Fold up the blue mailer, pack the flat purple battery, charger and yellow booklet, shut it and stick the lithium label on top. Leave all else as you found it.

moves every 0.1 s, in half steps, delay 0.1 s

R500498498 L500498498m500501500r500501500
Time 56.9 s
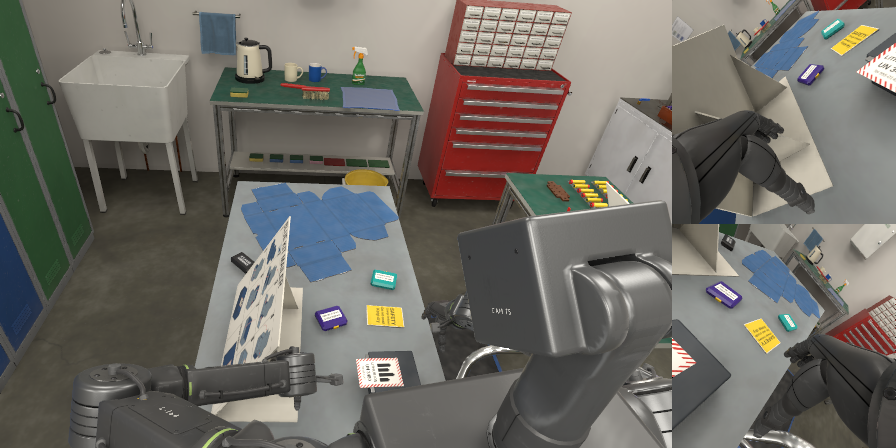C536 R573705429500600500478500598081t513490603i518589604m503590605r489590602l476588586e641662363 L491710393500600500522500403081t513510603i518411604m503410605r489410602l476412586e434640334

R503474496504496502500t500503501i500499501m500499500r500498500l500499501 L511492493t500497501i500501501r500502500l500501501
R509434495511488505500t500508502i500496501m500498500 L529484486t500492502i500504501m500502500
R517400492517480508500t500503501i500499501m500499500 L544476479t500497501i500502501m500501500
R519384492519476510500t500499500m500499500 L553472475t500501500i500499500
R519380490519474510500 L552452478e518492530
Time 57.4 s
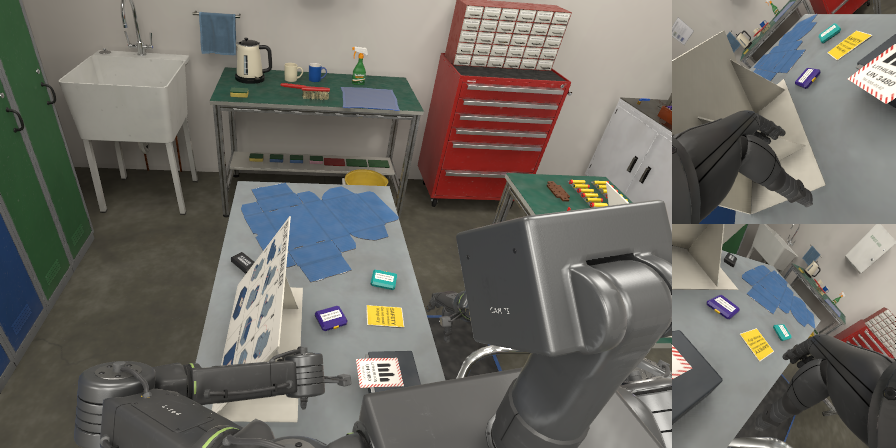C536 R574694429497600506471493595080t513494605i518585606m503588605r490588602l476587586e645659362 L496708391500600500522500403079t513506605i518416606m503412605r490412602l476413586e435640335

R519378492519476510500 L546420484e516450546
R519378492519476510500 L541392491e518390568
R517380492519476510500 L537378491e525352574
R519380492519474508500e529458490 L524372495504504502500e520334552
R519380490517474508500e540432485 L504368498510512501500e501350508
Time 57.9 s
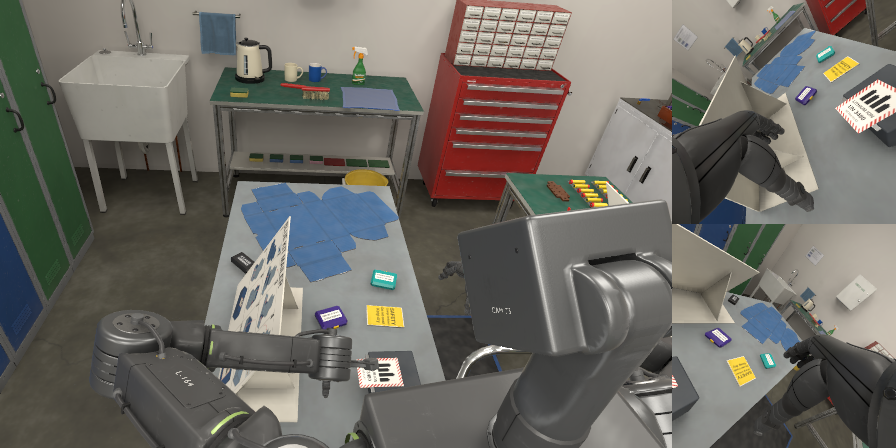C536 R578668428488597519455477586081t512491604i518587605m503588605r489588602l476587586e657645360 L506689388500600501522500402081t513509604i518413605m503412605r490412602l476413586e439627346

R519380490519476510500 L488366501514518500500e478380468
R517378490519476510500 L478364503516520500500e465408444
R511404491515482508500 L459382507518522500500e448442418
R505442495509488505500 L429408515522524499500e434470387
R502478498 L402434522522524499500e425500362
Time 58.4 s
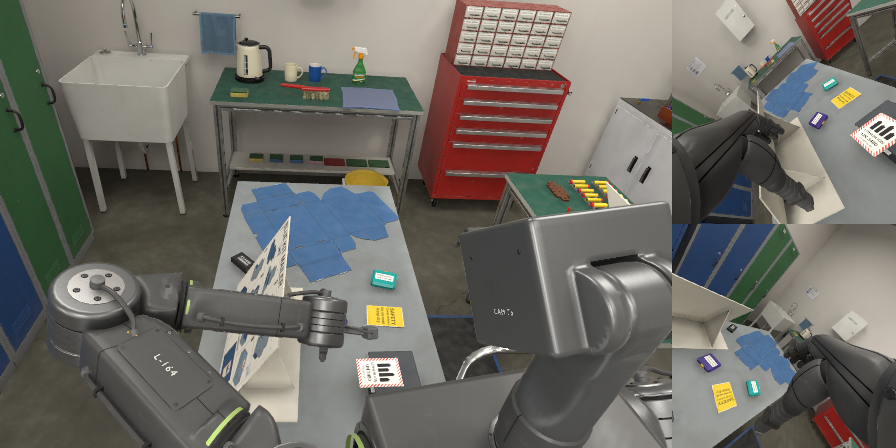C536 R582644426478593529443464574081t512491604i518587605m503588605r489588602l476587586e664632356 L502661390501599512509512401081t513509604i518413605m503412605r490412602l476413586e435602341

L388446526524524499500
L384446526524524501500
L384446524524524501500
L384448524524524501500
L386448524524524499500
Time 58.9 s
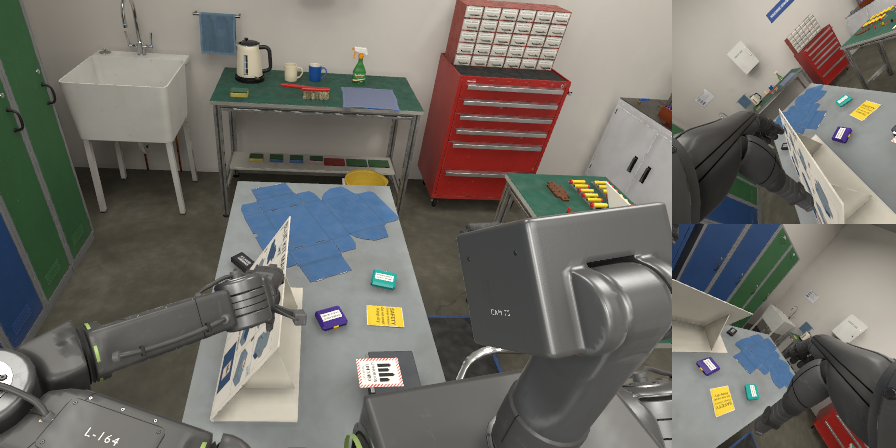C536 R582643427477593529443463573081t512491604i518587605m503588605r489588602l476587586e665630356 L479649396504596528491528404081t513509604i518413605m503412605r490412602l476413586e421605311

L408458519520520500500
L445474511
hold
hold
hold
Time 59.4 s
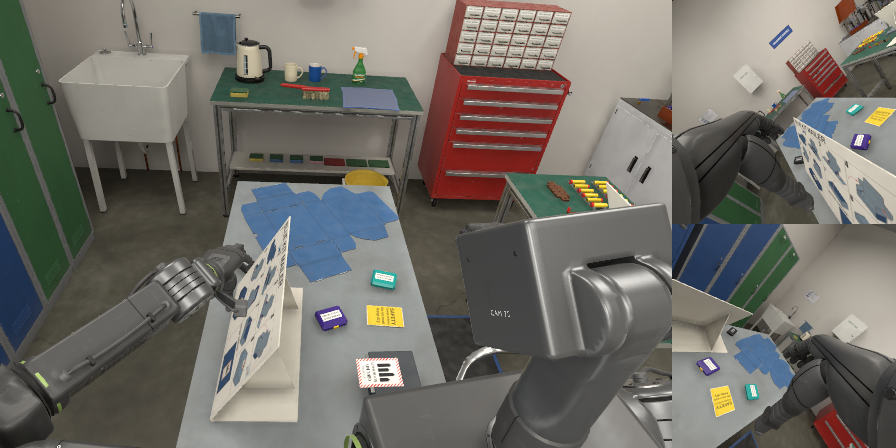C536 R581643427477593529443463573081t512491604i518587605m503588605r489588602l476587586e665631356 L464643399508593537481538409081t513509604i518413605m503412605r490412602l476413586e420610296

hold
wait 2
R500498496
L502500496
R502498496
hold
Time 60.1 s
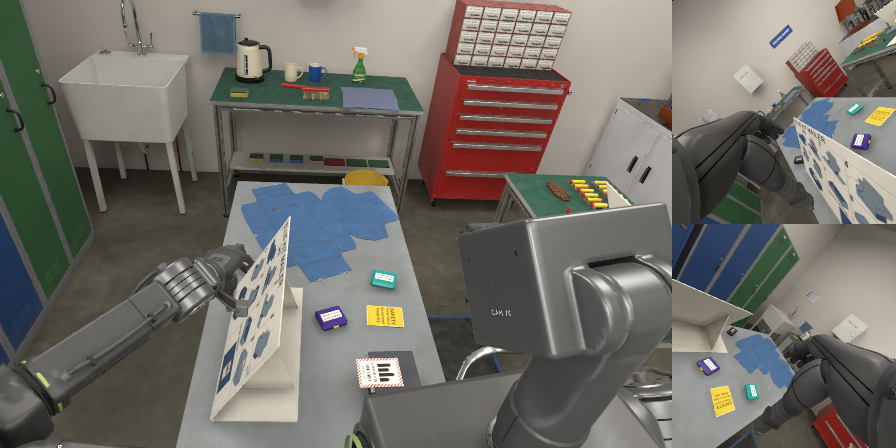C536 R581643426477593529443463573081t512491604i518587605m503588605r489588602l476587586e665631356 L465643399508593537481538409081t513509604i518413605m503412605r490412602l476413586e420610296

hold
hold
hold
B500505498
B499514494
B498524489
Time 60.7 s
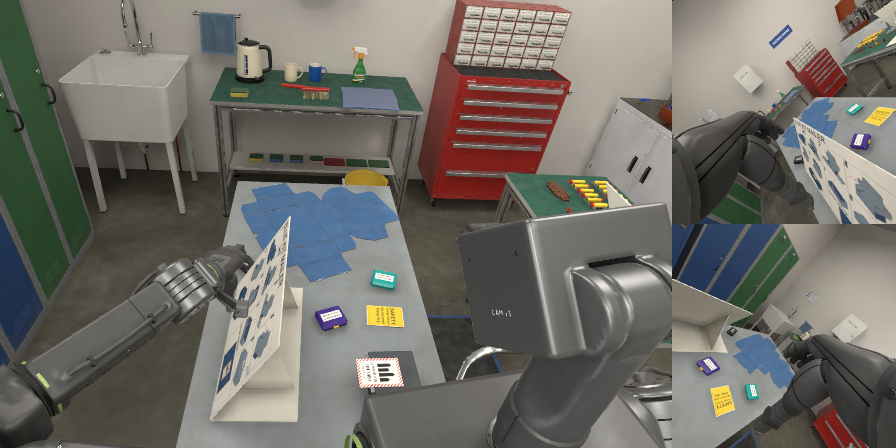C536 R582643426477593529443463573081t512491604i518587605m503588605r489588602l476587586e665630355 L465643399508593537481538409081t513509604i518413605m503412605r490412602l476413586e419610296

B498532485
R489496493 B498540482
B497547479
B497554476
B497559474
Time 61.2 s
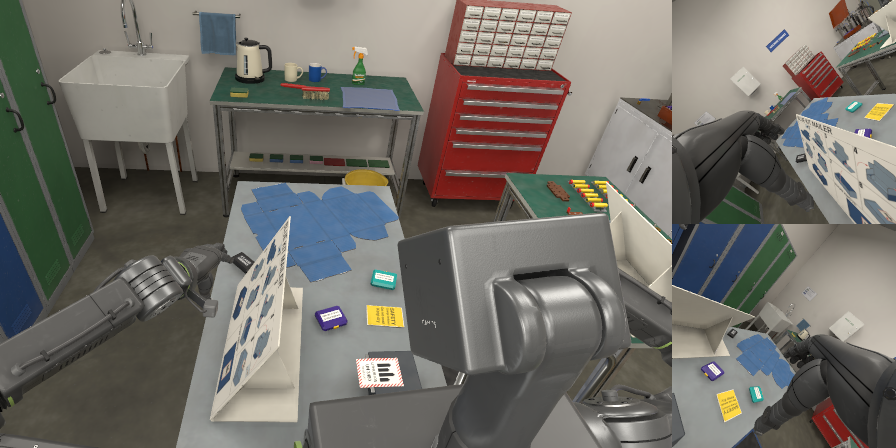C536 R572643419479593530447463576081t512491604i518587605m503588605r489588602l476587586e651631344 L453643399510593536476538411081t513509604i518413605m503412605r490412602l476413586e402610299

B497563472
B497566470
B497568469
B497568470
B497566471
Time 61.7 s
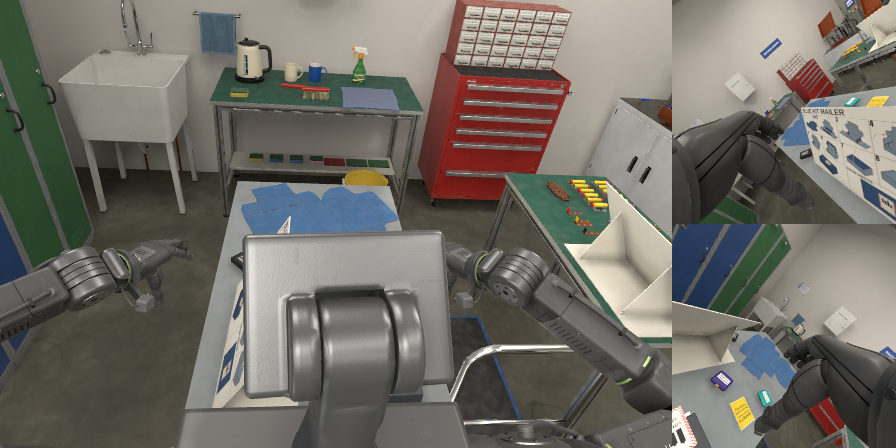C536 R553643408482593533455463581081t512491604i518587605m503588605r489588602l476587586e624630325 L433643400514593535467538414081t513509604i518413605m503412605r490412602l476413586e372610306

B497563471
B497559473
B497555475
B497549478
B498541481
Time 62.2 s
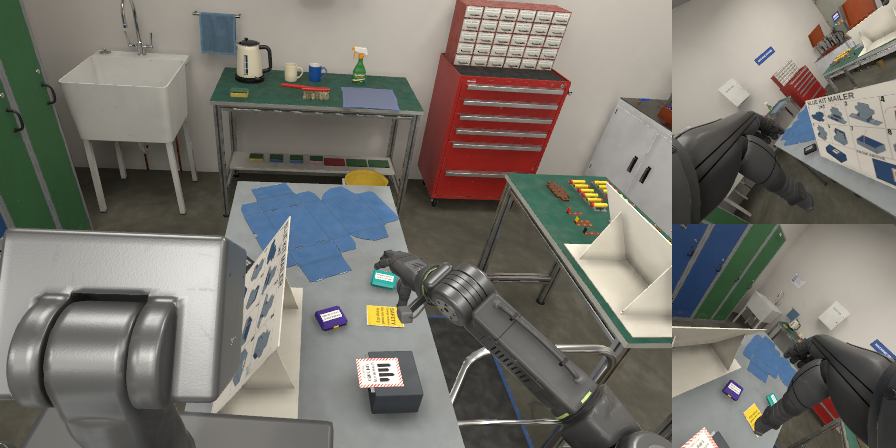C536 R533643400486593534464463585081t512491604i518587605m503588605r489588602l476587586e595630310 L413643404518593533458538417081t513509604i518413605m503412605r490412602l476413586e343610317

B498533485
B499525489
B499516493
B499507497
B499506494
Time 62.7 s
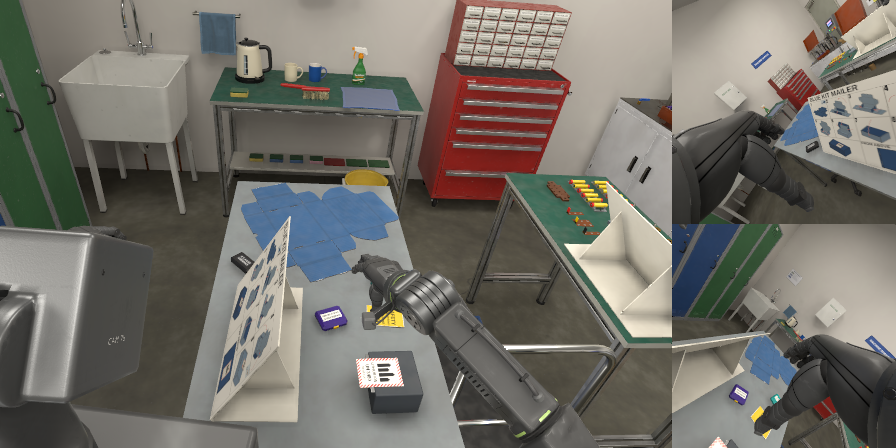C536 R522643396487593535468463587081t512491604i518587605m503588605r489588602l476587586e580630303 L403643407519593533454538420081t513509604i518413605m503412605r490412602l476413586e329610323

B498514486
B497525474
B496536464
B495545455
B495553448
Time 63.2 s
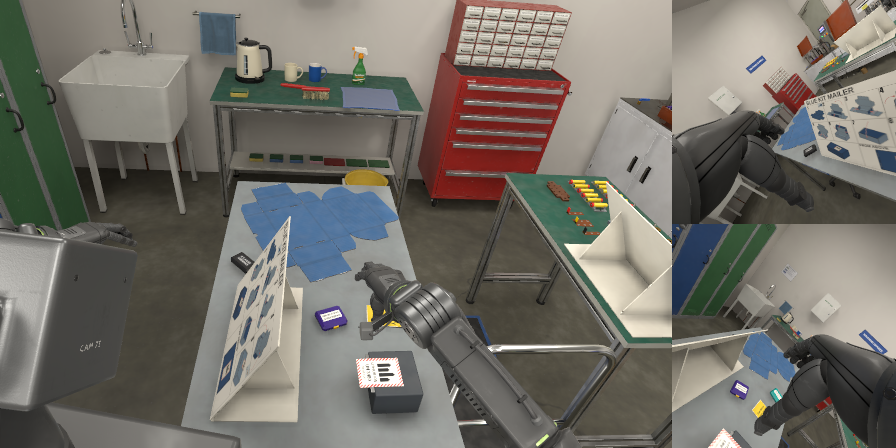C536 R523643391489593536474463589081t512491604i518587605m503588605r489588602l476587586e572631294 L404643409521593531448538423081t513509604i518413605m503412605r490412602l476413586e322610331

B495558442
B495562437
B495564435
B495565434
B495564436
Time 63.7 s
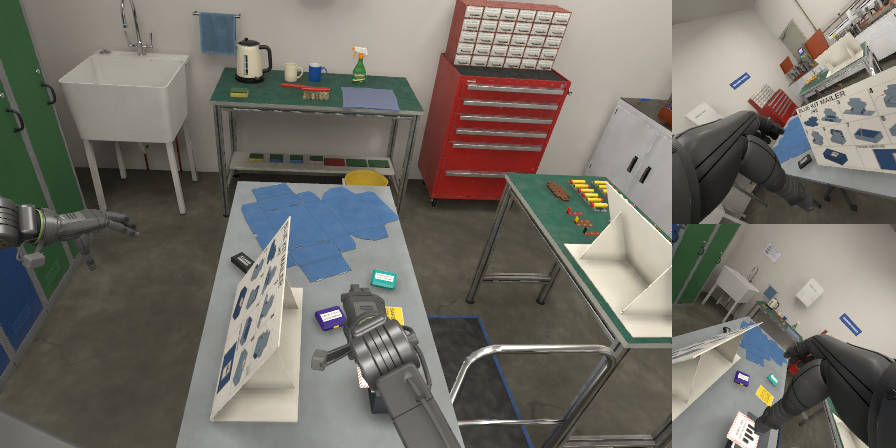C536 R514643375497593537494463593081t512491604i518587605m503588605r489588602l476587586e542630270 L402643419527593526433538436081t513509604i518413605m503412605r490412602l476413586e306610359

B494561439
B495555444
B495548451
B496541459
B496532468
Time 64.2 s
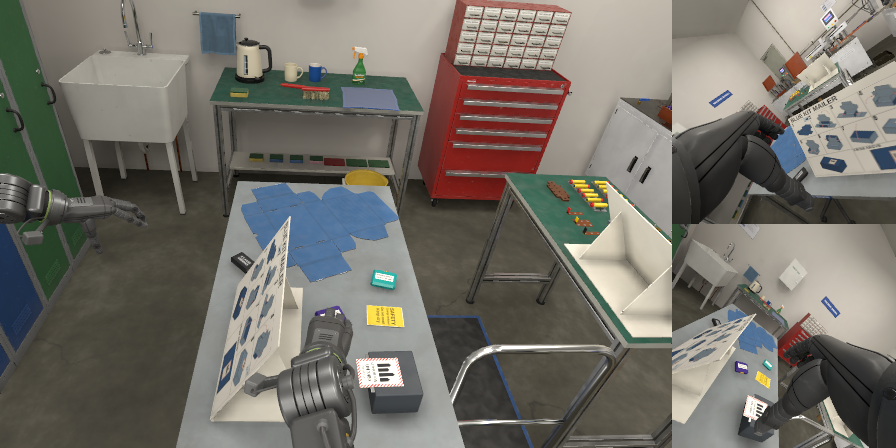C536 R502642362506593537513463592081t512491604i518587605m503588605r489588602l476587586e508631253 L401643429533593519421538451081t513509604i518413605m503412605r490412602l476413586e297610390

B498521478
B499510489
B500506494
B502511490
B506522480
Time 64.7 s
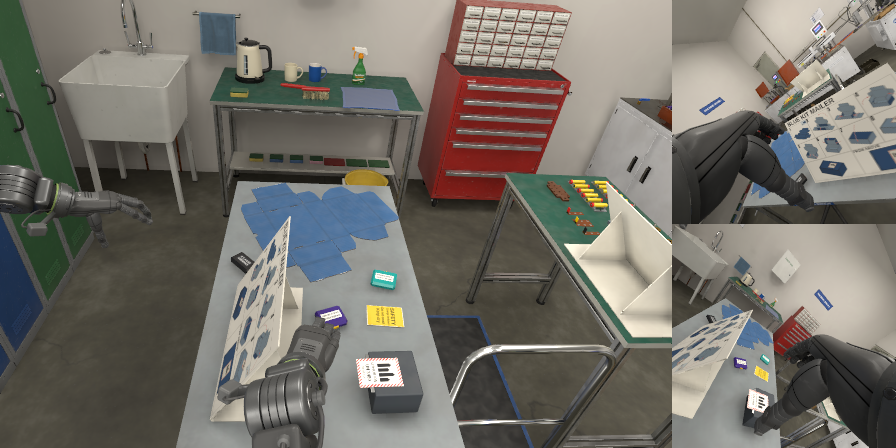C536 R498643358508593536520463591081t512491604i518587605m503588605r489588602l476587586e496630248 L403643432534593517418538457081t513509604i518413605m503412605r490412602l476413586e295610402

B510533469
B512542460
B514550452
B516556446
B519561442
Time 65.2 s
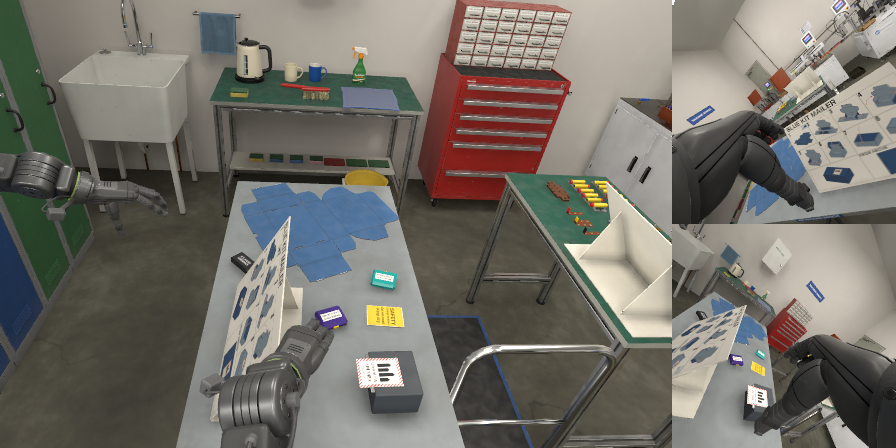C536 R494643358512593535531463588081t512491604i518587605m503588605r489588602l476587586e479631250 L408643443536593513413538467081t513509604i518413605m503412605r490412602l476413586e297610425

B520563440
B520564439
B519563439
B518561442
B517556446
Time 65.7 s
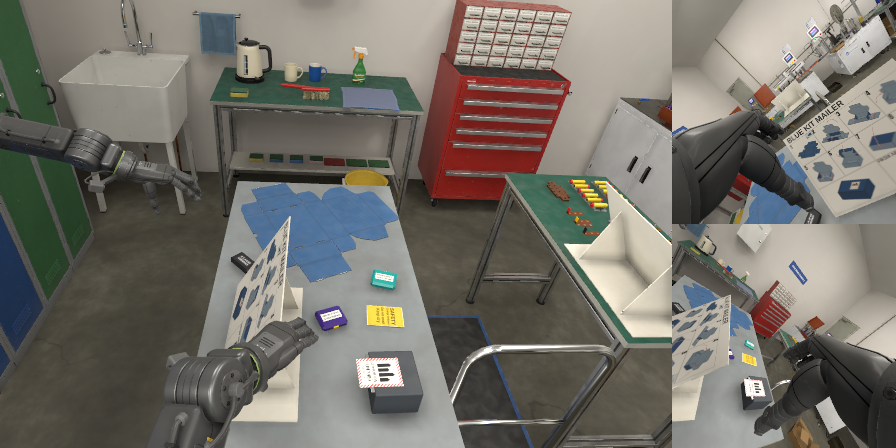C536 R487643360520593531549463579081t512491604i518587605m503588605r489588602l476587586e449631257 L422643461537593505408538487081t513509604i518413605m503412605r490412602l476413586e310610468

B515549453
B512541460
B509532469
B506522478
B503512489
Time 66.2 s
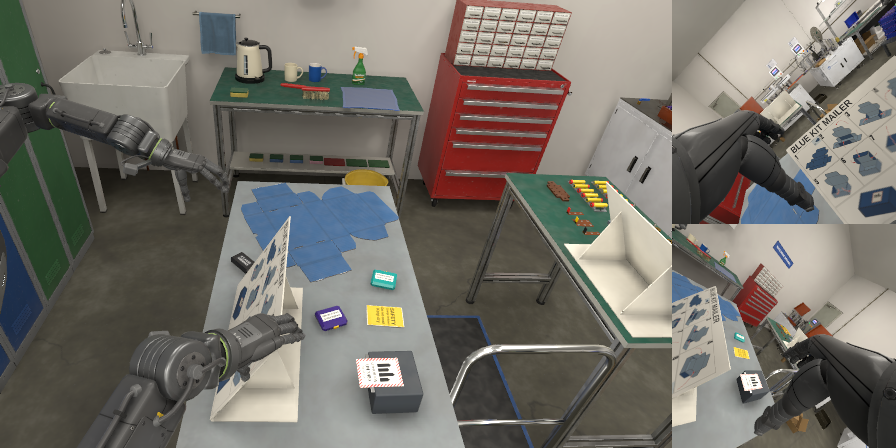C536 R482643362525593528561463570081t512491604i518587605m503588605r489588602l476587586e427630266 L434643472538593498407538502081t513509604i518413605m503412605r490412602l476413586e325610497

B501506496
B501508497
B503515493
B506524489
B508533486
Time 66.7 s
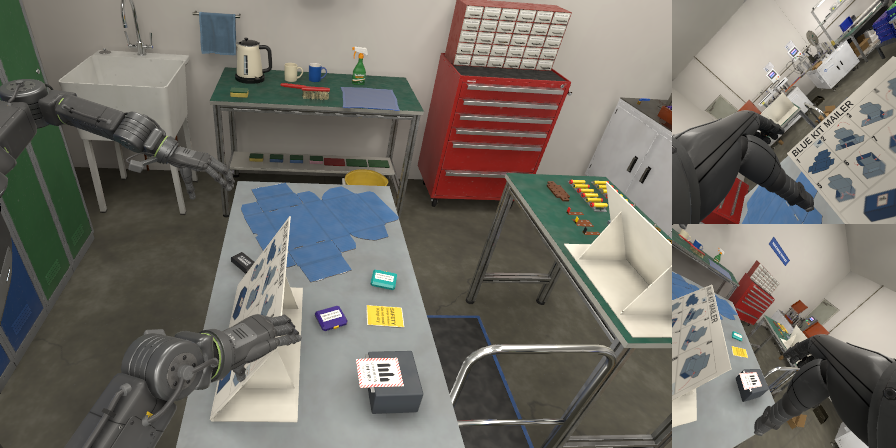C536 R480643362525593528563462568081t512491604i518587605m503588605r489588602l476587586e423630270 L436642474538593498408538505081t513509604i518413605m503412605r490412602l476413586e327610504

B509540484
B510547480
B512552477
B514557475
B515561474
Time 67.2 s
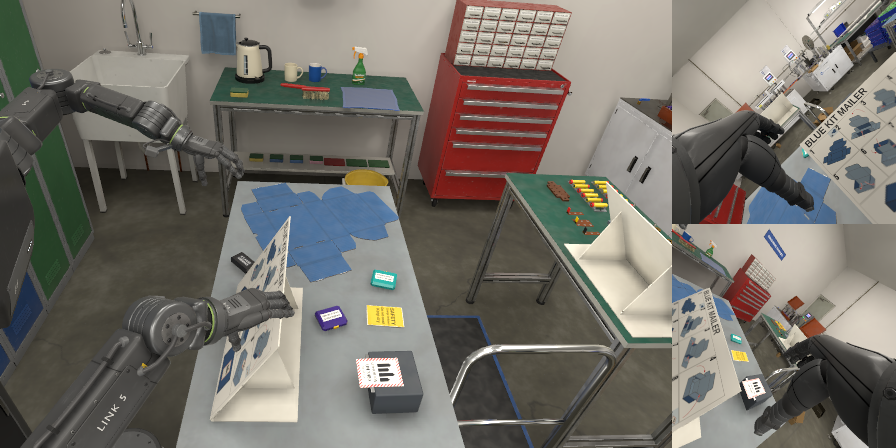C536 R476643376527593526568463563081t512491604i518587605m503588605r489588602l476587586e413630287 L439643491537593495408538511081t513509604i518413605m503412605r490412602l476413586e333610527

B515565472
B516567471
B517568471
B517568471
B516568470
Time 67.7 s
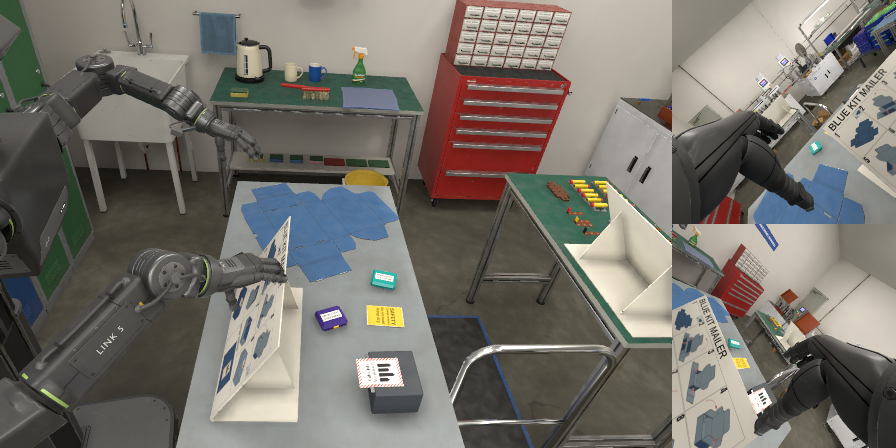C536 R472643398530593523574463556081t512491604i518587605m503588605r489588602l476587586e400630315 L447643515537593491410538520081t513509604i518413605m503412605r490412602l476413586e345610562

B516566471
B515563472
B514559474
B513555476
B512550479
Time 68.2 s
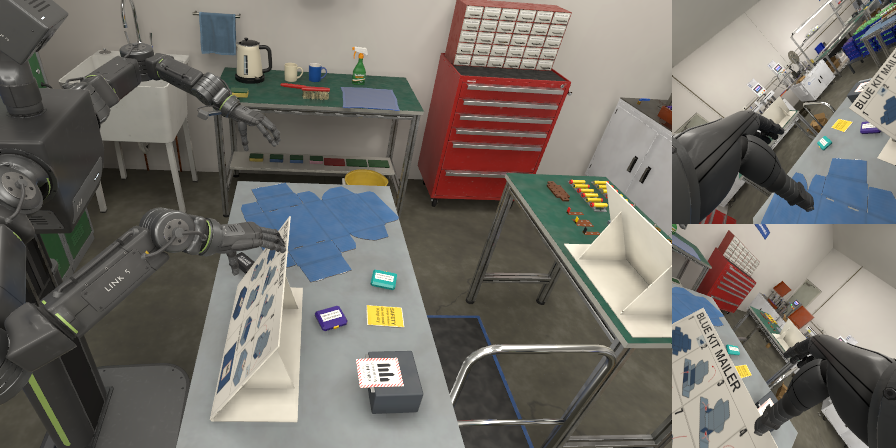C536 R470643419532593519579463548081t512491604i518587605m503588605r489588602l476587586e390630344 L457643539536593487412538530081t513509604i518413605m503412605r490412602l476413586e360610595

B510544482
B508536484
B506529487
B505521491
B503513495
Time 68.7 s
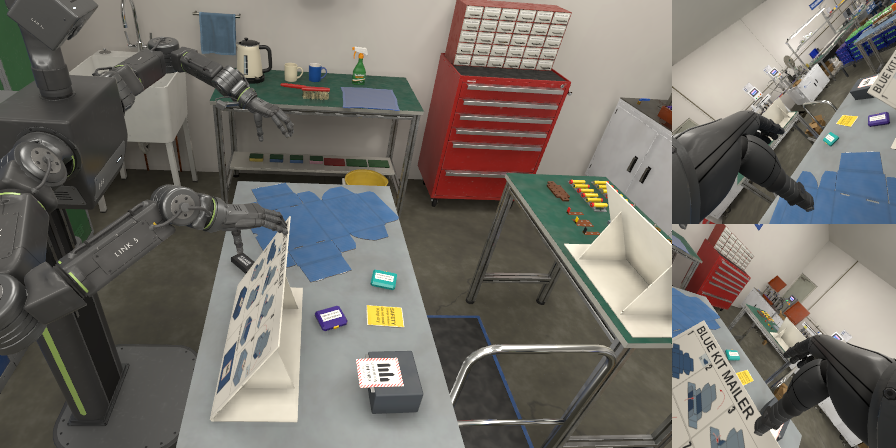C536 R470643433533593517582463543081t512491604i518587605m503588605r489588602l476587586e385630363 L465643553535593485414538535081t513509604i518413605m503412605r490412602l476413586e372610616

B501506498
B500505499
B499510498
B499519497
B499528496
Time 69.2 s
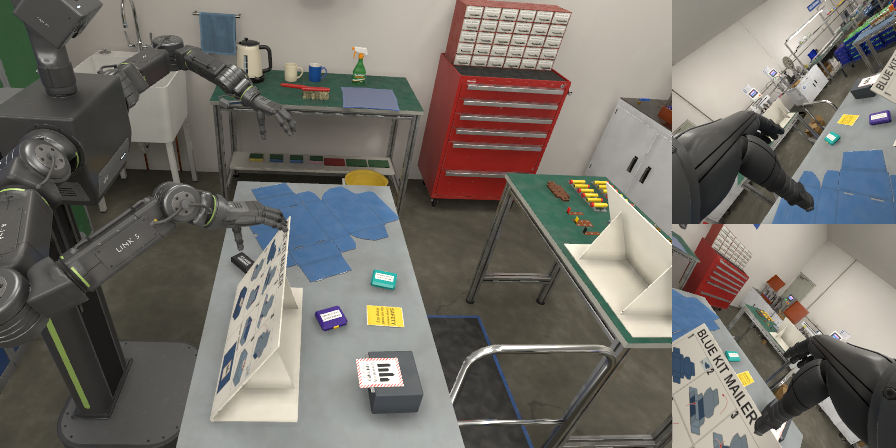C536 R470643435533593517583463542081t512491604i518587605m503588605r489588602l476587586e384630368 L466643555535593485415538536081t513509604i518413605m503412605r490412602l476413586e374610620

B499535495
B498542494
B498548493
B497553492
B497557491
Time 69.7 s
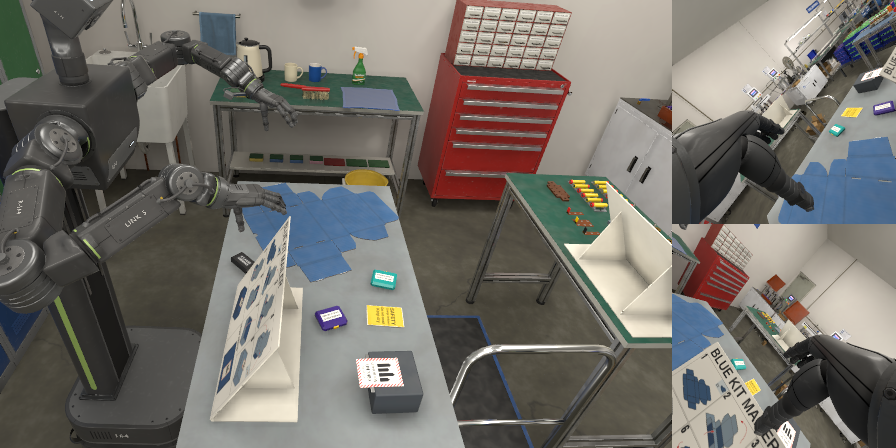C536 R467643453533593516584463540081t512491604i518587605m503588605r489588602l476587586e380630386 L466643573534593484415538538081t513509604i518413605m503412605r490412602l476413586e375610639

B497561490
B498565490
B498567490
B497569490
B497569489
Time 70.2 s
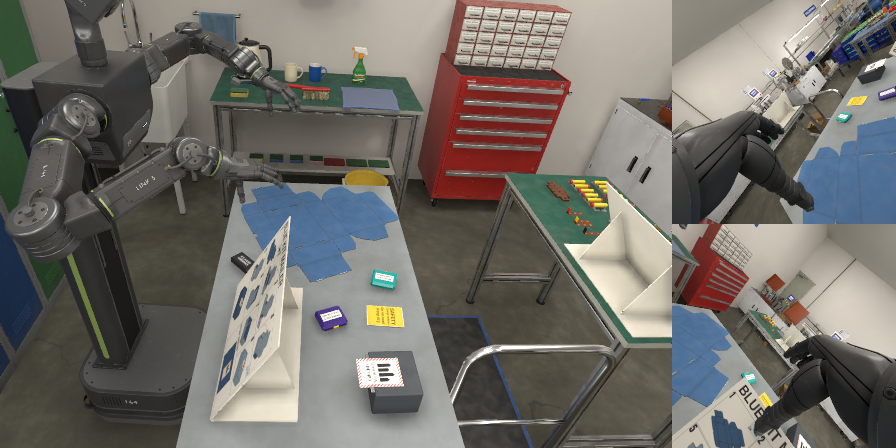C536 R464643481534593515585463537081t512491604i518587605m503588605r489588602l476587586e375630418 L466643601534593483417538541081t513509604i518413605m503412605r490412602l476413586e378610670

B497569489
B498567490
L498498498 B497565491
B497561491
B498557491
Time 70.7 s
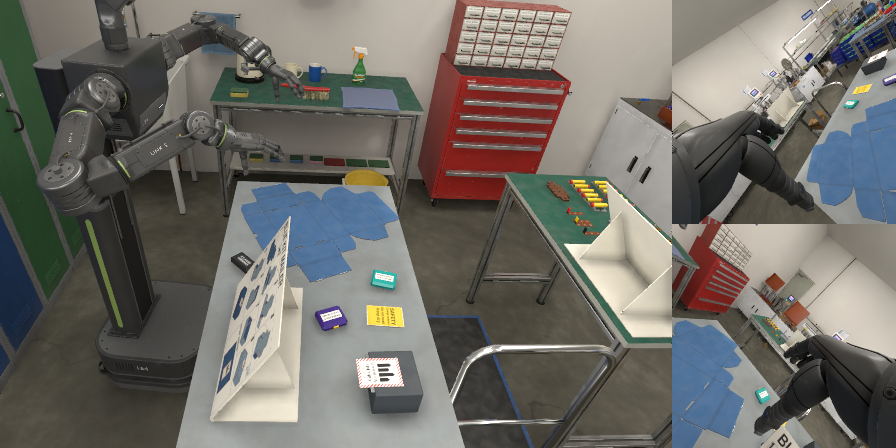C536 R461643512535593514586463534081t512491604i518587605m503588605r489588602l476587586e370630452 L468643632533593482419538544081t513509604i518413605m503412605r490412602l476413586e383610705

B498553492
B498548493
B498541494
B499534494
B499527496
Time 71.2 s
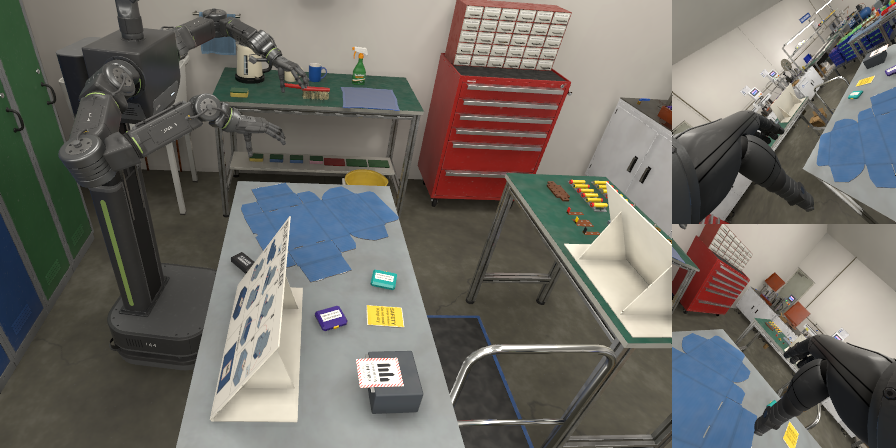C536 R460643536535593513587463532081t512491604i518587605m503588605r489588602l476587586e367630478 L471643656533593480420538546081t513509604i518413605m503412605r490412602l476413586e387610730

B499519497
B499511498
hold
hold
hold
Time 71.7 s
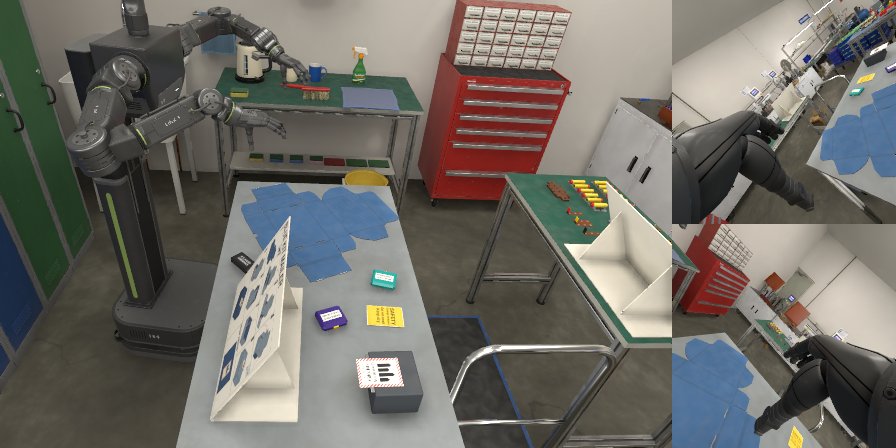C536 R460643544535593512588463531081t512491604i518587605m503588605r489588602l476587586e366630487 L472643663532593480420538547081t513509604i518413605m503412605r490412602l476413586e389610739

hold
hold
hold
hold
hold
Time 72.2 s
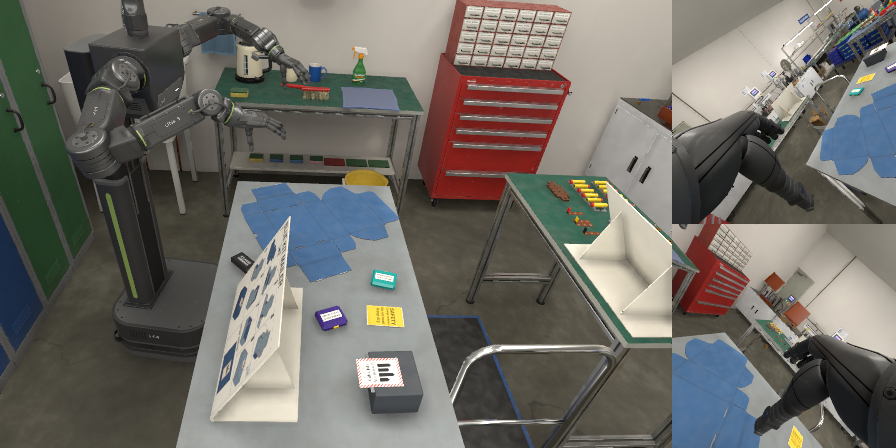C536 R460643543535593512588463531081t512491604i518587605m503588605r489588602l476587586e366630487 L472643663532593480420538547081t513509604i518413605m503412605r490412602l476413586e389610738

hold
R498502500 L498502500
R498512500e502516500 L498512500e502512500
R498530500e502532500 L498530500e502530500
R498546500e502550500 L498546500e502548500
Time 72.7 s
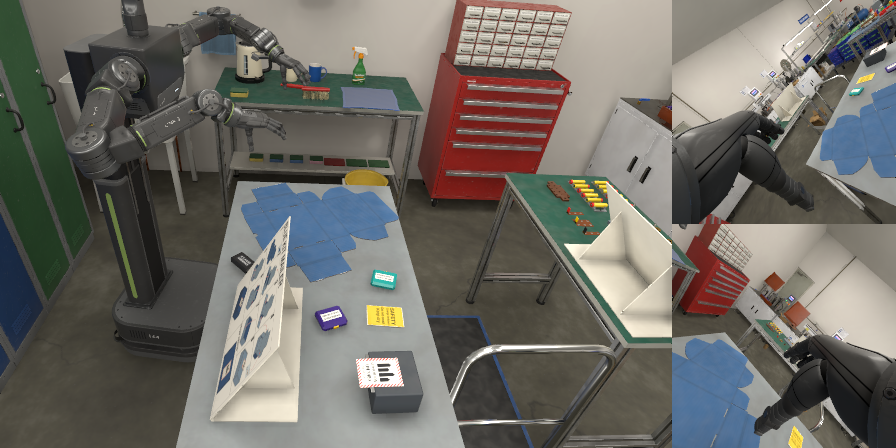C536 R460643543535593512588463531081t512491604i518587605m503588605r489588602l476587586e366631487 L472644663532593480420538547081t513509604i518413605m503412605r490412602l476413586e389610738

R498554500e502558502 L498554500e502556500
R498552500e502556502 L498552500e502554500
R496540500e502546500 L498540500e502544500
R496522500 L496522500
L496508500
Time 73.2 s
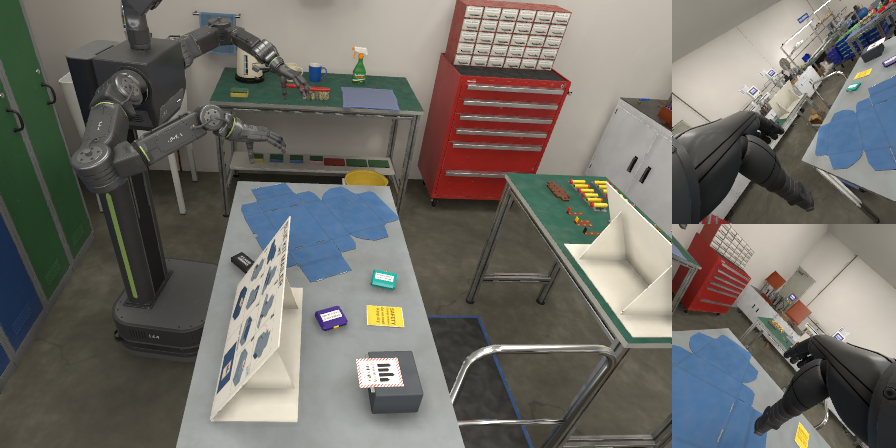C536 R460654543535593512588463531081t512491604i518587605m503588605r489588602l476587586e366641487 L472654663532593480420538547081t513509604i518413605m503412605r490412602l476413586e389621738

hold
hold
hold
R511528509497486504500 L505542509502514502500
R524554517491472509500 L512584519504530503500
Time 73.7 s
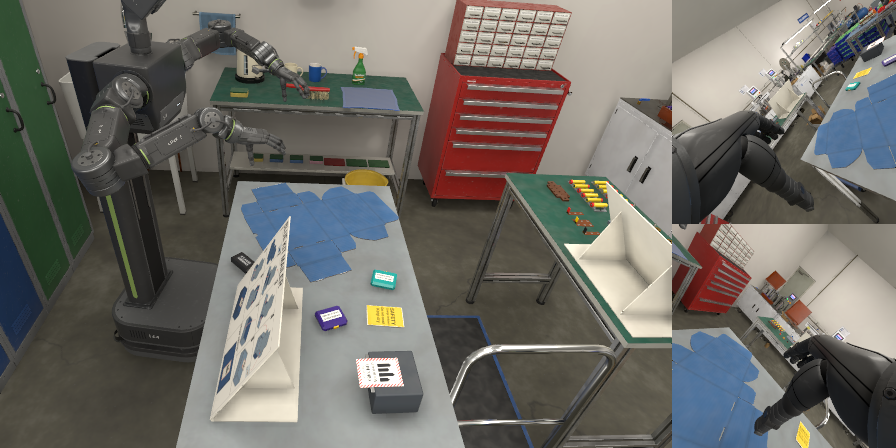C536 R460655543535593512587463531081t512491604i518587605m503588605r489588602l476587586e366643487 L472655663532593480420538547081t513509604i518413605m503412605r490412602l476413586e389622738

R533574526489462511500 L518618528507540507500
R538578528487460512500 L522624532507542507500
R536578528487460512500 L520624532509542505500
R534578528487460512500 L520622532508542503500
R534578528487458512500 L518622530506544503500
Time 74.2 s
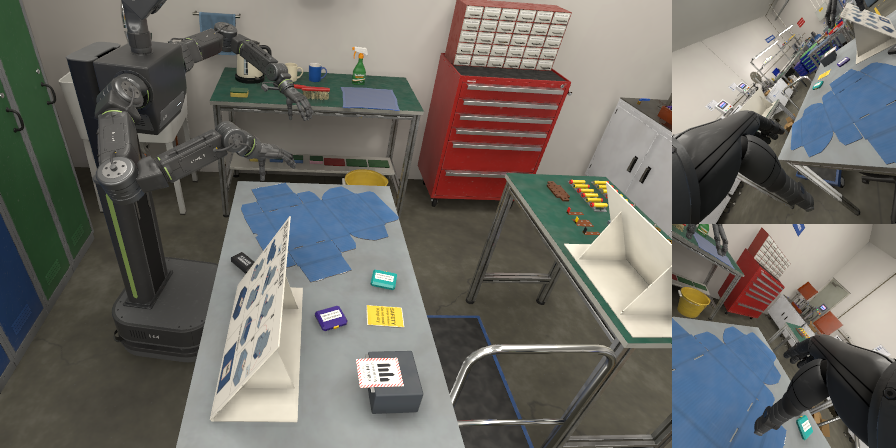C536 R467671548523596513578474557081t512491604i518587605m503588605r489588602l476587586e375651491 L475680668521595478436531570081t513509604i518413605m503412605r490412602l476413586e393625737

R534578528487458512500 L520622528506544503500
R536578528487458512500 L519622526506544503500
R536578528487460512500 L517616524506542503500
R536578528487460512500 L510582517504530503500
R534578528487460512500 L503542510
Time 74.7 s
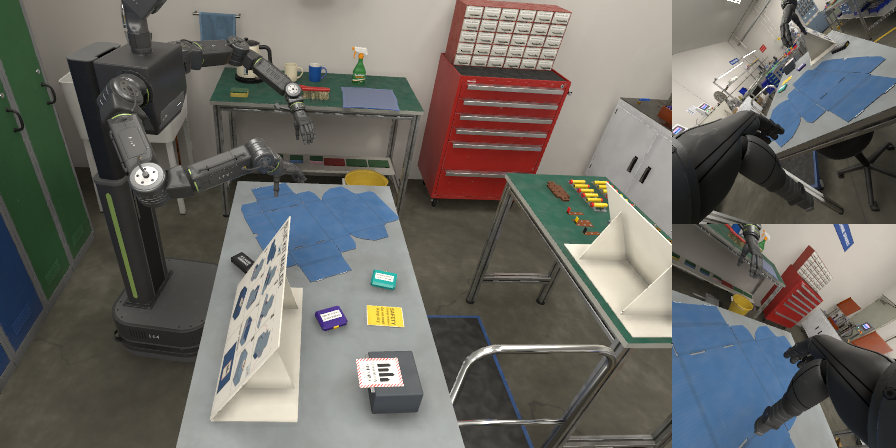C536 R475688554511599509559487580081t512491604i518587605m503588605r489588602l476587586e389659501 L480706674510597477460525588081t513509604i518413605m503412605r490412602l476413586e404636731

R534578528487460512500
R531572526487462512500 L496500500
R523550519491472509500
hold
R502506502
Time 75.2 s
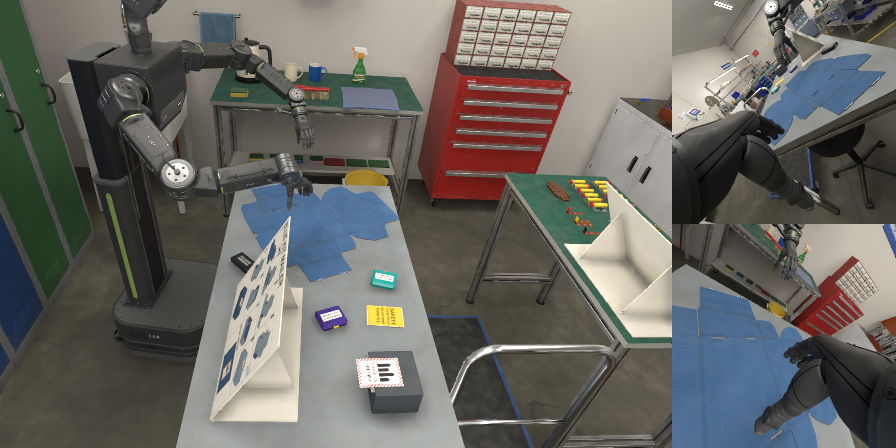C536 R481703560500600502536498593081t512491604i518587605m503588605r489588602l476587586e403663515 L480710675509597477463524590081t513509604i518413605m503412605r490412602l476413586e407639728

hold
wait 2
R498500498
hold
R498500496 L500498498
hold
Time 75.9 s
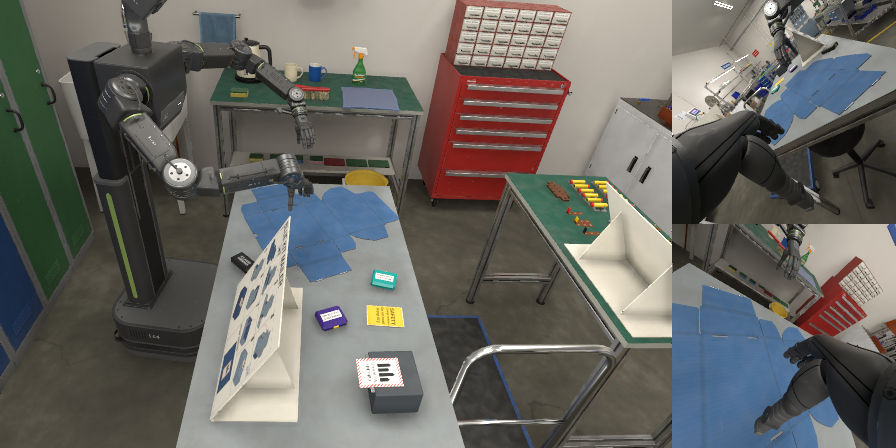C536 R481704560500600502535498593081t512491604i518587605m503588605r489588602l476587586e404663516 L480710675509597477463524590081t513509604i518413605m503412605r490412602l476413586e407639728

hold
hold
hold
R495532511t500503501i500497501r500497500l500498501 L498498500
R494566521t500508502i500495501m500498500
R493592529t500502501i500498501r500498500l501500500
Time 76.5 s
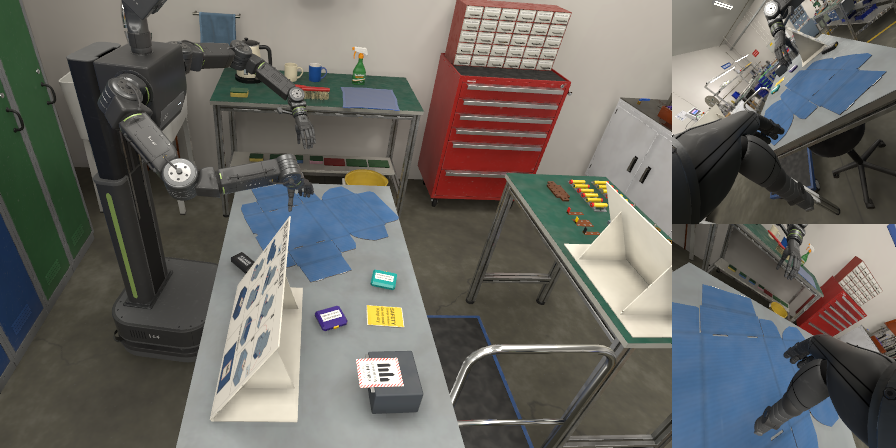C536 R481705560500600502536498593081t512492604i518587605m503588605r490587602l476586587e404663516 L480709675509597478463524590081t513509604i518413605m503412605r490412602l476413586e407639728

R492598531t500503500i500499500m500499500l500499500
R492598531t500498499i500501500m500498500
R492594531
R492574521 L498498498
R495550511
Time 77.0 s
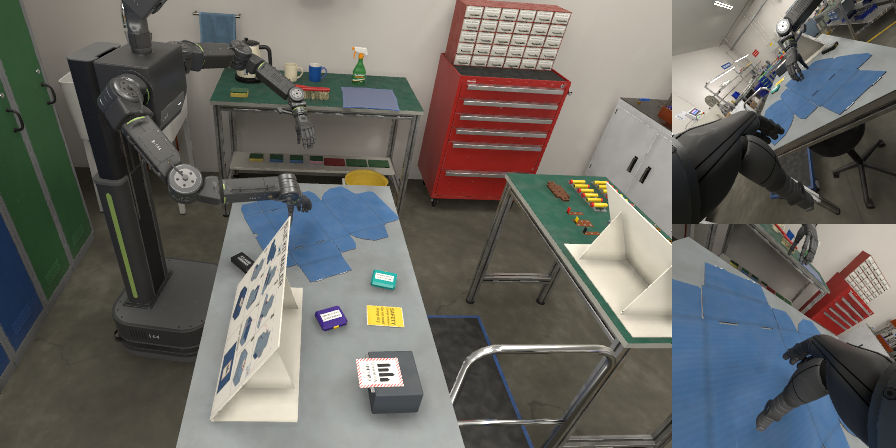C536 R480725566500600502535498593078t513495604i518585606m503585605r490585602l476584587e404671523 L480709675509597478463524590081t513509604i518413605m503412605r490412602l476413586e407639728

R496534502
R498526498l500501500
R498516498
hold
Rt500503501m500499501
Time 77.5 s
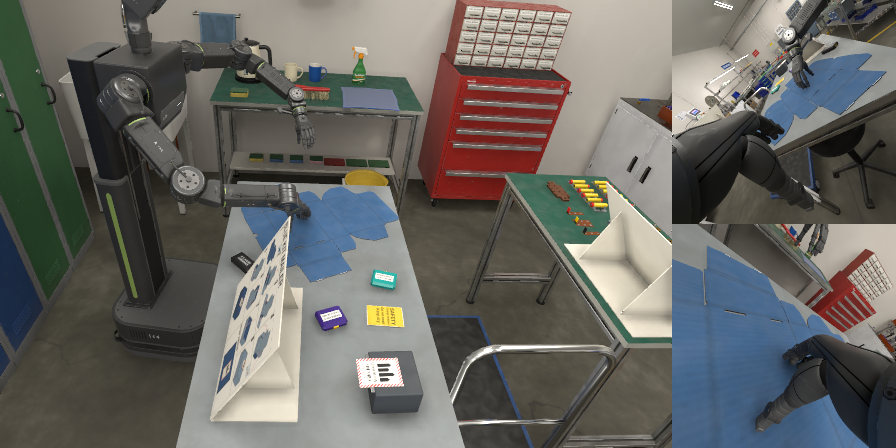C536 R480733568501600502536498593078t513494604i518585606m504585605r490585602l476585587e404674527 L480709675509597477463524590081t513509604i518413605m503412605r490412602l476413586e407639728

R498508498t500508502i500497501m500497501
hold
hold
R495508513498502500500
R493506539500508500500
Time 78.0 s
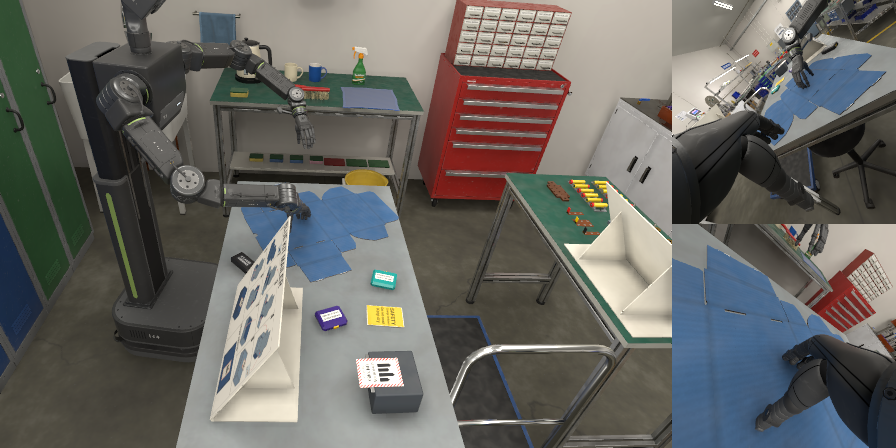C536 R480733568501600502536498593077t513494605i518583606m504585605r490585602l476585587e404674527 L480709675509597477463524590081t513509604i518413605m503412605r490412602l476413586e407640728

R488506564500512500500
R481506579500514502500t501505501i500501500m500502501
R475506580500514502500t502503501
R469504576500514502500t502502500i500502499m501504500
R464504569500514500500t502500500m501504500
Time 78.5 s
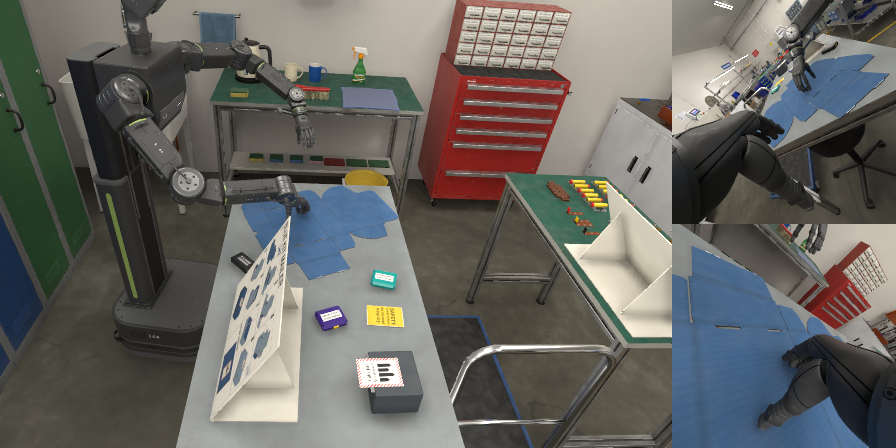C536 R478733579501600502543498590072t510496605i518582606m502580605r490585602l476585587e403677529 L480709675509597478463524590081t513509604i518413605m503412605r490412602l476413586e407640728

R459504563500514500500i500502499
R455504558500512500500
R450504554500514502500t502500501
R444504549500514502500
R439504544500514502500
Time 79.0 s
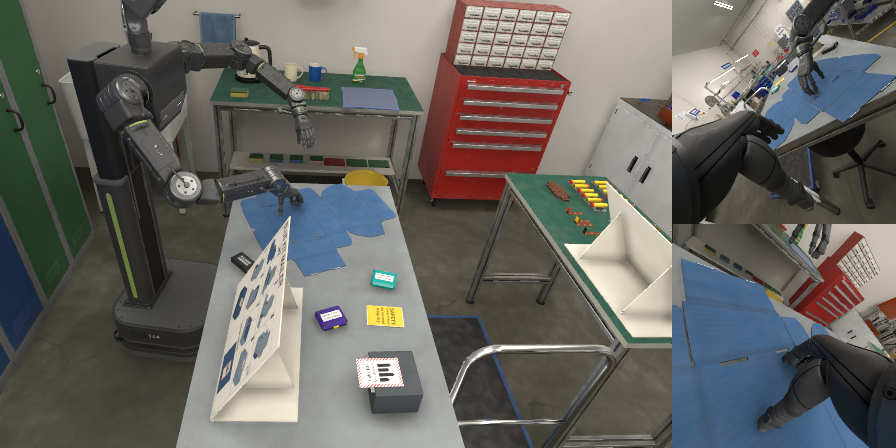C536 R471733592502600501552498586075t510495604i517580607m503584605r490585602l476585587e399681529 L480709675509597477463524590081t513509604i518413605m503412605r490412602l476413586e407640728

R434506538500514502500t502504501i501503499
R429506533500514502500t502507502i501501500m500499501
R423506530500514502500
R418506524500514502500
R412508519500514502500t504506501i500499500m501497500
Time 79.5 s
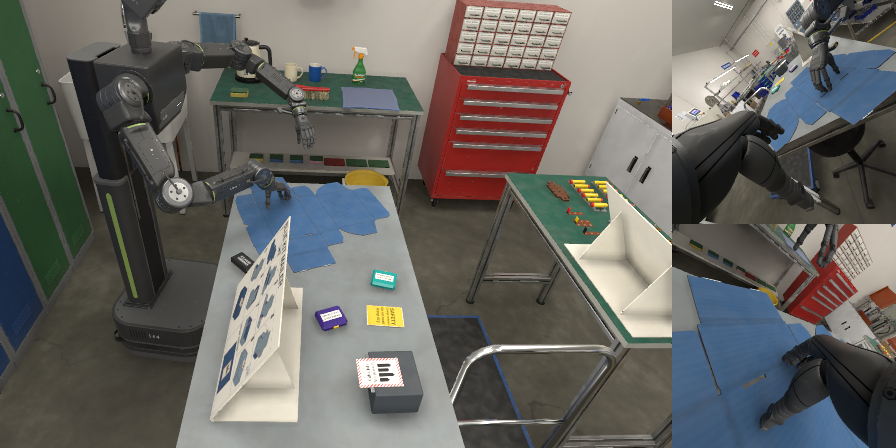C536 R458733601502600501561498580073t508498605i517582607m502585605r490585602l476585587e391686528 L480709675509597477463524590081t513509604i518413605m503412605r490412602l476413586e407640728

R407508513500514502500t505507501i500498500
R400508508500514502500t505504501i500499500m501495500r500493500l501494503
R398508502502514500500t506504501i500499500m500498500r500499500l500499500
R411508501502512500500t507500501i500501500m500500501r500501500
R443508499t507497500m500502500
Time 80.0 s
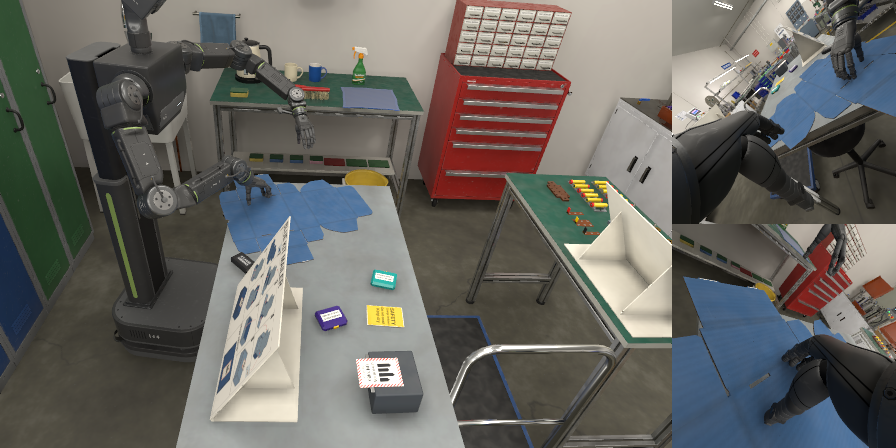C536 R439733604501600500568499573066t505502605i518581606m503581605r490581602l477582589e379691526 L480709675509597477463524590081t513509604i518413605m503412605r490412602l476413586e407640728

Rt507495500i500502499
Rt507495500m500501500
R494508497t507495500i500502499m500501500
Rt507495500
Rt505496500
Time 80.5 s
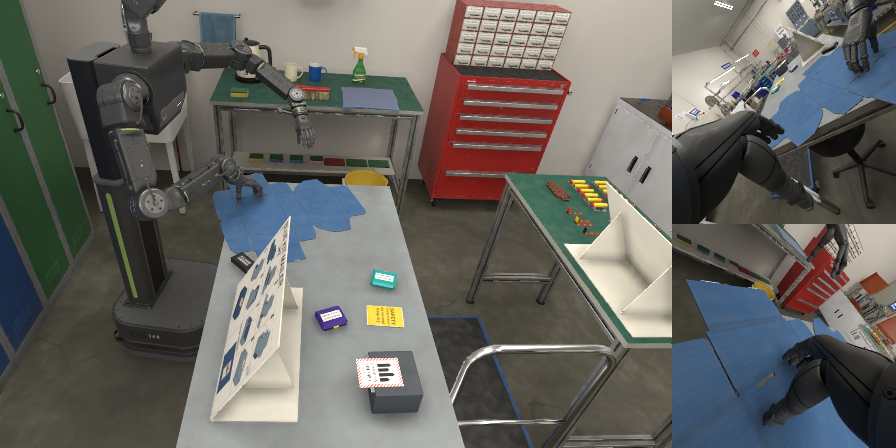C536 R432733604501600501570499571071t507500605i518583606m503583605r490585602l477582589e374692525 L480710675509597477463524590081t513509604i518413605m503412605r490412602l476413586e407640728

Ri500501500m500501500e522478481
R496506498e550458466
Re571440457
Re578434460
Rt504498500e577430468
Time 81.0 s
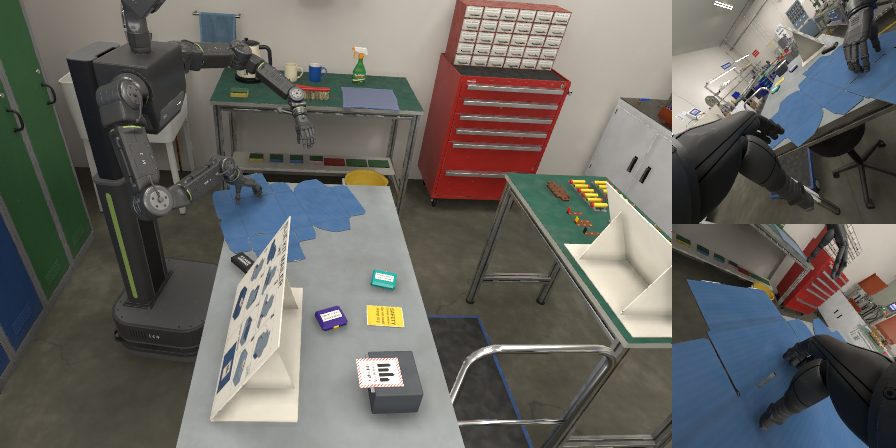C536 R432733604502600501570498571074t509497605i518584605m503583605r490585602l477582589e380687521 L480709675509597477463524590081t513509604i518413605m503412605r490412602l476413586e407639728

Re576428477
Re575428485
R497506494e571428491
Re552448496
hold
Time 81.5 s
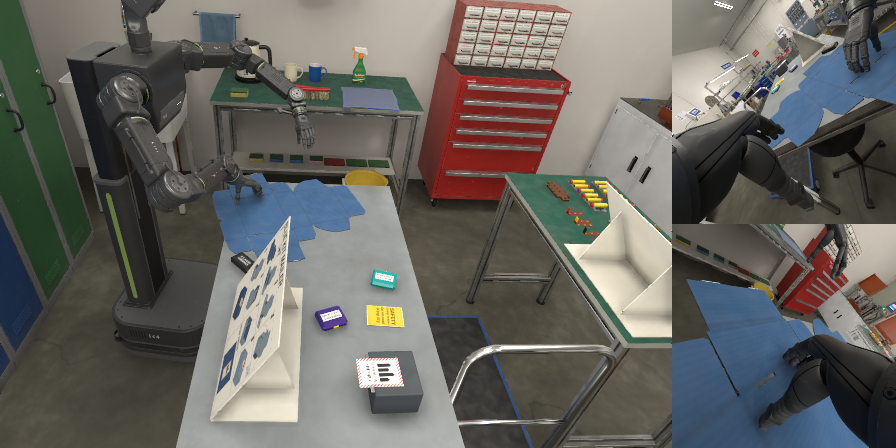C536 R432733604502600501570498571075t510496605i518584605m503583605r490585602l477582589e396672516 L480709675509597478463524590081t513509604i518413605m503412605r490412602l476413586e407639728

hold
hold
hold
R498474496 L501510460502492502500e507514491
R499446490 L502522419504482502500e526514479
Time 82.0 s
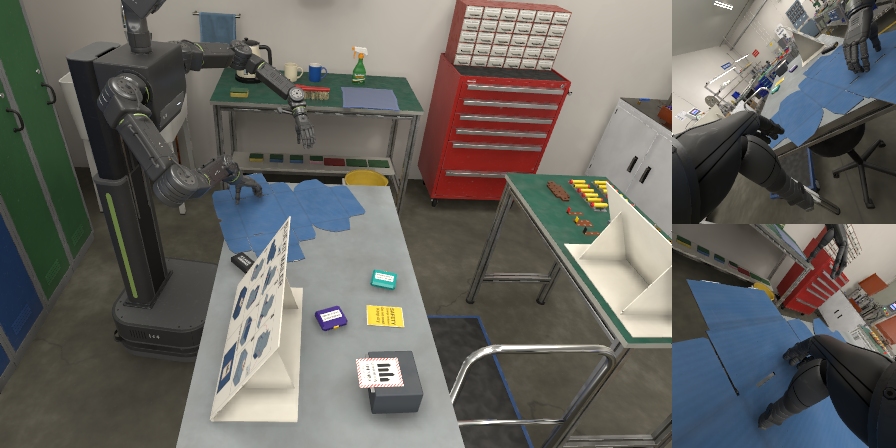C536 R432733604501600501570498571075t510497605i518584605m504583605r490585602l477583589e400668516 L480709675509597477463524590081t513509604i518413605m503412605r490412602l476413586e407639728

R514444462504502498500t501498499m500501500 L504530387506476503500e540504467
R528466428505502495500 L503530377506474501500e561486452
R530490418505502495500 L503524393504478502500
R519498443t500499500 L500514434
L499504472502494500500
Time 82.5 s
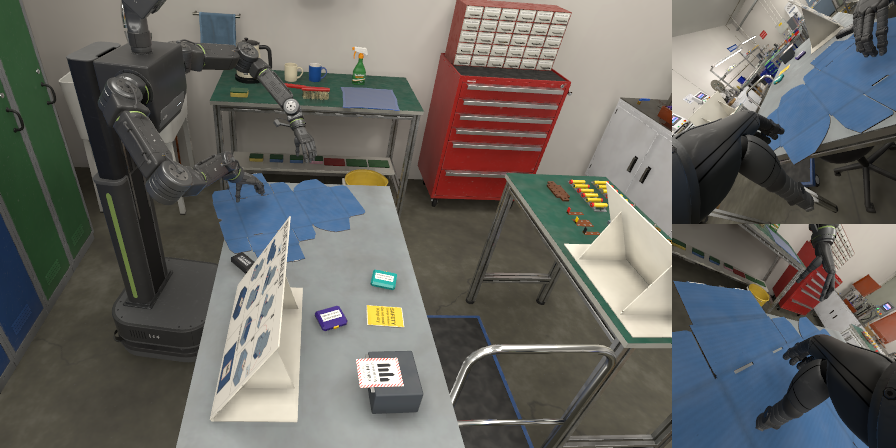C536 R436726595503600503571496570077t512495604i518584605m503584605r490585602l477583588e397661508 L481715655510598483450520584081t513509604i518413605m503412605r490412602l476413586e416639721

hold
hold
hold
hold
R511496474502500498500 L498506468502494502500
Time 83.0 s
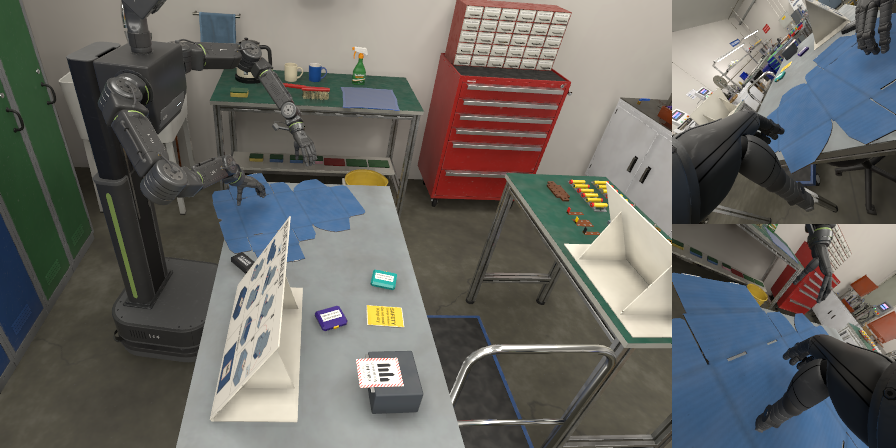C536 R437726592504600504571495570078t512494604i518584605m503584605r490585602l477583588e396660506 L482716652510598484447519583081t513509604i518413605m503412605r490412602l476413586e419637719

R524492449502500496500 L498516436502488502500
R536494419503500494500 L500524403504480503500
R540498400505500493500 L504526397506478503500e594424349
R541500392507502493500 L503516427506482501500
R541500392507502493500 L502508466
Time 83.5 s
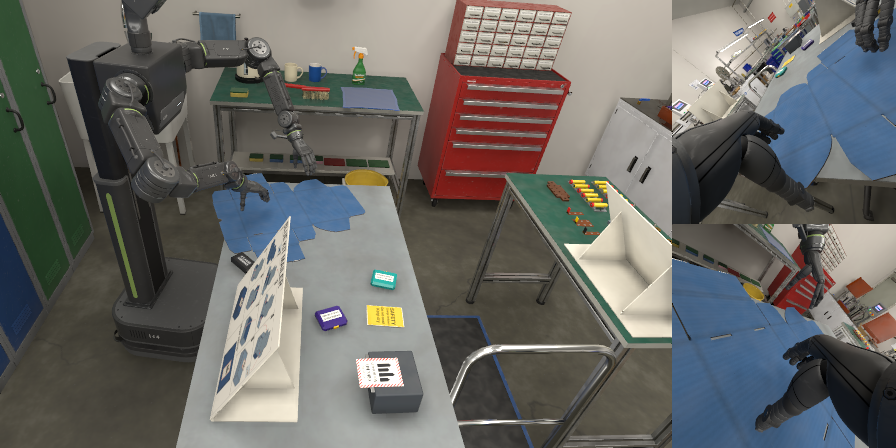C536 R442725581506600505571492570078t512494605i518584605m503585605r490585602l477583588e392655500 L482720638509599486440517578081t513509604i518413605m503412605r490412602l476413586e431628703

R542498396507502493500
R541498404507502493500
R530498432
R515500462
hold
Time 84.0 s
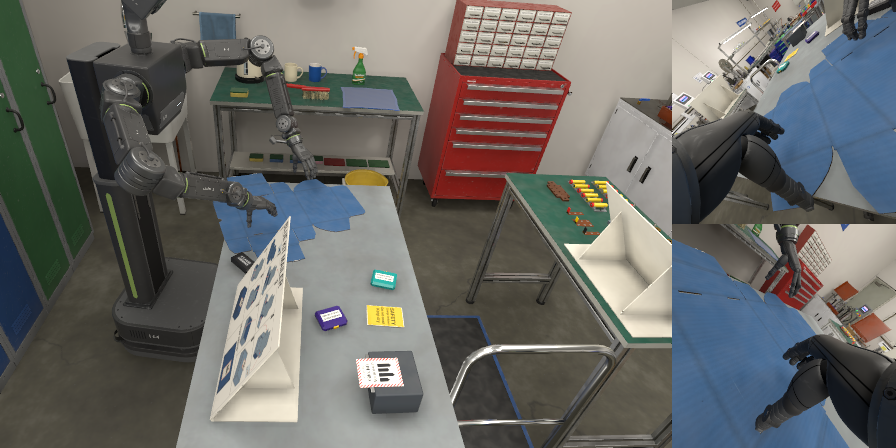C536 R451725560511599511571485569078t512494605i518584605m503585605r490585602l477583588e387645494 L482721634510599488436515575081t513509604i518413605m503412605r490412602l476413586e435624695

R498500498
hold
hold
hold
hold
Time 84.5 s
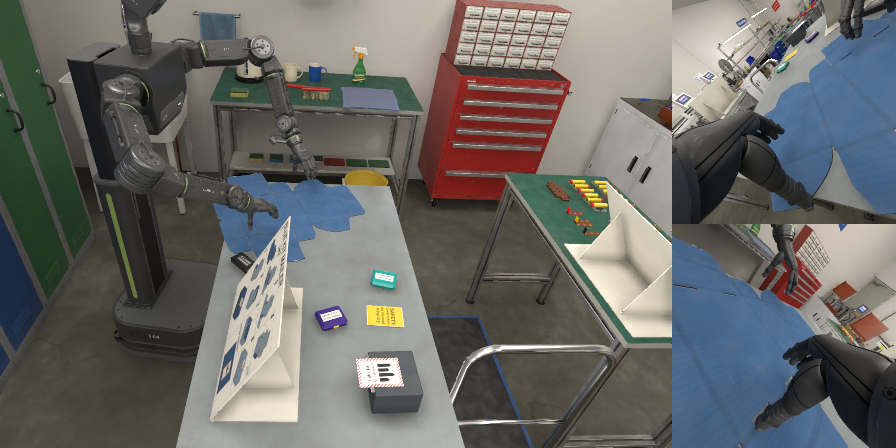C536 R452725558511599511571484569078t512494605i518584605m503585605r490585602l477583588e387644494 L482721634510599488436515575081t513509604i518413605m503412605r490412602l476413586e435624695

R497498504
hold
hold
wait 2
Rt503502501i500503499
Rt523517501i503514495m500509500r500503499l500502499
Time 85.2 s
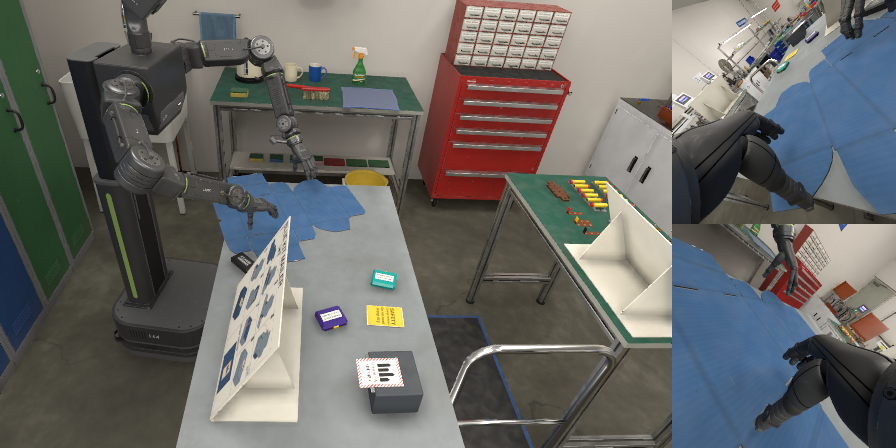C536 R452725559511599511571484569078t513494605i518584605m503585605r490585602l477583588e387644494 L482721634510599488436515575081t513509604i518413605m503412605r490412602l476413586e435624695

Rt543542492i507527485m500524495r498514496l497506497
Rt543565475i510532477m501535488r495526490l491510494
Rt525563468i508522482m501533483r493530484l486517485
Rt505544473m501522484r493523483l487515485
Rt496520488i502506492m501512488r496514485l490509489
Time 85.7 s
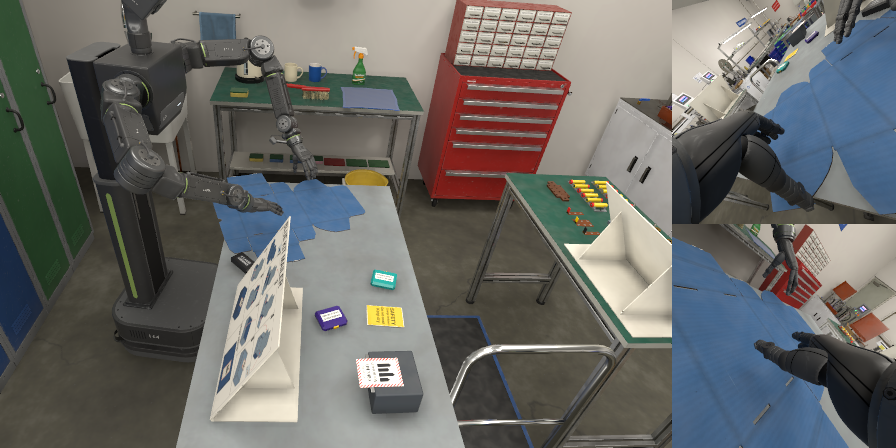C536 R452725559511599511571484569048t563560581i527618584m504623592r484614590l466596579e387644494 L482721634510599488436515575081t513509604i518413605m503412605r490412602l476413586e435624695

Rt496508495m501507492r498507491l495504494
Rl497502496
Rl499502497
Rt499501500 Lt504497501i501497499
Lt525482502i503487494m500491499r499496499
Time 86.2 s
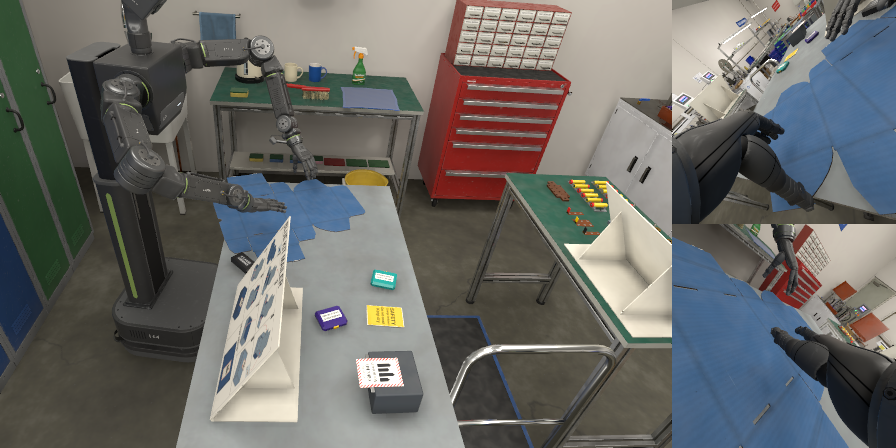C536 R452725559511599511571484569042t558573573i529622578m505632581r481624579l459604569e387644494 L482721634510599488436515575081t513509604i518413605m503412605r490412602l476413586e435624695

Lt544455492i507474485m501475493r497485495l496496497
Lt542431474i509471478m501465485r494475487l490491493
Lt524437469i508475478m501470482r493474484l487486487
Lt503457475m501479482r494481485l488488488
Lt496480487m501490490r497488488l491492490
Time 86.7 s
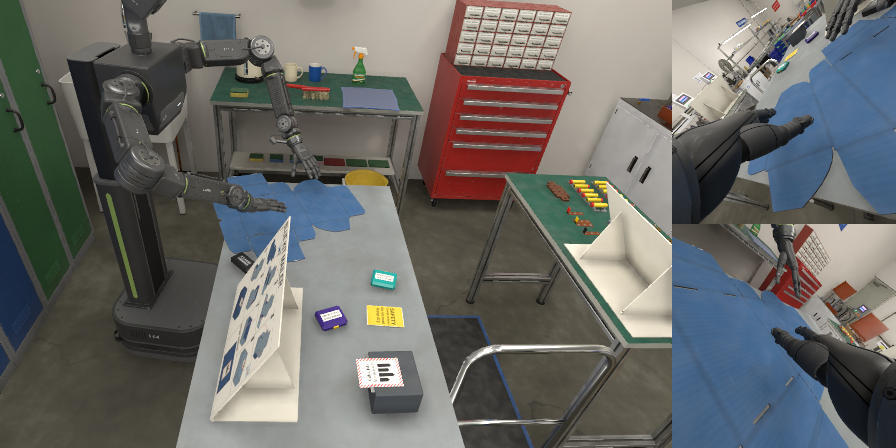C536 R452725559511599511571484569041t558574573i529623578m505632582r481624578l459604569e387644494 L482721634510599488436515575049t563440581i527381584m504375590r483385589l466402578e435624695

Lt496491495i501498497m500495495r499494492l495496493
Ri500498503m500499501r500498503 Lt497496498m500501501r500499499l498499498
R498512502i499494508m500495506r501493508l501496505 L498516500t498498499i500504505m500506507r501506507l500504504
R498532502i499489511m500490511r501489512l502492509 L498544500i499508509m500510510r501510511l501506506
R498550502i499491509m500489511r501495506l502492509 L498568500l501505505
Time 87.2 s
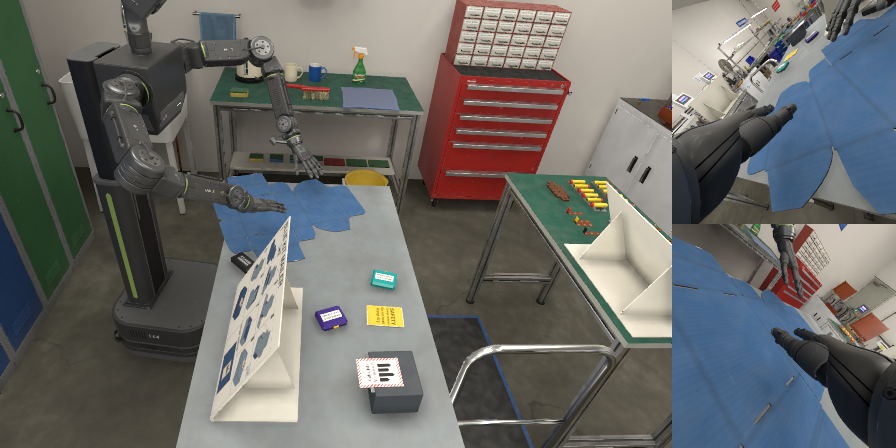C536 R452726559511599511571484569038t558574573i528619583m505629585r481620584l459602571e387644494 L482723634510599488436515576036t557426573i528380582m505374589r482380584l460400574e435625695

R498560502i500498502m500495505r501495505l501497504 L498580502i499506505m500504503r500503502l501503503
R498554502i500500501r500500499 L498572502i500499498m500497497r500502501l500499498
R496546500i500498501m500498502r500499501l500499500 L496556502i500498498m500497497l499498498
R496534502t499501500i499495504m500495504r500497503l500498501 L496540502500500498500i500498497l499498498
R496532500i499493505m500492506r501493506l501497503 L496532500i500498497m500497497
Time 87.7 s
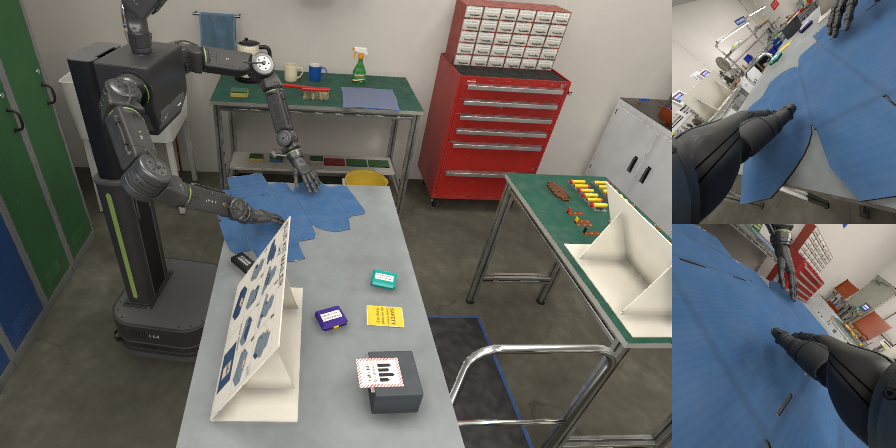C536 R452737559511599511571484569030t558574573i527612590m505621594r482615589l461596578e388651497 L482737634509599488436515576029t558426572i527388590m505381596r482387590l461405579e434639694

R496524517500502498500i499494504m500492506r501492506l501496504 L499522512500502498500m500497497l500499498
R489516540500504500500t501499500i500502498m499500500r500501499l500499501 L502516532500504500500m500493493
R481514561498508502500t501499500i501503497r500503498l500500499e478560519 L506510546500508502500i501494493m500494493
R474512570497510504500i502504497m502500500r501503497e476562521 L509508553502512502500m500494494
R468508566497514504500e470560522 L508504551502514502500m500498498r500503502l499495495
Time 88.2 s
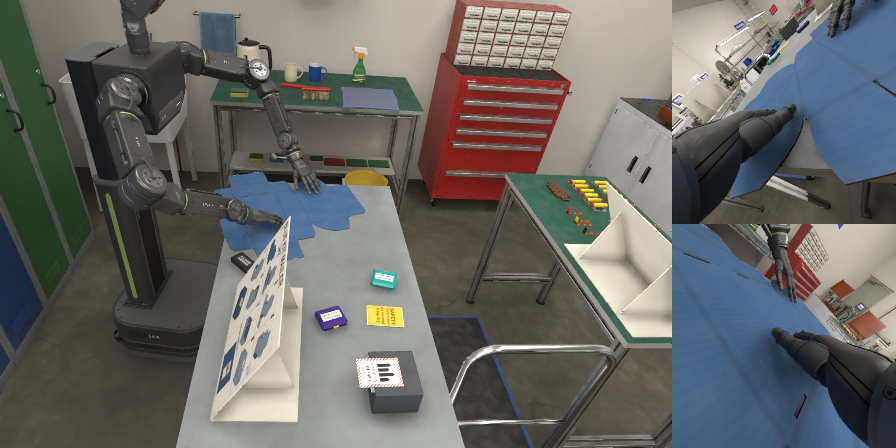C536 R450740565513598512573482566031t558574573i526612589m501623592r481614590l461594580e385660499 L483741638510599487439517577034t558426572i527385587m505374589r482385588l461406580e430649700

R459506561496516502500m504496504e468556520 L505502544502516502500t499499500i501500499m500502501r501506505l499497496
R452504552496518502500i501499501m505494505e464552518 L502500530502518502500t497498499i500503502m500505505r500509508l500499498
R447504543496518502500m505493507r501497502e462546517 L498502518500520502500t496497499i499504503m500506505r500511508l500501501
R442504535498518504500i501497502m505491508r501497503 L495504507500520502500m500504504
R437504530498520502500m505490508r501497503 L492506497500522502500t496498499m500508507r500509506l500500499
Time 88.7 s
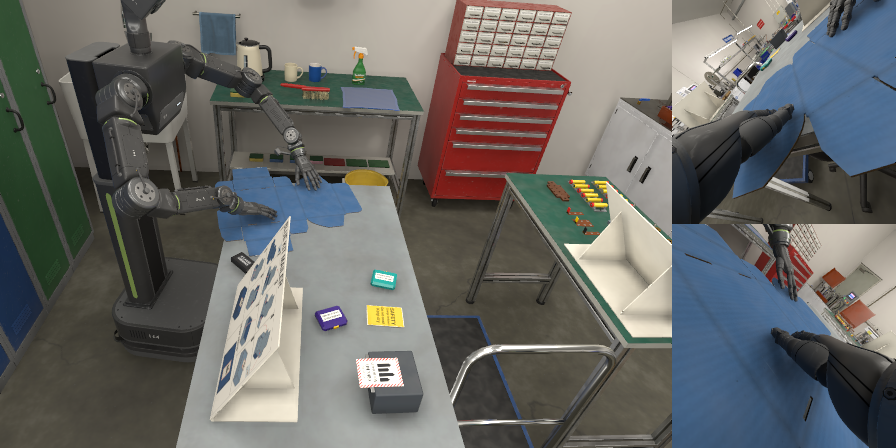C536 R442741576514599509581483556033t558574573i527614588m503625591r482615588l461595579e377672503 L484740645509599486449517585030t555424572i528387589m504376591r483387590l461405580e420660707

R432504524498522502500i501496503r501496504 L486506486502524502500t497498499i500501500m501509507r500509506l500501500
R426504517498524502500m504489509 L483506474502524502500i500501500r501509507
R439476509498518504500m503488509 L483478474504520503500t498499499i501501500m502508506r502509507l500499499
R460432505m503488509r501496503 L488434481m502508506l500498498
R484418500i499499501m501489508r500498502 L493420491i501498498r502506504
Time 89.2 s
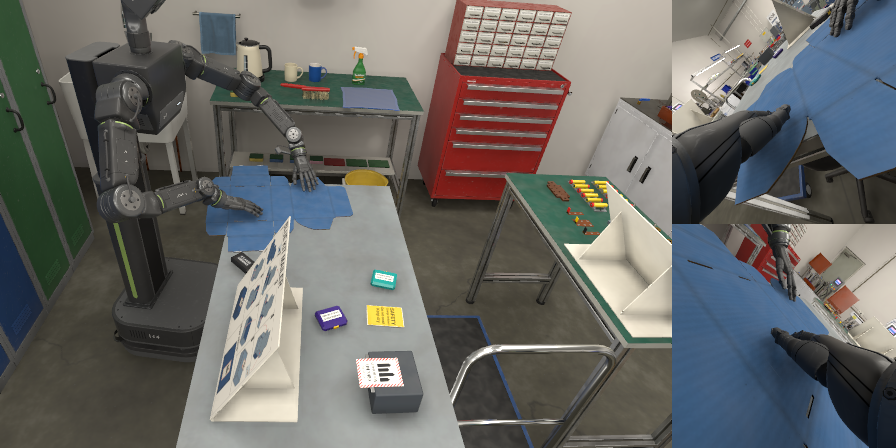C536 R429739580515599507589483543028t558574573i528611590m507618596r483612592l461595579e365678504 L481738642508598484463517591022t551421570i527390592m505383596r482394596l462408582e419663706

R494440501i499501500m499501499r500501499 L498438496t507505503m499496497r499492494l499497497
R496474500i499501499m497507495r499502498 Lt508505503m499494496l499499498
Li500497497
hold
Rm499502498 Lr500499499
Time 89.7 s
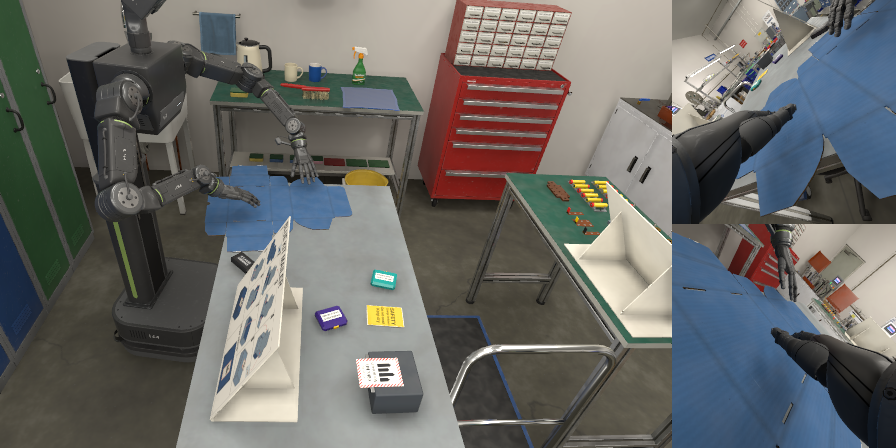C536 R428729580514599507589484542029t558574573i527611590m505618596r482612591l461595579e365675502 L481729641506599486464515592028t558426573i527390592m505380595r482388591l462409582e420656710

Ll500498498
Ll500498498
Ll500498498
R500498498500502500500 Ll499498498
hold
Ll499498498
R498500500
Ll500498498
Ll500498498
hold
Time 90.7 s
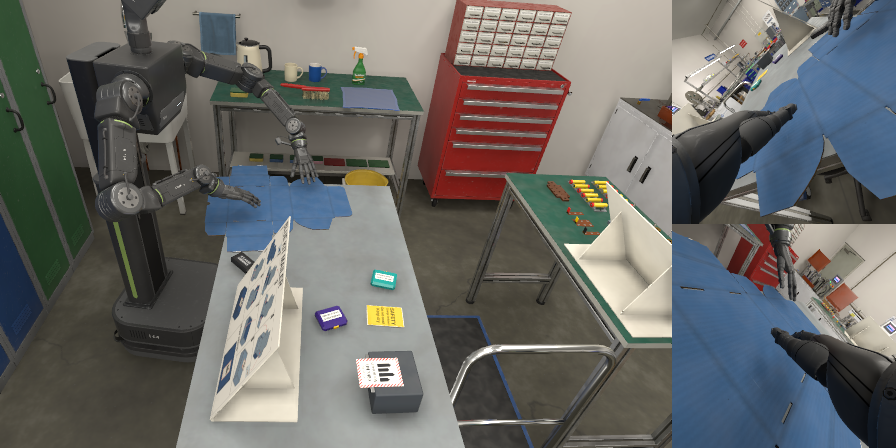C536 R428729580514599507590485542029t558574573i527611590m505620594r482612591l461595579e365675502 L481729641506599486464515592029t558426573i527390592m505380595r482388591l462409583e420656710

Rt504490506i498497503m500498502 Ll499496496
Rt502466521i495491508m499490506r502496503l501500501
Rt482439531i492484512m499480510r504489508l506498503
Rt455428525i493483511m499477509r506484509l510496505 Ll499499498
Rt457449513i495485507m499480505r505485507l511495506 Ll499499498
Rt468470500r504487505l509497503
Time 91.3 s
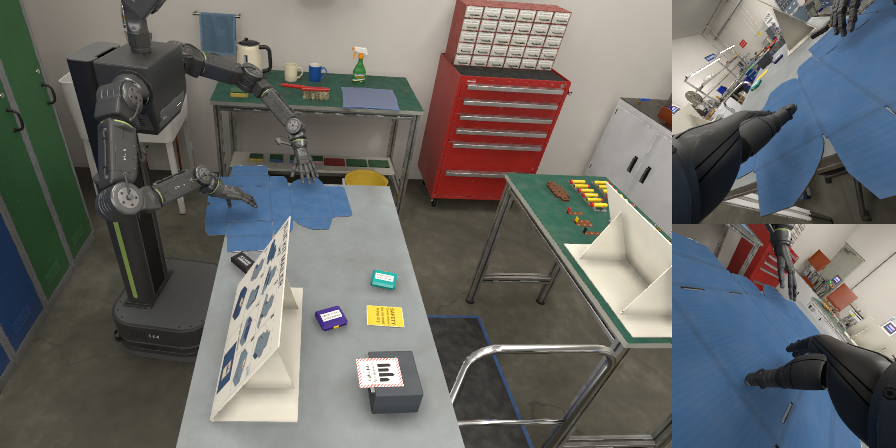C536 R428729580514599507590485542074t535510606i519595602m504598605r487600599l468592582e365675502 L481729641506599486464515592029t558426573i527390592m505380595r482388591l462408582e420656710

Rt487487497l506498502 Ll500498498
Rt494493498l504498501 Ll500498498
hold
R498498504500496500500t499500500i500499501m500499500r500499500l501498501 L495498511l499498498
R505494522496482502500 L488496552496496498500
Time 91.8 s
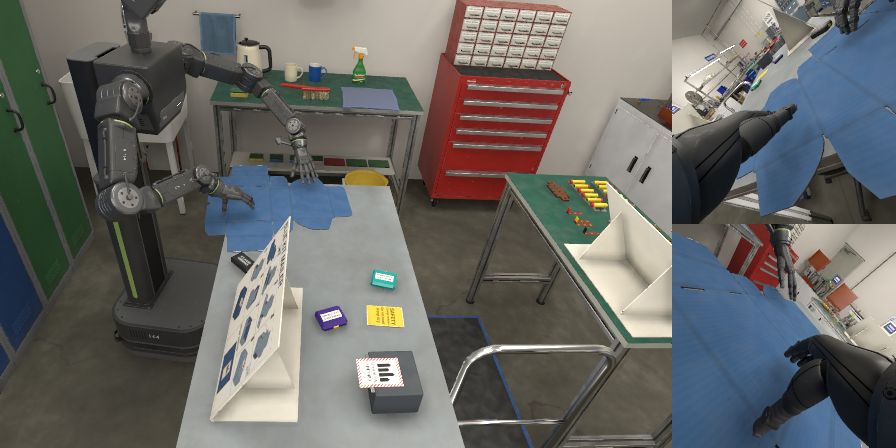C536 R428729580514599507590485542081t513489603i518589604m503590605r490590602l476588585e365675502 L481729641506599486464515592029t558426573i527390592m505380595r482388591l462409583e420656710

R511492541495468505500m500499500 L479494595494492497500
R517488554493458507500 L473494626492488497500l500498498e430496573
R519486560493454509500 L471494639491488495500l500498498e426492571
R519486560493454509500 L471494639491488495500e425490564
R519486558493454509500 L473494628492488497500l499498498e432492553
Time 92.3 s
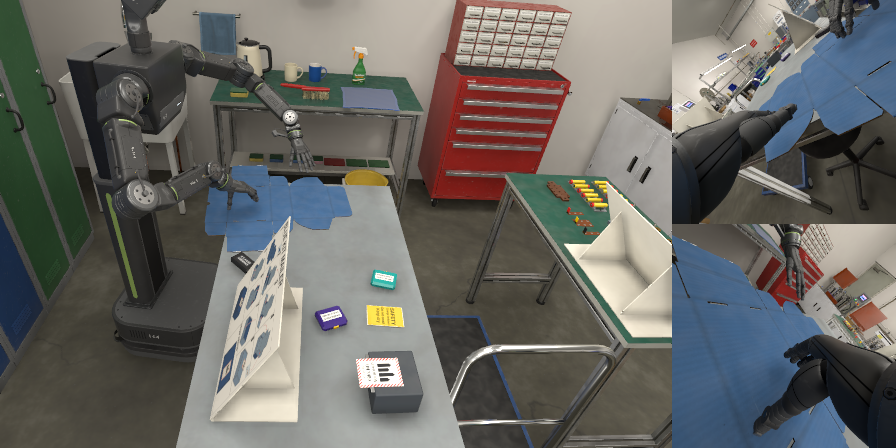C536 R431728589508600505577491563081t513491604i518588605m503589605r490589602l477587586e375674504 L477728662509598481459521589029t558426573i527389592m505380595r482388591l462409583e410655721

R519486558493454509500 L480496587494492499500l499496496
R516490552493458509500t499503501i500497501m500497500r500497500l500499501
R512504535495470507500t500504501i500498501m500499500r500496500l500498502 L495498511l499496496
R504520516t500515503i500493502m500496500e526496517 Ll499498498
R498536504t500502501i500499500m500499500e507504511 L498498498
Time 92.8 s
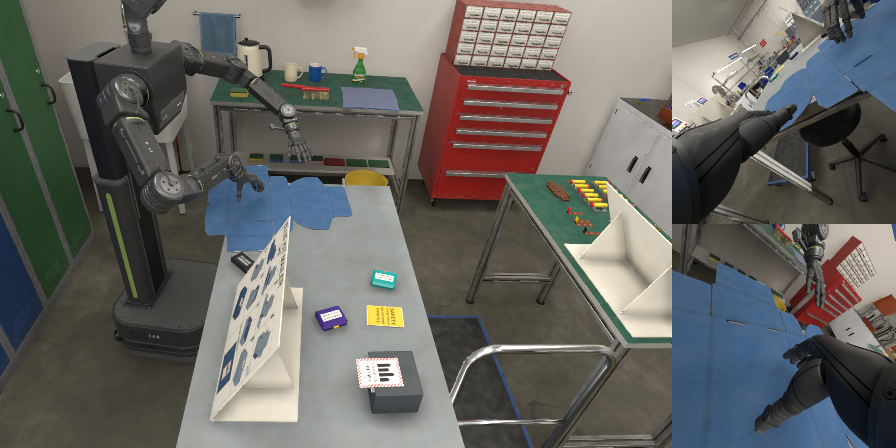C536 R434727600501600501555499583080t513494605i518585605m503587605r490586602l476586587e392672511 L474728676511597478455524586029t558426573i527389591m505380595r482388591l462408582e400654728

R496540500t500510502i500496501m500496500
R498530498t500494499i500503499m500499500
Rt500501500i500503499m500499500 Ll500498498
Rt500507501i500501500m500498501
Rt500513501i500498500m500497500 Ll500498498
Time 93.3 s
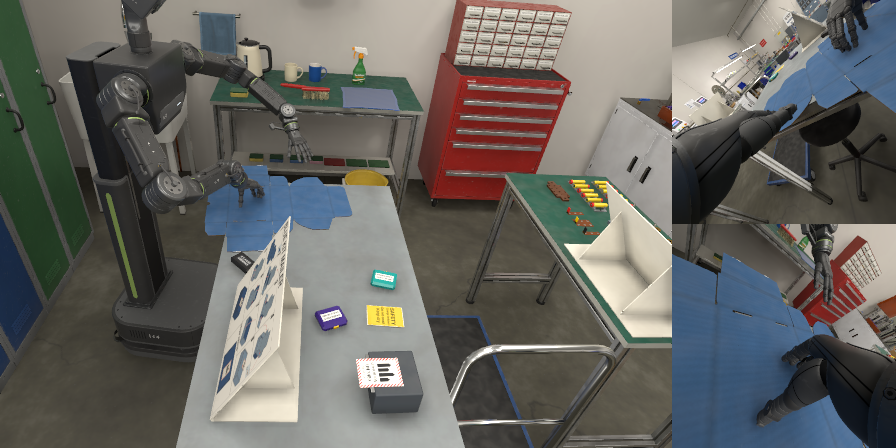C536 R434733600501600501555499584072t513498606i517581607m503584605r490585602l476585587e392673513 L474728676511597478455524586029t558426573i527389591m505380595r482388591l462409582e400654728

Rt500506501i500501500m500499500 Ll499498498
Rt500503500
R498504500t500489498i500505499m500502500 Ll499498498
R498510500t500487497m500502500
R498498498t500486497 Ll500498498
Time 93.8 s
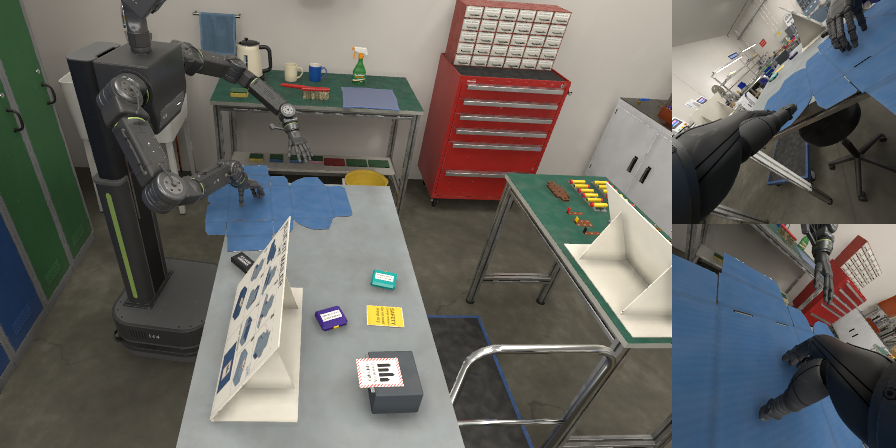C536 R434733600501600501555499584070t513501606i517583606m503583606r490585602l476585587e392673513 L474728676511597478455524586029t558426573i527389591m505380595r482388591l462409583e400654728

Rt500490497 Ll500498498
Rt500494498
Rt500502501 Ll499498498
Rt500504502 Ll499496496
R498502498
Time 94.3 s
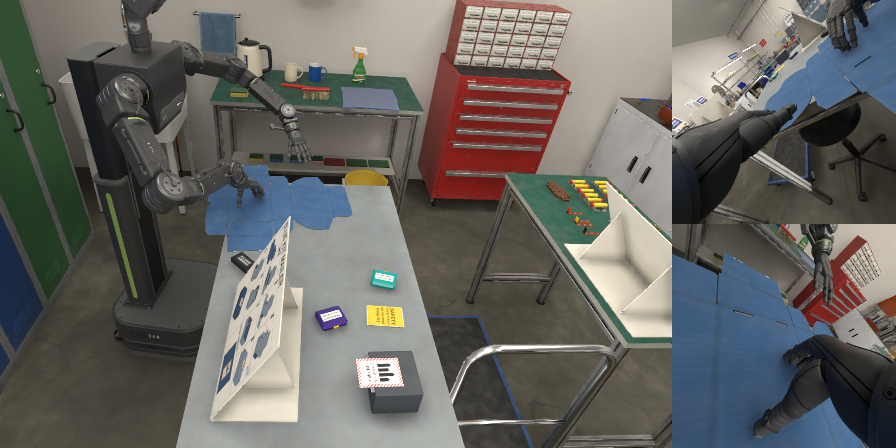C536 R434732600501600501555499584081t512490603i517584606m503585606r490585602l476585587e392673513 L474728676511597479455524586029t558426573i527389591m505380595r482388591l462410583e400654728

R498508498t500503501 Ll499496496
R498512498 Ll499498498
R498510498
R498510498
hold
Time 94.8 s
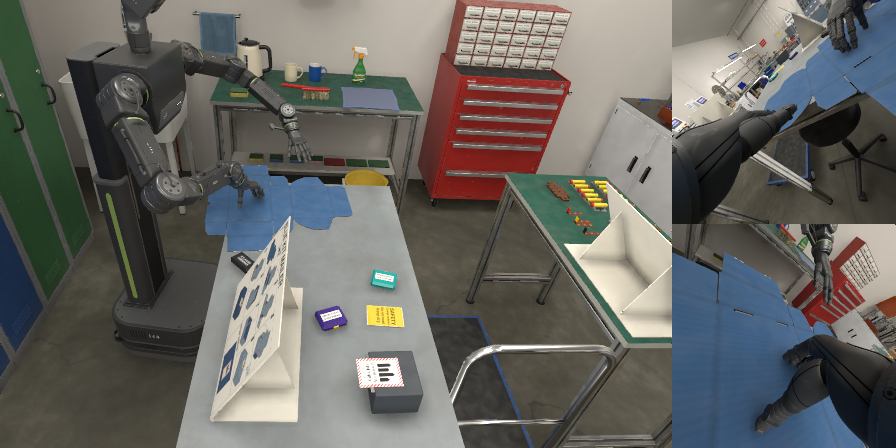C536 R434733600502600502555498584079t512493604i517584606m503585605r490585602l476585587e392673513 L474728676511597479455524586029t558426573i527388591m505380595r482388591l462408582e400654728

Rt500502500 Ll500498498
hold
Ll500498498
R498512498t501503501 L499522494l499498498
R498516498i500500499 L501554488
R498518498t501504501i500500499 L502582482l499498498
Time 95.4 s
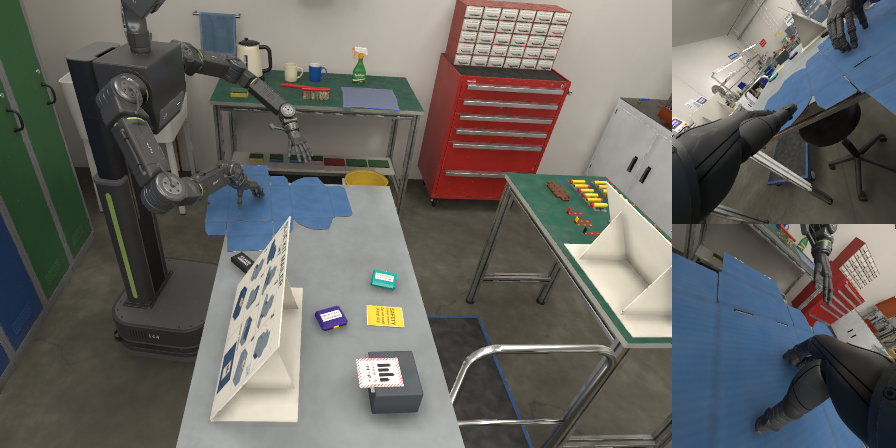C536 R434733600502600502555497584080t512492604i517584606m503584605r490585602l476585587e392673513 L474728676511597479455524586029t558426573i527388591m505380595r482388591l462409582e401655728

R498522498i500501499m501501501 L504594479
R498524498t501505501i501504498 L505574473l500498498
Ri501505498 L508544463498500498500l500498498
Rt501507502i501505497m501502502 L509518457496500497500
Ri501507496 L511506454l499498498
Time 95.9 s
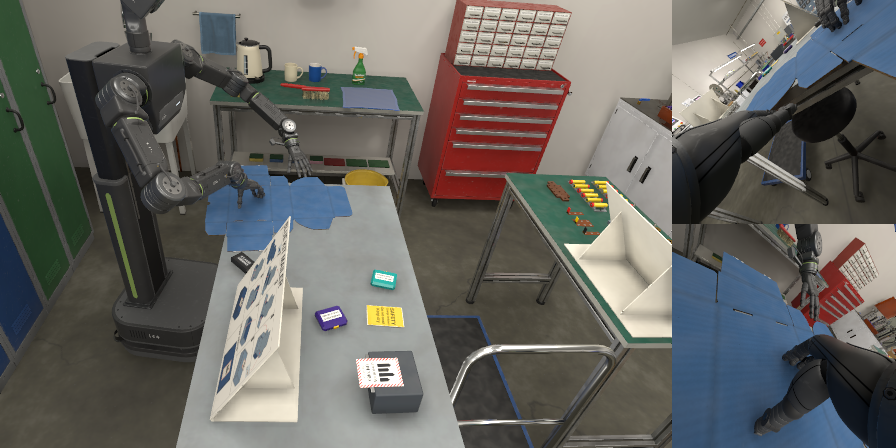C536 R435733600502600502555497584080t512491603i518583606m503583604r490585602l476585587e392673513 L475744671511597478455525586029t558426573i527388591m505380595r482388591l462409583e404666719

Rt501508502i501508495m500503502 L509496461496500497500l499496496e511504489
Rt501508502i500506496 L509486473
Rt501509502i499499500 L506478481498500498500l499496496
Rt501510502i499495503 L505476487498500498500m501498498l499498498
Rm500504502 L508480481496500498500m501497498
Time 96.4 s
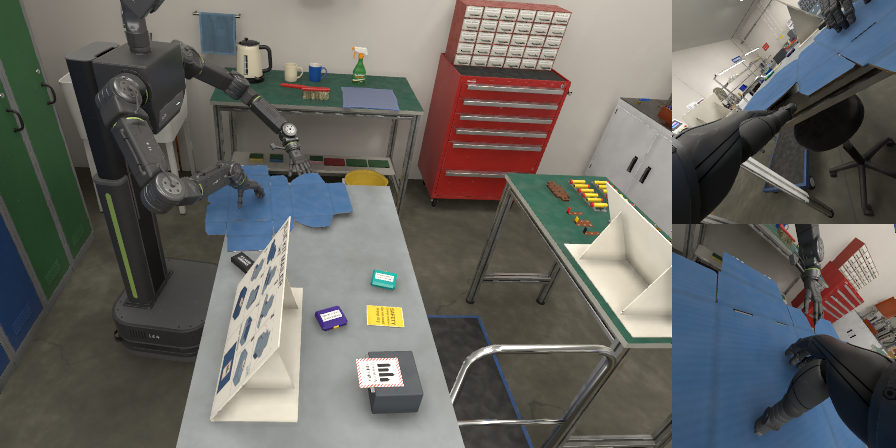C536 R435733600502600502555497584081t512491604i518590602m503584604r490585602l476585587e392673513 L477743664513596475456528585028t558426573i527388591m504382596r482388591l462408582e406667717

Rt501511503m501504503 L511488471494502497500m501497497
L513494460494502497500
L513498456494504497500l500498498
Rt501511502 L513500456496502497500m501498498
L511500454l500498498
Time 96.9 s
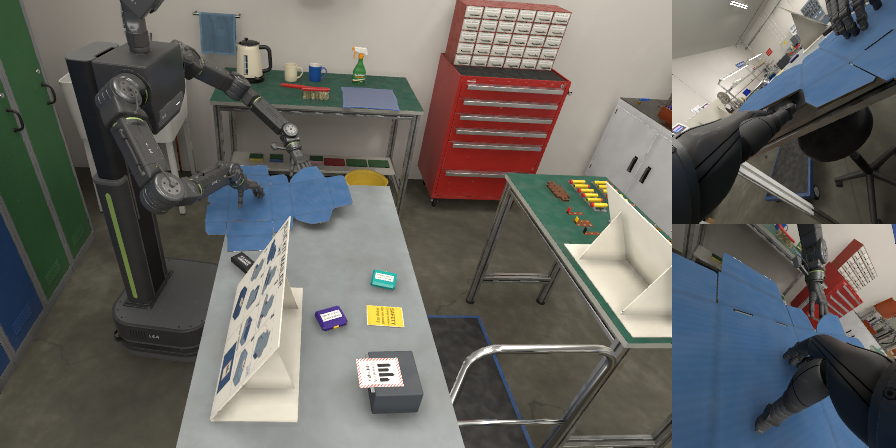C536 R434733600503600503555496584079t512493604i518585605m503584606r490585602l476585587e391673513 L479741658515595471457532584029t558426573i527388591m505380594r482388591l462409582e407668715

Rm500504501 L511498454l499498498
L510498450i500499499
Rt502512502 L517496443500504500500i500499498l499498498e532498468
L526496432502510502500i500499498
Rt502512502m501505501 L519476439504512502500i501495494l499494495
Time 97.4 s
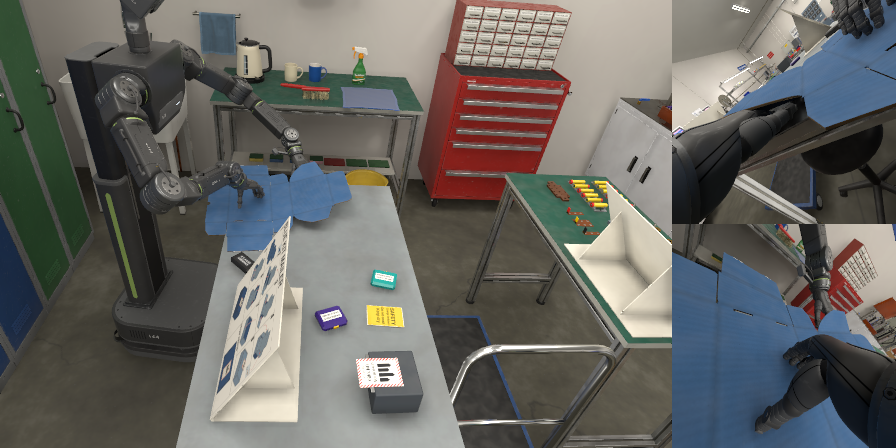C536 R434733600503600502555497584079t512493604i518585605m503584605r490585602l476585587e392673513 L481741648515594469458534584029t558426573i527389591m505380594r482388591l462409583e410670710

L501448460506512501500i501497497m500501501l499496496
Rt502513502 L479434480506508501500
Rm500505501 L469438492i500498497
L465450496504504503500
R498524500 L465456496i500497497
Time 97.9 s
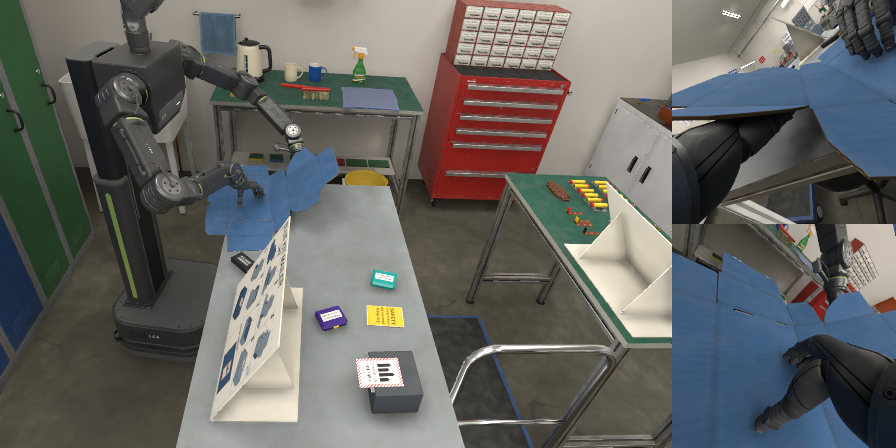C536 R434733600502600502555497584079t513493604i518585605m504585605r490585602l476585587e392673513 L481732639513595471464531588029t558426573i527389591m505380595r482388591l461405579e415663710

L459460495504504503500i501494493m500501501r500501501
Rt501513503 L453464494i501495495m500502502r500502502l500501501e498450532
Rt501514503 L445468493502502502500t500499498i501497496m500504503r500504503l501502502
L443472493502502502500i500499499m500504503
Rm499505501 L439480491t500499498m500504503r501503502l501502501
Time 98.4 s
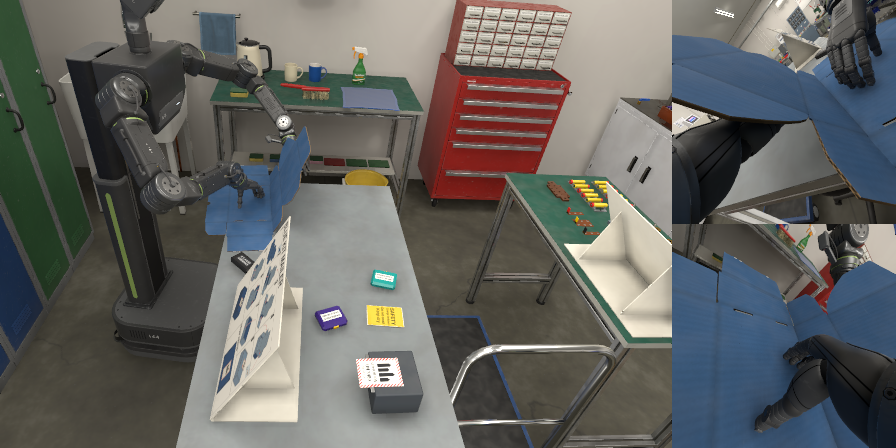C536 R434733600502600502555497584079t513493604i518585605m504585605r490585602l476585587e392673513 L472724638511596474465528589029t556426574i528386588m505382597r482389592l461406579e415653717

L439490491502502502500t503501499i499502501m500496497r500496497l499499498
L434500490502502502500t504502499i500502501r500496497l499498498
L436504490t505502499
L475504495t505503500
Rm500504501 L535500504e494526497
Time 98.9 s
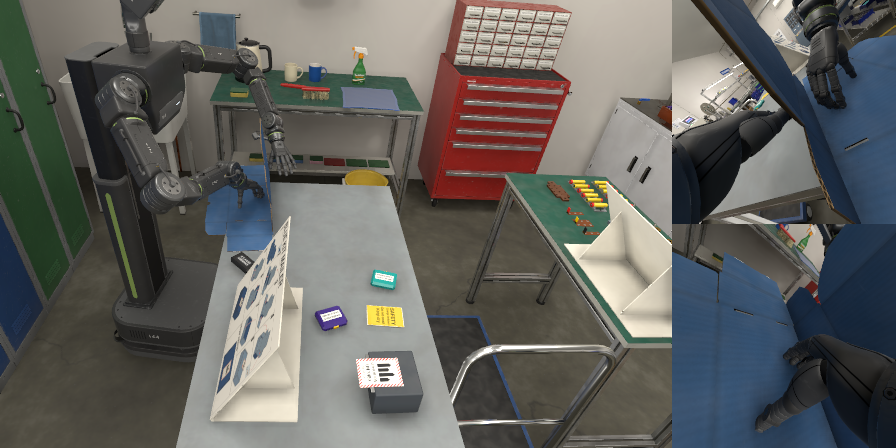C536 R434733600502600502555497584079t512494605i518585605m503585605r490585602l476585587e392673513 L458721636510596475465527590026t554424572i527390592m505381595r482388591l461405579e416644720

L580502512498500500500t505503500e489556491
Rt501513502 L589512515496498500500
L583526516494498499500t504503501
L574536513t504503501
Rt501513502 L564536512496498497500
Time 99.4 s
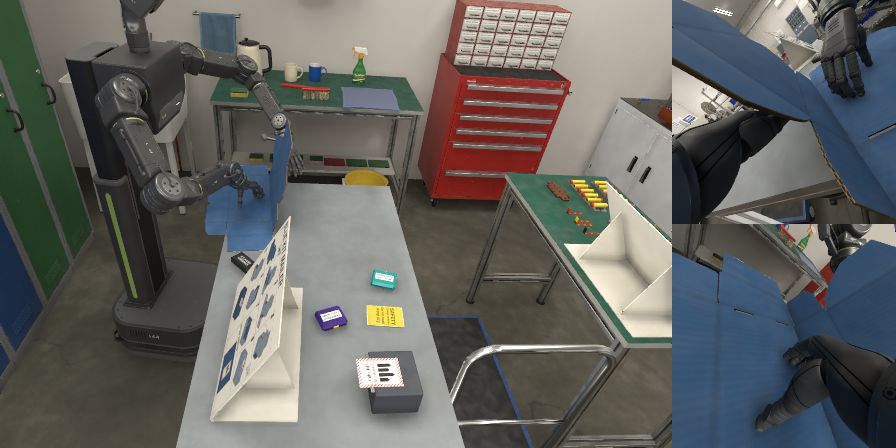C536 R434733600502600502555497584079t513494605i518585605m503585605r490585602l476585587e392673513 L470723638510596474465528589028t558426572i527391593m505380595r482388591l461405579e415652718

L541526507t501501501
Rt501512502 L521512506t501501501
Lt499500500
Lt499499500
hold
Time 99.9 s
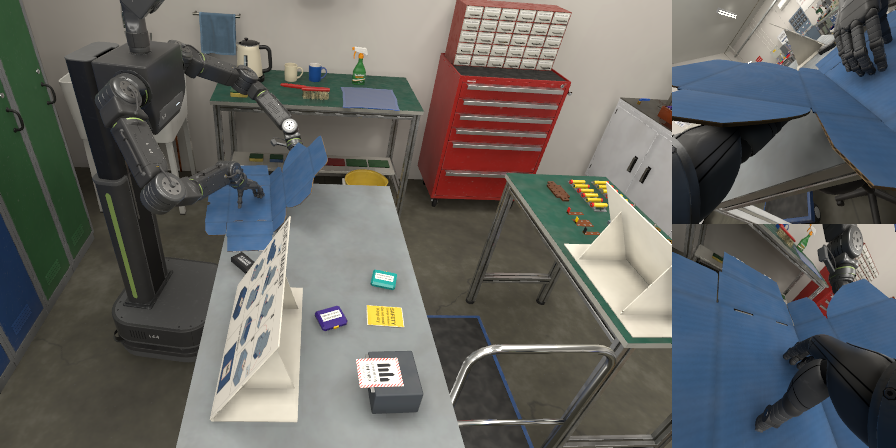C536 R434733600502600502555497584079t513494604i518585605m503585605r490585602l476585587e392673513 L478728639511595472465530589030t560428573i527391593m505380595r482388591l461405579e415660713

Rm500503501 Lt499499500
hold
L502502500t498499499
L504502502t498499499
hold
hold
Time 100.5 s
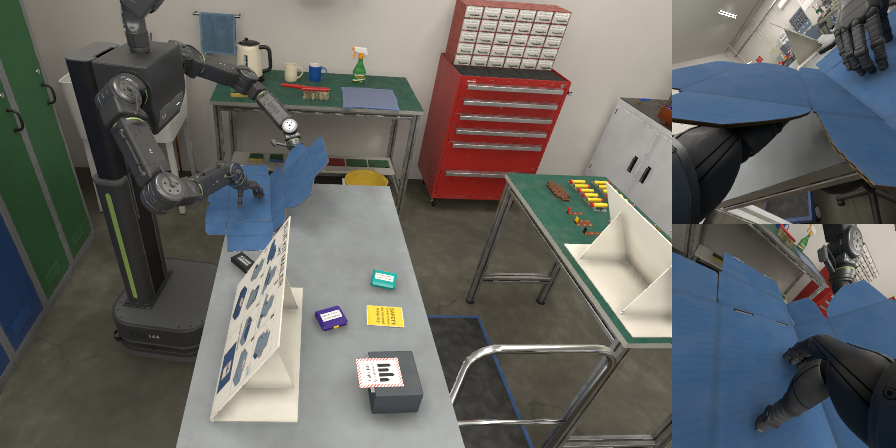C536 R434733600502600502555497584079t513493604i518585605m503585605r490585602l476585587e392673513 L478728639511595472465530589028t557426573i527391592m505380595r482388591l461405579e415660713

hold
R500478500t501512502i500501500m500504501r500501500 Lt500499500
R499462492t501508502i500503500m500508501r500504500l500503499
R511458456500506502500t501504501
R515474411500510502500t500492498m500501499
R523490376500514500500t499490498i500501500m500497499 Lt501500500
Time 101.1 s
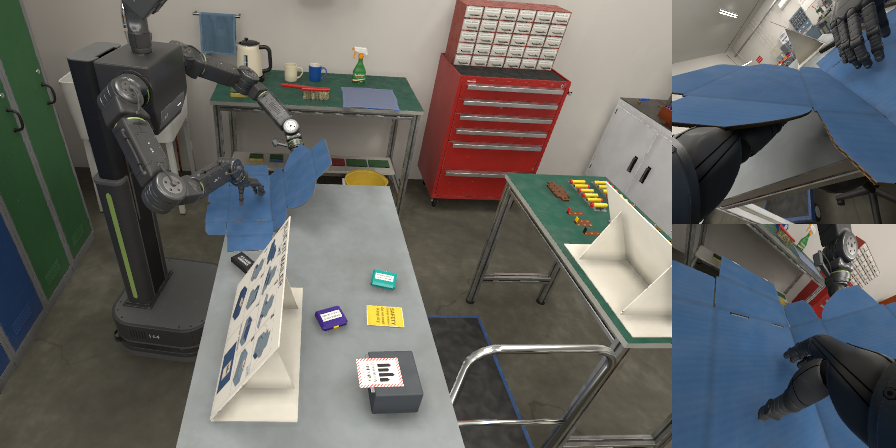C536 R435729598501600501555499583075t513502606i518588605m503592606r490589602l476586587e392671511 L479728640511595472464530588028t557426573i527390592m505380595r482388591l461405579e415660713

R525498362500514500500t499490498 L496498497
R529500359500516500500 Lt501501500
R531500361500516500500
R531500361500516500500
R529500361500516500500
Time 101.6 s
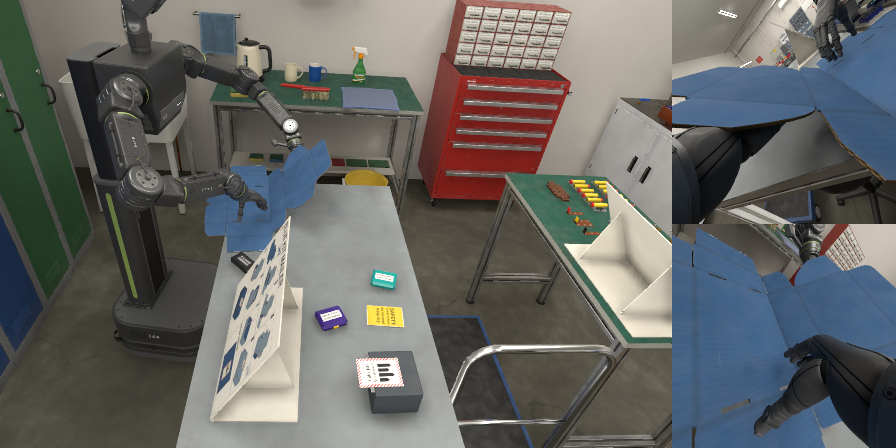C536 R441728570501600501564498577081t512490603i518588605m503589605r490589602l477586587e382659497 L479728639511595472464530589029t558426573i527390592m505380595r482388591l461405579e415660713

R529500361498516500500
R526502370498514500500t500504501i500497501m500497500r500497500l500498501 Lt499500500
R519514407498510500500t500505502i500498501m500499501r500496500e493480491
R510528452500506500500t500513503i500494502m500496501 Lt499499500
R502540486t500501500i500499500m500499500
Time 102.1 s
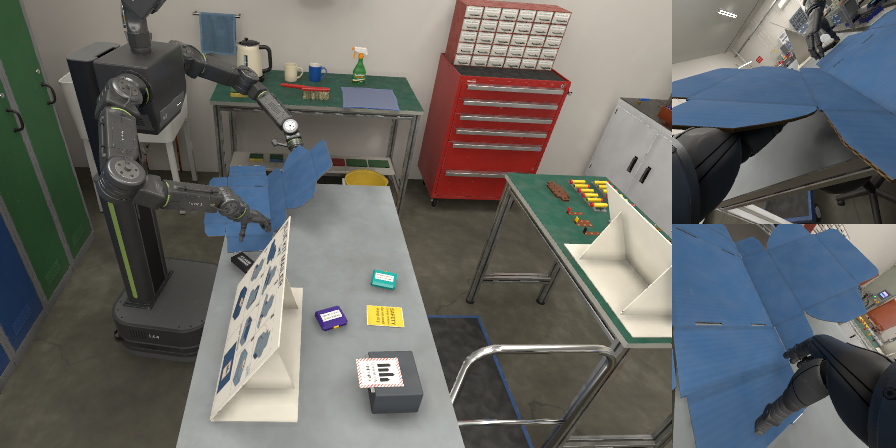C536 R448728542500600501572499570081t513493604i518586605m503587605r490587602l477584588e375650491 L479728639511595472464530589029t557427573i527390592m505380595r482388591l461405579e415660713

R498544500t500507501i500496501m500496500
R496532500t500495498i500502499m500500499
R494522501t500497499m499500500
Rt501497499i500506498 Lt501501500
Rt501497500i501507498m500501501 Lt501501499
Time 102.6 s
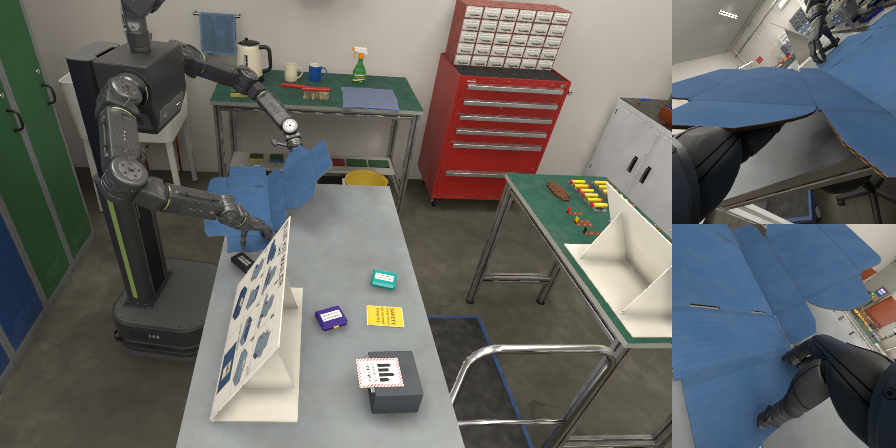C536 R448733541501600501573499569074t512496604i517581607m503584605r490585602l477583589e377652492 L478728640511595472464530588028t557426573i527390592m505380595r482388591l461405579e415660713

Rt501497500i501507497
Ri501506497 Lt501500500
R492522499t501497499i500503497 Lt500499500
R492524499i500500499 Lt500499500
Ri500498500m500503502 Lt499500500
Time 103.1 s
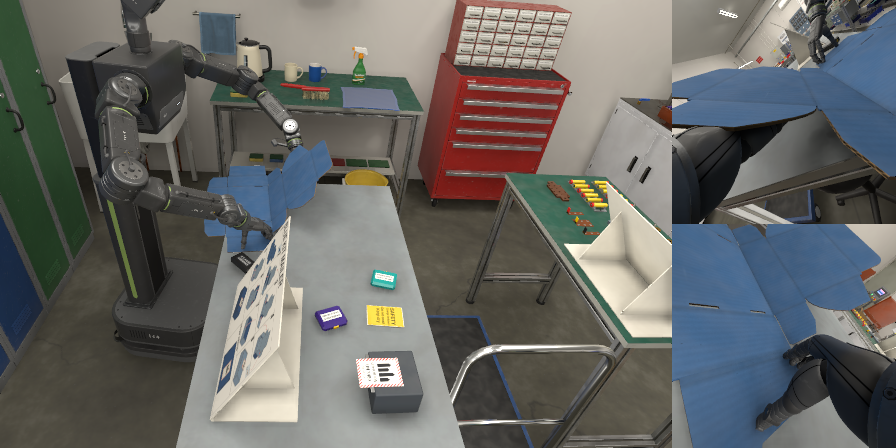C536 R449733541501600501573498569078t512495605i518586605m504583604r490585602l477583588e377652492 L478728640511595472464530588029t558427573i527390592m505380595r482388591l461405579e415660713

R492526497
hold
Rm500504502 Lt501501500
hold
Rm499505502
Lt501500500
Rt502498500
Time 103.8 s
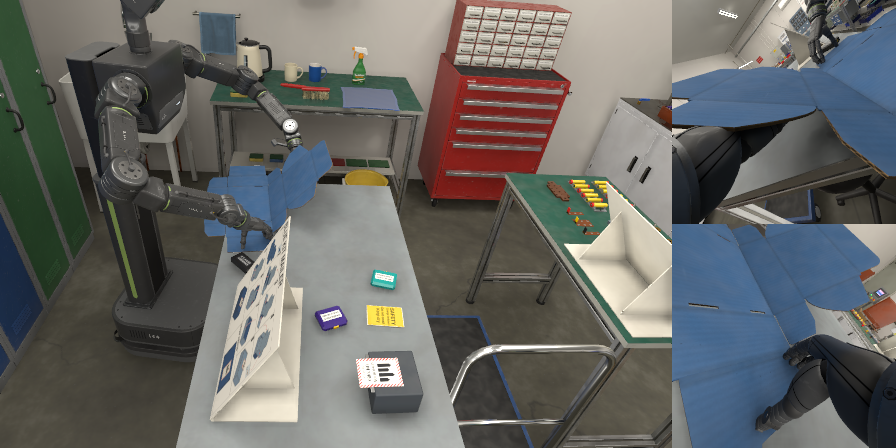C536 R449733541502600501573497569077t512494604i518584605m504583605r490585602l477583588e377652492 L478728640511595472464530588029t557426573i527390592m505380595r482388591l461405579e415660713

Rm499506501 L496498497
L477488495502498500500t501500499
L457476491502498502500t502501499i500499498
Rm499507501 L442466487504500502500t502501499
L436464488t501501500
L436472486
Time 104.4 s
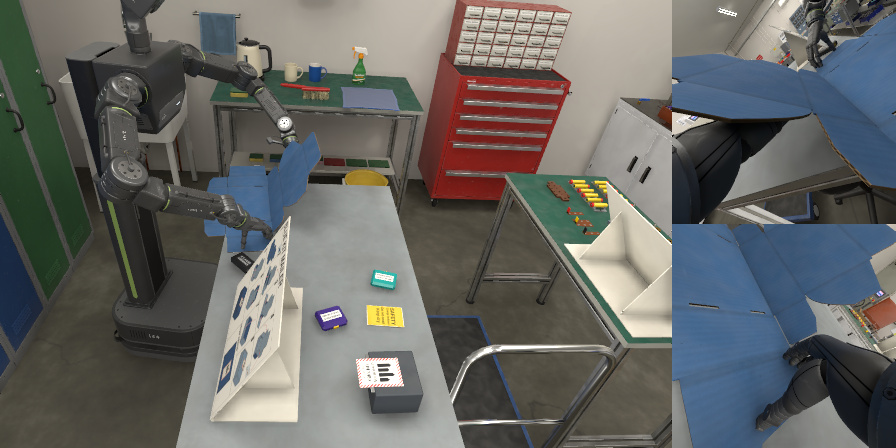C536 R449733541502600501573497569077t512494605i518584605m503583605r490585602l477583588e377652492 L473725639511596473464529588029t558427572i527390592m505380595r482388591l461405579e414656717

Rm499508501 L436482486502502502500e506444517
L438488483504502502500e519436506
Rt502497499 L438492483e534422494
R494528499 L438502483502502502500e547418472
L438510487500500504500e548428462
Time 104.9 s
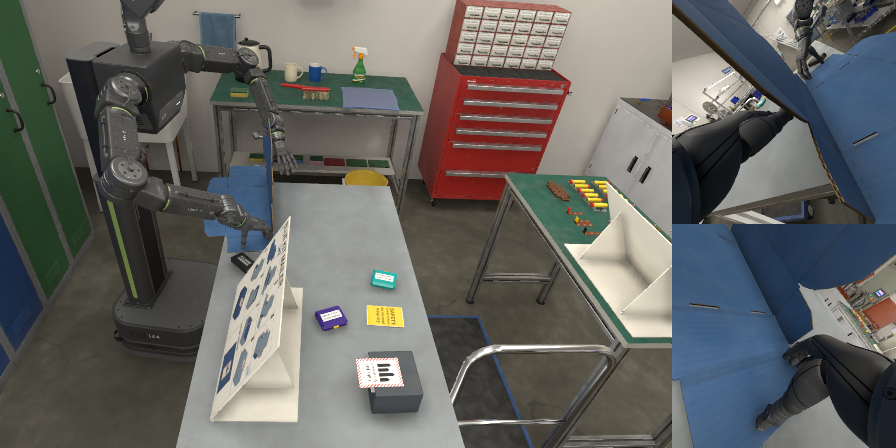C536 R449733541502600501573497569077t512495605i518584605m503583605r490585602l477583588e377652492 L459721637511596475464527589028t557426573i527391593m505380595r482388591l461405579e417643720

Rm499509500 L440520491502498504500e540450463
L441528495e527478471
L439546493502496500500e514512482
Rt503497499m499510500 L439562491502496500500t503502501e503544490
R494526499 L449564492502496500500t504503501e494558497
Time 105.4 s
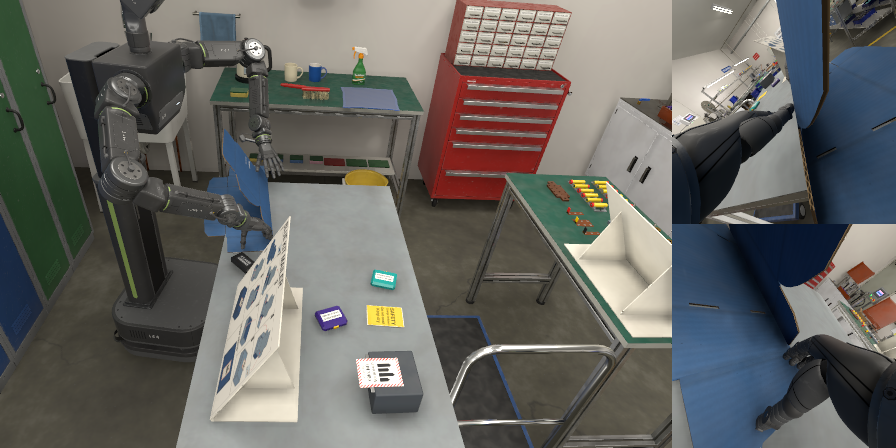C536 R449733541502600501572498569077t512494604i518584605m504583605r490585602l477583588e377652492 L446725634510596475463527589027t556425572i527391593m505380595r482388591l461405579e424633714

L465554492e486556504
Rt503497500m499510500 L475548495502498500500t507508504e484552504
R494526499 L481548496504498500500t511511506e486550500
Rm498510500 L487540495t511511507
L491532495t511514511
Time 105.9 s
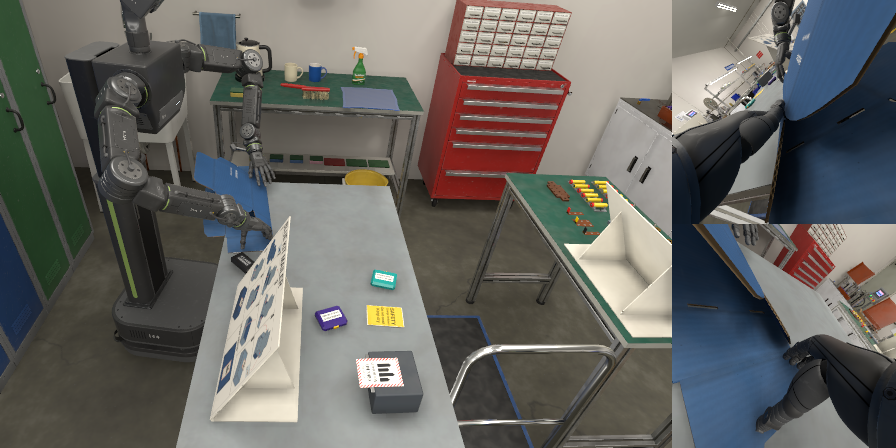C536 R448733541502600501572497569079t512493604i518584605m503585605r490585602l477583588e377652492 L438734634510596474459528587017t550415562i527391593m505380595r482388591l461405579e420645716

Rm499507501 Lt513517514i500501500
R496528497t505499500 Lt514519516i501498497
Rm500503501 Lt515521517i501497496
Rt502504501i500498501m500499501 Lt516524517i501499497
Rt501509502i500496501m500496501 Lt515525519i501497495
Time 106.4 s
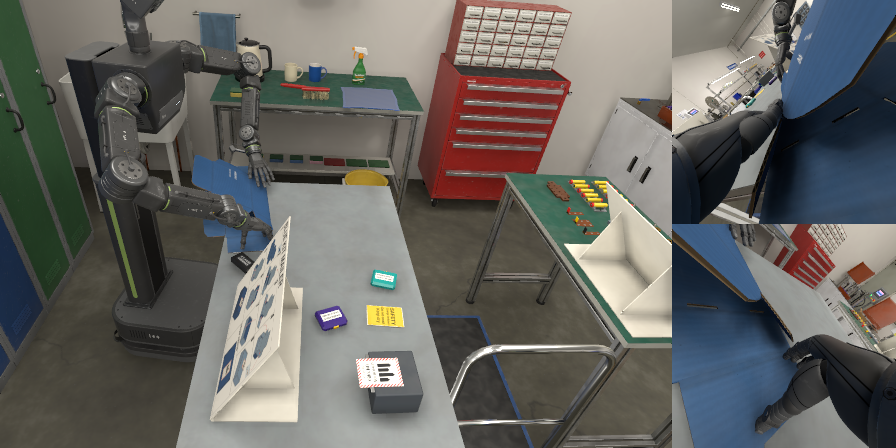C536 R449733541502600501572498569081t512493604i518584605m503591605r490585602l477583588e377652492 L438735634510596472458529586016t549414562i527390592m505380595r482388591l461405579e418647717

Rt501514503i499493502m500494501 Lt514526519i500499498
Lt514528520
Lt513530522i500500501
Rt501517503i500493501m500492502 Lt513531521
Rt501522503i500490501m500491502 Lt512532522
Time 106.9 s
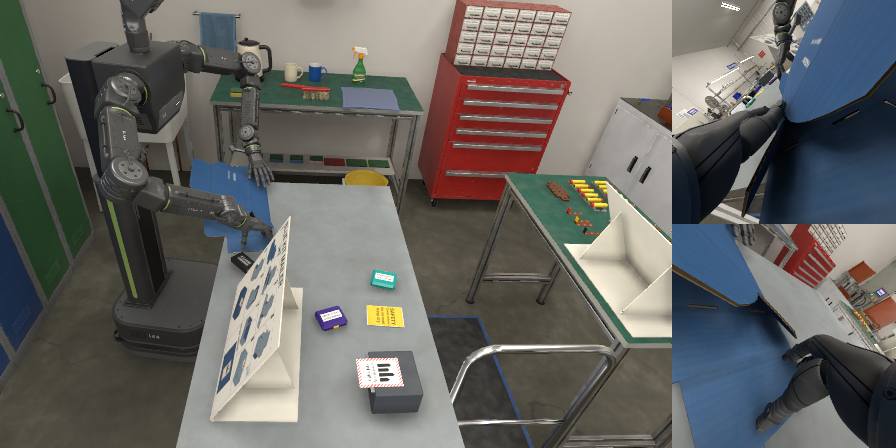C536 R449733541502600501573498569081t512494604i518583606m503592604r490585602l477583588e377652492 L437735633509596472458529586020t551417565i527388589m505380595r482388591l461405579e418647717

Rt501523503i500489502m500490502 Lt511533523
hold
Rt501521503i500490502m500491502 Lt511533522
Rt501519502i500491501 Lt513534521
Lt514533520
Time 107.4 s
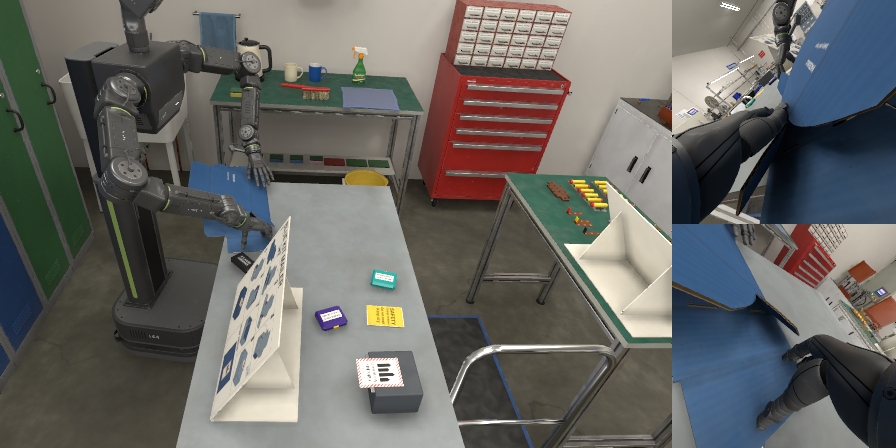C536 R448733541501600501573498569079t512496605i518582606m503591604r490585602l477583588e377652492 L437734633509596472458529586023t551420567i527388590m505380595r482388591l461405579e419646716

Rt501517502i499492501
Rt501516502i499493501m500493501 Lt514532518
Rt501515502i499495501m500495501
R496528500t501512502i500496501m500496501 Lt514532518
Rt501510501i500497500m500497501
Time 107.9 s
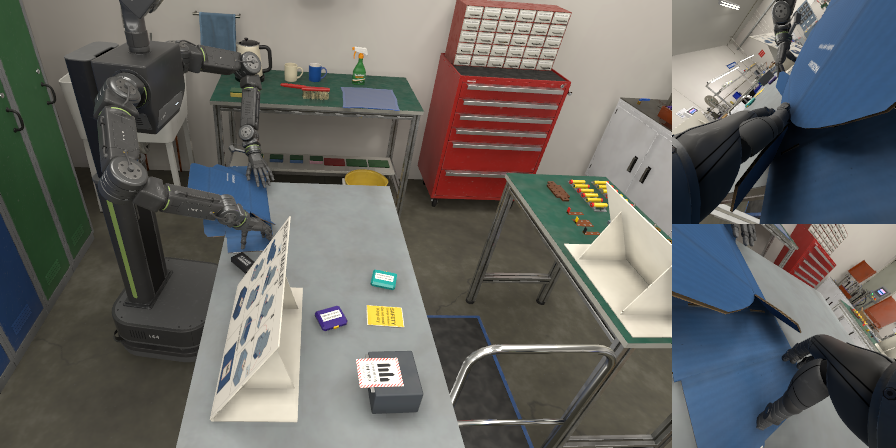C536 R448733540501600501573498569076t512496605i518581606m504588604r490585602l477583588e377652492 L437735633509596473458528586025t553422568i527388590m505380595r482388591l461405579e419646716

Rt501509501i500498500m500498501
Rt501508501
Rt501506501i499500500
Rt501505501i500501500
Rt501503501
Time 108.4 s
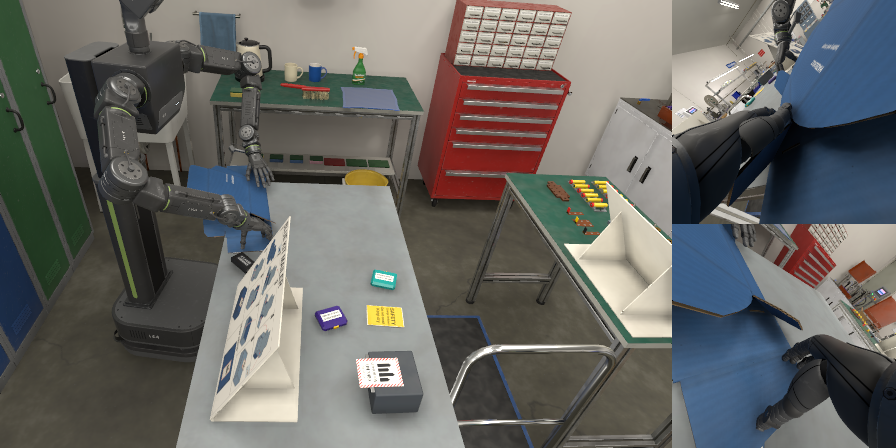C536 R448733541501600501573498569077t512495604i518581606m504587604r490585602l477583588e377652492 L438735633509596473458528586027t554423569i527388590m505380595r482388591l461405579e419646716

Ri500502500m500499501 Lt511529517
Rt501502501 Lt511529517
Rm500500501 Lt511528518
L498528500t510528518
Rt501505501i500501500m500499501 Lt510527518
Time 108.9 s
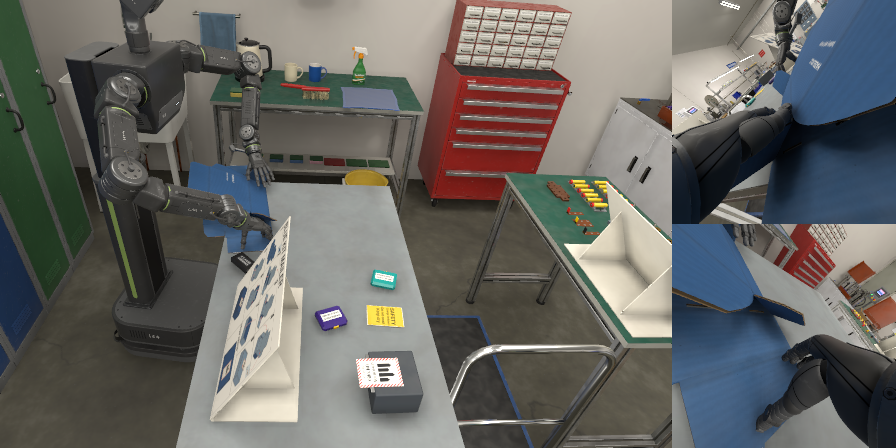C536 R449733541502600501573498569077t512494605i518581606m504587604r490585602l477583588e377652492 L438734633509596473458528586027t554423569i527388590m505380595r482388591l461405579e419646716

Rt501506501i499500500 Lt509526518
Rt501507501 Lt509525517
hold
Rt501506502 Lt510524517
Rt501505501i500501499m500499501 Lt510523516
Rt501504501
Rt501503501
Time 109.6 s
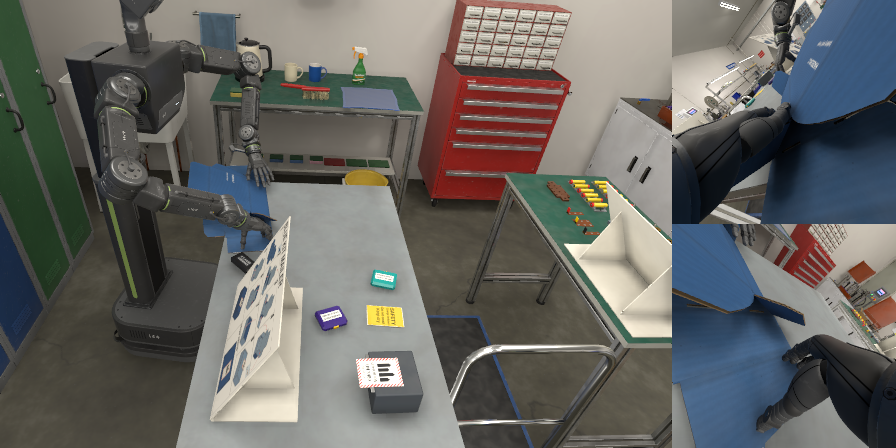C536 R448733541502600501573498569078t511494604i517582606m503587604r490585602l477583588e377652492 L437735633509596473458529586025t553422568i527388590m505380595r482388591l461405579e418647716

Ri500501500m500500501 Lt511523516
Rt501502501i500502500 Lt511523515
hold
Lt512525516
R496528498t501503501i500501500 Lt512524515
Rt501504501 Lt513525515
Lt512524515
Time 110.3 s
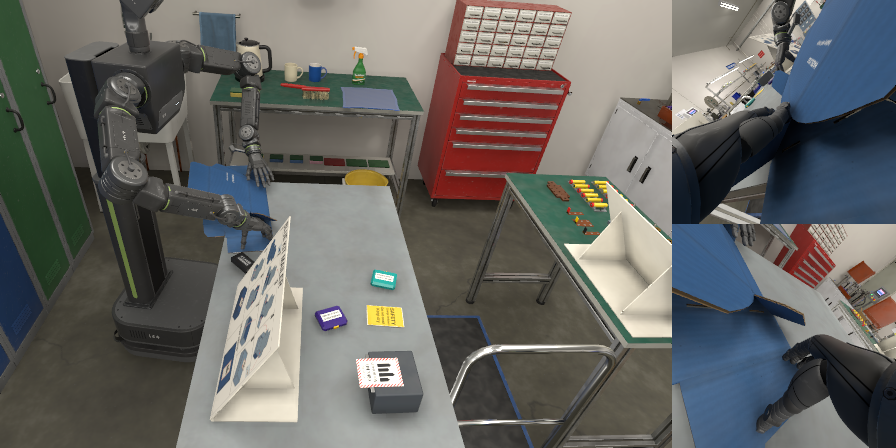C536 R448733541502600501573498569078t511494604i518583606m503587604r490585602l477583588e377652492 L437735633509596473459529586025t553421568i527388590m505380595r482388591l461405579e419647716

hold
Rt501505501m500499501
Lt511523515
Lt510523516
Rt501504501m500500501 Lt510522515
Rt501503501 Lt510522516
Lt510521516
Lt509521516
Lt509520515
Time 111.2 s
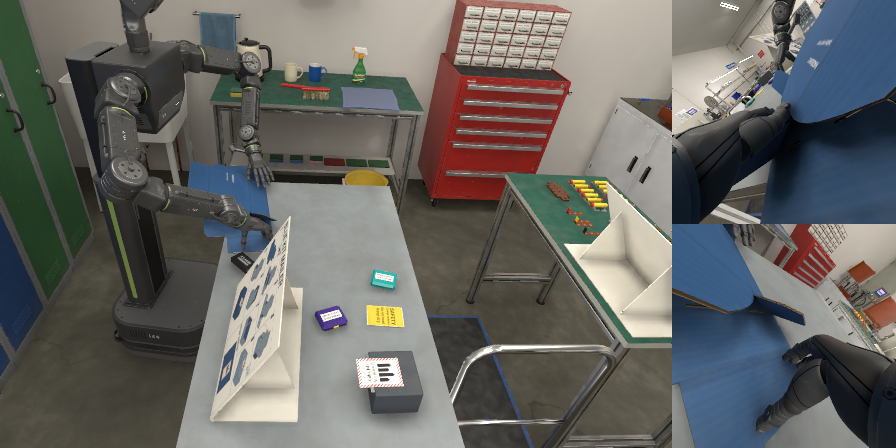C536 R448733541502600501573498569078t511493604i517582606m503586604r490585602l477583588e377652492 L437735633509596473458528586024t553421568i527388590m505380595r482388591l461405579e419647716

Rt501504501 Lt508520515
Lt509519515
Lt511521514
Lt511522514
Lt510521515
Lt510519514
Lt512522515
hold
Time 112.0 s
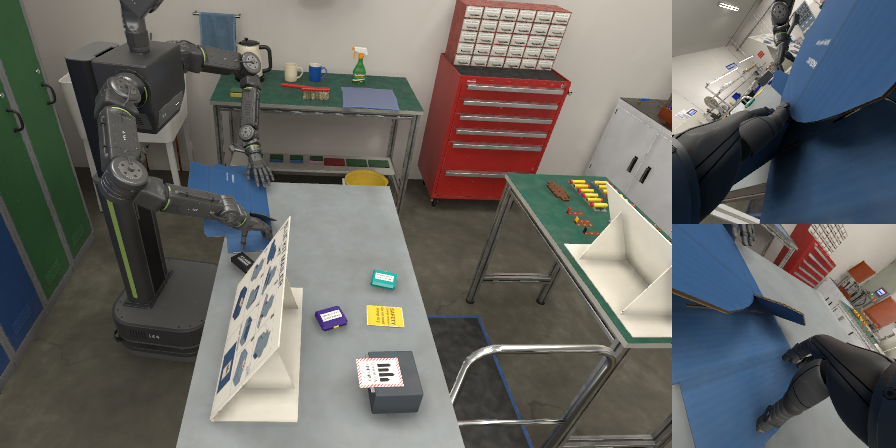C536 R448733541502600501573498569078t511494604i517582606m503587604r490585602l477583588e377652492 L437735633509596473459529586024t553421567i527388590m505380595r482388591l461405579e419647716

Lt511522515
Rt501503501 Lt511521515
hold
Lt510521515
Rt501504501
Lt511522514
Lt511522515
Lt511522515
hold
Lt510522515
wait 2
Lt509521516
Lt508521516
Rt501503501
Lt507520516
Lt506520517
Rt501504501
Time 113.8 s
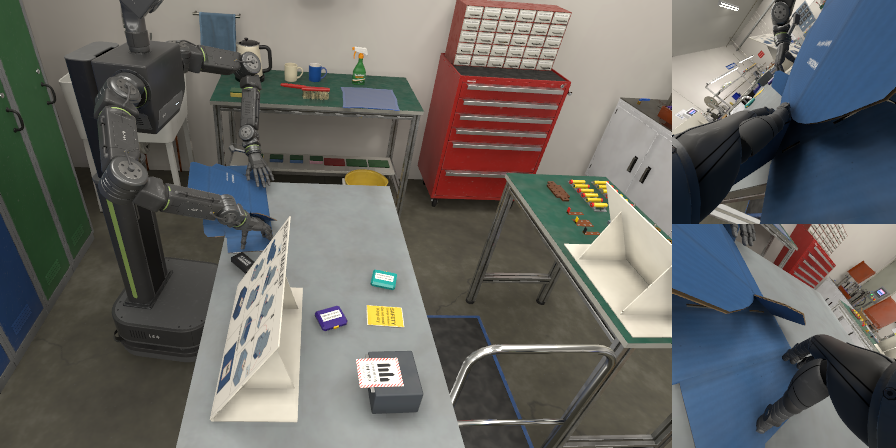C536 R448733541502600501573498569078t511494604i517583606m503587604r490585602l477583588e377652492 L437735633509596473459529586025t552421568i527388590m505380595r482388591l461405579e419647716

Lt505520517
Rt501505501 Lt505520517
Lt505520517
Rt501504501 Lt505520517
hold
Rt501503501 Lt505521517
hold
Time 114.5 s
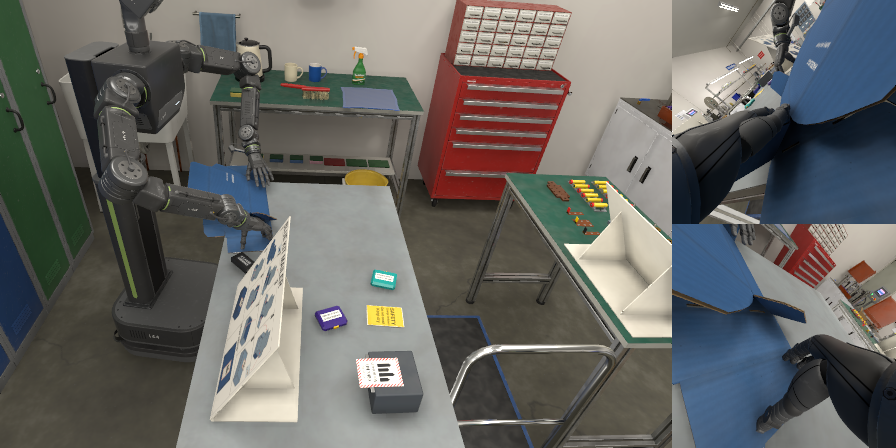C536 R448733541502600501573498569078t511494604i517583606m503587604r490585602l477583588e377652492 L437735633509596472459529587024t551421570i527388590m505380595r482388591l461405579e418647717

hold
Rt501504501 Lt506521516
Lt506522516
Rt501505501m500499501
hold
Lt507522516
Rt501504501 Lt508522516
Rt501503501 Lt507523517
Lt507523516
Rt501502501m500500502 Lt506523517
Rt501503501
Rt501504501m500499501 Lt507524517
Rt501506501i500499500
Rt502508501i500498500m500498501
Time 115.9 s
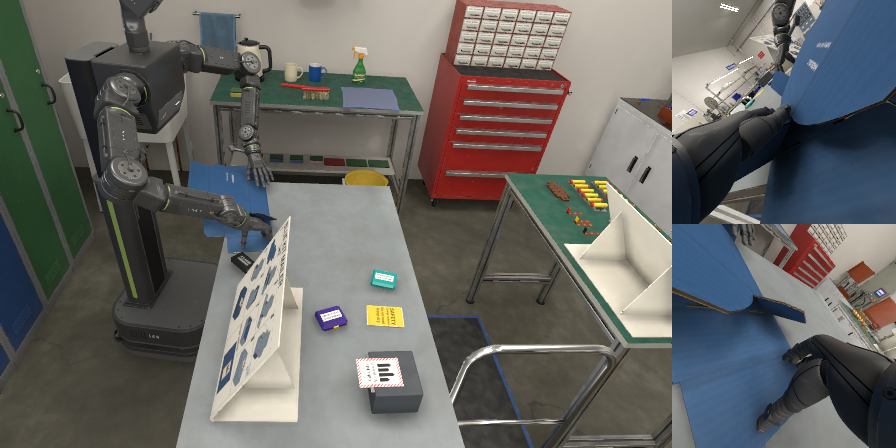C536 R448733541502600501573498569078t511494604i517583606m503587604r490585602l477583588e377652492 L437735633509596472459529586025t552422570i527388590m505380595r482388591l461405579e418647717

Rt502507501 L504514502
Rt502506501i500499500m500499501 L508498501t506524518e511486493
Rt501505501i500500501 L512482503510500497500e510472499
Rt501504501 L515470504t505521514
Ri500501500 L531458508506502497500t503516510
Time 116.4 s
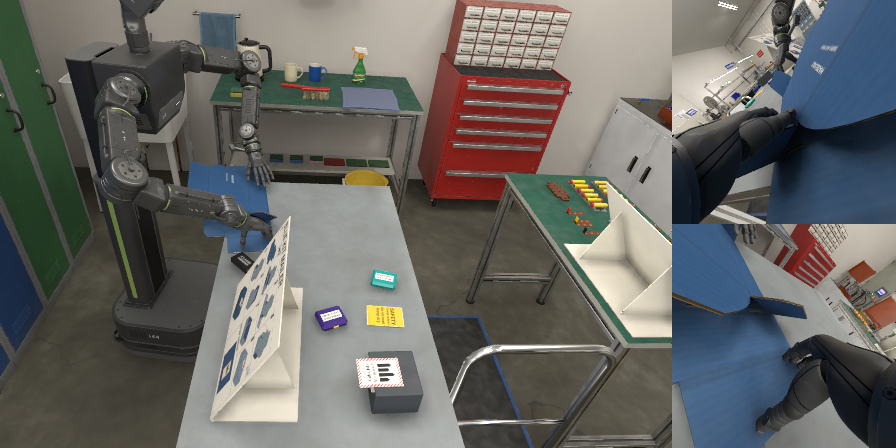C536 R449733541501600501573498569079t512493604i518583606m504587604r490585602l477583588e377652492 L438733633509596474459527587033t554430579i527388590m505380595r482388591l461405579e419645717

Rt501503501 L556450511504504498500t504511505
Rm499500501 L582448514502506498500t504505500
L605454515t502498498
Rt501502501 L611472517500502498500t500488492
L611494517498500496500t498485490
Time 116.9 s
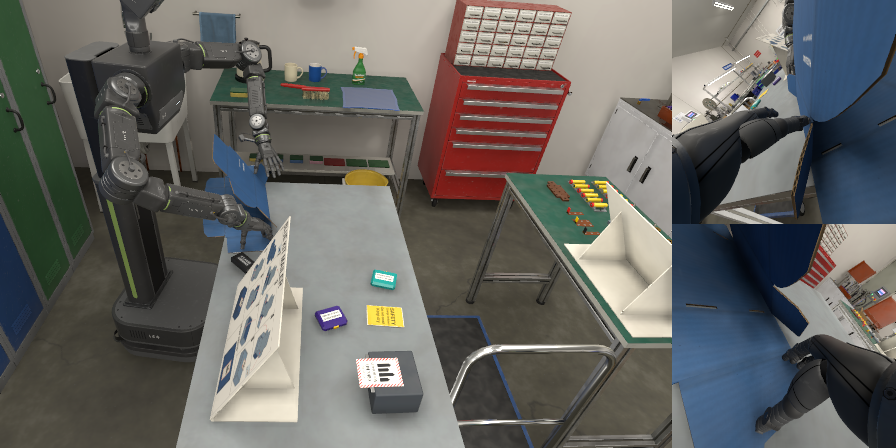C536 R449733541501600501572498569079t512493604i518582606m504586604r490585602l477583588e377652492 L450723636510596476461526588047t560444586i527388590m505380595r482388591l461405579e419637718

L583508516t497487490
L548508510498498498500t498491493
Rt501504501i500501500 L519504504
Rt501505501m500500501
R494528497 Lt499499499
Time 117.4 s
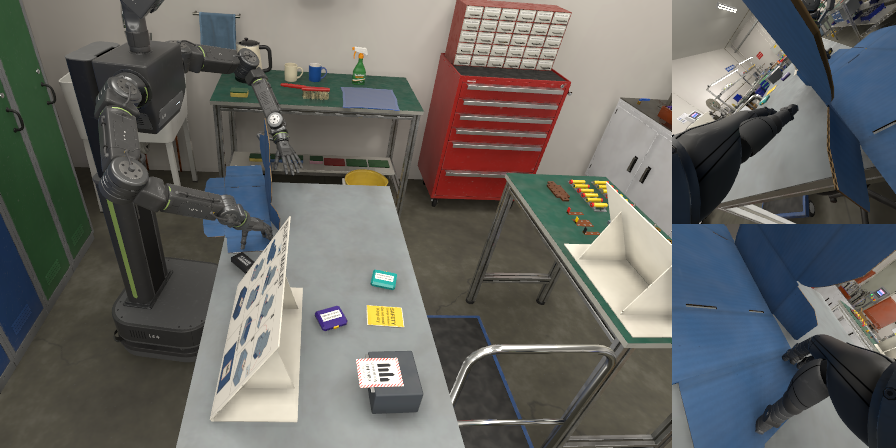C536 R449733541502600501573498569079t512493604i518582606m504586604r490585602l477583588e377652492 L465722639511596474461528588030t559427574i527388590m505380595r482388591l461405579e416645719

Rt501506502i500500499m500499502
hold
hold
Rt501504501
Ri500501500m499500501 L501502494
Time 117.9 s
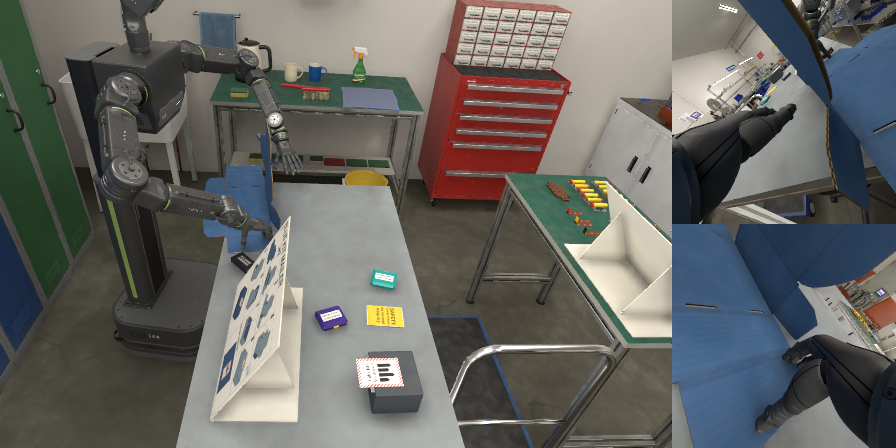C536 R449733541502600501573498569079t512493604i518583605m504586604r490585602l477583588e377652492 L465722639511596474461528588029t557426573i527388590m505380595r482388591l461405579e416645719

hold
Rt501503500
hold
hold
hold
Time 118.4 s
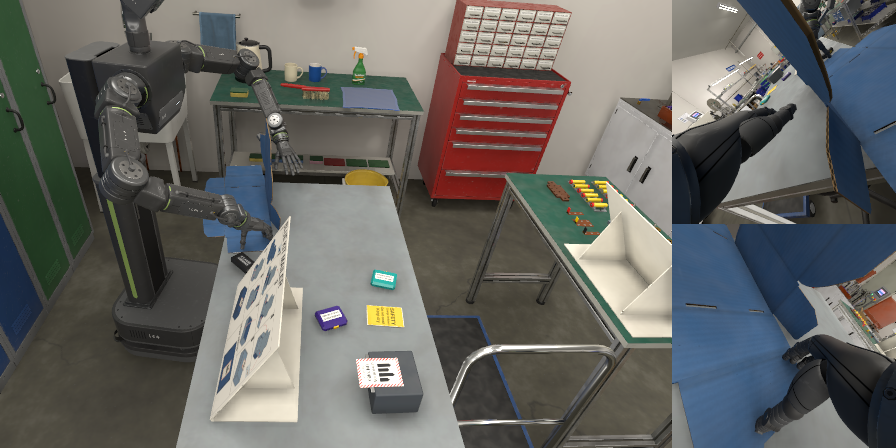C536 R449733541502600501572498569080t512492603i518583605m504586604r490585602l477583588e377652492 L465722638511596474461528588029t558426573i527388590m505380595r482388591l461405579e416645719

Rt501503501
R494514499 L497498508500498500500
R494472499t501502501i500501500l500502499 L489492546502492500500
R488430503t501507501i500496500m499493502r500496500l500496502 L480486587502484502500
R474398519t500507501i500495500m500493501r500495500 L472480616502480502500
R454390538r500495500 L465478627502478502500
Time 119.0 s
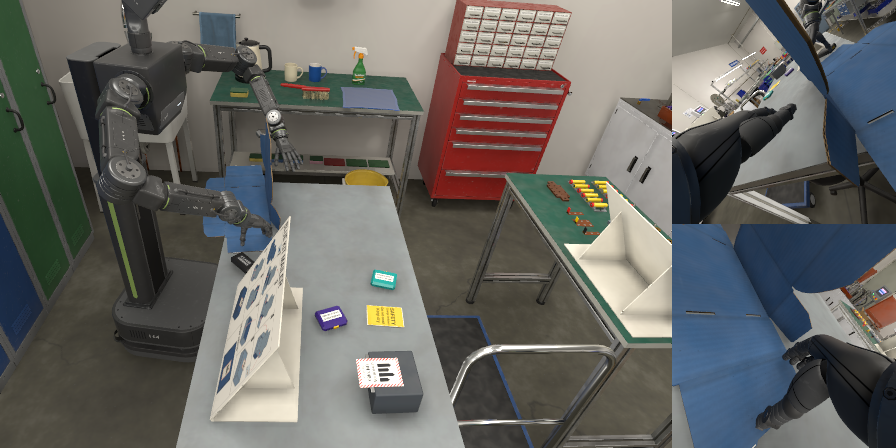C536 R448727540500600501572499569073t513497605i518581606m503583605r490583602l477582589e375650491 L464721647512596476456527586029t558426573i527388590m505380595r482388591l461405579e412643724

R444398549t500504500i500496500m500496500r500495500l500497501 L465478629502478500500
R449412546m500495500r500495500l500498501 L468480615502478502500
R467444530t500501500i500499500m500499500 L463488579502480502500
R484474514t500514500i500492500m500496500 L459492543502482502500
Rt500501500i500499500m500499500 L456496517502484500500
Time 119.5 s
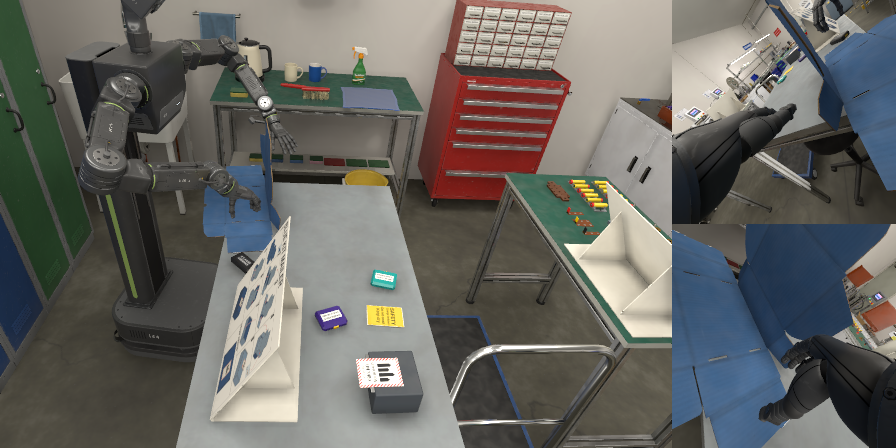C536 R439709549501600501573499569062t513502605i518577606m503577605r490576602l477578591e368642487 L456717671515597479443526578029t558426573i527388590m505380595r482388591l461405579e392638736

Rt500508500i500496500m500496500e502500500 L455494508500484500500e487462510
Rt500494500i500503500m500500499 L453494508498484500500
Rm500500499 L453492510498482500500
Rt500495499m500501500 L451496512500482500500
L449496510502482502500
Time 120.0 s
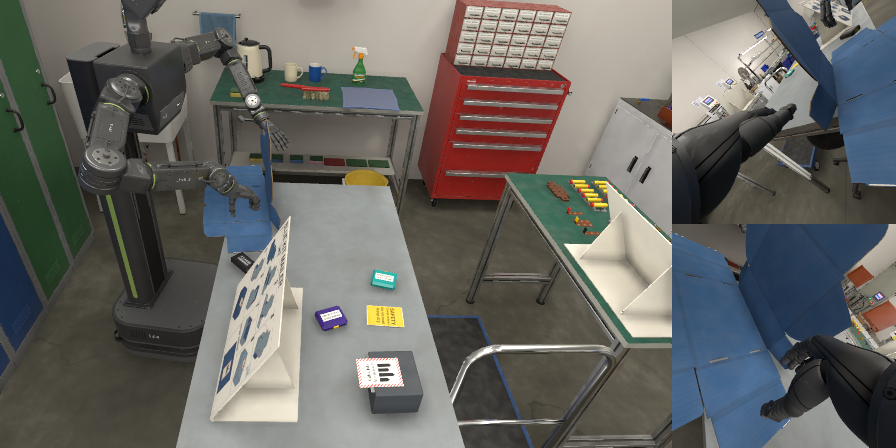C536 R439708549500600501572499569058t513504605i518575606m503575605r490576602l477578591e368641487 L447716673518596480434527570029t558426573i527388590m505380595r482388591l461405579e387631739

L449496508502484502500
L435494512500480502500
L415492516500472500500e401510512
L421490516500472500500e408500509
L449492510
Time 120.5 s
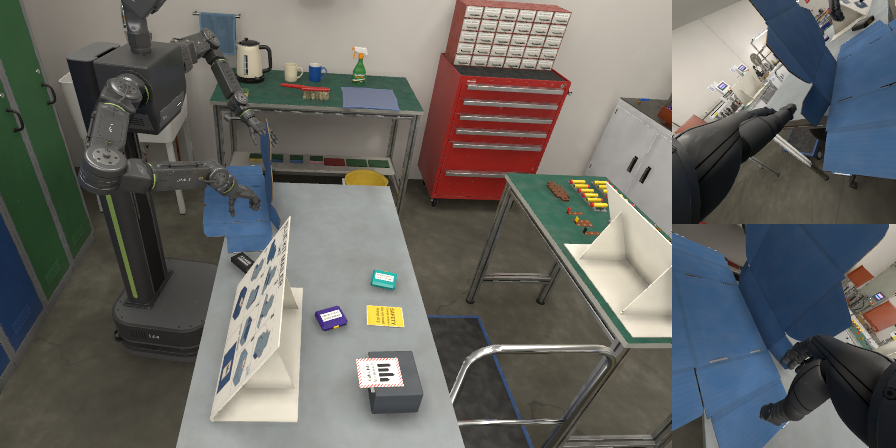C536 R439708549500600501572499569060t513503604i518575606m503576605r490576602l477578591e368641487 L433715676521597484423526558029t558426573i527388590m505380595r482388591l461405579e371634742

L480496504
hold
hold
hold
L498498500500500500500
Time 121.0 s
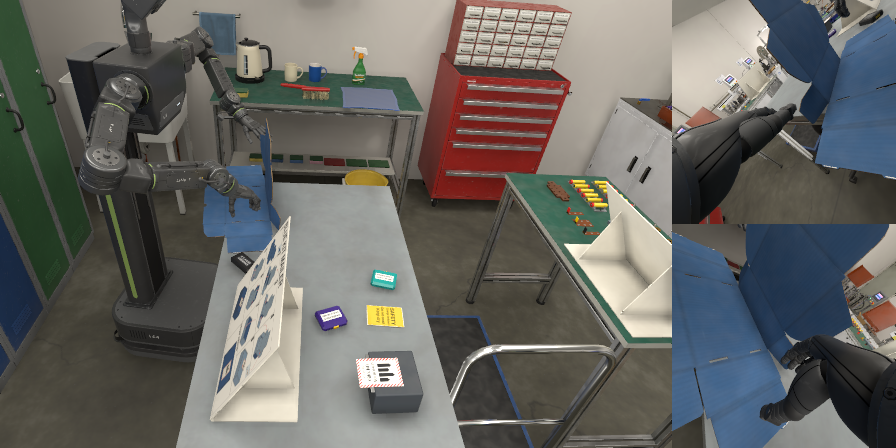C536 R439709549500600501572499569060t513503604i518575606m503576605r490576602l477578591e368642487 L430714677521597485420526554029t558426573i527388590m505380595r482388591l461405579e364633743

hold
hold
hold
B499499501
R496498500 B493495506
R496498498 L496500498 B483488516
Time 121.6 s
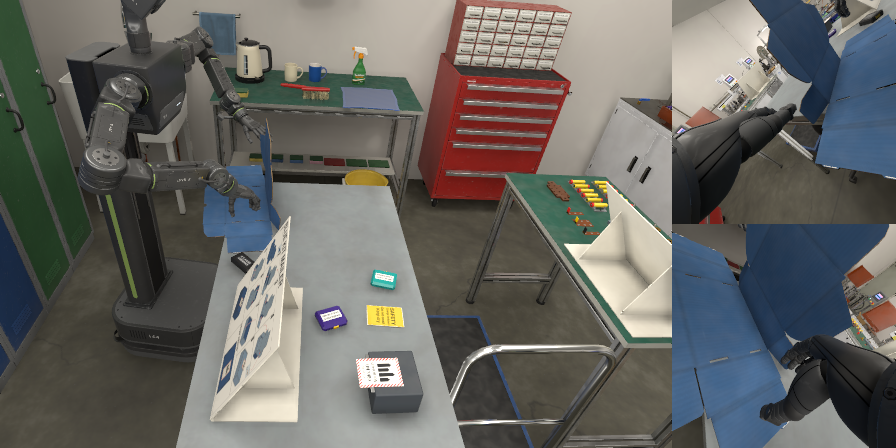C536 R439709549500600501572499569060t513503604i518575606m503576605r490576602l477578591e368642487 L429714677521597485420526554029t558426573i527388590m505380595r482388591l461405579e364633742

B472479528
B462472537
B455466544
R496500497 B450463548
B449461550
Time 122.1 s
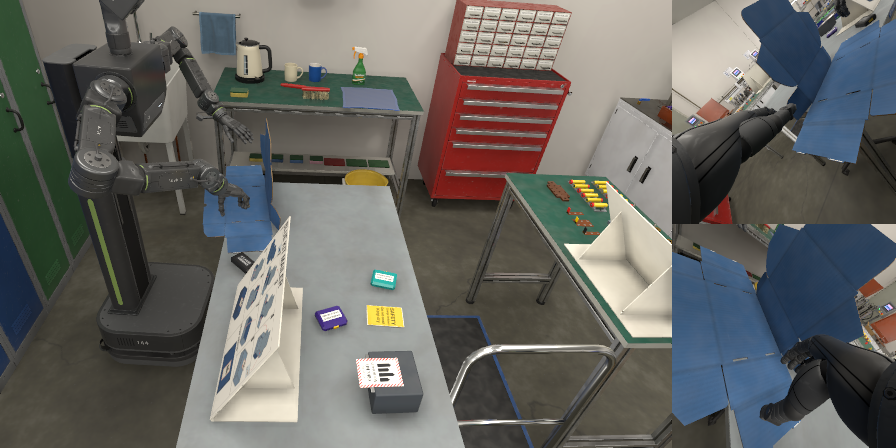C536 R428708549500600501565499576060t513503604i518575606m503576605r490576602l477578591e364641480 L406714675523597488415526545029t558426573i527388590m505380595r482388591l461405579e333633734

B451462548
B456466544
B462471537
B471478529
B481486518
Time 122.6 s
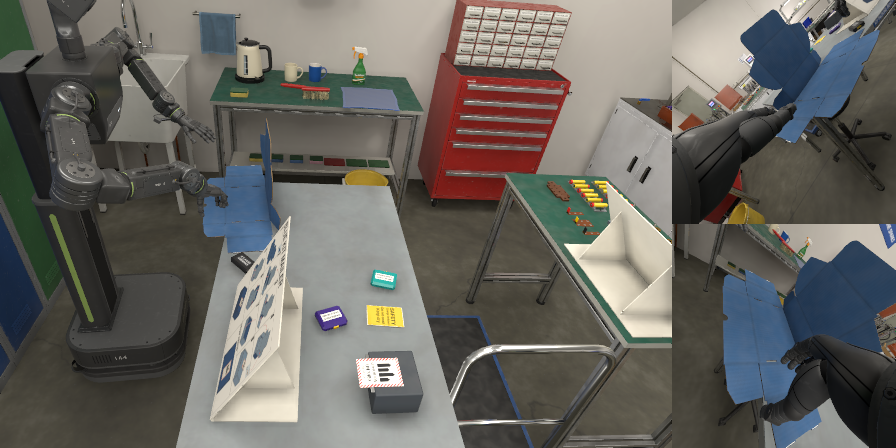C536 R412708547500600501551499586060t513503604i518575606m503576605r490576602l477578591e361641469 L369714668525597492408526530029t558426573i527388590m505380595r482388591l461405579e289633714

hold
hold
hold
hold
hold
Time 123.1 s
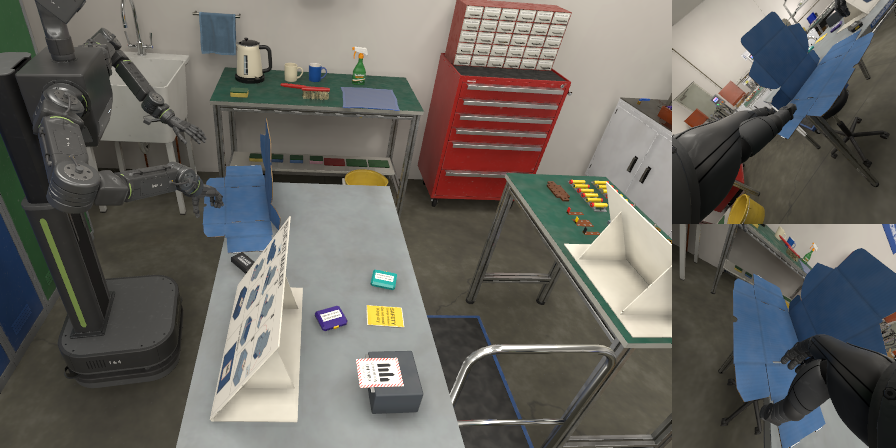C536 R410709547500600501548499587060t513503604i518575606m503576605r490576602l477578591e361641467 L363714666525597492407526528029t558426573i527388590m505380595r482388591l461405579e281633710

hold
hold
hold
hold
hold
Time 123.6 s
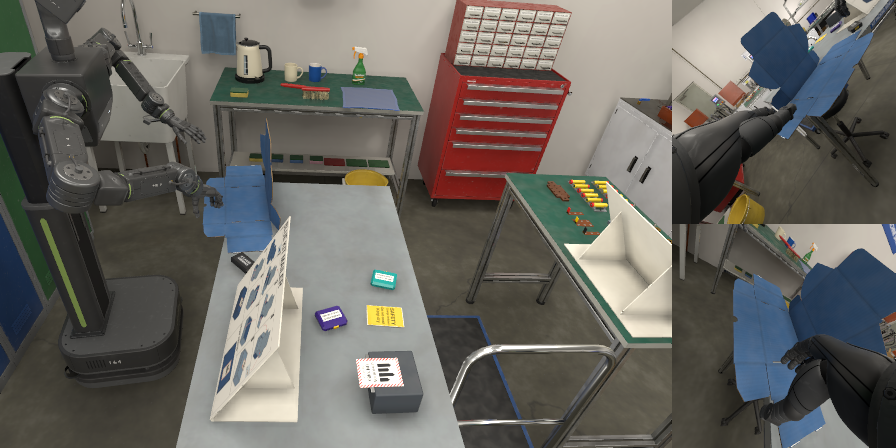C536 R410708547500600501549499587060t513503604i518575606m503576605r490576602l477578591e361641467 L363714666525597493407526528029t558426573i527388590m505380595r482388591l461405579e281633710

hold
hold
L498498498
L501498494500504498500
L504496483498510496500
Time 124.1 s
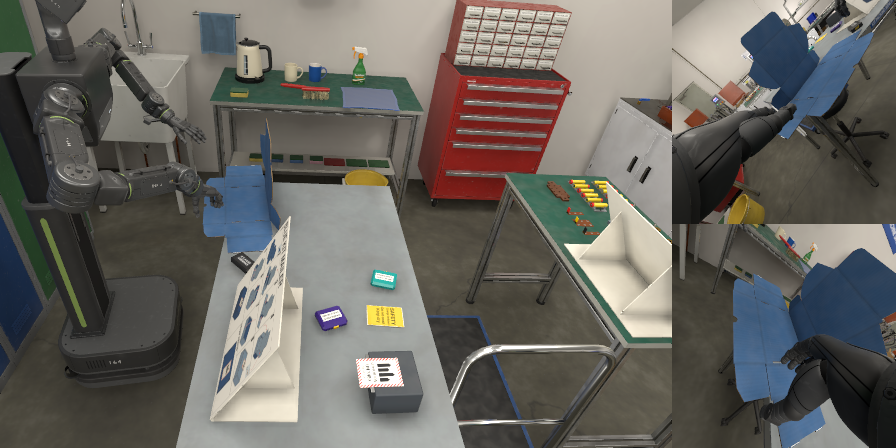C536 R410708547500600501549499587060t513503604i518575606m503576605r490576602l477578591e361641467 L363714666525597493407526528029t558426573i527388590m505380595r482388591l461405579e281633710

L505494471497518494500
L505492455495524495500e533498510
L503492441493532495500e546496511
L499492424491542495500
L491494412491550495500
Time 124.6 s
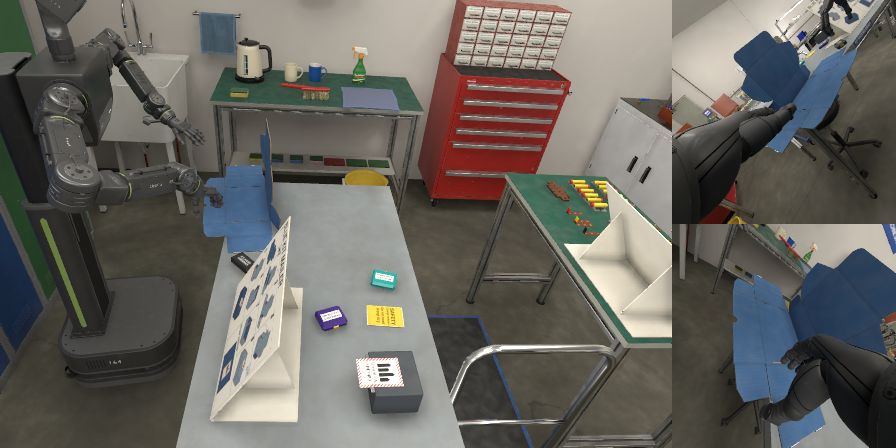C536 R410708547500600501549499587060t513503604i518575606m503576605r490576602l477578591e361641467 L364713659527595487413530539029t558426573i527388590m505380595r482388591l461405579e286633711

L480498400490558499500
L467504391490564503500
L452512387493568507500
L442518388497570508500e582538496
L434526391501570510500e581550490
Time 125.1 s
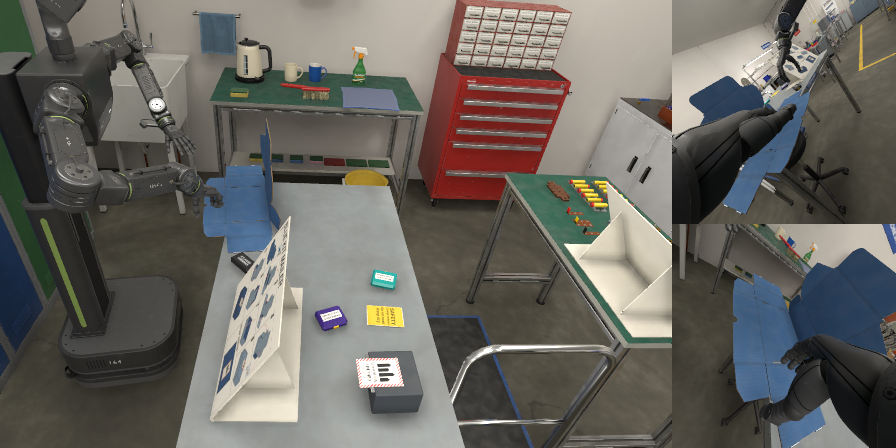C536 R410709547500600501549499587060t513503604i518575606m503576605r490576602l477578591e361641467 L360713638518594471436533570029t558426573i527388590m505380595r482388591l461405579e301635713

L431532400507568509500e581558484
L436538405513562506500e584566476
L449540410518554500500e583574468
L467540413521542491500e576582459
L489536413520528483500e567586452
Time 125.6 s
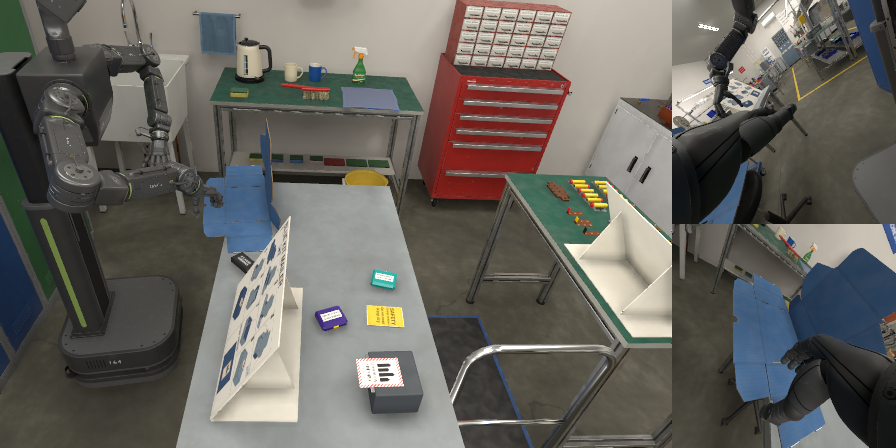C536 R410708547500600501549499587060t513503604i518575606m503576605r490576602l477578591e361641467 L346721616498596473475525593029t558426573i527388590m505380595r482388591l461405579e319647709

L509526412518508480500e554588445
L530514414513486478500e539590441
L549500423510458483500e521586443
L563488442503434490500e504578449
L569478467496414497500e489564459
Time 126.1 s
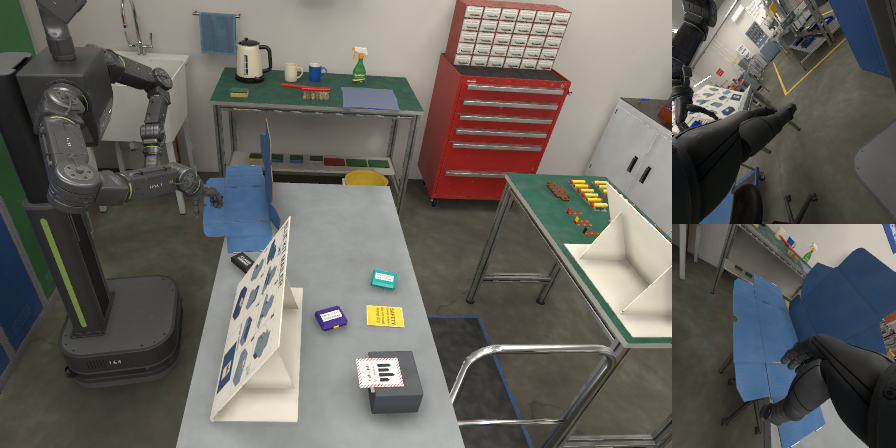C536 R410709547500600501549499587060t513503604i518575606m503576605r490576602l477578591e361641467 L349726599508599487481515597029t558426573i527388590m505380595r482388591l461405579e330666698

L569472492488404501500e478550468
L566468512482400504500e473540477
L559468525478402505500e472532483
L552470534476408503500e474526489
L545472537474418501500e477520491
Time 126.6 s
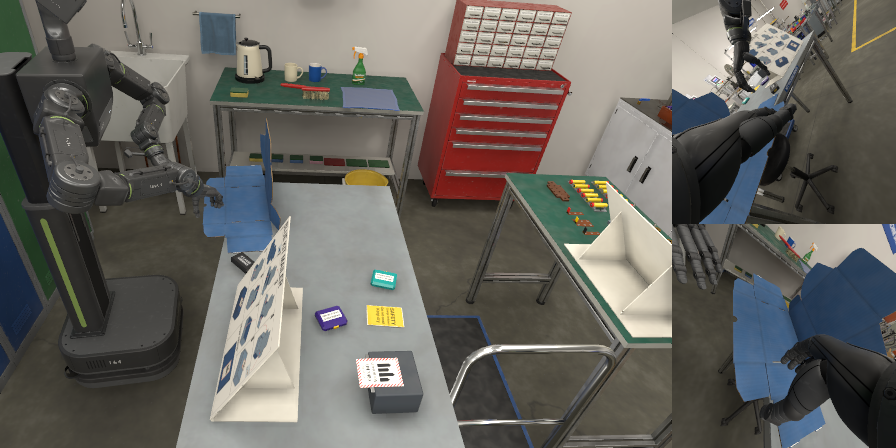C536 R410709547500600501549499587060t513503604i518575606m503576605r490576602l477578591e361641467 L364721596515598487424519562029t558426573i527388590m505380595r482388591l461405579e327677691

L537474538476430499500e479514494
L528478535479442496500e483510496
L520482530483456496500e486508498
L513488521488470497500e492506499
L506492513494484499500
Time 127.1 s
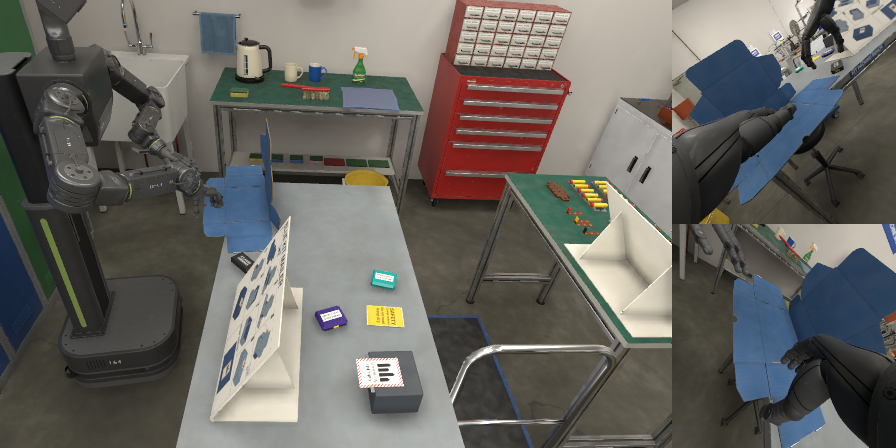C536 R410709547500600501549499587060t513503604i518575606m503576605r490576602l477578591e361641467 L372715603523595480404526514029t558426573i527388590m505380595r482388591l461405579e323680689

L501496506
hold
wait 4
L496498502
L495498505
hold
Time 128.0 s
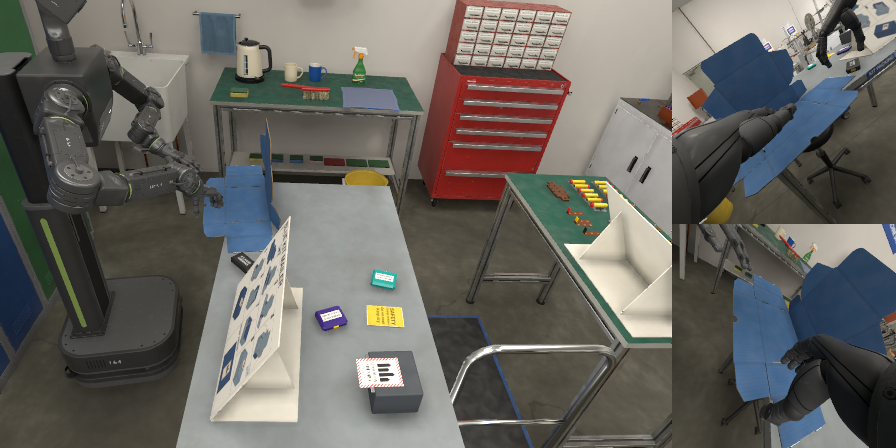C536 R410709547500600501549499587060t513503604i518575606m503576605r490576602l477578591e361642467 L373714604525594479404527506029t558426573i527388590m505380595r482388591l461405579e322680689

hold
hold
hold
R518508536500492500500t500495500i500505500m500505500r500505500l500504498 L488532485
R541518570500482500500t500491500i500508500m500509500r500509500l500507497 L477566473500498500500
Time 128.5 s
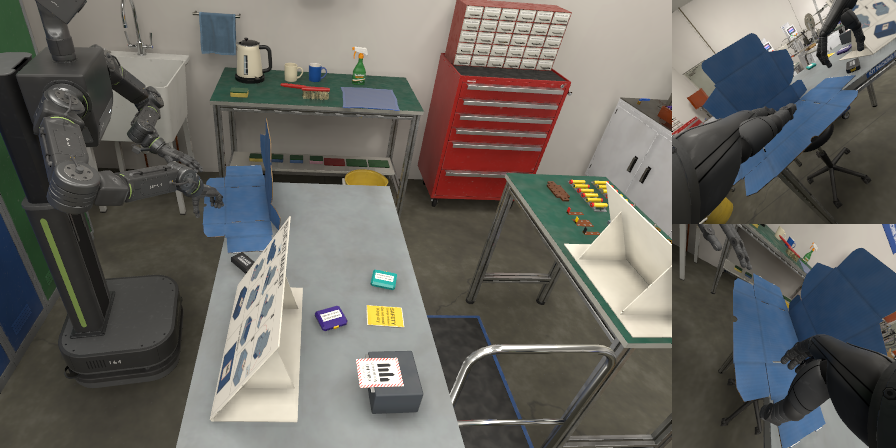C536 R410709547500600501548499587060t513503604i518575606m503576605r490576602l477578591e361642467 L373714604525594479404527506029t558426573i527388590m505380595r482388591l461405579e321680690

R558526598500476500500i500508500 L469594461
R561526605500474498500 L469598461498498500500e477540459
R561526607502474498500 L483590474e488528467
R559526606502474498500 L499580488e495516478
R561526605502476498500 L512574501e500510486
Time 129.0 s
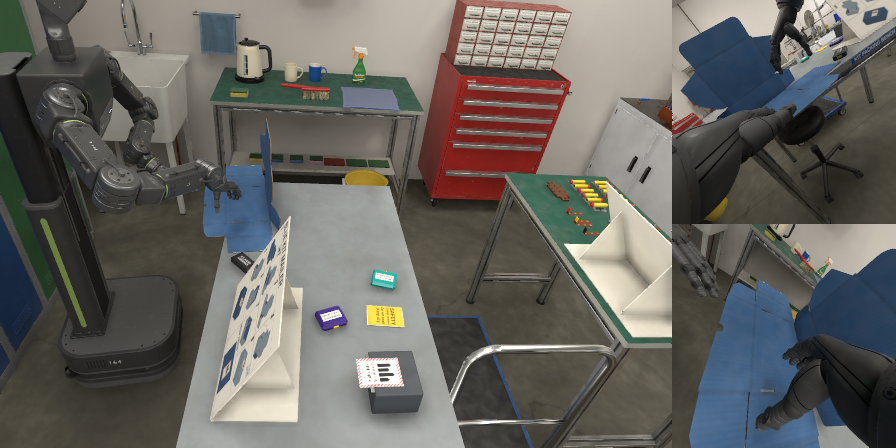C536 R422714567499600501532499595078t513494604i518584606m503584605r490585602l477584588e376651481 L368733598525594479404527505029t558426573i527388590m505380595r482388591l461405579e317688682

R559528602500476498500t500502500i500498500m500498500r500498500l500499501 L517566506e503508488
R553536586t500506501i500499500m500499500 L511546505e503506492
R546544565t500501500m500498500 L504522503
R540550549502498496500
R535552540
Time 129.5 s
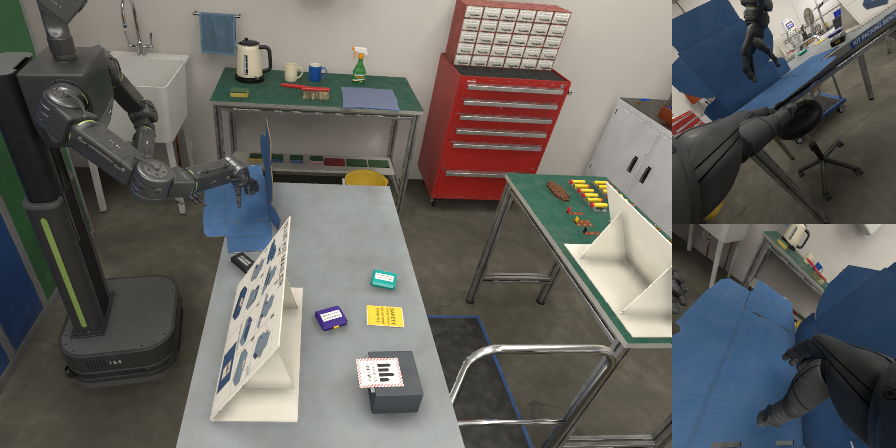C536 R434722586499600501520499598073t513497605i518583606m503583605r490583602l477583588e388658503 L371744598525594478404527505029t558426573i527388590m505380595r482388591l461405579e317690680

R525546527t500499500i500499500
R514538514500500498500
R505530505
R500526504
R500518502
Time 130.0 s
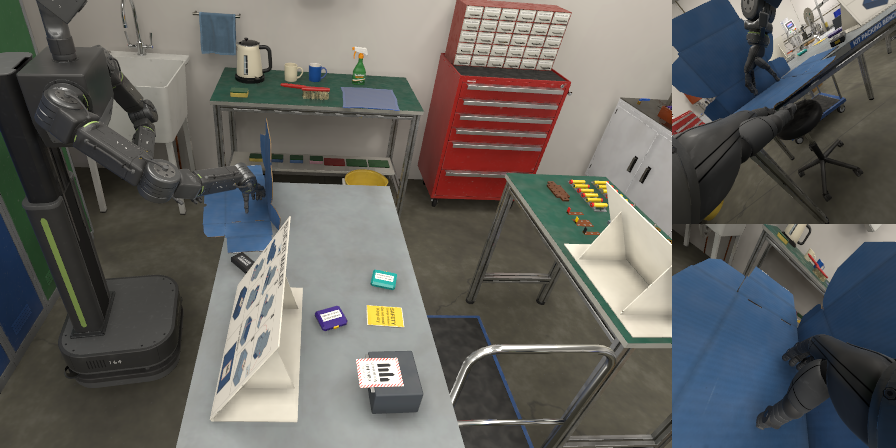C536 R438731591500600502520498598074t513496604i518582606m503582605r490583602l477583588e389664513 L371744598525594479404527505029t558426573i527388590m505380595r482388591l461405579e317690680

hold
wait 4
Rm500501500 L500500498
R500500500
hold
Rt500501500
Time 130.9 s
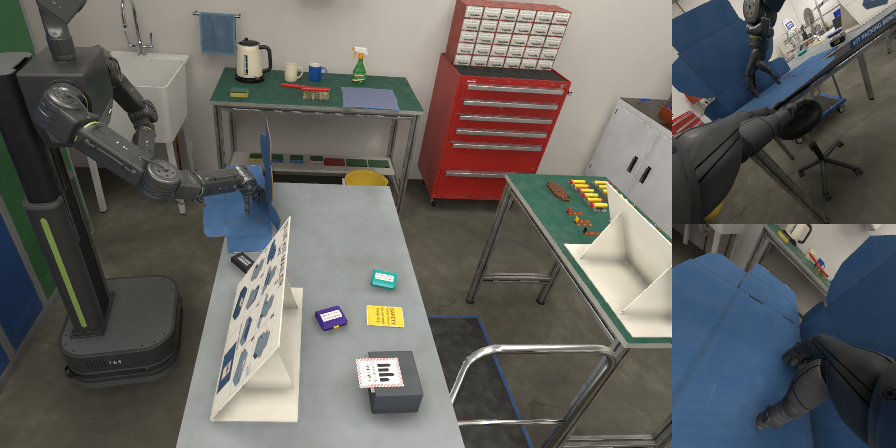C536 R439733591500600502520498598074t513496604i518582606m503583605r490583602l477583588e389665515 L371744598525594479404527505029t558426573i527388590m505380595r482388591l461405579e318690679

hold
Rt499501500
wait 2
R498504500
R498510500
R498516500
R498520500
R498522498t499503501
L502500500
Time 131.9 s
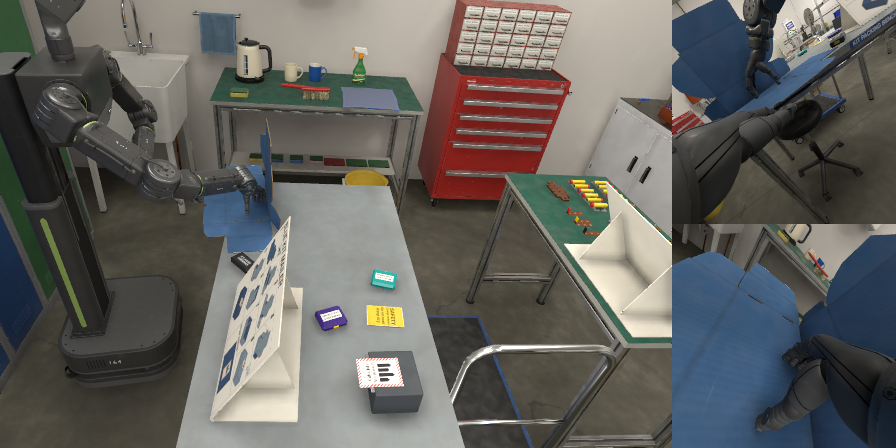C536 R439733591501600502520498598075t513494604i518582606m503581604r490583602l477583588e389665516 L370744598525594479404527505029t558426573i527388590m505380595r482388591l461405579e318690679

hold
Rt499505501
Ri500501499m499503502
Rt499506501m499504502
R498524496 L508500501
R498528496t499507501 L523500503
R500530496m500504501 L535500506
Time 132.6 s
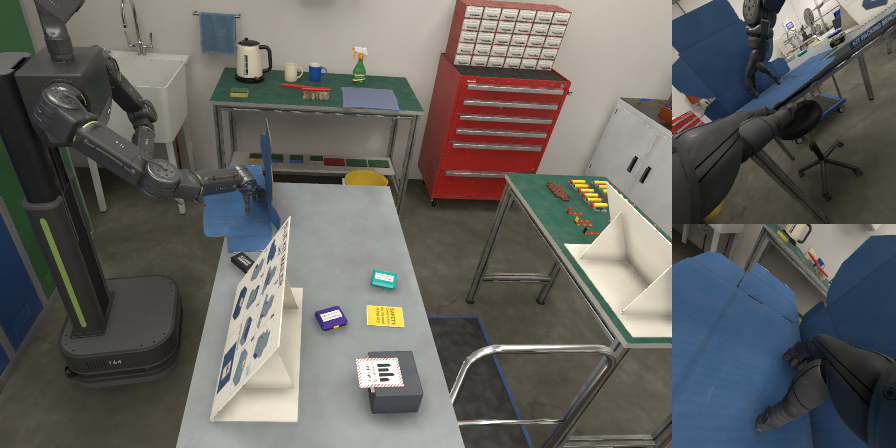C536 R439733591501600502520498598075t513494604i518583605m503581605r490583602l477583588e389666516 L371744598525594479404527505029t558426573i527388590m505380595r482388591l461405579e318690679

R500532496m500505501 L541500509500500500500
Rt499508502i500500501m500505502 L537490508
R498532496m499506502 L529474507
R498534496t499509502 L523462505503504496500m499496497
Rt499508501i500499500 L525462507507510491500m499494495r500497498e520482518
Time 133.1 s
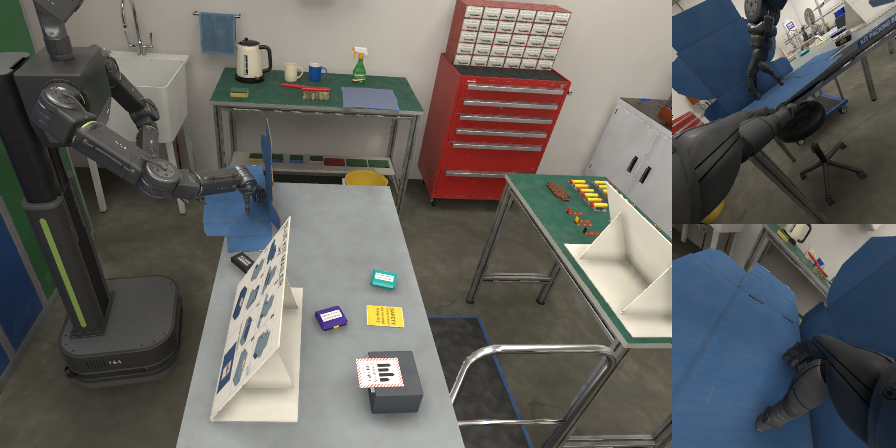C536 R439733591502600502520498598075t512494604i518583605m503581605r490583602l477583588e389666517 L376742599526594478404527505027t558426573i527388590m506385598r482390593l461405579e321689680

Rt500505501i499500500m501504501 L529462511513518488500r500496497
Rt501507501i500498500m501500500 L536464514519522490500m499492493r500495496
Rt501509502i500497501m501499500 L542464515521524493500
L542466517524524495500m500493494r501496496
Rt501508501i500498500 L550464516520528502500
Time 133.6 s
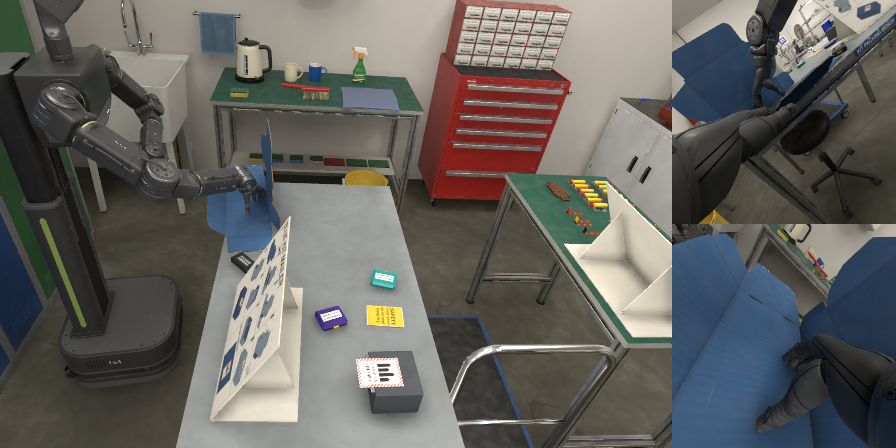C536 R439733592502600502520498598075t512493604i518582606m502581604r490583602l477583588e389666517 L381734602531594484407534518029t558426573i527388590m504381595r482388591l461405579e325684684

Ri500499500m501501501 L566458516518532512500m501495496
L582462514515530520500r500495496e585426520
Rt500507501 L590476513513524523500m501497497e589428505
Rt500506501 L586496510511514525500r499493495
R497534494i500499500 L576512509514508529500m500503503
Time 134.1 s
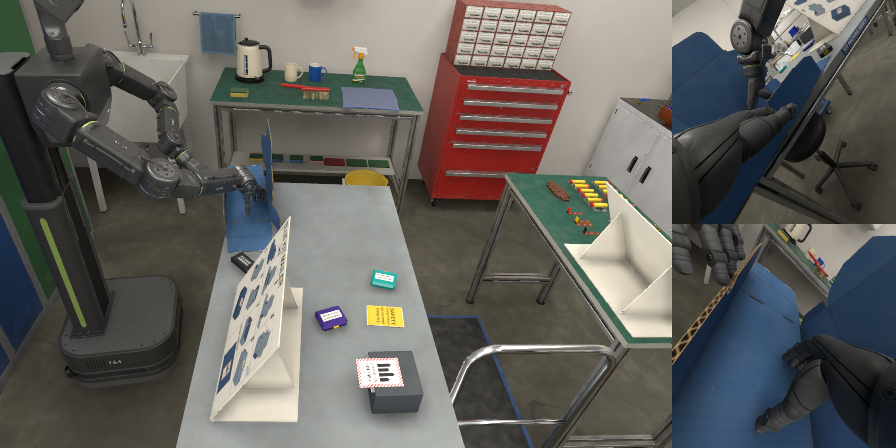C536 R439733592501600502520498598076t512493604i518582606m503581604r490583602l477583588e389666517 L394727605521597491411523540031t558426573i527388590m505376591r483390592l461405579e339672688

Rt500505501 L560522509511504527500m500504503
Rm501502501 L543526507508502519500m500504503r498497497
Rt500505501i499500500 L527522507
L519518504r496500499
R497536494t501504501 Lm499500501r496501500
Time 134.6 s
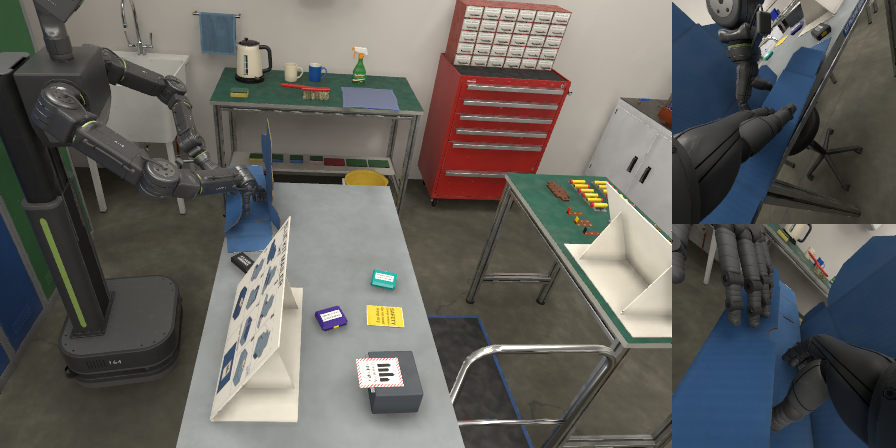C536 R439733592502600502520498598076t512493604i518582606m502581604r490583602l477583588e389666517 L403730607507600496411508544029t558426573i527388590m506380594r485383588l461405579e349666684

Lr495502501
R499538494i501500500 Lr495502501
Lm498500500r494502502
Lm497500500r494503502
Lr493503502
Lm497500499r493504502
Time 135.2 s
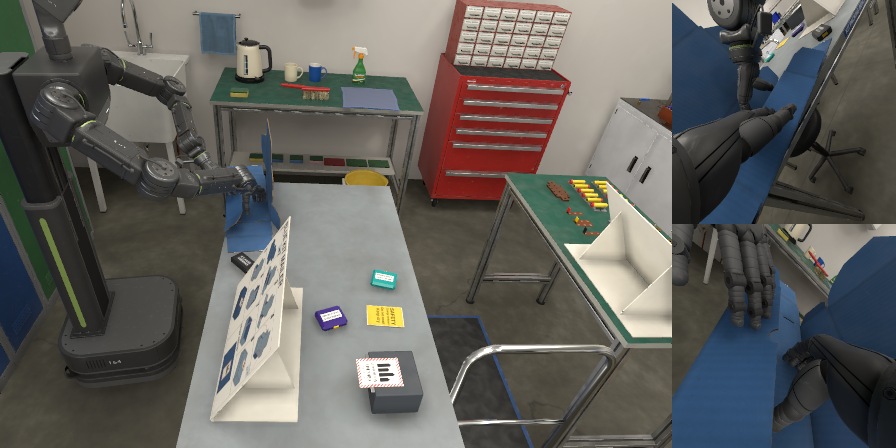C536 R439733592502600502520498598076t511493604i517582605m503582604r490583602l477583588e389666517 L404730607509599496411510545029t558426573i527388590m506381595r485385589l461405579e349667684

Lr493504503
L511516505r492504503
L511516505m497499499r492505503
Lr491505503
Lr491506504
Lm499499500r490506504
hold
Lr490507504
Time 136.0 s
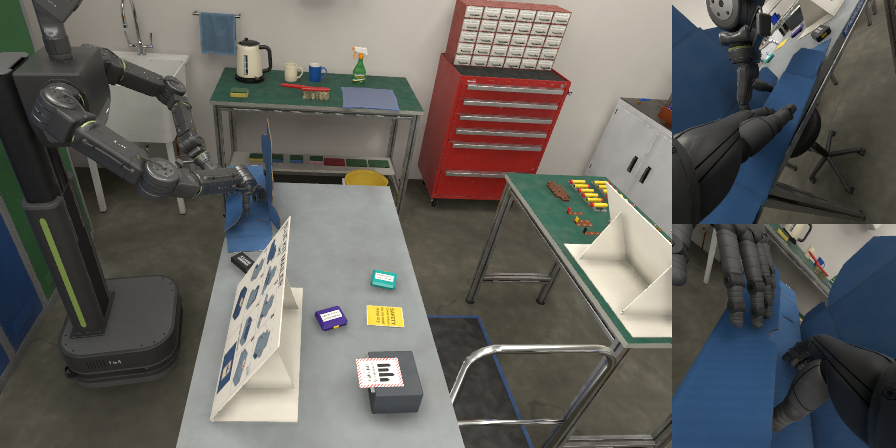C536 R439733592502600501520498598076t512493604i517582605m503582604r490583602l477583588e389666517 L404730607510599496411510545030t558426573i527388590m503380594r484385589l461405579e349667684

Lm501501500
Lr489508505
hold
Lm501500500r489508505
hold
Lr489509505
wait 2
Lr489510504
hold
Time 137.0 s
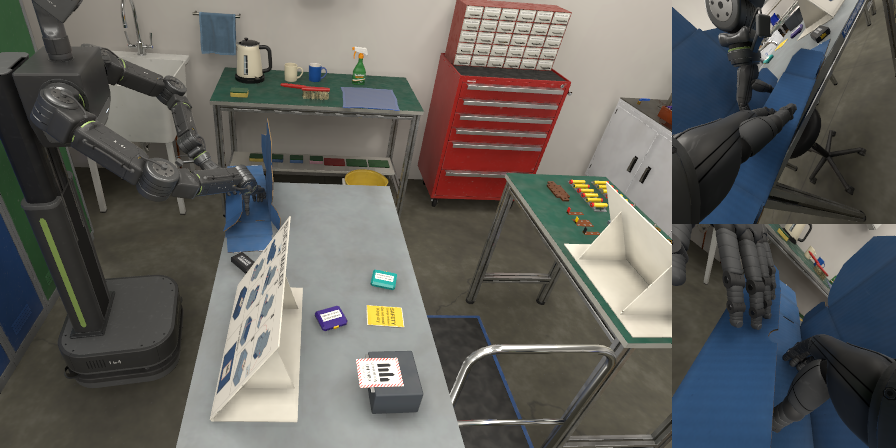C536 R439733592502600501520498598076t512493604i517582605m503582604r490583602l477583588e389666517 L404730607510599496412510546029t558426573i527388590m505381595r483386590l461405579e349667684

hold
Lr489510505
hold
Lr489510506
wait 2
Lr489511506
hold
Lr489511507
hold
Lr489512507
hold
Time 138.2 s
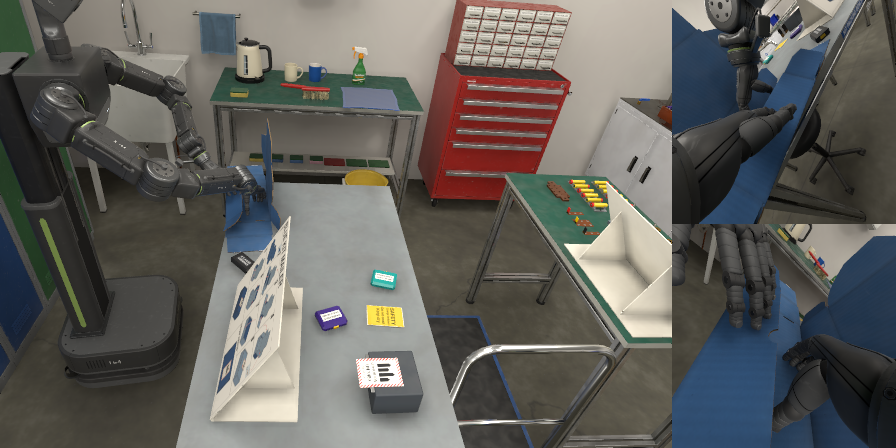C536 R439733592502600501520498598076t512493604i517582605m503582604r490583602l477583588e389666517 L404730606510599496412510546029t558426573i527388590m505381595r482387591l461405579e349667684

hold
hold
hold
hold
hold
Lr489512505
hold
hold
hold
hold
Lr489512507
hold
hold
Lr489513507
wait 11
Lr490513507
hold
hold
hold
hold
hold
Lr490514507
hold
hold
hold
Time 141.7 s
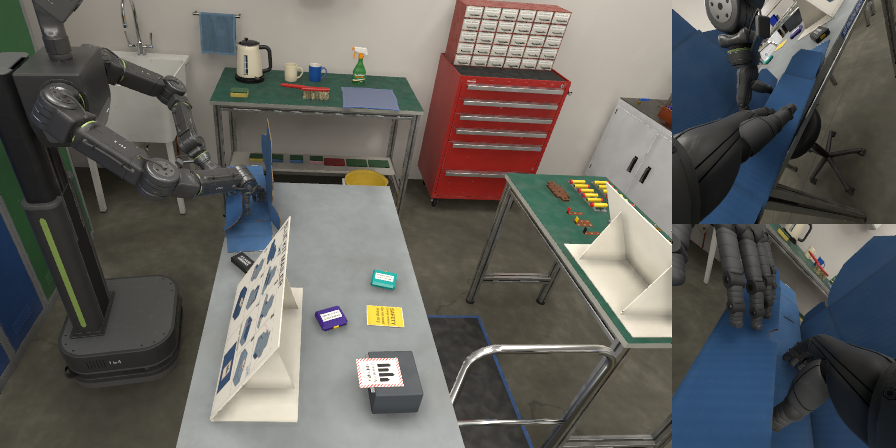C536 R439733591502600501520498598076t512493604i517582605m503582604r490583602l477583588e389666517 L404730606510599497412510546029t558426573i527388590m505381595r482388591l461405579e349667684

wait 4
L493502505498494504500
L472488501493494495500
L449484496488492487500
L433488492486490482500r497505503e436536522
R495536495 L422504489487482477500r500500501e425552511
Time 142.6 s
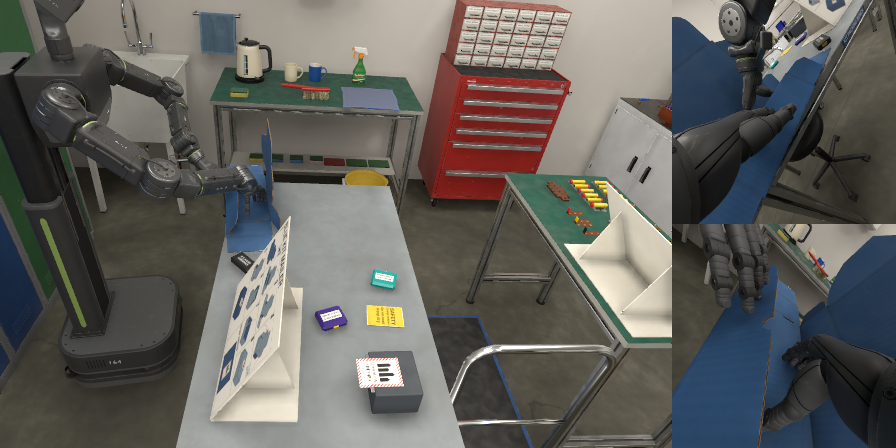C536 R439733592501600502520498598076t513493604i518582606m504581604r490583602l477583588e389666517 L399727606516598493412518544029t558426573i527388590m505381595r473400597l461405579e345668686

L422518487489478477500r502496499
L444520489492482485500r506491496
L471512493r508490494
L494506499498496498500r506492495
Lr504496497
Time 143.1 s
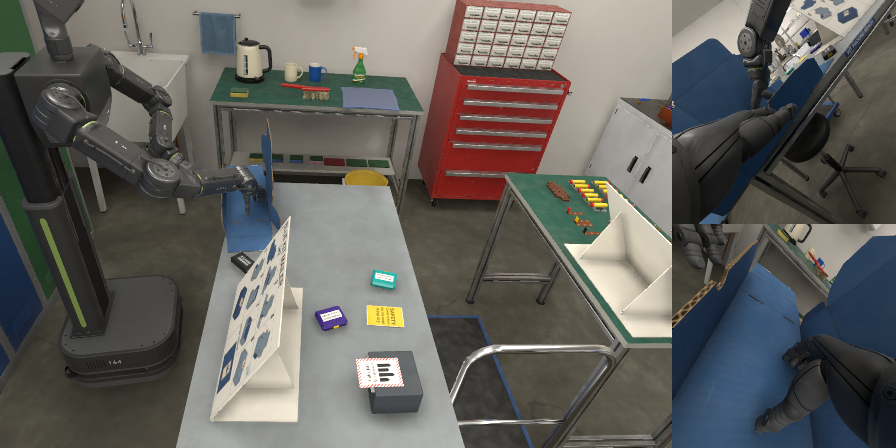C536 R439733592501600502520498598076t512493604i518582606m503581604r490583602l477583588e389666517 L387729604529595489411531532029t558426573i527388590m505381595r479390593l461405579e332678687

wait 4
L506504499
hold
L506504499
hold
hold
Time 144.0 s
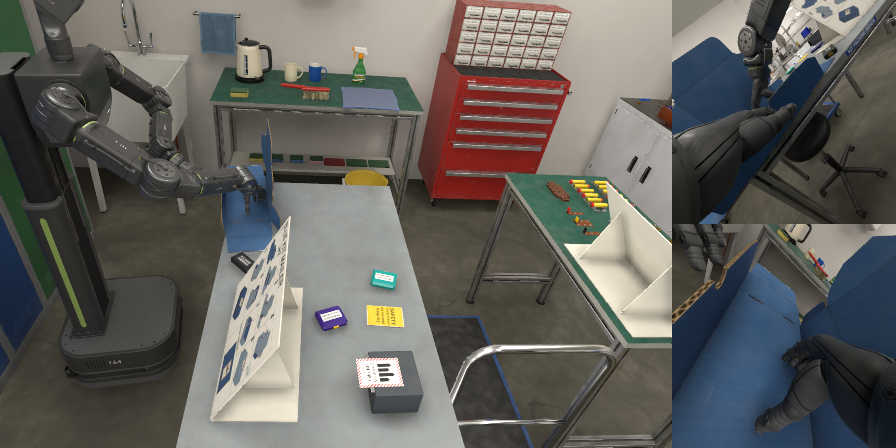C536 R439733592501600502520498598076t513493604i518582606m503581604r490583602l477583588e389666517 L387729604529595489410531532029t558426573i527388590m505381595r482388591l461405579e331678687

hold
Lt504510507i498503504m500502502r501500500
Lt503531520i495510509m500510506r502504503l501500501
Lt485558530i492516511m499520509r505510507l506501503
Lt459571525i493517510m499522508r506518510l510503505
Lt458556513i495514507m499520505r505514507l511507506
Lt470533501r503511504l510505504
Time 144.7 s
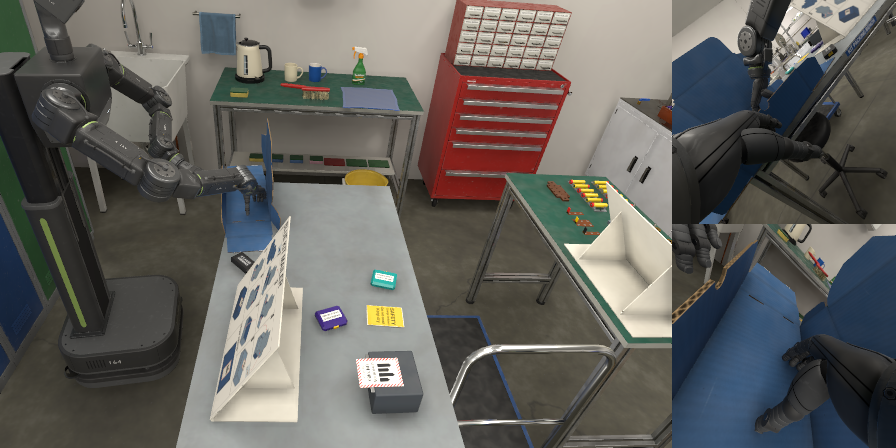C536 R439733592501600502520498598076t513493604i518582606m504581604r490583602l477583588e389666517 L387729604529595489410531532072t538488605i519405602m504402604r487401599l468407582e331678687

Lt487515497r502506502l506504503
Lt492506498r501504501
L503502508500500502500
L499498540499498508500
L493494575498496516500t498500500
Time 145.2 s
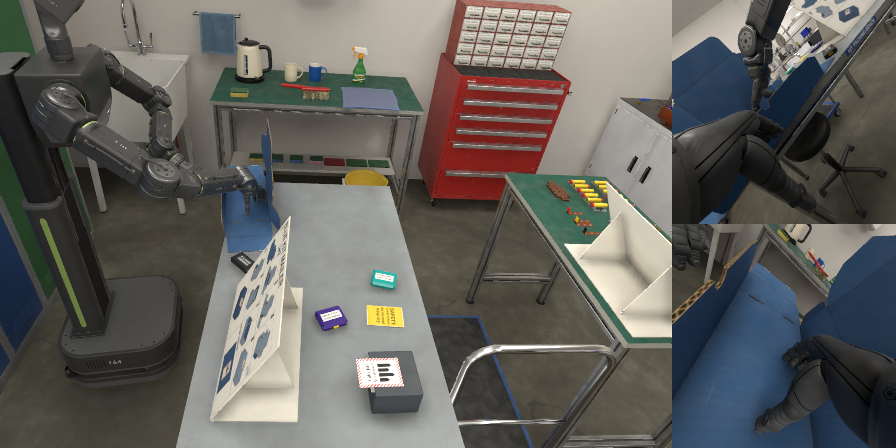C536 R439733592501600502520498598076t513493604i518582606m504581604r490583602l477583588e389666517 L387729605529595489410531532081t514511603i518411604m503410605r490410602l476412586e331678687

L488490600497496523500e465428573
L485490611495496525500e461416573
L485490611495496525500e458412570
L489494604497496523500
L503510574498496516500
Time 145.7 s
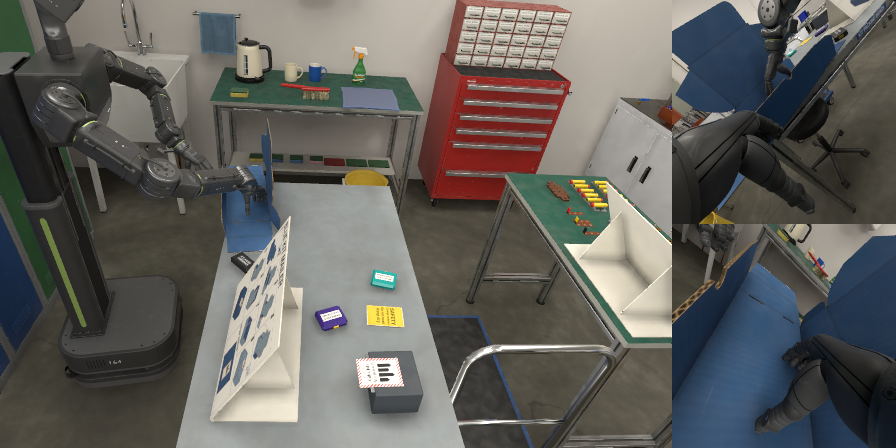C536 R439733592501600502520498598076t513493603i518582606m504581604r490583602l477583588e389666517 L383727626514598487406517528081t513511603i518411604m503410605r490410602l476412586e324664701

L517526542499500508500
L535526522500506504500
L546516517500514502500
L555504518500518502500
L557500517500520500500
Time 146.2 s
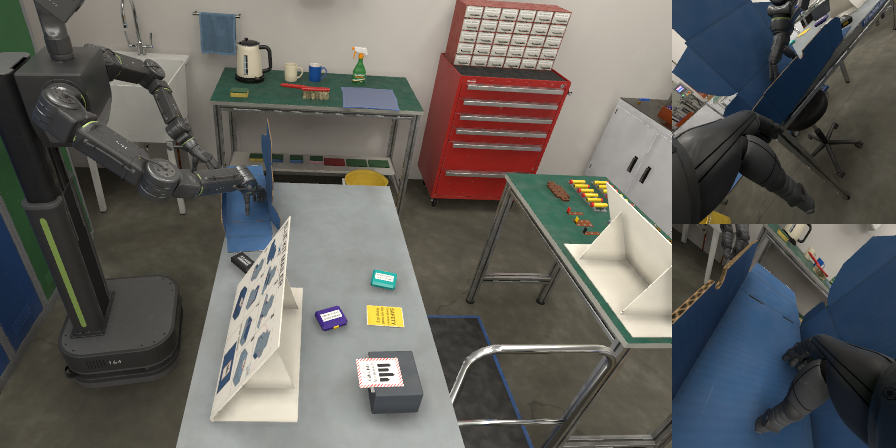C536 R439733592501600502520498598076t512493603i518582606m503581604r490583602l477583588e389666517 L387731635508599486406512532081t513511603i518411604m503410605r490410602l476412586e323658704

L557500517500520500500
L557500517500520500500
L557500517500520500500
L552498516500518500500
L538500512500512500500
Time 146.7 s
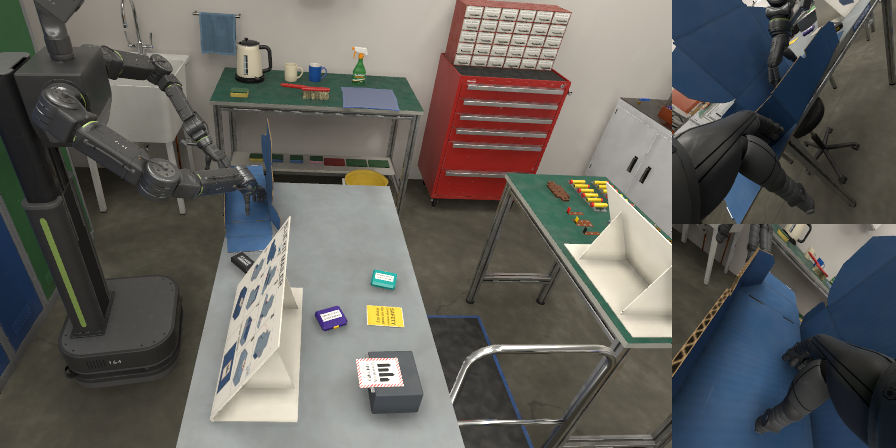C536 R439733592501600502520498598076t512492603i518582606m503581604r490583602l477583588e389666517 L398730639506599484412513546081t513511603i518411604m504412606r490410602l476412586e331653703

Lm499498499
Lm499497499
hold
L504502500
Lm499497499
L512500497504508500500m499497499
L523500491508522499500m499497499
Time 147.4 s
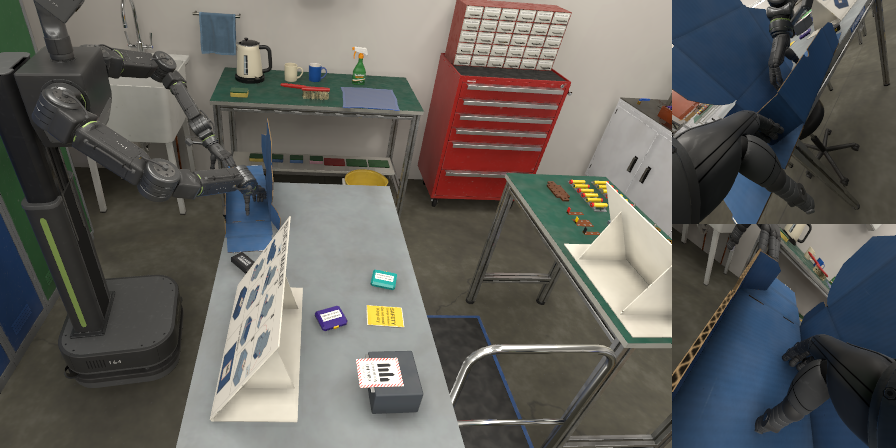C536 R439733592501600502520498598076t513492603i518582606m504581604r490583602l477583588e389666517 L402730640506599484414513549081t513510603i518411604m503411605r490410602l476412586e336649703

L533498488510532499500m500497499
L539498487512538499500
L541496489514538498500
L541496491514540496500m501498500
L540500477515538494500
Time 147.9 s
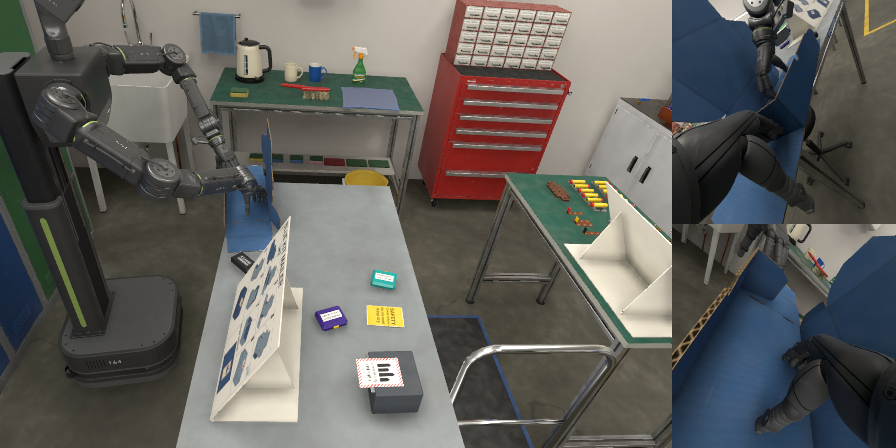C536 R439733592501600502520498598076t513492603i518581606m504581604r490583602l477583588e389666517 L407730638504599489427510567081t513510603i518412605m503409605r490410602l476412586e350638696

L537506455515538492500i500498499
L525510437513530494500m501501501
L510512430508522497500i501496499m500502501
L502510464500508502500i501496499
L504506516493494505500
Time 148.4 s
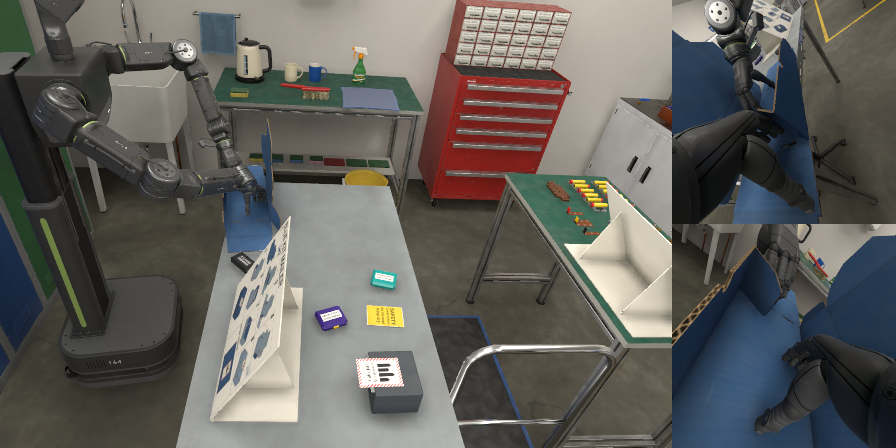C536 R439733592501600502520498598076t513492603i518581606m504581604r490583602l477583588e389666517 L413730630507600498446506584081t513510603i517412604m504409605r490410602l476412586e365630682

L490504566491482507500
L463502591495472505500i501500500m500501500r500501500
L469498594498468504500t500494501i500507502m500507500r500506500l500504502
L511488589500468502500t500489501i500513502m500512500r500512500l501509504
R495534495 L556480582502470502500t500488501i500514501m500511500r500512500e500472500
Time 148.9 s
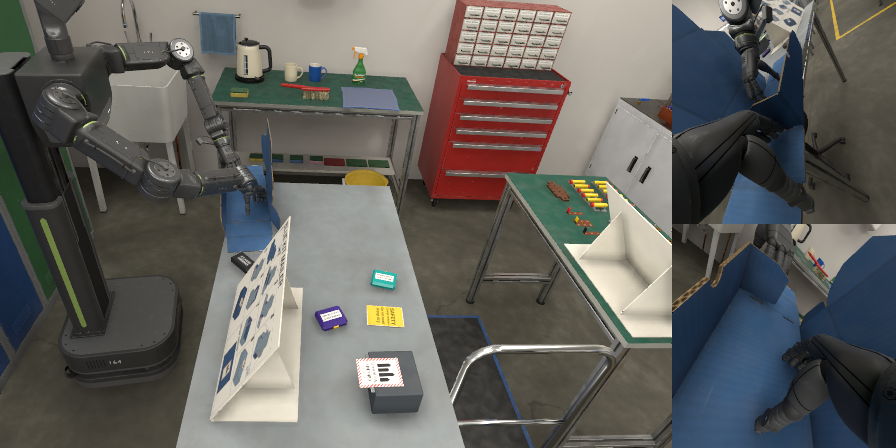C536 R439733592501600502520498598076t513492603i518582606m504581604r490583602l477583588e389666517 L408731641505600495435507576081t513509604i518411604m503412606r490412602l476413586e357632691

L580478577502472502500t500487500i500512500m500511500r500512500l500505503e518472486
L570482560502478502500t500488500i500510500m500511500r500512500l500507502e515484488
L541490537502486502500t500489500i500510500m500512500r500510500l500510502e505494495
R495534493 L518496514t500495500i500504500m500501500r500505500
Lt501484498i500509499m500504499r500503500l500506500
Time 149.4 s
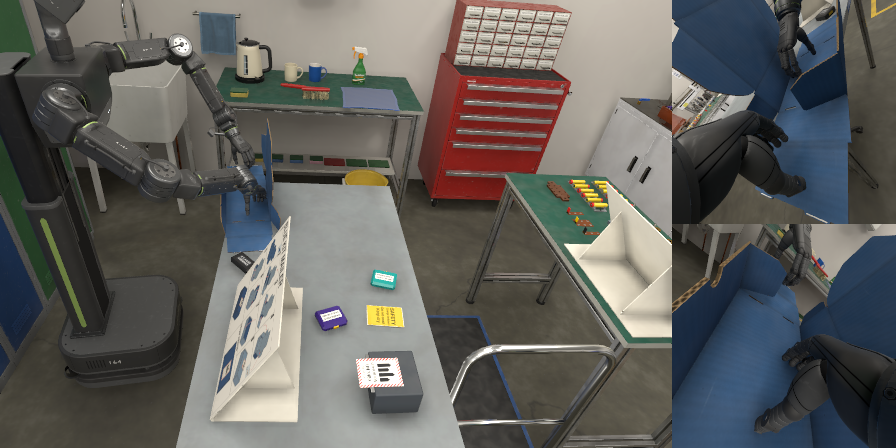C536 R439733592501600502520498598076t513492603i518581606m504581604r490583602l477583588e389666517 L420727656505600496423506563047t513490605i518431606m503430606r490431602l477426591e358628690

Lt500501500i500501500m500501500
Lt500491499i500506499m500506499
Lt499505500i500498500m500502500
Lt500503500
hold
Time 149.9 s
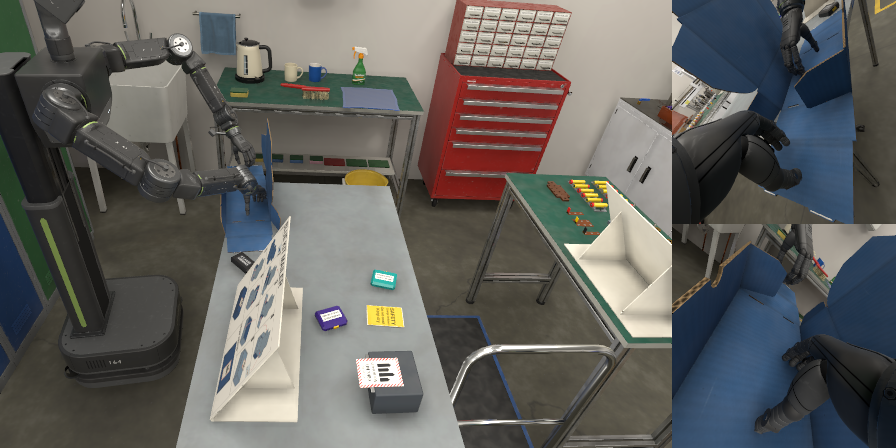C536 R439733592501600502520498598076t513492603i518581606m504581604r490583602l477583588e389666517 L420727656505600497422506562033t513482604i518437605m503435605r490434602l477432591e358627690

L502500498
hold
hold
hold
L530504500500492502500
L559506503502482504500
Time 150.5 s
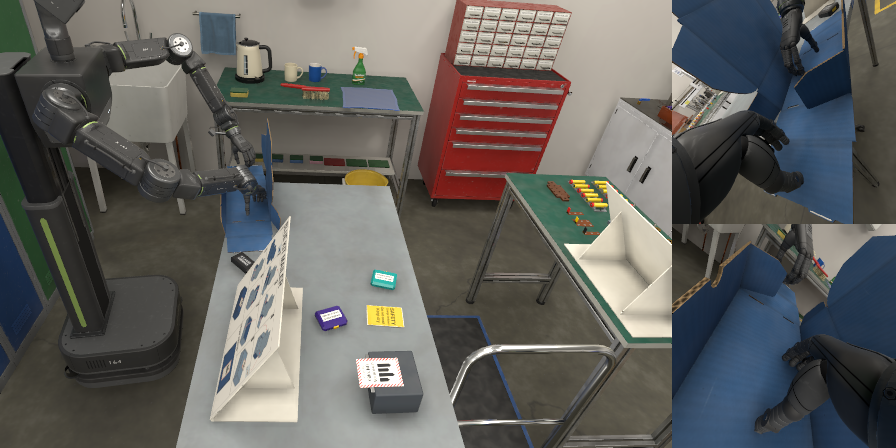C536 R439733592501600502520498598076t513492603i518581606m504581604r490583602l477583588e389666517 L420726656505600497422506562039t513486604i518435605m503434605r490434602l477432591e358627690

L581508504503476506500
L587508503503474506500
L587506505503474506500
L587506505504472503500
L587506505504472503500
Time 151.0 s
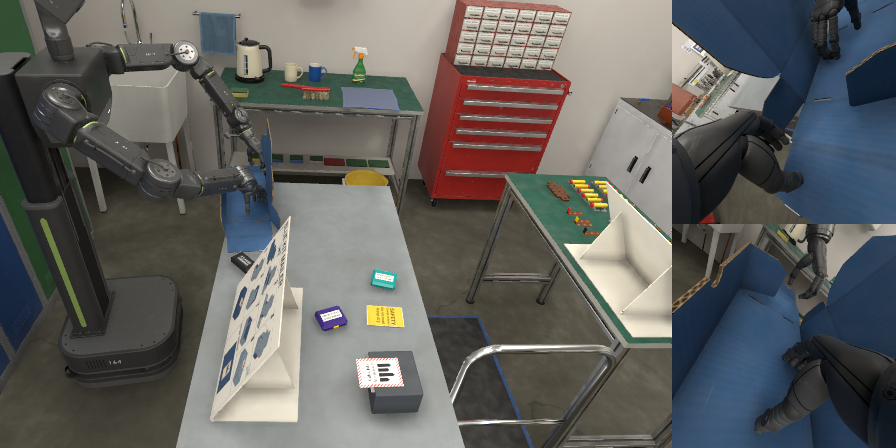C536 R439733592501600502520498598076t513492603i518582606m504581604r490583602l477583588e389666517 L436728657501600498412501548039t513486604i518435605m503434605r490434602l477432591e366630681

L583508502502474504500
L562508482491484509500e520558451
L540508461477494513500e506566465
L522508447468502516500e500574468
L510510448466506516500e495574462
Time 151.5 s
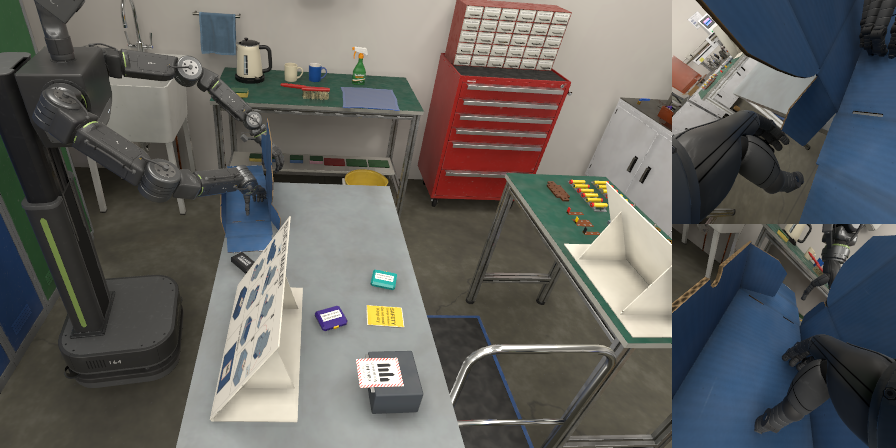C536 R439733592501600502520498598076t513492603i518582606m504581604r490583602l477583588e389666517 L449729654494599492407498537039t513486604i518435605m503434605r490434602l477432591e372640669

L486508465473508511500e492546497
L464506486481512506500e478514535
L448502504486514502500e470490564
L445500509488516499500t500498500i500503500m500503500r500503500l500504500e468488566
L451498498490516499500t500496500i500502500m500501500r500506500l500506500e474490552
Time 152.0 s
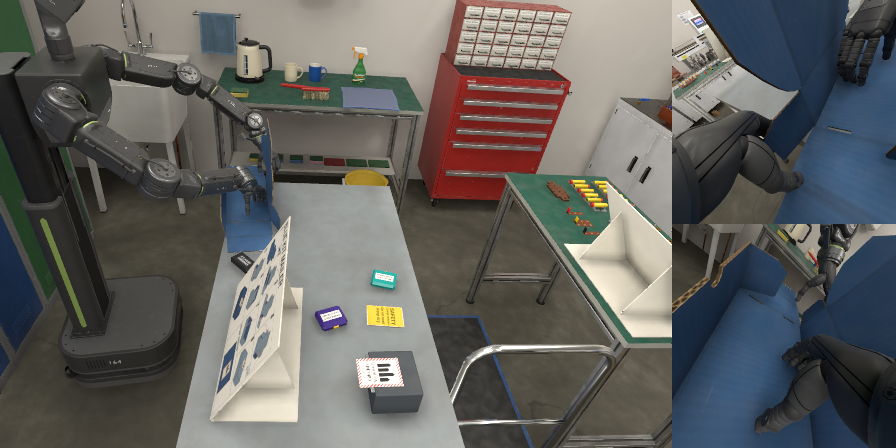C536 R439733592501600502520498598076t513492604i518582606m504581604r490583602l477583588e389666517 L444730649487596476410499544039t513486604i518434605m503434605r490434602l477432591e369648671

L458498485492516499500t501487498i500507499m500503499
L463498474492516499500t502477495i500512498m500505499
L466500472492516499500t502478494i500512498m500505499
L477500481t499508502i500499501m500501501r500499500l500498500
Li500494502
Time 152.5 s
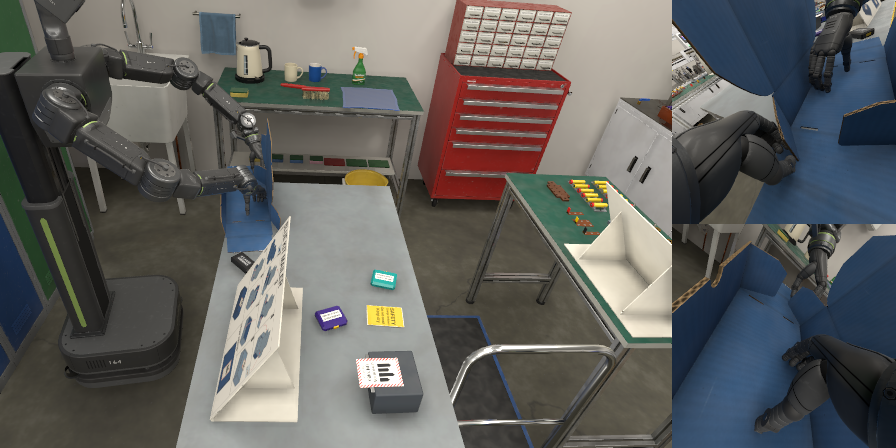C536 R439733592501600502520498598076t513492603i518582606m504581604r490583602l477583588e389666517 L435729645485595472416503554009t515465600i518445604m503440604r490440602l477438591e364647679

Li500492502m500498501
Li500494501
hold
hold
L496502480499510488500
L488502465495518474500i501498500
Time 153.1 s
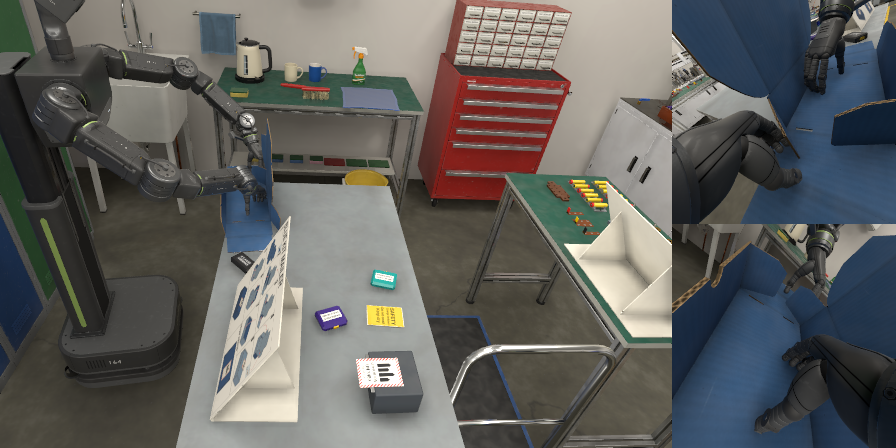C536 R439733592501600502520498598076t513492603i518582606m504581604r490583602l477583588e389666517 L434729644485594471417503555032t513483605i517437606m503438605r490438602l477436591e364647680

L482504454494524465500i501499500
L482504452493524463500
L490506449496526470500i501500499
L497506446497526478500i500500499
L503508443500526484500i500500499
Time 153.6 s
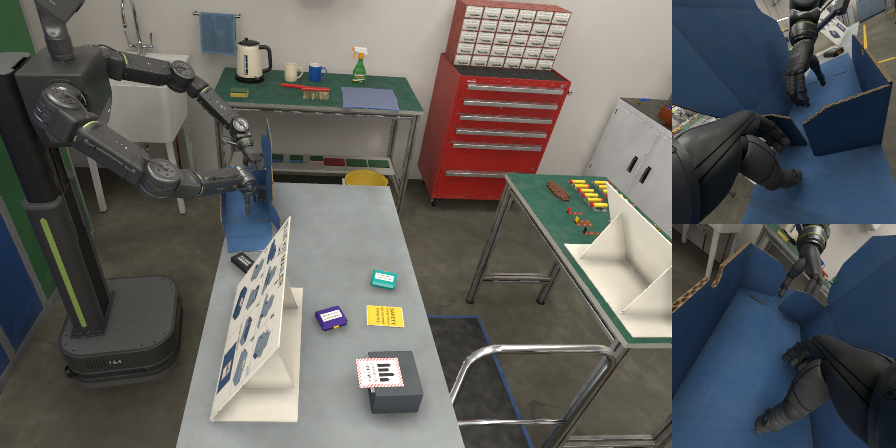C536 R439733592501600502520498598076t513492603i518582606m504581604r490583602l477583588e389666517 L431730636501595469429522567033t513483605i518437606m503438605r490438602l477436591e359652684

L505508443501524488500i500501500
L512506446500516496500
L517504454498510502500
L516502468r500499500
L511502489i500501500
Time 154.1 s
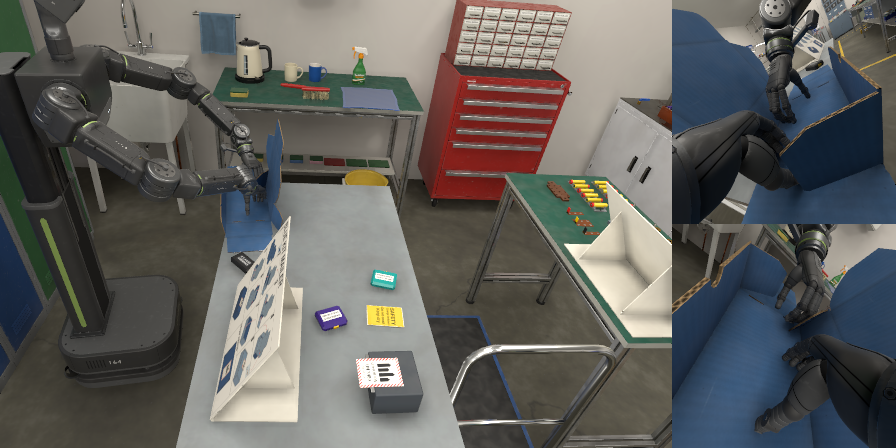C536 R439733592501600502520498598076t513492603i518582606m504581604r490583602l477583588e389666517 L432731625503595468442528577032t513483605i518438605m503439605r490439602l477436591e362656678

L498502518504498502500
L487502546510496499500
L489502560516488498500
L495502559520482500500
L503502556522476499500
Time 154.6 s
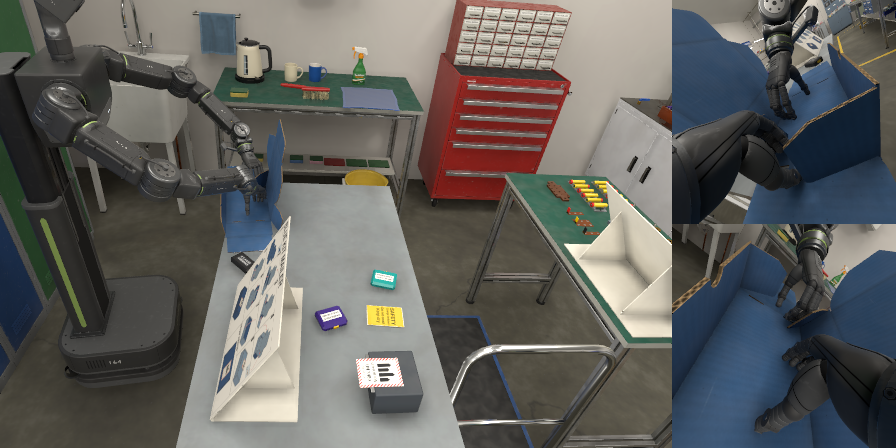C536 R439733592501600502520498598076t513492604i518582606m504581604r490583602l477583588e389666517 L432731629504596472440524576032t513483605i518439605m503438605r490438602l477436591e361654680

L507502554522474499500
L507502554522474499500
L506502550520476500500
L504502536516482500500
hold
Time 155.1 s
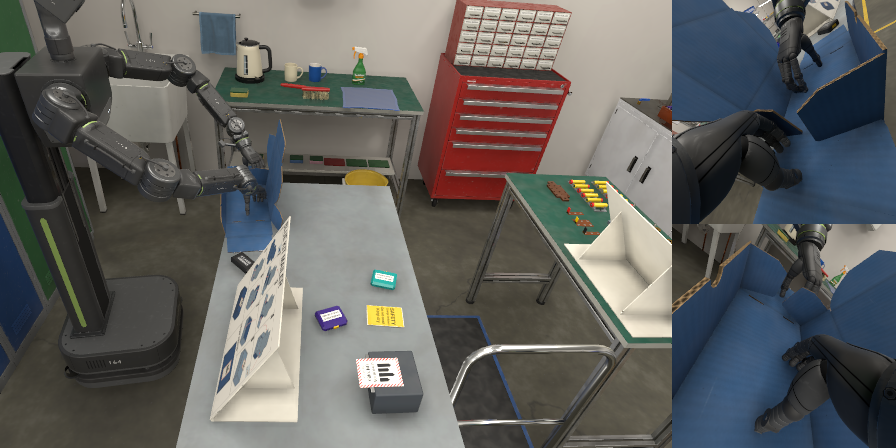C536 R439733592501600502520498598076t513492603i518582606m504581604r490583602l477583588e389666517 L432731641508599489427514567032t513483605i518439605m503438605r490438602l477436591e361644685

hold
hold
hold
L483490524498502498500t500502500i500497500m500498500r500498500l500498500
L462480551495504495500t500508500i500492500m500492500r500492500l500495500
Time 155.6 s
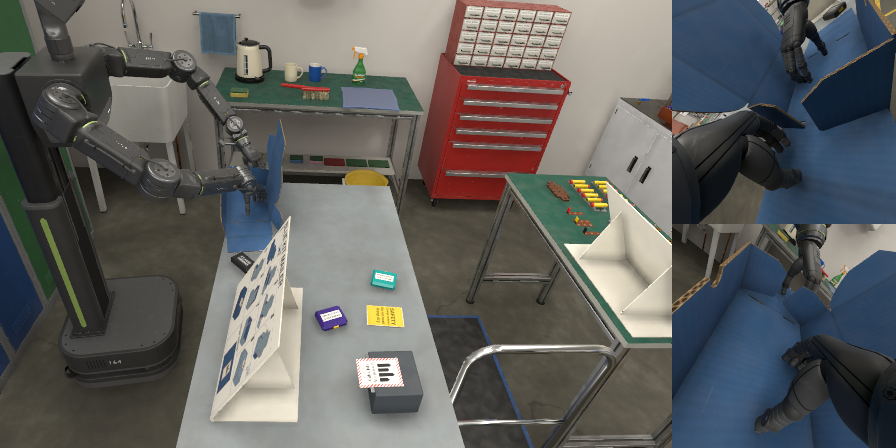C536 R439733592501600502520498598076t513492603i518582606m504581604r490583602l477583588e389666517 L432731644508599493424511564032t513483605i518439605m503438605r490438602l477436591e362641685

L446472573493506493500t500513500i500487500m500487500r500488500l500490501
L441472580491506493500t500501500i500499500m500499500r500499500l500496501
L432488587489506491500t500501500i500499500m500499500r500499500l500498500
L421504594489508489500l500502500
L412518603489508489500i500499500l499499499
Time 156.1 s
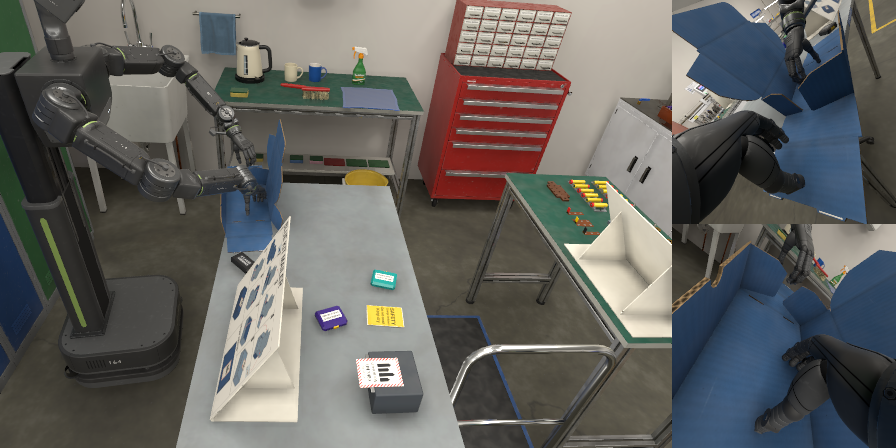C536 R439733592501600502520498598076t513492603i518582606m504581604r490583602l477583588e389666517 L420726659514598487428519566045t513489605i518432605m503432606r490431602l478431593e346642699

L410522608488508487500l499497499
L411522610486508488500
L416522603488508487500
L440514572491506493500
L470508536
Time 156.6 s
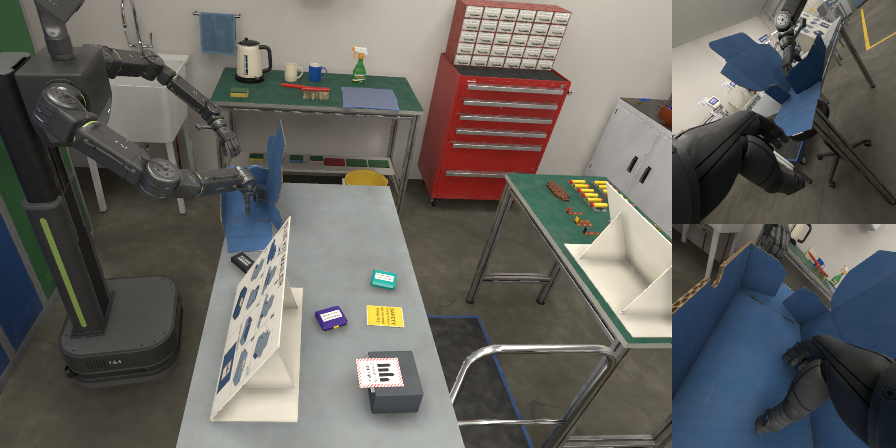C536 R439733592501600502520498598076t513492603i518582606m503581604r490583602l477583588e389666517 L401730682522595477434532569047t512490605i518431605m503431606r490430602l478431593e322650707

L493504509498500500500
hold
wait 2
Lt503499500i500497500l500500499
Lt521488499i502482498m500489501r499496500l499497498
Lt540468490i505468492m500471500r498482499l496490496
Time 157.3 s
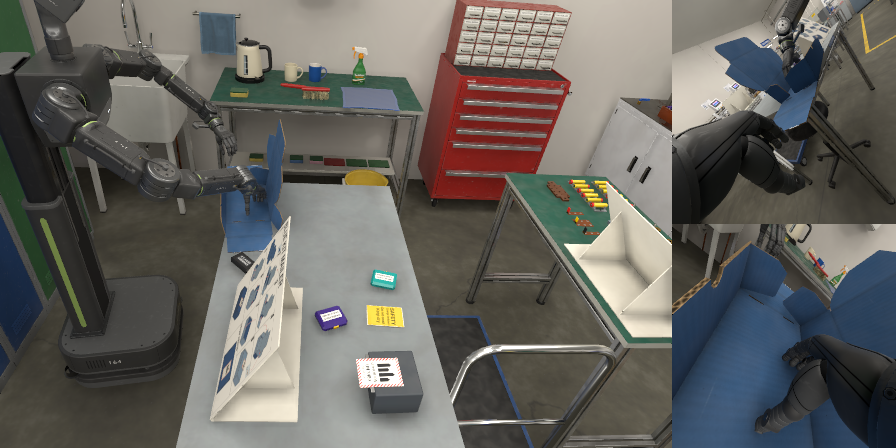C536 R439733592501600502520498598076t513492603i518582606m503581604r490583602l477583588e389666517 L398731685523594476435533568047t513490605i518430605m503431606r490430602l478432593e319650708

Lt541448475i509457479m501453490r495466493l488475489
Lt527449470i508468480m501454480r493455480l484471483
Lt508465476i506481485m501467478r493464478l485475481
Lt498483488i503490489m501483484l490483483
Lt497493496i501494493m501492492r498492491
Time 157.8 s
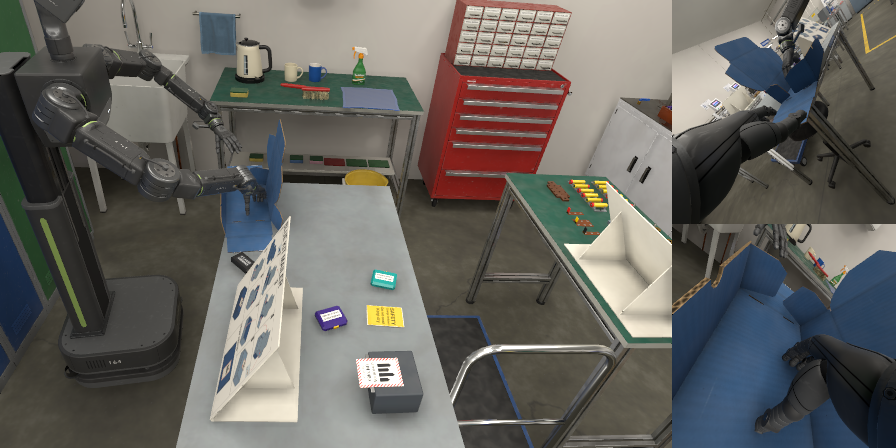C536 R439733592501600502520498598076t513492603i518582606m503581604r490583602l477583588e389666517 L398731684523594476435533568042t561434578i527383585m504376590r483384587l464405580e319650708

Lt498496498
hold
L504520498i499506507m500505506r501507508l501504504
L503550496i499510510m500510510r501511512l502508509
L503578496i499510510r501507508l502508509
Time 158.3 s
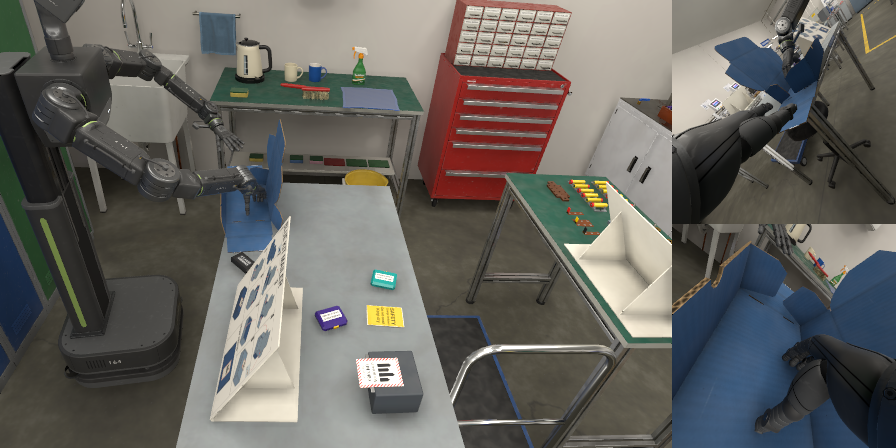C536 R439733592501600502520498598076t512492603i518582606m503581604r490583602l477583588e389666517 L398731684523594476435533568040t558426573i528378579m505370585r481377580l459397570e319651708

L503594496i500504504m500506505r501506506l501505505
L510580485i500502502m500494494r500502502l500501500
L520550467502502500500t499499500i499504503m500495495r500503503l500501501
L532520450t498499499i499506505m500498498r501505504l501504503
L537504443502504500500i499506505m500503502r501505504
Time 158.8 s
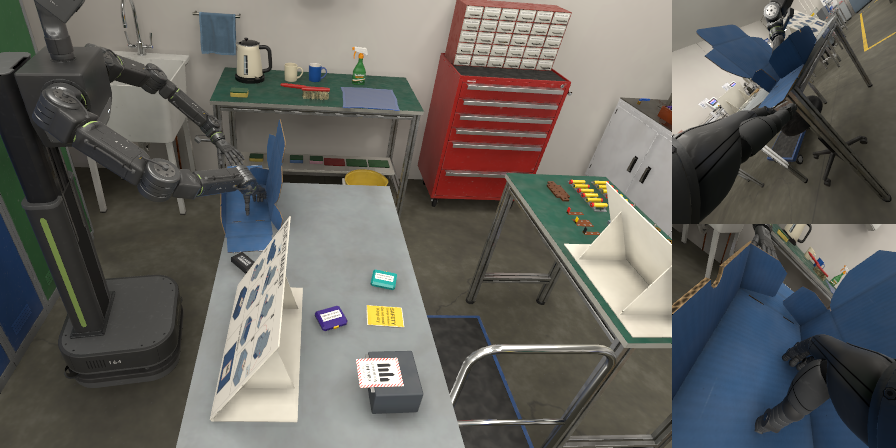C536 R439733592501600502520498598076t513492603i518582606m504581604r490583602l477583588e389666517 L399747682522594475435533569031t558426573i527388589m505377592r482387590l461404578e325662701

L534492449i499506504r501504503
L522480465t502501501i501496497m500502501r499497498l499498498
L514468480500502500500i501493494r499496497
L509462491i501493495
L509454491500504500500
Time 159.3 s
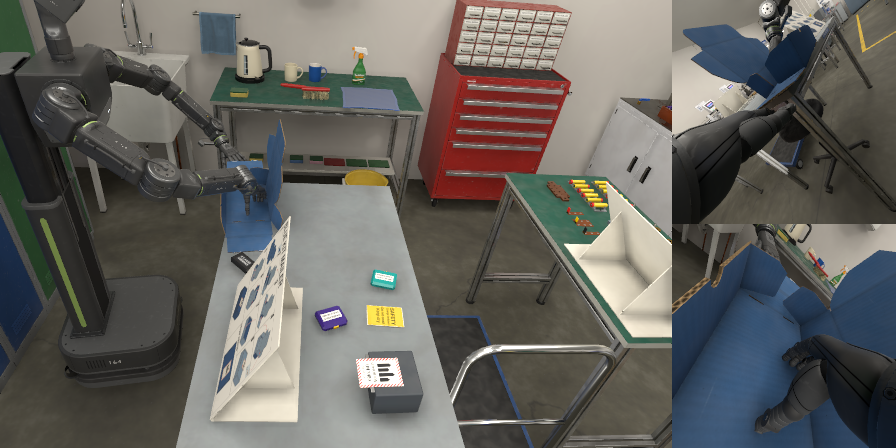C536 R439733592501600502520498598076t513492603i518582606m504581604r490583602l477583588e389666517 L405745673522594476437533570028t558426573i527390591m505380595r482389592l461407579e329661701

L509446489500506502500
L510436485
L510432483500506502500
L511434476498506500500
L514440470498508500500
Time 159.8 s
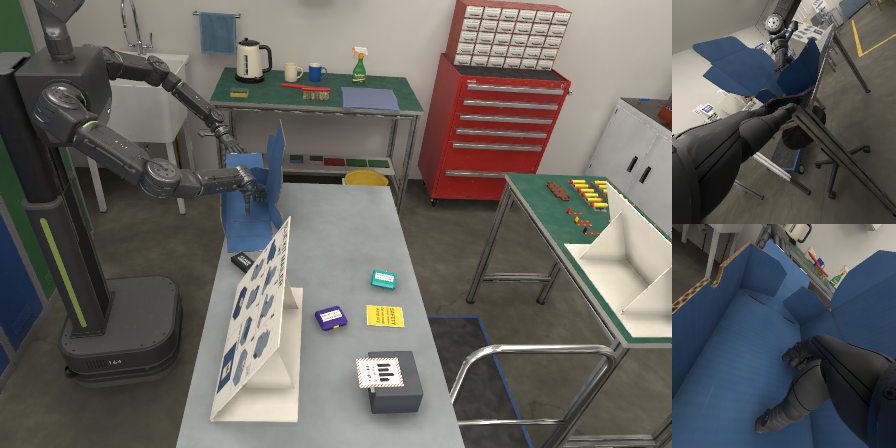C536 R439733592501600502520498598076t513492603i518582606m504581604r490583602l477583588e389666517 L406733671521595475439532572030t558426573i527388590m505380594r482387591l461406579e328653705

L516446464498508500500
L517450462500510500500i500499499
L517454458500510500500
L520460451500510500500
L521464445500508502500
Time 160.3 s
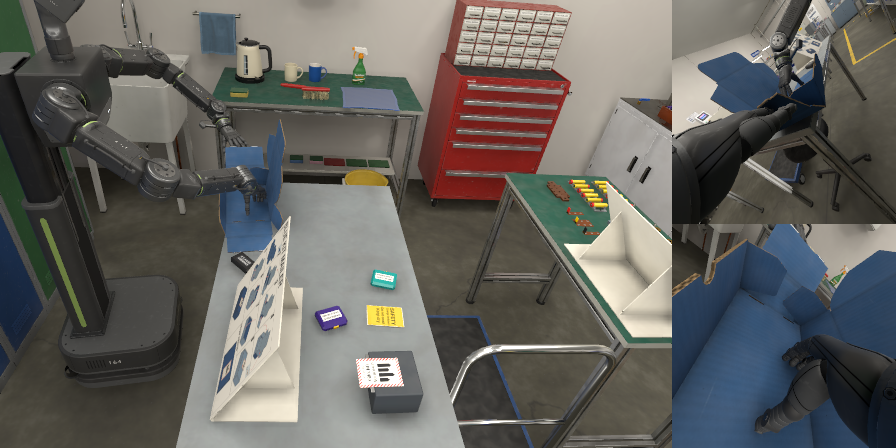C536 R439733592501600502520498598076t513492603i518582606m504581604r490583602l477583588e389666517 L409721664520594474444533576029t558426573i527389591m505380594r482387591l461406579e329647706

L521466443500508502500i501498498
L525470437500510500500
L527474426498510500500
L526480430498510500500
L518488453
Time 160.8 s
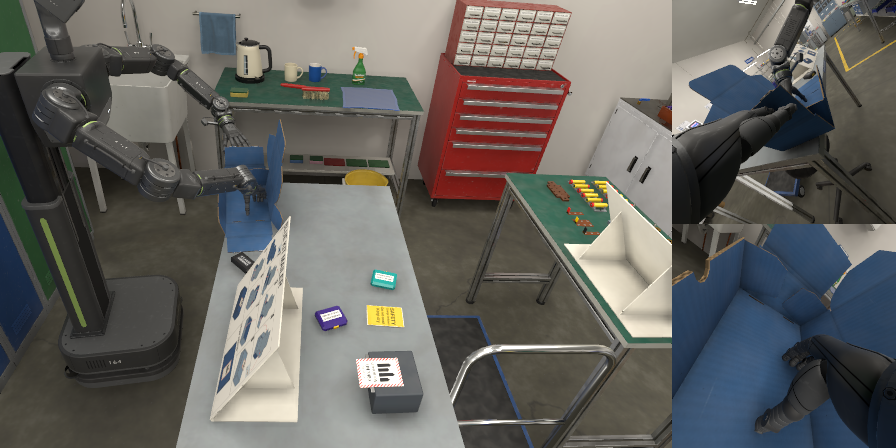C536 R439733592501600502520498598076t513492603i518582606m504581604r490583602l477583588e389666517 L413714652518594472449533579029t558426573i527388590m505381595r482387591l461406579e336643704

hold
Li500501501
hold
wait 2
Lt503508505i498503503m500501501
Lt503529518i495510508m499508505r502504502l501500501
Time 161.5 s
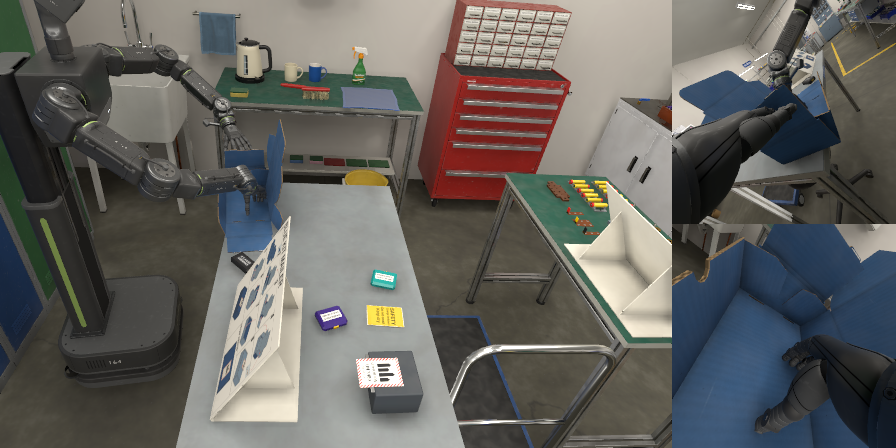C536 R439733592501600502520498598076t513492603i518582606m504581604r490583602l477583588e389666517 L415712646517594471451533580029t558426573i527389590m505381595r482387591l461406579e339643703

Lt487556530i493513510m499517508r504511507l505500502
Lt456574525i493514509m499525508r506516509l511506507
Lt457555515i495514507m500518505r505515507l512505506
Lt466532502m500512502r504513505l509503503
Lt485515497i498507503m500505501l506503502
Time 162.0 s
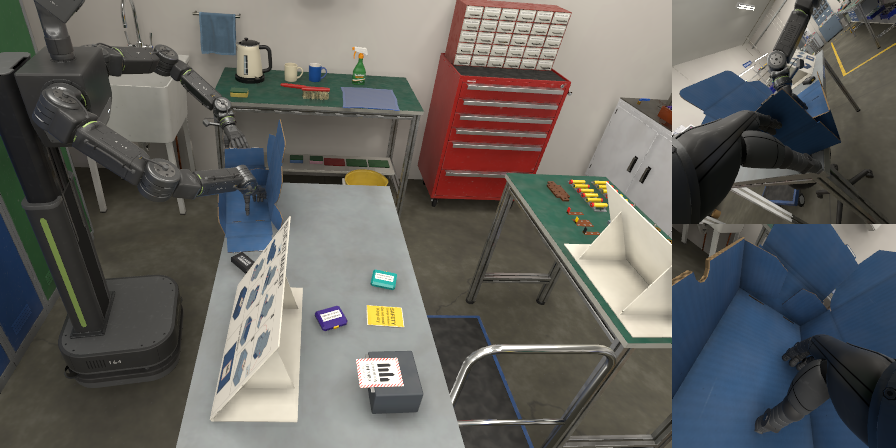C536 R439733592501600502520498598076t513492603i518582606m504581604r490583602l477583588e389666517 L415712646517594471451533580078t528496606i519405602m504405604r488403600l470409584e339643703

Lt494508498i499504502
Lt497504499
L503500496t498494501i500506501m500504500r500503500l501502501
L508494485500498500500t499489501i501510501m500509500r500509500l501506503
L512486470t500488501i501511500m500512500r500512500l501508504
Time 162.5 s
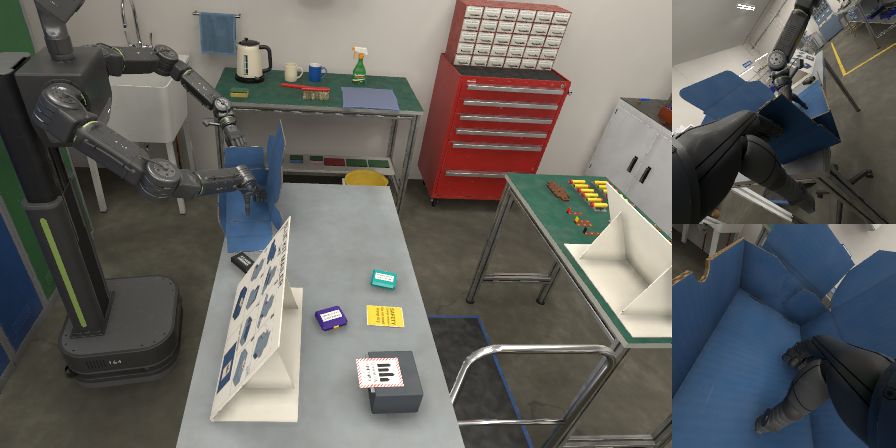C536 R439733592501600502520498598076t513492603i518582606m504581604r490583602l477583588e389666517 L415712646517594471451533580081t513509604i517414605m503411605r490411602l476412586e339643703

L515480462500496500500t500491500i500503499m500511500r500512500
L517476458500496500500i500502499m500505500r500505500l500505503
L517476460498496498500t500487499i500514500m500513500r500517500l500511503
L517478458t500492498i500511500m500510500r500509500l500511502
L515486458t500499499i500502500m500502500r500501500l500503501
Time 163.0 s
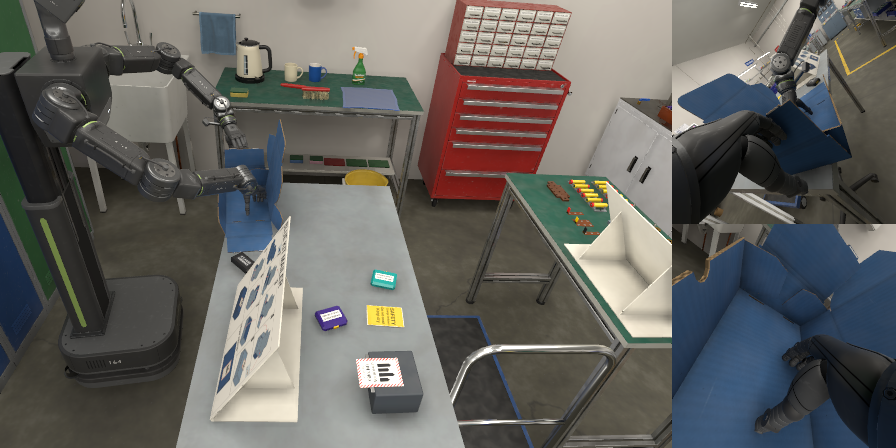C536 R439733592501600502520498598076t513492603i518582606m504581604r490583602l477583588e389666517 L417708639518594471449534579054t513494605i518427605m503427606r490426602l477423591e343640701

L515496456500502500500t500507500i500492500m500493500r500492500l500495498
L513502454500504500500t500507500m500490500
L513508454500506500500i500492500m500495500
L514522448504510502500i500492500
L518540445509514505500l500499500
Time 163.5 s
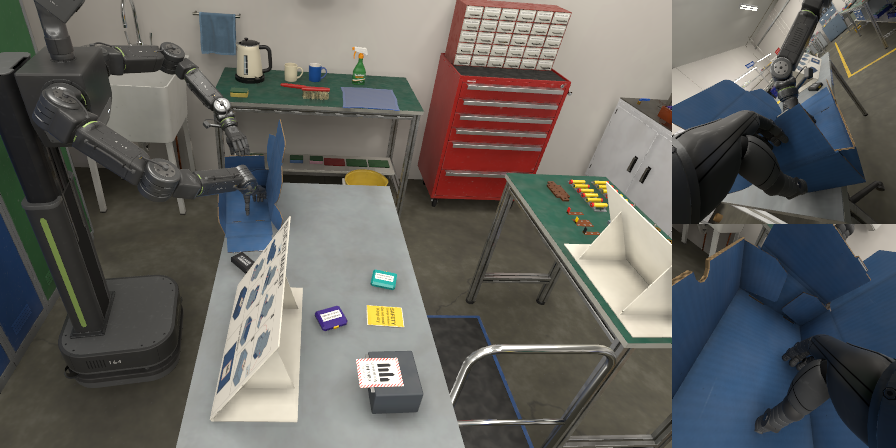C536 R439733592501600502520498598076t513492603i518582606m504581604r490583602l477583588e389666517 L420706630518594470450535580055t513495605i517431606m503425606r490426602l477424591e348639698

L518552449517518510500i501491499
L517556460526520513500i501492499
L513540476524516511500
Li500498500
Li500503500
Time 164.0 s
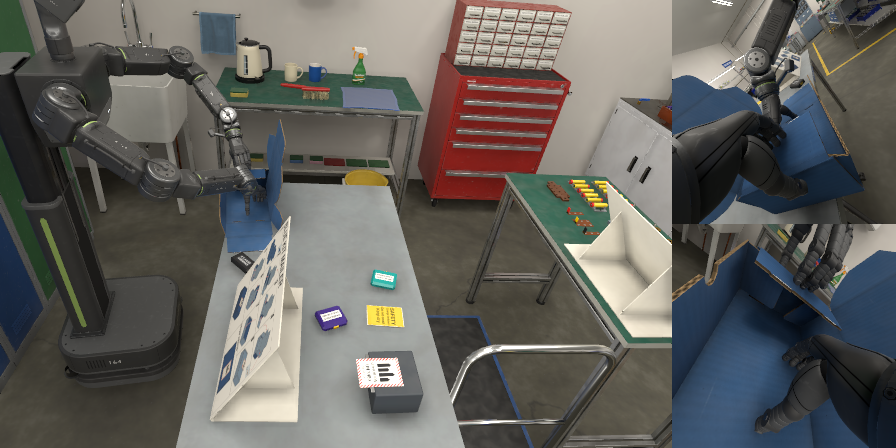C536 R439733592501600502520498598076t513492603i518582606m504581604r490583602l477583588e389666517 L422714621510597480459522588059t513496605i518421605m503427605r490425602l477423591e360638687

Li500504500m500496501
Li500504500
L502510498m501495501
L504520500506506503500
L504538500515514508500m501495502
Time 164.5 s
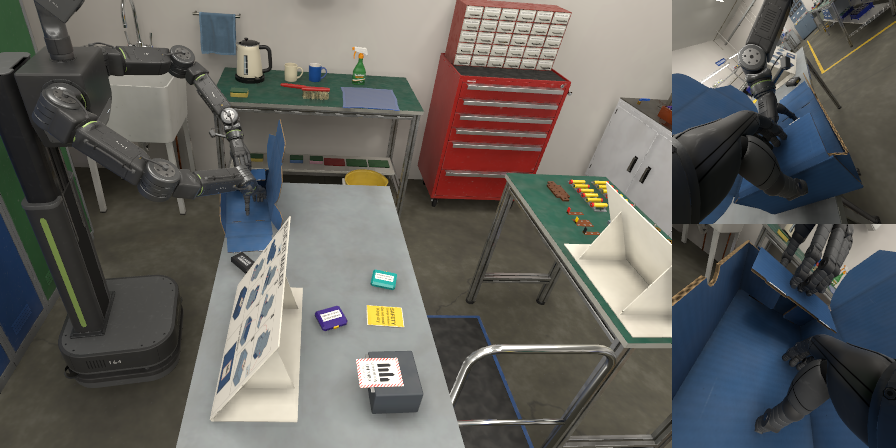C536 R439733592501600502520498598076t512492603i518582606m503581604r490583602l477583588e389666517 L423715621509598482460520589057t513496605i518425605m503427604r490425602l477423591e361638686

L504546502519518510500m501495502
L502542500
Lm501495504
R497536494
R497538494 Li500501501m501495505
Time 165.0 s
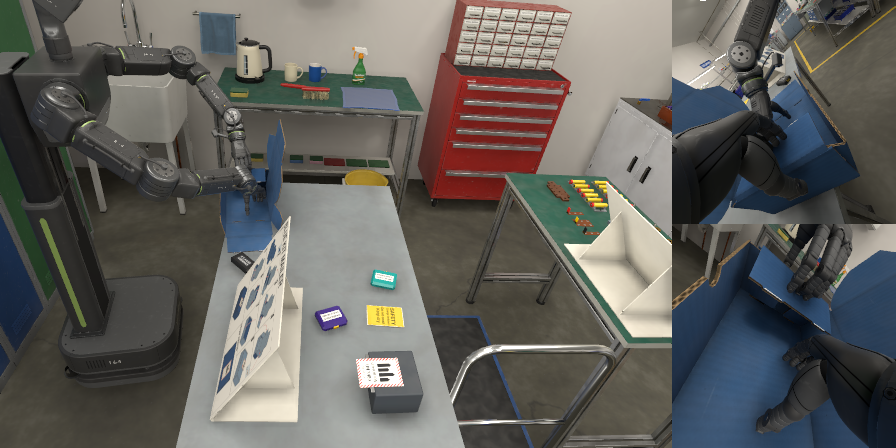C536 R439733592502600502520498598076t512493604i517582605m503582604r490583602l477583588e389666517 L423716622507599487466515593057t513496605i518425605m503427602r490425602l477423591e364637683

hold
L500536498m501494506
L498526496505498505500m502493506
R499538494 L498514496498492504500m502493506
L496502497494488503500m502492506
L498492496494488503500i501501500
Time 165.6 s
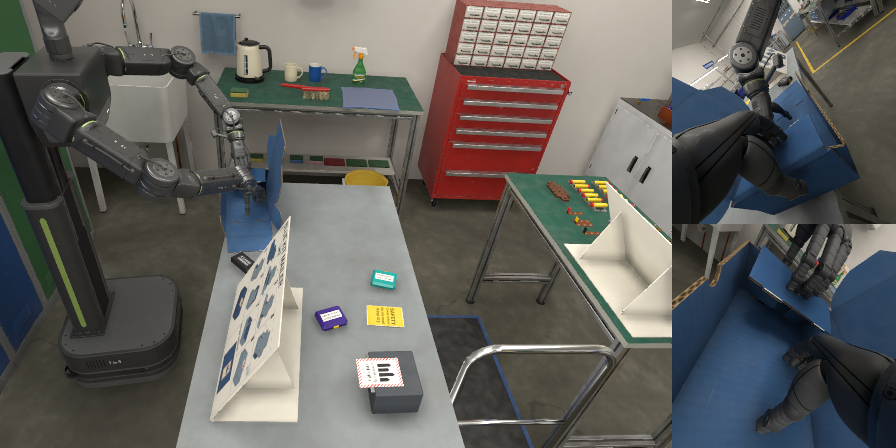C536 R439733592502600502520498598076t512493604i517582605m503581604r490583602l477583588e389666517 L423716622508599485465517592058t513496605i517425606m503424605r490425602l477423591e363638684

L500488498496492502500
R495536493 Li500500499
R495534493 Li500499500
Lt500490500i499504500m499493498r500498500l500499500
Lt501479498i499510500m499498498
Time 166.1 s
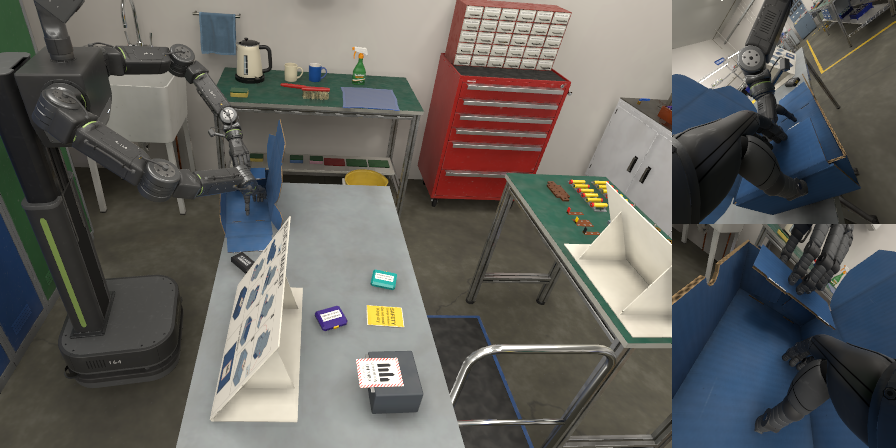C536 R439733592501600502520498598076t513493604i518582605m504581604r490583602l477583588e389666517 L422714621508598482459520589061t513496605i518426605m504419609r490425602l477423591e361637687

Lt502469495i499516499m499502498
R502502500500500500500m500499501r500498500l500498501 L504502498t502475495i500512499m500504499
R499494492500500502500t500510502i500497500m500498501 Lt501480496i500509499m500506499r500503500l500503501
R494482485t500512502i500496500m500497501 Lt500487497i500504499r500508500l500507501
R489460475t500511502 Lt500493499m500504499r500509500l500509501
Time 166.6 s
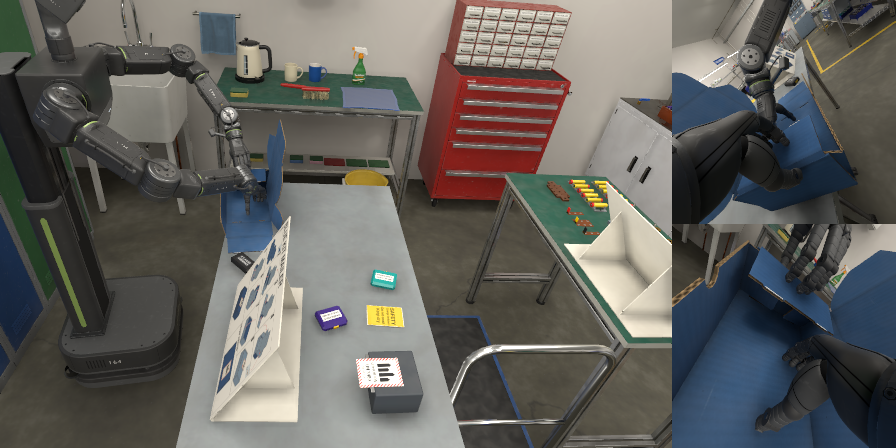C536 R440733592501600502520498598073t512495604i518581606m503580604r490582602l477582589e389666516 L422715622507598482459519589040t514481604i517436605m504420606r490424602l477423591e361636687

R487436473t500498500i500501500l500501500 Lt500498500i500505500r500509500l500508500
R492422471502508500500t500500499i500498500m500497500r500495500l500497501
R500420466506520501500t500498499 Lt500501500i500502500m500501500l500503500
R507420459510532501500i500497500l500497501 Lt500501500r500502500
R509420455512538503500i500499500e486460435
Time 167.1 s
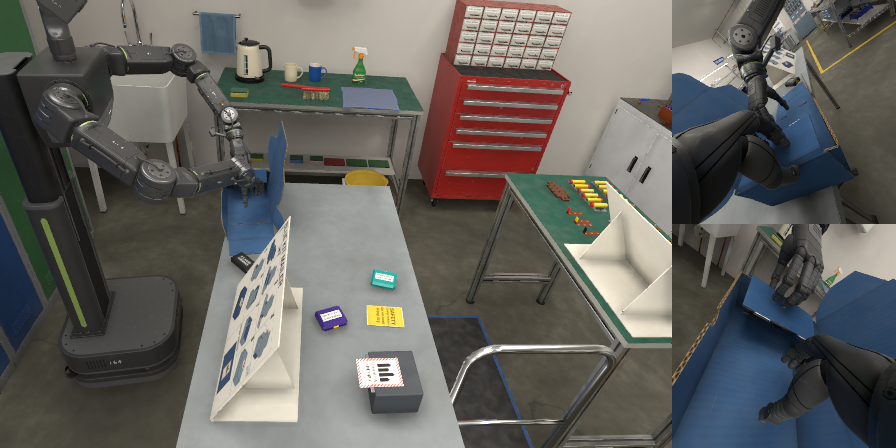C536 R438721586501600503524497597062t513502605i518577606m504577605r490578602l477577591e389660506 L422714621507598482459519589034t513478604i517439605m504424605r490435602l477434592e361636687

R509420455512540503500t500506500i500497500m500498500 Lt500501501i501500500
R509420455512540503500t500501500i500499500m500500501 Lt500501501
R507422455512540503500t500503500i500498500m500499500
R507420455512540501500t500499500i500501500m500501500
R517426458510538501500 Lt500514500i500487501r500489500l500489499
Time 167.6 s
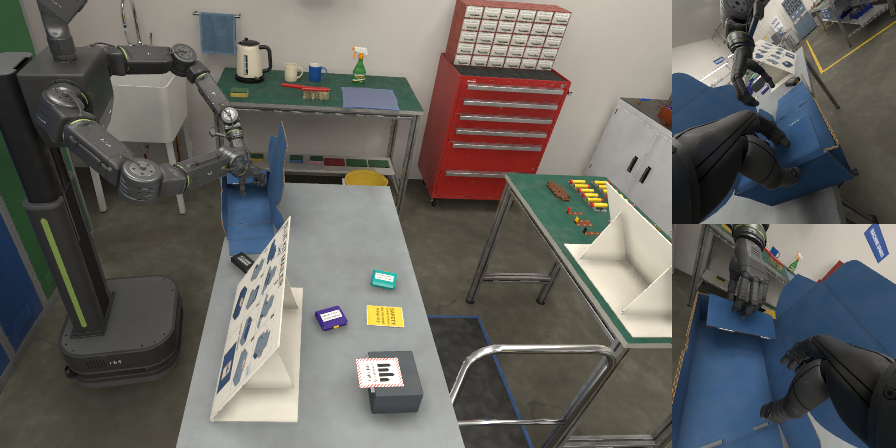C536 R441703577502599512551489585058t513504605i518575606m504575605r490576602l477575592e385652492 L422715621507598482459519589036t513481605i518439605m504425605r490436602l477435592e361636687

R536434461510538503500
R550442466508536503500 Li500489500
R558444467508536503500 Lt500503500i500498499m500504500r500500499l500501500
R554448467508534501500 Lt500503500i500498500m500501500r500499500l500499500
R538464477506524501500
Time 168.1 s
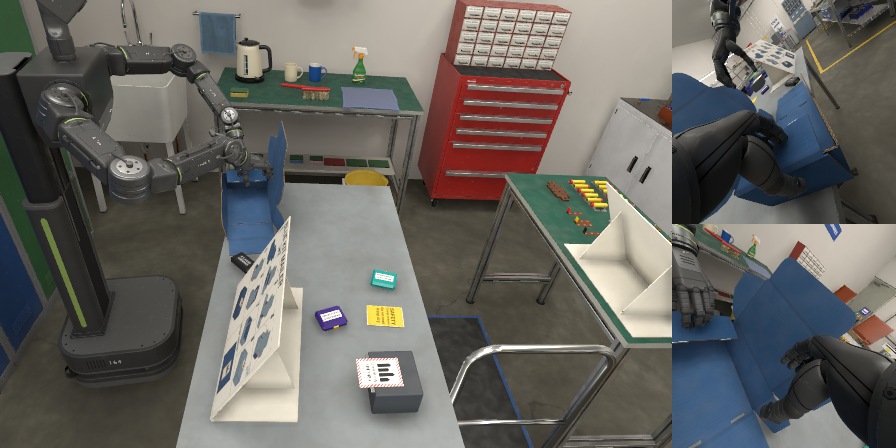C536 R449689569504598518573485567059t513504605i518575606m504576605r490576602l477575592e383647487 L422715621507598482459519589055t512494605i518427605m504425605r490426602l477425591e361636687

Lm499499500r500498500
hold
hold
R511468495502508500500 L498498500
R531444490502516500500
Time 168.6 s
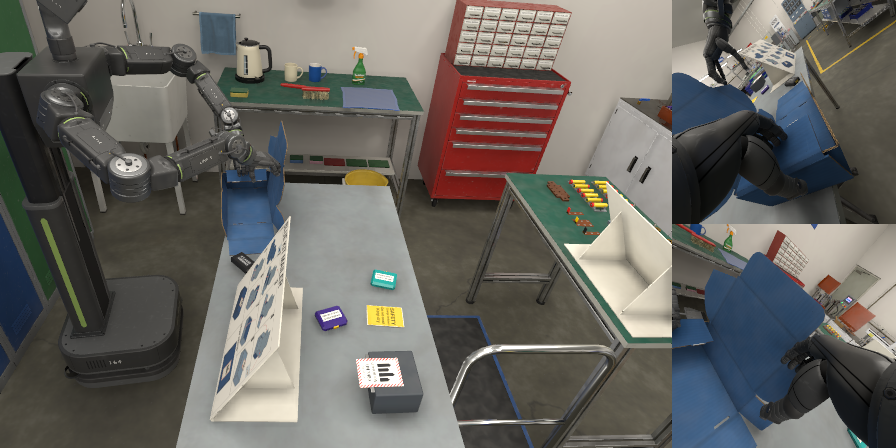C536 R454685566505598520579483558059t513504605i518575606m504576605r490576602l477575592e383646487 L422715621507598482459519589058t512496605i518425606m503426605r490425602l477423591e361636687

R562456496502516500500
R580494508 Lm500499501
R562528513
R527544507
R496550500
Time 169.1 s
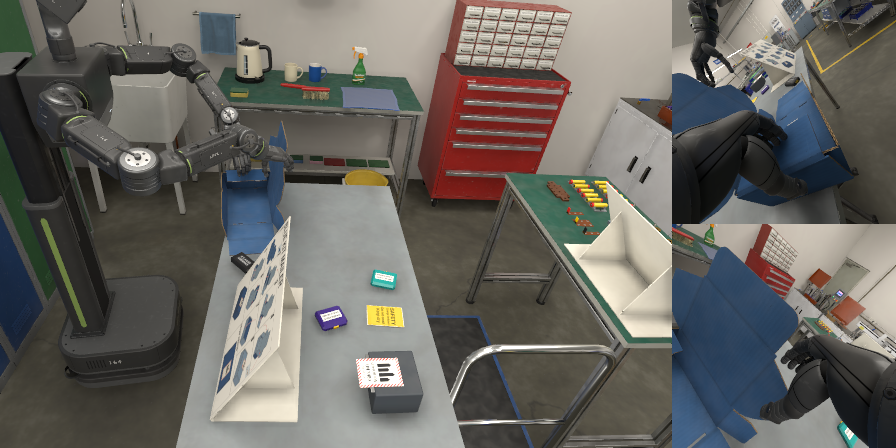C536 R466680566506598521584483552059t513504605i518575606m504576605r490576602l477575592e388645493 L422714621507598482459519589058t512496605i518425606m503425606r490425602l477423591e361636687

R481546496
R475532495
R469514496 Lm501501500
R465502494
R461496495
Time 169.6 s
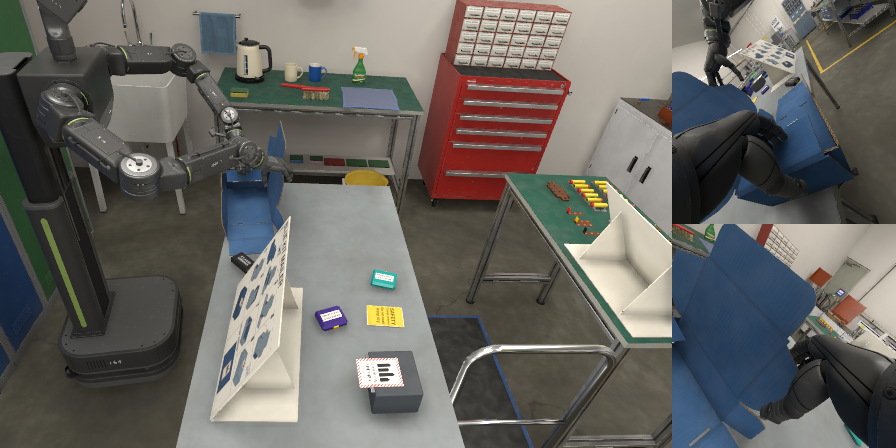C536 R463688565507598521584483552059t513504605i518576606m504576605r490576602l477575592e386648492 L422714621507598482459519589058t512496605i518425606m503424606r490425602l477423591e361636687

R461494493 Lm501501500
R461494493 Lm500501499
R461494493e485492478
R463494494e487488479
R473496497e492492487 Lm500501500
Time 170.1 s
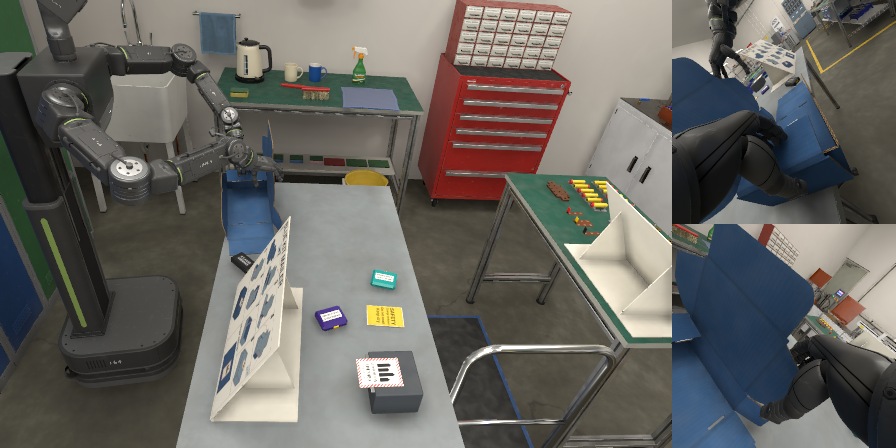C536 R456688564507598521584483552059t513504605i518576606m504576605r490576602l477575592e382648487 L422714621507598482459519589058t512496605i518425606m504425605r490425602l477423591e361636687

hold
hold
hold
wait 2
R505490495 Lm500501501
R513478492
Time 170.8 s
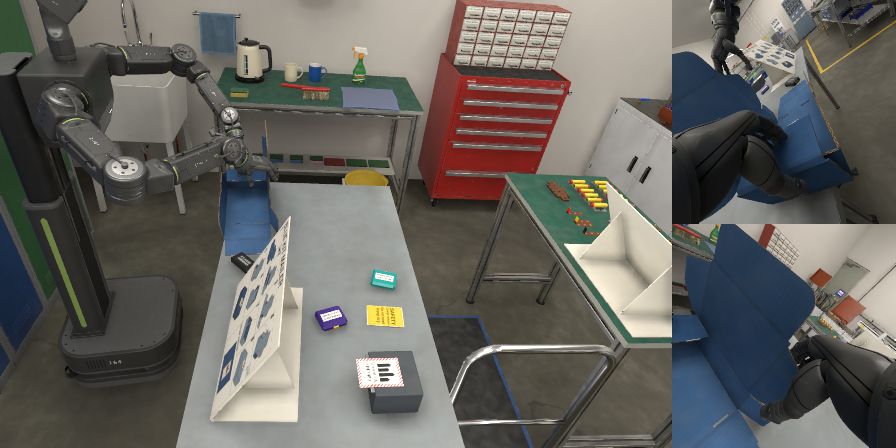C536 R453687563507598521584483552059t513504605i518576605m504576605r490576602l477575592e381647485 L422714621507598482460519589058t512496605i518425606m504425605r490425602l477423591e361636687

R513442490 Lm499501501
R501414492t500496500i500504500m500503500r500503500l499506498
R475424493494500501500t500490500i500509500m500509500r500508500l500507497 Lm499500500
R449456496488500503500t500486498i500513498m500513500r500510500l500510495
R431486498485500506500
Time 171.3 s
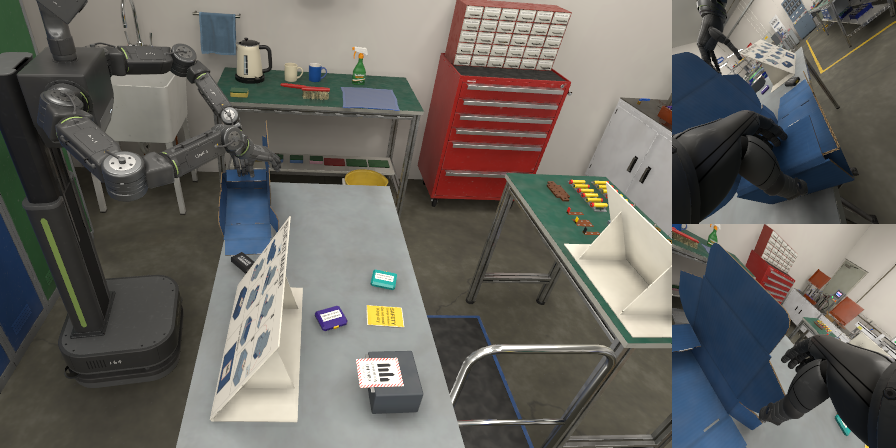C536 R454676561507598520584483552067t512500605i518580606m503579605r490579602l477578590e382642484 L422715621507598482459519589058t512496605i518425606m503426606r490425602l477423591e361636687

R426502501483500506500i500505499m500506500r500506500 L498500500
R415528516479500511500r500504500l499505497
R405554534477498513500l499505497
R397572547476496515500 Lm501499500
R398578553476496517500e524524535
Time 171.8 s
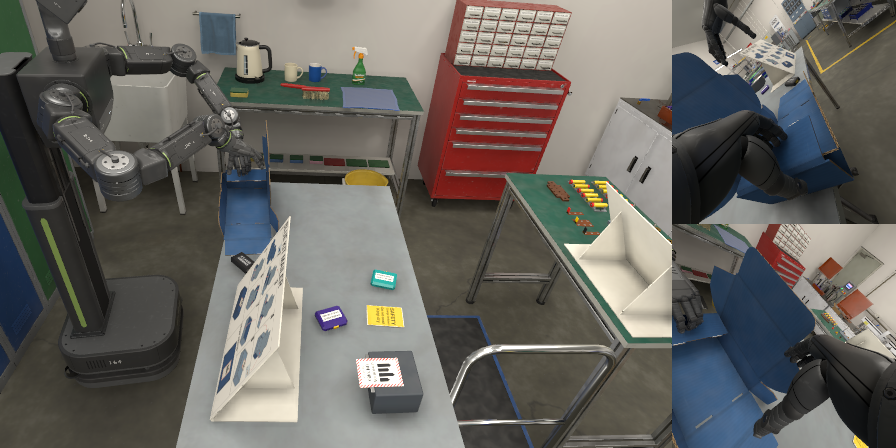C536 R437678563501600507584495553081t512489603i518590604m503590605r490590602l478584588e380642482 L422715621507598482459519589058t512496605i518425606m503426605r490425602l477423591e361636687

R414588559480496519500l499504498
R435598562482498520500
R450608567485500522500
R457610564487500522500e536538578
R474608548490500515500e526530561
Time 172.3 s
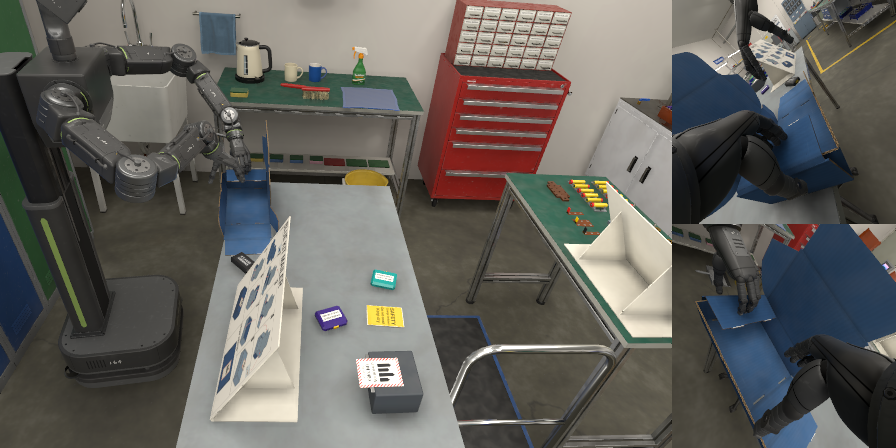C536 R420698575488599492583515554081t512489603i518589604m503590605r490590602l477588586e386650492 L422715621507598482459519589058t512496605i518425606m504425605r490425602l477423591e361636687

R489606526e511530541
R499604510
R504600503
R504584502 Lm500501501
R504566502
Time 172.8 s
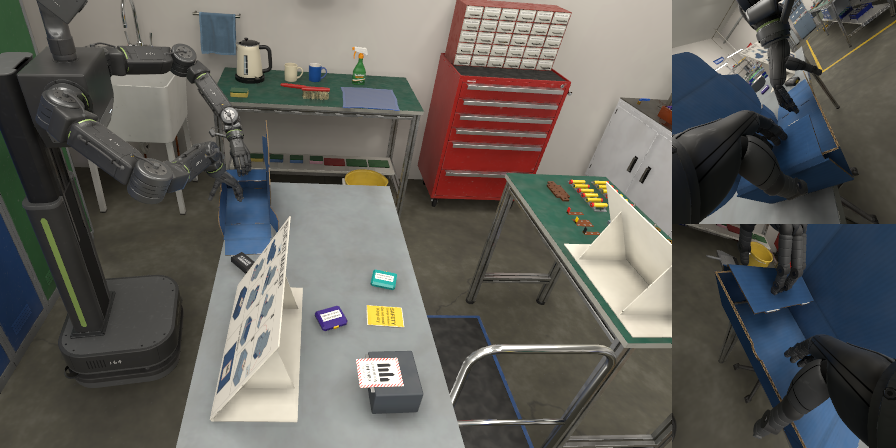C536 R417721581481597487581523553081t512489603i518589604m503590605r490590602l477588586e388658502 L422715621507598482459519589058t512496605i518425606m504425605r490425602l477423591e361636687

R502538502 Lm499501500
R500518500
hold
Rt500501501
hold
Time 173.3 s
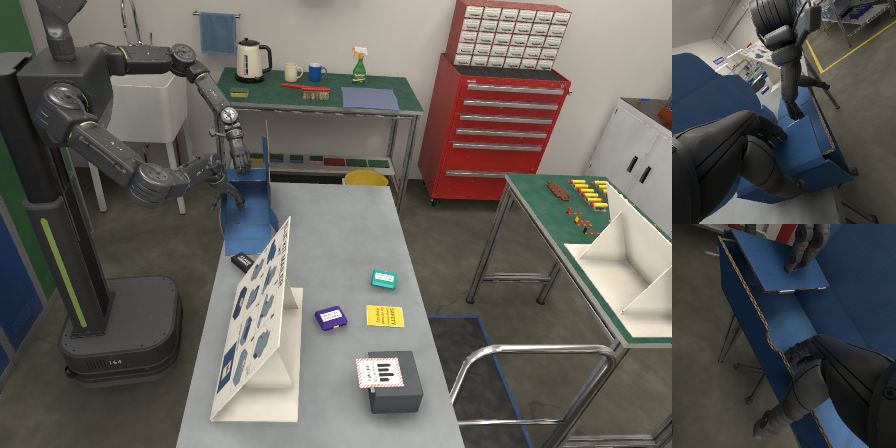C536 R418730581481597488581523553081t513489603i518589604m503589605r490590602l477588586e387662504 L422715621507598482459519589058t512496605i518425606m503425605r490425602l477423591e361636687

hold
Lm501500500
R498502500
R498506500t500501500
R498506498
R498506498m500502500
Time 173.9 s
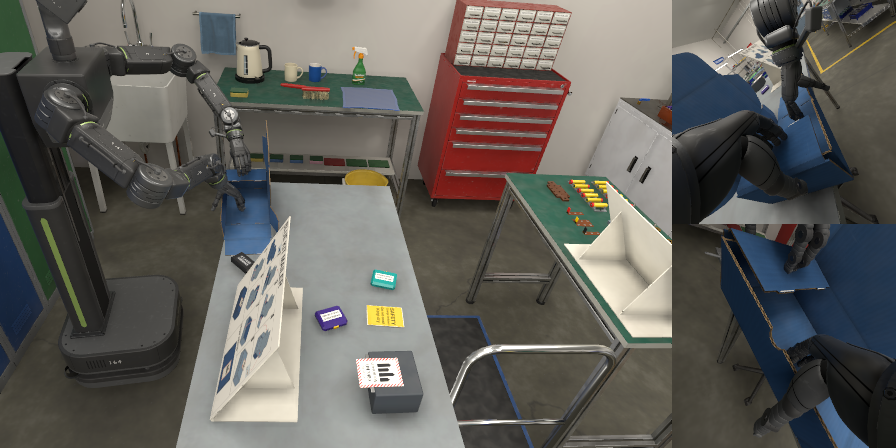C536 R418730582482598488582522553081t513490603i518589604m503588605r490590602l477588586e387662504 L422715621507598482459519589058t512496605i518425606m504425605r490425602l477423591e361636687

hold
Rt500499500m500503500
Rm499503500
Rm499504500
hold
R498508498 L500502498
L507510489500504500500
Rm500505500 L514518480502510500500
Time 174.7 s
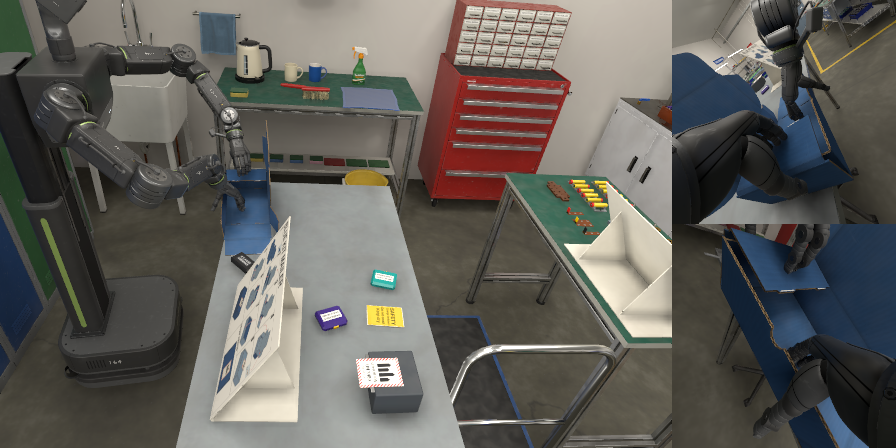C536 R418730582482598488582521554081t513489603i518589604m503588605r490590602l477588586e387662504 L422715621508598482459519589058t512496605i518425606m504425605r490425602l477423591e361636687

L516528482508516503500m499500501
R498510498 L513532490513518505500
L508524497513512505500
R498510498m499506501
Lm500501500
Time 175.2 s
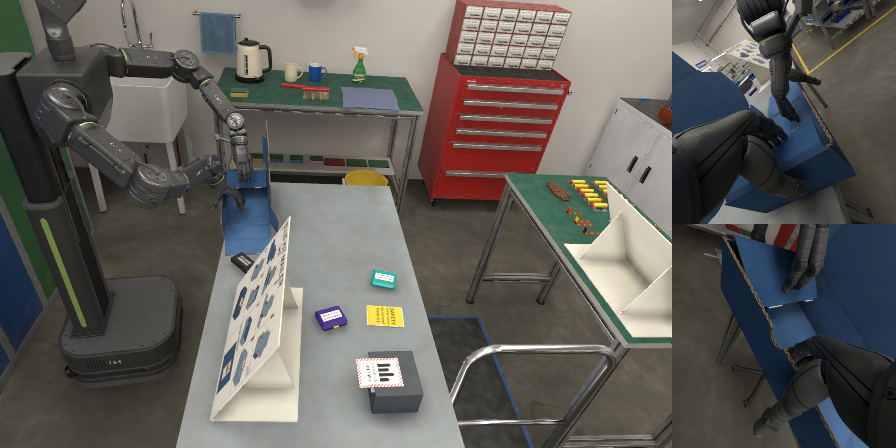C536 R418730582483598489582521554081t513489603i518589604m504588605r490590602l477588586e387662504 L425720619504599487468513594058t512496605i518425606m503425606r490425602l477423591e366640680

R498508498
Rm499507500
L500502500i500499500r500501500
Rm500508499 L505510505504504502500m500500499r500503500l500504501
L514522514510508503500t500492500i500503500m500502500r500504500l500505501
Rm500509499 L523532521517510506500m500502500
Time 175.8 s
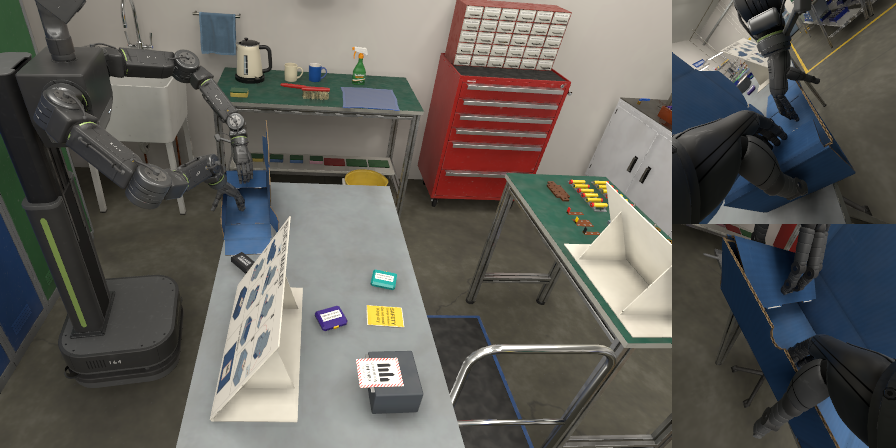C536 R418730582483598489582520554081t513489603i518589604m503588606r490590602l477588586e387662504 L425720619504599488469512594058t512496605i518425606m503425605r490426602l477424591e366639679

L527538525519510506500r500501500
L523538521519510506500t500495500i500504500m500504500r500501500l500503500
L514536514517510504500t500495500i500504500m500505500l500503500
Rm499509498 L505532509514510502500i500504500m500505500l500503500
Rm499510498 L501530506512508503500t500495499i500505499m500505499l500504499
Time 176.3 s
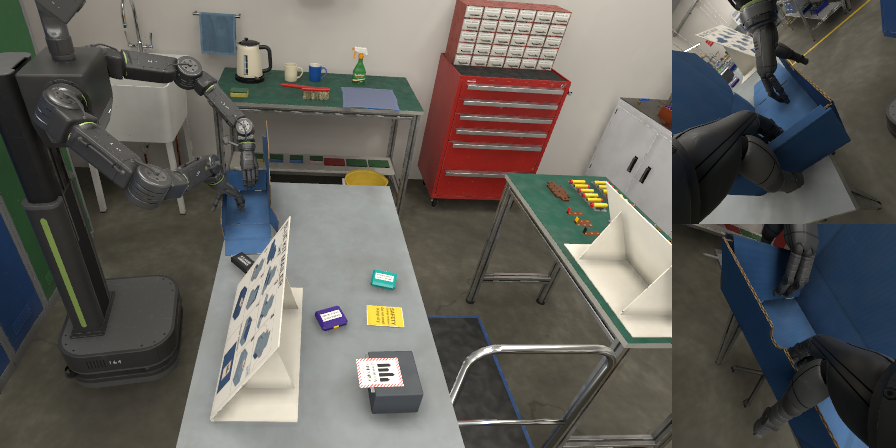C536 R418730581483598489582520554081t513489603i518589604m504588606r490590602l477588586e387662504 L429728623499600500476500597045t513486605i518429606m503428605r490428602l477431592e370643671

L498524504510506501500t500495499i500505499m500505499r500501500l500504500
Li500505500m500505500l500504500
Lt500495499i500505500m500505500r500501500l500503500
Rm499510498 Lt500505501i500502501m500502501r500505500l500498500
Rm499511498 Lt500506501
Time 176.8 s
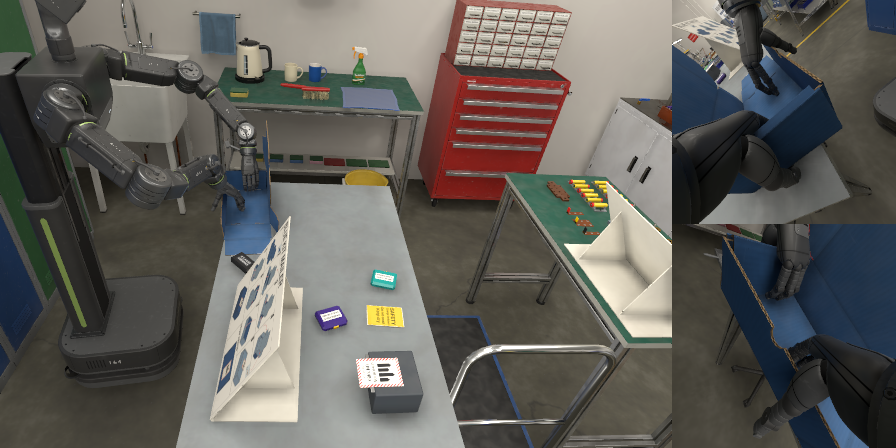C536 R418730581483598489582521554081t513489603i518589604m503589605r490590602l477588586e387662504 L429732624498600507480493598032t513480604i518435605m503435605r490430602l477436592e372645668

hold
Lm500501500
Lt500496500i500502500m500501500r500503500l500503500
Lt500495500r500505500l500504500
Rm499511499 Lt500495500
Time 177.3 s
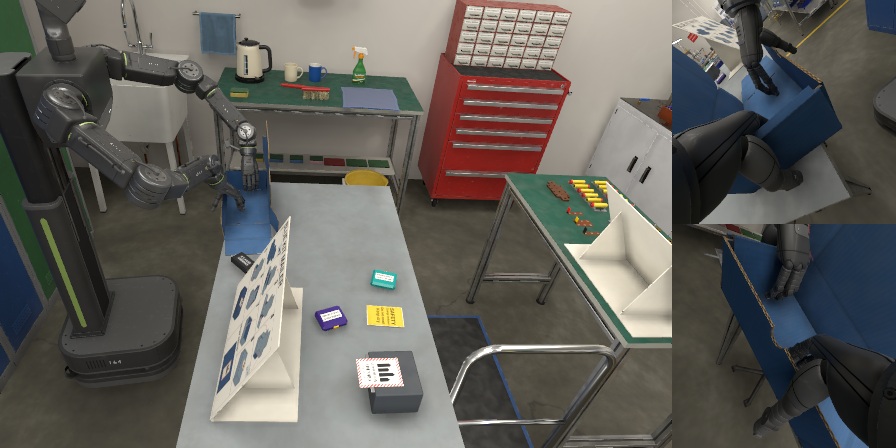C536 R418730581483598489582521554081t513489603i518589604m503589605r490590602l477588586e387662504 L429732624499600507480493598036t513484605i518436606m503435605r490435602l476435592e372645668

Lt500495500r500499500l500504500
Rm499512499 Lt500496500r500499500l500505500
Lt500495500
Rm499512498 Lt500495500
Ll501500500
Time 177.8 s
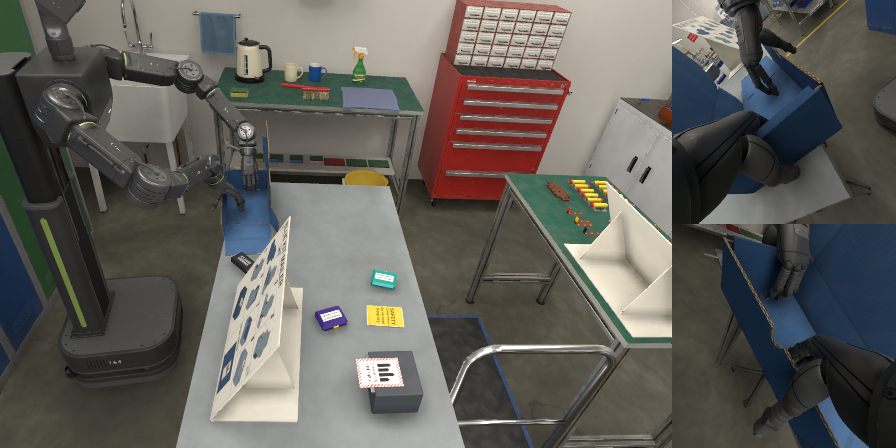C536 R418730581483598489582520554081t513489603i518589604m503589606r490590602l477588586e387662504 L429732624499600507480493598028t513477605i518437606m503435605r490436602l476440592e372645668

R500508498 Lt500496500
Lt500496500
Lt500496500
Lt500496500
Rm499511497 Lt500498499i500504499m500501500
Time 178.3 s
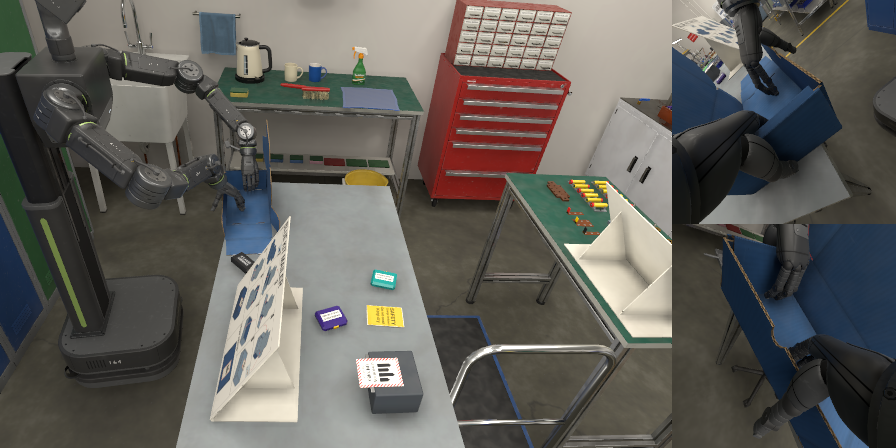C536 R418730581483598489582521554081t513489603i518589604m503590606r490590602l477588586e387662503 L429732624499600507480493598023t513472605i518436606m503435605r490436602l477440592e372645668

Lt501486495i499511498m500505499r500502500
Lt503476488i499516496m500508498r500503499l500501500
Rm499509498 L500500500t504470484i499518495m500509497r500504499
Li500512496r500504499
Rm501505500 Lt504475486i500509497m500504499l500501500
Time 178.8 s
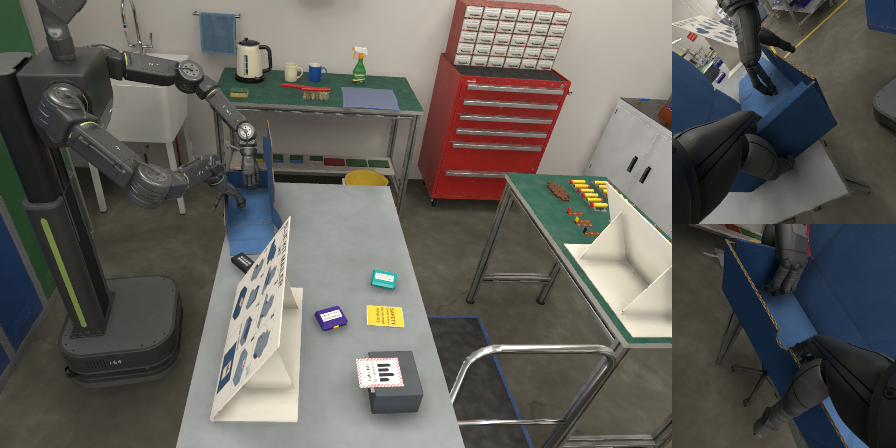C536 R418730581483598488582521553081t513490603i518589604m501595604r490590602l477588586e387662503 L429732625499600507480493598006t513464602i517447604m503444603r490439601l477440592e372645668

R496508498m502503500 Li500510497r500502500l500502499
Rm503499501 Lt504476487r500502500
Rm503498501 Li500511497m500502500r500502500l500502500
R494510501m504496502 Li500512496m500503499r500502500
Rm504495502 Lt503476486r500502500
Rm505494502 Lr500502500l500502500
Rm505493503 Lr500502500
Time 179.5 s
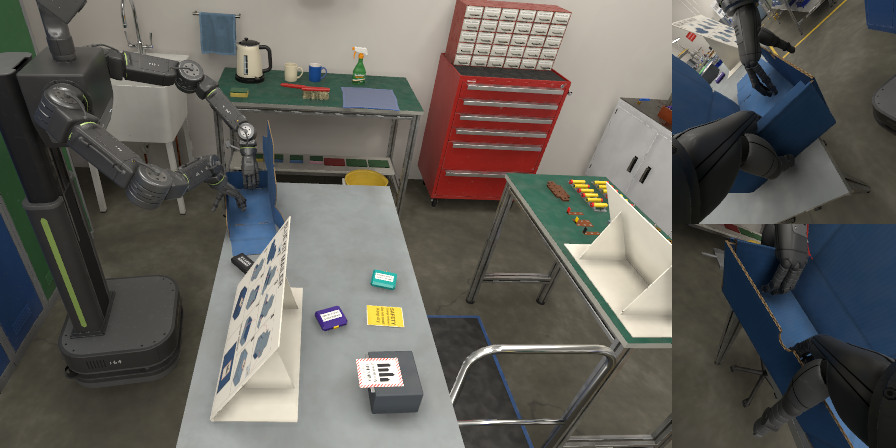C536 R419730581483598489582520553081t513490603i518589604m501597603r490590602l477588586e387662504 L429732625499600507480493598004t513463602i518447604m503446603r490444601l477443592e372645668

Rm505491503 Lr500502500l500502500
Rm505490503 Ll500502500
Rm506489503 Lt503476487r500502500
R492510499m506488503
Rm505488503 Lr500502500l500499500
Rm503489503
Rm502489503 Lm500503499r500502500
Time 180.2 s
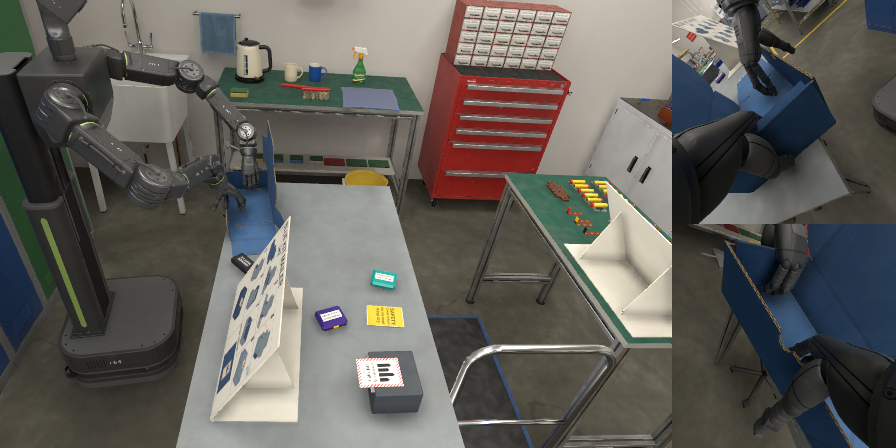C536 R419730582484598489582520553081t513490603i518589604m505592604r490590602l477588586e387662504 L429732625499600507480493598004t513463603i518447604m503446603r490446601l477446592e372645668

Lr500503499
hold
Rm501491503 Ll501501500
Rm500491503
hold
Li499511496m501504498
Rm500491502 Ll500499500
Lt503478488
Rm499491502 L500498498499500492500t502481490i500509497m500502499
L502496498499500478500t502483492i501507498
Rm499491502 L504494500500500466500t502485493i501506498m500501499
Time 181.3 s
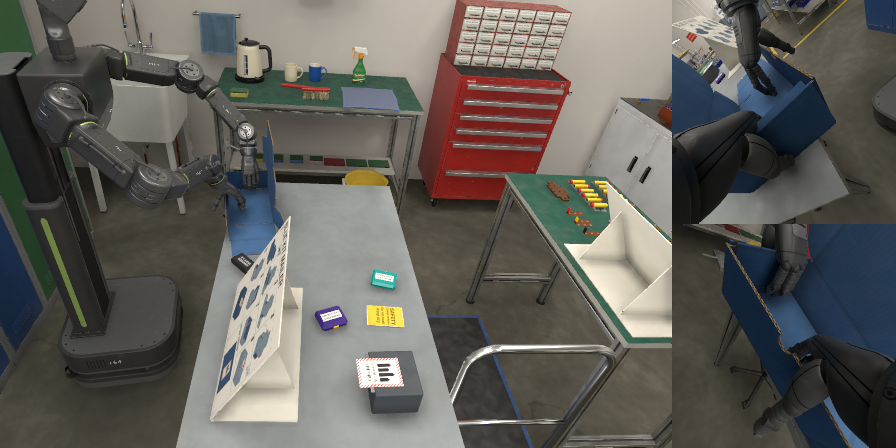C536 R419730582484598489582520554081t513490603i518589604m505590605r490590602l477588586e387662504 L429732625499600507481493598004t513464603i517447604m504446603r490447601l477445592e372645668

L506492499501500460500t501486494i500505499r500502500
R493512495 L506492501501502458500
L508490501503502457500t499486494l500501500
L508492501501502456500t497486494m500502500r500503499
L506492501501500456500
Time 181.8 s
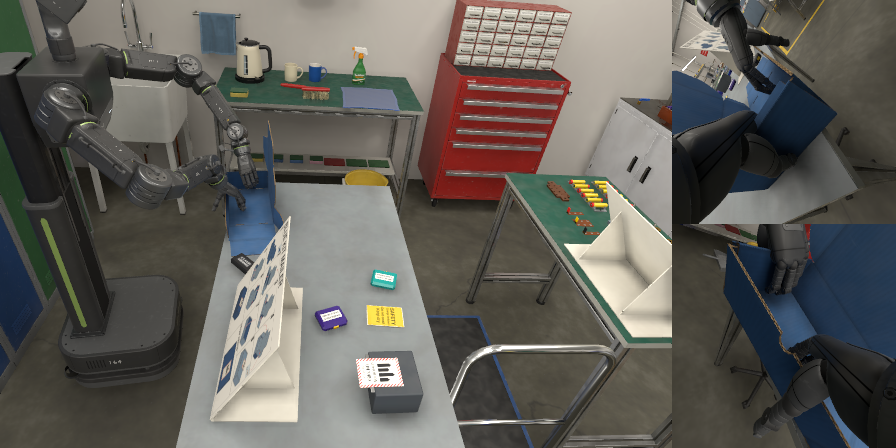C536 R419730582484598489582520554081t513490603i518589604m504590605r490590602l477588586e387662504 L431731625526596508480497598005t516464603i518446605m504446602r489446602l477445592e369641675

L504496502500500466500t496486494l500501500
Lt495486494
Lr501503499
Rm499491501 L500502500499502494500
Lt495486494m500502499
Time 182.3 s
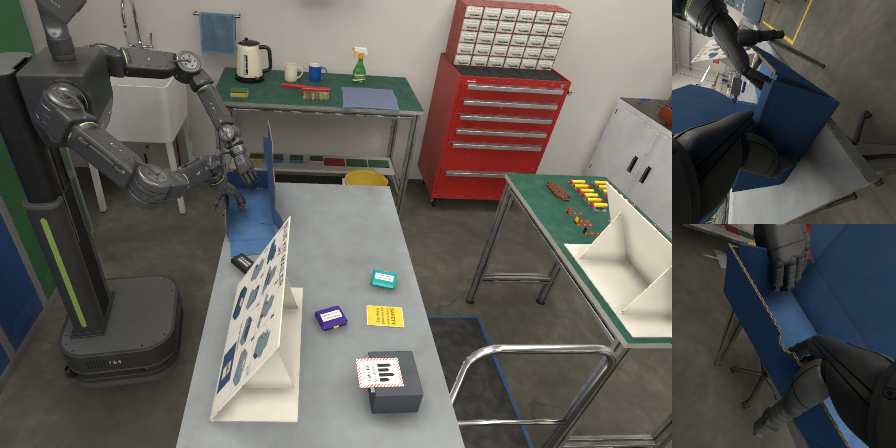C536 R419730582484598489582519554081t513490603i518589604m504590605r490590602l477588586e387662504 L433730625543590510479500598005t516464604i518447605m504446603r489447602l477446592e368639677

hold
Rm499492502 Lt495486494i500504499
L498508502
L498514502t495486494
L498520502
L498522502l501501500
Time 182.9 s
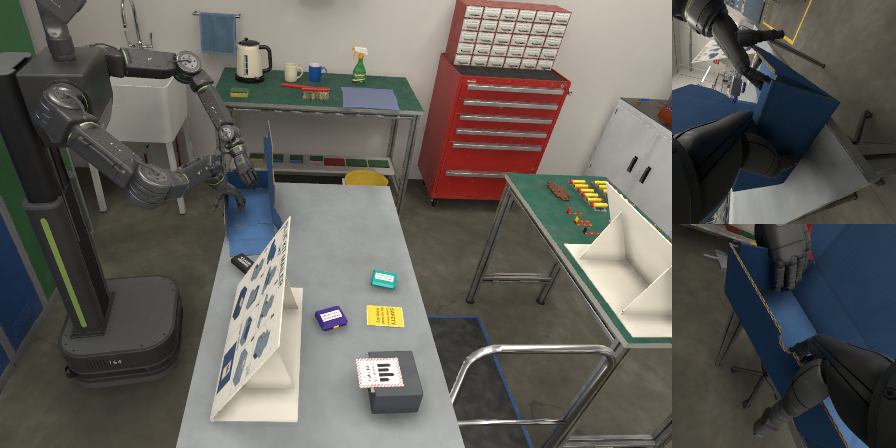C536 R419730582484598489582520554081t513490603i518589604m504589605r490590602l477588586e387662504 L433730625544589510480500598005t515464604i518447605m504446603r490446602l477446592e368639677

Rm499492503 L498522502t501483492i499507498m500500501r500502500l500501500
hold
R498514496
R498514496
Lr500503499
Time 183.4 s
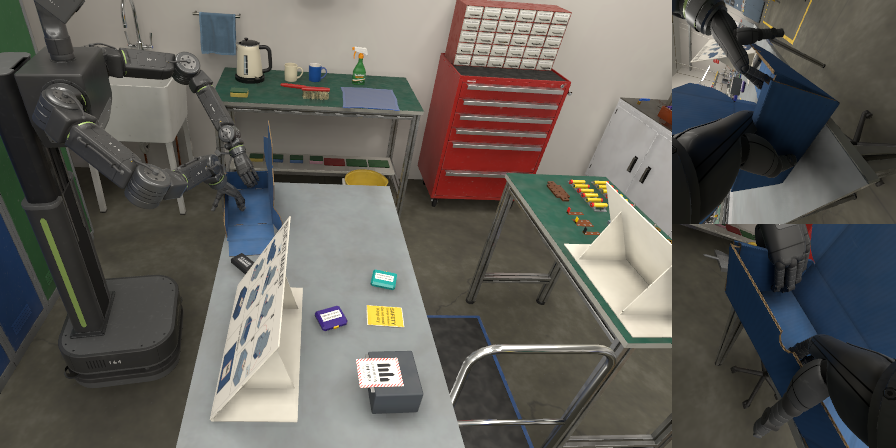C536 R418730582484598489582520554081t513490603i518589604m504589605r490590602l477588586e387662504 L433730625543590510479500598005t515464604i518447605m504446604r490446602l477446592e368640677

R498512496
L498526502
L498530502
L498532502
hold
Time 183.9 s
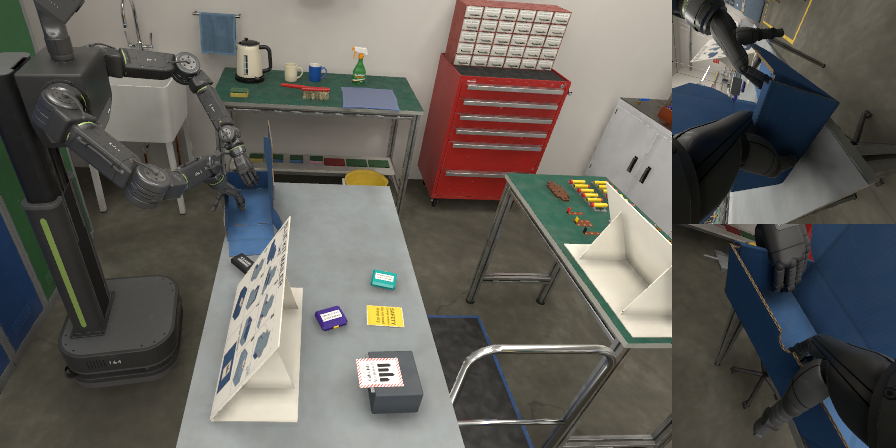C536 R418730582484598489582519554081t513490603i518589604m504590606r490590602l477588586e387662504 L433730625543590510479500598005t515464604i518448605m504446604r490447602l477446592e368641677

R498512498m499492501
hold
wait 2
R498478498
R491454495
R493432489 L498530502
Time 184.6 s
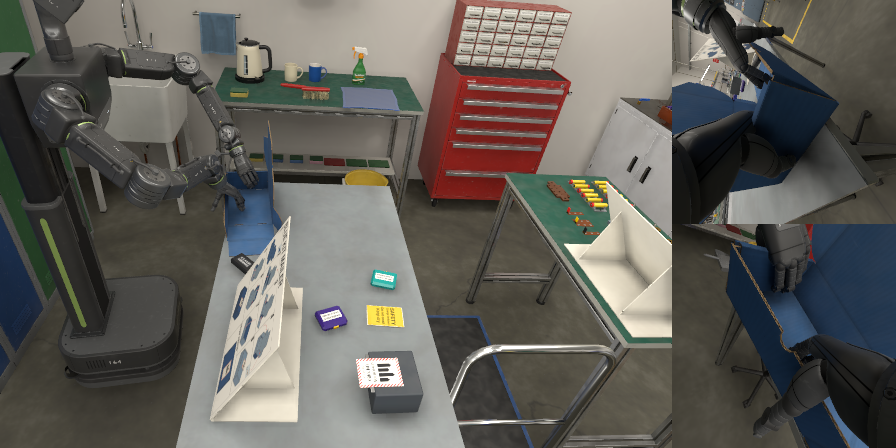C536 R418730581483598488582520554081t513490603i518589604m503587606r490590602l477588586e387662504 L433731625543590510479499598005t514464603i518448605m504446604r490447602l477446592e368641676

R492426481m500504499
R495424474m501507499
R492430467500500500500
R483452440507496491500
R469476411514494482500e434466391
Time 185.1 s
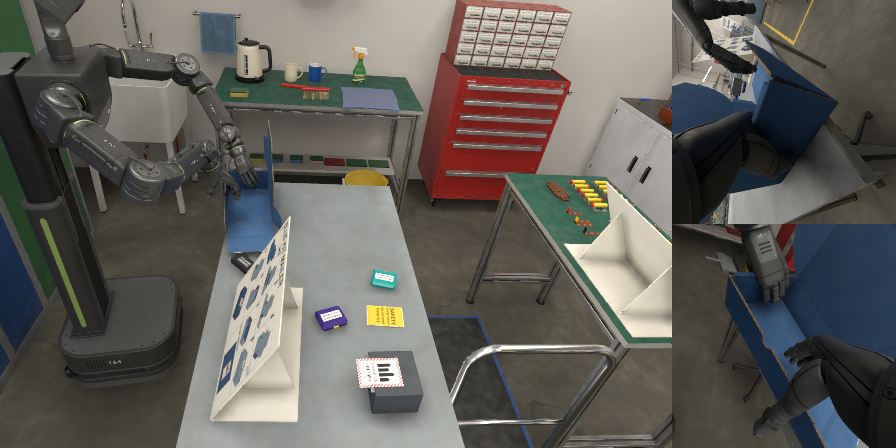C536 R416715577482598488582522553081t513489603i518589604m503588606r490590602l477588586e387655497 L433731625543590509479501598005t514464603i517447605m504446604r490447602l477446592e367642677

R458494386519492475500
R453504381521492475500
R457526392522492479500
R462550406523494487500
R466570418523494493500
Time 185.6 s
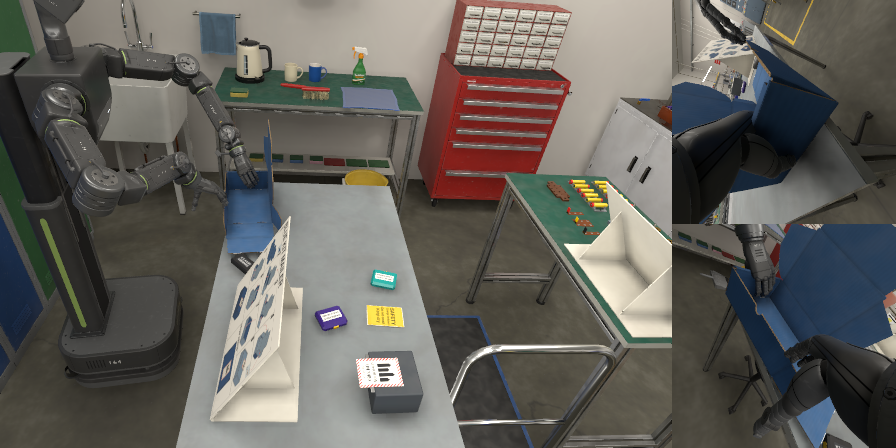C536 R408712556498600501581501559081t513490603i518589604m504590606r490590602l477588586e368648473 L433731625544590509479500598005t514464603i517447605m504446604r490447602l477446592e367642677

R471578425524494495500
R484582450518496498500
R499582478
R524560499502492502500
R541532505500486500500
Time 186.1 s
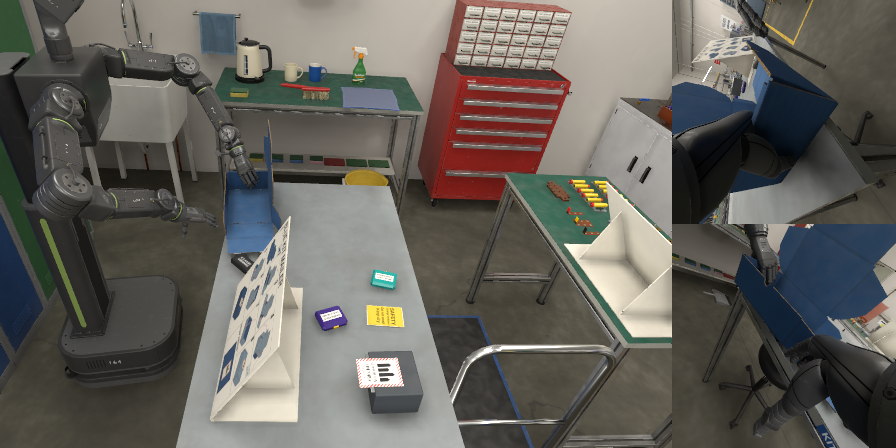C536 R403728542502599515578489561081t513490603i518589604m504590606r490590602l477588586e356647465 L433731625544590509479500598005t514464603i517447605m504446604r490447602l477446592e367642677

R553508506498482500500
R557500503500480500500
R557498503500480500500
R557498505500480500500
R557500505500480500500
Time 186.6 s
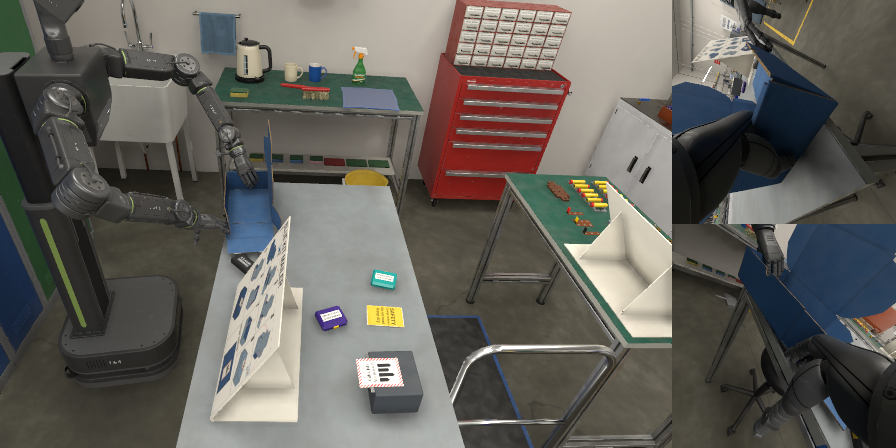C536 R412732543500599516570489570081t513490603i518589604m504589606r490590602l477588586e364647470 L433731625544590509479500598005t514464603i517447605m504446604r490447602l477446592e367642677

R557498503498482500500m499503499 Lt501483493
R544498499498488500500
hold
R510500499498498500500
Rm499503500
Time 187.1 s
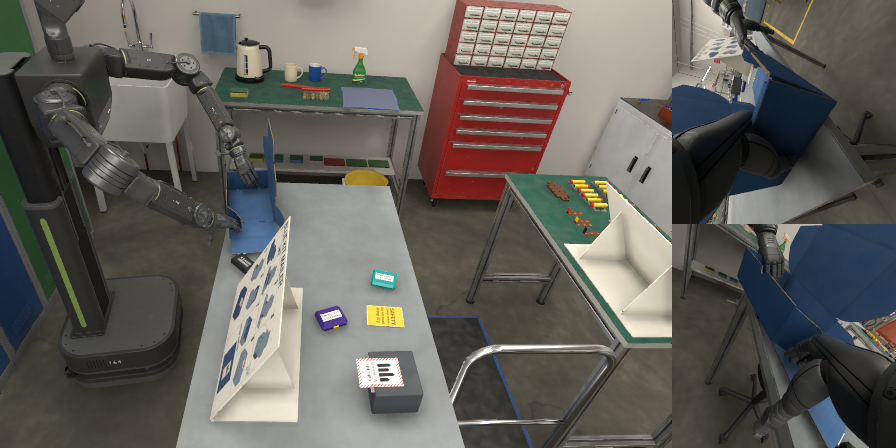C536 R422731543499599516562488578081t513490603i518589604m504588605r490590602l477588586e379636479 L433731625543590509479500598005t514465604i517448605m504446604r490447602l477447592e367642677

hold
R502502502
hold
hold
R504504502m500502499
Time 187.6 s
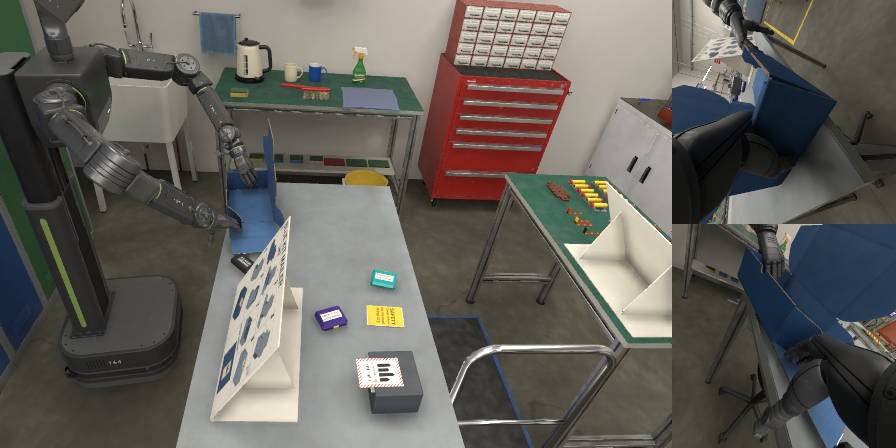C536 R422731543499599515561489578081t513490603i518589604m503590606r490590602l477588586e379636480 L433731625543590509479500598005t514465604i517448604m504446604r490448602l477447592e367642677

R506504503
hold
Rm499502499
hold
hold
R511500511498488498500
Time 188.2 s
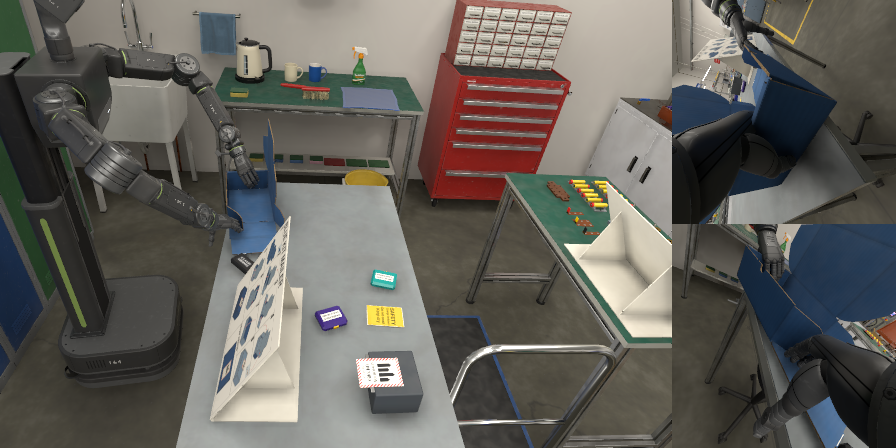C536 R422732543499599515561489578081t513490603i518589604m503590605r490590602l477588586e380636480 L433731625543590509479500598005t514465604i517448604m504446604r490448602l477447592e367642677

R522496517493474495500e544468547
R533490524491464493500e549466556
R533488524489462491500e540476549
R531490524489460491500m501502500e534484546 Le494526499
R529492527489460491500e530490545
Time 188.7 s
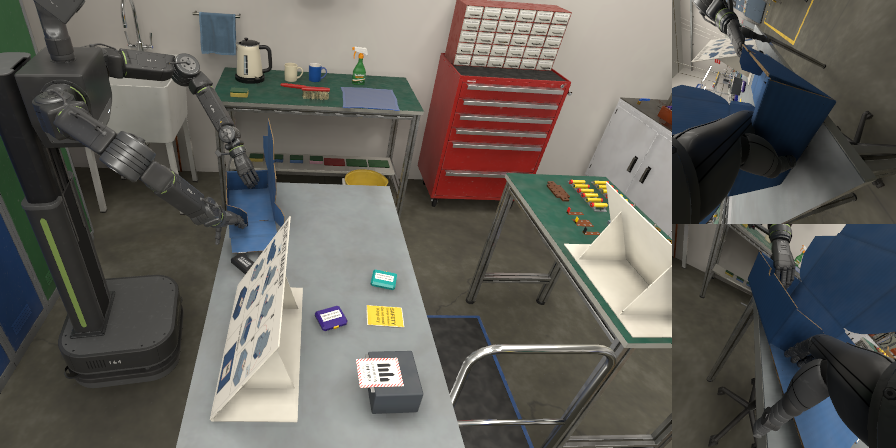C536 R426731546500599511547490588081t513490603i518589604m502590605r490590602l477588586e387631488 L433731625543590509479501598005t514465604i517448605m504446604r490448602l477447592e367642678

R522500546489462491500e533500552
R512508563489466489500
R494514569493472491500i500503499m500499500
R487512556497482494500
R498508514502498504500i501504498
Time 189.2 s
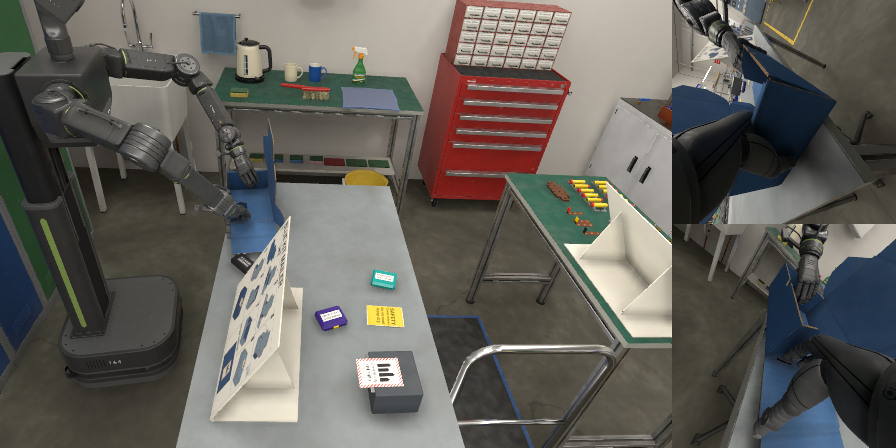C536 R430731556505600504521495598081t513489603i517587605m503591605r490590602l477588586e393630499 L433731625543590509479500598005t514465604i517448604m504446604r490448602l477447592e367642677

R512504466505512509500m500499500
R506502421505524509500e464514436
R493500396503530506500t500503501i501499501m500496501r500498500l500498501e447508412
R517492405500532502500t500508501i500493500m500491500r500492500l500494503
R556482429498530500500t500511501i500488500m500487500r500489500l500492504e480498470
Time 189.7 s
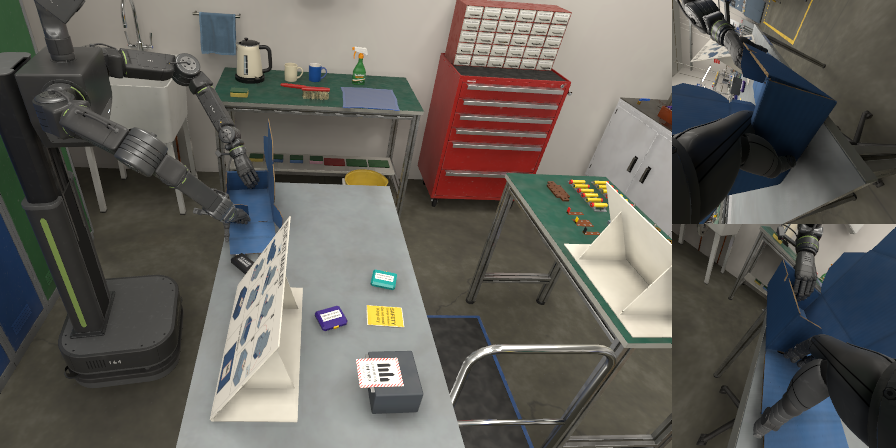C536 R429731549502600506529493596081t513490603i518587605m503590605r490589602l477588586e390632492 L433731625543590509479500598005t513465604i517448604m504446604r490447602l477447592e367642677

R591476451498530500500t500512500i500488500m500488500r500489500
R598476460498528500500t500511500i500488500m500488500r500489500l500495503e507504511
R571482473498520500500t500512500i500494500m500488500r500489500l500491502e507508509
Rt500506500i500495500m500495500r500490500l500491502
R512498497t500505500i500495500m500495500r500495500l500495501
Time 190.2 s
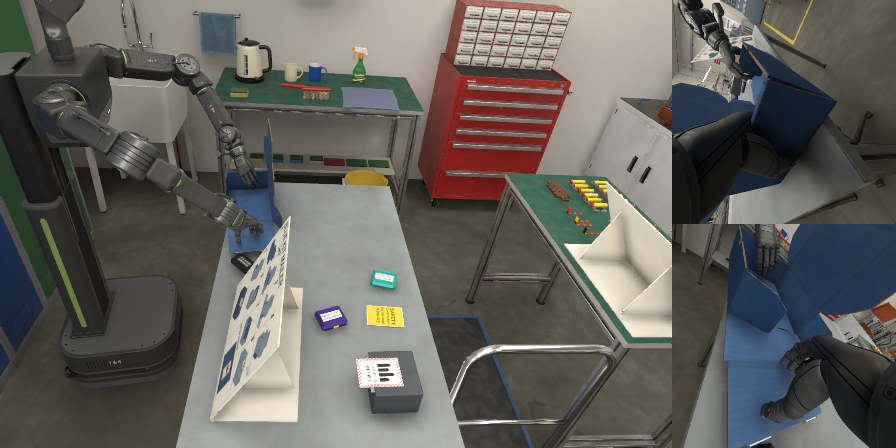C536 R444727536502600505548494588052t513507605i518570605m503571605r490572602l477577591e388632490 L433731625544590509479500598005t513465604i517448605m504446604r490447602l477447592e367642677

Rt500505500i500496500m500499500r500497500l500496499
Rt501518497i500491499m500495499
Rt499500500i500499500m500499500l500502498
R517500506500506500500t500508499i500495500m500496500l499501499
R542498513498516498500t499493501i500503501m500500501
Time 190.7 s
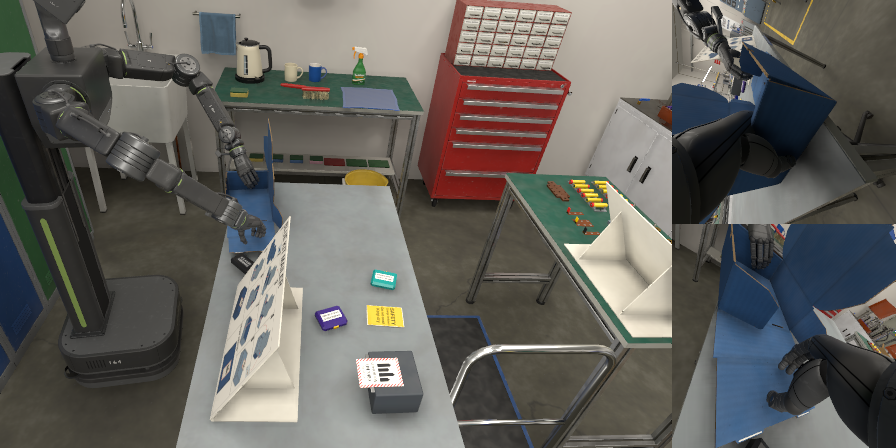C536 R446727536503600505549495587031t513520603i518563605m503565605r490566602l477568592e388633490 L433731625544590509479500598005t513465604i517448605m504446604r490447602l477447592e367642678

R565496522498526498500i500502500
R578496527498530496500l500499500
R582496528498532496500t500497500m500501500
R582496528498532496500
R582496528500532496500
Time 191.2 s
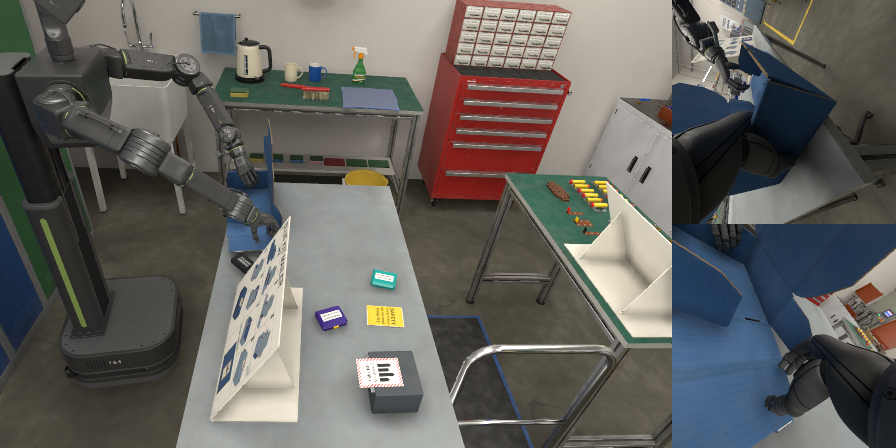C536 R458726539505600503563495578039t512514604i518565605m503565606r490566602l477568592e393634498 L433731625544589509480500598005t513465604i517448605m504446604r490447602l477447592e367642677

R582496528498532496500
R565498534504528500500e520526562
R534504546513520506500e509534539
R505510556524512515500e498542518
R487514560530506518500
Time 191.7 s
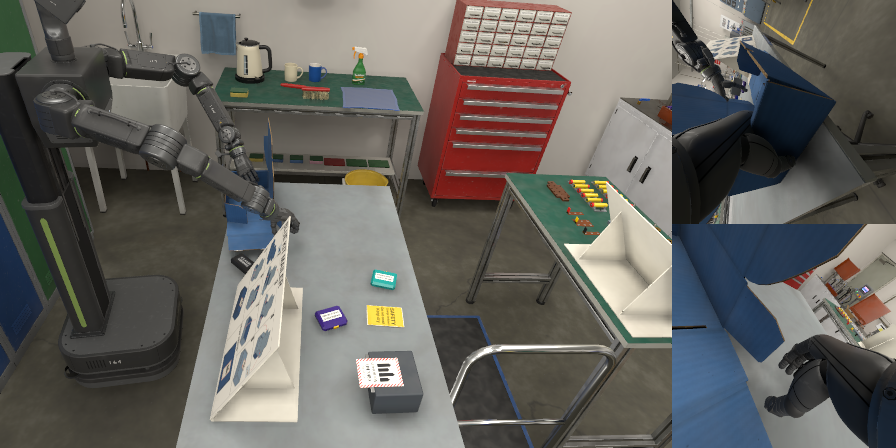C536 R472725546505600504578494562040t512513604i518565605m503566605r490566602l477568592e398638512 L433731625544589509480500598005t513465604i517448605m504446604r490447602l477447592e367642677

R477510543526498519500
R467504514518488518500
R458500487512478515500
R452498472508472513500
R453498476504470514500t500501500m500499500r499496500l500496500e486502469
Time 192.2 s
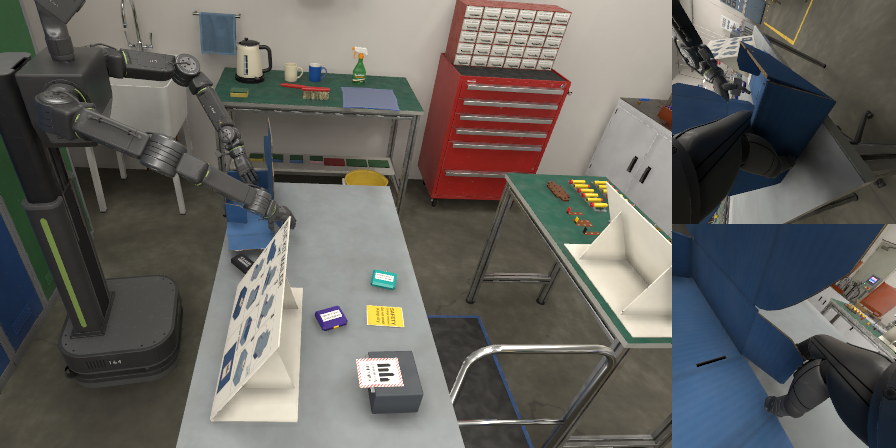C536 R467727553491598520577494564040t512513604i518565605m503566605r490566602l477568592e397643511 L433731625544589509480501598005t513465604i517448605m504446604r490447602l477447592e367642678

R456496489501470512500t501509499i500496500m500497499
R458496505499470512500t502519497i500490499m500495499r500494500l500495500
R459496511499472510500t503528492i500485497m500492498
R467498512499478508500t502520494i500489498m500495499
R481500508501486506500t499487503i500504501m500501501r500502500l500501500
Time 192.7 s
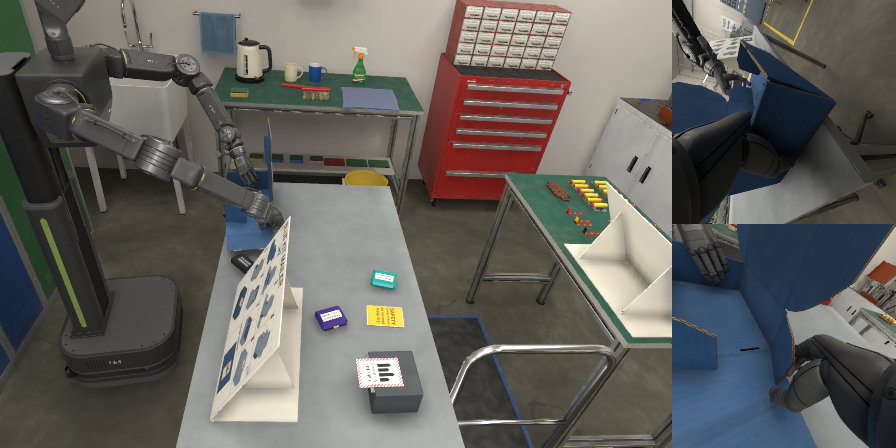C536 R457726551479596518561499579017t514529602i518558604m503561604r490560602l477563592e395643507 L433731625544589509480501598005t513464604i517447605m504446604r490447602l477447592e367643678

Rt498480504i500507502
Rt498479504i500510502
R500500502t499492501i500507501
Rt500499500
R498500502500498498500t500502500
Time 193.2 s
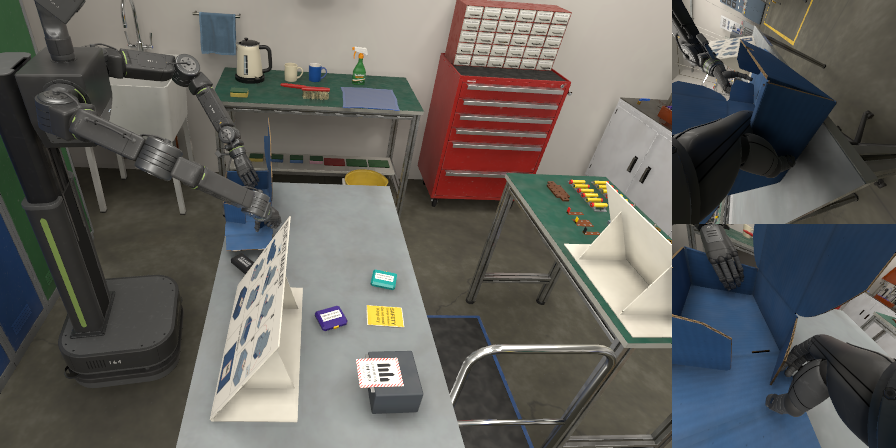C536 R454726552476596517556500583035t512515604i517563606m503562605r490562602l477563592e395643508 L433731625544589509480501598005t513464604i517447605m504446604r490447602l477447592e367643678

R485502512505492489500i501502500
R471504524511484478500i501501500
R461506531519478472500
R460506535518476470500i501500500
R467506540515476476500
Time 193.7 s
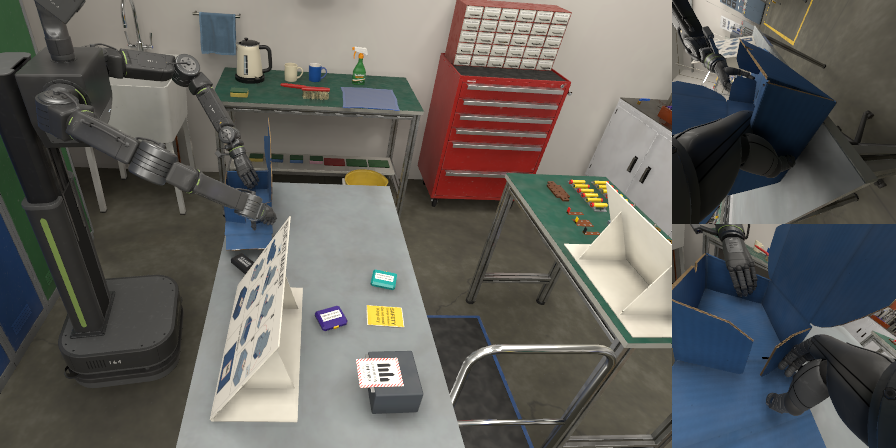C536 R450726556486597522548488587033t512517604i517564606m503562605r490562602l477563592e393643502 L433731625544589508480501598005t513464604i517447605m504446604r490447602l477447592e367643678

R476508547508476481500i501499500
R482510553504474485500
R484510554503476490500i500499500
R492508553502482498500
R500506550502490504500
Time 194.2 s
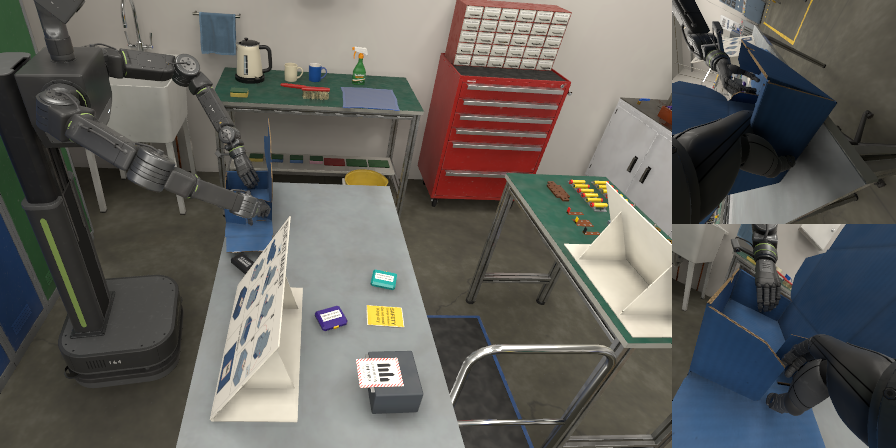C536 R445728565494597525529477593032t512517604i518563606m503561605r490562602l477563592e392648502 L433731625544589509480500598005t513464604i517447605m504446604r490447602l477447592e367642677

R504504536t501500500
R504502516
R502502482496502498500
R503502455489504495500
R509500440485512494500l500501500
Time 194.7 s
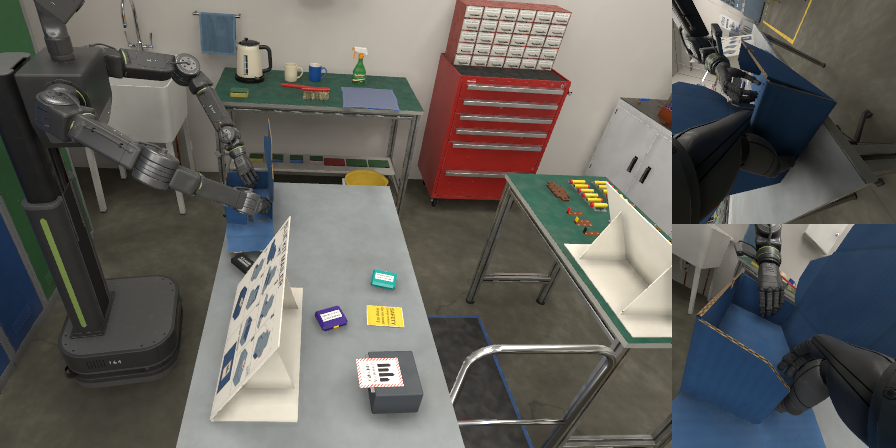C536 R445728569492596525527478594031t513518604i518562606m503562605r490562602l477563592e393649506 L433731625544589510479500598005t513464604i517448605m504446604r490447602l477447592e367642677

R515498442481518492500t500498501
R522498447481524490500
R524498451479526491500
R522498453479526491500t499499500
R521498455481524490500
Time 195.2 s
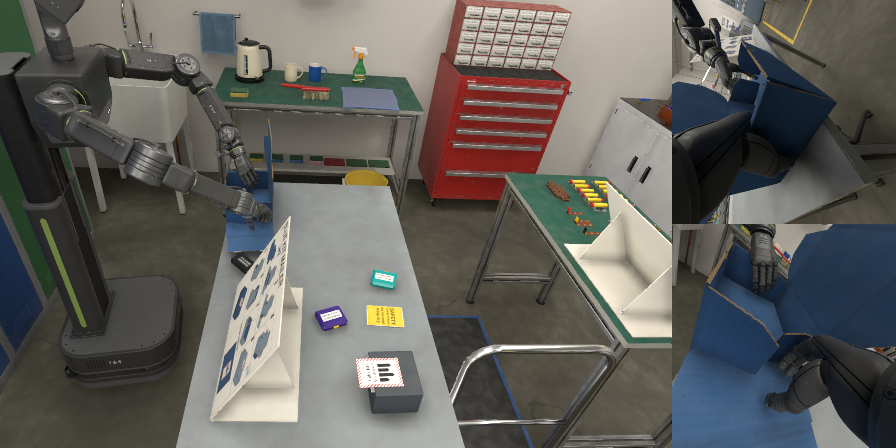C536 R448728556501599512540488591033t513517605i518562606m503562605r490562602l477564592e392642499 L433731625544589509479500598005t513464604i517448605m504446604r490447602l477447592e367642677

R516498468487516494500
hold
R503500496t500501500
R500502500498502500500
hold
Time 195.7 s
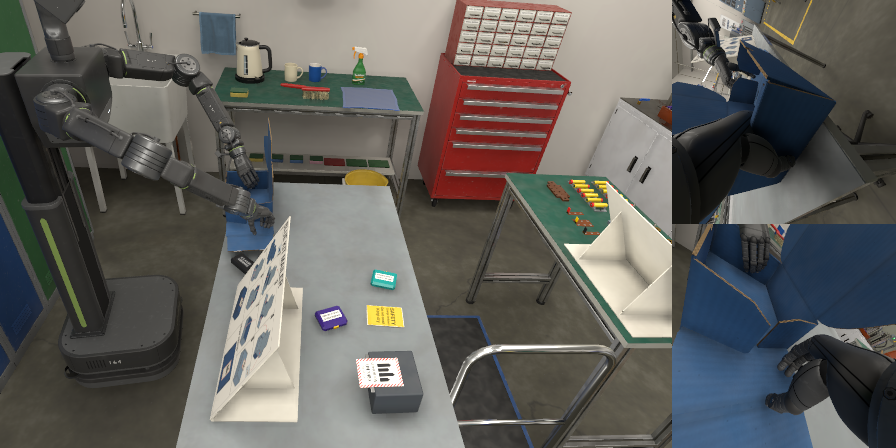C536 R451727551506600505548493588033t513517605i518562606m503562605r490562602l477564592e392637498 L433731625544589509480500598005t513464604i517448605m504446604r490447602l477447592e367642677

hold
R502500502
R500484482504498500500t500495500i500504500m500505500r500505500l500505500 Lt503475487i500511496m500503499r500503499
R496456448512496497500t500489500i500510500m500510500r500510500l500510500 Lt504472484i500513495m500504499
R490430415520494496500t500487500i500512500m500512500r500512500l500510500 Lt504472484i499514495l500501500
R487416397523492493500 Li499514495
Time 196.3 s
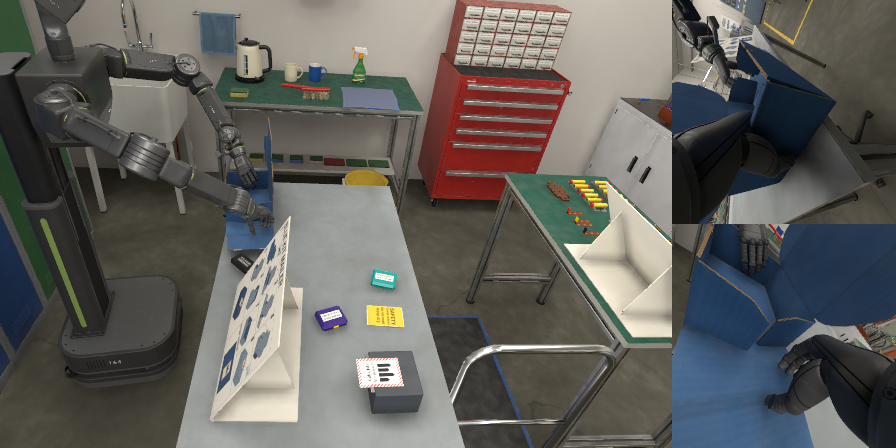C536 R451725548506600506547491588040t513513605i518566606m503566605r490567603l477569592e391636494 L433731625544589509480500598004t513464603i518448604m504446604r490447602l477447592e367642677

R474424398521494493500 L504524502500504496500
R449446412515500494500l500502500 L517524508496508497500
R424466425510504497500 L530524516491512495500
R413478430508506497500 L539524525489512495500
R409480433508506499500 L540524529489512495500
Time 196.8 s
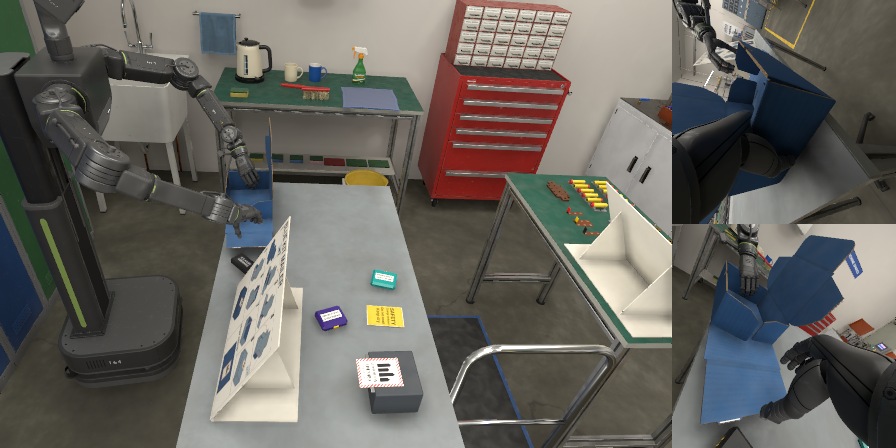C536 R443711528511597520545477586058t512504605i518574606m503574605r490575602l477575592e374633474 L435731625544589505483503599004t513463603i517447605m504447604r490447602l477448592e364648679

R409482433508506499500 L540524531489512495500
R425484447506504499500 L531524526491510495500
R454492469 L521524520494506497500
hold
R498502500 L507522509
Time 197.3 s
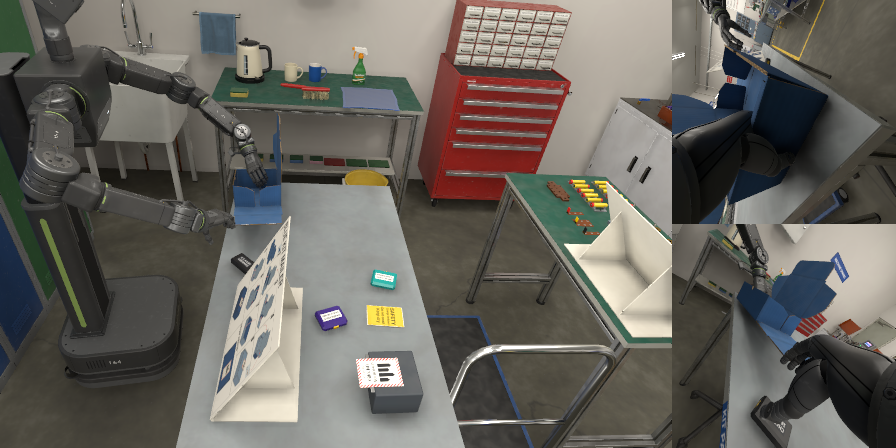C536 R426706515514596524548472583058t512504605i518575606m503574605r490575602l478575592e353631462 L442732629546588494492511599004t514461603i517444605m504445604r490447602l477448592e361660676

hold
hold
R513530505504498498500
R523558509507496495500
R532580512511494495500
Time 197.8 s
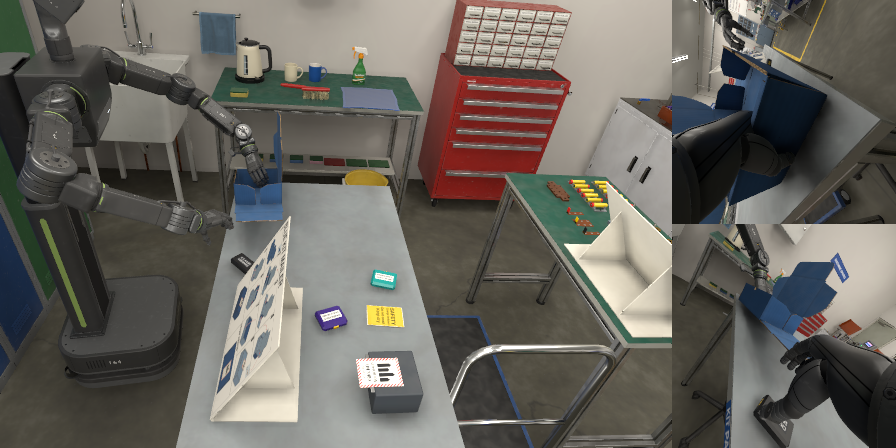C536 R425707515514596525547472583058t512504605i518575606m503574605r490575602l478575592e353632462 L442732629547588493492512599004t514461603i517444605m504445604r490447602l477448592e361660676

R534582518511494493500
R537560536511494495500
R539536556509494495500
R543518571507494495500
R543510573505494495500
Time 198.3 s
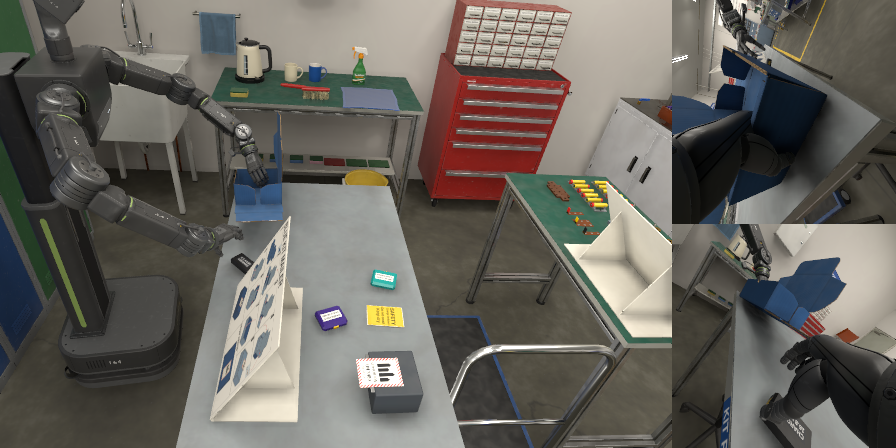C536 R432721520516593534542463583058t512504605i518575606m503574605r490575602l478575592e366640469 L442732629547588493492512599004t515461603i517444605m504445604r490447602l477448592e361660676

R531506555
hold
hold
hold
hold
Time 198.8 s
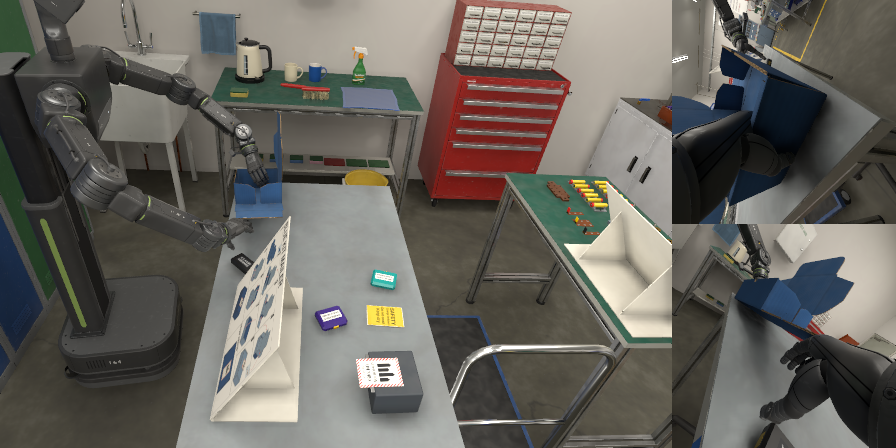C536 R438722530517592536539460583058t512504605i518575606m503574605r490575602l478575592e372644475 L442732629547588493492512599004t515461603i517444605m504445604r490447602l477448592e361660676

R502502502
R503496508 L502522504508498501500
R506486517498496500500 L502520500518498502500
R509476527498494500500 L504520498529500505500
R512472531496492502500 L503520496533500506500
R512470533496492502500i499500500 L503520494535500506500
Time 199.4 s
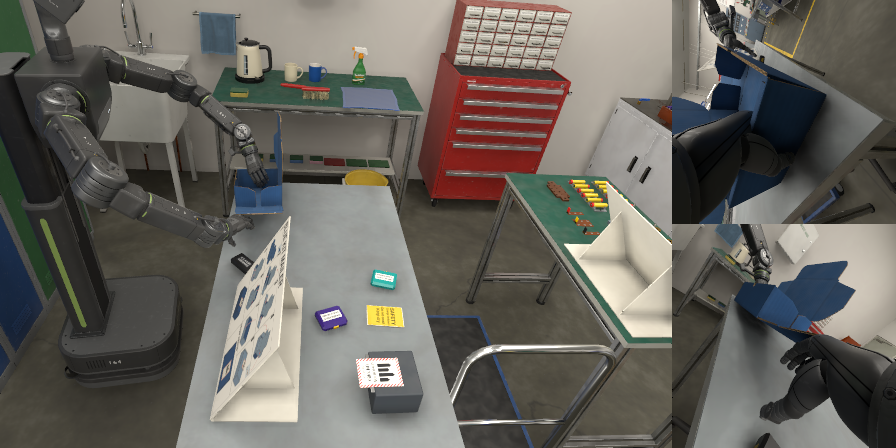C536 R438720532517592536537460584058t513504605i518575606m503574605r490575602l478575592e373643475 L442732629546589502492502600004t515461603i517444605m504446604r490448601l477448592e363657675

R512470533496492502500 L503520494535498506500
R509476527 L502520496531498504500
R506484517498496500500
Rm500503500 L502522502515498504500
L500522502
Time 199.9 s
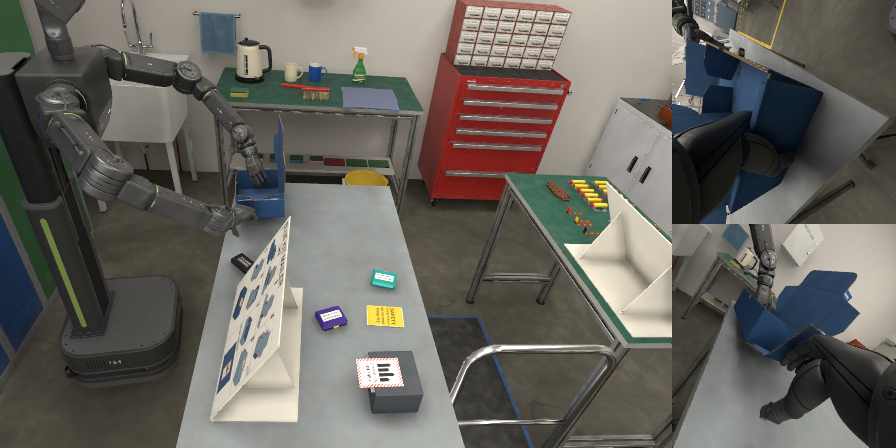C536 R440715537514593535534463586056t512504605i517572606m503573605r490575602l478575592e375639477 L443731628545588517492485599004t515461603i516443605m504445604r490449601l477448592e369647671

Ri501504499m500502499
Ri502505499
Ri502506499
Ri502507499m501502500
R504490518500496502500m501500501
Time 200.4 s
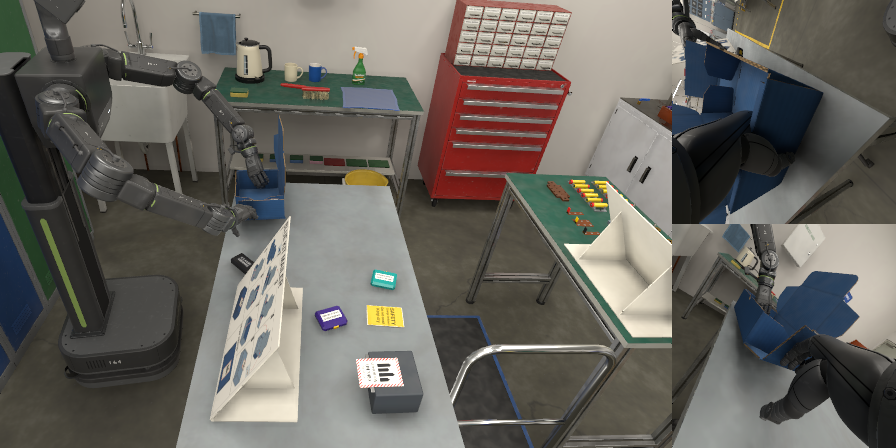C536 R440715537514593535534463586057t512504605i517571605m503575605r490575602l478575592e376639477 L443731628544588517493484598004t515461603i516444605m504445604r490449601l477448592e370647671

R510478535498490502500i501507500m500499501
R516468550498486500500i501508500
R517464558496484500500
R517466571496484500500i501511499
R518470580494484503500i501508499
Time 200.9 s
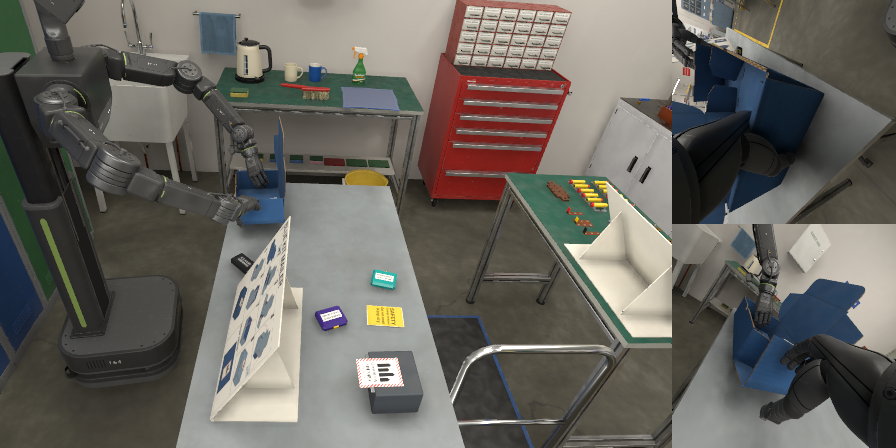C536 R442710545511593534527464589059t512504605i518575605m503575606r490575602l477575592e379636480 L443731628544588519492483598004t515462603i516444605m504446604r490449601l477448592e370646670

R514480567496488502500
R509490539i500501500
Rt500501500i499495501
Rt500502500i499494501
Rt500503500
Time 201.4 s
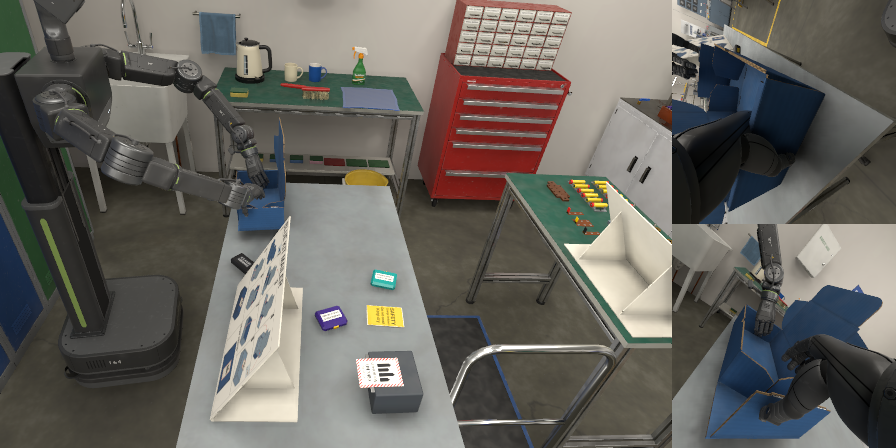C536 R444706554507594533522466591062t513502605i518578605m503575606r490575602l477575592e385634486 L443731627543588520492482598004t514462603i517445605m504446604r490449601l477448592e371645669

Ri500497500
hold
R502500504t500503500
R501498506
hold
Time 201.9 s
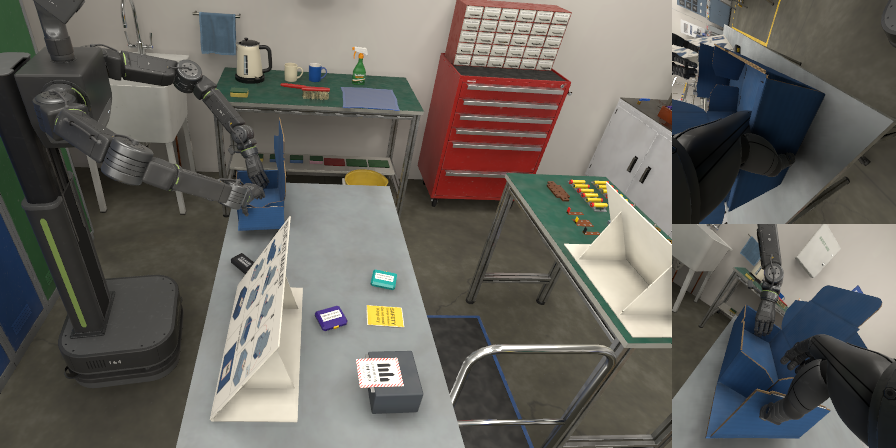C536 R444706554508594533522466591058t513503605i518574605m503575606r490575602l477575592e385634486 L443731627543588520492482598004t514462603i517445605m504446604r490449601l477448592e371645669

hold
Rt500503499
hold
hold
hold
R509480473 Lt502476486i500516495l500499500
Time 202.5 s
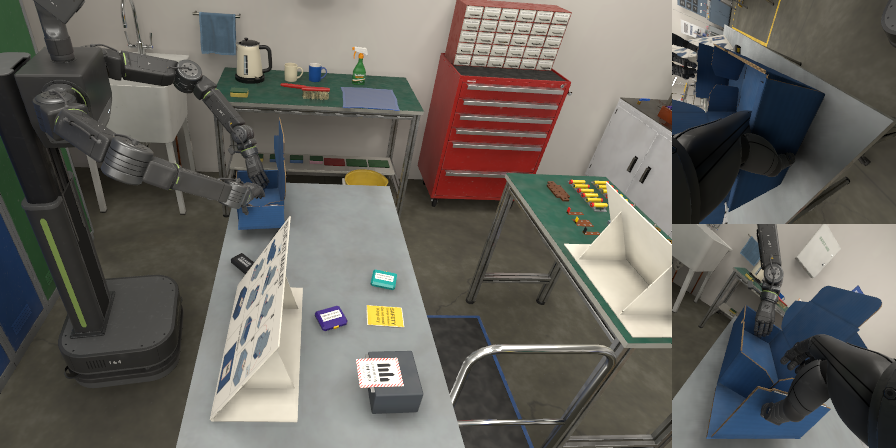C536 R444706555508594533522466591057t513505604i518574605m503575606r490575602l477575592e385634486 L443731627543588520492482598004t514462603i517445605m504446604r490449601l477448592e371645669

R513464442500502500500t499501501 Lt502479489i500514496m500503500
R517470411500506500500 Lt501481490i501513496m500502499
R518490397500508500500t500500501 Lt501482491
R518508387500508500500t500499500 Lt501483492i501512497m500501500l500501500
R517518393500508500500 Lt501483492i500511497
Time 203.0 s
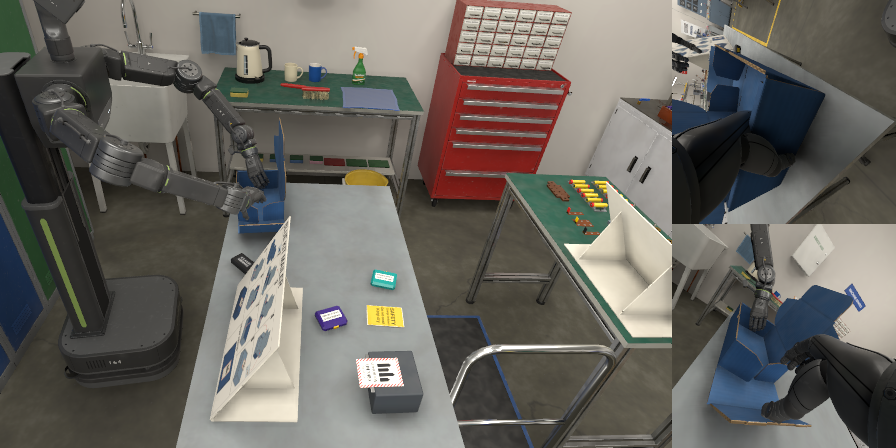C536 R447702539509594533525466591056t512506605i518574605m503575606r490575602l477576592e381632481 L443731627543588520492482598004t514462603i517445604m503446603r490449601l477447592e371645669

R511540426500508500500 Lt501483492
R504564465502506500500
R502582496504504498500 Lt501484493i500510498l500499500
R499584506504502498500
R499560506
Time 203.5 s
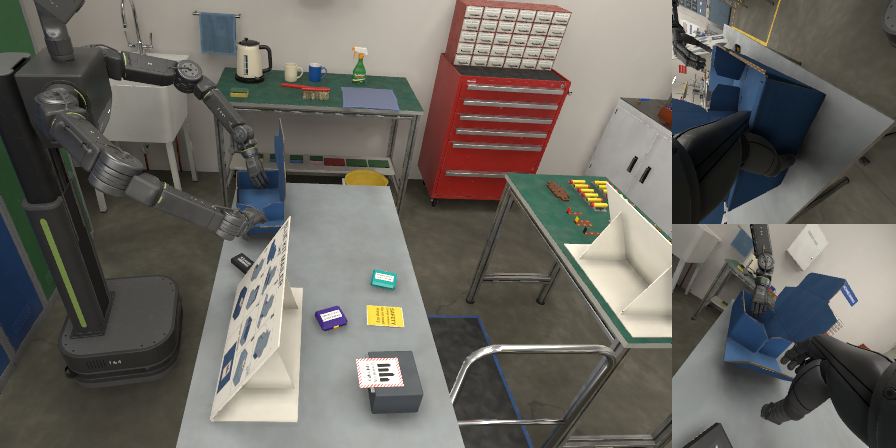C536 R449713527511593535528463589057t512504604i518574605m503575606r490575602l477576591e380639481 L443732627543588520491482598005t514463603i517445605m503446604r490449601l477447592e371645669

R498532504
hold
hold
hold
R491482475498506500500
R479470446496510502500
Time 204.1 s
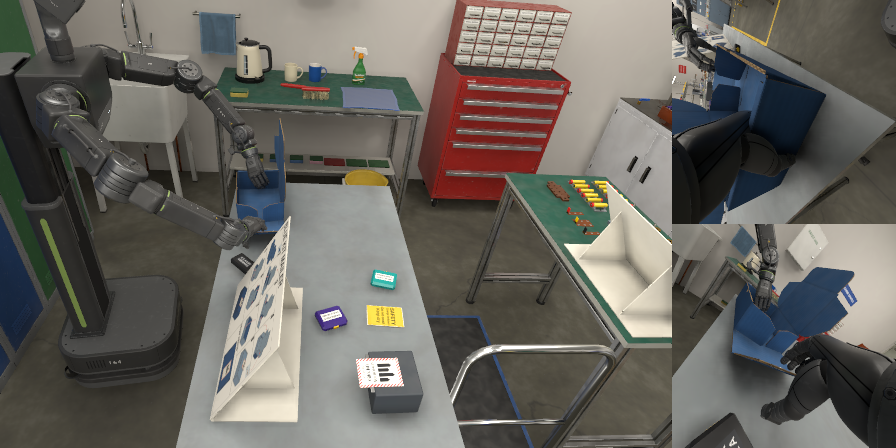C536 R449719528512593535529463588057t512504604i518574605m503575606r490575602l477576591e381644483 L443732627543588520491482598005t514463603i517445605m503446604r490449601l477447592e371645669

R466480423494512503500e458466451
R462506422492512503500
R461526424492512503500
R463534430492510503500
R474524451494506503500
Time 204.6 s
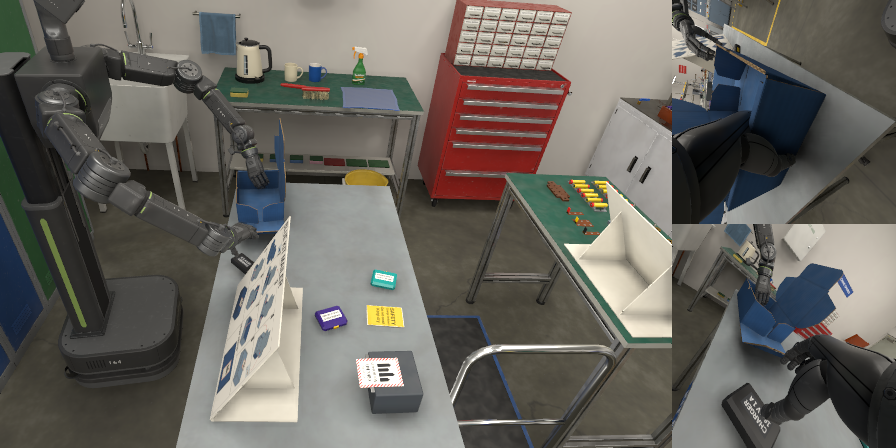C536 R443717513513594531536467587057t512504604i518574605m503575606r490575602l477576591e373639475 L443732627543588520491482598005t514463603i517445605m503446604r490449601l477447592e371645669

R487512475
R495504495498502502500
hold
hold
hold
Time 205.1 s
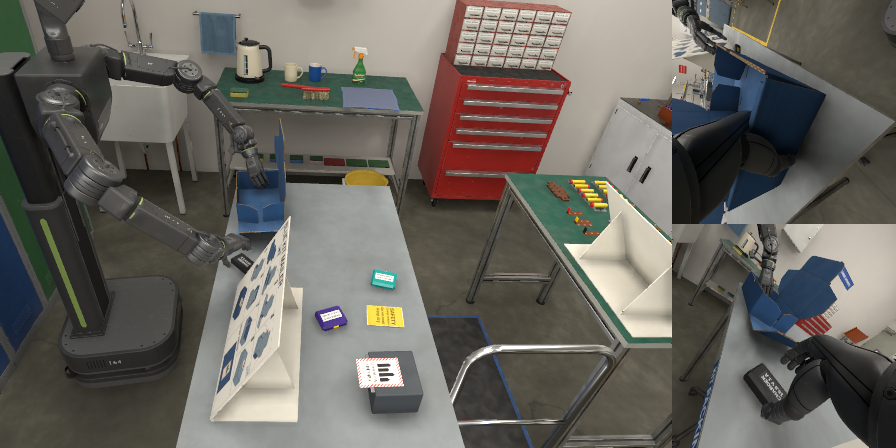C536 R439721506513595528539469587057t512504604i518574605m503575606r490575602l477576591e370640472 L443732627543588520491482598005t514463603i517445605m503446604r490449601l477447592e371645669

hold
Rt501500500i500501500
Rt511505501i501509499m500504500
Rt531522498i504525493m500517500r499509499l498504499
Rt544544485i508538482m501536494r496526495l494510496
Rt534562469i509534480m501549480r493541484l487519488
Ri507524480r493535481l486522483
Rt502529481i504512487m501522482r495520484l487519482
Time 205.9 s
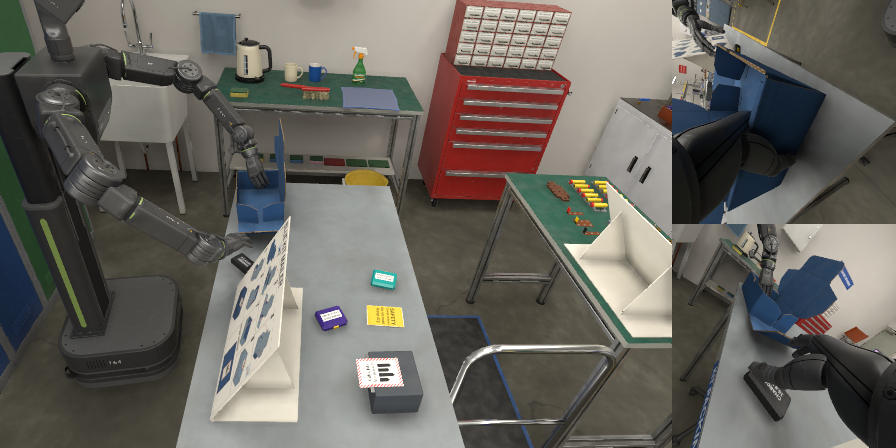C536 R439721506513595528540469587055t557542593i525610591m504610601r486600598l472585587e370640472 L443732627543588520491482598005t514463603i517445605m503446604r490449601l477447592e371645669

Rt497512492m501508491r497511488
Rt498505496
Ri500501499
R500504504t499501499i499496505m500498502r501496505l500499500
R501520510500498500500i499491510m500494507r501490511l501496505
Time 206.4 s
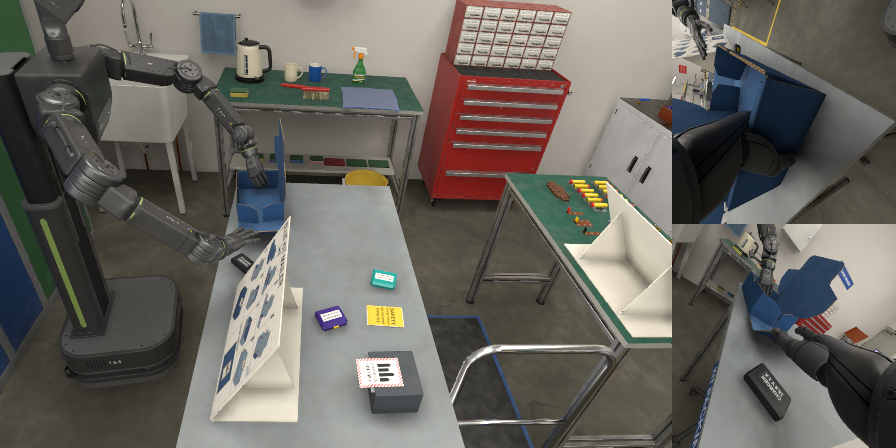C536 R439721506513595528539469587041t558573573i529622578m505631583r480625578l459603571e370640472 L443732627543588520491482598005t514463603i517445605m503446604r490449601l477447592e371645669

R502540516502498500500i499490511m500491509l501494506
R502554520502498498500i499495505r501496504l501495505
R503554524502496498500i499497503m500496503r501496503l500499501
R511542537502494498500m500503497l501498502
R518528552500492500500m500503497
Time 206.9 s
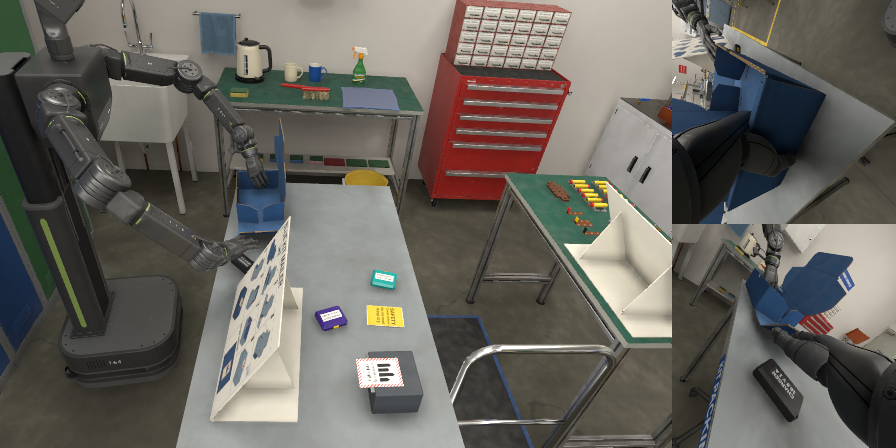C536 R439729509513595529538468587030t558573572i527613589m505619596r482615589l460597578e373645476 L443732627543588520491482598005t514463603i517445605m503446604r490449601l477447592e371645669

R526518561500490500500l500498501
R528508563500488500500m500503497l500499500
R521488554500490500500m500503497
R514466545500492500500
R509448539500494500500m500503497
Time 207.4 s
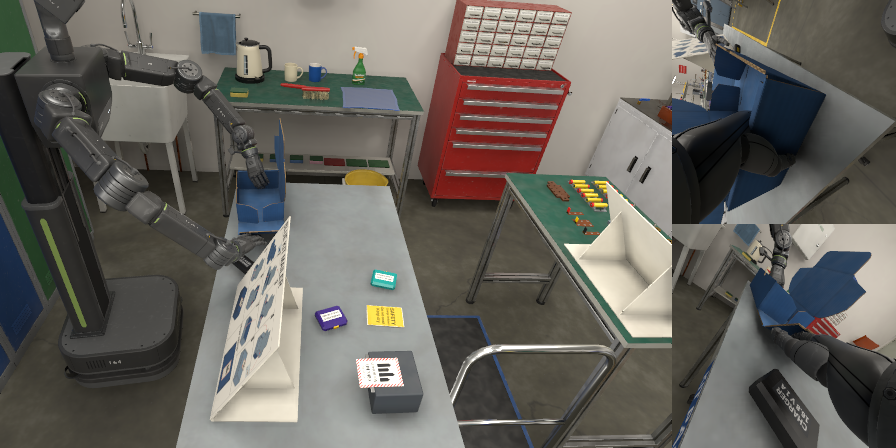C536 R444732520510594531531467589030t558573572i527612590m505619596r482613590l461594579e380650484 L443732627543588520491482598005t514463603i517445605m503446604r490449601l477447592e371645669

R507444537500494500500
R507448539500494500500m500507493r500498502l500498502
R505454544500492500500t498502500i500499500m500505494r500497503l501498502
R506458546500492500500t496503499i500499500m500504496r500496503l501498502
R504460548500490500500t495504499i500498501l501498501
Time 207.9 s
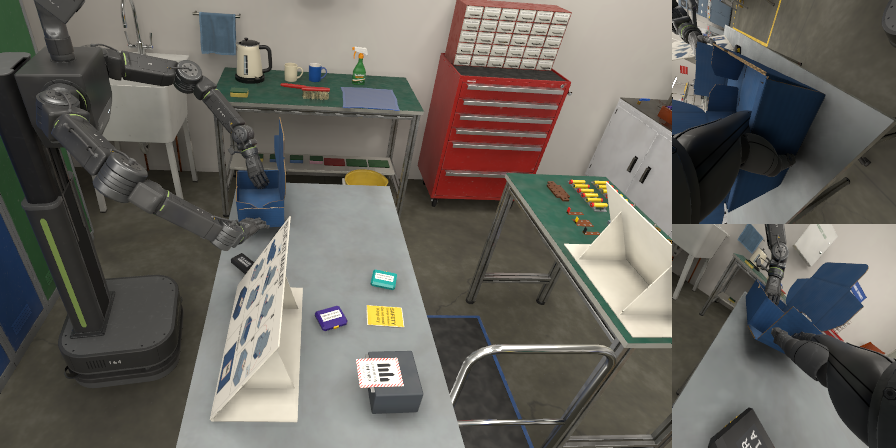C536 R445722528509595531527467591030t557574572i527611591m505622594r482611592l461593580e381643483 L443732627543588519492482598005t514463603i517445605m503446604r490449601l477447592e371646669

R502466550500490500500t501499500i501502499m500500499r500503498l499502498e513474510
R500472552500490500500t503498501m501500499e516478514
R500478552500492500500m501501498
R500480548500492500500
R500486534m500502497
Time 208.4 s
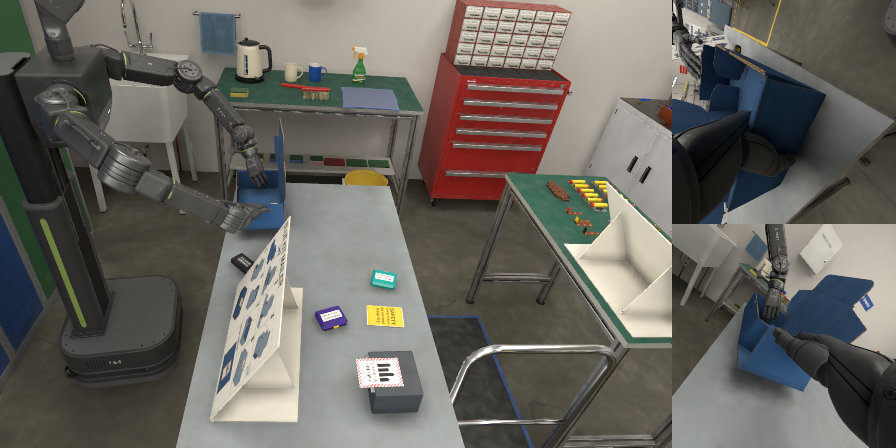C536 R446715538507595532521467592028t557574573i527612590m505618597r482613591l461594579e384638485 L443732627543588520492482598005t514463603i517445605m503446604r490449601l477447592e371645669

Rm500503496
hold
hold
R501498506498500500500m500503497
R495490525488506503500
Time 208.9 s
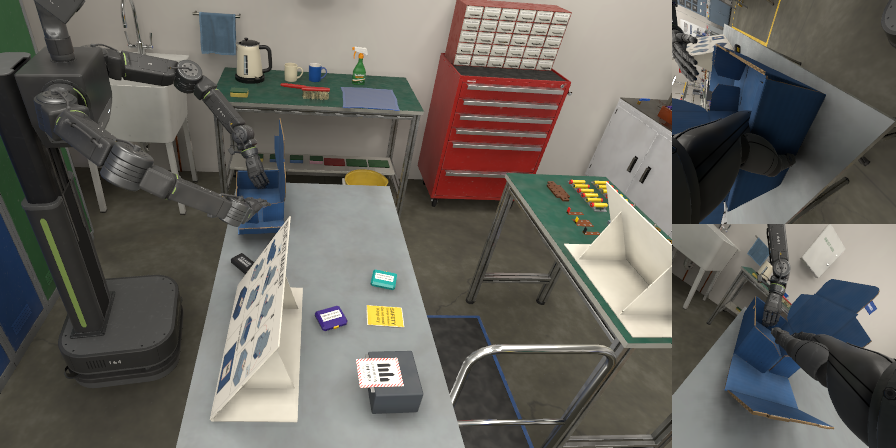C536 R445713542507594532519467593029t558574573i527612590m505619596r482613591l461595579e385637486 L443732627543588520491482598005t514463603i517445605m503446604r490449601l477447592e371645669

R489480544478512505500
R485470560472516505500e513436510
R485468560472518505500e517434520
R489476544480512504500e515448520
R495486525e507474511
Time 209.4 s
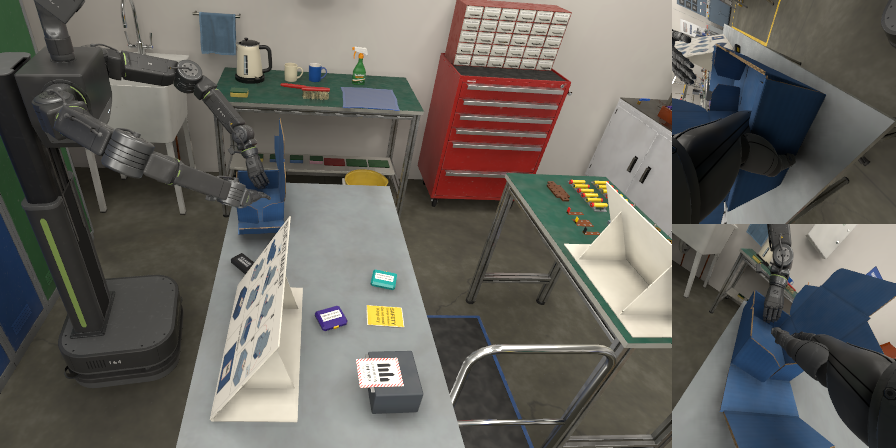C536 R443709550506598518527481594029t558574573i528612590m505619597r482613591l461595579e387628488 L443732627543588520491482598005t514463603i517445605m503446604r490449601l477447592e371645669

R499496508496502500500e502492504
hold
hold
hold
Rt501498502i499499501
Rt506484510i497494505m500499500r500498501
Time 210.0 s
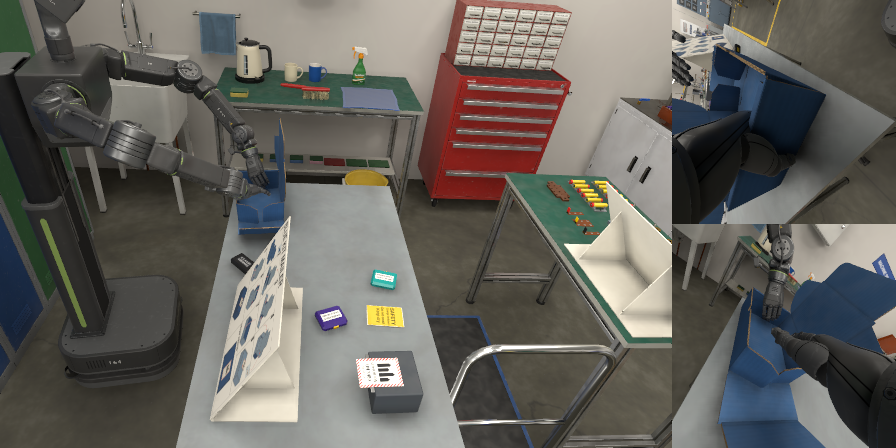C536 R443707553506599513530486594029t558574573i528612590m505619597r482613591l461595579e388624489 L443732627543588520491482598005t514463603i517445605m503446604r490449601l477447592e371645669

Rt498457525i493487509m499488505r502493505l503499502
Rt473433530i492481512m499481507r505489507l508498504
Rt456434522i493486508m499475506r506485508l510494506
Rt458453508i496489506r505483507l511496504
Rt477475498r503488504l508498502
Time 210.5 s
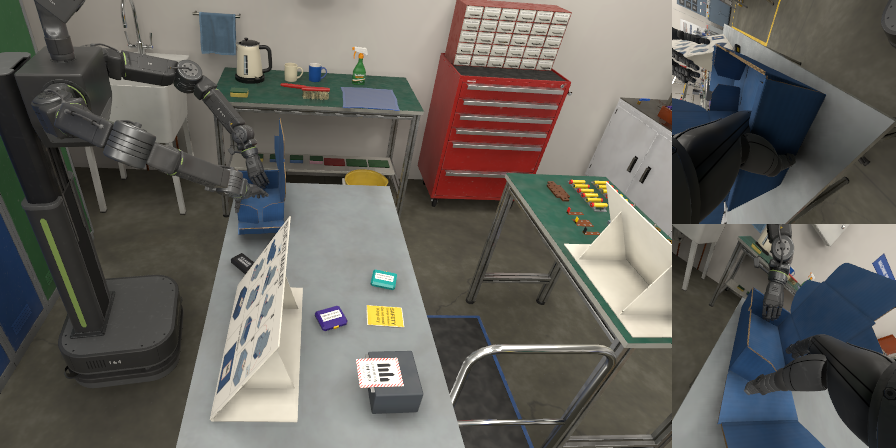C536 R443707553506599513530485594076t531506606i518593603m504595605r488599599l469591583e388624489 L443732627543588520491482598005t514463603i517445605m503446604r490449601l477447592e371645669

Rt491489497m500497500l505498501
Rt495496498l503497502
R498506502492504503500t496507501i500491501m500494500r500494500l502494503
R494516499478512505500t497513501i500486501m500489500r500489500l501491505e515470526
R492544499474516505500t499514501i500486501m500488500r500487500e520482534
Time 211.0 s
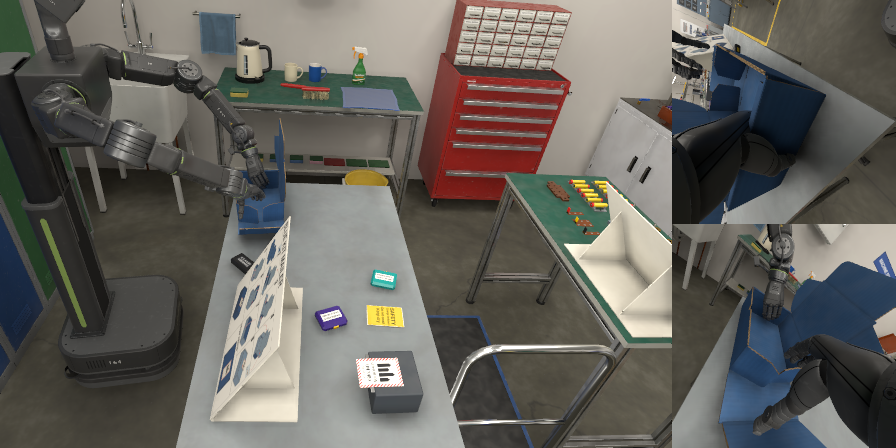C536 R442708552505599511531488594079t513493604i517584605m504587605r490587602l476586587e388624489 L443732627543588520491482598005t514463603i517445605m503446604r490449601l477447592e371645669

R493578505t499510500i500488500m500488500r500487500e522528532
R501586522490500499500t500508500i500495500m500488500r500488500l501493503e524556533
R510564547496486497500t500503500i500496500m500495500r500495500l500490502
R510530567495476493500t500505500i500497500m500495500r500496500l500492502
R502510578493470491500m499500500r500498500l500495500
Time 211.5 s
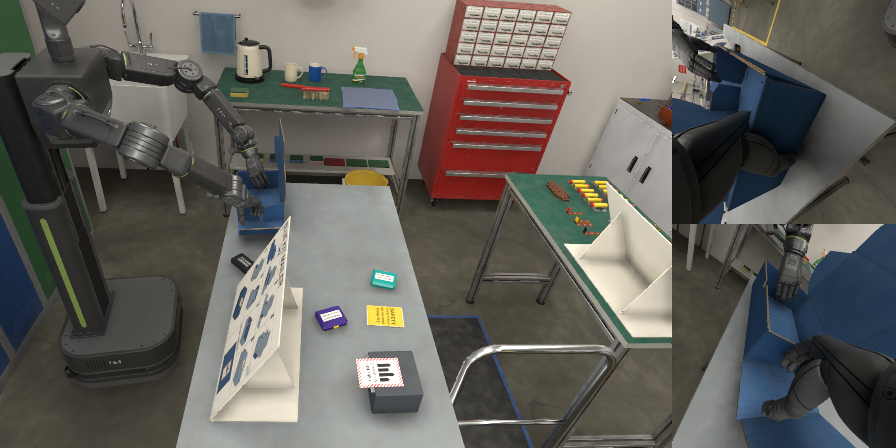C536 R442722556504600500533498595050t513508605i517570605m504571605r490570602l477572592e392628497 L443732627543588520491482598005t514463603i517445605m503446604r490449601l477447592e371645669

R489504572493472493500t501513499i500494500m500497500
R481504557496478497500t501522496i500488499m500494499
R477502539498484498500t501521496m500492499
R474502531500490500500t499492501i501505500m500499500
R479502525500492500500i501511501m500503501
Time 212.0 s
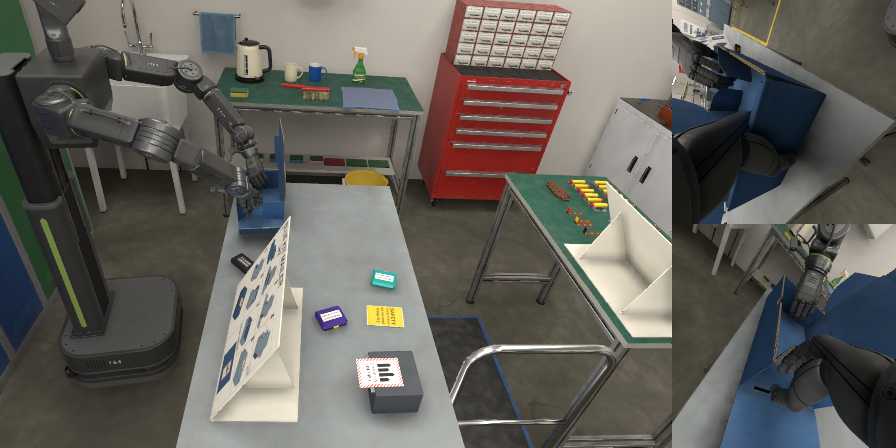C536 R439722568509600498516500599019t514529602i517557605m503564604r490568602l477570592e396629506 L443732627543588520491482598005t514463603i517445605m503446604r490449601l477447592e371645669

R486502516i501513500
Ri500508499
hold
Ri500502500
hold
Ri500499501
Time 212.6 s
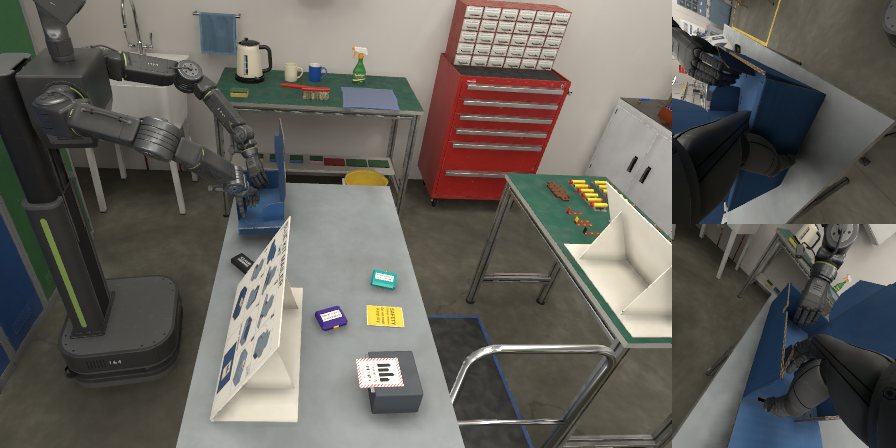C536 R437723570509600499513500599046t512512605i518572605m503568605r490568602l477570592e397629507 L443732627543588520491482598005t514463603i517445605m503446604r490449601l477447592e371645669

Ri500498501
Ri500497501
Ri501497500
R498500502i501497500
hold
Ri500498500
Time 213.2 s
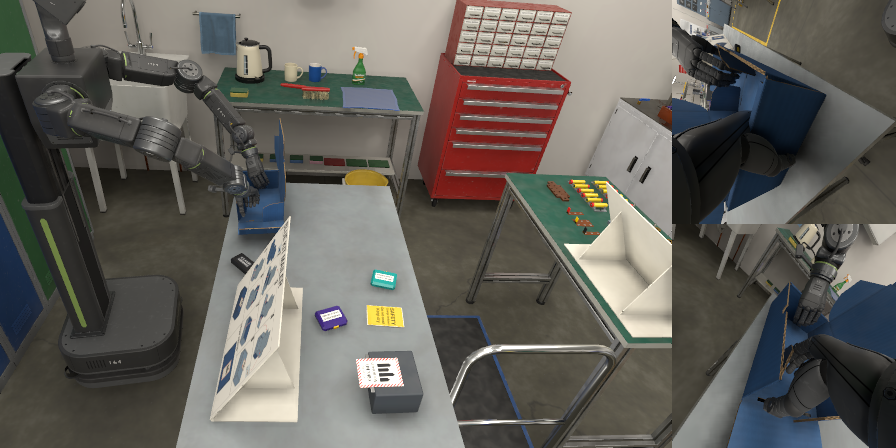C536 R437723570509600499513500599044t512511605i518569606m503568605r490568602l477570592e397629507 L443732627543588520491482598005t514463603i517445605m503446604r490449601l477447592e371645669

hold
hold
R507500491500510500500
R511498478500520500500i500499499
R516496470502526498500
R516496466502528498500
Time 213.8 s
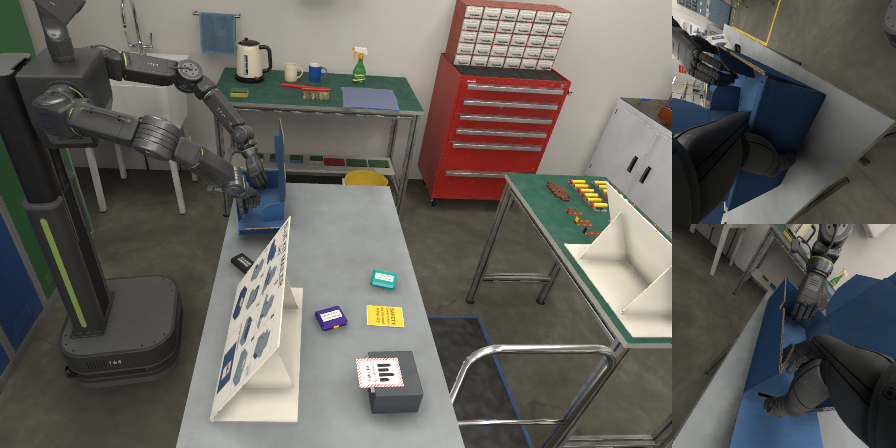C536 R438722568508600498520500598043t512511605i518567605m503568605r490568602l477570592e397628506 L443732627543588520491482598005t514463603i517445605m503446604r490449601l477447592e371645669

R511496458504530502500i500501500
R504496451507532505500
R495492446509528505500
R491486445513520505500
R494466436516508502500
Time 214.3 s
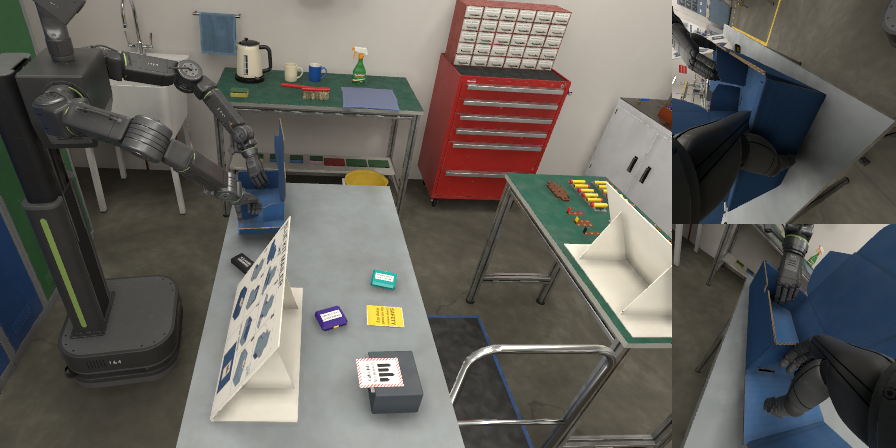C536 R439721558507600501541496591043t512511605i518567605m503568605r490568602l477570592e394625500 L443732627543588520491482598005t514463603i517445605m503446604r490449601l477447592e371645669

R501446425520500500500
R506432417524496495500
R507430410524494495500
R508452398521496493500
R510478384517496494500
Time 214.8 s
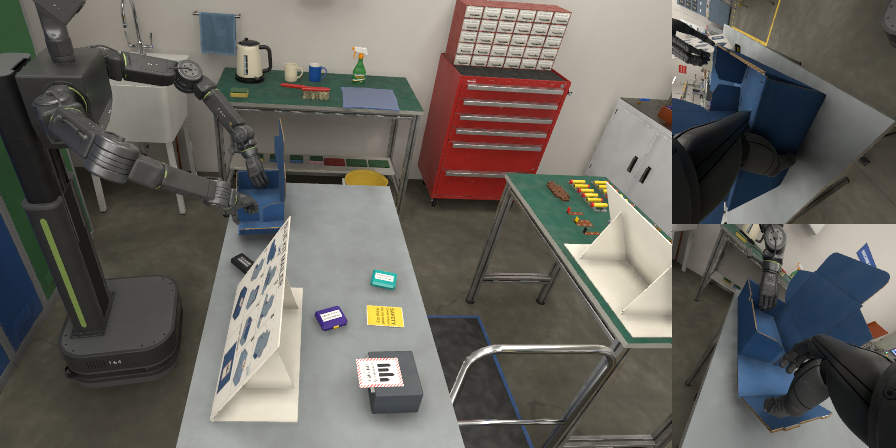C536 R439709541508598517541481589043t512511605i518567605m503568605r490568602l477570592e380628480 L443732627543588520491482598005t514463603i517445605m503446604r490449601l477447592e371645669

R509500374513498494500
R509510374513500494500
R503526393
R498544416506500497500
R494558434
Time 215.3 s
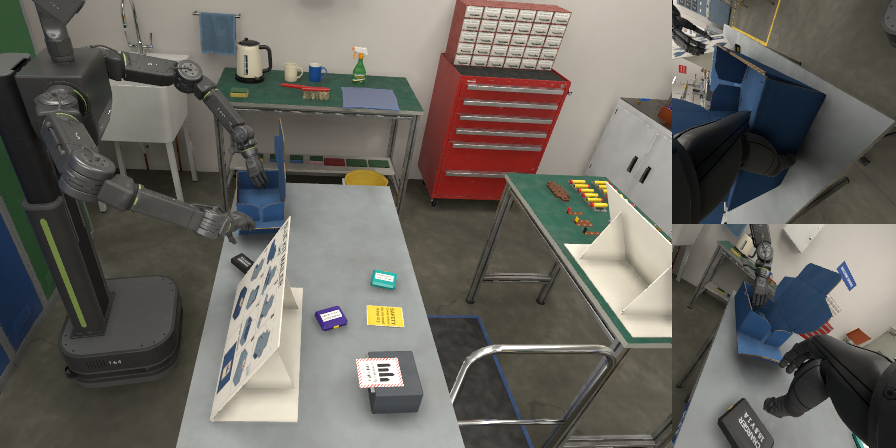C536 R441710516512596527539471587044t512511605i518567605m503568605r490568602l477570592e369635470 L443732627543588520491482598005t514463603i517445605m503446604r490449601l477447592e371645669

R493560444502500498500
R496544464
hold
hold
R500500502
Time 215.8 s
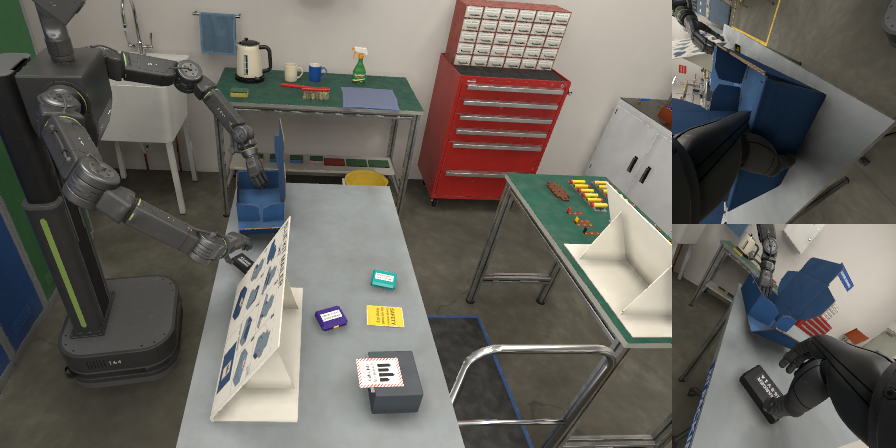C536 R440719507513595528538469587044t512511605i518567605m503568605r490568602l477570592e369641472 L443732627543588520491482598005t514463603i517445605m503446604r490449601l477447592e371645669

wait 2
Rt503501500i500504500
Rt519510500i502519498m500511502r499504501
Rt539529491i506537491m500531500r497520500l496507498
Rt542548477i510546478m501550488r495537493l490520492
Rt526552470m501550477r493543484l485527485
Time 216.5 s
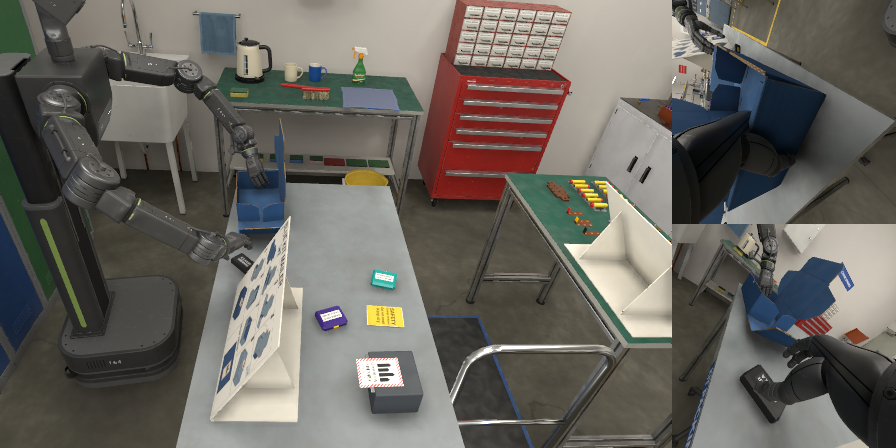C536 R440719507513595528539469587052t540527603i521594601m503588608r488580603l475573591e369641472 L443732627543588520491482598005t514463603i517445605m503446604r490449601l477447592e371645669

Rt509537475i505518485m501534477r494535478l487523484
Rt500519487i502509490m501516485l491513487
Rr498509489l496508490
Rt498503498r499504495
Rm500501499l499503496
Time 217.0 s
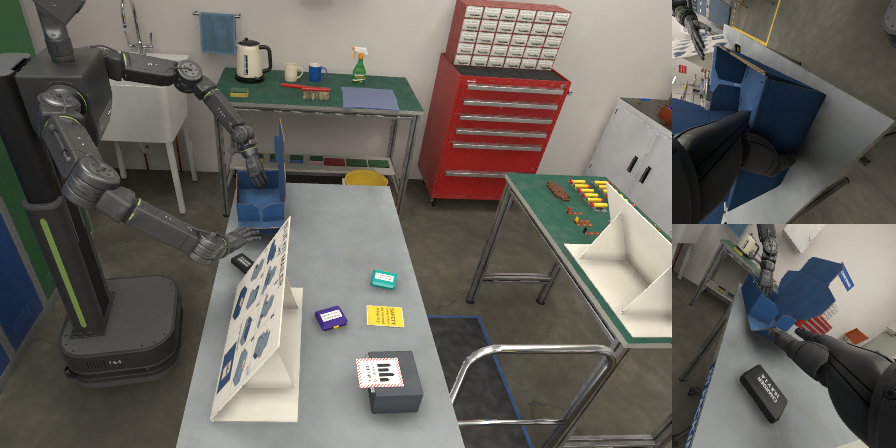C536 R440719507513595528538469587043t559572574i528622579m505631583r481623580l459602571e369641472 L443732627543588520491482598005t514463603i517445605m503446604r490449601l477447592e371645669

R499512506i500496505m500496505r501493508l501495506
R497534512502500500500i499491509m500490510r501489512l502491509
R496554517i499491509m500490510
R494566521502498500500i499493507m500496504l501496504
R500560532502496500500m500496504
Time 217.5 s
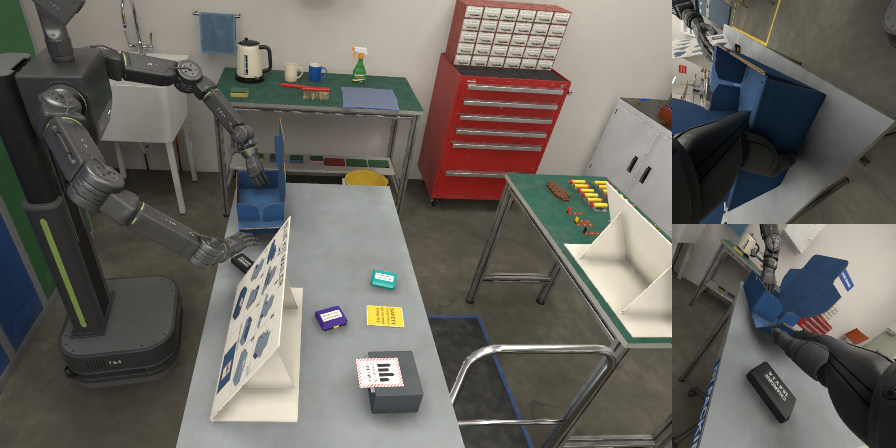C536 R440725508513595529538468587032t557573573i528614587m505623592r482614590l461595578e370644473 L443732627543588520491482598005t514463603i517445605m503446604r490449601l477447592e371645669

R510548551500492500500
R518536568500490500500
R524530580500490500500
R521512574500490500500
R515486559500492500500
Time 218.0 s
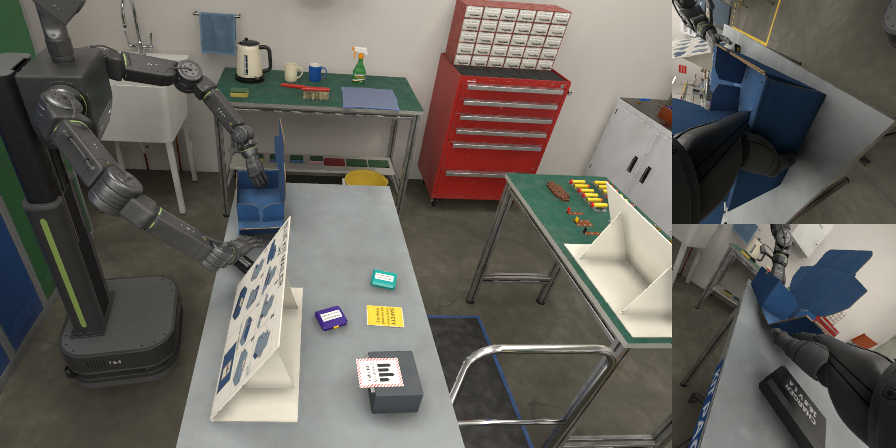C536 R442735520511594531533467589030t557573573i527612590m505620595r482613590l461595579e376652482 L443732627543588520491482598005t514463603i517445605m503446604r490449601l477447592e371645669

R509462543498492498500
R506448534
R503454528500496500500e505466493
hold
Ri500502497
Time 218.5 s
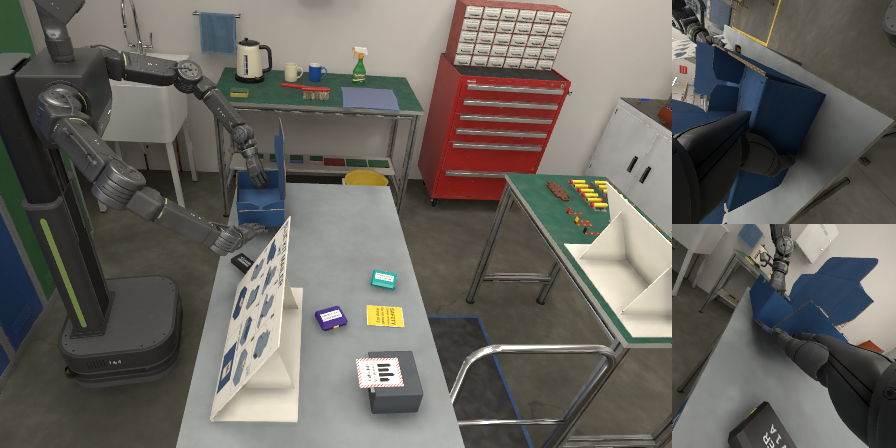C536 R444727528510595531529468590029t557573573i527610592m505620595r482613590l461595579e379649483 L443732627543588520492482598005t514463603i516445605m503446604r490449601l477447592e371645669

hold
Ri501504496
hold
R501498506500498500500i501504497
R503494522500496500500i501504497
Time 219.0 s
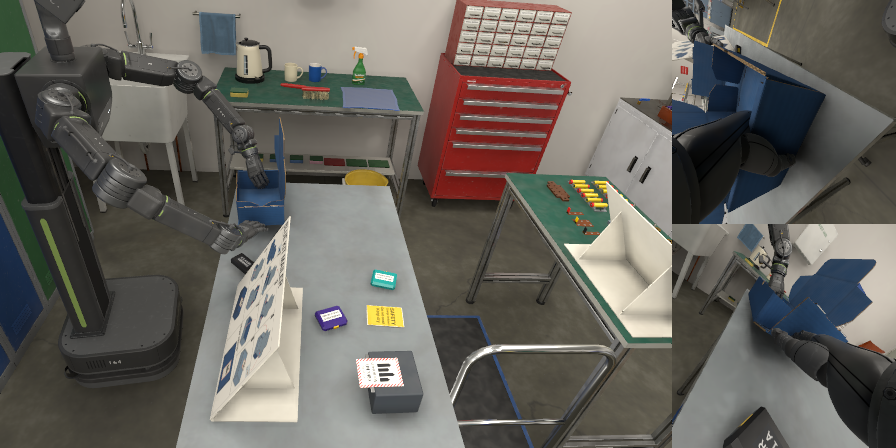C536 R444727529510594531529467590029t557573573i527610590m505619595r482613590l461595579e379647483 L443732627543588519492483598005t514463603i516445605m503446604r490449601l477447592e371646669

R505488542500492500500
R505482558498490500500i501504497
R506480566498488500500
R505482570498488500500
R502488568498488500500i499498501
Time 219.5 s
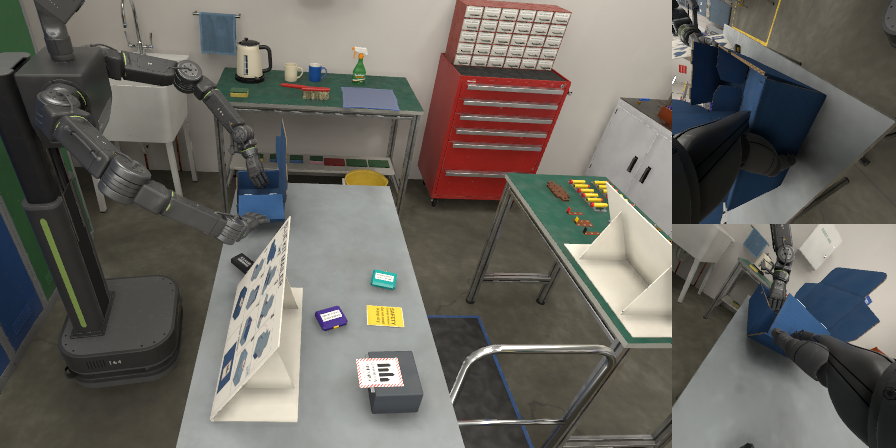C536 R445724537508594532523467592031t557573573i528614587m504619595r482613590l461595579e382646485 L443732627543588520491482598005t514463604i517446605m503446604r490449601l477447592e371645669

R502494550498490500500i499497502
R501498528
Ri500499501
hold
hold
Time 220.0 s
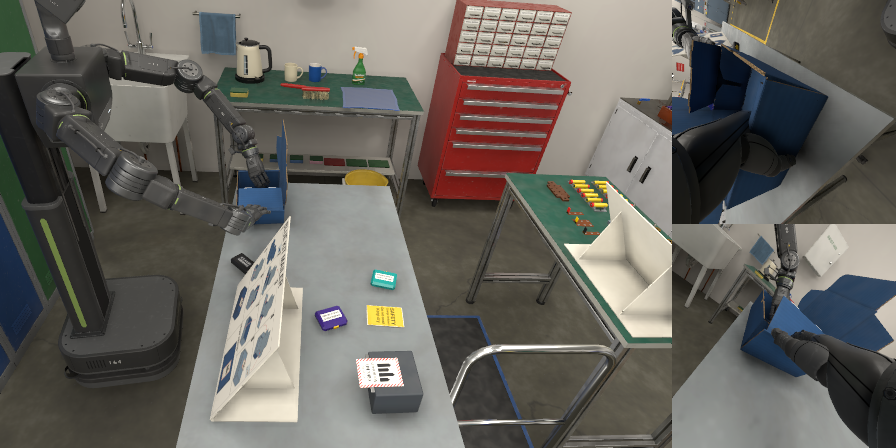C536 R445722545506594532518467593030t557573573i527612589m506620594r482613590l461595579e385646488 L443732628542588522491481598005t514464604i517447605m503447604r490449601l477447592e371645668

hold
Rm498499501
Rt502498501i499499501m499499500
Rt505483511i497494505m499495503r501498501
Rt496455526i494487510m498485508r503493505l503499502
Rt469431530i492481512m498480509r505486509l507499503
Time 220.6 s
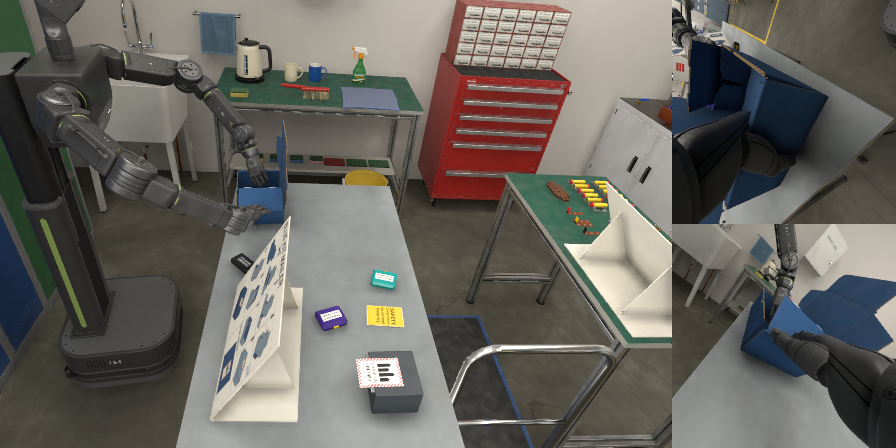C536 R445722545506594532518467593032t559570575i526610591m505620594r482613591l461595579e385646488 L443732628542588522491481598005t514464604i517447605m503447604r490449601l477447592e371645668

Rt453434520m498476508r506484509l510497504
Ri496491505m500480506r505486507l511496504
Rt477478498i497492504m500484504r503490504l508497503
Rt491491497m501487503l505496503
Ri498495502m501489503l503497502
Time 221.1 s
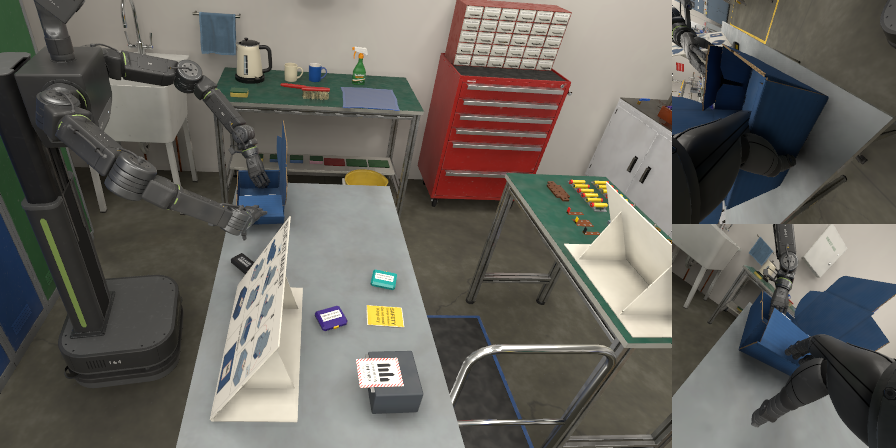C536 R445721544507594533518466592081t516494605i518591603m503595603r489593602l473591583e384646488 L443732628542588522491481598005t513465604i517447605m503447604r490450601l477447592e371645668

Rm501491502
hold
Ri500502499m502497501
Ri501503499
Ri501504498m502501500
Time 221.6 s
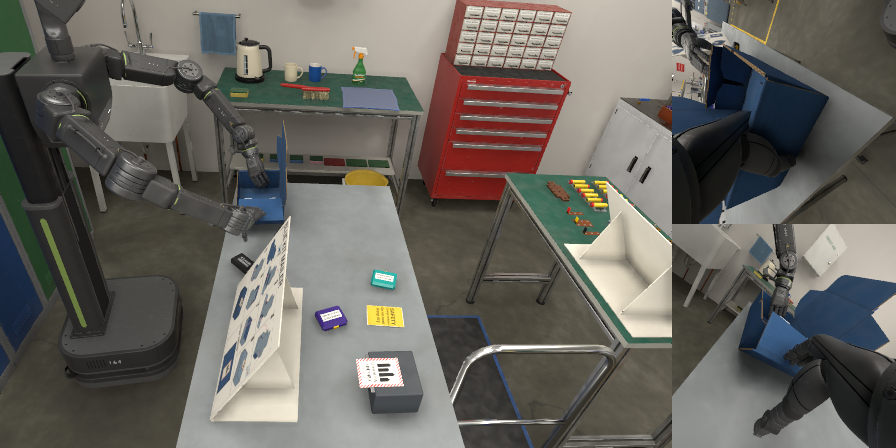C536 R445722544507594533519467592081t513490603i516585606m502585606r489591603l476588585e384646488 L443732628542588521491481598005t513465604i517447605m503447604r490450601l477447592e371645668

Ri501506498
Ri501506498m503503500
Ri502507497m503504500
Rm503505500
R497502510500500500500t500507502i500496501m501496500r500494500l500496502
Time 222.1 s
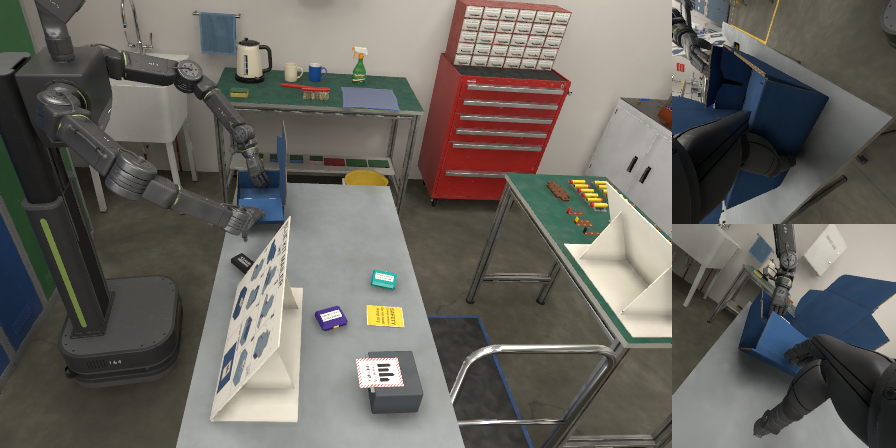C536 R445722544507594532519467592081t513490603i517588605m503585605r489591603l476588585e384645488 L443732628542588521491481598005t513465604i517447605m503447604r490450601l477447592e371645669

R498500516504500500500
R499498522508500499500i500495501m500496500
R499496526510502499500t500503500i501499499r500496499
R499494526510502499500l500498501
R499494526510502497500r500498500
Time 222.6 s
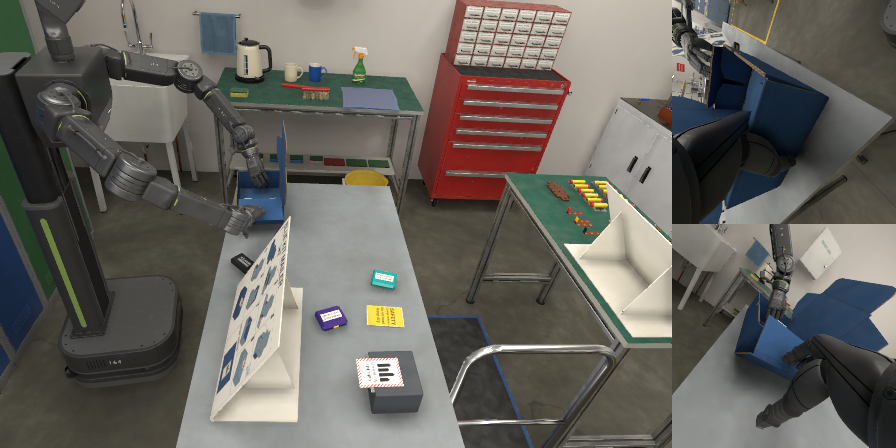C536 R445721547508593537519463591072t513496605i517580607m504582605r490584602l476584587e384647488 L443732628542588521491481598005t513465604i517447605m503447604r490450601l477447592e371645669

R499492528510502497500t500505500i501498498m500495500r500495500l500494503
R499494528510502497500t500506500i500497498r500494500l501492503
R500494530510500499500i500506498m500495500
R500496530510500499500i500509499m500499500r500496500l500497501
R500496530510500499500t500509500i500498500m500497500
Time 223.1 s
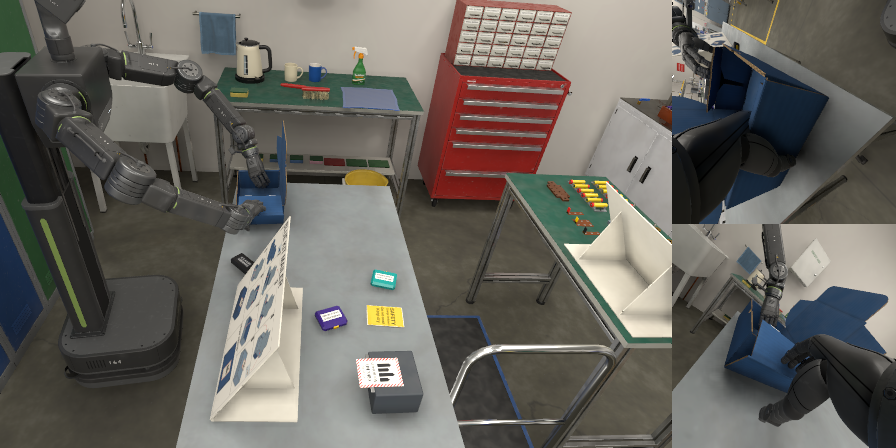C536 R445719552510589544520455587062t513502604i517577606m504577605r490577602l477576591e383649488 L443732628542588521491481598005t513465604i517447605m503447604r490450601l477447592e371645669

R500496530512500497500t501519499i500487501m500495500
R498496531510500497500t501524498i500483501m500494500r500497500l500498501
R497496529510500499500t502530493i500481499m500490499r500494500l500494501
R497498529508498499500t502524492i500482497m500489498r500494500
R497498529508498499500t499484502i501500499m500499500
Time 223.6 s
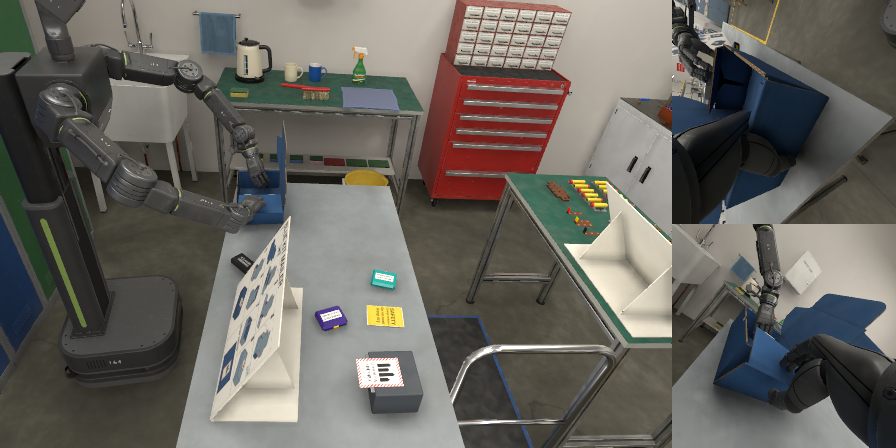C536 R445717558511585551519448583029t514527603i517568606m504569605r490572602l476574592e383651490 L443732628542588521491481598005t513465604i517447605m503447604r490450601l477447592e371645669

R499500528506498497500t498474504m500503501
R499500528506498497500t498469504i501508500
R500500530t499489501i501506500
R498498532498496500500t500499500
R496498533492494501500t500504500i499500500
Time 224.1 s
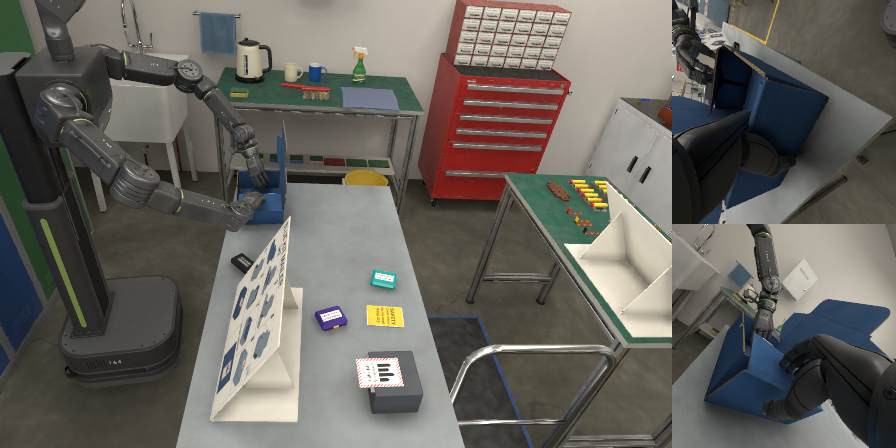C536 R445717564512582555517443581049t512507604i518569605m503567605r490568602l476570592e384654492 L443732628542588521491481598005t513465604i517447605m503447604r490450601l477447592e371645669

R496498535488494503500i499498500
R498498531490494503500i499499500r500498500l500499500
Rt501507500i500497500m500498500r500495500l500495500
Rt501512499i500495500m500497500
Rt501509500i500497500
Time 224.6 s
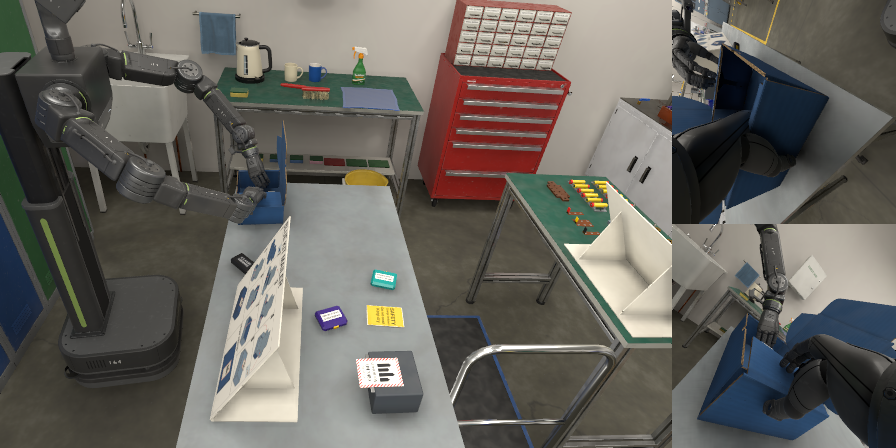C536 R444716570508586551514448584047t512509604i517568605m504569605r490567602l476568592e387651495 L443732628542588521491481598005t513465604i517447605m503447604r490450601l477447592e371645669

Rt501508499i500497500m500496500r500497500l500497500
Ri500497500m500496500r500496500l501497500
Rt500504500i500498500l501497500
Rt499502500
R500502502t500501500i500501500m500498500l500499500
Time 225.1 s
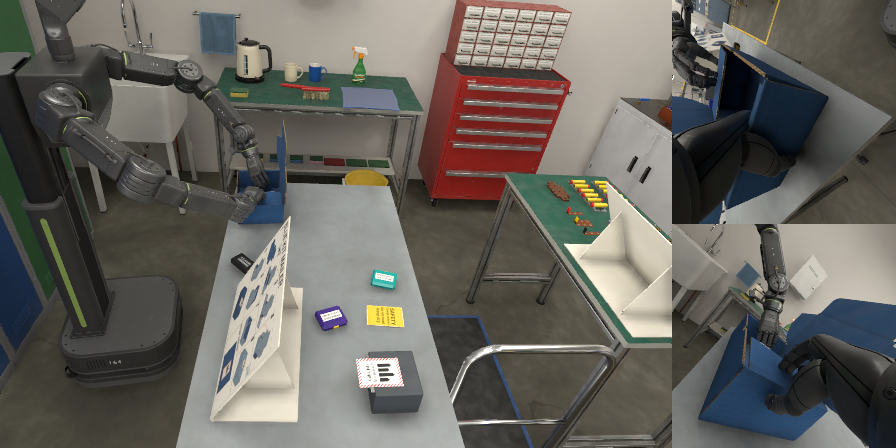C536 R444716570508586551514448584037t513515604i517564605m504566605r490560602l477562592e387651495 L443732628543588521491481598005t513465604i517447605m503447604r490450601l477447592e371645669

R499506506488498501500m500499500
R499510512474492503500t500500499m500501500r500501500l500501500
R500514516462488505500t500499500i500501500m500502500r500502500l500502500
R500516516458486505500t500498500i500502500m500503500r500503500l500503500
R501514512466490504500t501498500i500503500m500504500r500503500l500504500
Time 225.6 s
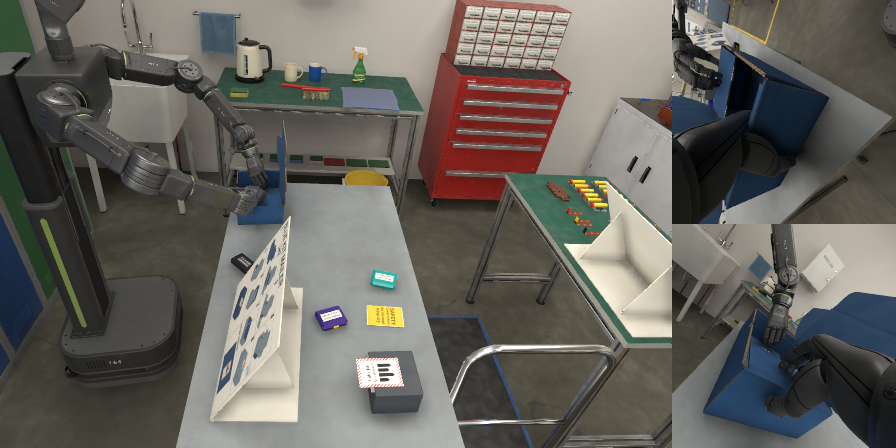C536 R443718571505592538511461592040t512513604i517565605m503567605r490562602l477563592e390648498 L443732628542588521491481598005t513465604i517447605m503447604r490450601l477447592e371645669

Rt501496500i500505500m500505500r500505500l500506500
Rt501495500i500505500r500509500l500506500
Rt500495500r500510500
Rt499497500i500502500l500503500
Rt499499500r500502500l500503500
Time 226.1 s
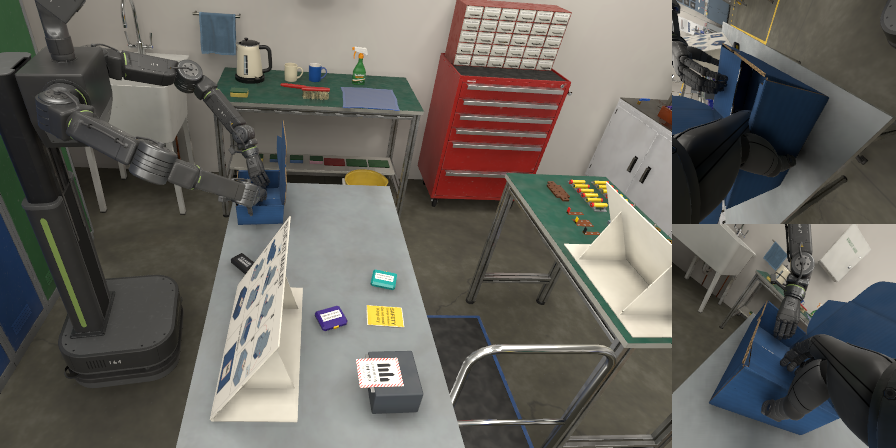C536 R444720571503596528508472596052t513507604i517571605m503572605r490573602l477571592e393643502 L443732628542588521491481598005t513465604i517447605m503447604r490450601l477447592e371645669

R500504502496498500500t500498500i500503500m500502500r500501500l500505499
R500508504486494502500
R503510506478490501500t500499500i500502500
R503512506472486501500
R506514503472486501500t500504500i500498500r500495500l500495501
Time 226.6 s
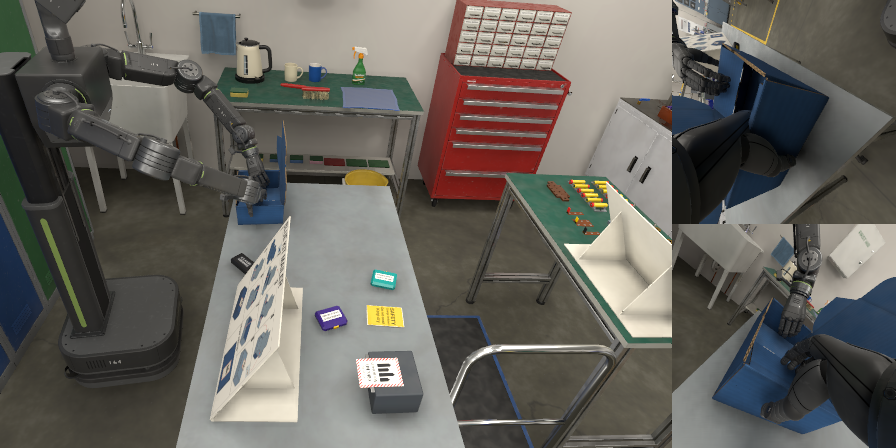C536 R444721572501598521505479598057t513505604i518574605m503575605r490575602l477576591e395641505 L443732628542588521491481598005t513465604i517447605m503447604r490450601l477447592e371645669

R516520496474488501500t500508500i500496500m500498500r500494500l500494501
R525526491478490501500t500509500i500495500m500497500
R531528486480492498500t500499500i500499500m500497500r500501500l501500500
R527530487482492498500t500502500m500496500r500501500l500497500
R519530490484492498500t500499500i500499500m500500501r499500500
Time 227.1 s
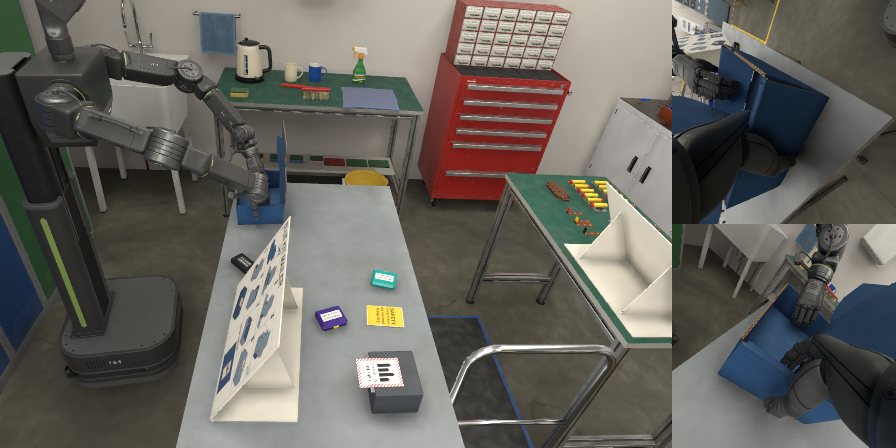C536 R448725570500600504496496600048t513511604i518571605m504573605r490572602l477571592e398640515 L443732628542588521491481598005t513465604i517447605m503447604r490450601l477447592e371645668

R509532493486492500500t500508499i500495500m500498500r500499500e500530532
R503532496486492500500t500508499e497530527
R500530496488494499500i500495500r500499500l500501500
Rt500506500i500494500m500497500r500499500
Rt500505500i500493500
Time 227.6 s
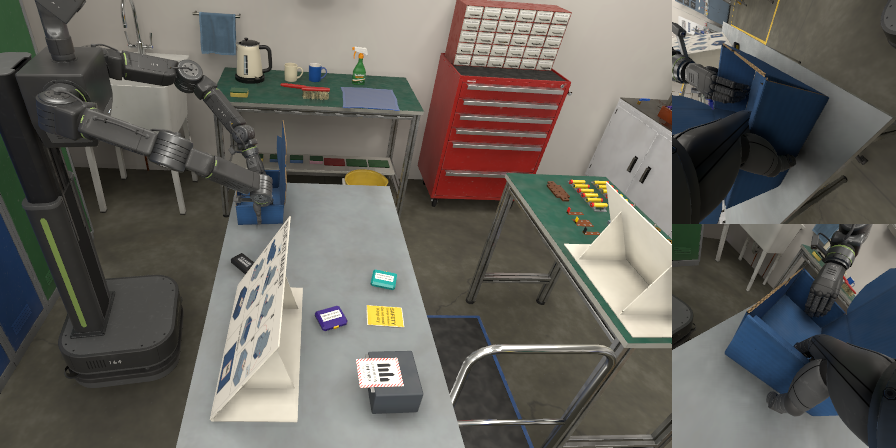C536 R449731568501600494490506599040t513519603i518570605m504572605r490572602l477568592e399645522 L443732628542588521491481598005t513464604i517447605m503447604r490450601l477447592e371645669

Rm500496500l500501500
hold
Rr500498500
hold
Rl500501500
hold
hold
hold
Rl500501500
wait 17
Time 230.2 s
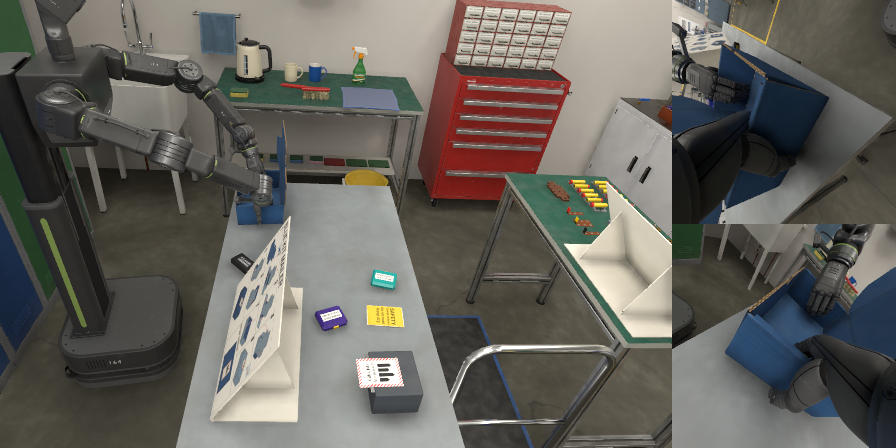C536 R449731568501600494490506599035t513523604i518570605m504571605r490571602l477572592e399646522 L443732628542588521491481598005t513464604i517447605m503447604r490449601l477447592e371645668

hold
hold
hold
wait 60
R498506504
R498504514
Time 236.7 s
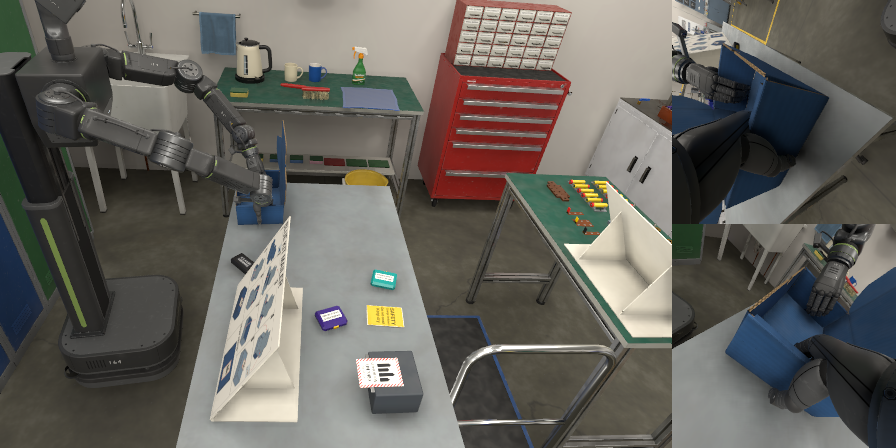C536 R449731568501600494490506599035t513523604i518570605m504571605r490571602l477572592e399646522 L443732628542588521491481598005t513464604i517447605m503447604r490449601l477447592e371645668

R498504514
Rt500503499i500492499m500496499r500499500
Rt500505499m500496500
Rt500506499i500494500m500496500r500499500
Rt501507498i500493499m500497500r500498500
Rt501509498i499492500m500497500
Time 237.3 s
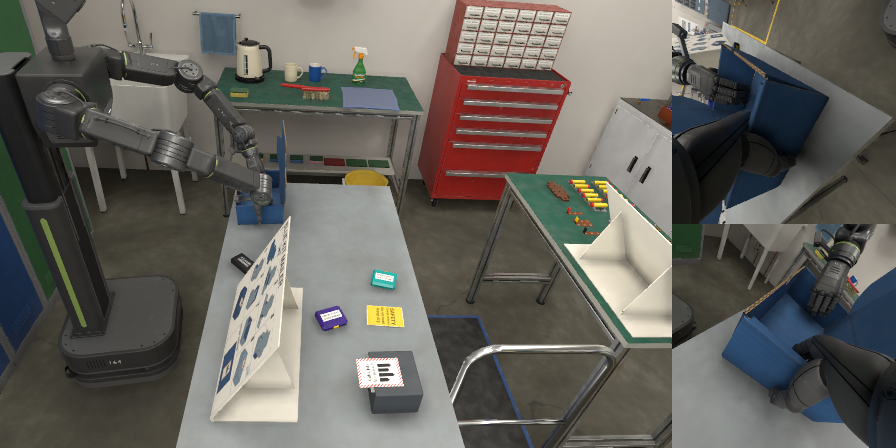C536 R449731570501600493490507599028t513524603i518564605m504566605r490569602l477572592e399646523 L443732628542588521491481598005t513465604i517447605m503447604r490449601l477447592e371645669

R498502502t501510498i499491499m500496500r500498500
Rt501511497m500496499r500498500
Rt501513496i500490498m500495499
Rt501515496i500489498m500495499r500498500
Rt502516495i500488498m500495499r500498500
hold
Rt502518494i500487498m500494499r500498500
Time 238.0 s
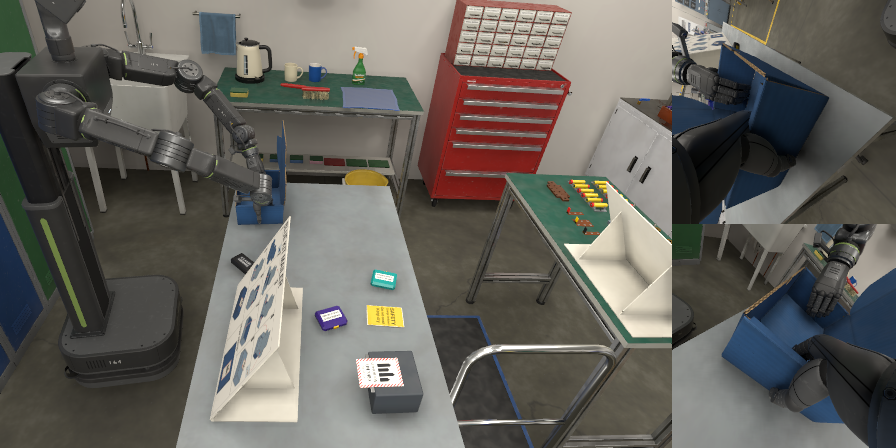C536 R449731570501600494490506599026t513525604i518563605m504564605r490565602l477572592e399646523 L443732628542588521491481598005t513465604i517447605m503447604r490449601l477447592e371645669

hold
Rt502520493i499487497r500497500
Rt502521492r500497500
Rt503522491i499486496m500495498l500499500
hold
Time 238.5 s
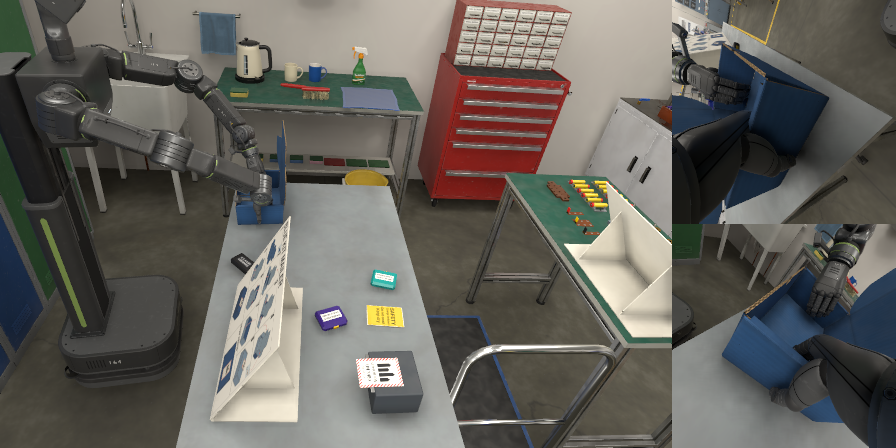C536 R449732570501600494490506599024t513525603i517561605m503562605r490563602l477572592e399646523 L443732628542588521491481598005t513465604i517447605m503447604r490449601l477447592e371645669

Rt503523491m500495499r500497500
Rt503523490i500487497m500495499
Rt503524490i500486497r500497500l500499500
Rt503525488i500486496r500496499
hold
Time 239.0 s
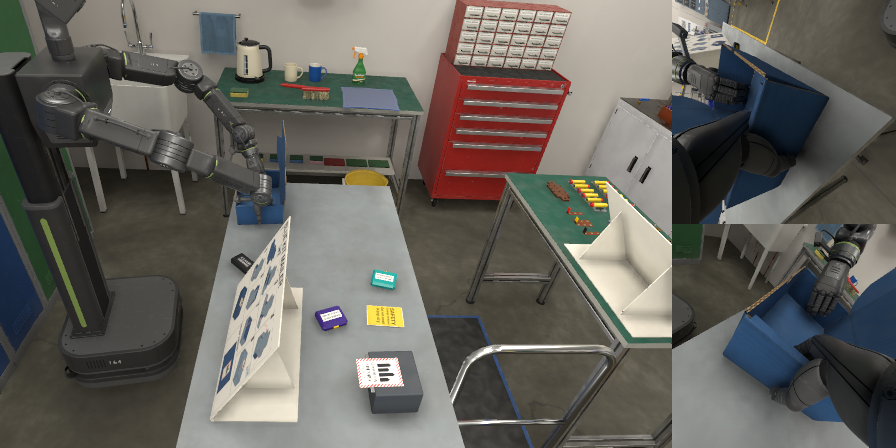C536 R449732570501600493490507599020t513527603i518559605m503560604r490560602l477570592e399646523 L443732628542588521491481598005t513465604i517447605m503447604r490450601l477447592e371645669

Rl500499500
Rt503524489i499488497
hold
Rm500497499
R499498506502498502500
R500498502516498502500
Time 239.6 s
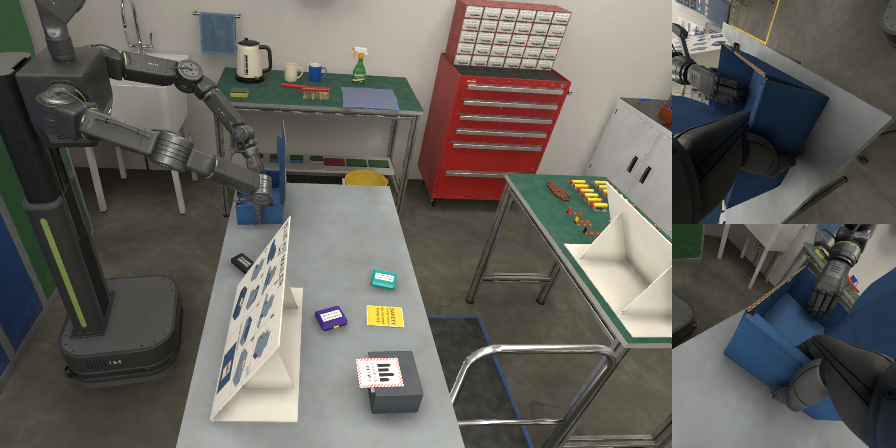C536 R449732569501600493490507599018t513528603i517557605m503559604r490559601l477569592e399646523 L443732628542588521491481598005t513465604i517447605m503447604r490450601l477447592e371645669

R500496498529500503500
R502496498526500501500
Rt503526489i500485496m500494499r500498500
Ri500485495
Rt503523490i500485495m500494498r500497500
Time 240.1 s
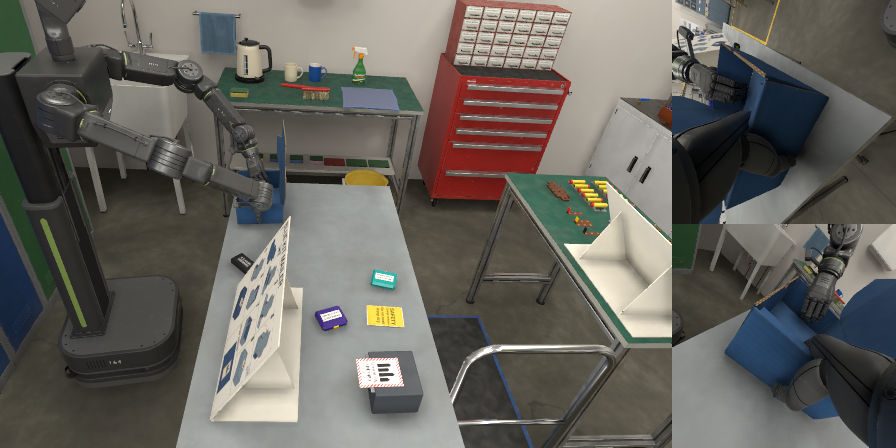C536 R449731569500600506489494599015t513530602i517557605m503558604r490559602l477569592e397650520 L443732628543588521491481598005t513465604i517447605m503447604r490450601l477447592e371645669

Rt503523489r500497499
Rr500497499
Ri499488496
Rt502523489m500497499r500498500
hold
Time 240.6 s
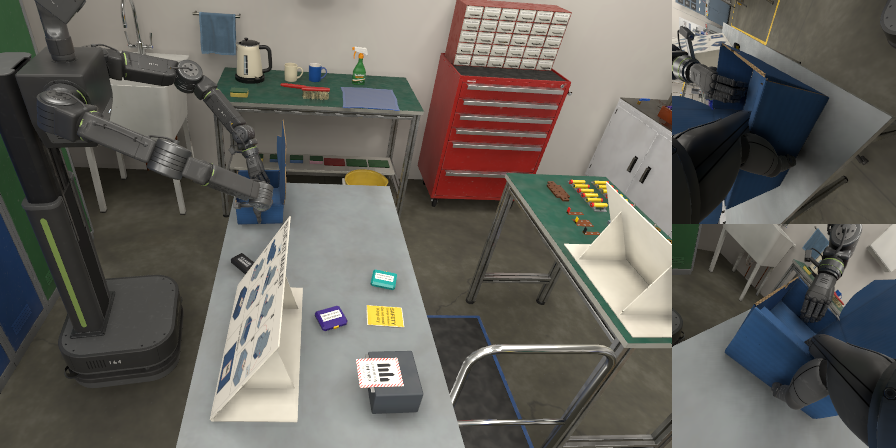C536 R449731569500600506489494599011t513531602i517554605m503555603r489556601l477569592e397650520 L443732628543588521491481598005t513465604i517447605m503447604r490450601l477447592e371645669

hold
R502498496506500501500r500498500
R502498484512500503500r500497499
R502498484
R502498486508502501500t502523489i500485495m501495499
Rm501494498r501496499l500499500
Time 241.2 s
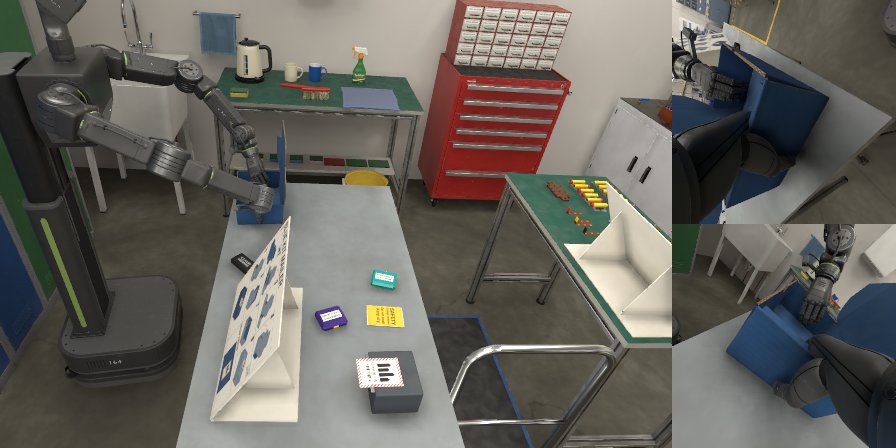C536 R449731568499599510489490599010t513533602i517555605m503556604r489556602l477569592e397651520 L443732628542588521491481598005t513464604i517447605m503447604r490449601l477447592e371645669

Ri500484494m501493498
Rt502522489i499483494m500493498
Rl500499500
Rr500496499
hold
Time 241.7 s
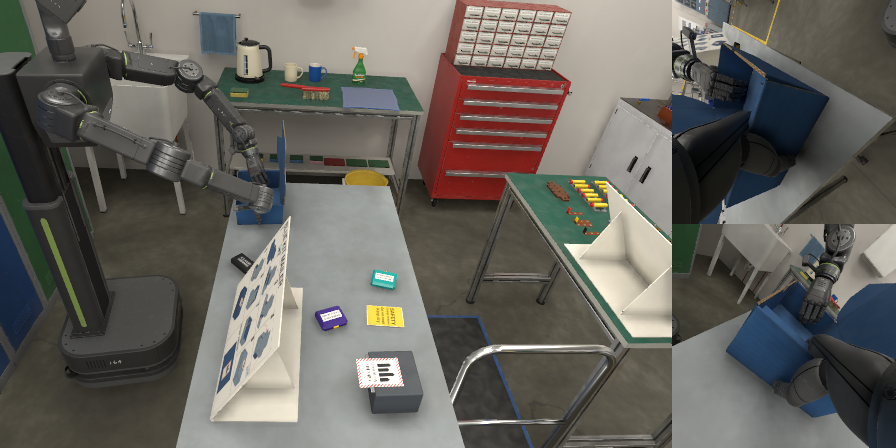C536 R449731568499599510489490599008t513534602i518553605m504555604r490555602l477568592e396651519 L443732628542588521491481598005t513464604i517447605m503447604r490449601l477447592e371645668

R503498492504502498500
R501498492505502487500
R499498492503502473500
R497498494504502463500
R498498496503500455500
R498500496504500453500t500522489i499484493m500493497r500496499l500499500
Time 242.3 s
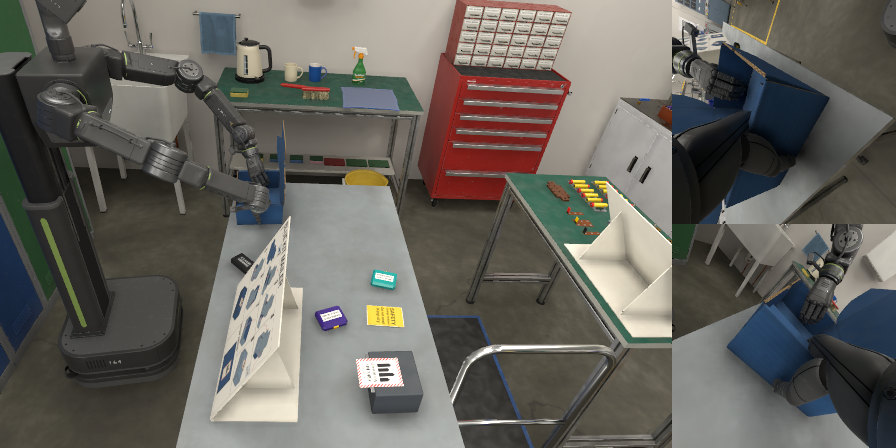C536 R449731567510599510488491599006t515535602i518553605m504554604r490555602l477568592e396648513 L443732628542588521491481598005t513464604i517447605m503447604r490449601l477447592e371645668

R496500498503500455500
R498500496504500467500
Rt499524488i498485494l500499500
hold
hold
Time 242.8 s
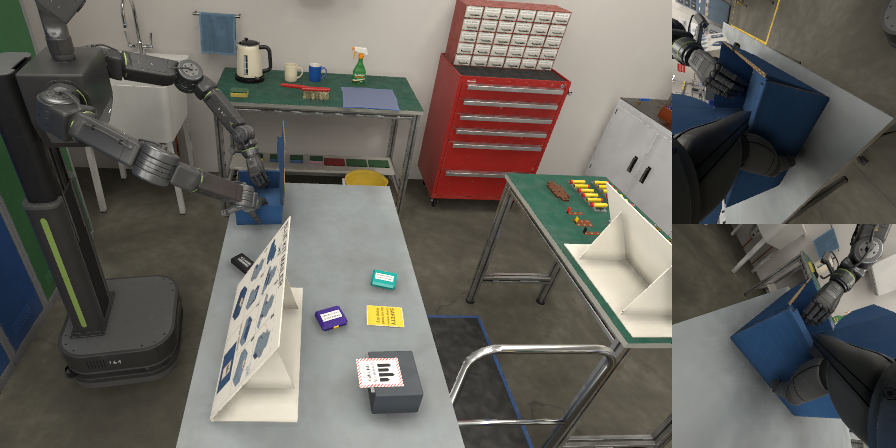C536 R449731568533594510487494599006t516533603i519552605m504553604r490553602l477567592e394646505 L443732628542588521491481598005t513464604i517447605m503447604r490449601l477447592e371645669

hold
R510502503498502480500t496522489i499486495m500495498l500499500
R517504506492504469500t496520490i499487495m500496498
R517502506494504468500t495520491i499488496m500496499
R513502505t495519491l500499500
hold
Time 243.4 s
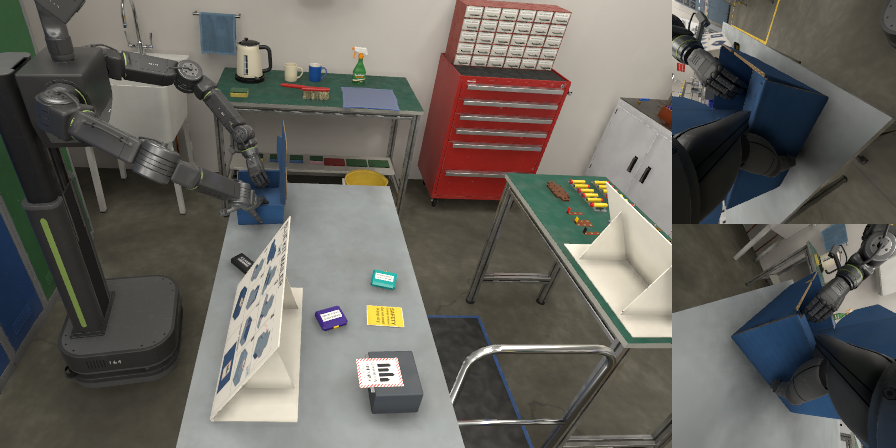C536 R451731568542591505489499599007t515533603i519552605m503553604r490553602l477566592e394644505 L443732628542588521491481598005t513465604i517447605m503447604r490449601l477447592e371645668

Rt496518491i498489496
R506504499l500499500
hold
R506506499
R506512499
R506518499t495518491m500496498l500499500
R506522499
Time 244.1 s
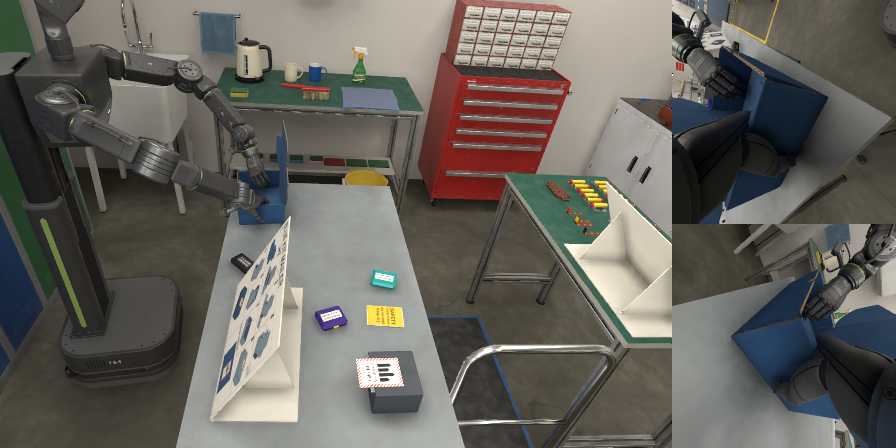C536 R451731568544590505489500599007t514533603i517551605m503553605r490553602l477564592e394644505 L443732628542588522490481598005t513465604i517447605m503447604r490450601l477447592e371645668

Rt501520491i500489496
R506522497
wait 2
R506526497t501523488i499487495m500496498l500499500
R506530497t502526486i499486494m500495498
R504532498t502527485i499485494m500494498l500498500
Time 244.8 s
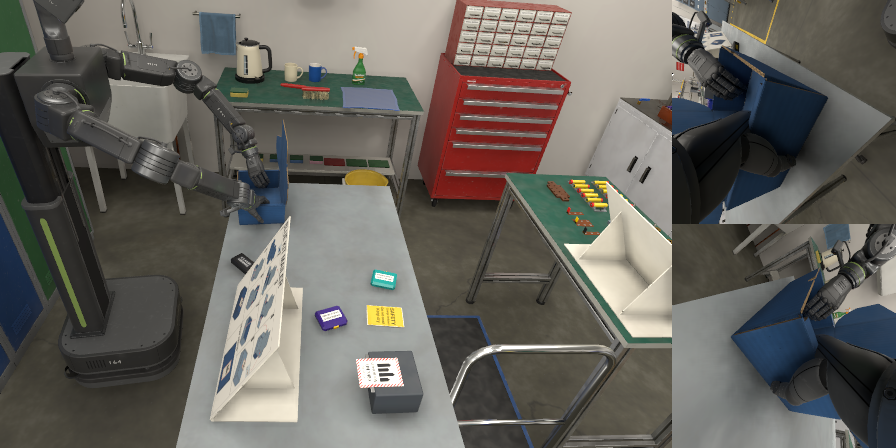C536 R451731569544590505490500599006t515533603i518551605m503552604r490553601l477563592e394645506 L443732628542588522490481598005t513465604i517447605m503447604r490450601l477447592e372645668

Ri498485494
hold
hold
R503526494505496489500l500498500
R501520490510494485500
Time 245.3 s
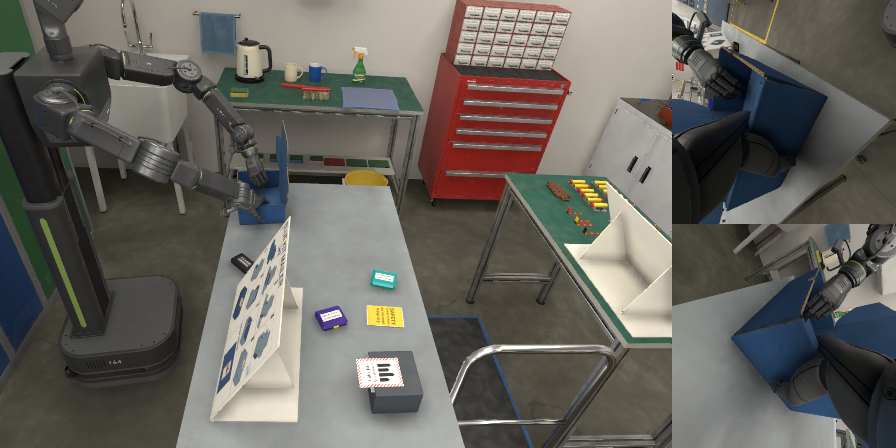C536 R451731569543590505490500599006t514533603i517551604m503552604r489553602l477561592e394645506 L443732628542588522490480598005t513465604i517447605m503447604r490450601l477447592e372645668

R500518484519488477500
R501516478527484473500
R503516475525486473500r500497499l500498500
hold
hold
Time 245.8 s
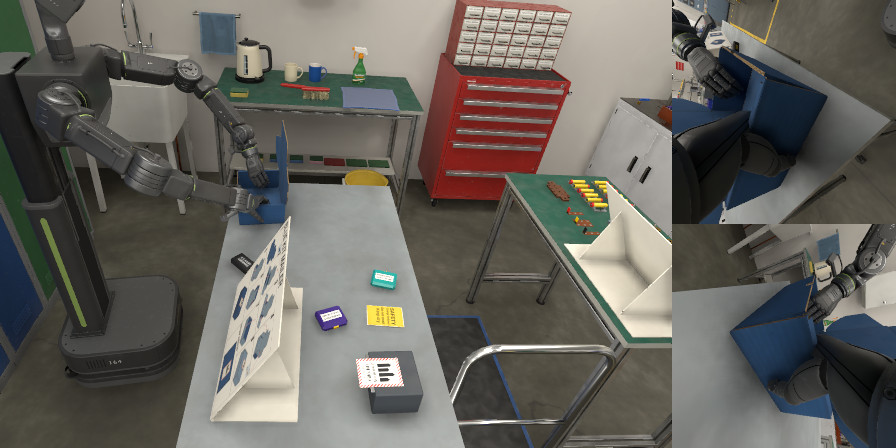C536 R452729569552584515484492598006t519531604i517549604m503551604r489552601l477559592e390651500 L443732628542588522490480598005t514464604i517446605m503447604r490450601l477447592e372644668

Rl500498500
hold
hold
R493532491496500498500t498528485l500498500
R494536497486506504500
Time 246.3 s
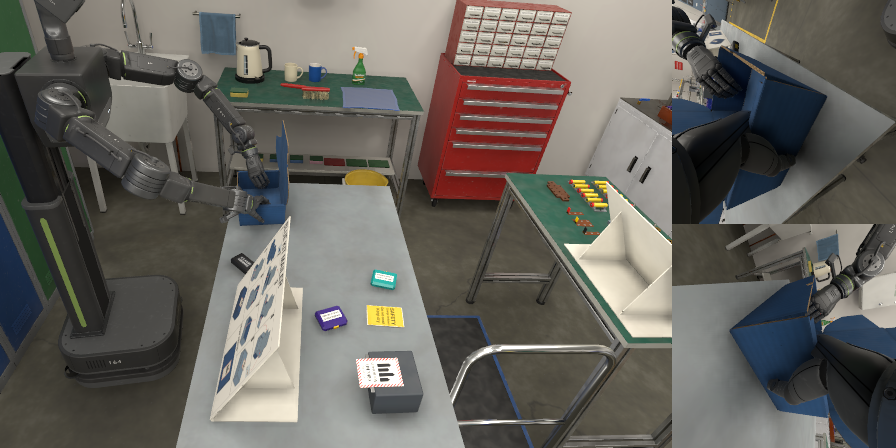C536 R453729568553583515485492598006t519532604i517550604m503551604r489552601l477557592e389652499 L443732628542588523490480597005t514464604i517446605m503446604r490449601l477447592e372644667

R494534497488504501500
R498532498496500497500l500498500
hold
hold
Rr501497499l501497499
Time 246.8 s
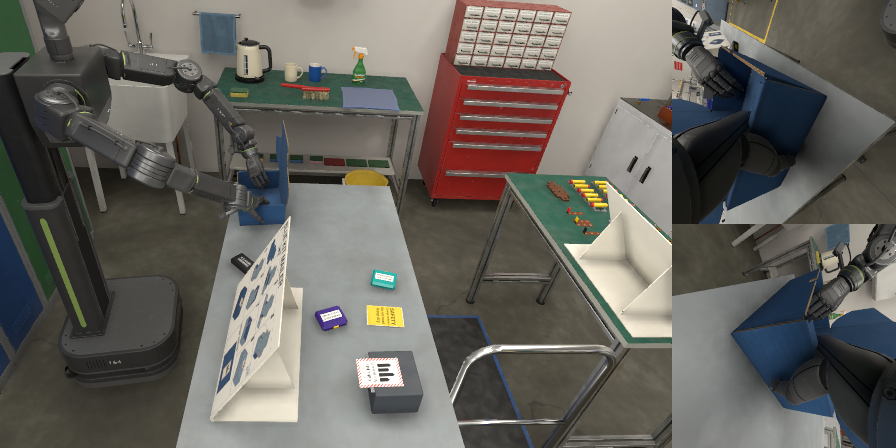C536 R452730567550586507489499599006t516534603i516551605m503553604r489554602l477554592e393646503 L443732627542588523490480597005t514464604i517446605m503446604r490449601l477447592e372645667

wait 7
R498532496t500522489i501487495m501495498r500498500l500499500
R498534496t499518491i501489496m501496498r500499500
Rt499516493i501490497m501497499
Rt499514494i500491497
Rt499513495i500492498m500498500
Rt499512495
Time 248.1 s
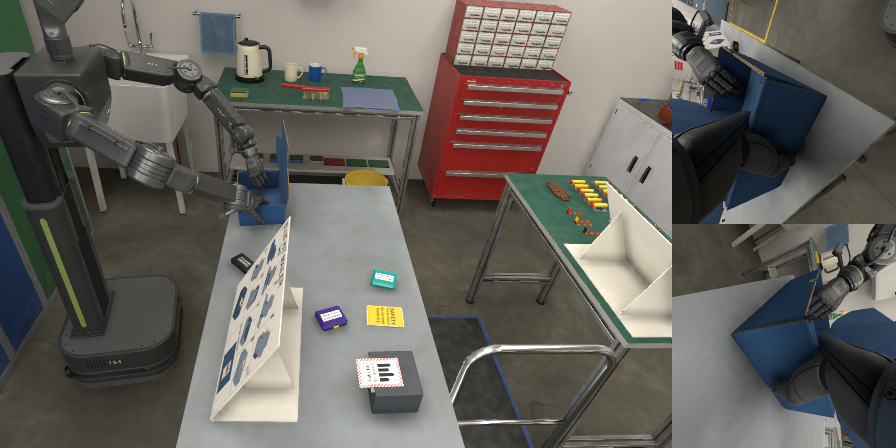C536 R452730568550587507489498599007t515533603i517552605m504553604r489554602l476554592e393646503 L443732628542588523490480597005t514464604i517446605m503446604r490449601l477447592e372645667

Ri500493498
Rt499511496
Rm500498499r500499500
Rl501499500
hold
Rt499510496
R500526498t499509497i501494499
R500514498t499508497i501495499m500499500
R500510500500496498500
R502510500495496511500t499507498
R502512500493496523500i500495498
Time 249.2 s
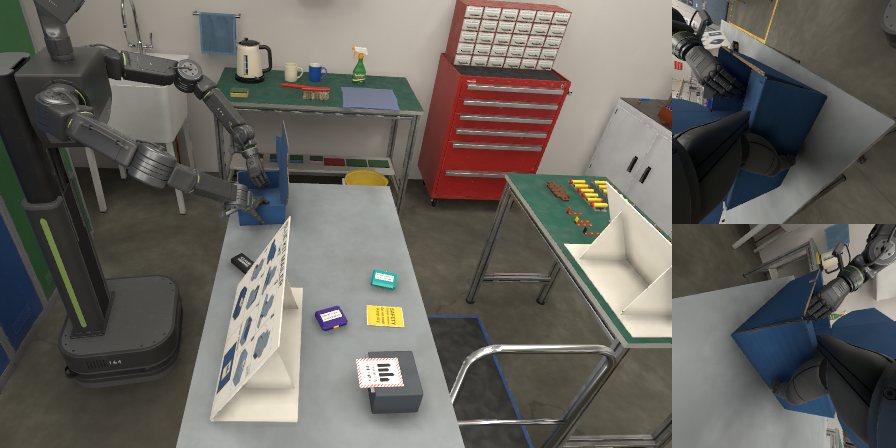C536 R452730567548587507488499599008t515532604i518552606m503554605r489554602l477554592e393646503 L443732627542588522490480597005t514464604i517446605m503447604r490449601l477447592e372644667

R502512500491498529500
R504512500490498533500t500506498
R504512500490498535500t502506498
R504512500488498538500
R504510502489500540500
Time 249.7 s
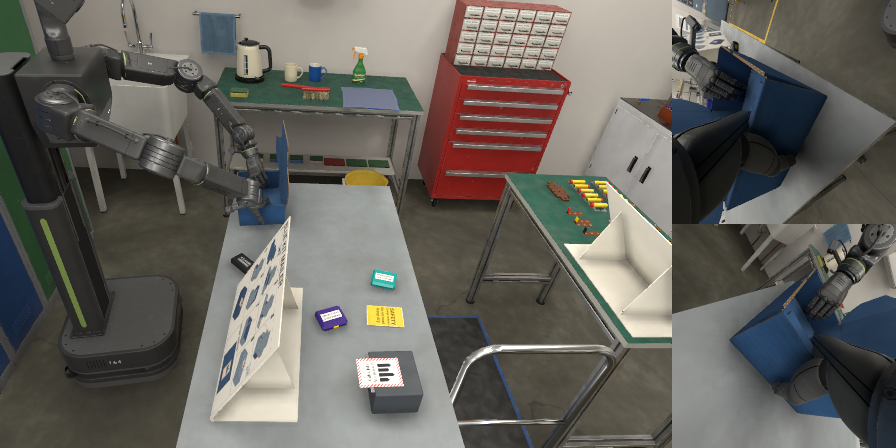C536 R451731567527596502486502599008t513533604i518553605m503554605r489554602l477553592e396644511 L443732627542588522490480597005t514464604i517446605m503447604r490449601l477447592e372644668

R502510502490500531500
R500508500492500521500t503505498l499500500
hold
hold
hold
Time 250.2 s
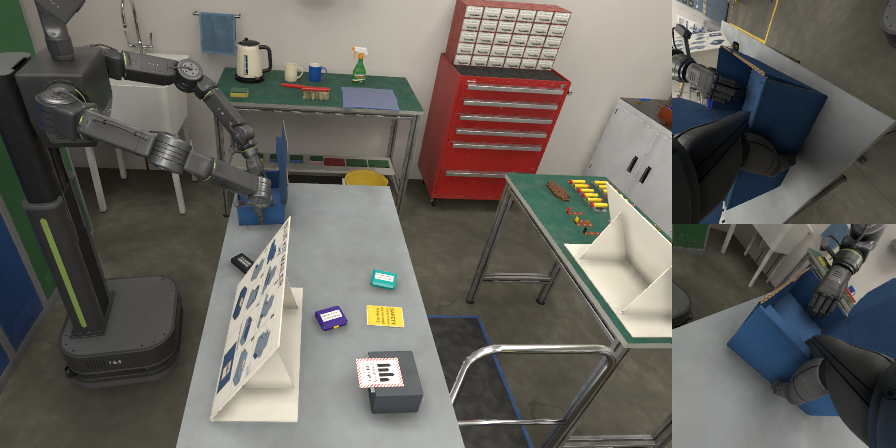C536 R451732567510599497485504599008t514533603i518553605m503554605r489554602l476553592e398646520 L443732628542588522490480598005t514464604i517446605m503447604r490449601l477447592e372644668

hold
Rt503513495i499491497m500497499l501499500
Rt504522489i499485495m500494498r500497499l501498500
Rt505526486i499483494m501493497r500496499
Rm501493497
Ri500483493l500498499
hold
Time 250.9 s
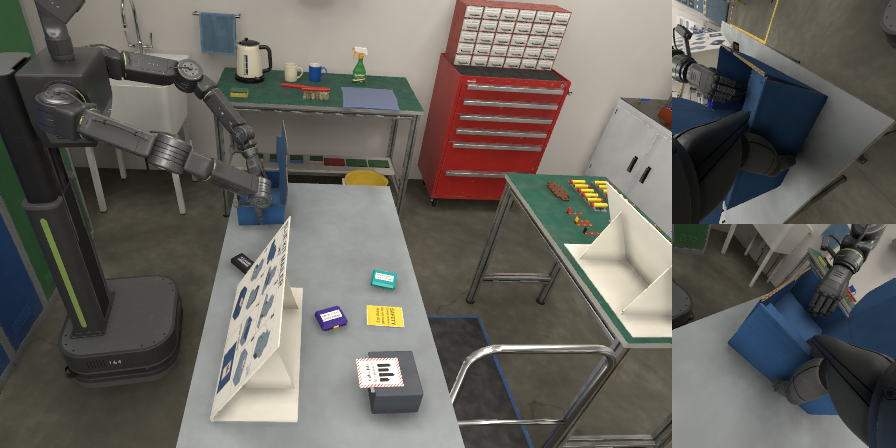C536 R451732567510599497485505599004t514535602i517551605m504552604r489553602l477552592e398646520 L443732628542588522491480598005t514464604i517447605m503447604r490449601l477447592e372644668

Rr501496499
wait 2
R501502494514500500500
R503500488526500499500
R502500484527500487500
R500498486517500474500
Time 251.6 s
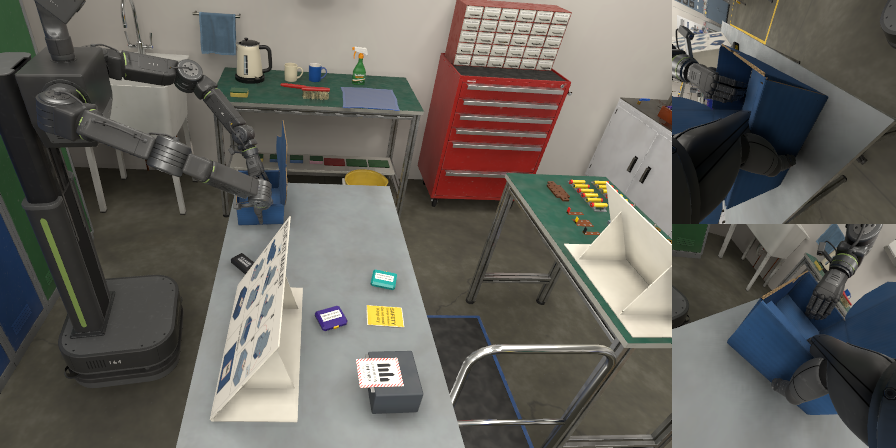C536 R451732567509600503485498599004t515535603i520551605m504552604r490552602l477552591e397648519 L443732628542588522491480598005t514464604i517446605m503447604r490449601l477447592e372644668

R498498486512500462500
R496498486511500460500t500525486i497485494l500499500
R499500488510498469500
R501500488
hold
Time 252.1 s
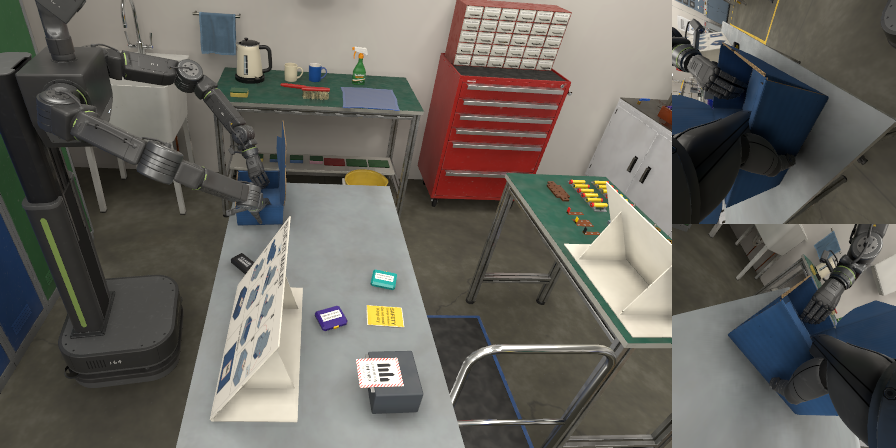C536 R451731567529595509484495599004t518535603i520551605m504552604r490552602l477552591e395646508 L443732627542588522491481598005t513464604i517446605m503446604r490449601l477447592e372644668

R503502490507498493500t499526486i497484494m500493498
hold
hold
hold
R505504489504500485500t498524487i496485493m500494497
R505504493502502480500t498523488i496486494m500495497
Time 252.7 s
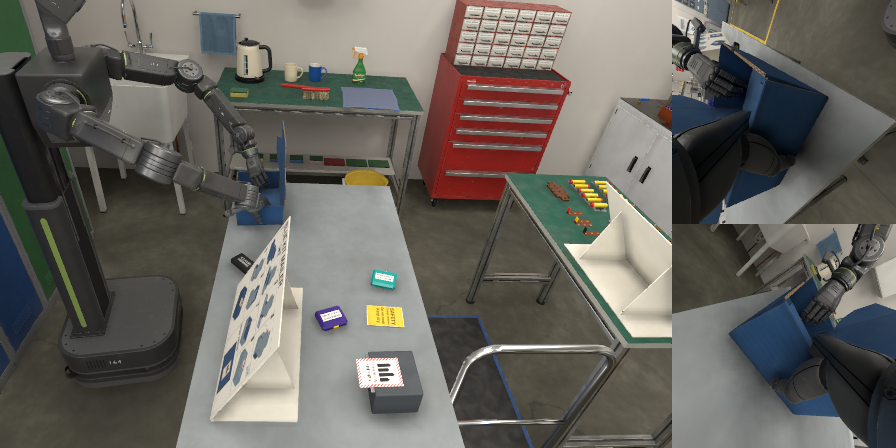C536 R451731567531595510484495599004t518535603i520551606m504551605r490552602l477552592e395646507 L443732627542588522491481598005t513464604i517446605m503446604r490449601l477447592e372644668

R505506495501502474500t498522489r500497499
R505506495501502472500t498521490
R506506497501500476500t497520490i500486495
Rm500495498
R505508495t496519490
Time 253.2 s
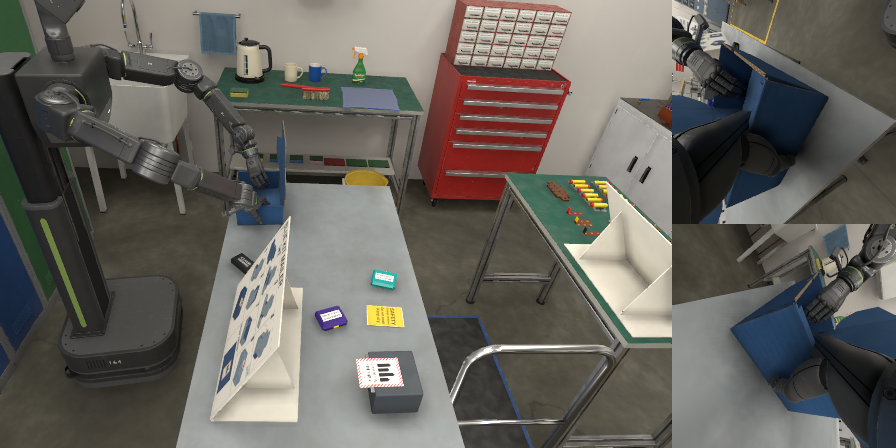C536 R451730567542591507486499599004t520535603i517551605m504552605r490552602l477552592e394644505 L443732627542588522491480598005t513464604i517446605m503446604r490449601l477447592e372645668

Ri499486495
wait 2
R504506500t497510496i499493498m500497499r500498500 L497514504t501491497i500504499r500501500
R504504503t500500501i499500500m500499500r500499500l499500500 L496510500t500501500i500501500m500501500r500501500
Rt500499500i500501500m500501500r500501500l500501500 Li500499500m500499500r500499500l500499500
R502504502t500499500i500502500m500502500r500502500l500502500 Lt500501500i500498500m500498500r500498500l500498500
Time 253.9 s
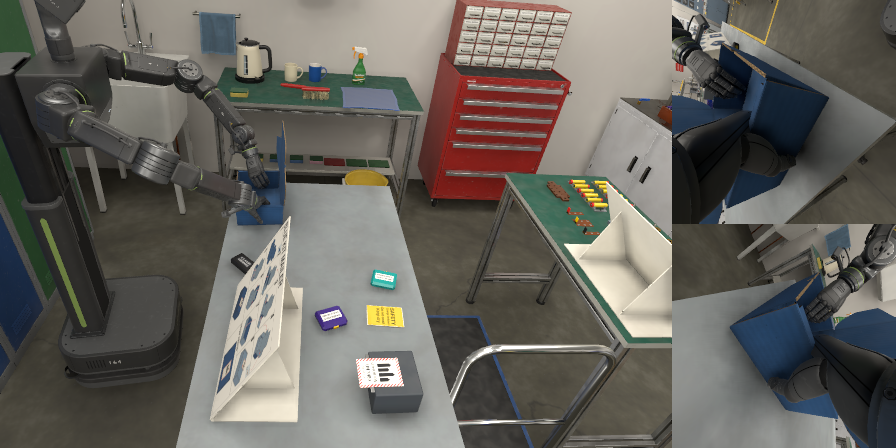C536 R452730567544590507485500599007t520533604i519552606m504552605r490552602l477552592e394644505 L443732627542588522491480598007t513466604i517446605m503447604r490449601l477447592e372644668

R500504502501500494500t499499499i500502500m500503500r500503500l500503500 Lt500501499i500497500m500496500r500496500l500497500
Rt499498499i500503500m500503500r500504500l500504500 L496508502t500502499i500496500m500496500r500496500l500496500
R498506500t496488500i500507500m500509500r500508500l500508500 Lt500514500i500488501m500491501r500491500l500492500
R498506500t494482500i499510499m500511500r500509500l500510500 Lt500521500i501483501m500489501r500490501l500491500
Rt494486501m499508500 Lt500518500i502481501m500492501l500492500
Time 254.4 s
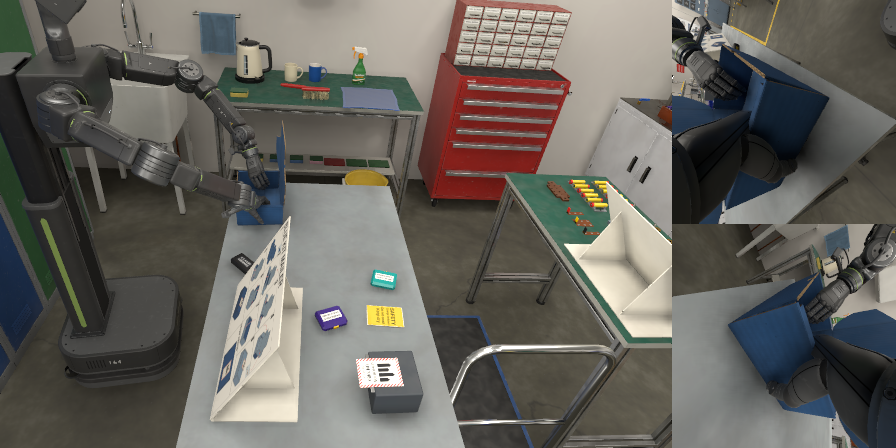C536 R452730567545589508485499599020t518526604i519558606m504559605r490559602l477559592e394645504 L443732627542588521491481598020t513473604i516443604m503439605r490442601l477440592e372644668

Rm499502500 L496510502t499508500i502481500m500498500
Ri499501500 Li503481500m500502500r500499500
R500488500t499496500i500504500m500503500r500504500l500504500 L496500502t500503500i503477499m500498500r500496500l499496500
R500454500t499496500l500504500 L496480500i503476498m500498500
R500426500t499495500i500505500m500505500r500505500l500504500 L496462500t500503500i503477498
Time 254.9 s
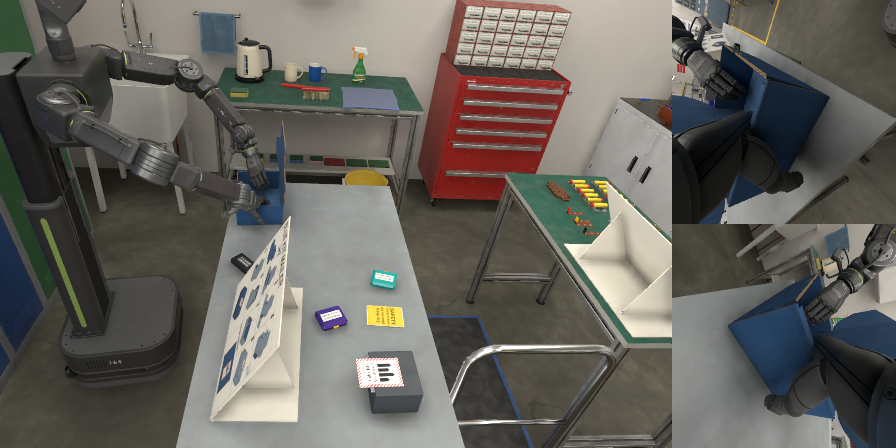C536 R452729567545589508485499599039t513514604i518566605m503565605r490566602l477567592e394644504 L443731628543588521491481598042t513487604i517430605m503434605r490434602l477432592e372644669

R498414500t500491500i500508500m500508500r500509500l500508500 L496446500i502489498
R496418500t500491500i500508500m500508500l500508499 L494434501t500507500i499502501m500494500r500493500l500494499
R496422500r500506500 L494430501t500508500i498507502m500492500r500491500l500492499
R482432488506504503500t500498500i500501500m500502500r500501500l500501500 L496428500i498508502r500493500
R458446467518510512500t500495500i500505500m500506500r500505500l499506498 L498428500i499507501
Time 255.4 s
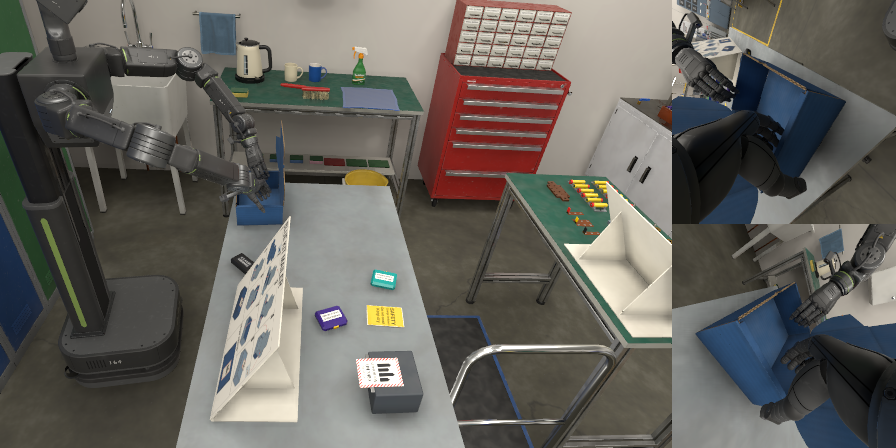C536 R452712567547588508485499599059t513503604i518575605m503575605r490575602l478575592e394630500 L443719627543588521492481598060t513495604i518418604m503427605r490426602l476424591e372634672

R433458446528516519500t500492500i500508500m500509500r500509500l500506498 L485424510492496503500t500504500i500501501m500495500r500496500l500497499
R420464435535518522500i500508500l499507497 L461418527483490508500t500509500i500494500m500491500r500491500l500493497
R413464432535518522500m500504500 L441414543471486514500t500513499i500490500m500486500r500487500
R413466434535518522500 L430412555466484516500t500511499l500493497
R414464436535520522500 L429414559462484517500i500496499r500494500l500495497
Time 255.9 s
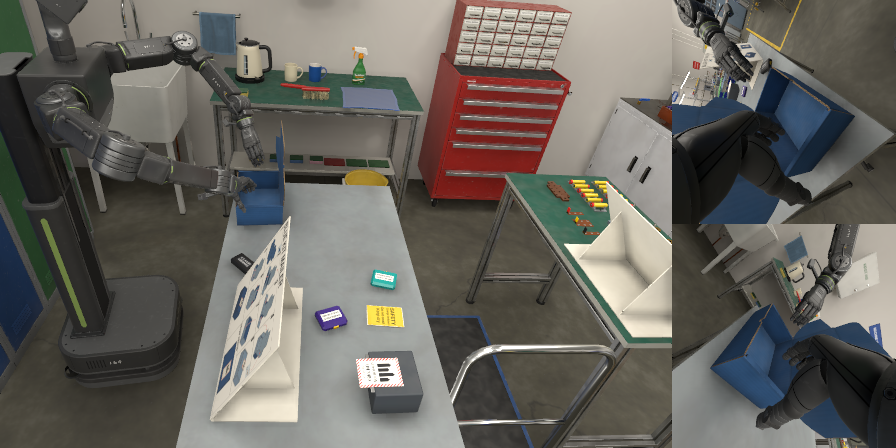C536 R438703556536591522498477597076t513495604i518584605m503584605r490584603l477583589e382628482 L437702632538592513487491599081t513507604i518413605m503414605r489414603l477416588e366623681

R415466434537520522500 L429414561462482519500
R415466432537520522500 L429416559462482519500
R415468430537518522500 L427414559464482518500
R413468430535518522500 L426414557464482518500
R413468432535518522500 L427416559462482519500
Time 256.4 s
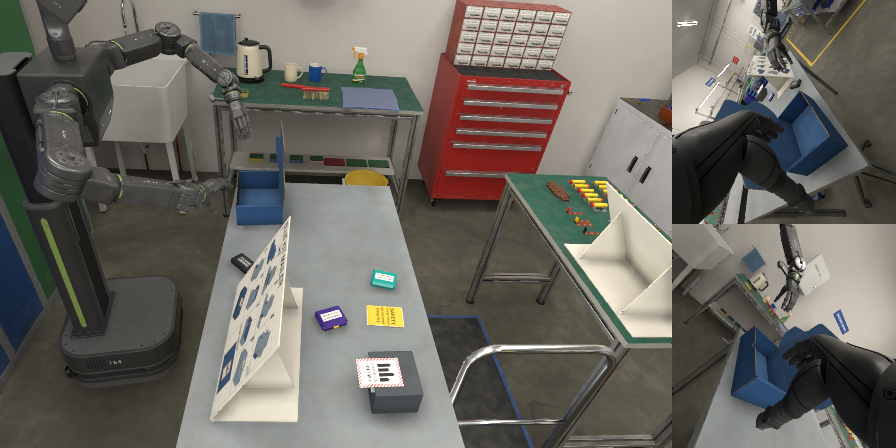C536 R420696542526587541517454587076t513495604i518584605m503584605r490584603l477583588e358632464 L422684643526596492474515595081t512511603i518411604m503410605r489410603l477415587e346620700

R429472444530516518500 L429416559462482519500
R456484467520510512500 L427418561462484519500
L440432550469486514500
R496500497 L463458531481492508500
hold
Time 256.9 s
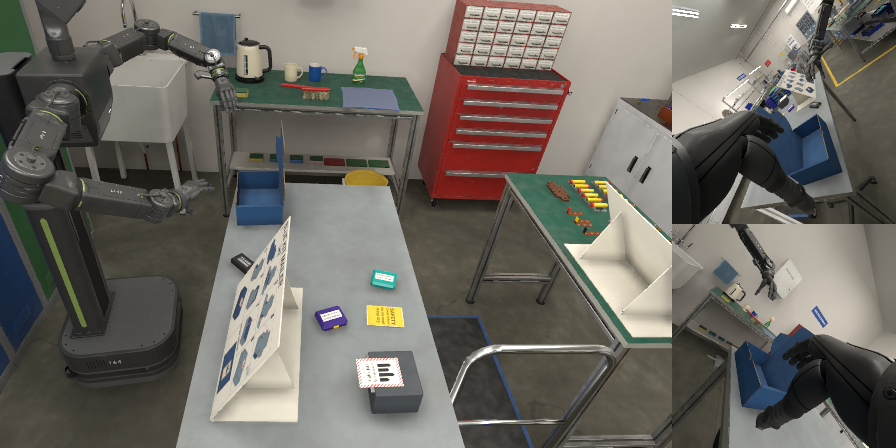C536 R408692534522582552530443577076t513495604i518584605m503584605r490584603l477583588e341631458 L407667654517594470460534585081t512511603i518411604m503410605r489410603l477415587e324621710

hold
hold
hold
hold
hold
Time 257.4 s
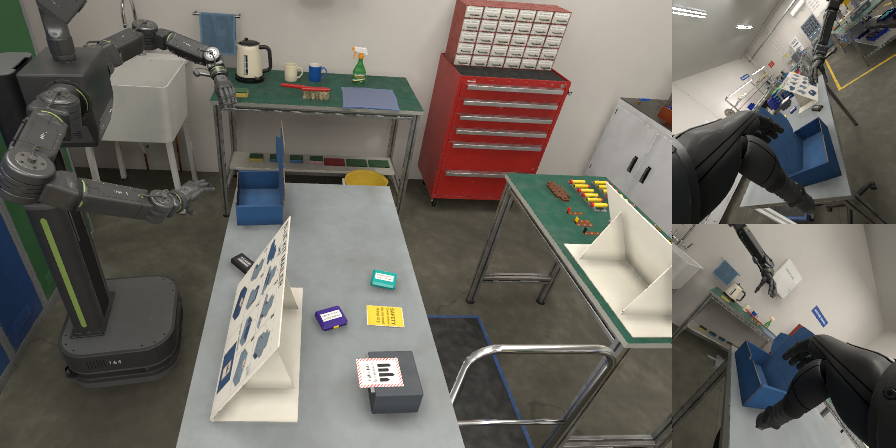C536 R409692534522582552530443577076t513495604i518584605m503584605r490584603l477583588e341631458 L406666655516593468459536584081t512511603i518411604m503410605r489410603l477415587e322622711

L496498502
R496498498 L494498503
L494496503
hold
L496498500
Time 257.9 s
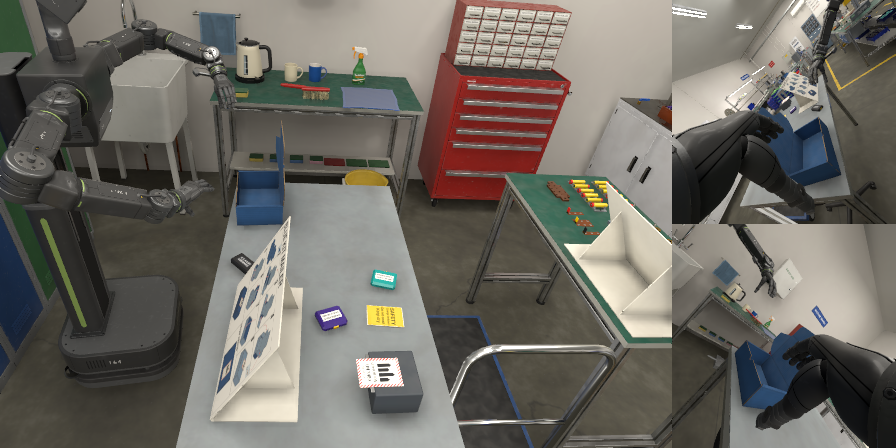C536 R408692534522582552530443577076t513495604i518584605m503584605r490584603l477583588e341631458 L406666655516593468459536584081t512511603i518411604m503410605r489410603l477415587e321622711

hold
hold
B501497497
B506487485
B512473469
R503504490 L503498490500500502500 B517460453
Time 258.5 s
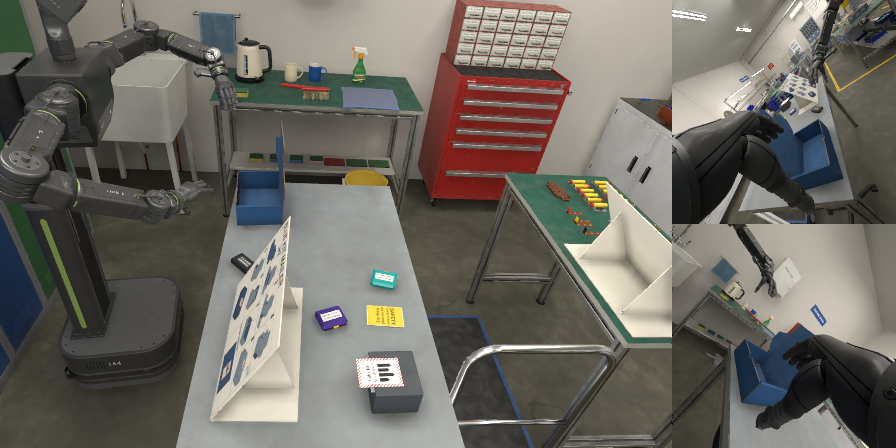C536 R408691529524583551532444576076t513495604i518584605m503584605r490584603l477583588e340631456 L409666651516593467461536585081t512511603i518411604m503410605r489410603l477415587e324622709

B520451444
B522449442
B520453447
B516462457
B510476472
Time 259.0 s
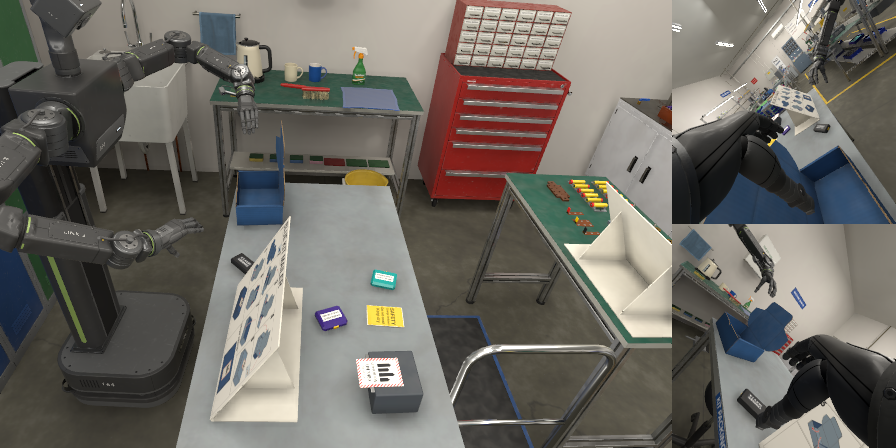C536 R411692483533582547546443568076t513495604i518584605m503584605r490584603l477583588e329631428 L435666603508594466478535591081t512511603i518411604m503410605r489410603l477415587e361622680

B505490487
B506491487
B515480474
B524466457
B530457445
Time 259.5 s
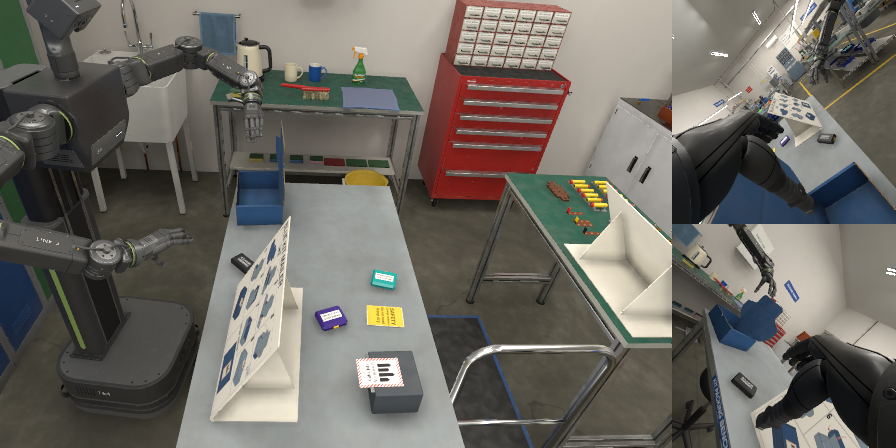C536 R408690470537583542551444565076t513495604i518584605m503584605r490584603l477583588e323631417 L442665587506593463486537592081t512511603i518411604m503410605r489410603l477415587e376622665

L507500475 B531453441
B530455444
B525463453
B518475467
B508489485
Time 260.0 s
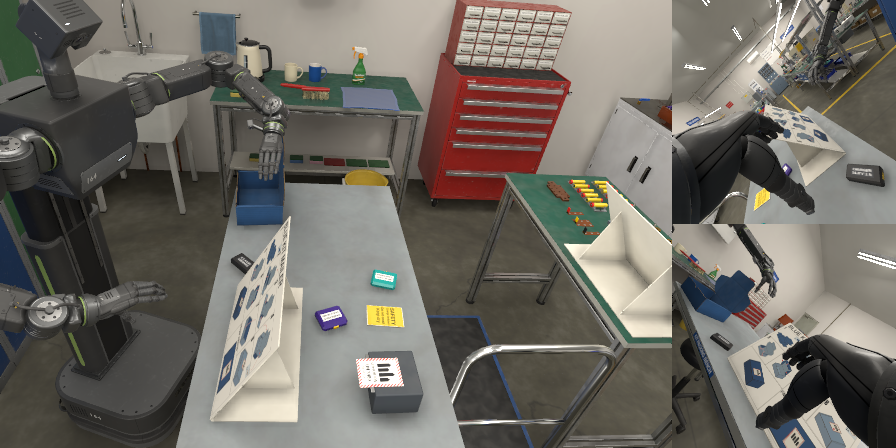C536 R404692425544582536563443553076t513495604i518584605m503584605r490584603l477583588e309631394 L460666533499594465504535594081t512511603i518411604m503410605r489410603l477415587e410622627

B507499495
B515506495
B529510490
B540513486
B549514483
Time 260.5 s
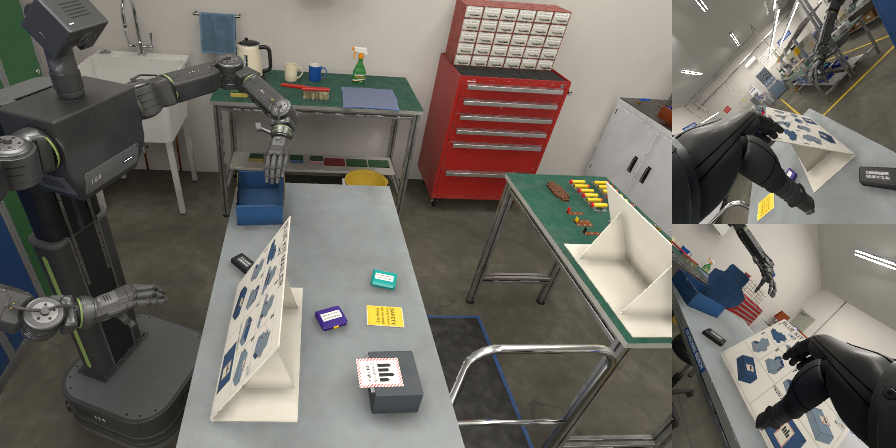C536 R408691423546582534564443551076t513495604i518584605m503584605r490584603l477583588e312631391 L468665530498593464507536593081t512511603i518411604m503410605r489410603l477415587e422622620

B552515482
B552515482
B548514484
R492496503 B541512486
B530509489
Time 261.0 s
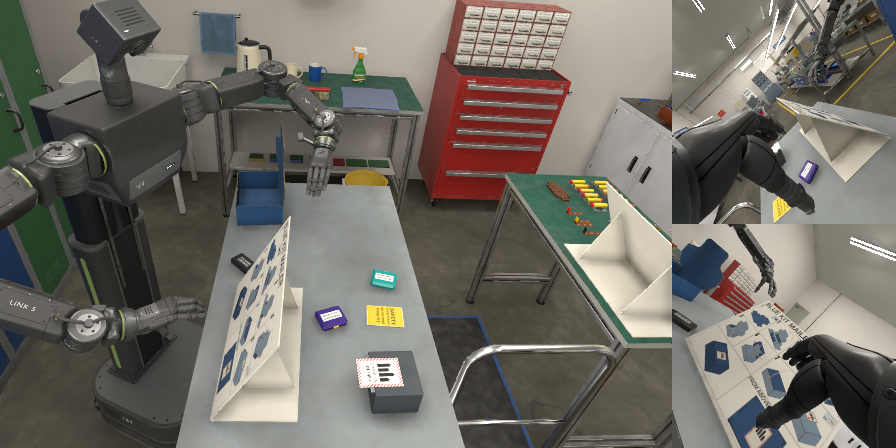C536 R431692416547582531568443547076t513495604i518584605m503584605r490584603l477583588e331631391 L497666519495593465513536593081t512511603i518411604m503410605r489410603l477415587e455622612

B518506493
hold
hold
hold
hold
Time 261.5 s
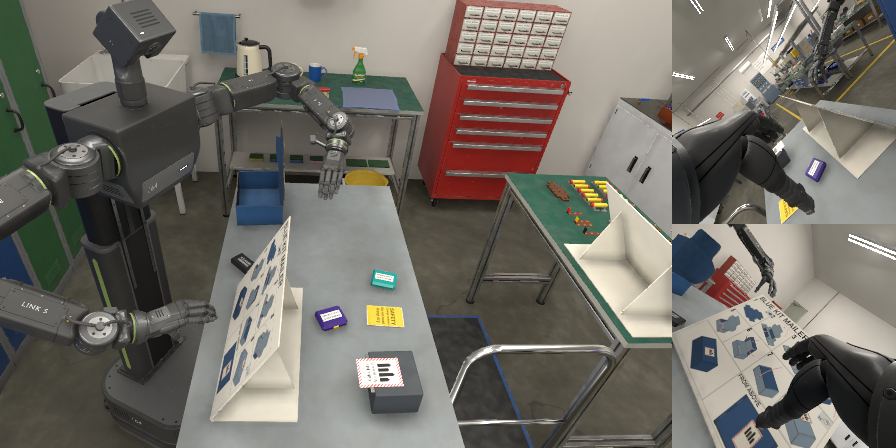C536 R435691415548582530568443546076t513495604i518584605m503584605r490584603l477583588e337631392 L503665516495593465514536592081t512511603i518411604m503410605r489410603l477415587e466622610

hold
hold
hold
hold
hold
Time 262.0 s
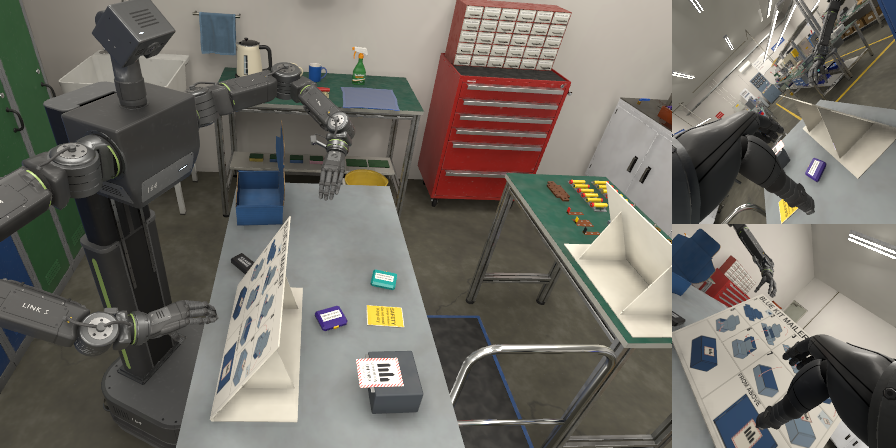C536 R436692414548582530569443546076t513495604i518584605m503584605r490584603l477583588e337631391 L504666516494593465514536592081t512511603i518411604m503410605r489410603l477415587e466622610

hold
hold
L505522475511498505500
L508546451523496507500
L512564430531496510500
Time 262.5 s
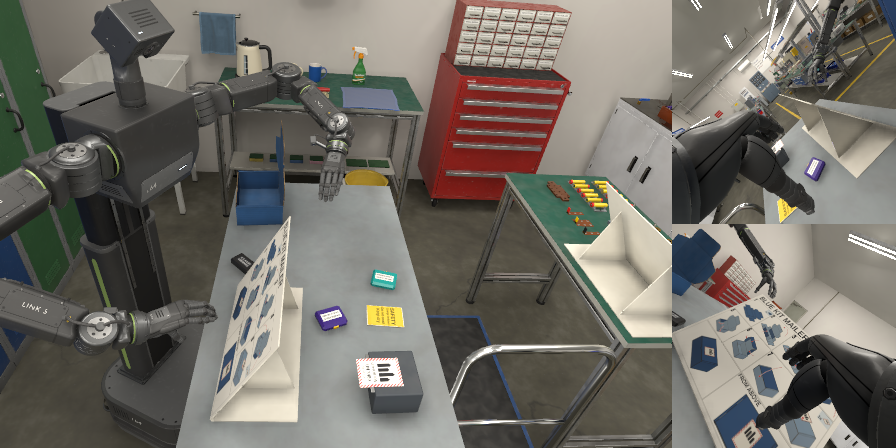C536 R436692415548582530568443546076t513495604i518584605m503584605r490584603l477583588e337631391 L504667514493594467513533593081t512511603i518411604m503410605r489410603l477415587e467621609

L513568424536496512500
L513568424536494512500
L513568424533492510500
L518564415525484507500
L523562405515476504500
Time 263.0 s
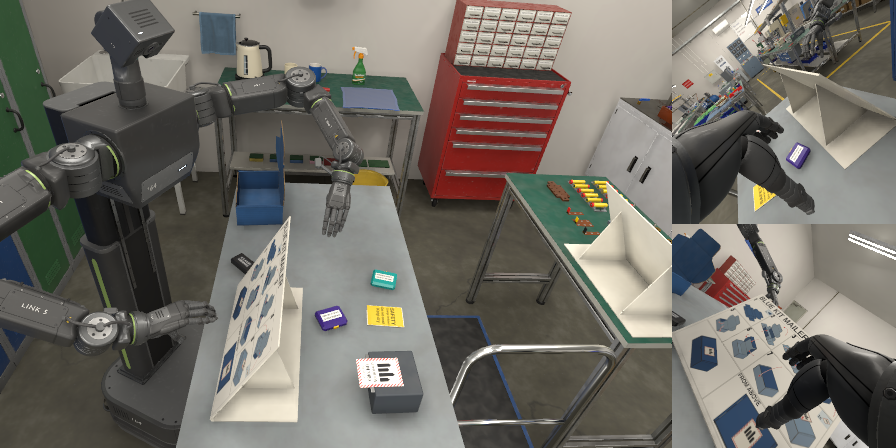C536 R436692414548582530568443546076t513495604i518584605m503584605r490584603l477583588e337631391 L507683499485599492508510599081t512511603i518411604m503410605r489410603l477415587e480618587

L528560398508468501500
L530560396506466499500
L530560396506464497500
L529560394504464498500
L529560394504464498500
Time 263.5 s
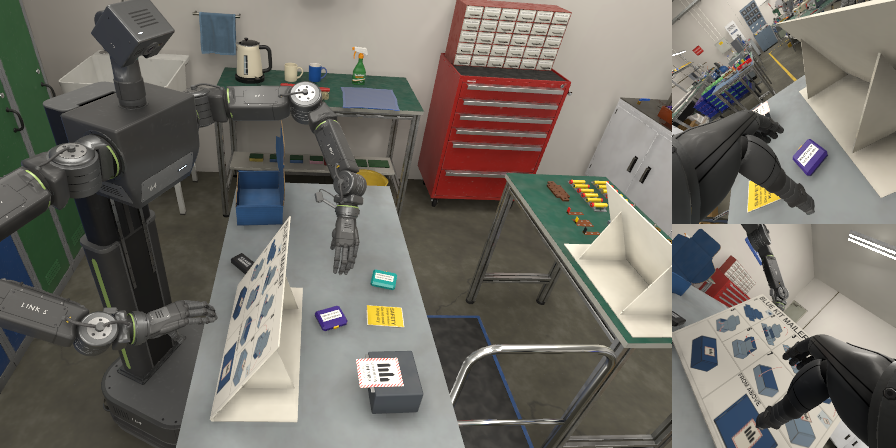C536 R436692414548582530569443546076t513495604i518584605m503584605r490584603l477583588e337631391 L513696477484599496485502599081t512511603i518411604m503410605r489410603l477415587e486621563

L528554400504466498500
L520538429502476498500
hold
L503504492
hold
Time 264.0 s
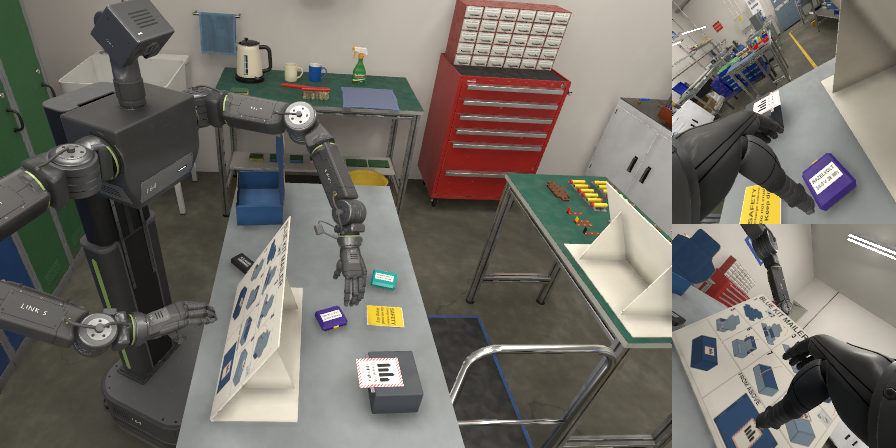C536 R436692414548582530568443546076t513495604i518584605m503584605r490584603l477583588e337631391 L518705460486599495467500595081t512511603i518411604m503410605r489410603l477415587e484626542

hold
hold
L486540500
L476582501
L466614500
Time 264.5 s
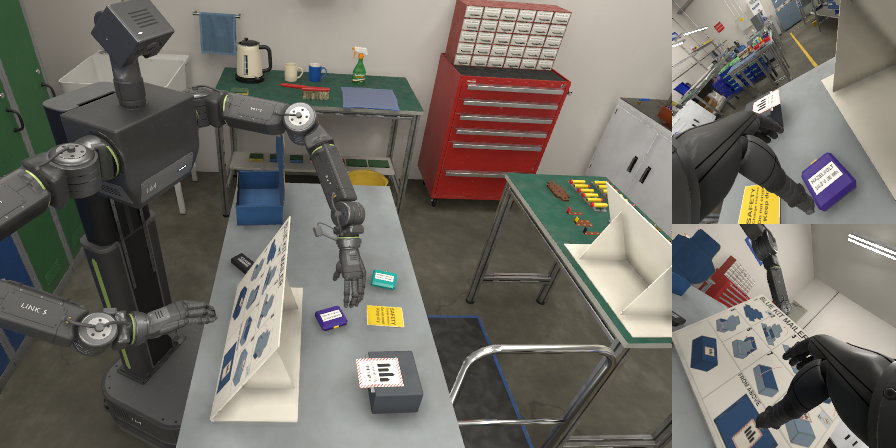C536 R436692414548582530568443546076t513495604i518584605m503584605r490584603l477583588e337631391 L517708460486599495467500594081t512511603i518411604m503410605r489410603l477415587e484627541

L466616500
L474594501
L484568502
L494548503
L498538504500498500500
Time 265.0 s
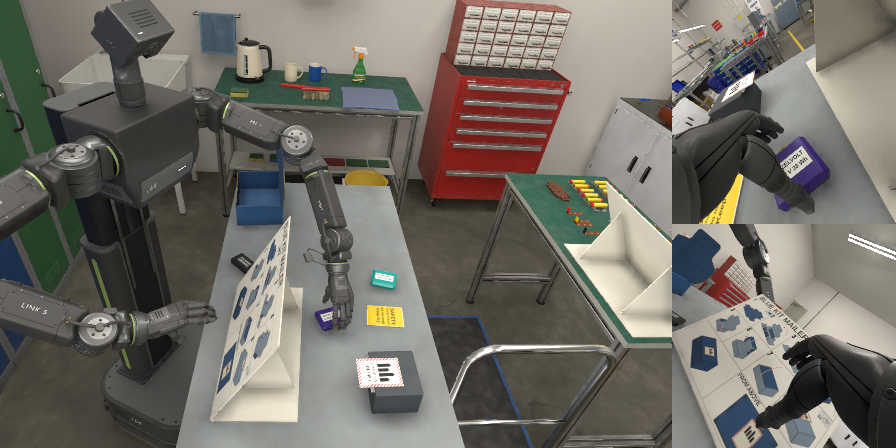C536 R436692414548582530568443546076t513495604i518584605m503584605r490584603l477583588e337631391 L512729460486599495467500594081t512511603i518411604m503410605r489410603l477415587e482642538

L498526504
hold
hold
hold
Lt500497501i500507501m500503500r500503500l499503502
Lt500495501i500510501m500505500r500505500l500505503
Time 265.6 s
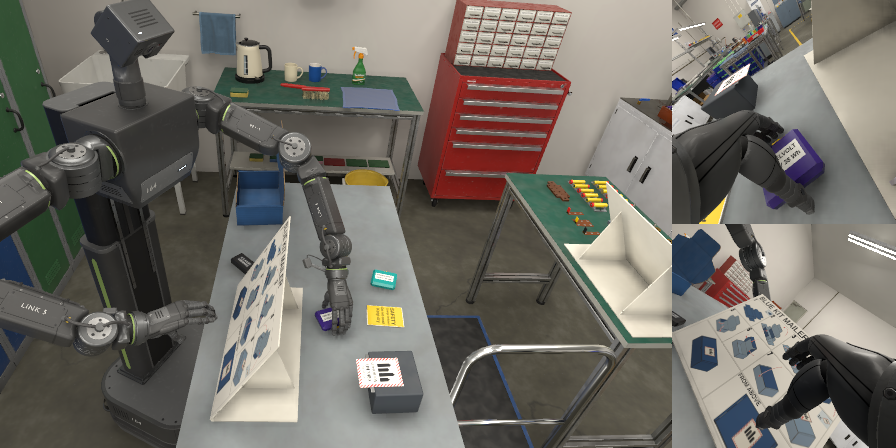C536 R436692414548582530568443546076t513495604i518584605m503584605r490584603l477583588e337631391 L512733460486599495467500594081t512511603i518411604m503410605r489410603l477415587e480647537

Lm500505500
Lt500495500i500507500m500506500r500504500l500504502
Lt500494500i500507500m500506500r500504500
Lt500494500i500507500m500506500l500503501
Lt500499500i500507500m500506500r500504500l500504502
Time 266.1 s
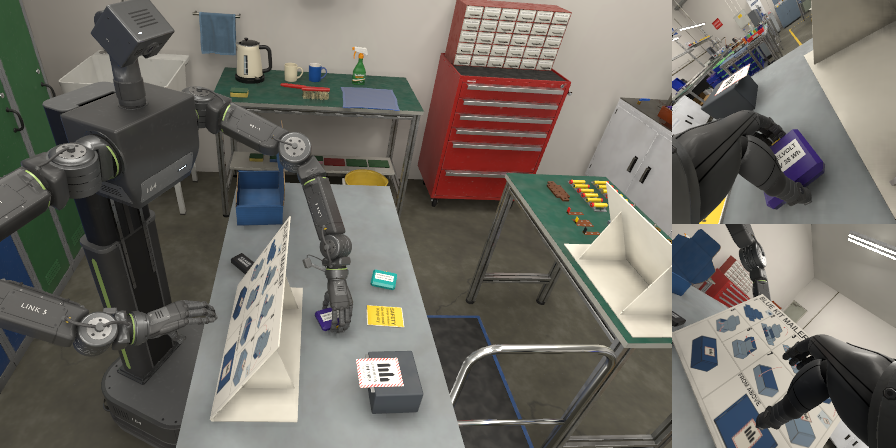C536 R436692414548582530568443546076t513495604i518584605m503584605r490584603l477583588e337631391 L512733460486599495467500594069t513503604i518424605m503418605r490417603l477421590e480647537

Li500502500m500506500r500504500
Lm500505500l500507501
Lm500505501r500504500l500505500
Lt500492501i500504500m500501500r500507500l500502500
Lt500481501i500509500m500503500r500509500l499495499
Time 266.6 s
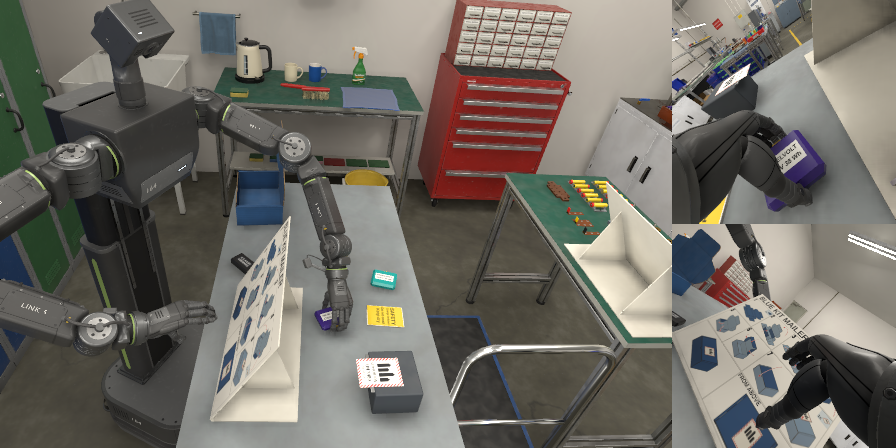C536 R436692414548582530568443546076t513495604i518584605m503584605r490584603l477583588e337631391 L512733460486599495467500594068t513505604i518426605m503424605r490423603l477429593e480647537

Lt499471500i499513500m500505500
Lt499470500i499514500m500507500l500496499
Lt500471499i499516499m500508499l500499500
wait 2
L498476500
L502452502
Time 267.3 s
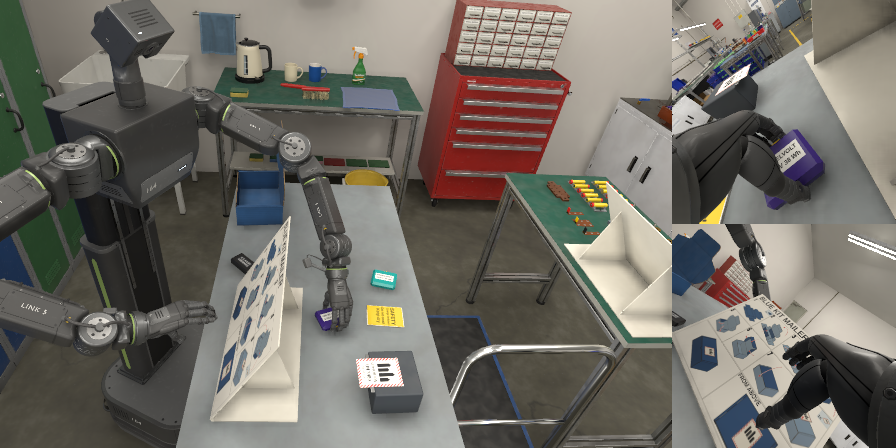C536 R436692414548582530568443546076t513495604i518584605m503584605r490584603l477583588e337631391 L512733460486599495466500594064t513502604i517426605m503424605r489427603l477425592e480647537

L519422504
L530408514500504500500
L520410546500514500500
L496420583500526500500
L477428610500534500500t499472499i500516499
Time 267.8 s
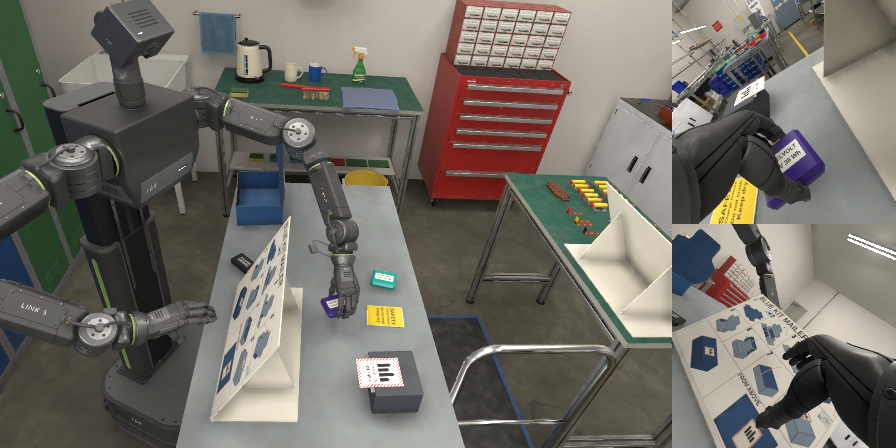C536 R436692414548582530568443546076t513495604i518584605m503584605r490584603l477583588e337631391 L515719462486599495469500595064t513501604i517426605m503424605r489427603l477425592e484636541

L468432621500538500500
L464432621500540502500
L464434621500542502500
L464434621500542502500
L464432619500540502500
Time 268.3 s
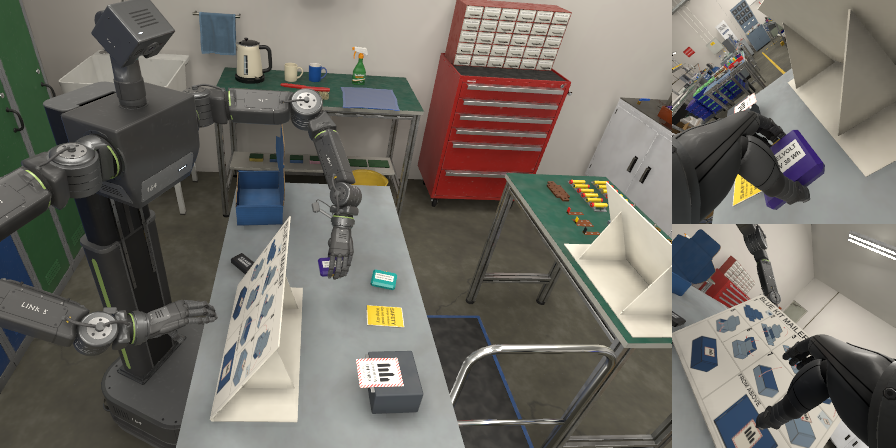C536 R436692414548582530568443546076t513495604i518584605m503584605r490584603l477583588e337631391 L510705486486599499495500600064t512501604i517426605m503423605r489427603l477425592e486625566

L455428606500534502500
L443426592500530502500
L433424581502526502500
L431422575502524502500
L431422575502524502500
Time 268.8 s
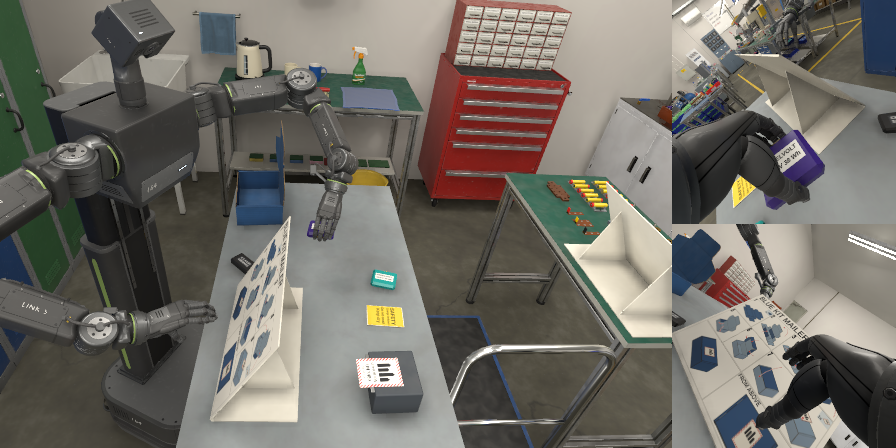C536 R436692415548582530568443546076t513495604i518584605m503584605r490584603l477583588e337631391 L500690507486599502520501598064t512501604i517426605m503423605r489427603l477425592e479618588

L434426571500522502500
L452448552500516502500
L473472527
hold
hold
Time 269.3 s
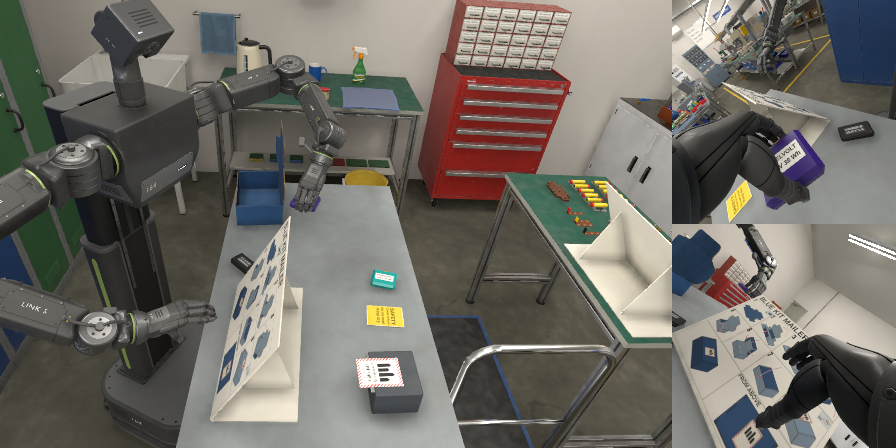C536 R436692415548582530568443546076t513495604i518584605m503584605r490584603l477583588e337631391 L488677520486599504532500595064t512501604i517426605m503423605r489427603l477425592e471614602

hold
hold
B496500499
B486501495
B471502489
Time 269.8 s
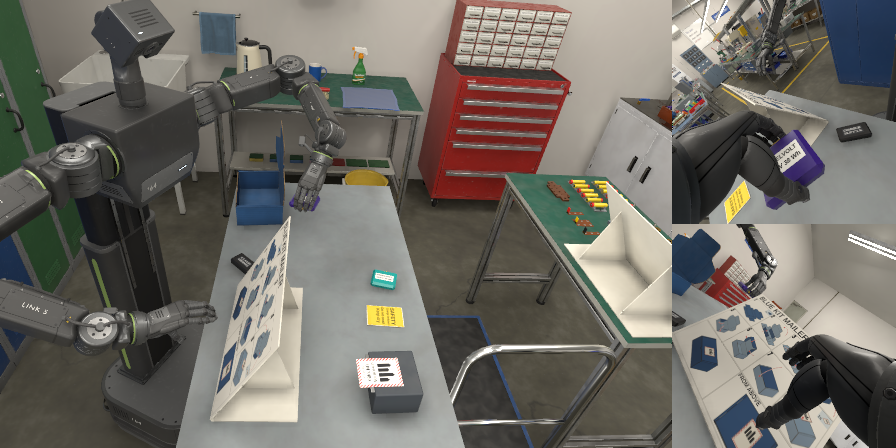C536 R436692415548582530569443546076t513495604i518584605m503584605r490584603l477583588e337631392 L488677520485599505533500594064t512501604i517426605m503423605r489427603l477425592e471614602

L491494505500500498500 B457503483
Lt501473499 B447504479
B441505477
B440505477
B444504479
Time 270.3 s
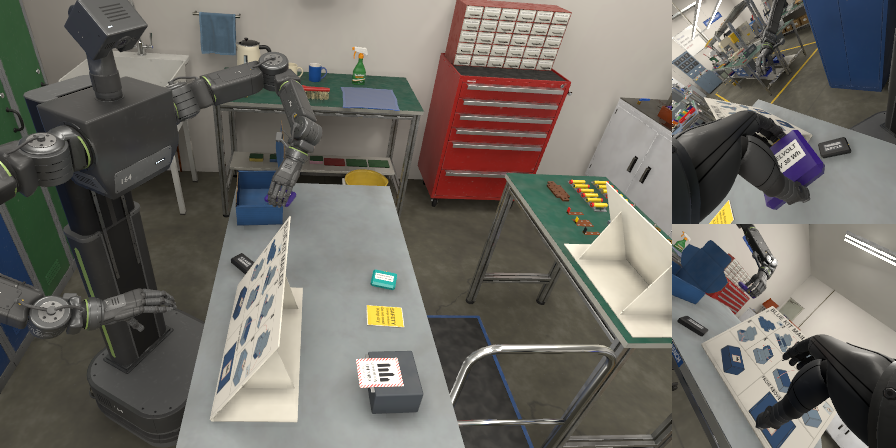C536 R408691422550582527571443541076t513495604i518584605m503584605r490584603l477583588e308631405 L467676524486599506539500592064t512501604i517426605m503423605r489427603l477425592e456614607

B453504482
B465503486
B480501492
B492502500
B493510513
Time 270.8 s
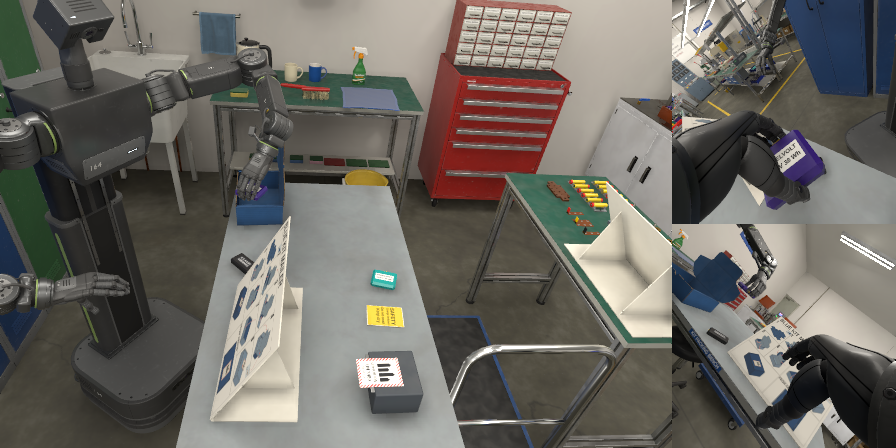C536 R383691431552582524573443537076t513495604i518584605m503584605r490584603l477583588e283631419 L448676530487599506544500590064t512501604i517426605m503423605r489427603l477425592e442614612

B486521528
B477532543
B469540555
B463546564
B460549568
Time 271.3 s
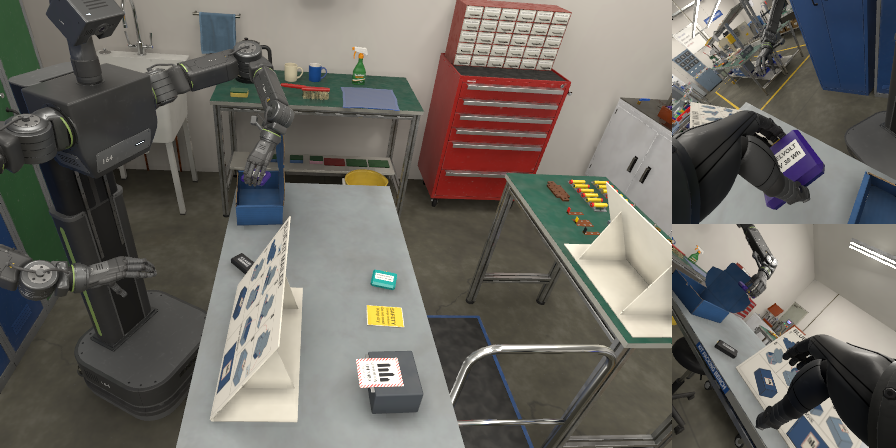C536 R395692452548582530569443545076t513495604i518584605m503584605r490584603l477583588e295631430 L448677557486599505533500594064t512501604i517426605m503423605r489427603l477425592e430614640

B461549568
B464546563
B468540556
B475532544
B483522530
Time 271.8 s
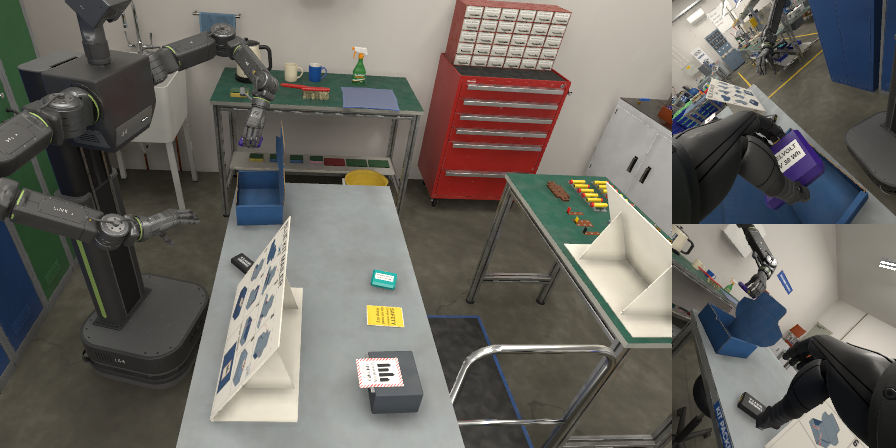C536 R407692500540582540556443560076t513495604i518584605m503584605r490584603l477583588e316631454 L434677615485599501510500599064t512501604i517426605m503423605r489427603l477425592e399614690

B492511515
hold
hold
hold
hold
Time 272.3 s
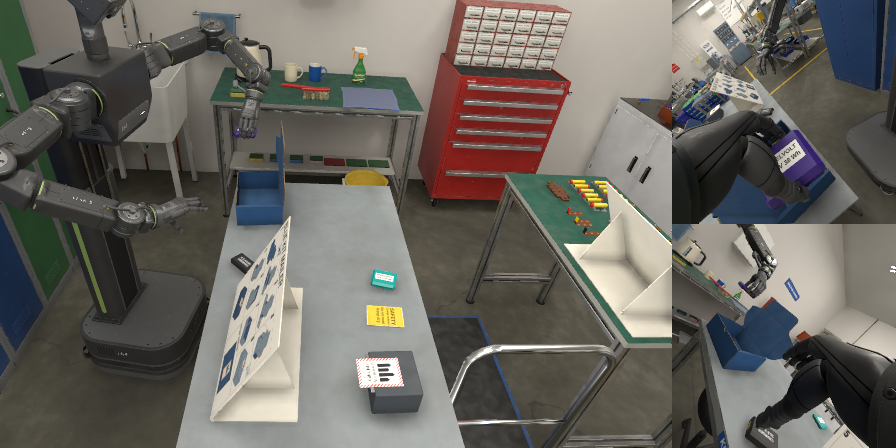C536 R409692510538582543553443563076t513495604i518584605m503584605r490584603l477583588e321631461 L429677626485599501505500600064t512501604i517426605m503423605r489427603l477425592e390614701

hold
hold
hold
hold
hold
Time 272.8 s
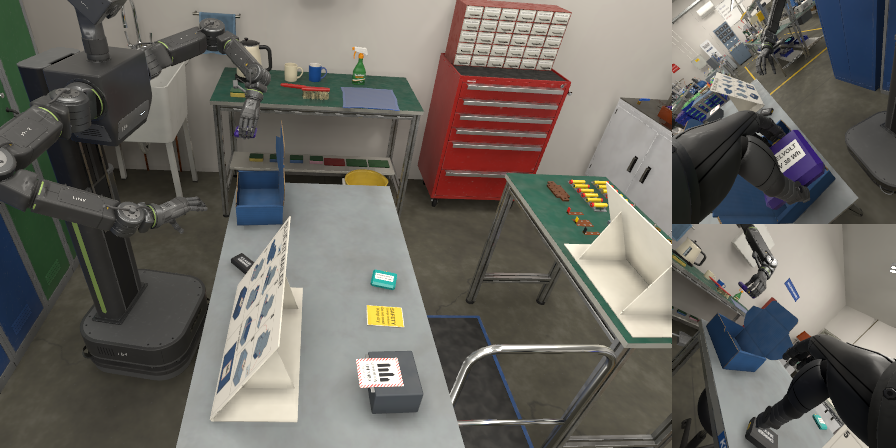C536 R408692511538582542553443563076t513495604i518584605m503584605r490584603l477583588e320631461 L429677627485599501505500600064t512501604i517426605m503423605r489427603l477425592e390614701

hold
hold
R525508503489500509500 L512526482500490500500
R555518505480502519500 L528554464500478500500
R579524504473504525500 L540578449500470500500
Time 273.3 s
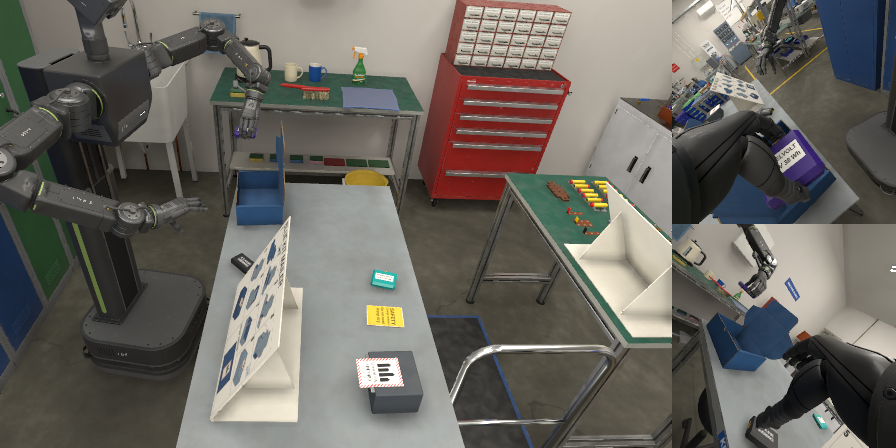C536 R409692511537583542553445564076t513495604i518584605m503584605r490584603l477583588e321631461 L429677626485599500503500600064t512501604i517426605m503423605r489427603l477425592e390614700

R587526505471504528500 L544584446500468498500
R587524505471504526500 L542586445500468498500
R585524506471506526500 L538584447500468498500
R583524506469506526500e626470525 L540582447500468498500e534518464
R583524506469506526500e631458534 L538578449500468498500e549524436
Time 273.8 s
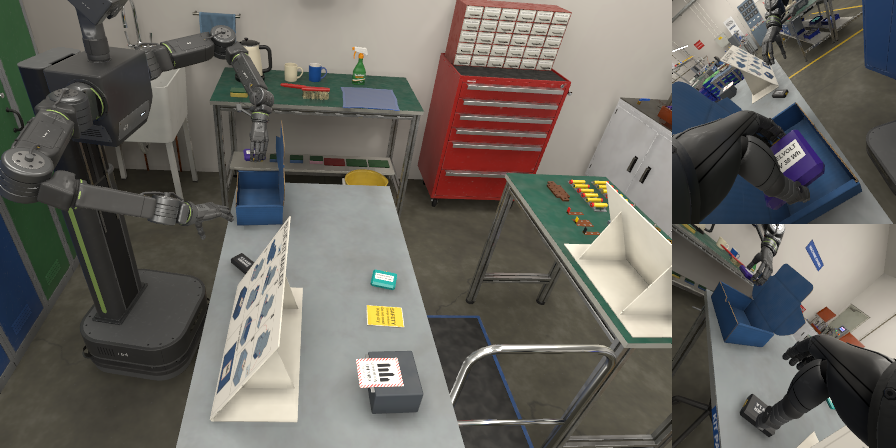C536 R427699511519595523563470572076t513495604i518584605m503584605r490584603l477583588e342632461 L439695615485599498481500598064t512501604i517426605m503423605r489427603l477425592e401618690

R585526506469504526500 L528556462500478498500
R581524504471504526500
R557516503478504519500
hold
hold
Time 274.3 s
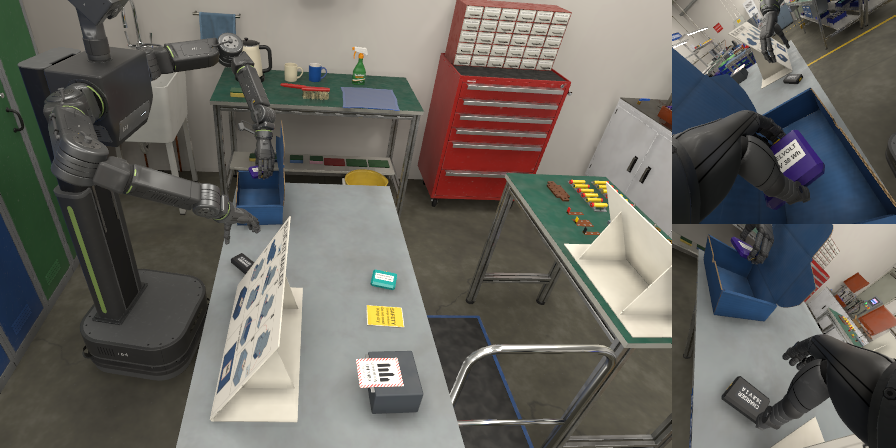C536 R444704512501600502568498573076t513495604i518584605m503584605r490584603l477583588e368624471 L444706608486599495467500595064t512501604i517426605m503423605r489427603l477425592e408621682

hold
hold
hold
hold
L494522503
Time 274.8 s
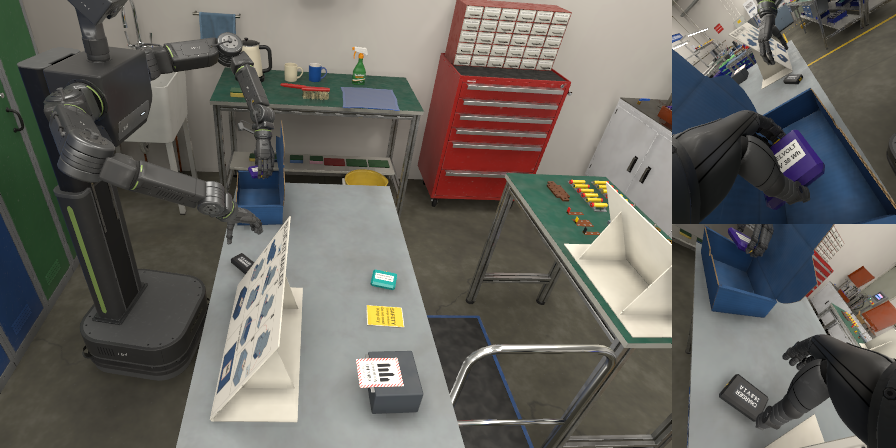C536 R445705512500600500569500572076t513495604i518584605m503584605r490584603l477583588e370624472 L444706608486599495467500595064t512501604i517426605m503423605r489427603l477425592e408621682

L491546505
L491566505
L495570505
L496570502
L498568500
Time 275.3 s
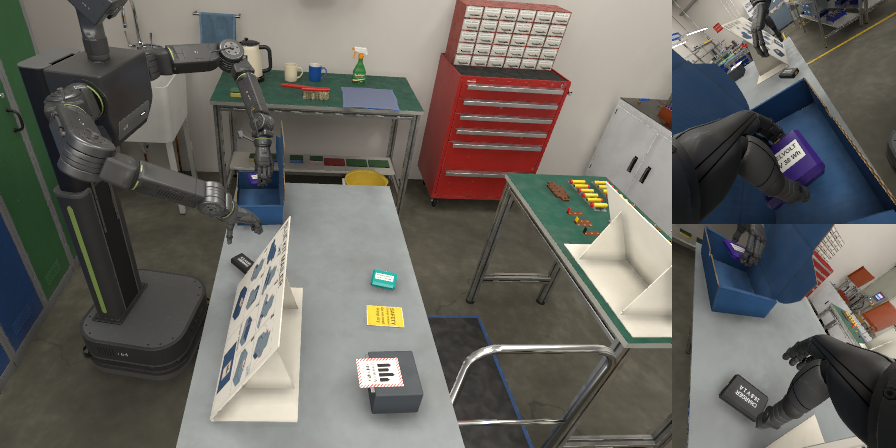C536 R445705512500600500569500572076t513495604i518584605m503584605r490584603l477583588e369624472 L443715608486599495467500595064t512501604i517426605m503423605r489427603l477425592e409628681

L498568500
L498566500
L498548502
L498528500
L498512500
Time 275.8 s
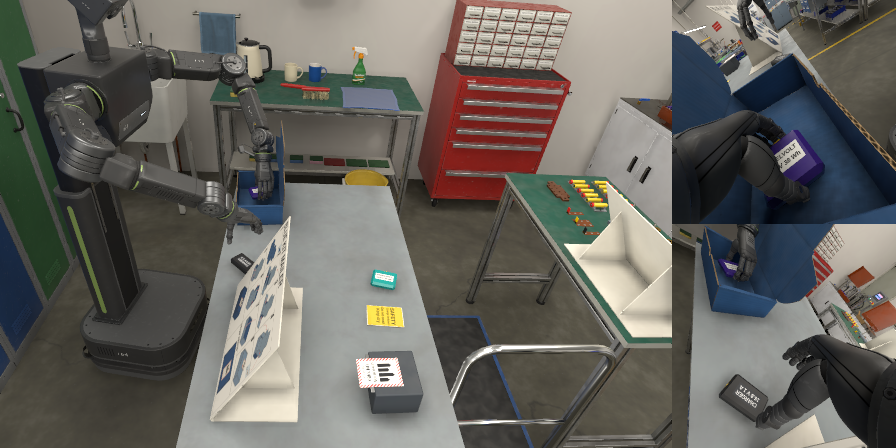C536 R445705512500600500569500572076t513495604i518584605m503584605r490584603l477583588e369624472 L443730608486599495467500595064t512501604i517426605m503423605r489427603l477425592e409639678

L496506500
L498502500
hold
hold
hold
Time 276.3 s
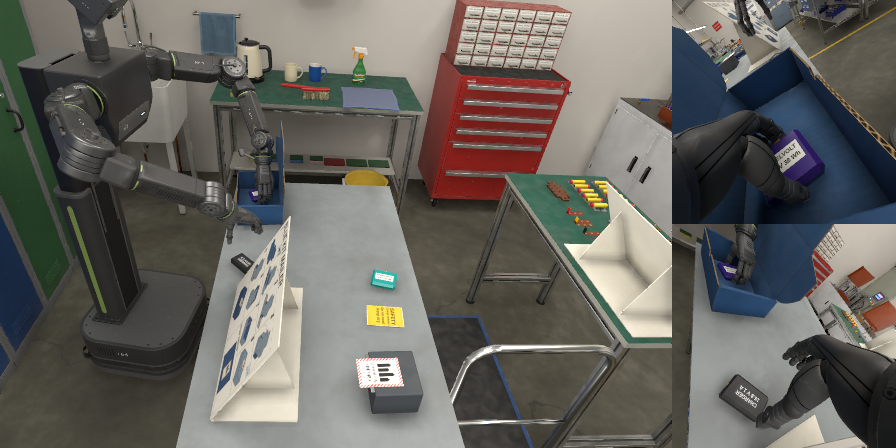C536 R445705512500600500569500572076t513495604i518584605m503584605r490584603l477583588e369624472 L443732608486599495467500595064t512501604i517426605m503423605r489427603l477425592e409641677

hold
Lt502473499i500516499r500503500
L498500500
L498502502
L498504502
L496506502
L498498500
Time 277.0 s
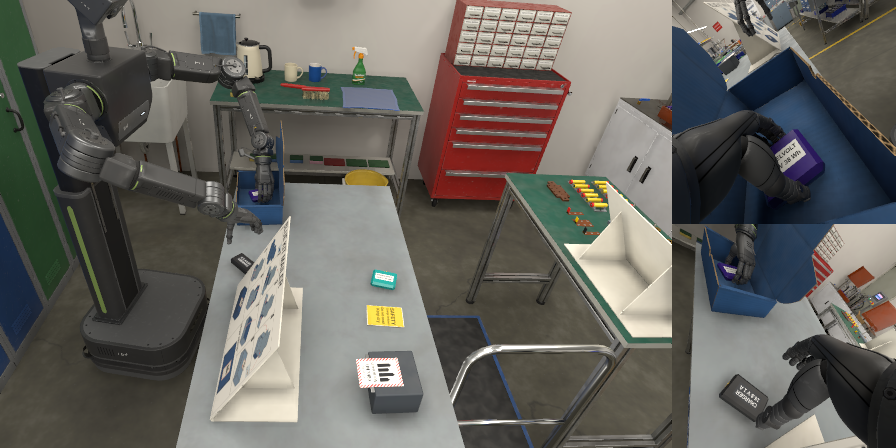C536 R445705512500600500569500572076t513495604i518584605m503584605r490584603l477583588e369624472 L443732608486599495467500595064t513502604i518426605m503424605r489427603l477425592e409641677

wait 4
Lt500473499
Lt500483501i500511500m500505500r500502500
Lt500496500i500502500m500501500r500501500
Lt500501500i500499500m500499500r500499500l500499500
Lt500501500i500498500m500499500r500498500l500498499
Lt500501500i500498500m500498500r500497500
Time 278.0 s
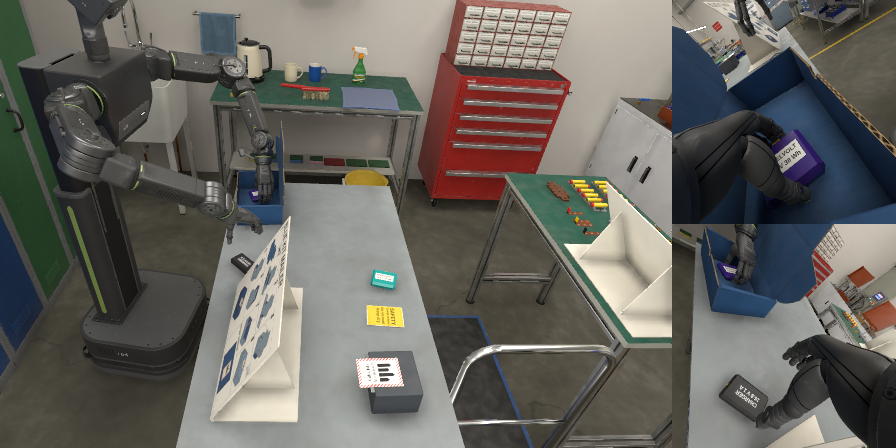C536 R445705512500600500569500572076t513495604i518584605m503584605r490584603l477583588e369624472 L443732608486599495467500595068t513504604i518425605m503422605r489426603l477425592e409641677

Lt500502500i500498500m500497500r500497500l500497499
Lt500505500i500492500m500493500r500491500l499492497
Lt500506499i500491500m500492500r500490500l500492497
Lt500502500r500491499l500493497
Li500497500l500495497
Ll499496498
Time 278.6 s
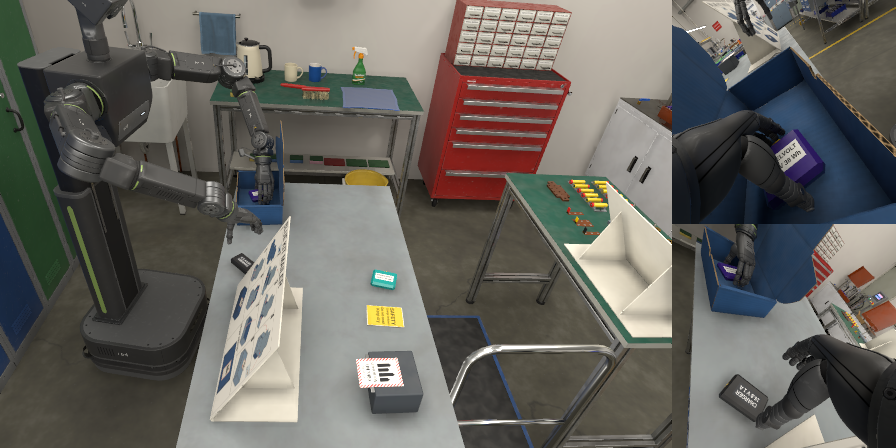C536 R445705512500600500569500572076t513495604i518584605m503584605r490584603l477583588e369624472 L443732608486599495467500595081t513510603i518414605m503414605r489415603l477418589e409641677

hold
Lt500499500
hold
hold
hold
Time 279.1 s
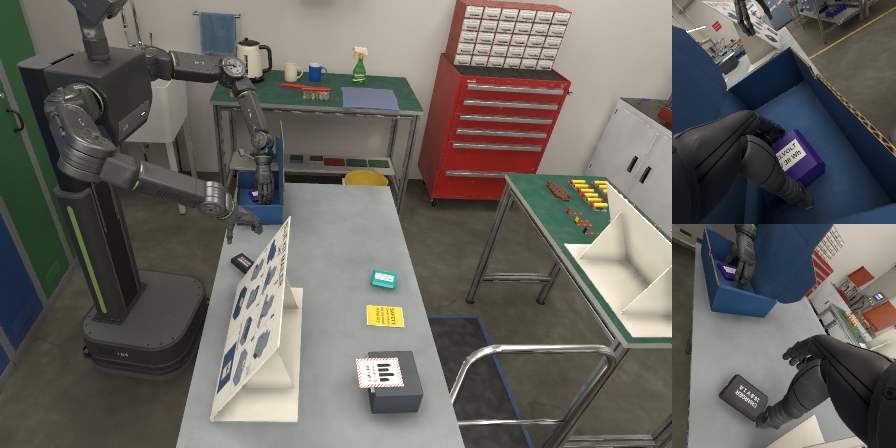C536 R445705512500600500569500572076t513495604i518584605m503584605r490584603l477583588e369624472 L443732608486599495467500595081t513508604i518413605m503413605r489413602l476414587e409641677

R497536504t500501500i500499500m500499500r500499500 L492456501
R497576506 L490412501
R495606507 L488376499
R493610507 L486368504498500500500t500502499i500499499m500499500r500498500l500499499
R495592505 L487372522496500497500t500503499i500497499m500497500r500497500l500498499
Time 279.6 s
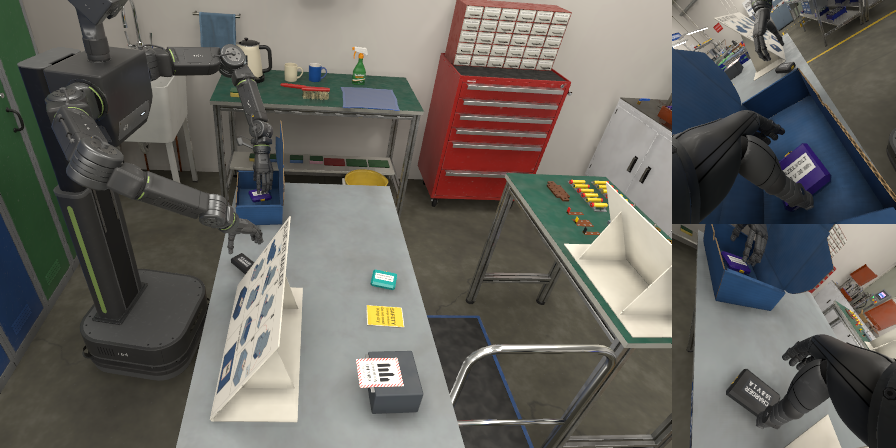C536 R445717513500600500569500572074t513496604i518583605m503583605r490583602l477583588e372629473 L442718608487599495467500594081t513508604i518414605m503413605r489413602l476414587e409631680

R495570505 L489378546491502493500
R496554502 L492382563489504489500
R496544502 L492384569487506490500e417496595
R498530502 L493384571487506490500
L493386573487504490500
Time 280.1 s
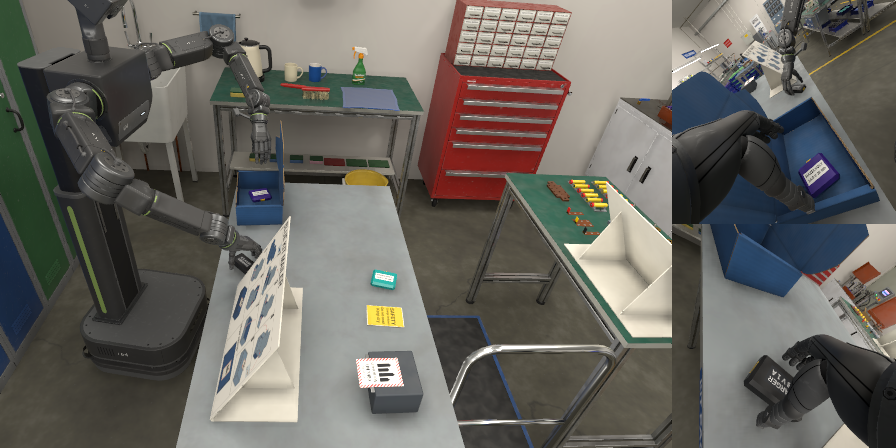C536 R444731513500600500569500572074t513496604i518583605m503583605r490583602l477583588e375641476 L441693618493599488469509595081t513511603i518410604m503410605r489410602l476412586e398618694

L493386571486504488500
L493386571486504488500
L493384571486506488500
L493384571487506490500
L492384569487506490500
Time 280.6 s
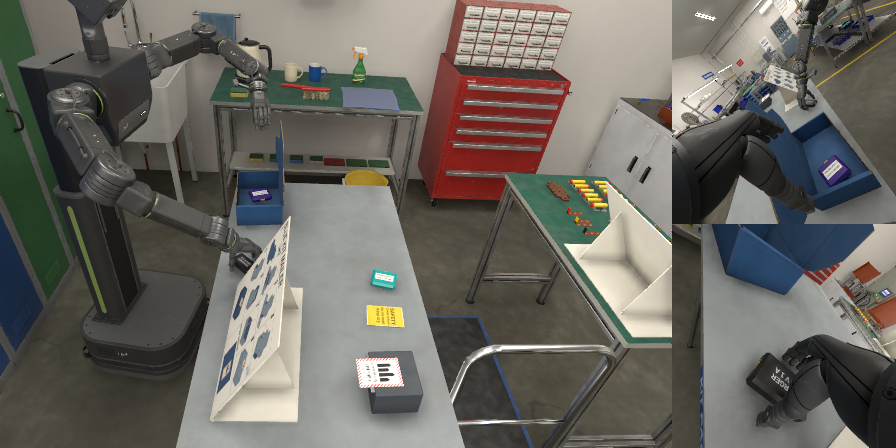C536 R444733513500600500569500572074t513496604i518583605m503583605r490583602l477583588e375642477 L440668633502598479474521594081t513511603i518410604m503410605r489410602l476412586e379619709

L494392565489504489500
R498498500500498500500 L494422547
L495458525496502497500
hold
hold
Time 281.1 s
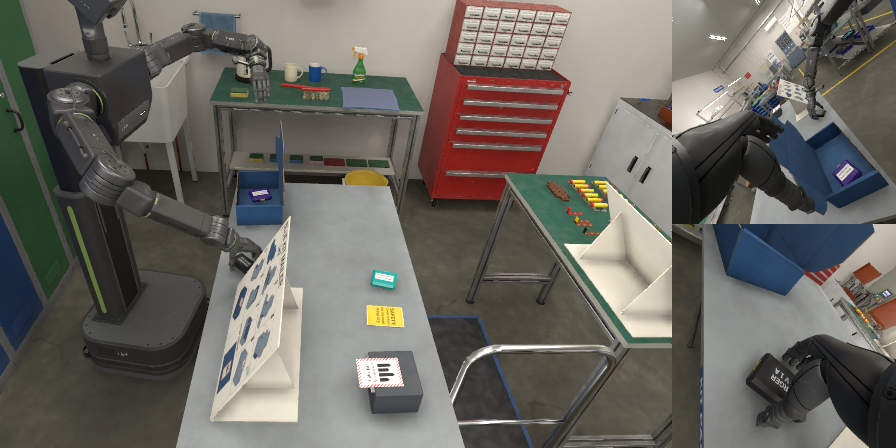C536 R444732513500600500568500573074t513496604i518583605m503583605r490583602l477583588e375642477 L439651643507596472477529593081t513511603i518410604m503410605r489410602l476412586e369621713

hold
hold
hold
hold
R498498498
L498498498
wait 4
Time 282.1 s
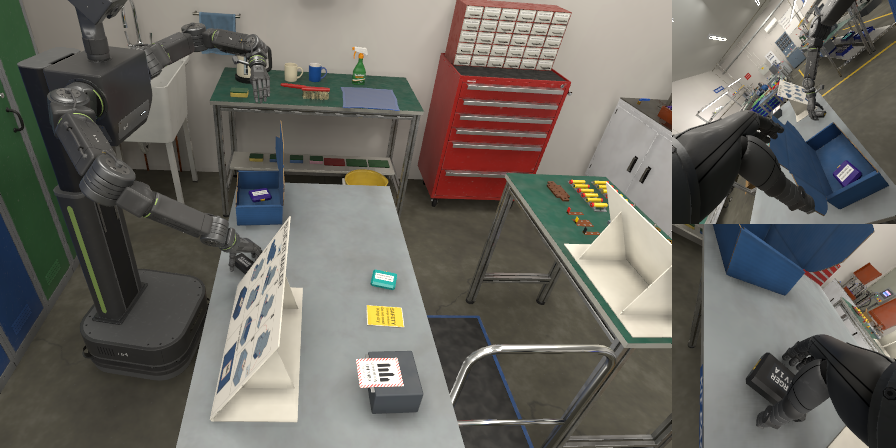C536 R444733513500600500568500573074t513496604i518583605m503583605r490583602l477583588e375642477 L439651643506596472478529593081t513511603i518410604m503410605r489410602l476412586e369621713

Rt500504500i500496500m500496500r500498500l500497501
Rt500505500i500494500m500495500r500496500l500496502
Rt500505500m500495500l500495502
Rt500505500i500494500m500495500r500496500l500494502
Rt500505500i500494500m500495500r500496500l500496501
Rt500505500i500494500m500495500r500496500l500494501
Rt500505500i500494500m500495500r500496500l500495500
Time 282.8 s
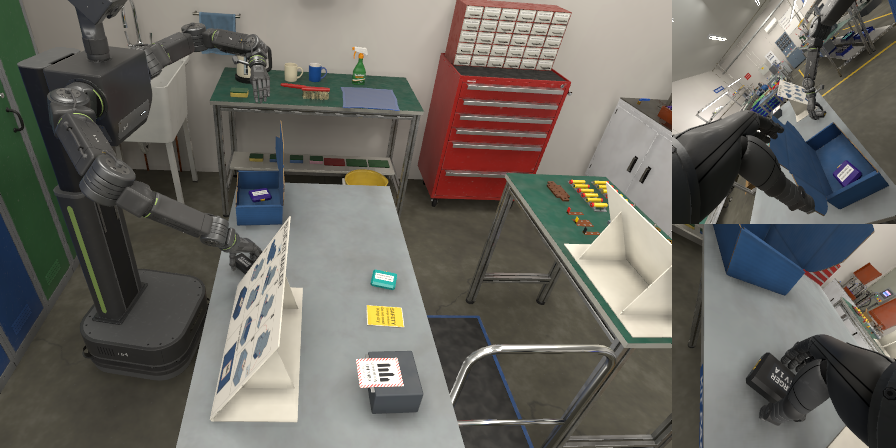C536 R444733513500600500568500573058t513504604i518574605m503575605r490578602l477575592e375642477 L439651643506596472478529593081t513511603i518410604m503410605r489410602l476412586e369621713

Rt500505500i500495500m500495500r500496500l500495500
Rt500504500i500495500m500495500r500496500l500496500
Rt500504500i500495500m500495500r500496500l500495500
Rt500504500i500495500m500495500r500495500l500495500
Rt500499500i499500500m500495500r500495500l500496500
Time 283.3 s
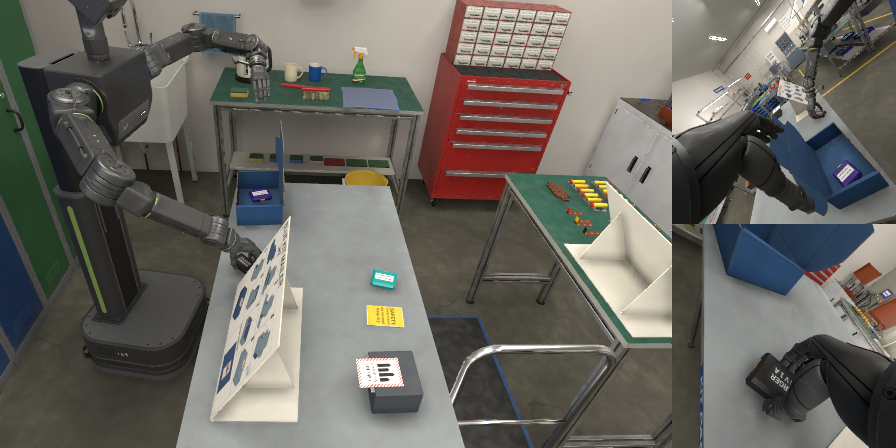C536 R444733513500600500568500573045t513510605i518566605m503568605r490572602l477567592e375642477 L439651643506596472478529593081t513511603i518410604m503410605r489410602l476412586e369621713

Ri500501500m500495500r500495500l500496500
Rt500506500i500497500m500499500r500493500l500498500
Rt500517498i500492499m500498499r500493500
Rt501526495i500488498m500497499
Rt501526495i500488498m500495499r500496499l500499500
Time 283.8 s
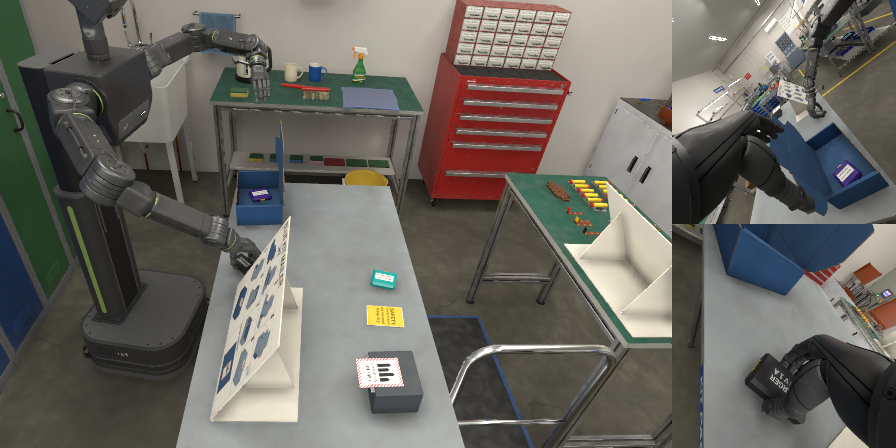C536 R444732513500600500568500573043t513510605i518565605m503565605r490564603l477563592e375642477 L439651643506596472478529593081t513511603i518410604m503410605r489410602l476412586e369621713

Rt501526494i499486497m500493498
Rr500495499
Rt500525494r500496499l500498500
hold
hold
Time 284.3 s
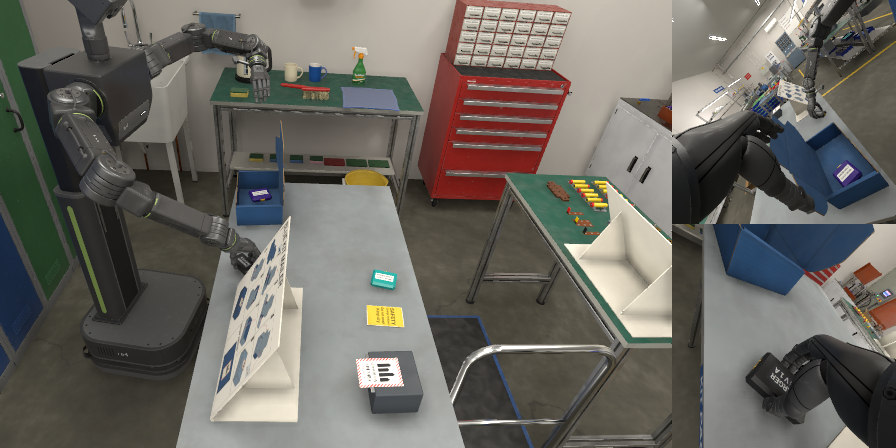C536 R444733513500600500568500573040t514512604i517565605m503564605r489564602l477562592e375642477 L439651643506596472478529593081t513511603i518410604m503410605r489410602l476412586e369621713

hold
R498472500
R499444506t498525495
R500418534
R500408568
R501404593
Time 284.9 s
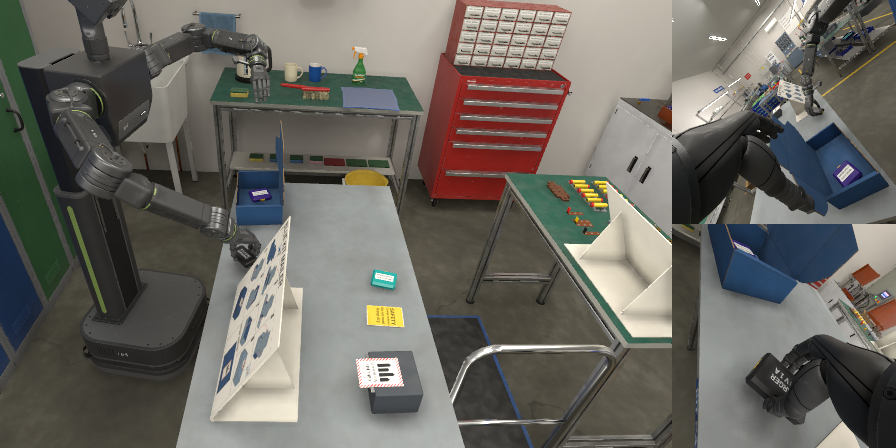C536 R444724516500600500568500573041t513511605i517564605m503564605r489563602l477562592e375636476 L439651643506596472478529593081t513511603i518410604m503410605r489410602l476412586e369621713

R500408601500498500500
R500432603500486500500
R500460603500472500500
R500482603500462500500
R503490604500458502500
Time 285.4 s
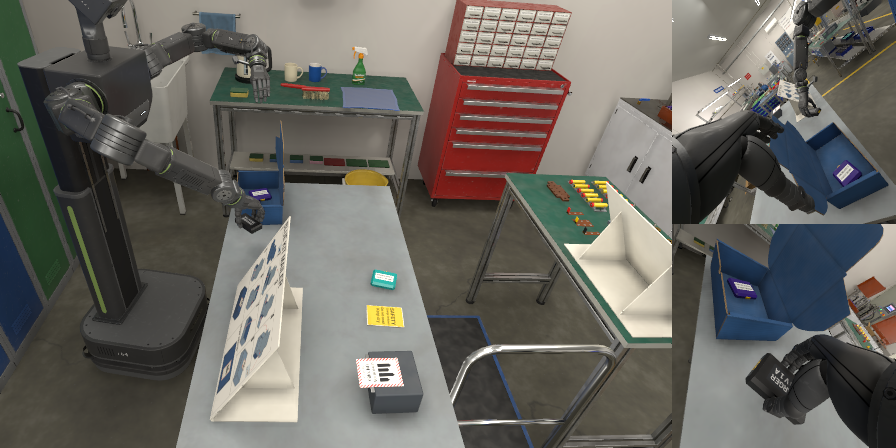C536 R445709537500600500561500579041t513511605i517564605m503564605r489563602l477562592e383619483 L439651643506596472478529593081t513511603i518410604m503410605r489410602l476412586e369621713

R503490604502458500500
R503490604502458500500
R503490604502458500500
R503492604500458500500
R503492604500458500500
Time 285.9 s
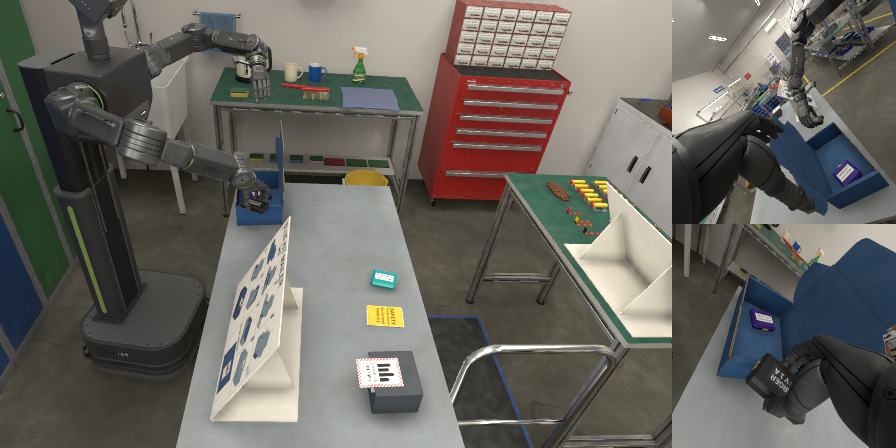C536 R446707560500600500533500594041t513511605i517564605m503564605r489563602l477562592e392625493 L439651643506596472478529593081t513511603i518410604m503410605r489410602l476412586e369621713

R503492604502458500500
R502490602502458500500
R502490597502460498500t498526494i501486498m501494499l501498500
R500492568502472498500
hold
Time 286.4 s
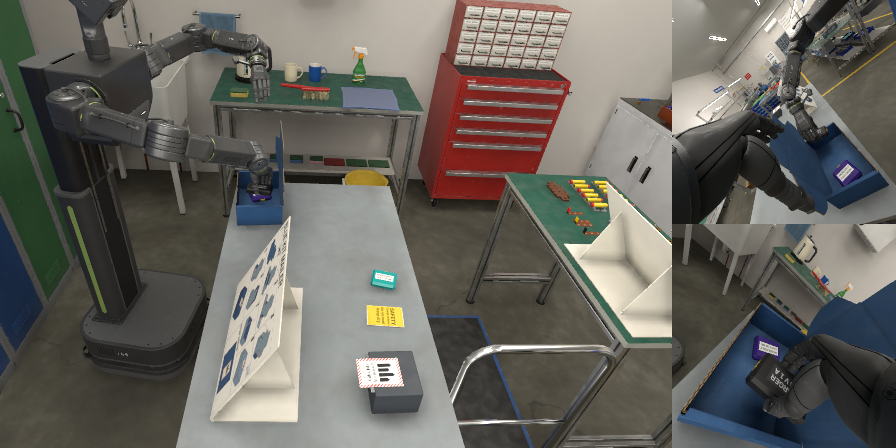C536 R447706582500600500503500600041t512511605i518564605m503564605r489564602l477562592e401631509 L439651643506596472477529593081t513511603i518410604m503410605r489410602l476412586e369621713

hold
hold
hold
hold
hold
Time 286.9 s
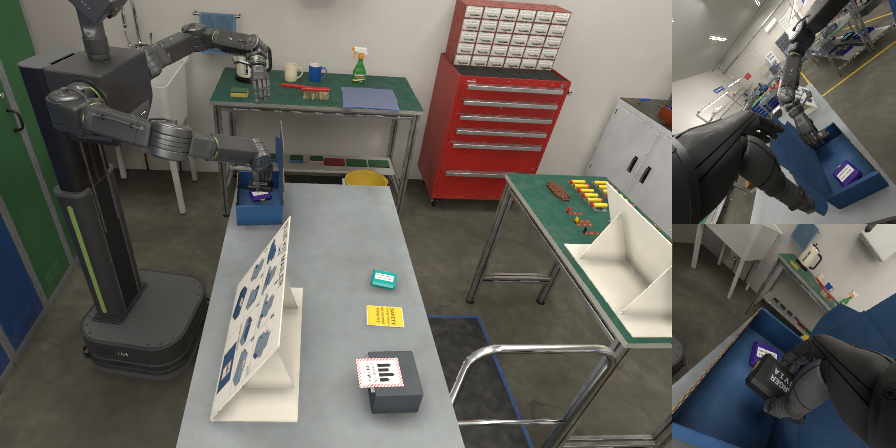C536 R447706584500600500500500600041t512511605i518564606m503564605r489564602l477562592e402632513 L439651643506596472478529593081t513511603i518410604m503410605r489410602l476412586e369621713

hold
hold
hold
hold
Rt500526494i499487497l500499500
hold
R498498498
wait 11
Rt501526494
hold
hold
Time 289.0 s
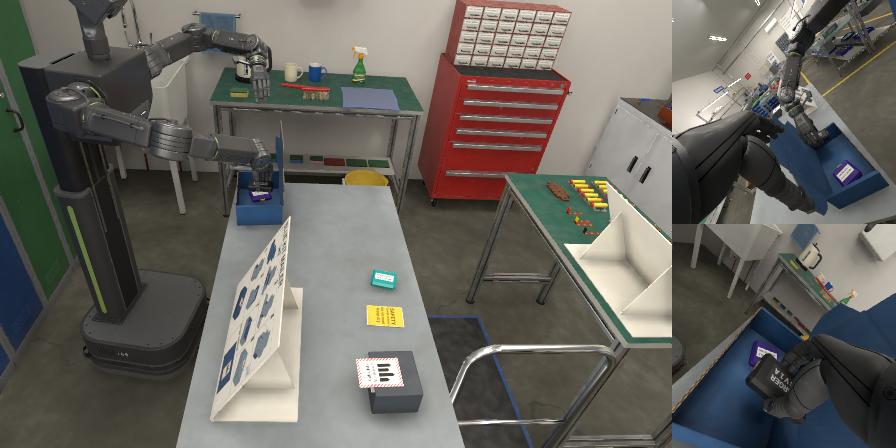C536 R447706584500600500500500600041t512511605i518564605m503564605r489564602l477563592e402632513 L439651643506596472478529593081t513511603i518410604m503410605r489410602l476412586e369621713

hold
R499522506
R499546512
R497566512
R499568506
R496568500
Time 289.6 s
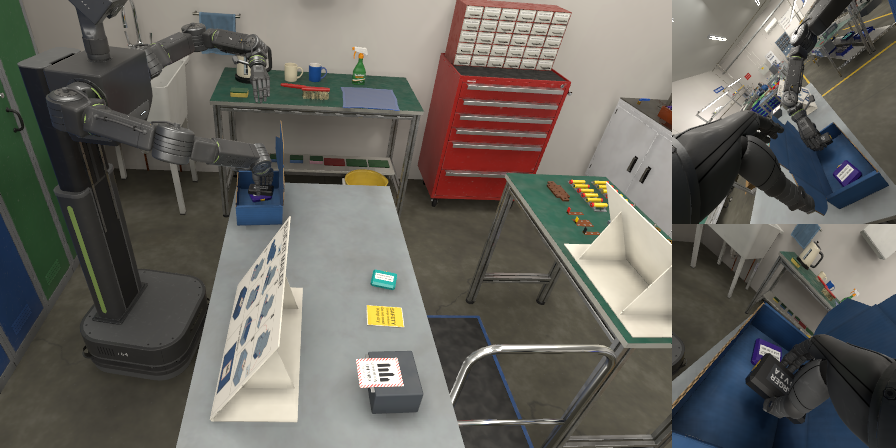C536 R447712586500600500500500600041t513511605i518564605m503564605r489564602l477563592e402637515 L439651643506596472477529593081t513511603i518410604m503410605r489410602l476412586e369621713

R498568498
R496568497
R496564498
R496544498
R498522498
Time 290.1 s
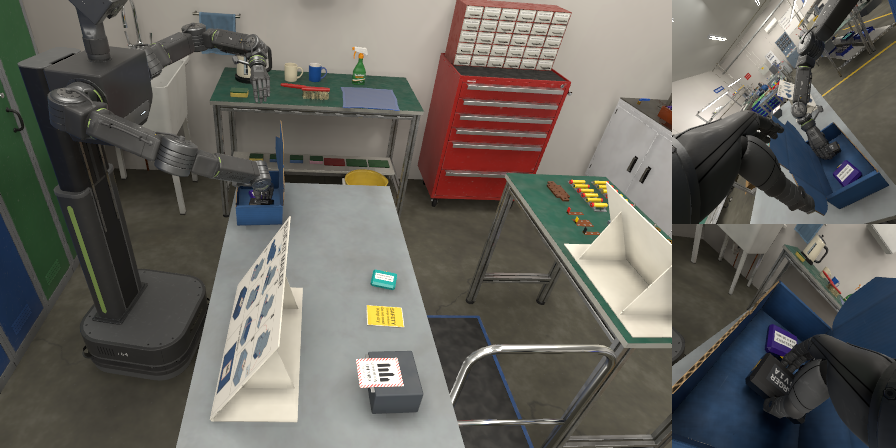C536 R447727586500600500500500600041t513511605i518564605m503564605r489564602l477563592e401648520 L439651643506596472478529593081t513511603i518410604m503410605r489410602l476412586e369621713

hold
R498498498
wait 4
R498498498
R498502498
R498506498
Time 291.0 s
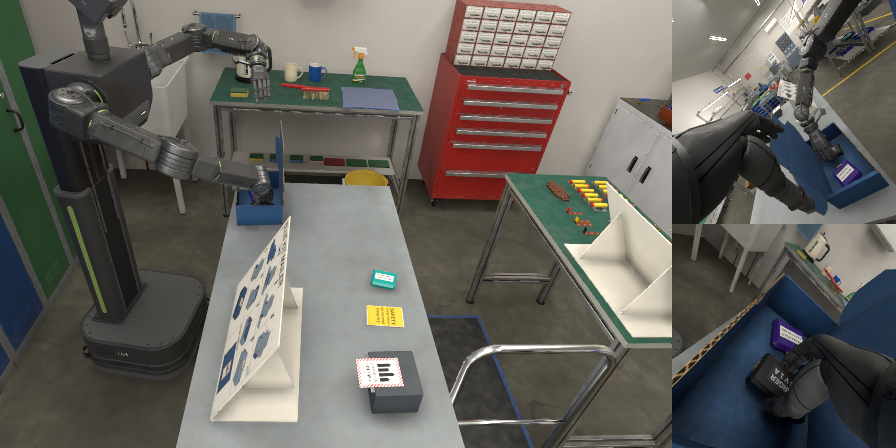C536 R447730586500600500500500600041t513511605i518564605m503564605r489564602l477563592e401650521 L439651643506596472477529593081t513511603i518410604m503410605r489410602l476412586e369621713

R498508498
R498508498
R498508498
R496510498
R498498498
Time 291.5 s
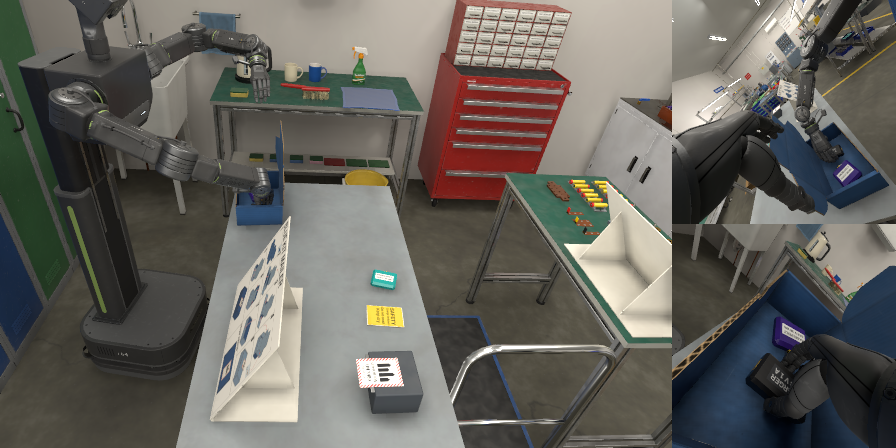C536 R447732586500600500500500600041t513511605i518564605m503564605r489564602l477563592e401651522 L439651643506596472478529593081t513511603i518410604m503410605r489410602l476412586e369621713

hold
hold
hold
hold
hold
hold
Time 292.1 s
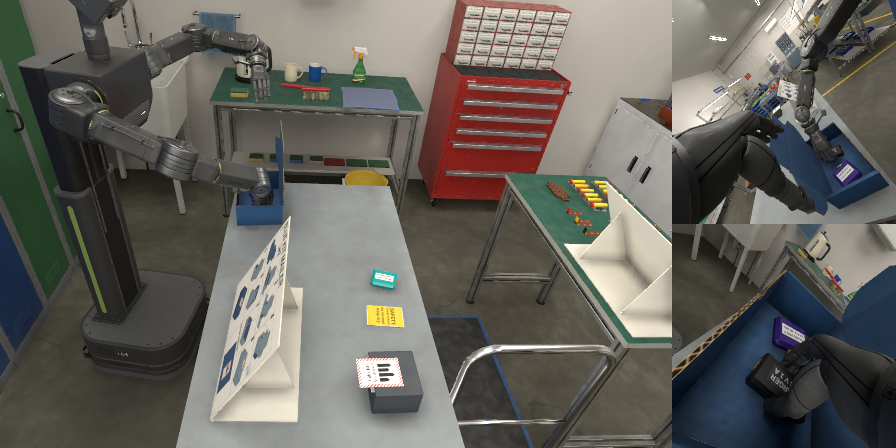C536 R447732586500600500500500600041t513511605i517564605m503564605r489564602l477563592e401651522 L439651643506596472478529593081t513511603i518410604m503410605r489410602l476412586e369621713

Rt501524495m500494499r501497500
Rt500512498i500494499m500497499r500498500l500499500
Rt500499500i500501500m501500500r499500500l500501500
Rm500501500r500501500
Rt500499500i500502500m500502500r500502500l500502500
Rt500499500i500502500m500503500r500503500l500503500
Rt500497500i500503500m500504500r500504500l500504500
Rt500493500i500508500m500508500r500509500l500510500
Rt500495500
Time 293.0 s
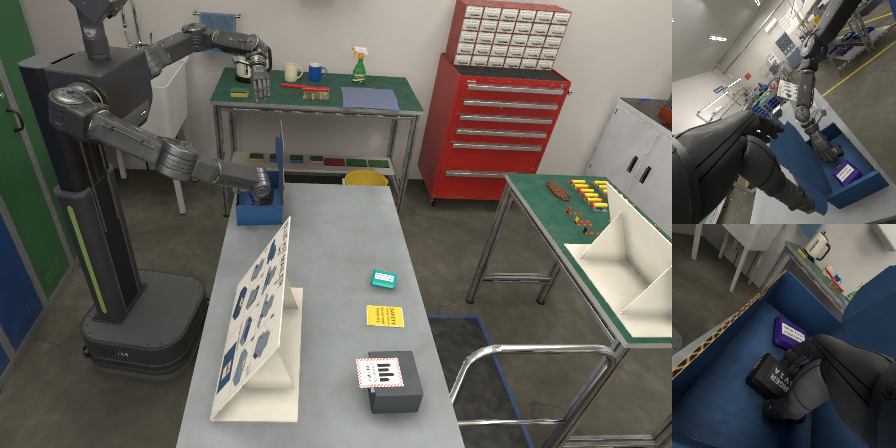C536 R447732586500600500500500600047t513508605i518567605m504568605r489567602l477566592e401651522 L439651643506596472478529593081t513511603i518410604m503410605r489410602l476412586e369621713

hold
Rt499500500l500503499
Rt500501500
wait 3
R496456498
R496412498
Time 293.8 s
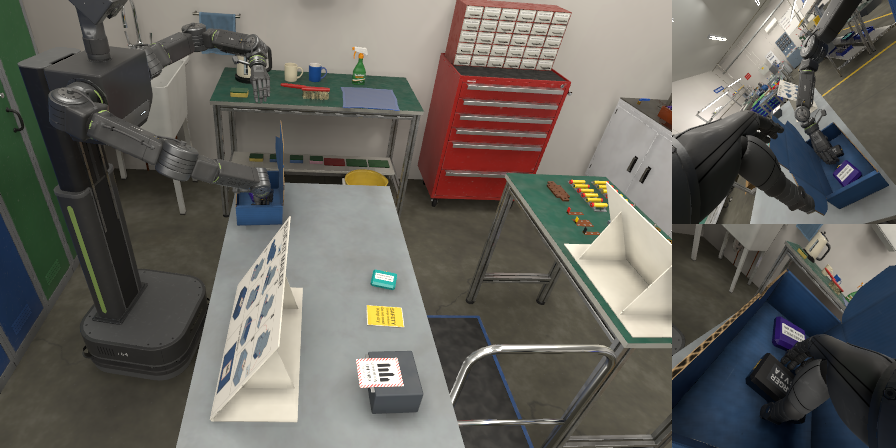C536 R447732586500600500500500600058t513504605i518574605m503574605r489575602l477575592e401651522 L439651643506596472478529593081t513511603i518410604m503410605r489410602l476412586e369621713

R496378498
R493376493
R475400463510504501500
R455428429520506502500
R440448403528508501500
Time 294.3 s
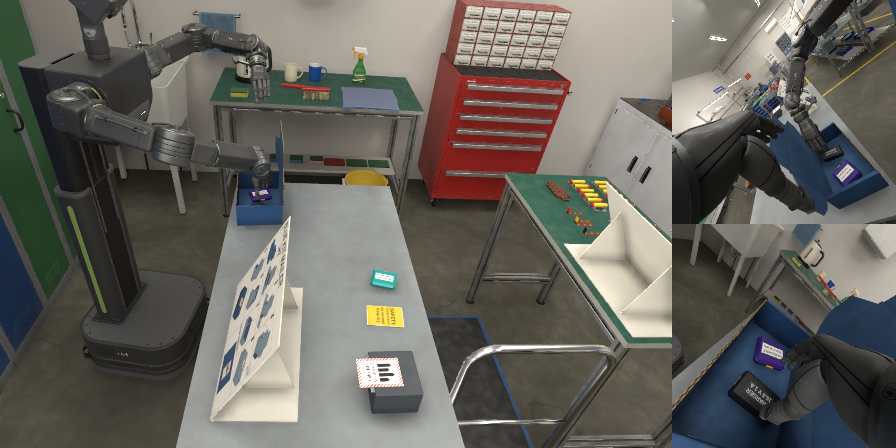C536 R446711585501600501500499600058t513504605i518574605m503574605r489575602l477575592e402636513 L439651643506596472478529593081t513511603i518410604m503410605r489410602l476412586e369621713

R437460397530508500500
R453472425522506499500
hold
R491496489
hold
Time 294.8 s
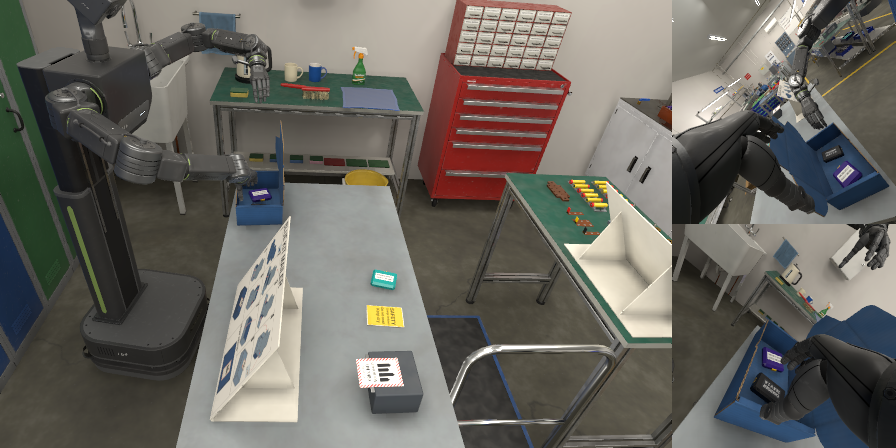C536 R436703569502598518505482598058t513504605i518574605m503574605r489575602l477575592e389635490 L439651642506596472478529593081t513511603i518410604m503410605r489410602l476412586e369621713

hold
hold
hold
hold
hold
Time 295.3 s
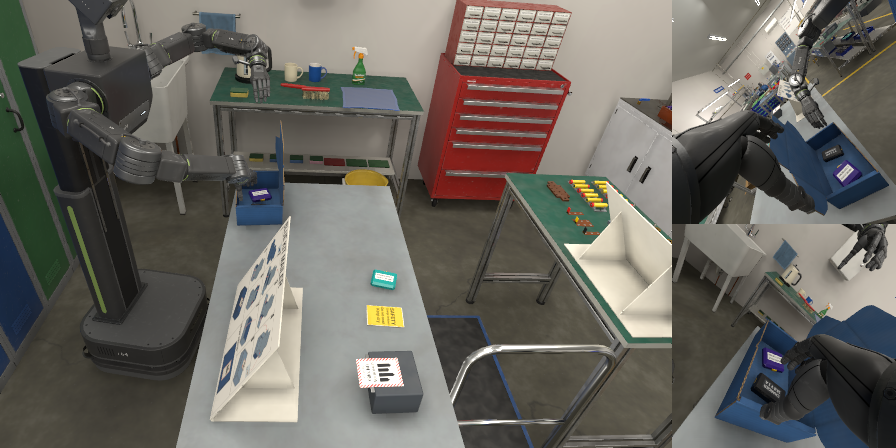C536 R436703569501598518505482598058t513504605i518574605m503574605r489575602l477575592e389635489 L439651643506596472478529593081t513511603i518410604m503410605r489410602l476412586e369621713

R498500498
hold
R496498497
hold
hold
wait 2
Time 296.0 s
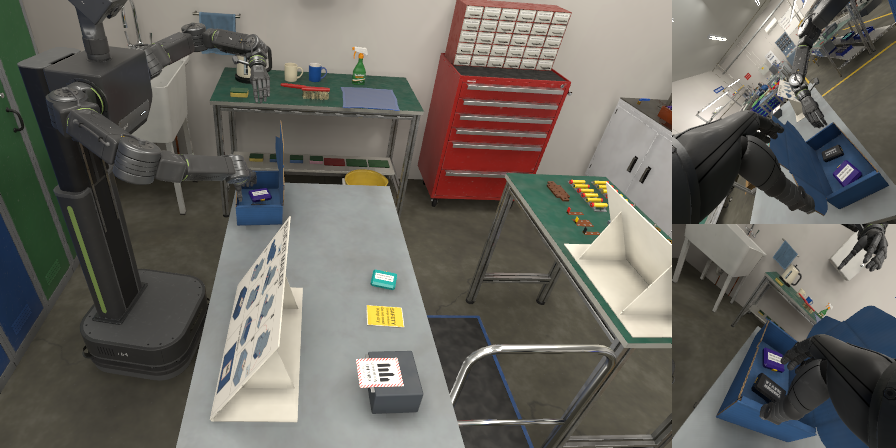C536 R436703568501598518505482598058t513504605i518574605m503574605r489575602l477575592e389635489 L439651643506596472478529593081t513511603i518410604m503410605r489410602l476412586e369621713

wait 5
B503495493
B508485479
B513471462
B518460447
B522452436
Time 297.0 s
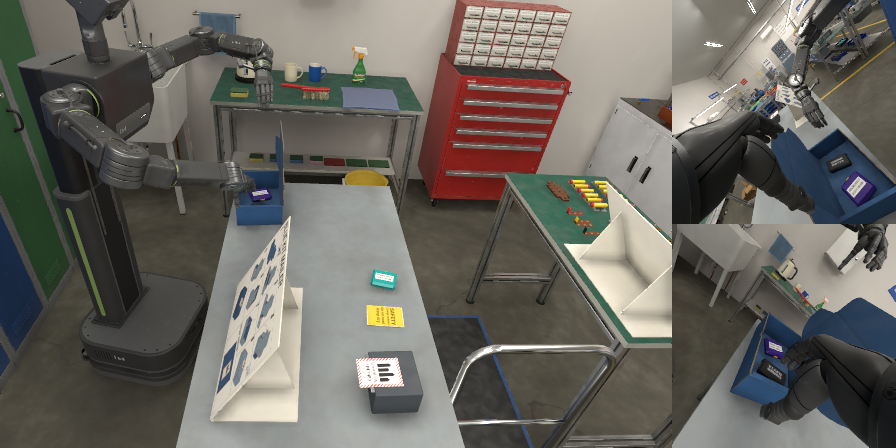C536 R436702552503598517513482598058t513504605i518574605m503574605r489575602l477575592e385635479 L445651627504596471485529594081t513511603i518410604m503410605r489410602l476412586e378621704

B523449431
R496498502 B522449432
B520454439
B517463450
B512474464
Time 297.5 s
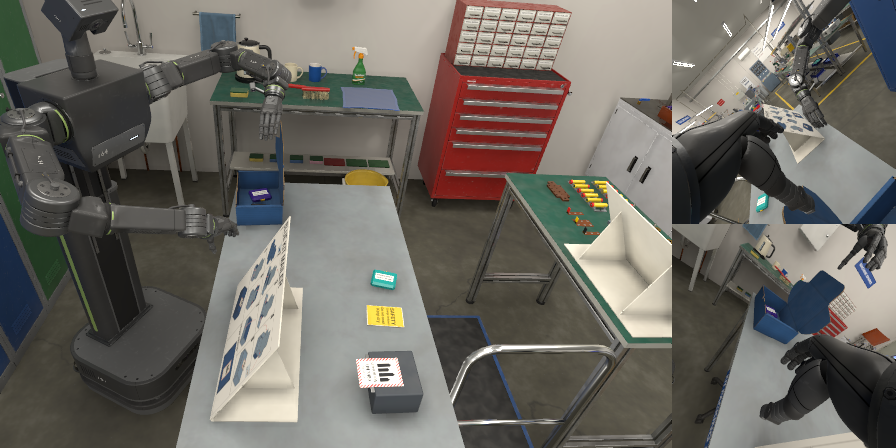C536 R430703497507598518535481592058t513504605i518574605m503574605r489575602l477575592e363635439 L456651567497596472507528596081t513511603i518410604m503410605r489410602l476412586e409621660

B507487481
B506496489
B514498483
B527496468
B538493454
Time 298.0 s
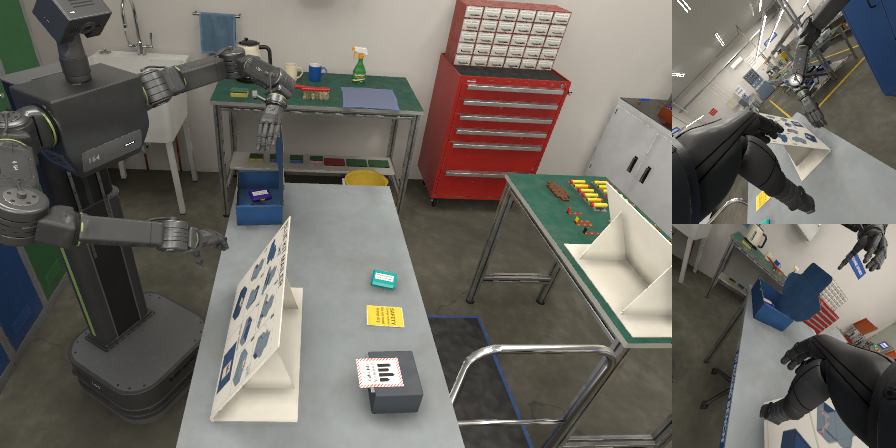C536 R427702483509598516542482589058t513504605i518574605m503574605r489575602l477575592e354635427 L459651551495596471515529594081t513511603i518410604m503410605r489410602l476412586e420621643

B545490444
B547489441
B545490444
B538492452
B528494464
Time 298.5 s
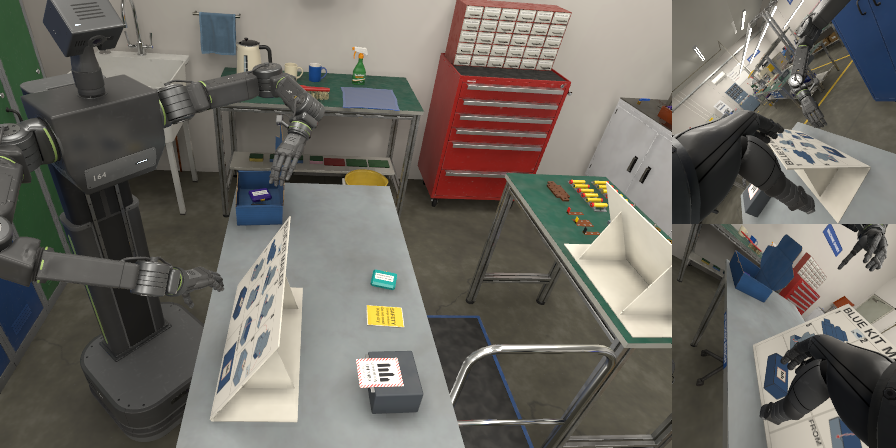C536 R430703446511598515559481578058t513504605i518574605m503574605r489575602l477575592e347635409 L474652505489596474533528590081t513511603i518410604m503410605r489410602l476412586e453621608

B516497480
B508499490
B511501486
B523503472
B535504458
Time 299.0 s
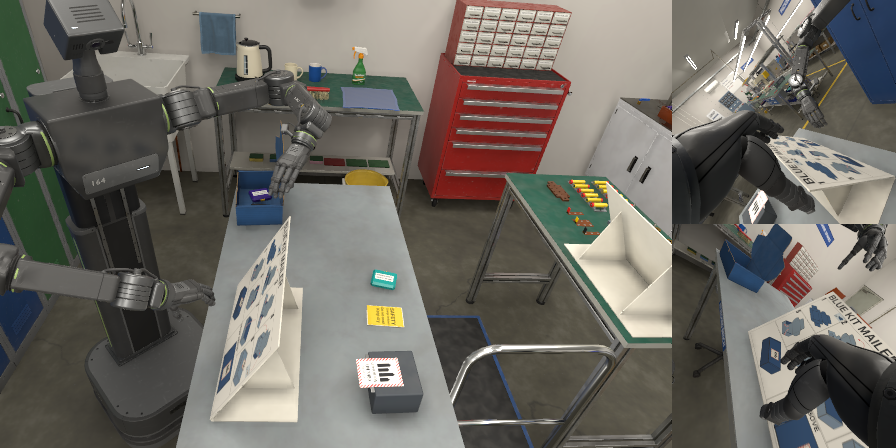C536 R428702435513598513565482574058t513504605i518574605m503574605r489575602l477575592e343635401 L476650492488596474540529587081t513511603i518410604m503410605r489410602l476412586e464621591

R508508487502500502500 B544504448
B548503443
B547503443
B542503449
B534503459
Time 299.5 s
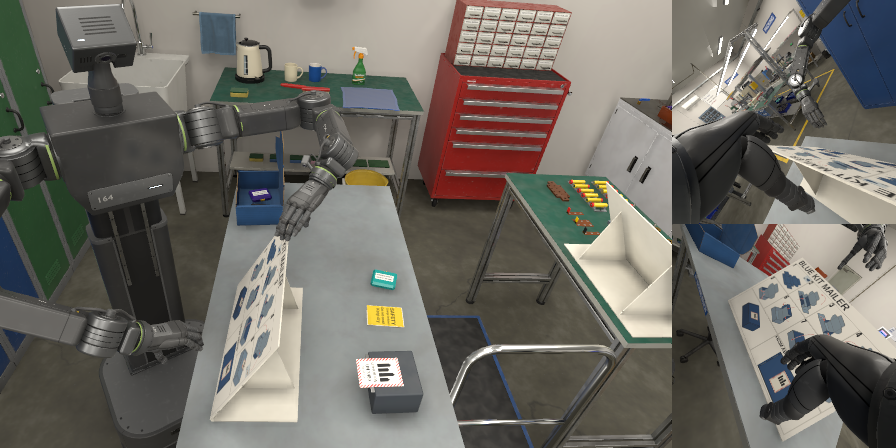C536 R427703404514598512578482560058t513504605i518574605m503574605r489575602l477575592e337635390 L486652450482596478556528578081t513511603i518410604m503410605r489410602l476412586e491621554

B523502472
B511501487
hold
hold
hold
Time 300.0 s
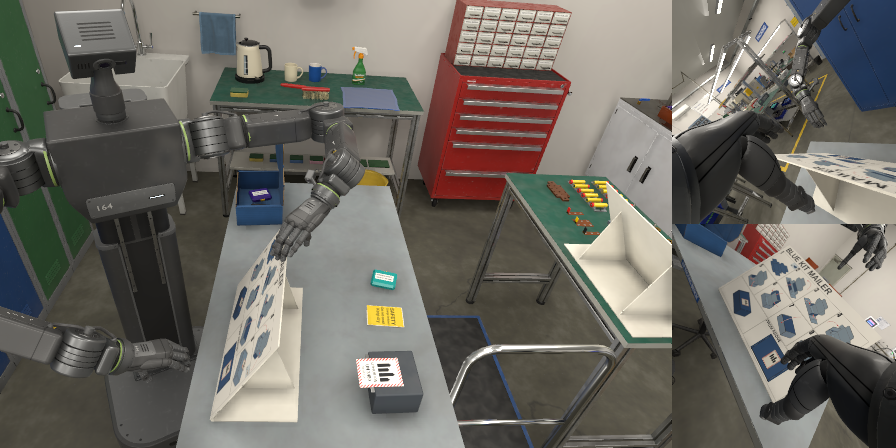C536 R424703394515598510582482554058t513504605i518574605m503574605r489575602l477575592e332635385 L486651436481596478561529574081t513511603i518410604m503410605r489410602l476412586e501621535

hold
hold
hold
hold
hold
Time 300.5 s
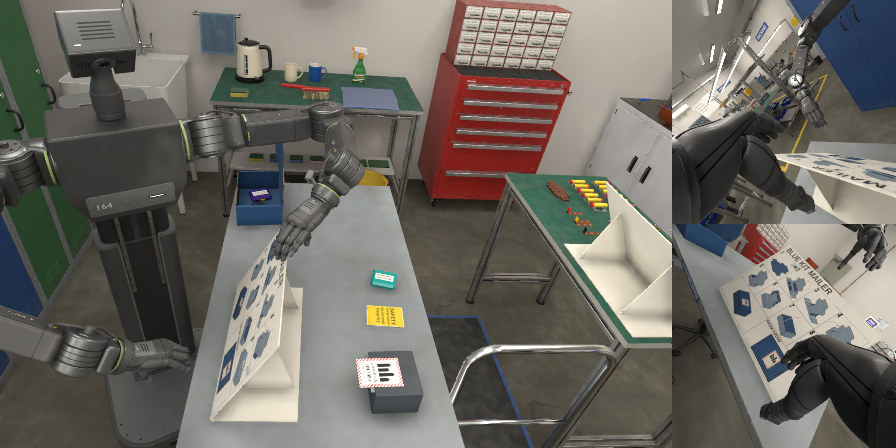C536 R425703394515598511582482555058t513504605i518574605m503574605r489575602l477575592e333635385 L486651436481596478561529574081t513511603i518410604m503410605r489410602l476412586e501621535

hold
hold
R498500500
hold
hold
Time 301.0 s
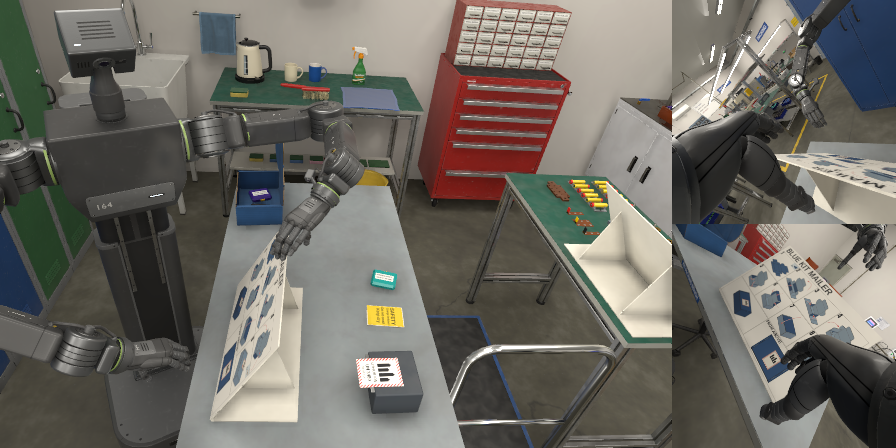C536 R425703394515598510582482555058t513504605i518574605m503574605r489575602l477575592e333635385 L486651436481596478561529574081t513511603i518410604m503410605r489410602l476412586e501621535

hold
Lm501500500r500505501l500501500
Li501500500r500529498l501515506
Li502500500m502500500r502552478l504541500
Lr502547460l506553479
Li501500500r503526457l504538462
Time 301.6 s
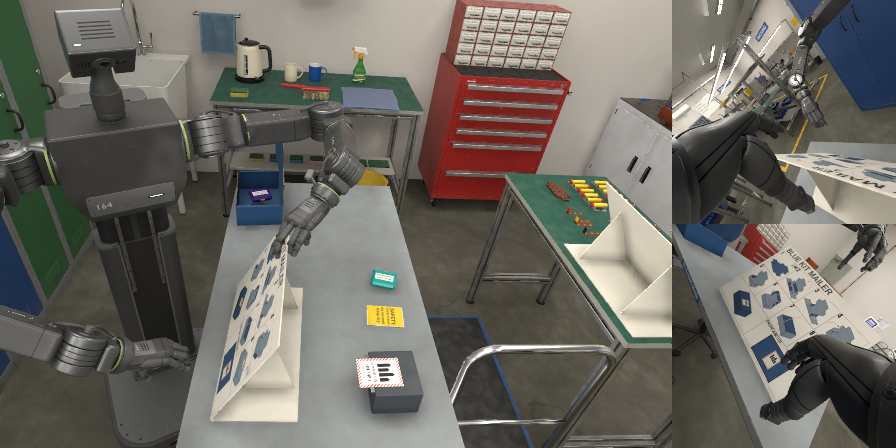C536 R425703394515598510582482555058t513504605i518574605m503574605r489575602l477575592e333635385 L486651436481596478561529574081t513511603i519411604m505410605r489452592l478440591e501621535

Ll503515464
Ll500501482
Lr500501497l501500497
Lr500500499l501500498
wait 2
Ll500500499
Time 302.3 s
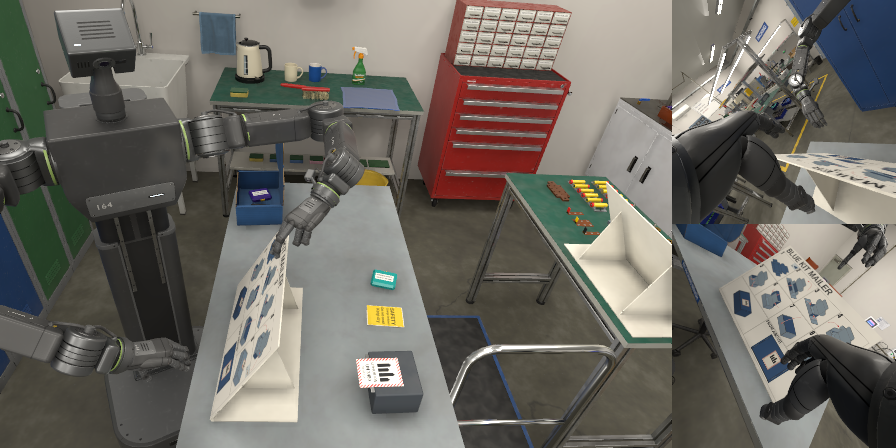C536 R425703394515598510582482555058t513504605i518574605m503574605r489575602l477575592e333635385 L486651436481596478561529574081t513511603i520412605m505410605r492466556l482467551e501621535

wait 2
L517508506502496498500
L550526514504488498500
L579540523507482495500
L594548527507478495500
L596550529509476493500
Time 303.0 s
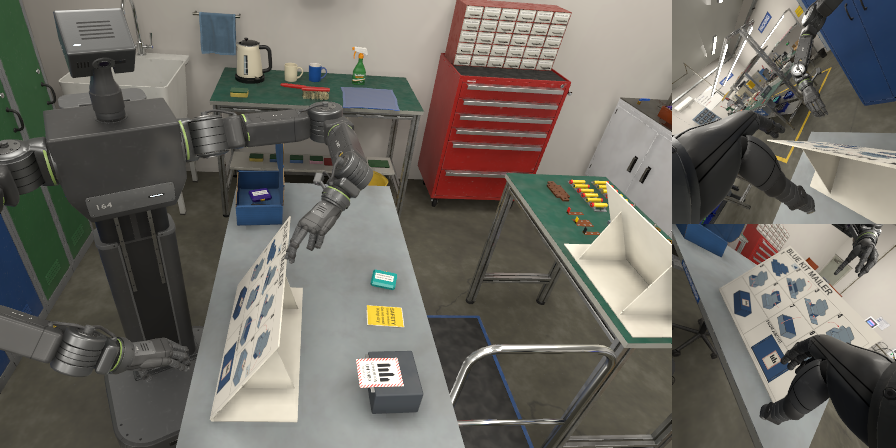C536 R424703394515598510582482555058t513504605i518574605m503574605r489575602l477575592e333635385 L495656439484597480556526578081t513511603i520412605m505410605r492466556l482467550e500622536

L596550527509476493500
L596550527509476493500
L596550527509476493500
L596550527509476493500
L596548527509478493500
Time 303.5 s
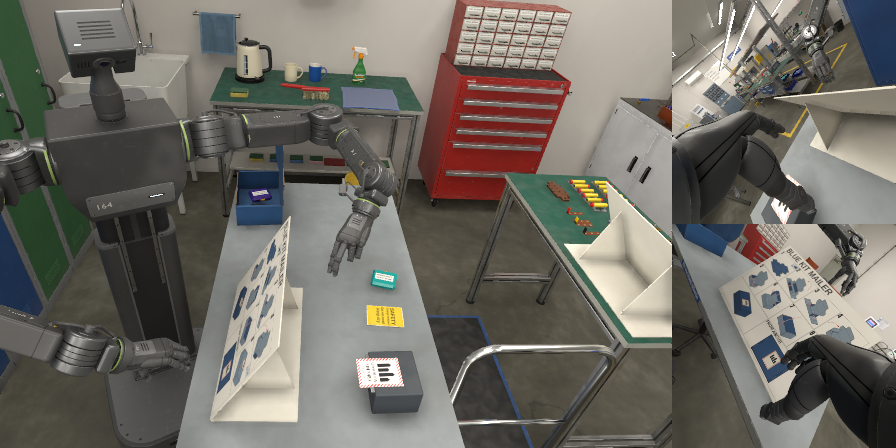C536 R425703394515598510582482555058t513504605i518574605m503574605r489575602l477575592e333635385 L517667445491598484543518589081t513511603i520412605m505410605r492466556l482467550e500625538

L590558529509476495500
L581576534511476495500
L571590540511474495500
L567598540511474495500e504508479
L566600542511474495500e507510475
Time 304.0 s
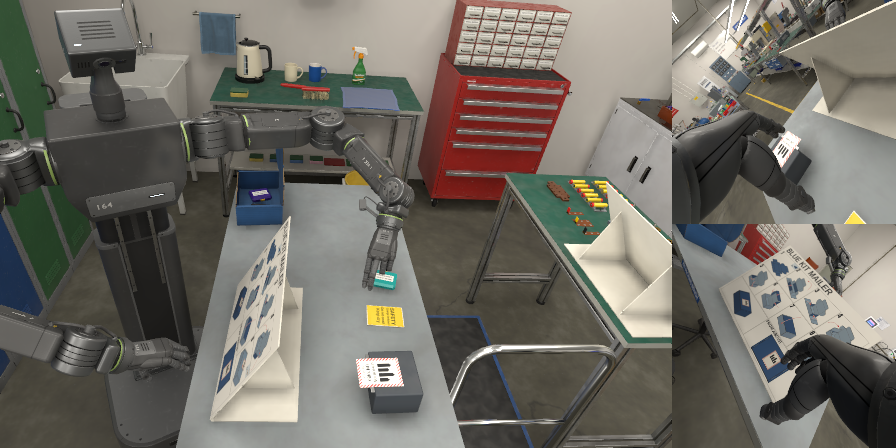C536 R425703394515598510582482555058t513504605i518574605m503574605r489575602l477575592e333635385 L535683452496599490527510596081t513511603i520412605m505410605r492466556l482467550e501626535

L568600542511474495500e512510464
L566600542512474497500
L567598540512474497500
L552578532510480497500
L528546519
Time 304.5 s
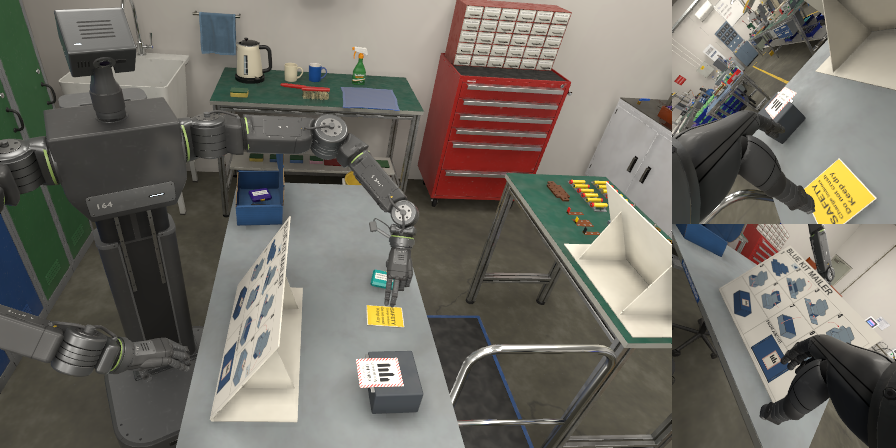C536 R425703394515598510582482555058t513504605i518574605m503574605r489575602l477575592e333635385 L550705461499600499508502600081t513511603i520412605m505410605r492466556l482467550e503629528

hold
hold
hold
hold
L498498500
hold
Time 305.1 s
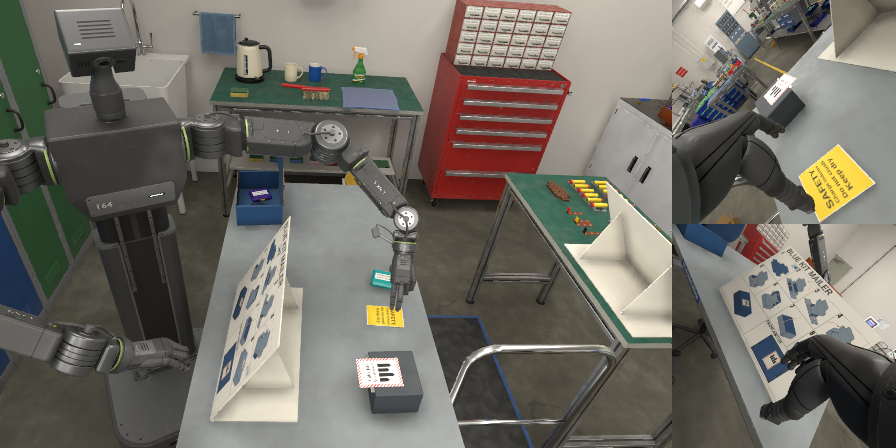C536 R424703394515598510582482555058t513504605i518574605m503574605r489575602l477575592e333635385 L553709463500600500505500600081t513511603i520412605m505410605r492466556l482467550e503632525

hold
hold
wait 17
L501536508500498500500
L506576515
L509608521500496500500
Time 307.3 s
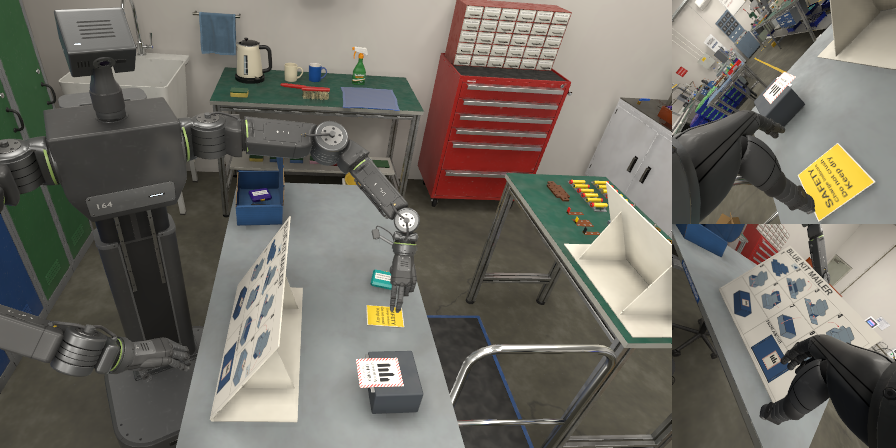C536 R424703394515598510582482555058t513504605i518574605m503574605r489575602l477575592e333635385 L553712463500600500505500600081t513511603i520412605m505410605r492466556l482467550e503632524

L508612519
L504588514
L499558508
L497536504
L496526502
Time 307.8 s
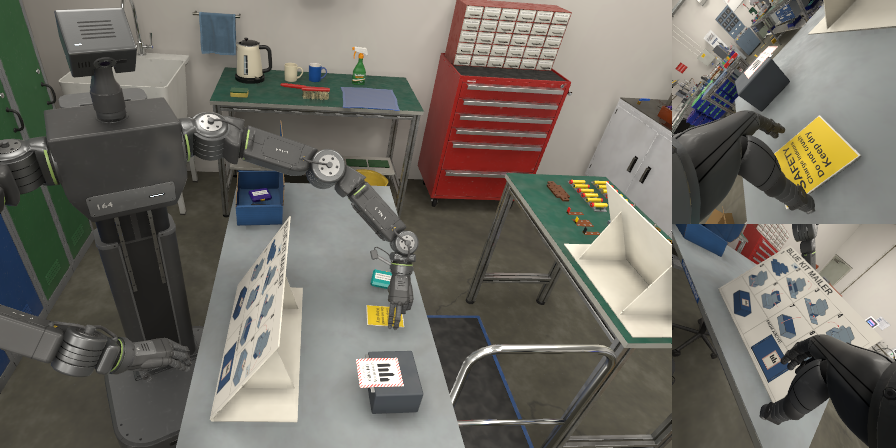C536 R425703394515598510582482555058t513504605i518574605m503574605r489575602l477575592e333635385 L555731466499600500503500600081t513511603i520412605m505410605r492466556l482467550e502646514

hold
hold
L498500500
hold
hold
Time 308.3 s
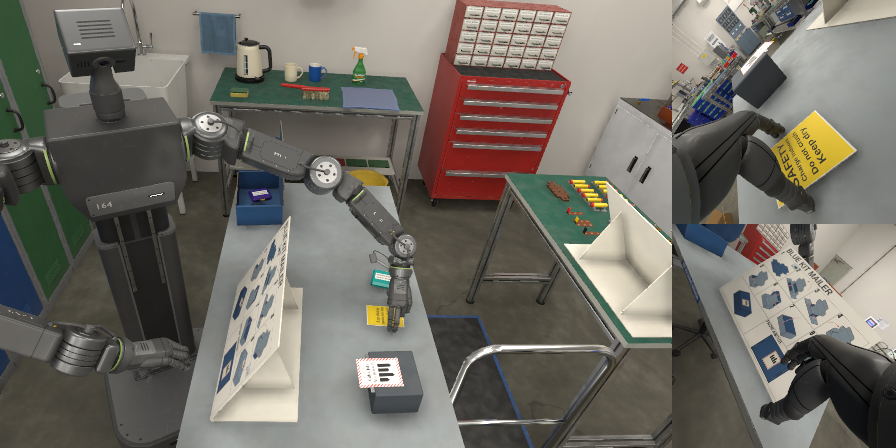C536 R424703394515598510582482555058t513504605i518574605m503574605r489575602l477575592e333635385 L555734466500600500503500600081t513511603i520412605m505411605r492466556l482467550e501650512

L496500500
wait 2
Lm500499501
hold
Lt500489502i500506501m500506501
Li500511501m500512500
Li500511500
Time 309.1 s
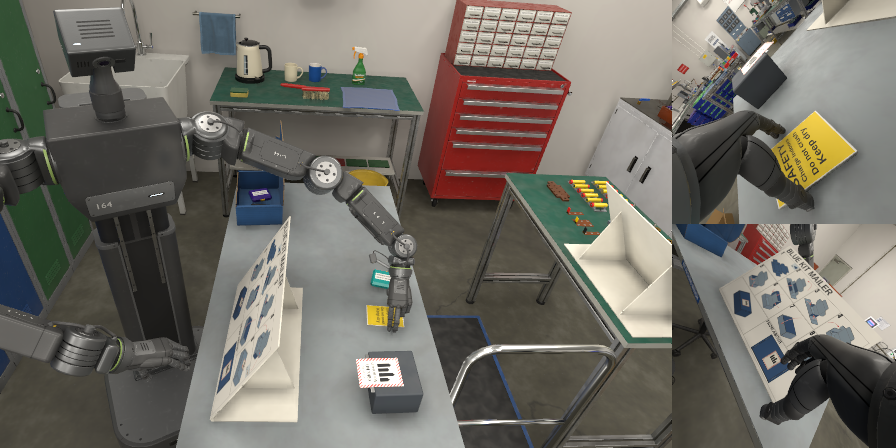C536 R424703394515598510582482555058t513504605i518574605m503574605r489575602l477575592e333635385 L555734466500600499503501600080t513506604i520416606m505411605r492466556l482467550e501650512

Lt500495500m500512500
Lt500495501i500496500m500498501r500500499l500500499
Lt500494501r500500498l500500498
Lt500490501i500500501m500499501
L498502500502500500500m500502500r500500498l501500498
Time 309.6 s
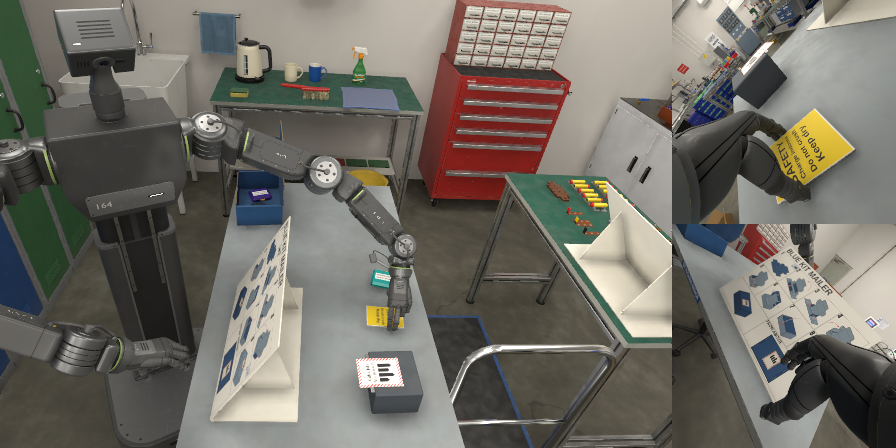C536 R424703395515598510582482555058t513504605i518574605m503574605r489575602l477575592e333635385 L555734466500600499503501600072t513501605i520416606m505417605r492466554l482467549e501650512

Lt500494500m500504500r500500498
Li500503500r500500498l500499498
hold
L496500502r500499499
hold
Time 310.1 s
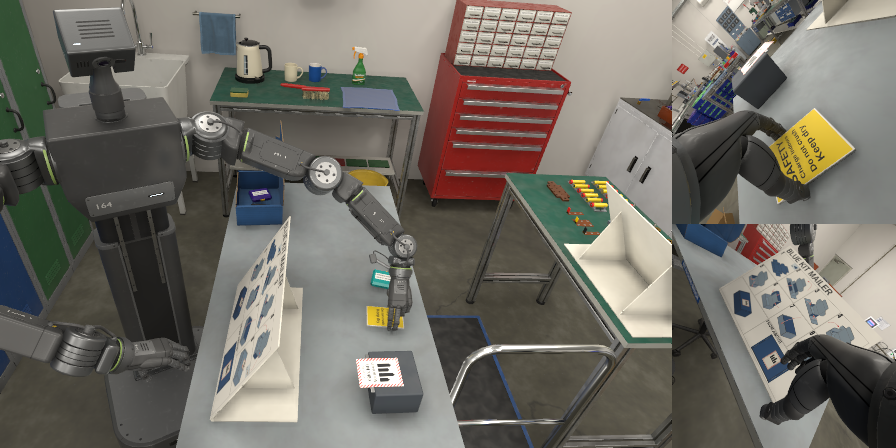C536 R424703394515598510582482555058t513504605i518574605m503574605r489575602l477575592e333635385 L555734466500600499503501600070t513500604i520417606m506417605r492466552l482466547e501650512

hold
R498498500
hold
L489500505
L479498509
L479498509
L485498506
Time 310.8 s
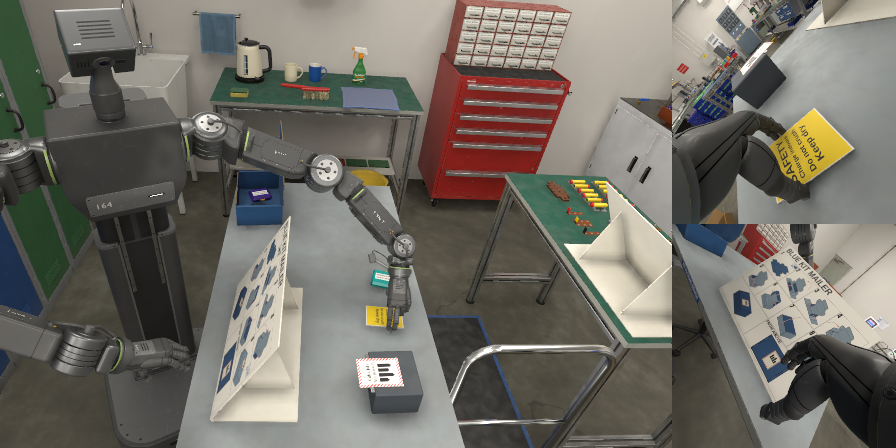C536 R425703394515598510582482555058t513504605i518574605m503574605r489575602l477575592e333635385 L554734466500600500503500600071t513500604i520417605m505417605r492465551l482466546e501648514

hold
hold
hold
hold
B499496502
B495485507
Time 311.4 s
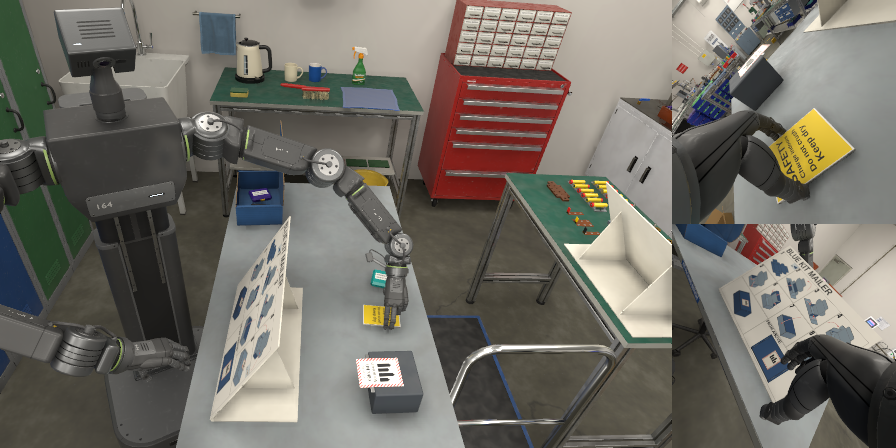C536 R425703394515598510582482555058t513504605i518574605m503574605r489575602l477575592e333635385 L553734467500600500503500600071t513500604i520417605m505417605r492465551l482466546e502647516

B489470513
Lt503494501r500500499 B484457519
B482449522
B482448523
B484454520
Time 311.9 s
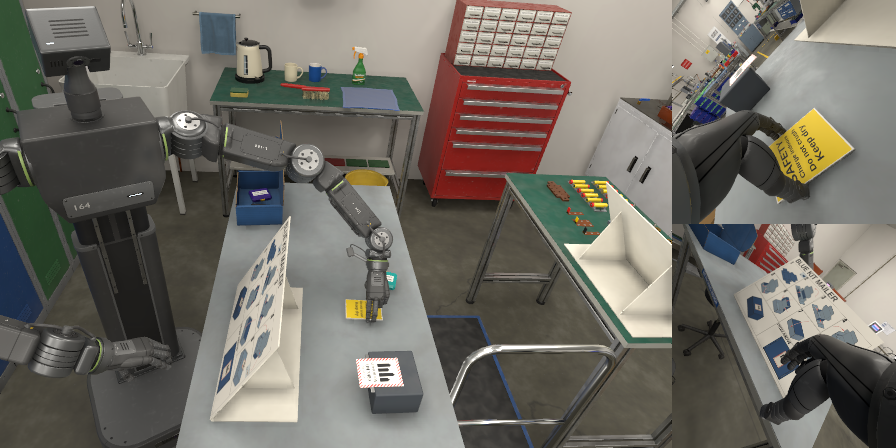C536 R412703394515598511579482559058t513504605i518574605m503574605r489575602l477575592e321635380 L537733473500600500498500600070t513500605i520417605m505417605r492465551l482466546e484646520

B488466515
Lt499495500 B493482508
B500493507
B509494516
Li500502500 B518487532
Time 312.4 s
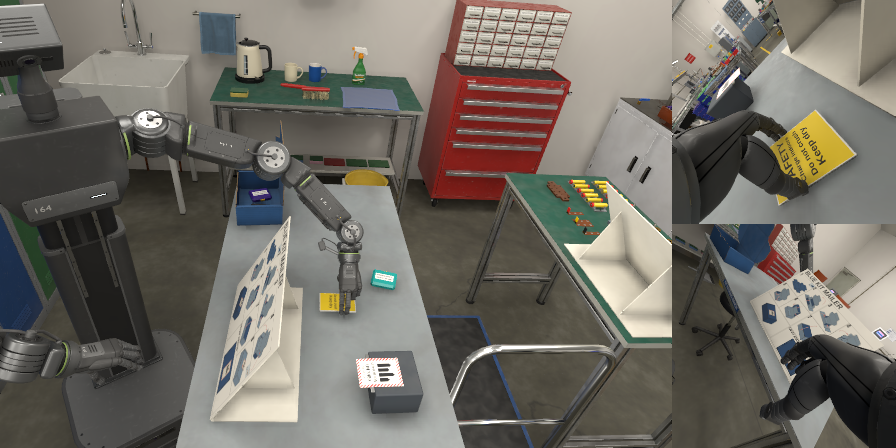C536 R401703393514598512576481562058t513504605i518574605m503574605r489575602l477575592e312635374 L521733478500600500493500600065t513496605i520419606m505418605r492465551l482466546e467647521

Lm500503500 B525479547
B531473559
B536470567
B539469572
B540469573
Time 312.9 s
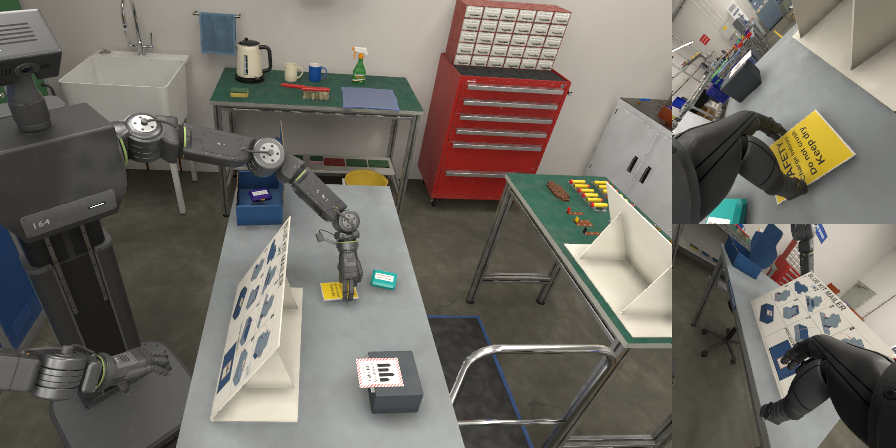C536 R418703388512598514564481575058t513504605i518574605m503574605r489575602l477575592e333635354 L522733492500600501476499597065t512495605i520418605m505418605r492465551l482466546e460647526

B538470570
B533473562
B527478551
B519483537
B511490522
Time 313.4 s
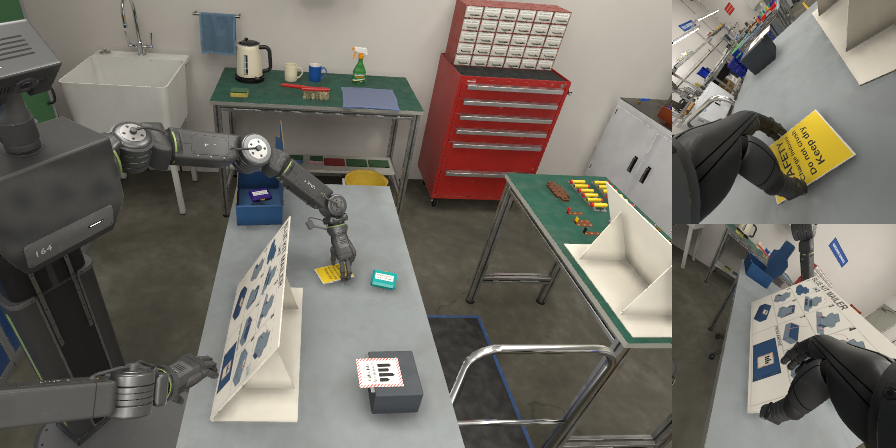C536 R442703385508598517544481588058t513504605i518574605m503574605r489575602l477575592e367635333 L518733511500600501454499589065t512495605i520418605m505418605r492465551l482466546e449646530

B502495509
B492491505
B481481508
B471469515
B464461519
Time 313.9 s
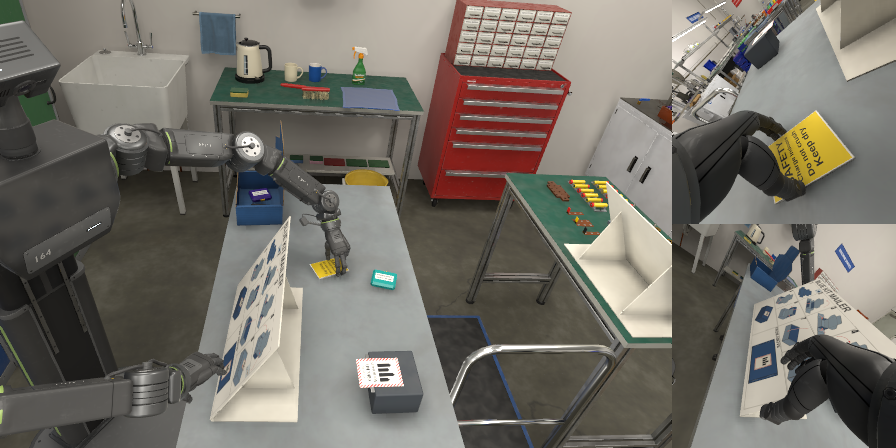C536 R442703387507598517540482590058t513504605i518574605m503574605r489575602l477575592e369635329 L512733517499600501449499586065t509495604i520418605m505417605r492465551l482466546e441646530

B461456521
Lt505496500i500502500m500504500 B460455522
Lt503496500 B462457521
B467463518
B474471514
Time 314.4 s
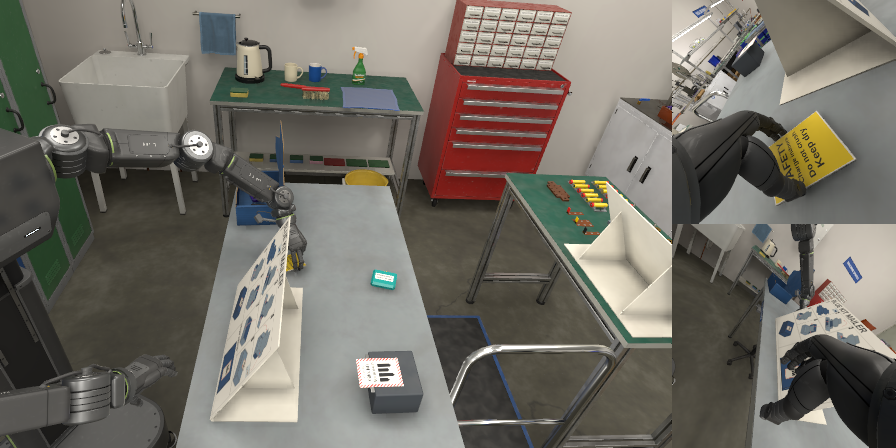C536 R418703383506598517533481593058t513504605i518574605m503574605r489575602l477575592e351635321 L477733518500600501443499582064t510496604i520419605m505418605r492465551l482466546e407647527

Lt502495500i500503500m500504500 B483482509
hold
hold
hold
hold
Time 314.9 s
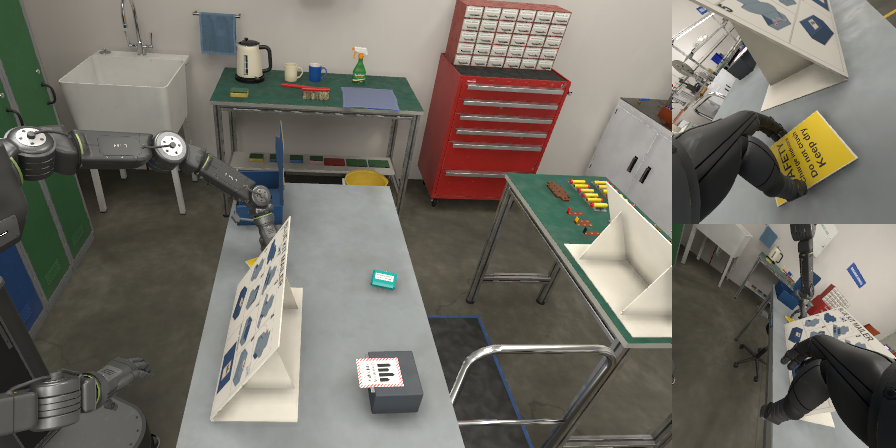C536 R409703381506598518530481593058t513504605i518574605m503574605r489575602l477575592e344635317 L464733518500600500440500580063t513496604i520421605m506420605r492465551l482466546e395647524

Lt499495500
Li500501500r500500501
Lt499497500m500502500
Lt499497501r500500502l500500501
Lt500498501
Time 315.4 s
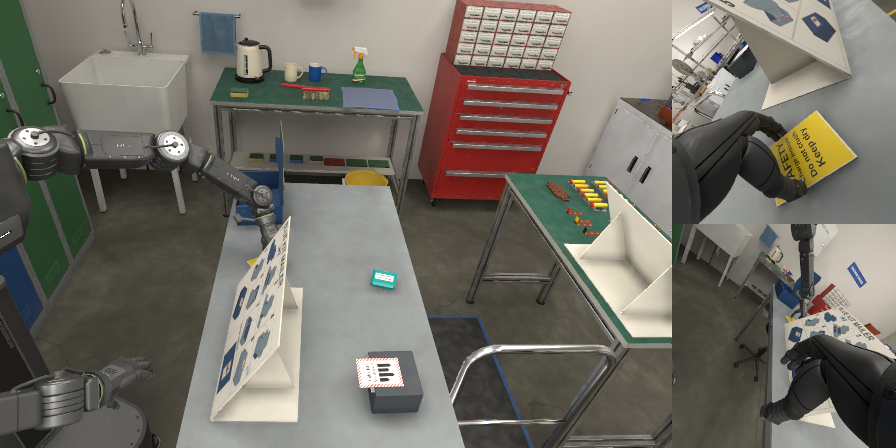C536 R410703382506598518530482593058t513504605i518574605m503574605r489575602l477575592e344635317 L465733518499600500440499580063t512496604i520420605m506420605r492465552l482466547e395647525

Li500501501l501500502
Lt501496500
Lt501495500i500502500m500503500l501500500
L498498500500500500500m500504500r500500499l500500499
L482498504500508500500
L459498511500520500500l500500499
L437498516500530500500r500500499l500500499
L426498519500534500500
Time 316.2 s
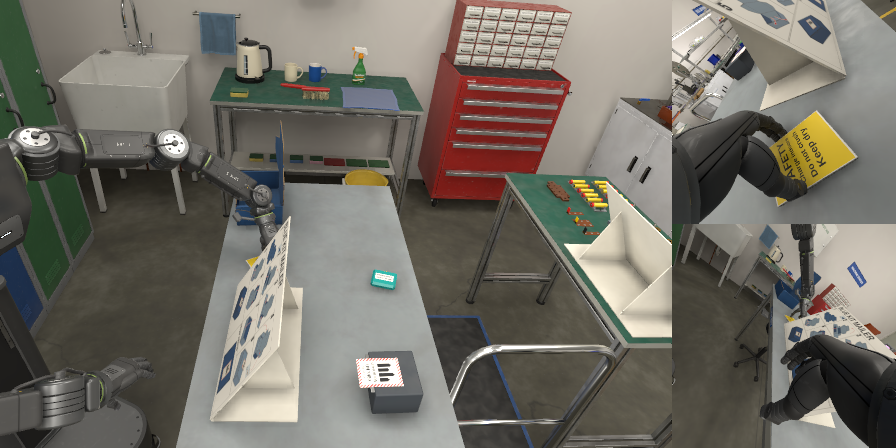C536 R410703382505598518530482594058t513504605i518574605m503574605r489575602l477575592e344635317 L463733519499600501444499583063t512496604i520421605m506420605r492465552l482466547e394646526

L422498520498536500500
L424500519498536500500t500496500m500503500
L424500519498538500500r500500501
L426500517498538500500l500500501
L424500519500536500500t502496501
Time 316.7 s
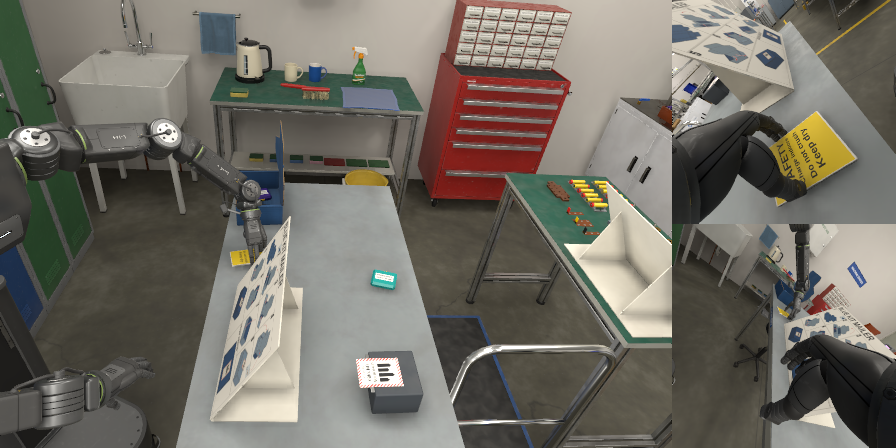C536 R410703382505598518530482594058t513504605i518574605m503574605r489575602l477575592e344635317 L448733523500600501467499594063t511496604i520421605m506420605r492466551l482466546e387642534

L424498519500536500500
L437498516500528500500t503497501i499501501
L463500509498518500500t502495500
Li500502500
Li500502500r500500499l501500499
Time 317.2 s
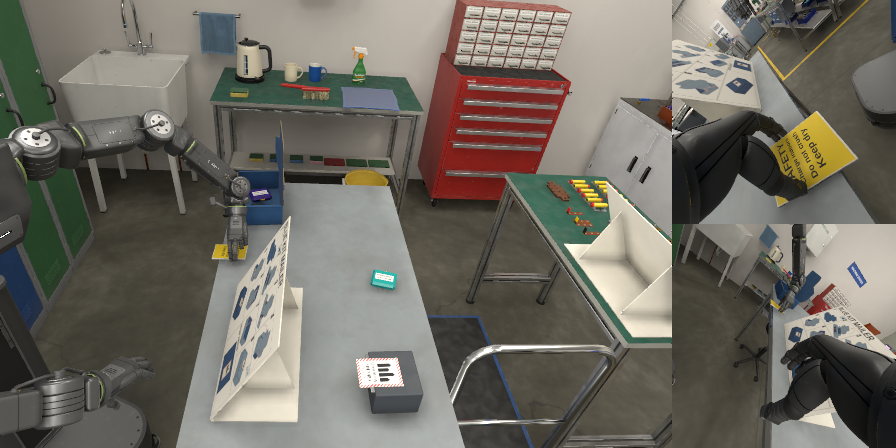C536 R410703382505598518530482594058t513504605i518574605m503574605r489575602l477575592e344635317 L434733527501600501490499599063t512496605i520421606m506420605r492466552l482466547e381639539

L498500498
hold
L496500498
L490500499
L482500498
L478500499
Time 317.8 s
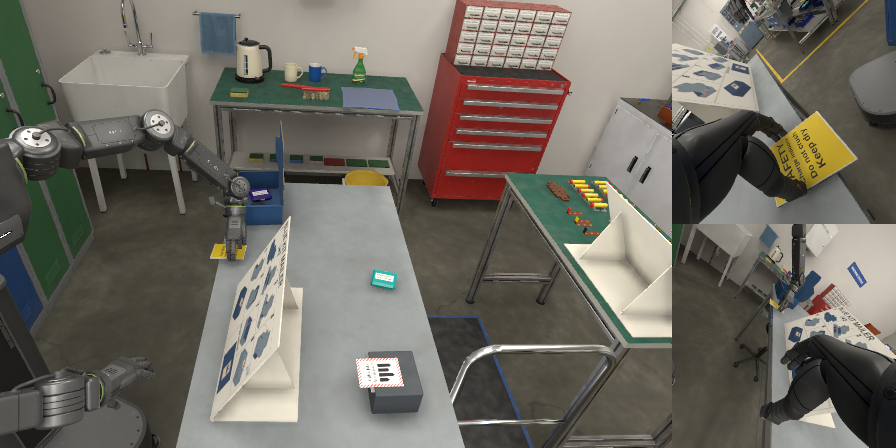C536 R410703382505598518530482594058t513504605i518574605m503574605r489575602l477575592e344635317 L433733527500600501491499600063t511496604i520421605m506420605r492466551l482466546e381639539

L478498499t501496500i500501500m500502500
L484492498t501499500m500501500
L490488499t500501500i500499500m500499500
Lt500502500i500498500m500498500
Lt500507500i500495500m500495500r500500501l500500501
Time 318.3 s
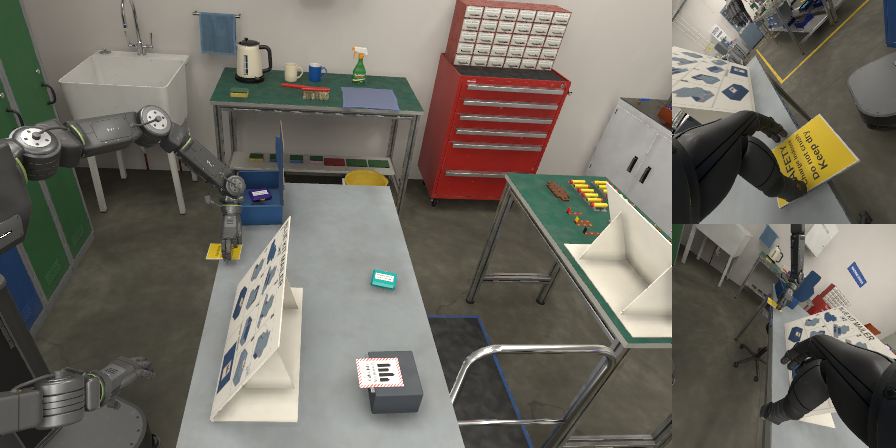C536 R410703382505598518530482594058t513504605i518574605m503574605r489575602l477575592e344635317 L430732527500600501491499600063t512496604i520421605m506420605r492466551l482466546e378637541

Lt501511500i500494500m500491500r500500502
Lt501512499i500494500
Li500495499r500500502l500500501
Li500497499l500500501
Lr500500502l500500501
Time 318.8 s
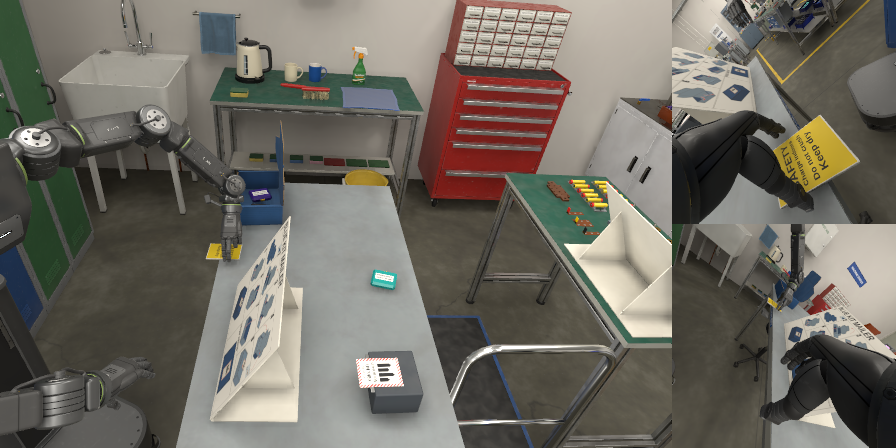C536 R410703382505598518530482594058t513504605i518574605m503574605r489575602l477575592e344635317 L430732527500600500491500600081t512510603i520413605m506411605r492466554l482467548e378637542

Ll500500501
Ll500500501
hold
Lr500501500
hold
hold
Ll500501501
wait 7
L494498499
L475498497
L457498497
L443496499
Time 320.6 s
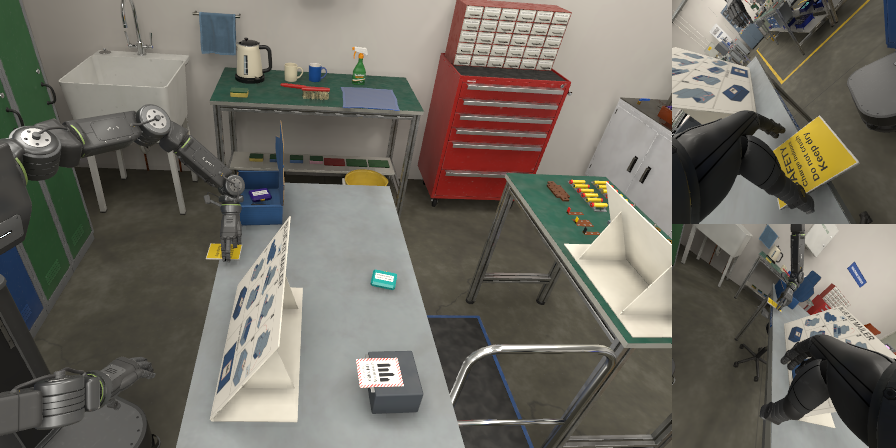C536 R410703382505598518530482594058t513504605i518574605m503574605r489575602l477575592e344635317 L429732526500600500491500600081t512510603i520412605m506411605r492467555l482468550e377636542

L445496499
L459498497
hold
hold
hold
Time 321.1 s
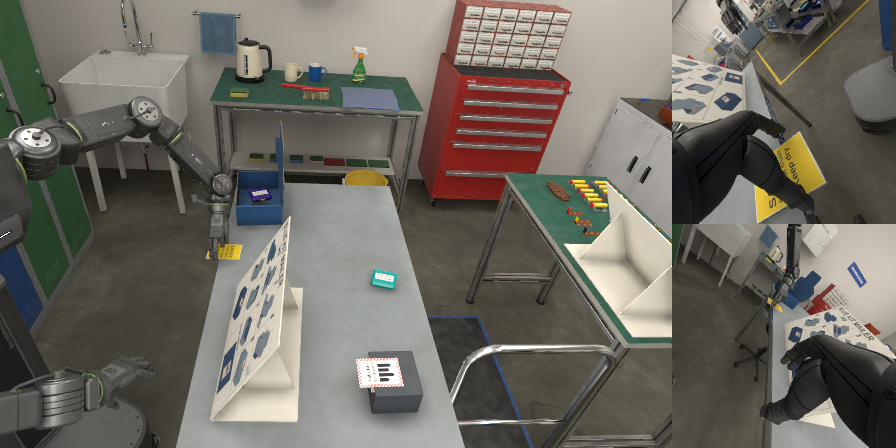C536 R410703382506598518530482594058t513504605i518574605m503574605r489575602l477575592e344635317 L420732526500600501491499600081t512510603i520412605m506411605r492467555l482468550e371633546

hold
hold
hold
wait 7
L496500502500508500500
L495506505500514502500
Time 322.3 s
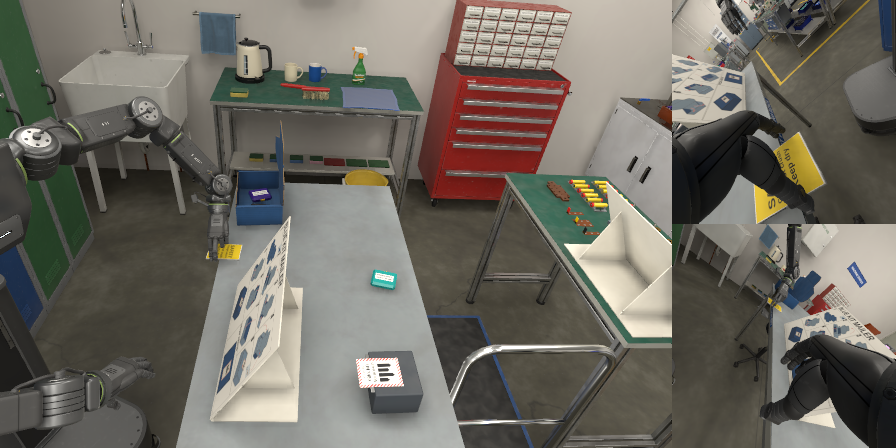C536 R410703382505598518530482594058t513504605i518574605m503574605r489575602l477575592e344635317 L420732526500600500491500600081t512510603i520412605m506411605r492467555l482468550e371633546

L495512505500514502500
L496516502500508500500
L496518500
L496518500
L498512500
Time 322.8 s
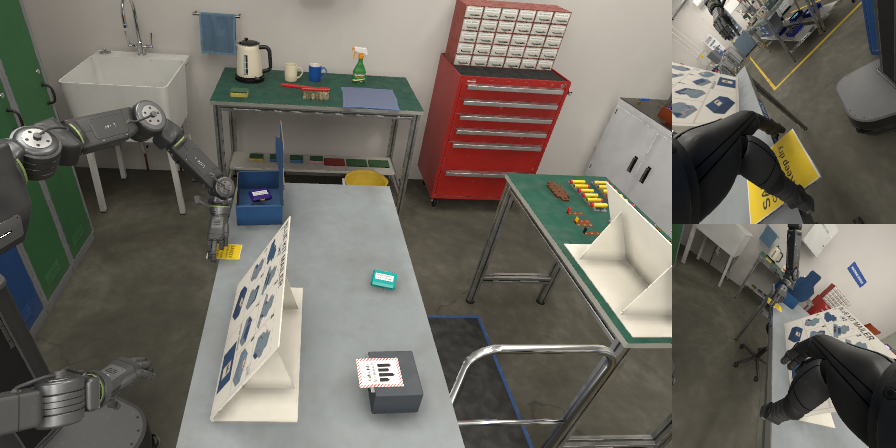C536 R410703382505598518530482594058t513504605i518574605m503574605r489575602l477575592e344635317 L419734527500600500498500600081t512510603i520412605m506411605r492467555l482468550e374635544

hold
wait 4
L498498498
L498498496
hold
hold
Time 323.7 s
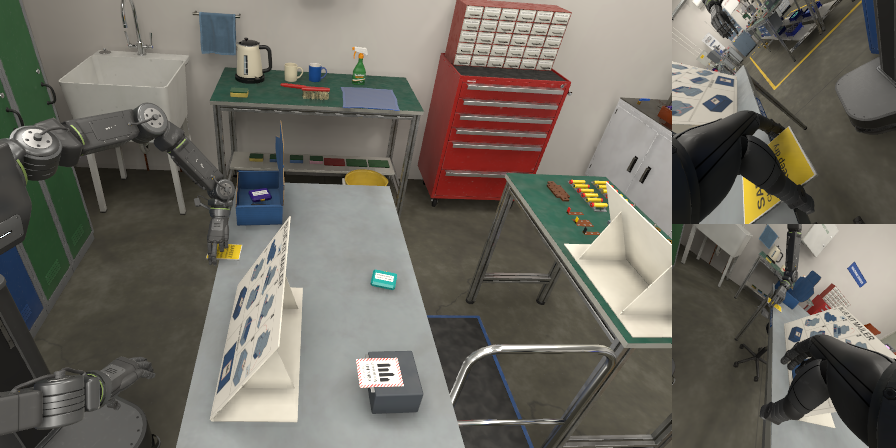C536 R410703382505598518530482594058t513504605i518574605m503574605r489575602l477575592e344635317 L419736527500600500498500600081t512510603i520412605m506411605r492467555l482468550e375636544

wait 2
Lt500492501i500503500m500504500
Lt500486501i500509500m500510500
Lt500486501i500511500m500513500
Lt500500501i500502500m500512500
Lt500496501i500497500m500499500
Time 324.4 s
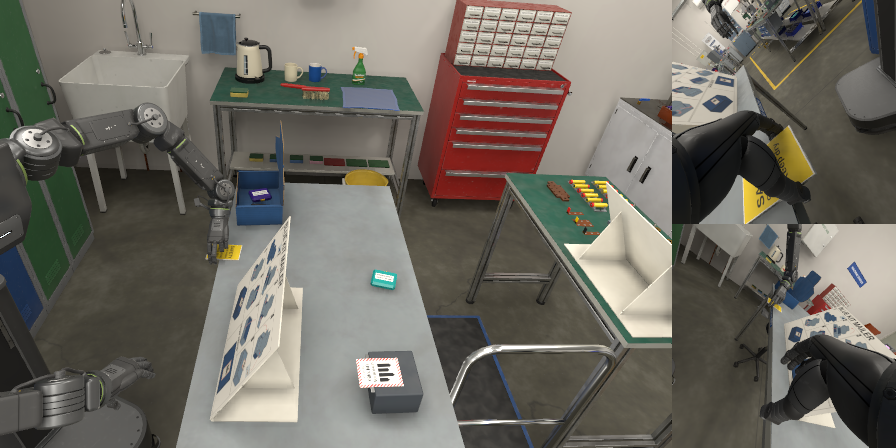C536 R410703382505598518530482594058t513504605i518574605m503574605r489575602l477575592e344635317 L419736527500600500498500600069t512501604i520419605m506419605r492467555l482468550e375636544

Lt501490501i499499501r500499498l501499498
Lt501483500i499502501m500498500r500500497
Lt500488501i500505502m500503501
Lt500490500i500510502m500507500r500500498l500500498
Lr500500498l500500498
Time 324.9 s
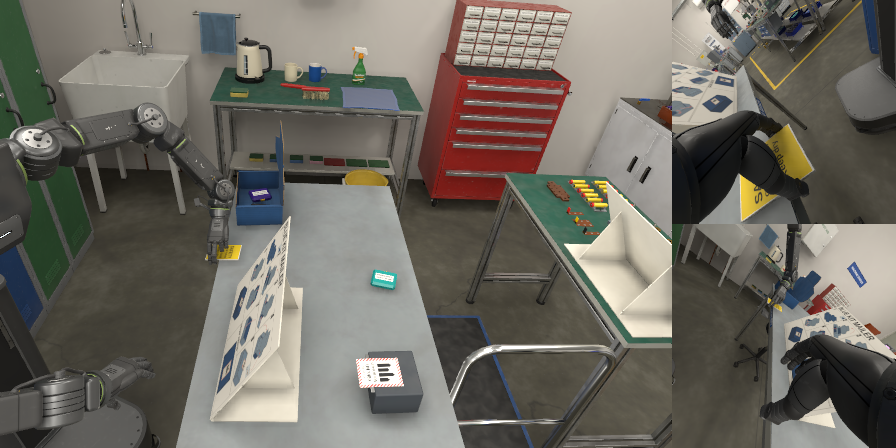C536 R410703382505598518530482594058t513504605i518574605m503574605r489575602l477575592e344635317 L419736527500600500498500600069t513497605i520413605m506418605r492466553l483467548e375636544

Lr500500498
Lt501488500i499507501r500500498l500500498
hold
L500490500i499505501m500503500r500500498l500500498
L500480500
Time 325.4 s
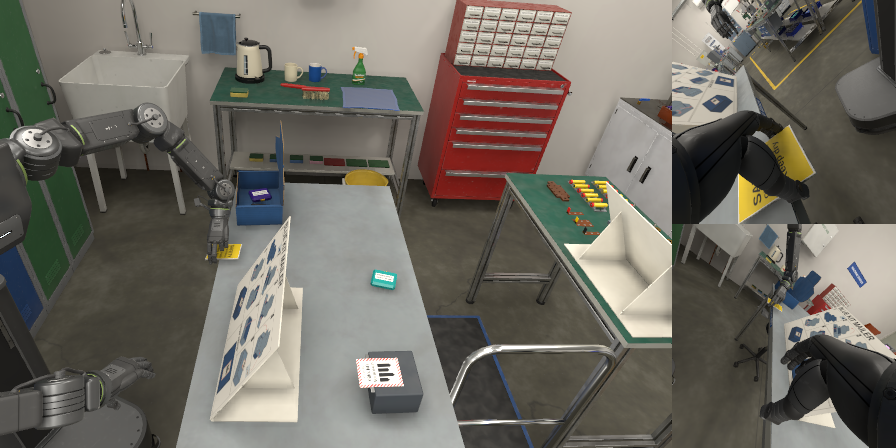C536 R410703382505598518530482594058t513504605i518574605m503574605r489575602l477575592e344635317 L419736527500600500498500600067t512499604i520417606m506421605r492466550l482467546e375636544

L502468500
L504464500i500507501r499499499l500499499
L514456500
L528444501
L542434501
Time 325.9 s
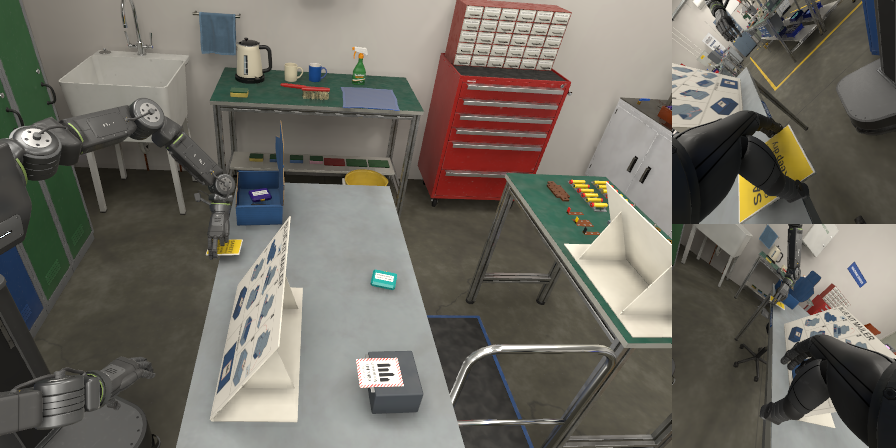C536 R410703382505598518530482594058t513504605i518574605m503574605r489575602l477575592e344635317 L421731527500600500498500600067t513499604i520417606m506421605r492466548l482466544e372633545

L548430500m500504500r500499499l500499499
L538444499
L522466499
hold
hold
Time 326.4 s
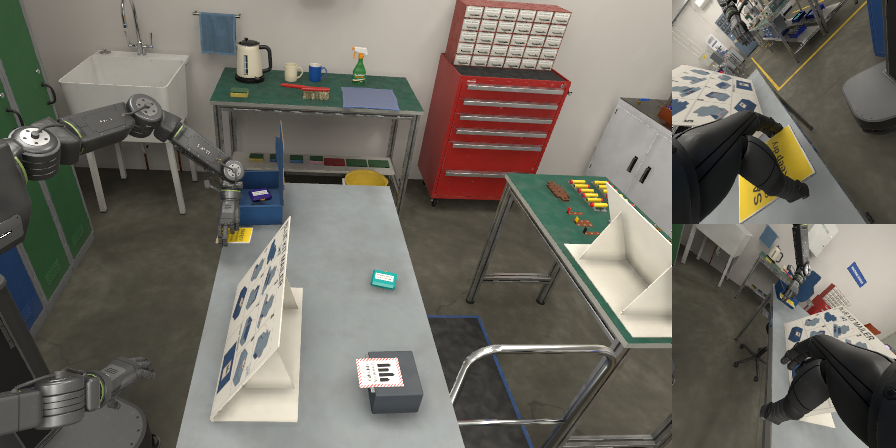C536 R410703382505598518530482594058t513504605i518574605m503574605r489575602l477575592e344635317 L429719527500600500498500600067t513499604i520417605m506421605r491465547l482465543e372632546

hold
L504474502500492500500
L511450505500484500500
L515432508500478500500
L513432508500478500500
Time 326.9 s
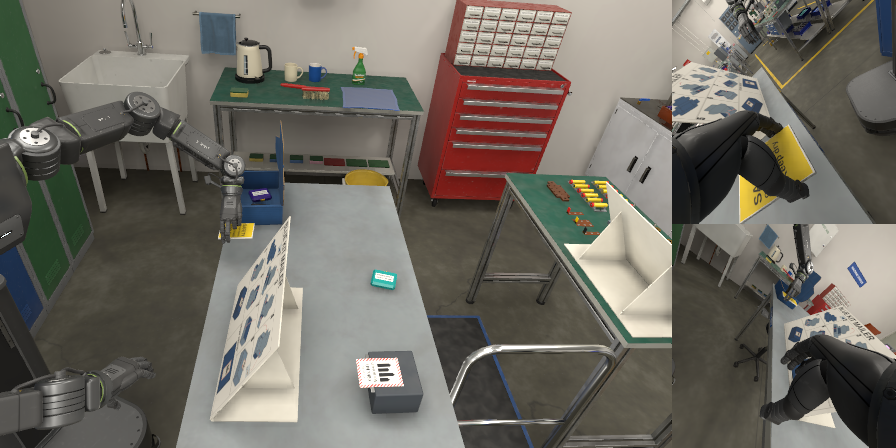C536 R410703382505598518530482594058t513504605i518574605m503574605r489575602l477575592e344635317 L431714528500600500492500600067t513499604i520417605m506421605r491465547l482465543e371631546

L509452505500484500500
L504474502
hold
hold
hold
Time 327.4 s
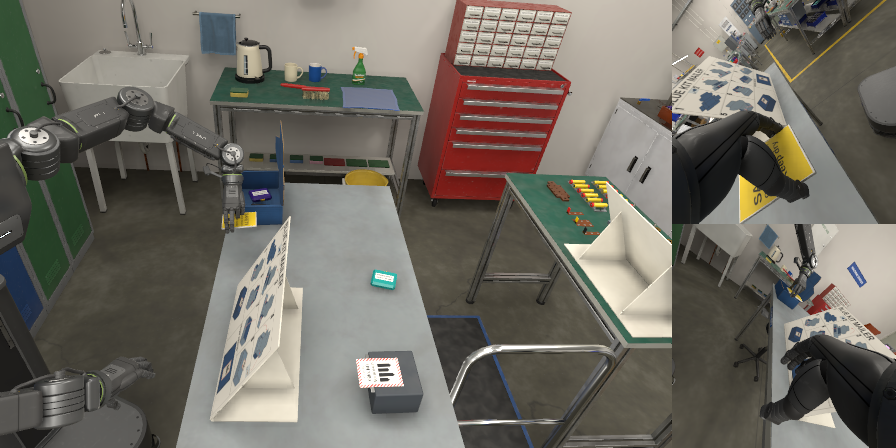C536 R410703382505598518530482594058t513504605i518574605m503574605r489575602l477575592e344635317 L433706529499600500484500599067t513499604i520417605m506421605r492465547l482465543e367628548

hold
B500503500
B498510502
B496522504
B495533506
B493543507
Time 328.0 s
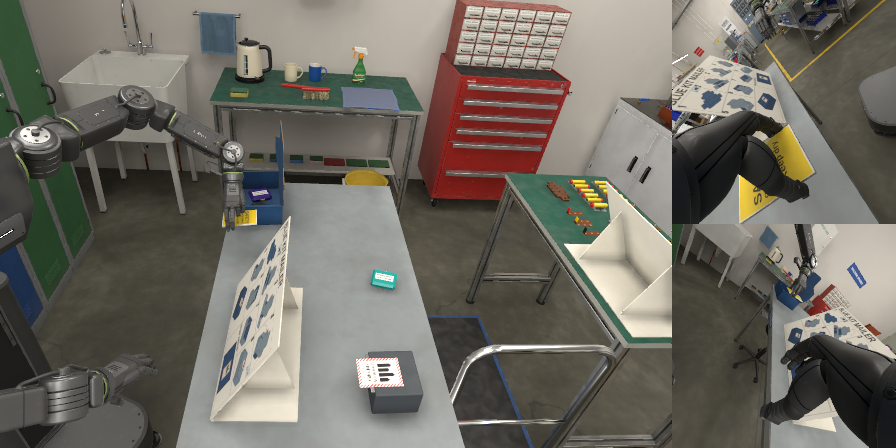C536 R411703385505598518530481594058t513504605i518574605m503574605r489575602l477575592e345635322 L433706532499600501483499599067t513499604i520417605m506421605r492465547l482465543e367628553

B492551509
B491556510
B491558510
B490557510
B491555510
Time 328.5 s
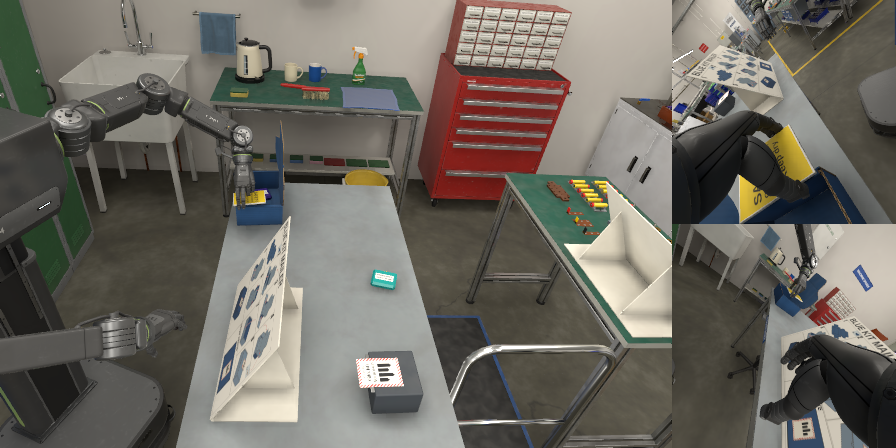C536 R418703416505598518527482595058t513504605i518574605m503574605r489575602l477575592e355635349 L436706564499600500480500598067t513499604i520417605m506421605r492465547l482465543e369628581

B492550509
B493543507
B494533506
B496522504
B499510502
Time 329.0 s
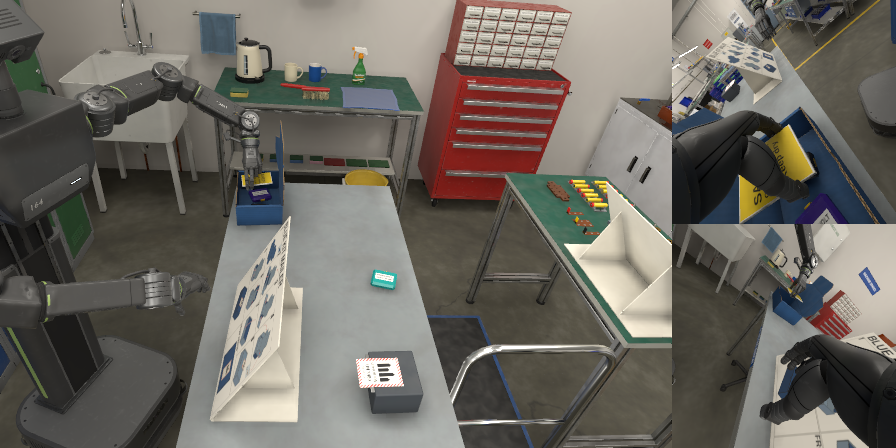C536 R424703445504598518524482595058t513504605i518574605m503574605r489575602l477575592e362635375 L437707593499600500477500597067t513499604i520417605m506421605r492465547l482465543e370628607

hold
hold
hold
hold
hold
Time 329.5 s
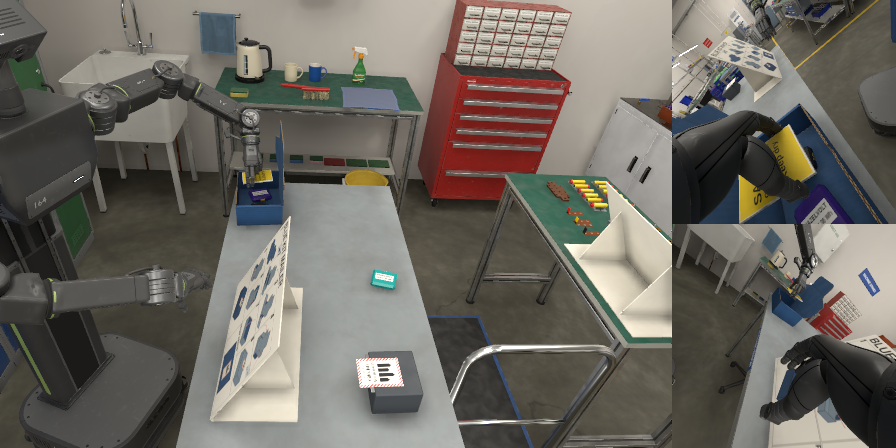C536 R425703446504598518524481595058t513504605i518574605m503574605r489575602l477575592e363635378 L437706594499600501477499597067t513499604i520417605m506421605r492465547l482465543e370628610

hold
hold
hold
L500536496
L502576498
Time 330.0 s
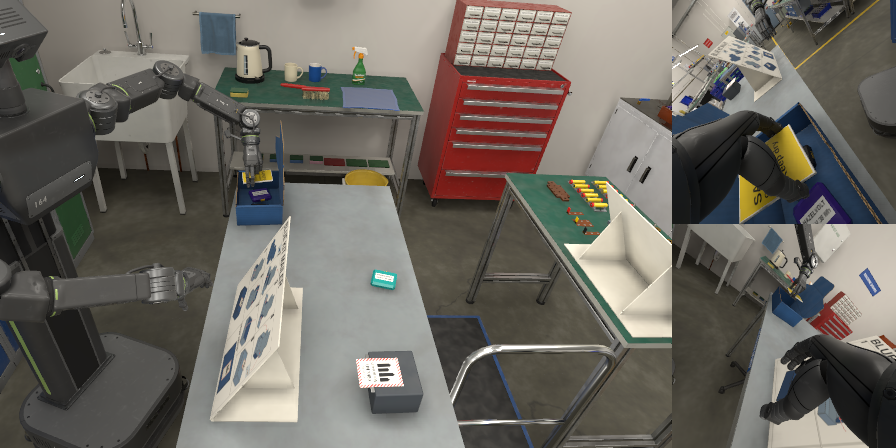C536 R425703447504598518524482595058t513504605i518574605m503574605r489575602l477575592e363635378 L437706595499600500477500597067t513499604i520417605m506421605r491465547l482465543e370628610

L502606498
L503608496500498498500
L500576496
hold
hold
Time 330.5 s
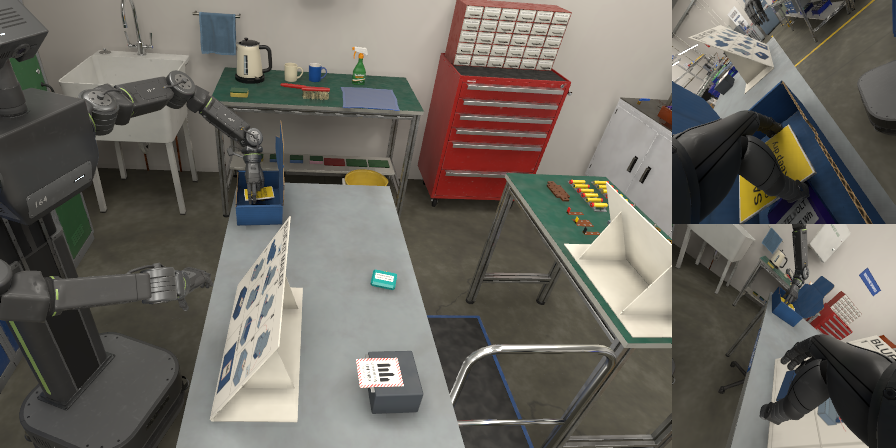C536 R425703447504598518524482595058t513504605i518574605m503574605r489575602l477575592e363635378 L438725595499600499476500597067t513499604i520417605m506421605r492465547l482465543e380635606

hold
L498498500
hold
hold
hold
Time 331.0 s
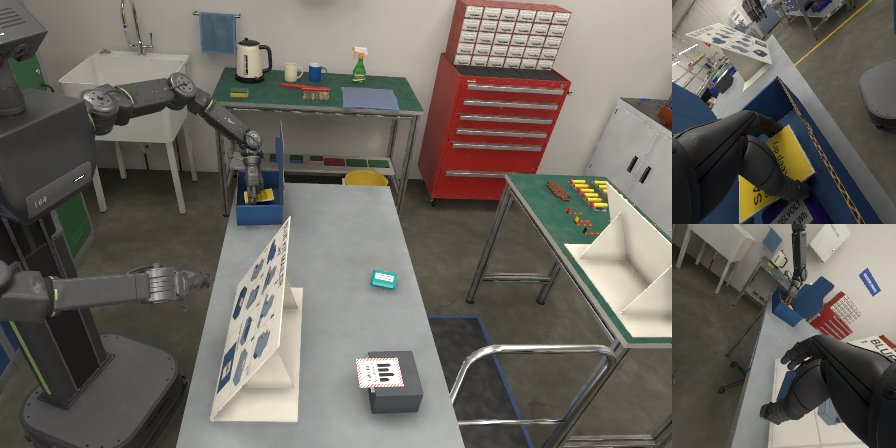C536 R425703447504598518524482595058t513504605i518574605m503574605r489575602l477575592e363635378 L438726595500600500476500597067t513499604i520417605m506421605r492465547l482465543e380635605

L498500498
L498504498
L498510498
L498512498
L498512498
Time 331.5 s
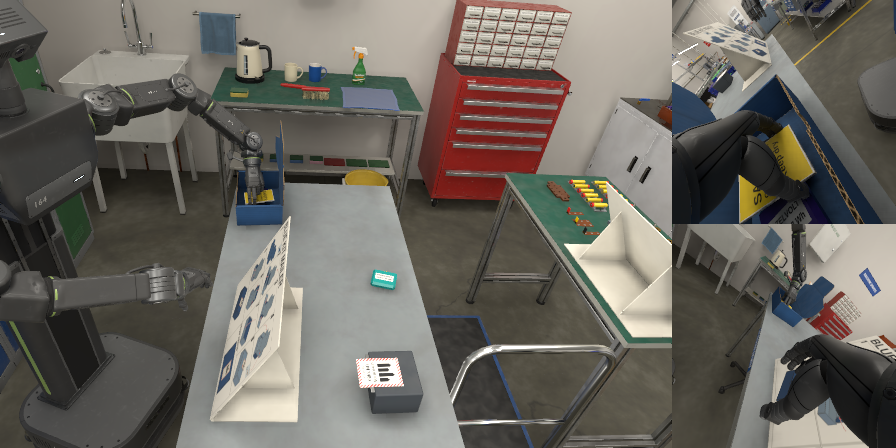C536 R425703447504598518524482595058t513504605i518574605m503574605r489575602l477575592e363635378 L438728595500600500476500597067t513499604i520417605m506421605r491465547l482465543e381636605

L498498498
L498496500
hold
hold
hold
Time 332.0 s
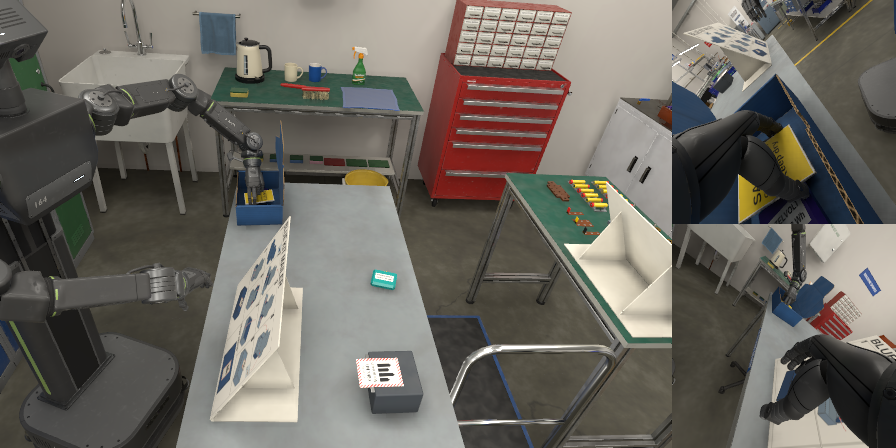C536 R425703447504598518524482595058t513504605i518574605m503574605r489575602l477575592e363635378 L438728595500600500476500597067t513499604i520417605m506421605r492465547l482465543e381636605

hold
Lt500492500i500505501m500503500r500499500
L498498498t500498500i500501500m500501500r500499500
Lt500501500i500499500m500499500r500501500
Lt500501500i500498500m500498500r500501500
Lt500501500i500498500m500498500
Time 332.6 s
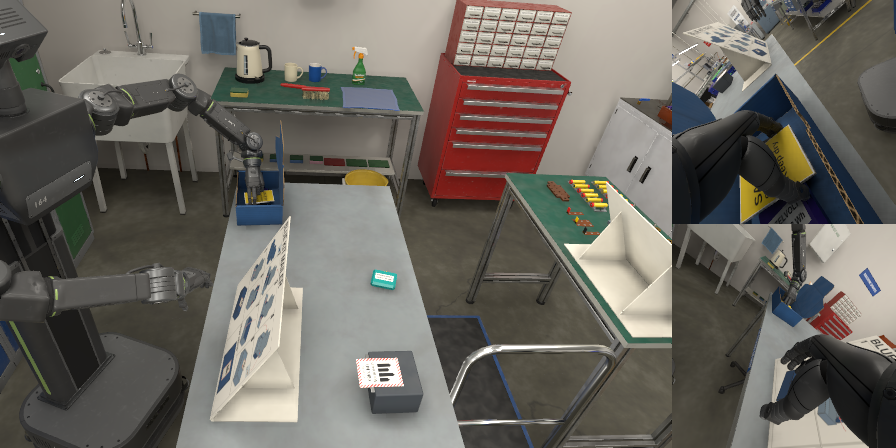C536 R425703447504598518524482595058t513504605i518574605m503574605r489575602l477575592e363635378 L438728595500600500476500597070t512501604i520416605m506420605r492465547l482465543e381636605

Lt500502500i500498500m500497500
Lt500507500i500497499m500493500r500500501l500500501
Lt501507500i500496499m500493500r500502502l500501503
Lt500505500i499498499r500501505l501503504
Lt500501500m499499500l500501503
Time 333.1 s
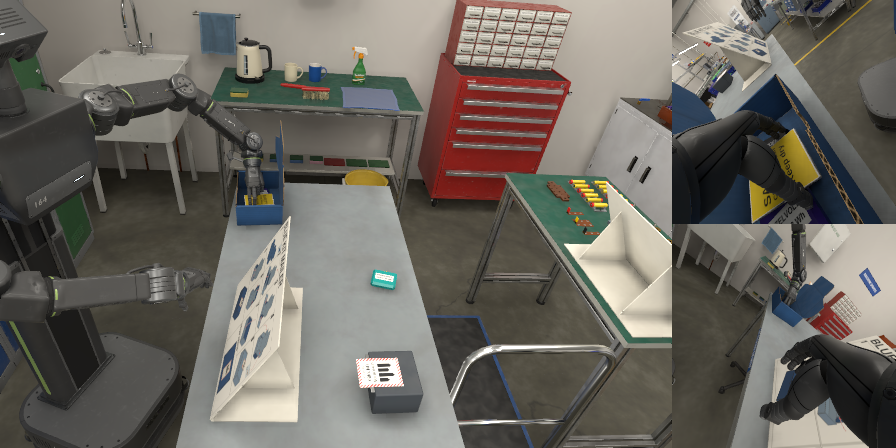C536 R425703447504598518524482595058t513504605i518574605m503574605r489575602l477575592e363635378 L438728595500600500476500597081t513508604i521411604m506412605r492466549l481465545e381636605

Li500502501m499501500r500500503
Li500502501r500500502l500500501
Lm500501500r500500502l500500501
Lr500500503l501501503
Lr500500502
hold
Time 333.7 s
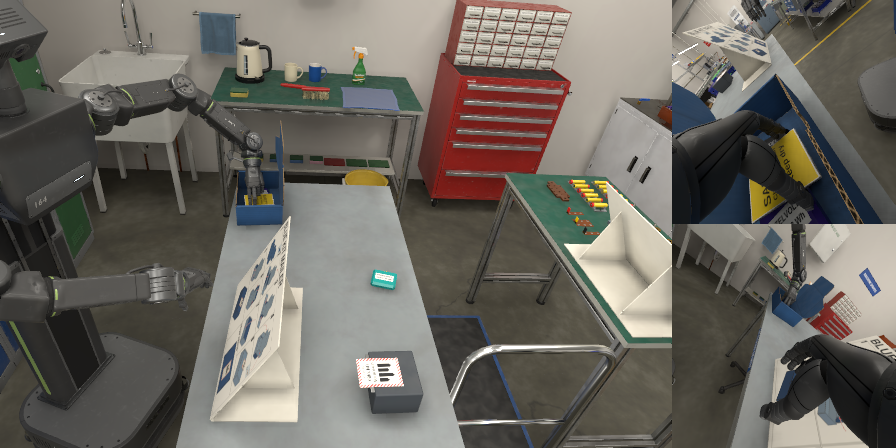C536 R425703447504598518524482595058t513504605i518574605m503574605r489575602l477575592e363635378 L438728595500600500476500597081t513508604i520413605m505413605r492467554l482467549e381636605

hold
L498478498
L498446498
L498418498
L496404500
L496422500
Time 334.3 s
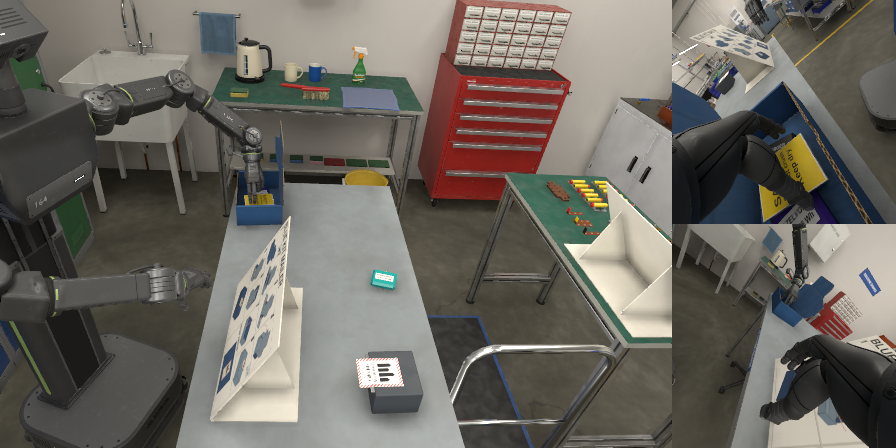C536 R425703447504598518524482595058t513504605i518574605m503574605r489575602l477575592e363635378 L438721594500600500476500597081t513508604i520413605m505413605r492467555l482467550e377633607

L496454500
L498482498
hold
hold
hold
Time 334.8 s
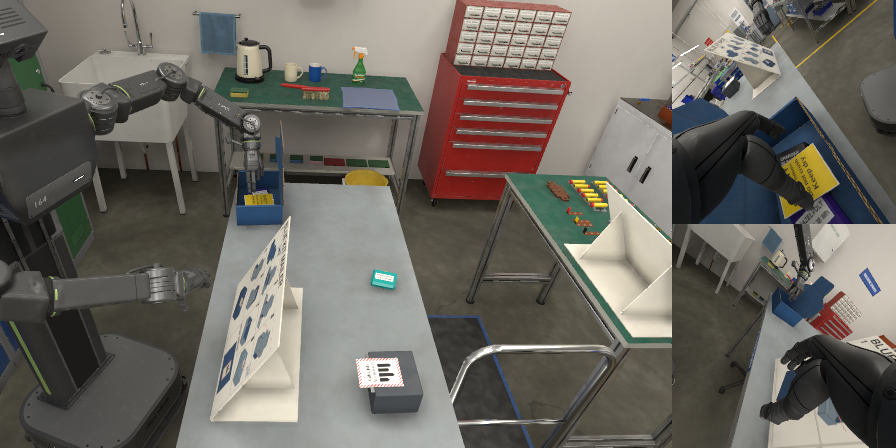C536 R425703447504598518524482595058t513504605i518574605m503574605r489575602l477575592e363635378 L438711595500600500476500597081t513508604i520413605m505413605r492467555l482467550e373629609

L480474464
L463452430
L450432403
L445428396
L443428396e447474511
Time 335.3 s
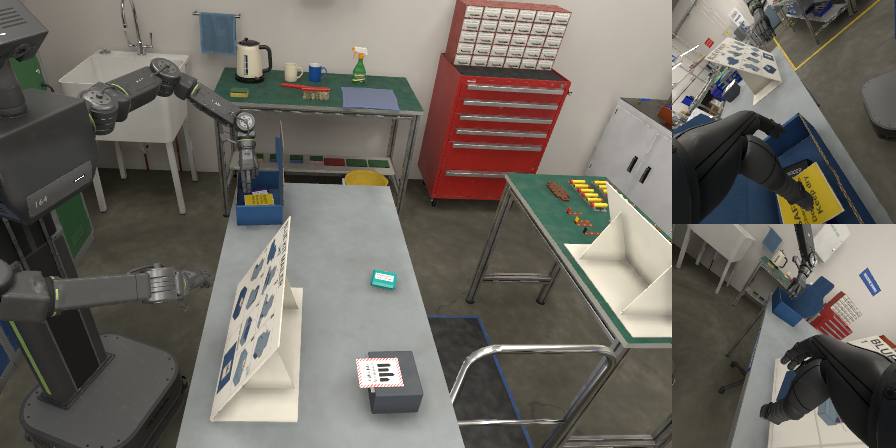C536 R425703447504598518524482595058t513504605i518574605m503574605r489575602l477575592e363635378 L434705586500600500476500597081t513508604i520413605m505413605r492467555l482467550e366626611

L445428396e451480508
L445428396
L448432402
L459452428
hold
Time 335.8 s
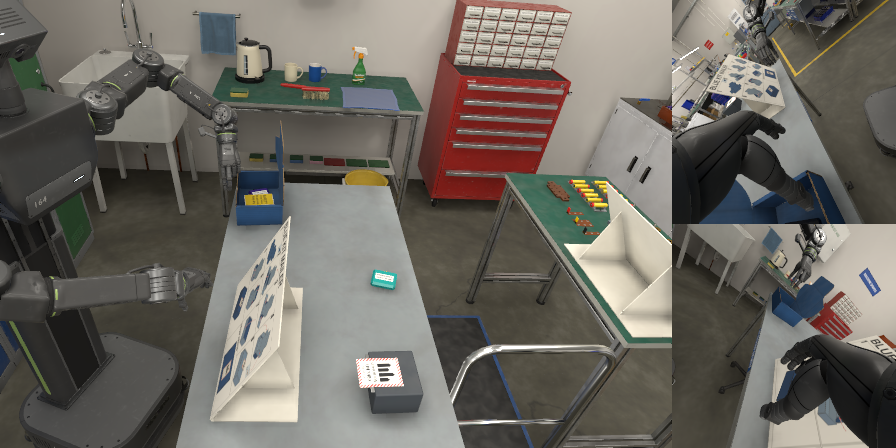C536 R425703447504598518524482595058t513504605i518574605m503574605r489575602l477575592e363635378 L423690564501600501476499597081t513508604i520413605m505413605r492467555l482467550e355620613

hold
hold
hold
L498498498
R498496498
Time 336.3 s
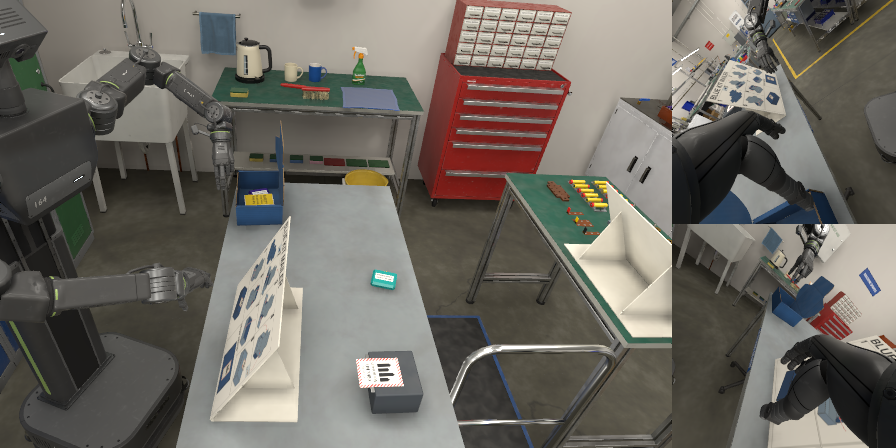C536 R425703447504598518524482595058t513504605i518574605m503574605r489575602l477575592e363635378 L420687560500600500476500597081t513508604i520413605m505413605r492467555l482467550e354619613

R504486502505504495500
R515464508513508490500e498490496
R528438513522516483500e489480489
R544408511529526476500e486466486
R555382505537536471500e482464482
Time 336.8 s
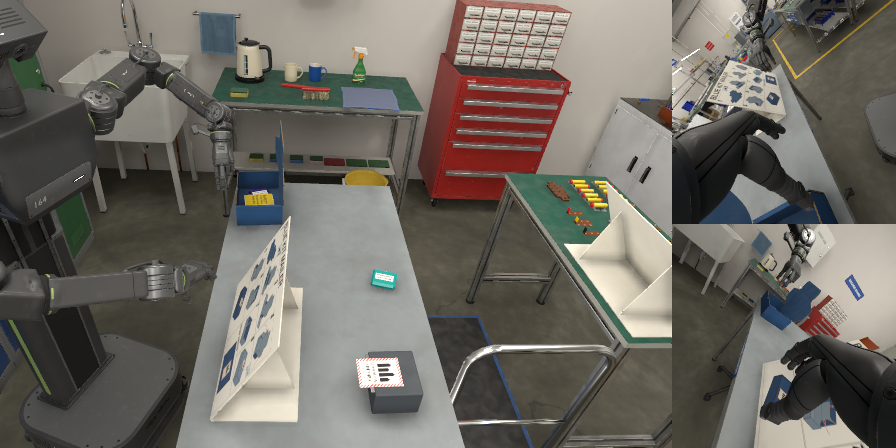C536 R428696449511596525528472592058t513504605i518574605m503574605r489575602l477575592e363633377 L420687559500600500476500597081t513508604i520413605m505413605r492467555l482467550e354619613

R566362492539548469500e473460477
R569348473539558469500e467454476 Le502496500
R569346451535568472500e459452475
R558358428528576480500
R539376411519580494500e448450474
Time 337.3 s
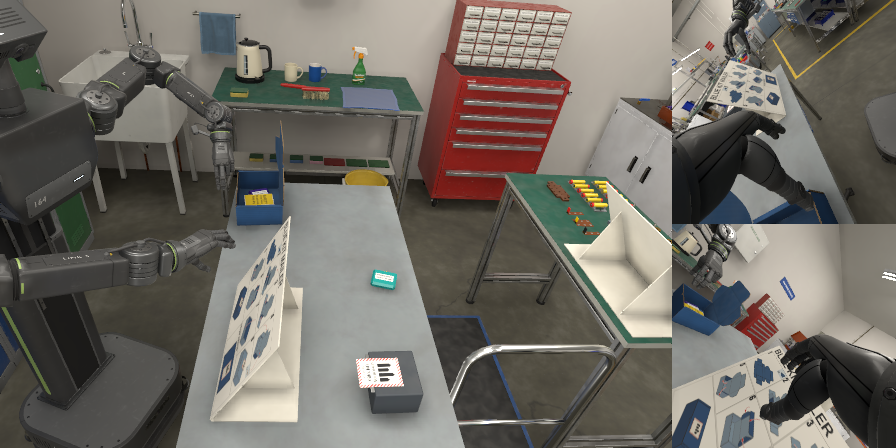C536 R444666445544581538550442565058t513504605i518575605m503574605r489575602l477575592e357624373 L420687559500600500476500597081t513508604i520413605m505413605r492467555l482467550e354619613

R514402400511578507500e447452476
R487432397503574522500e443456477
R462460400496566535500e443460481
R437480411491554545500e446466484
R419494429490542550500e446466486
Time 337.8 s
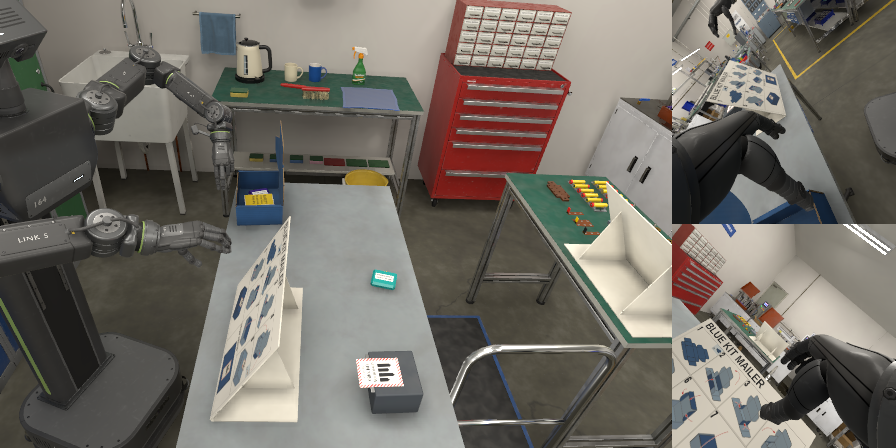C536 R445649424550585515581448526058t513504605i518575605m503574605r489575602l477575592e345614367 L420687559500600500476500597081t513508604i520413605m505413605r492467555l482467550e354619613

R409502449490528552500e452472490
R409508465492518549500e461478493
R419508480493510543500
R438506489496504533500
R461502495496502521500
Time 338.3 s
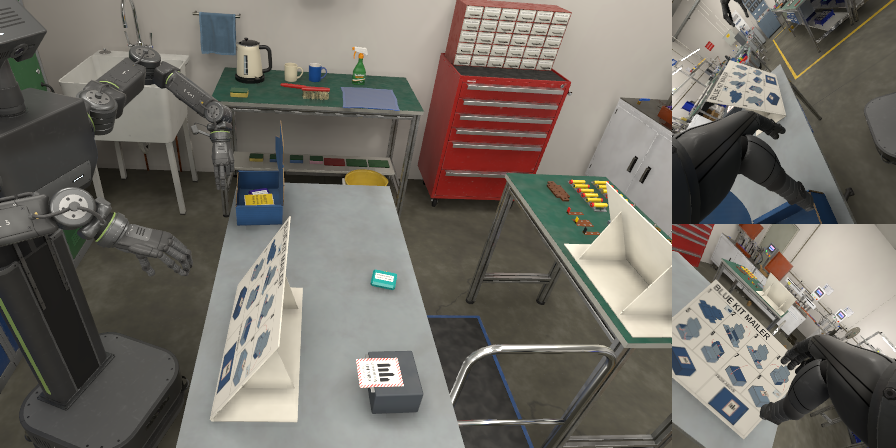C536 R427650414520598503597480512058t513504605i518575605m503574605r489575602l477575592e335608365 L420687559500600500476500597081t513508604i520413605m505413605r492467555l482467550e354619613

R479500496
hold
hold
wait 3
R498498502
hold
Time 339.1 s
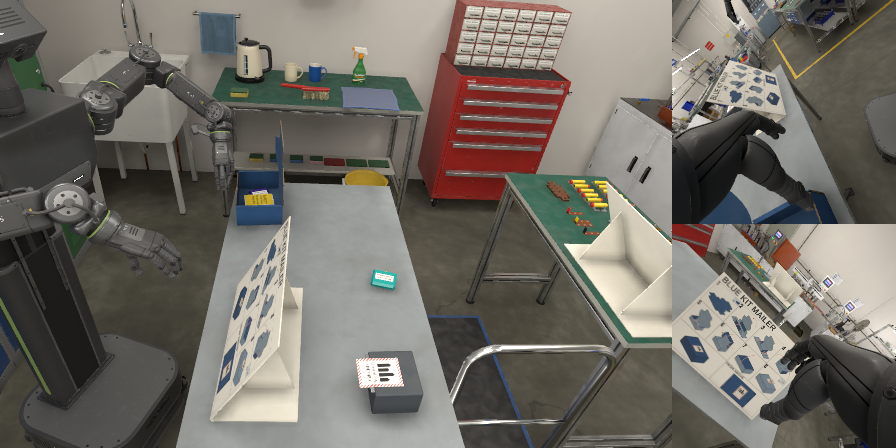C536 R423650413514599501598486512058t513504605i518575605m503574605r489575602l477575592e333607365 L420687559500600500476500597081t513508604i520413605m505413605r492467555l482467550e354619613

hold
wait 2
L501496494498500498500
L511490474489500495500
L529478440477498491500
L552460401460496485500
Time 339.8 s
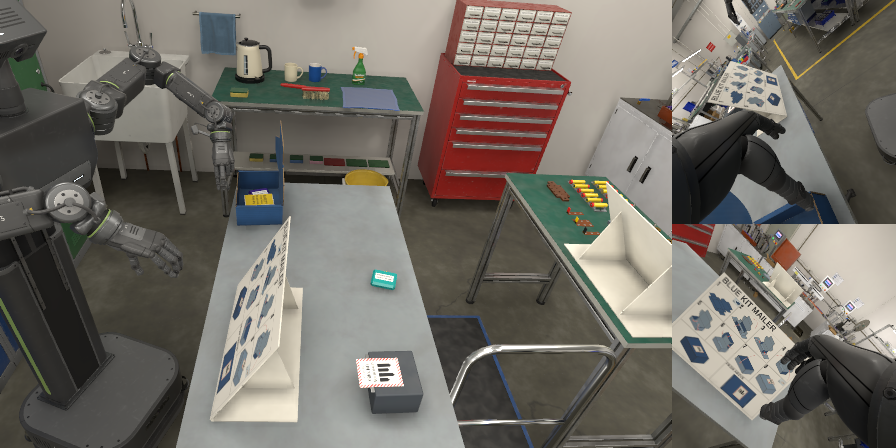C536 R423650414514599501598486512058t513504605i518575605m503574605r489575602l477575592e333607365 L421686558501600498476502597081t513508604i520413605m505413605r492467555l482467550e355619613

L574436364443494479500
R500500498 L591410336429488476500
L601382320421480477500
L606362314419472482500
Re500500500 L606350314422464491500e626526444
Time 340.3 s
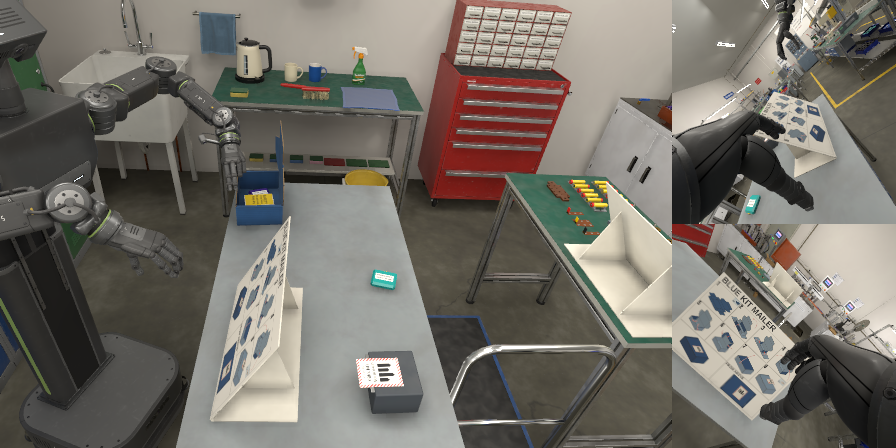C536 R423650414514599501598486512058t513504605i518575605m503574605r489575602l477575592e334607365 L437672529515590460473543586081t513508604i520413605m505413605r492467555l482467550e369626610

L601354318432458502500e636510429
L590370326450456516500e638486413
L568398334471456528500
L539434344495458539500e617448389
R496498500 L507468356517462542500e602432379
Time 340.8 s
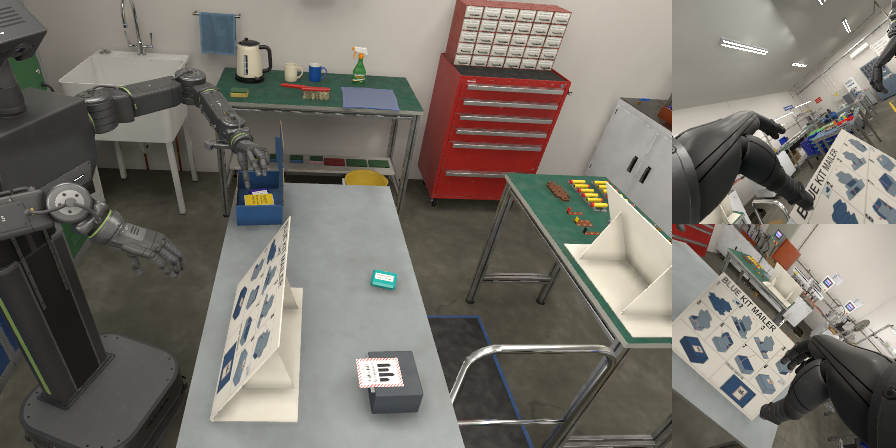C536 R423650413514599501598486512058t513504605i518575605m503574605r489575602l477575592e333607365 L459643490529566431451573549081t513508604i520413605m505413605r492467555l482467550e396626595

L477498376540468544500e584422377
L450520401555474542500
L429532430565482538500
L418536458568488532500
L419532482568492526500
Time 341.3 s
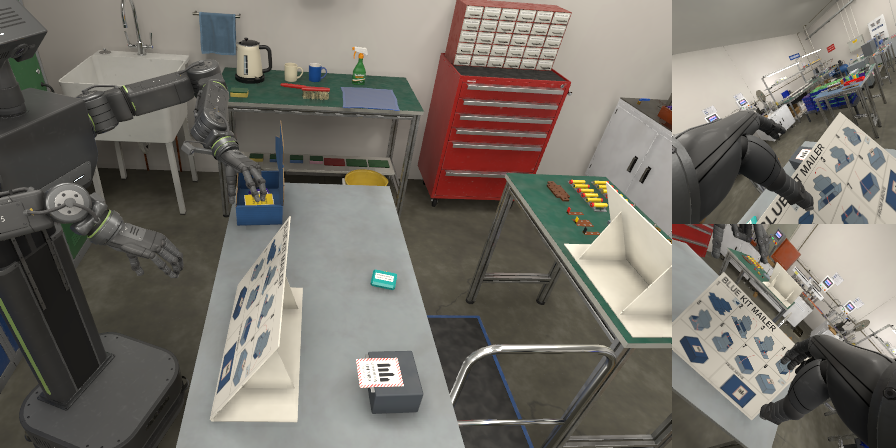C536 R423650413514599501598486512058t513504605i518575605m503574605r489575602l477575592e333607365 L455643465519588457422540548081t513508604i520413605m505413605r492467555l482467550e414610570

L429524499559494519500e503434423
L444516505546498515500e499450440
L463508507531498508500e497466462
Le499484478
L493500505506500501500
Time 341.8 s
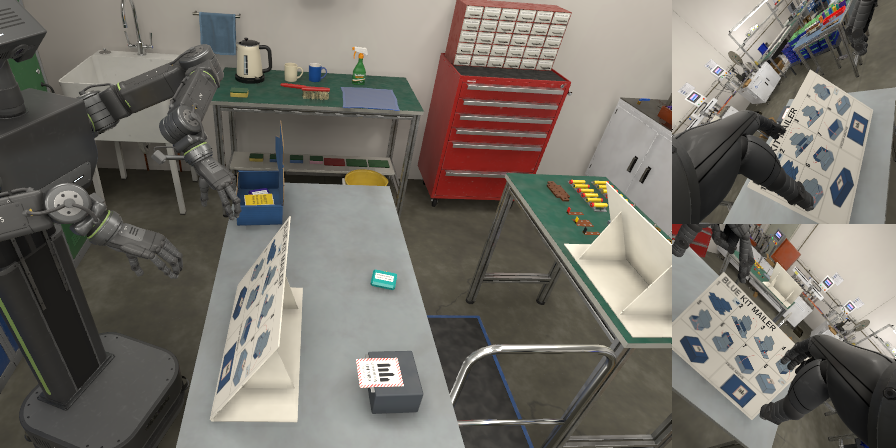C536 R423650413514599501598486512058t513504605i518575605m503574605r489575602l477575592e333607365 L441649464506600496416507555081t513508604i520413605m505413605r492467555l482467550e415597555

hold
hold
hold
hold
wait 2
L498500504
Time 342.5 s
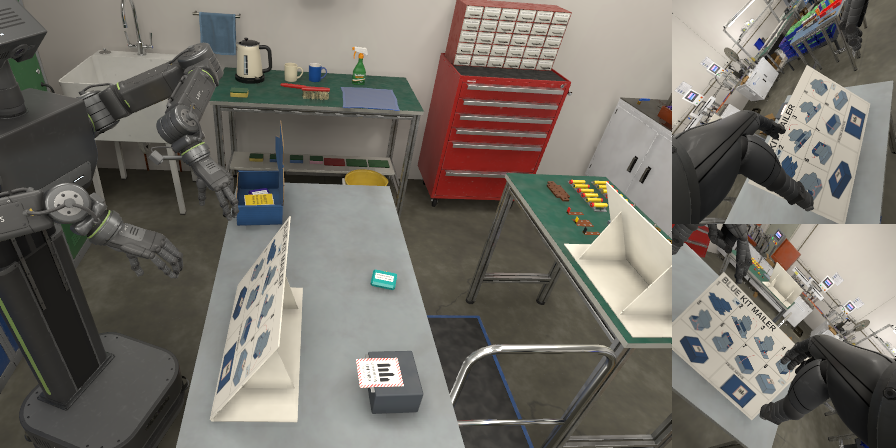C536 R423650413514599502598486512058t513504605i518575605m503574605r489575602l477575592e333607365 L440649465505600498416505555081t513508604i520413605m505413605r492467555l482467550e415597554

hold
hold
hold
hold
B499507506
B496521517
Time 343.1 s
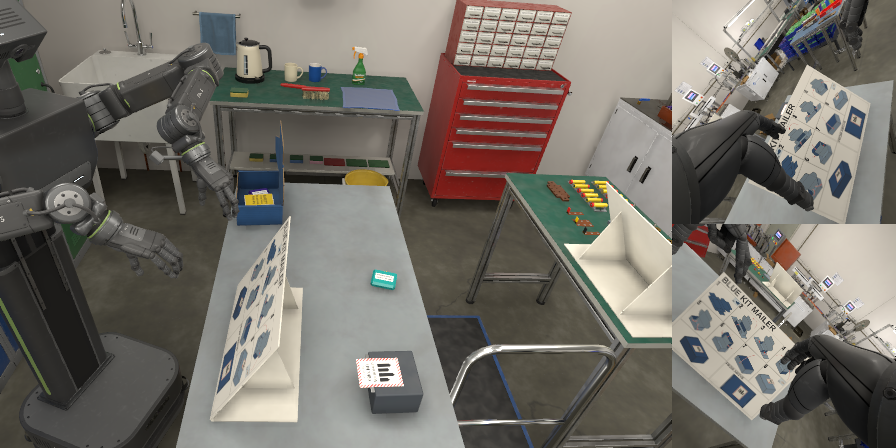C536 R423650413514599502598486512058t513504605i518575605m503574605r489575602l477575592e333607365 L440649465505600498416505555081t513508604i520413605m505413605r492467555l482467550e415597555

B492536530
B489548540
B488555546
B488556547
B488552543
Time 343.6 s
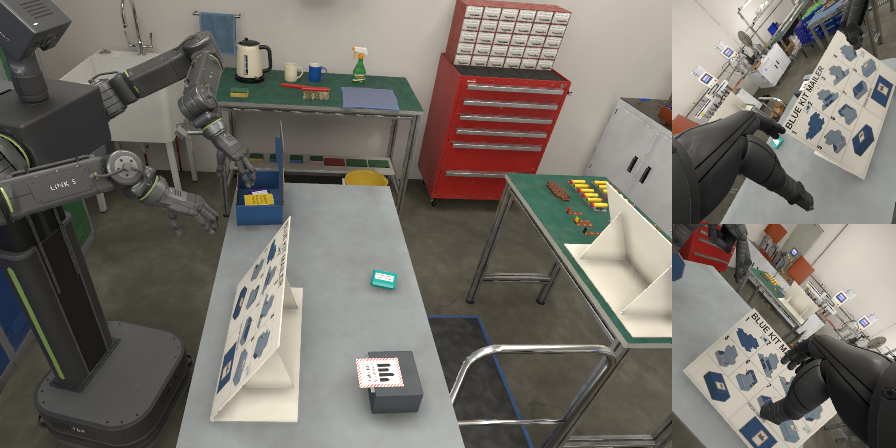C536 R434650452513599503596486524058t513504605i518575605m503574605r489575602l477575592e350607387 L445649506505600499410505543081t513508604i520413605m505413605r492467555l482467550e408597586

B490542535
B494529524
B497513512
B499510509
B500519516
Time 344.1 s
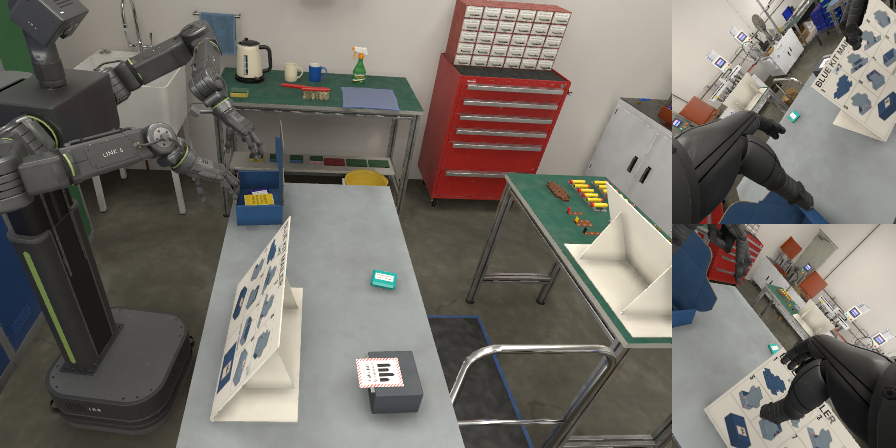C536 R438650480513599504593486533058t513504605i518575605m503574605r489575602l477575592e362607411 L444649535505600499406505535081t513508604i520413605m505413605r492467555l482467550e400597614

B500534529
B499547539
B498555546
B498557547
B498553544
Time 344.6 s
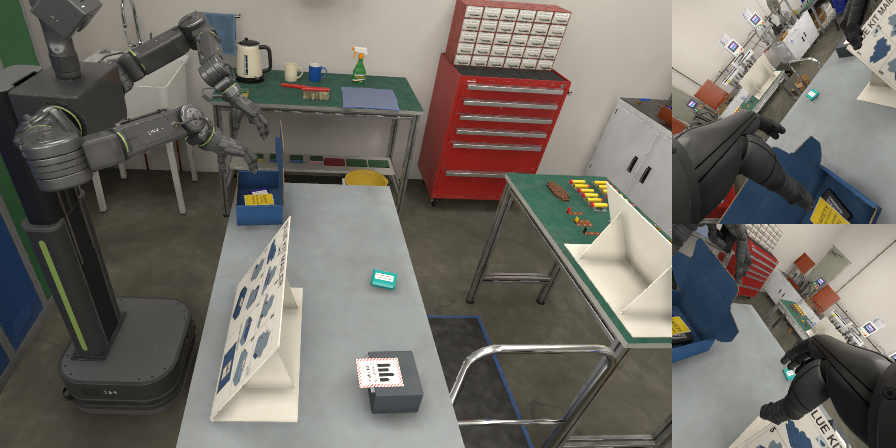C536 R445650518512599506588487545058t513504605i518575605m503574605r489575602l477575592e376607436 L444649573505600500403505522081t513508604i520413605m505413605r492467555l482467550e390597643

B499544537
B499531527
B500516514
hold
hold
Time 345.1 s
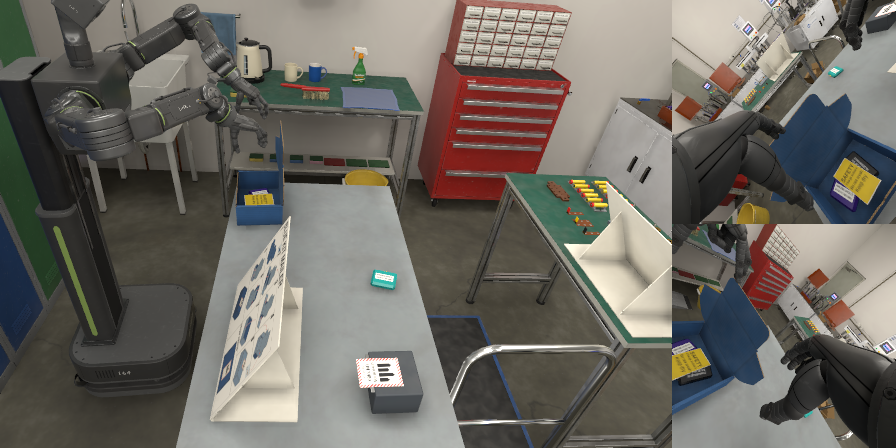C536 R446650548512599507583486553058t513504605i518575605m503574605r489575602l477575592e387607463 L439649602506600500401505513081t513508604i520413605m505413605r492467555l482467550e378597670

hold
hold
hold
hold
hold
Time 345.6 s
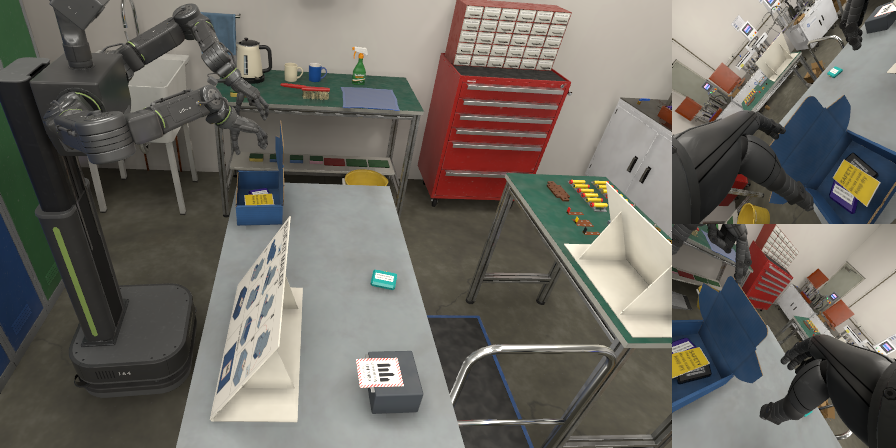C536 R447650546512599507583486553058t513504605i518575605m503574605r489575602l477575592e387607463 L440649601505600501401505513081t513508604i520413605m505413605r492467555l482467550e378597670

hold
hold
hold
hold
hold
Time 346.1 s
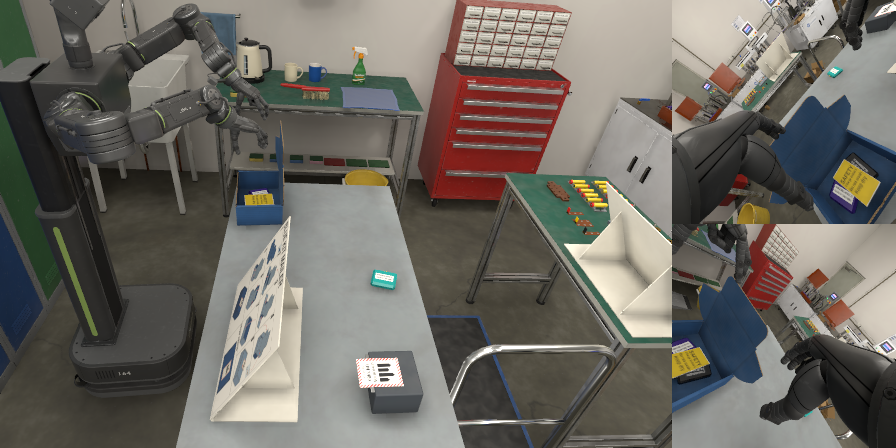C536 R447650546512599507583486553058t513504605i518575605m503574605r489575602l477575592e387607464 L440649601505600501401505513081t513508604i520413605m505413605r492467555l482467550e378597670

Lr500500501
Li499499500r500501505l500501502
Lt500501499i499498499m499499500r499496527l501502514
Lt500502499i498498499m498498500r497471544l498487535
Lr497451540l495458538
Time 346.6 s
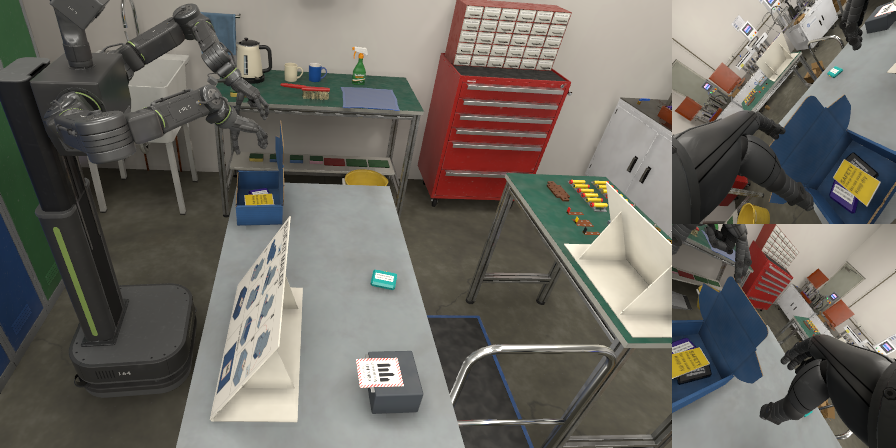C536 R447650546512599507583486553058t513504605i518575605m503574605r489575602l477575592e387607464 L440649601505600501401505513081t513508604i519414605m505413605r492468571l483470558e378597670

Lm499498500r498452521l493447522
Lt500501500r501468504l495459503
Lr501485499l500482496
Lr500492499l501493497
Lr500496499l500495498
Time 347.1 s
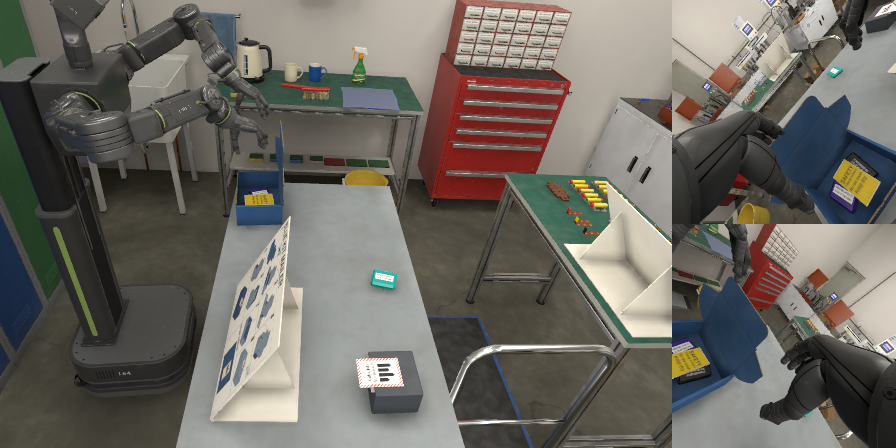C536 R447650546512599507583486553058t513504605i518575605m503574605r489575602l477575592e387607464 L440649601505600501401505513081t512511603i518414605m503410605r490412603l477416588e378597670

hold
hold
hold
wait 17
R525520503t500498500i500502500m500502500r500502500l500503499 L529504505t500494501i501500500m500502500r500502500l500501501
R553542506t500493500i500507500m500507500r500508500l500506498 L561510509t500488501i500506500m500508500r500508500l500505503
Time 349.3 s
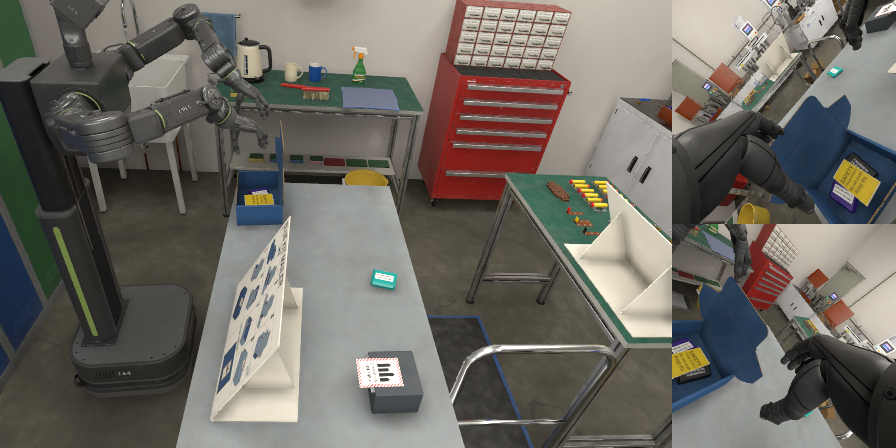C536 R447650546512599507583486553058t513504605i518575605m503575605r489575602l477575592e387607464 L440649601505600501401505513081t512510603i518414605m503410605r490410602l476412586e378597670

R576560509t500488499i500512500m500513500r500510500l500508496 L588514509t500485501i500510500m500513500r500512500l501509504
R582566510t500488499m500513500r500510500l499510495 L598516510t500494500m500513500r500512500l501508504
R582566510500498498500t500492499i500506499r500507500 L598516510t500495500i500502499m500505500r500505500l501508503e536520461
R574560509i500503499r500506499l499505497 L588518511500498498500t500495500i500504500m500506500r500506500l500507502
R551542506l499504498 L559530507500498500500t500493500i500505500m500505500r500505500l500509501
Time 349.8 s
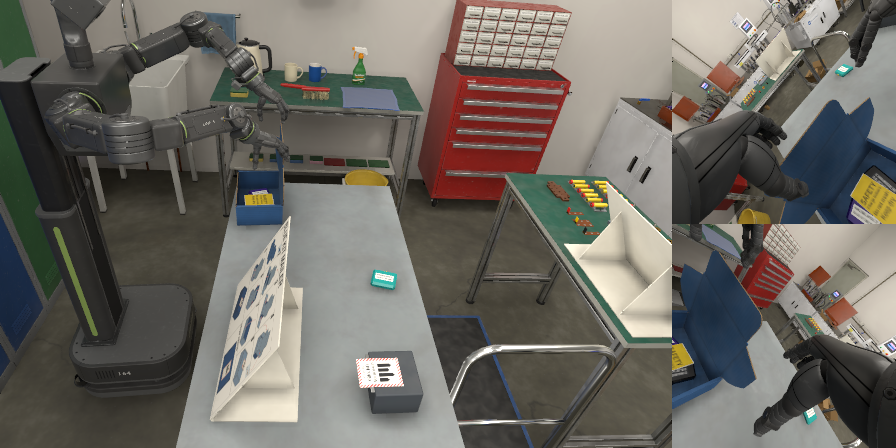C536 R463663548511599507583487554081t513490603i518586605m503589605r489588603l477585588e395611470 L459653603504600501401504513060t513497604i518424605m503424605r490423602l477423591e384601665

L529544505r500505500
L506556501498500502500t500496500i500504500m500505500r500505500l500503500
L498558500498500502500t500499500i500501500m500501500r500505500
L496560500498500504500t500492500i500504500m500502500
L498562500t500499500i500502500m500502500
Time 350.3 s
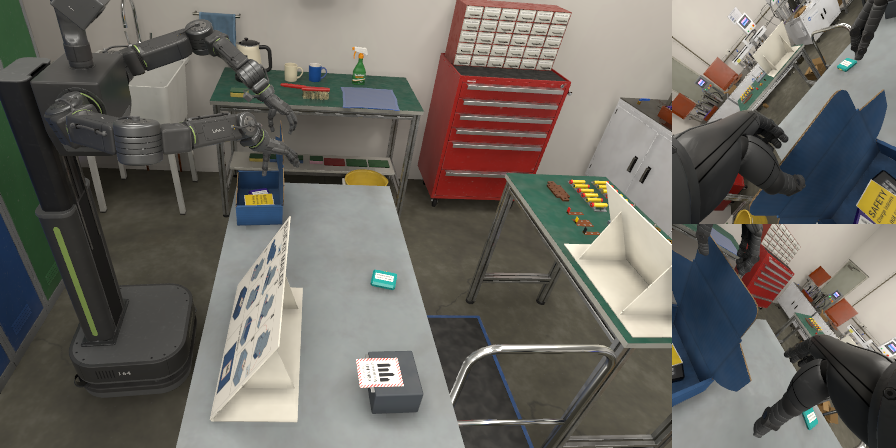C536 R468667549512599507583486554081t513490603i518589604m503590605r489590602l476588586e399614474 L465663603503600500401503512048t513490604i518430605m503430605r490431602l477430592e388607661

L498562500500500504500t500496500i500503500e511528493
Re503494506 L498560500t500502500i500501500e513528490
L498540502500500502500t500502500e507516493
hold
hold
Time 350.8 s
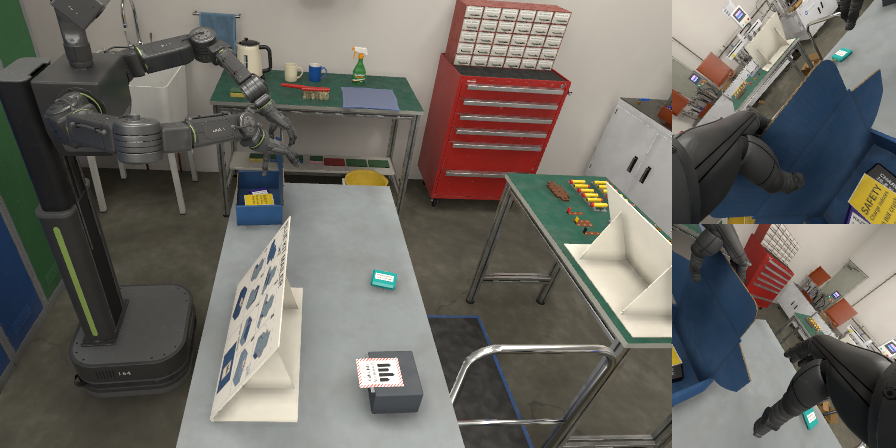C536 R468667549512599507583486554081t513490603i518589604m503590605r489590602l476588586e398613474 L465675603500600500401500512043t513488604i518432605m503432605r490432602l477430592e391612660

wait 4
R496498502
L496498500
hold
hold
hold
Lt500495500i500505500m500505500r500505500l500506500
hold
Lt500495500i500505500m500505500r500505500l500505500
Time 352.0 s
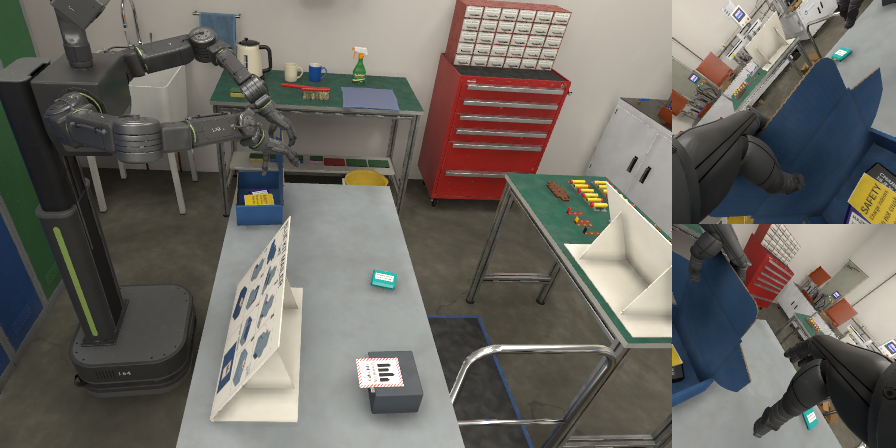C536 R468667549512599507583486554081t513490603i518589604m503590605r489590602l476588586e399613474 L465675603500600500401500512043t513488604i518433605m503433605r490433602l477431592e391612660

Lt500496500i500505500m500505500r500505500l500505500
Lt500496500i500505500m500505500r500505500l500505500
Lt500496500i500506500m500505500r500505500l500505500
Lt500496500i500506500m500505500r500505500l500505500
Lt500496500i500506500m500505500r500505500l500505500
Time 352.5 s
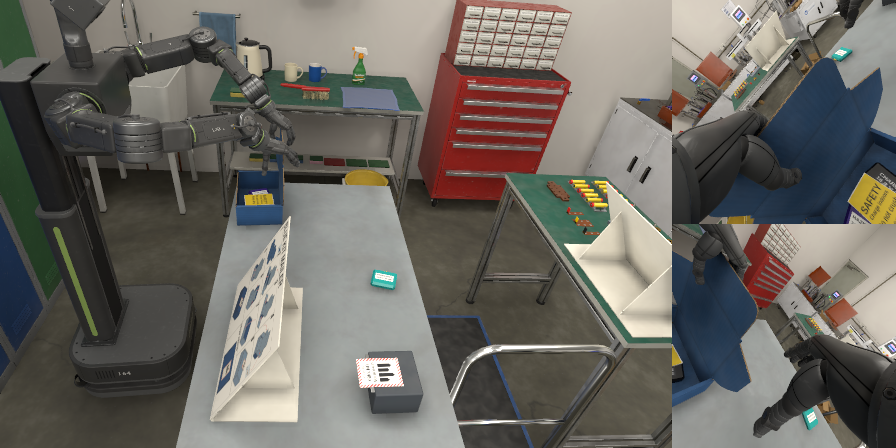C536 R468667549512599507583486554081t513490603i518589604m503590605r489590602l476588586e399613474 L465675603500600500401500512027t513481605i517442605m504441605r490441602l477440592e391612660

Lt500495500i500506500m500505500r500505500l500505500
Lt500495500i500506500m500505500r500505500l500505500
Lt500495500i500506500m500505500r500505500l500505500
Lt500495500i500506500m500505500r500505500l500505500
Lt500495500i500506500m500505500r500505500l500505500
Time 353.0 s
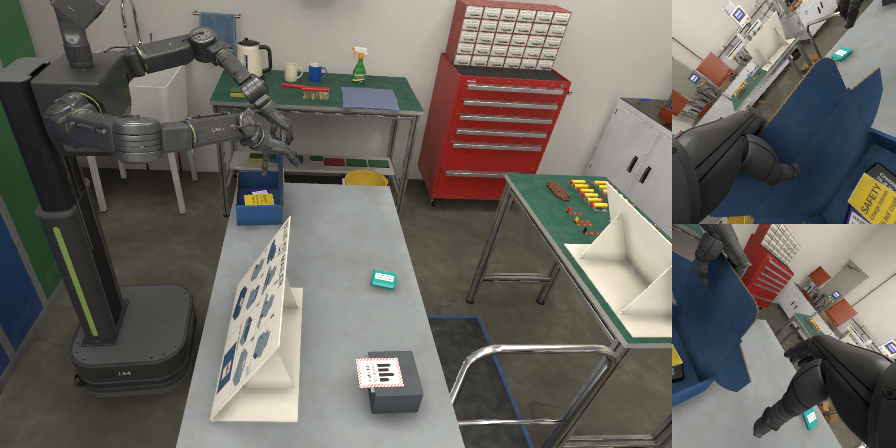C536 R468667549512599507583486554081t513490603i518589604m503590605r489590602l476588586e399613474 L465675603500600500401500512013t513475605i517451606m504449605r490449602l477448592e391612660

Lt500495500i500506500m500505500r500505500l500505500
Lt500495500m500505500r500505500l500505500
Lm500505500r500505500
Lt501488495i499508497m500502498r500507500l501506500
Lt502476489i499514494m500504497r500505500
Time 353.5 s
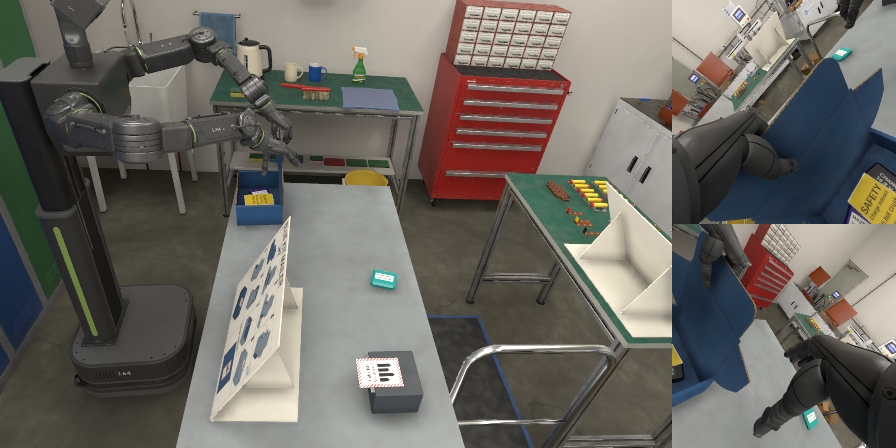C536 R468667549512599507583486554081t513490603i518589604m503590605r489590602l476588586e399613474 L465675603500600500401500512002t513470605i518456606m504456605r490456602l476455592e391612660

Lt504468482i498518491m500505496
Lt504470483
Lt504470484i501520491m501505498r500501500l500501500
Li498522489
Lt502472485m501506497
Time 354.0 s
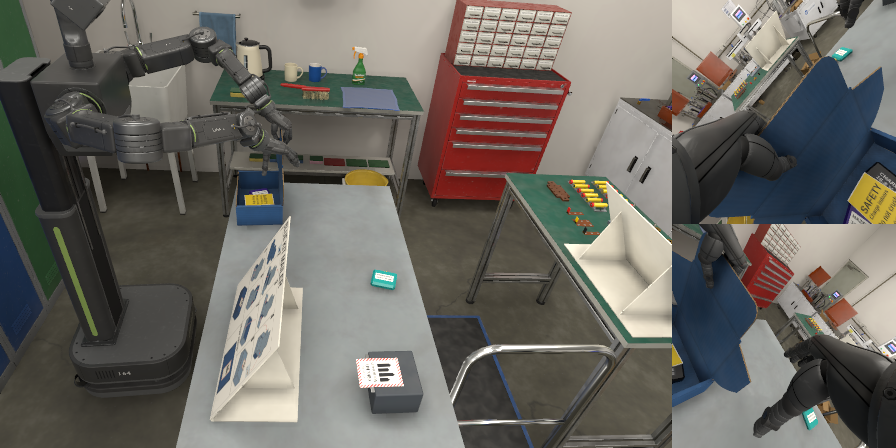C536 R468667549512599507583486554081t513490603i518589604m503590605r489590602l476588586e399613474 L465675604500600500401500512000t514466603i518456606m503458603r490461603l477460592e391612660

hold
hold
L510500503
L521502504
L521502504
hold
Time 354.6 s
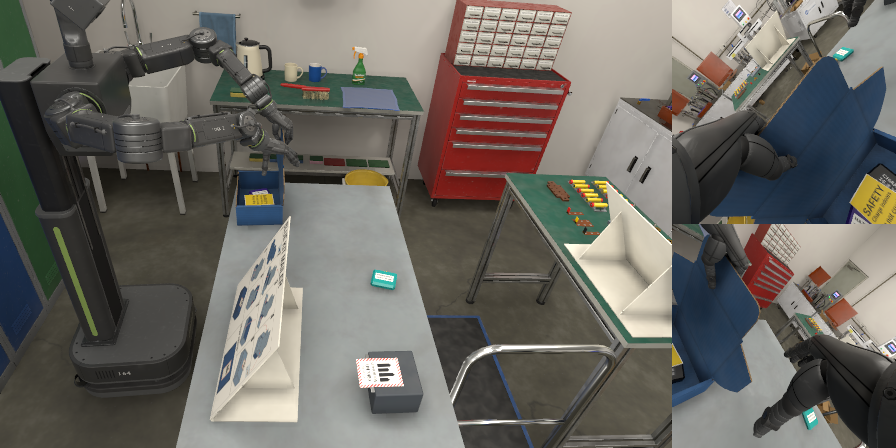C536 R468667549512599507583486554081t513490603i518589604m503590605r489590602l476588586e399613474 L466675604500600500401500512000t514467604i518456606m505459603r490461603l477460592e391613659

L502502502
hold
hold
L498504500t501472485i497521490r500502499
L498506500
L498508500r501505497
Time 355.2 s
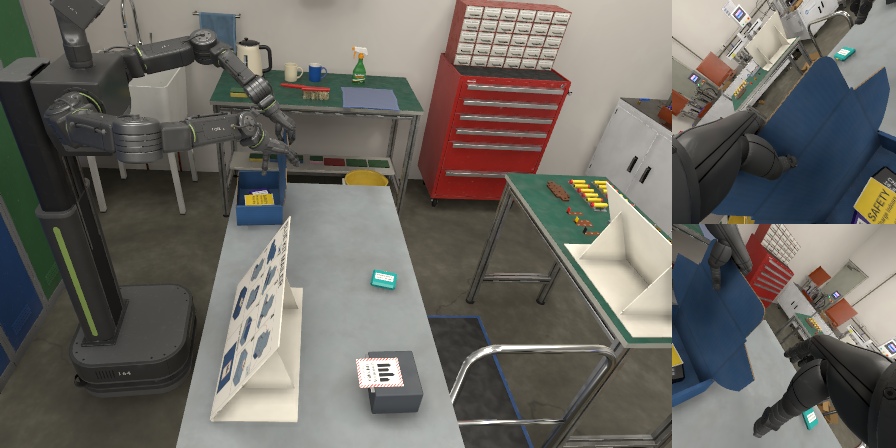C536 R468667549512599507583486554081t513490603i518589604m503590605r489590602l476588586e399613474 L468675604500600500401500512000t514467604i518456606m505459603r489462602l477460592e392614659

L498510500
hold
hold
R526524529
R547548553 L498512500
R541568553
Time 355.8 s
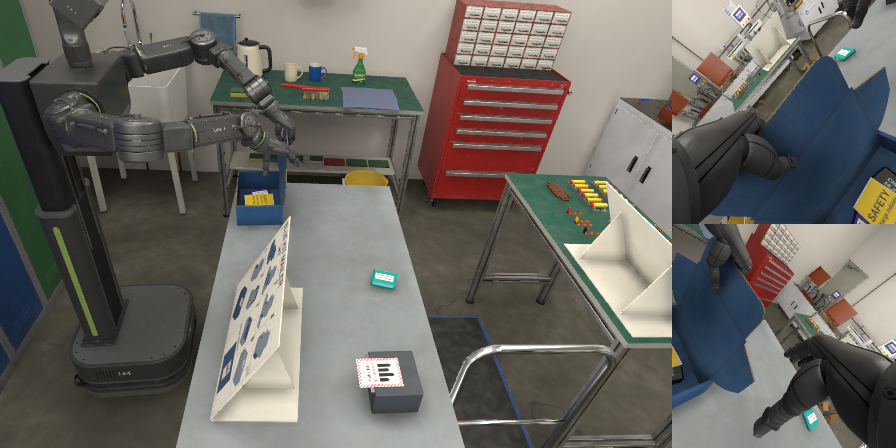C536 R470669551512599507583486554081t513490603i518589604m503590605r489591602l476588586e399613475 L468675604500600500401500512000t514467604i518457606m505459603r489463602l477460592e392614658

R518572534 L498512502
R498572516e514530518
R489570507
R487572508 Lt500471485
R486568504
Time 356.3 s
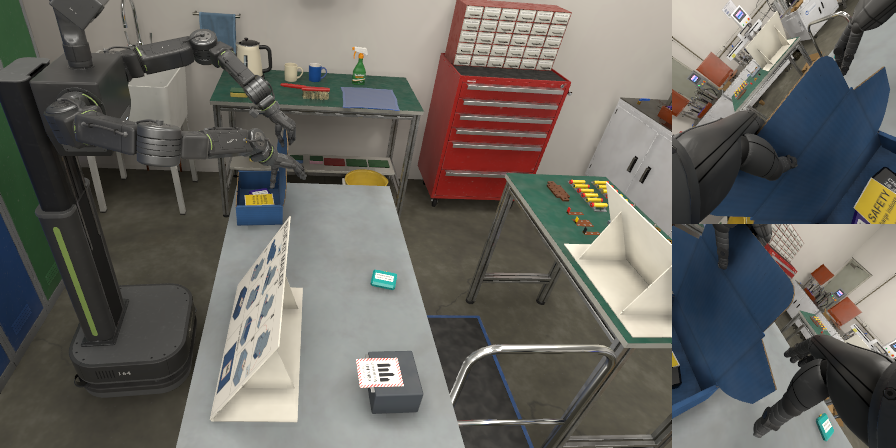C536 R473684557512599507583486554081t513490603i518589604m503590605r489591602l476588586e406620483 L468675604501600500401501512000t514467604i518457606m505459603r489463602l477460592e392614659

R473548493502496498500 L498510500
R457522479504490498500
R444504469503486496500
R440496467503486496500 L496512500
R437498481502484498500
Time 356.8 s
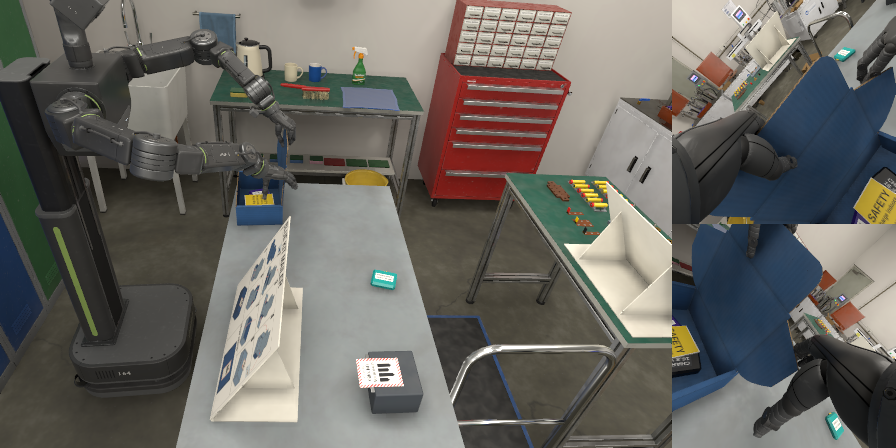C536 R465692554514599510580483558081t513490603i517590604m503590605r489591602l476588586e403626478 L468675604500600500401500512000t514468604i518457606m505459603r489463602l477460592e392614659

R438502502500482500500
R439504515500482500500i501498501e488498485
R442504523500484500500i501497501e493500489
R452502532e500506498 L498510502
R463500541502498498500i502498501e507516509 Le502502498
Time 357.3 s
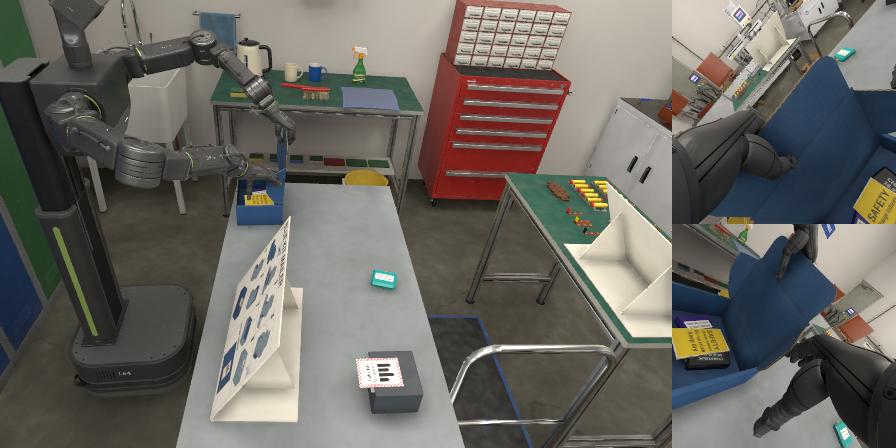C536 R453692555513598512572482567081t513490603i517589604m503590605r489591602l476588586e398626472 L468675604500600500401500512000t514468604i518457606m505459603r489463601l477460592e392614659

R470502550503504496500e514524518 Le502504498
R474500554505510495500 L498512500
R483502558503516496500
R494502563503524496500
R500504566503528496500i502502499
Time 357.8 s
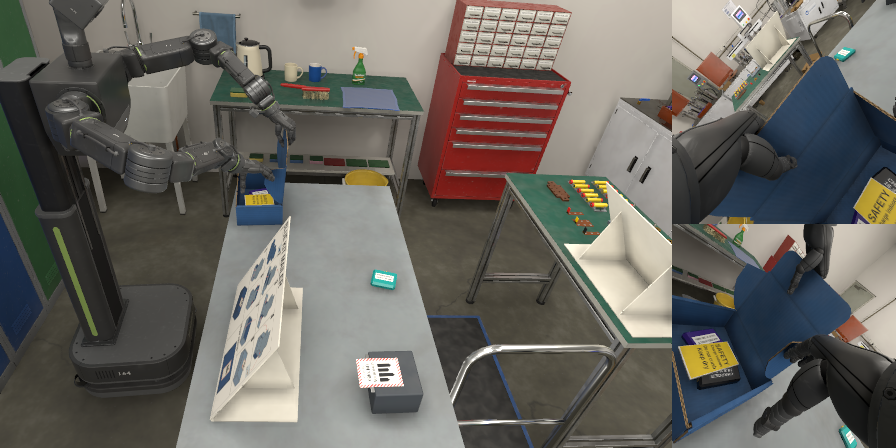C536 R447692565517598513576479562081t513490603i517587605m503590605r489591602l476588586e401631475 L468675604501600500401500512000t514468604i518457606m505459603r489463602l477460592e392614658

R504504566503530496500i502503499 Lt499471485r502504498
R513504561503530496500
R523504554502530496500i502505498
R528504547502530496500i502506498e529514573
R529504543502528496500i501505498e524512568 Lr500503498
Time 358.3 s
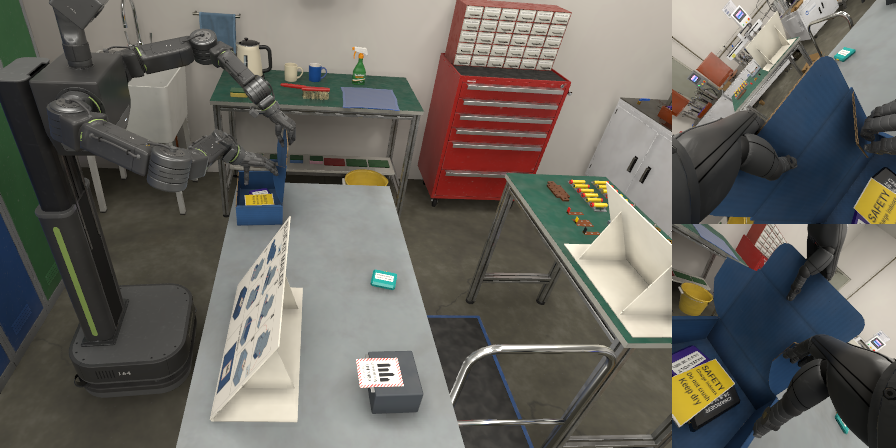C536 R450693578522597511587476543081t513490603i519587605m503589606r489591602l476588586e408638488 L468675604501600500401501512000t514468604i518457606m505459603r490463602l477460592e392614658

R520502530502520496500i499502499
Ri498500500
Rm501502499
Rm501503499r501501500 Lm499506497r501504498
R502500500i499500500m501504499
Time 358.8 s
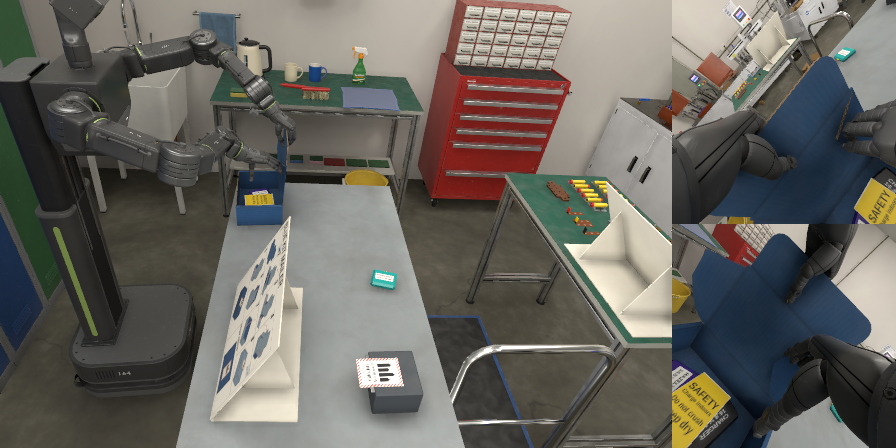C536 R453693583525596509591473532081t513490603i518589604m503587606r489589602l476588586e411640497 L468675604501600500401501512000t514467604i518457606m505459603r489463601l477460592e392614658

hold
Rm501505499 Lm501504498r502505497
hold
Rm501506499
Rr500502500 Lm501505497r501504498
hold
Rm501506498
Ri501500500
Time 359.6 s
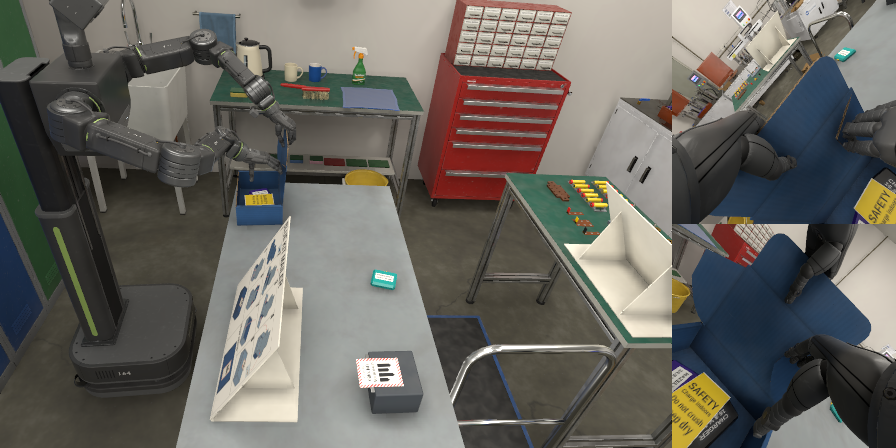C536 R453694583525596509591473532081t513490603i518589604m504588605r490590603l476588586e411640497 L468675604501600500401501512000t513467604i518457606m503459603r489463602l477460592e392614658

Rm500506498
Rr500502499
Rm500507499
hold
Rr500502499
Rm501507498r500502499
hold
hold
Lt498472485i497522489
hold
hold
hold
hold
hold
Rm501507497
Rr499501500
hold
hold
hold
hold
hold
Rm500508499r500501500 Lm501506496
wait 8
Rr501501500
hold
hold
hold
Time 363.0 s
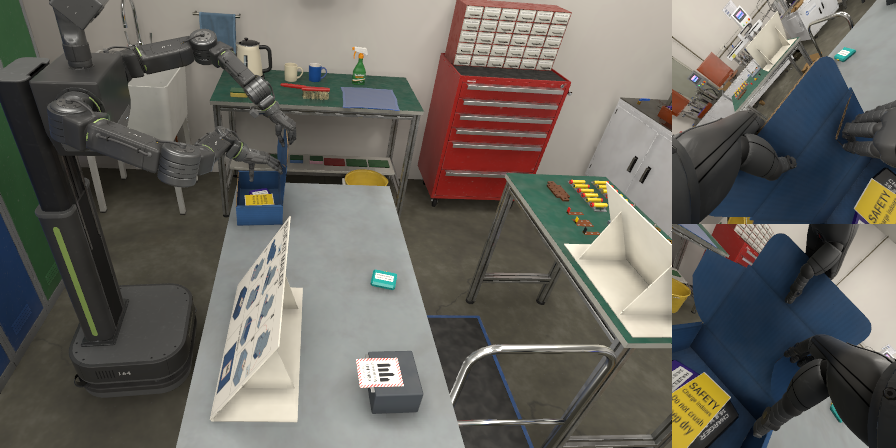C536 R453694583525596509591473532081t513490603i518589604m503590606r490590602l476588586e411640497 L468675604501600500401501512000t513467604i518457606m502459603r489463602l477460592e392614658

Rm501507498
Rr500501499
hold
Lt497472485i497523488m502507496
Rr499500500
Rm500507497
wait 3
R490496485498490502500r501500500
R480494470498480502500
R471494457498472502500m500506499
R468494450498470504500m500502500
R471492425497464506500m500500501
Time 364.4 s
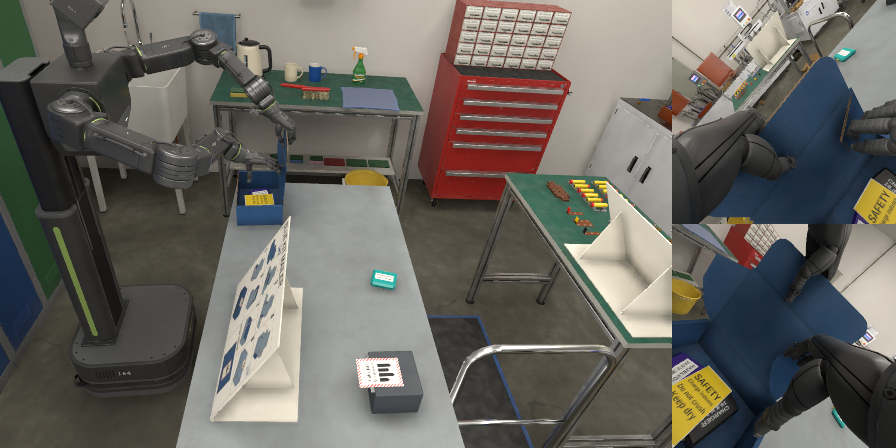C536 R451693579524597510588474540081t513490603i518589604m504595603r490590602l476588586e409639492 L468675604501600500401501512000t513467604i518457606m502460602r489463602l477460592e392614658

R478488402495462509500m500498501e447454400
R500482385493470511500m500497501e444442404
R521478391495482509500m500495501e451444425
R523482423497494506500
R515488460
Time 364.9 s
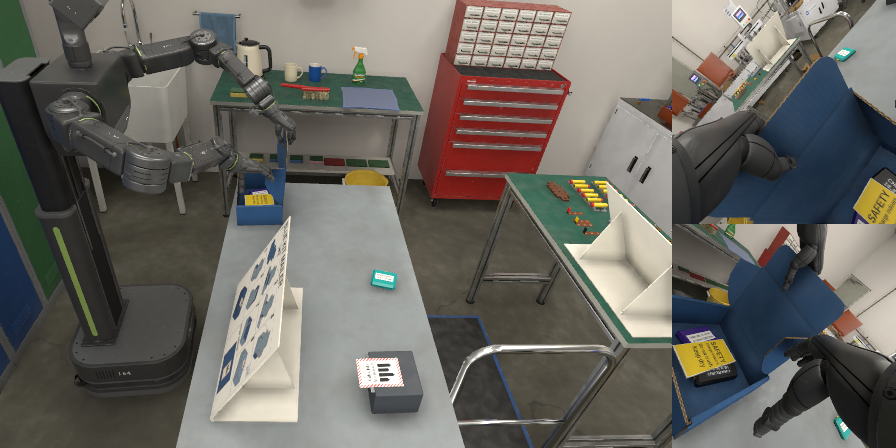C536 R448690560516598511578481560081t513490603i518589604m504593605r490590602l476588586e399630473 L468675604501600500401501512000t513468604i518457606m502460602r489463602l477460592e392614658

hold
hold
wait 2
R498500502
Lt498485494i499512495m501504498r501502499
Lt501500500i500501500m500501500r500501500
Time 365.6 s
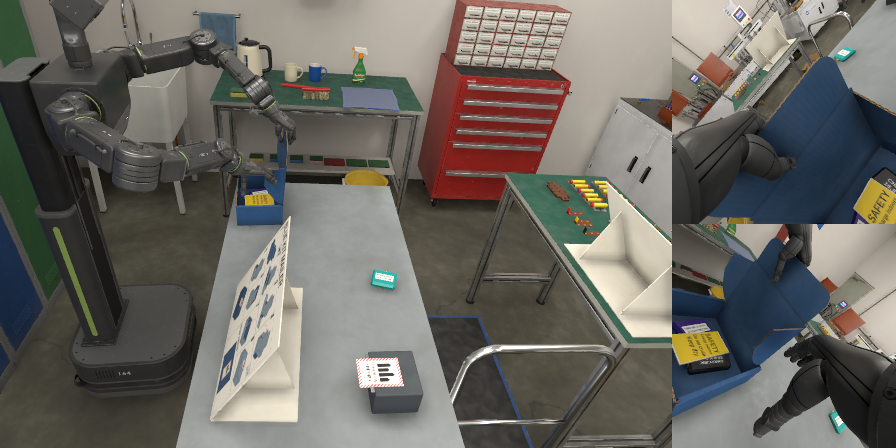C536 R450689555514598511578482560081t513490603i518589604m504590605r490590602l476588586e397628470 L468675604501600500401501512000t513468604i518457606m502460602r490463602l477460592e392614658

Lt500501500i500499500m500499500r500499500l500499500
Lt499501499i498498500m499497500r500497500l500498500
Lt499501499i499498500m499497500r499496500l500497500
Lt499501499i499497500m499497500r500496500l500496500
Lt499507500i499488499m500490501r499486502l500487500
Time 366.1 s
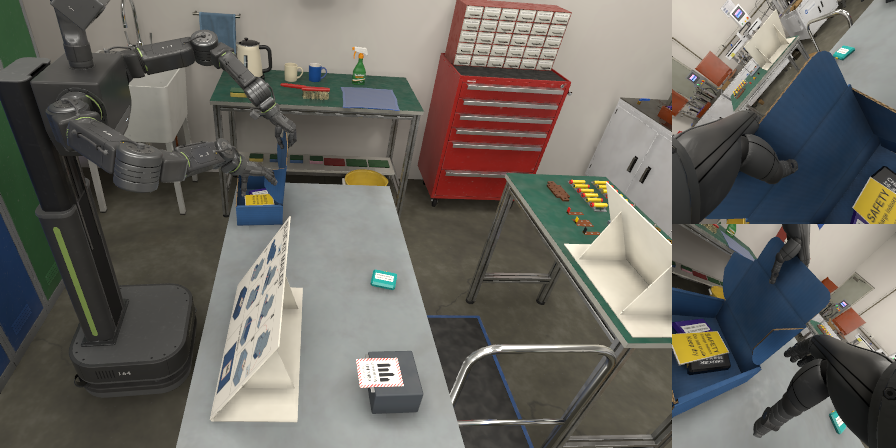C536 R450689555514598511578482560081t513490603i518589604m504590605r490590602l476588586e397628470 L468677604500600500401500512003t513471604i518455606m501457602r489460601l477458592e392614658

L496498502t499513500i500484500m500487501r500480501l500484501
Lt500517500i500484499m501482502r500475501l500479500
Lt500517501i500483500m501480502r501481499l499482500
R498500500 Lt500510501m502485502l500488500
Lr500494499l501494500
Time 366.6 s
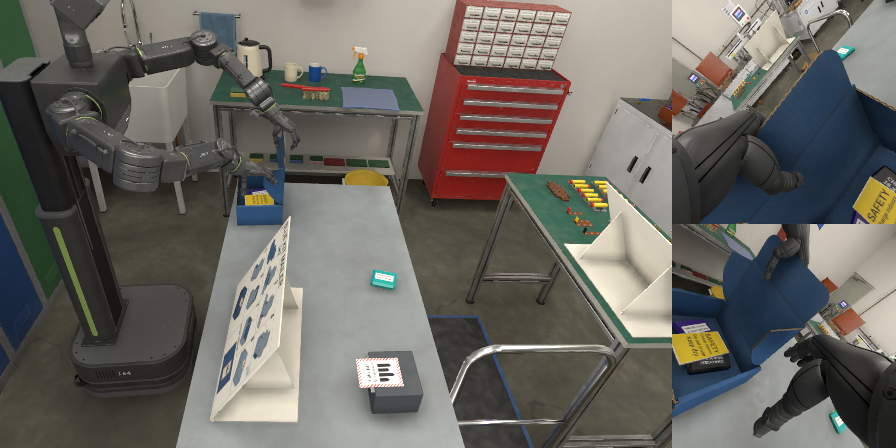C536 R450689555514598511578482560081t513490603i518589604m504590605r490590602l476588586e397628470 L468677604500600500401500512043t512490604i518434605m502435605r489433602l476433592e392614658

Lm501497500r500497500l501495499
hold
hold
hold
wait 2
R495462491 L498472500
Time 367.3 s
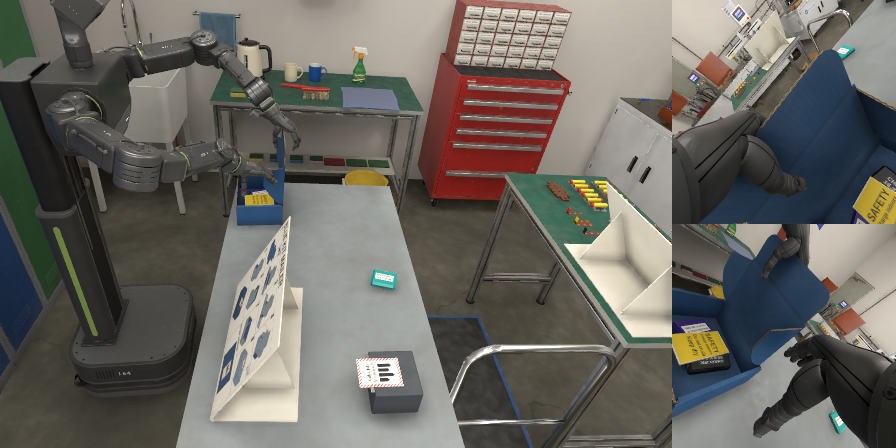C536 R450689555514598511578482560081t513490603i518589604m504590605r490590602l476588586e397628470 L468677604500600500401500512050t512492605i518429605m503430605r490429602l477427591e392614658

R494426481 L500446502
R493396473 L502424502
R490388471 L500420502
R490388471e469444480 L502418500
R493394473e472452483 L499424508t500503500i500497500m500496500r500496500l500499501
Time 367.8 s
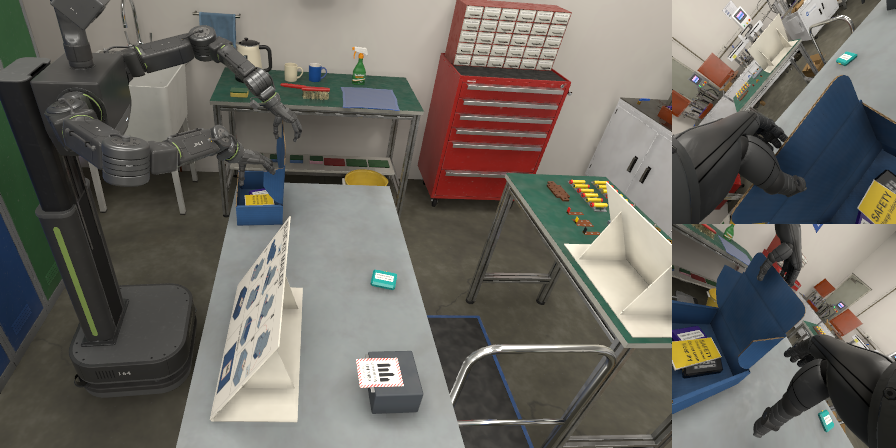C536 R449675551514598511578482560081t513490603i518589604m504590605r490590602l476588586e392621465 L469667604500600500401500512050t512492605i518429605m503430605r490429602l477427591e391610659

R494426483 L487442544498504496500t500509500i500491500m500490500r500491500l500495499
R495460493 L470466588497510492500t500514500i500486500m500485500r500488500l500491497e449490577
L458482620497514490500t500515498i500486499m500484500r500485500l500490496
L452488635497514488500l500490495
L452490635497514490500i500496499m500495500
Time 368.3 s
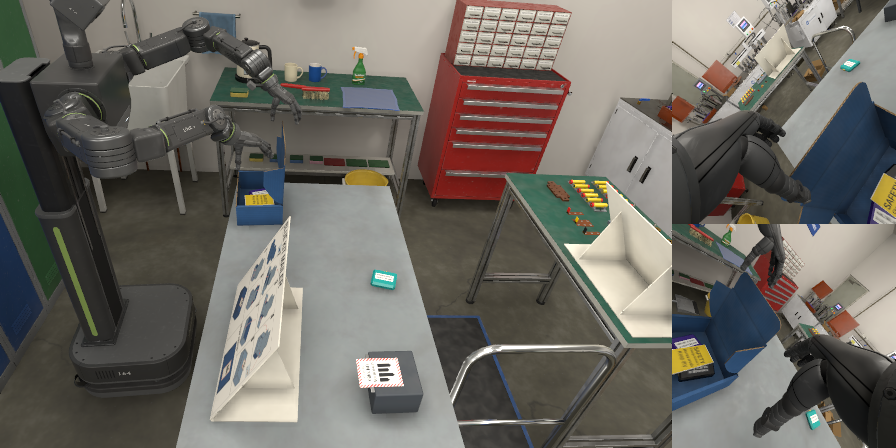C536 R449661547514598511578482560081t513490603i518589604m504590605r490590602l476588586e388615462 L466656615504600499401504517077t512505605i518415605m503415606r489416603l477418589e383606669

R498500500 L452492633497514490500e410526590
L453492631499516490500e411526577
R500500504t500506501i500495501m500496500r500497500l500498501 L454492622499514490500e411528567
R515494538498506502500t500512501i500489501m500491500r500491500l501494503 L468504586499510492500e439524544
R529488575497510504500t500514501i500486501m500487500r500488500l501492504 L481518545
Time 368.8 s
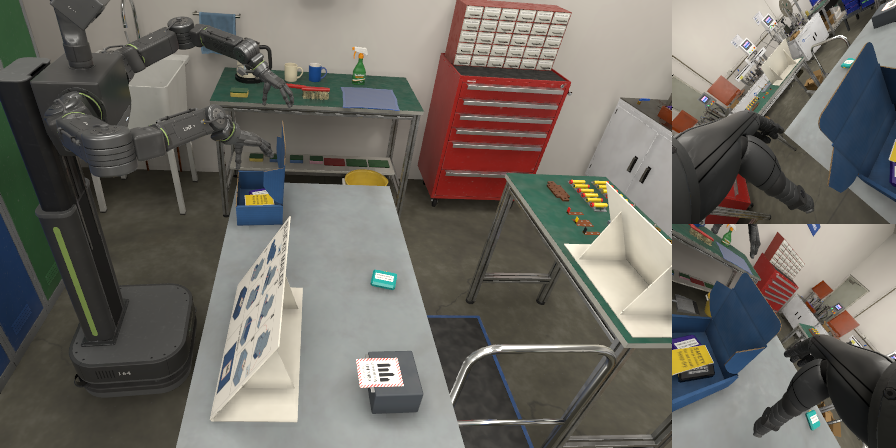C536 R449661547514598511578482560081t513491604i518588605m504589605r490590602l476587586e388614462 L456654643512599496405512527081t512510603i518411604m503410605r489410602l477414587e363612689

R543484604495516507500t500505500m500487500r500488500 L496528515
R546482615495518507500t500504500m500495500r500495500l500493503 L500532504
R547482617495518507500t500501500i499500500r499496500l500497501 L500532500
R543480618495518505500t500508500i500498500m499500500l500496501e562474631 L496530498
R542480616497518504500t500502500i500499500m500497500r500498500e553478639 L494530497
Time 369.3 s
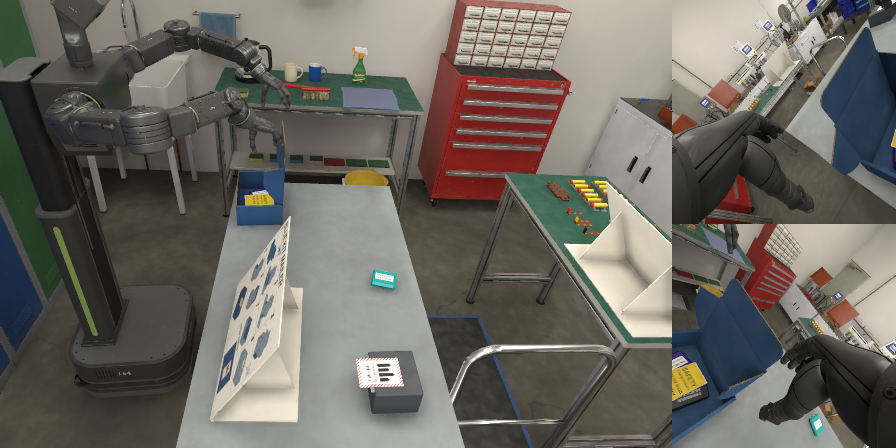C536 R457658567510599506584488552060t513503605i518574606m504576605r490576602l477577591e403609482 L455659649513599496405514529081t512510603i518411604m503410605r489410602l477413586e359615692

R542478616497518504500t500505500i500497500m500498500e541480640 L496530497
R544478615497518504500t500498500i500500499m500498500 L498530498
R544482610497516504500i500501500 L498528498
R530488577496512502500i500501500 L498520498
hold
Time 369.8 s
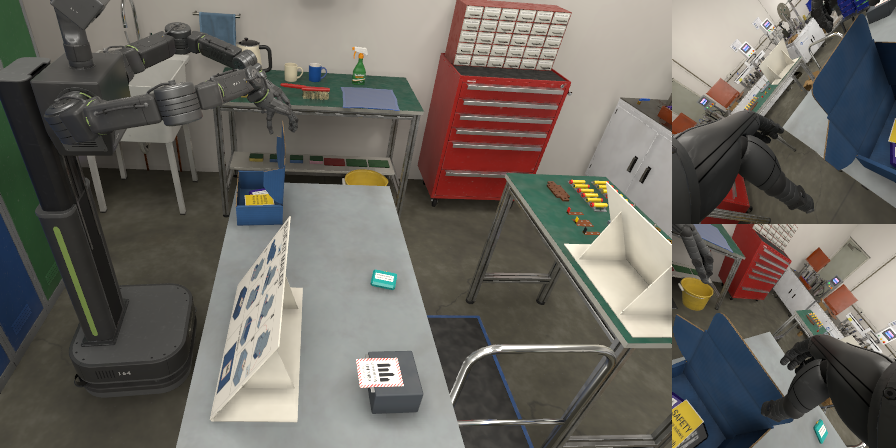C536 R467654592506600501591494541055t513506605i518573605m503574605r490574602l477575591e412606512 L454666649513599496405514529081t512510603i518411604m503410605r489410602l477413586e360617692

hold
hold
hold
hold
hold
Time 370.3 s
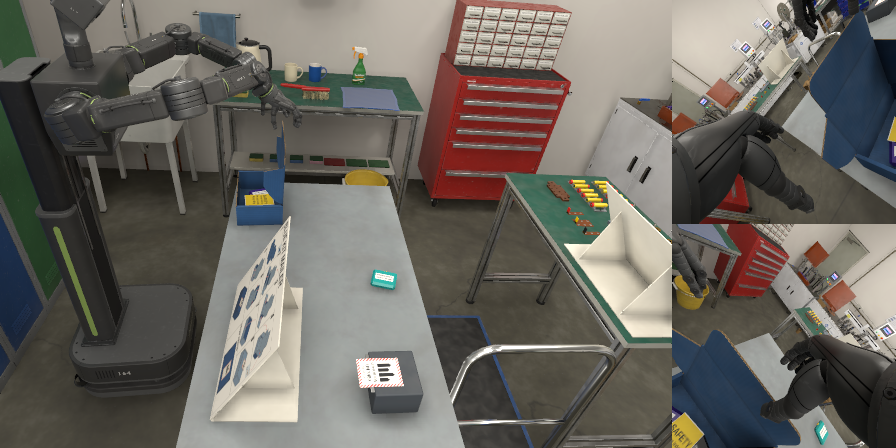C536 R468653597505600500592495539056t513505605i518574605m503574605r490574602l477575591e412606518 L454667649513599496405514529081t512510603i518411604m503410605r489410602l477413586e360618692

hold
R500498496
hold
hold
hold
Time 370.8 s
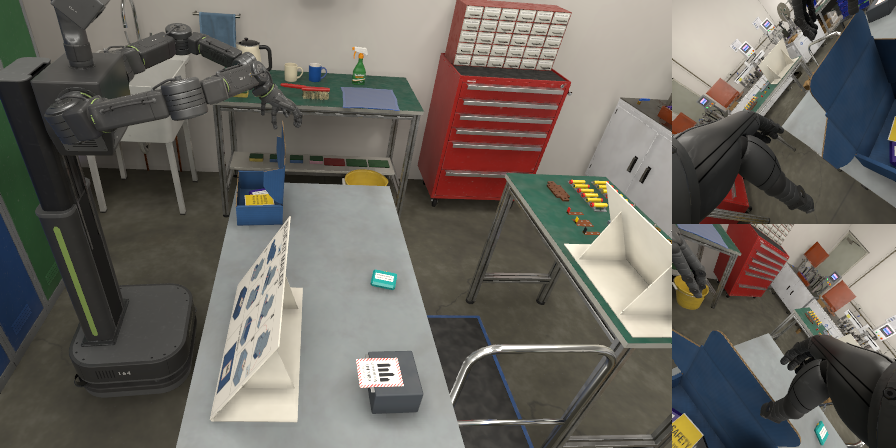C536 R469653597505600500592495539056t513505605i518574605m503574605r490574602l477575591e412606518 L454667649513599496405514529081t512510603i518411604m503410605r489410602l477413586e360618692

hold
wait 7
R495498495
R493502493t500502500i500497500m500497500r500497500l500495501
R493518493500500502500t500504500i500495500m500495500r500495500
R493540495i500495500m500495500r500495500
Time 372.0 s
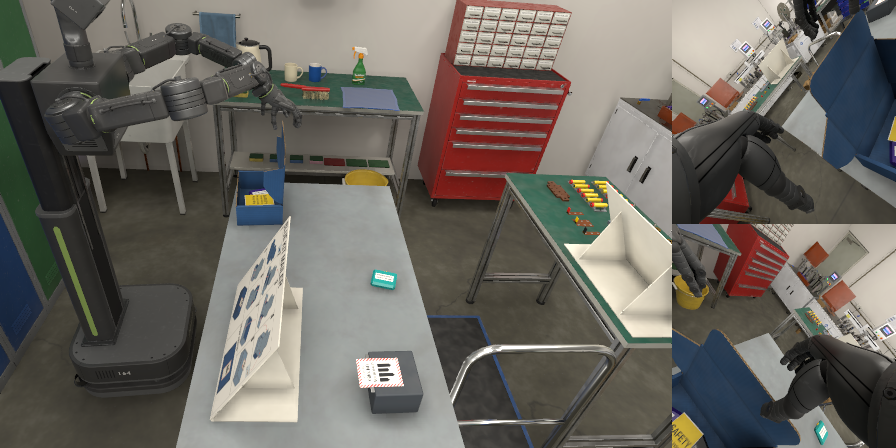C536 R469654596505600500592495539054t513506605i518572605m503572605r490573602l477573592e412606518 L454667649513599496405514529081t512510603i518411604m503410605r489410602l477413586e360618692

R496556497500500504500t500504500m500496500r500496500
R496562498500500504500t500503500i500498500m500499500e507528505
R496562498500500504500t500511499i500494500m500497500
R496560497500500504500t500501500i500499500m500499500
R494560497498500504500
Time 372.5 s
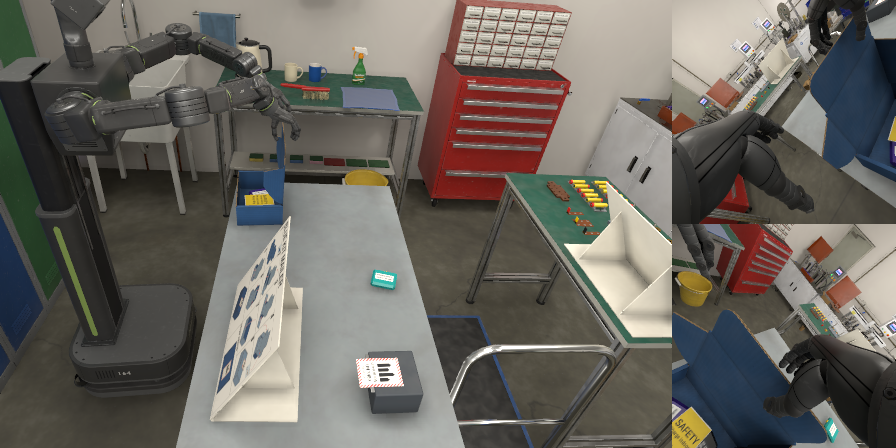C536 R468666596503600500592497539039t513514604i518565605m503567605r490568602l477570592e414611518 L454667649513599496405514529081t512510603i518411604m503410605r489410602l477413586e360618692

R496558497498500504500m500501500
R496540497
R498520496i500501500
R498504496
hold
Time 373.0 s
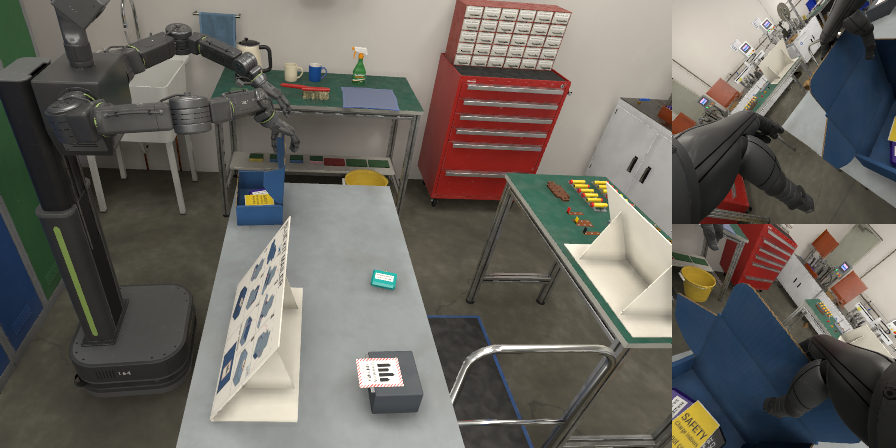C536 R468675596500600500592500539044t513511605i518567605m503568605r490568602l477570592e415616519 L454667649513599496405514529081t512510603i518411604m503410605r489410602l477413586e360618692

hold
R498498498
hold
hold
R498498496
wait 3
Rt500505500i500495500m500495500r500495500l500497500
hold
Rt500505500i500495500m500495500r500495500l500497500
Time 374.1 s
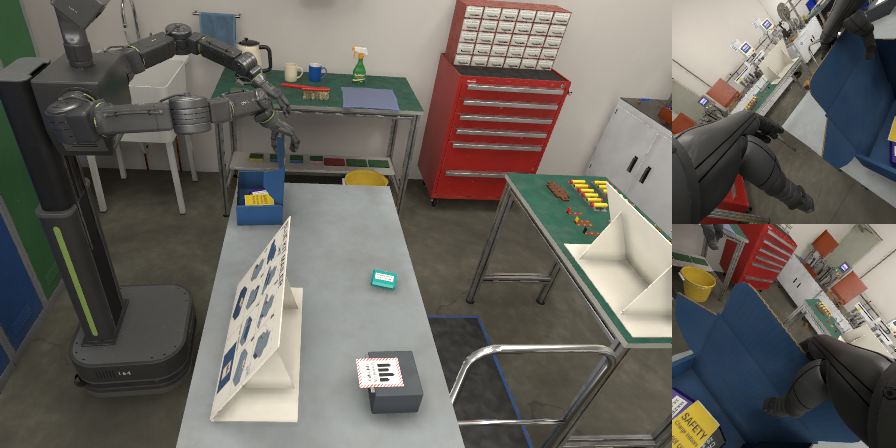C536 R467675596500600500592500539043t513512605i518567605m503567605r490567602l477570592e415616518 L454667649513599496405514529081t512510603i518411604m503410605r489410602l477413586e360618692

Rt500505500i500495500m500495500r500495500l499497500
Rt500504500i500495500m500495500r500495500l499497500
Rt500504500i500495500m500495500r500495500l500497500
Rt500505500i500495500m500495500r500495500l500496500
Rt500505500i500495500m500495500r500495500
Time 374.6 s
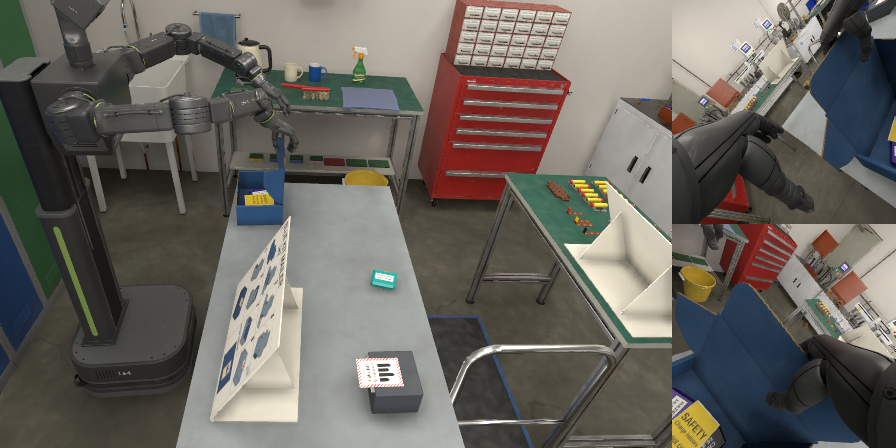C536 R467675596500600500592500539027t513519605i518558605m503558605r490559602l477565592e415616518 L454667649513599496405514529081t512510603i518411604m503410605r489410602l477413586e360618692

Rt500505500i500495500m500495500r500495500l500496500
Rt500505500i500494500m500495500r500495500l500496500
Rt499505500i500494500m500495500r500495500l500496500
Rt499505500i500494500m500495500r500495500l500495500
Rt500505500i500494500m500495500r500495500l500495500
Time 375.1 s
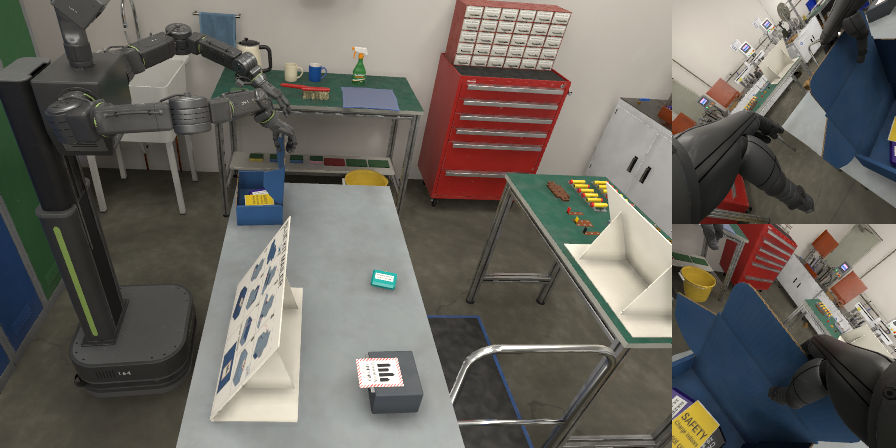C536 R467675596500600500592500539012t513526605i518550606m503551605r490552602l477559592e415616518 L454667649513599496405514529081t512510603i518411604m503410605r489410602l477413586e360618692

Rt500506500i500494500m500495500r500495500l500494500
Rt500506500i500494500m500495500r500495500l500494500
Rt500502499i500497499m500497500r500494500l500493500
Rt501512495i499492496m500498498r500494500l500490500
Rt503524488i499487494m500496497l500491500
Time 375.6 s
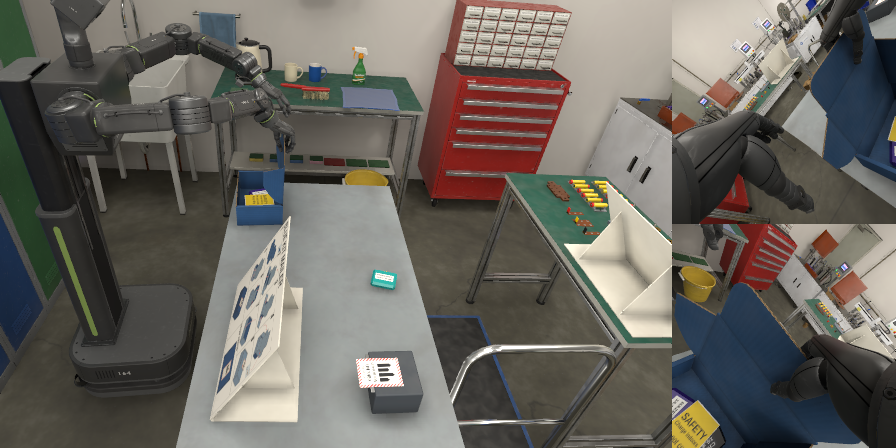C536 R467675596500600500592500539001t513530606i518544606m503544605r490544602l477550592e415616518 L454667649513599496405514529081t512510603i518411604m503410605r489410602l477413586e360618692

Rt504534481i498484491m500494496
Rt504532482
Rt502532483i496481491m501495498r500498500l500498499
Rt502530484i496479489m501494497
Ri497478490m501493497r501495497
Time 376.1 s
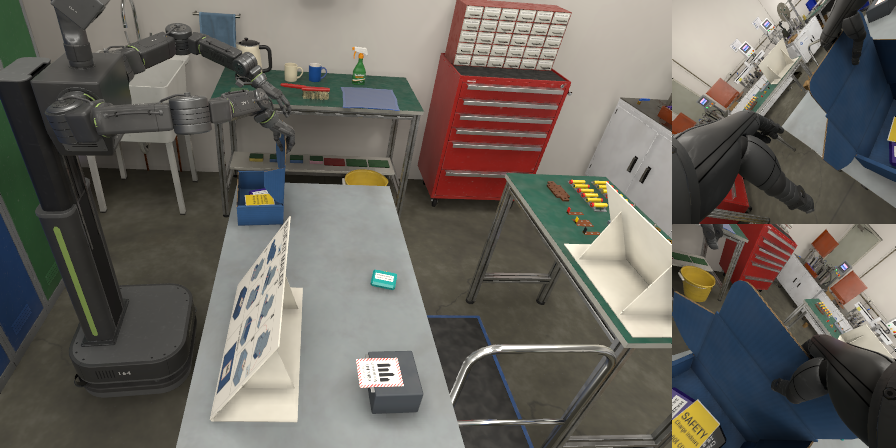C536 R468675596500600500592500539000t514534604i519545606m503542603r490540603l477541592e415616518 L454667649513599496405514529081t512510603i518411604m503410605r489410602l477413586e360618692

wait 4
Rt502530484m501493496r500497498
R496498497
hold
hold
R498498496
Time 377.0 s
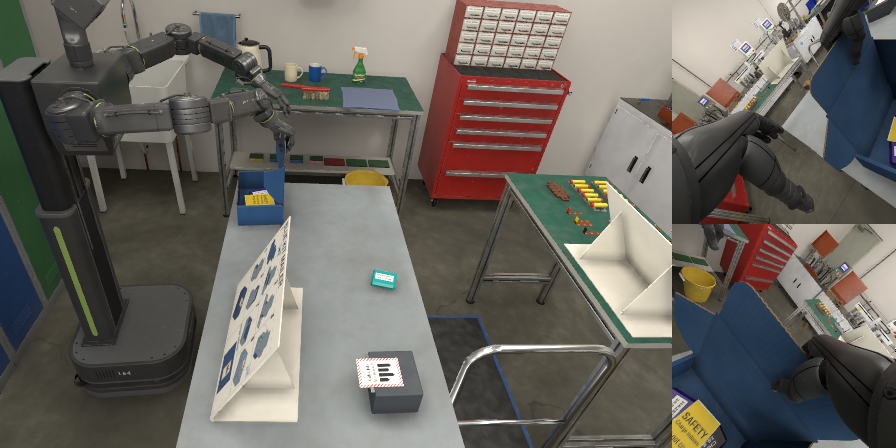C536 R467675596500600500592500539000t514534604i517544606m504542604r489539602l477540591e415616518 L454667649513599496405514529081t512510603i518411604m503410605r489410602l477413586e360618692

hold
Rt501530484r501497499
hold
R502500496
R510502497
R512502499
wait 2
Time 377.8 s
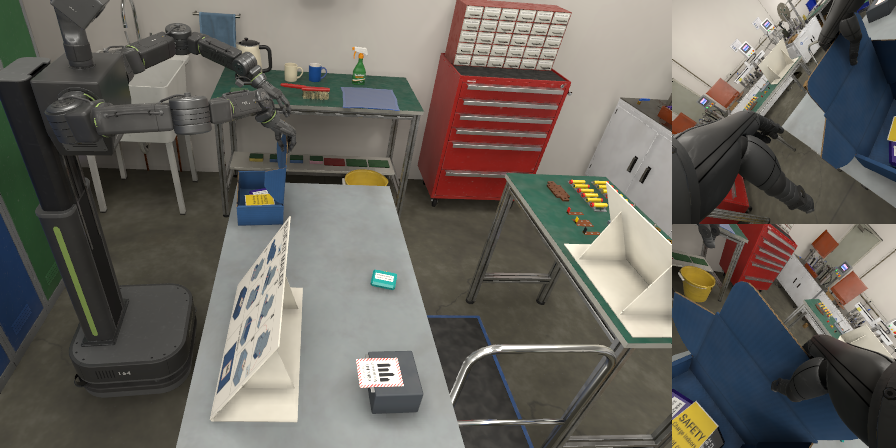C536 R469675596500600500592500539000t514534604i517544606m504542604r489539602l477540591e415617519 L454667649513599496405514529081t512510603i518411604m503410605r489410602l477413586e360618692

hold
Rt500529484r501496498
hold
Rm500492495
R500502496
R500506496
R500508496
R498508496
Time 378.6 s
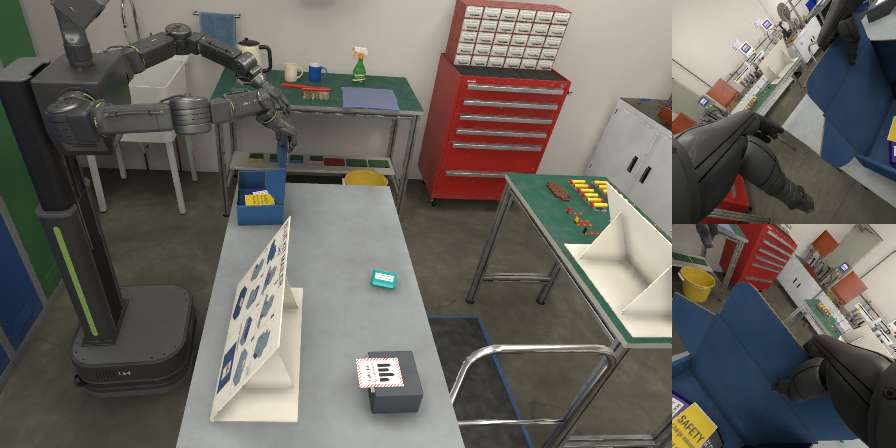C536 R469675596500600500592500539000t513534604i517544606m502541603r489538602l477540591e415617519 L454667650513599496405514529081t512510603i518411604m503410605r489410602l477413586e360618692

hold
R498510496
hold
Rt499529484
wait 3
R500510496 L531522474
L557546455
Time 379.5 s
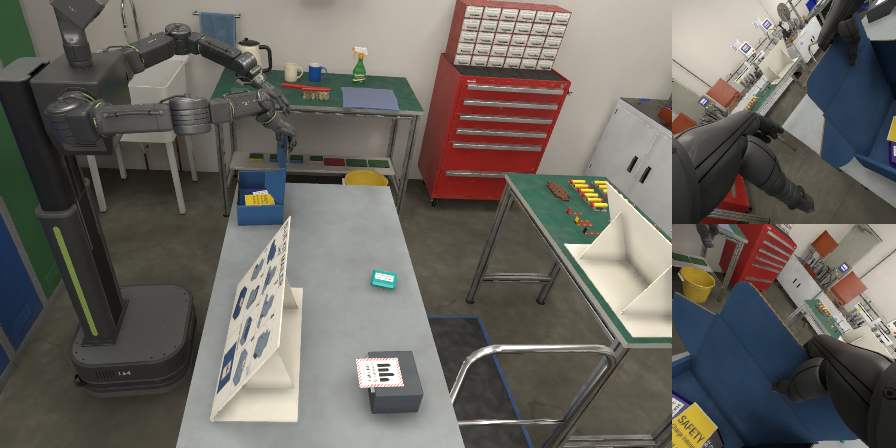C536 R469675596501600500592500539000t513534604i517544606m502541603r489538602l477540591e415617519 L454667649514599496405514529081t512510603i518411604m503410605r489410602l477413586e360618692

L553566453
L526572469e541524475
L502572484e517524490
R496510497 L491572489e513524492
Rt498529484i498479489m502492495 L489572489
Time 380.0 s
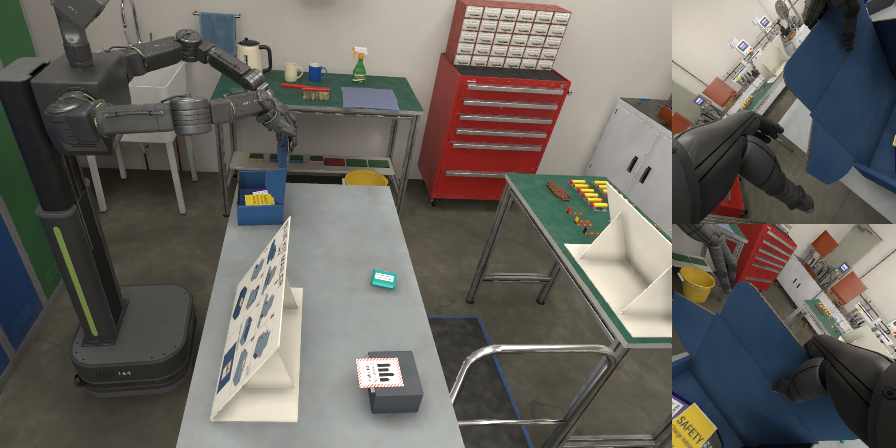C536 R469675596501600500592500539000t513534604i517544606m502541603r489538602l477540591e415617519 L461681643513599496405514529081t512510603i518411604m503410605r489410602l477413586e369622686

L487568490
L471546497500504498500
Ri498480490m498493496r501497499 L452522506498510496500
L437504514497514494500
L433496514497514494500
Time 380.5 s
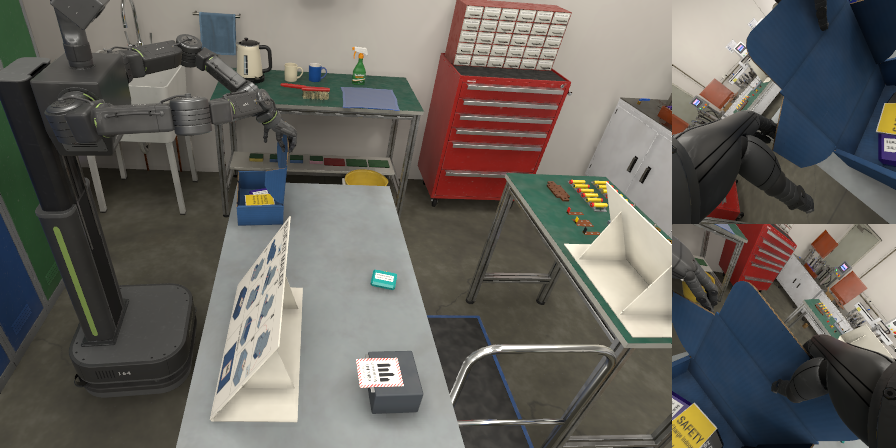C536 R469675596501600500592500539000t513533604i518544606m505541603r489538602l477540591e415617519 L456692642515599495407516532081t512510603i518411604m503410605r489410602l477413586e368627687

Rm499492495 L437498500500516496500
L443500481500516500500
L446502466500518502500
L449502462500516502500
L460502454500510500500
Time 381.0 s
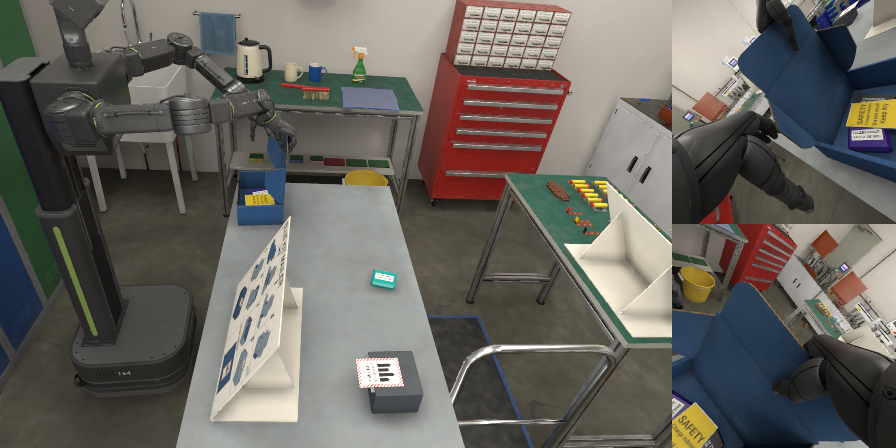C536 R469675596501600500592500539000t512533604i517544606m502541603r489538602l477540591e415617519 L443692641516598492411518542081t512510603i517410604m503410605r489410602l477413586e358627693

L473502447498502496500i502502501
L485502441498496496500
L491502439497492494500
L501502439497484494500e528524484
L510502436497476494500i503499500
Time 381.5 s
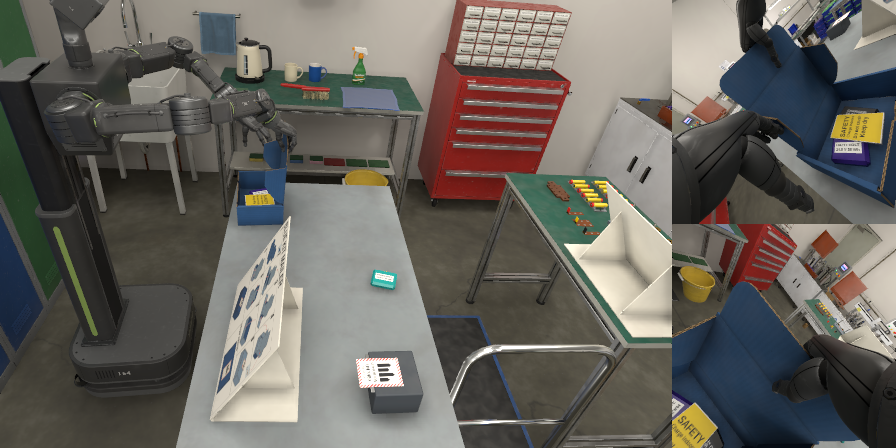C536 R469675596501600500592500539000t512533604i517544606m502541603r489538602l477540591e415617519 L438692630518598491411520541081t512510603i517413605m503410605r489410602l477413586e358631693

L516502436497472494500
L522502435499470494500i502498499
L529502444499470494500i502497499
L536502451499470494500
L540504461500470496500i501495498
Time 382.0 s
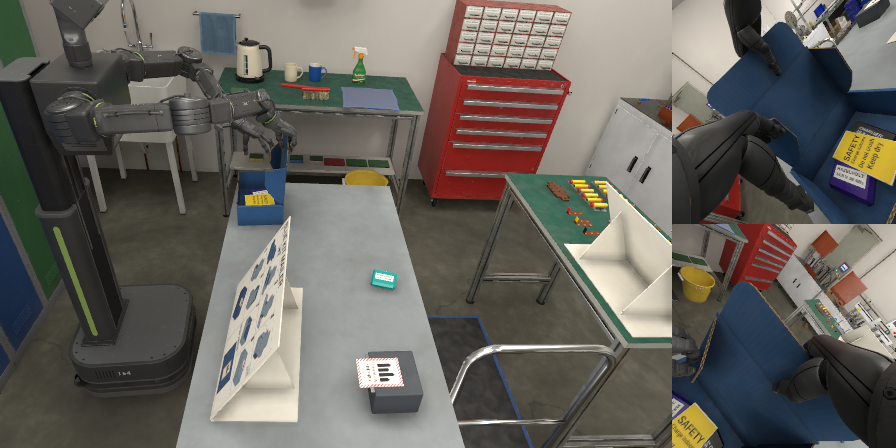C536 R469675596501600500592500539000t512533604i517544606m502541603r489538602l477540591e415617519 L443693618523597494405524522081t512510603i519414605m503410605r489410602l477413586e368637687

L538504465500472496500i500495498
Rt499529485i498479489m502492495r502496498 L527502475500480498500i499497499
Li499498499m501499499
Li499499500m501498499
hold
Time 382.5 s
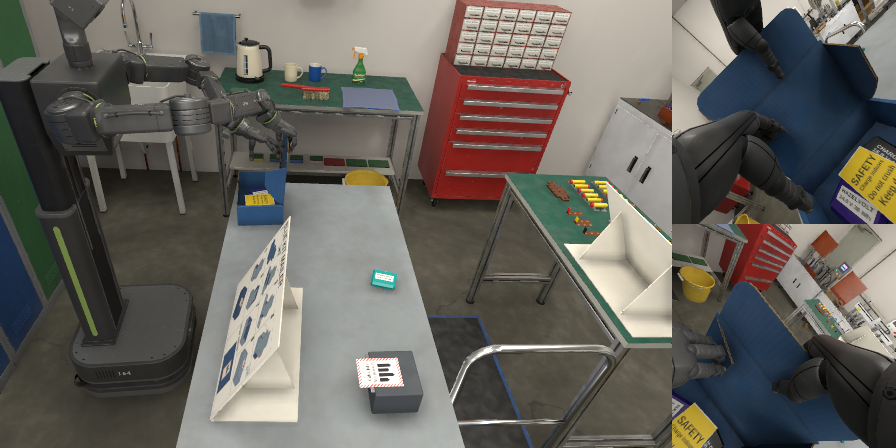C536 R469675596501600500592500539000t512533604i518544606m502541603r490538602l477540591e415617520 L449694613526597497404526507081t512510603i518410604m503412606r489410602l477413586e376642679

hold
Lm501496499
hold
hold
Lm500495499
hold
hold
Lm500495499
hold
Lm500494499
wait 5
Lm500495498
Ri497478489m502491495r501497498
hold
hold
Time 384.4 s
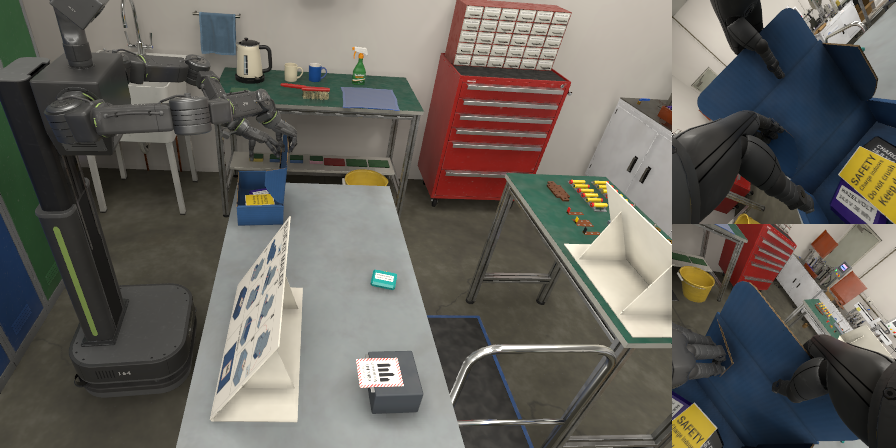C536 R469675596501600500592499539000t512533604i518544606m504541603r490538602l477540591e415617520 L449694613526597497404526507081t512510603i518410604m503411605r489410602l477413586e376642679

Rm499492496r500498499
hold
hold
Rm502491494r501497499
hold
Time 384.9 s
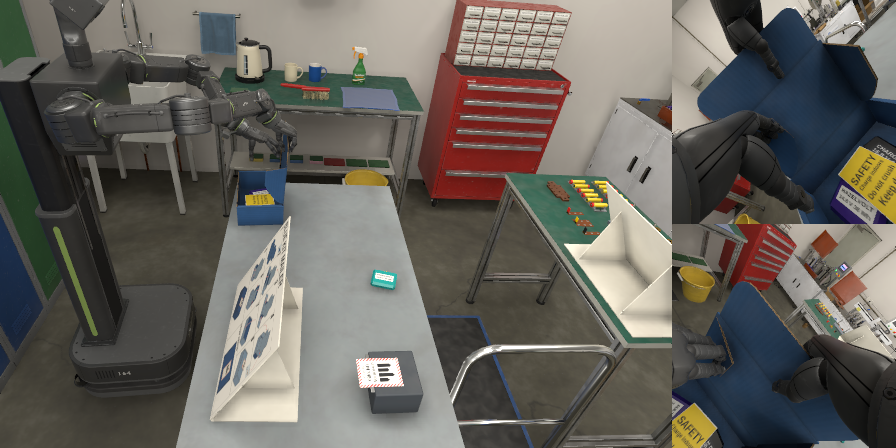C536 R469675596501600500592499539000t512533604i518544606m502541603r490539602l477540591e415617520 L449694613526597497404526507081t512510603i518410604m503410605r489410602l477413586e376642679

hold
hold
Rm499492495
Lm501495499
hold
hold
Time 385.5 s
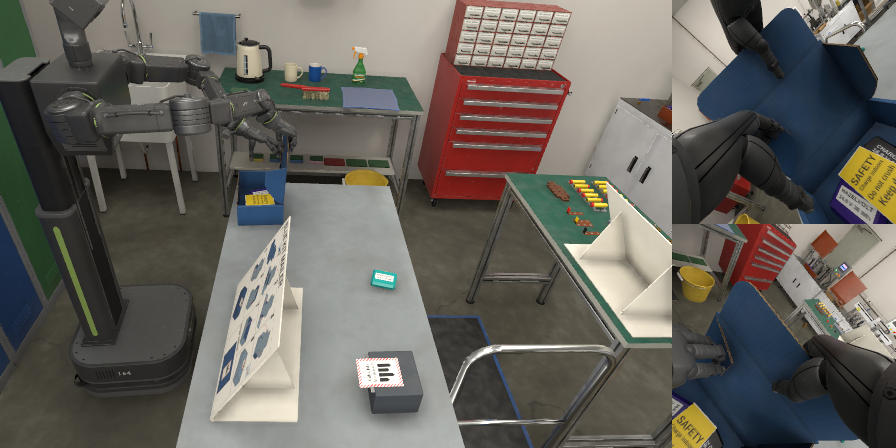C536 R469675596501600500592499539000t513533604i518544606m506542603r490538602l477540591e415617520 L449694613526597498404526507081t512510603i518410604m503411605r489410602l477413586e376642679

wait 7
L500498498500502500500
Rt499528485m498491494 L487498508500510500500
L472496518500520502500e471480530
L461494527502526502500
L456494536502530504500m499498499
L453492558503536508500m499499499
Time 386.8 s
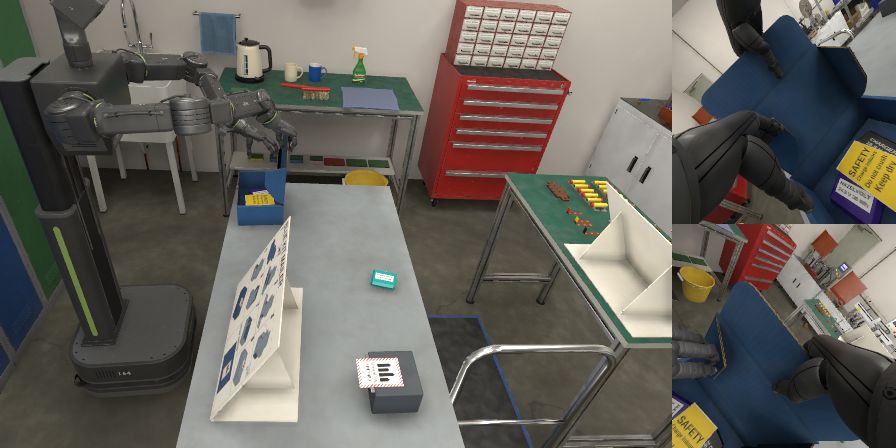C536 R469675596501600500592500539000t513533604i518544606m502541602r490538602l477540591e415617520 L445693615525597496405526515081t512510603i518410604m504407605r489410602l477413586e372640683

L454488586503538510500m499500500
L471482608501530512500m500503501
L491478610501516510500m500504501
L505480578
hold
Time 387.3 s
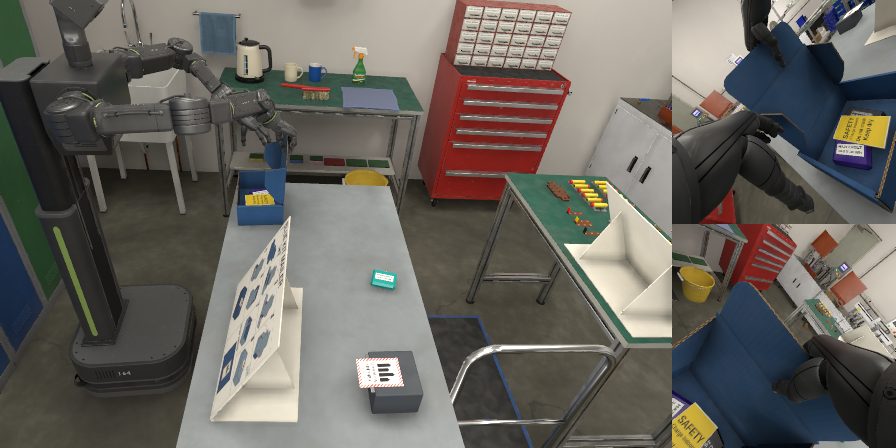C536 R469675596501600500592500539000t513533604i518544606m502541602r490538602l477540591e415617519 L438691633518598493409519537081t512510603i518411604m503408605r489410602l477413586e356631694

L501496510
hold
hold
hold
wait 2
L502500496
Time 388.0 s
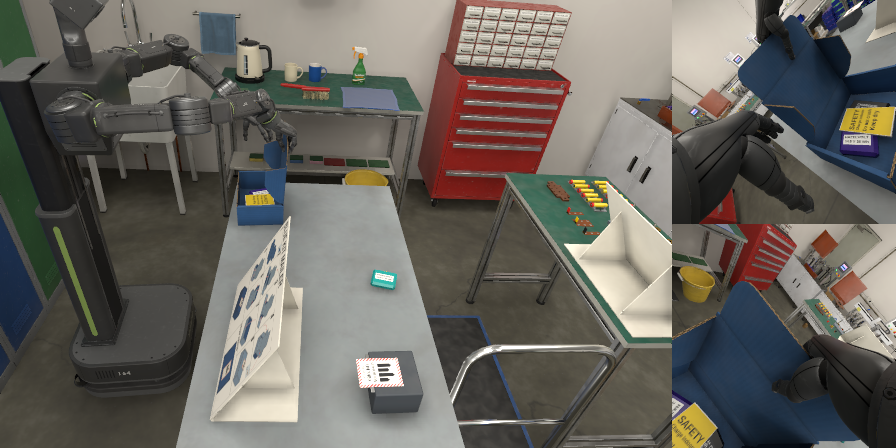C536 R469675596501600500592500539000t513533604i518544606m502541602r490538602l477540591e415617519 L438689638517598493409518537081t512510603i518411604m503410605r489410602l477413586e354629695

hold
L502500496
hold
Rt499528486i497477488 L500500496
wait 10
R512512497501498494500 L513508521505514505500t500492501i500506501m500504500r500502500l500502501e514480496
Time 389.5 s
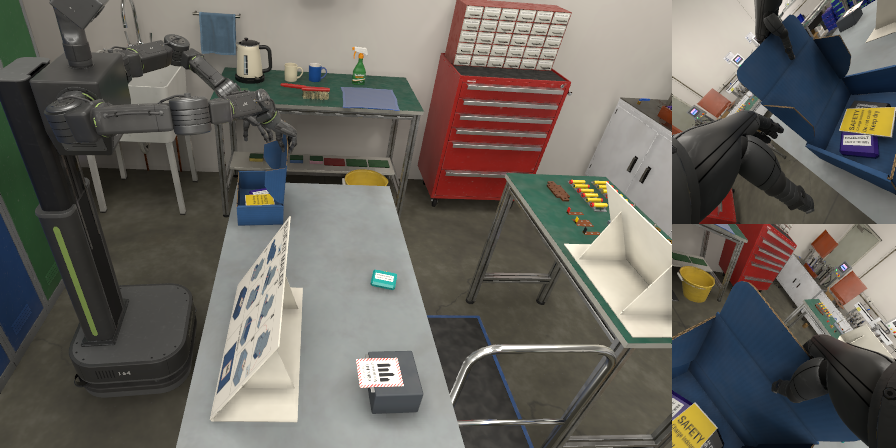C536 R469675596501600500592500539000t513533604i518544606m502541602r490538602l477540591e415617519 L439689638517598493409518537081t512510603i518411604m503410605r489410602l477413586e354629695

R524514497502498486500 L526514545507530509500t500487501i500511501m500509500r500508500l500507504
R534516498504498479500 L536518566509540509500t500484501i500515501m500513500r500511500l500510505
R536518498503500477500 L544518567507542507500t500486500i500512500m500513500r500511500l500511504
R532518496503500473500 L558520543507544507500t500487500i500512500m500513500r500511500l500510502
R524520495505500471500 L570528514507546507500t500487500i500512500m500512500r500511500l500511501
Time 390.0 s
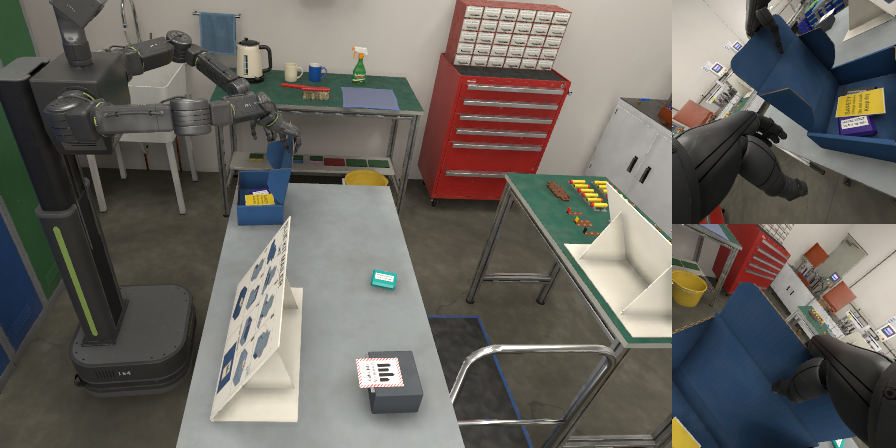C536 R474676597510599502591490539000t513533604i518544606m502541602r490538602l477540591e415619520 L443693647510599495417511554058t512494604i518426605m504423605r490421602l477423591e358626693

R520522496504500467500 L579532490507546507500t500487500i500512500m500512500r500511500l500511500
R517524494504500467500 L582534482509544507500t500489500i500512500m500512500r500512500l500511500
R517524494504500465500t504532483i498481491m502496499r500497498 L584534482509544507500t500491500i500511500m500511500r500512500l500510500
R515526494504500465500 L579534484509542507500t500498500i500505500m500510500r500512500l500504500
R515528494506500463500e502540498 L553524488505530505500t500498500i500504500m500504500r500506500l500505500
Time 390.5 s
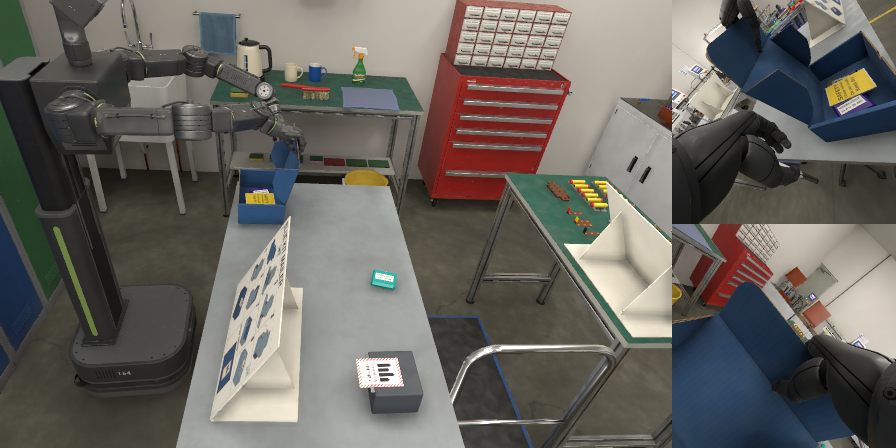C536 R479677597532595504587469539000t513534604i518544606m502541603r490539602l477540591e415622519 L460699649502600498439503579022t512477604i518443606m504441605r490438603l477440592e376636680

R513530494505500461500 L525512491t501501500m500499500r500505500
R512532497505498461500 Lt501494499i500505499m500500499
R510532499505498459500 Lt500499500i500501500m500502500
R510532499505500461500 Lt500497499i500502499m500501500
R512534499507500461500 L500500498t501491497i500505498m500503499
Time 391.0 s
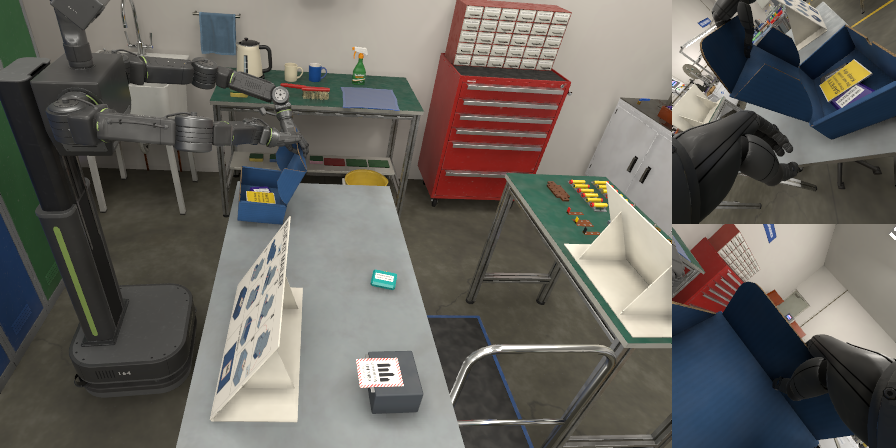C536 R484680597557582508575445537000t514537604i517547607m503544605r489540603l477540591e415630519 L466702647500600499450501586014t513473604i518449605m504445605r490447603l477445592e386640669

R512534499507500461500e492560517 Lt500501500i500499500m500499500
R510534499507500461500e491558523 Lt500496499i500501500m500501500
R508530499505500459500 Lt500493498i499503499m500502500
R506526497507500457500 Lt501490497
R504524498507498455500 Lt500506502i500496501m500500501
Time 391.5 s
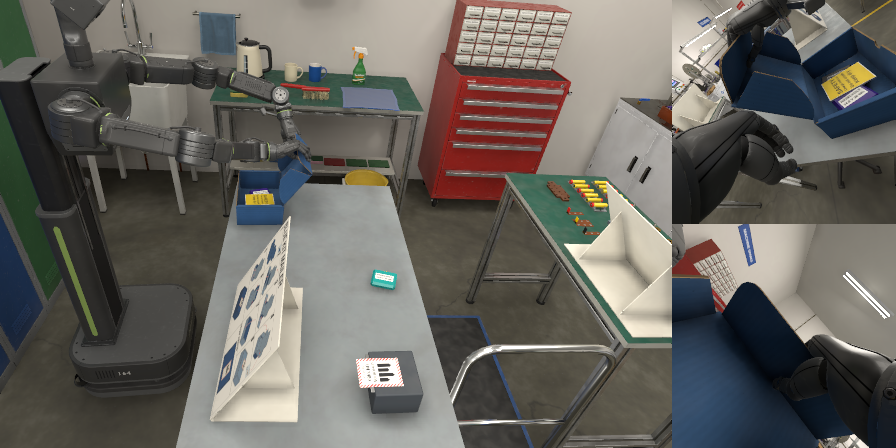C536 R487685598577562510556425534000t514537604i517547607m503544605r489541603l477540591e414642522 L467703647500600499450500586007t513468602i518451604m504447605r490447603l477445592e386640669

R504526498507498455500 Lm500499501
R504526500507498457500e473574544
R504524500507500459500e465576547
R500518498505500471500
hold
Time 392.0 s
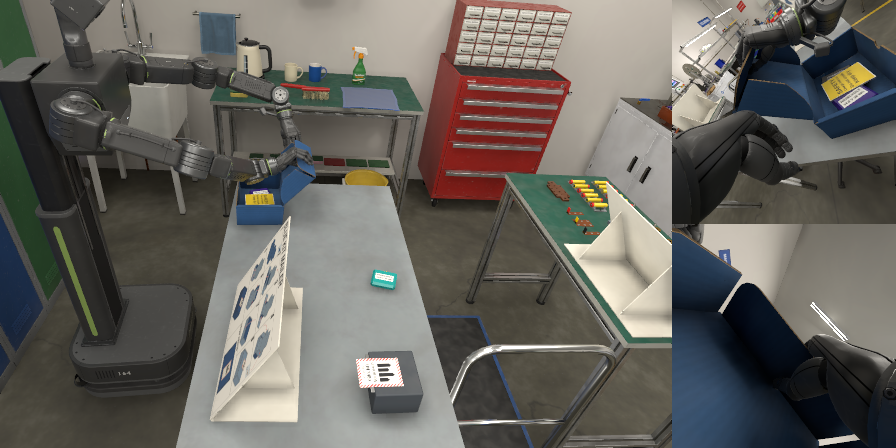C536 R490688598593535513530410531000t513537604i517547607m503544605r489541603l477540591e409655529 L467703647500600499450500586014t513474604i518447605m504447605r490447603l477445592e386640669

Rt504527484i499476489m501491495r502494497
hold
hold
hold
hold
hold
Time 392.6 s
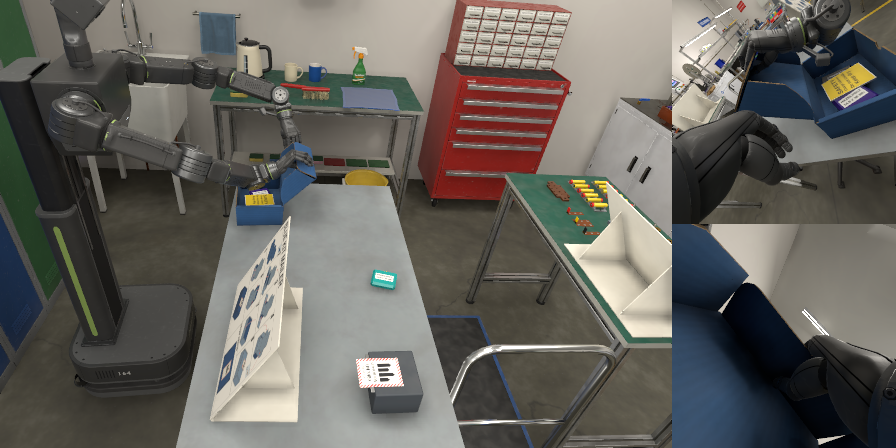C536 R490689598595529513524408530000t514537603i517548607m505545605r489541603l477540591e408658531 L467703647500600499450500586014t513474604i518447605m504447605r490447603l477445592e386640669

hold
L496498498
Rl501499500
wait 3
R496502498502498498500 L498498496
hold
Rl502499499
L498498498
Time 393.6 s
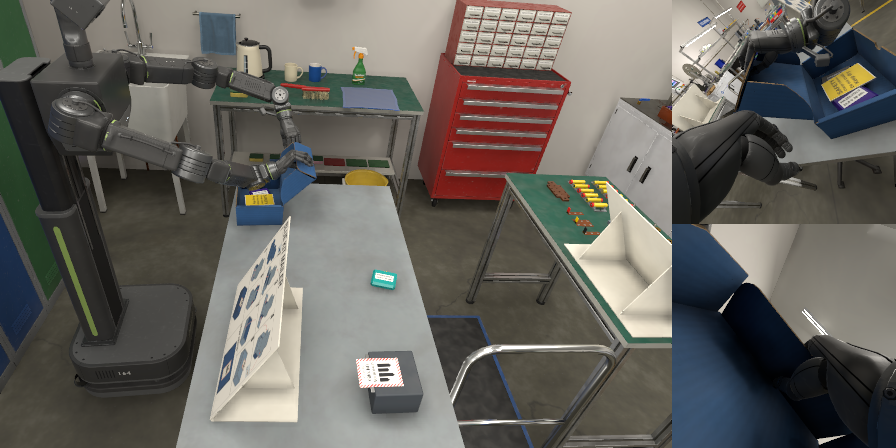C536 R490689598595529513524407530000t514537603i517547607m505545605r489541603l477540592e408659531 L466702647500600499450500586014t513474604i518447605m504447605r490447603l477445592e385640669

hold
hold
Rm499490495l500500499
hold
hold
Rm501491495l500501500
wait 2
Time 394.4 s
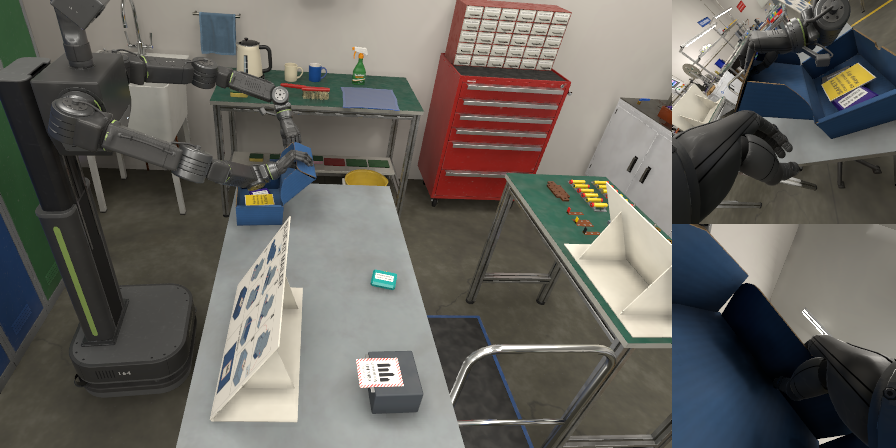C536 R490689598595529513524407530000t513537603i517548607m503544605r489541603l477541591e408659531 L466702647500600499450500586014t513474604i518447605m504447605r490447603l477445592e385640669

hold
hold
hold
R498498498500500500500
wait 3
R498498498500500500500
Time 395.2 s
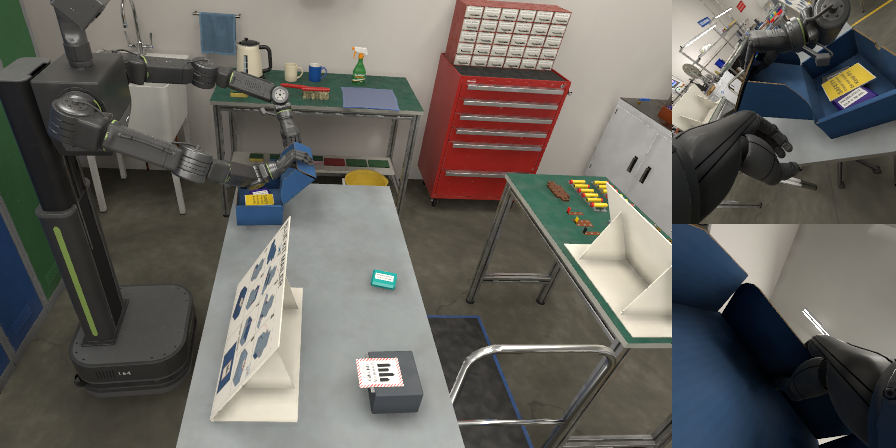C536 R490689598595529513524408530000t514537603i517547607m504544605r489541603l477541591e408658530 L467702647500600499450500586014t513474604i518447605m504447605r490447603l477445592e385640669

hold
hold
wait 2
Rt502514494i500488496m500495498r500497499
Rt500501500i500499500m500499500r500499500
Rt500499500i500501500m500501500r500501500l500501500
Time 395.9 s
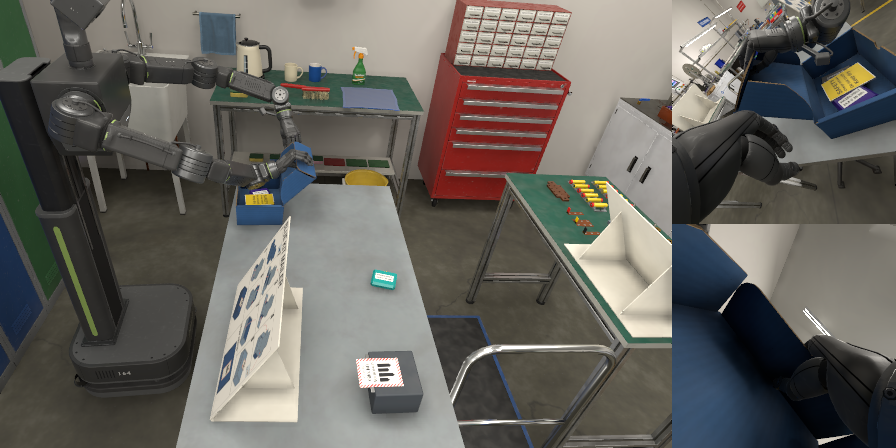C536 R490689598595530513525408530000t514537603i518547607m504544605r489541603l477541591e408658530 L467702647500600499450500586014t513474604i518447605m504447605r490447603l477445592e385640669

Rt500498500i499501500m500502500r501502500l500502500
Rt500497500i499504500m500502499r500503500l500503500
Rt500497500i499502500m500503500r500503500l500504500
Rt499489501i500507498m500508500r500515501l499509501
Rt499480501i500513497m500513500r500515499l498515501
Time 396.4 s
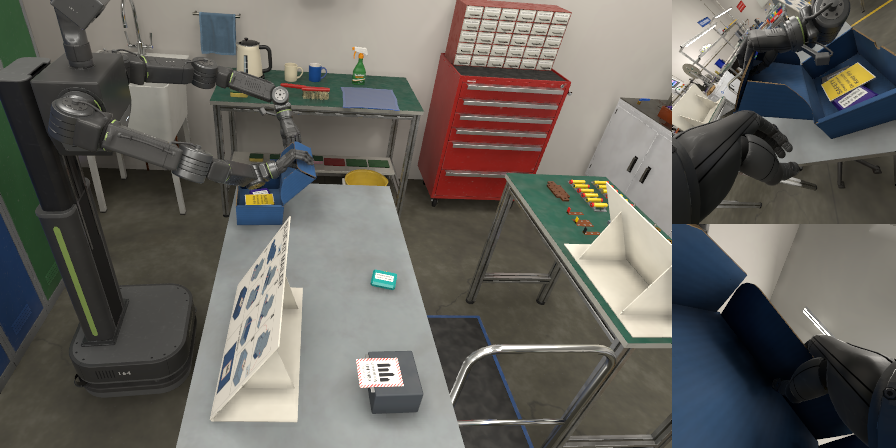C536 R490689598595530513525408530001t514535603i517551608m504547605r489544604l477544591e408658530 L467702647500600499450500586014t513474604i518447605m504447605r490447603l477445592e385640669

Rt499471500i500518495m500512500r501518499l499519501
Rt499465498i501523494m500514500r500516498l500519501
Rt500466496i501523494m500514500r500511500l500515500
Rt500473496i501517496m500512500r500511499l501511499
Rt502484497i500504501m500508500
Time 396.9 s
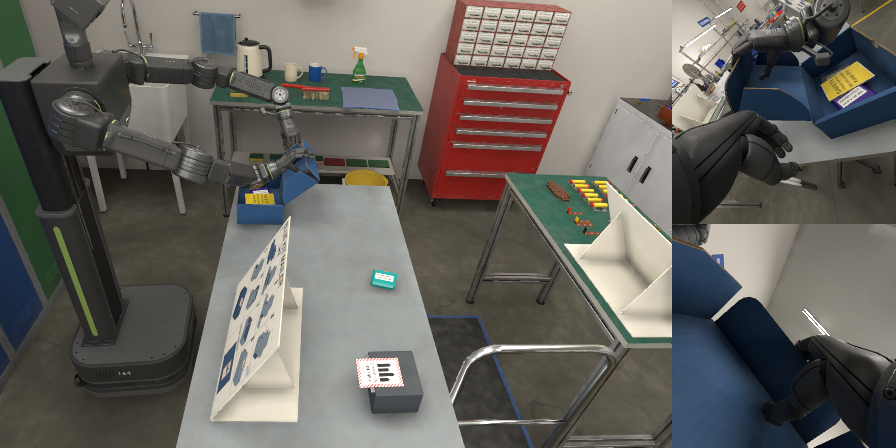C536 R490689598595529513525408530056t512503603i517576601m504566605r489568602l476570593e408658530 L467702647500600499450500586014t513474604i518447605m504447605r490447603l477445592e385640669

Rt501491498i500492505l502503499
R489494495500500504500t501495499i500492505m500503500r500503500l502502500
R473484495498498514500t500499500i500492504l501501500
R459470493497498527500t499512504i500493502l500501500
R449460492496498533500t499515505i500492501m500498500r500495500l499495501
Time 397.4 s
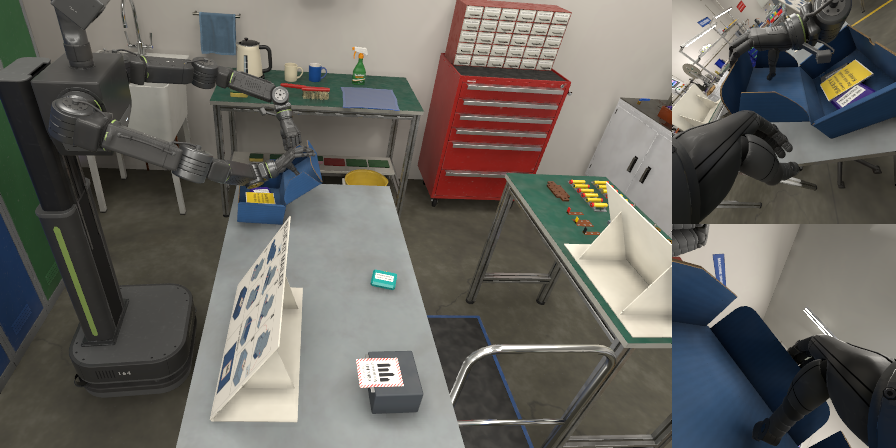C536 R488688598594532513527409530078t513487600i518580604m504575605r490575602l478577591e409657528 L467703648500600499450500586014t513474604i518447605m504447605r490447603l477445592e385640669

R446456490496500537500t500520505i500490501m500496500r500493500l499494501
R446454490494500537500t501521502i500488500m500494500e516446448
R455452493495498539500t500501500i500503500m500503500r500506500l500504499
R467448494493498541500i500508500
R477444497491496543500i500511500r500507500
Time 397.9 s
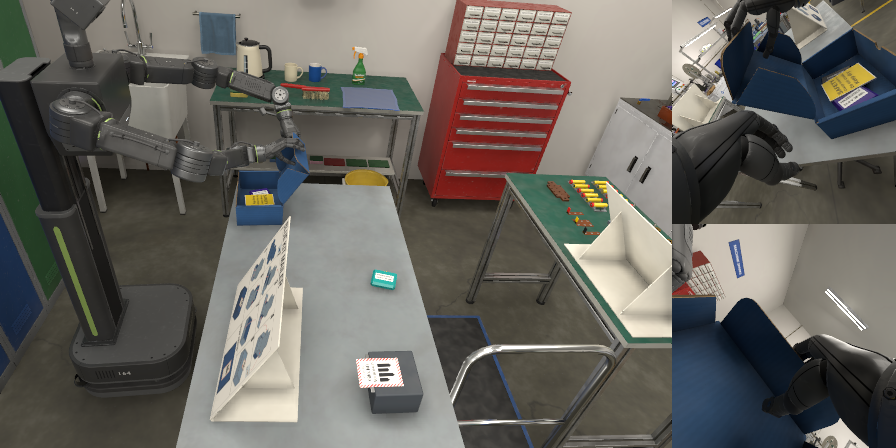C536 R478681596583555511549420533046t513511606i518569605m504571605r490570602l477572592e413647515 L467702647500600499450500586014t513474604i518447605m504447605r490447603l477445592e385640669

R483442496491496543500i500504500
R486442498491496543500i500499500l500502500
R486442498491496543500i500498500e505428489
R488442497491496543500l500502499e504424498 Le505500493
R488442497491496543500e500424500
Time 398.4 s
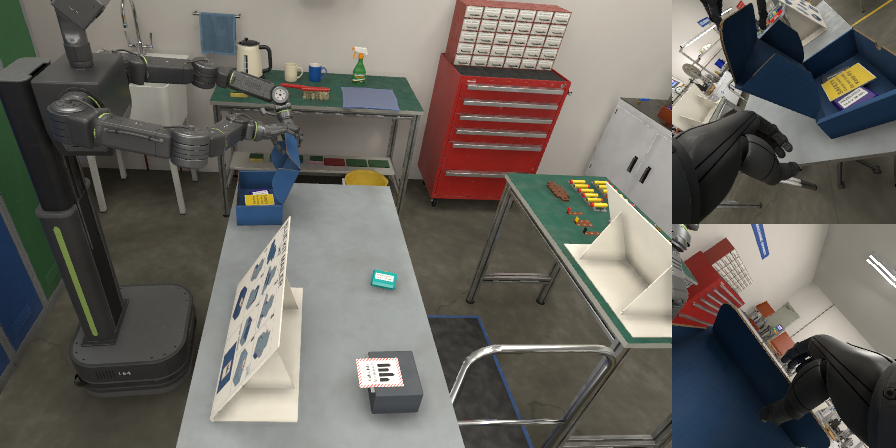C536 R474670596561579509571441539062t513502605i518577606m504576605r490577602l477577591e414633510 L467702647500600499450500586014t513474604i518447605m504447605r490447603l477445592e385640669

R488454497494496535500
R492470499497498523500
R494486499
hold
hold
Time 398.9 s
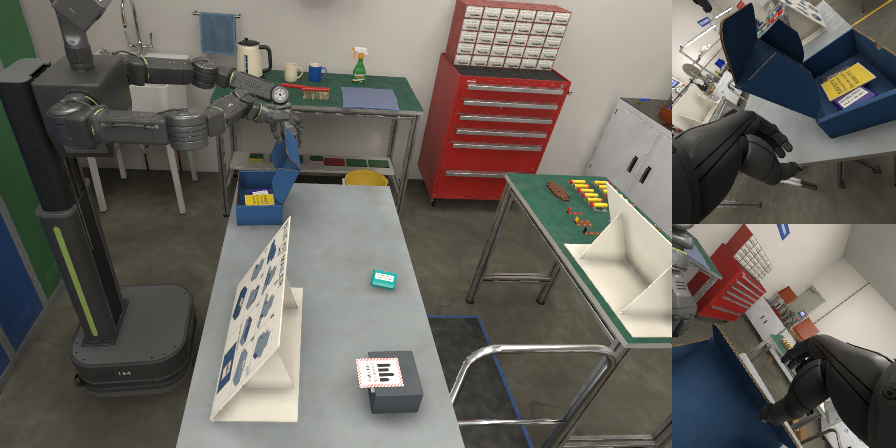C536 R471662596541591506581460543062t513502605i518577606m504576605r490577602l477576591e414622509 L467702648500600499450500586014t513474604i518447605m504447605r490447603l477445592e385640670

hold
R504494502501498510500
R509488505505496522500
R513482508506494532500
R515482510508494533500
R527494509503496528500
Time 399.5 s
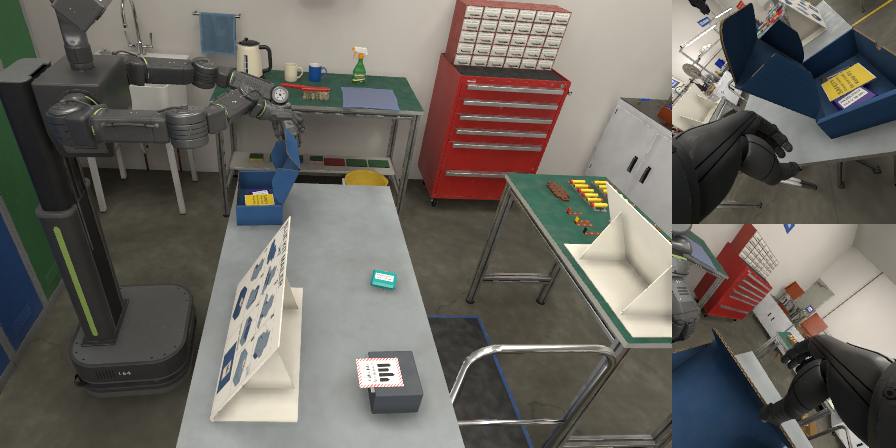C536 R473661597532595508584468544062t513502605i518577606m504576605r490577602l477576591e414620511 L467702647500600499450500586014t513474604i518447605m504447605r490447603l477445592e385640670

R541510509499498522500
R553522508494500517500
R551526506494500515500
R522526501493500511500
R487526495e501506508
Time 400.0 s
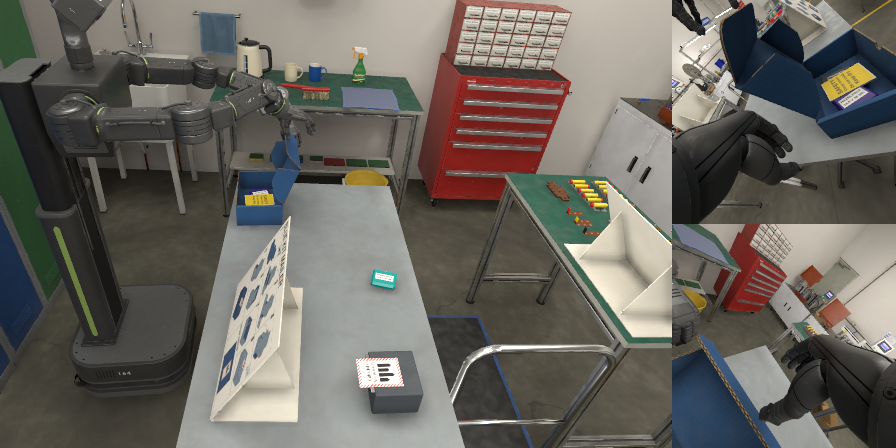C536 R481663599514599507588484546062t513502605i518577606m504576605r490577602l477576591e415622520 L467703647500600499450500586014t513474604i518447605m504447605r490447603l477445592e385640670

R461524493497500504500
R452522490t500499500i500501500m500501500r500501500
R451520492497500506500
R455520491
R455518493497500506500m500501500
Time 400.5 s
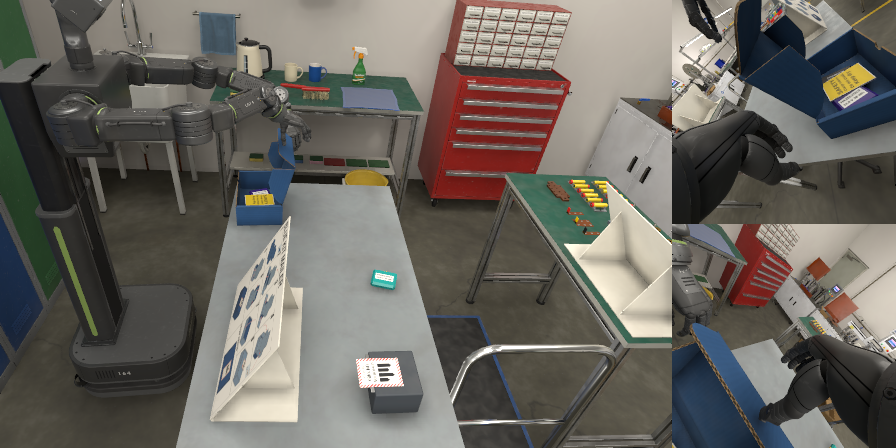C536 R475668598510599505588489546063t513502605i518577606m504577605r490578602l477576591e415622518 L466702647500600499450500586014t513474604i518447605m504447605r490447603l477445592e385640670

R455518493t500500499i500499500m500499500r500499500
R457520493498500504500t500503500
R461524493498500504500t501508500i500496500m500497500
R463528494498500504500t501500500i500500499m499500500
R463530494t501501500i500499500m500498500r500498500l500498500e499504492
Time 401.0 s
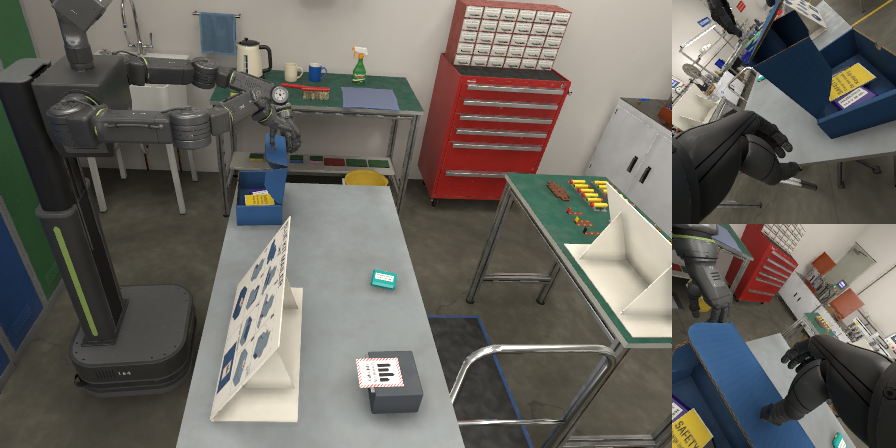C536 R467672597507600503588493546059t512504605i518576606m504576605r490577602l477576591e415623514 L467702647500600499450500586014t513474604i518447605m504447605r490447603l477445592e385640670

R461528495496502500500t501500500m500499500r500495500e499502494
R459524493494502497500t501508500i500496500m500498500
R457522493491504495500t501516499i500492500m500496500
R457524493493504493500t502523497i500488499m500494499
R457524493493504493500t501496500i500499500m500498500
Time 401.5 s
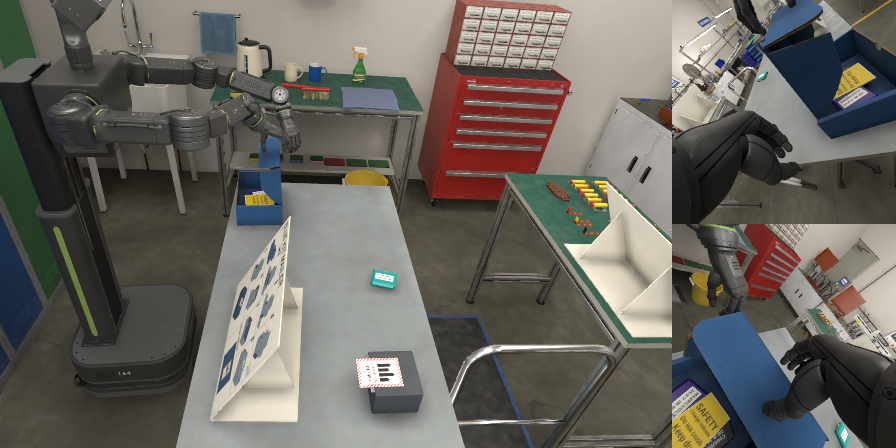C536 R458678596507600500589494545049t511511604i518572605m503573605r490573602l478571593e415624512 L467702647500600499450500586014t513474604i518447605m504447605r490447603l477445592e385640669

R457526495493504493500t501489500i500502500m500501500l499500500
R455528508494504497500t500483500i500505500r500501500l499504499
R452530520494502501500t500487500i500503500m500502500l499504499
R449532530497502504500t500492500l500504499
R448532537497502506500t501494500i500503500m500503500r500503500l500504499e503516544
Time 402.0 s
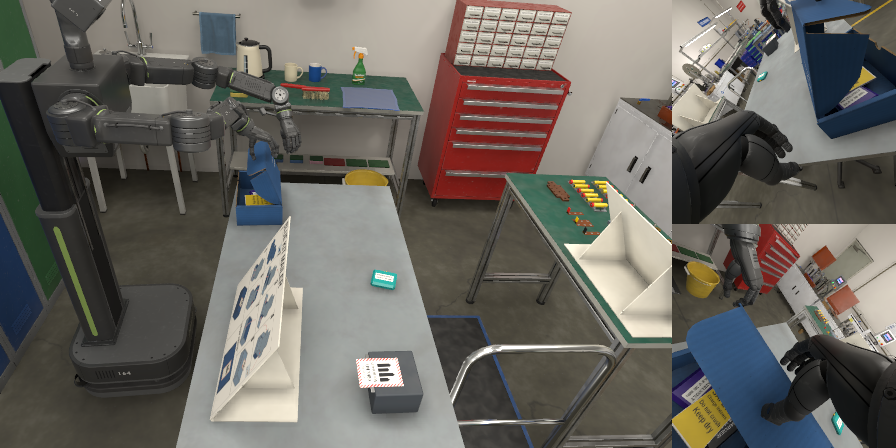C536 R449684596510599495590493543057t512503604i518573605m503572605r490573602l477573592e415626514 L467703647499600499450500586014t513474604i518447605m504447605r490447603l477445592e385640669

R451534540499504506500t502494500i500505500m500505500r500505500l500505498e502516548
R455534542t502496500e500516548
R459536541500506504500t502499500i500502500
R463532541500506504500t502503500
R473524527t501506501i500496500m500498500r500496500l499499501
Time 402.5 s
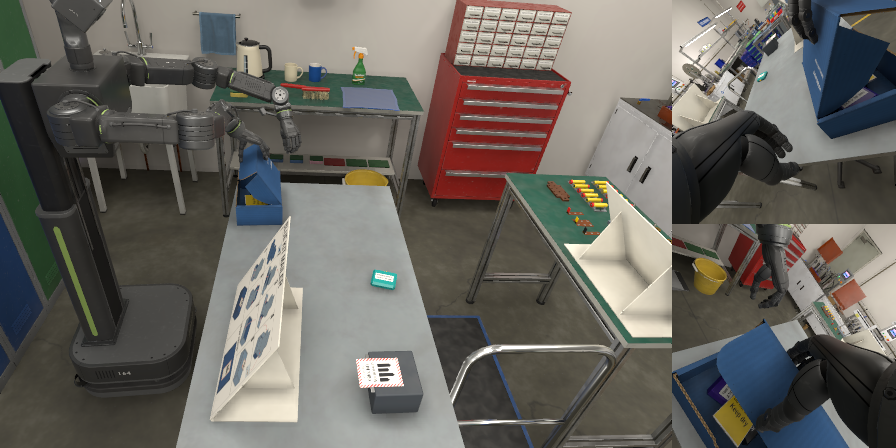C536 R439691605506600493591497541072t512494604i517579605m503577605r490578602l477577591e415629524 L467703647500600499450500586014t513474604i518447605m504447605r490447603l477445592e385641670

Rt500511502i501493501m500497500r500494500l499496501
Ri501493501r500494500
Rt499509501i501493501m500497500r500495500l500497500
R498500498
Ri501493500
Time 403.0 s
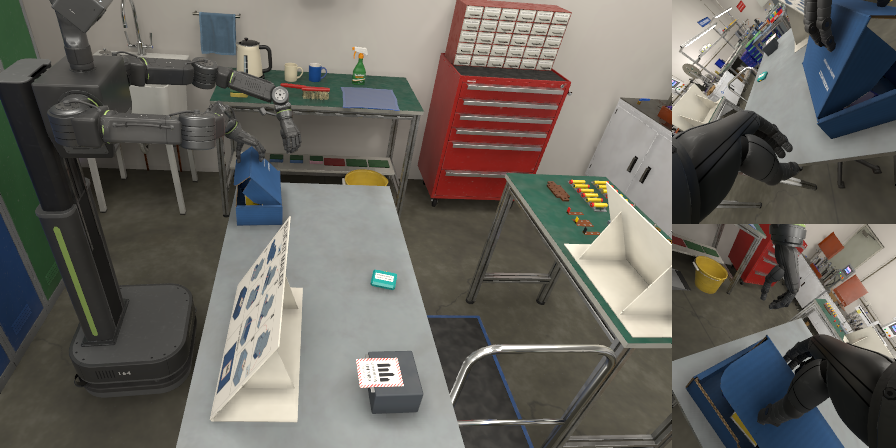C536 R436694608504600493592499539063t513500605i517577605m503575605r490572602l477572592e415632528 L467702647500600499450500586014t513474604i518447605m504447605r490447603l477445592e385641670

Rt499504500i501495500
Rt499501500i501497500m500501500 L500502482e510498483
Rt499500500i501498500 L502512453e517502474
L505520427500502500500
Ri501498500 L506528415
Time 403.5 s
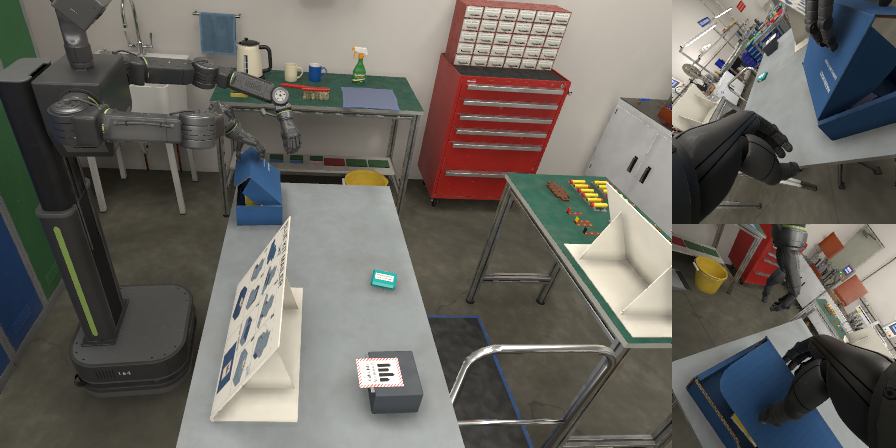C536 R436694609504600493592499539063t512500605i517576605m503574605r490570602l477572592e415631528 L467703645500600499450500586014t513474604i518447605m504447605r490447603l477445592e386640668

Rt500501500i501499500 L507528410
Rt501500500 L507528410502502498500
L507528410
L505528413
L503528425500502500500
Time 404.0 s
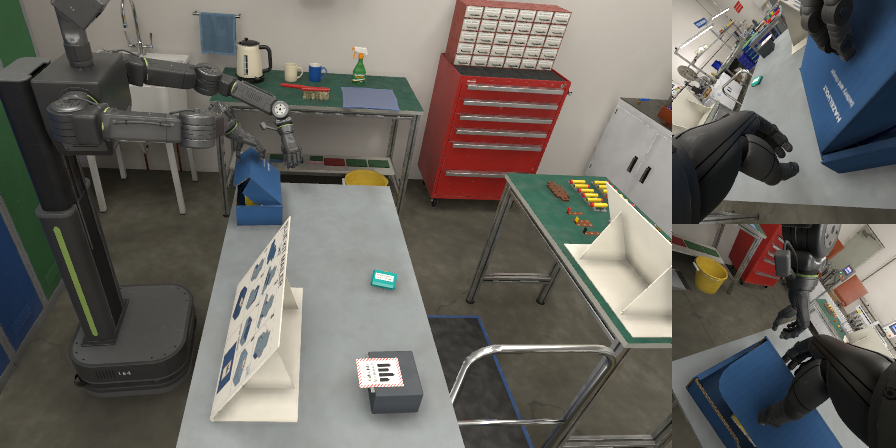C536 R436694609504600493592499539064t513499604i518577605m503575605r490570602l477572592e415631529 L469710627500600500451500587014t513474604i518447605m504447605r490447603l477445592e390644660

L496528448e514514464
Rt499500500 L490530469
L486530482
L484530486
L484530486
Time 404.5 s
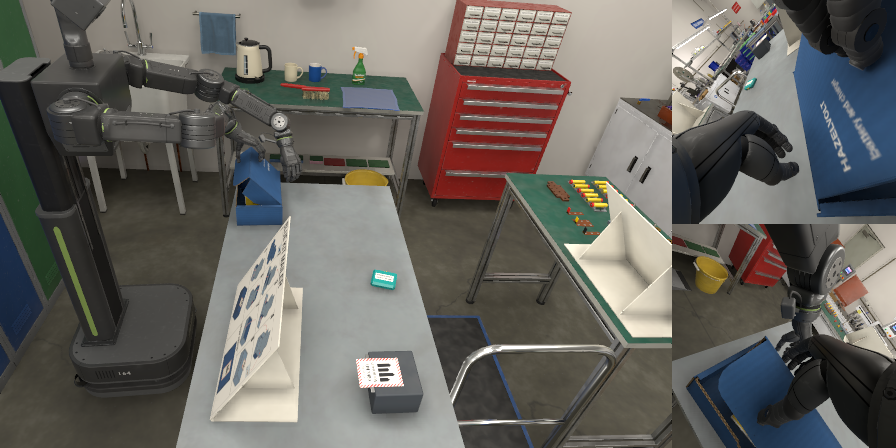C536 R436694609504600493592499539064t513499604i518577605m503575605r490570602l477572592e415631528 L469716616499600500452500588014t513474604i518447605m504447605r490447603l477445592e393647654

L486524488
hold
Rt500501500
hold
hold
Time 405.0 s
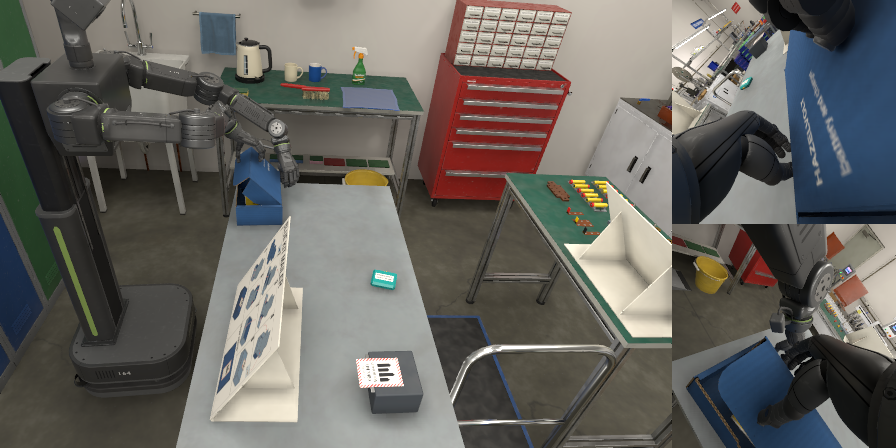C536 R436694609504600493592499539064t513499604i518577605m503575605r490570602l477572592e415631528 L467721614499600500452500588014t513474604i518447605m504447605r490447603l477445592e392649654

hold
hold
L496498500
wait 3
R500504500506498487500t500503501i499497501
R500508504511496474500t500508501i499494501m500499500
R500512504514494466500i500495501
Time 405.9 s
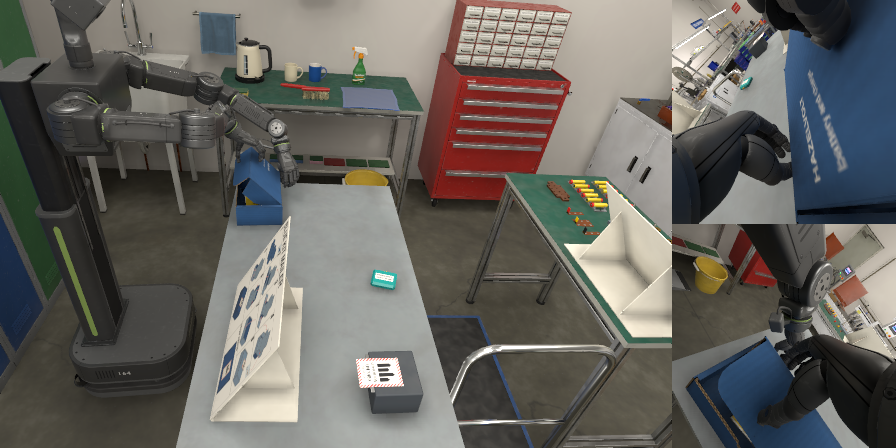C536 R436694609506600493592497539065t513498604i518576605m503575605r490570602l477572592e415631528 L467721614500600500452500588014t513474604i518447605m504447605r490447603l477445592e392649654

R499514506514494464500t500509501m500498500l500499500
R497522504512494468500
R494530503509494477500t502507501m500498500r500499500l500499500
R494528501506496485500t504506500i500499499e497522504
hold
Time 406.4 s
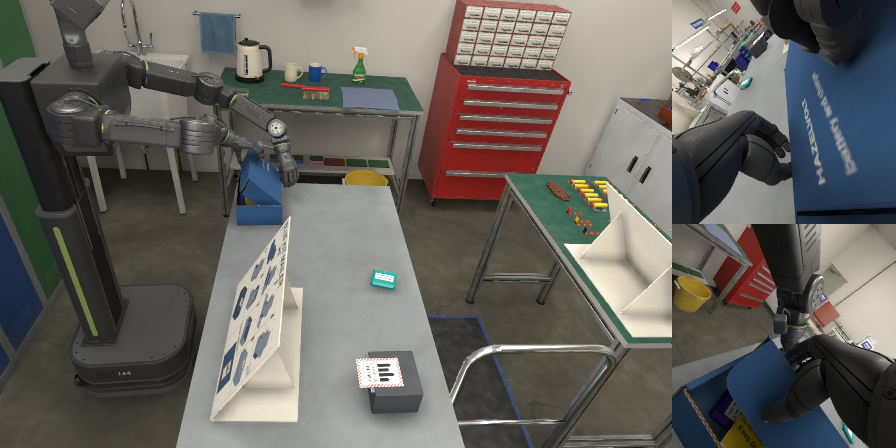C536 R437698610528596503587473542057t510503605i518571606m503573605r490570602l477571592e414636528 L467721614500600500452500588014t513474604i518447605m504447605r490447603l477445592e392649654

hold
Rt503507500i500496500m500498500r500499500l500499500 Lt500499500
Rm500497500r500497500l500497500
hold
Rt503507500
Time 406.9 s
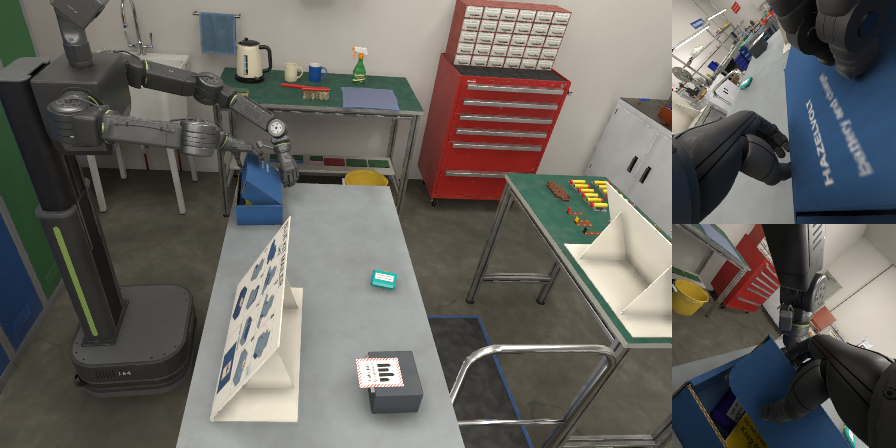C536 R437700610531595504586470542054t512504605i518571605m503570605r490568602l477570592e414637528 L467721614499600500452500588014t512474604i518447605m504447605r490447603l477445592e392649654

R498506500502500498500
R492516501503500492500
R488526501506500487500t501503500i500498500 Lt501500500
R484532500508500485500t499500500i500501500
R484534500508500487500t500499500m500501500r500501500l500501500
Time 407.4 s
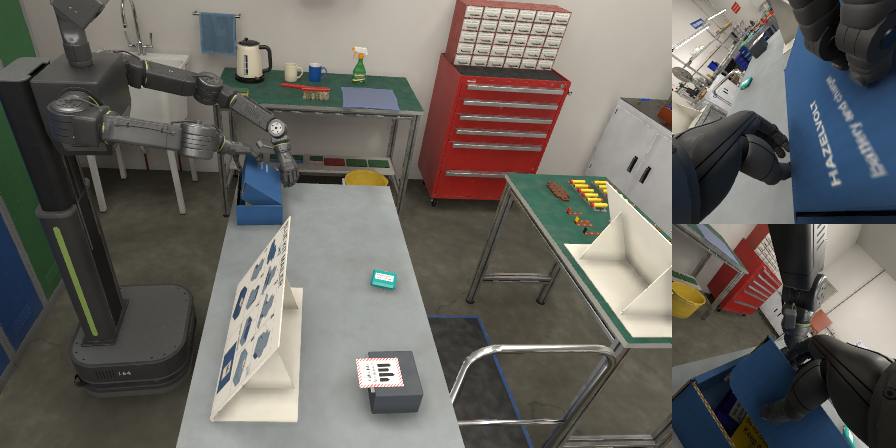C536 R436702610536593506584465541054t512504604i517571605m503569605r490566602l477568592e414639528 L467721614500600500452500588014t512474604i518447605m504447605r490447603l477445592e392649654

R484534498507500489500
R488528497503502492500e495520509
R492518499 Lt501501500
hold
R500504500500500500500t500505501
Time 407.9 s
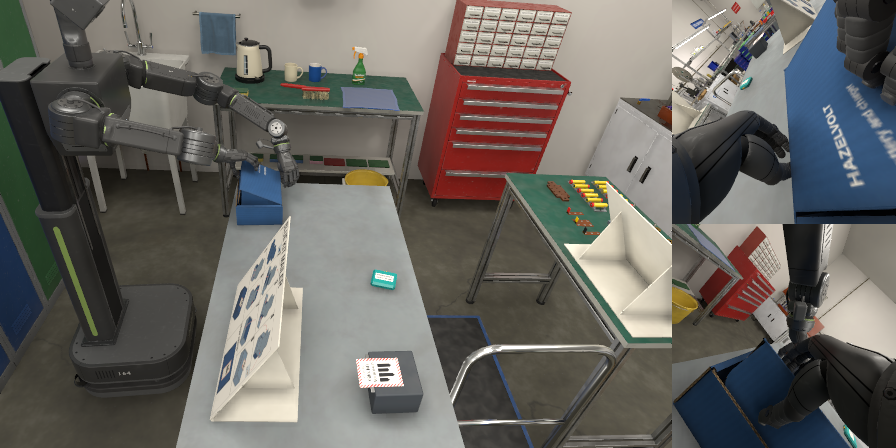C536 R433707610542590509582458539060t512499604i517573605m503571605r490567602l477569592e413645530 L467721614500600500452500588014t512474604i518447605m504447605r490447603l477445592e392649654

Rt500506501
Ri500498500r500505500l500505500
R500502498500500502500t500505500r500502500l500502500 Lt502500500
R496498497499500512500t500502500i500499500r500499500l500499500
R493496493497498523500t500499500i500501500m500501500r500498500l500497500 L498498498
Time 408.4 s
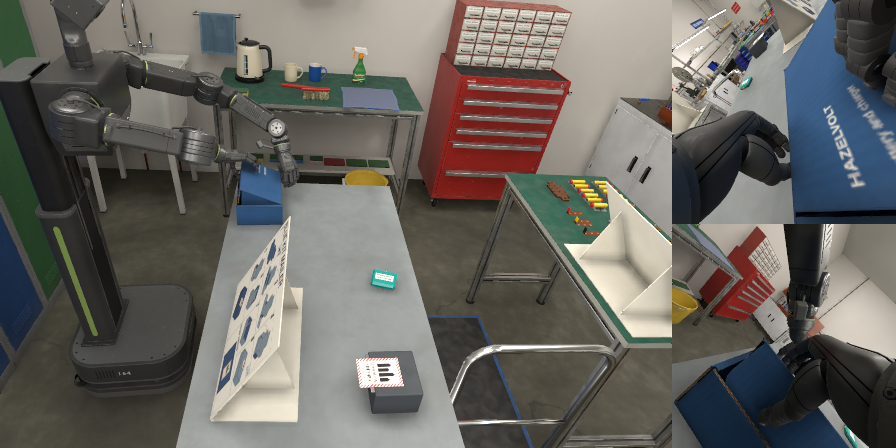C536 R433708610541591509582458539060t512499604i517573605m503571605r490570602l476572592e413645530 L467721614499600500452500588014t512474604i518447605m504447605r490447603l477445592e392649654

R491494489496498531500t500498500i500502500m500501500r500499500l500499500
R488492487496498533500t500496500i500502500m500502500r500502500l500502500
R488490487496500535500t500496500i500502500m500501500r500503500l500503500 Lt501501501
R489490489494500535500t500497500m500501500r500503500l500503500e506474483
R489494491492500533500t500494499i500510500m500510500r500512500l501508498e505476491 Lt499500500
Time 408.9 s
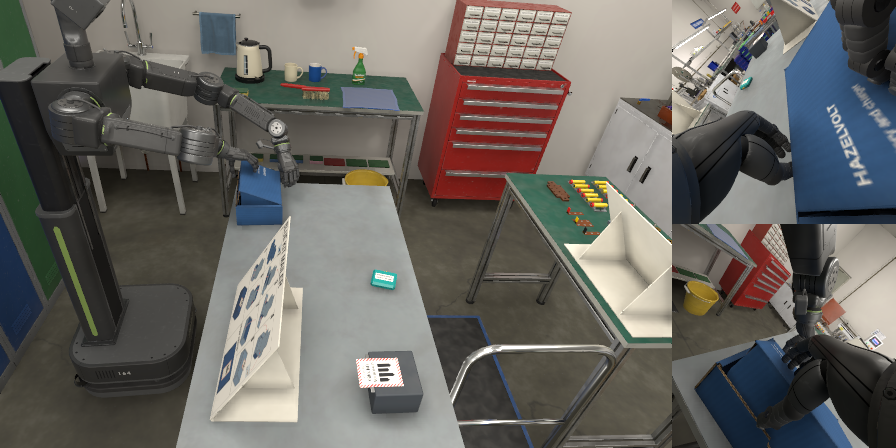C536 R431706608521598507589479541069t512495604i518578605m503577605r490570602l476572592e414642526 L467721614499600500452500588015t514474605i518447605m504447605r490447603l477445592e392649654

R487498495490498531500t500494499m500513500r500514500l500513496e504478498
R488500497489500529500t500496499m500514499l500511496e502482504
R490502499487500528500t501500500i500504499m500509499r500509499e501488508
R494502499490500519500i500502499m500503500l500504498e501492506
Ri501500500m500497501l500502499
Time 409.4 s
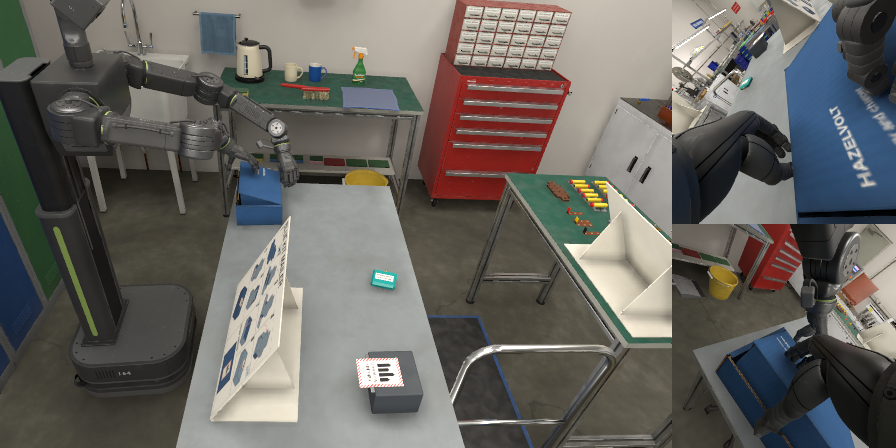C536 R428706607498600499591502542081t513490603i517590604m503593604r490586602l476585587e414637525 L467721614500600500452500588014t513474605i518447605m504447605r490447603l477445592e392649654

R498500498498500504500i501498500m500495500r500501500
Ri501496501m500494501
Ri501495502m500493501
R496502498i501494502m500493501
R494508499498500504500i500492502
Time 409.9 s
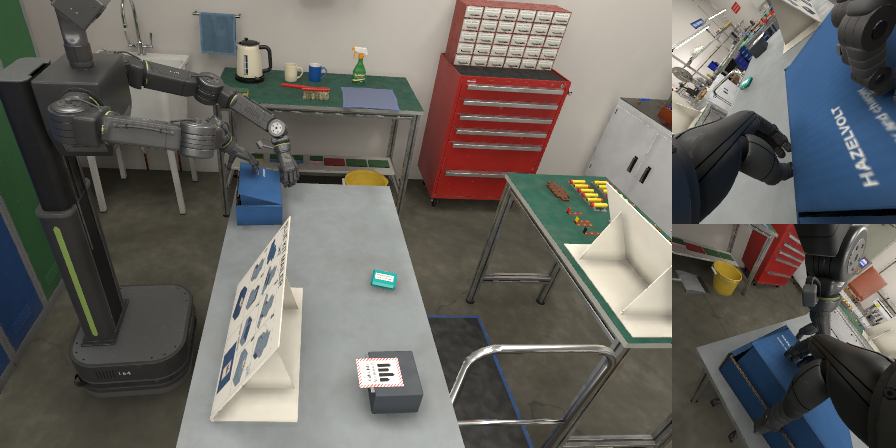C536 R428706607496600498591505542081t513491604i518588604m503590605r490588602l476586587e415637526 L467721614499600500452500588014t513474605i518447605m504447605r490447603l477445592e392649654

R490518499497500508500i500492502m501495501
R488524497495500511500i500492502
R490526497i500492502
R492522497
R492520497i500496501m500499500
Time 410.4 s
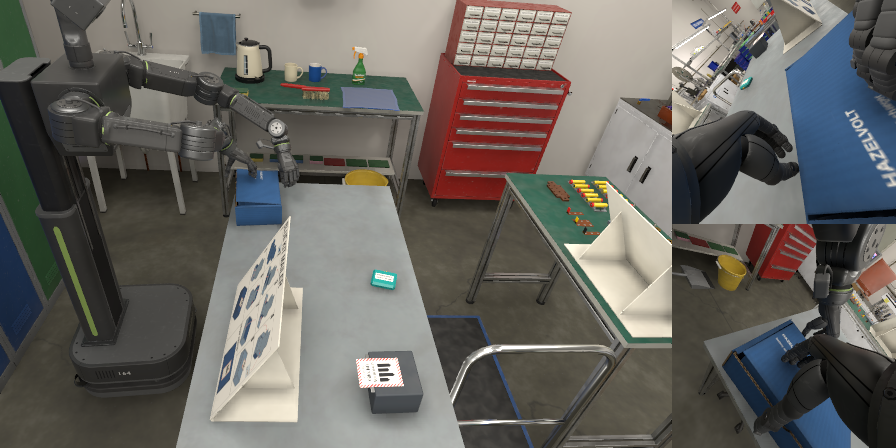C536 R427710607491599496590510542078t513491604i518579607m504585606r490588602l476586587e414639527 L467721614500600500452500588014t513474605i518447605m504447605r490447603l477445592e392649654

R492516499t499500500i500499500m499500500
R494510499m500501500
Ri500507498
Ri500510498
Ri500509498
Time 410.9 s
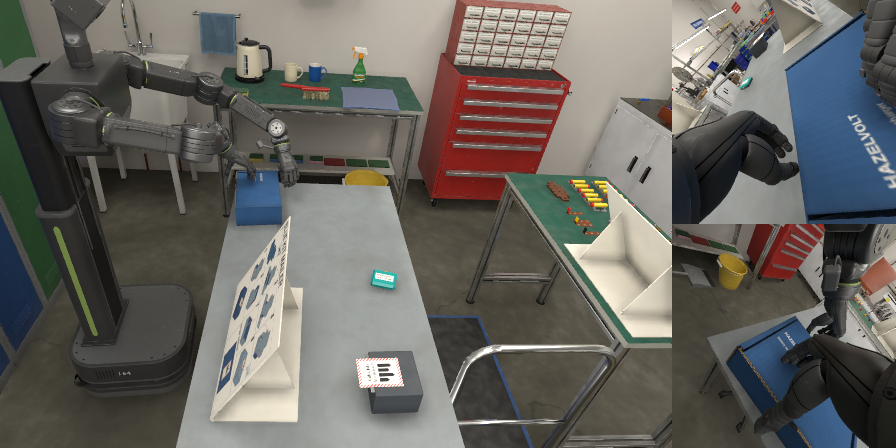C536 R426713607491599496590510542080t512491604i518580606m503587605r490588602l476586587e414641527 L467721614500600500452500588014t513474605i518447605m504447605r490447603l477445592e392649654

Ri500505499
R498494498t500506501i500497500m500497500r500497500l500498501 L498494500
R495466495t500508501i500494500m500492500r500491500l501494503 L502474504
R494436483500500498500t500508501m500489500r500489500l501491504e507458477 L509452509
R499428446503502492500t500505500i500495500m500495500r500495500e509448440 L513434510
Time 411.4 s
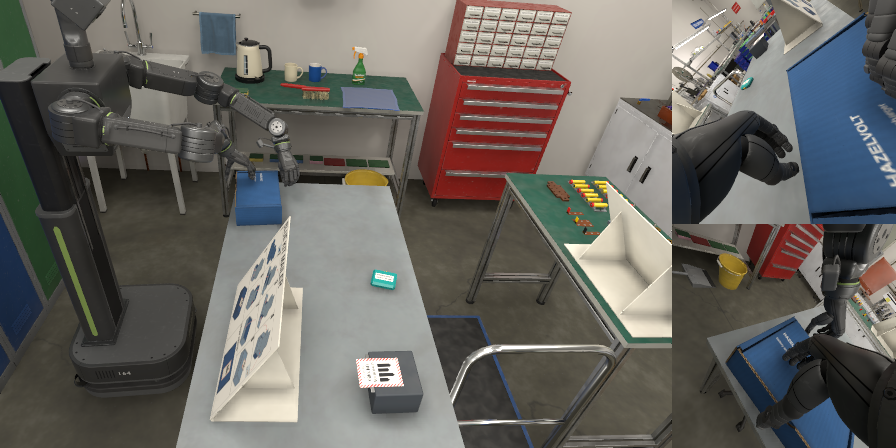C536 R425710606491599496590510542072t513497605i518581605m503582605r490582602l477583588e414640527 L468719615500600500452500588014t513474605i518447605m504447605r490447603l477445592e392649654

R508440404506504483500t500504500i500495500m500496500r500496500l500497501 L512428515
R517454375508508479500i500497500m500499500l500499500 L499426524
R520458363507508477500t500511501i500494501m500496500 L485424538e482452549
R520460363507508475500t500503500i500498500m500499500 L472422552e473448562
R518460363507508475500t500509500i500495500m500498500 L465424557500498500500t500503500i500497500m500497500r500497500l500497500e468448564
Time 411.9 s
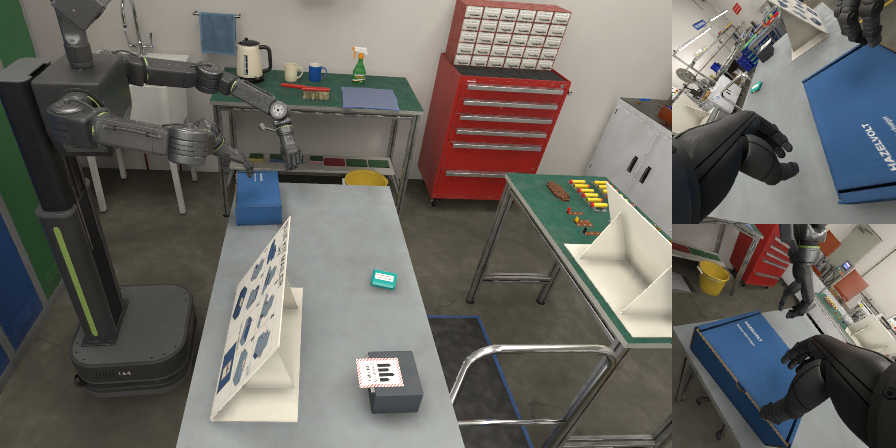C536 R429698585504600501592496538057t513506605i518575606m503575605r490577602l477577590e414632507 L468704620500600500452500588014t513474604i518447605m504447605r490447603l477445592e391641660

R520462365507508475500t500496500i500502500m500501500l500498501 L444436555498486498500t500509500i500492500m500491500r500492500l500492500
R520462363509508475500t500496500i500502500 L423450550496474497500t500514500i500486500m500487500r500487500l500489500
R520462363509508475500e419488365 L405460546493464495500t500517500i500483500m500486500r500484500l499483500
R520462363507508475500l500500501 L398462543493462493500t500516500i500484500m500485500r500487500l500485499
R520462365507510475500l500501500 L396464543491462493500i500490500r500489499e401450579
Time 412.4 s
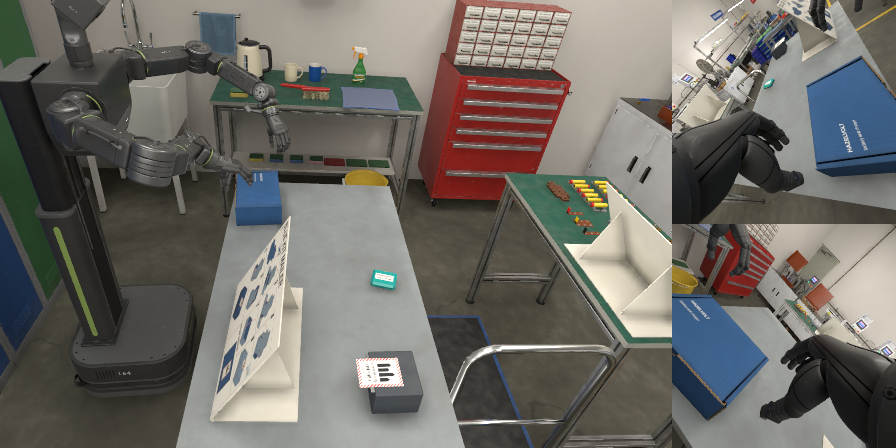C536 R434690556523597507592477532059t512504605i518575606m503576605r490577602l477576591e402628476 L455692632503600498439503579044t513489605i518431605m504433605r490432603l476429593e378629679

R520462365507510475500l500502500 L398464543491462495500l501496499e396458569
R520462365509508475500 L398464541491460495500e392466559
R520462365509508475500 L398464541491460495500m500499500r500499500
R520462365507508475500 L398464541491460495500
R518464371507508477500 L404466540493464495500
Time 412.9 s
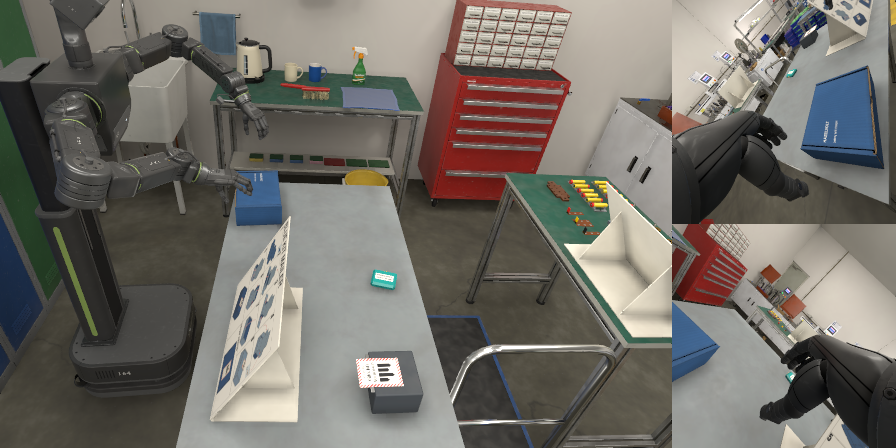C536 R440681528540591511587458525059t512504605i518575606m503576605r490577602l477576591e375628452 L434684640509599494419511558060t513497605i518424605m503425605r489424602l477423591e354621695

R511476410504506483500 L433476528496474497500
R504488453 L465488514
R502496486
R504500498
hold
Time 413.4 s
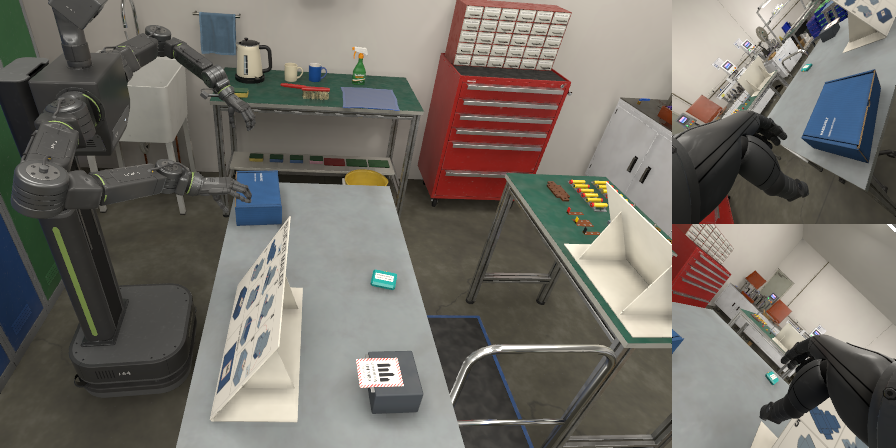C536 R442677513549587512584450521059t512504605i518575606m503576605r490577602l477576591e357630445 L423680645513599493412514545060t513497605i518424605m503425605r489424602l477423591e337623700

hold
hold
R496498500
R498498504 L496500502
hold
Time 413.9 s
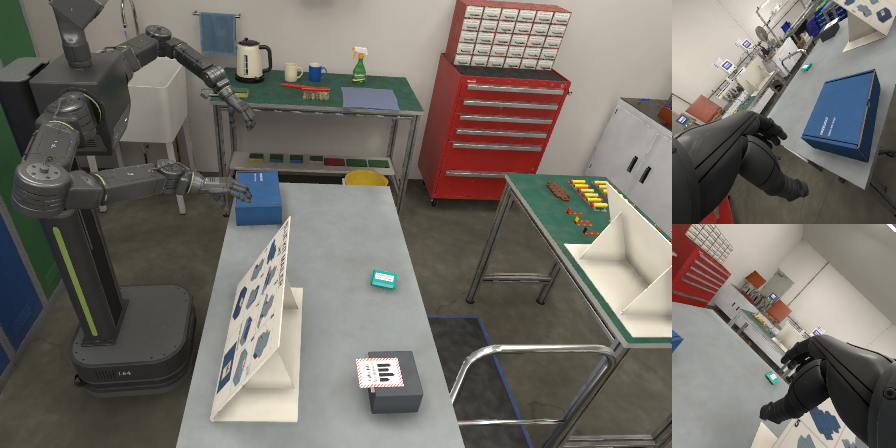C536 R442677513549587512584450521059t512504605i518575606m503576605r490577602l477576591e357630445 L423680645512599493412514545060t513497605i518424605m503425605r489424602l477423591e337623700

hold
hold
hold
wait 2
B500498500
B499494500
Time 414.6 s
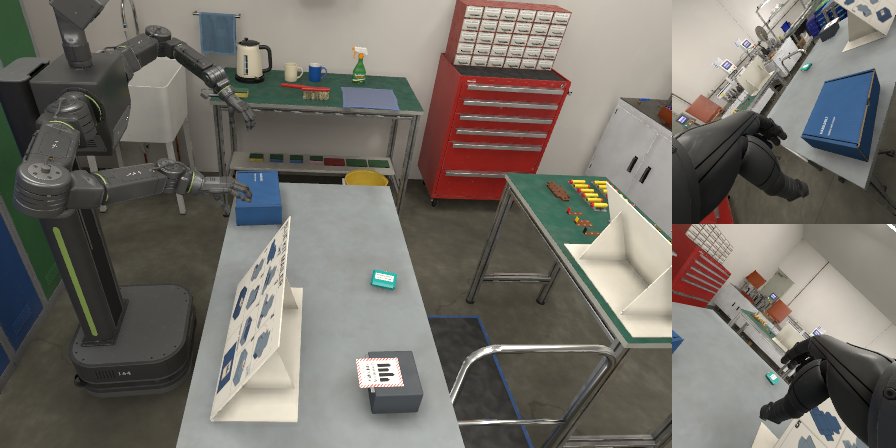C536 R442677514549587512584450521059t513504605i518575606m503576605r490577602l477576591e358630445 L423681645512599493412514545060t513497605i518424605m503425605r489424602l477423591e337624700

B498487501
B498480501
B497473502
B496467502
B495460502
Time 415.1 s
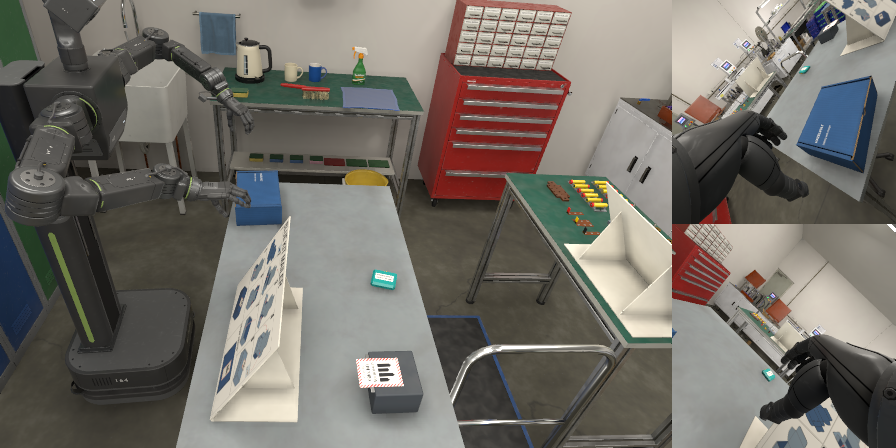C536 R443677505549587512584450521059t513504605i518575606m503576605r490577602l477576591e358630437 L423681636512599493412514545060t513497605i518424605m503425605r489424602l477423591e337623692

B495455503
B495449503
R498500496 B494445503
B493440503
B493437504
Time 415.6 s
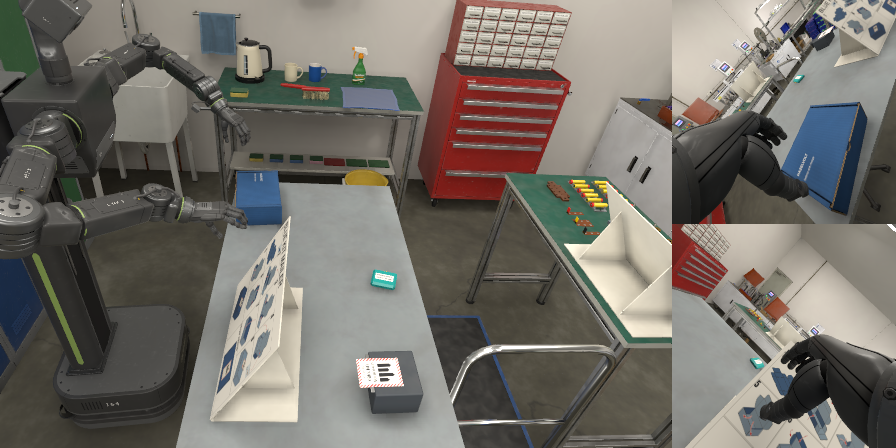C536 R444677480549587512584450522059t513504605i518575606m503576605r490577602l477576591e360630413 L423681611512599493411514544060t513497605i518424605m503425605r489424602l477423591e336624668

B493434504
B492431504
B492429504
B492428505
B492428504
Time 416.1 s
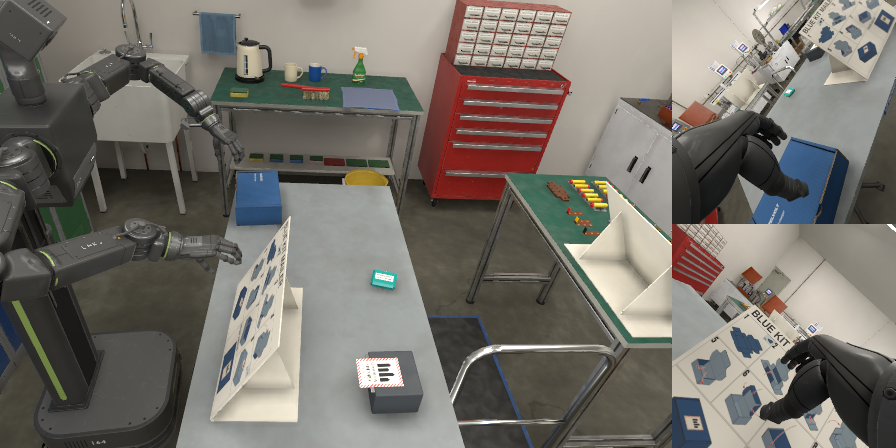C536 R446677446548587513583450523059t512504605i518575606m503576605r490577602l477576591e363630378 L423681577512599494411514543060t513497605i518424605m503425605r489424602l477423591e336624632

B491429504
B492430504
B492431504
B493434504
B493437504
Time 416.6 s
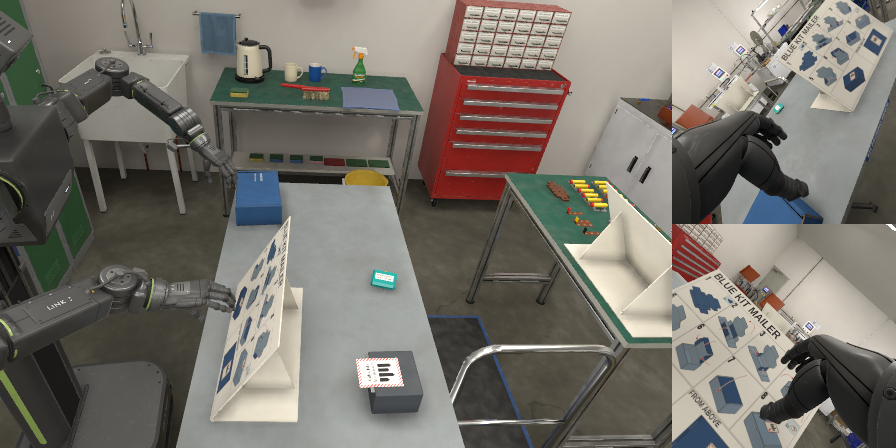C536 R449677410548587514583450525059t512504605i518575606m503576605r490577602l477576591e367630342 L424681541513599494410514542060t513497605i518424605m503425605r489424602l477423591e335624595

B493441504
B494444503
B494449503
B495455503
B495461503
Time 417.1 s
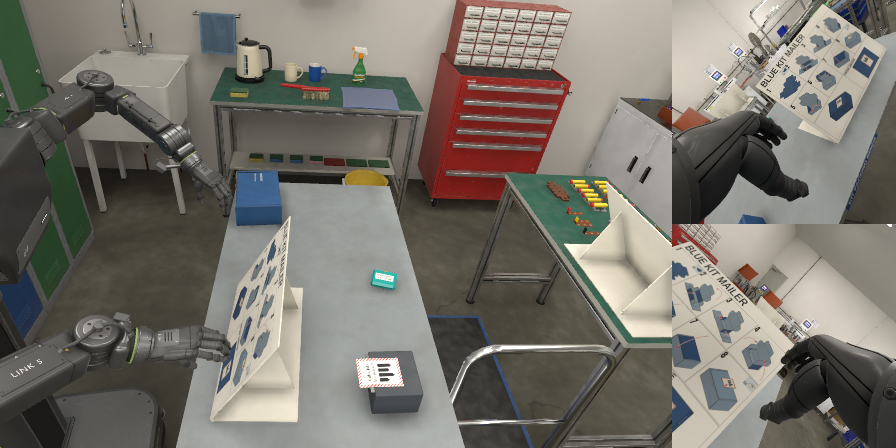C536 R451677382548587514583450526059t512504605i518575606m503576605r490577602l477576591e371630312 L425681512513599494410514540060t513497605i518424605m503425605r489424602l477423591e336623565

B496467502
B497473501
B498480501
B499487501
B499494501
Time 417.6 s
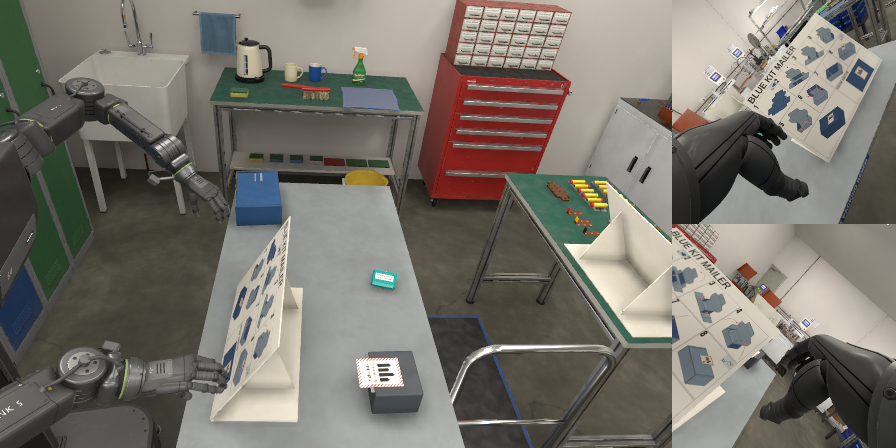C536 R453677368548587515583450526059t512504605i518575606m503576605r490577602l477576591e373630295 L425680498513599494409514540060t513497605i518424605m503425605r489424602l477423591e336624548

B499493503
B498484509
B498470518
B497457525
B497447531
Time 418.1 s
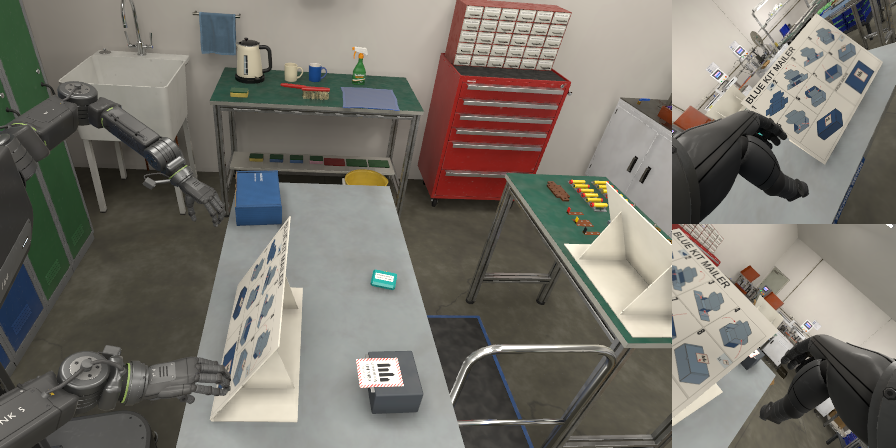C536 R455677366547587516581450529059t513504605i518575606m503576605r490577602l477576591e377630289 L423681494513599494408514536060t513497605i518424605m503425605r489424602l477423591e333624541

B496441533
B496440534
B496444533
B497451530
B497460523
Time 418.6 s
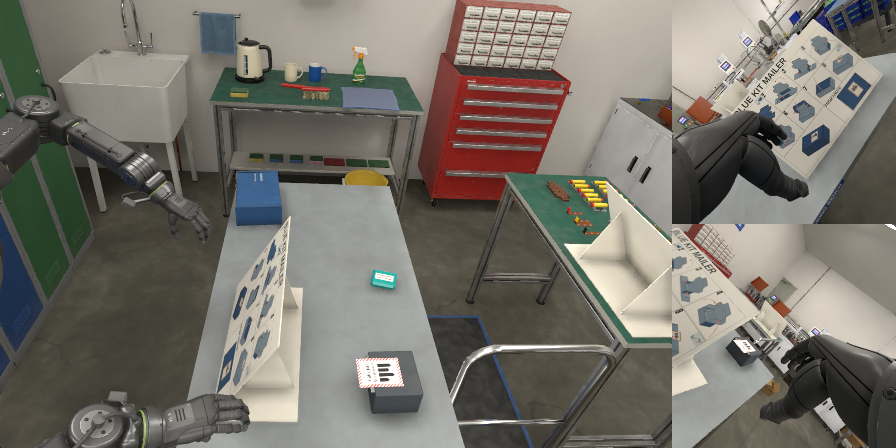C536 R466677350545587522577450539059t513504605i518575606m503576605r490577602l477576591e396630267 L418680474513599496404514525060t513497605i518424605m503425605r489424602l477423591e323623512

B498473516
B499487508
B500491509
B499483520
B499468537
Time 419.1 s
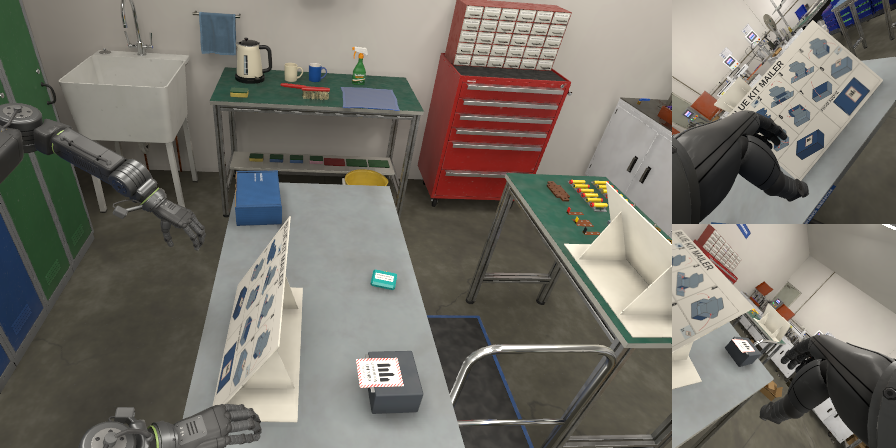C536 R470677348544587524575450543059t513503605i518575606m503576605r490577602l477576591e407630259 L416681469514599497403514520060t513497605i518424605m503425605r489424602l477423591e319624499

B499455551
B500446560
B500444563
B500446560
R497498508500500500500 B499454552
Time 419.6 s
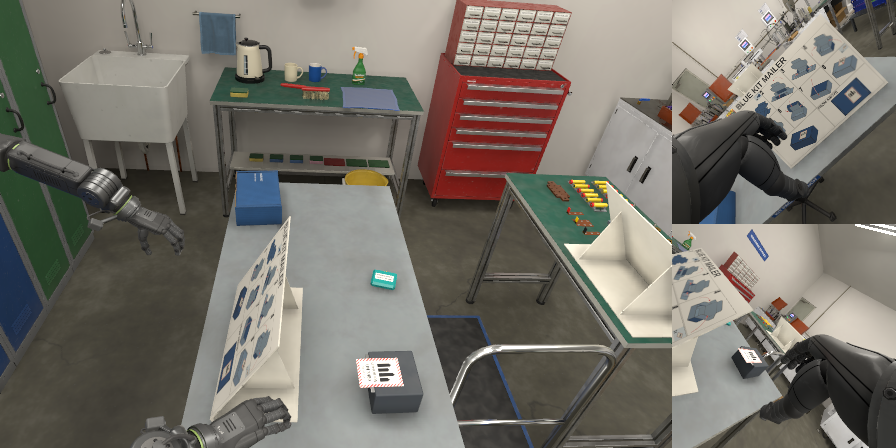C536 R482677351538587533566450556059t513503605i518575606m503576605r490577602l477576591e434630253 L406680460514599500401514501060t513497605i518424605m503425605r489424602l477423591e306623474

B499466540
R493496505 B500481524
hold
hold
hold
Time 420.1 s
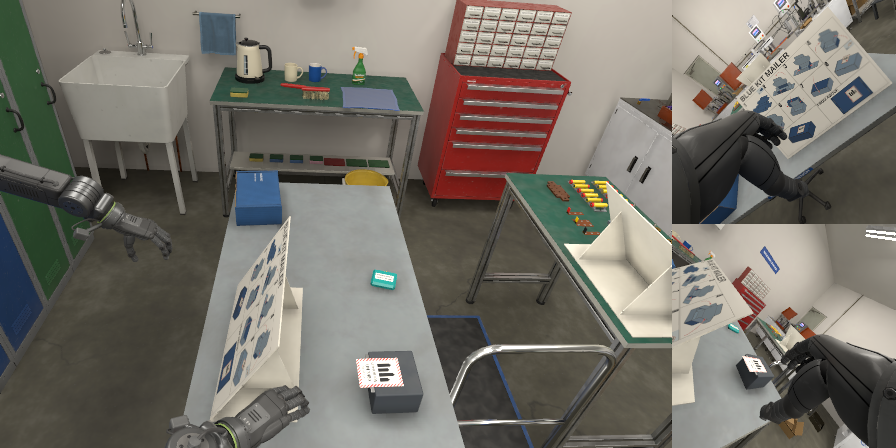C536 R488677356534587536560450563059t513503605i518575606m503576605r490577602l477576591e454630253 L401681456514599501401514491060t513497605i518424605m503425605r489424602l477423591e298624456

hold
hold
hold
hold
hold
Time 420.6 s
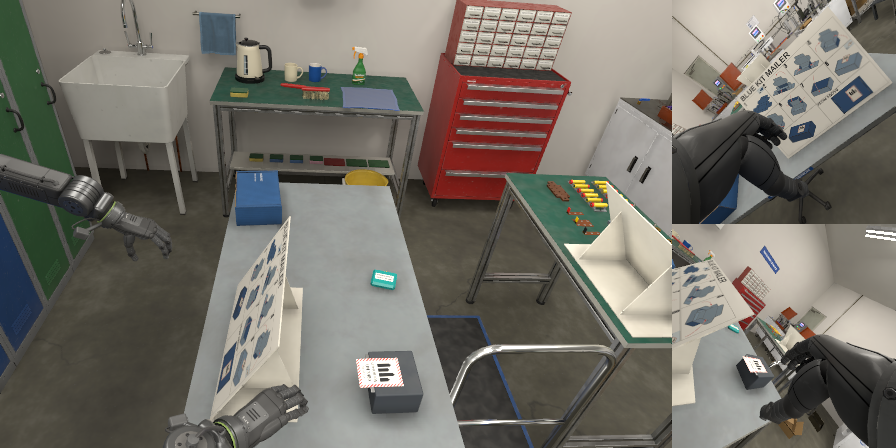C536 R487677356535587536560450563059t513503605i518575606m503576605r490577602l477576591e453630253 L400681456514599501401514491060t513497605i518424605m503425605r489424602l477423591e298624456

hold
Ri500501500
Rt500497500i501504500m500502500r500495500l500501500
Rt500492499i501509500m501506500r500477493l501488502
Rt500488499i502511499m501511500r501460475l504465493
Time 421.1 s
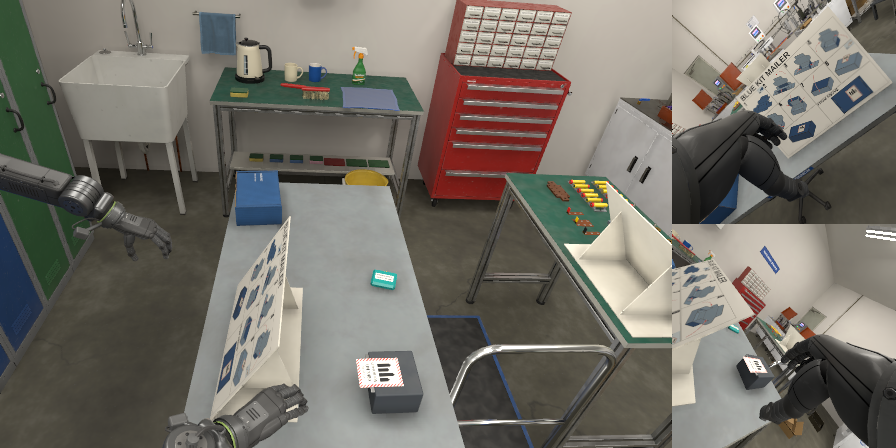C536 R487677356535587536560450563062t512502605i518578606m503577605r490574602l477576591e453630253 L400681456514599501401514491060t513497605i518424605m503425605r489424602l477423591e298624456

Rt500489499i502509499m502512500r502464460l505456472
Rt500493499i501505499r502481462l503472460
Rr501496477l501490468
Rl500501484
Rr500500498l501500496
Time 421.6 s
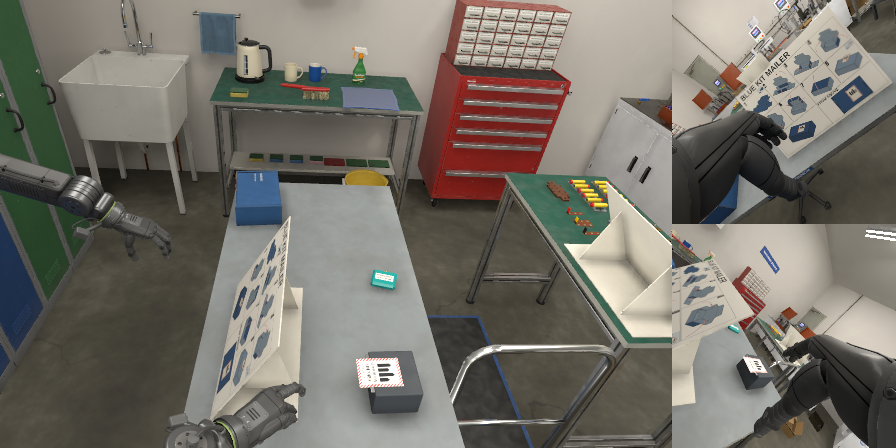C536 R487677356535587536560450563081t512490603i520589604m505589605r492534557l482532555e453630253 L400681456514599501401514491060t513497605i518424605m503425605r489424602l477423591e298624456

R513504505503500496500t500504501i500495501m500495500r500500499l500501497
R543516519511502489500t500510501i500490501m500490500
R570528532518502484500t500512501i500488501m500488500
R586536542522502479500t500513500i500489500m500488500
R590536543523502477500t500511500i500489500m500488500
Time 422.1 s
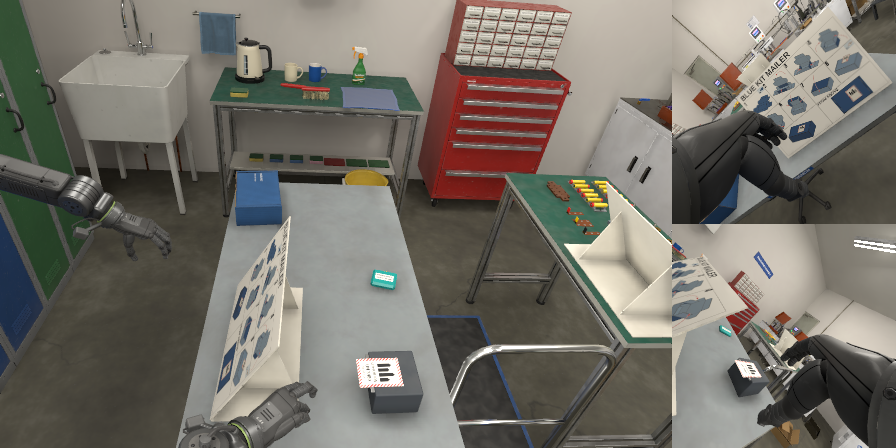C536 R495680360540582541557442559066t513500605i520578606m505579605r492534556l482533551e457630257 L400681456514599501401514491060t513497605i518424605m503425605r489424602l477423591e298623456

R590536543523502477500t500512500i500490500m500488500
R590536543523502477500t500506500i500490500m500489500e542532578
R590536543523502477500t500505500i500496500m500495500e538538584
R576542547520502479500t500504500i500496500m500496500e535542590
R550556550512502486500
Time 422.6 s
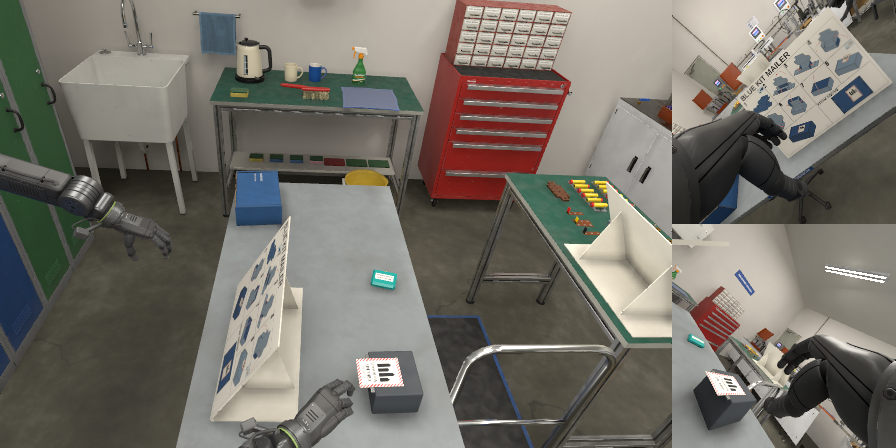C536 R516688370553566553547425547040t512512605i520565606m505564605r492534556l482533551e466636272 L400681456514599501401514491060t513497605i518424605m503425605r489424602l477423591e298623456

R523570556t500501500
R509578557t501506499i500495499m500496499r500500499l501500499
R503580558t500501500i500499500m500500499
R503580556m500501500e501556589
R500568548i500502500e497546577
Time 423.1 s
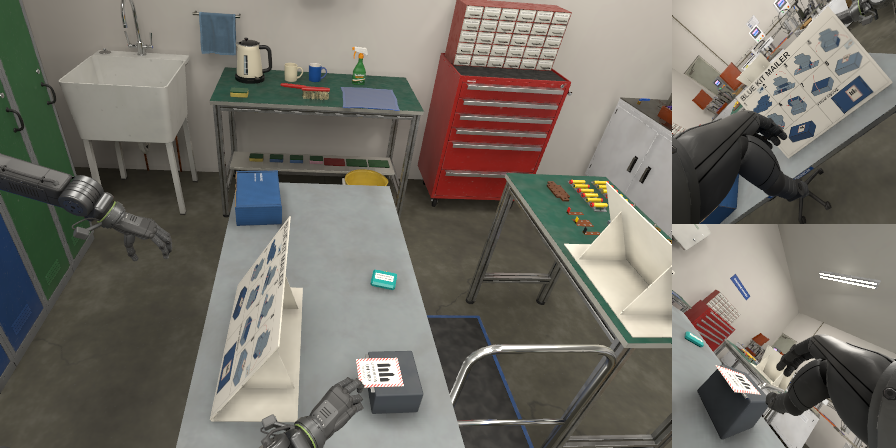C536 R521703382556562556544421544031t513517604i520561605m505561605r492534555l482533550e470647290 L400681456514599501401514491060t513497605i518424605m503425605r489424602l477423591e298624456

R500544530r500500501
hold
hold
hold
hold
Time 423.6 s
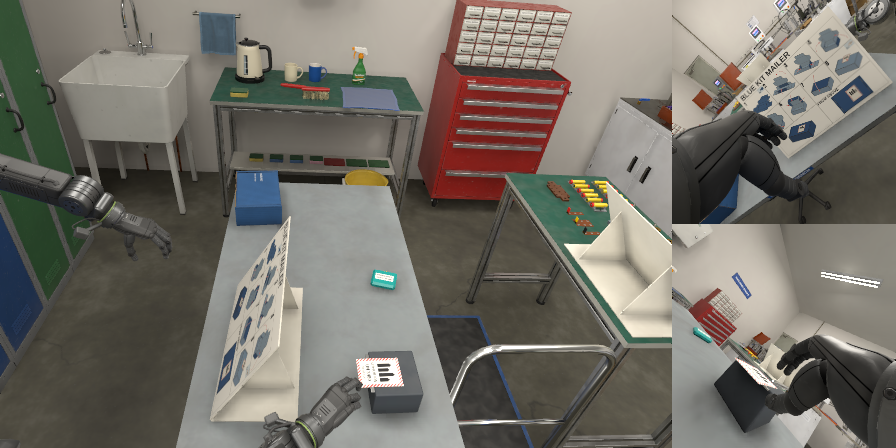C536 R521711388556562555544421544034t513516605i520562605m505563605r492534556l483533550e469653300 L400681456514599501401514491060t513497605i518424605m503425605r489424602l477423591e298624456

hold
hold
R500498498
R502498498
hold
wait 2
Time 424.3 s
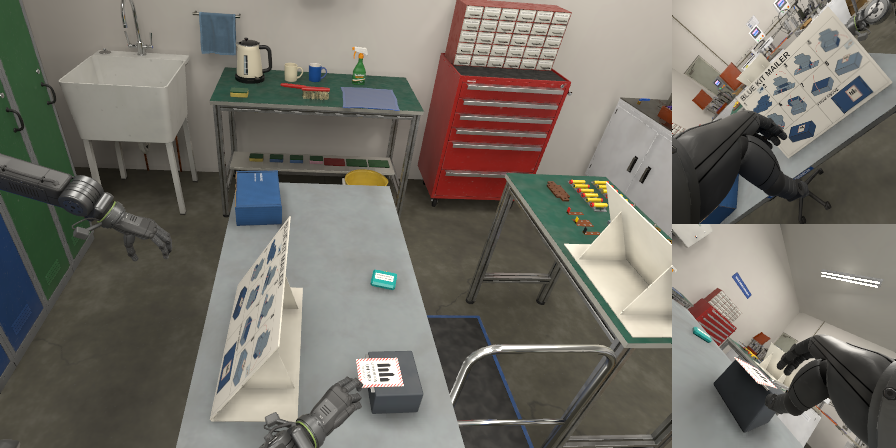C536 R522711387556562555544421544034t513516605i520562605m505563605r492534556l483533550e469653300 L400681456514599501401514491060t513497605i518424605m503425605r489424602l477423591e298624456

R500512518
R500524536
R502532550
R504530550
R511522541
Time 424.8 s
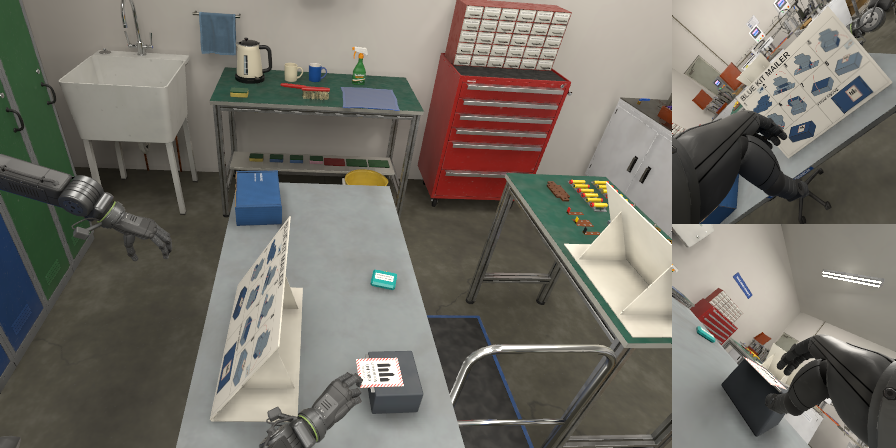C536 R522715394556562555544421544034t513516605i520562605m505563605r492534556l483533550e468656305 L400681456514599501401514491060t513497605i518424605m503425605r489424602l477423591e298624456

R520510530
R525502523
R528498519
R528498519
R526498519
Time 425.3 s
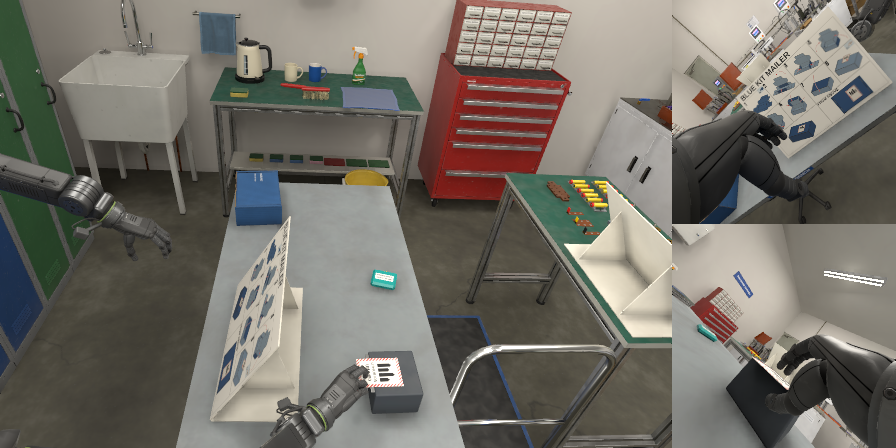C536 R527717400556562555544421544034t513516605i520562605m505563605r492534556l483533550e466660315 L400681456514599501401514491060t513497605i518424605m503425605r489424602l477423591e298624456

R520498512
hold
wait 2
R498498498
hold
hold
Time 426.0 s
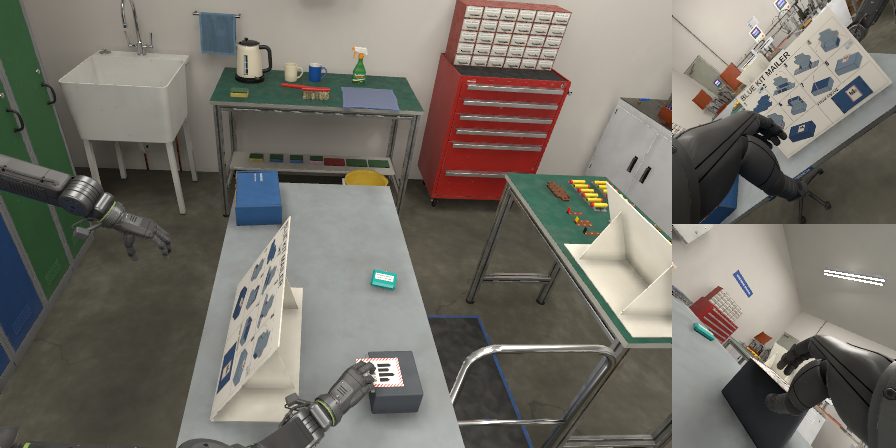C536 R530717403556562555544421544034t513516605i520562605m505563605r492534556l483533550e464661320 L400681456514599501401514491060t513497605i518424605m503425605r489424602l477423591e298624456

R498498498
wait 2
Rt500503500i500498500m500497500
Rt500506500i500495500m500495500
Rm500495500
Rt500505500i500495500m500495500
Rt500505500i500495500m500495500
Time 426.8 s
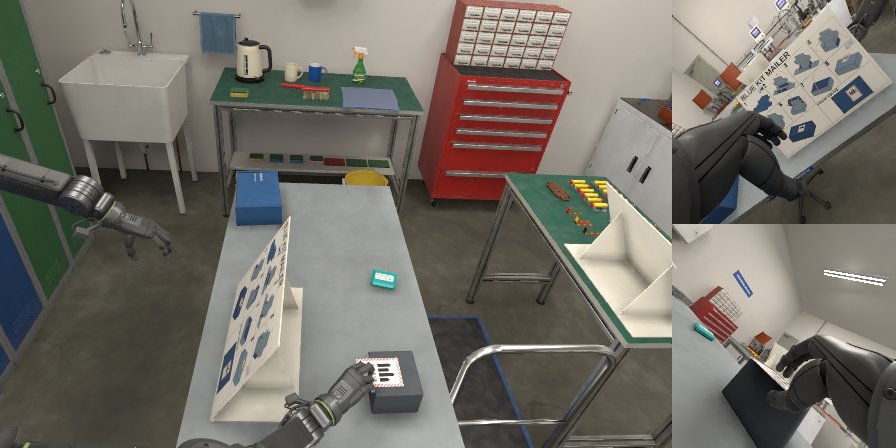C536 R530717403556562555544421544024t513521605i520558605m505558605r492534556l483533550e464661320 L400681456514599501401514491060t513497605i518424605m503425605r489424602l477423591e298624456

Rt500504500i500495500m500495500
Rt500504500i500495500m500495500
Rt500505500i500495500m500495500
Rt500505500i500495500m500495500
Rt500505500i500495500m500495500
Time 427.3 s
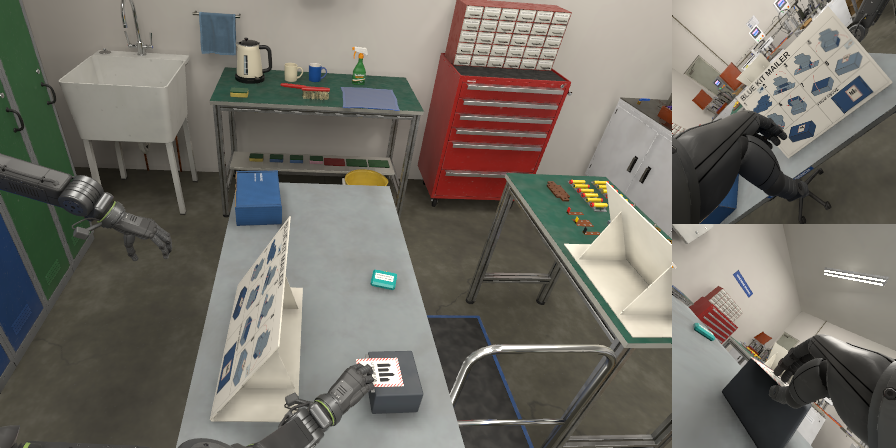C536 R530717403556562555544421544011t513527605i520551605m505551605r492534556l483533550e464661320 L400681456514599501401514491060t513497605i518424605m503425605r489424602l477423591e298624456

Rt500505500i500495500m500494500
Rt500505500i500495500m500496500
R498500498t500506500i500494500m500499499
Rt500505498i499498499m499495497r500500499
Rt501511495i499496497m499491495r500500498l500500499
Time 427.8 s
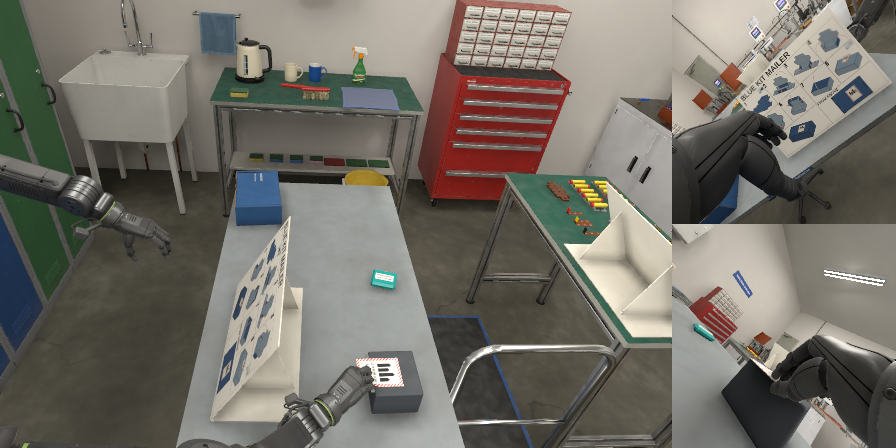C536 R530717402556562555544421543002t513532605i520545606m506549606r492534556l483533550e464661320 L400681456514599501401514491060t513497605i518424605m503425605r489424602l477423591e298623456

Rt502516492i498493496m499488494l500500498
Rt502516493i498492496m499488494r500500497
Rl501500498
Rt502513495r500500498l501500498
Rr500500498
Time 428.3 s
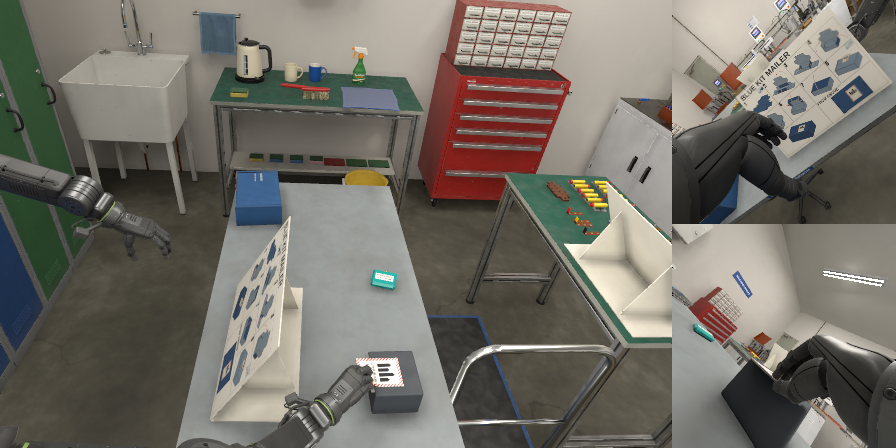C536 R530716403556561555543421543000t512535603i519545605m505548606r492534552l483533547e464661320 L400681456514599501401514491060t513497605i518424605m503425605r489424602l477423591e298624456

Rm499488494r500500498l500500498
hold
Rr500500498l500500498
hold
hold
Rr500501498l500501499
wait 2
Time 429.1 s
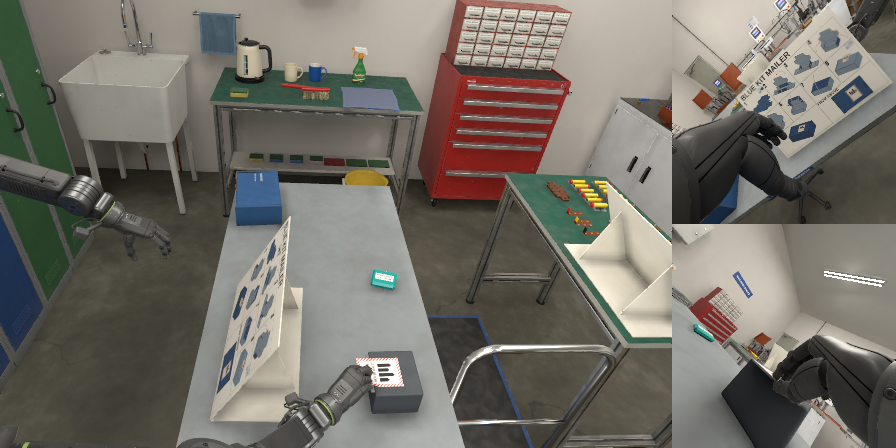C536 R530716403556561556543421543000t512535603i519545605m505548606r492534548l482534544e464661320 L400681457514599501401514491060t513497605i518424605m503425605r489424602l477423591e298624456

hold
R491498495
R483494496r499501499l500501499
R473494495e508488485
R463492494e510488483
R459490491
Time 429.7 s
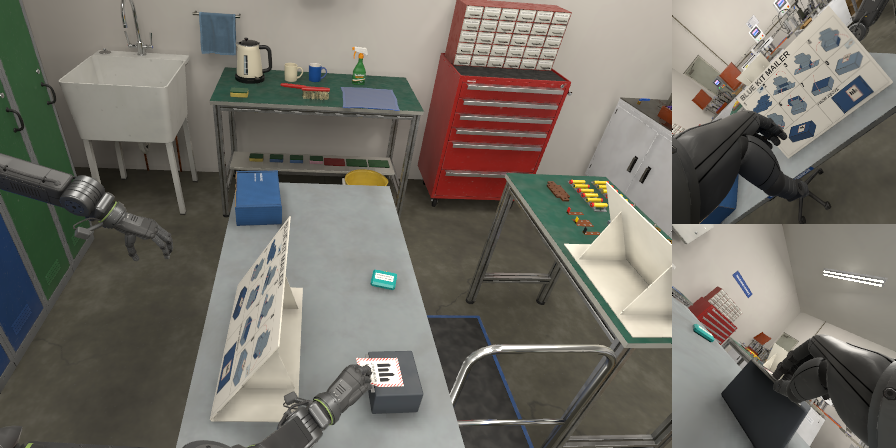C536 R529716403556561555544421543000t512535604i519545605m504546605r491535547l482535543e465660318 L401681457514599501401514491060t513497605i518424605m503425605r489424602l477423591e298624456

R463490492
R472488487t501509497i499494498m501496498r500501500
R477482479t500508497
R480474470i499493497
R480472468t499507497
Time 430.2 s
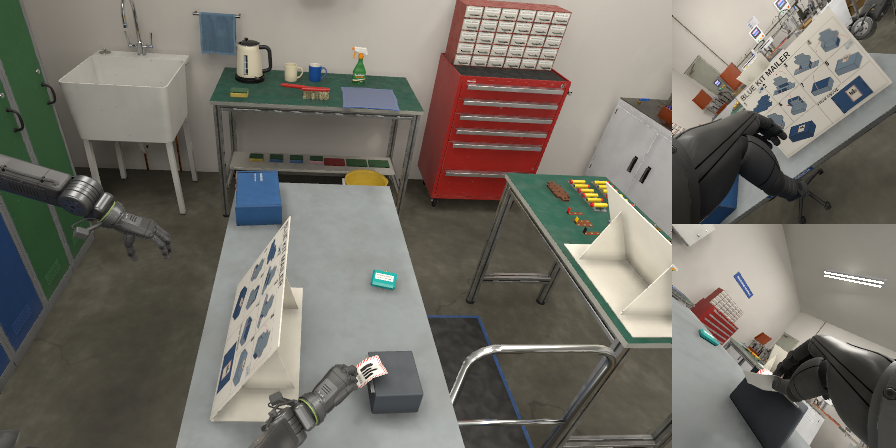C536 R522714401556562555544421544000t514536604i519545605m505543604r491536547l482535543e467657312 L400681457514599501401514491060t513497605i518424605m503425605r489424602l477423591e298624456

R480472468t500509496i499493497m499496498
R482470466t500511495m499495497
R486460455e510468450
R491448443t500512495i498493497e508460435
R494440434e505456425
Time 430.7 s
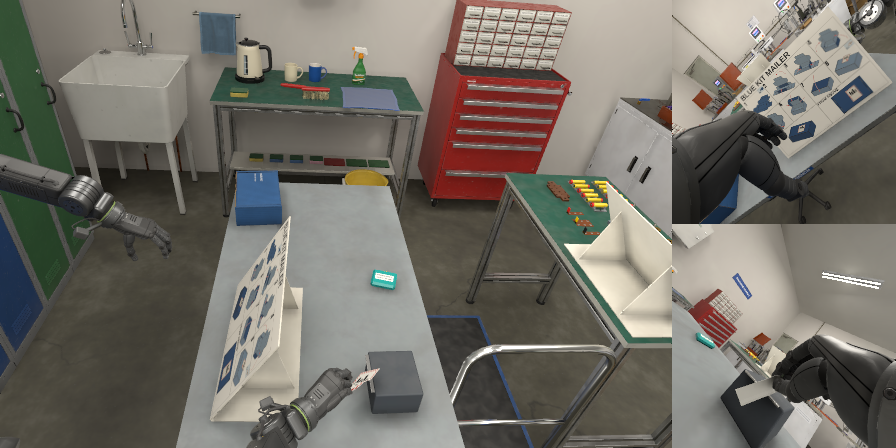C536 R518707394556562555544421544000t513536603i520543604m505543604r491536547l482535542e469652302 L400681456514599501401514491060t513497605i518424605m503425605r489424602l477423591e298624456

R495436430e500454421
R497436430e494458420
R496434432e491456423
R493418444500496502500e487450425
R489400459498492502500
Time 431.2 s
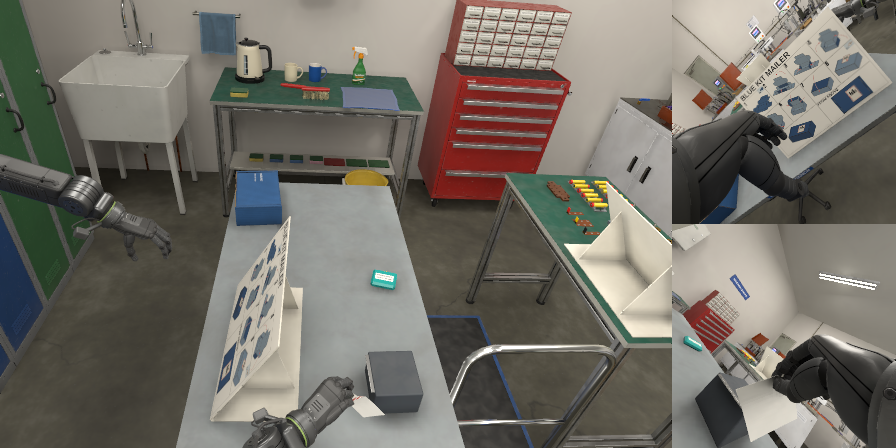C536 R517694379556562555544421544000t513536603i520543604m505543604r491536547l482535542e469643285 L400681456514599501401514491060t513497605i518424605m503425605r489424602l477423591e298624456

R484386470497490504500
R480382472495490505500
R481380474495488505500
R477384479496488502500
R458396505496488502500
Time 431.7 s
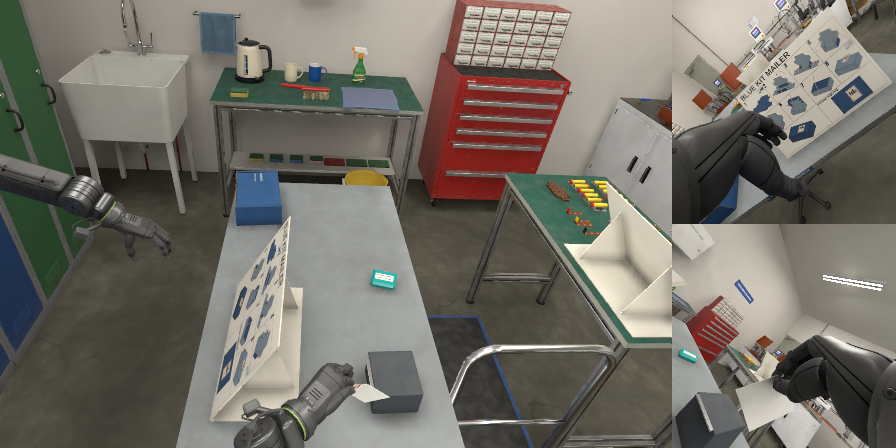C536 R514672372551565556544424549000t513536603i520543604m505543604r491536547l482535542e464632269 L400681456514599501401514491060t513497605i518424605m503425605r489424602l477423591e298623456

R434412534497488504500
R414424559495488505500e513466521 Le502500500
R406430568495490505500e520462536
R406430570495490505500e523456543
R409436563495490505500i498492496m500495498e522458550
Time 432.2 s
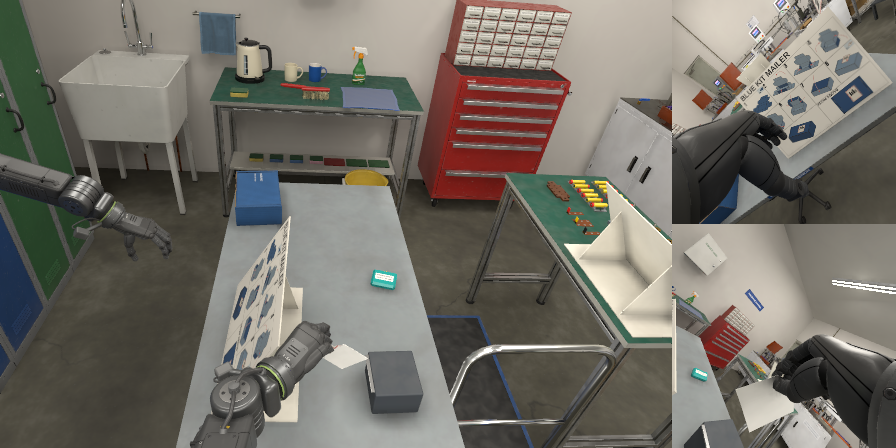C536 R501653379544568558541427555000t513536603i520543604m505543604r491536547l482535542e463625267 L400681456514599501401514491060t513497605i518424605m503425605r489424602l477423591e298623456

R437454544496492502500e516468534
hold
R489490505
hold
hold
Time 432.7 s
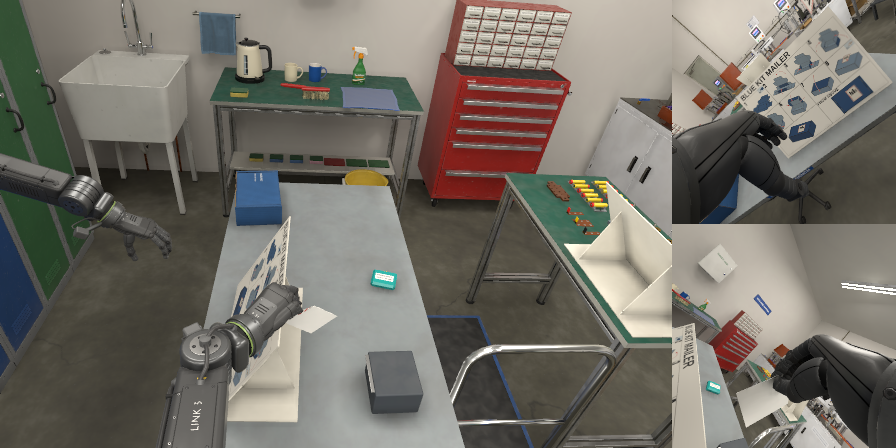C536 R488644388540571558540429558000t513536603i520542604m506543604r491536547l482535542e466619273 L400681456514599501401514491060t513497605i518424605m503425605r489424602l477423591e298623456

hold
B502503499
B507512494
B515525488
B523537482
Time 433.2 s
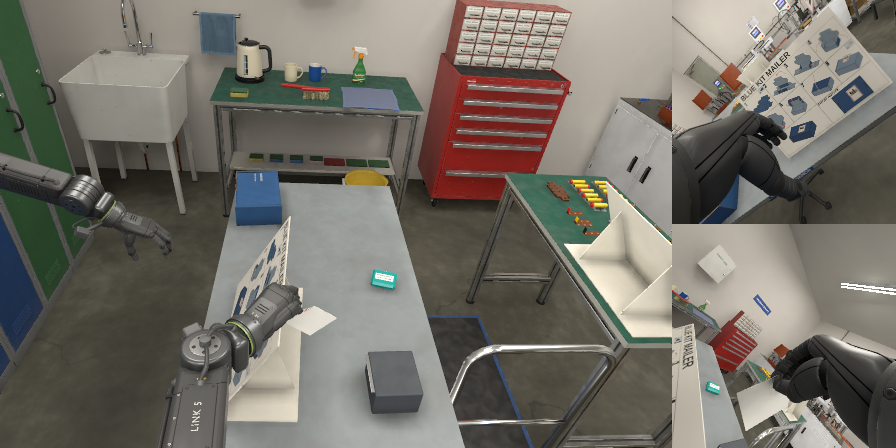C536 R489644387541571558540429558000t513536603i520542604m506544604r491536547l482535542e466619275 L401680457514599501401514491060t513497605i518424605m503425605r489424602l477423591e299623458

B529545479
B532550476
B532552475
B530549476
B526543480
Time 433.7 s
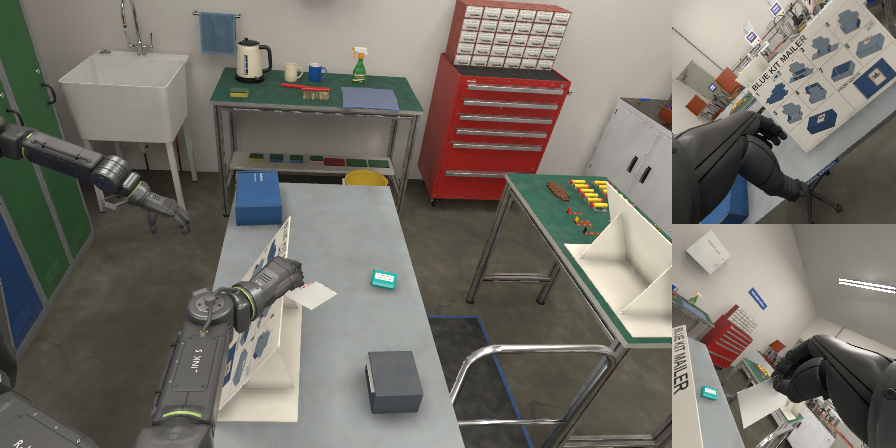C536 R489644406545571554545430555000t513536603i520542604m506544604r491536547l482535542e457619293 L407681482514599499401514499060t513497605i518424605m503425605r489424602l477423591e305623489

B521533484
B513521490
B506509495
B504508497
B507516494
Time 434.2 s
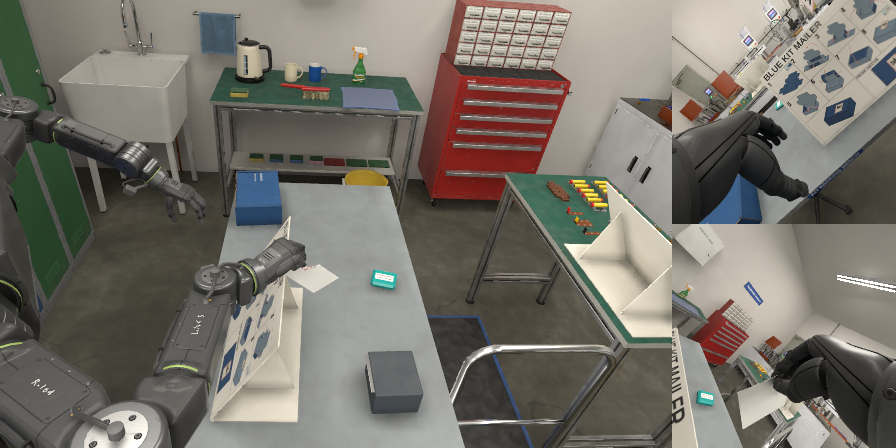C536 R490644417548571552548430553000t513536603i520542604m506544604r491536547l482535542e452619305 L412681497514599499401514504060t513497605i518424605m503425605r489424602l477423591e311623509

B513528490
B518539486
B523549483
B526555480
B528558478
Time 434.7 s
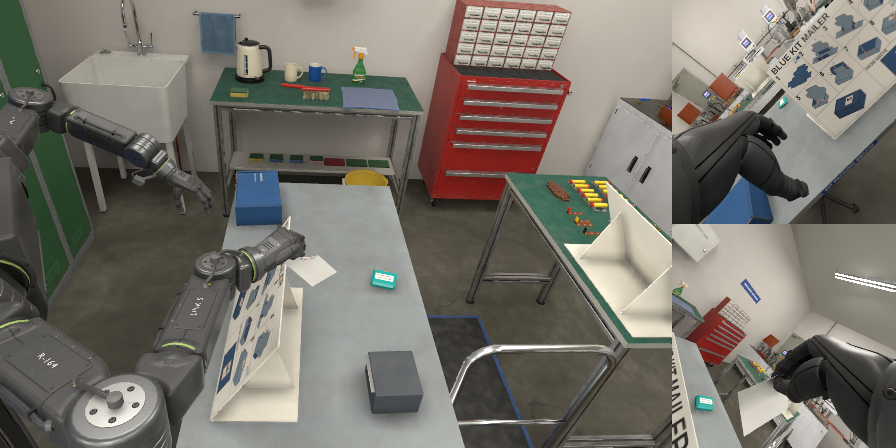C536 R489644427550571550550429551000t513536603i520542604m506544604r491536547l482535542e448619319 L414681510514599499401514508060t513497605i518424605m503425605r489424602l477423591e313623527

B529559478
B528558478
B526555479
B524550482
B520542485
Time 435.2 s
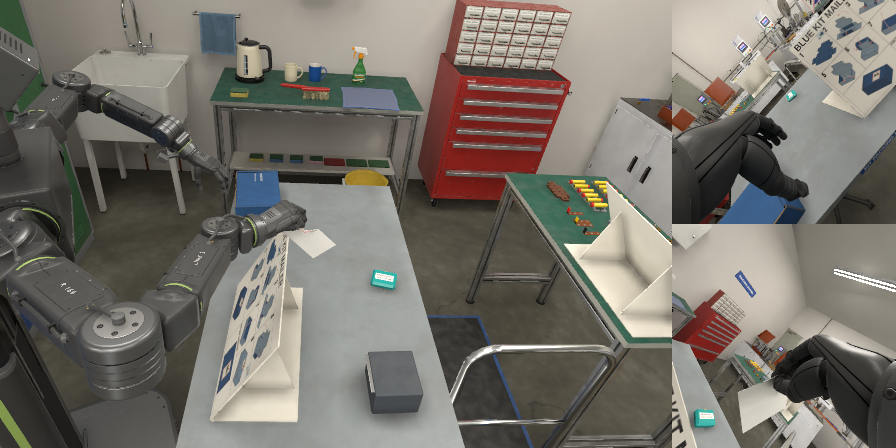C536 R489644449554571546553429546000t513536603i520542604m506544604r491536547l482535542e439619344 L421681538514599497402514516060t513497605i518424605m503425605r489424602l477423591e322623563

B515532488
B510521492
B505510497
B502507498
B503514495
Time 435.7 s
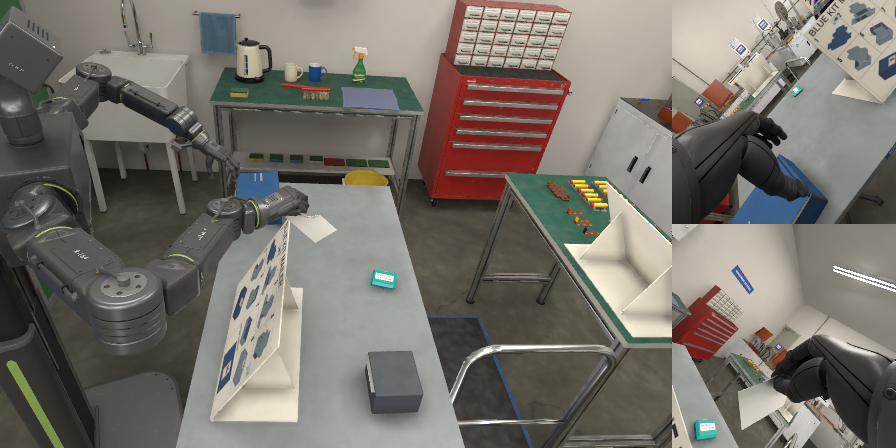C536 R489644461555571544555429544000t513536603i520542604m506544604r491536547l482535542e435619356 L425681552514599497403514519060t513497605i518424605m503425605r489424602l477423591e327623580

B507526491
B511538487
Rt502512495i497493497 B514548484
B516555482
B518560480
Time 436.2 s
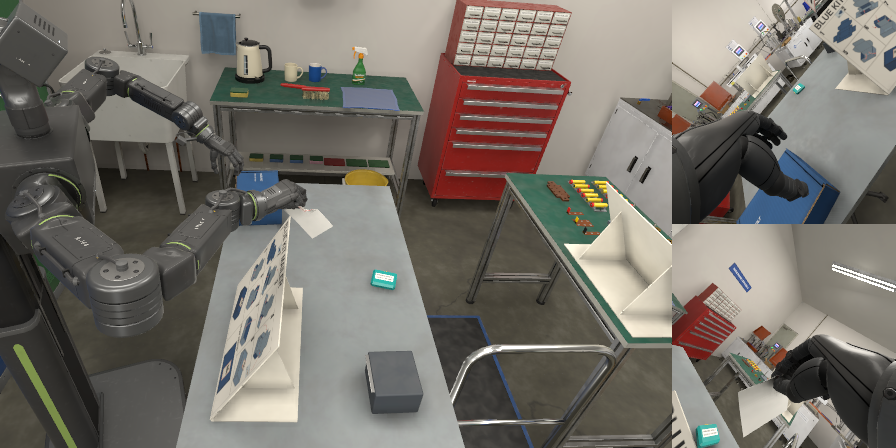C536 R487644470557571542557429542000t513536603i520542604m506544604r491536547l482535542e430619370 L426681563513599497404514523060t513497605i518424605m503425605r489424602l477423591e329623596

B519562479
B519562479
B517559480
B516555481
B514548484
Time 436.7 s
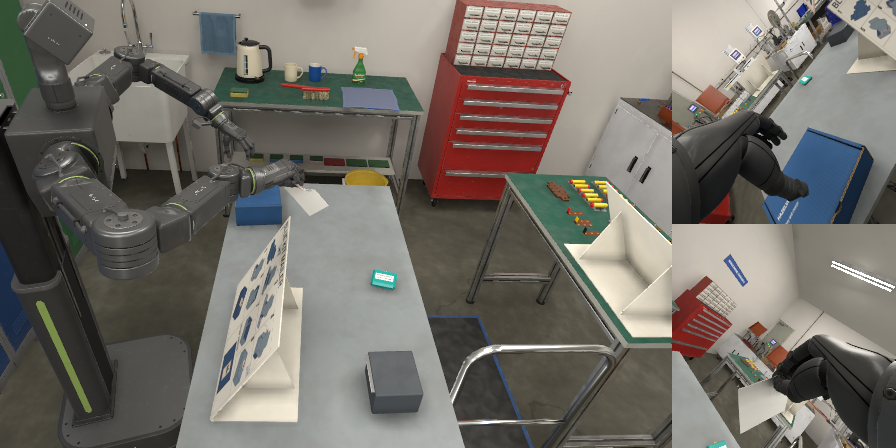C536 R485644492560571538560429538000t513537603i519543604m506544604r491536547l482535542e420619396 L431681590513599495406514530060t513497605i518424605m503425605r489424602l477423591e337623630

B511539487
B508528491
B505516494
B501507497
B496508496
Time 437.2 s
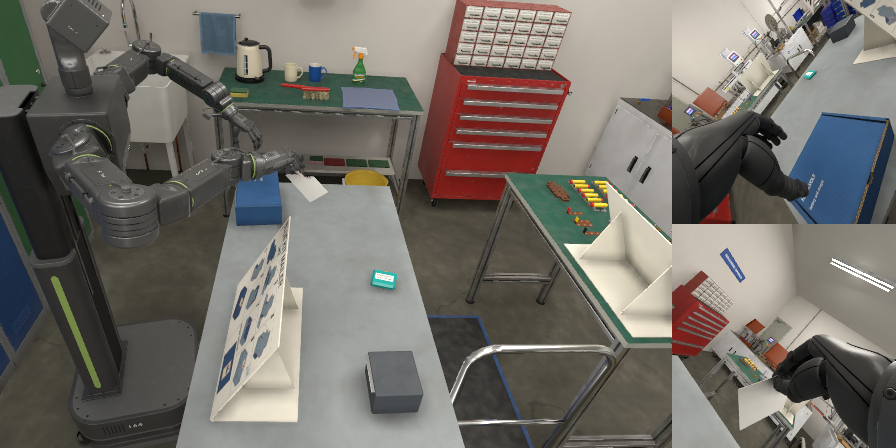C536 R485644506561571535561429536000t513537603i519543604m506544604r491536547l482535542e415619411 L435681606513599494407514534060t513497605i518424605m503425605r489424602l477423591e343623649

B491517493
B486529488
B481540483
B477549480
B474555477
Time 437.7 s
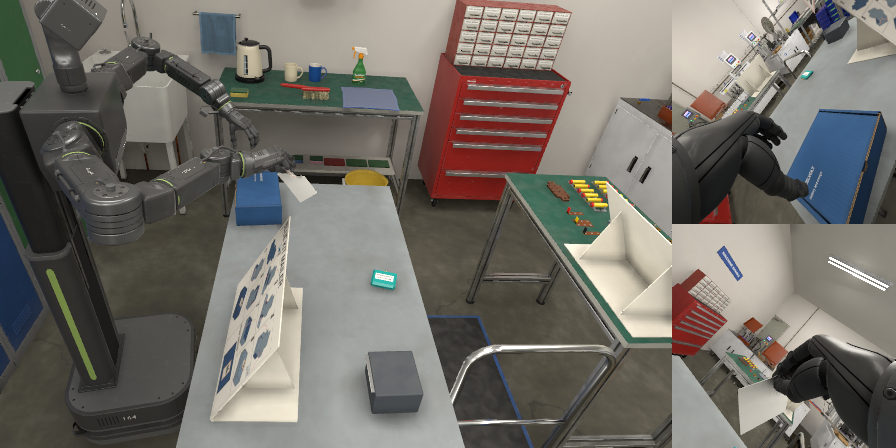C536 R476644508562571533562429533000t513537603i519543604m506544604r491536547l482535542e404619418 L430680610513599495408514537060t513497605i518424605m503425605r489424602l477423591e339623658

B473559475
B472561474
B472560474
B472558475
B474554477
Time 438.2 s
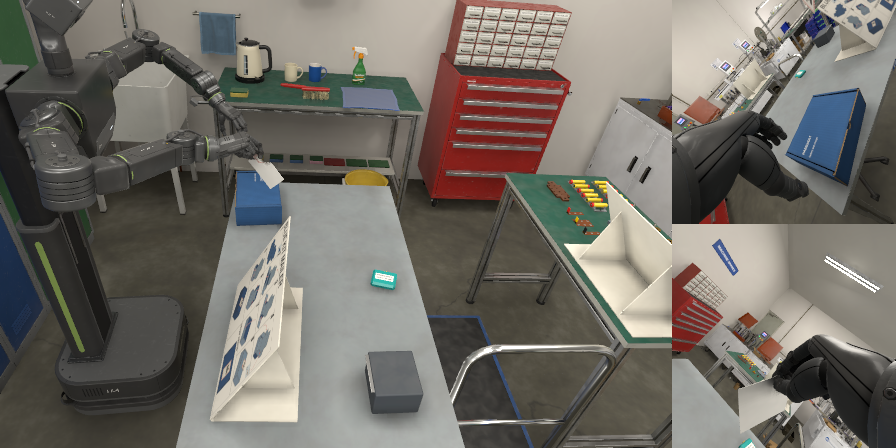C536 R454644523565571527565429527000t513537603i519543604m506544604r491536547l482535542e374619439 L417681629512599493412514545060t513497605i518424605m503425605r489424602l477423591e331623684

B477548480
B481540483
B486531487
B491520492
B496509497
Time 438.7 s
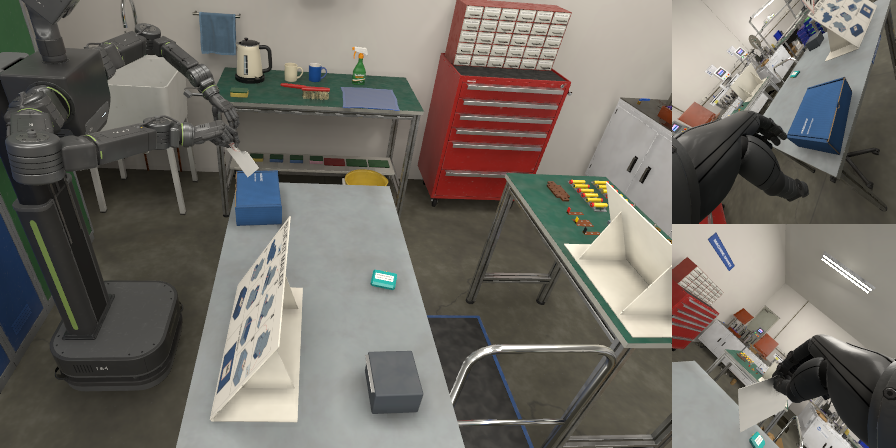C536 R437644536567571522567429523000t513537603i519543604m506544604r491536547l482535542e352619457 L408681644512599492415514551060t513497605i518424605m503425605r489424602l477423591e326623704

Rt502511496m499494497
hold
hold
hold
hold
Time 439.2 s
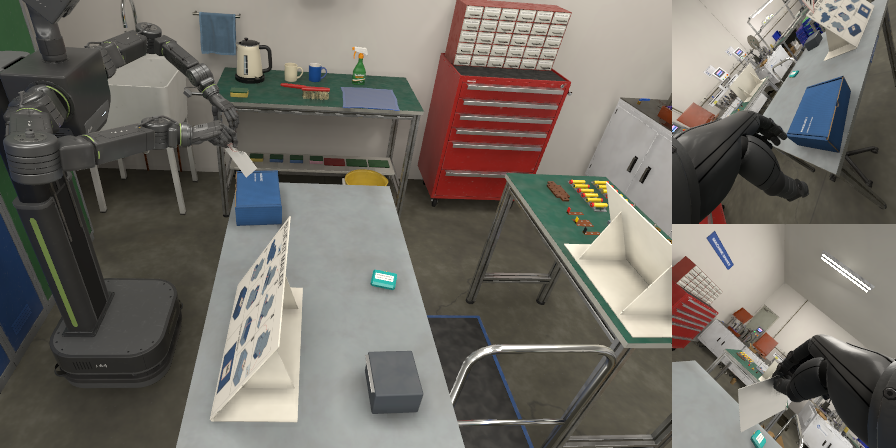C536 R437644536567571522567429522000t512537603i519543604m505544605r491536547l482535542e350619459 L408681644512599493416514552060t513497605i518424605m503425605r489424602l477423591e326623706

hold
hold
hold
hold
hold
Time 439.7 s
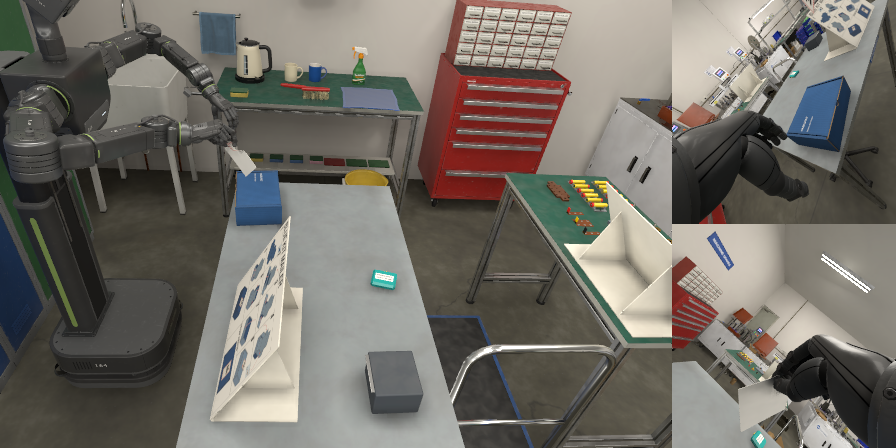C536 R436644537567571522567429523000t512537603i519543604m505544605r491536547l482535542e350619459 L407681645512599492416514552060t513497605i518424605m503425605r489424602l477423591e326623706

hold
R502520534505498495500 L534514484505512505500t500495500i500505500m500505500r500505500l500505501
R506544568509494491500 L571530467511524511500t500490500i500510500l500505501
R512564595515492488500 L601544453516532516500t500490500i500505500m500505500r500505500l500505500
R515570603515490488500e586546560 L611548450518534516500t500496500i500505500m500505500r500505500l500501499
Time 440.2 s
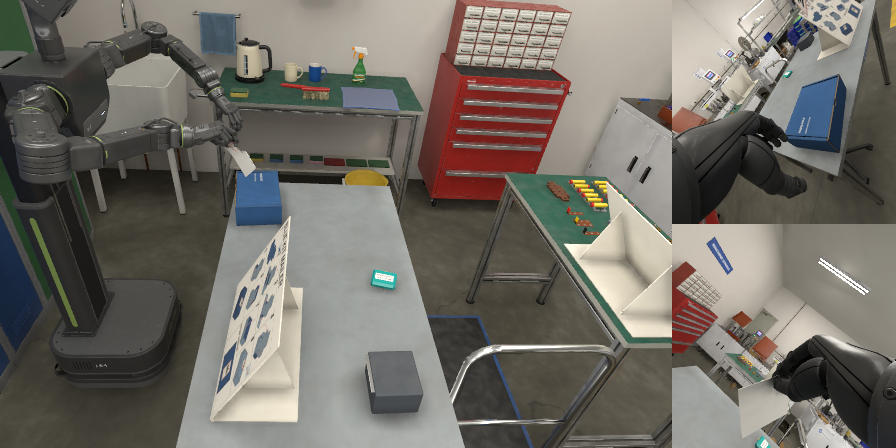C536 R437648543569568525564427522000t512537603i519543604m505544605r491536547l482535542e354621461 L414684642507600495420509559049t513491605i518431605m504429605r490428602l478430593e333621703

R511568603517490488500 L609546450516536516500t500497500m500505500r500505500l499498499
R505564604516490486500 L605542449516536514500t500495500i500504500m500502500l499500498
R505564604516490486500e570566580 L602542447516536514500t500499500i500502500m500502500l499494498
R507566604515490488500e563568585 L598540448516534512500t500495499i500504499m500502499l499501498
R508568602515490488500e555568590 L570530461511524509500t500501500i500499500m500501500l499500499
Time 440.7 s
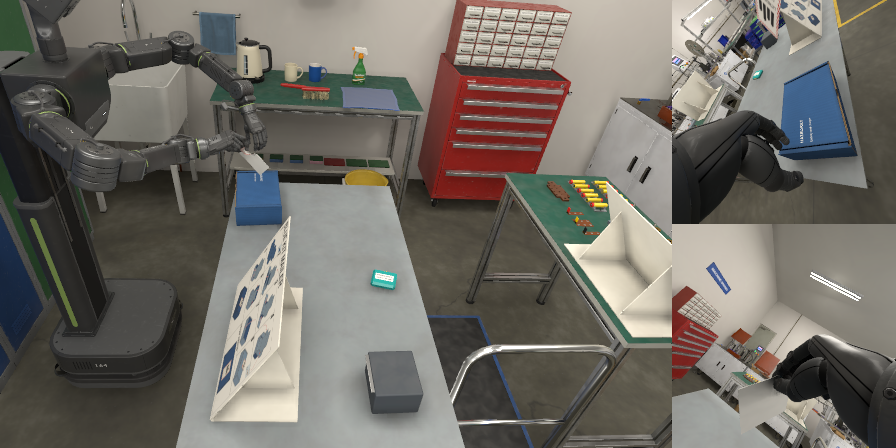C536 R440663566572558538556419517000t512537603i519543604m505544605r491536547l482535542e371633475 L437694632494600508438491578039t513486605i518435605m504433605r490433602l477430592e362624685

R510568601515492488500e546574593 Li500499500l500503500
R508566602514492486500e538574598
R507564604514492486500e530574601
R507566604514490486500e523572606 Lt500501500
R508564598515492488500e515566605
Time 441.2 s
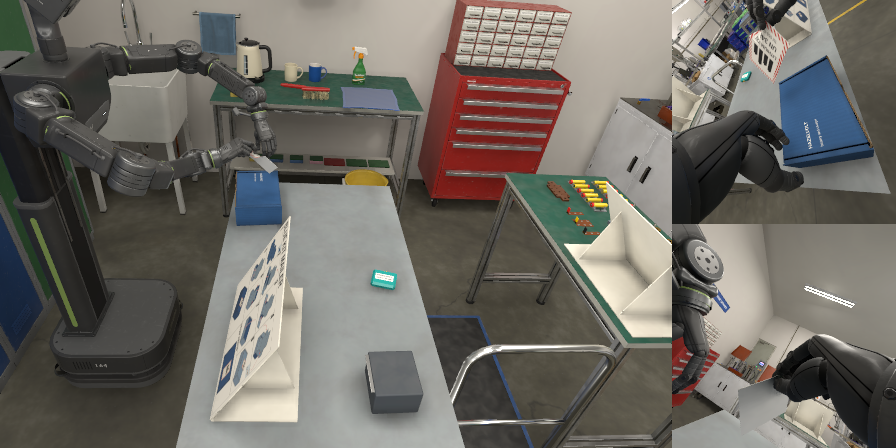C536 R443677589575546548547413511000t512537603i519543604m505544605r491536547l482535542e381648495 L444697629492599512445486582039t513486605i518435605m504434605r490433602l477432592e371628674

R506546568511494493500e505546576
hold
hold
R498498498
hold
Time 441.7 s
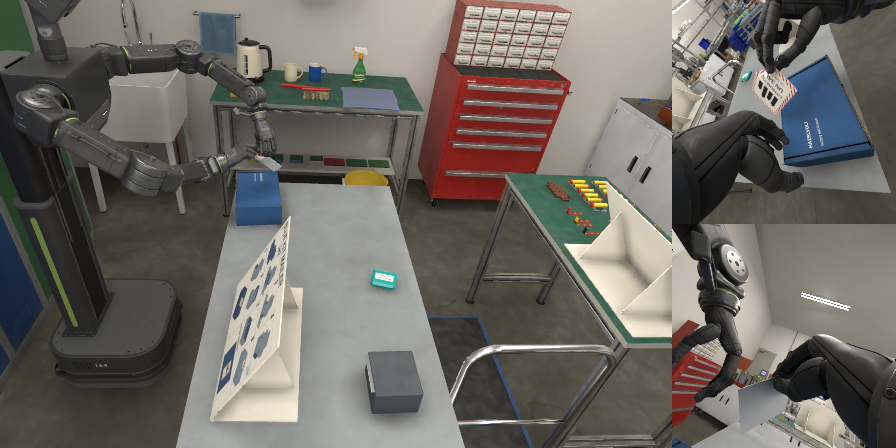C536 R444684600575540553543410507000t512537603i519543604m505544605r491536547l482535542e382657509 L444697629493599512445486582040t513487605i518435605m504434605r490433602l477432592e371628674

hold
hold
hold
R500498496 L500498496
hold
hold
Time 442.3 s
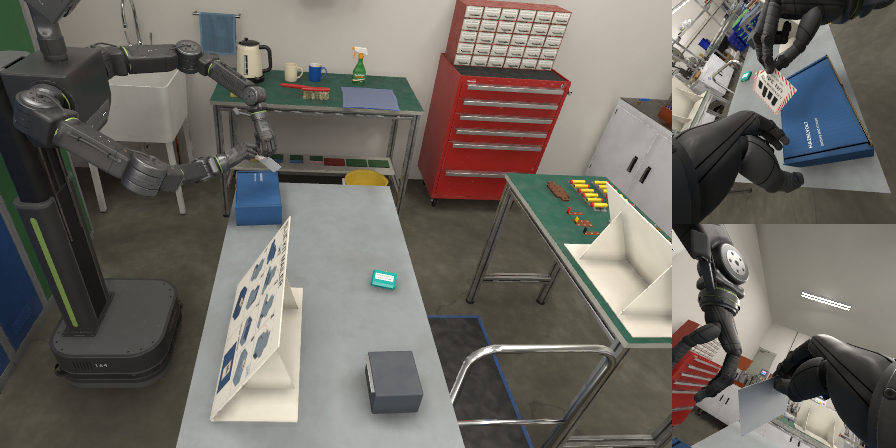C536 R444684600575540553543410507000t512537603i519543604m505544605r491536547l482535542e382657509 L444697629492599512445486582040t513487605i518435605m504434605r490433602l477432592e372628674

hold
hold
R491516495500504500500
R487534492500508500500
R482548488500510500500
R484550486500510500500
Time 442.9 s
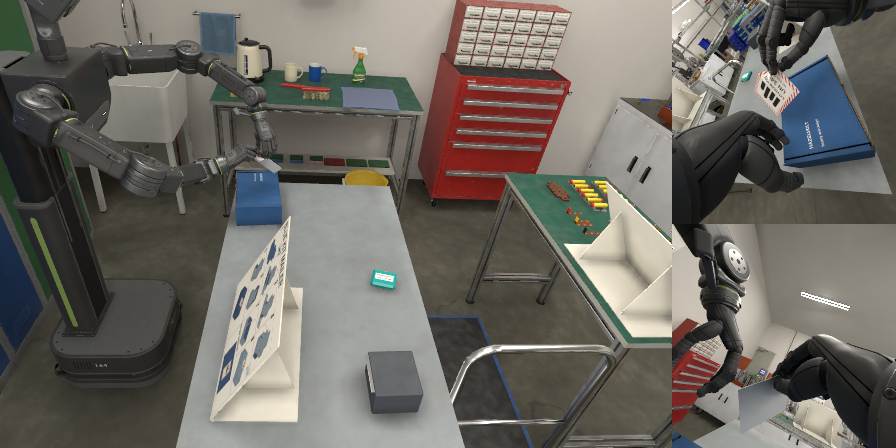C536 R443686599576540552543410506000t512537603i519543604m505544605r491536547l482535542e381658509 L444697629492599512445486582040t513487605i518435605m504434605r490433602l477432592e372628673

R484544484500508500500
R484536482e492516503
R483530480
R483526478498500500500
R483526476498500502500
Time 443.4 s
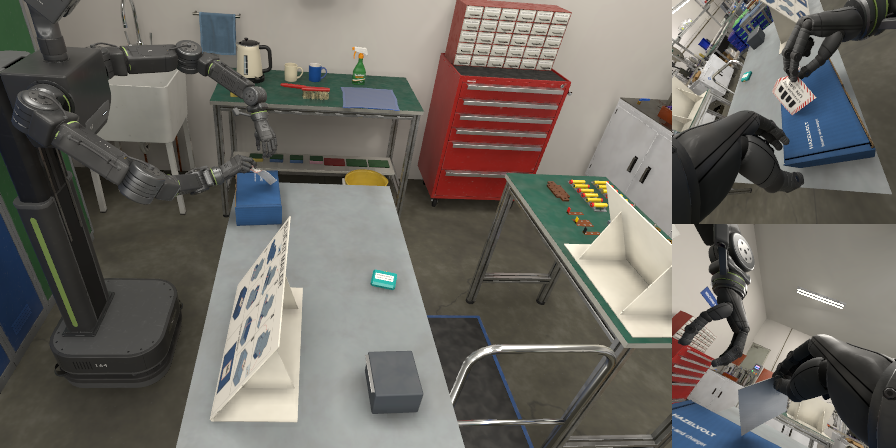C536 R440696596578540548544410504000t512537603i519543604m505544605r491536547l482535542e379663510 L444697629492599512445486582040t513487605i518435605m504434605r490433602l477432592e372628673

R485526474
R485528476497498504500
R485532478497496506500
R487534479495494511500
R487536479495494511500
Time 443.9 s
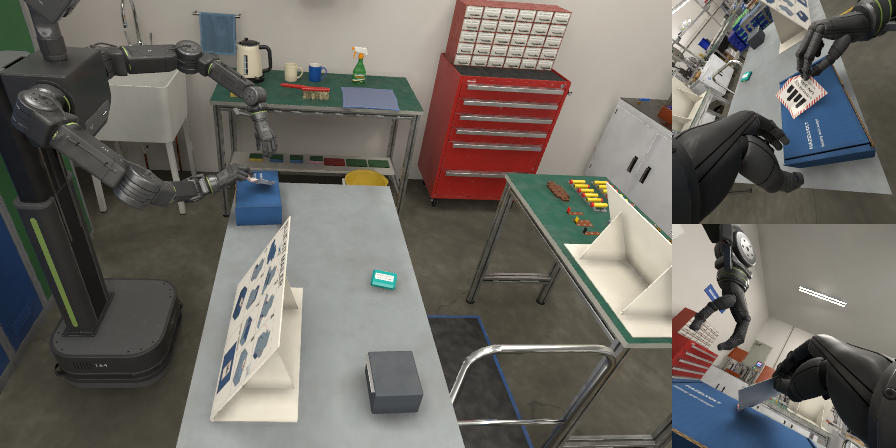C536 R437702591577543548546411506000t512537603i519543604m505544605r491536547l482535542e377665506 L444697629492599512445486582040t513487605i518435605m504434605r490433602l477432592e372628673

R490532485494496513500
R493530489494498513500
R495526493494498513500e504494500
R497524494493498511500
R498518496495498509500
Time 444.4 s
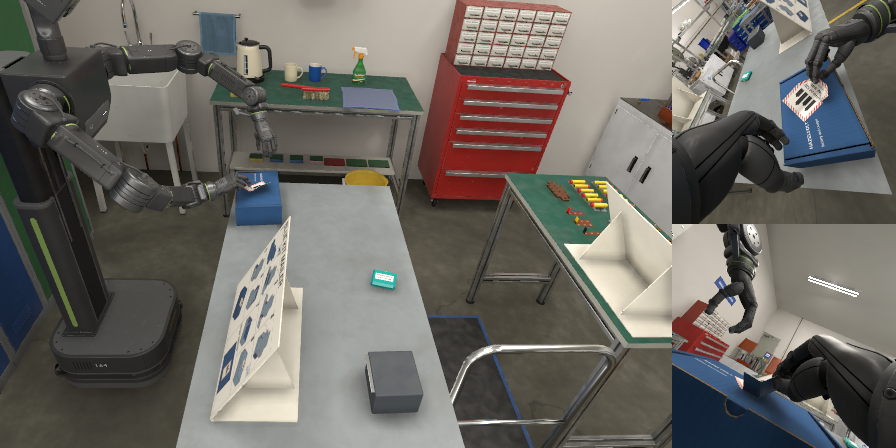C536 R436709588571551548553416511000t512537603i519543604m505544605r491536547l482535542e376665504 L444697629492599512445486582040t513487605i518435605m504434605r490433602l477432592e372628673

Rt503509496i498491496m499492496
hold
hold
hold
hold
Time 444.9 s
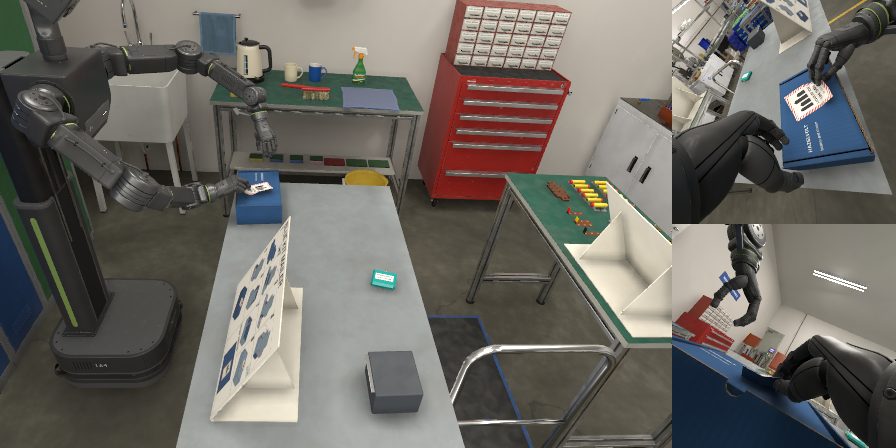C536 R436712587569555547556418513000t512535603i519542604m505543605r491536547l482535542e376665503 L444697628492599512445486582040t513487605i518435605m504434605r490433602l477432592e372628673

R496496502500504500500t504512495i499493497m500495497 L501508488
R497496504500510500500 L503520475500502500500
R495494505500514500500 L506528465
R495496505500516500500 L505530461
R495496505500516500500 L503528459
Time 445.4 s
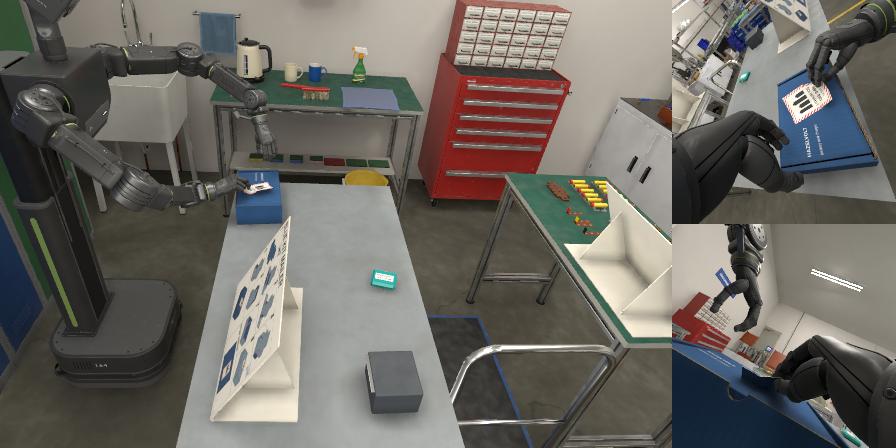C536 R435712588571555544557418511000t513536603i519542604m505543604r491536547l482535542e376666505 L445700625492599512445486582040t513487605i518435605m504434605r490433602l477432592e373630671

R495498507500516500500 L501526458
R493498507500516500500 L501524456e518512464
R493500505500516500500 L499524458
R496500502500512500500 L498516470
R498500502t502512495m499494497
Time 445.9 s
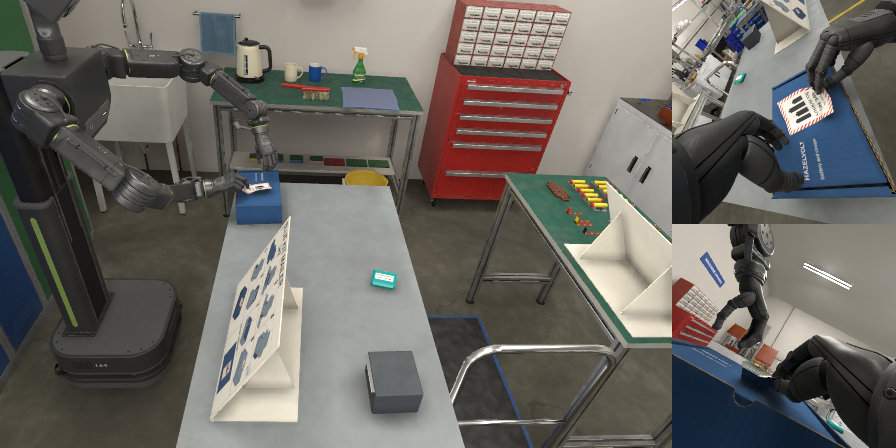C536 R434711589575555536558419504000t513536603i519542604m505543604r491536547l482535542e375669508 L446706617492599512445486583040t513487605i518435605m504434605r490433602l477432592e377633664

hold
hold
hold
L495502478
L491506457
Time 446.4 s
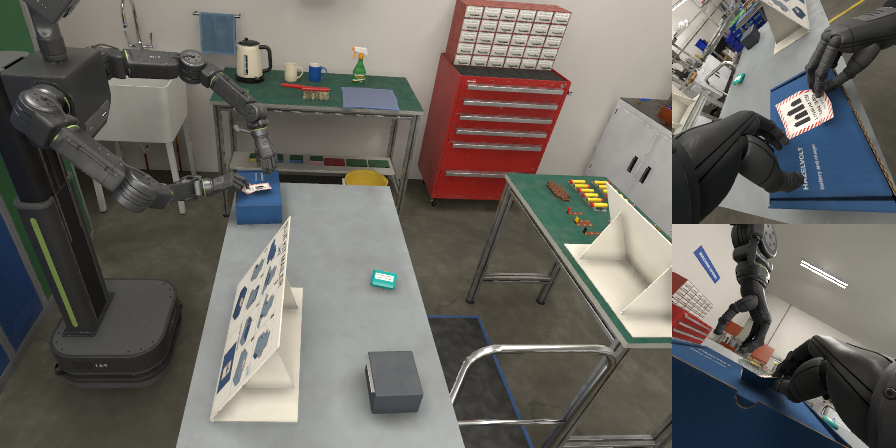C536 R434711589576555534558419502000t512536603i519542604m505543604r491536547l482535542e375670509 L446707615493599512445486583040t513487605i518435605m504434605r490433602l477432592e377633663

L489508439
L489510439
L492512453
L495516472
L496518484
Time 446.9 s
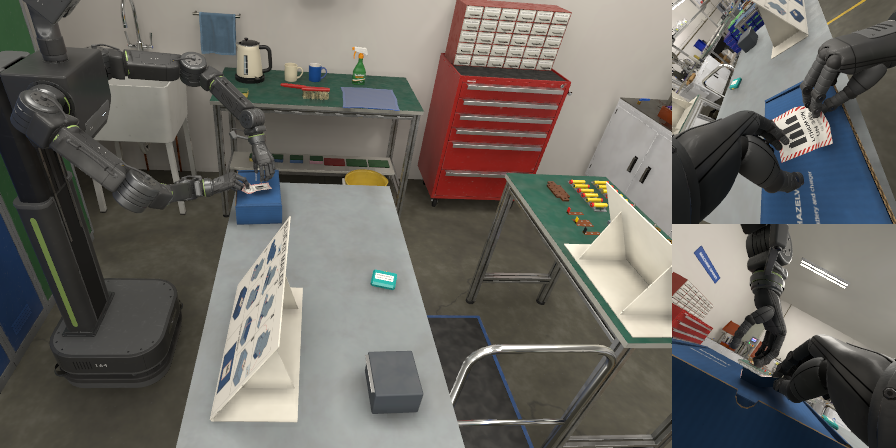C536 R434711589576555534558419502000t513536603i519542604m505543604r491536547l482535542e375670509 L445709604492599512445486583040t513487605i518435605m504434605r490433602l477432592e379634657

L497518490
L497514494
hold
hold
Rm500496498
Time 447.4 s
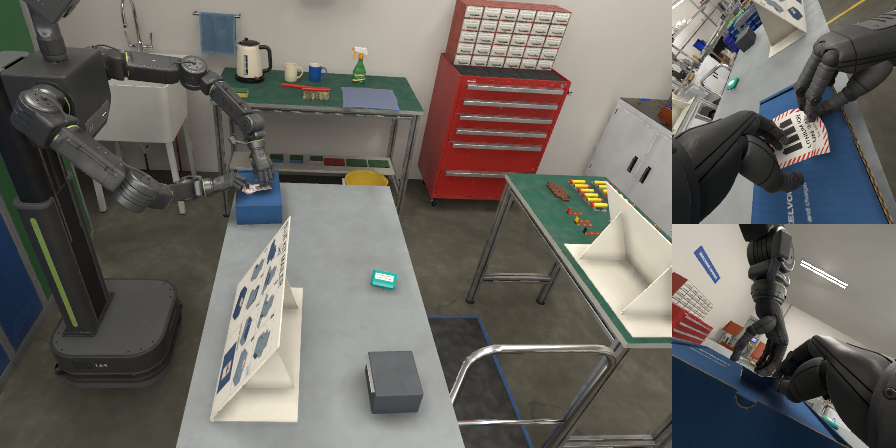C536 R434711589576555534558419502000t513536603i519542604m505543604r491536547l482535542e375670509 L445712602492599512445486583040t513487605i518435605m504434605r490433602l477432592e380637655

hold
hold
Li500499500
L498502500
L496504500
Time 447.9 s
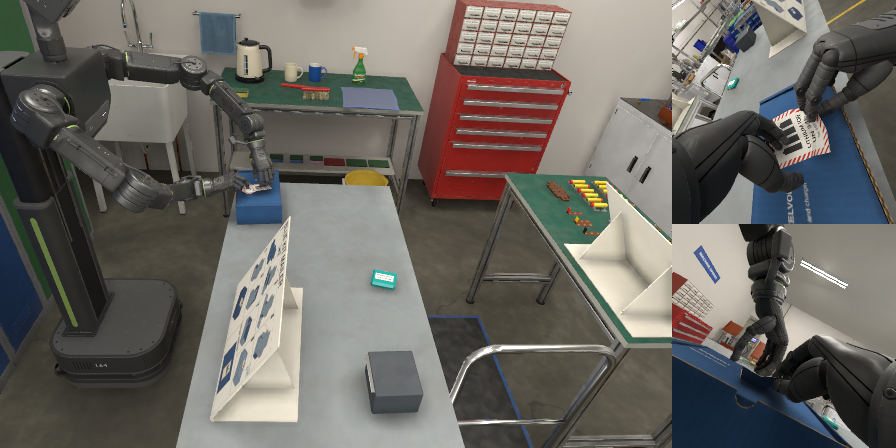C536 R434711589576555534558419502000t513536603i519542604m505543604r491536547l482535542e375670509 L445712602493599512445486583040t513487605i518435605m504434605r490433602l477432592e380637655

L496504500
L496504500
Li500498501
hold
hold
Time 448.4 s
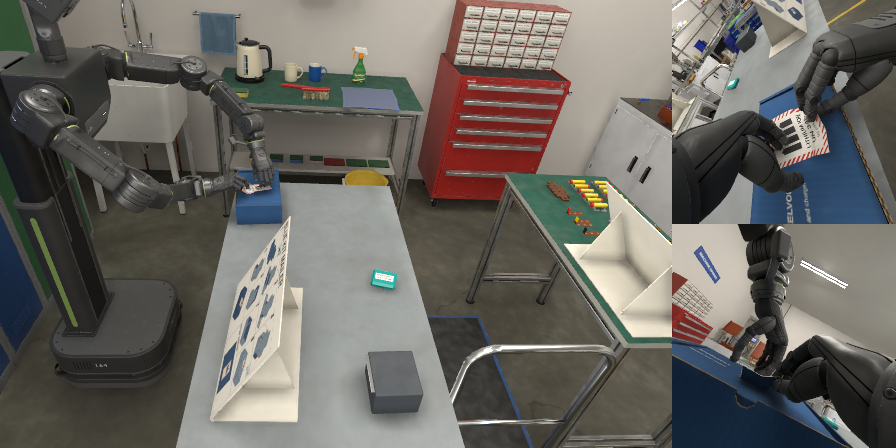C536 R434711589576555534558419502000t513536603i519542604m505543604r491536547l482535542e375670509 L444713602493599511445487583040t513487605i517436605m504434605r490433602l477432592e380637655

Rt501506498i499496498m500497499 Li500497500
Rt501500500i500499500m500501500 L498506500
Rt500499500i500501500 Li501496500
Rt500499500i500502500m500502500
Rt500499500i500502500m500503500 L496504500
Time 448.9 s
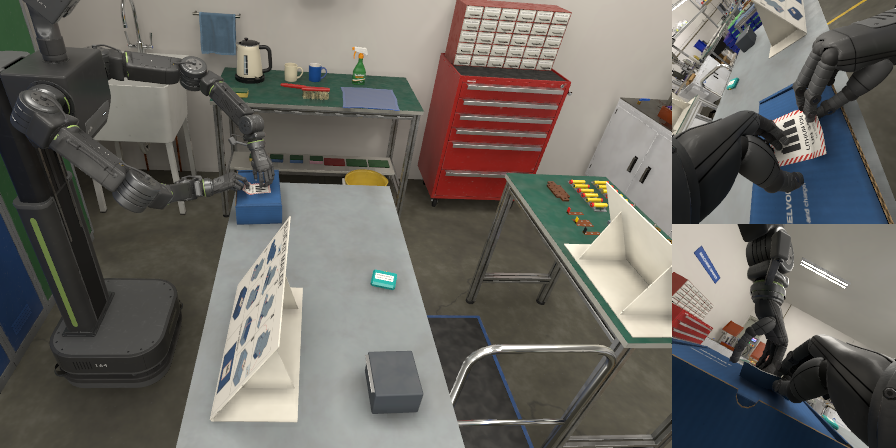C536 R434711589576555534558419502000t512534604i520543605m505544604r491536547l482535542e375670509 L445713602493599511445487583040t513487605i518435605m504434605r490433602l477432592e380637655

Rt500498500i500503500m500503500 L496504500
Rt501490500i500509501m500510501r500498502l500499503
Rt502487500i500510501m500510501r500498503
Rt502487500i500509501r500499505l500498505 L496506500i500496501
Rt503491500m500504500r500499504l500499503
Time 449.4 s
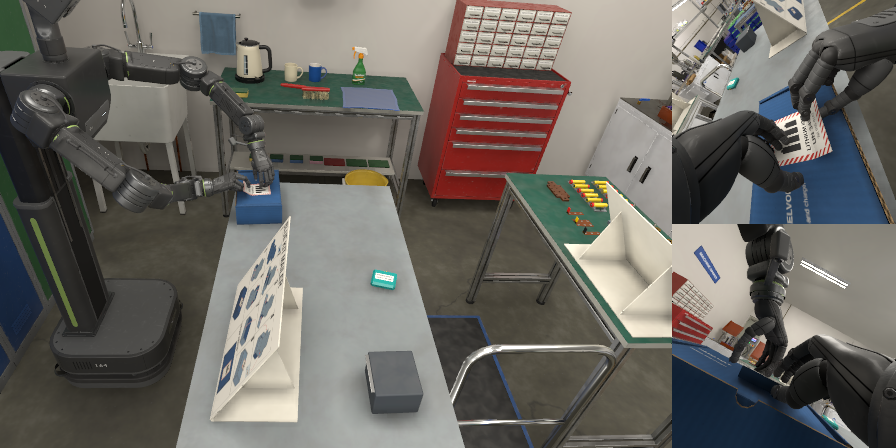C536 R435711589576555534558419502014t511525604i520551605m505553605r491535549l482534545e375670509 L445713602493599511445487583040t513487605i518435605m504434605r490433602l477432592e380637655

R496498500t503494500
Rr500500502l501500501 Li499495500m499500500
R494498497r500500502l501500501e493508495
R487494495l501500501e488510487
R475490491t500497501r500500502l500500501e481516478
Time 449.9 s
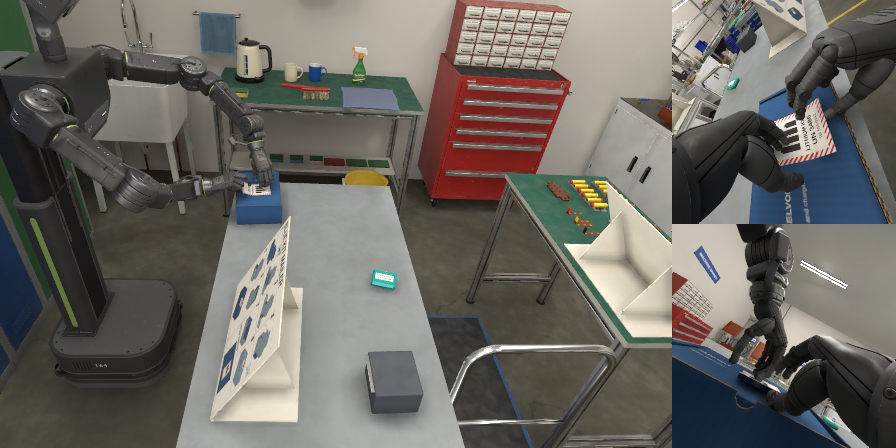C536 R434711589576555534558419502025t514519604i520556606m505556605r492534553l482533548e375670509 L444713602493599511445487583040t513487605i517435605m503434605r490433602l477432592e380637655

R466488488t499498501l500500502e475520473
R462488485t499503501e470524469 Lm501500501
R460488485t499505500e466526468
R466490488t499505500e471522475 Li500495501
R479494492
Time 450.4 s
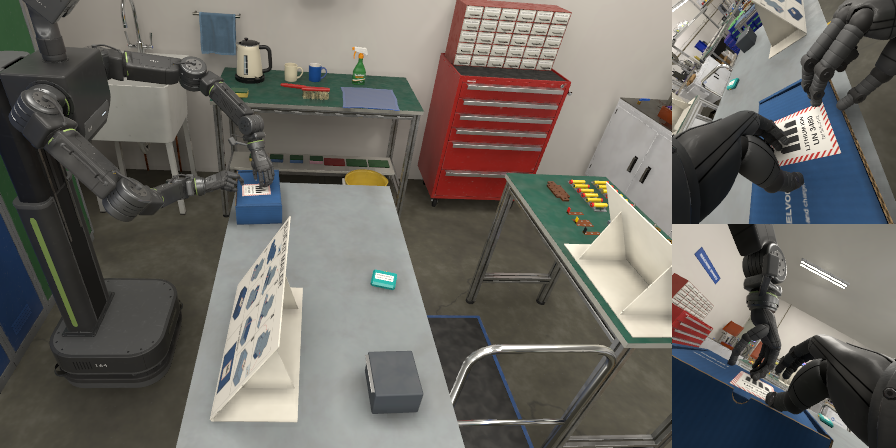C536 R428709586576556533558419502025t513519605i520556606m505556605r492534555l482533550e369674503 L444713602493599511445487583040t513487605i517435605m503435605r490433602l477432592e380637655

hold
Lm500499500
Li501495500
hold
R502498498498498498500
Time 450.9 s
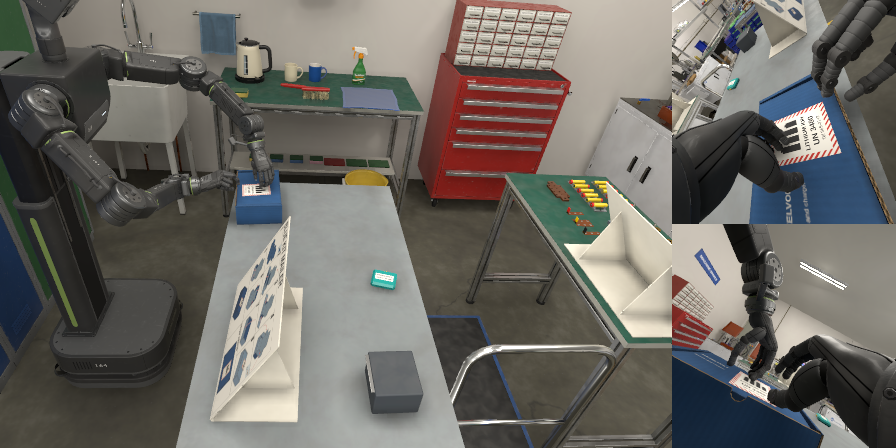C536 R425708586576555533558419502022t513522605i520556606m505556605r492534555l482533550e367676501 L444713602493599511445487583040t513487605i517434606m504435605r490433602l477432592e380637655

R519496488492486499500
R537492475486474500500
R552490465480466502500
R556490461478462503500 Li500496500
R558488461478462503500
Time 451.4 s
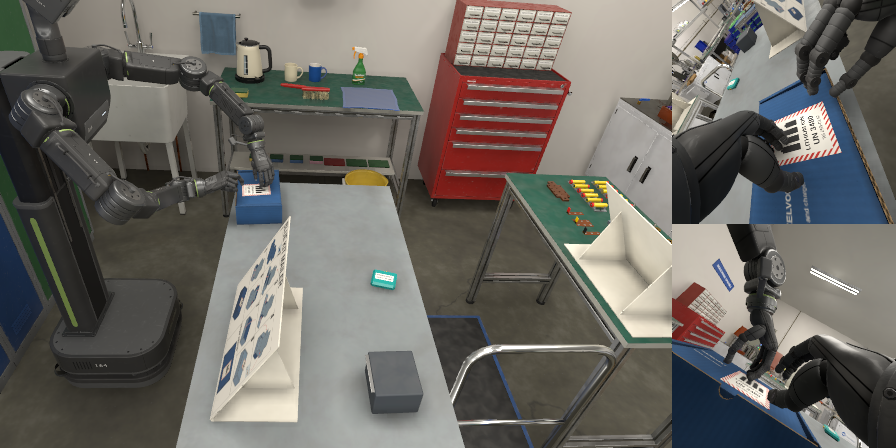C536 R430707583572558538557419515022t513522605i520556606m505556605r492534555l482533550e369670496 L444713602493599511445487583040t513487605i518434605m504435605r490433602l477432592e380637655

R556490461478464503500e518440466
R543500471484474502500e514460482 Lm500498501
R528514480e508484499
R515522490
R509522495
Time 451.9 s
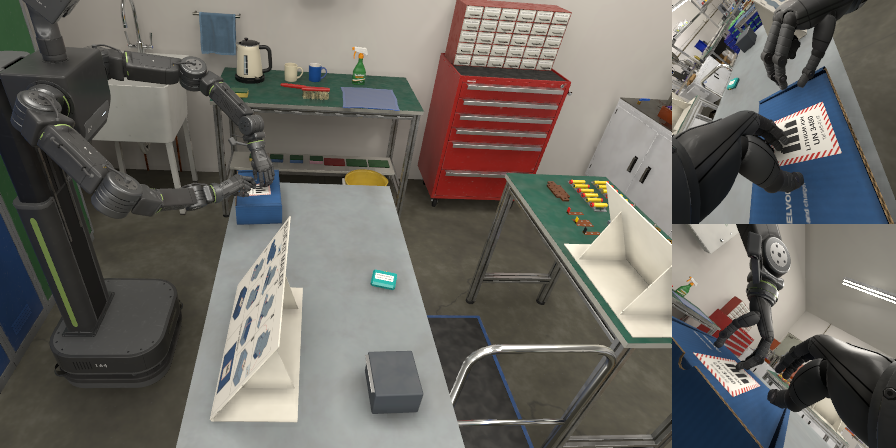C536 R440707576562564545552423538022t513522605i520556606m505556605r492534555l482533550e372660489 L445713602493599511445487583040t513487605i518434605m504435605r490433602l477432592e380637655

R506516497
hold
hold
Lm499497501
Li500496501
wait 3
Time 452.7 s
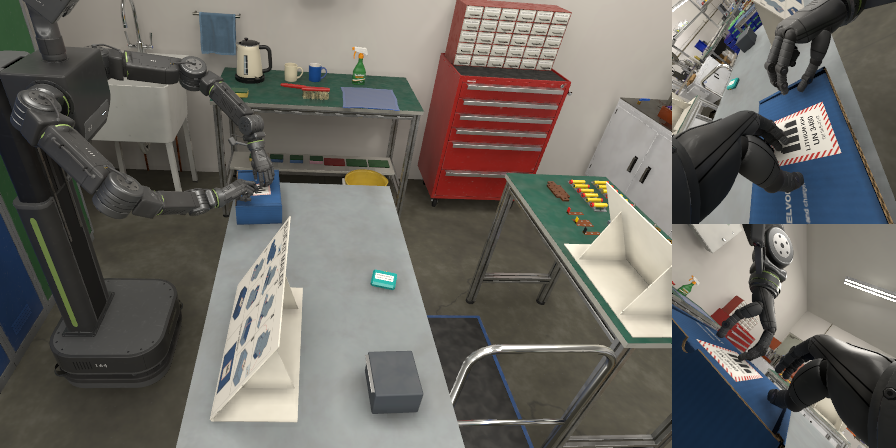C536 R442710575562564545552423538022t513522605i520556606m505556605r492534555l482533550e372662490 L444713602493599511445487583040t513487605i517434606m503434605r490433602l477432592e380637655

R500500502
Lm500497501
hold
Li501496500
Lm501497500
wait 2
R498500500
R498504500 Lm500498501
R500506500
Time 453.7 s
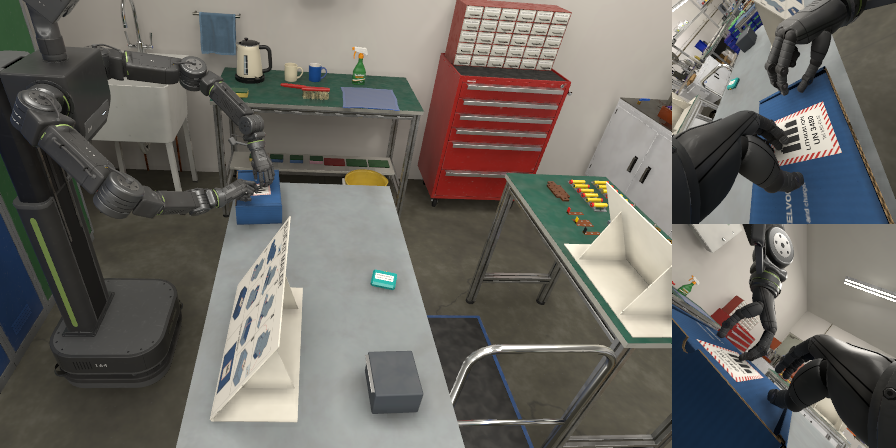C536 R442711576562564545552423538022t513522605i520556606m505556605r492534555l482533550e372662491 L445713602493599511445487583040t513487605i518434605m504434605r490433602l477432592e380637655

R500508500
hold
Li500496500
Lm499499501
hold
Rt500497500
Li500497501
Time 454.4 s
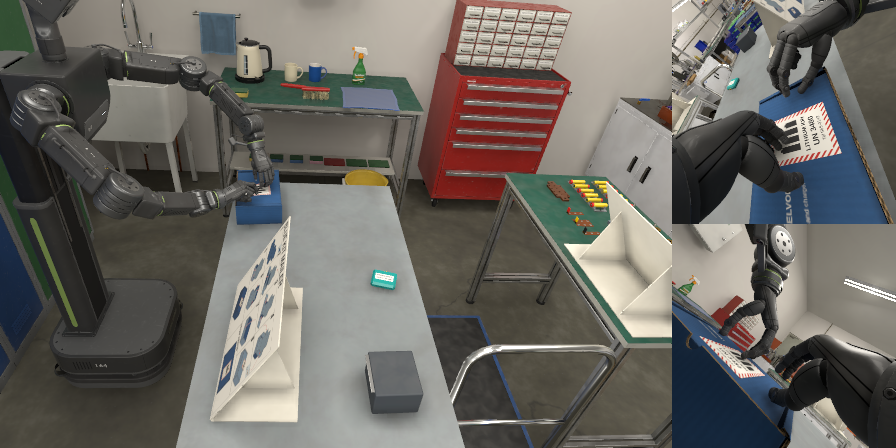C536 R442712575562564545552423538020t513524604i520556606m505556605r492534555l482533550e372662491 L444713602493599511445487583040t513487605i518434605m503434605r490433602l477432592e380637655

R500502500t499496501
R498504500t499496501
Rt499495501 Lm500499501
R500506500 Li500498500
Rt499493501
hold
Rt499492501 Lm501499500
Rt499491501
Rt499490502
Rt499489502 Li500499500
hold
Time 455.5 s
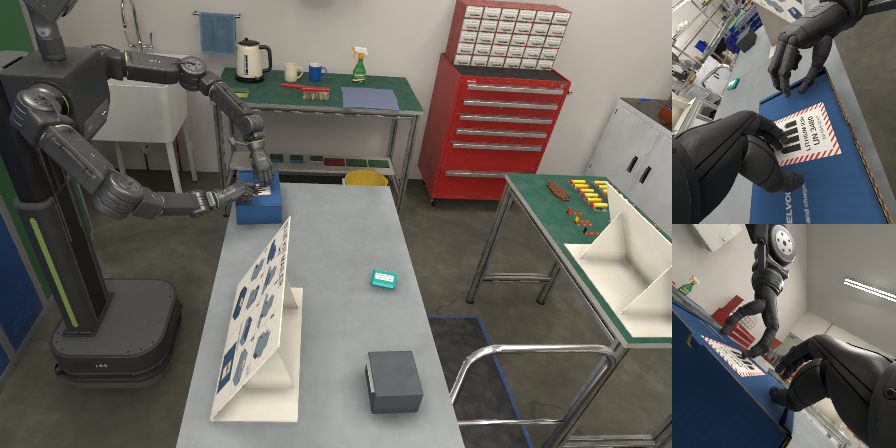C536 R442712575562564546552423538019t513525604i520556606m505556605r492534555l482533550e372663491 L444713602493599511445487583041t513487605i518433605m504434605r490433602l477432592e380637655

R500506502t499488502 L500506504
R500508502 L505504509
Rt499487502 L510504515
L515504520i499500500
Rt499485502 L514506512m499500501
Rt499484502 L512504497
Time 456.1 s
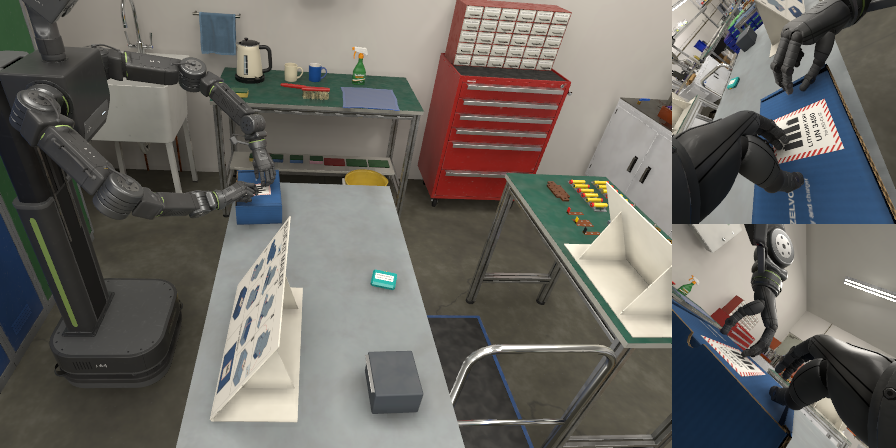C536 R442712575562564546552423538018t513526604i520556606m505556605r492534555l482533550e372663491 L446713604493599511445487583041t513487605i518433605m504434605r490433602l477432592e380638655

Rt499483501 L508504481i499501500
Rt499483501 L507504471
Rt499482501 L506504465i500498500m499496500
Rt499482502 L506504465
Rt499481502 L506504465m500495501
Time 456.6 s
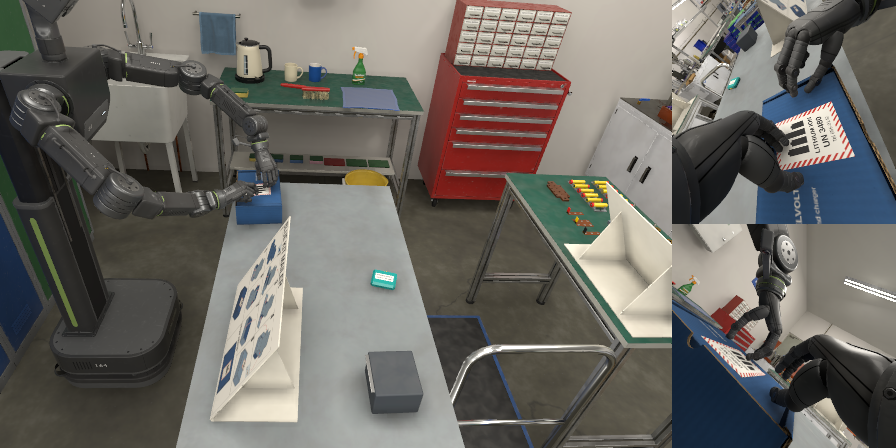C536 R442712576562564545552423538019t512525603i520556606m505556605r492534555l482533550e372663491 L448713601493599511445486583038t513487605i517436605m503437605r490433602l477432592e381640650

Rt500481502 L504504467i501496501
Rt500480502 L503504471m501496501
hold
Rt500480502 Li501496500m500496501
R498508500t500479502 Lm500496501
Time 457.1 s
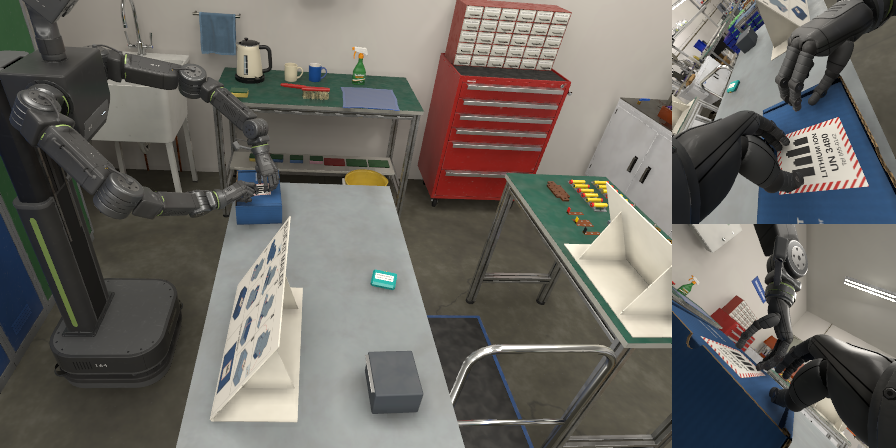C536 R442712576562564546552423538019t512524604i520556606m505556605r492534555l482533550e372663492 L449713594493599511445486582039t513487605i518436605m503435605r490433602l477432592e382641645

L498504498i500495500
Rt500478501
R500508500 L496504498
Rt500477501 L483504496
Rt500477501 L467504494
R498508500t500477500 L453504492
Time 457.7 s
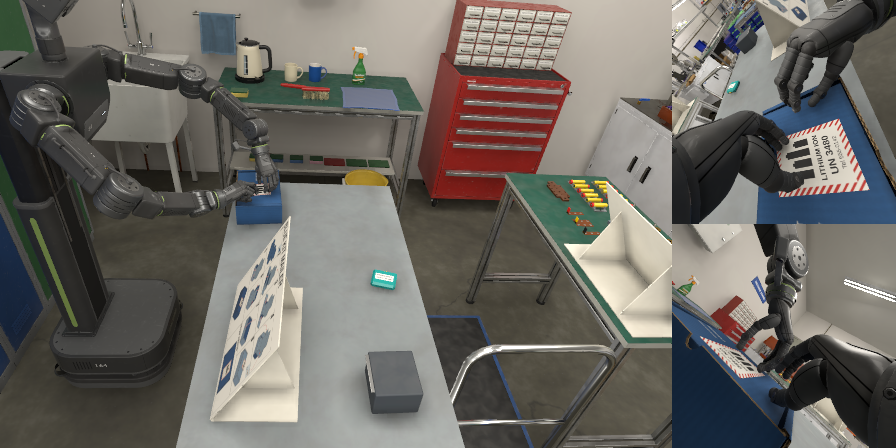C536 R442712575562564546552423538020t513524604i520556606m505556605r492534555l482533550e372663491 L449713594493599511445487582041t513487605i517433605m503434605r490433602l477432592e382640645

R498508500t500476500 L447504492500502502500
L447504492
R498506500 L447504492i501501501m501499501
Rt499477501 L447504492i500502500m501500501
Rt499478501 L449502496i500503500
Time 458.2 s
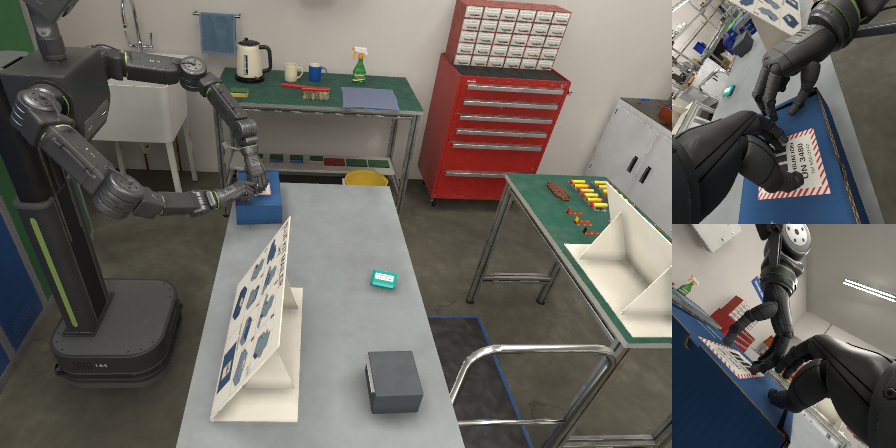C536 R442712576562564546552423538021t513522604i520556606m505556605r492534555l482533550e372663491 L439713592493599511446487583043t513487605i518431606m503432605r490433602l477432592e381636652

L459502511m500501501
L473502527m500501500
L483504538
Rt499479501 L487504546m500502500
L487502546
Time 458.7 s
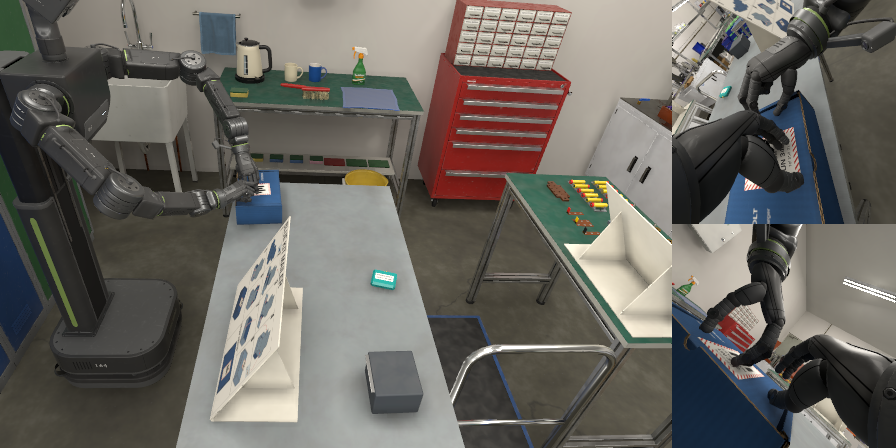C536 R442711576562564546552423538022t513522604i520556606m505556605r492534555l482533550e372662491 L432713595493599511446487583041t513487605i518434606m504433606r490433602l477432592e379633659

L491502543
Rt498480501 L506502534m500501500
L525504521
L538504512
L541504505
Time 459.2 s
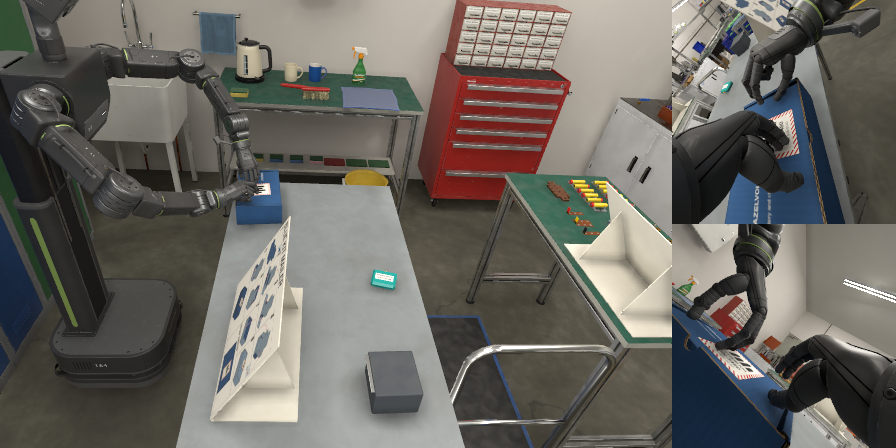C536 R442711576562564546552423538022t513522604i520556606m505556605r492534555l482533550e372662491 L432713603493599511446486583040t513487605i518434605m504435605r490433602l477432592e376634664

Rt499481501 L531504492
L522504479
L512504468m499497501
L510504465i500496500
Rt499481501 L505504471i500495500m499496501
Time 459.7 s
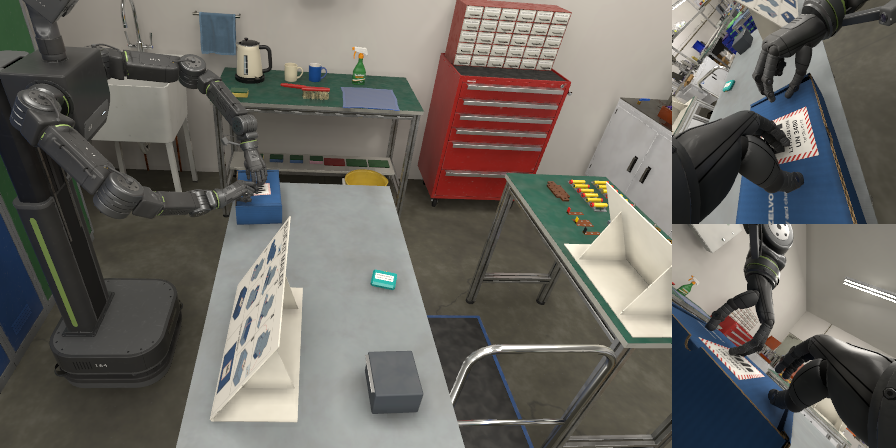C536 R442711576562564546552423538022t512522604i520556606m505556605r492534555l482533550e372662491 L438713601492599511446486583037t513487605i518438605m504437605r490433602l477432592e378637659

Li500494500m500495501
hold
Rt499482501 Li500495501m500494501
Li500495501
Lm500494501
L500492498
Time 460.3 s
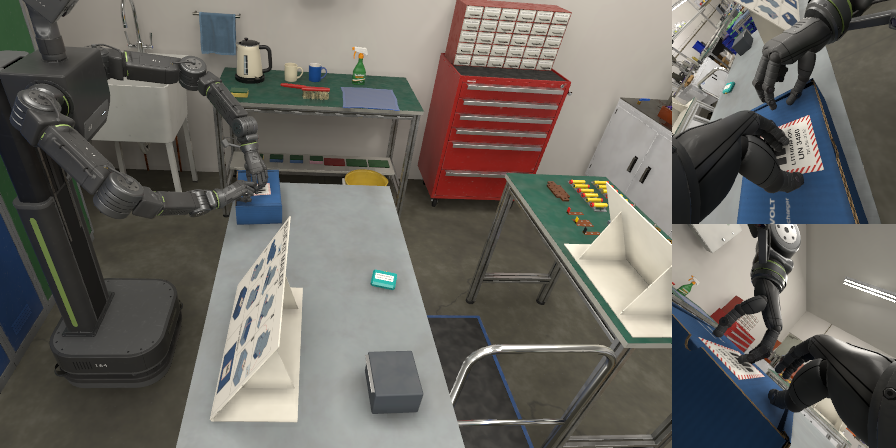C536 R442711576562564546552423538022t512522604i520556606m505556605r492534555l482533550e372663491 L439713598493599511446486583039t513487605i517435605m503435605r490433602l477432592e379637656

L500480498
L497460504t500505500i500490500m501491501r500495500l500495500
Rt499482501 L490442519t500511500i500491500m501491500r500490500l501492499
L487444524t500516500i500488500m500488500r500485500l500489498
L490462519t500518499i500487499m500487499r500483500l500488496
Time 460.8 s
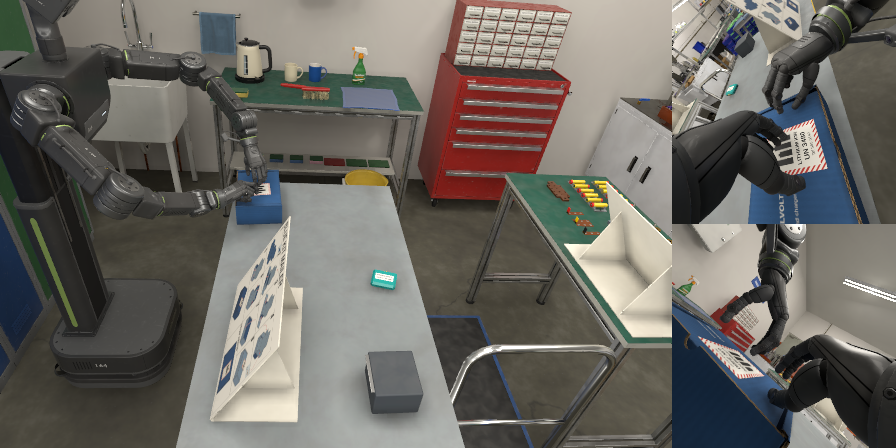C536 R442712575562564546552423538021t513523604i520556606m505556605r492534555l482533550e372662491 L439706599493599512446486583057t512493605i518424606m504424606r490427602l477426592e379634659

R498506500 Lt500514498i500489498m500488499l500490496
Ll500492496
Lr500496500
Rt499483501
hold
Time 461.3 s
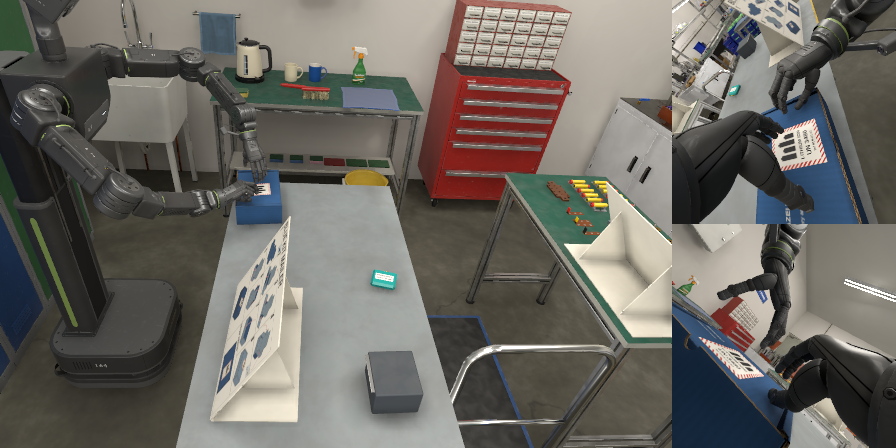C536 R442712576562564546552423538021t513522604i520556606m505556605r492534555l482533550e372662491 L438703601492599512446486583081t512510603i518411604m504411605r489410602l477413586e378631662

Rt498483501 L497498504500498500500
R498492500 L484480534496490497500
R496472498 L468456568491482491500e460460583
R486440486t498484501e503488490 L456438598488476487500e435446611
R474414471t498486500i500504500m500503500e489450443 L447430607486472488500
R461406448497506504500t500496499i500509500m500509500e481434426 L445430609486470488500
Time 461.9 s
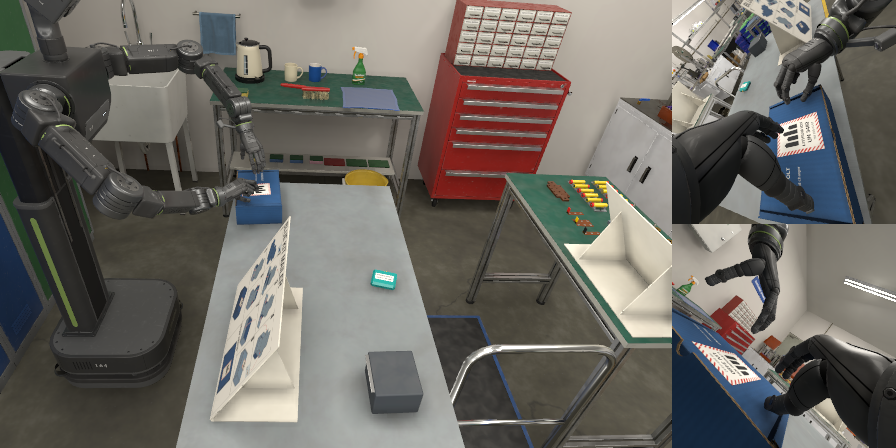C536 R442708575562564545552423538034t512510605i520556606m505556605r492534555l482533550e371660489 L434698610496600507439492578081t512510603i518411604m504410605r489410602l477412586e372626673

R455412431493512511500t501499499i500514500m500514500e476422420 L445432609486470488500
R452420421490516517500t502496500i500517500m500517500 L447430609486472488500
R452424417488518520500t501491500i500518500m500518500 L447430609488472487500
R452424417488518520500t501486499i500515500m500518500 L449432611488472487500
R452424417488518520500t500488498i500510499m500514499 L451434607489472489500
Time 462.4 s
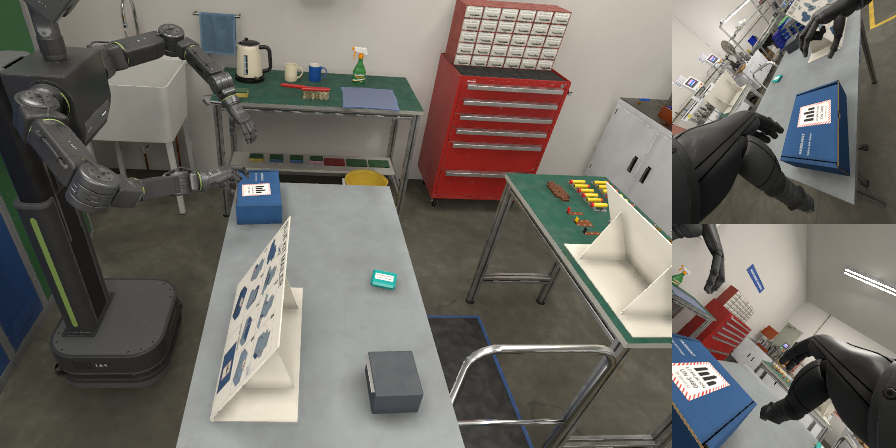C536 R433690561560571537561430537061t512502605i520576606m505575606r492534555l482533550e365645472 L424683633506600497423506564081t512510603i518411604m504410605r489410602l477412586e349620696

R450424417490518519500i500508499m500509500 L463452577491480493500
R452428421490518519500m500504500 L479472541496488497500
R465448442492514515500
R482474468
L500500500500500500500
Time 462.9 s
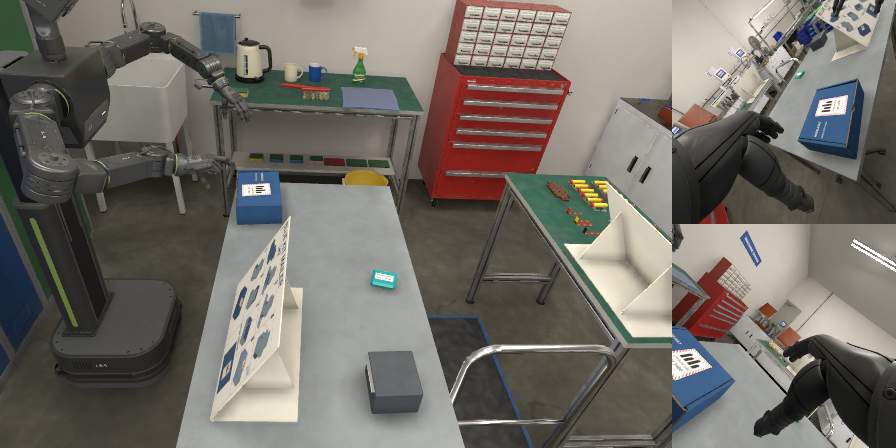C536 R423675544554581524574441533081t512490603i520588604m505590605r492534555l482533550e352631460 L417674647512599493416514552081t512510603i518411604m504410605r489410602l477412586e332621704

hold
R498498498
hold
hold
hold
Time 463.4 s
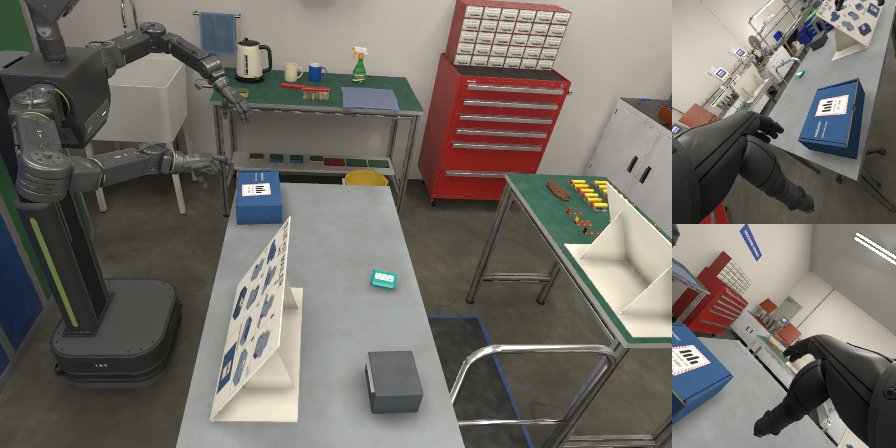C536 R423674543552582522575443533081t512490603i520589604m505590605r492534555l482533550e351630459 L417674647512599493416514552081t512510603i518411604m504410605r489410602l477412586e331621704

R500498498
R498498498
hold
hold
R498500498
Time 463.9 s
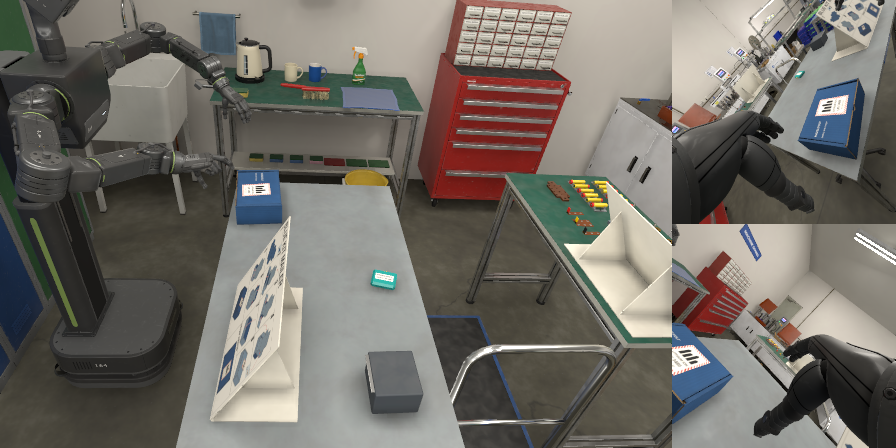C536 R423674542552582522575443533081t512490603i520589604m505590605r492534555l482533550e351630459 L417674647512599493416514552081t512510603i518411604m504410605r489410602l477412586e332621704

hold
hold
hold
hold
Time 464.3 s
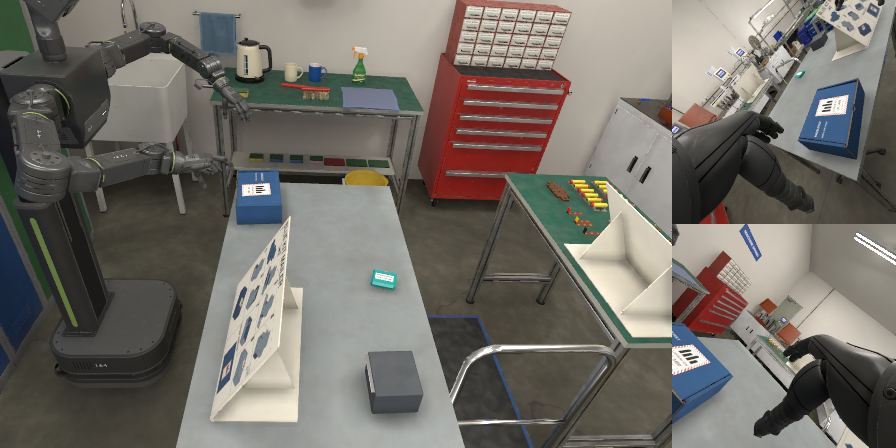C536 R423674542552582522575443533081t512490603i520589604m505590605r492534555l482533550e351630459 L417674647512599493416514552081t512510603i518411604m504410605r489410602l477412586e332621704

hold
hold
hold
hold
hold
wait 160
done
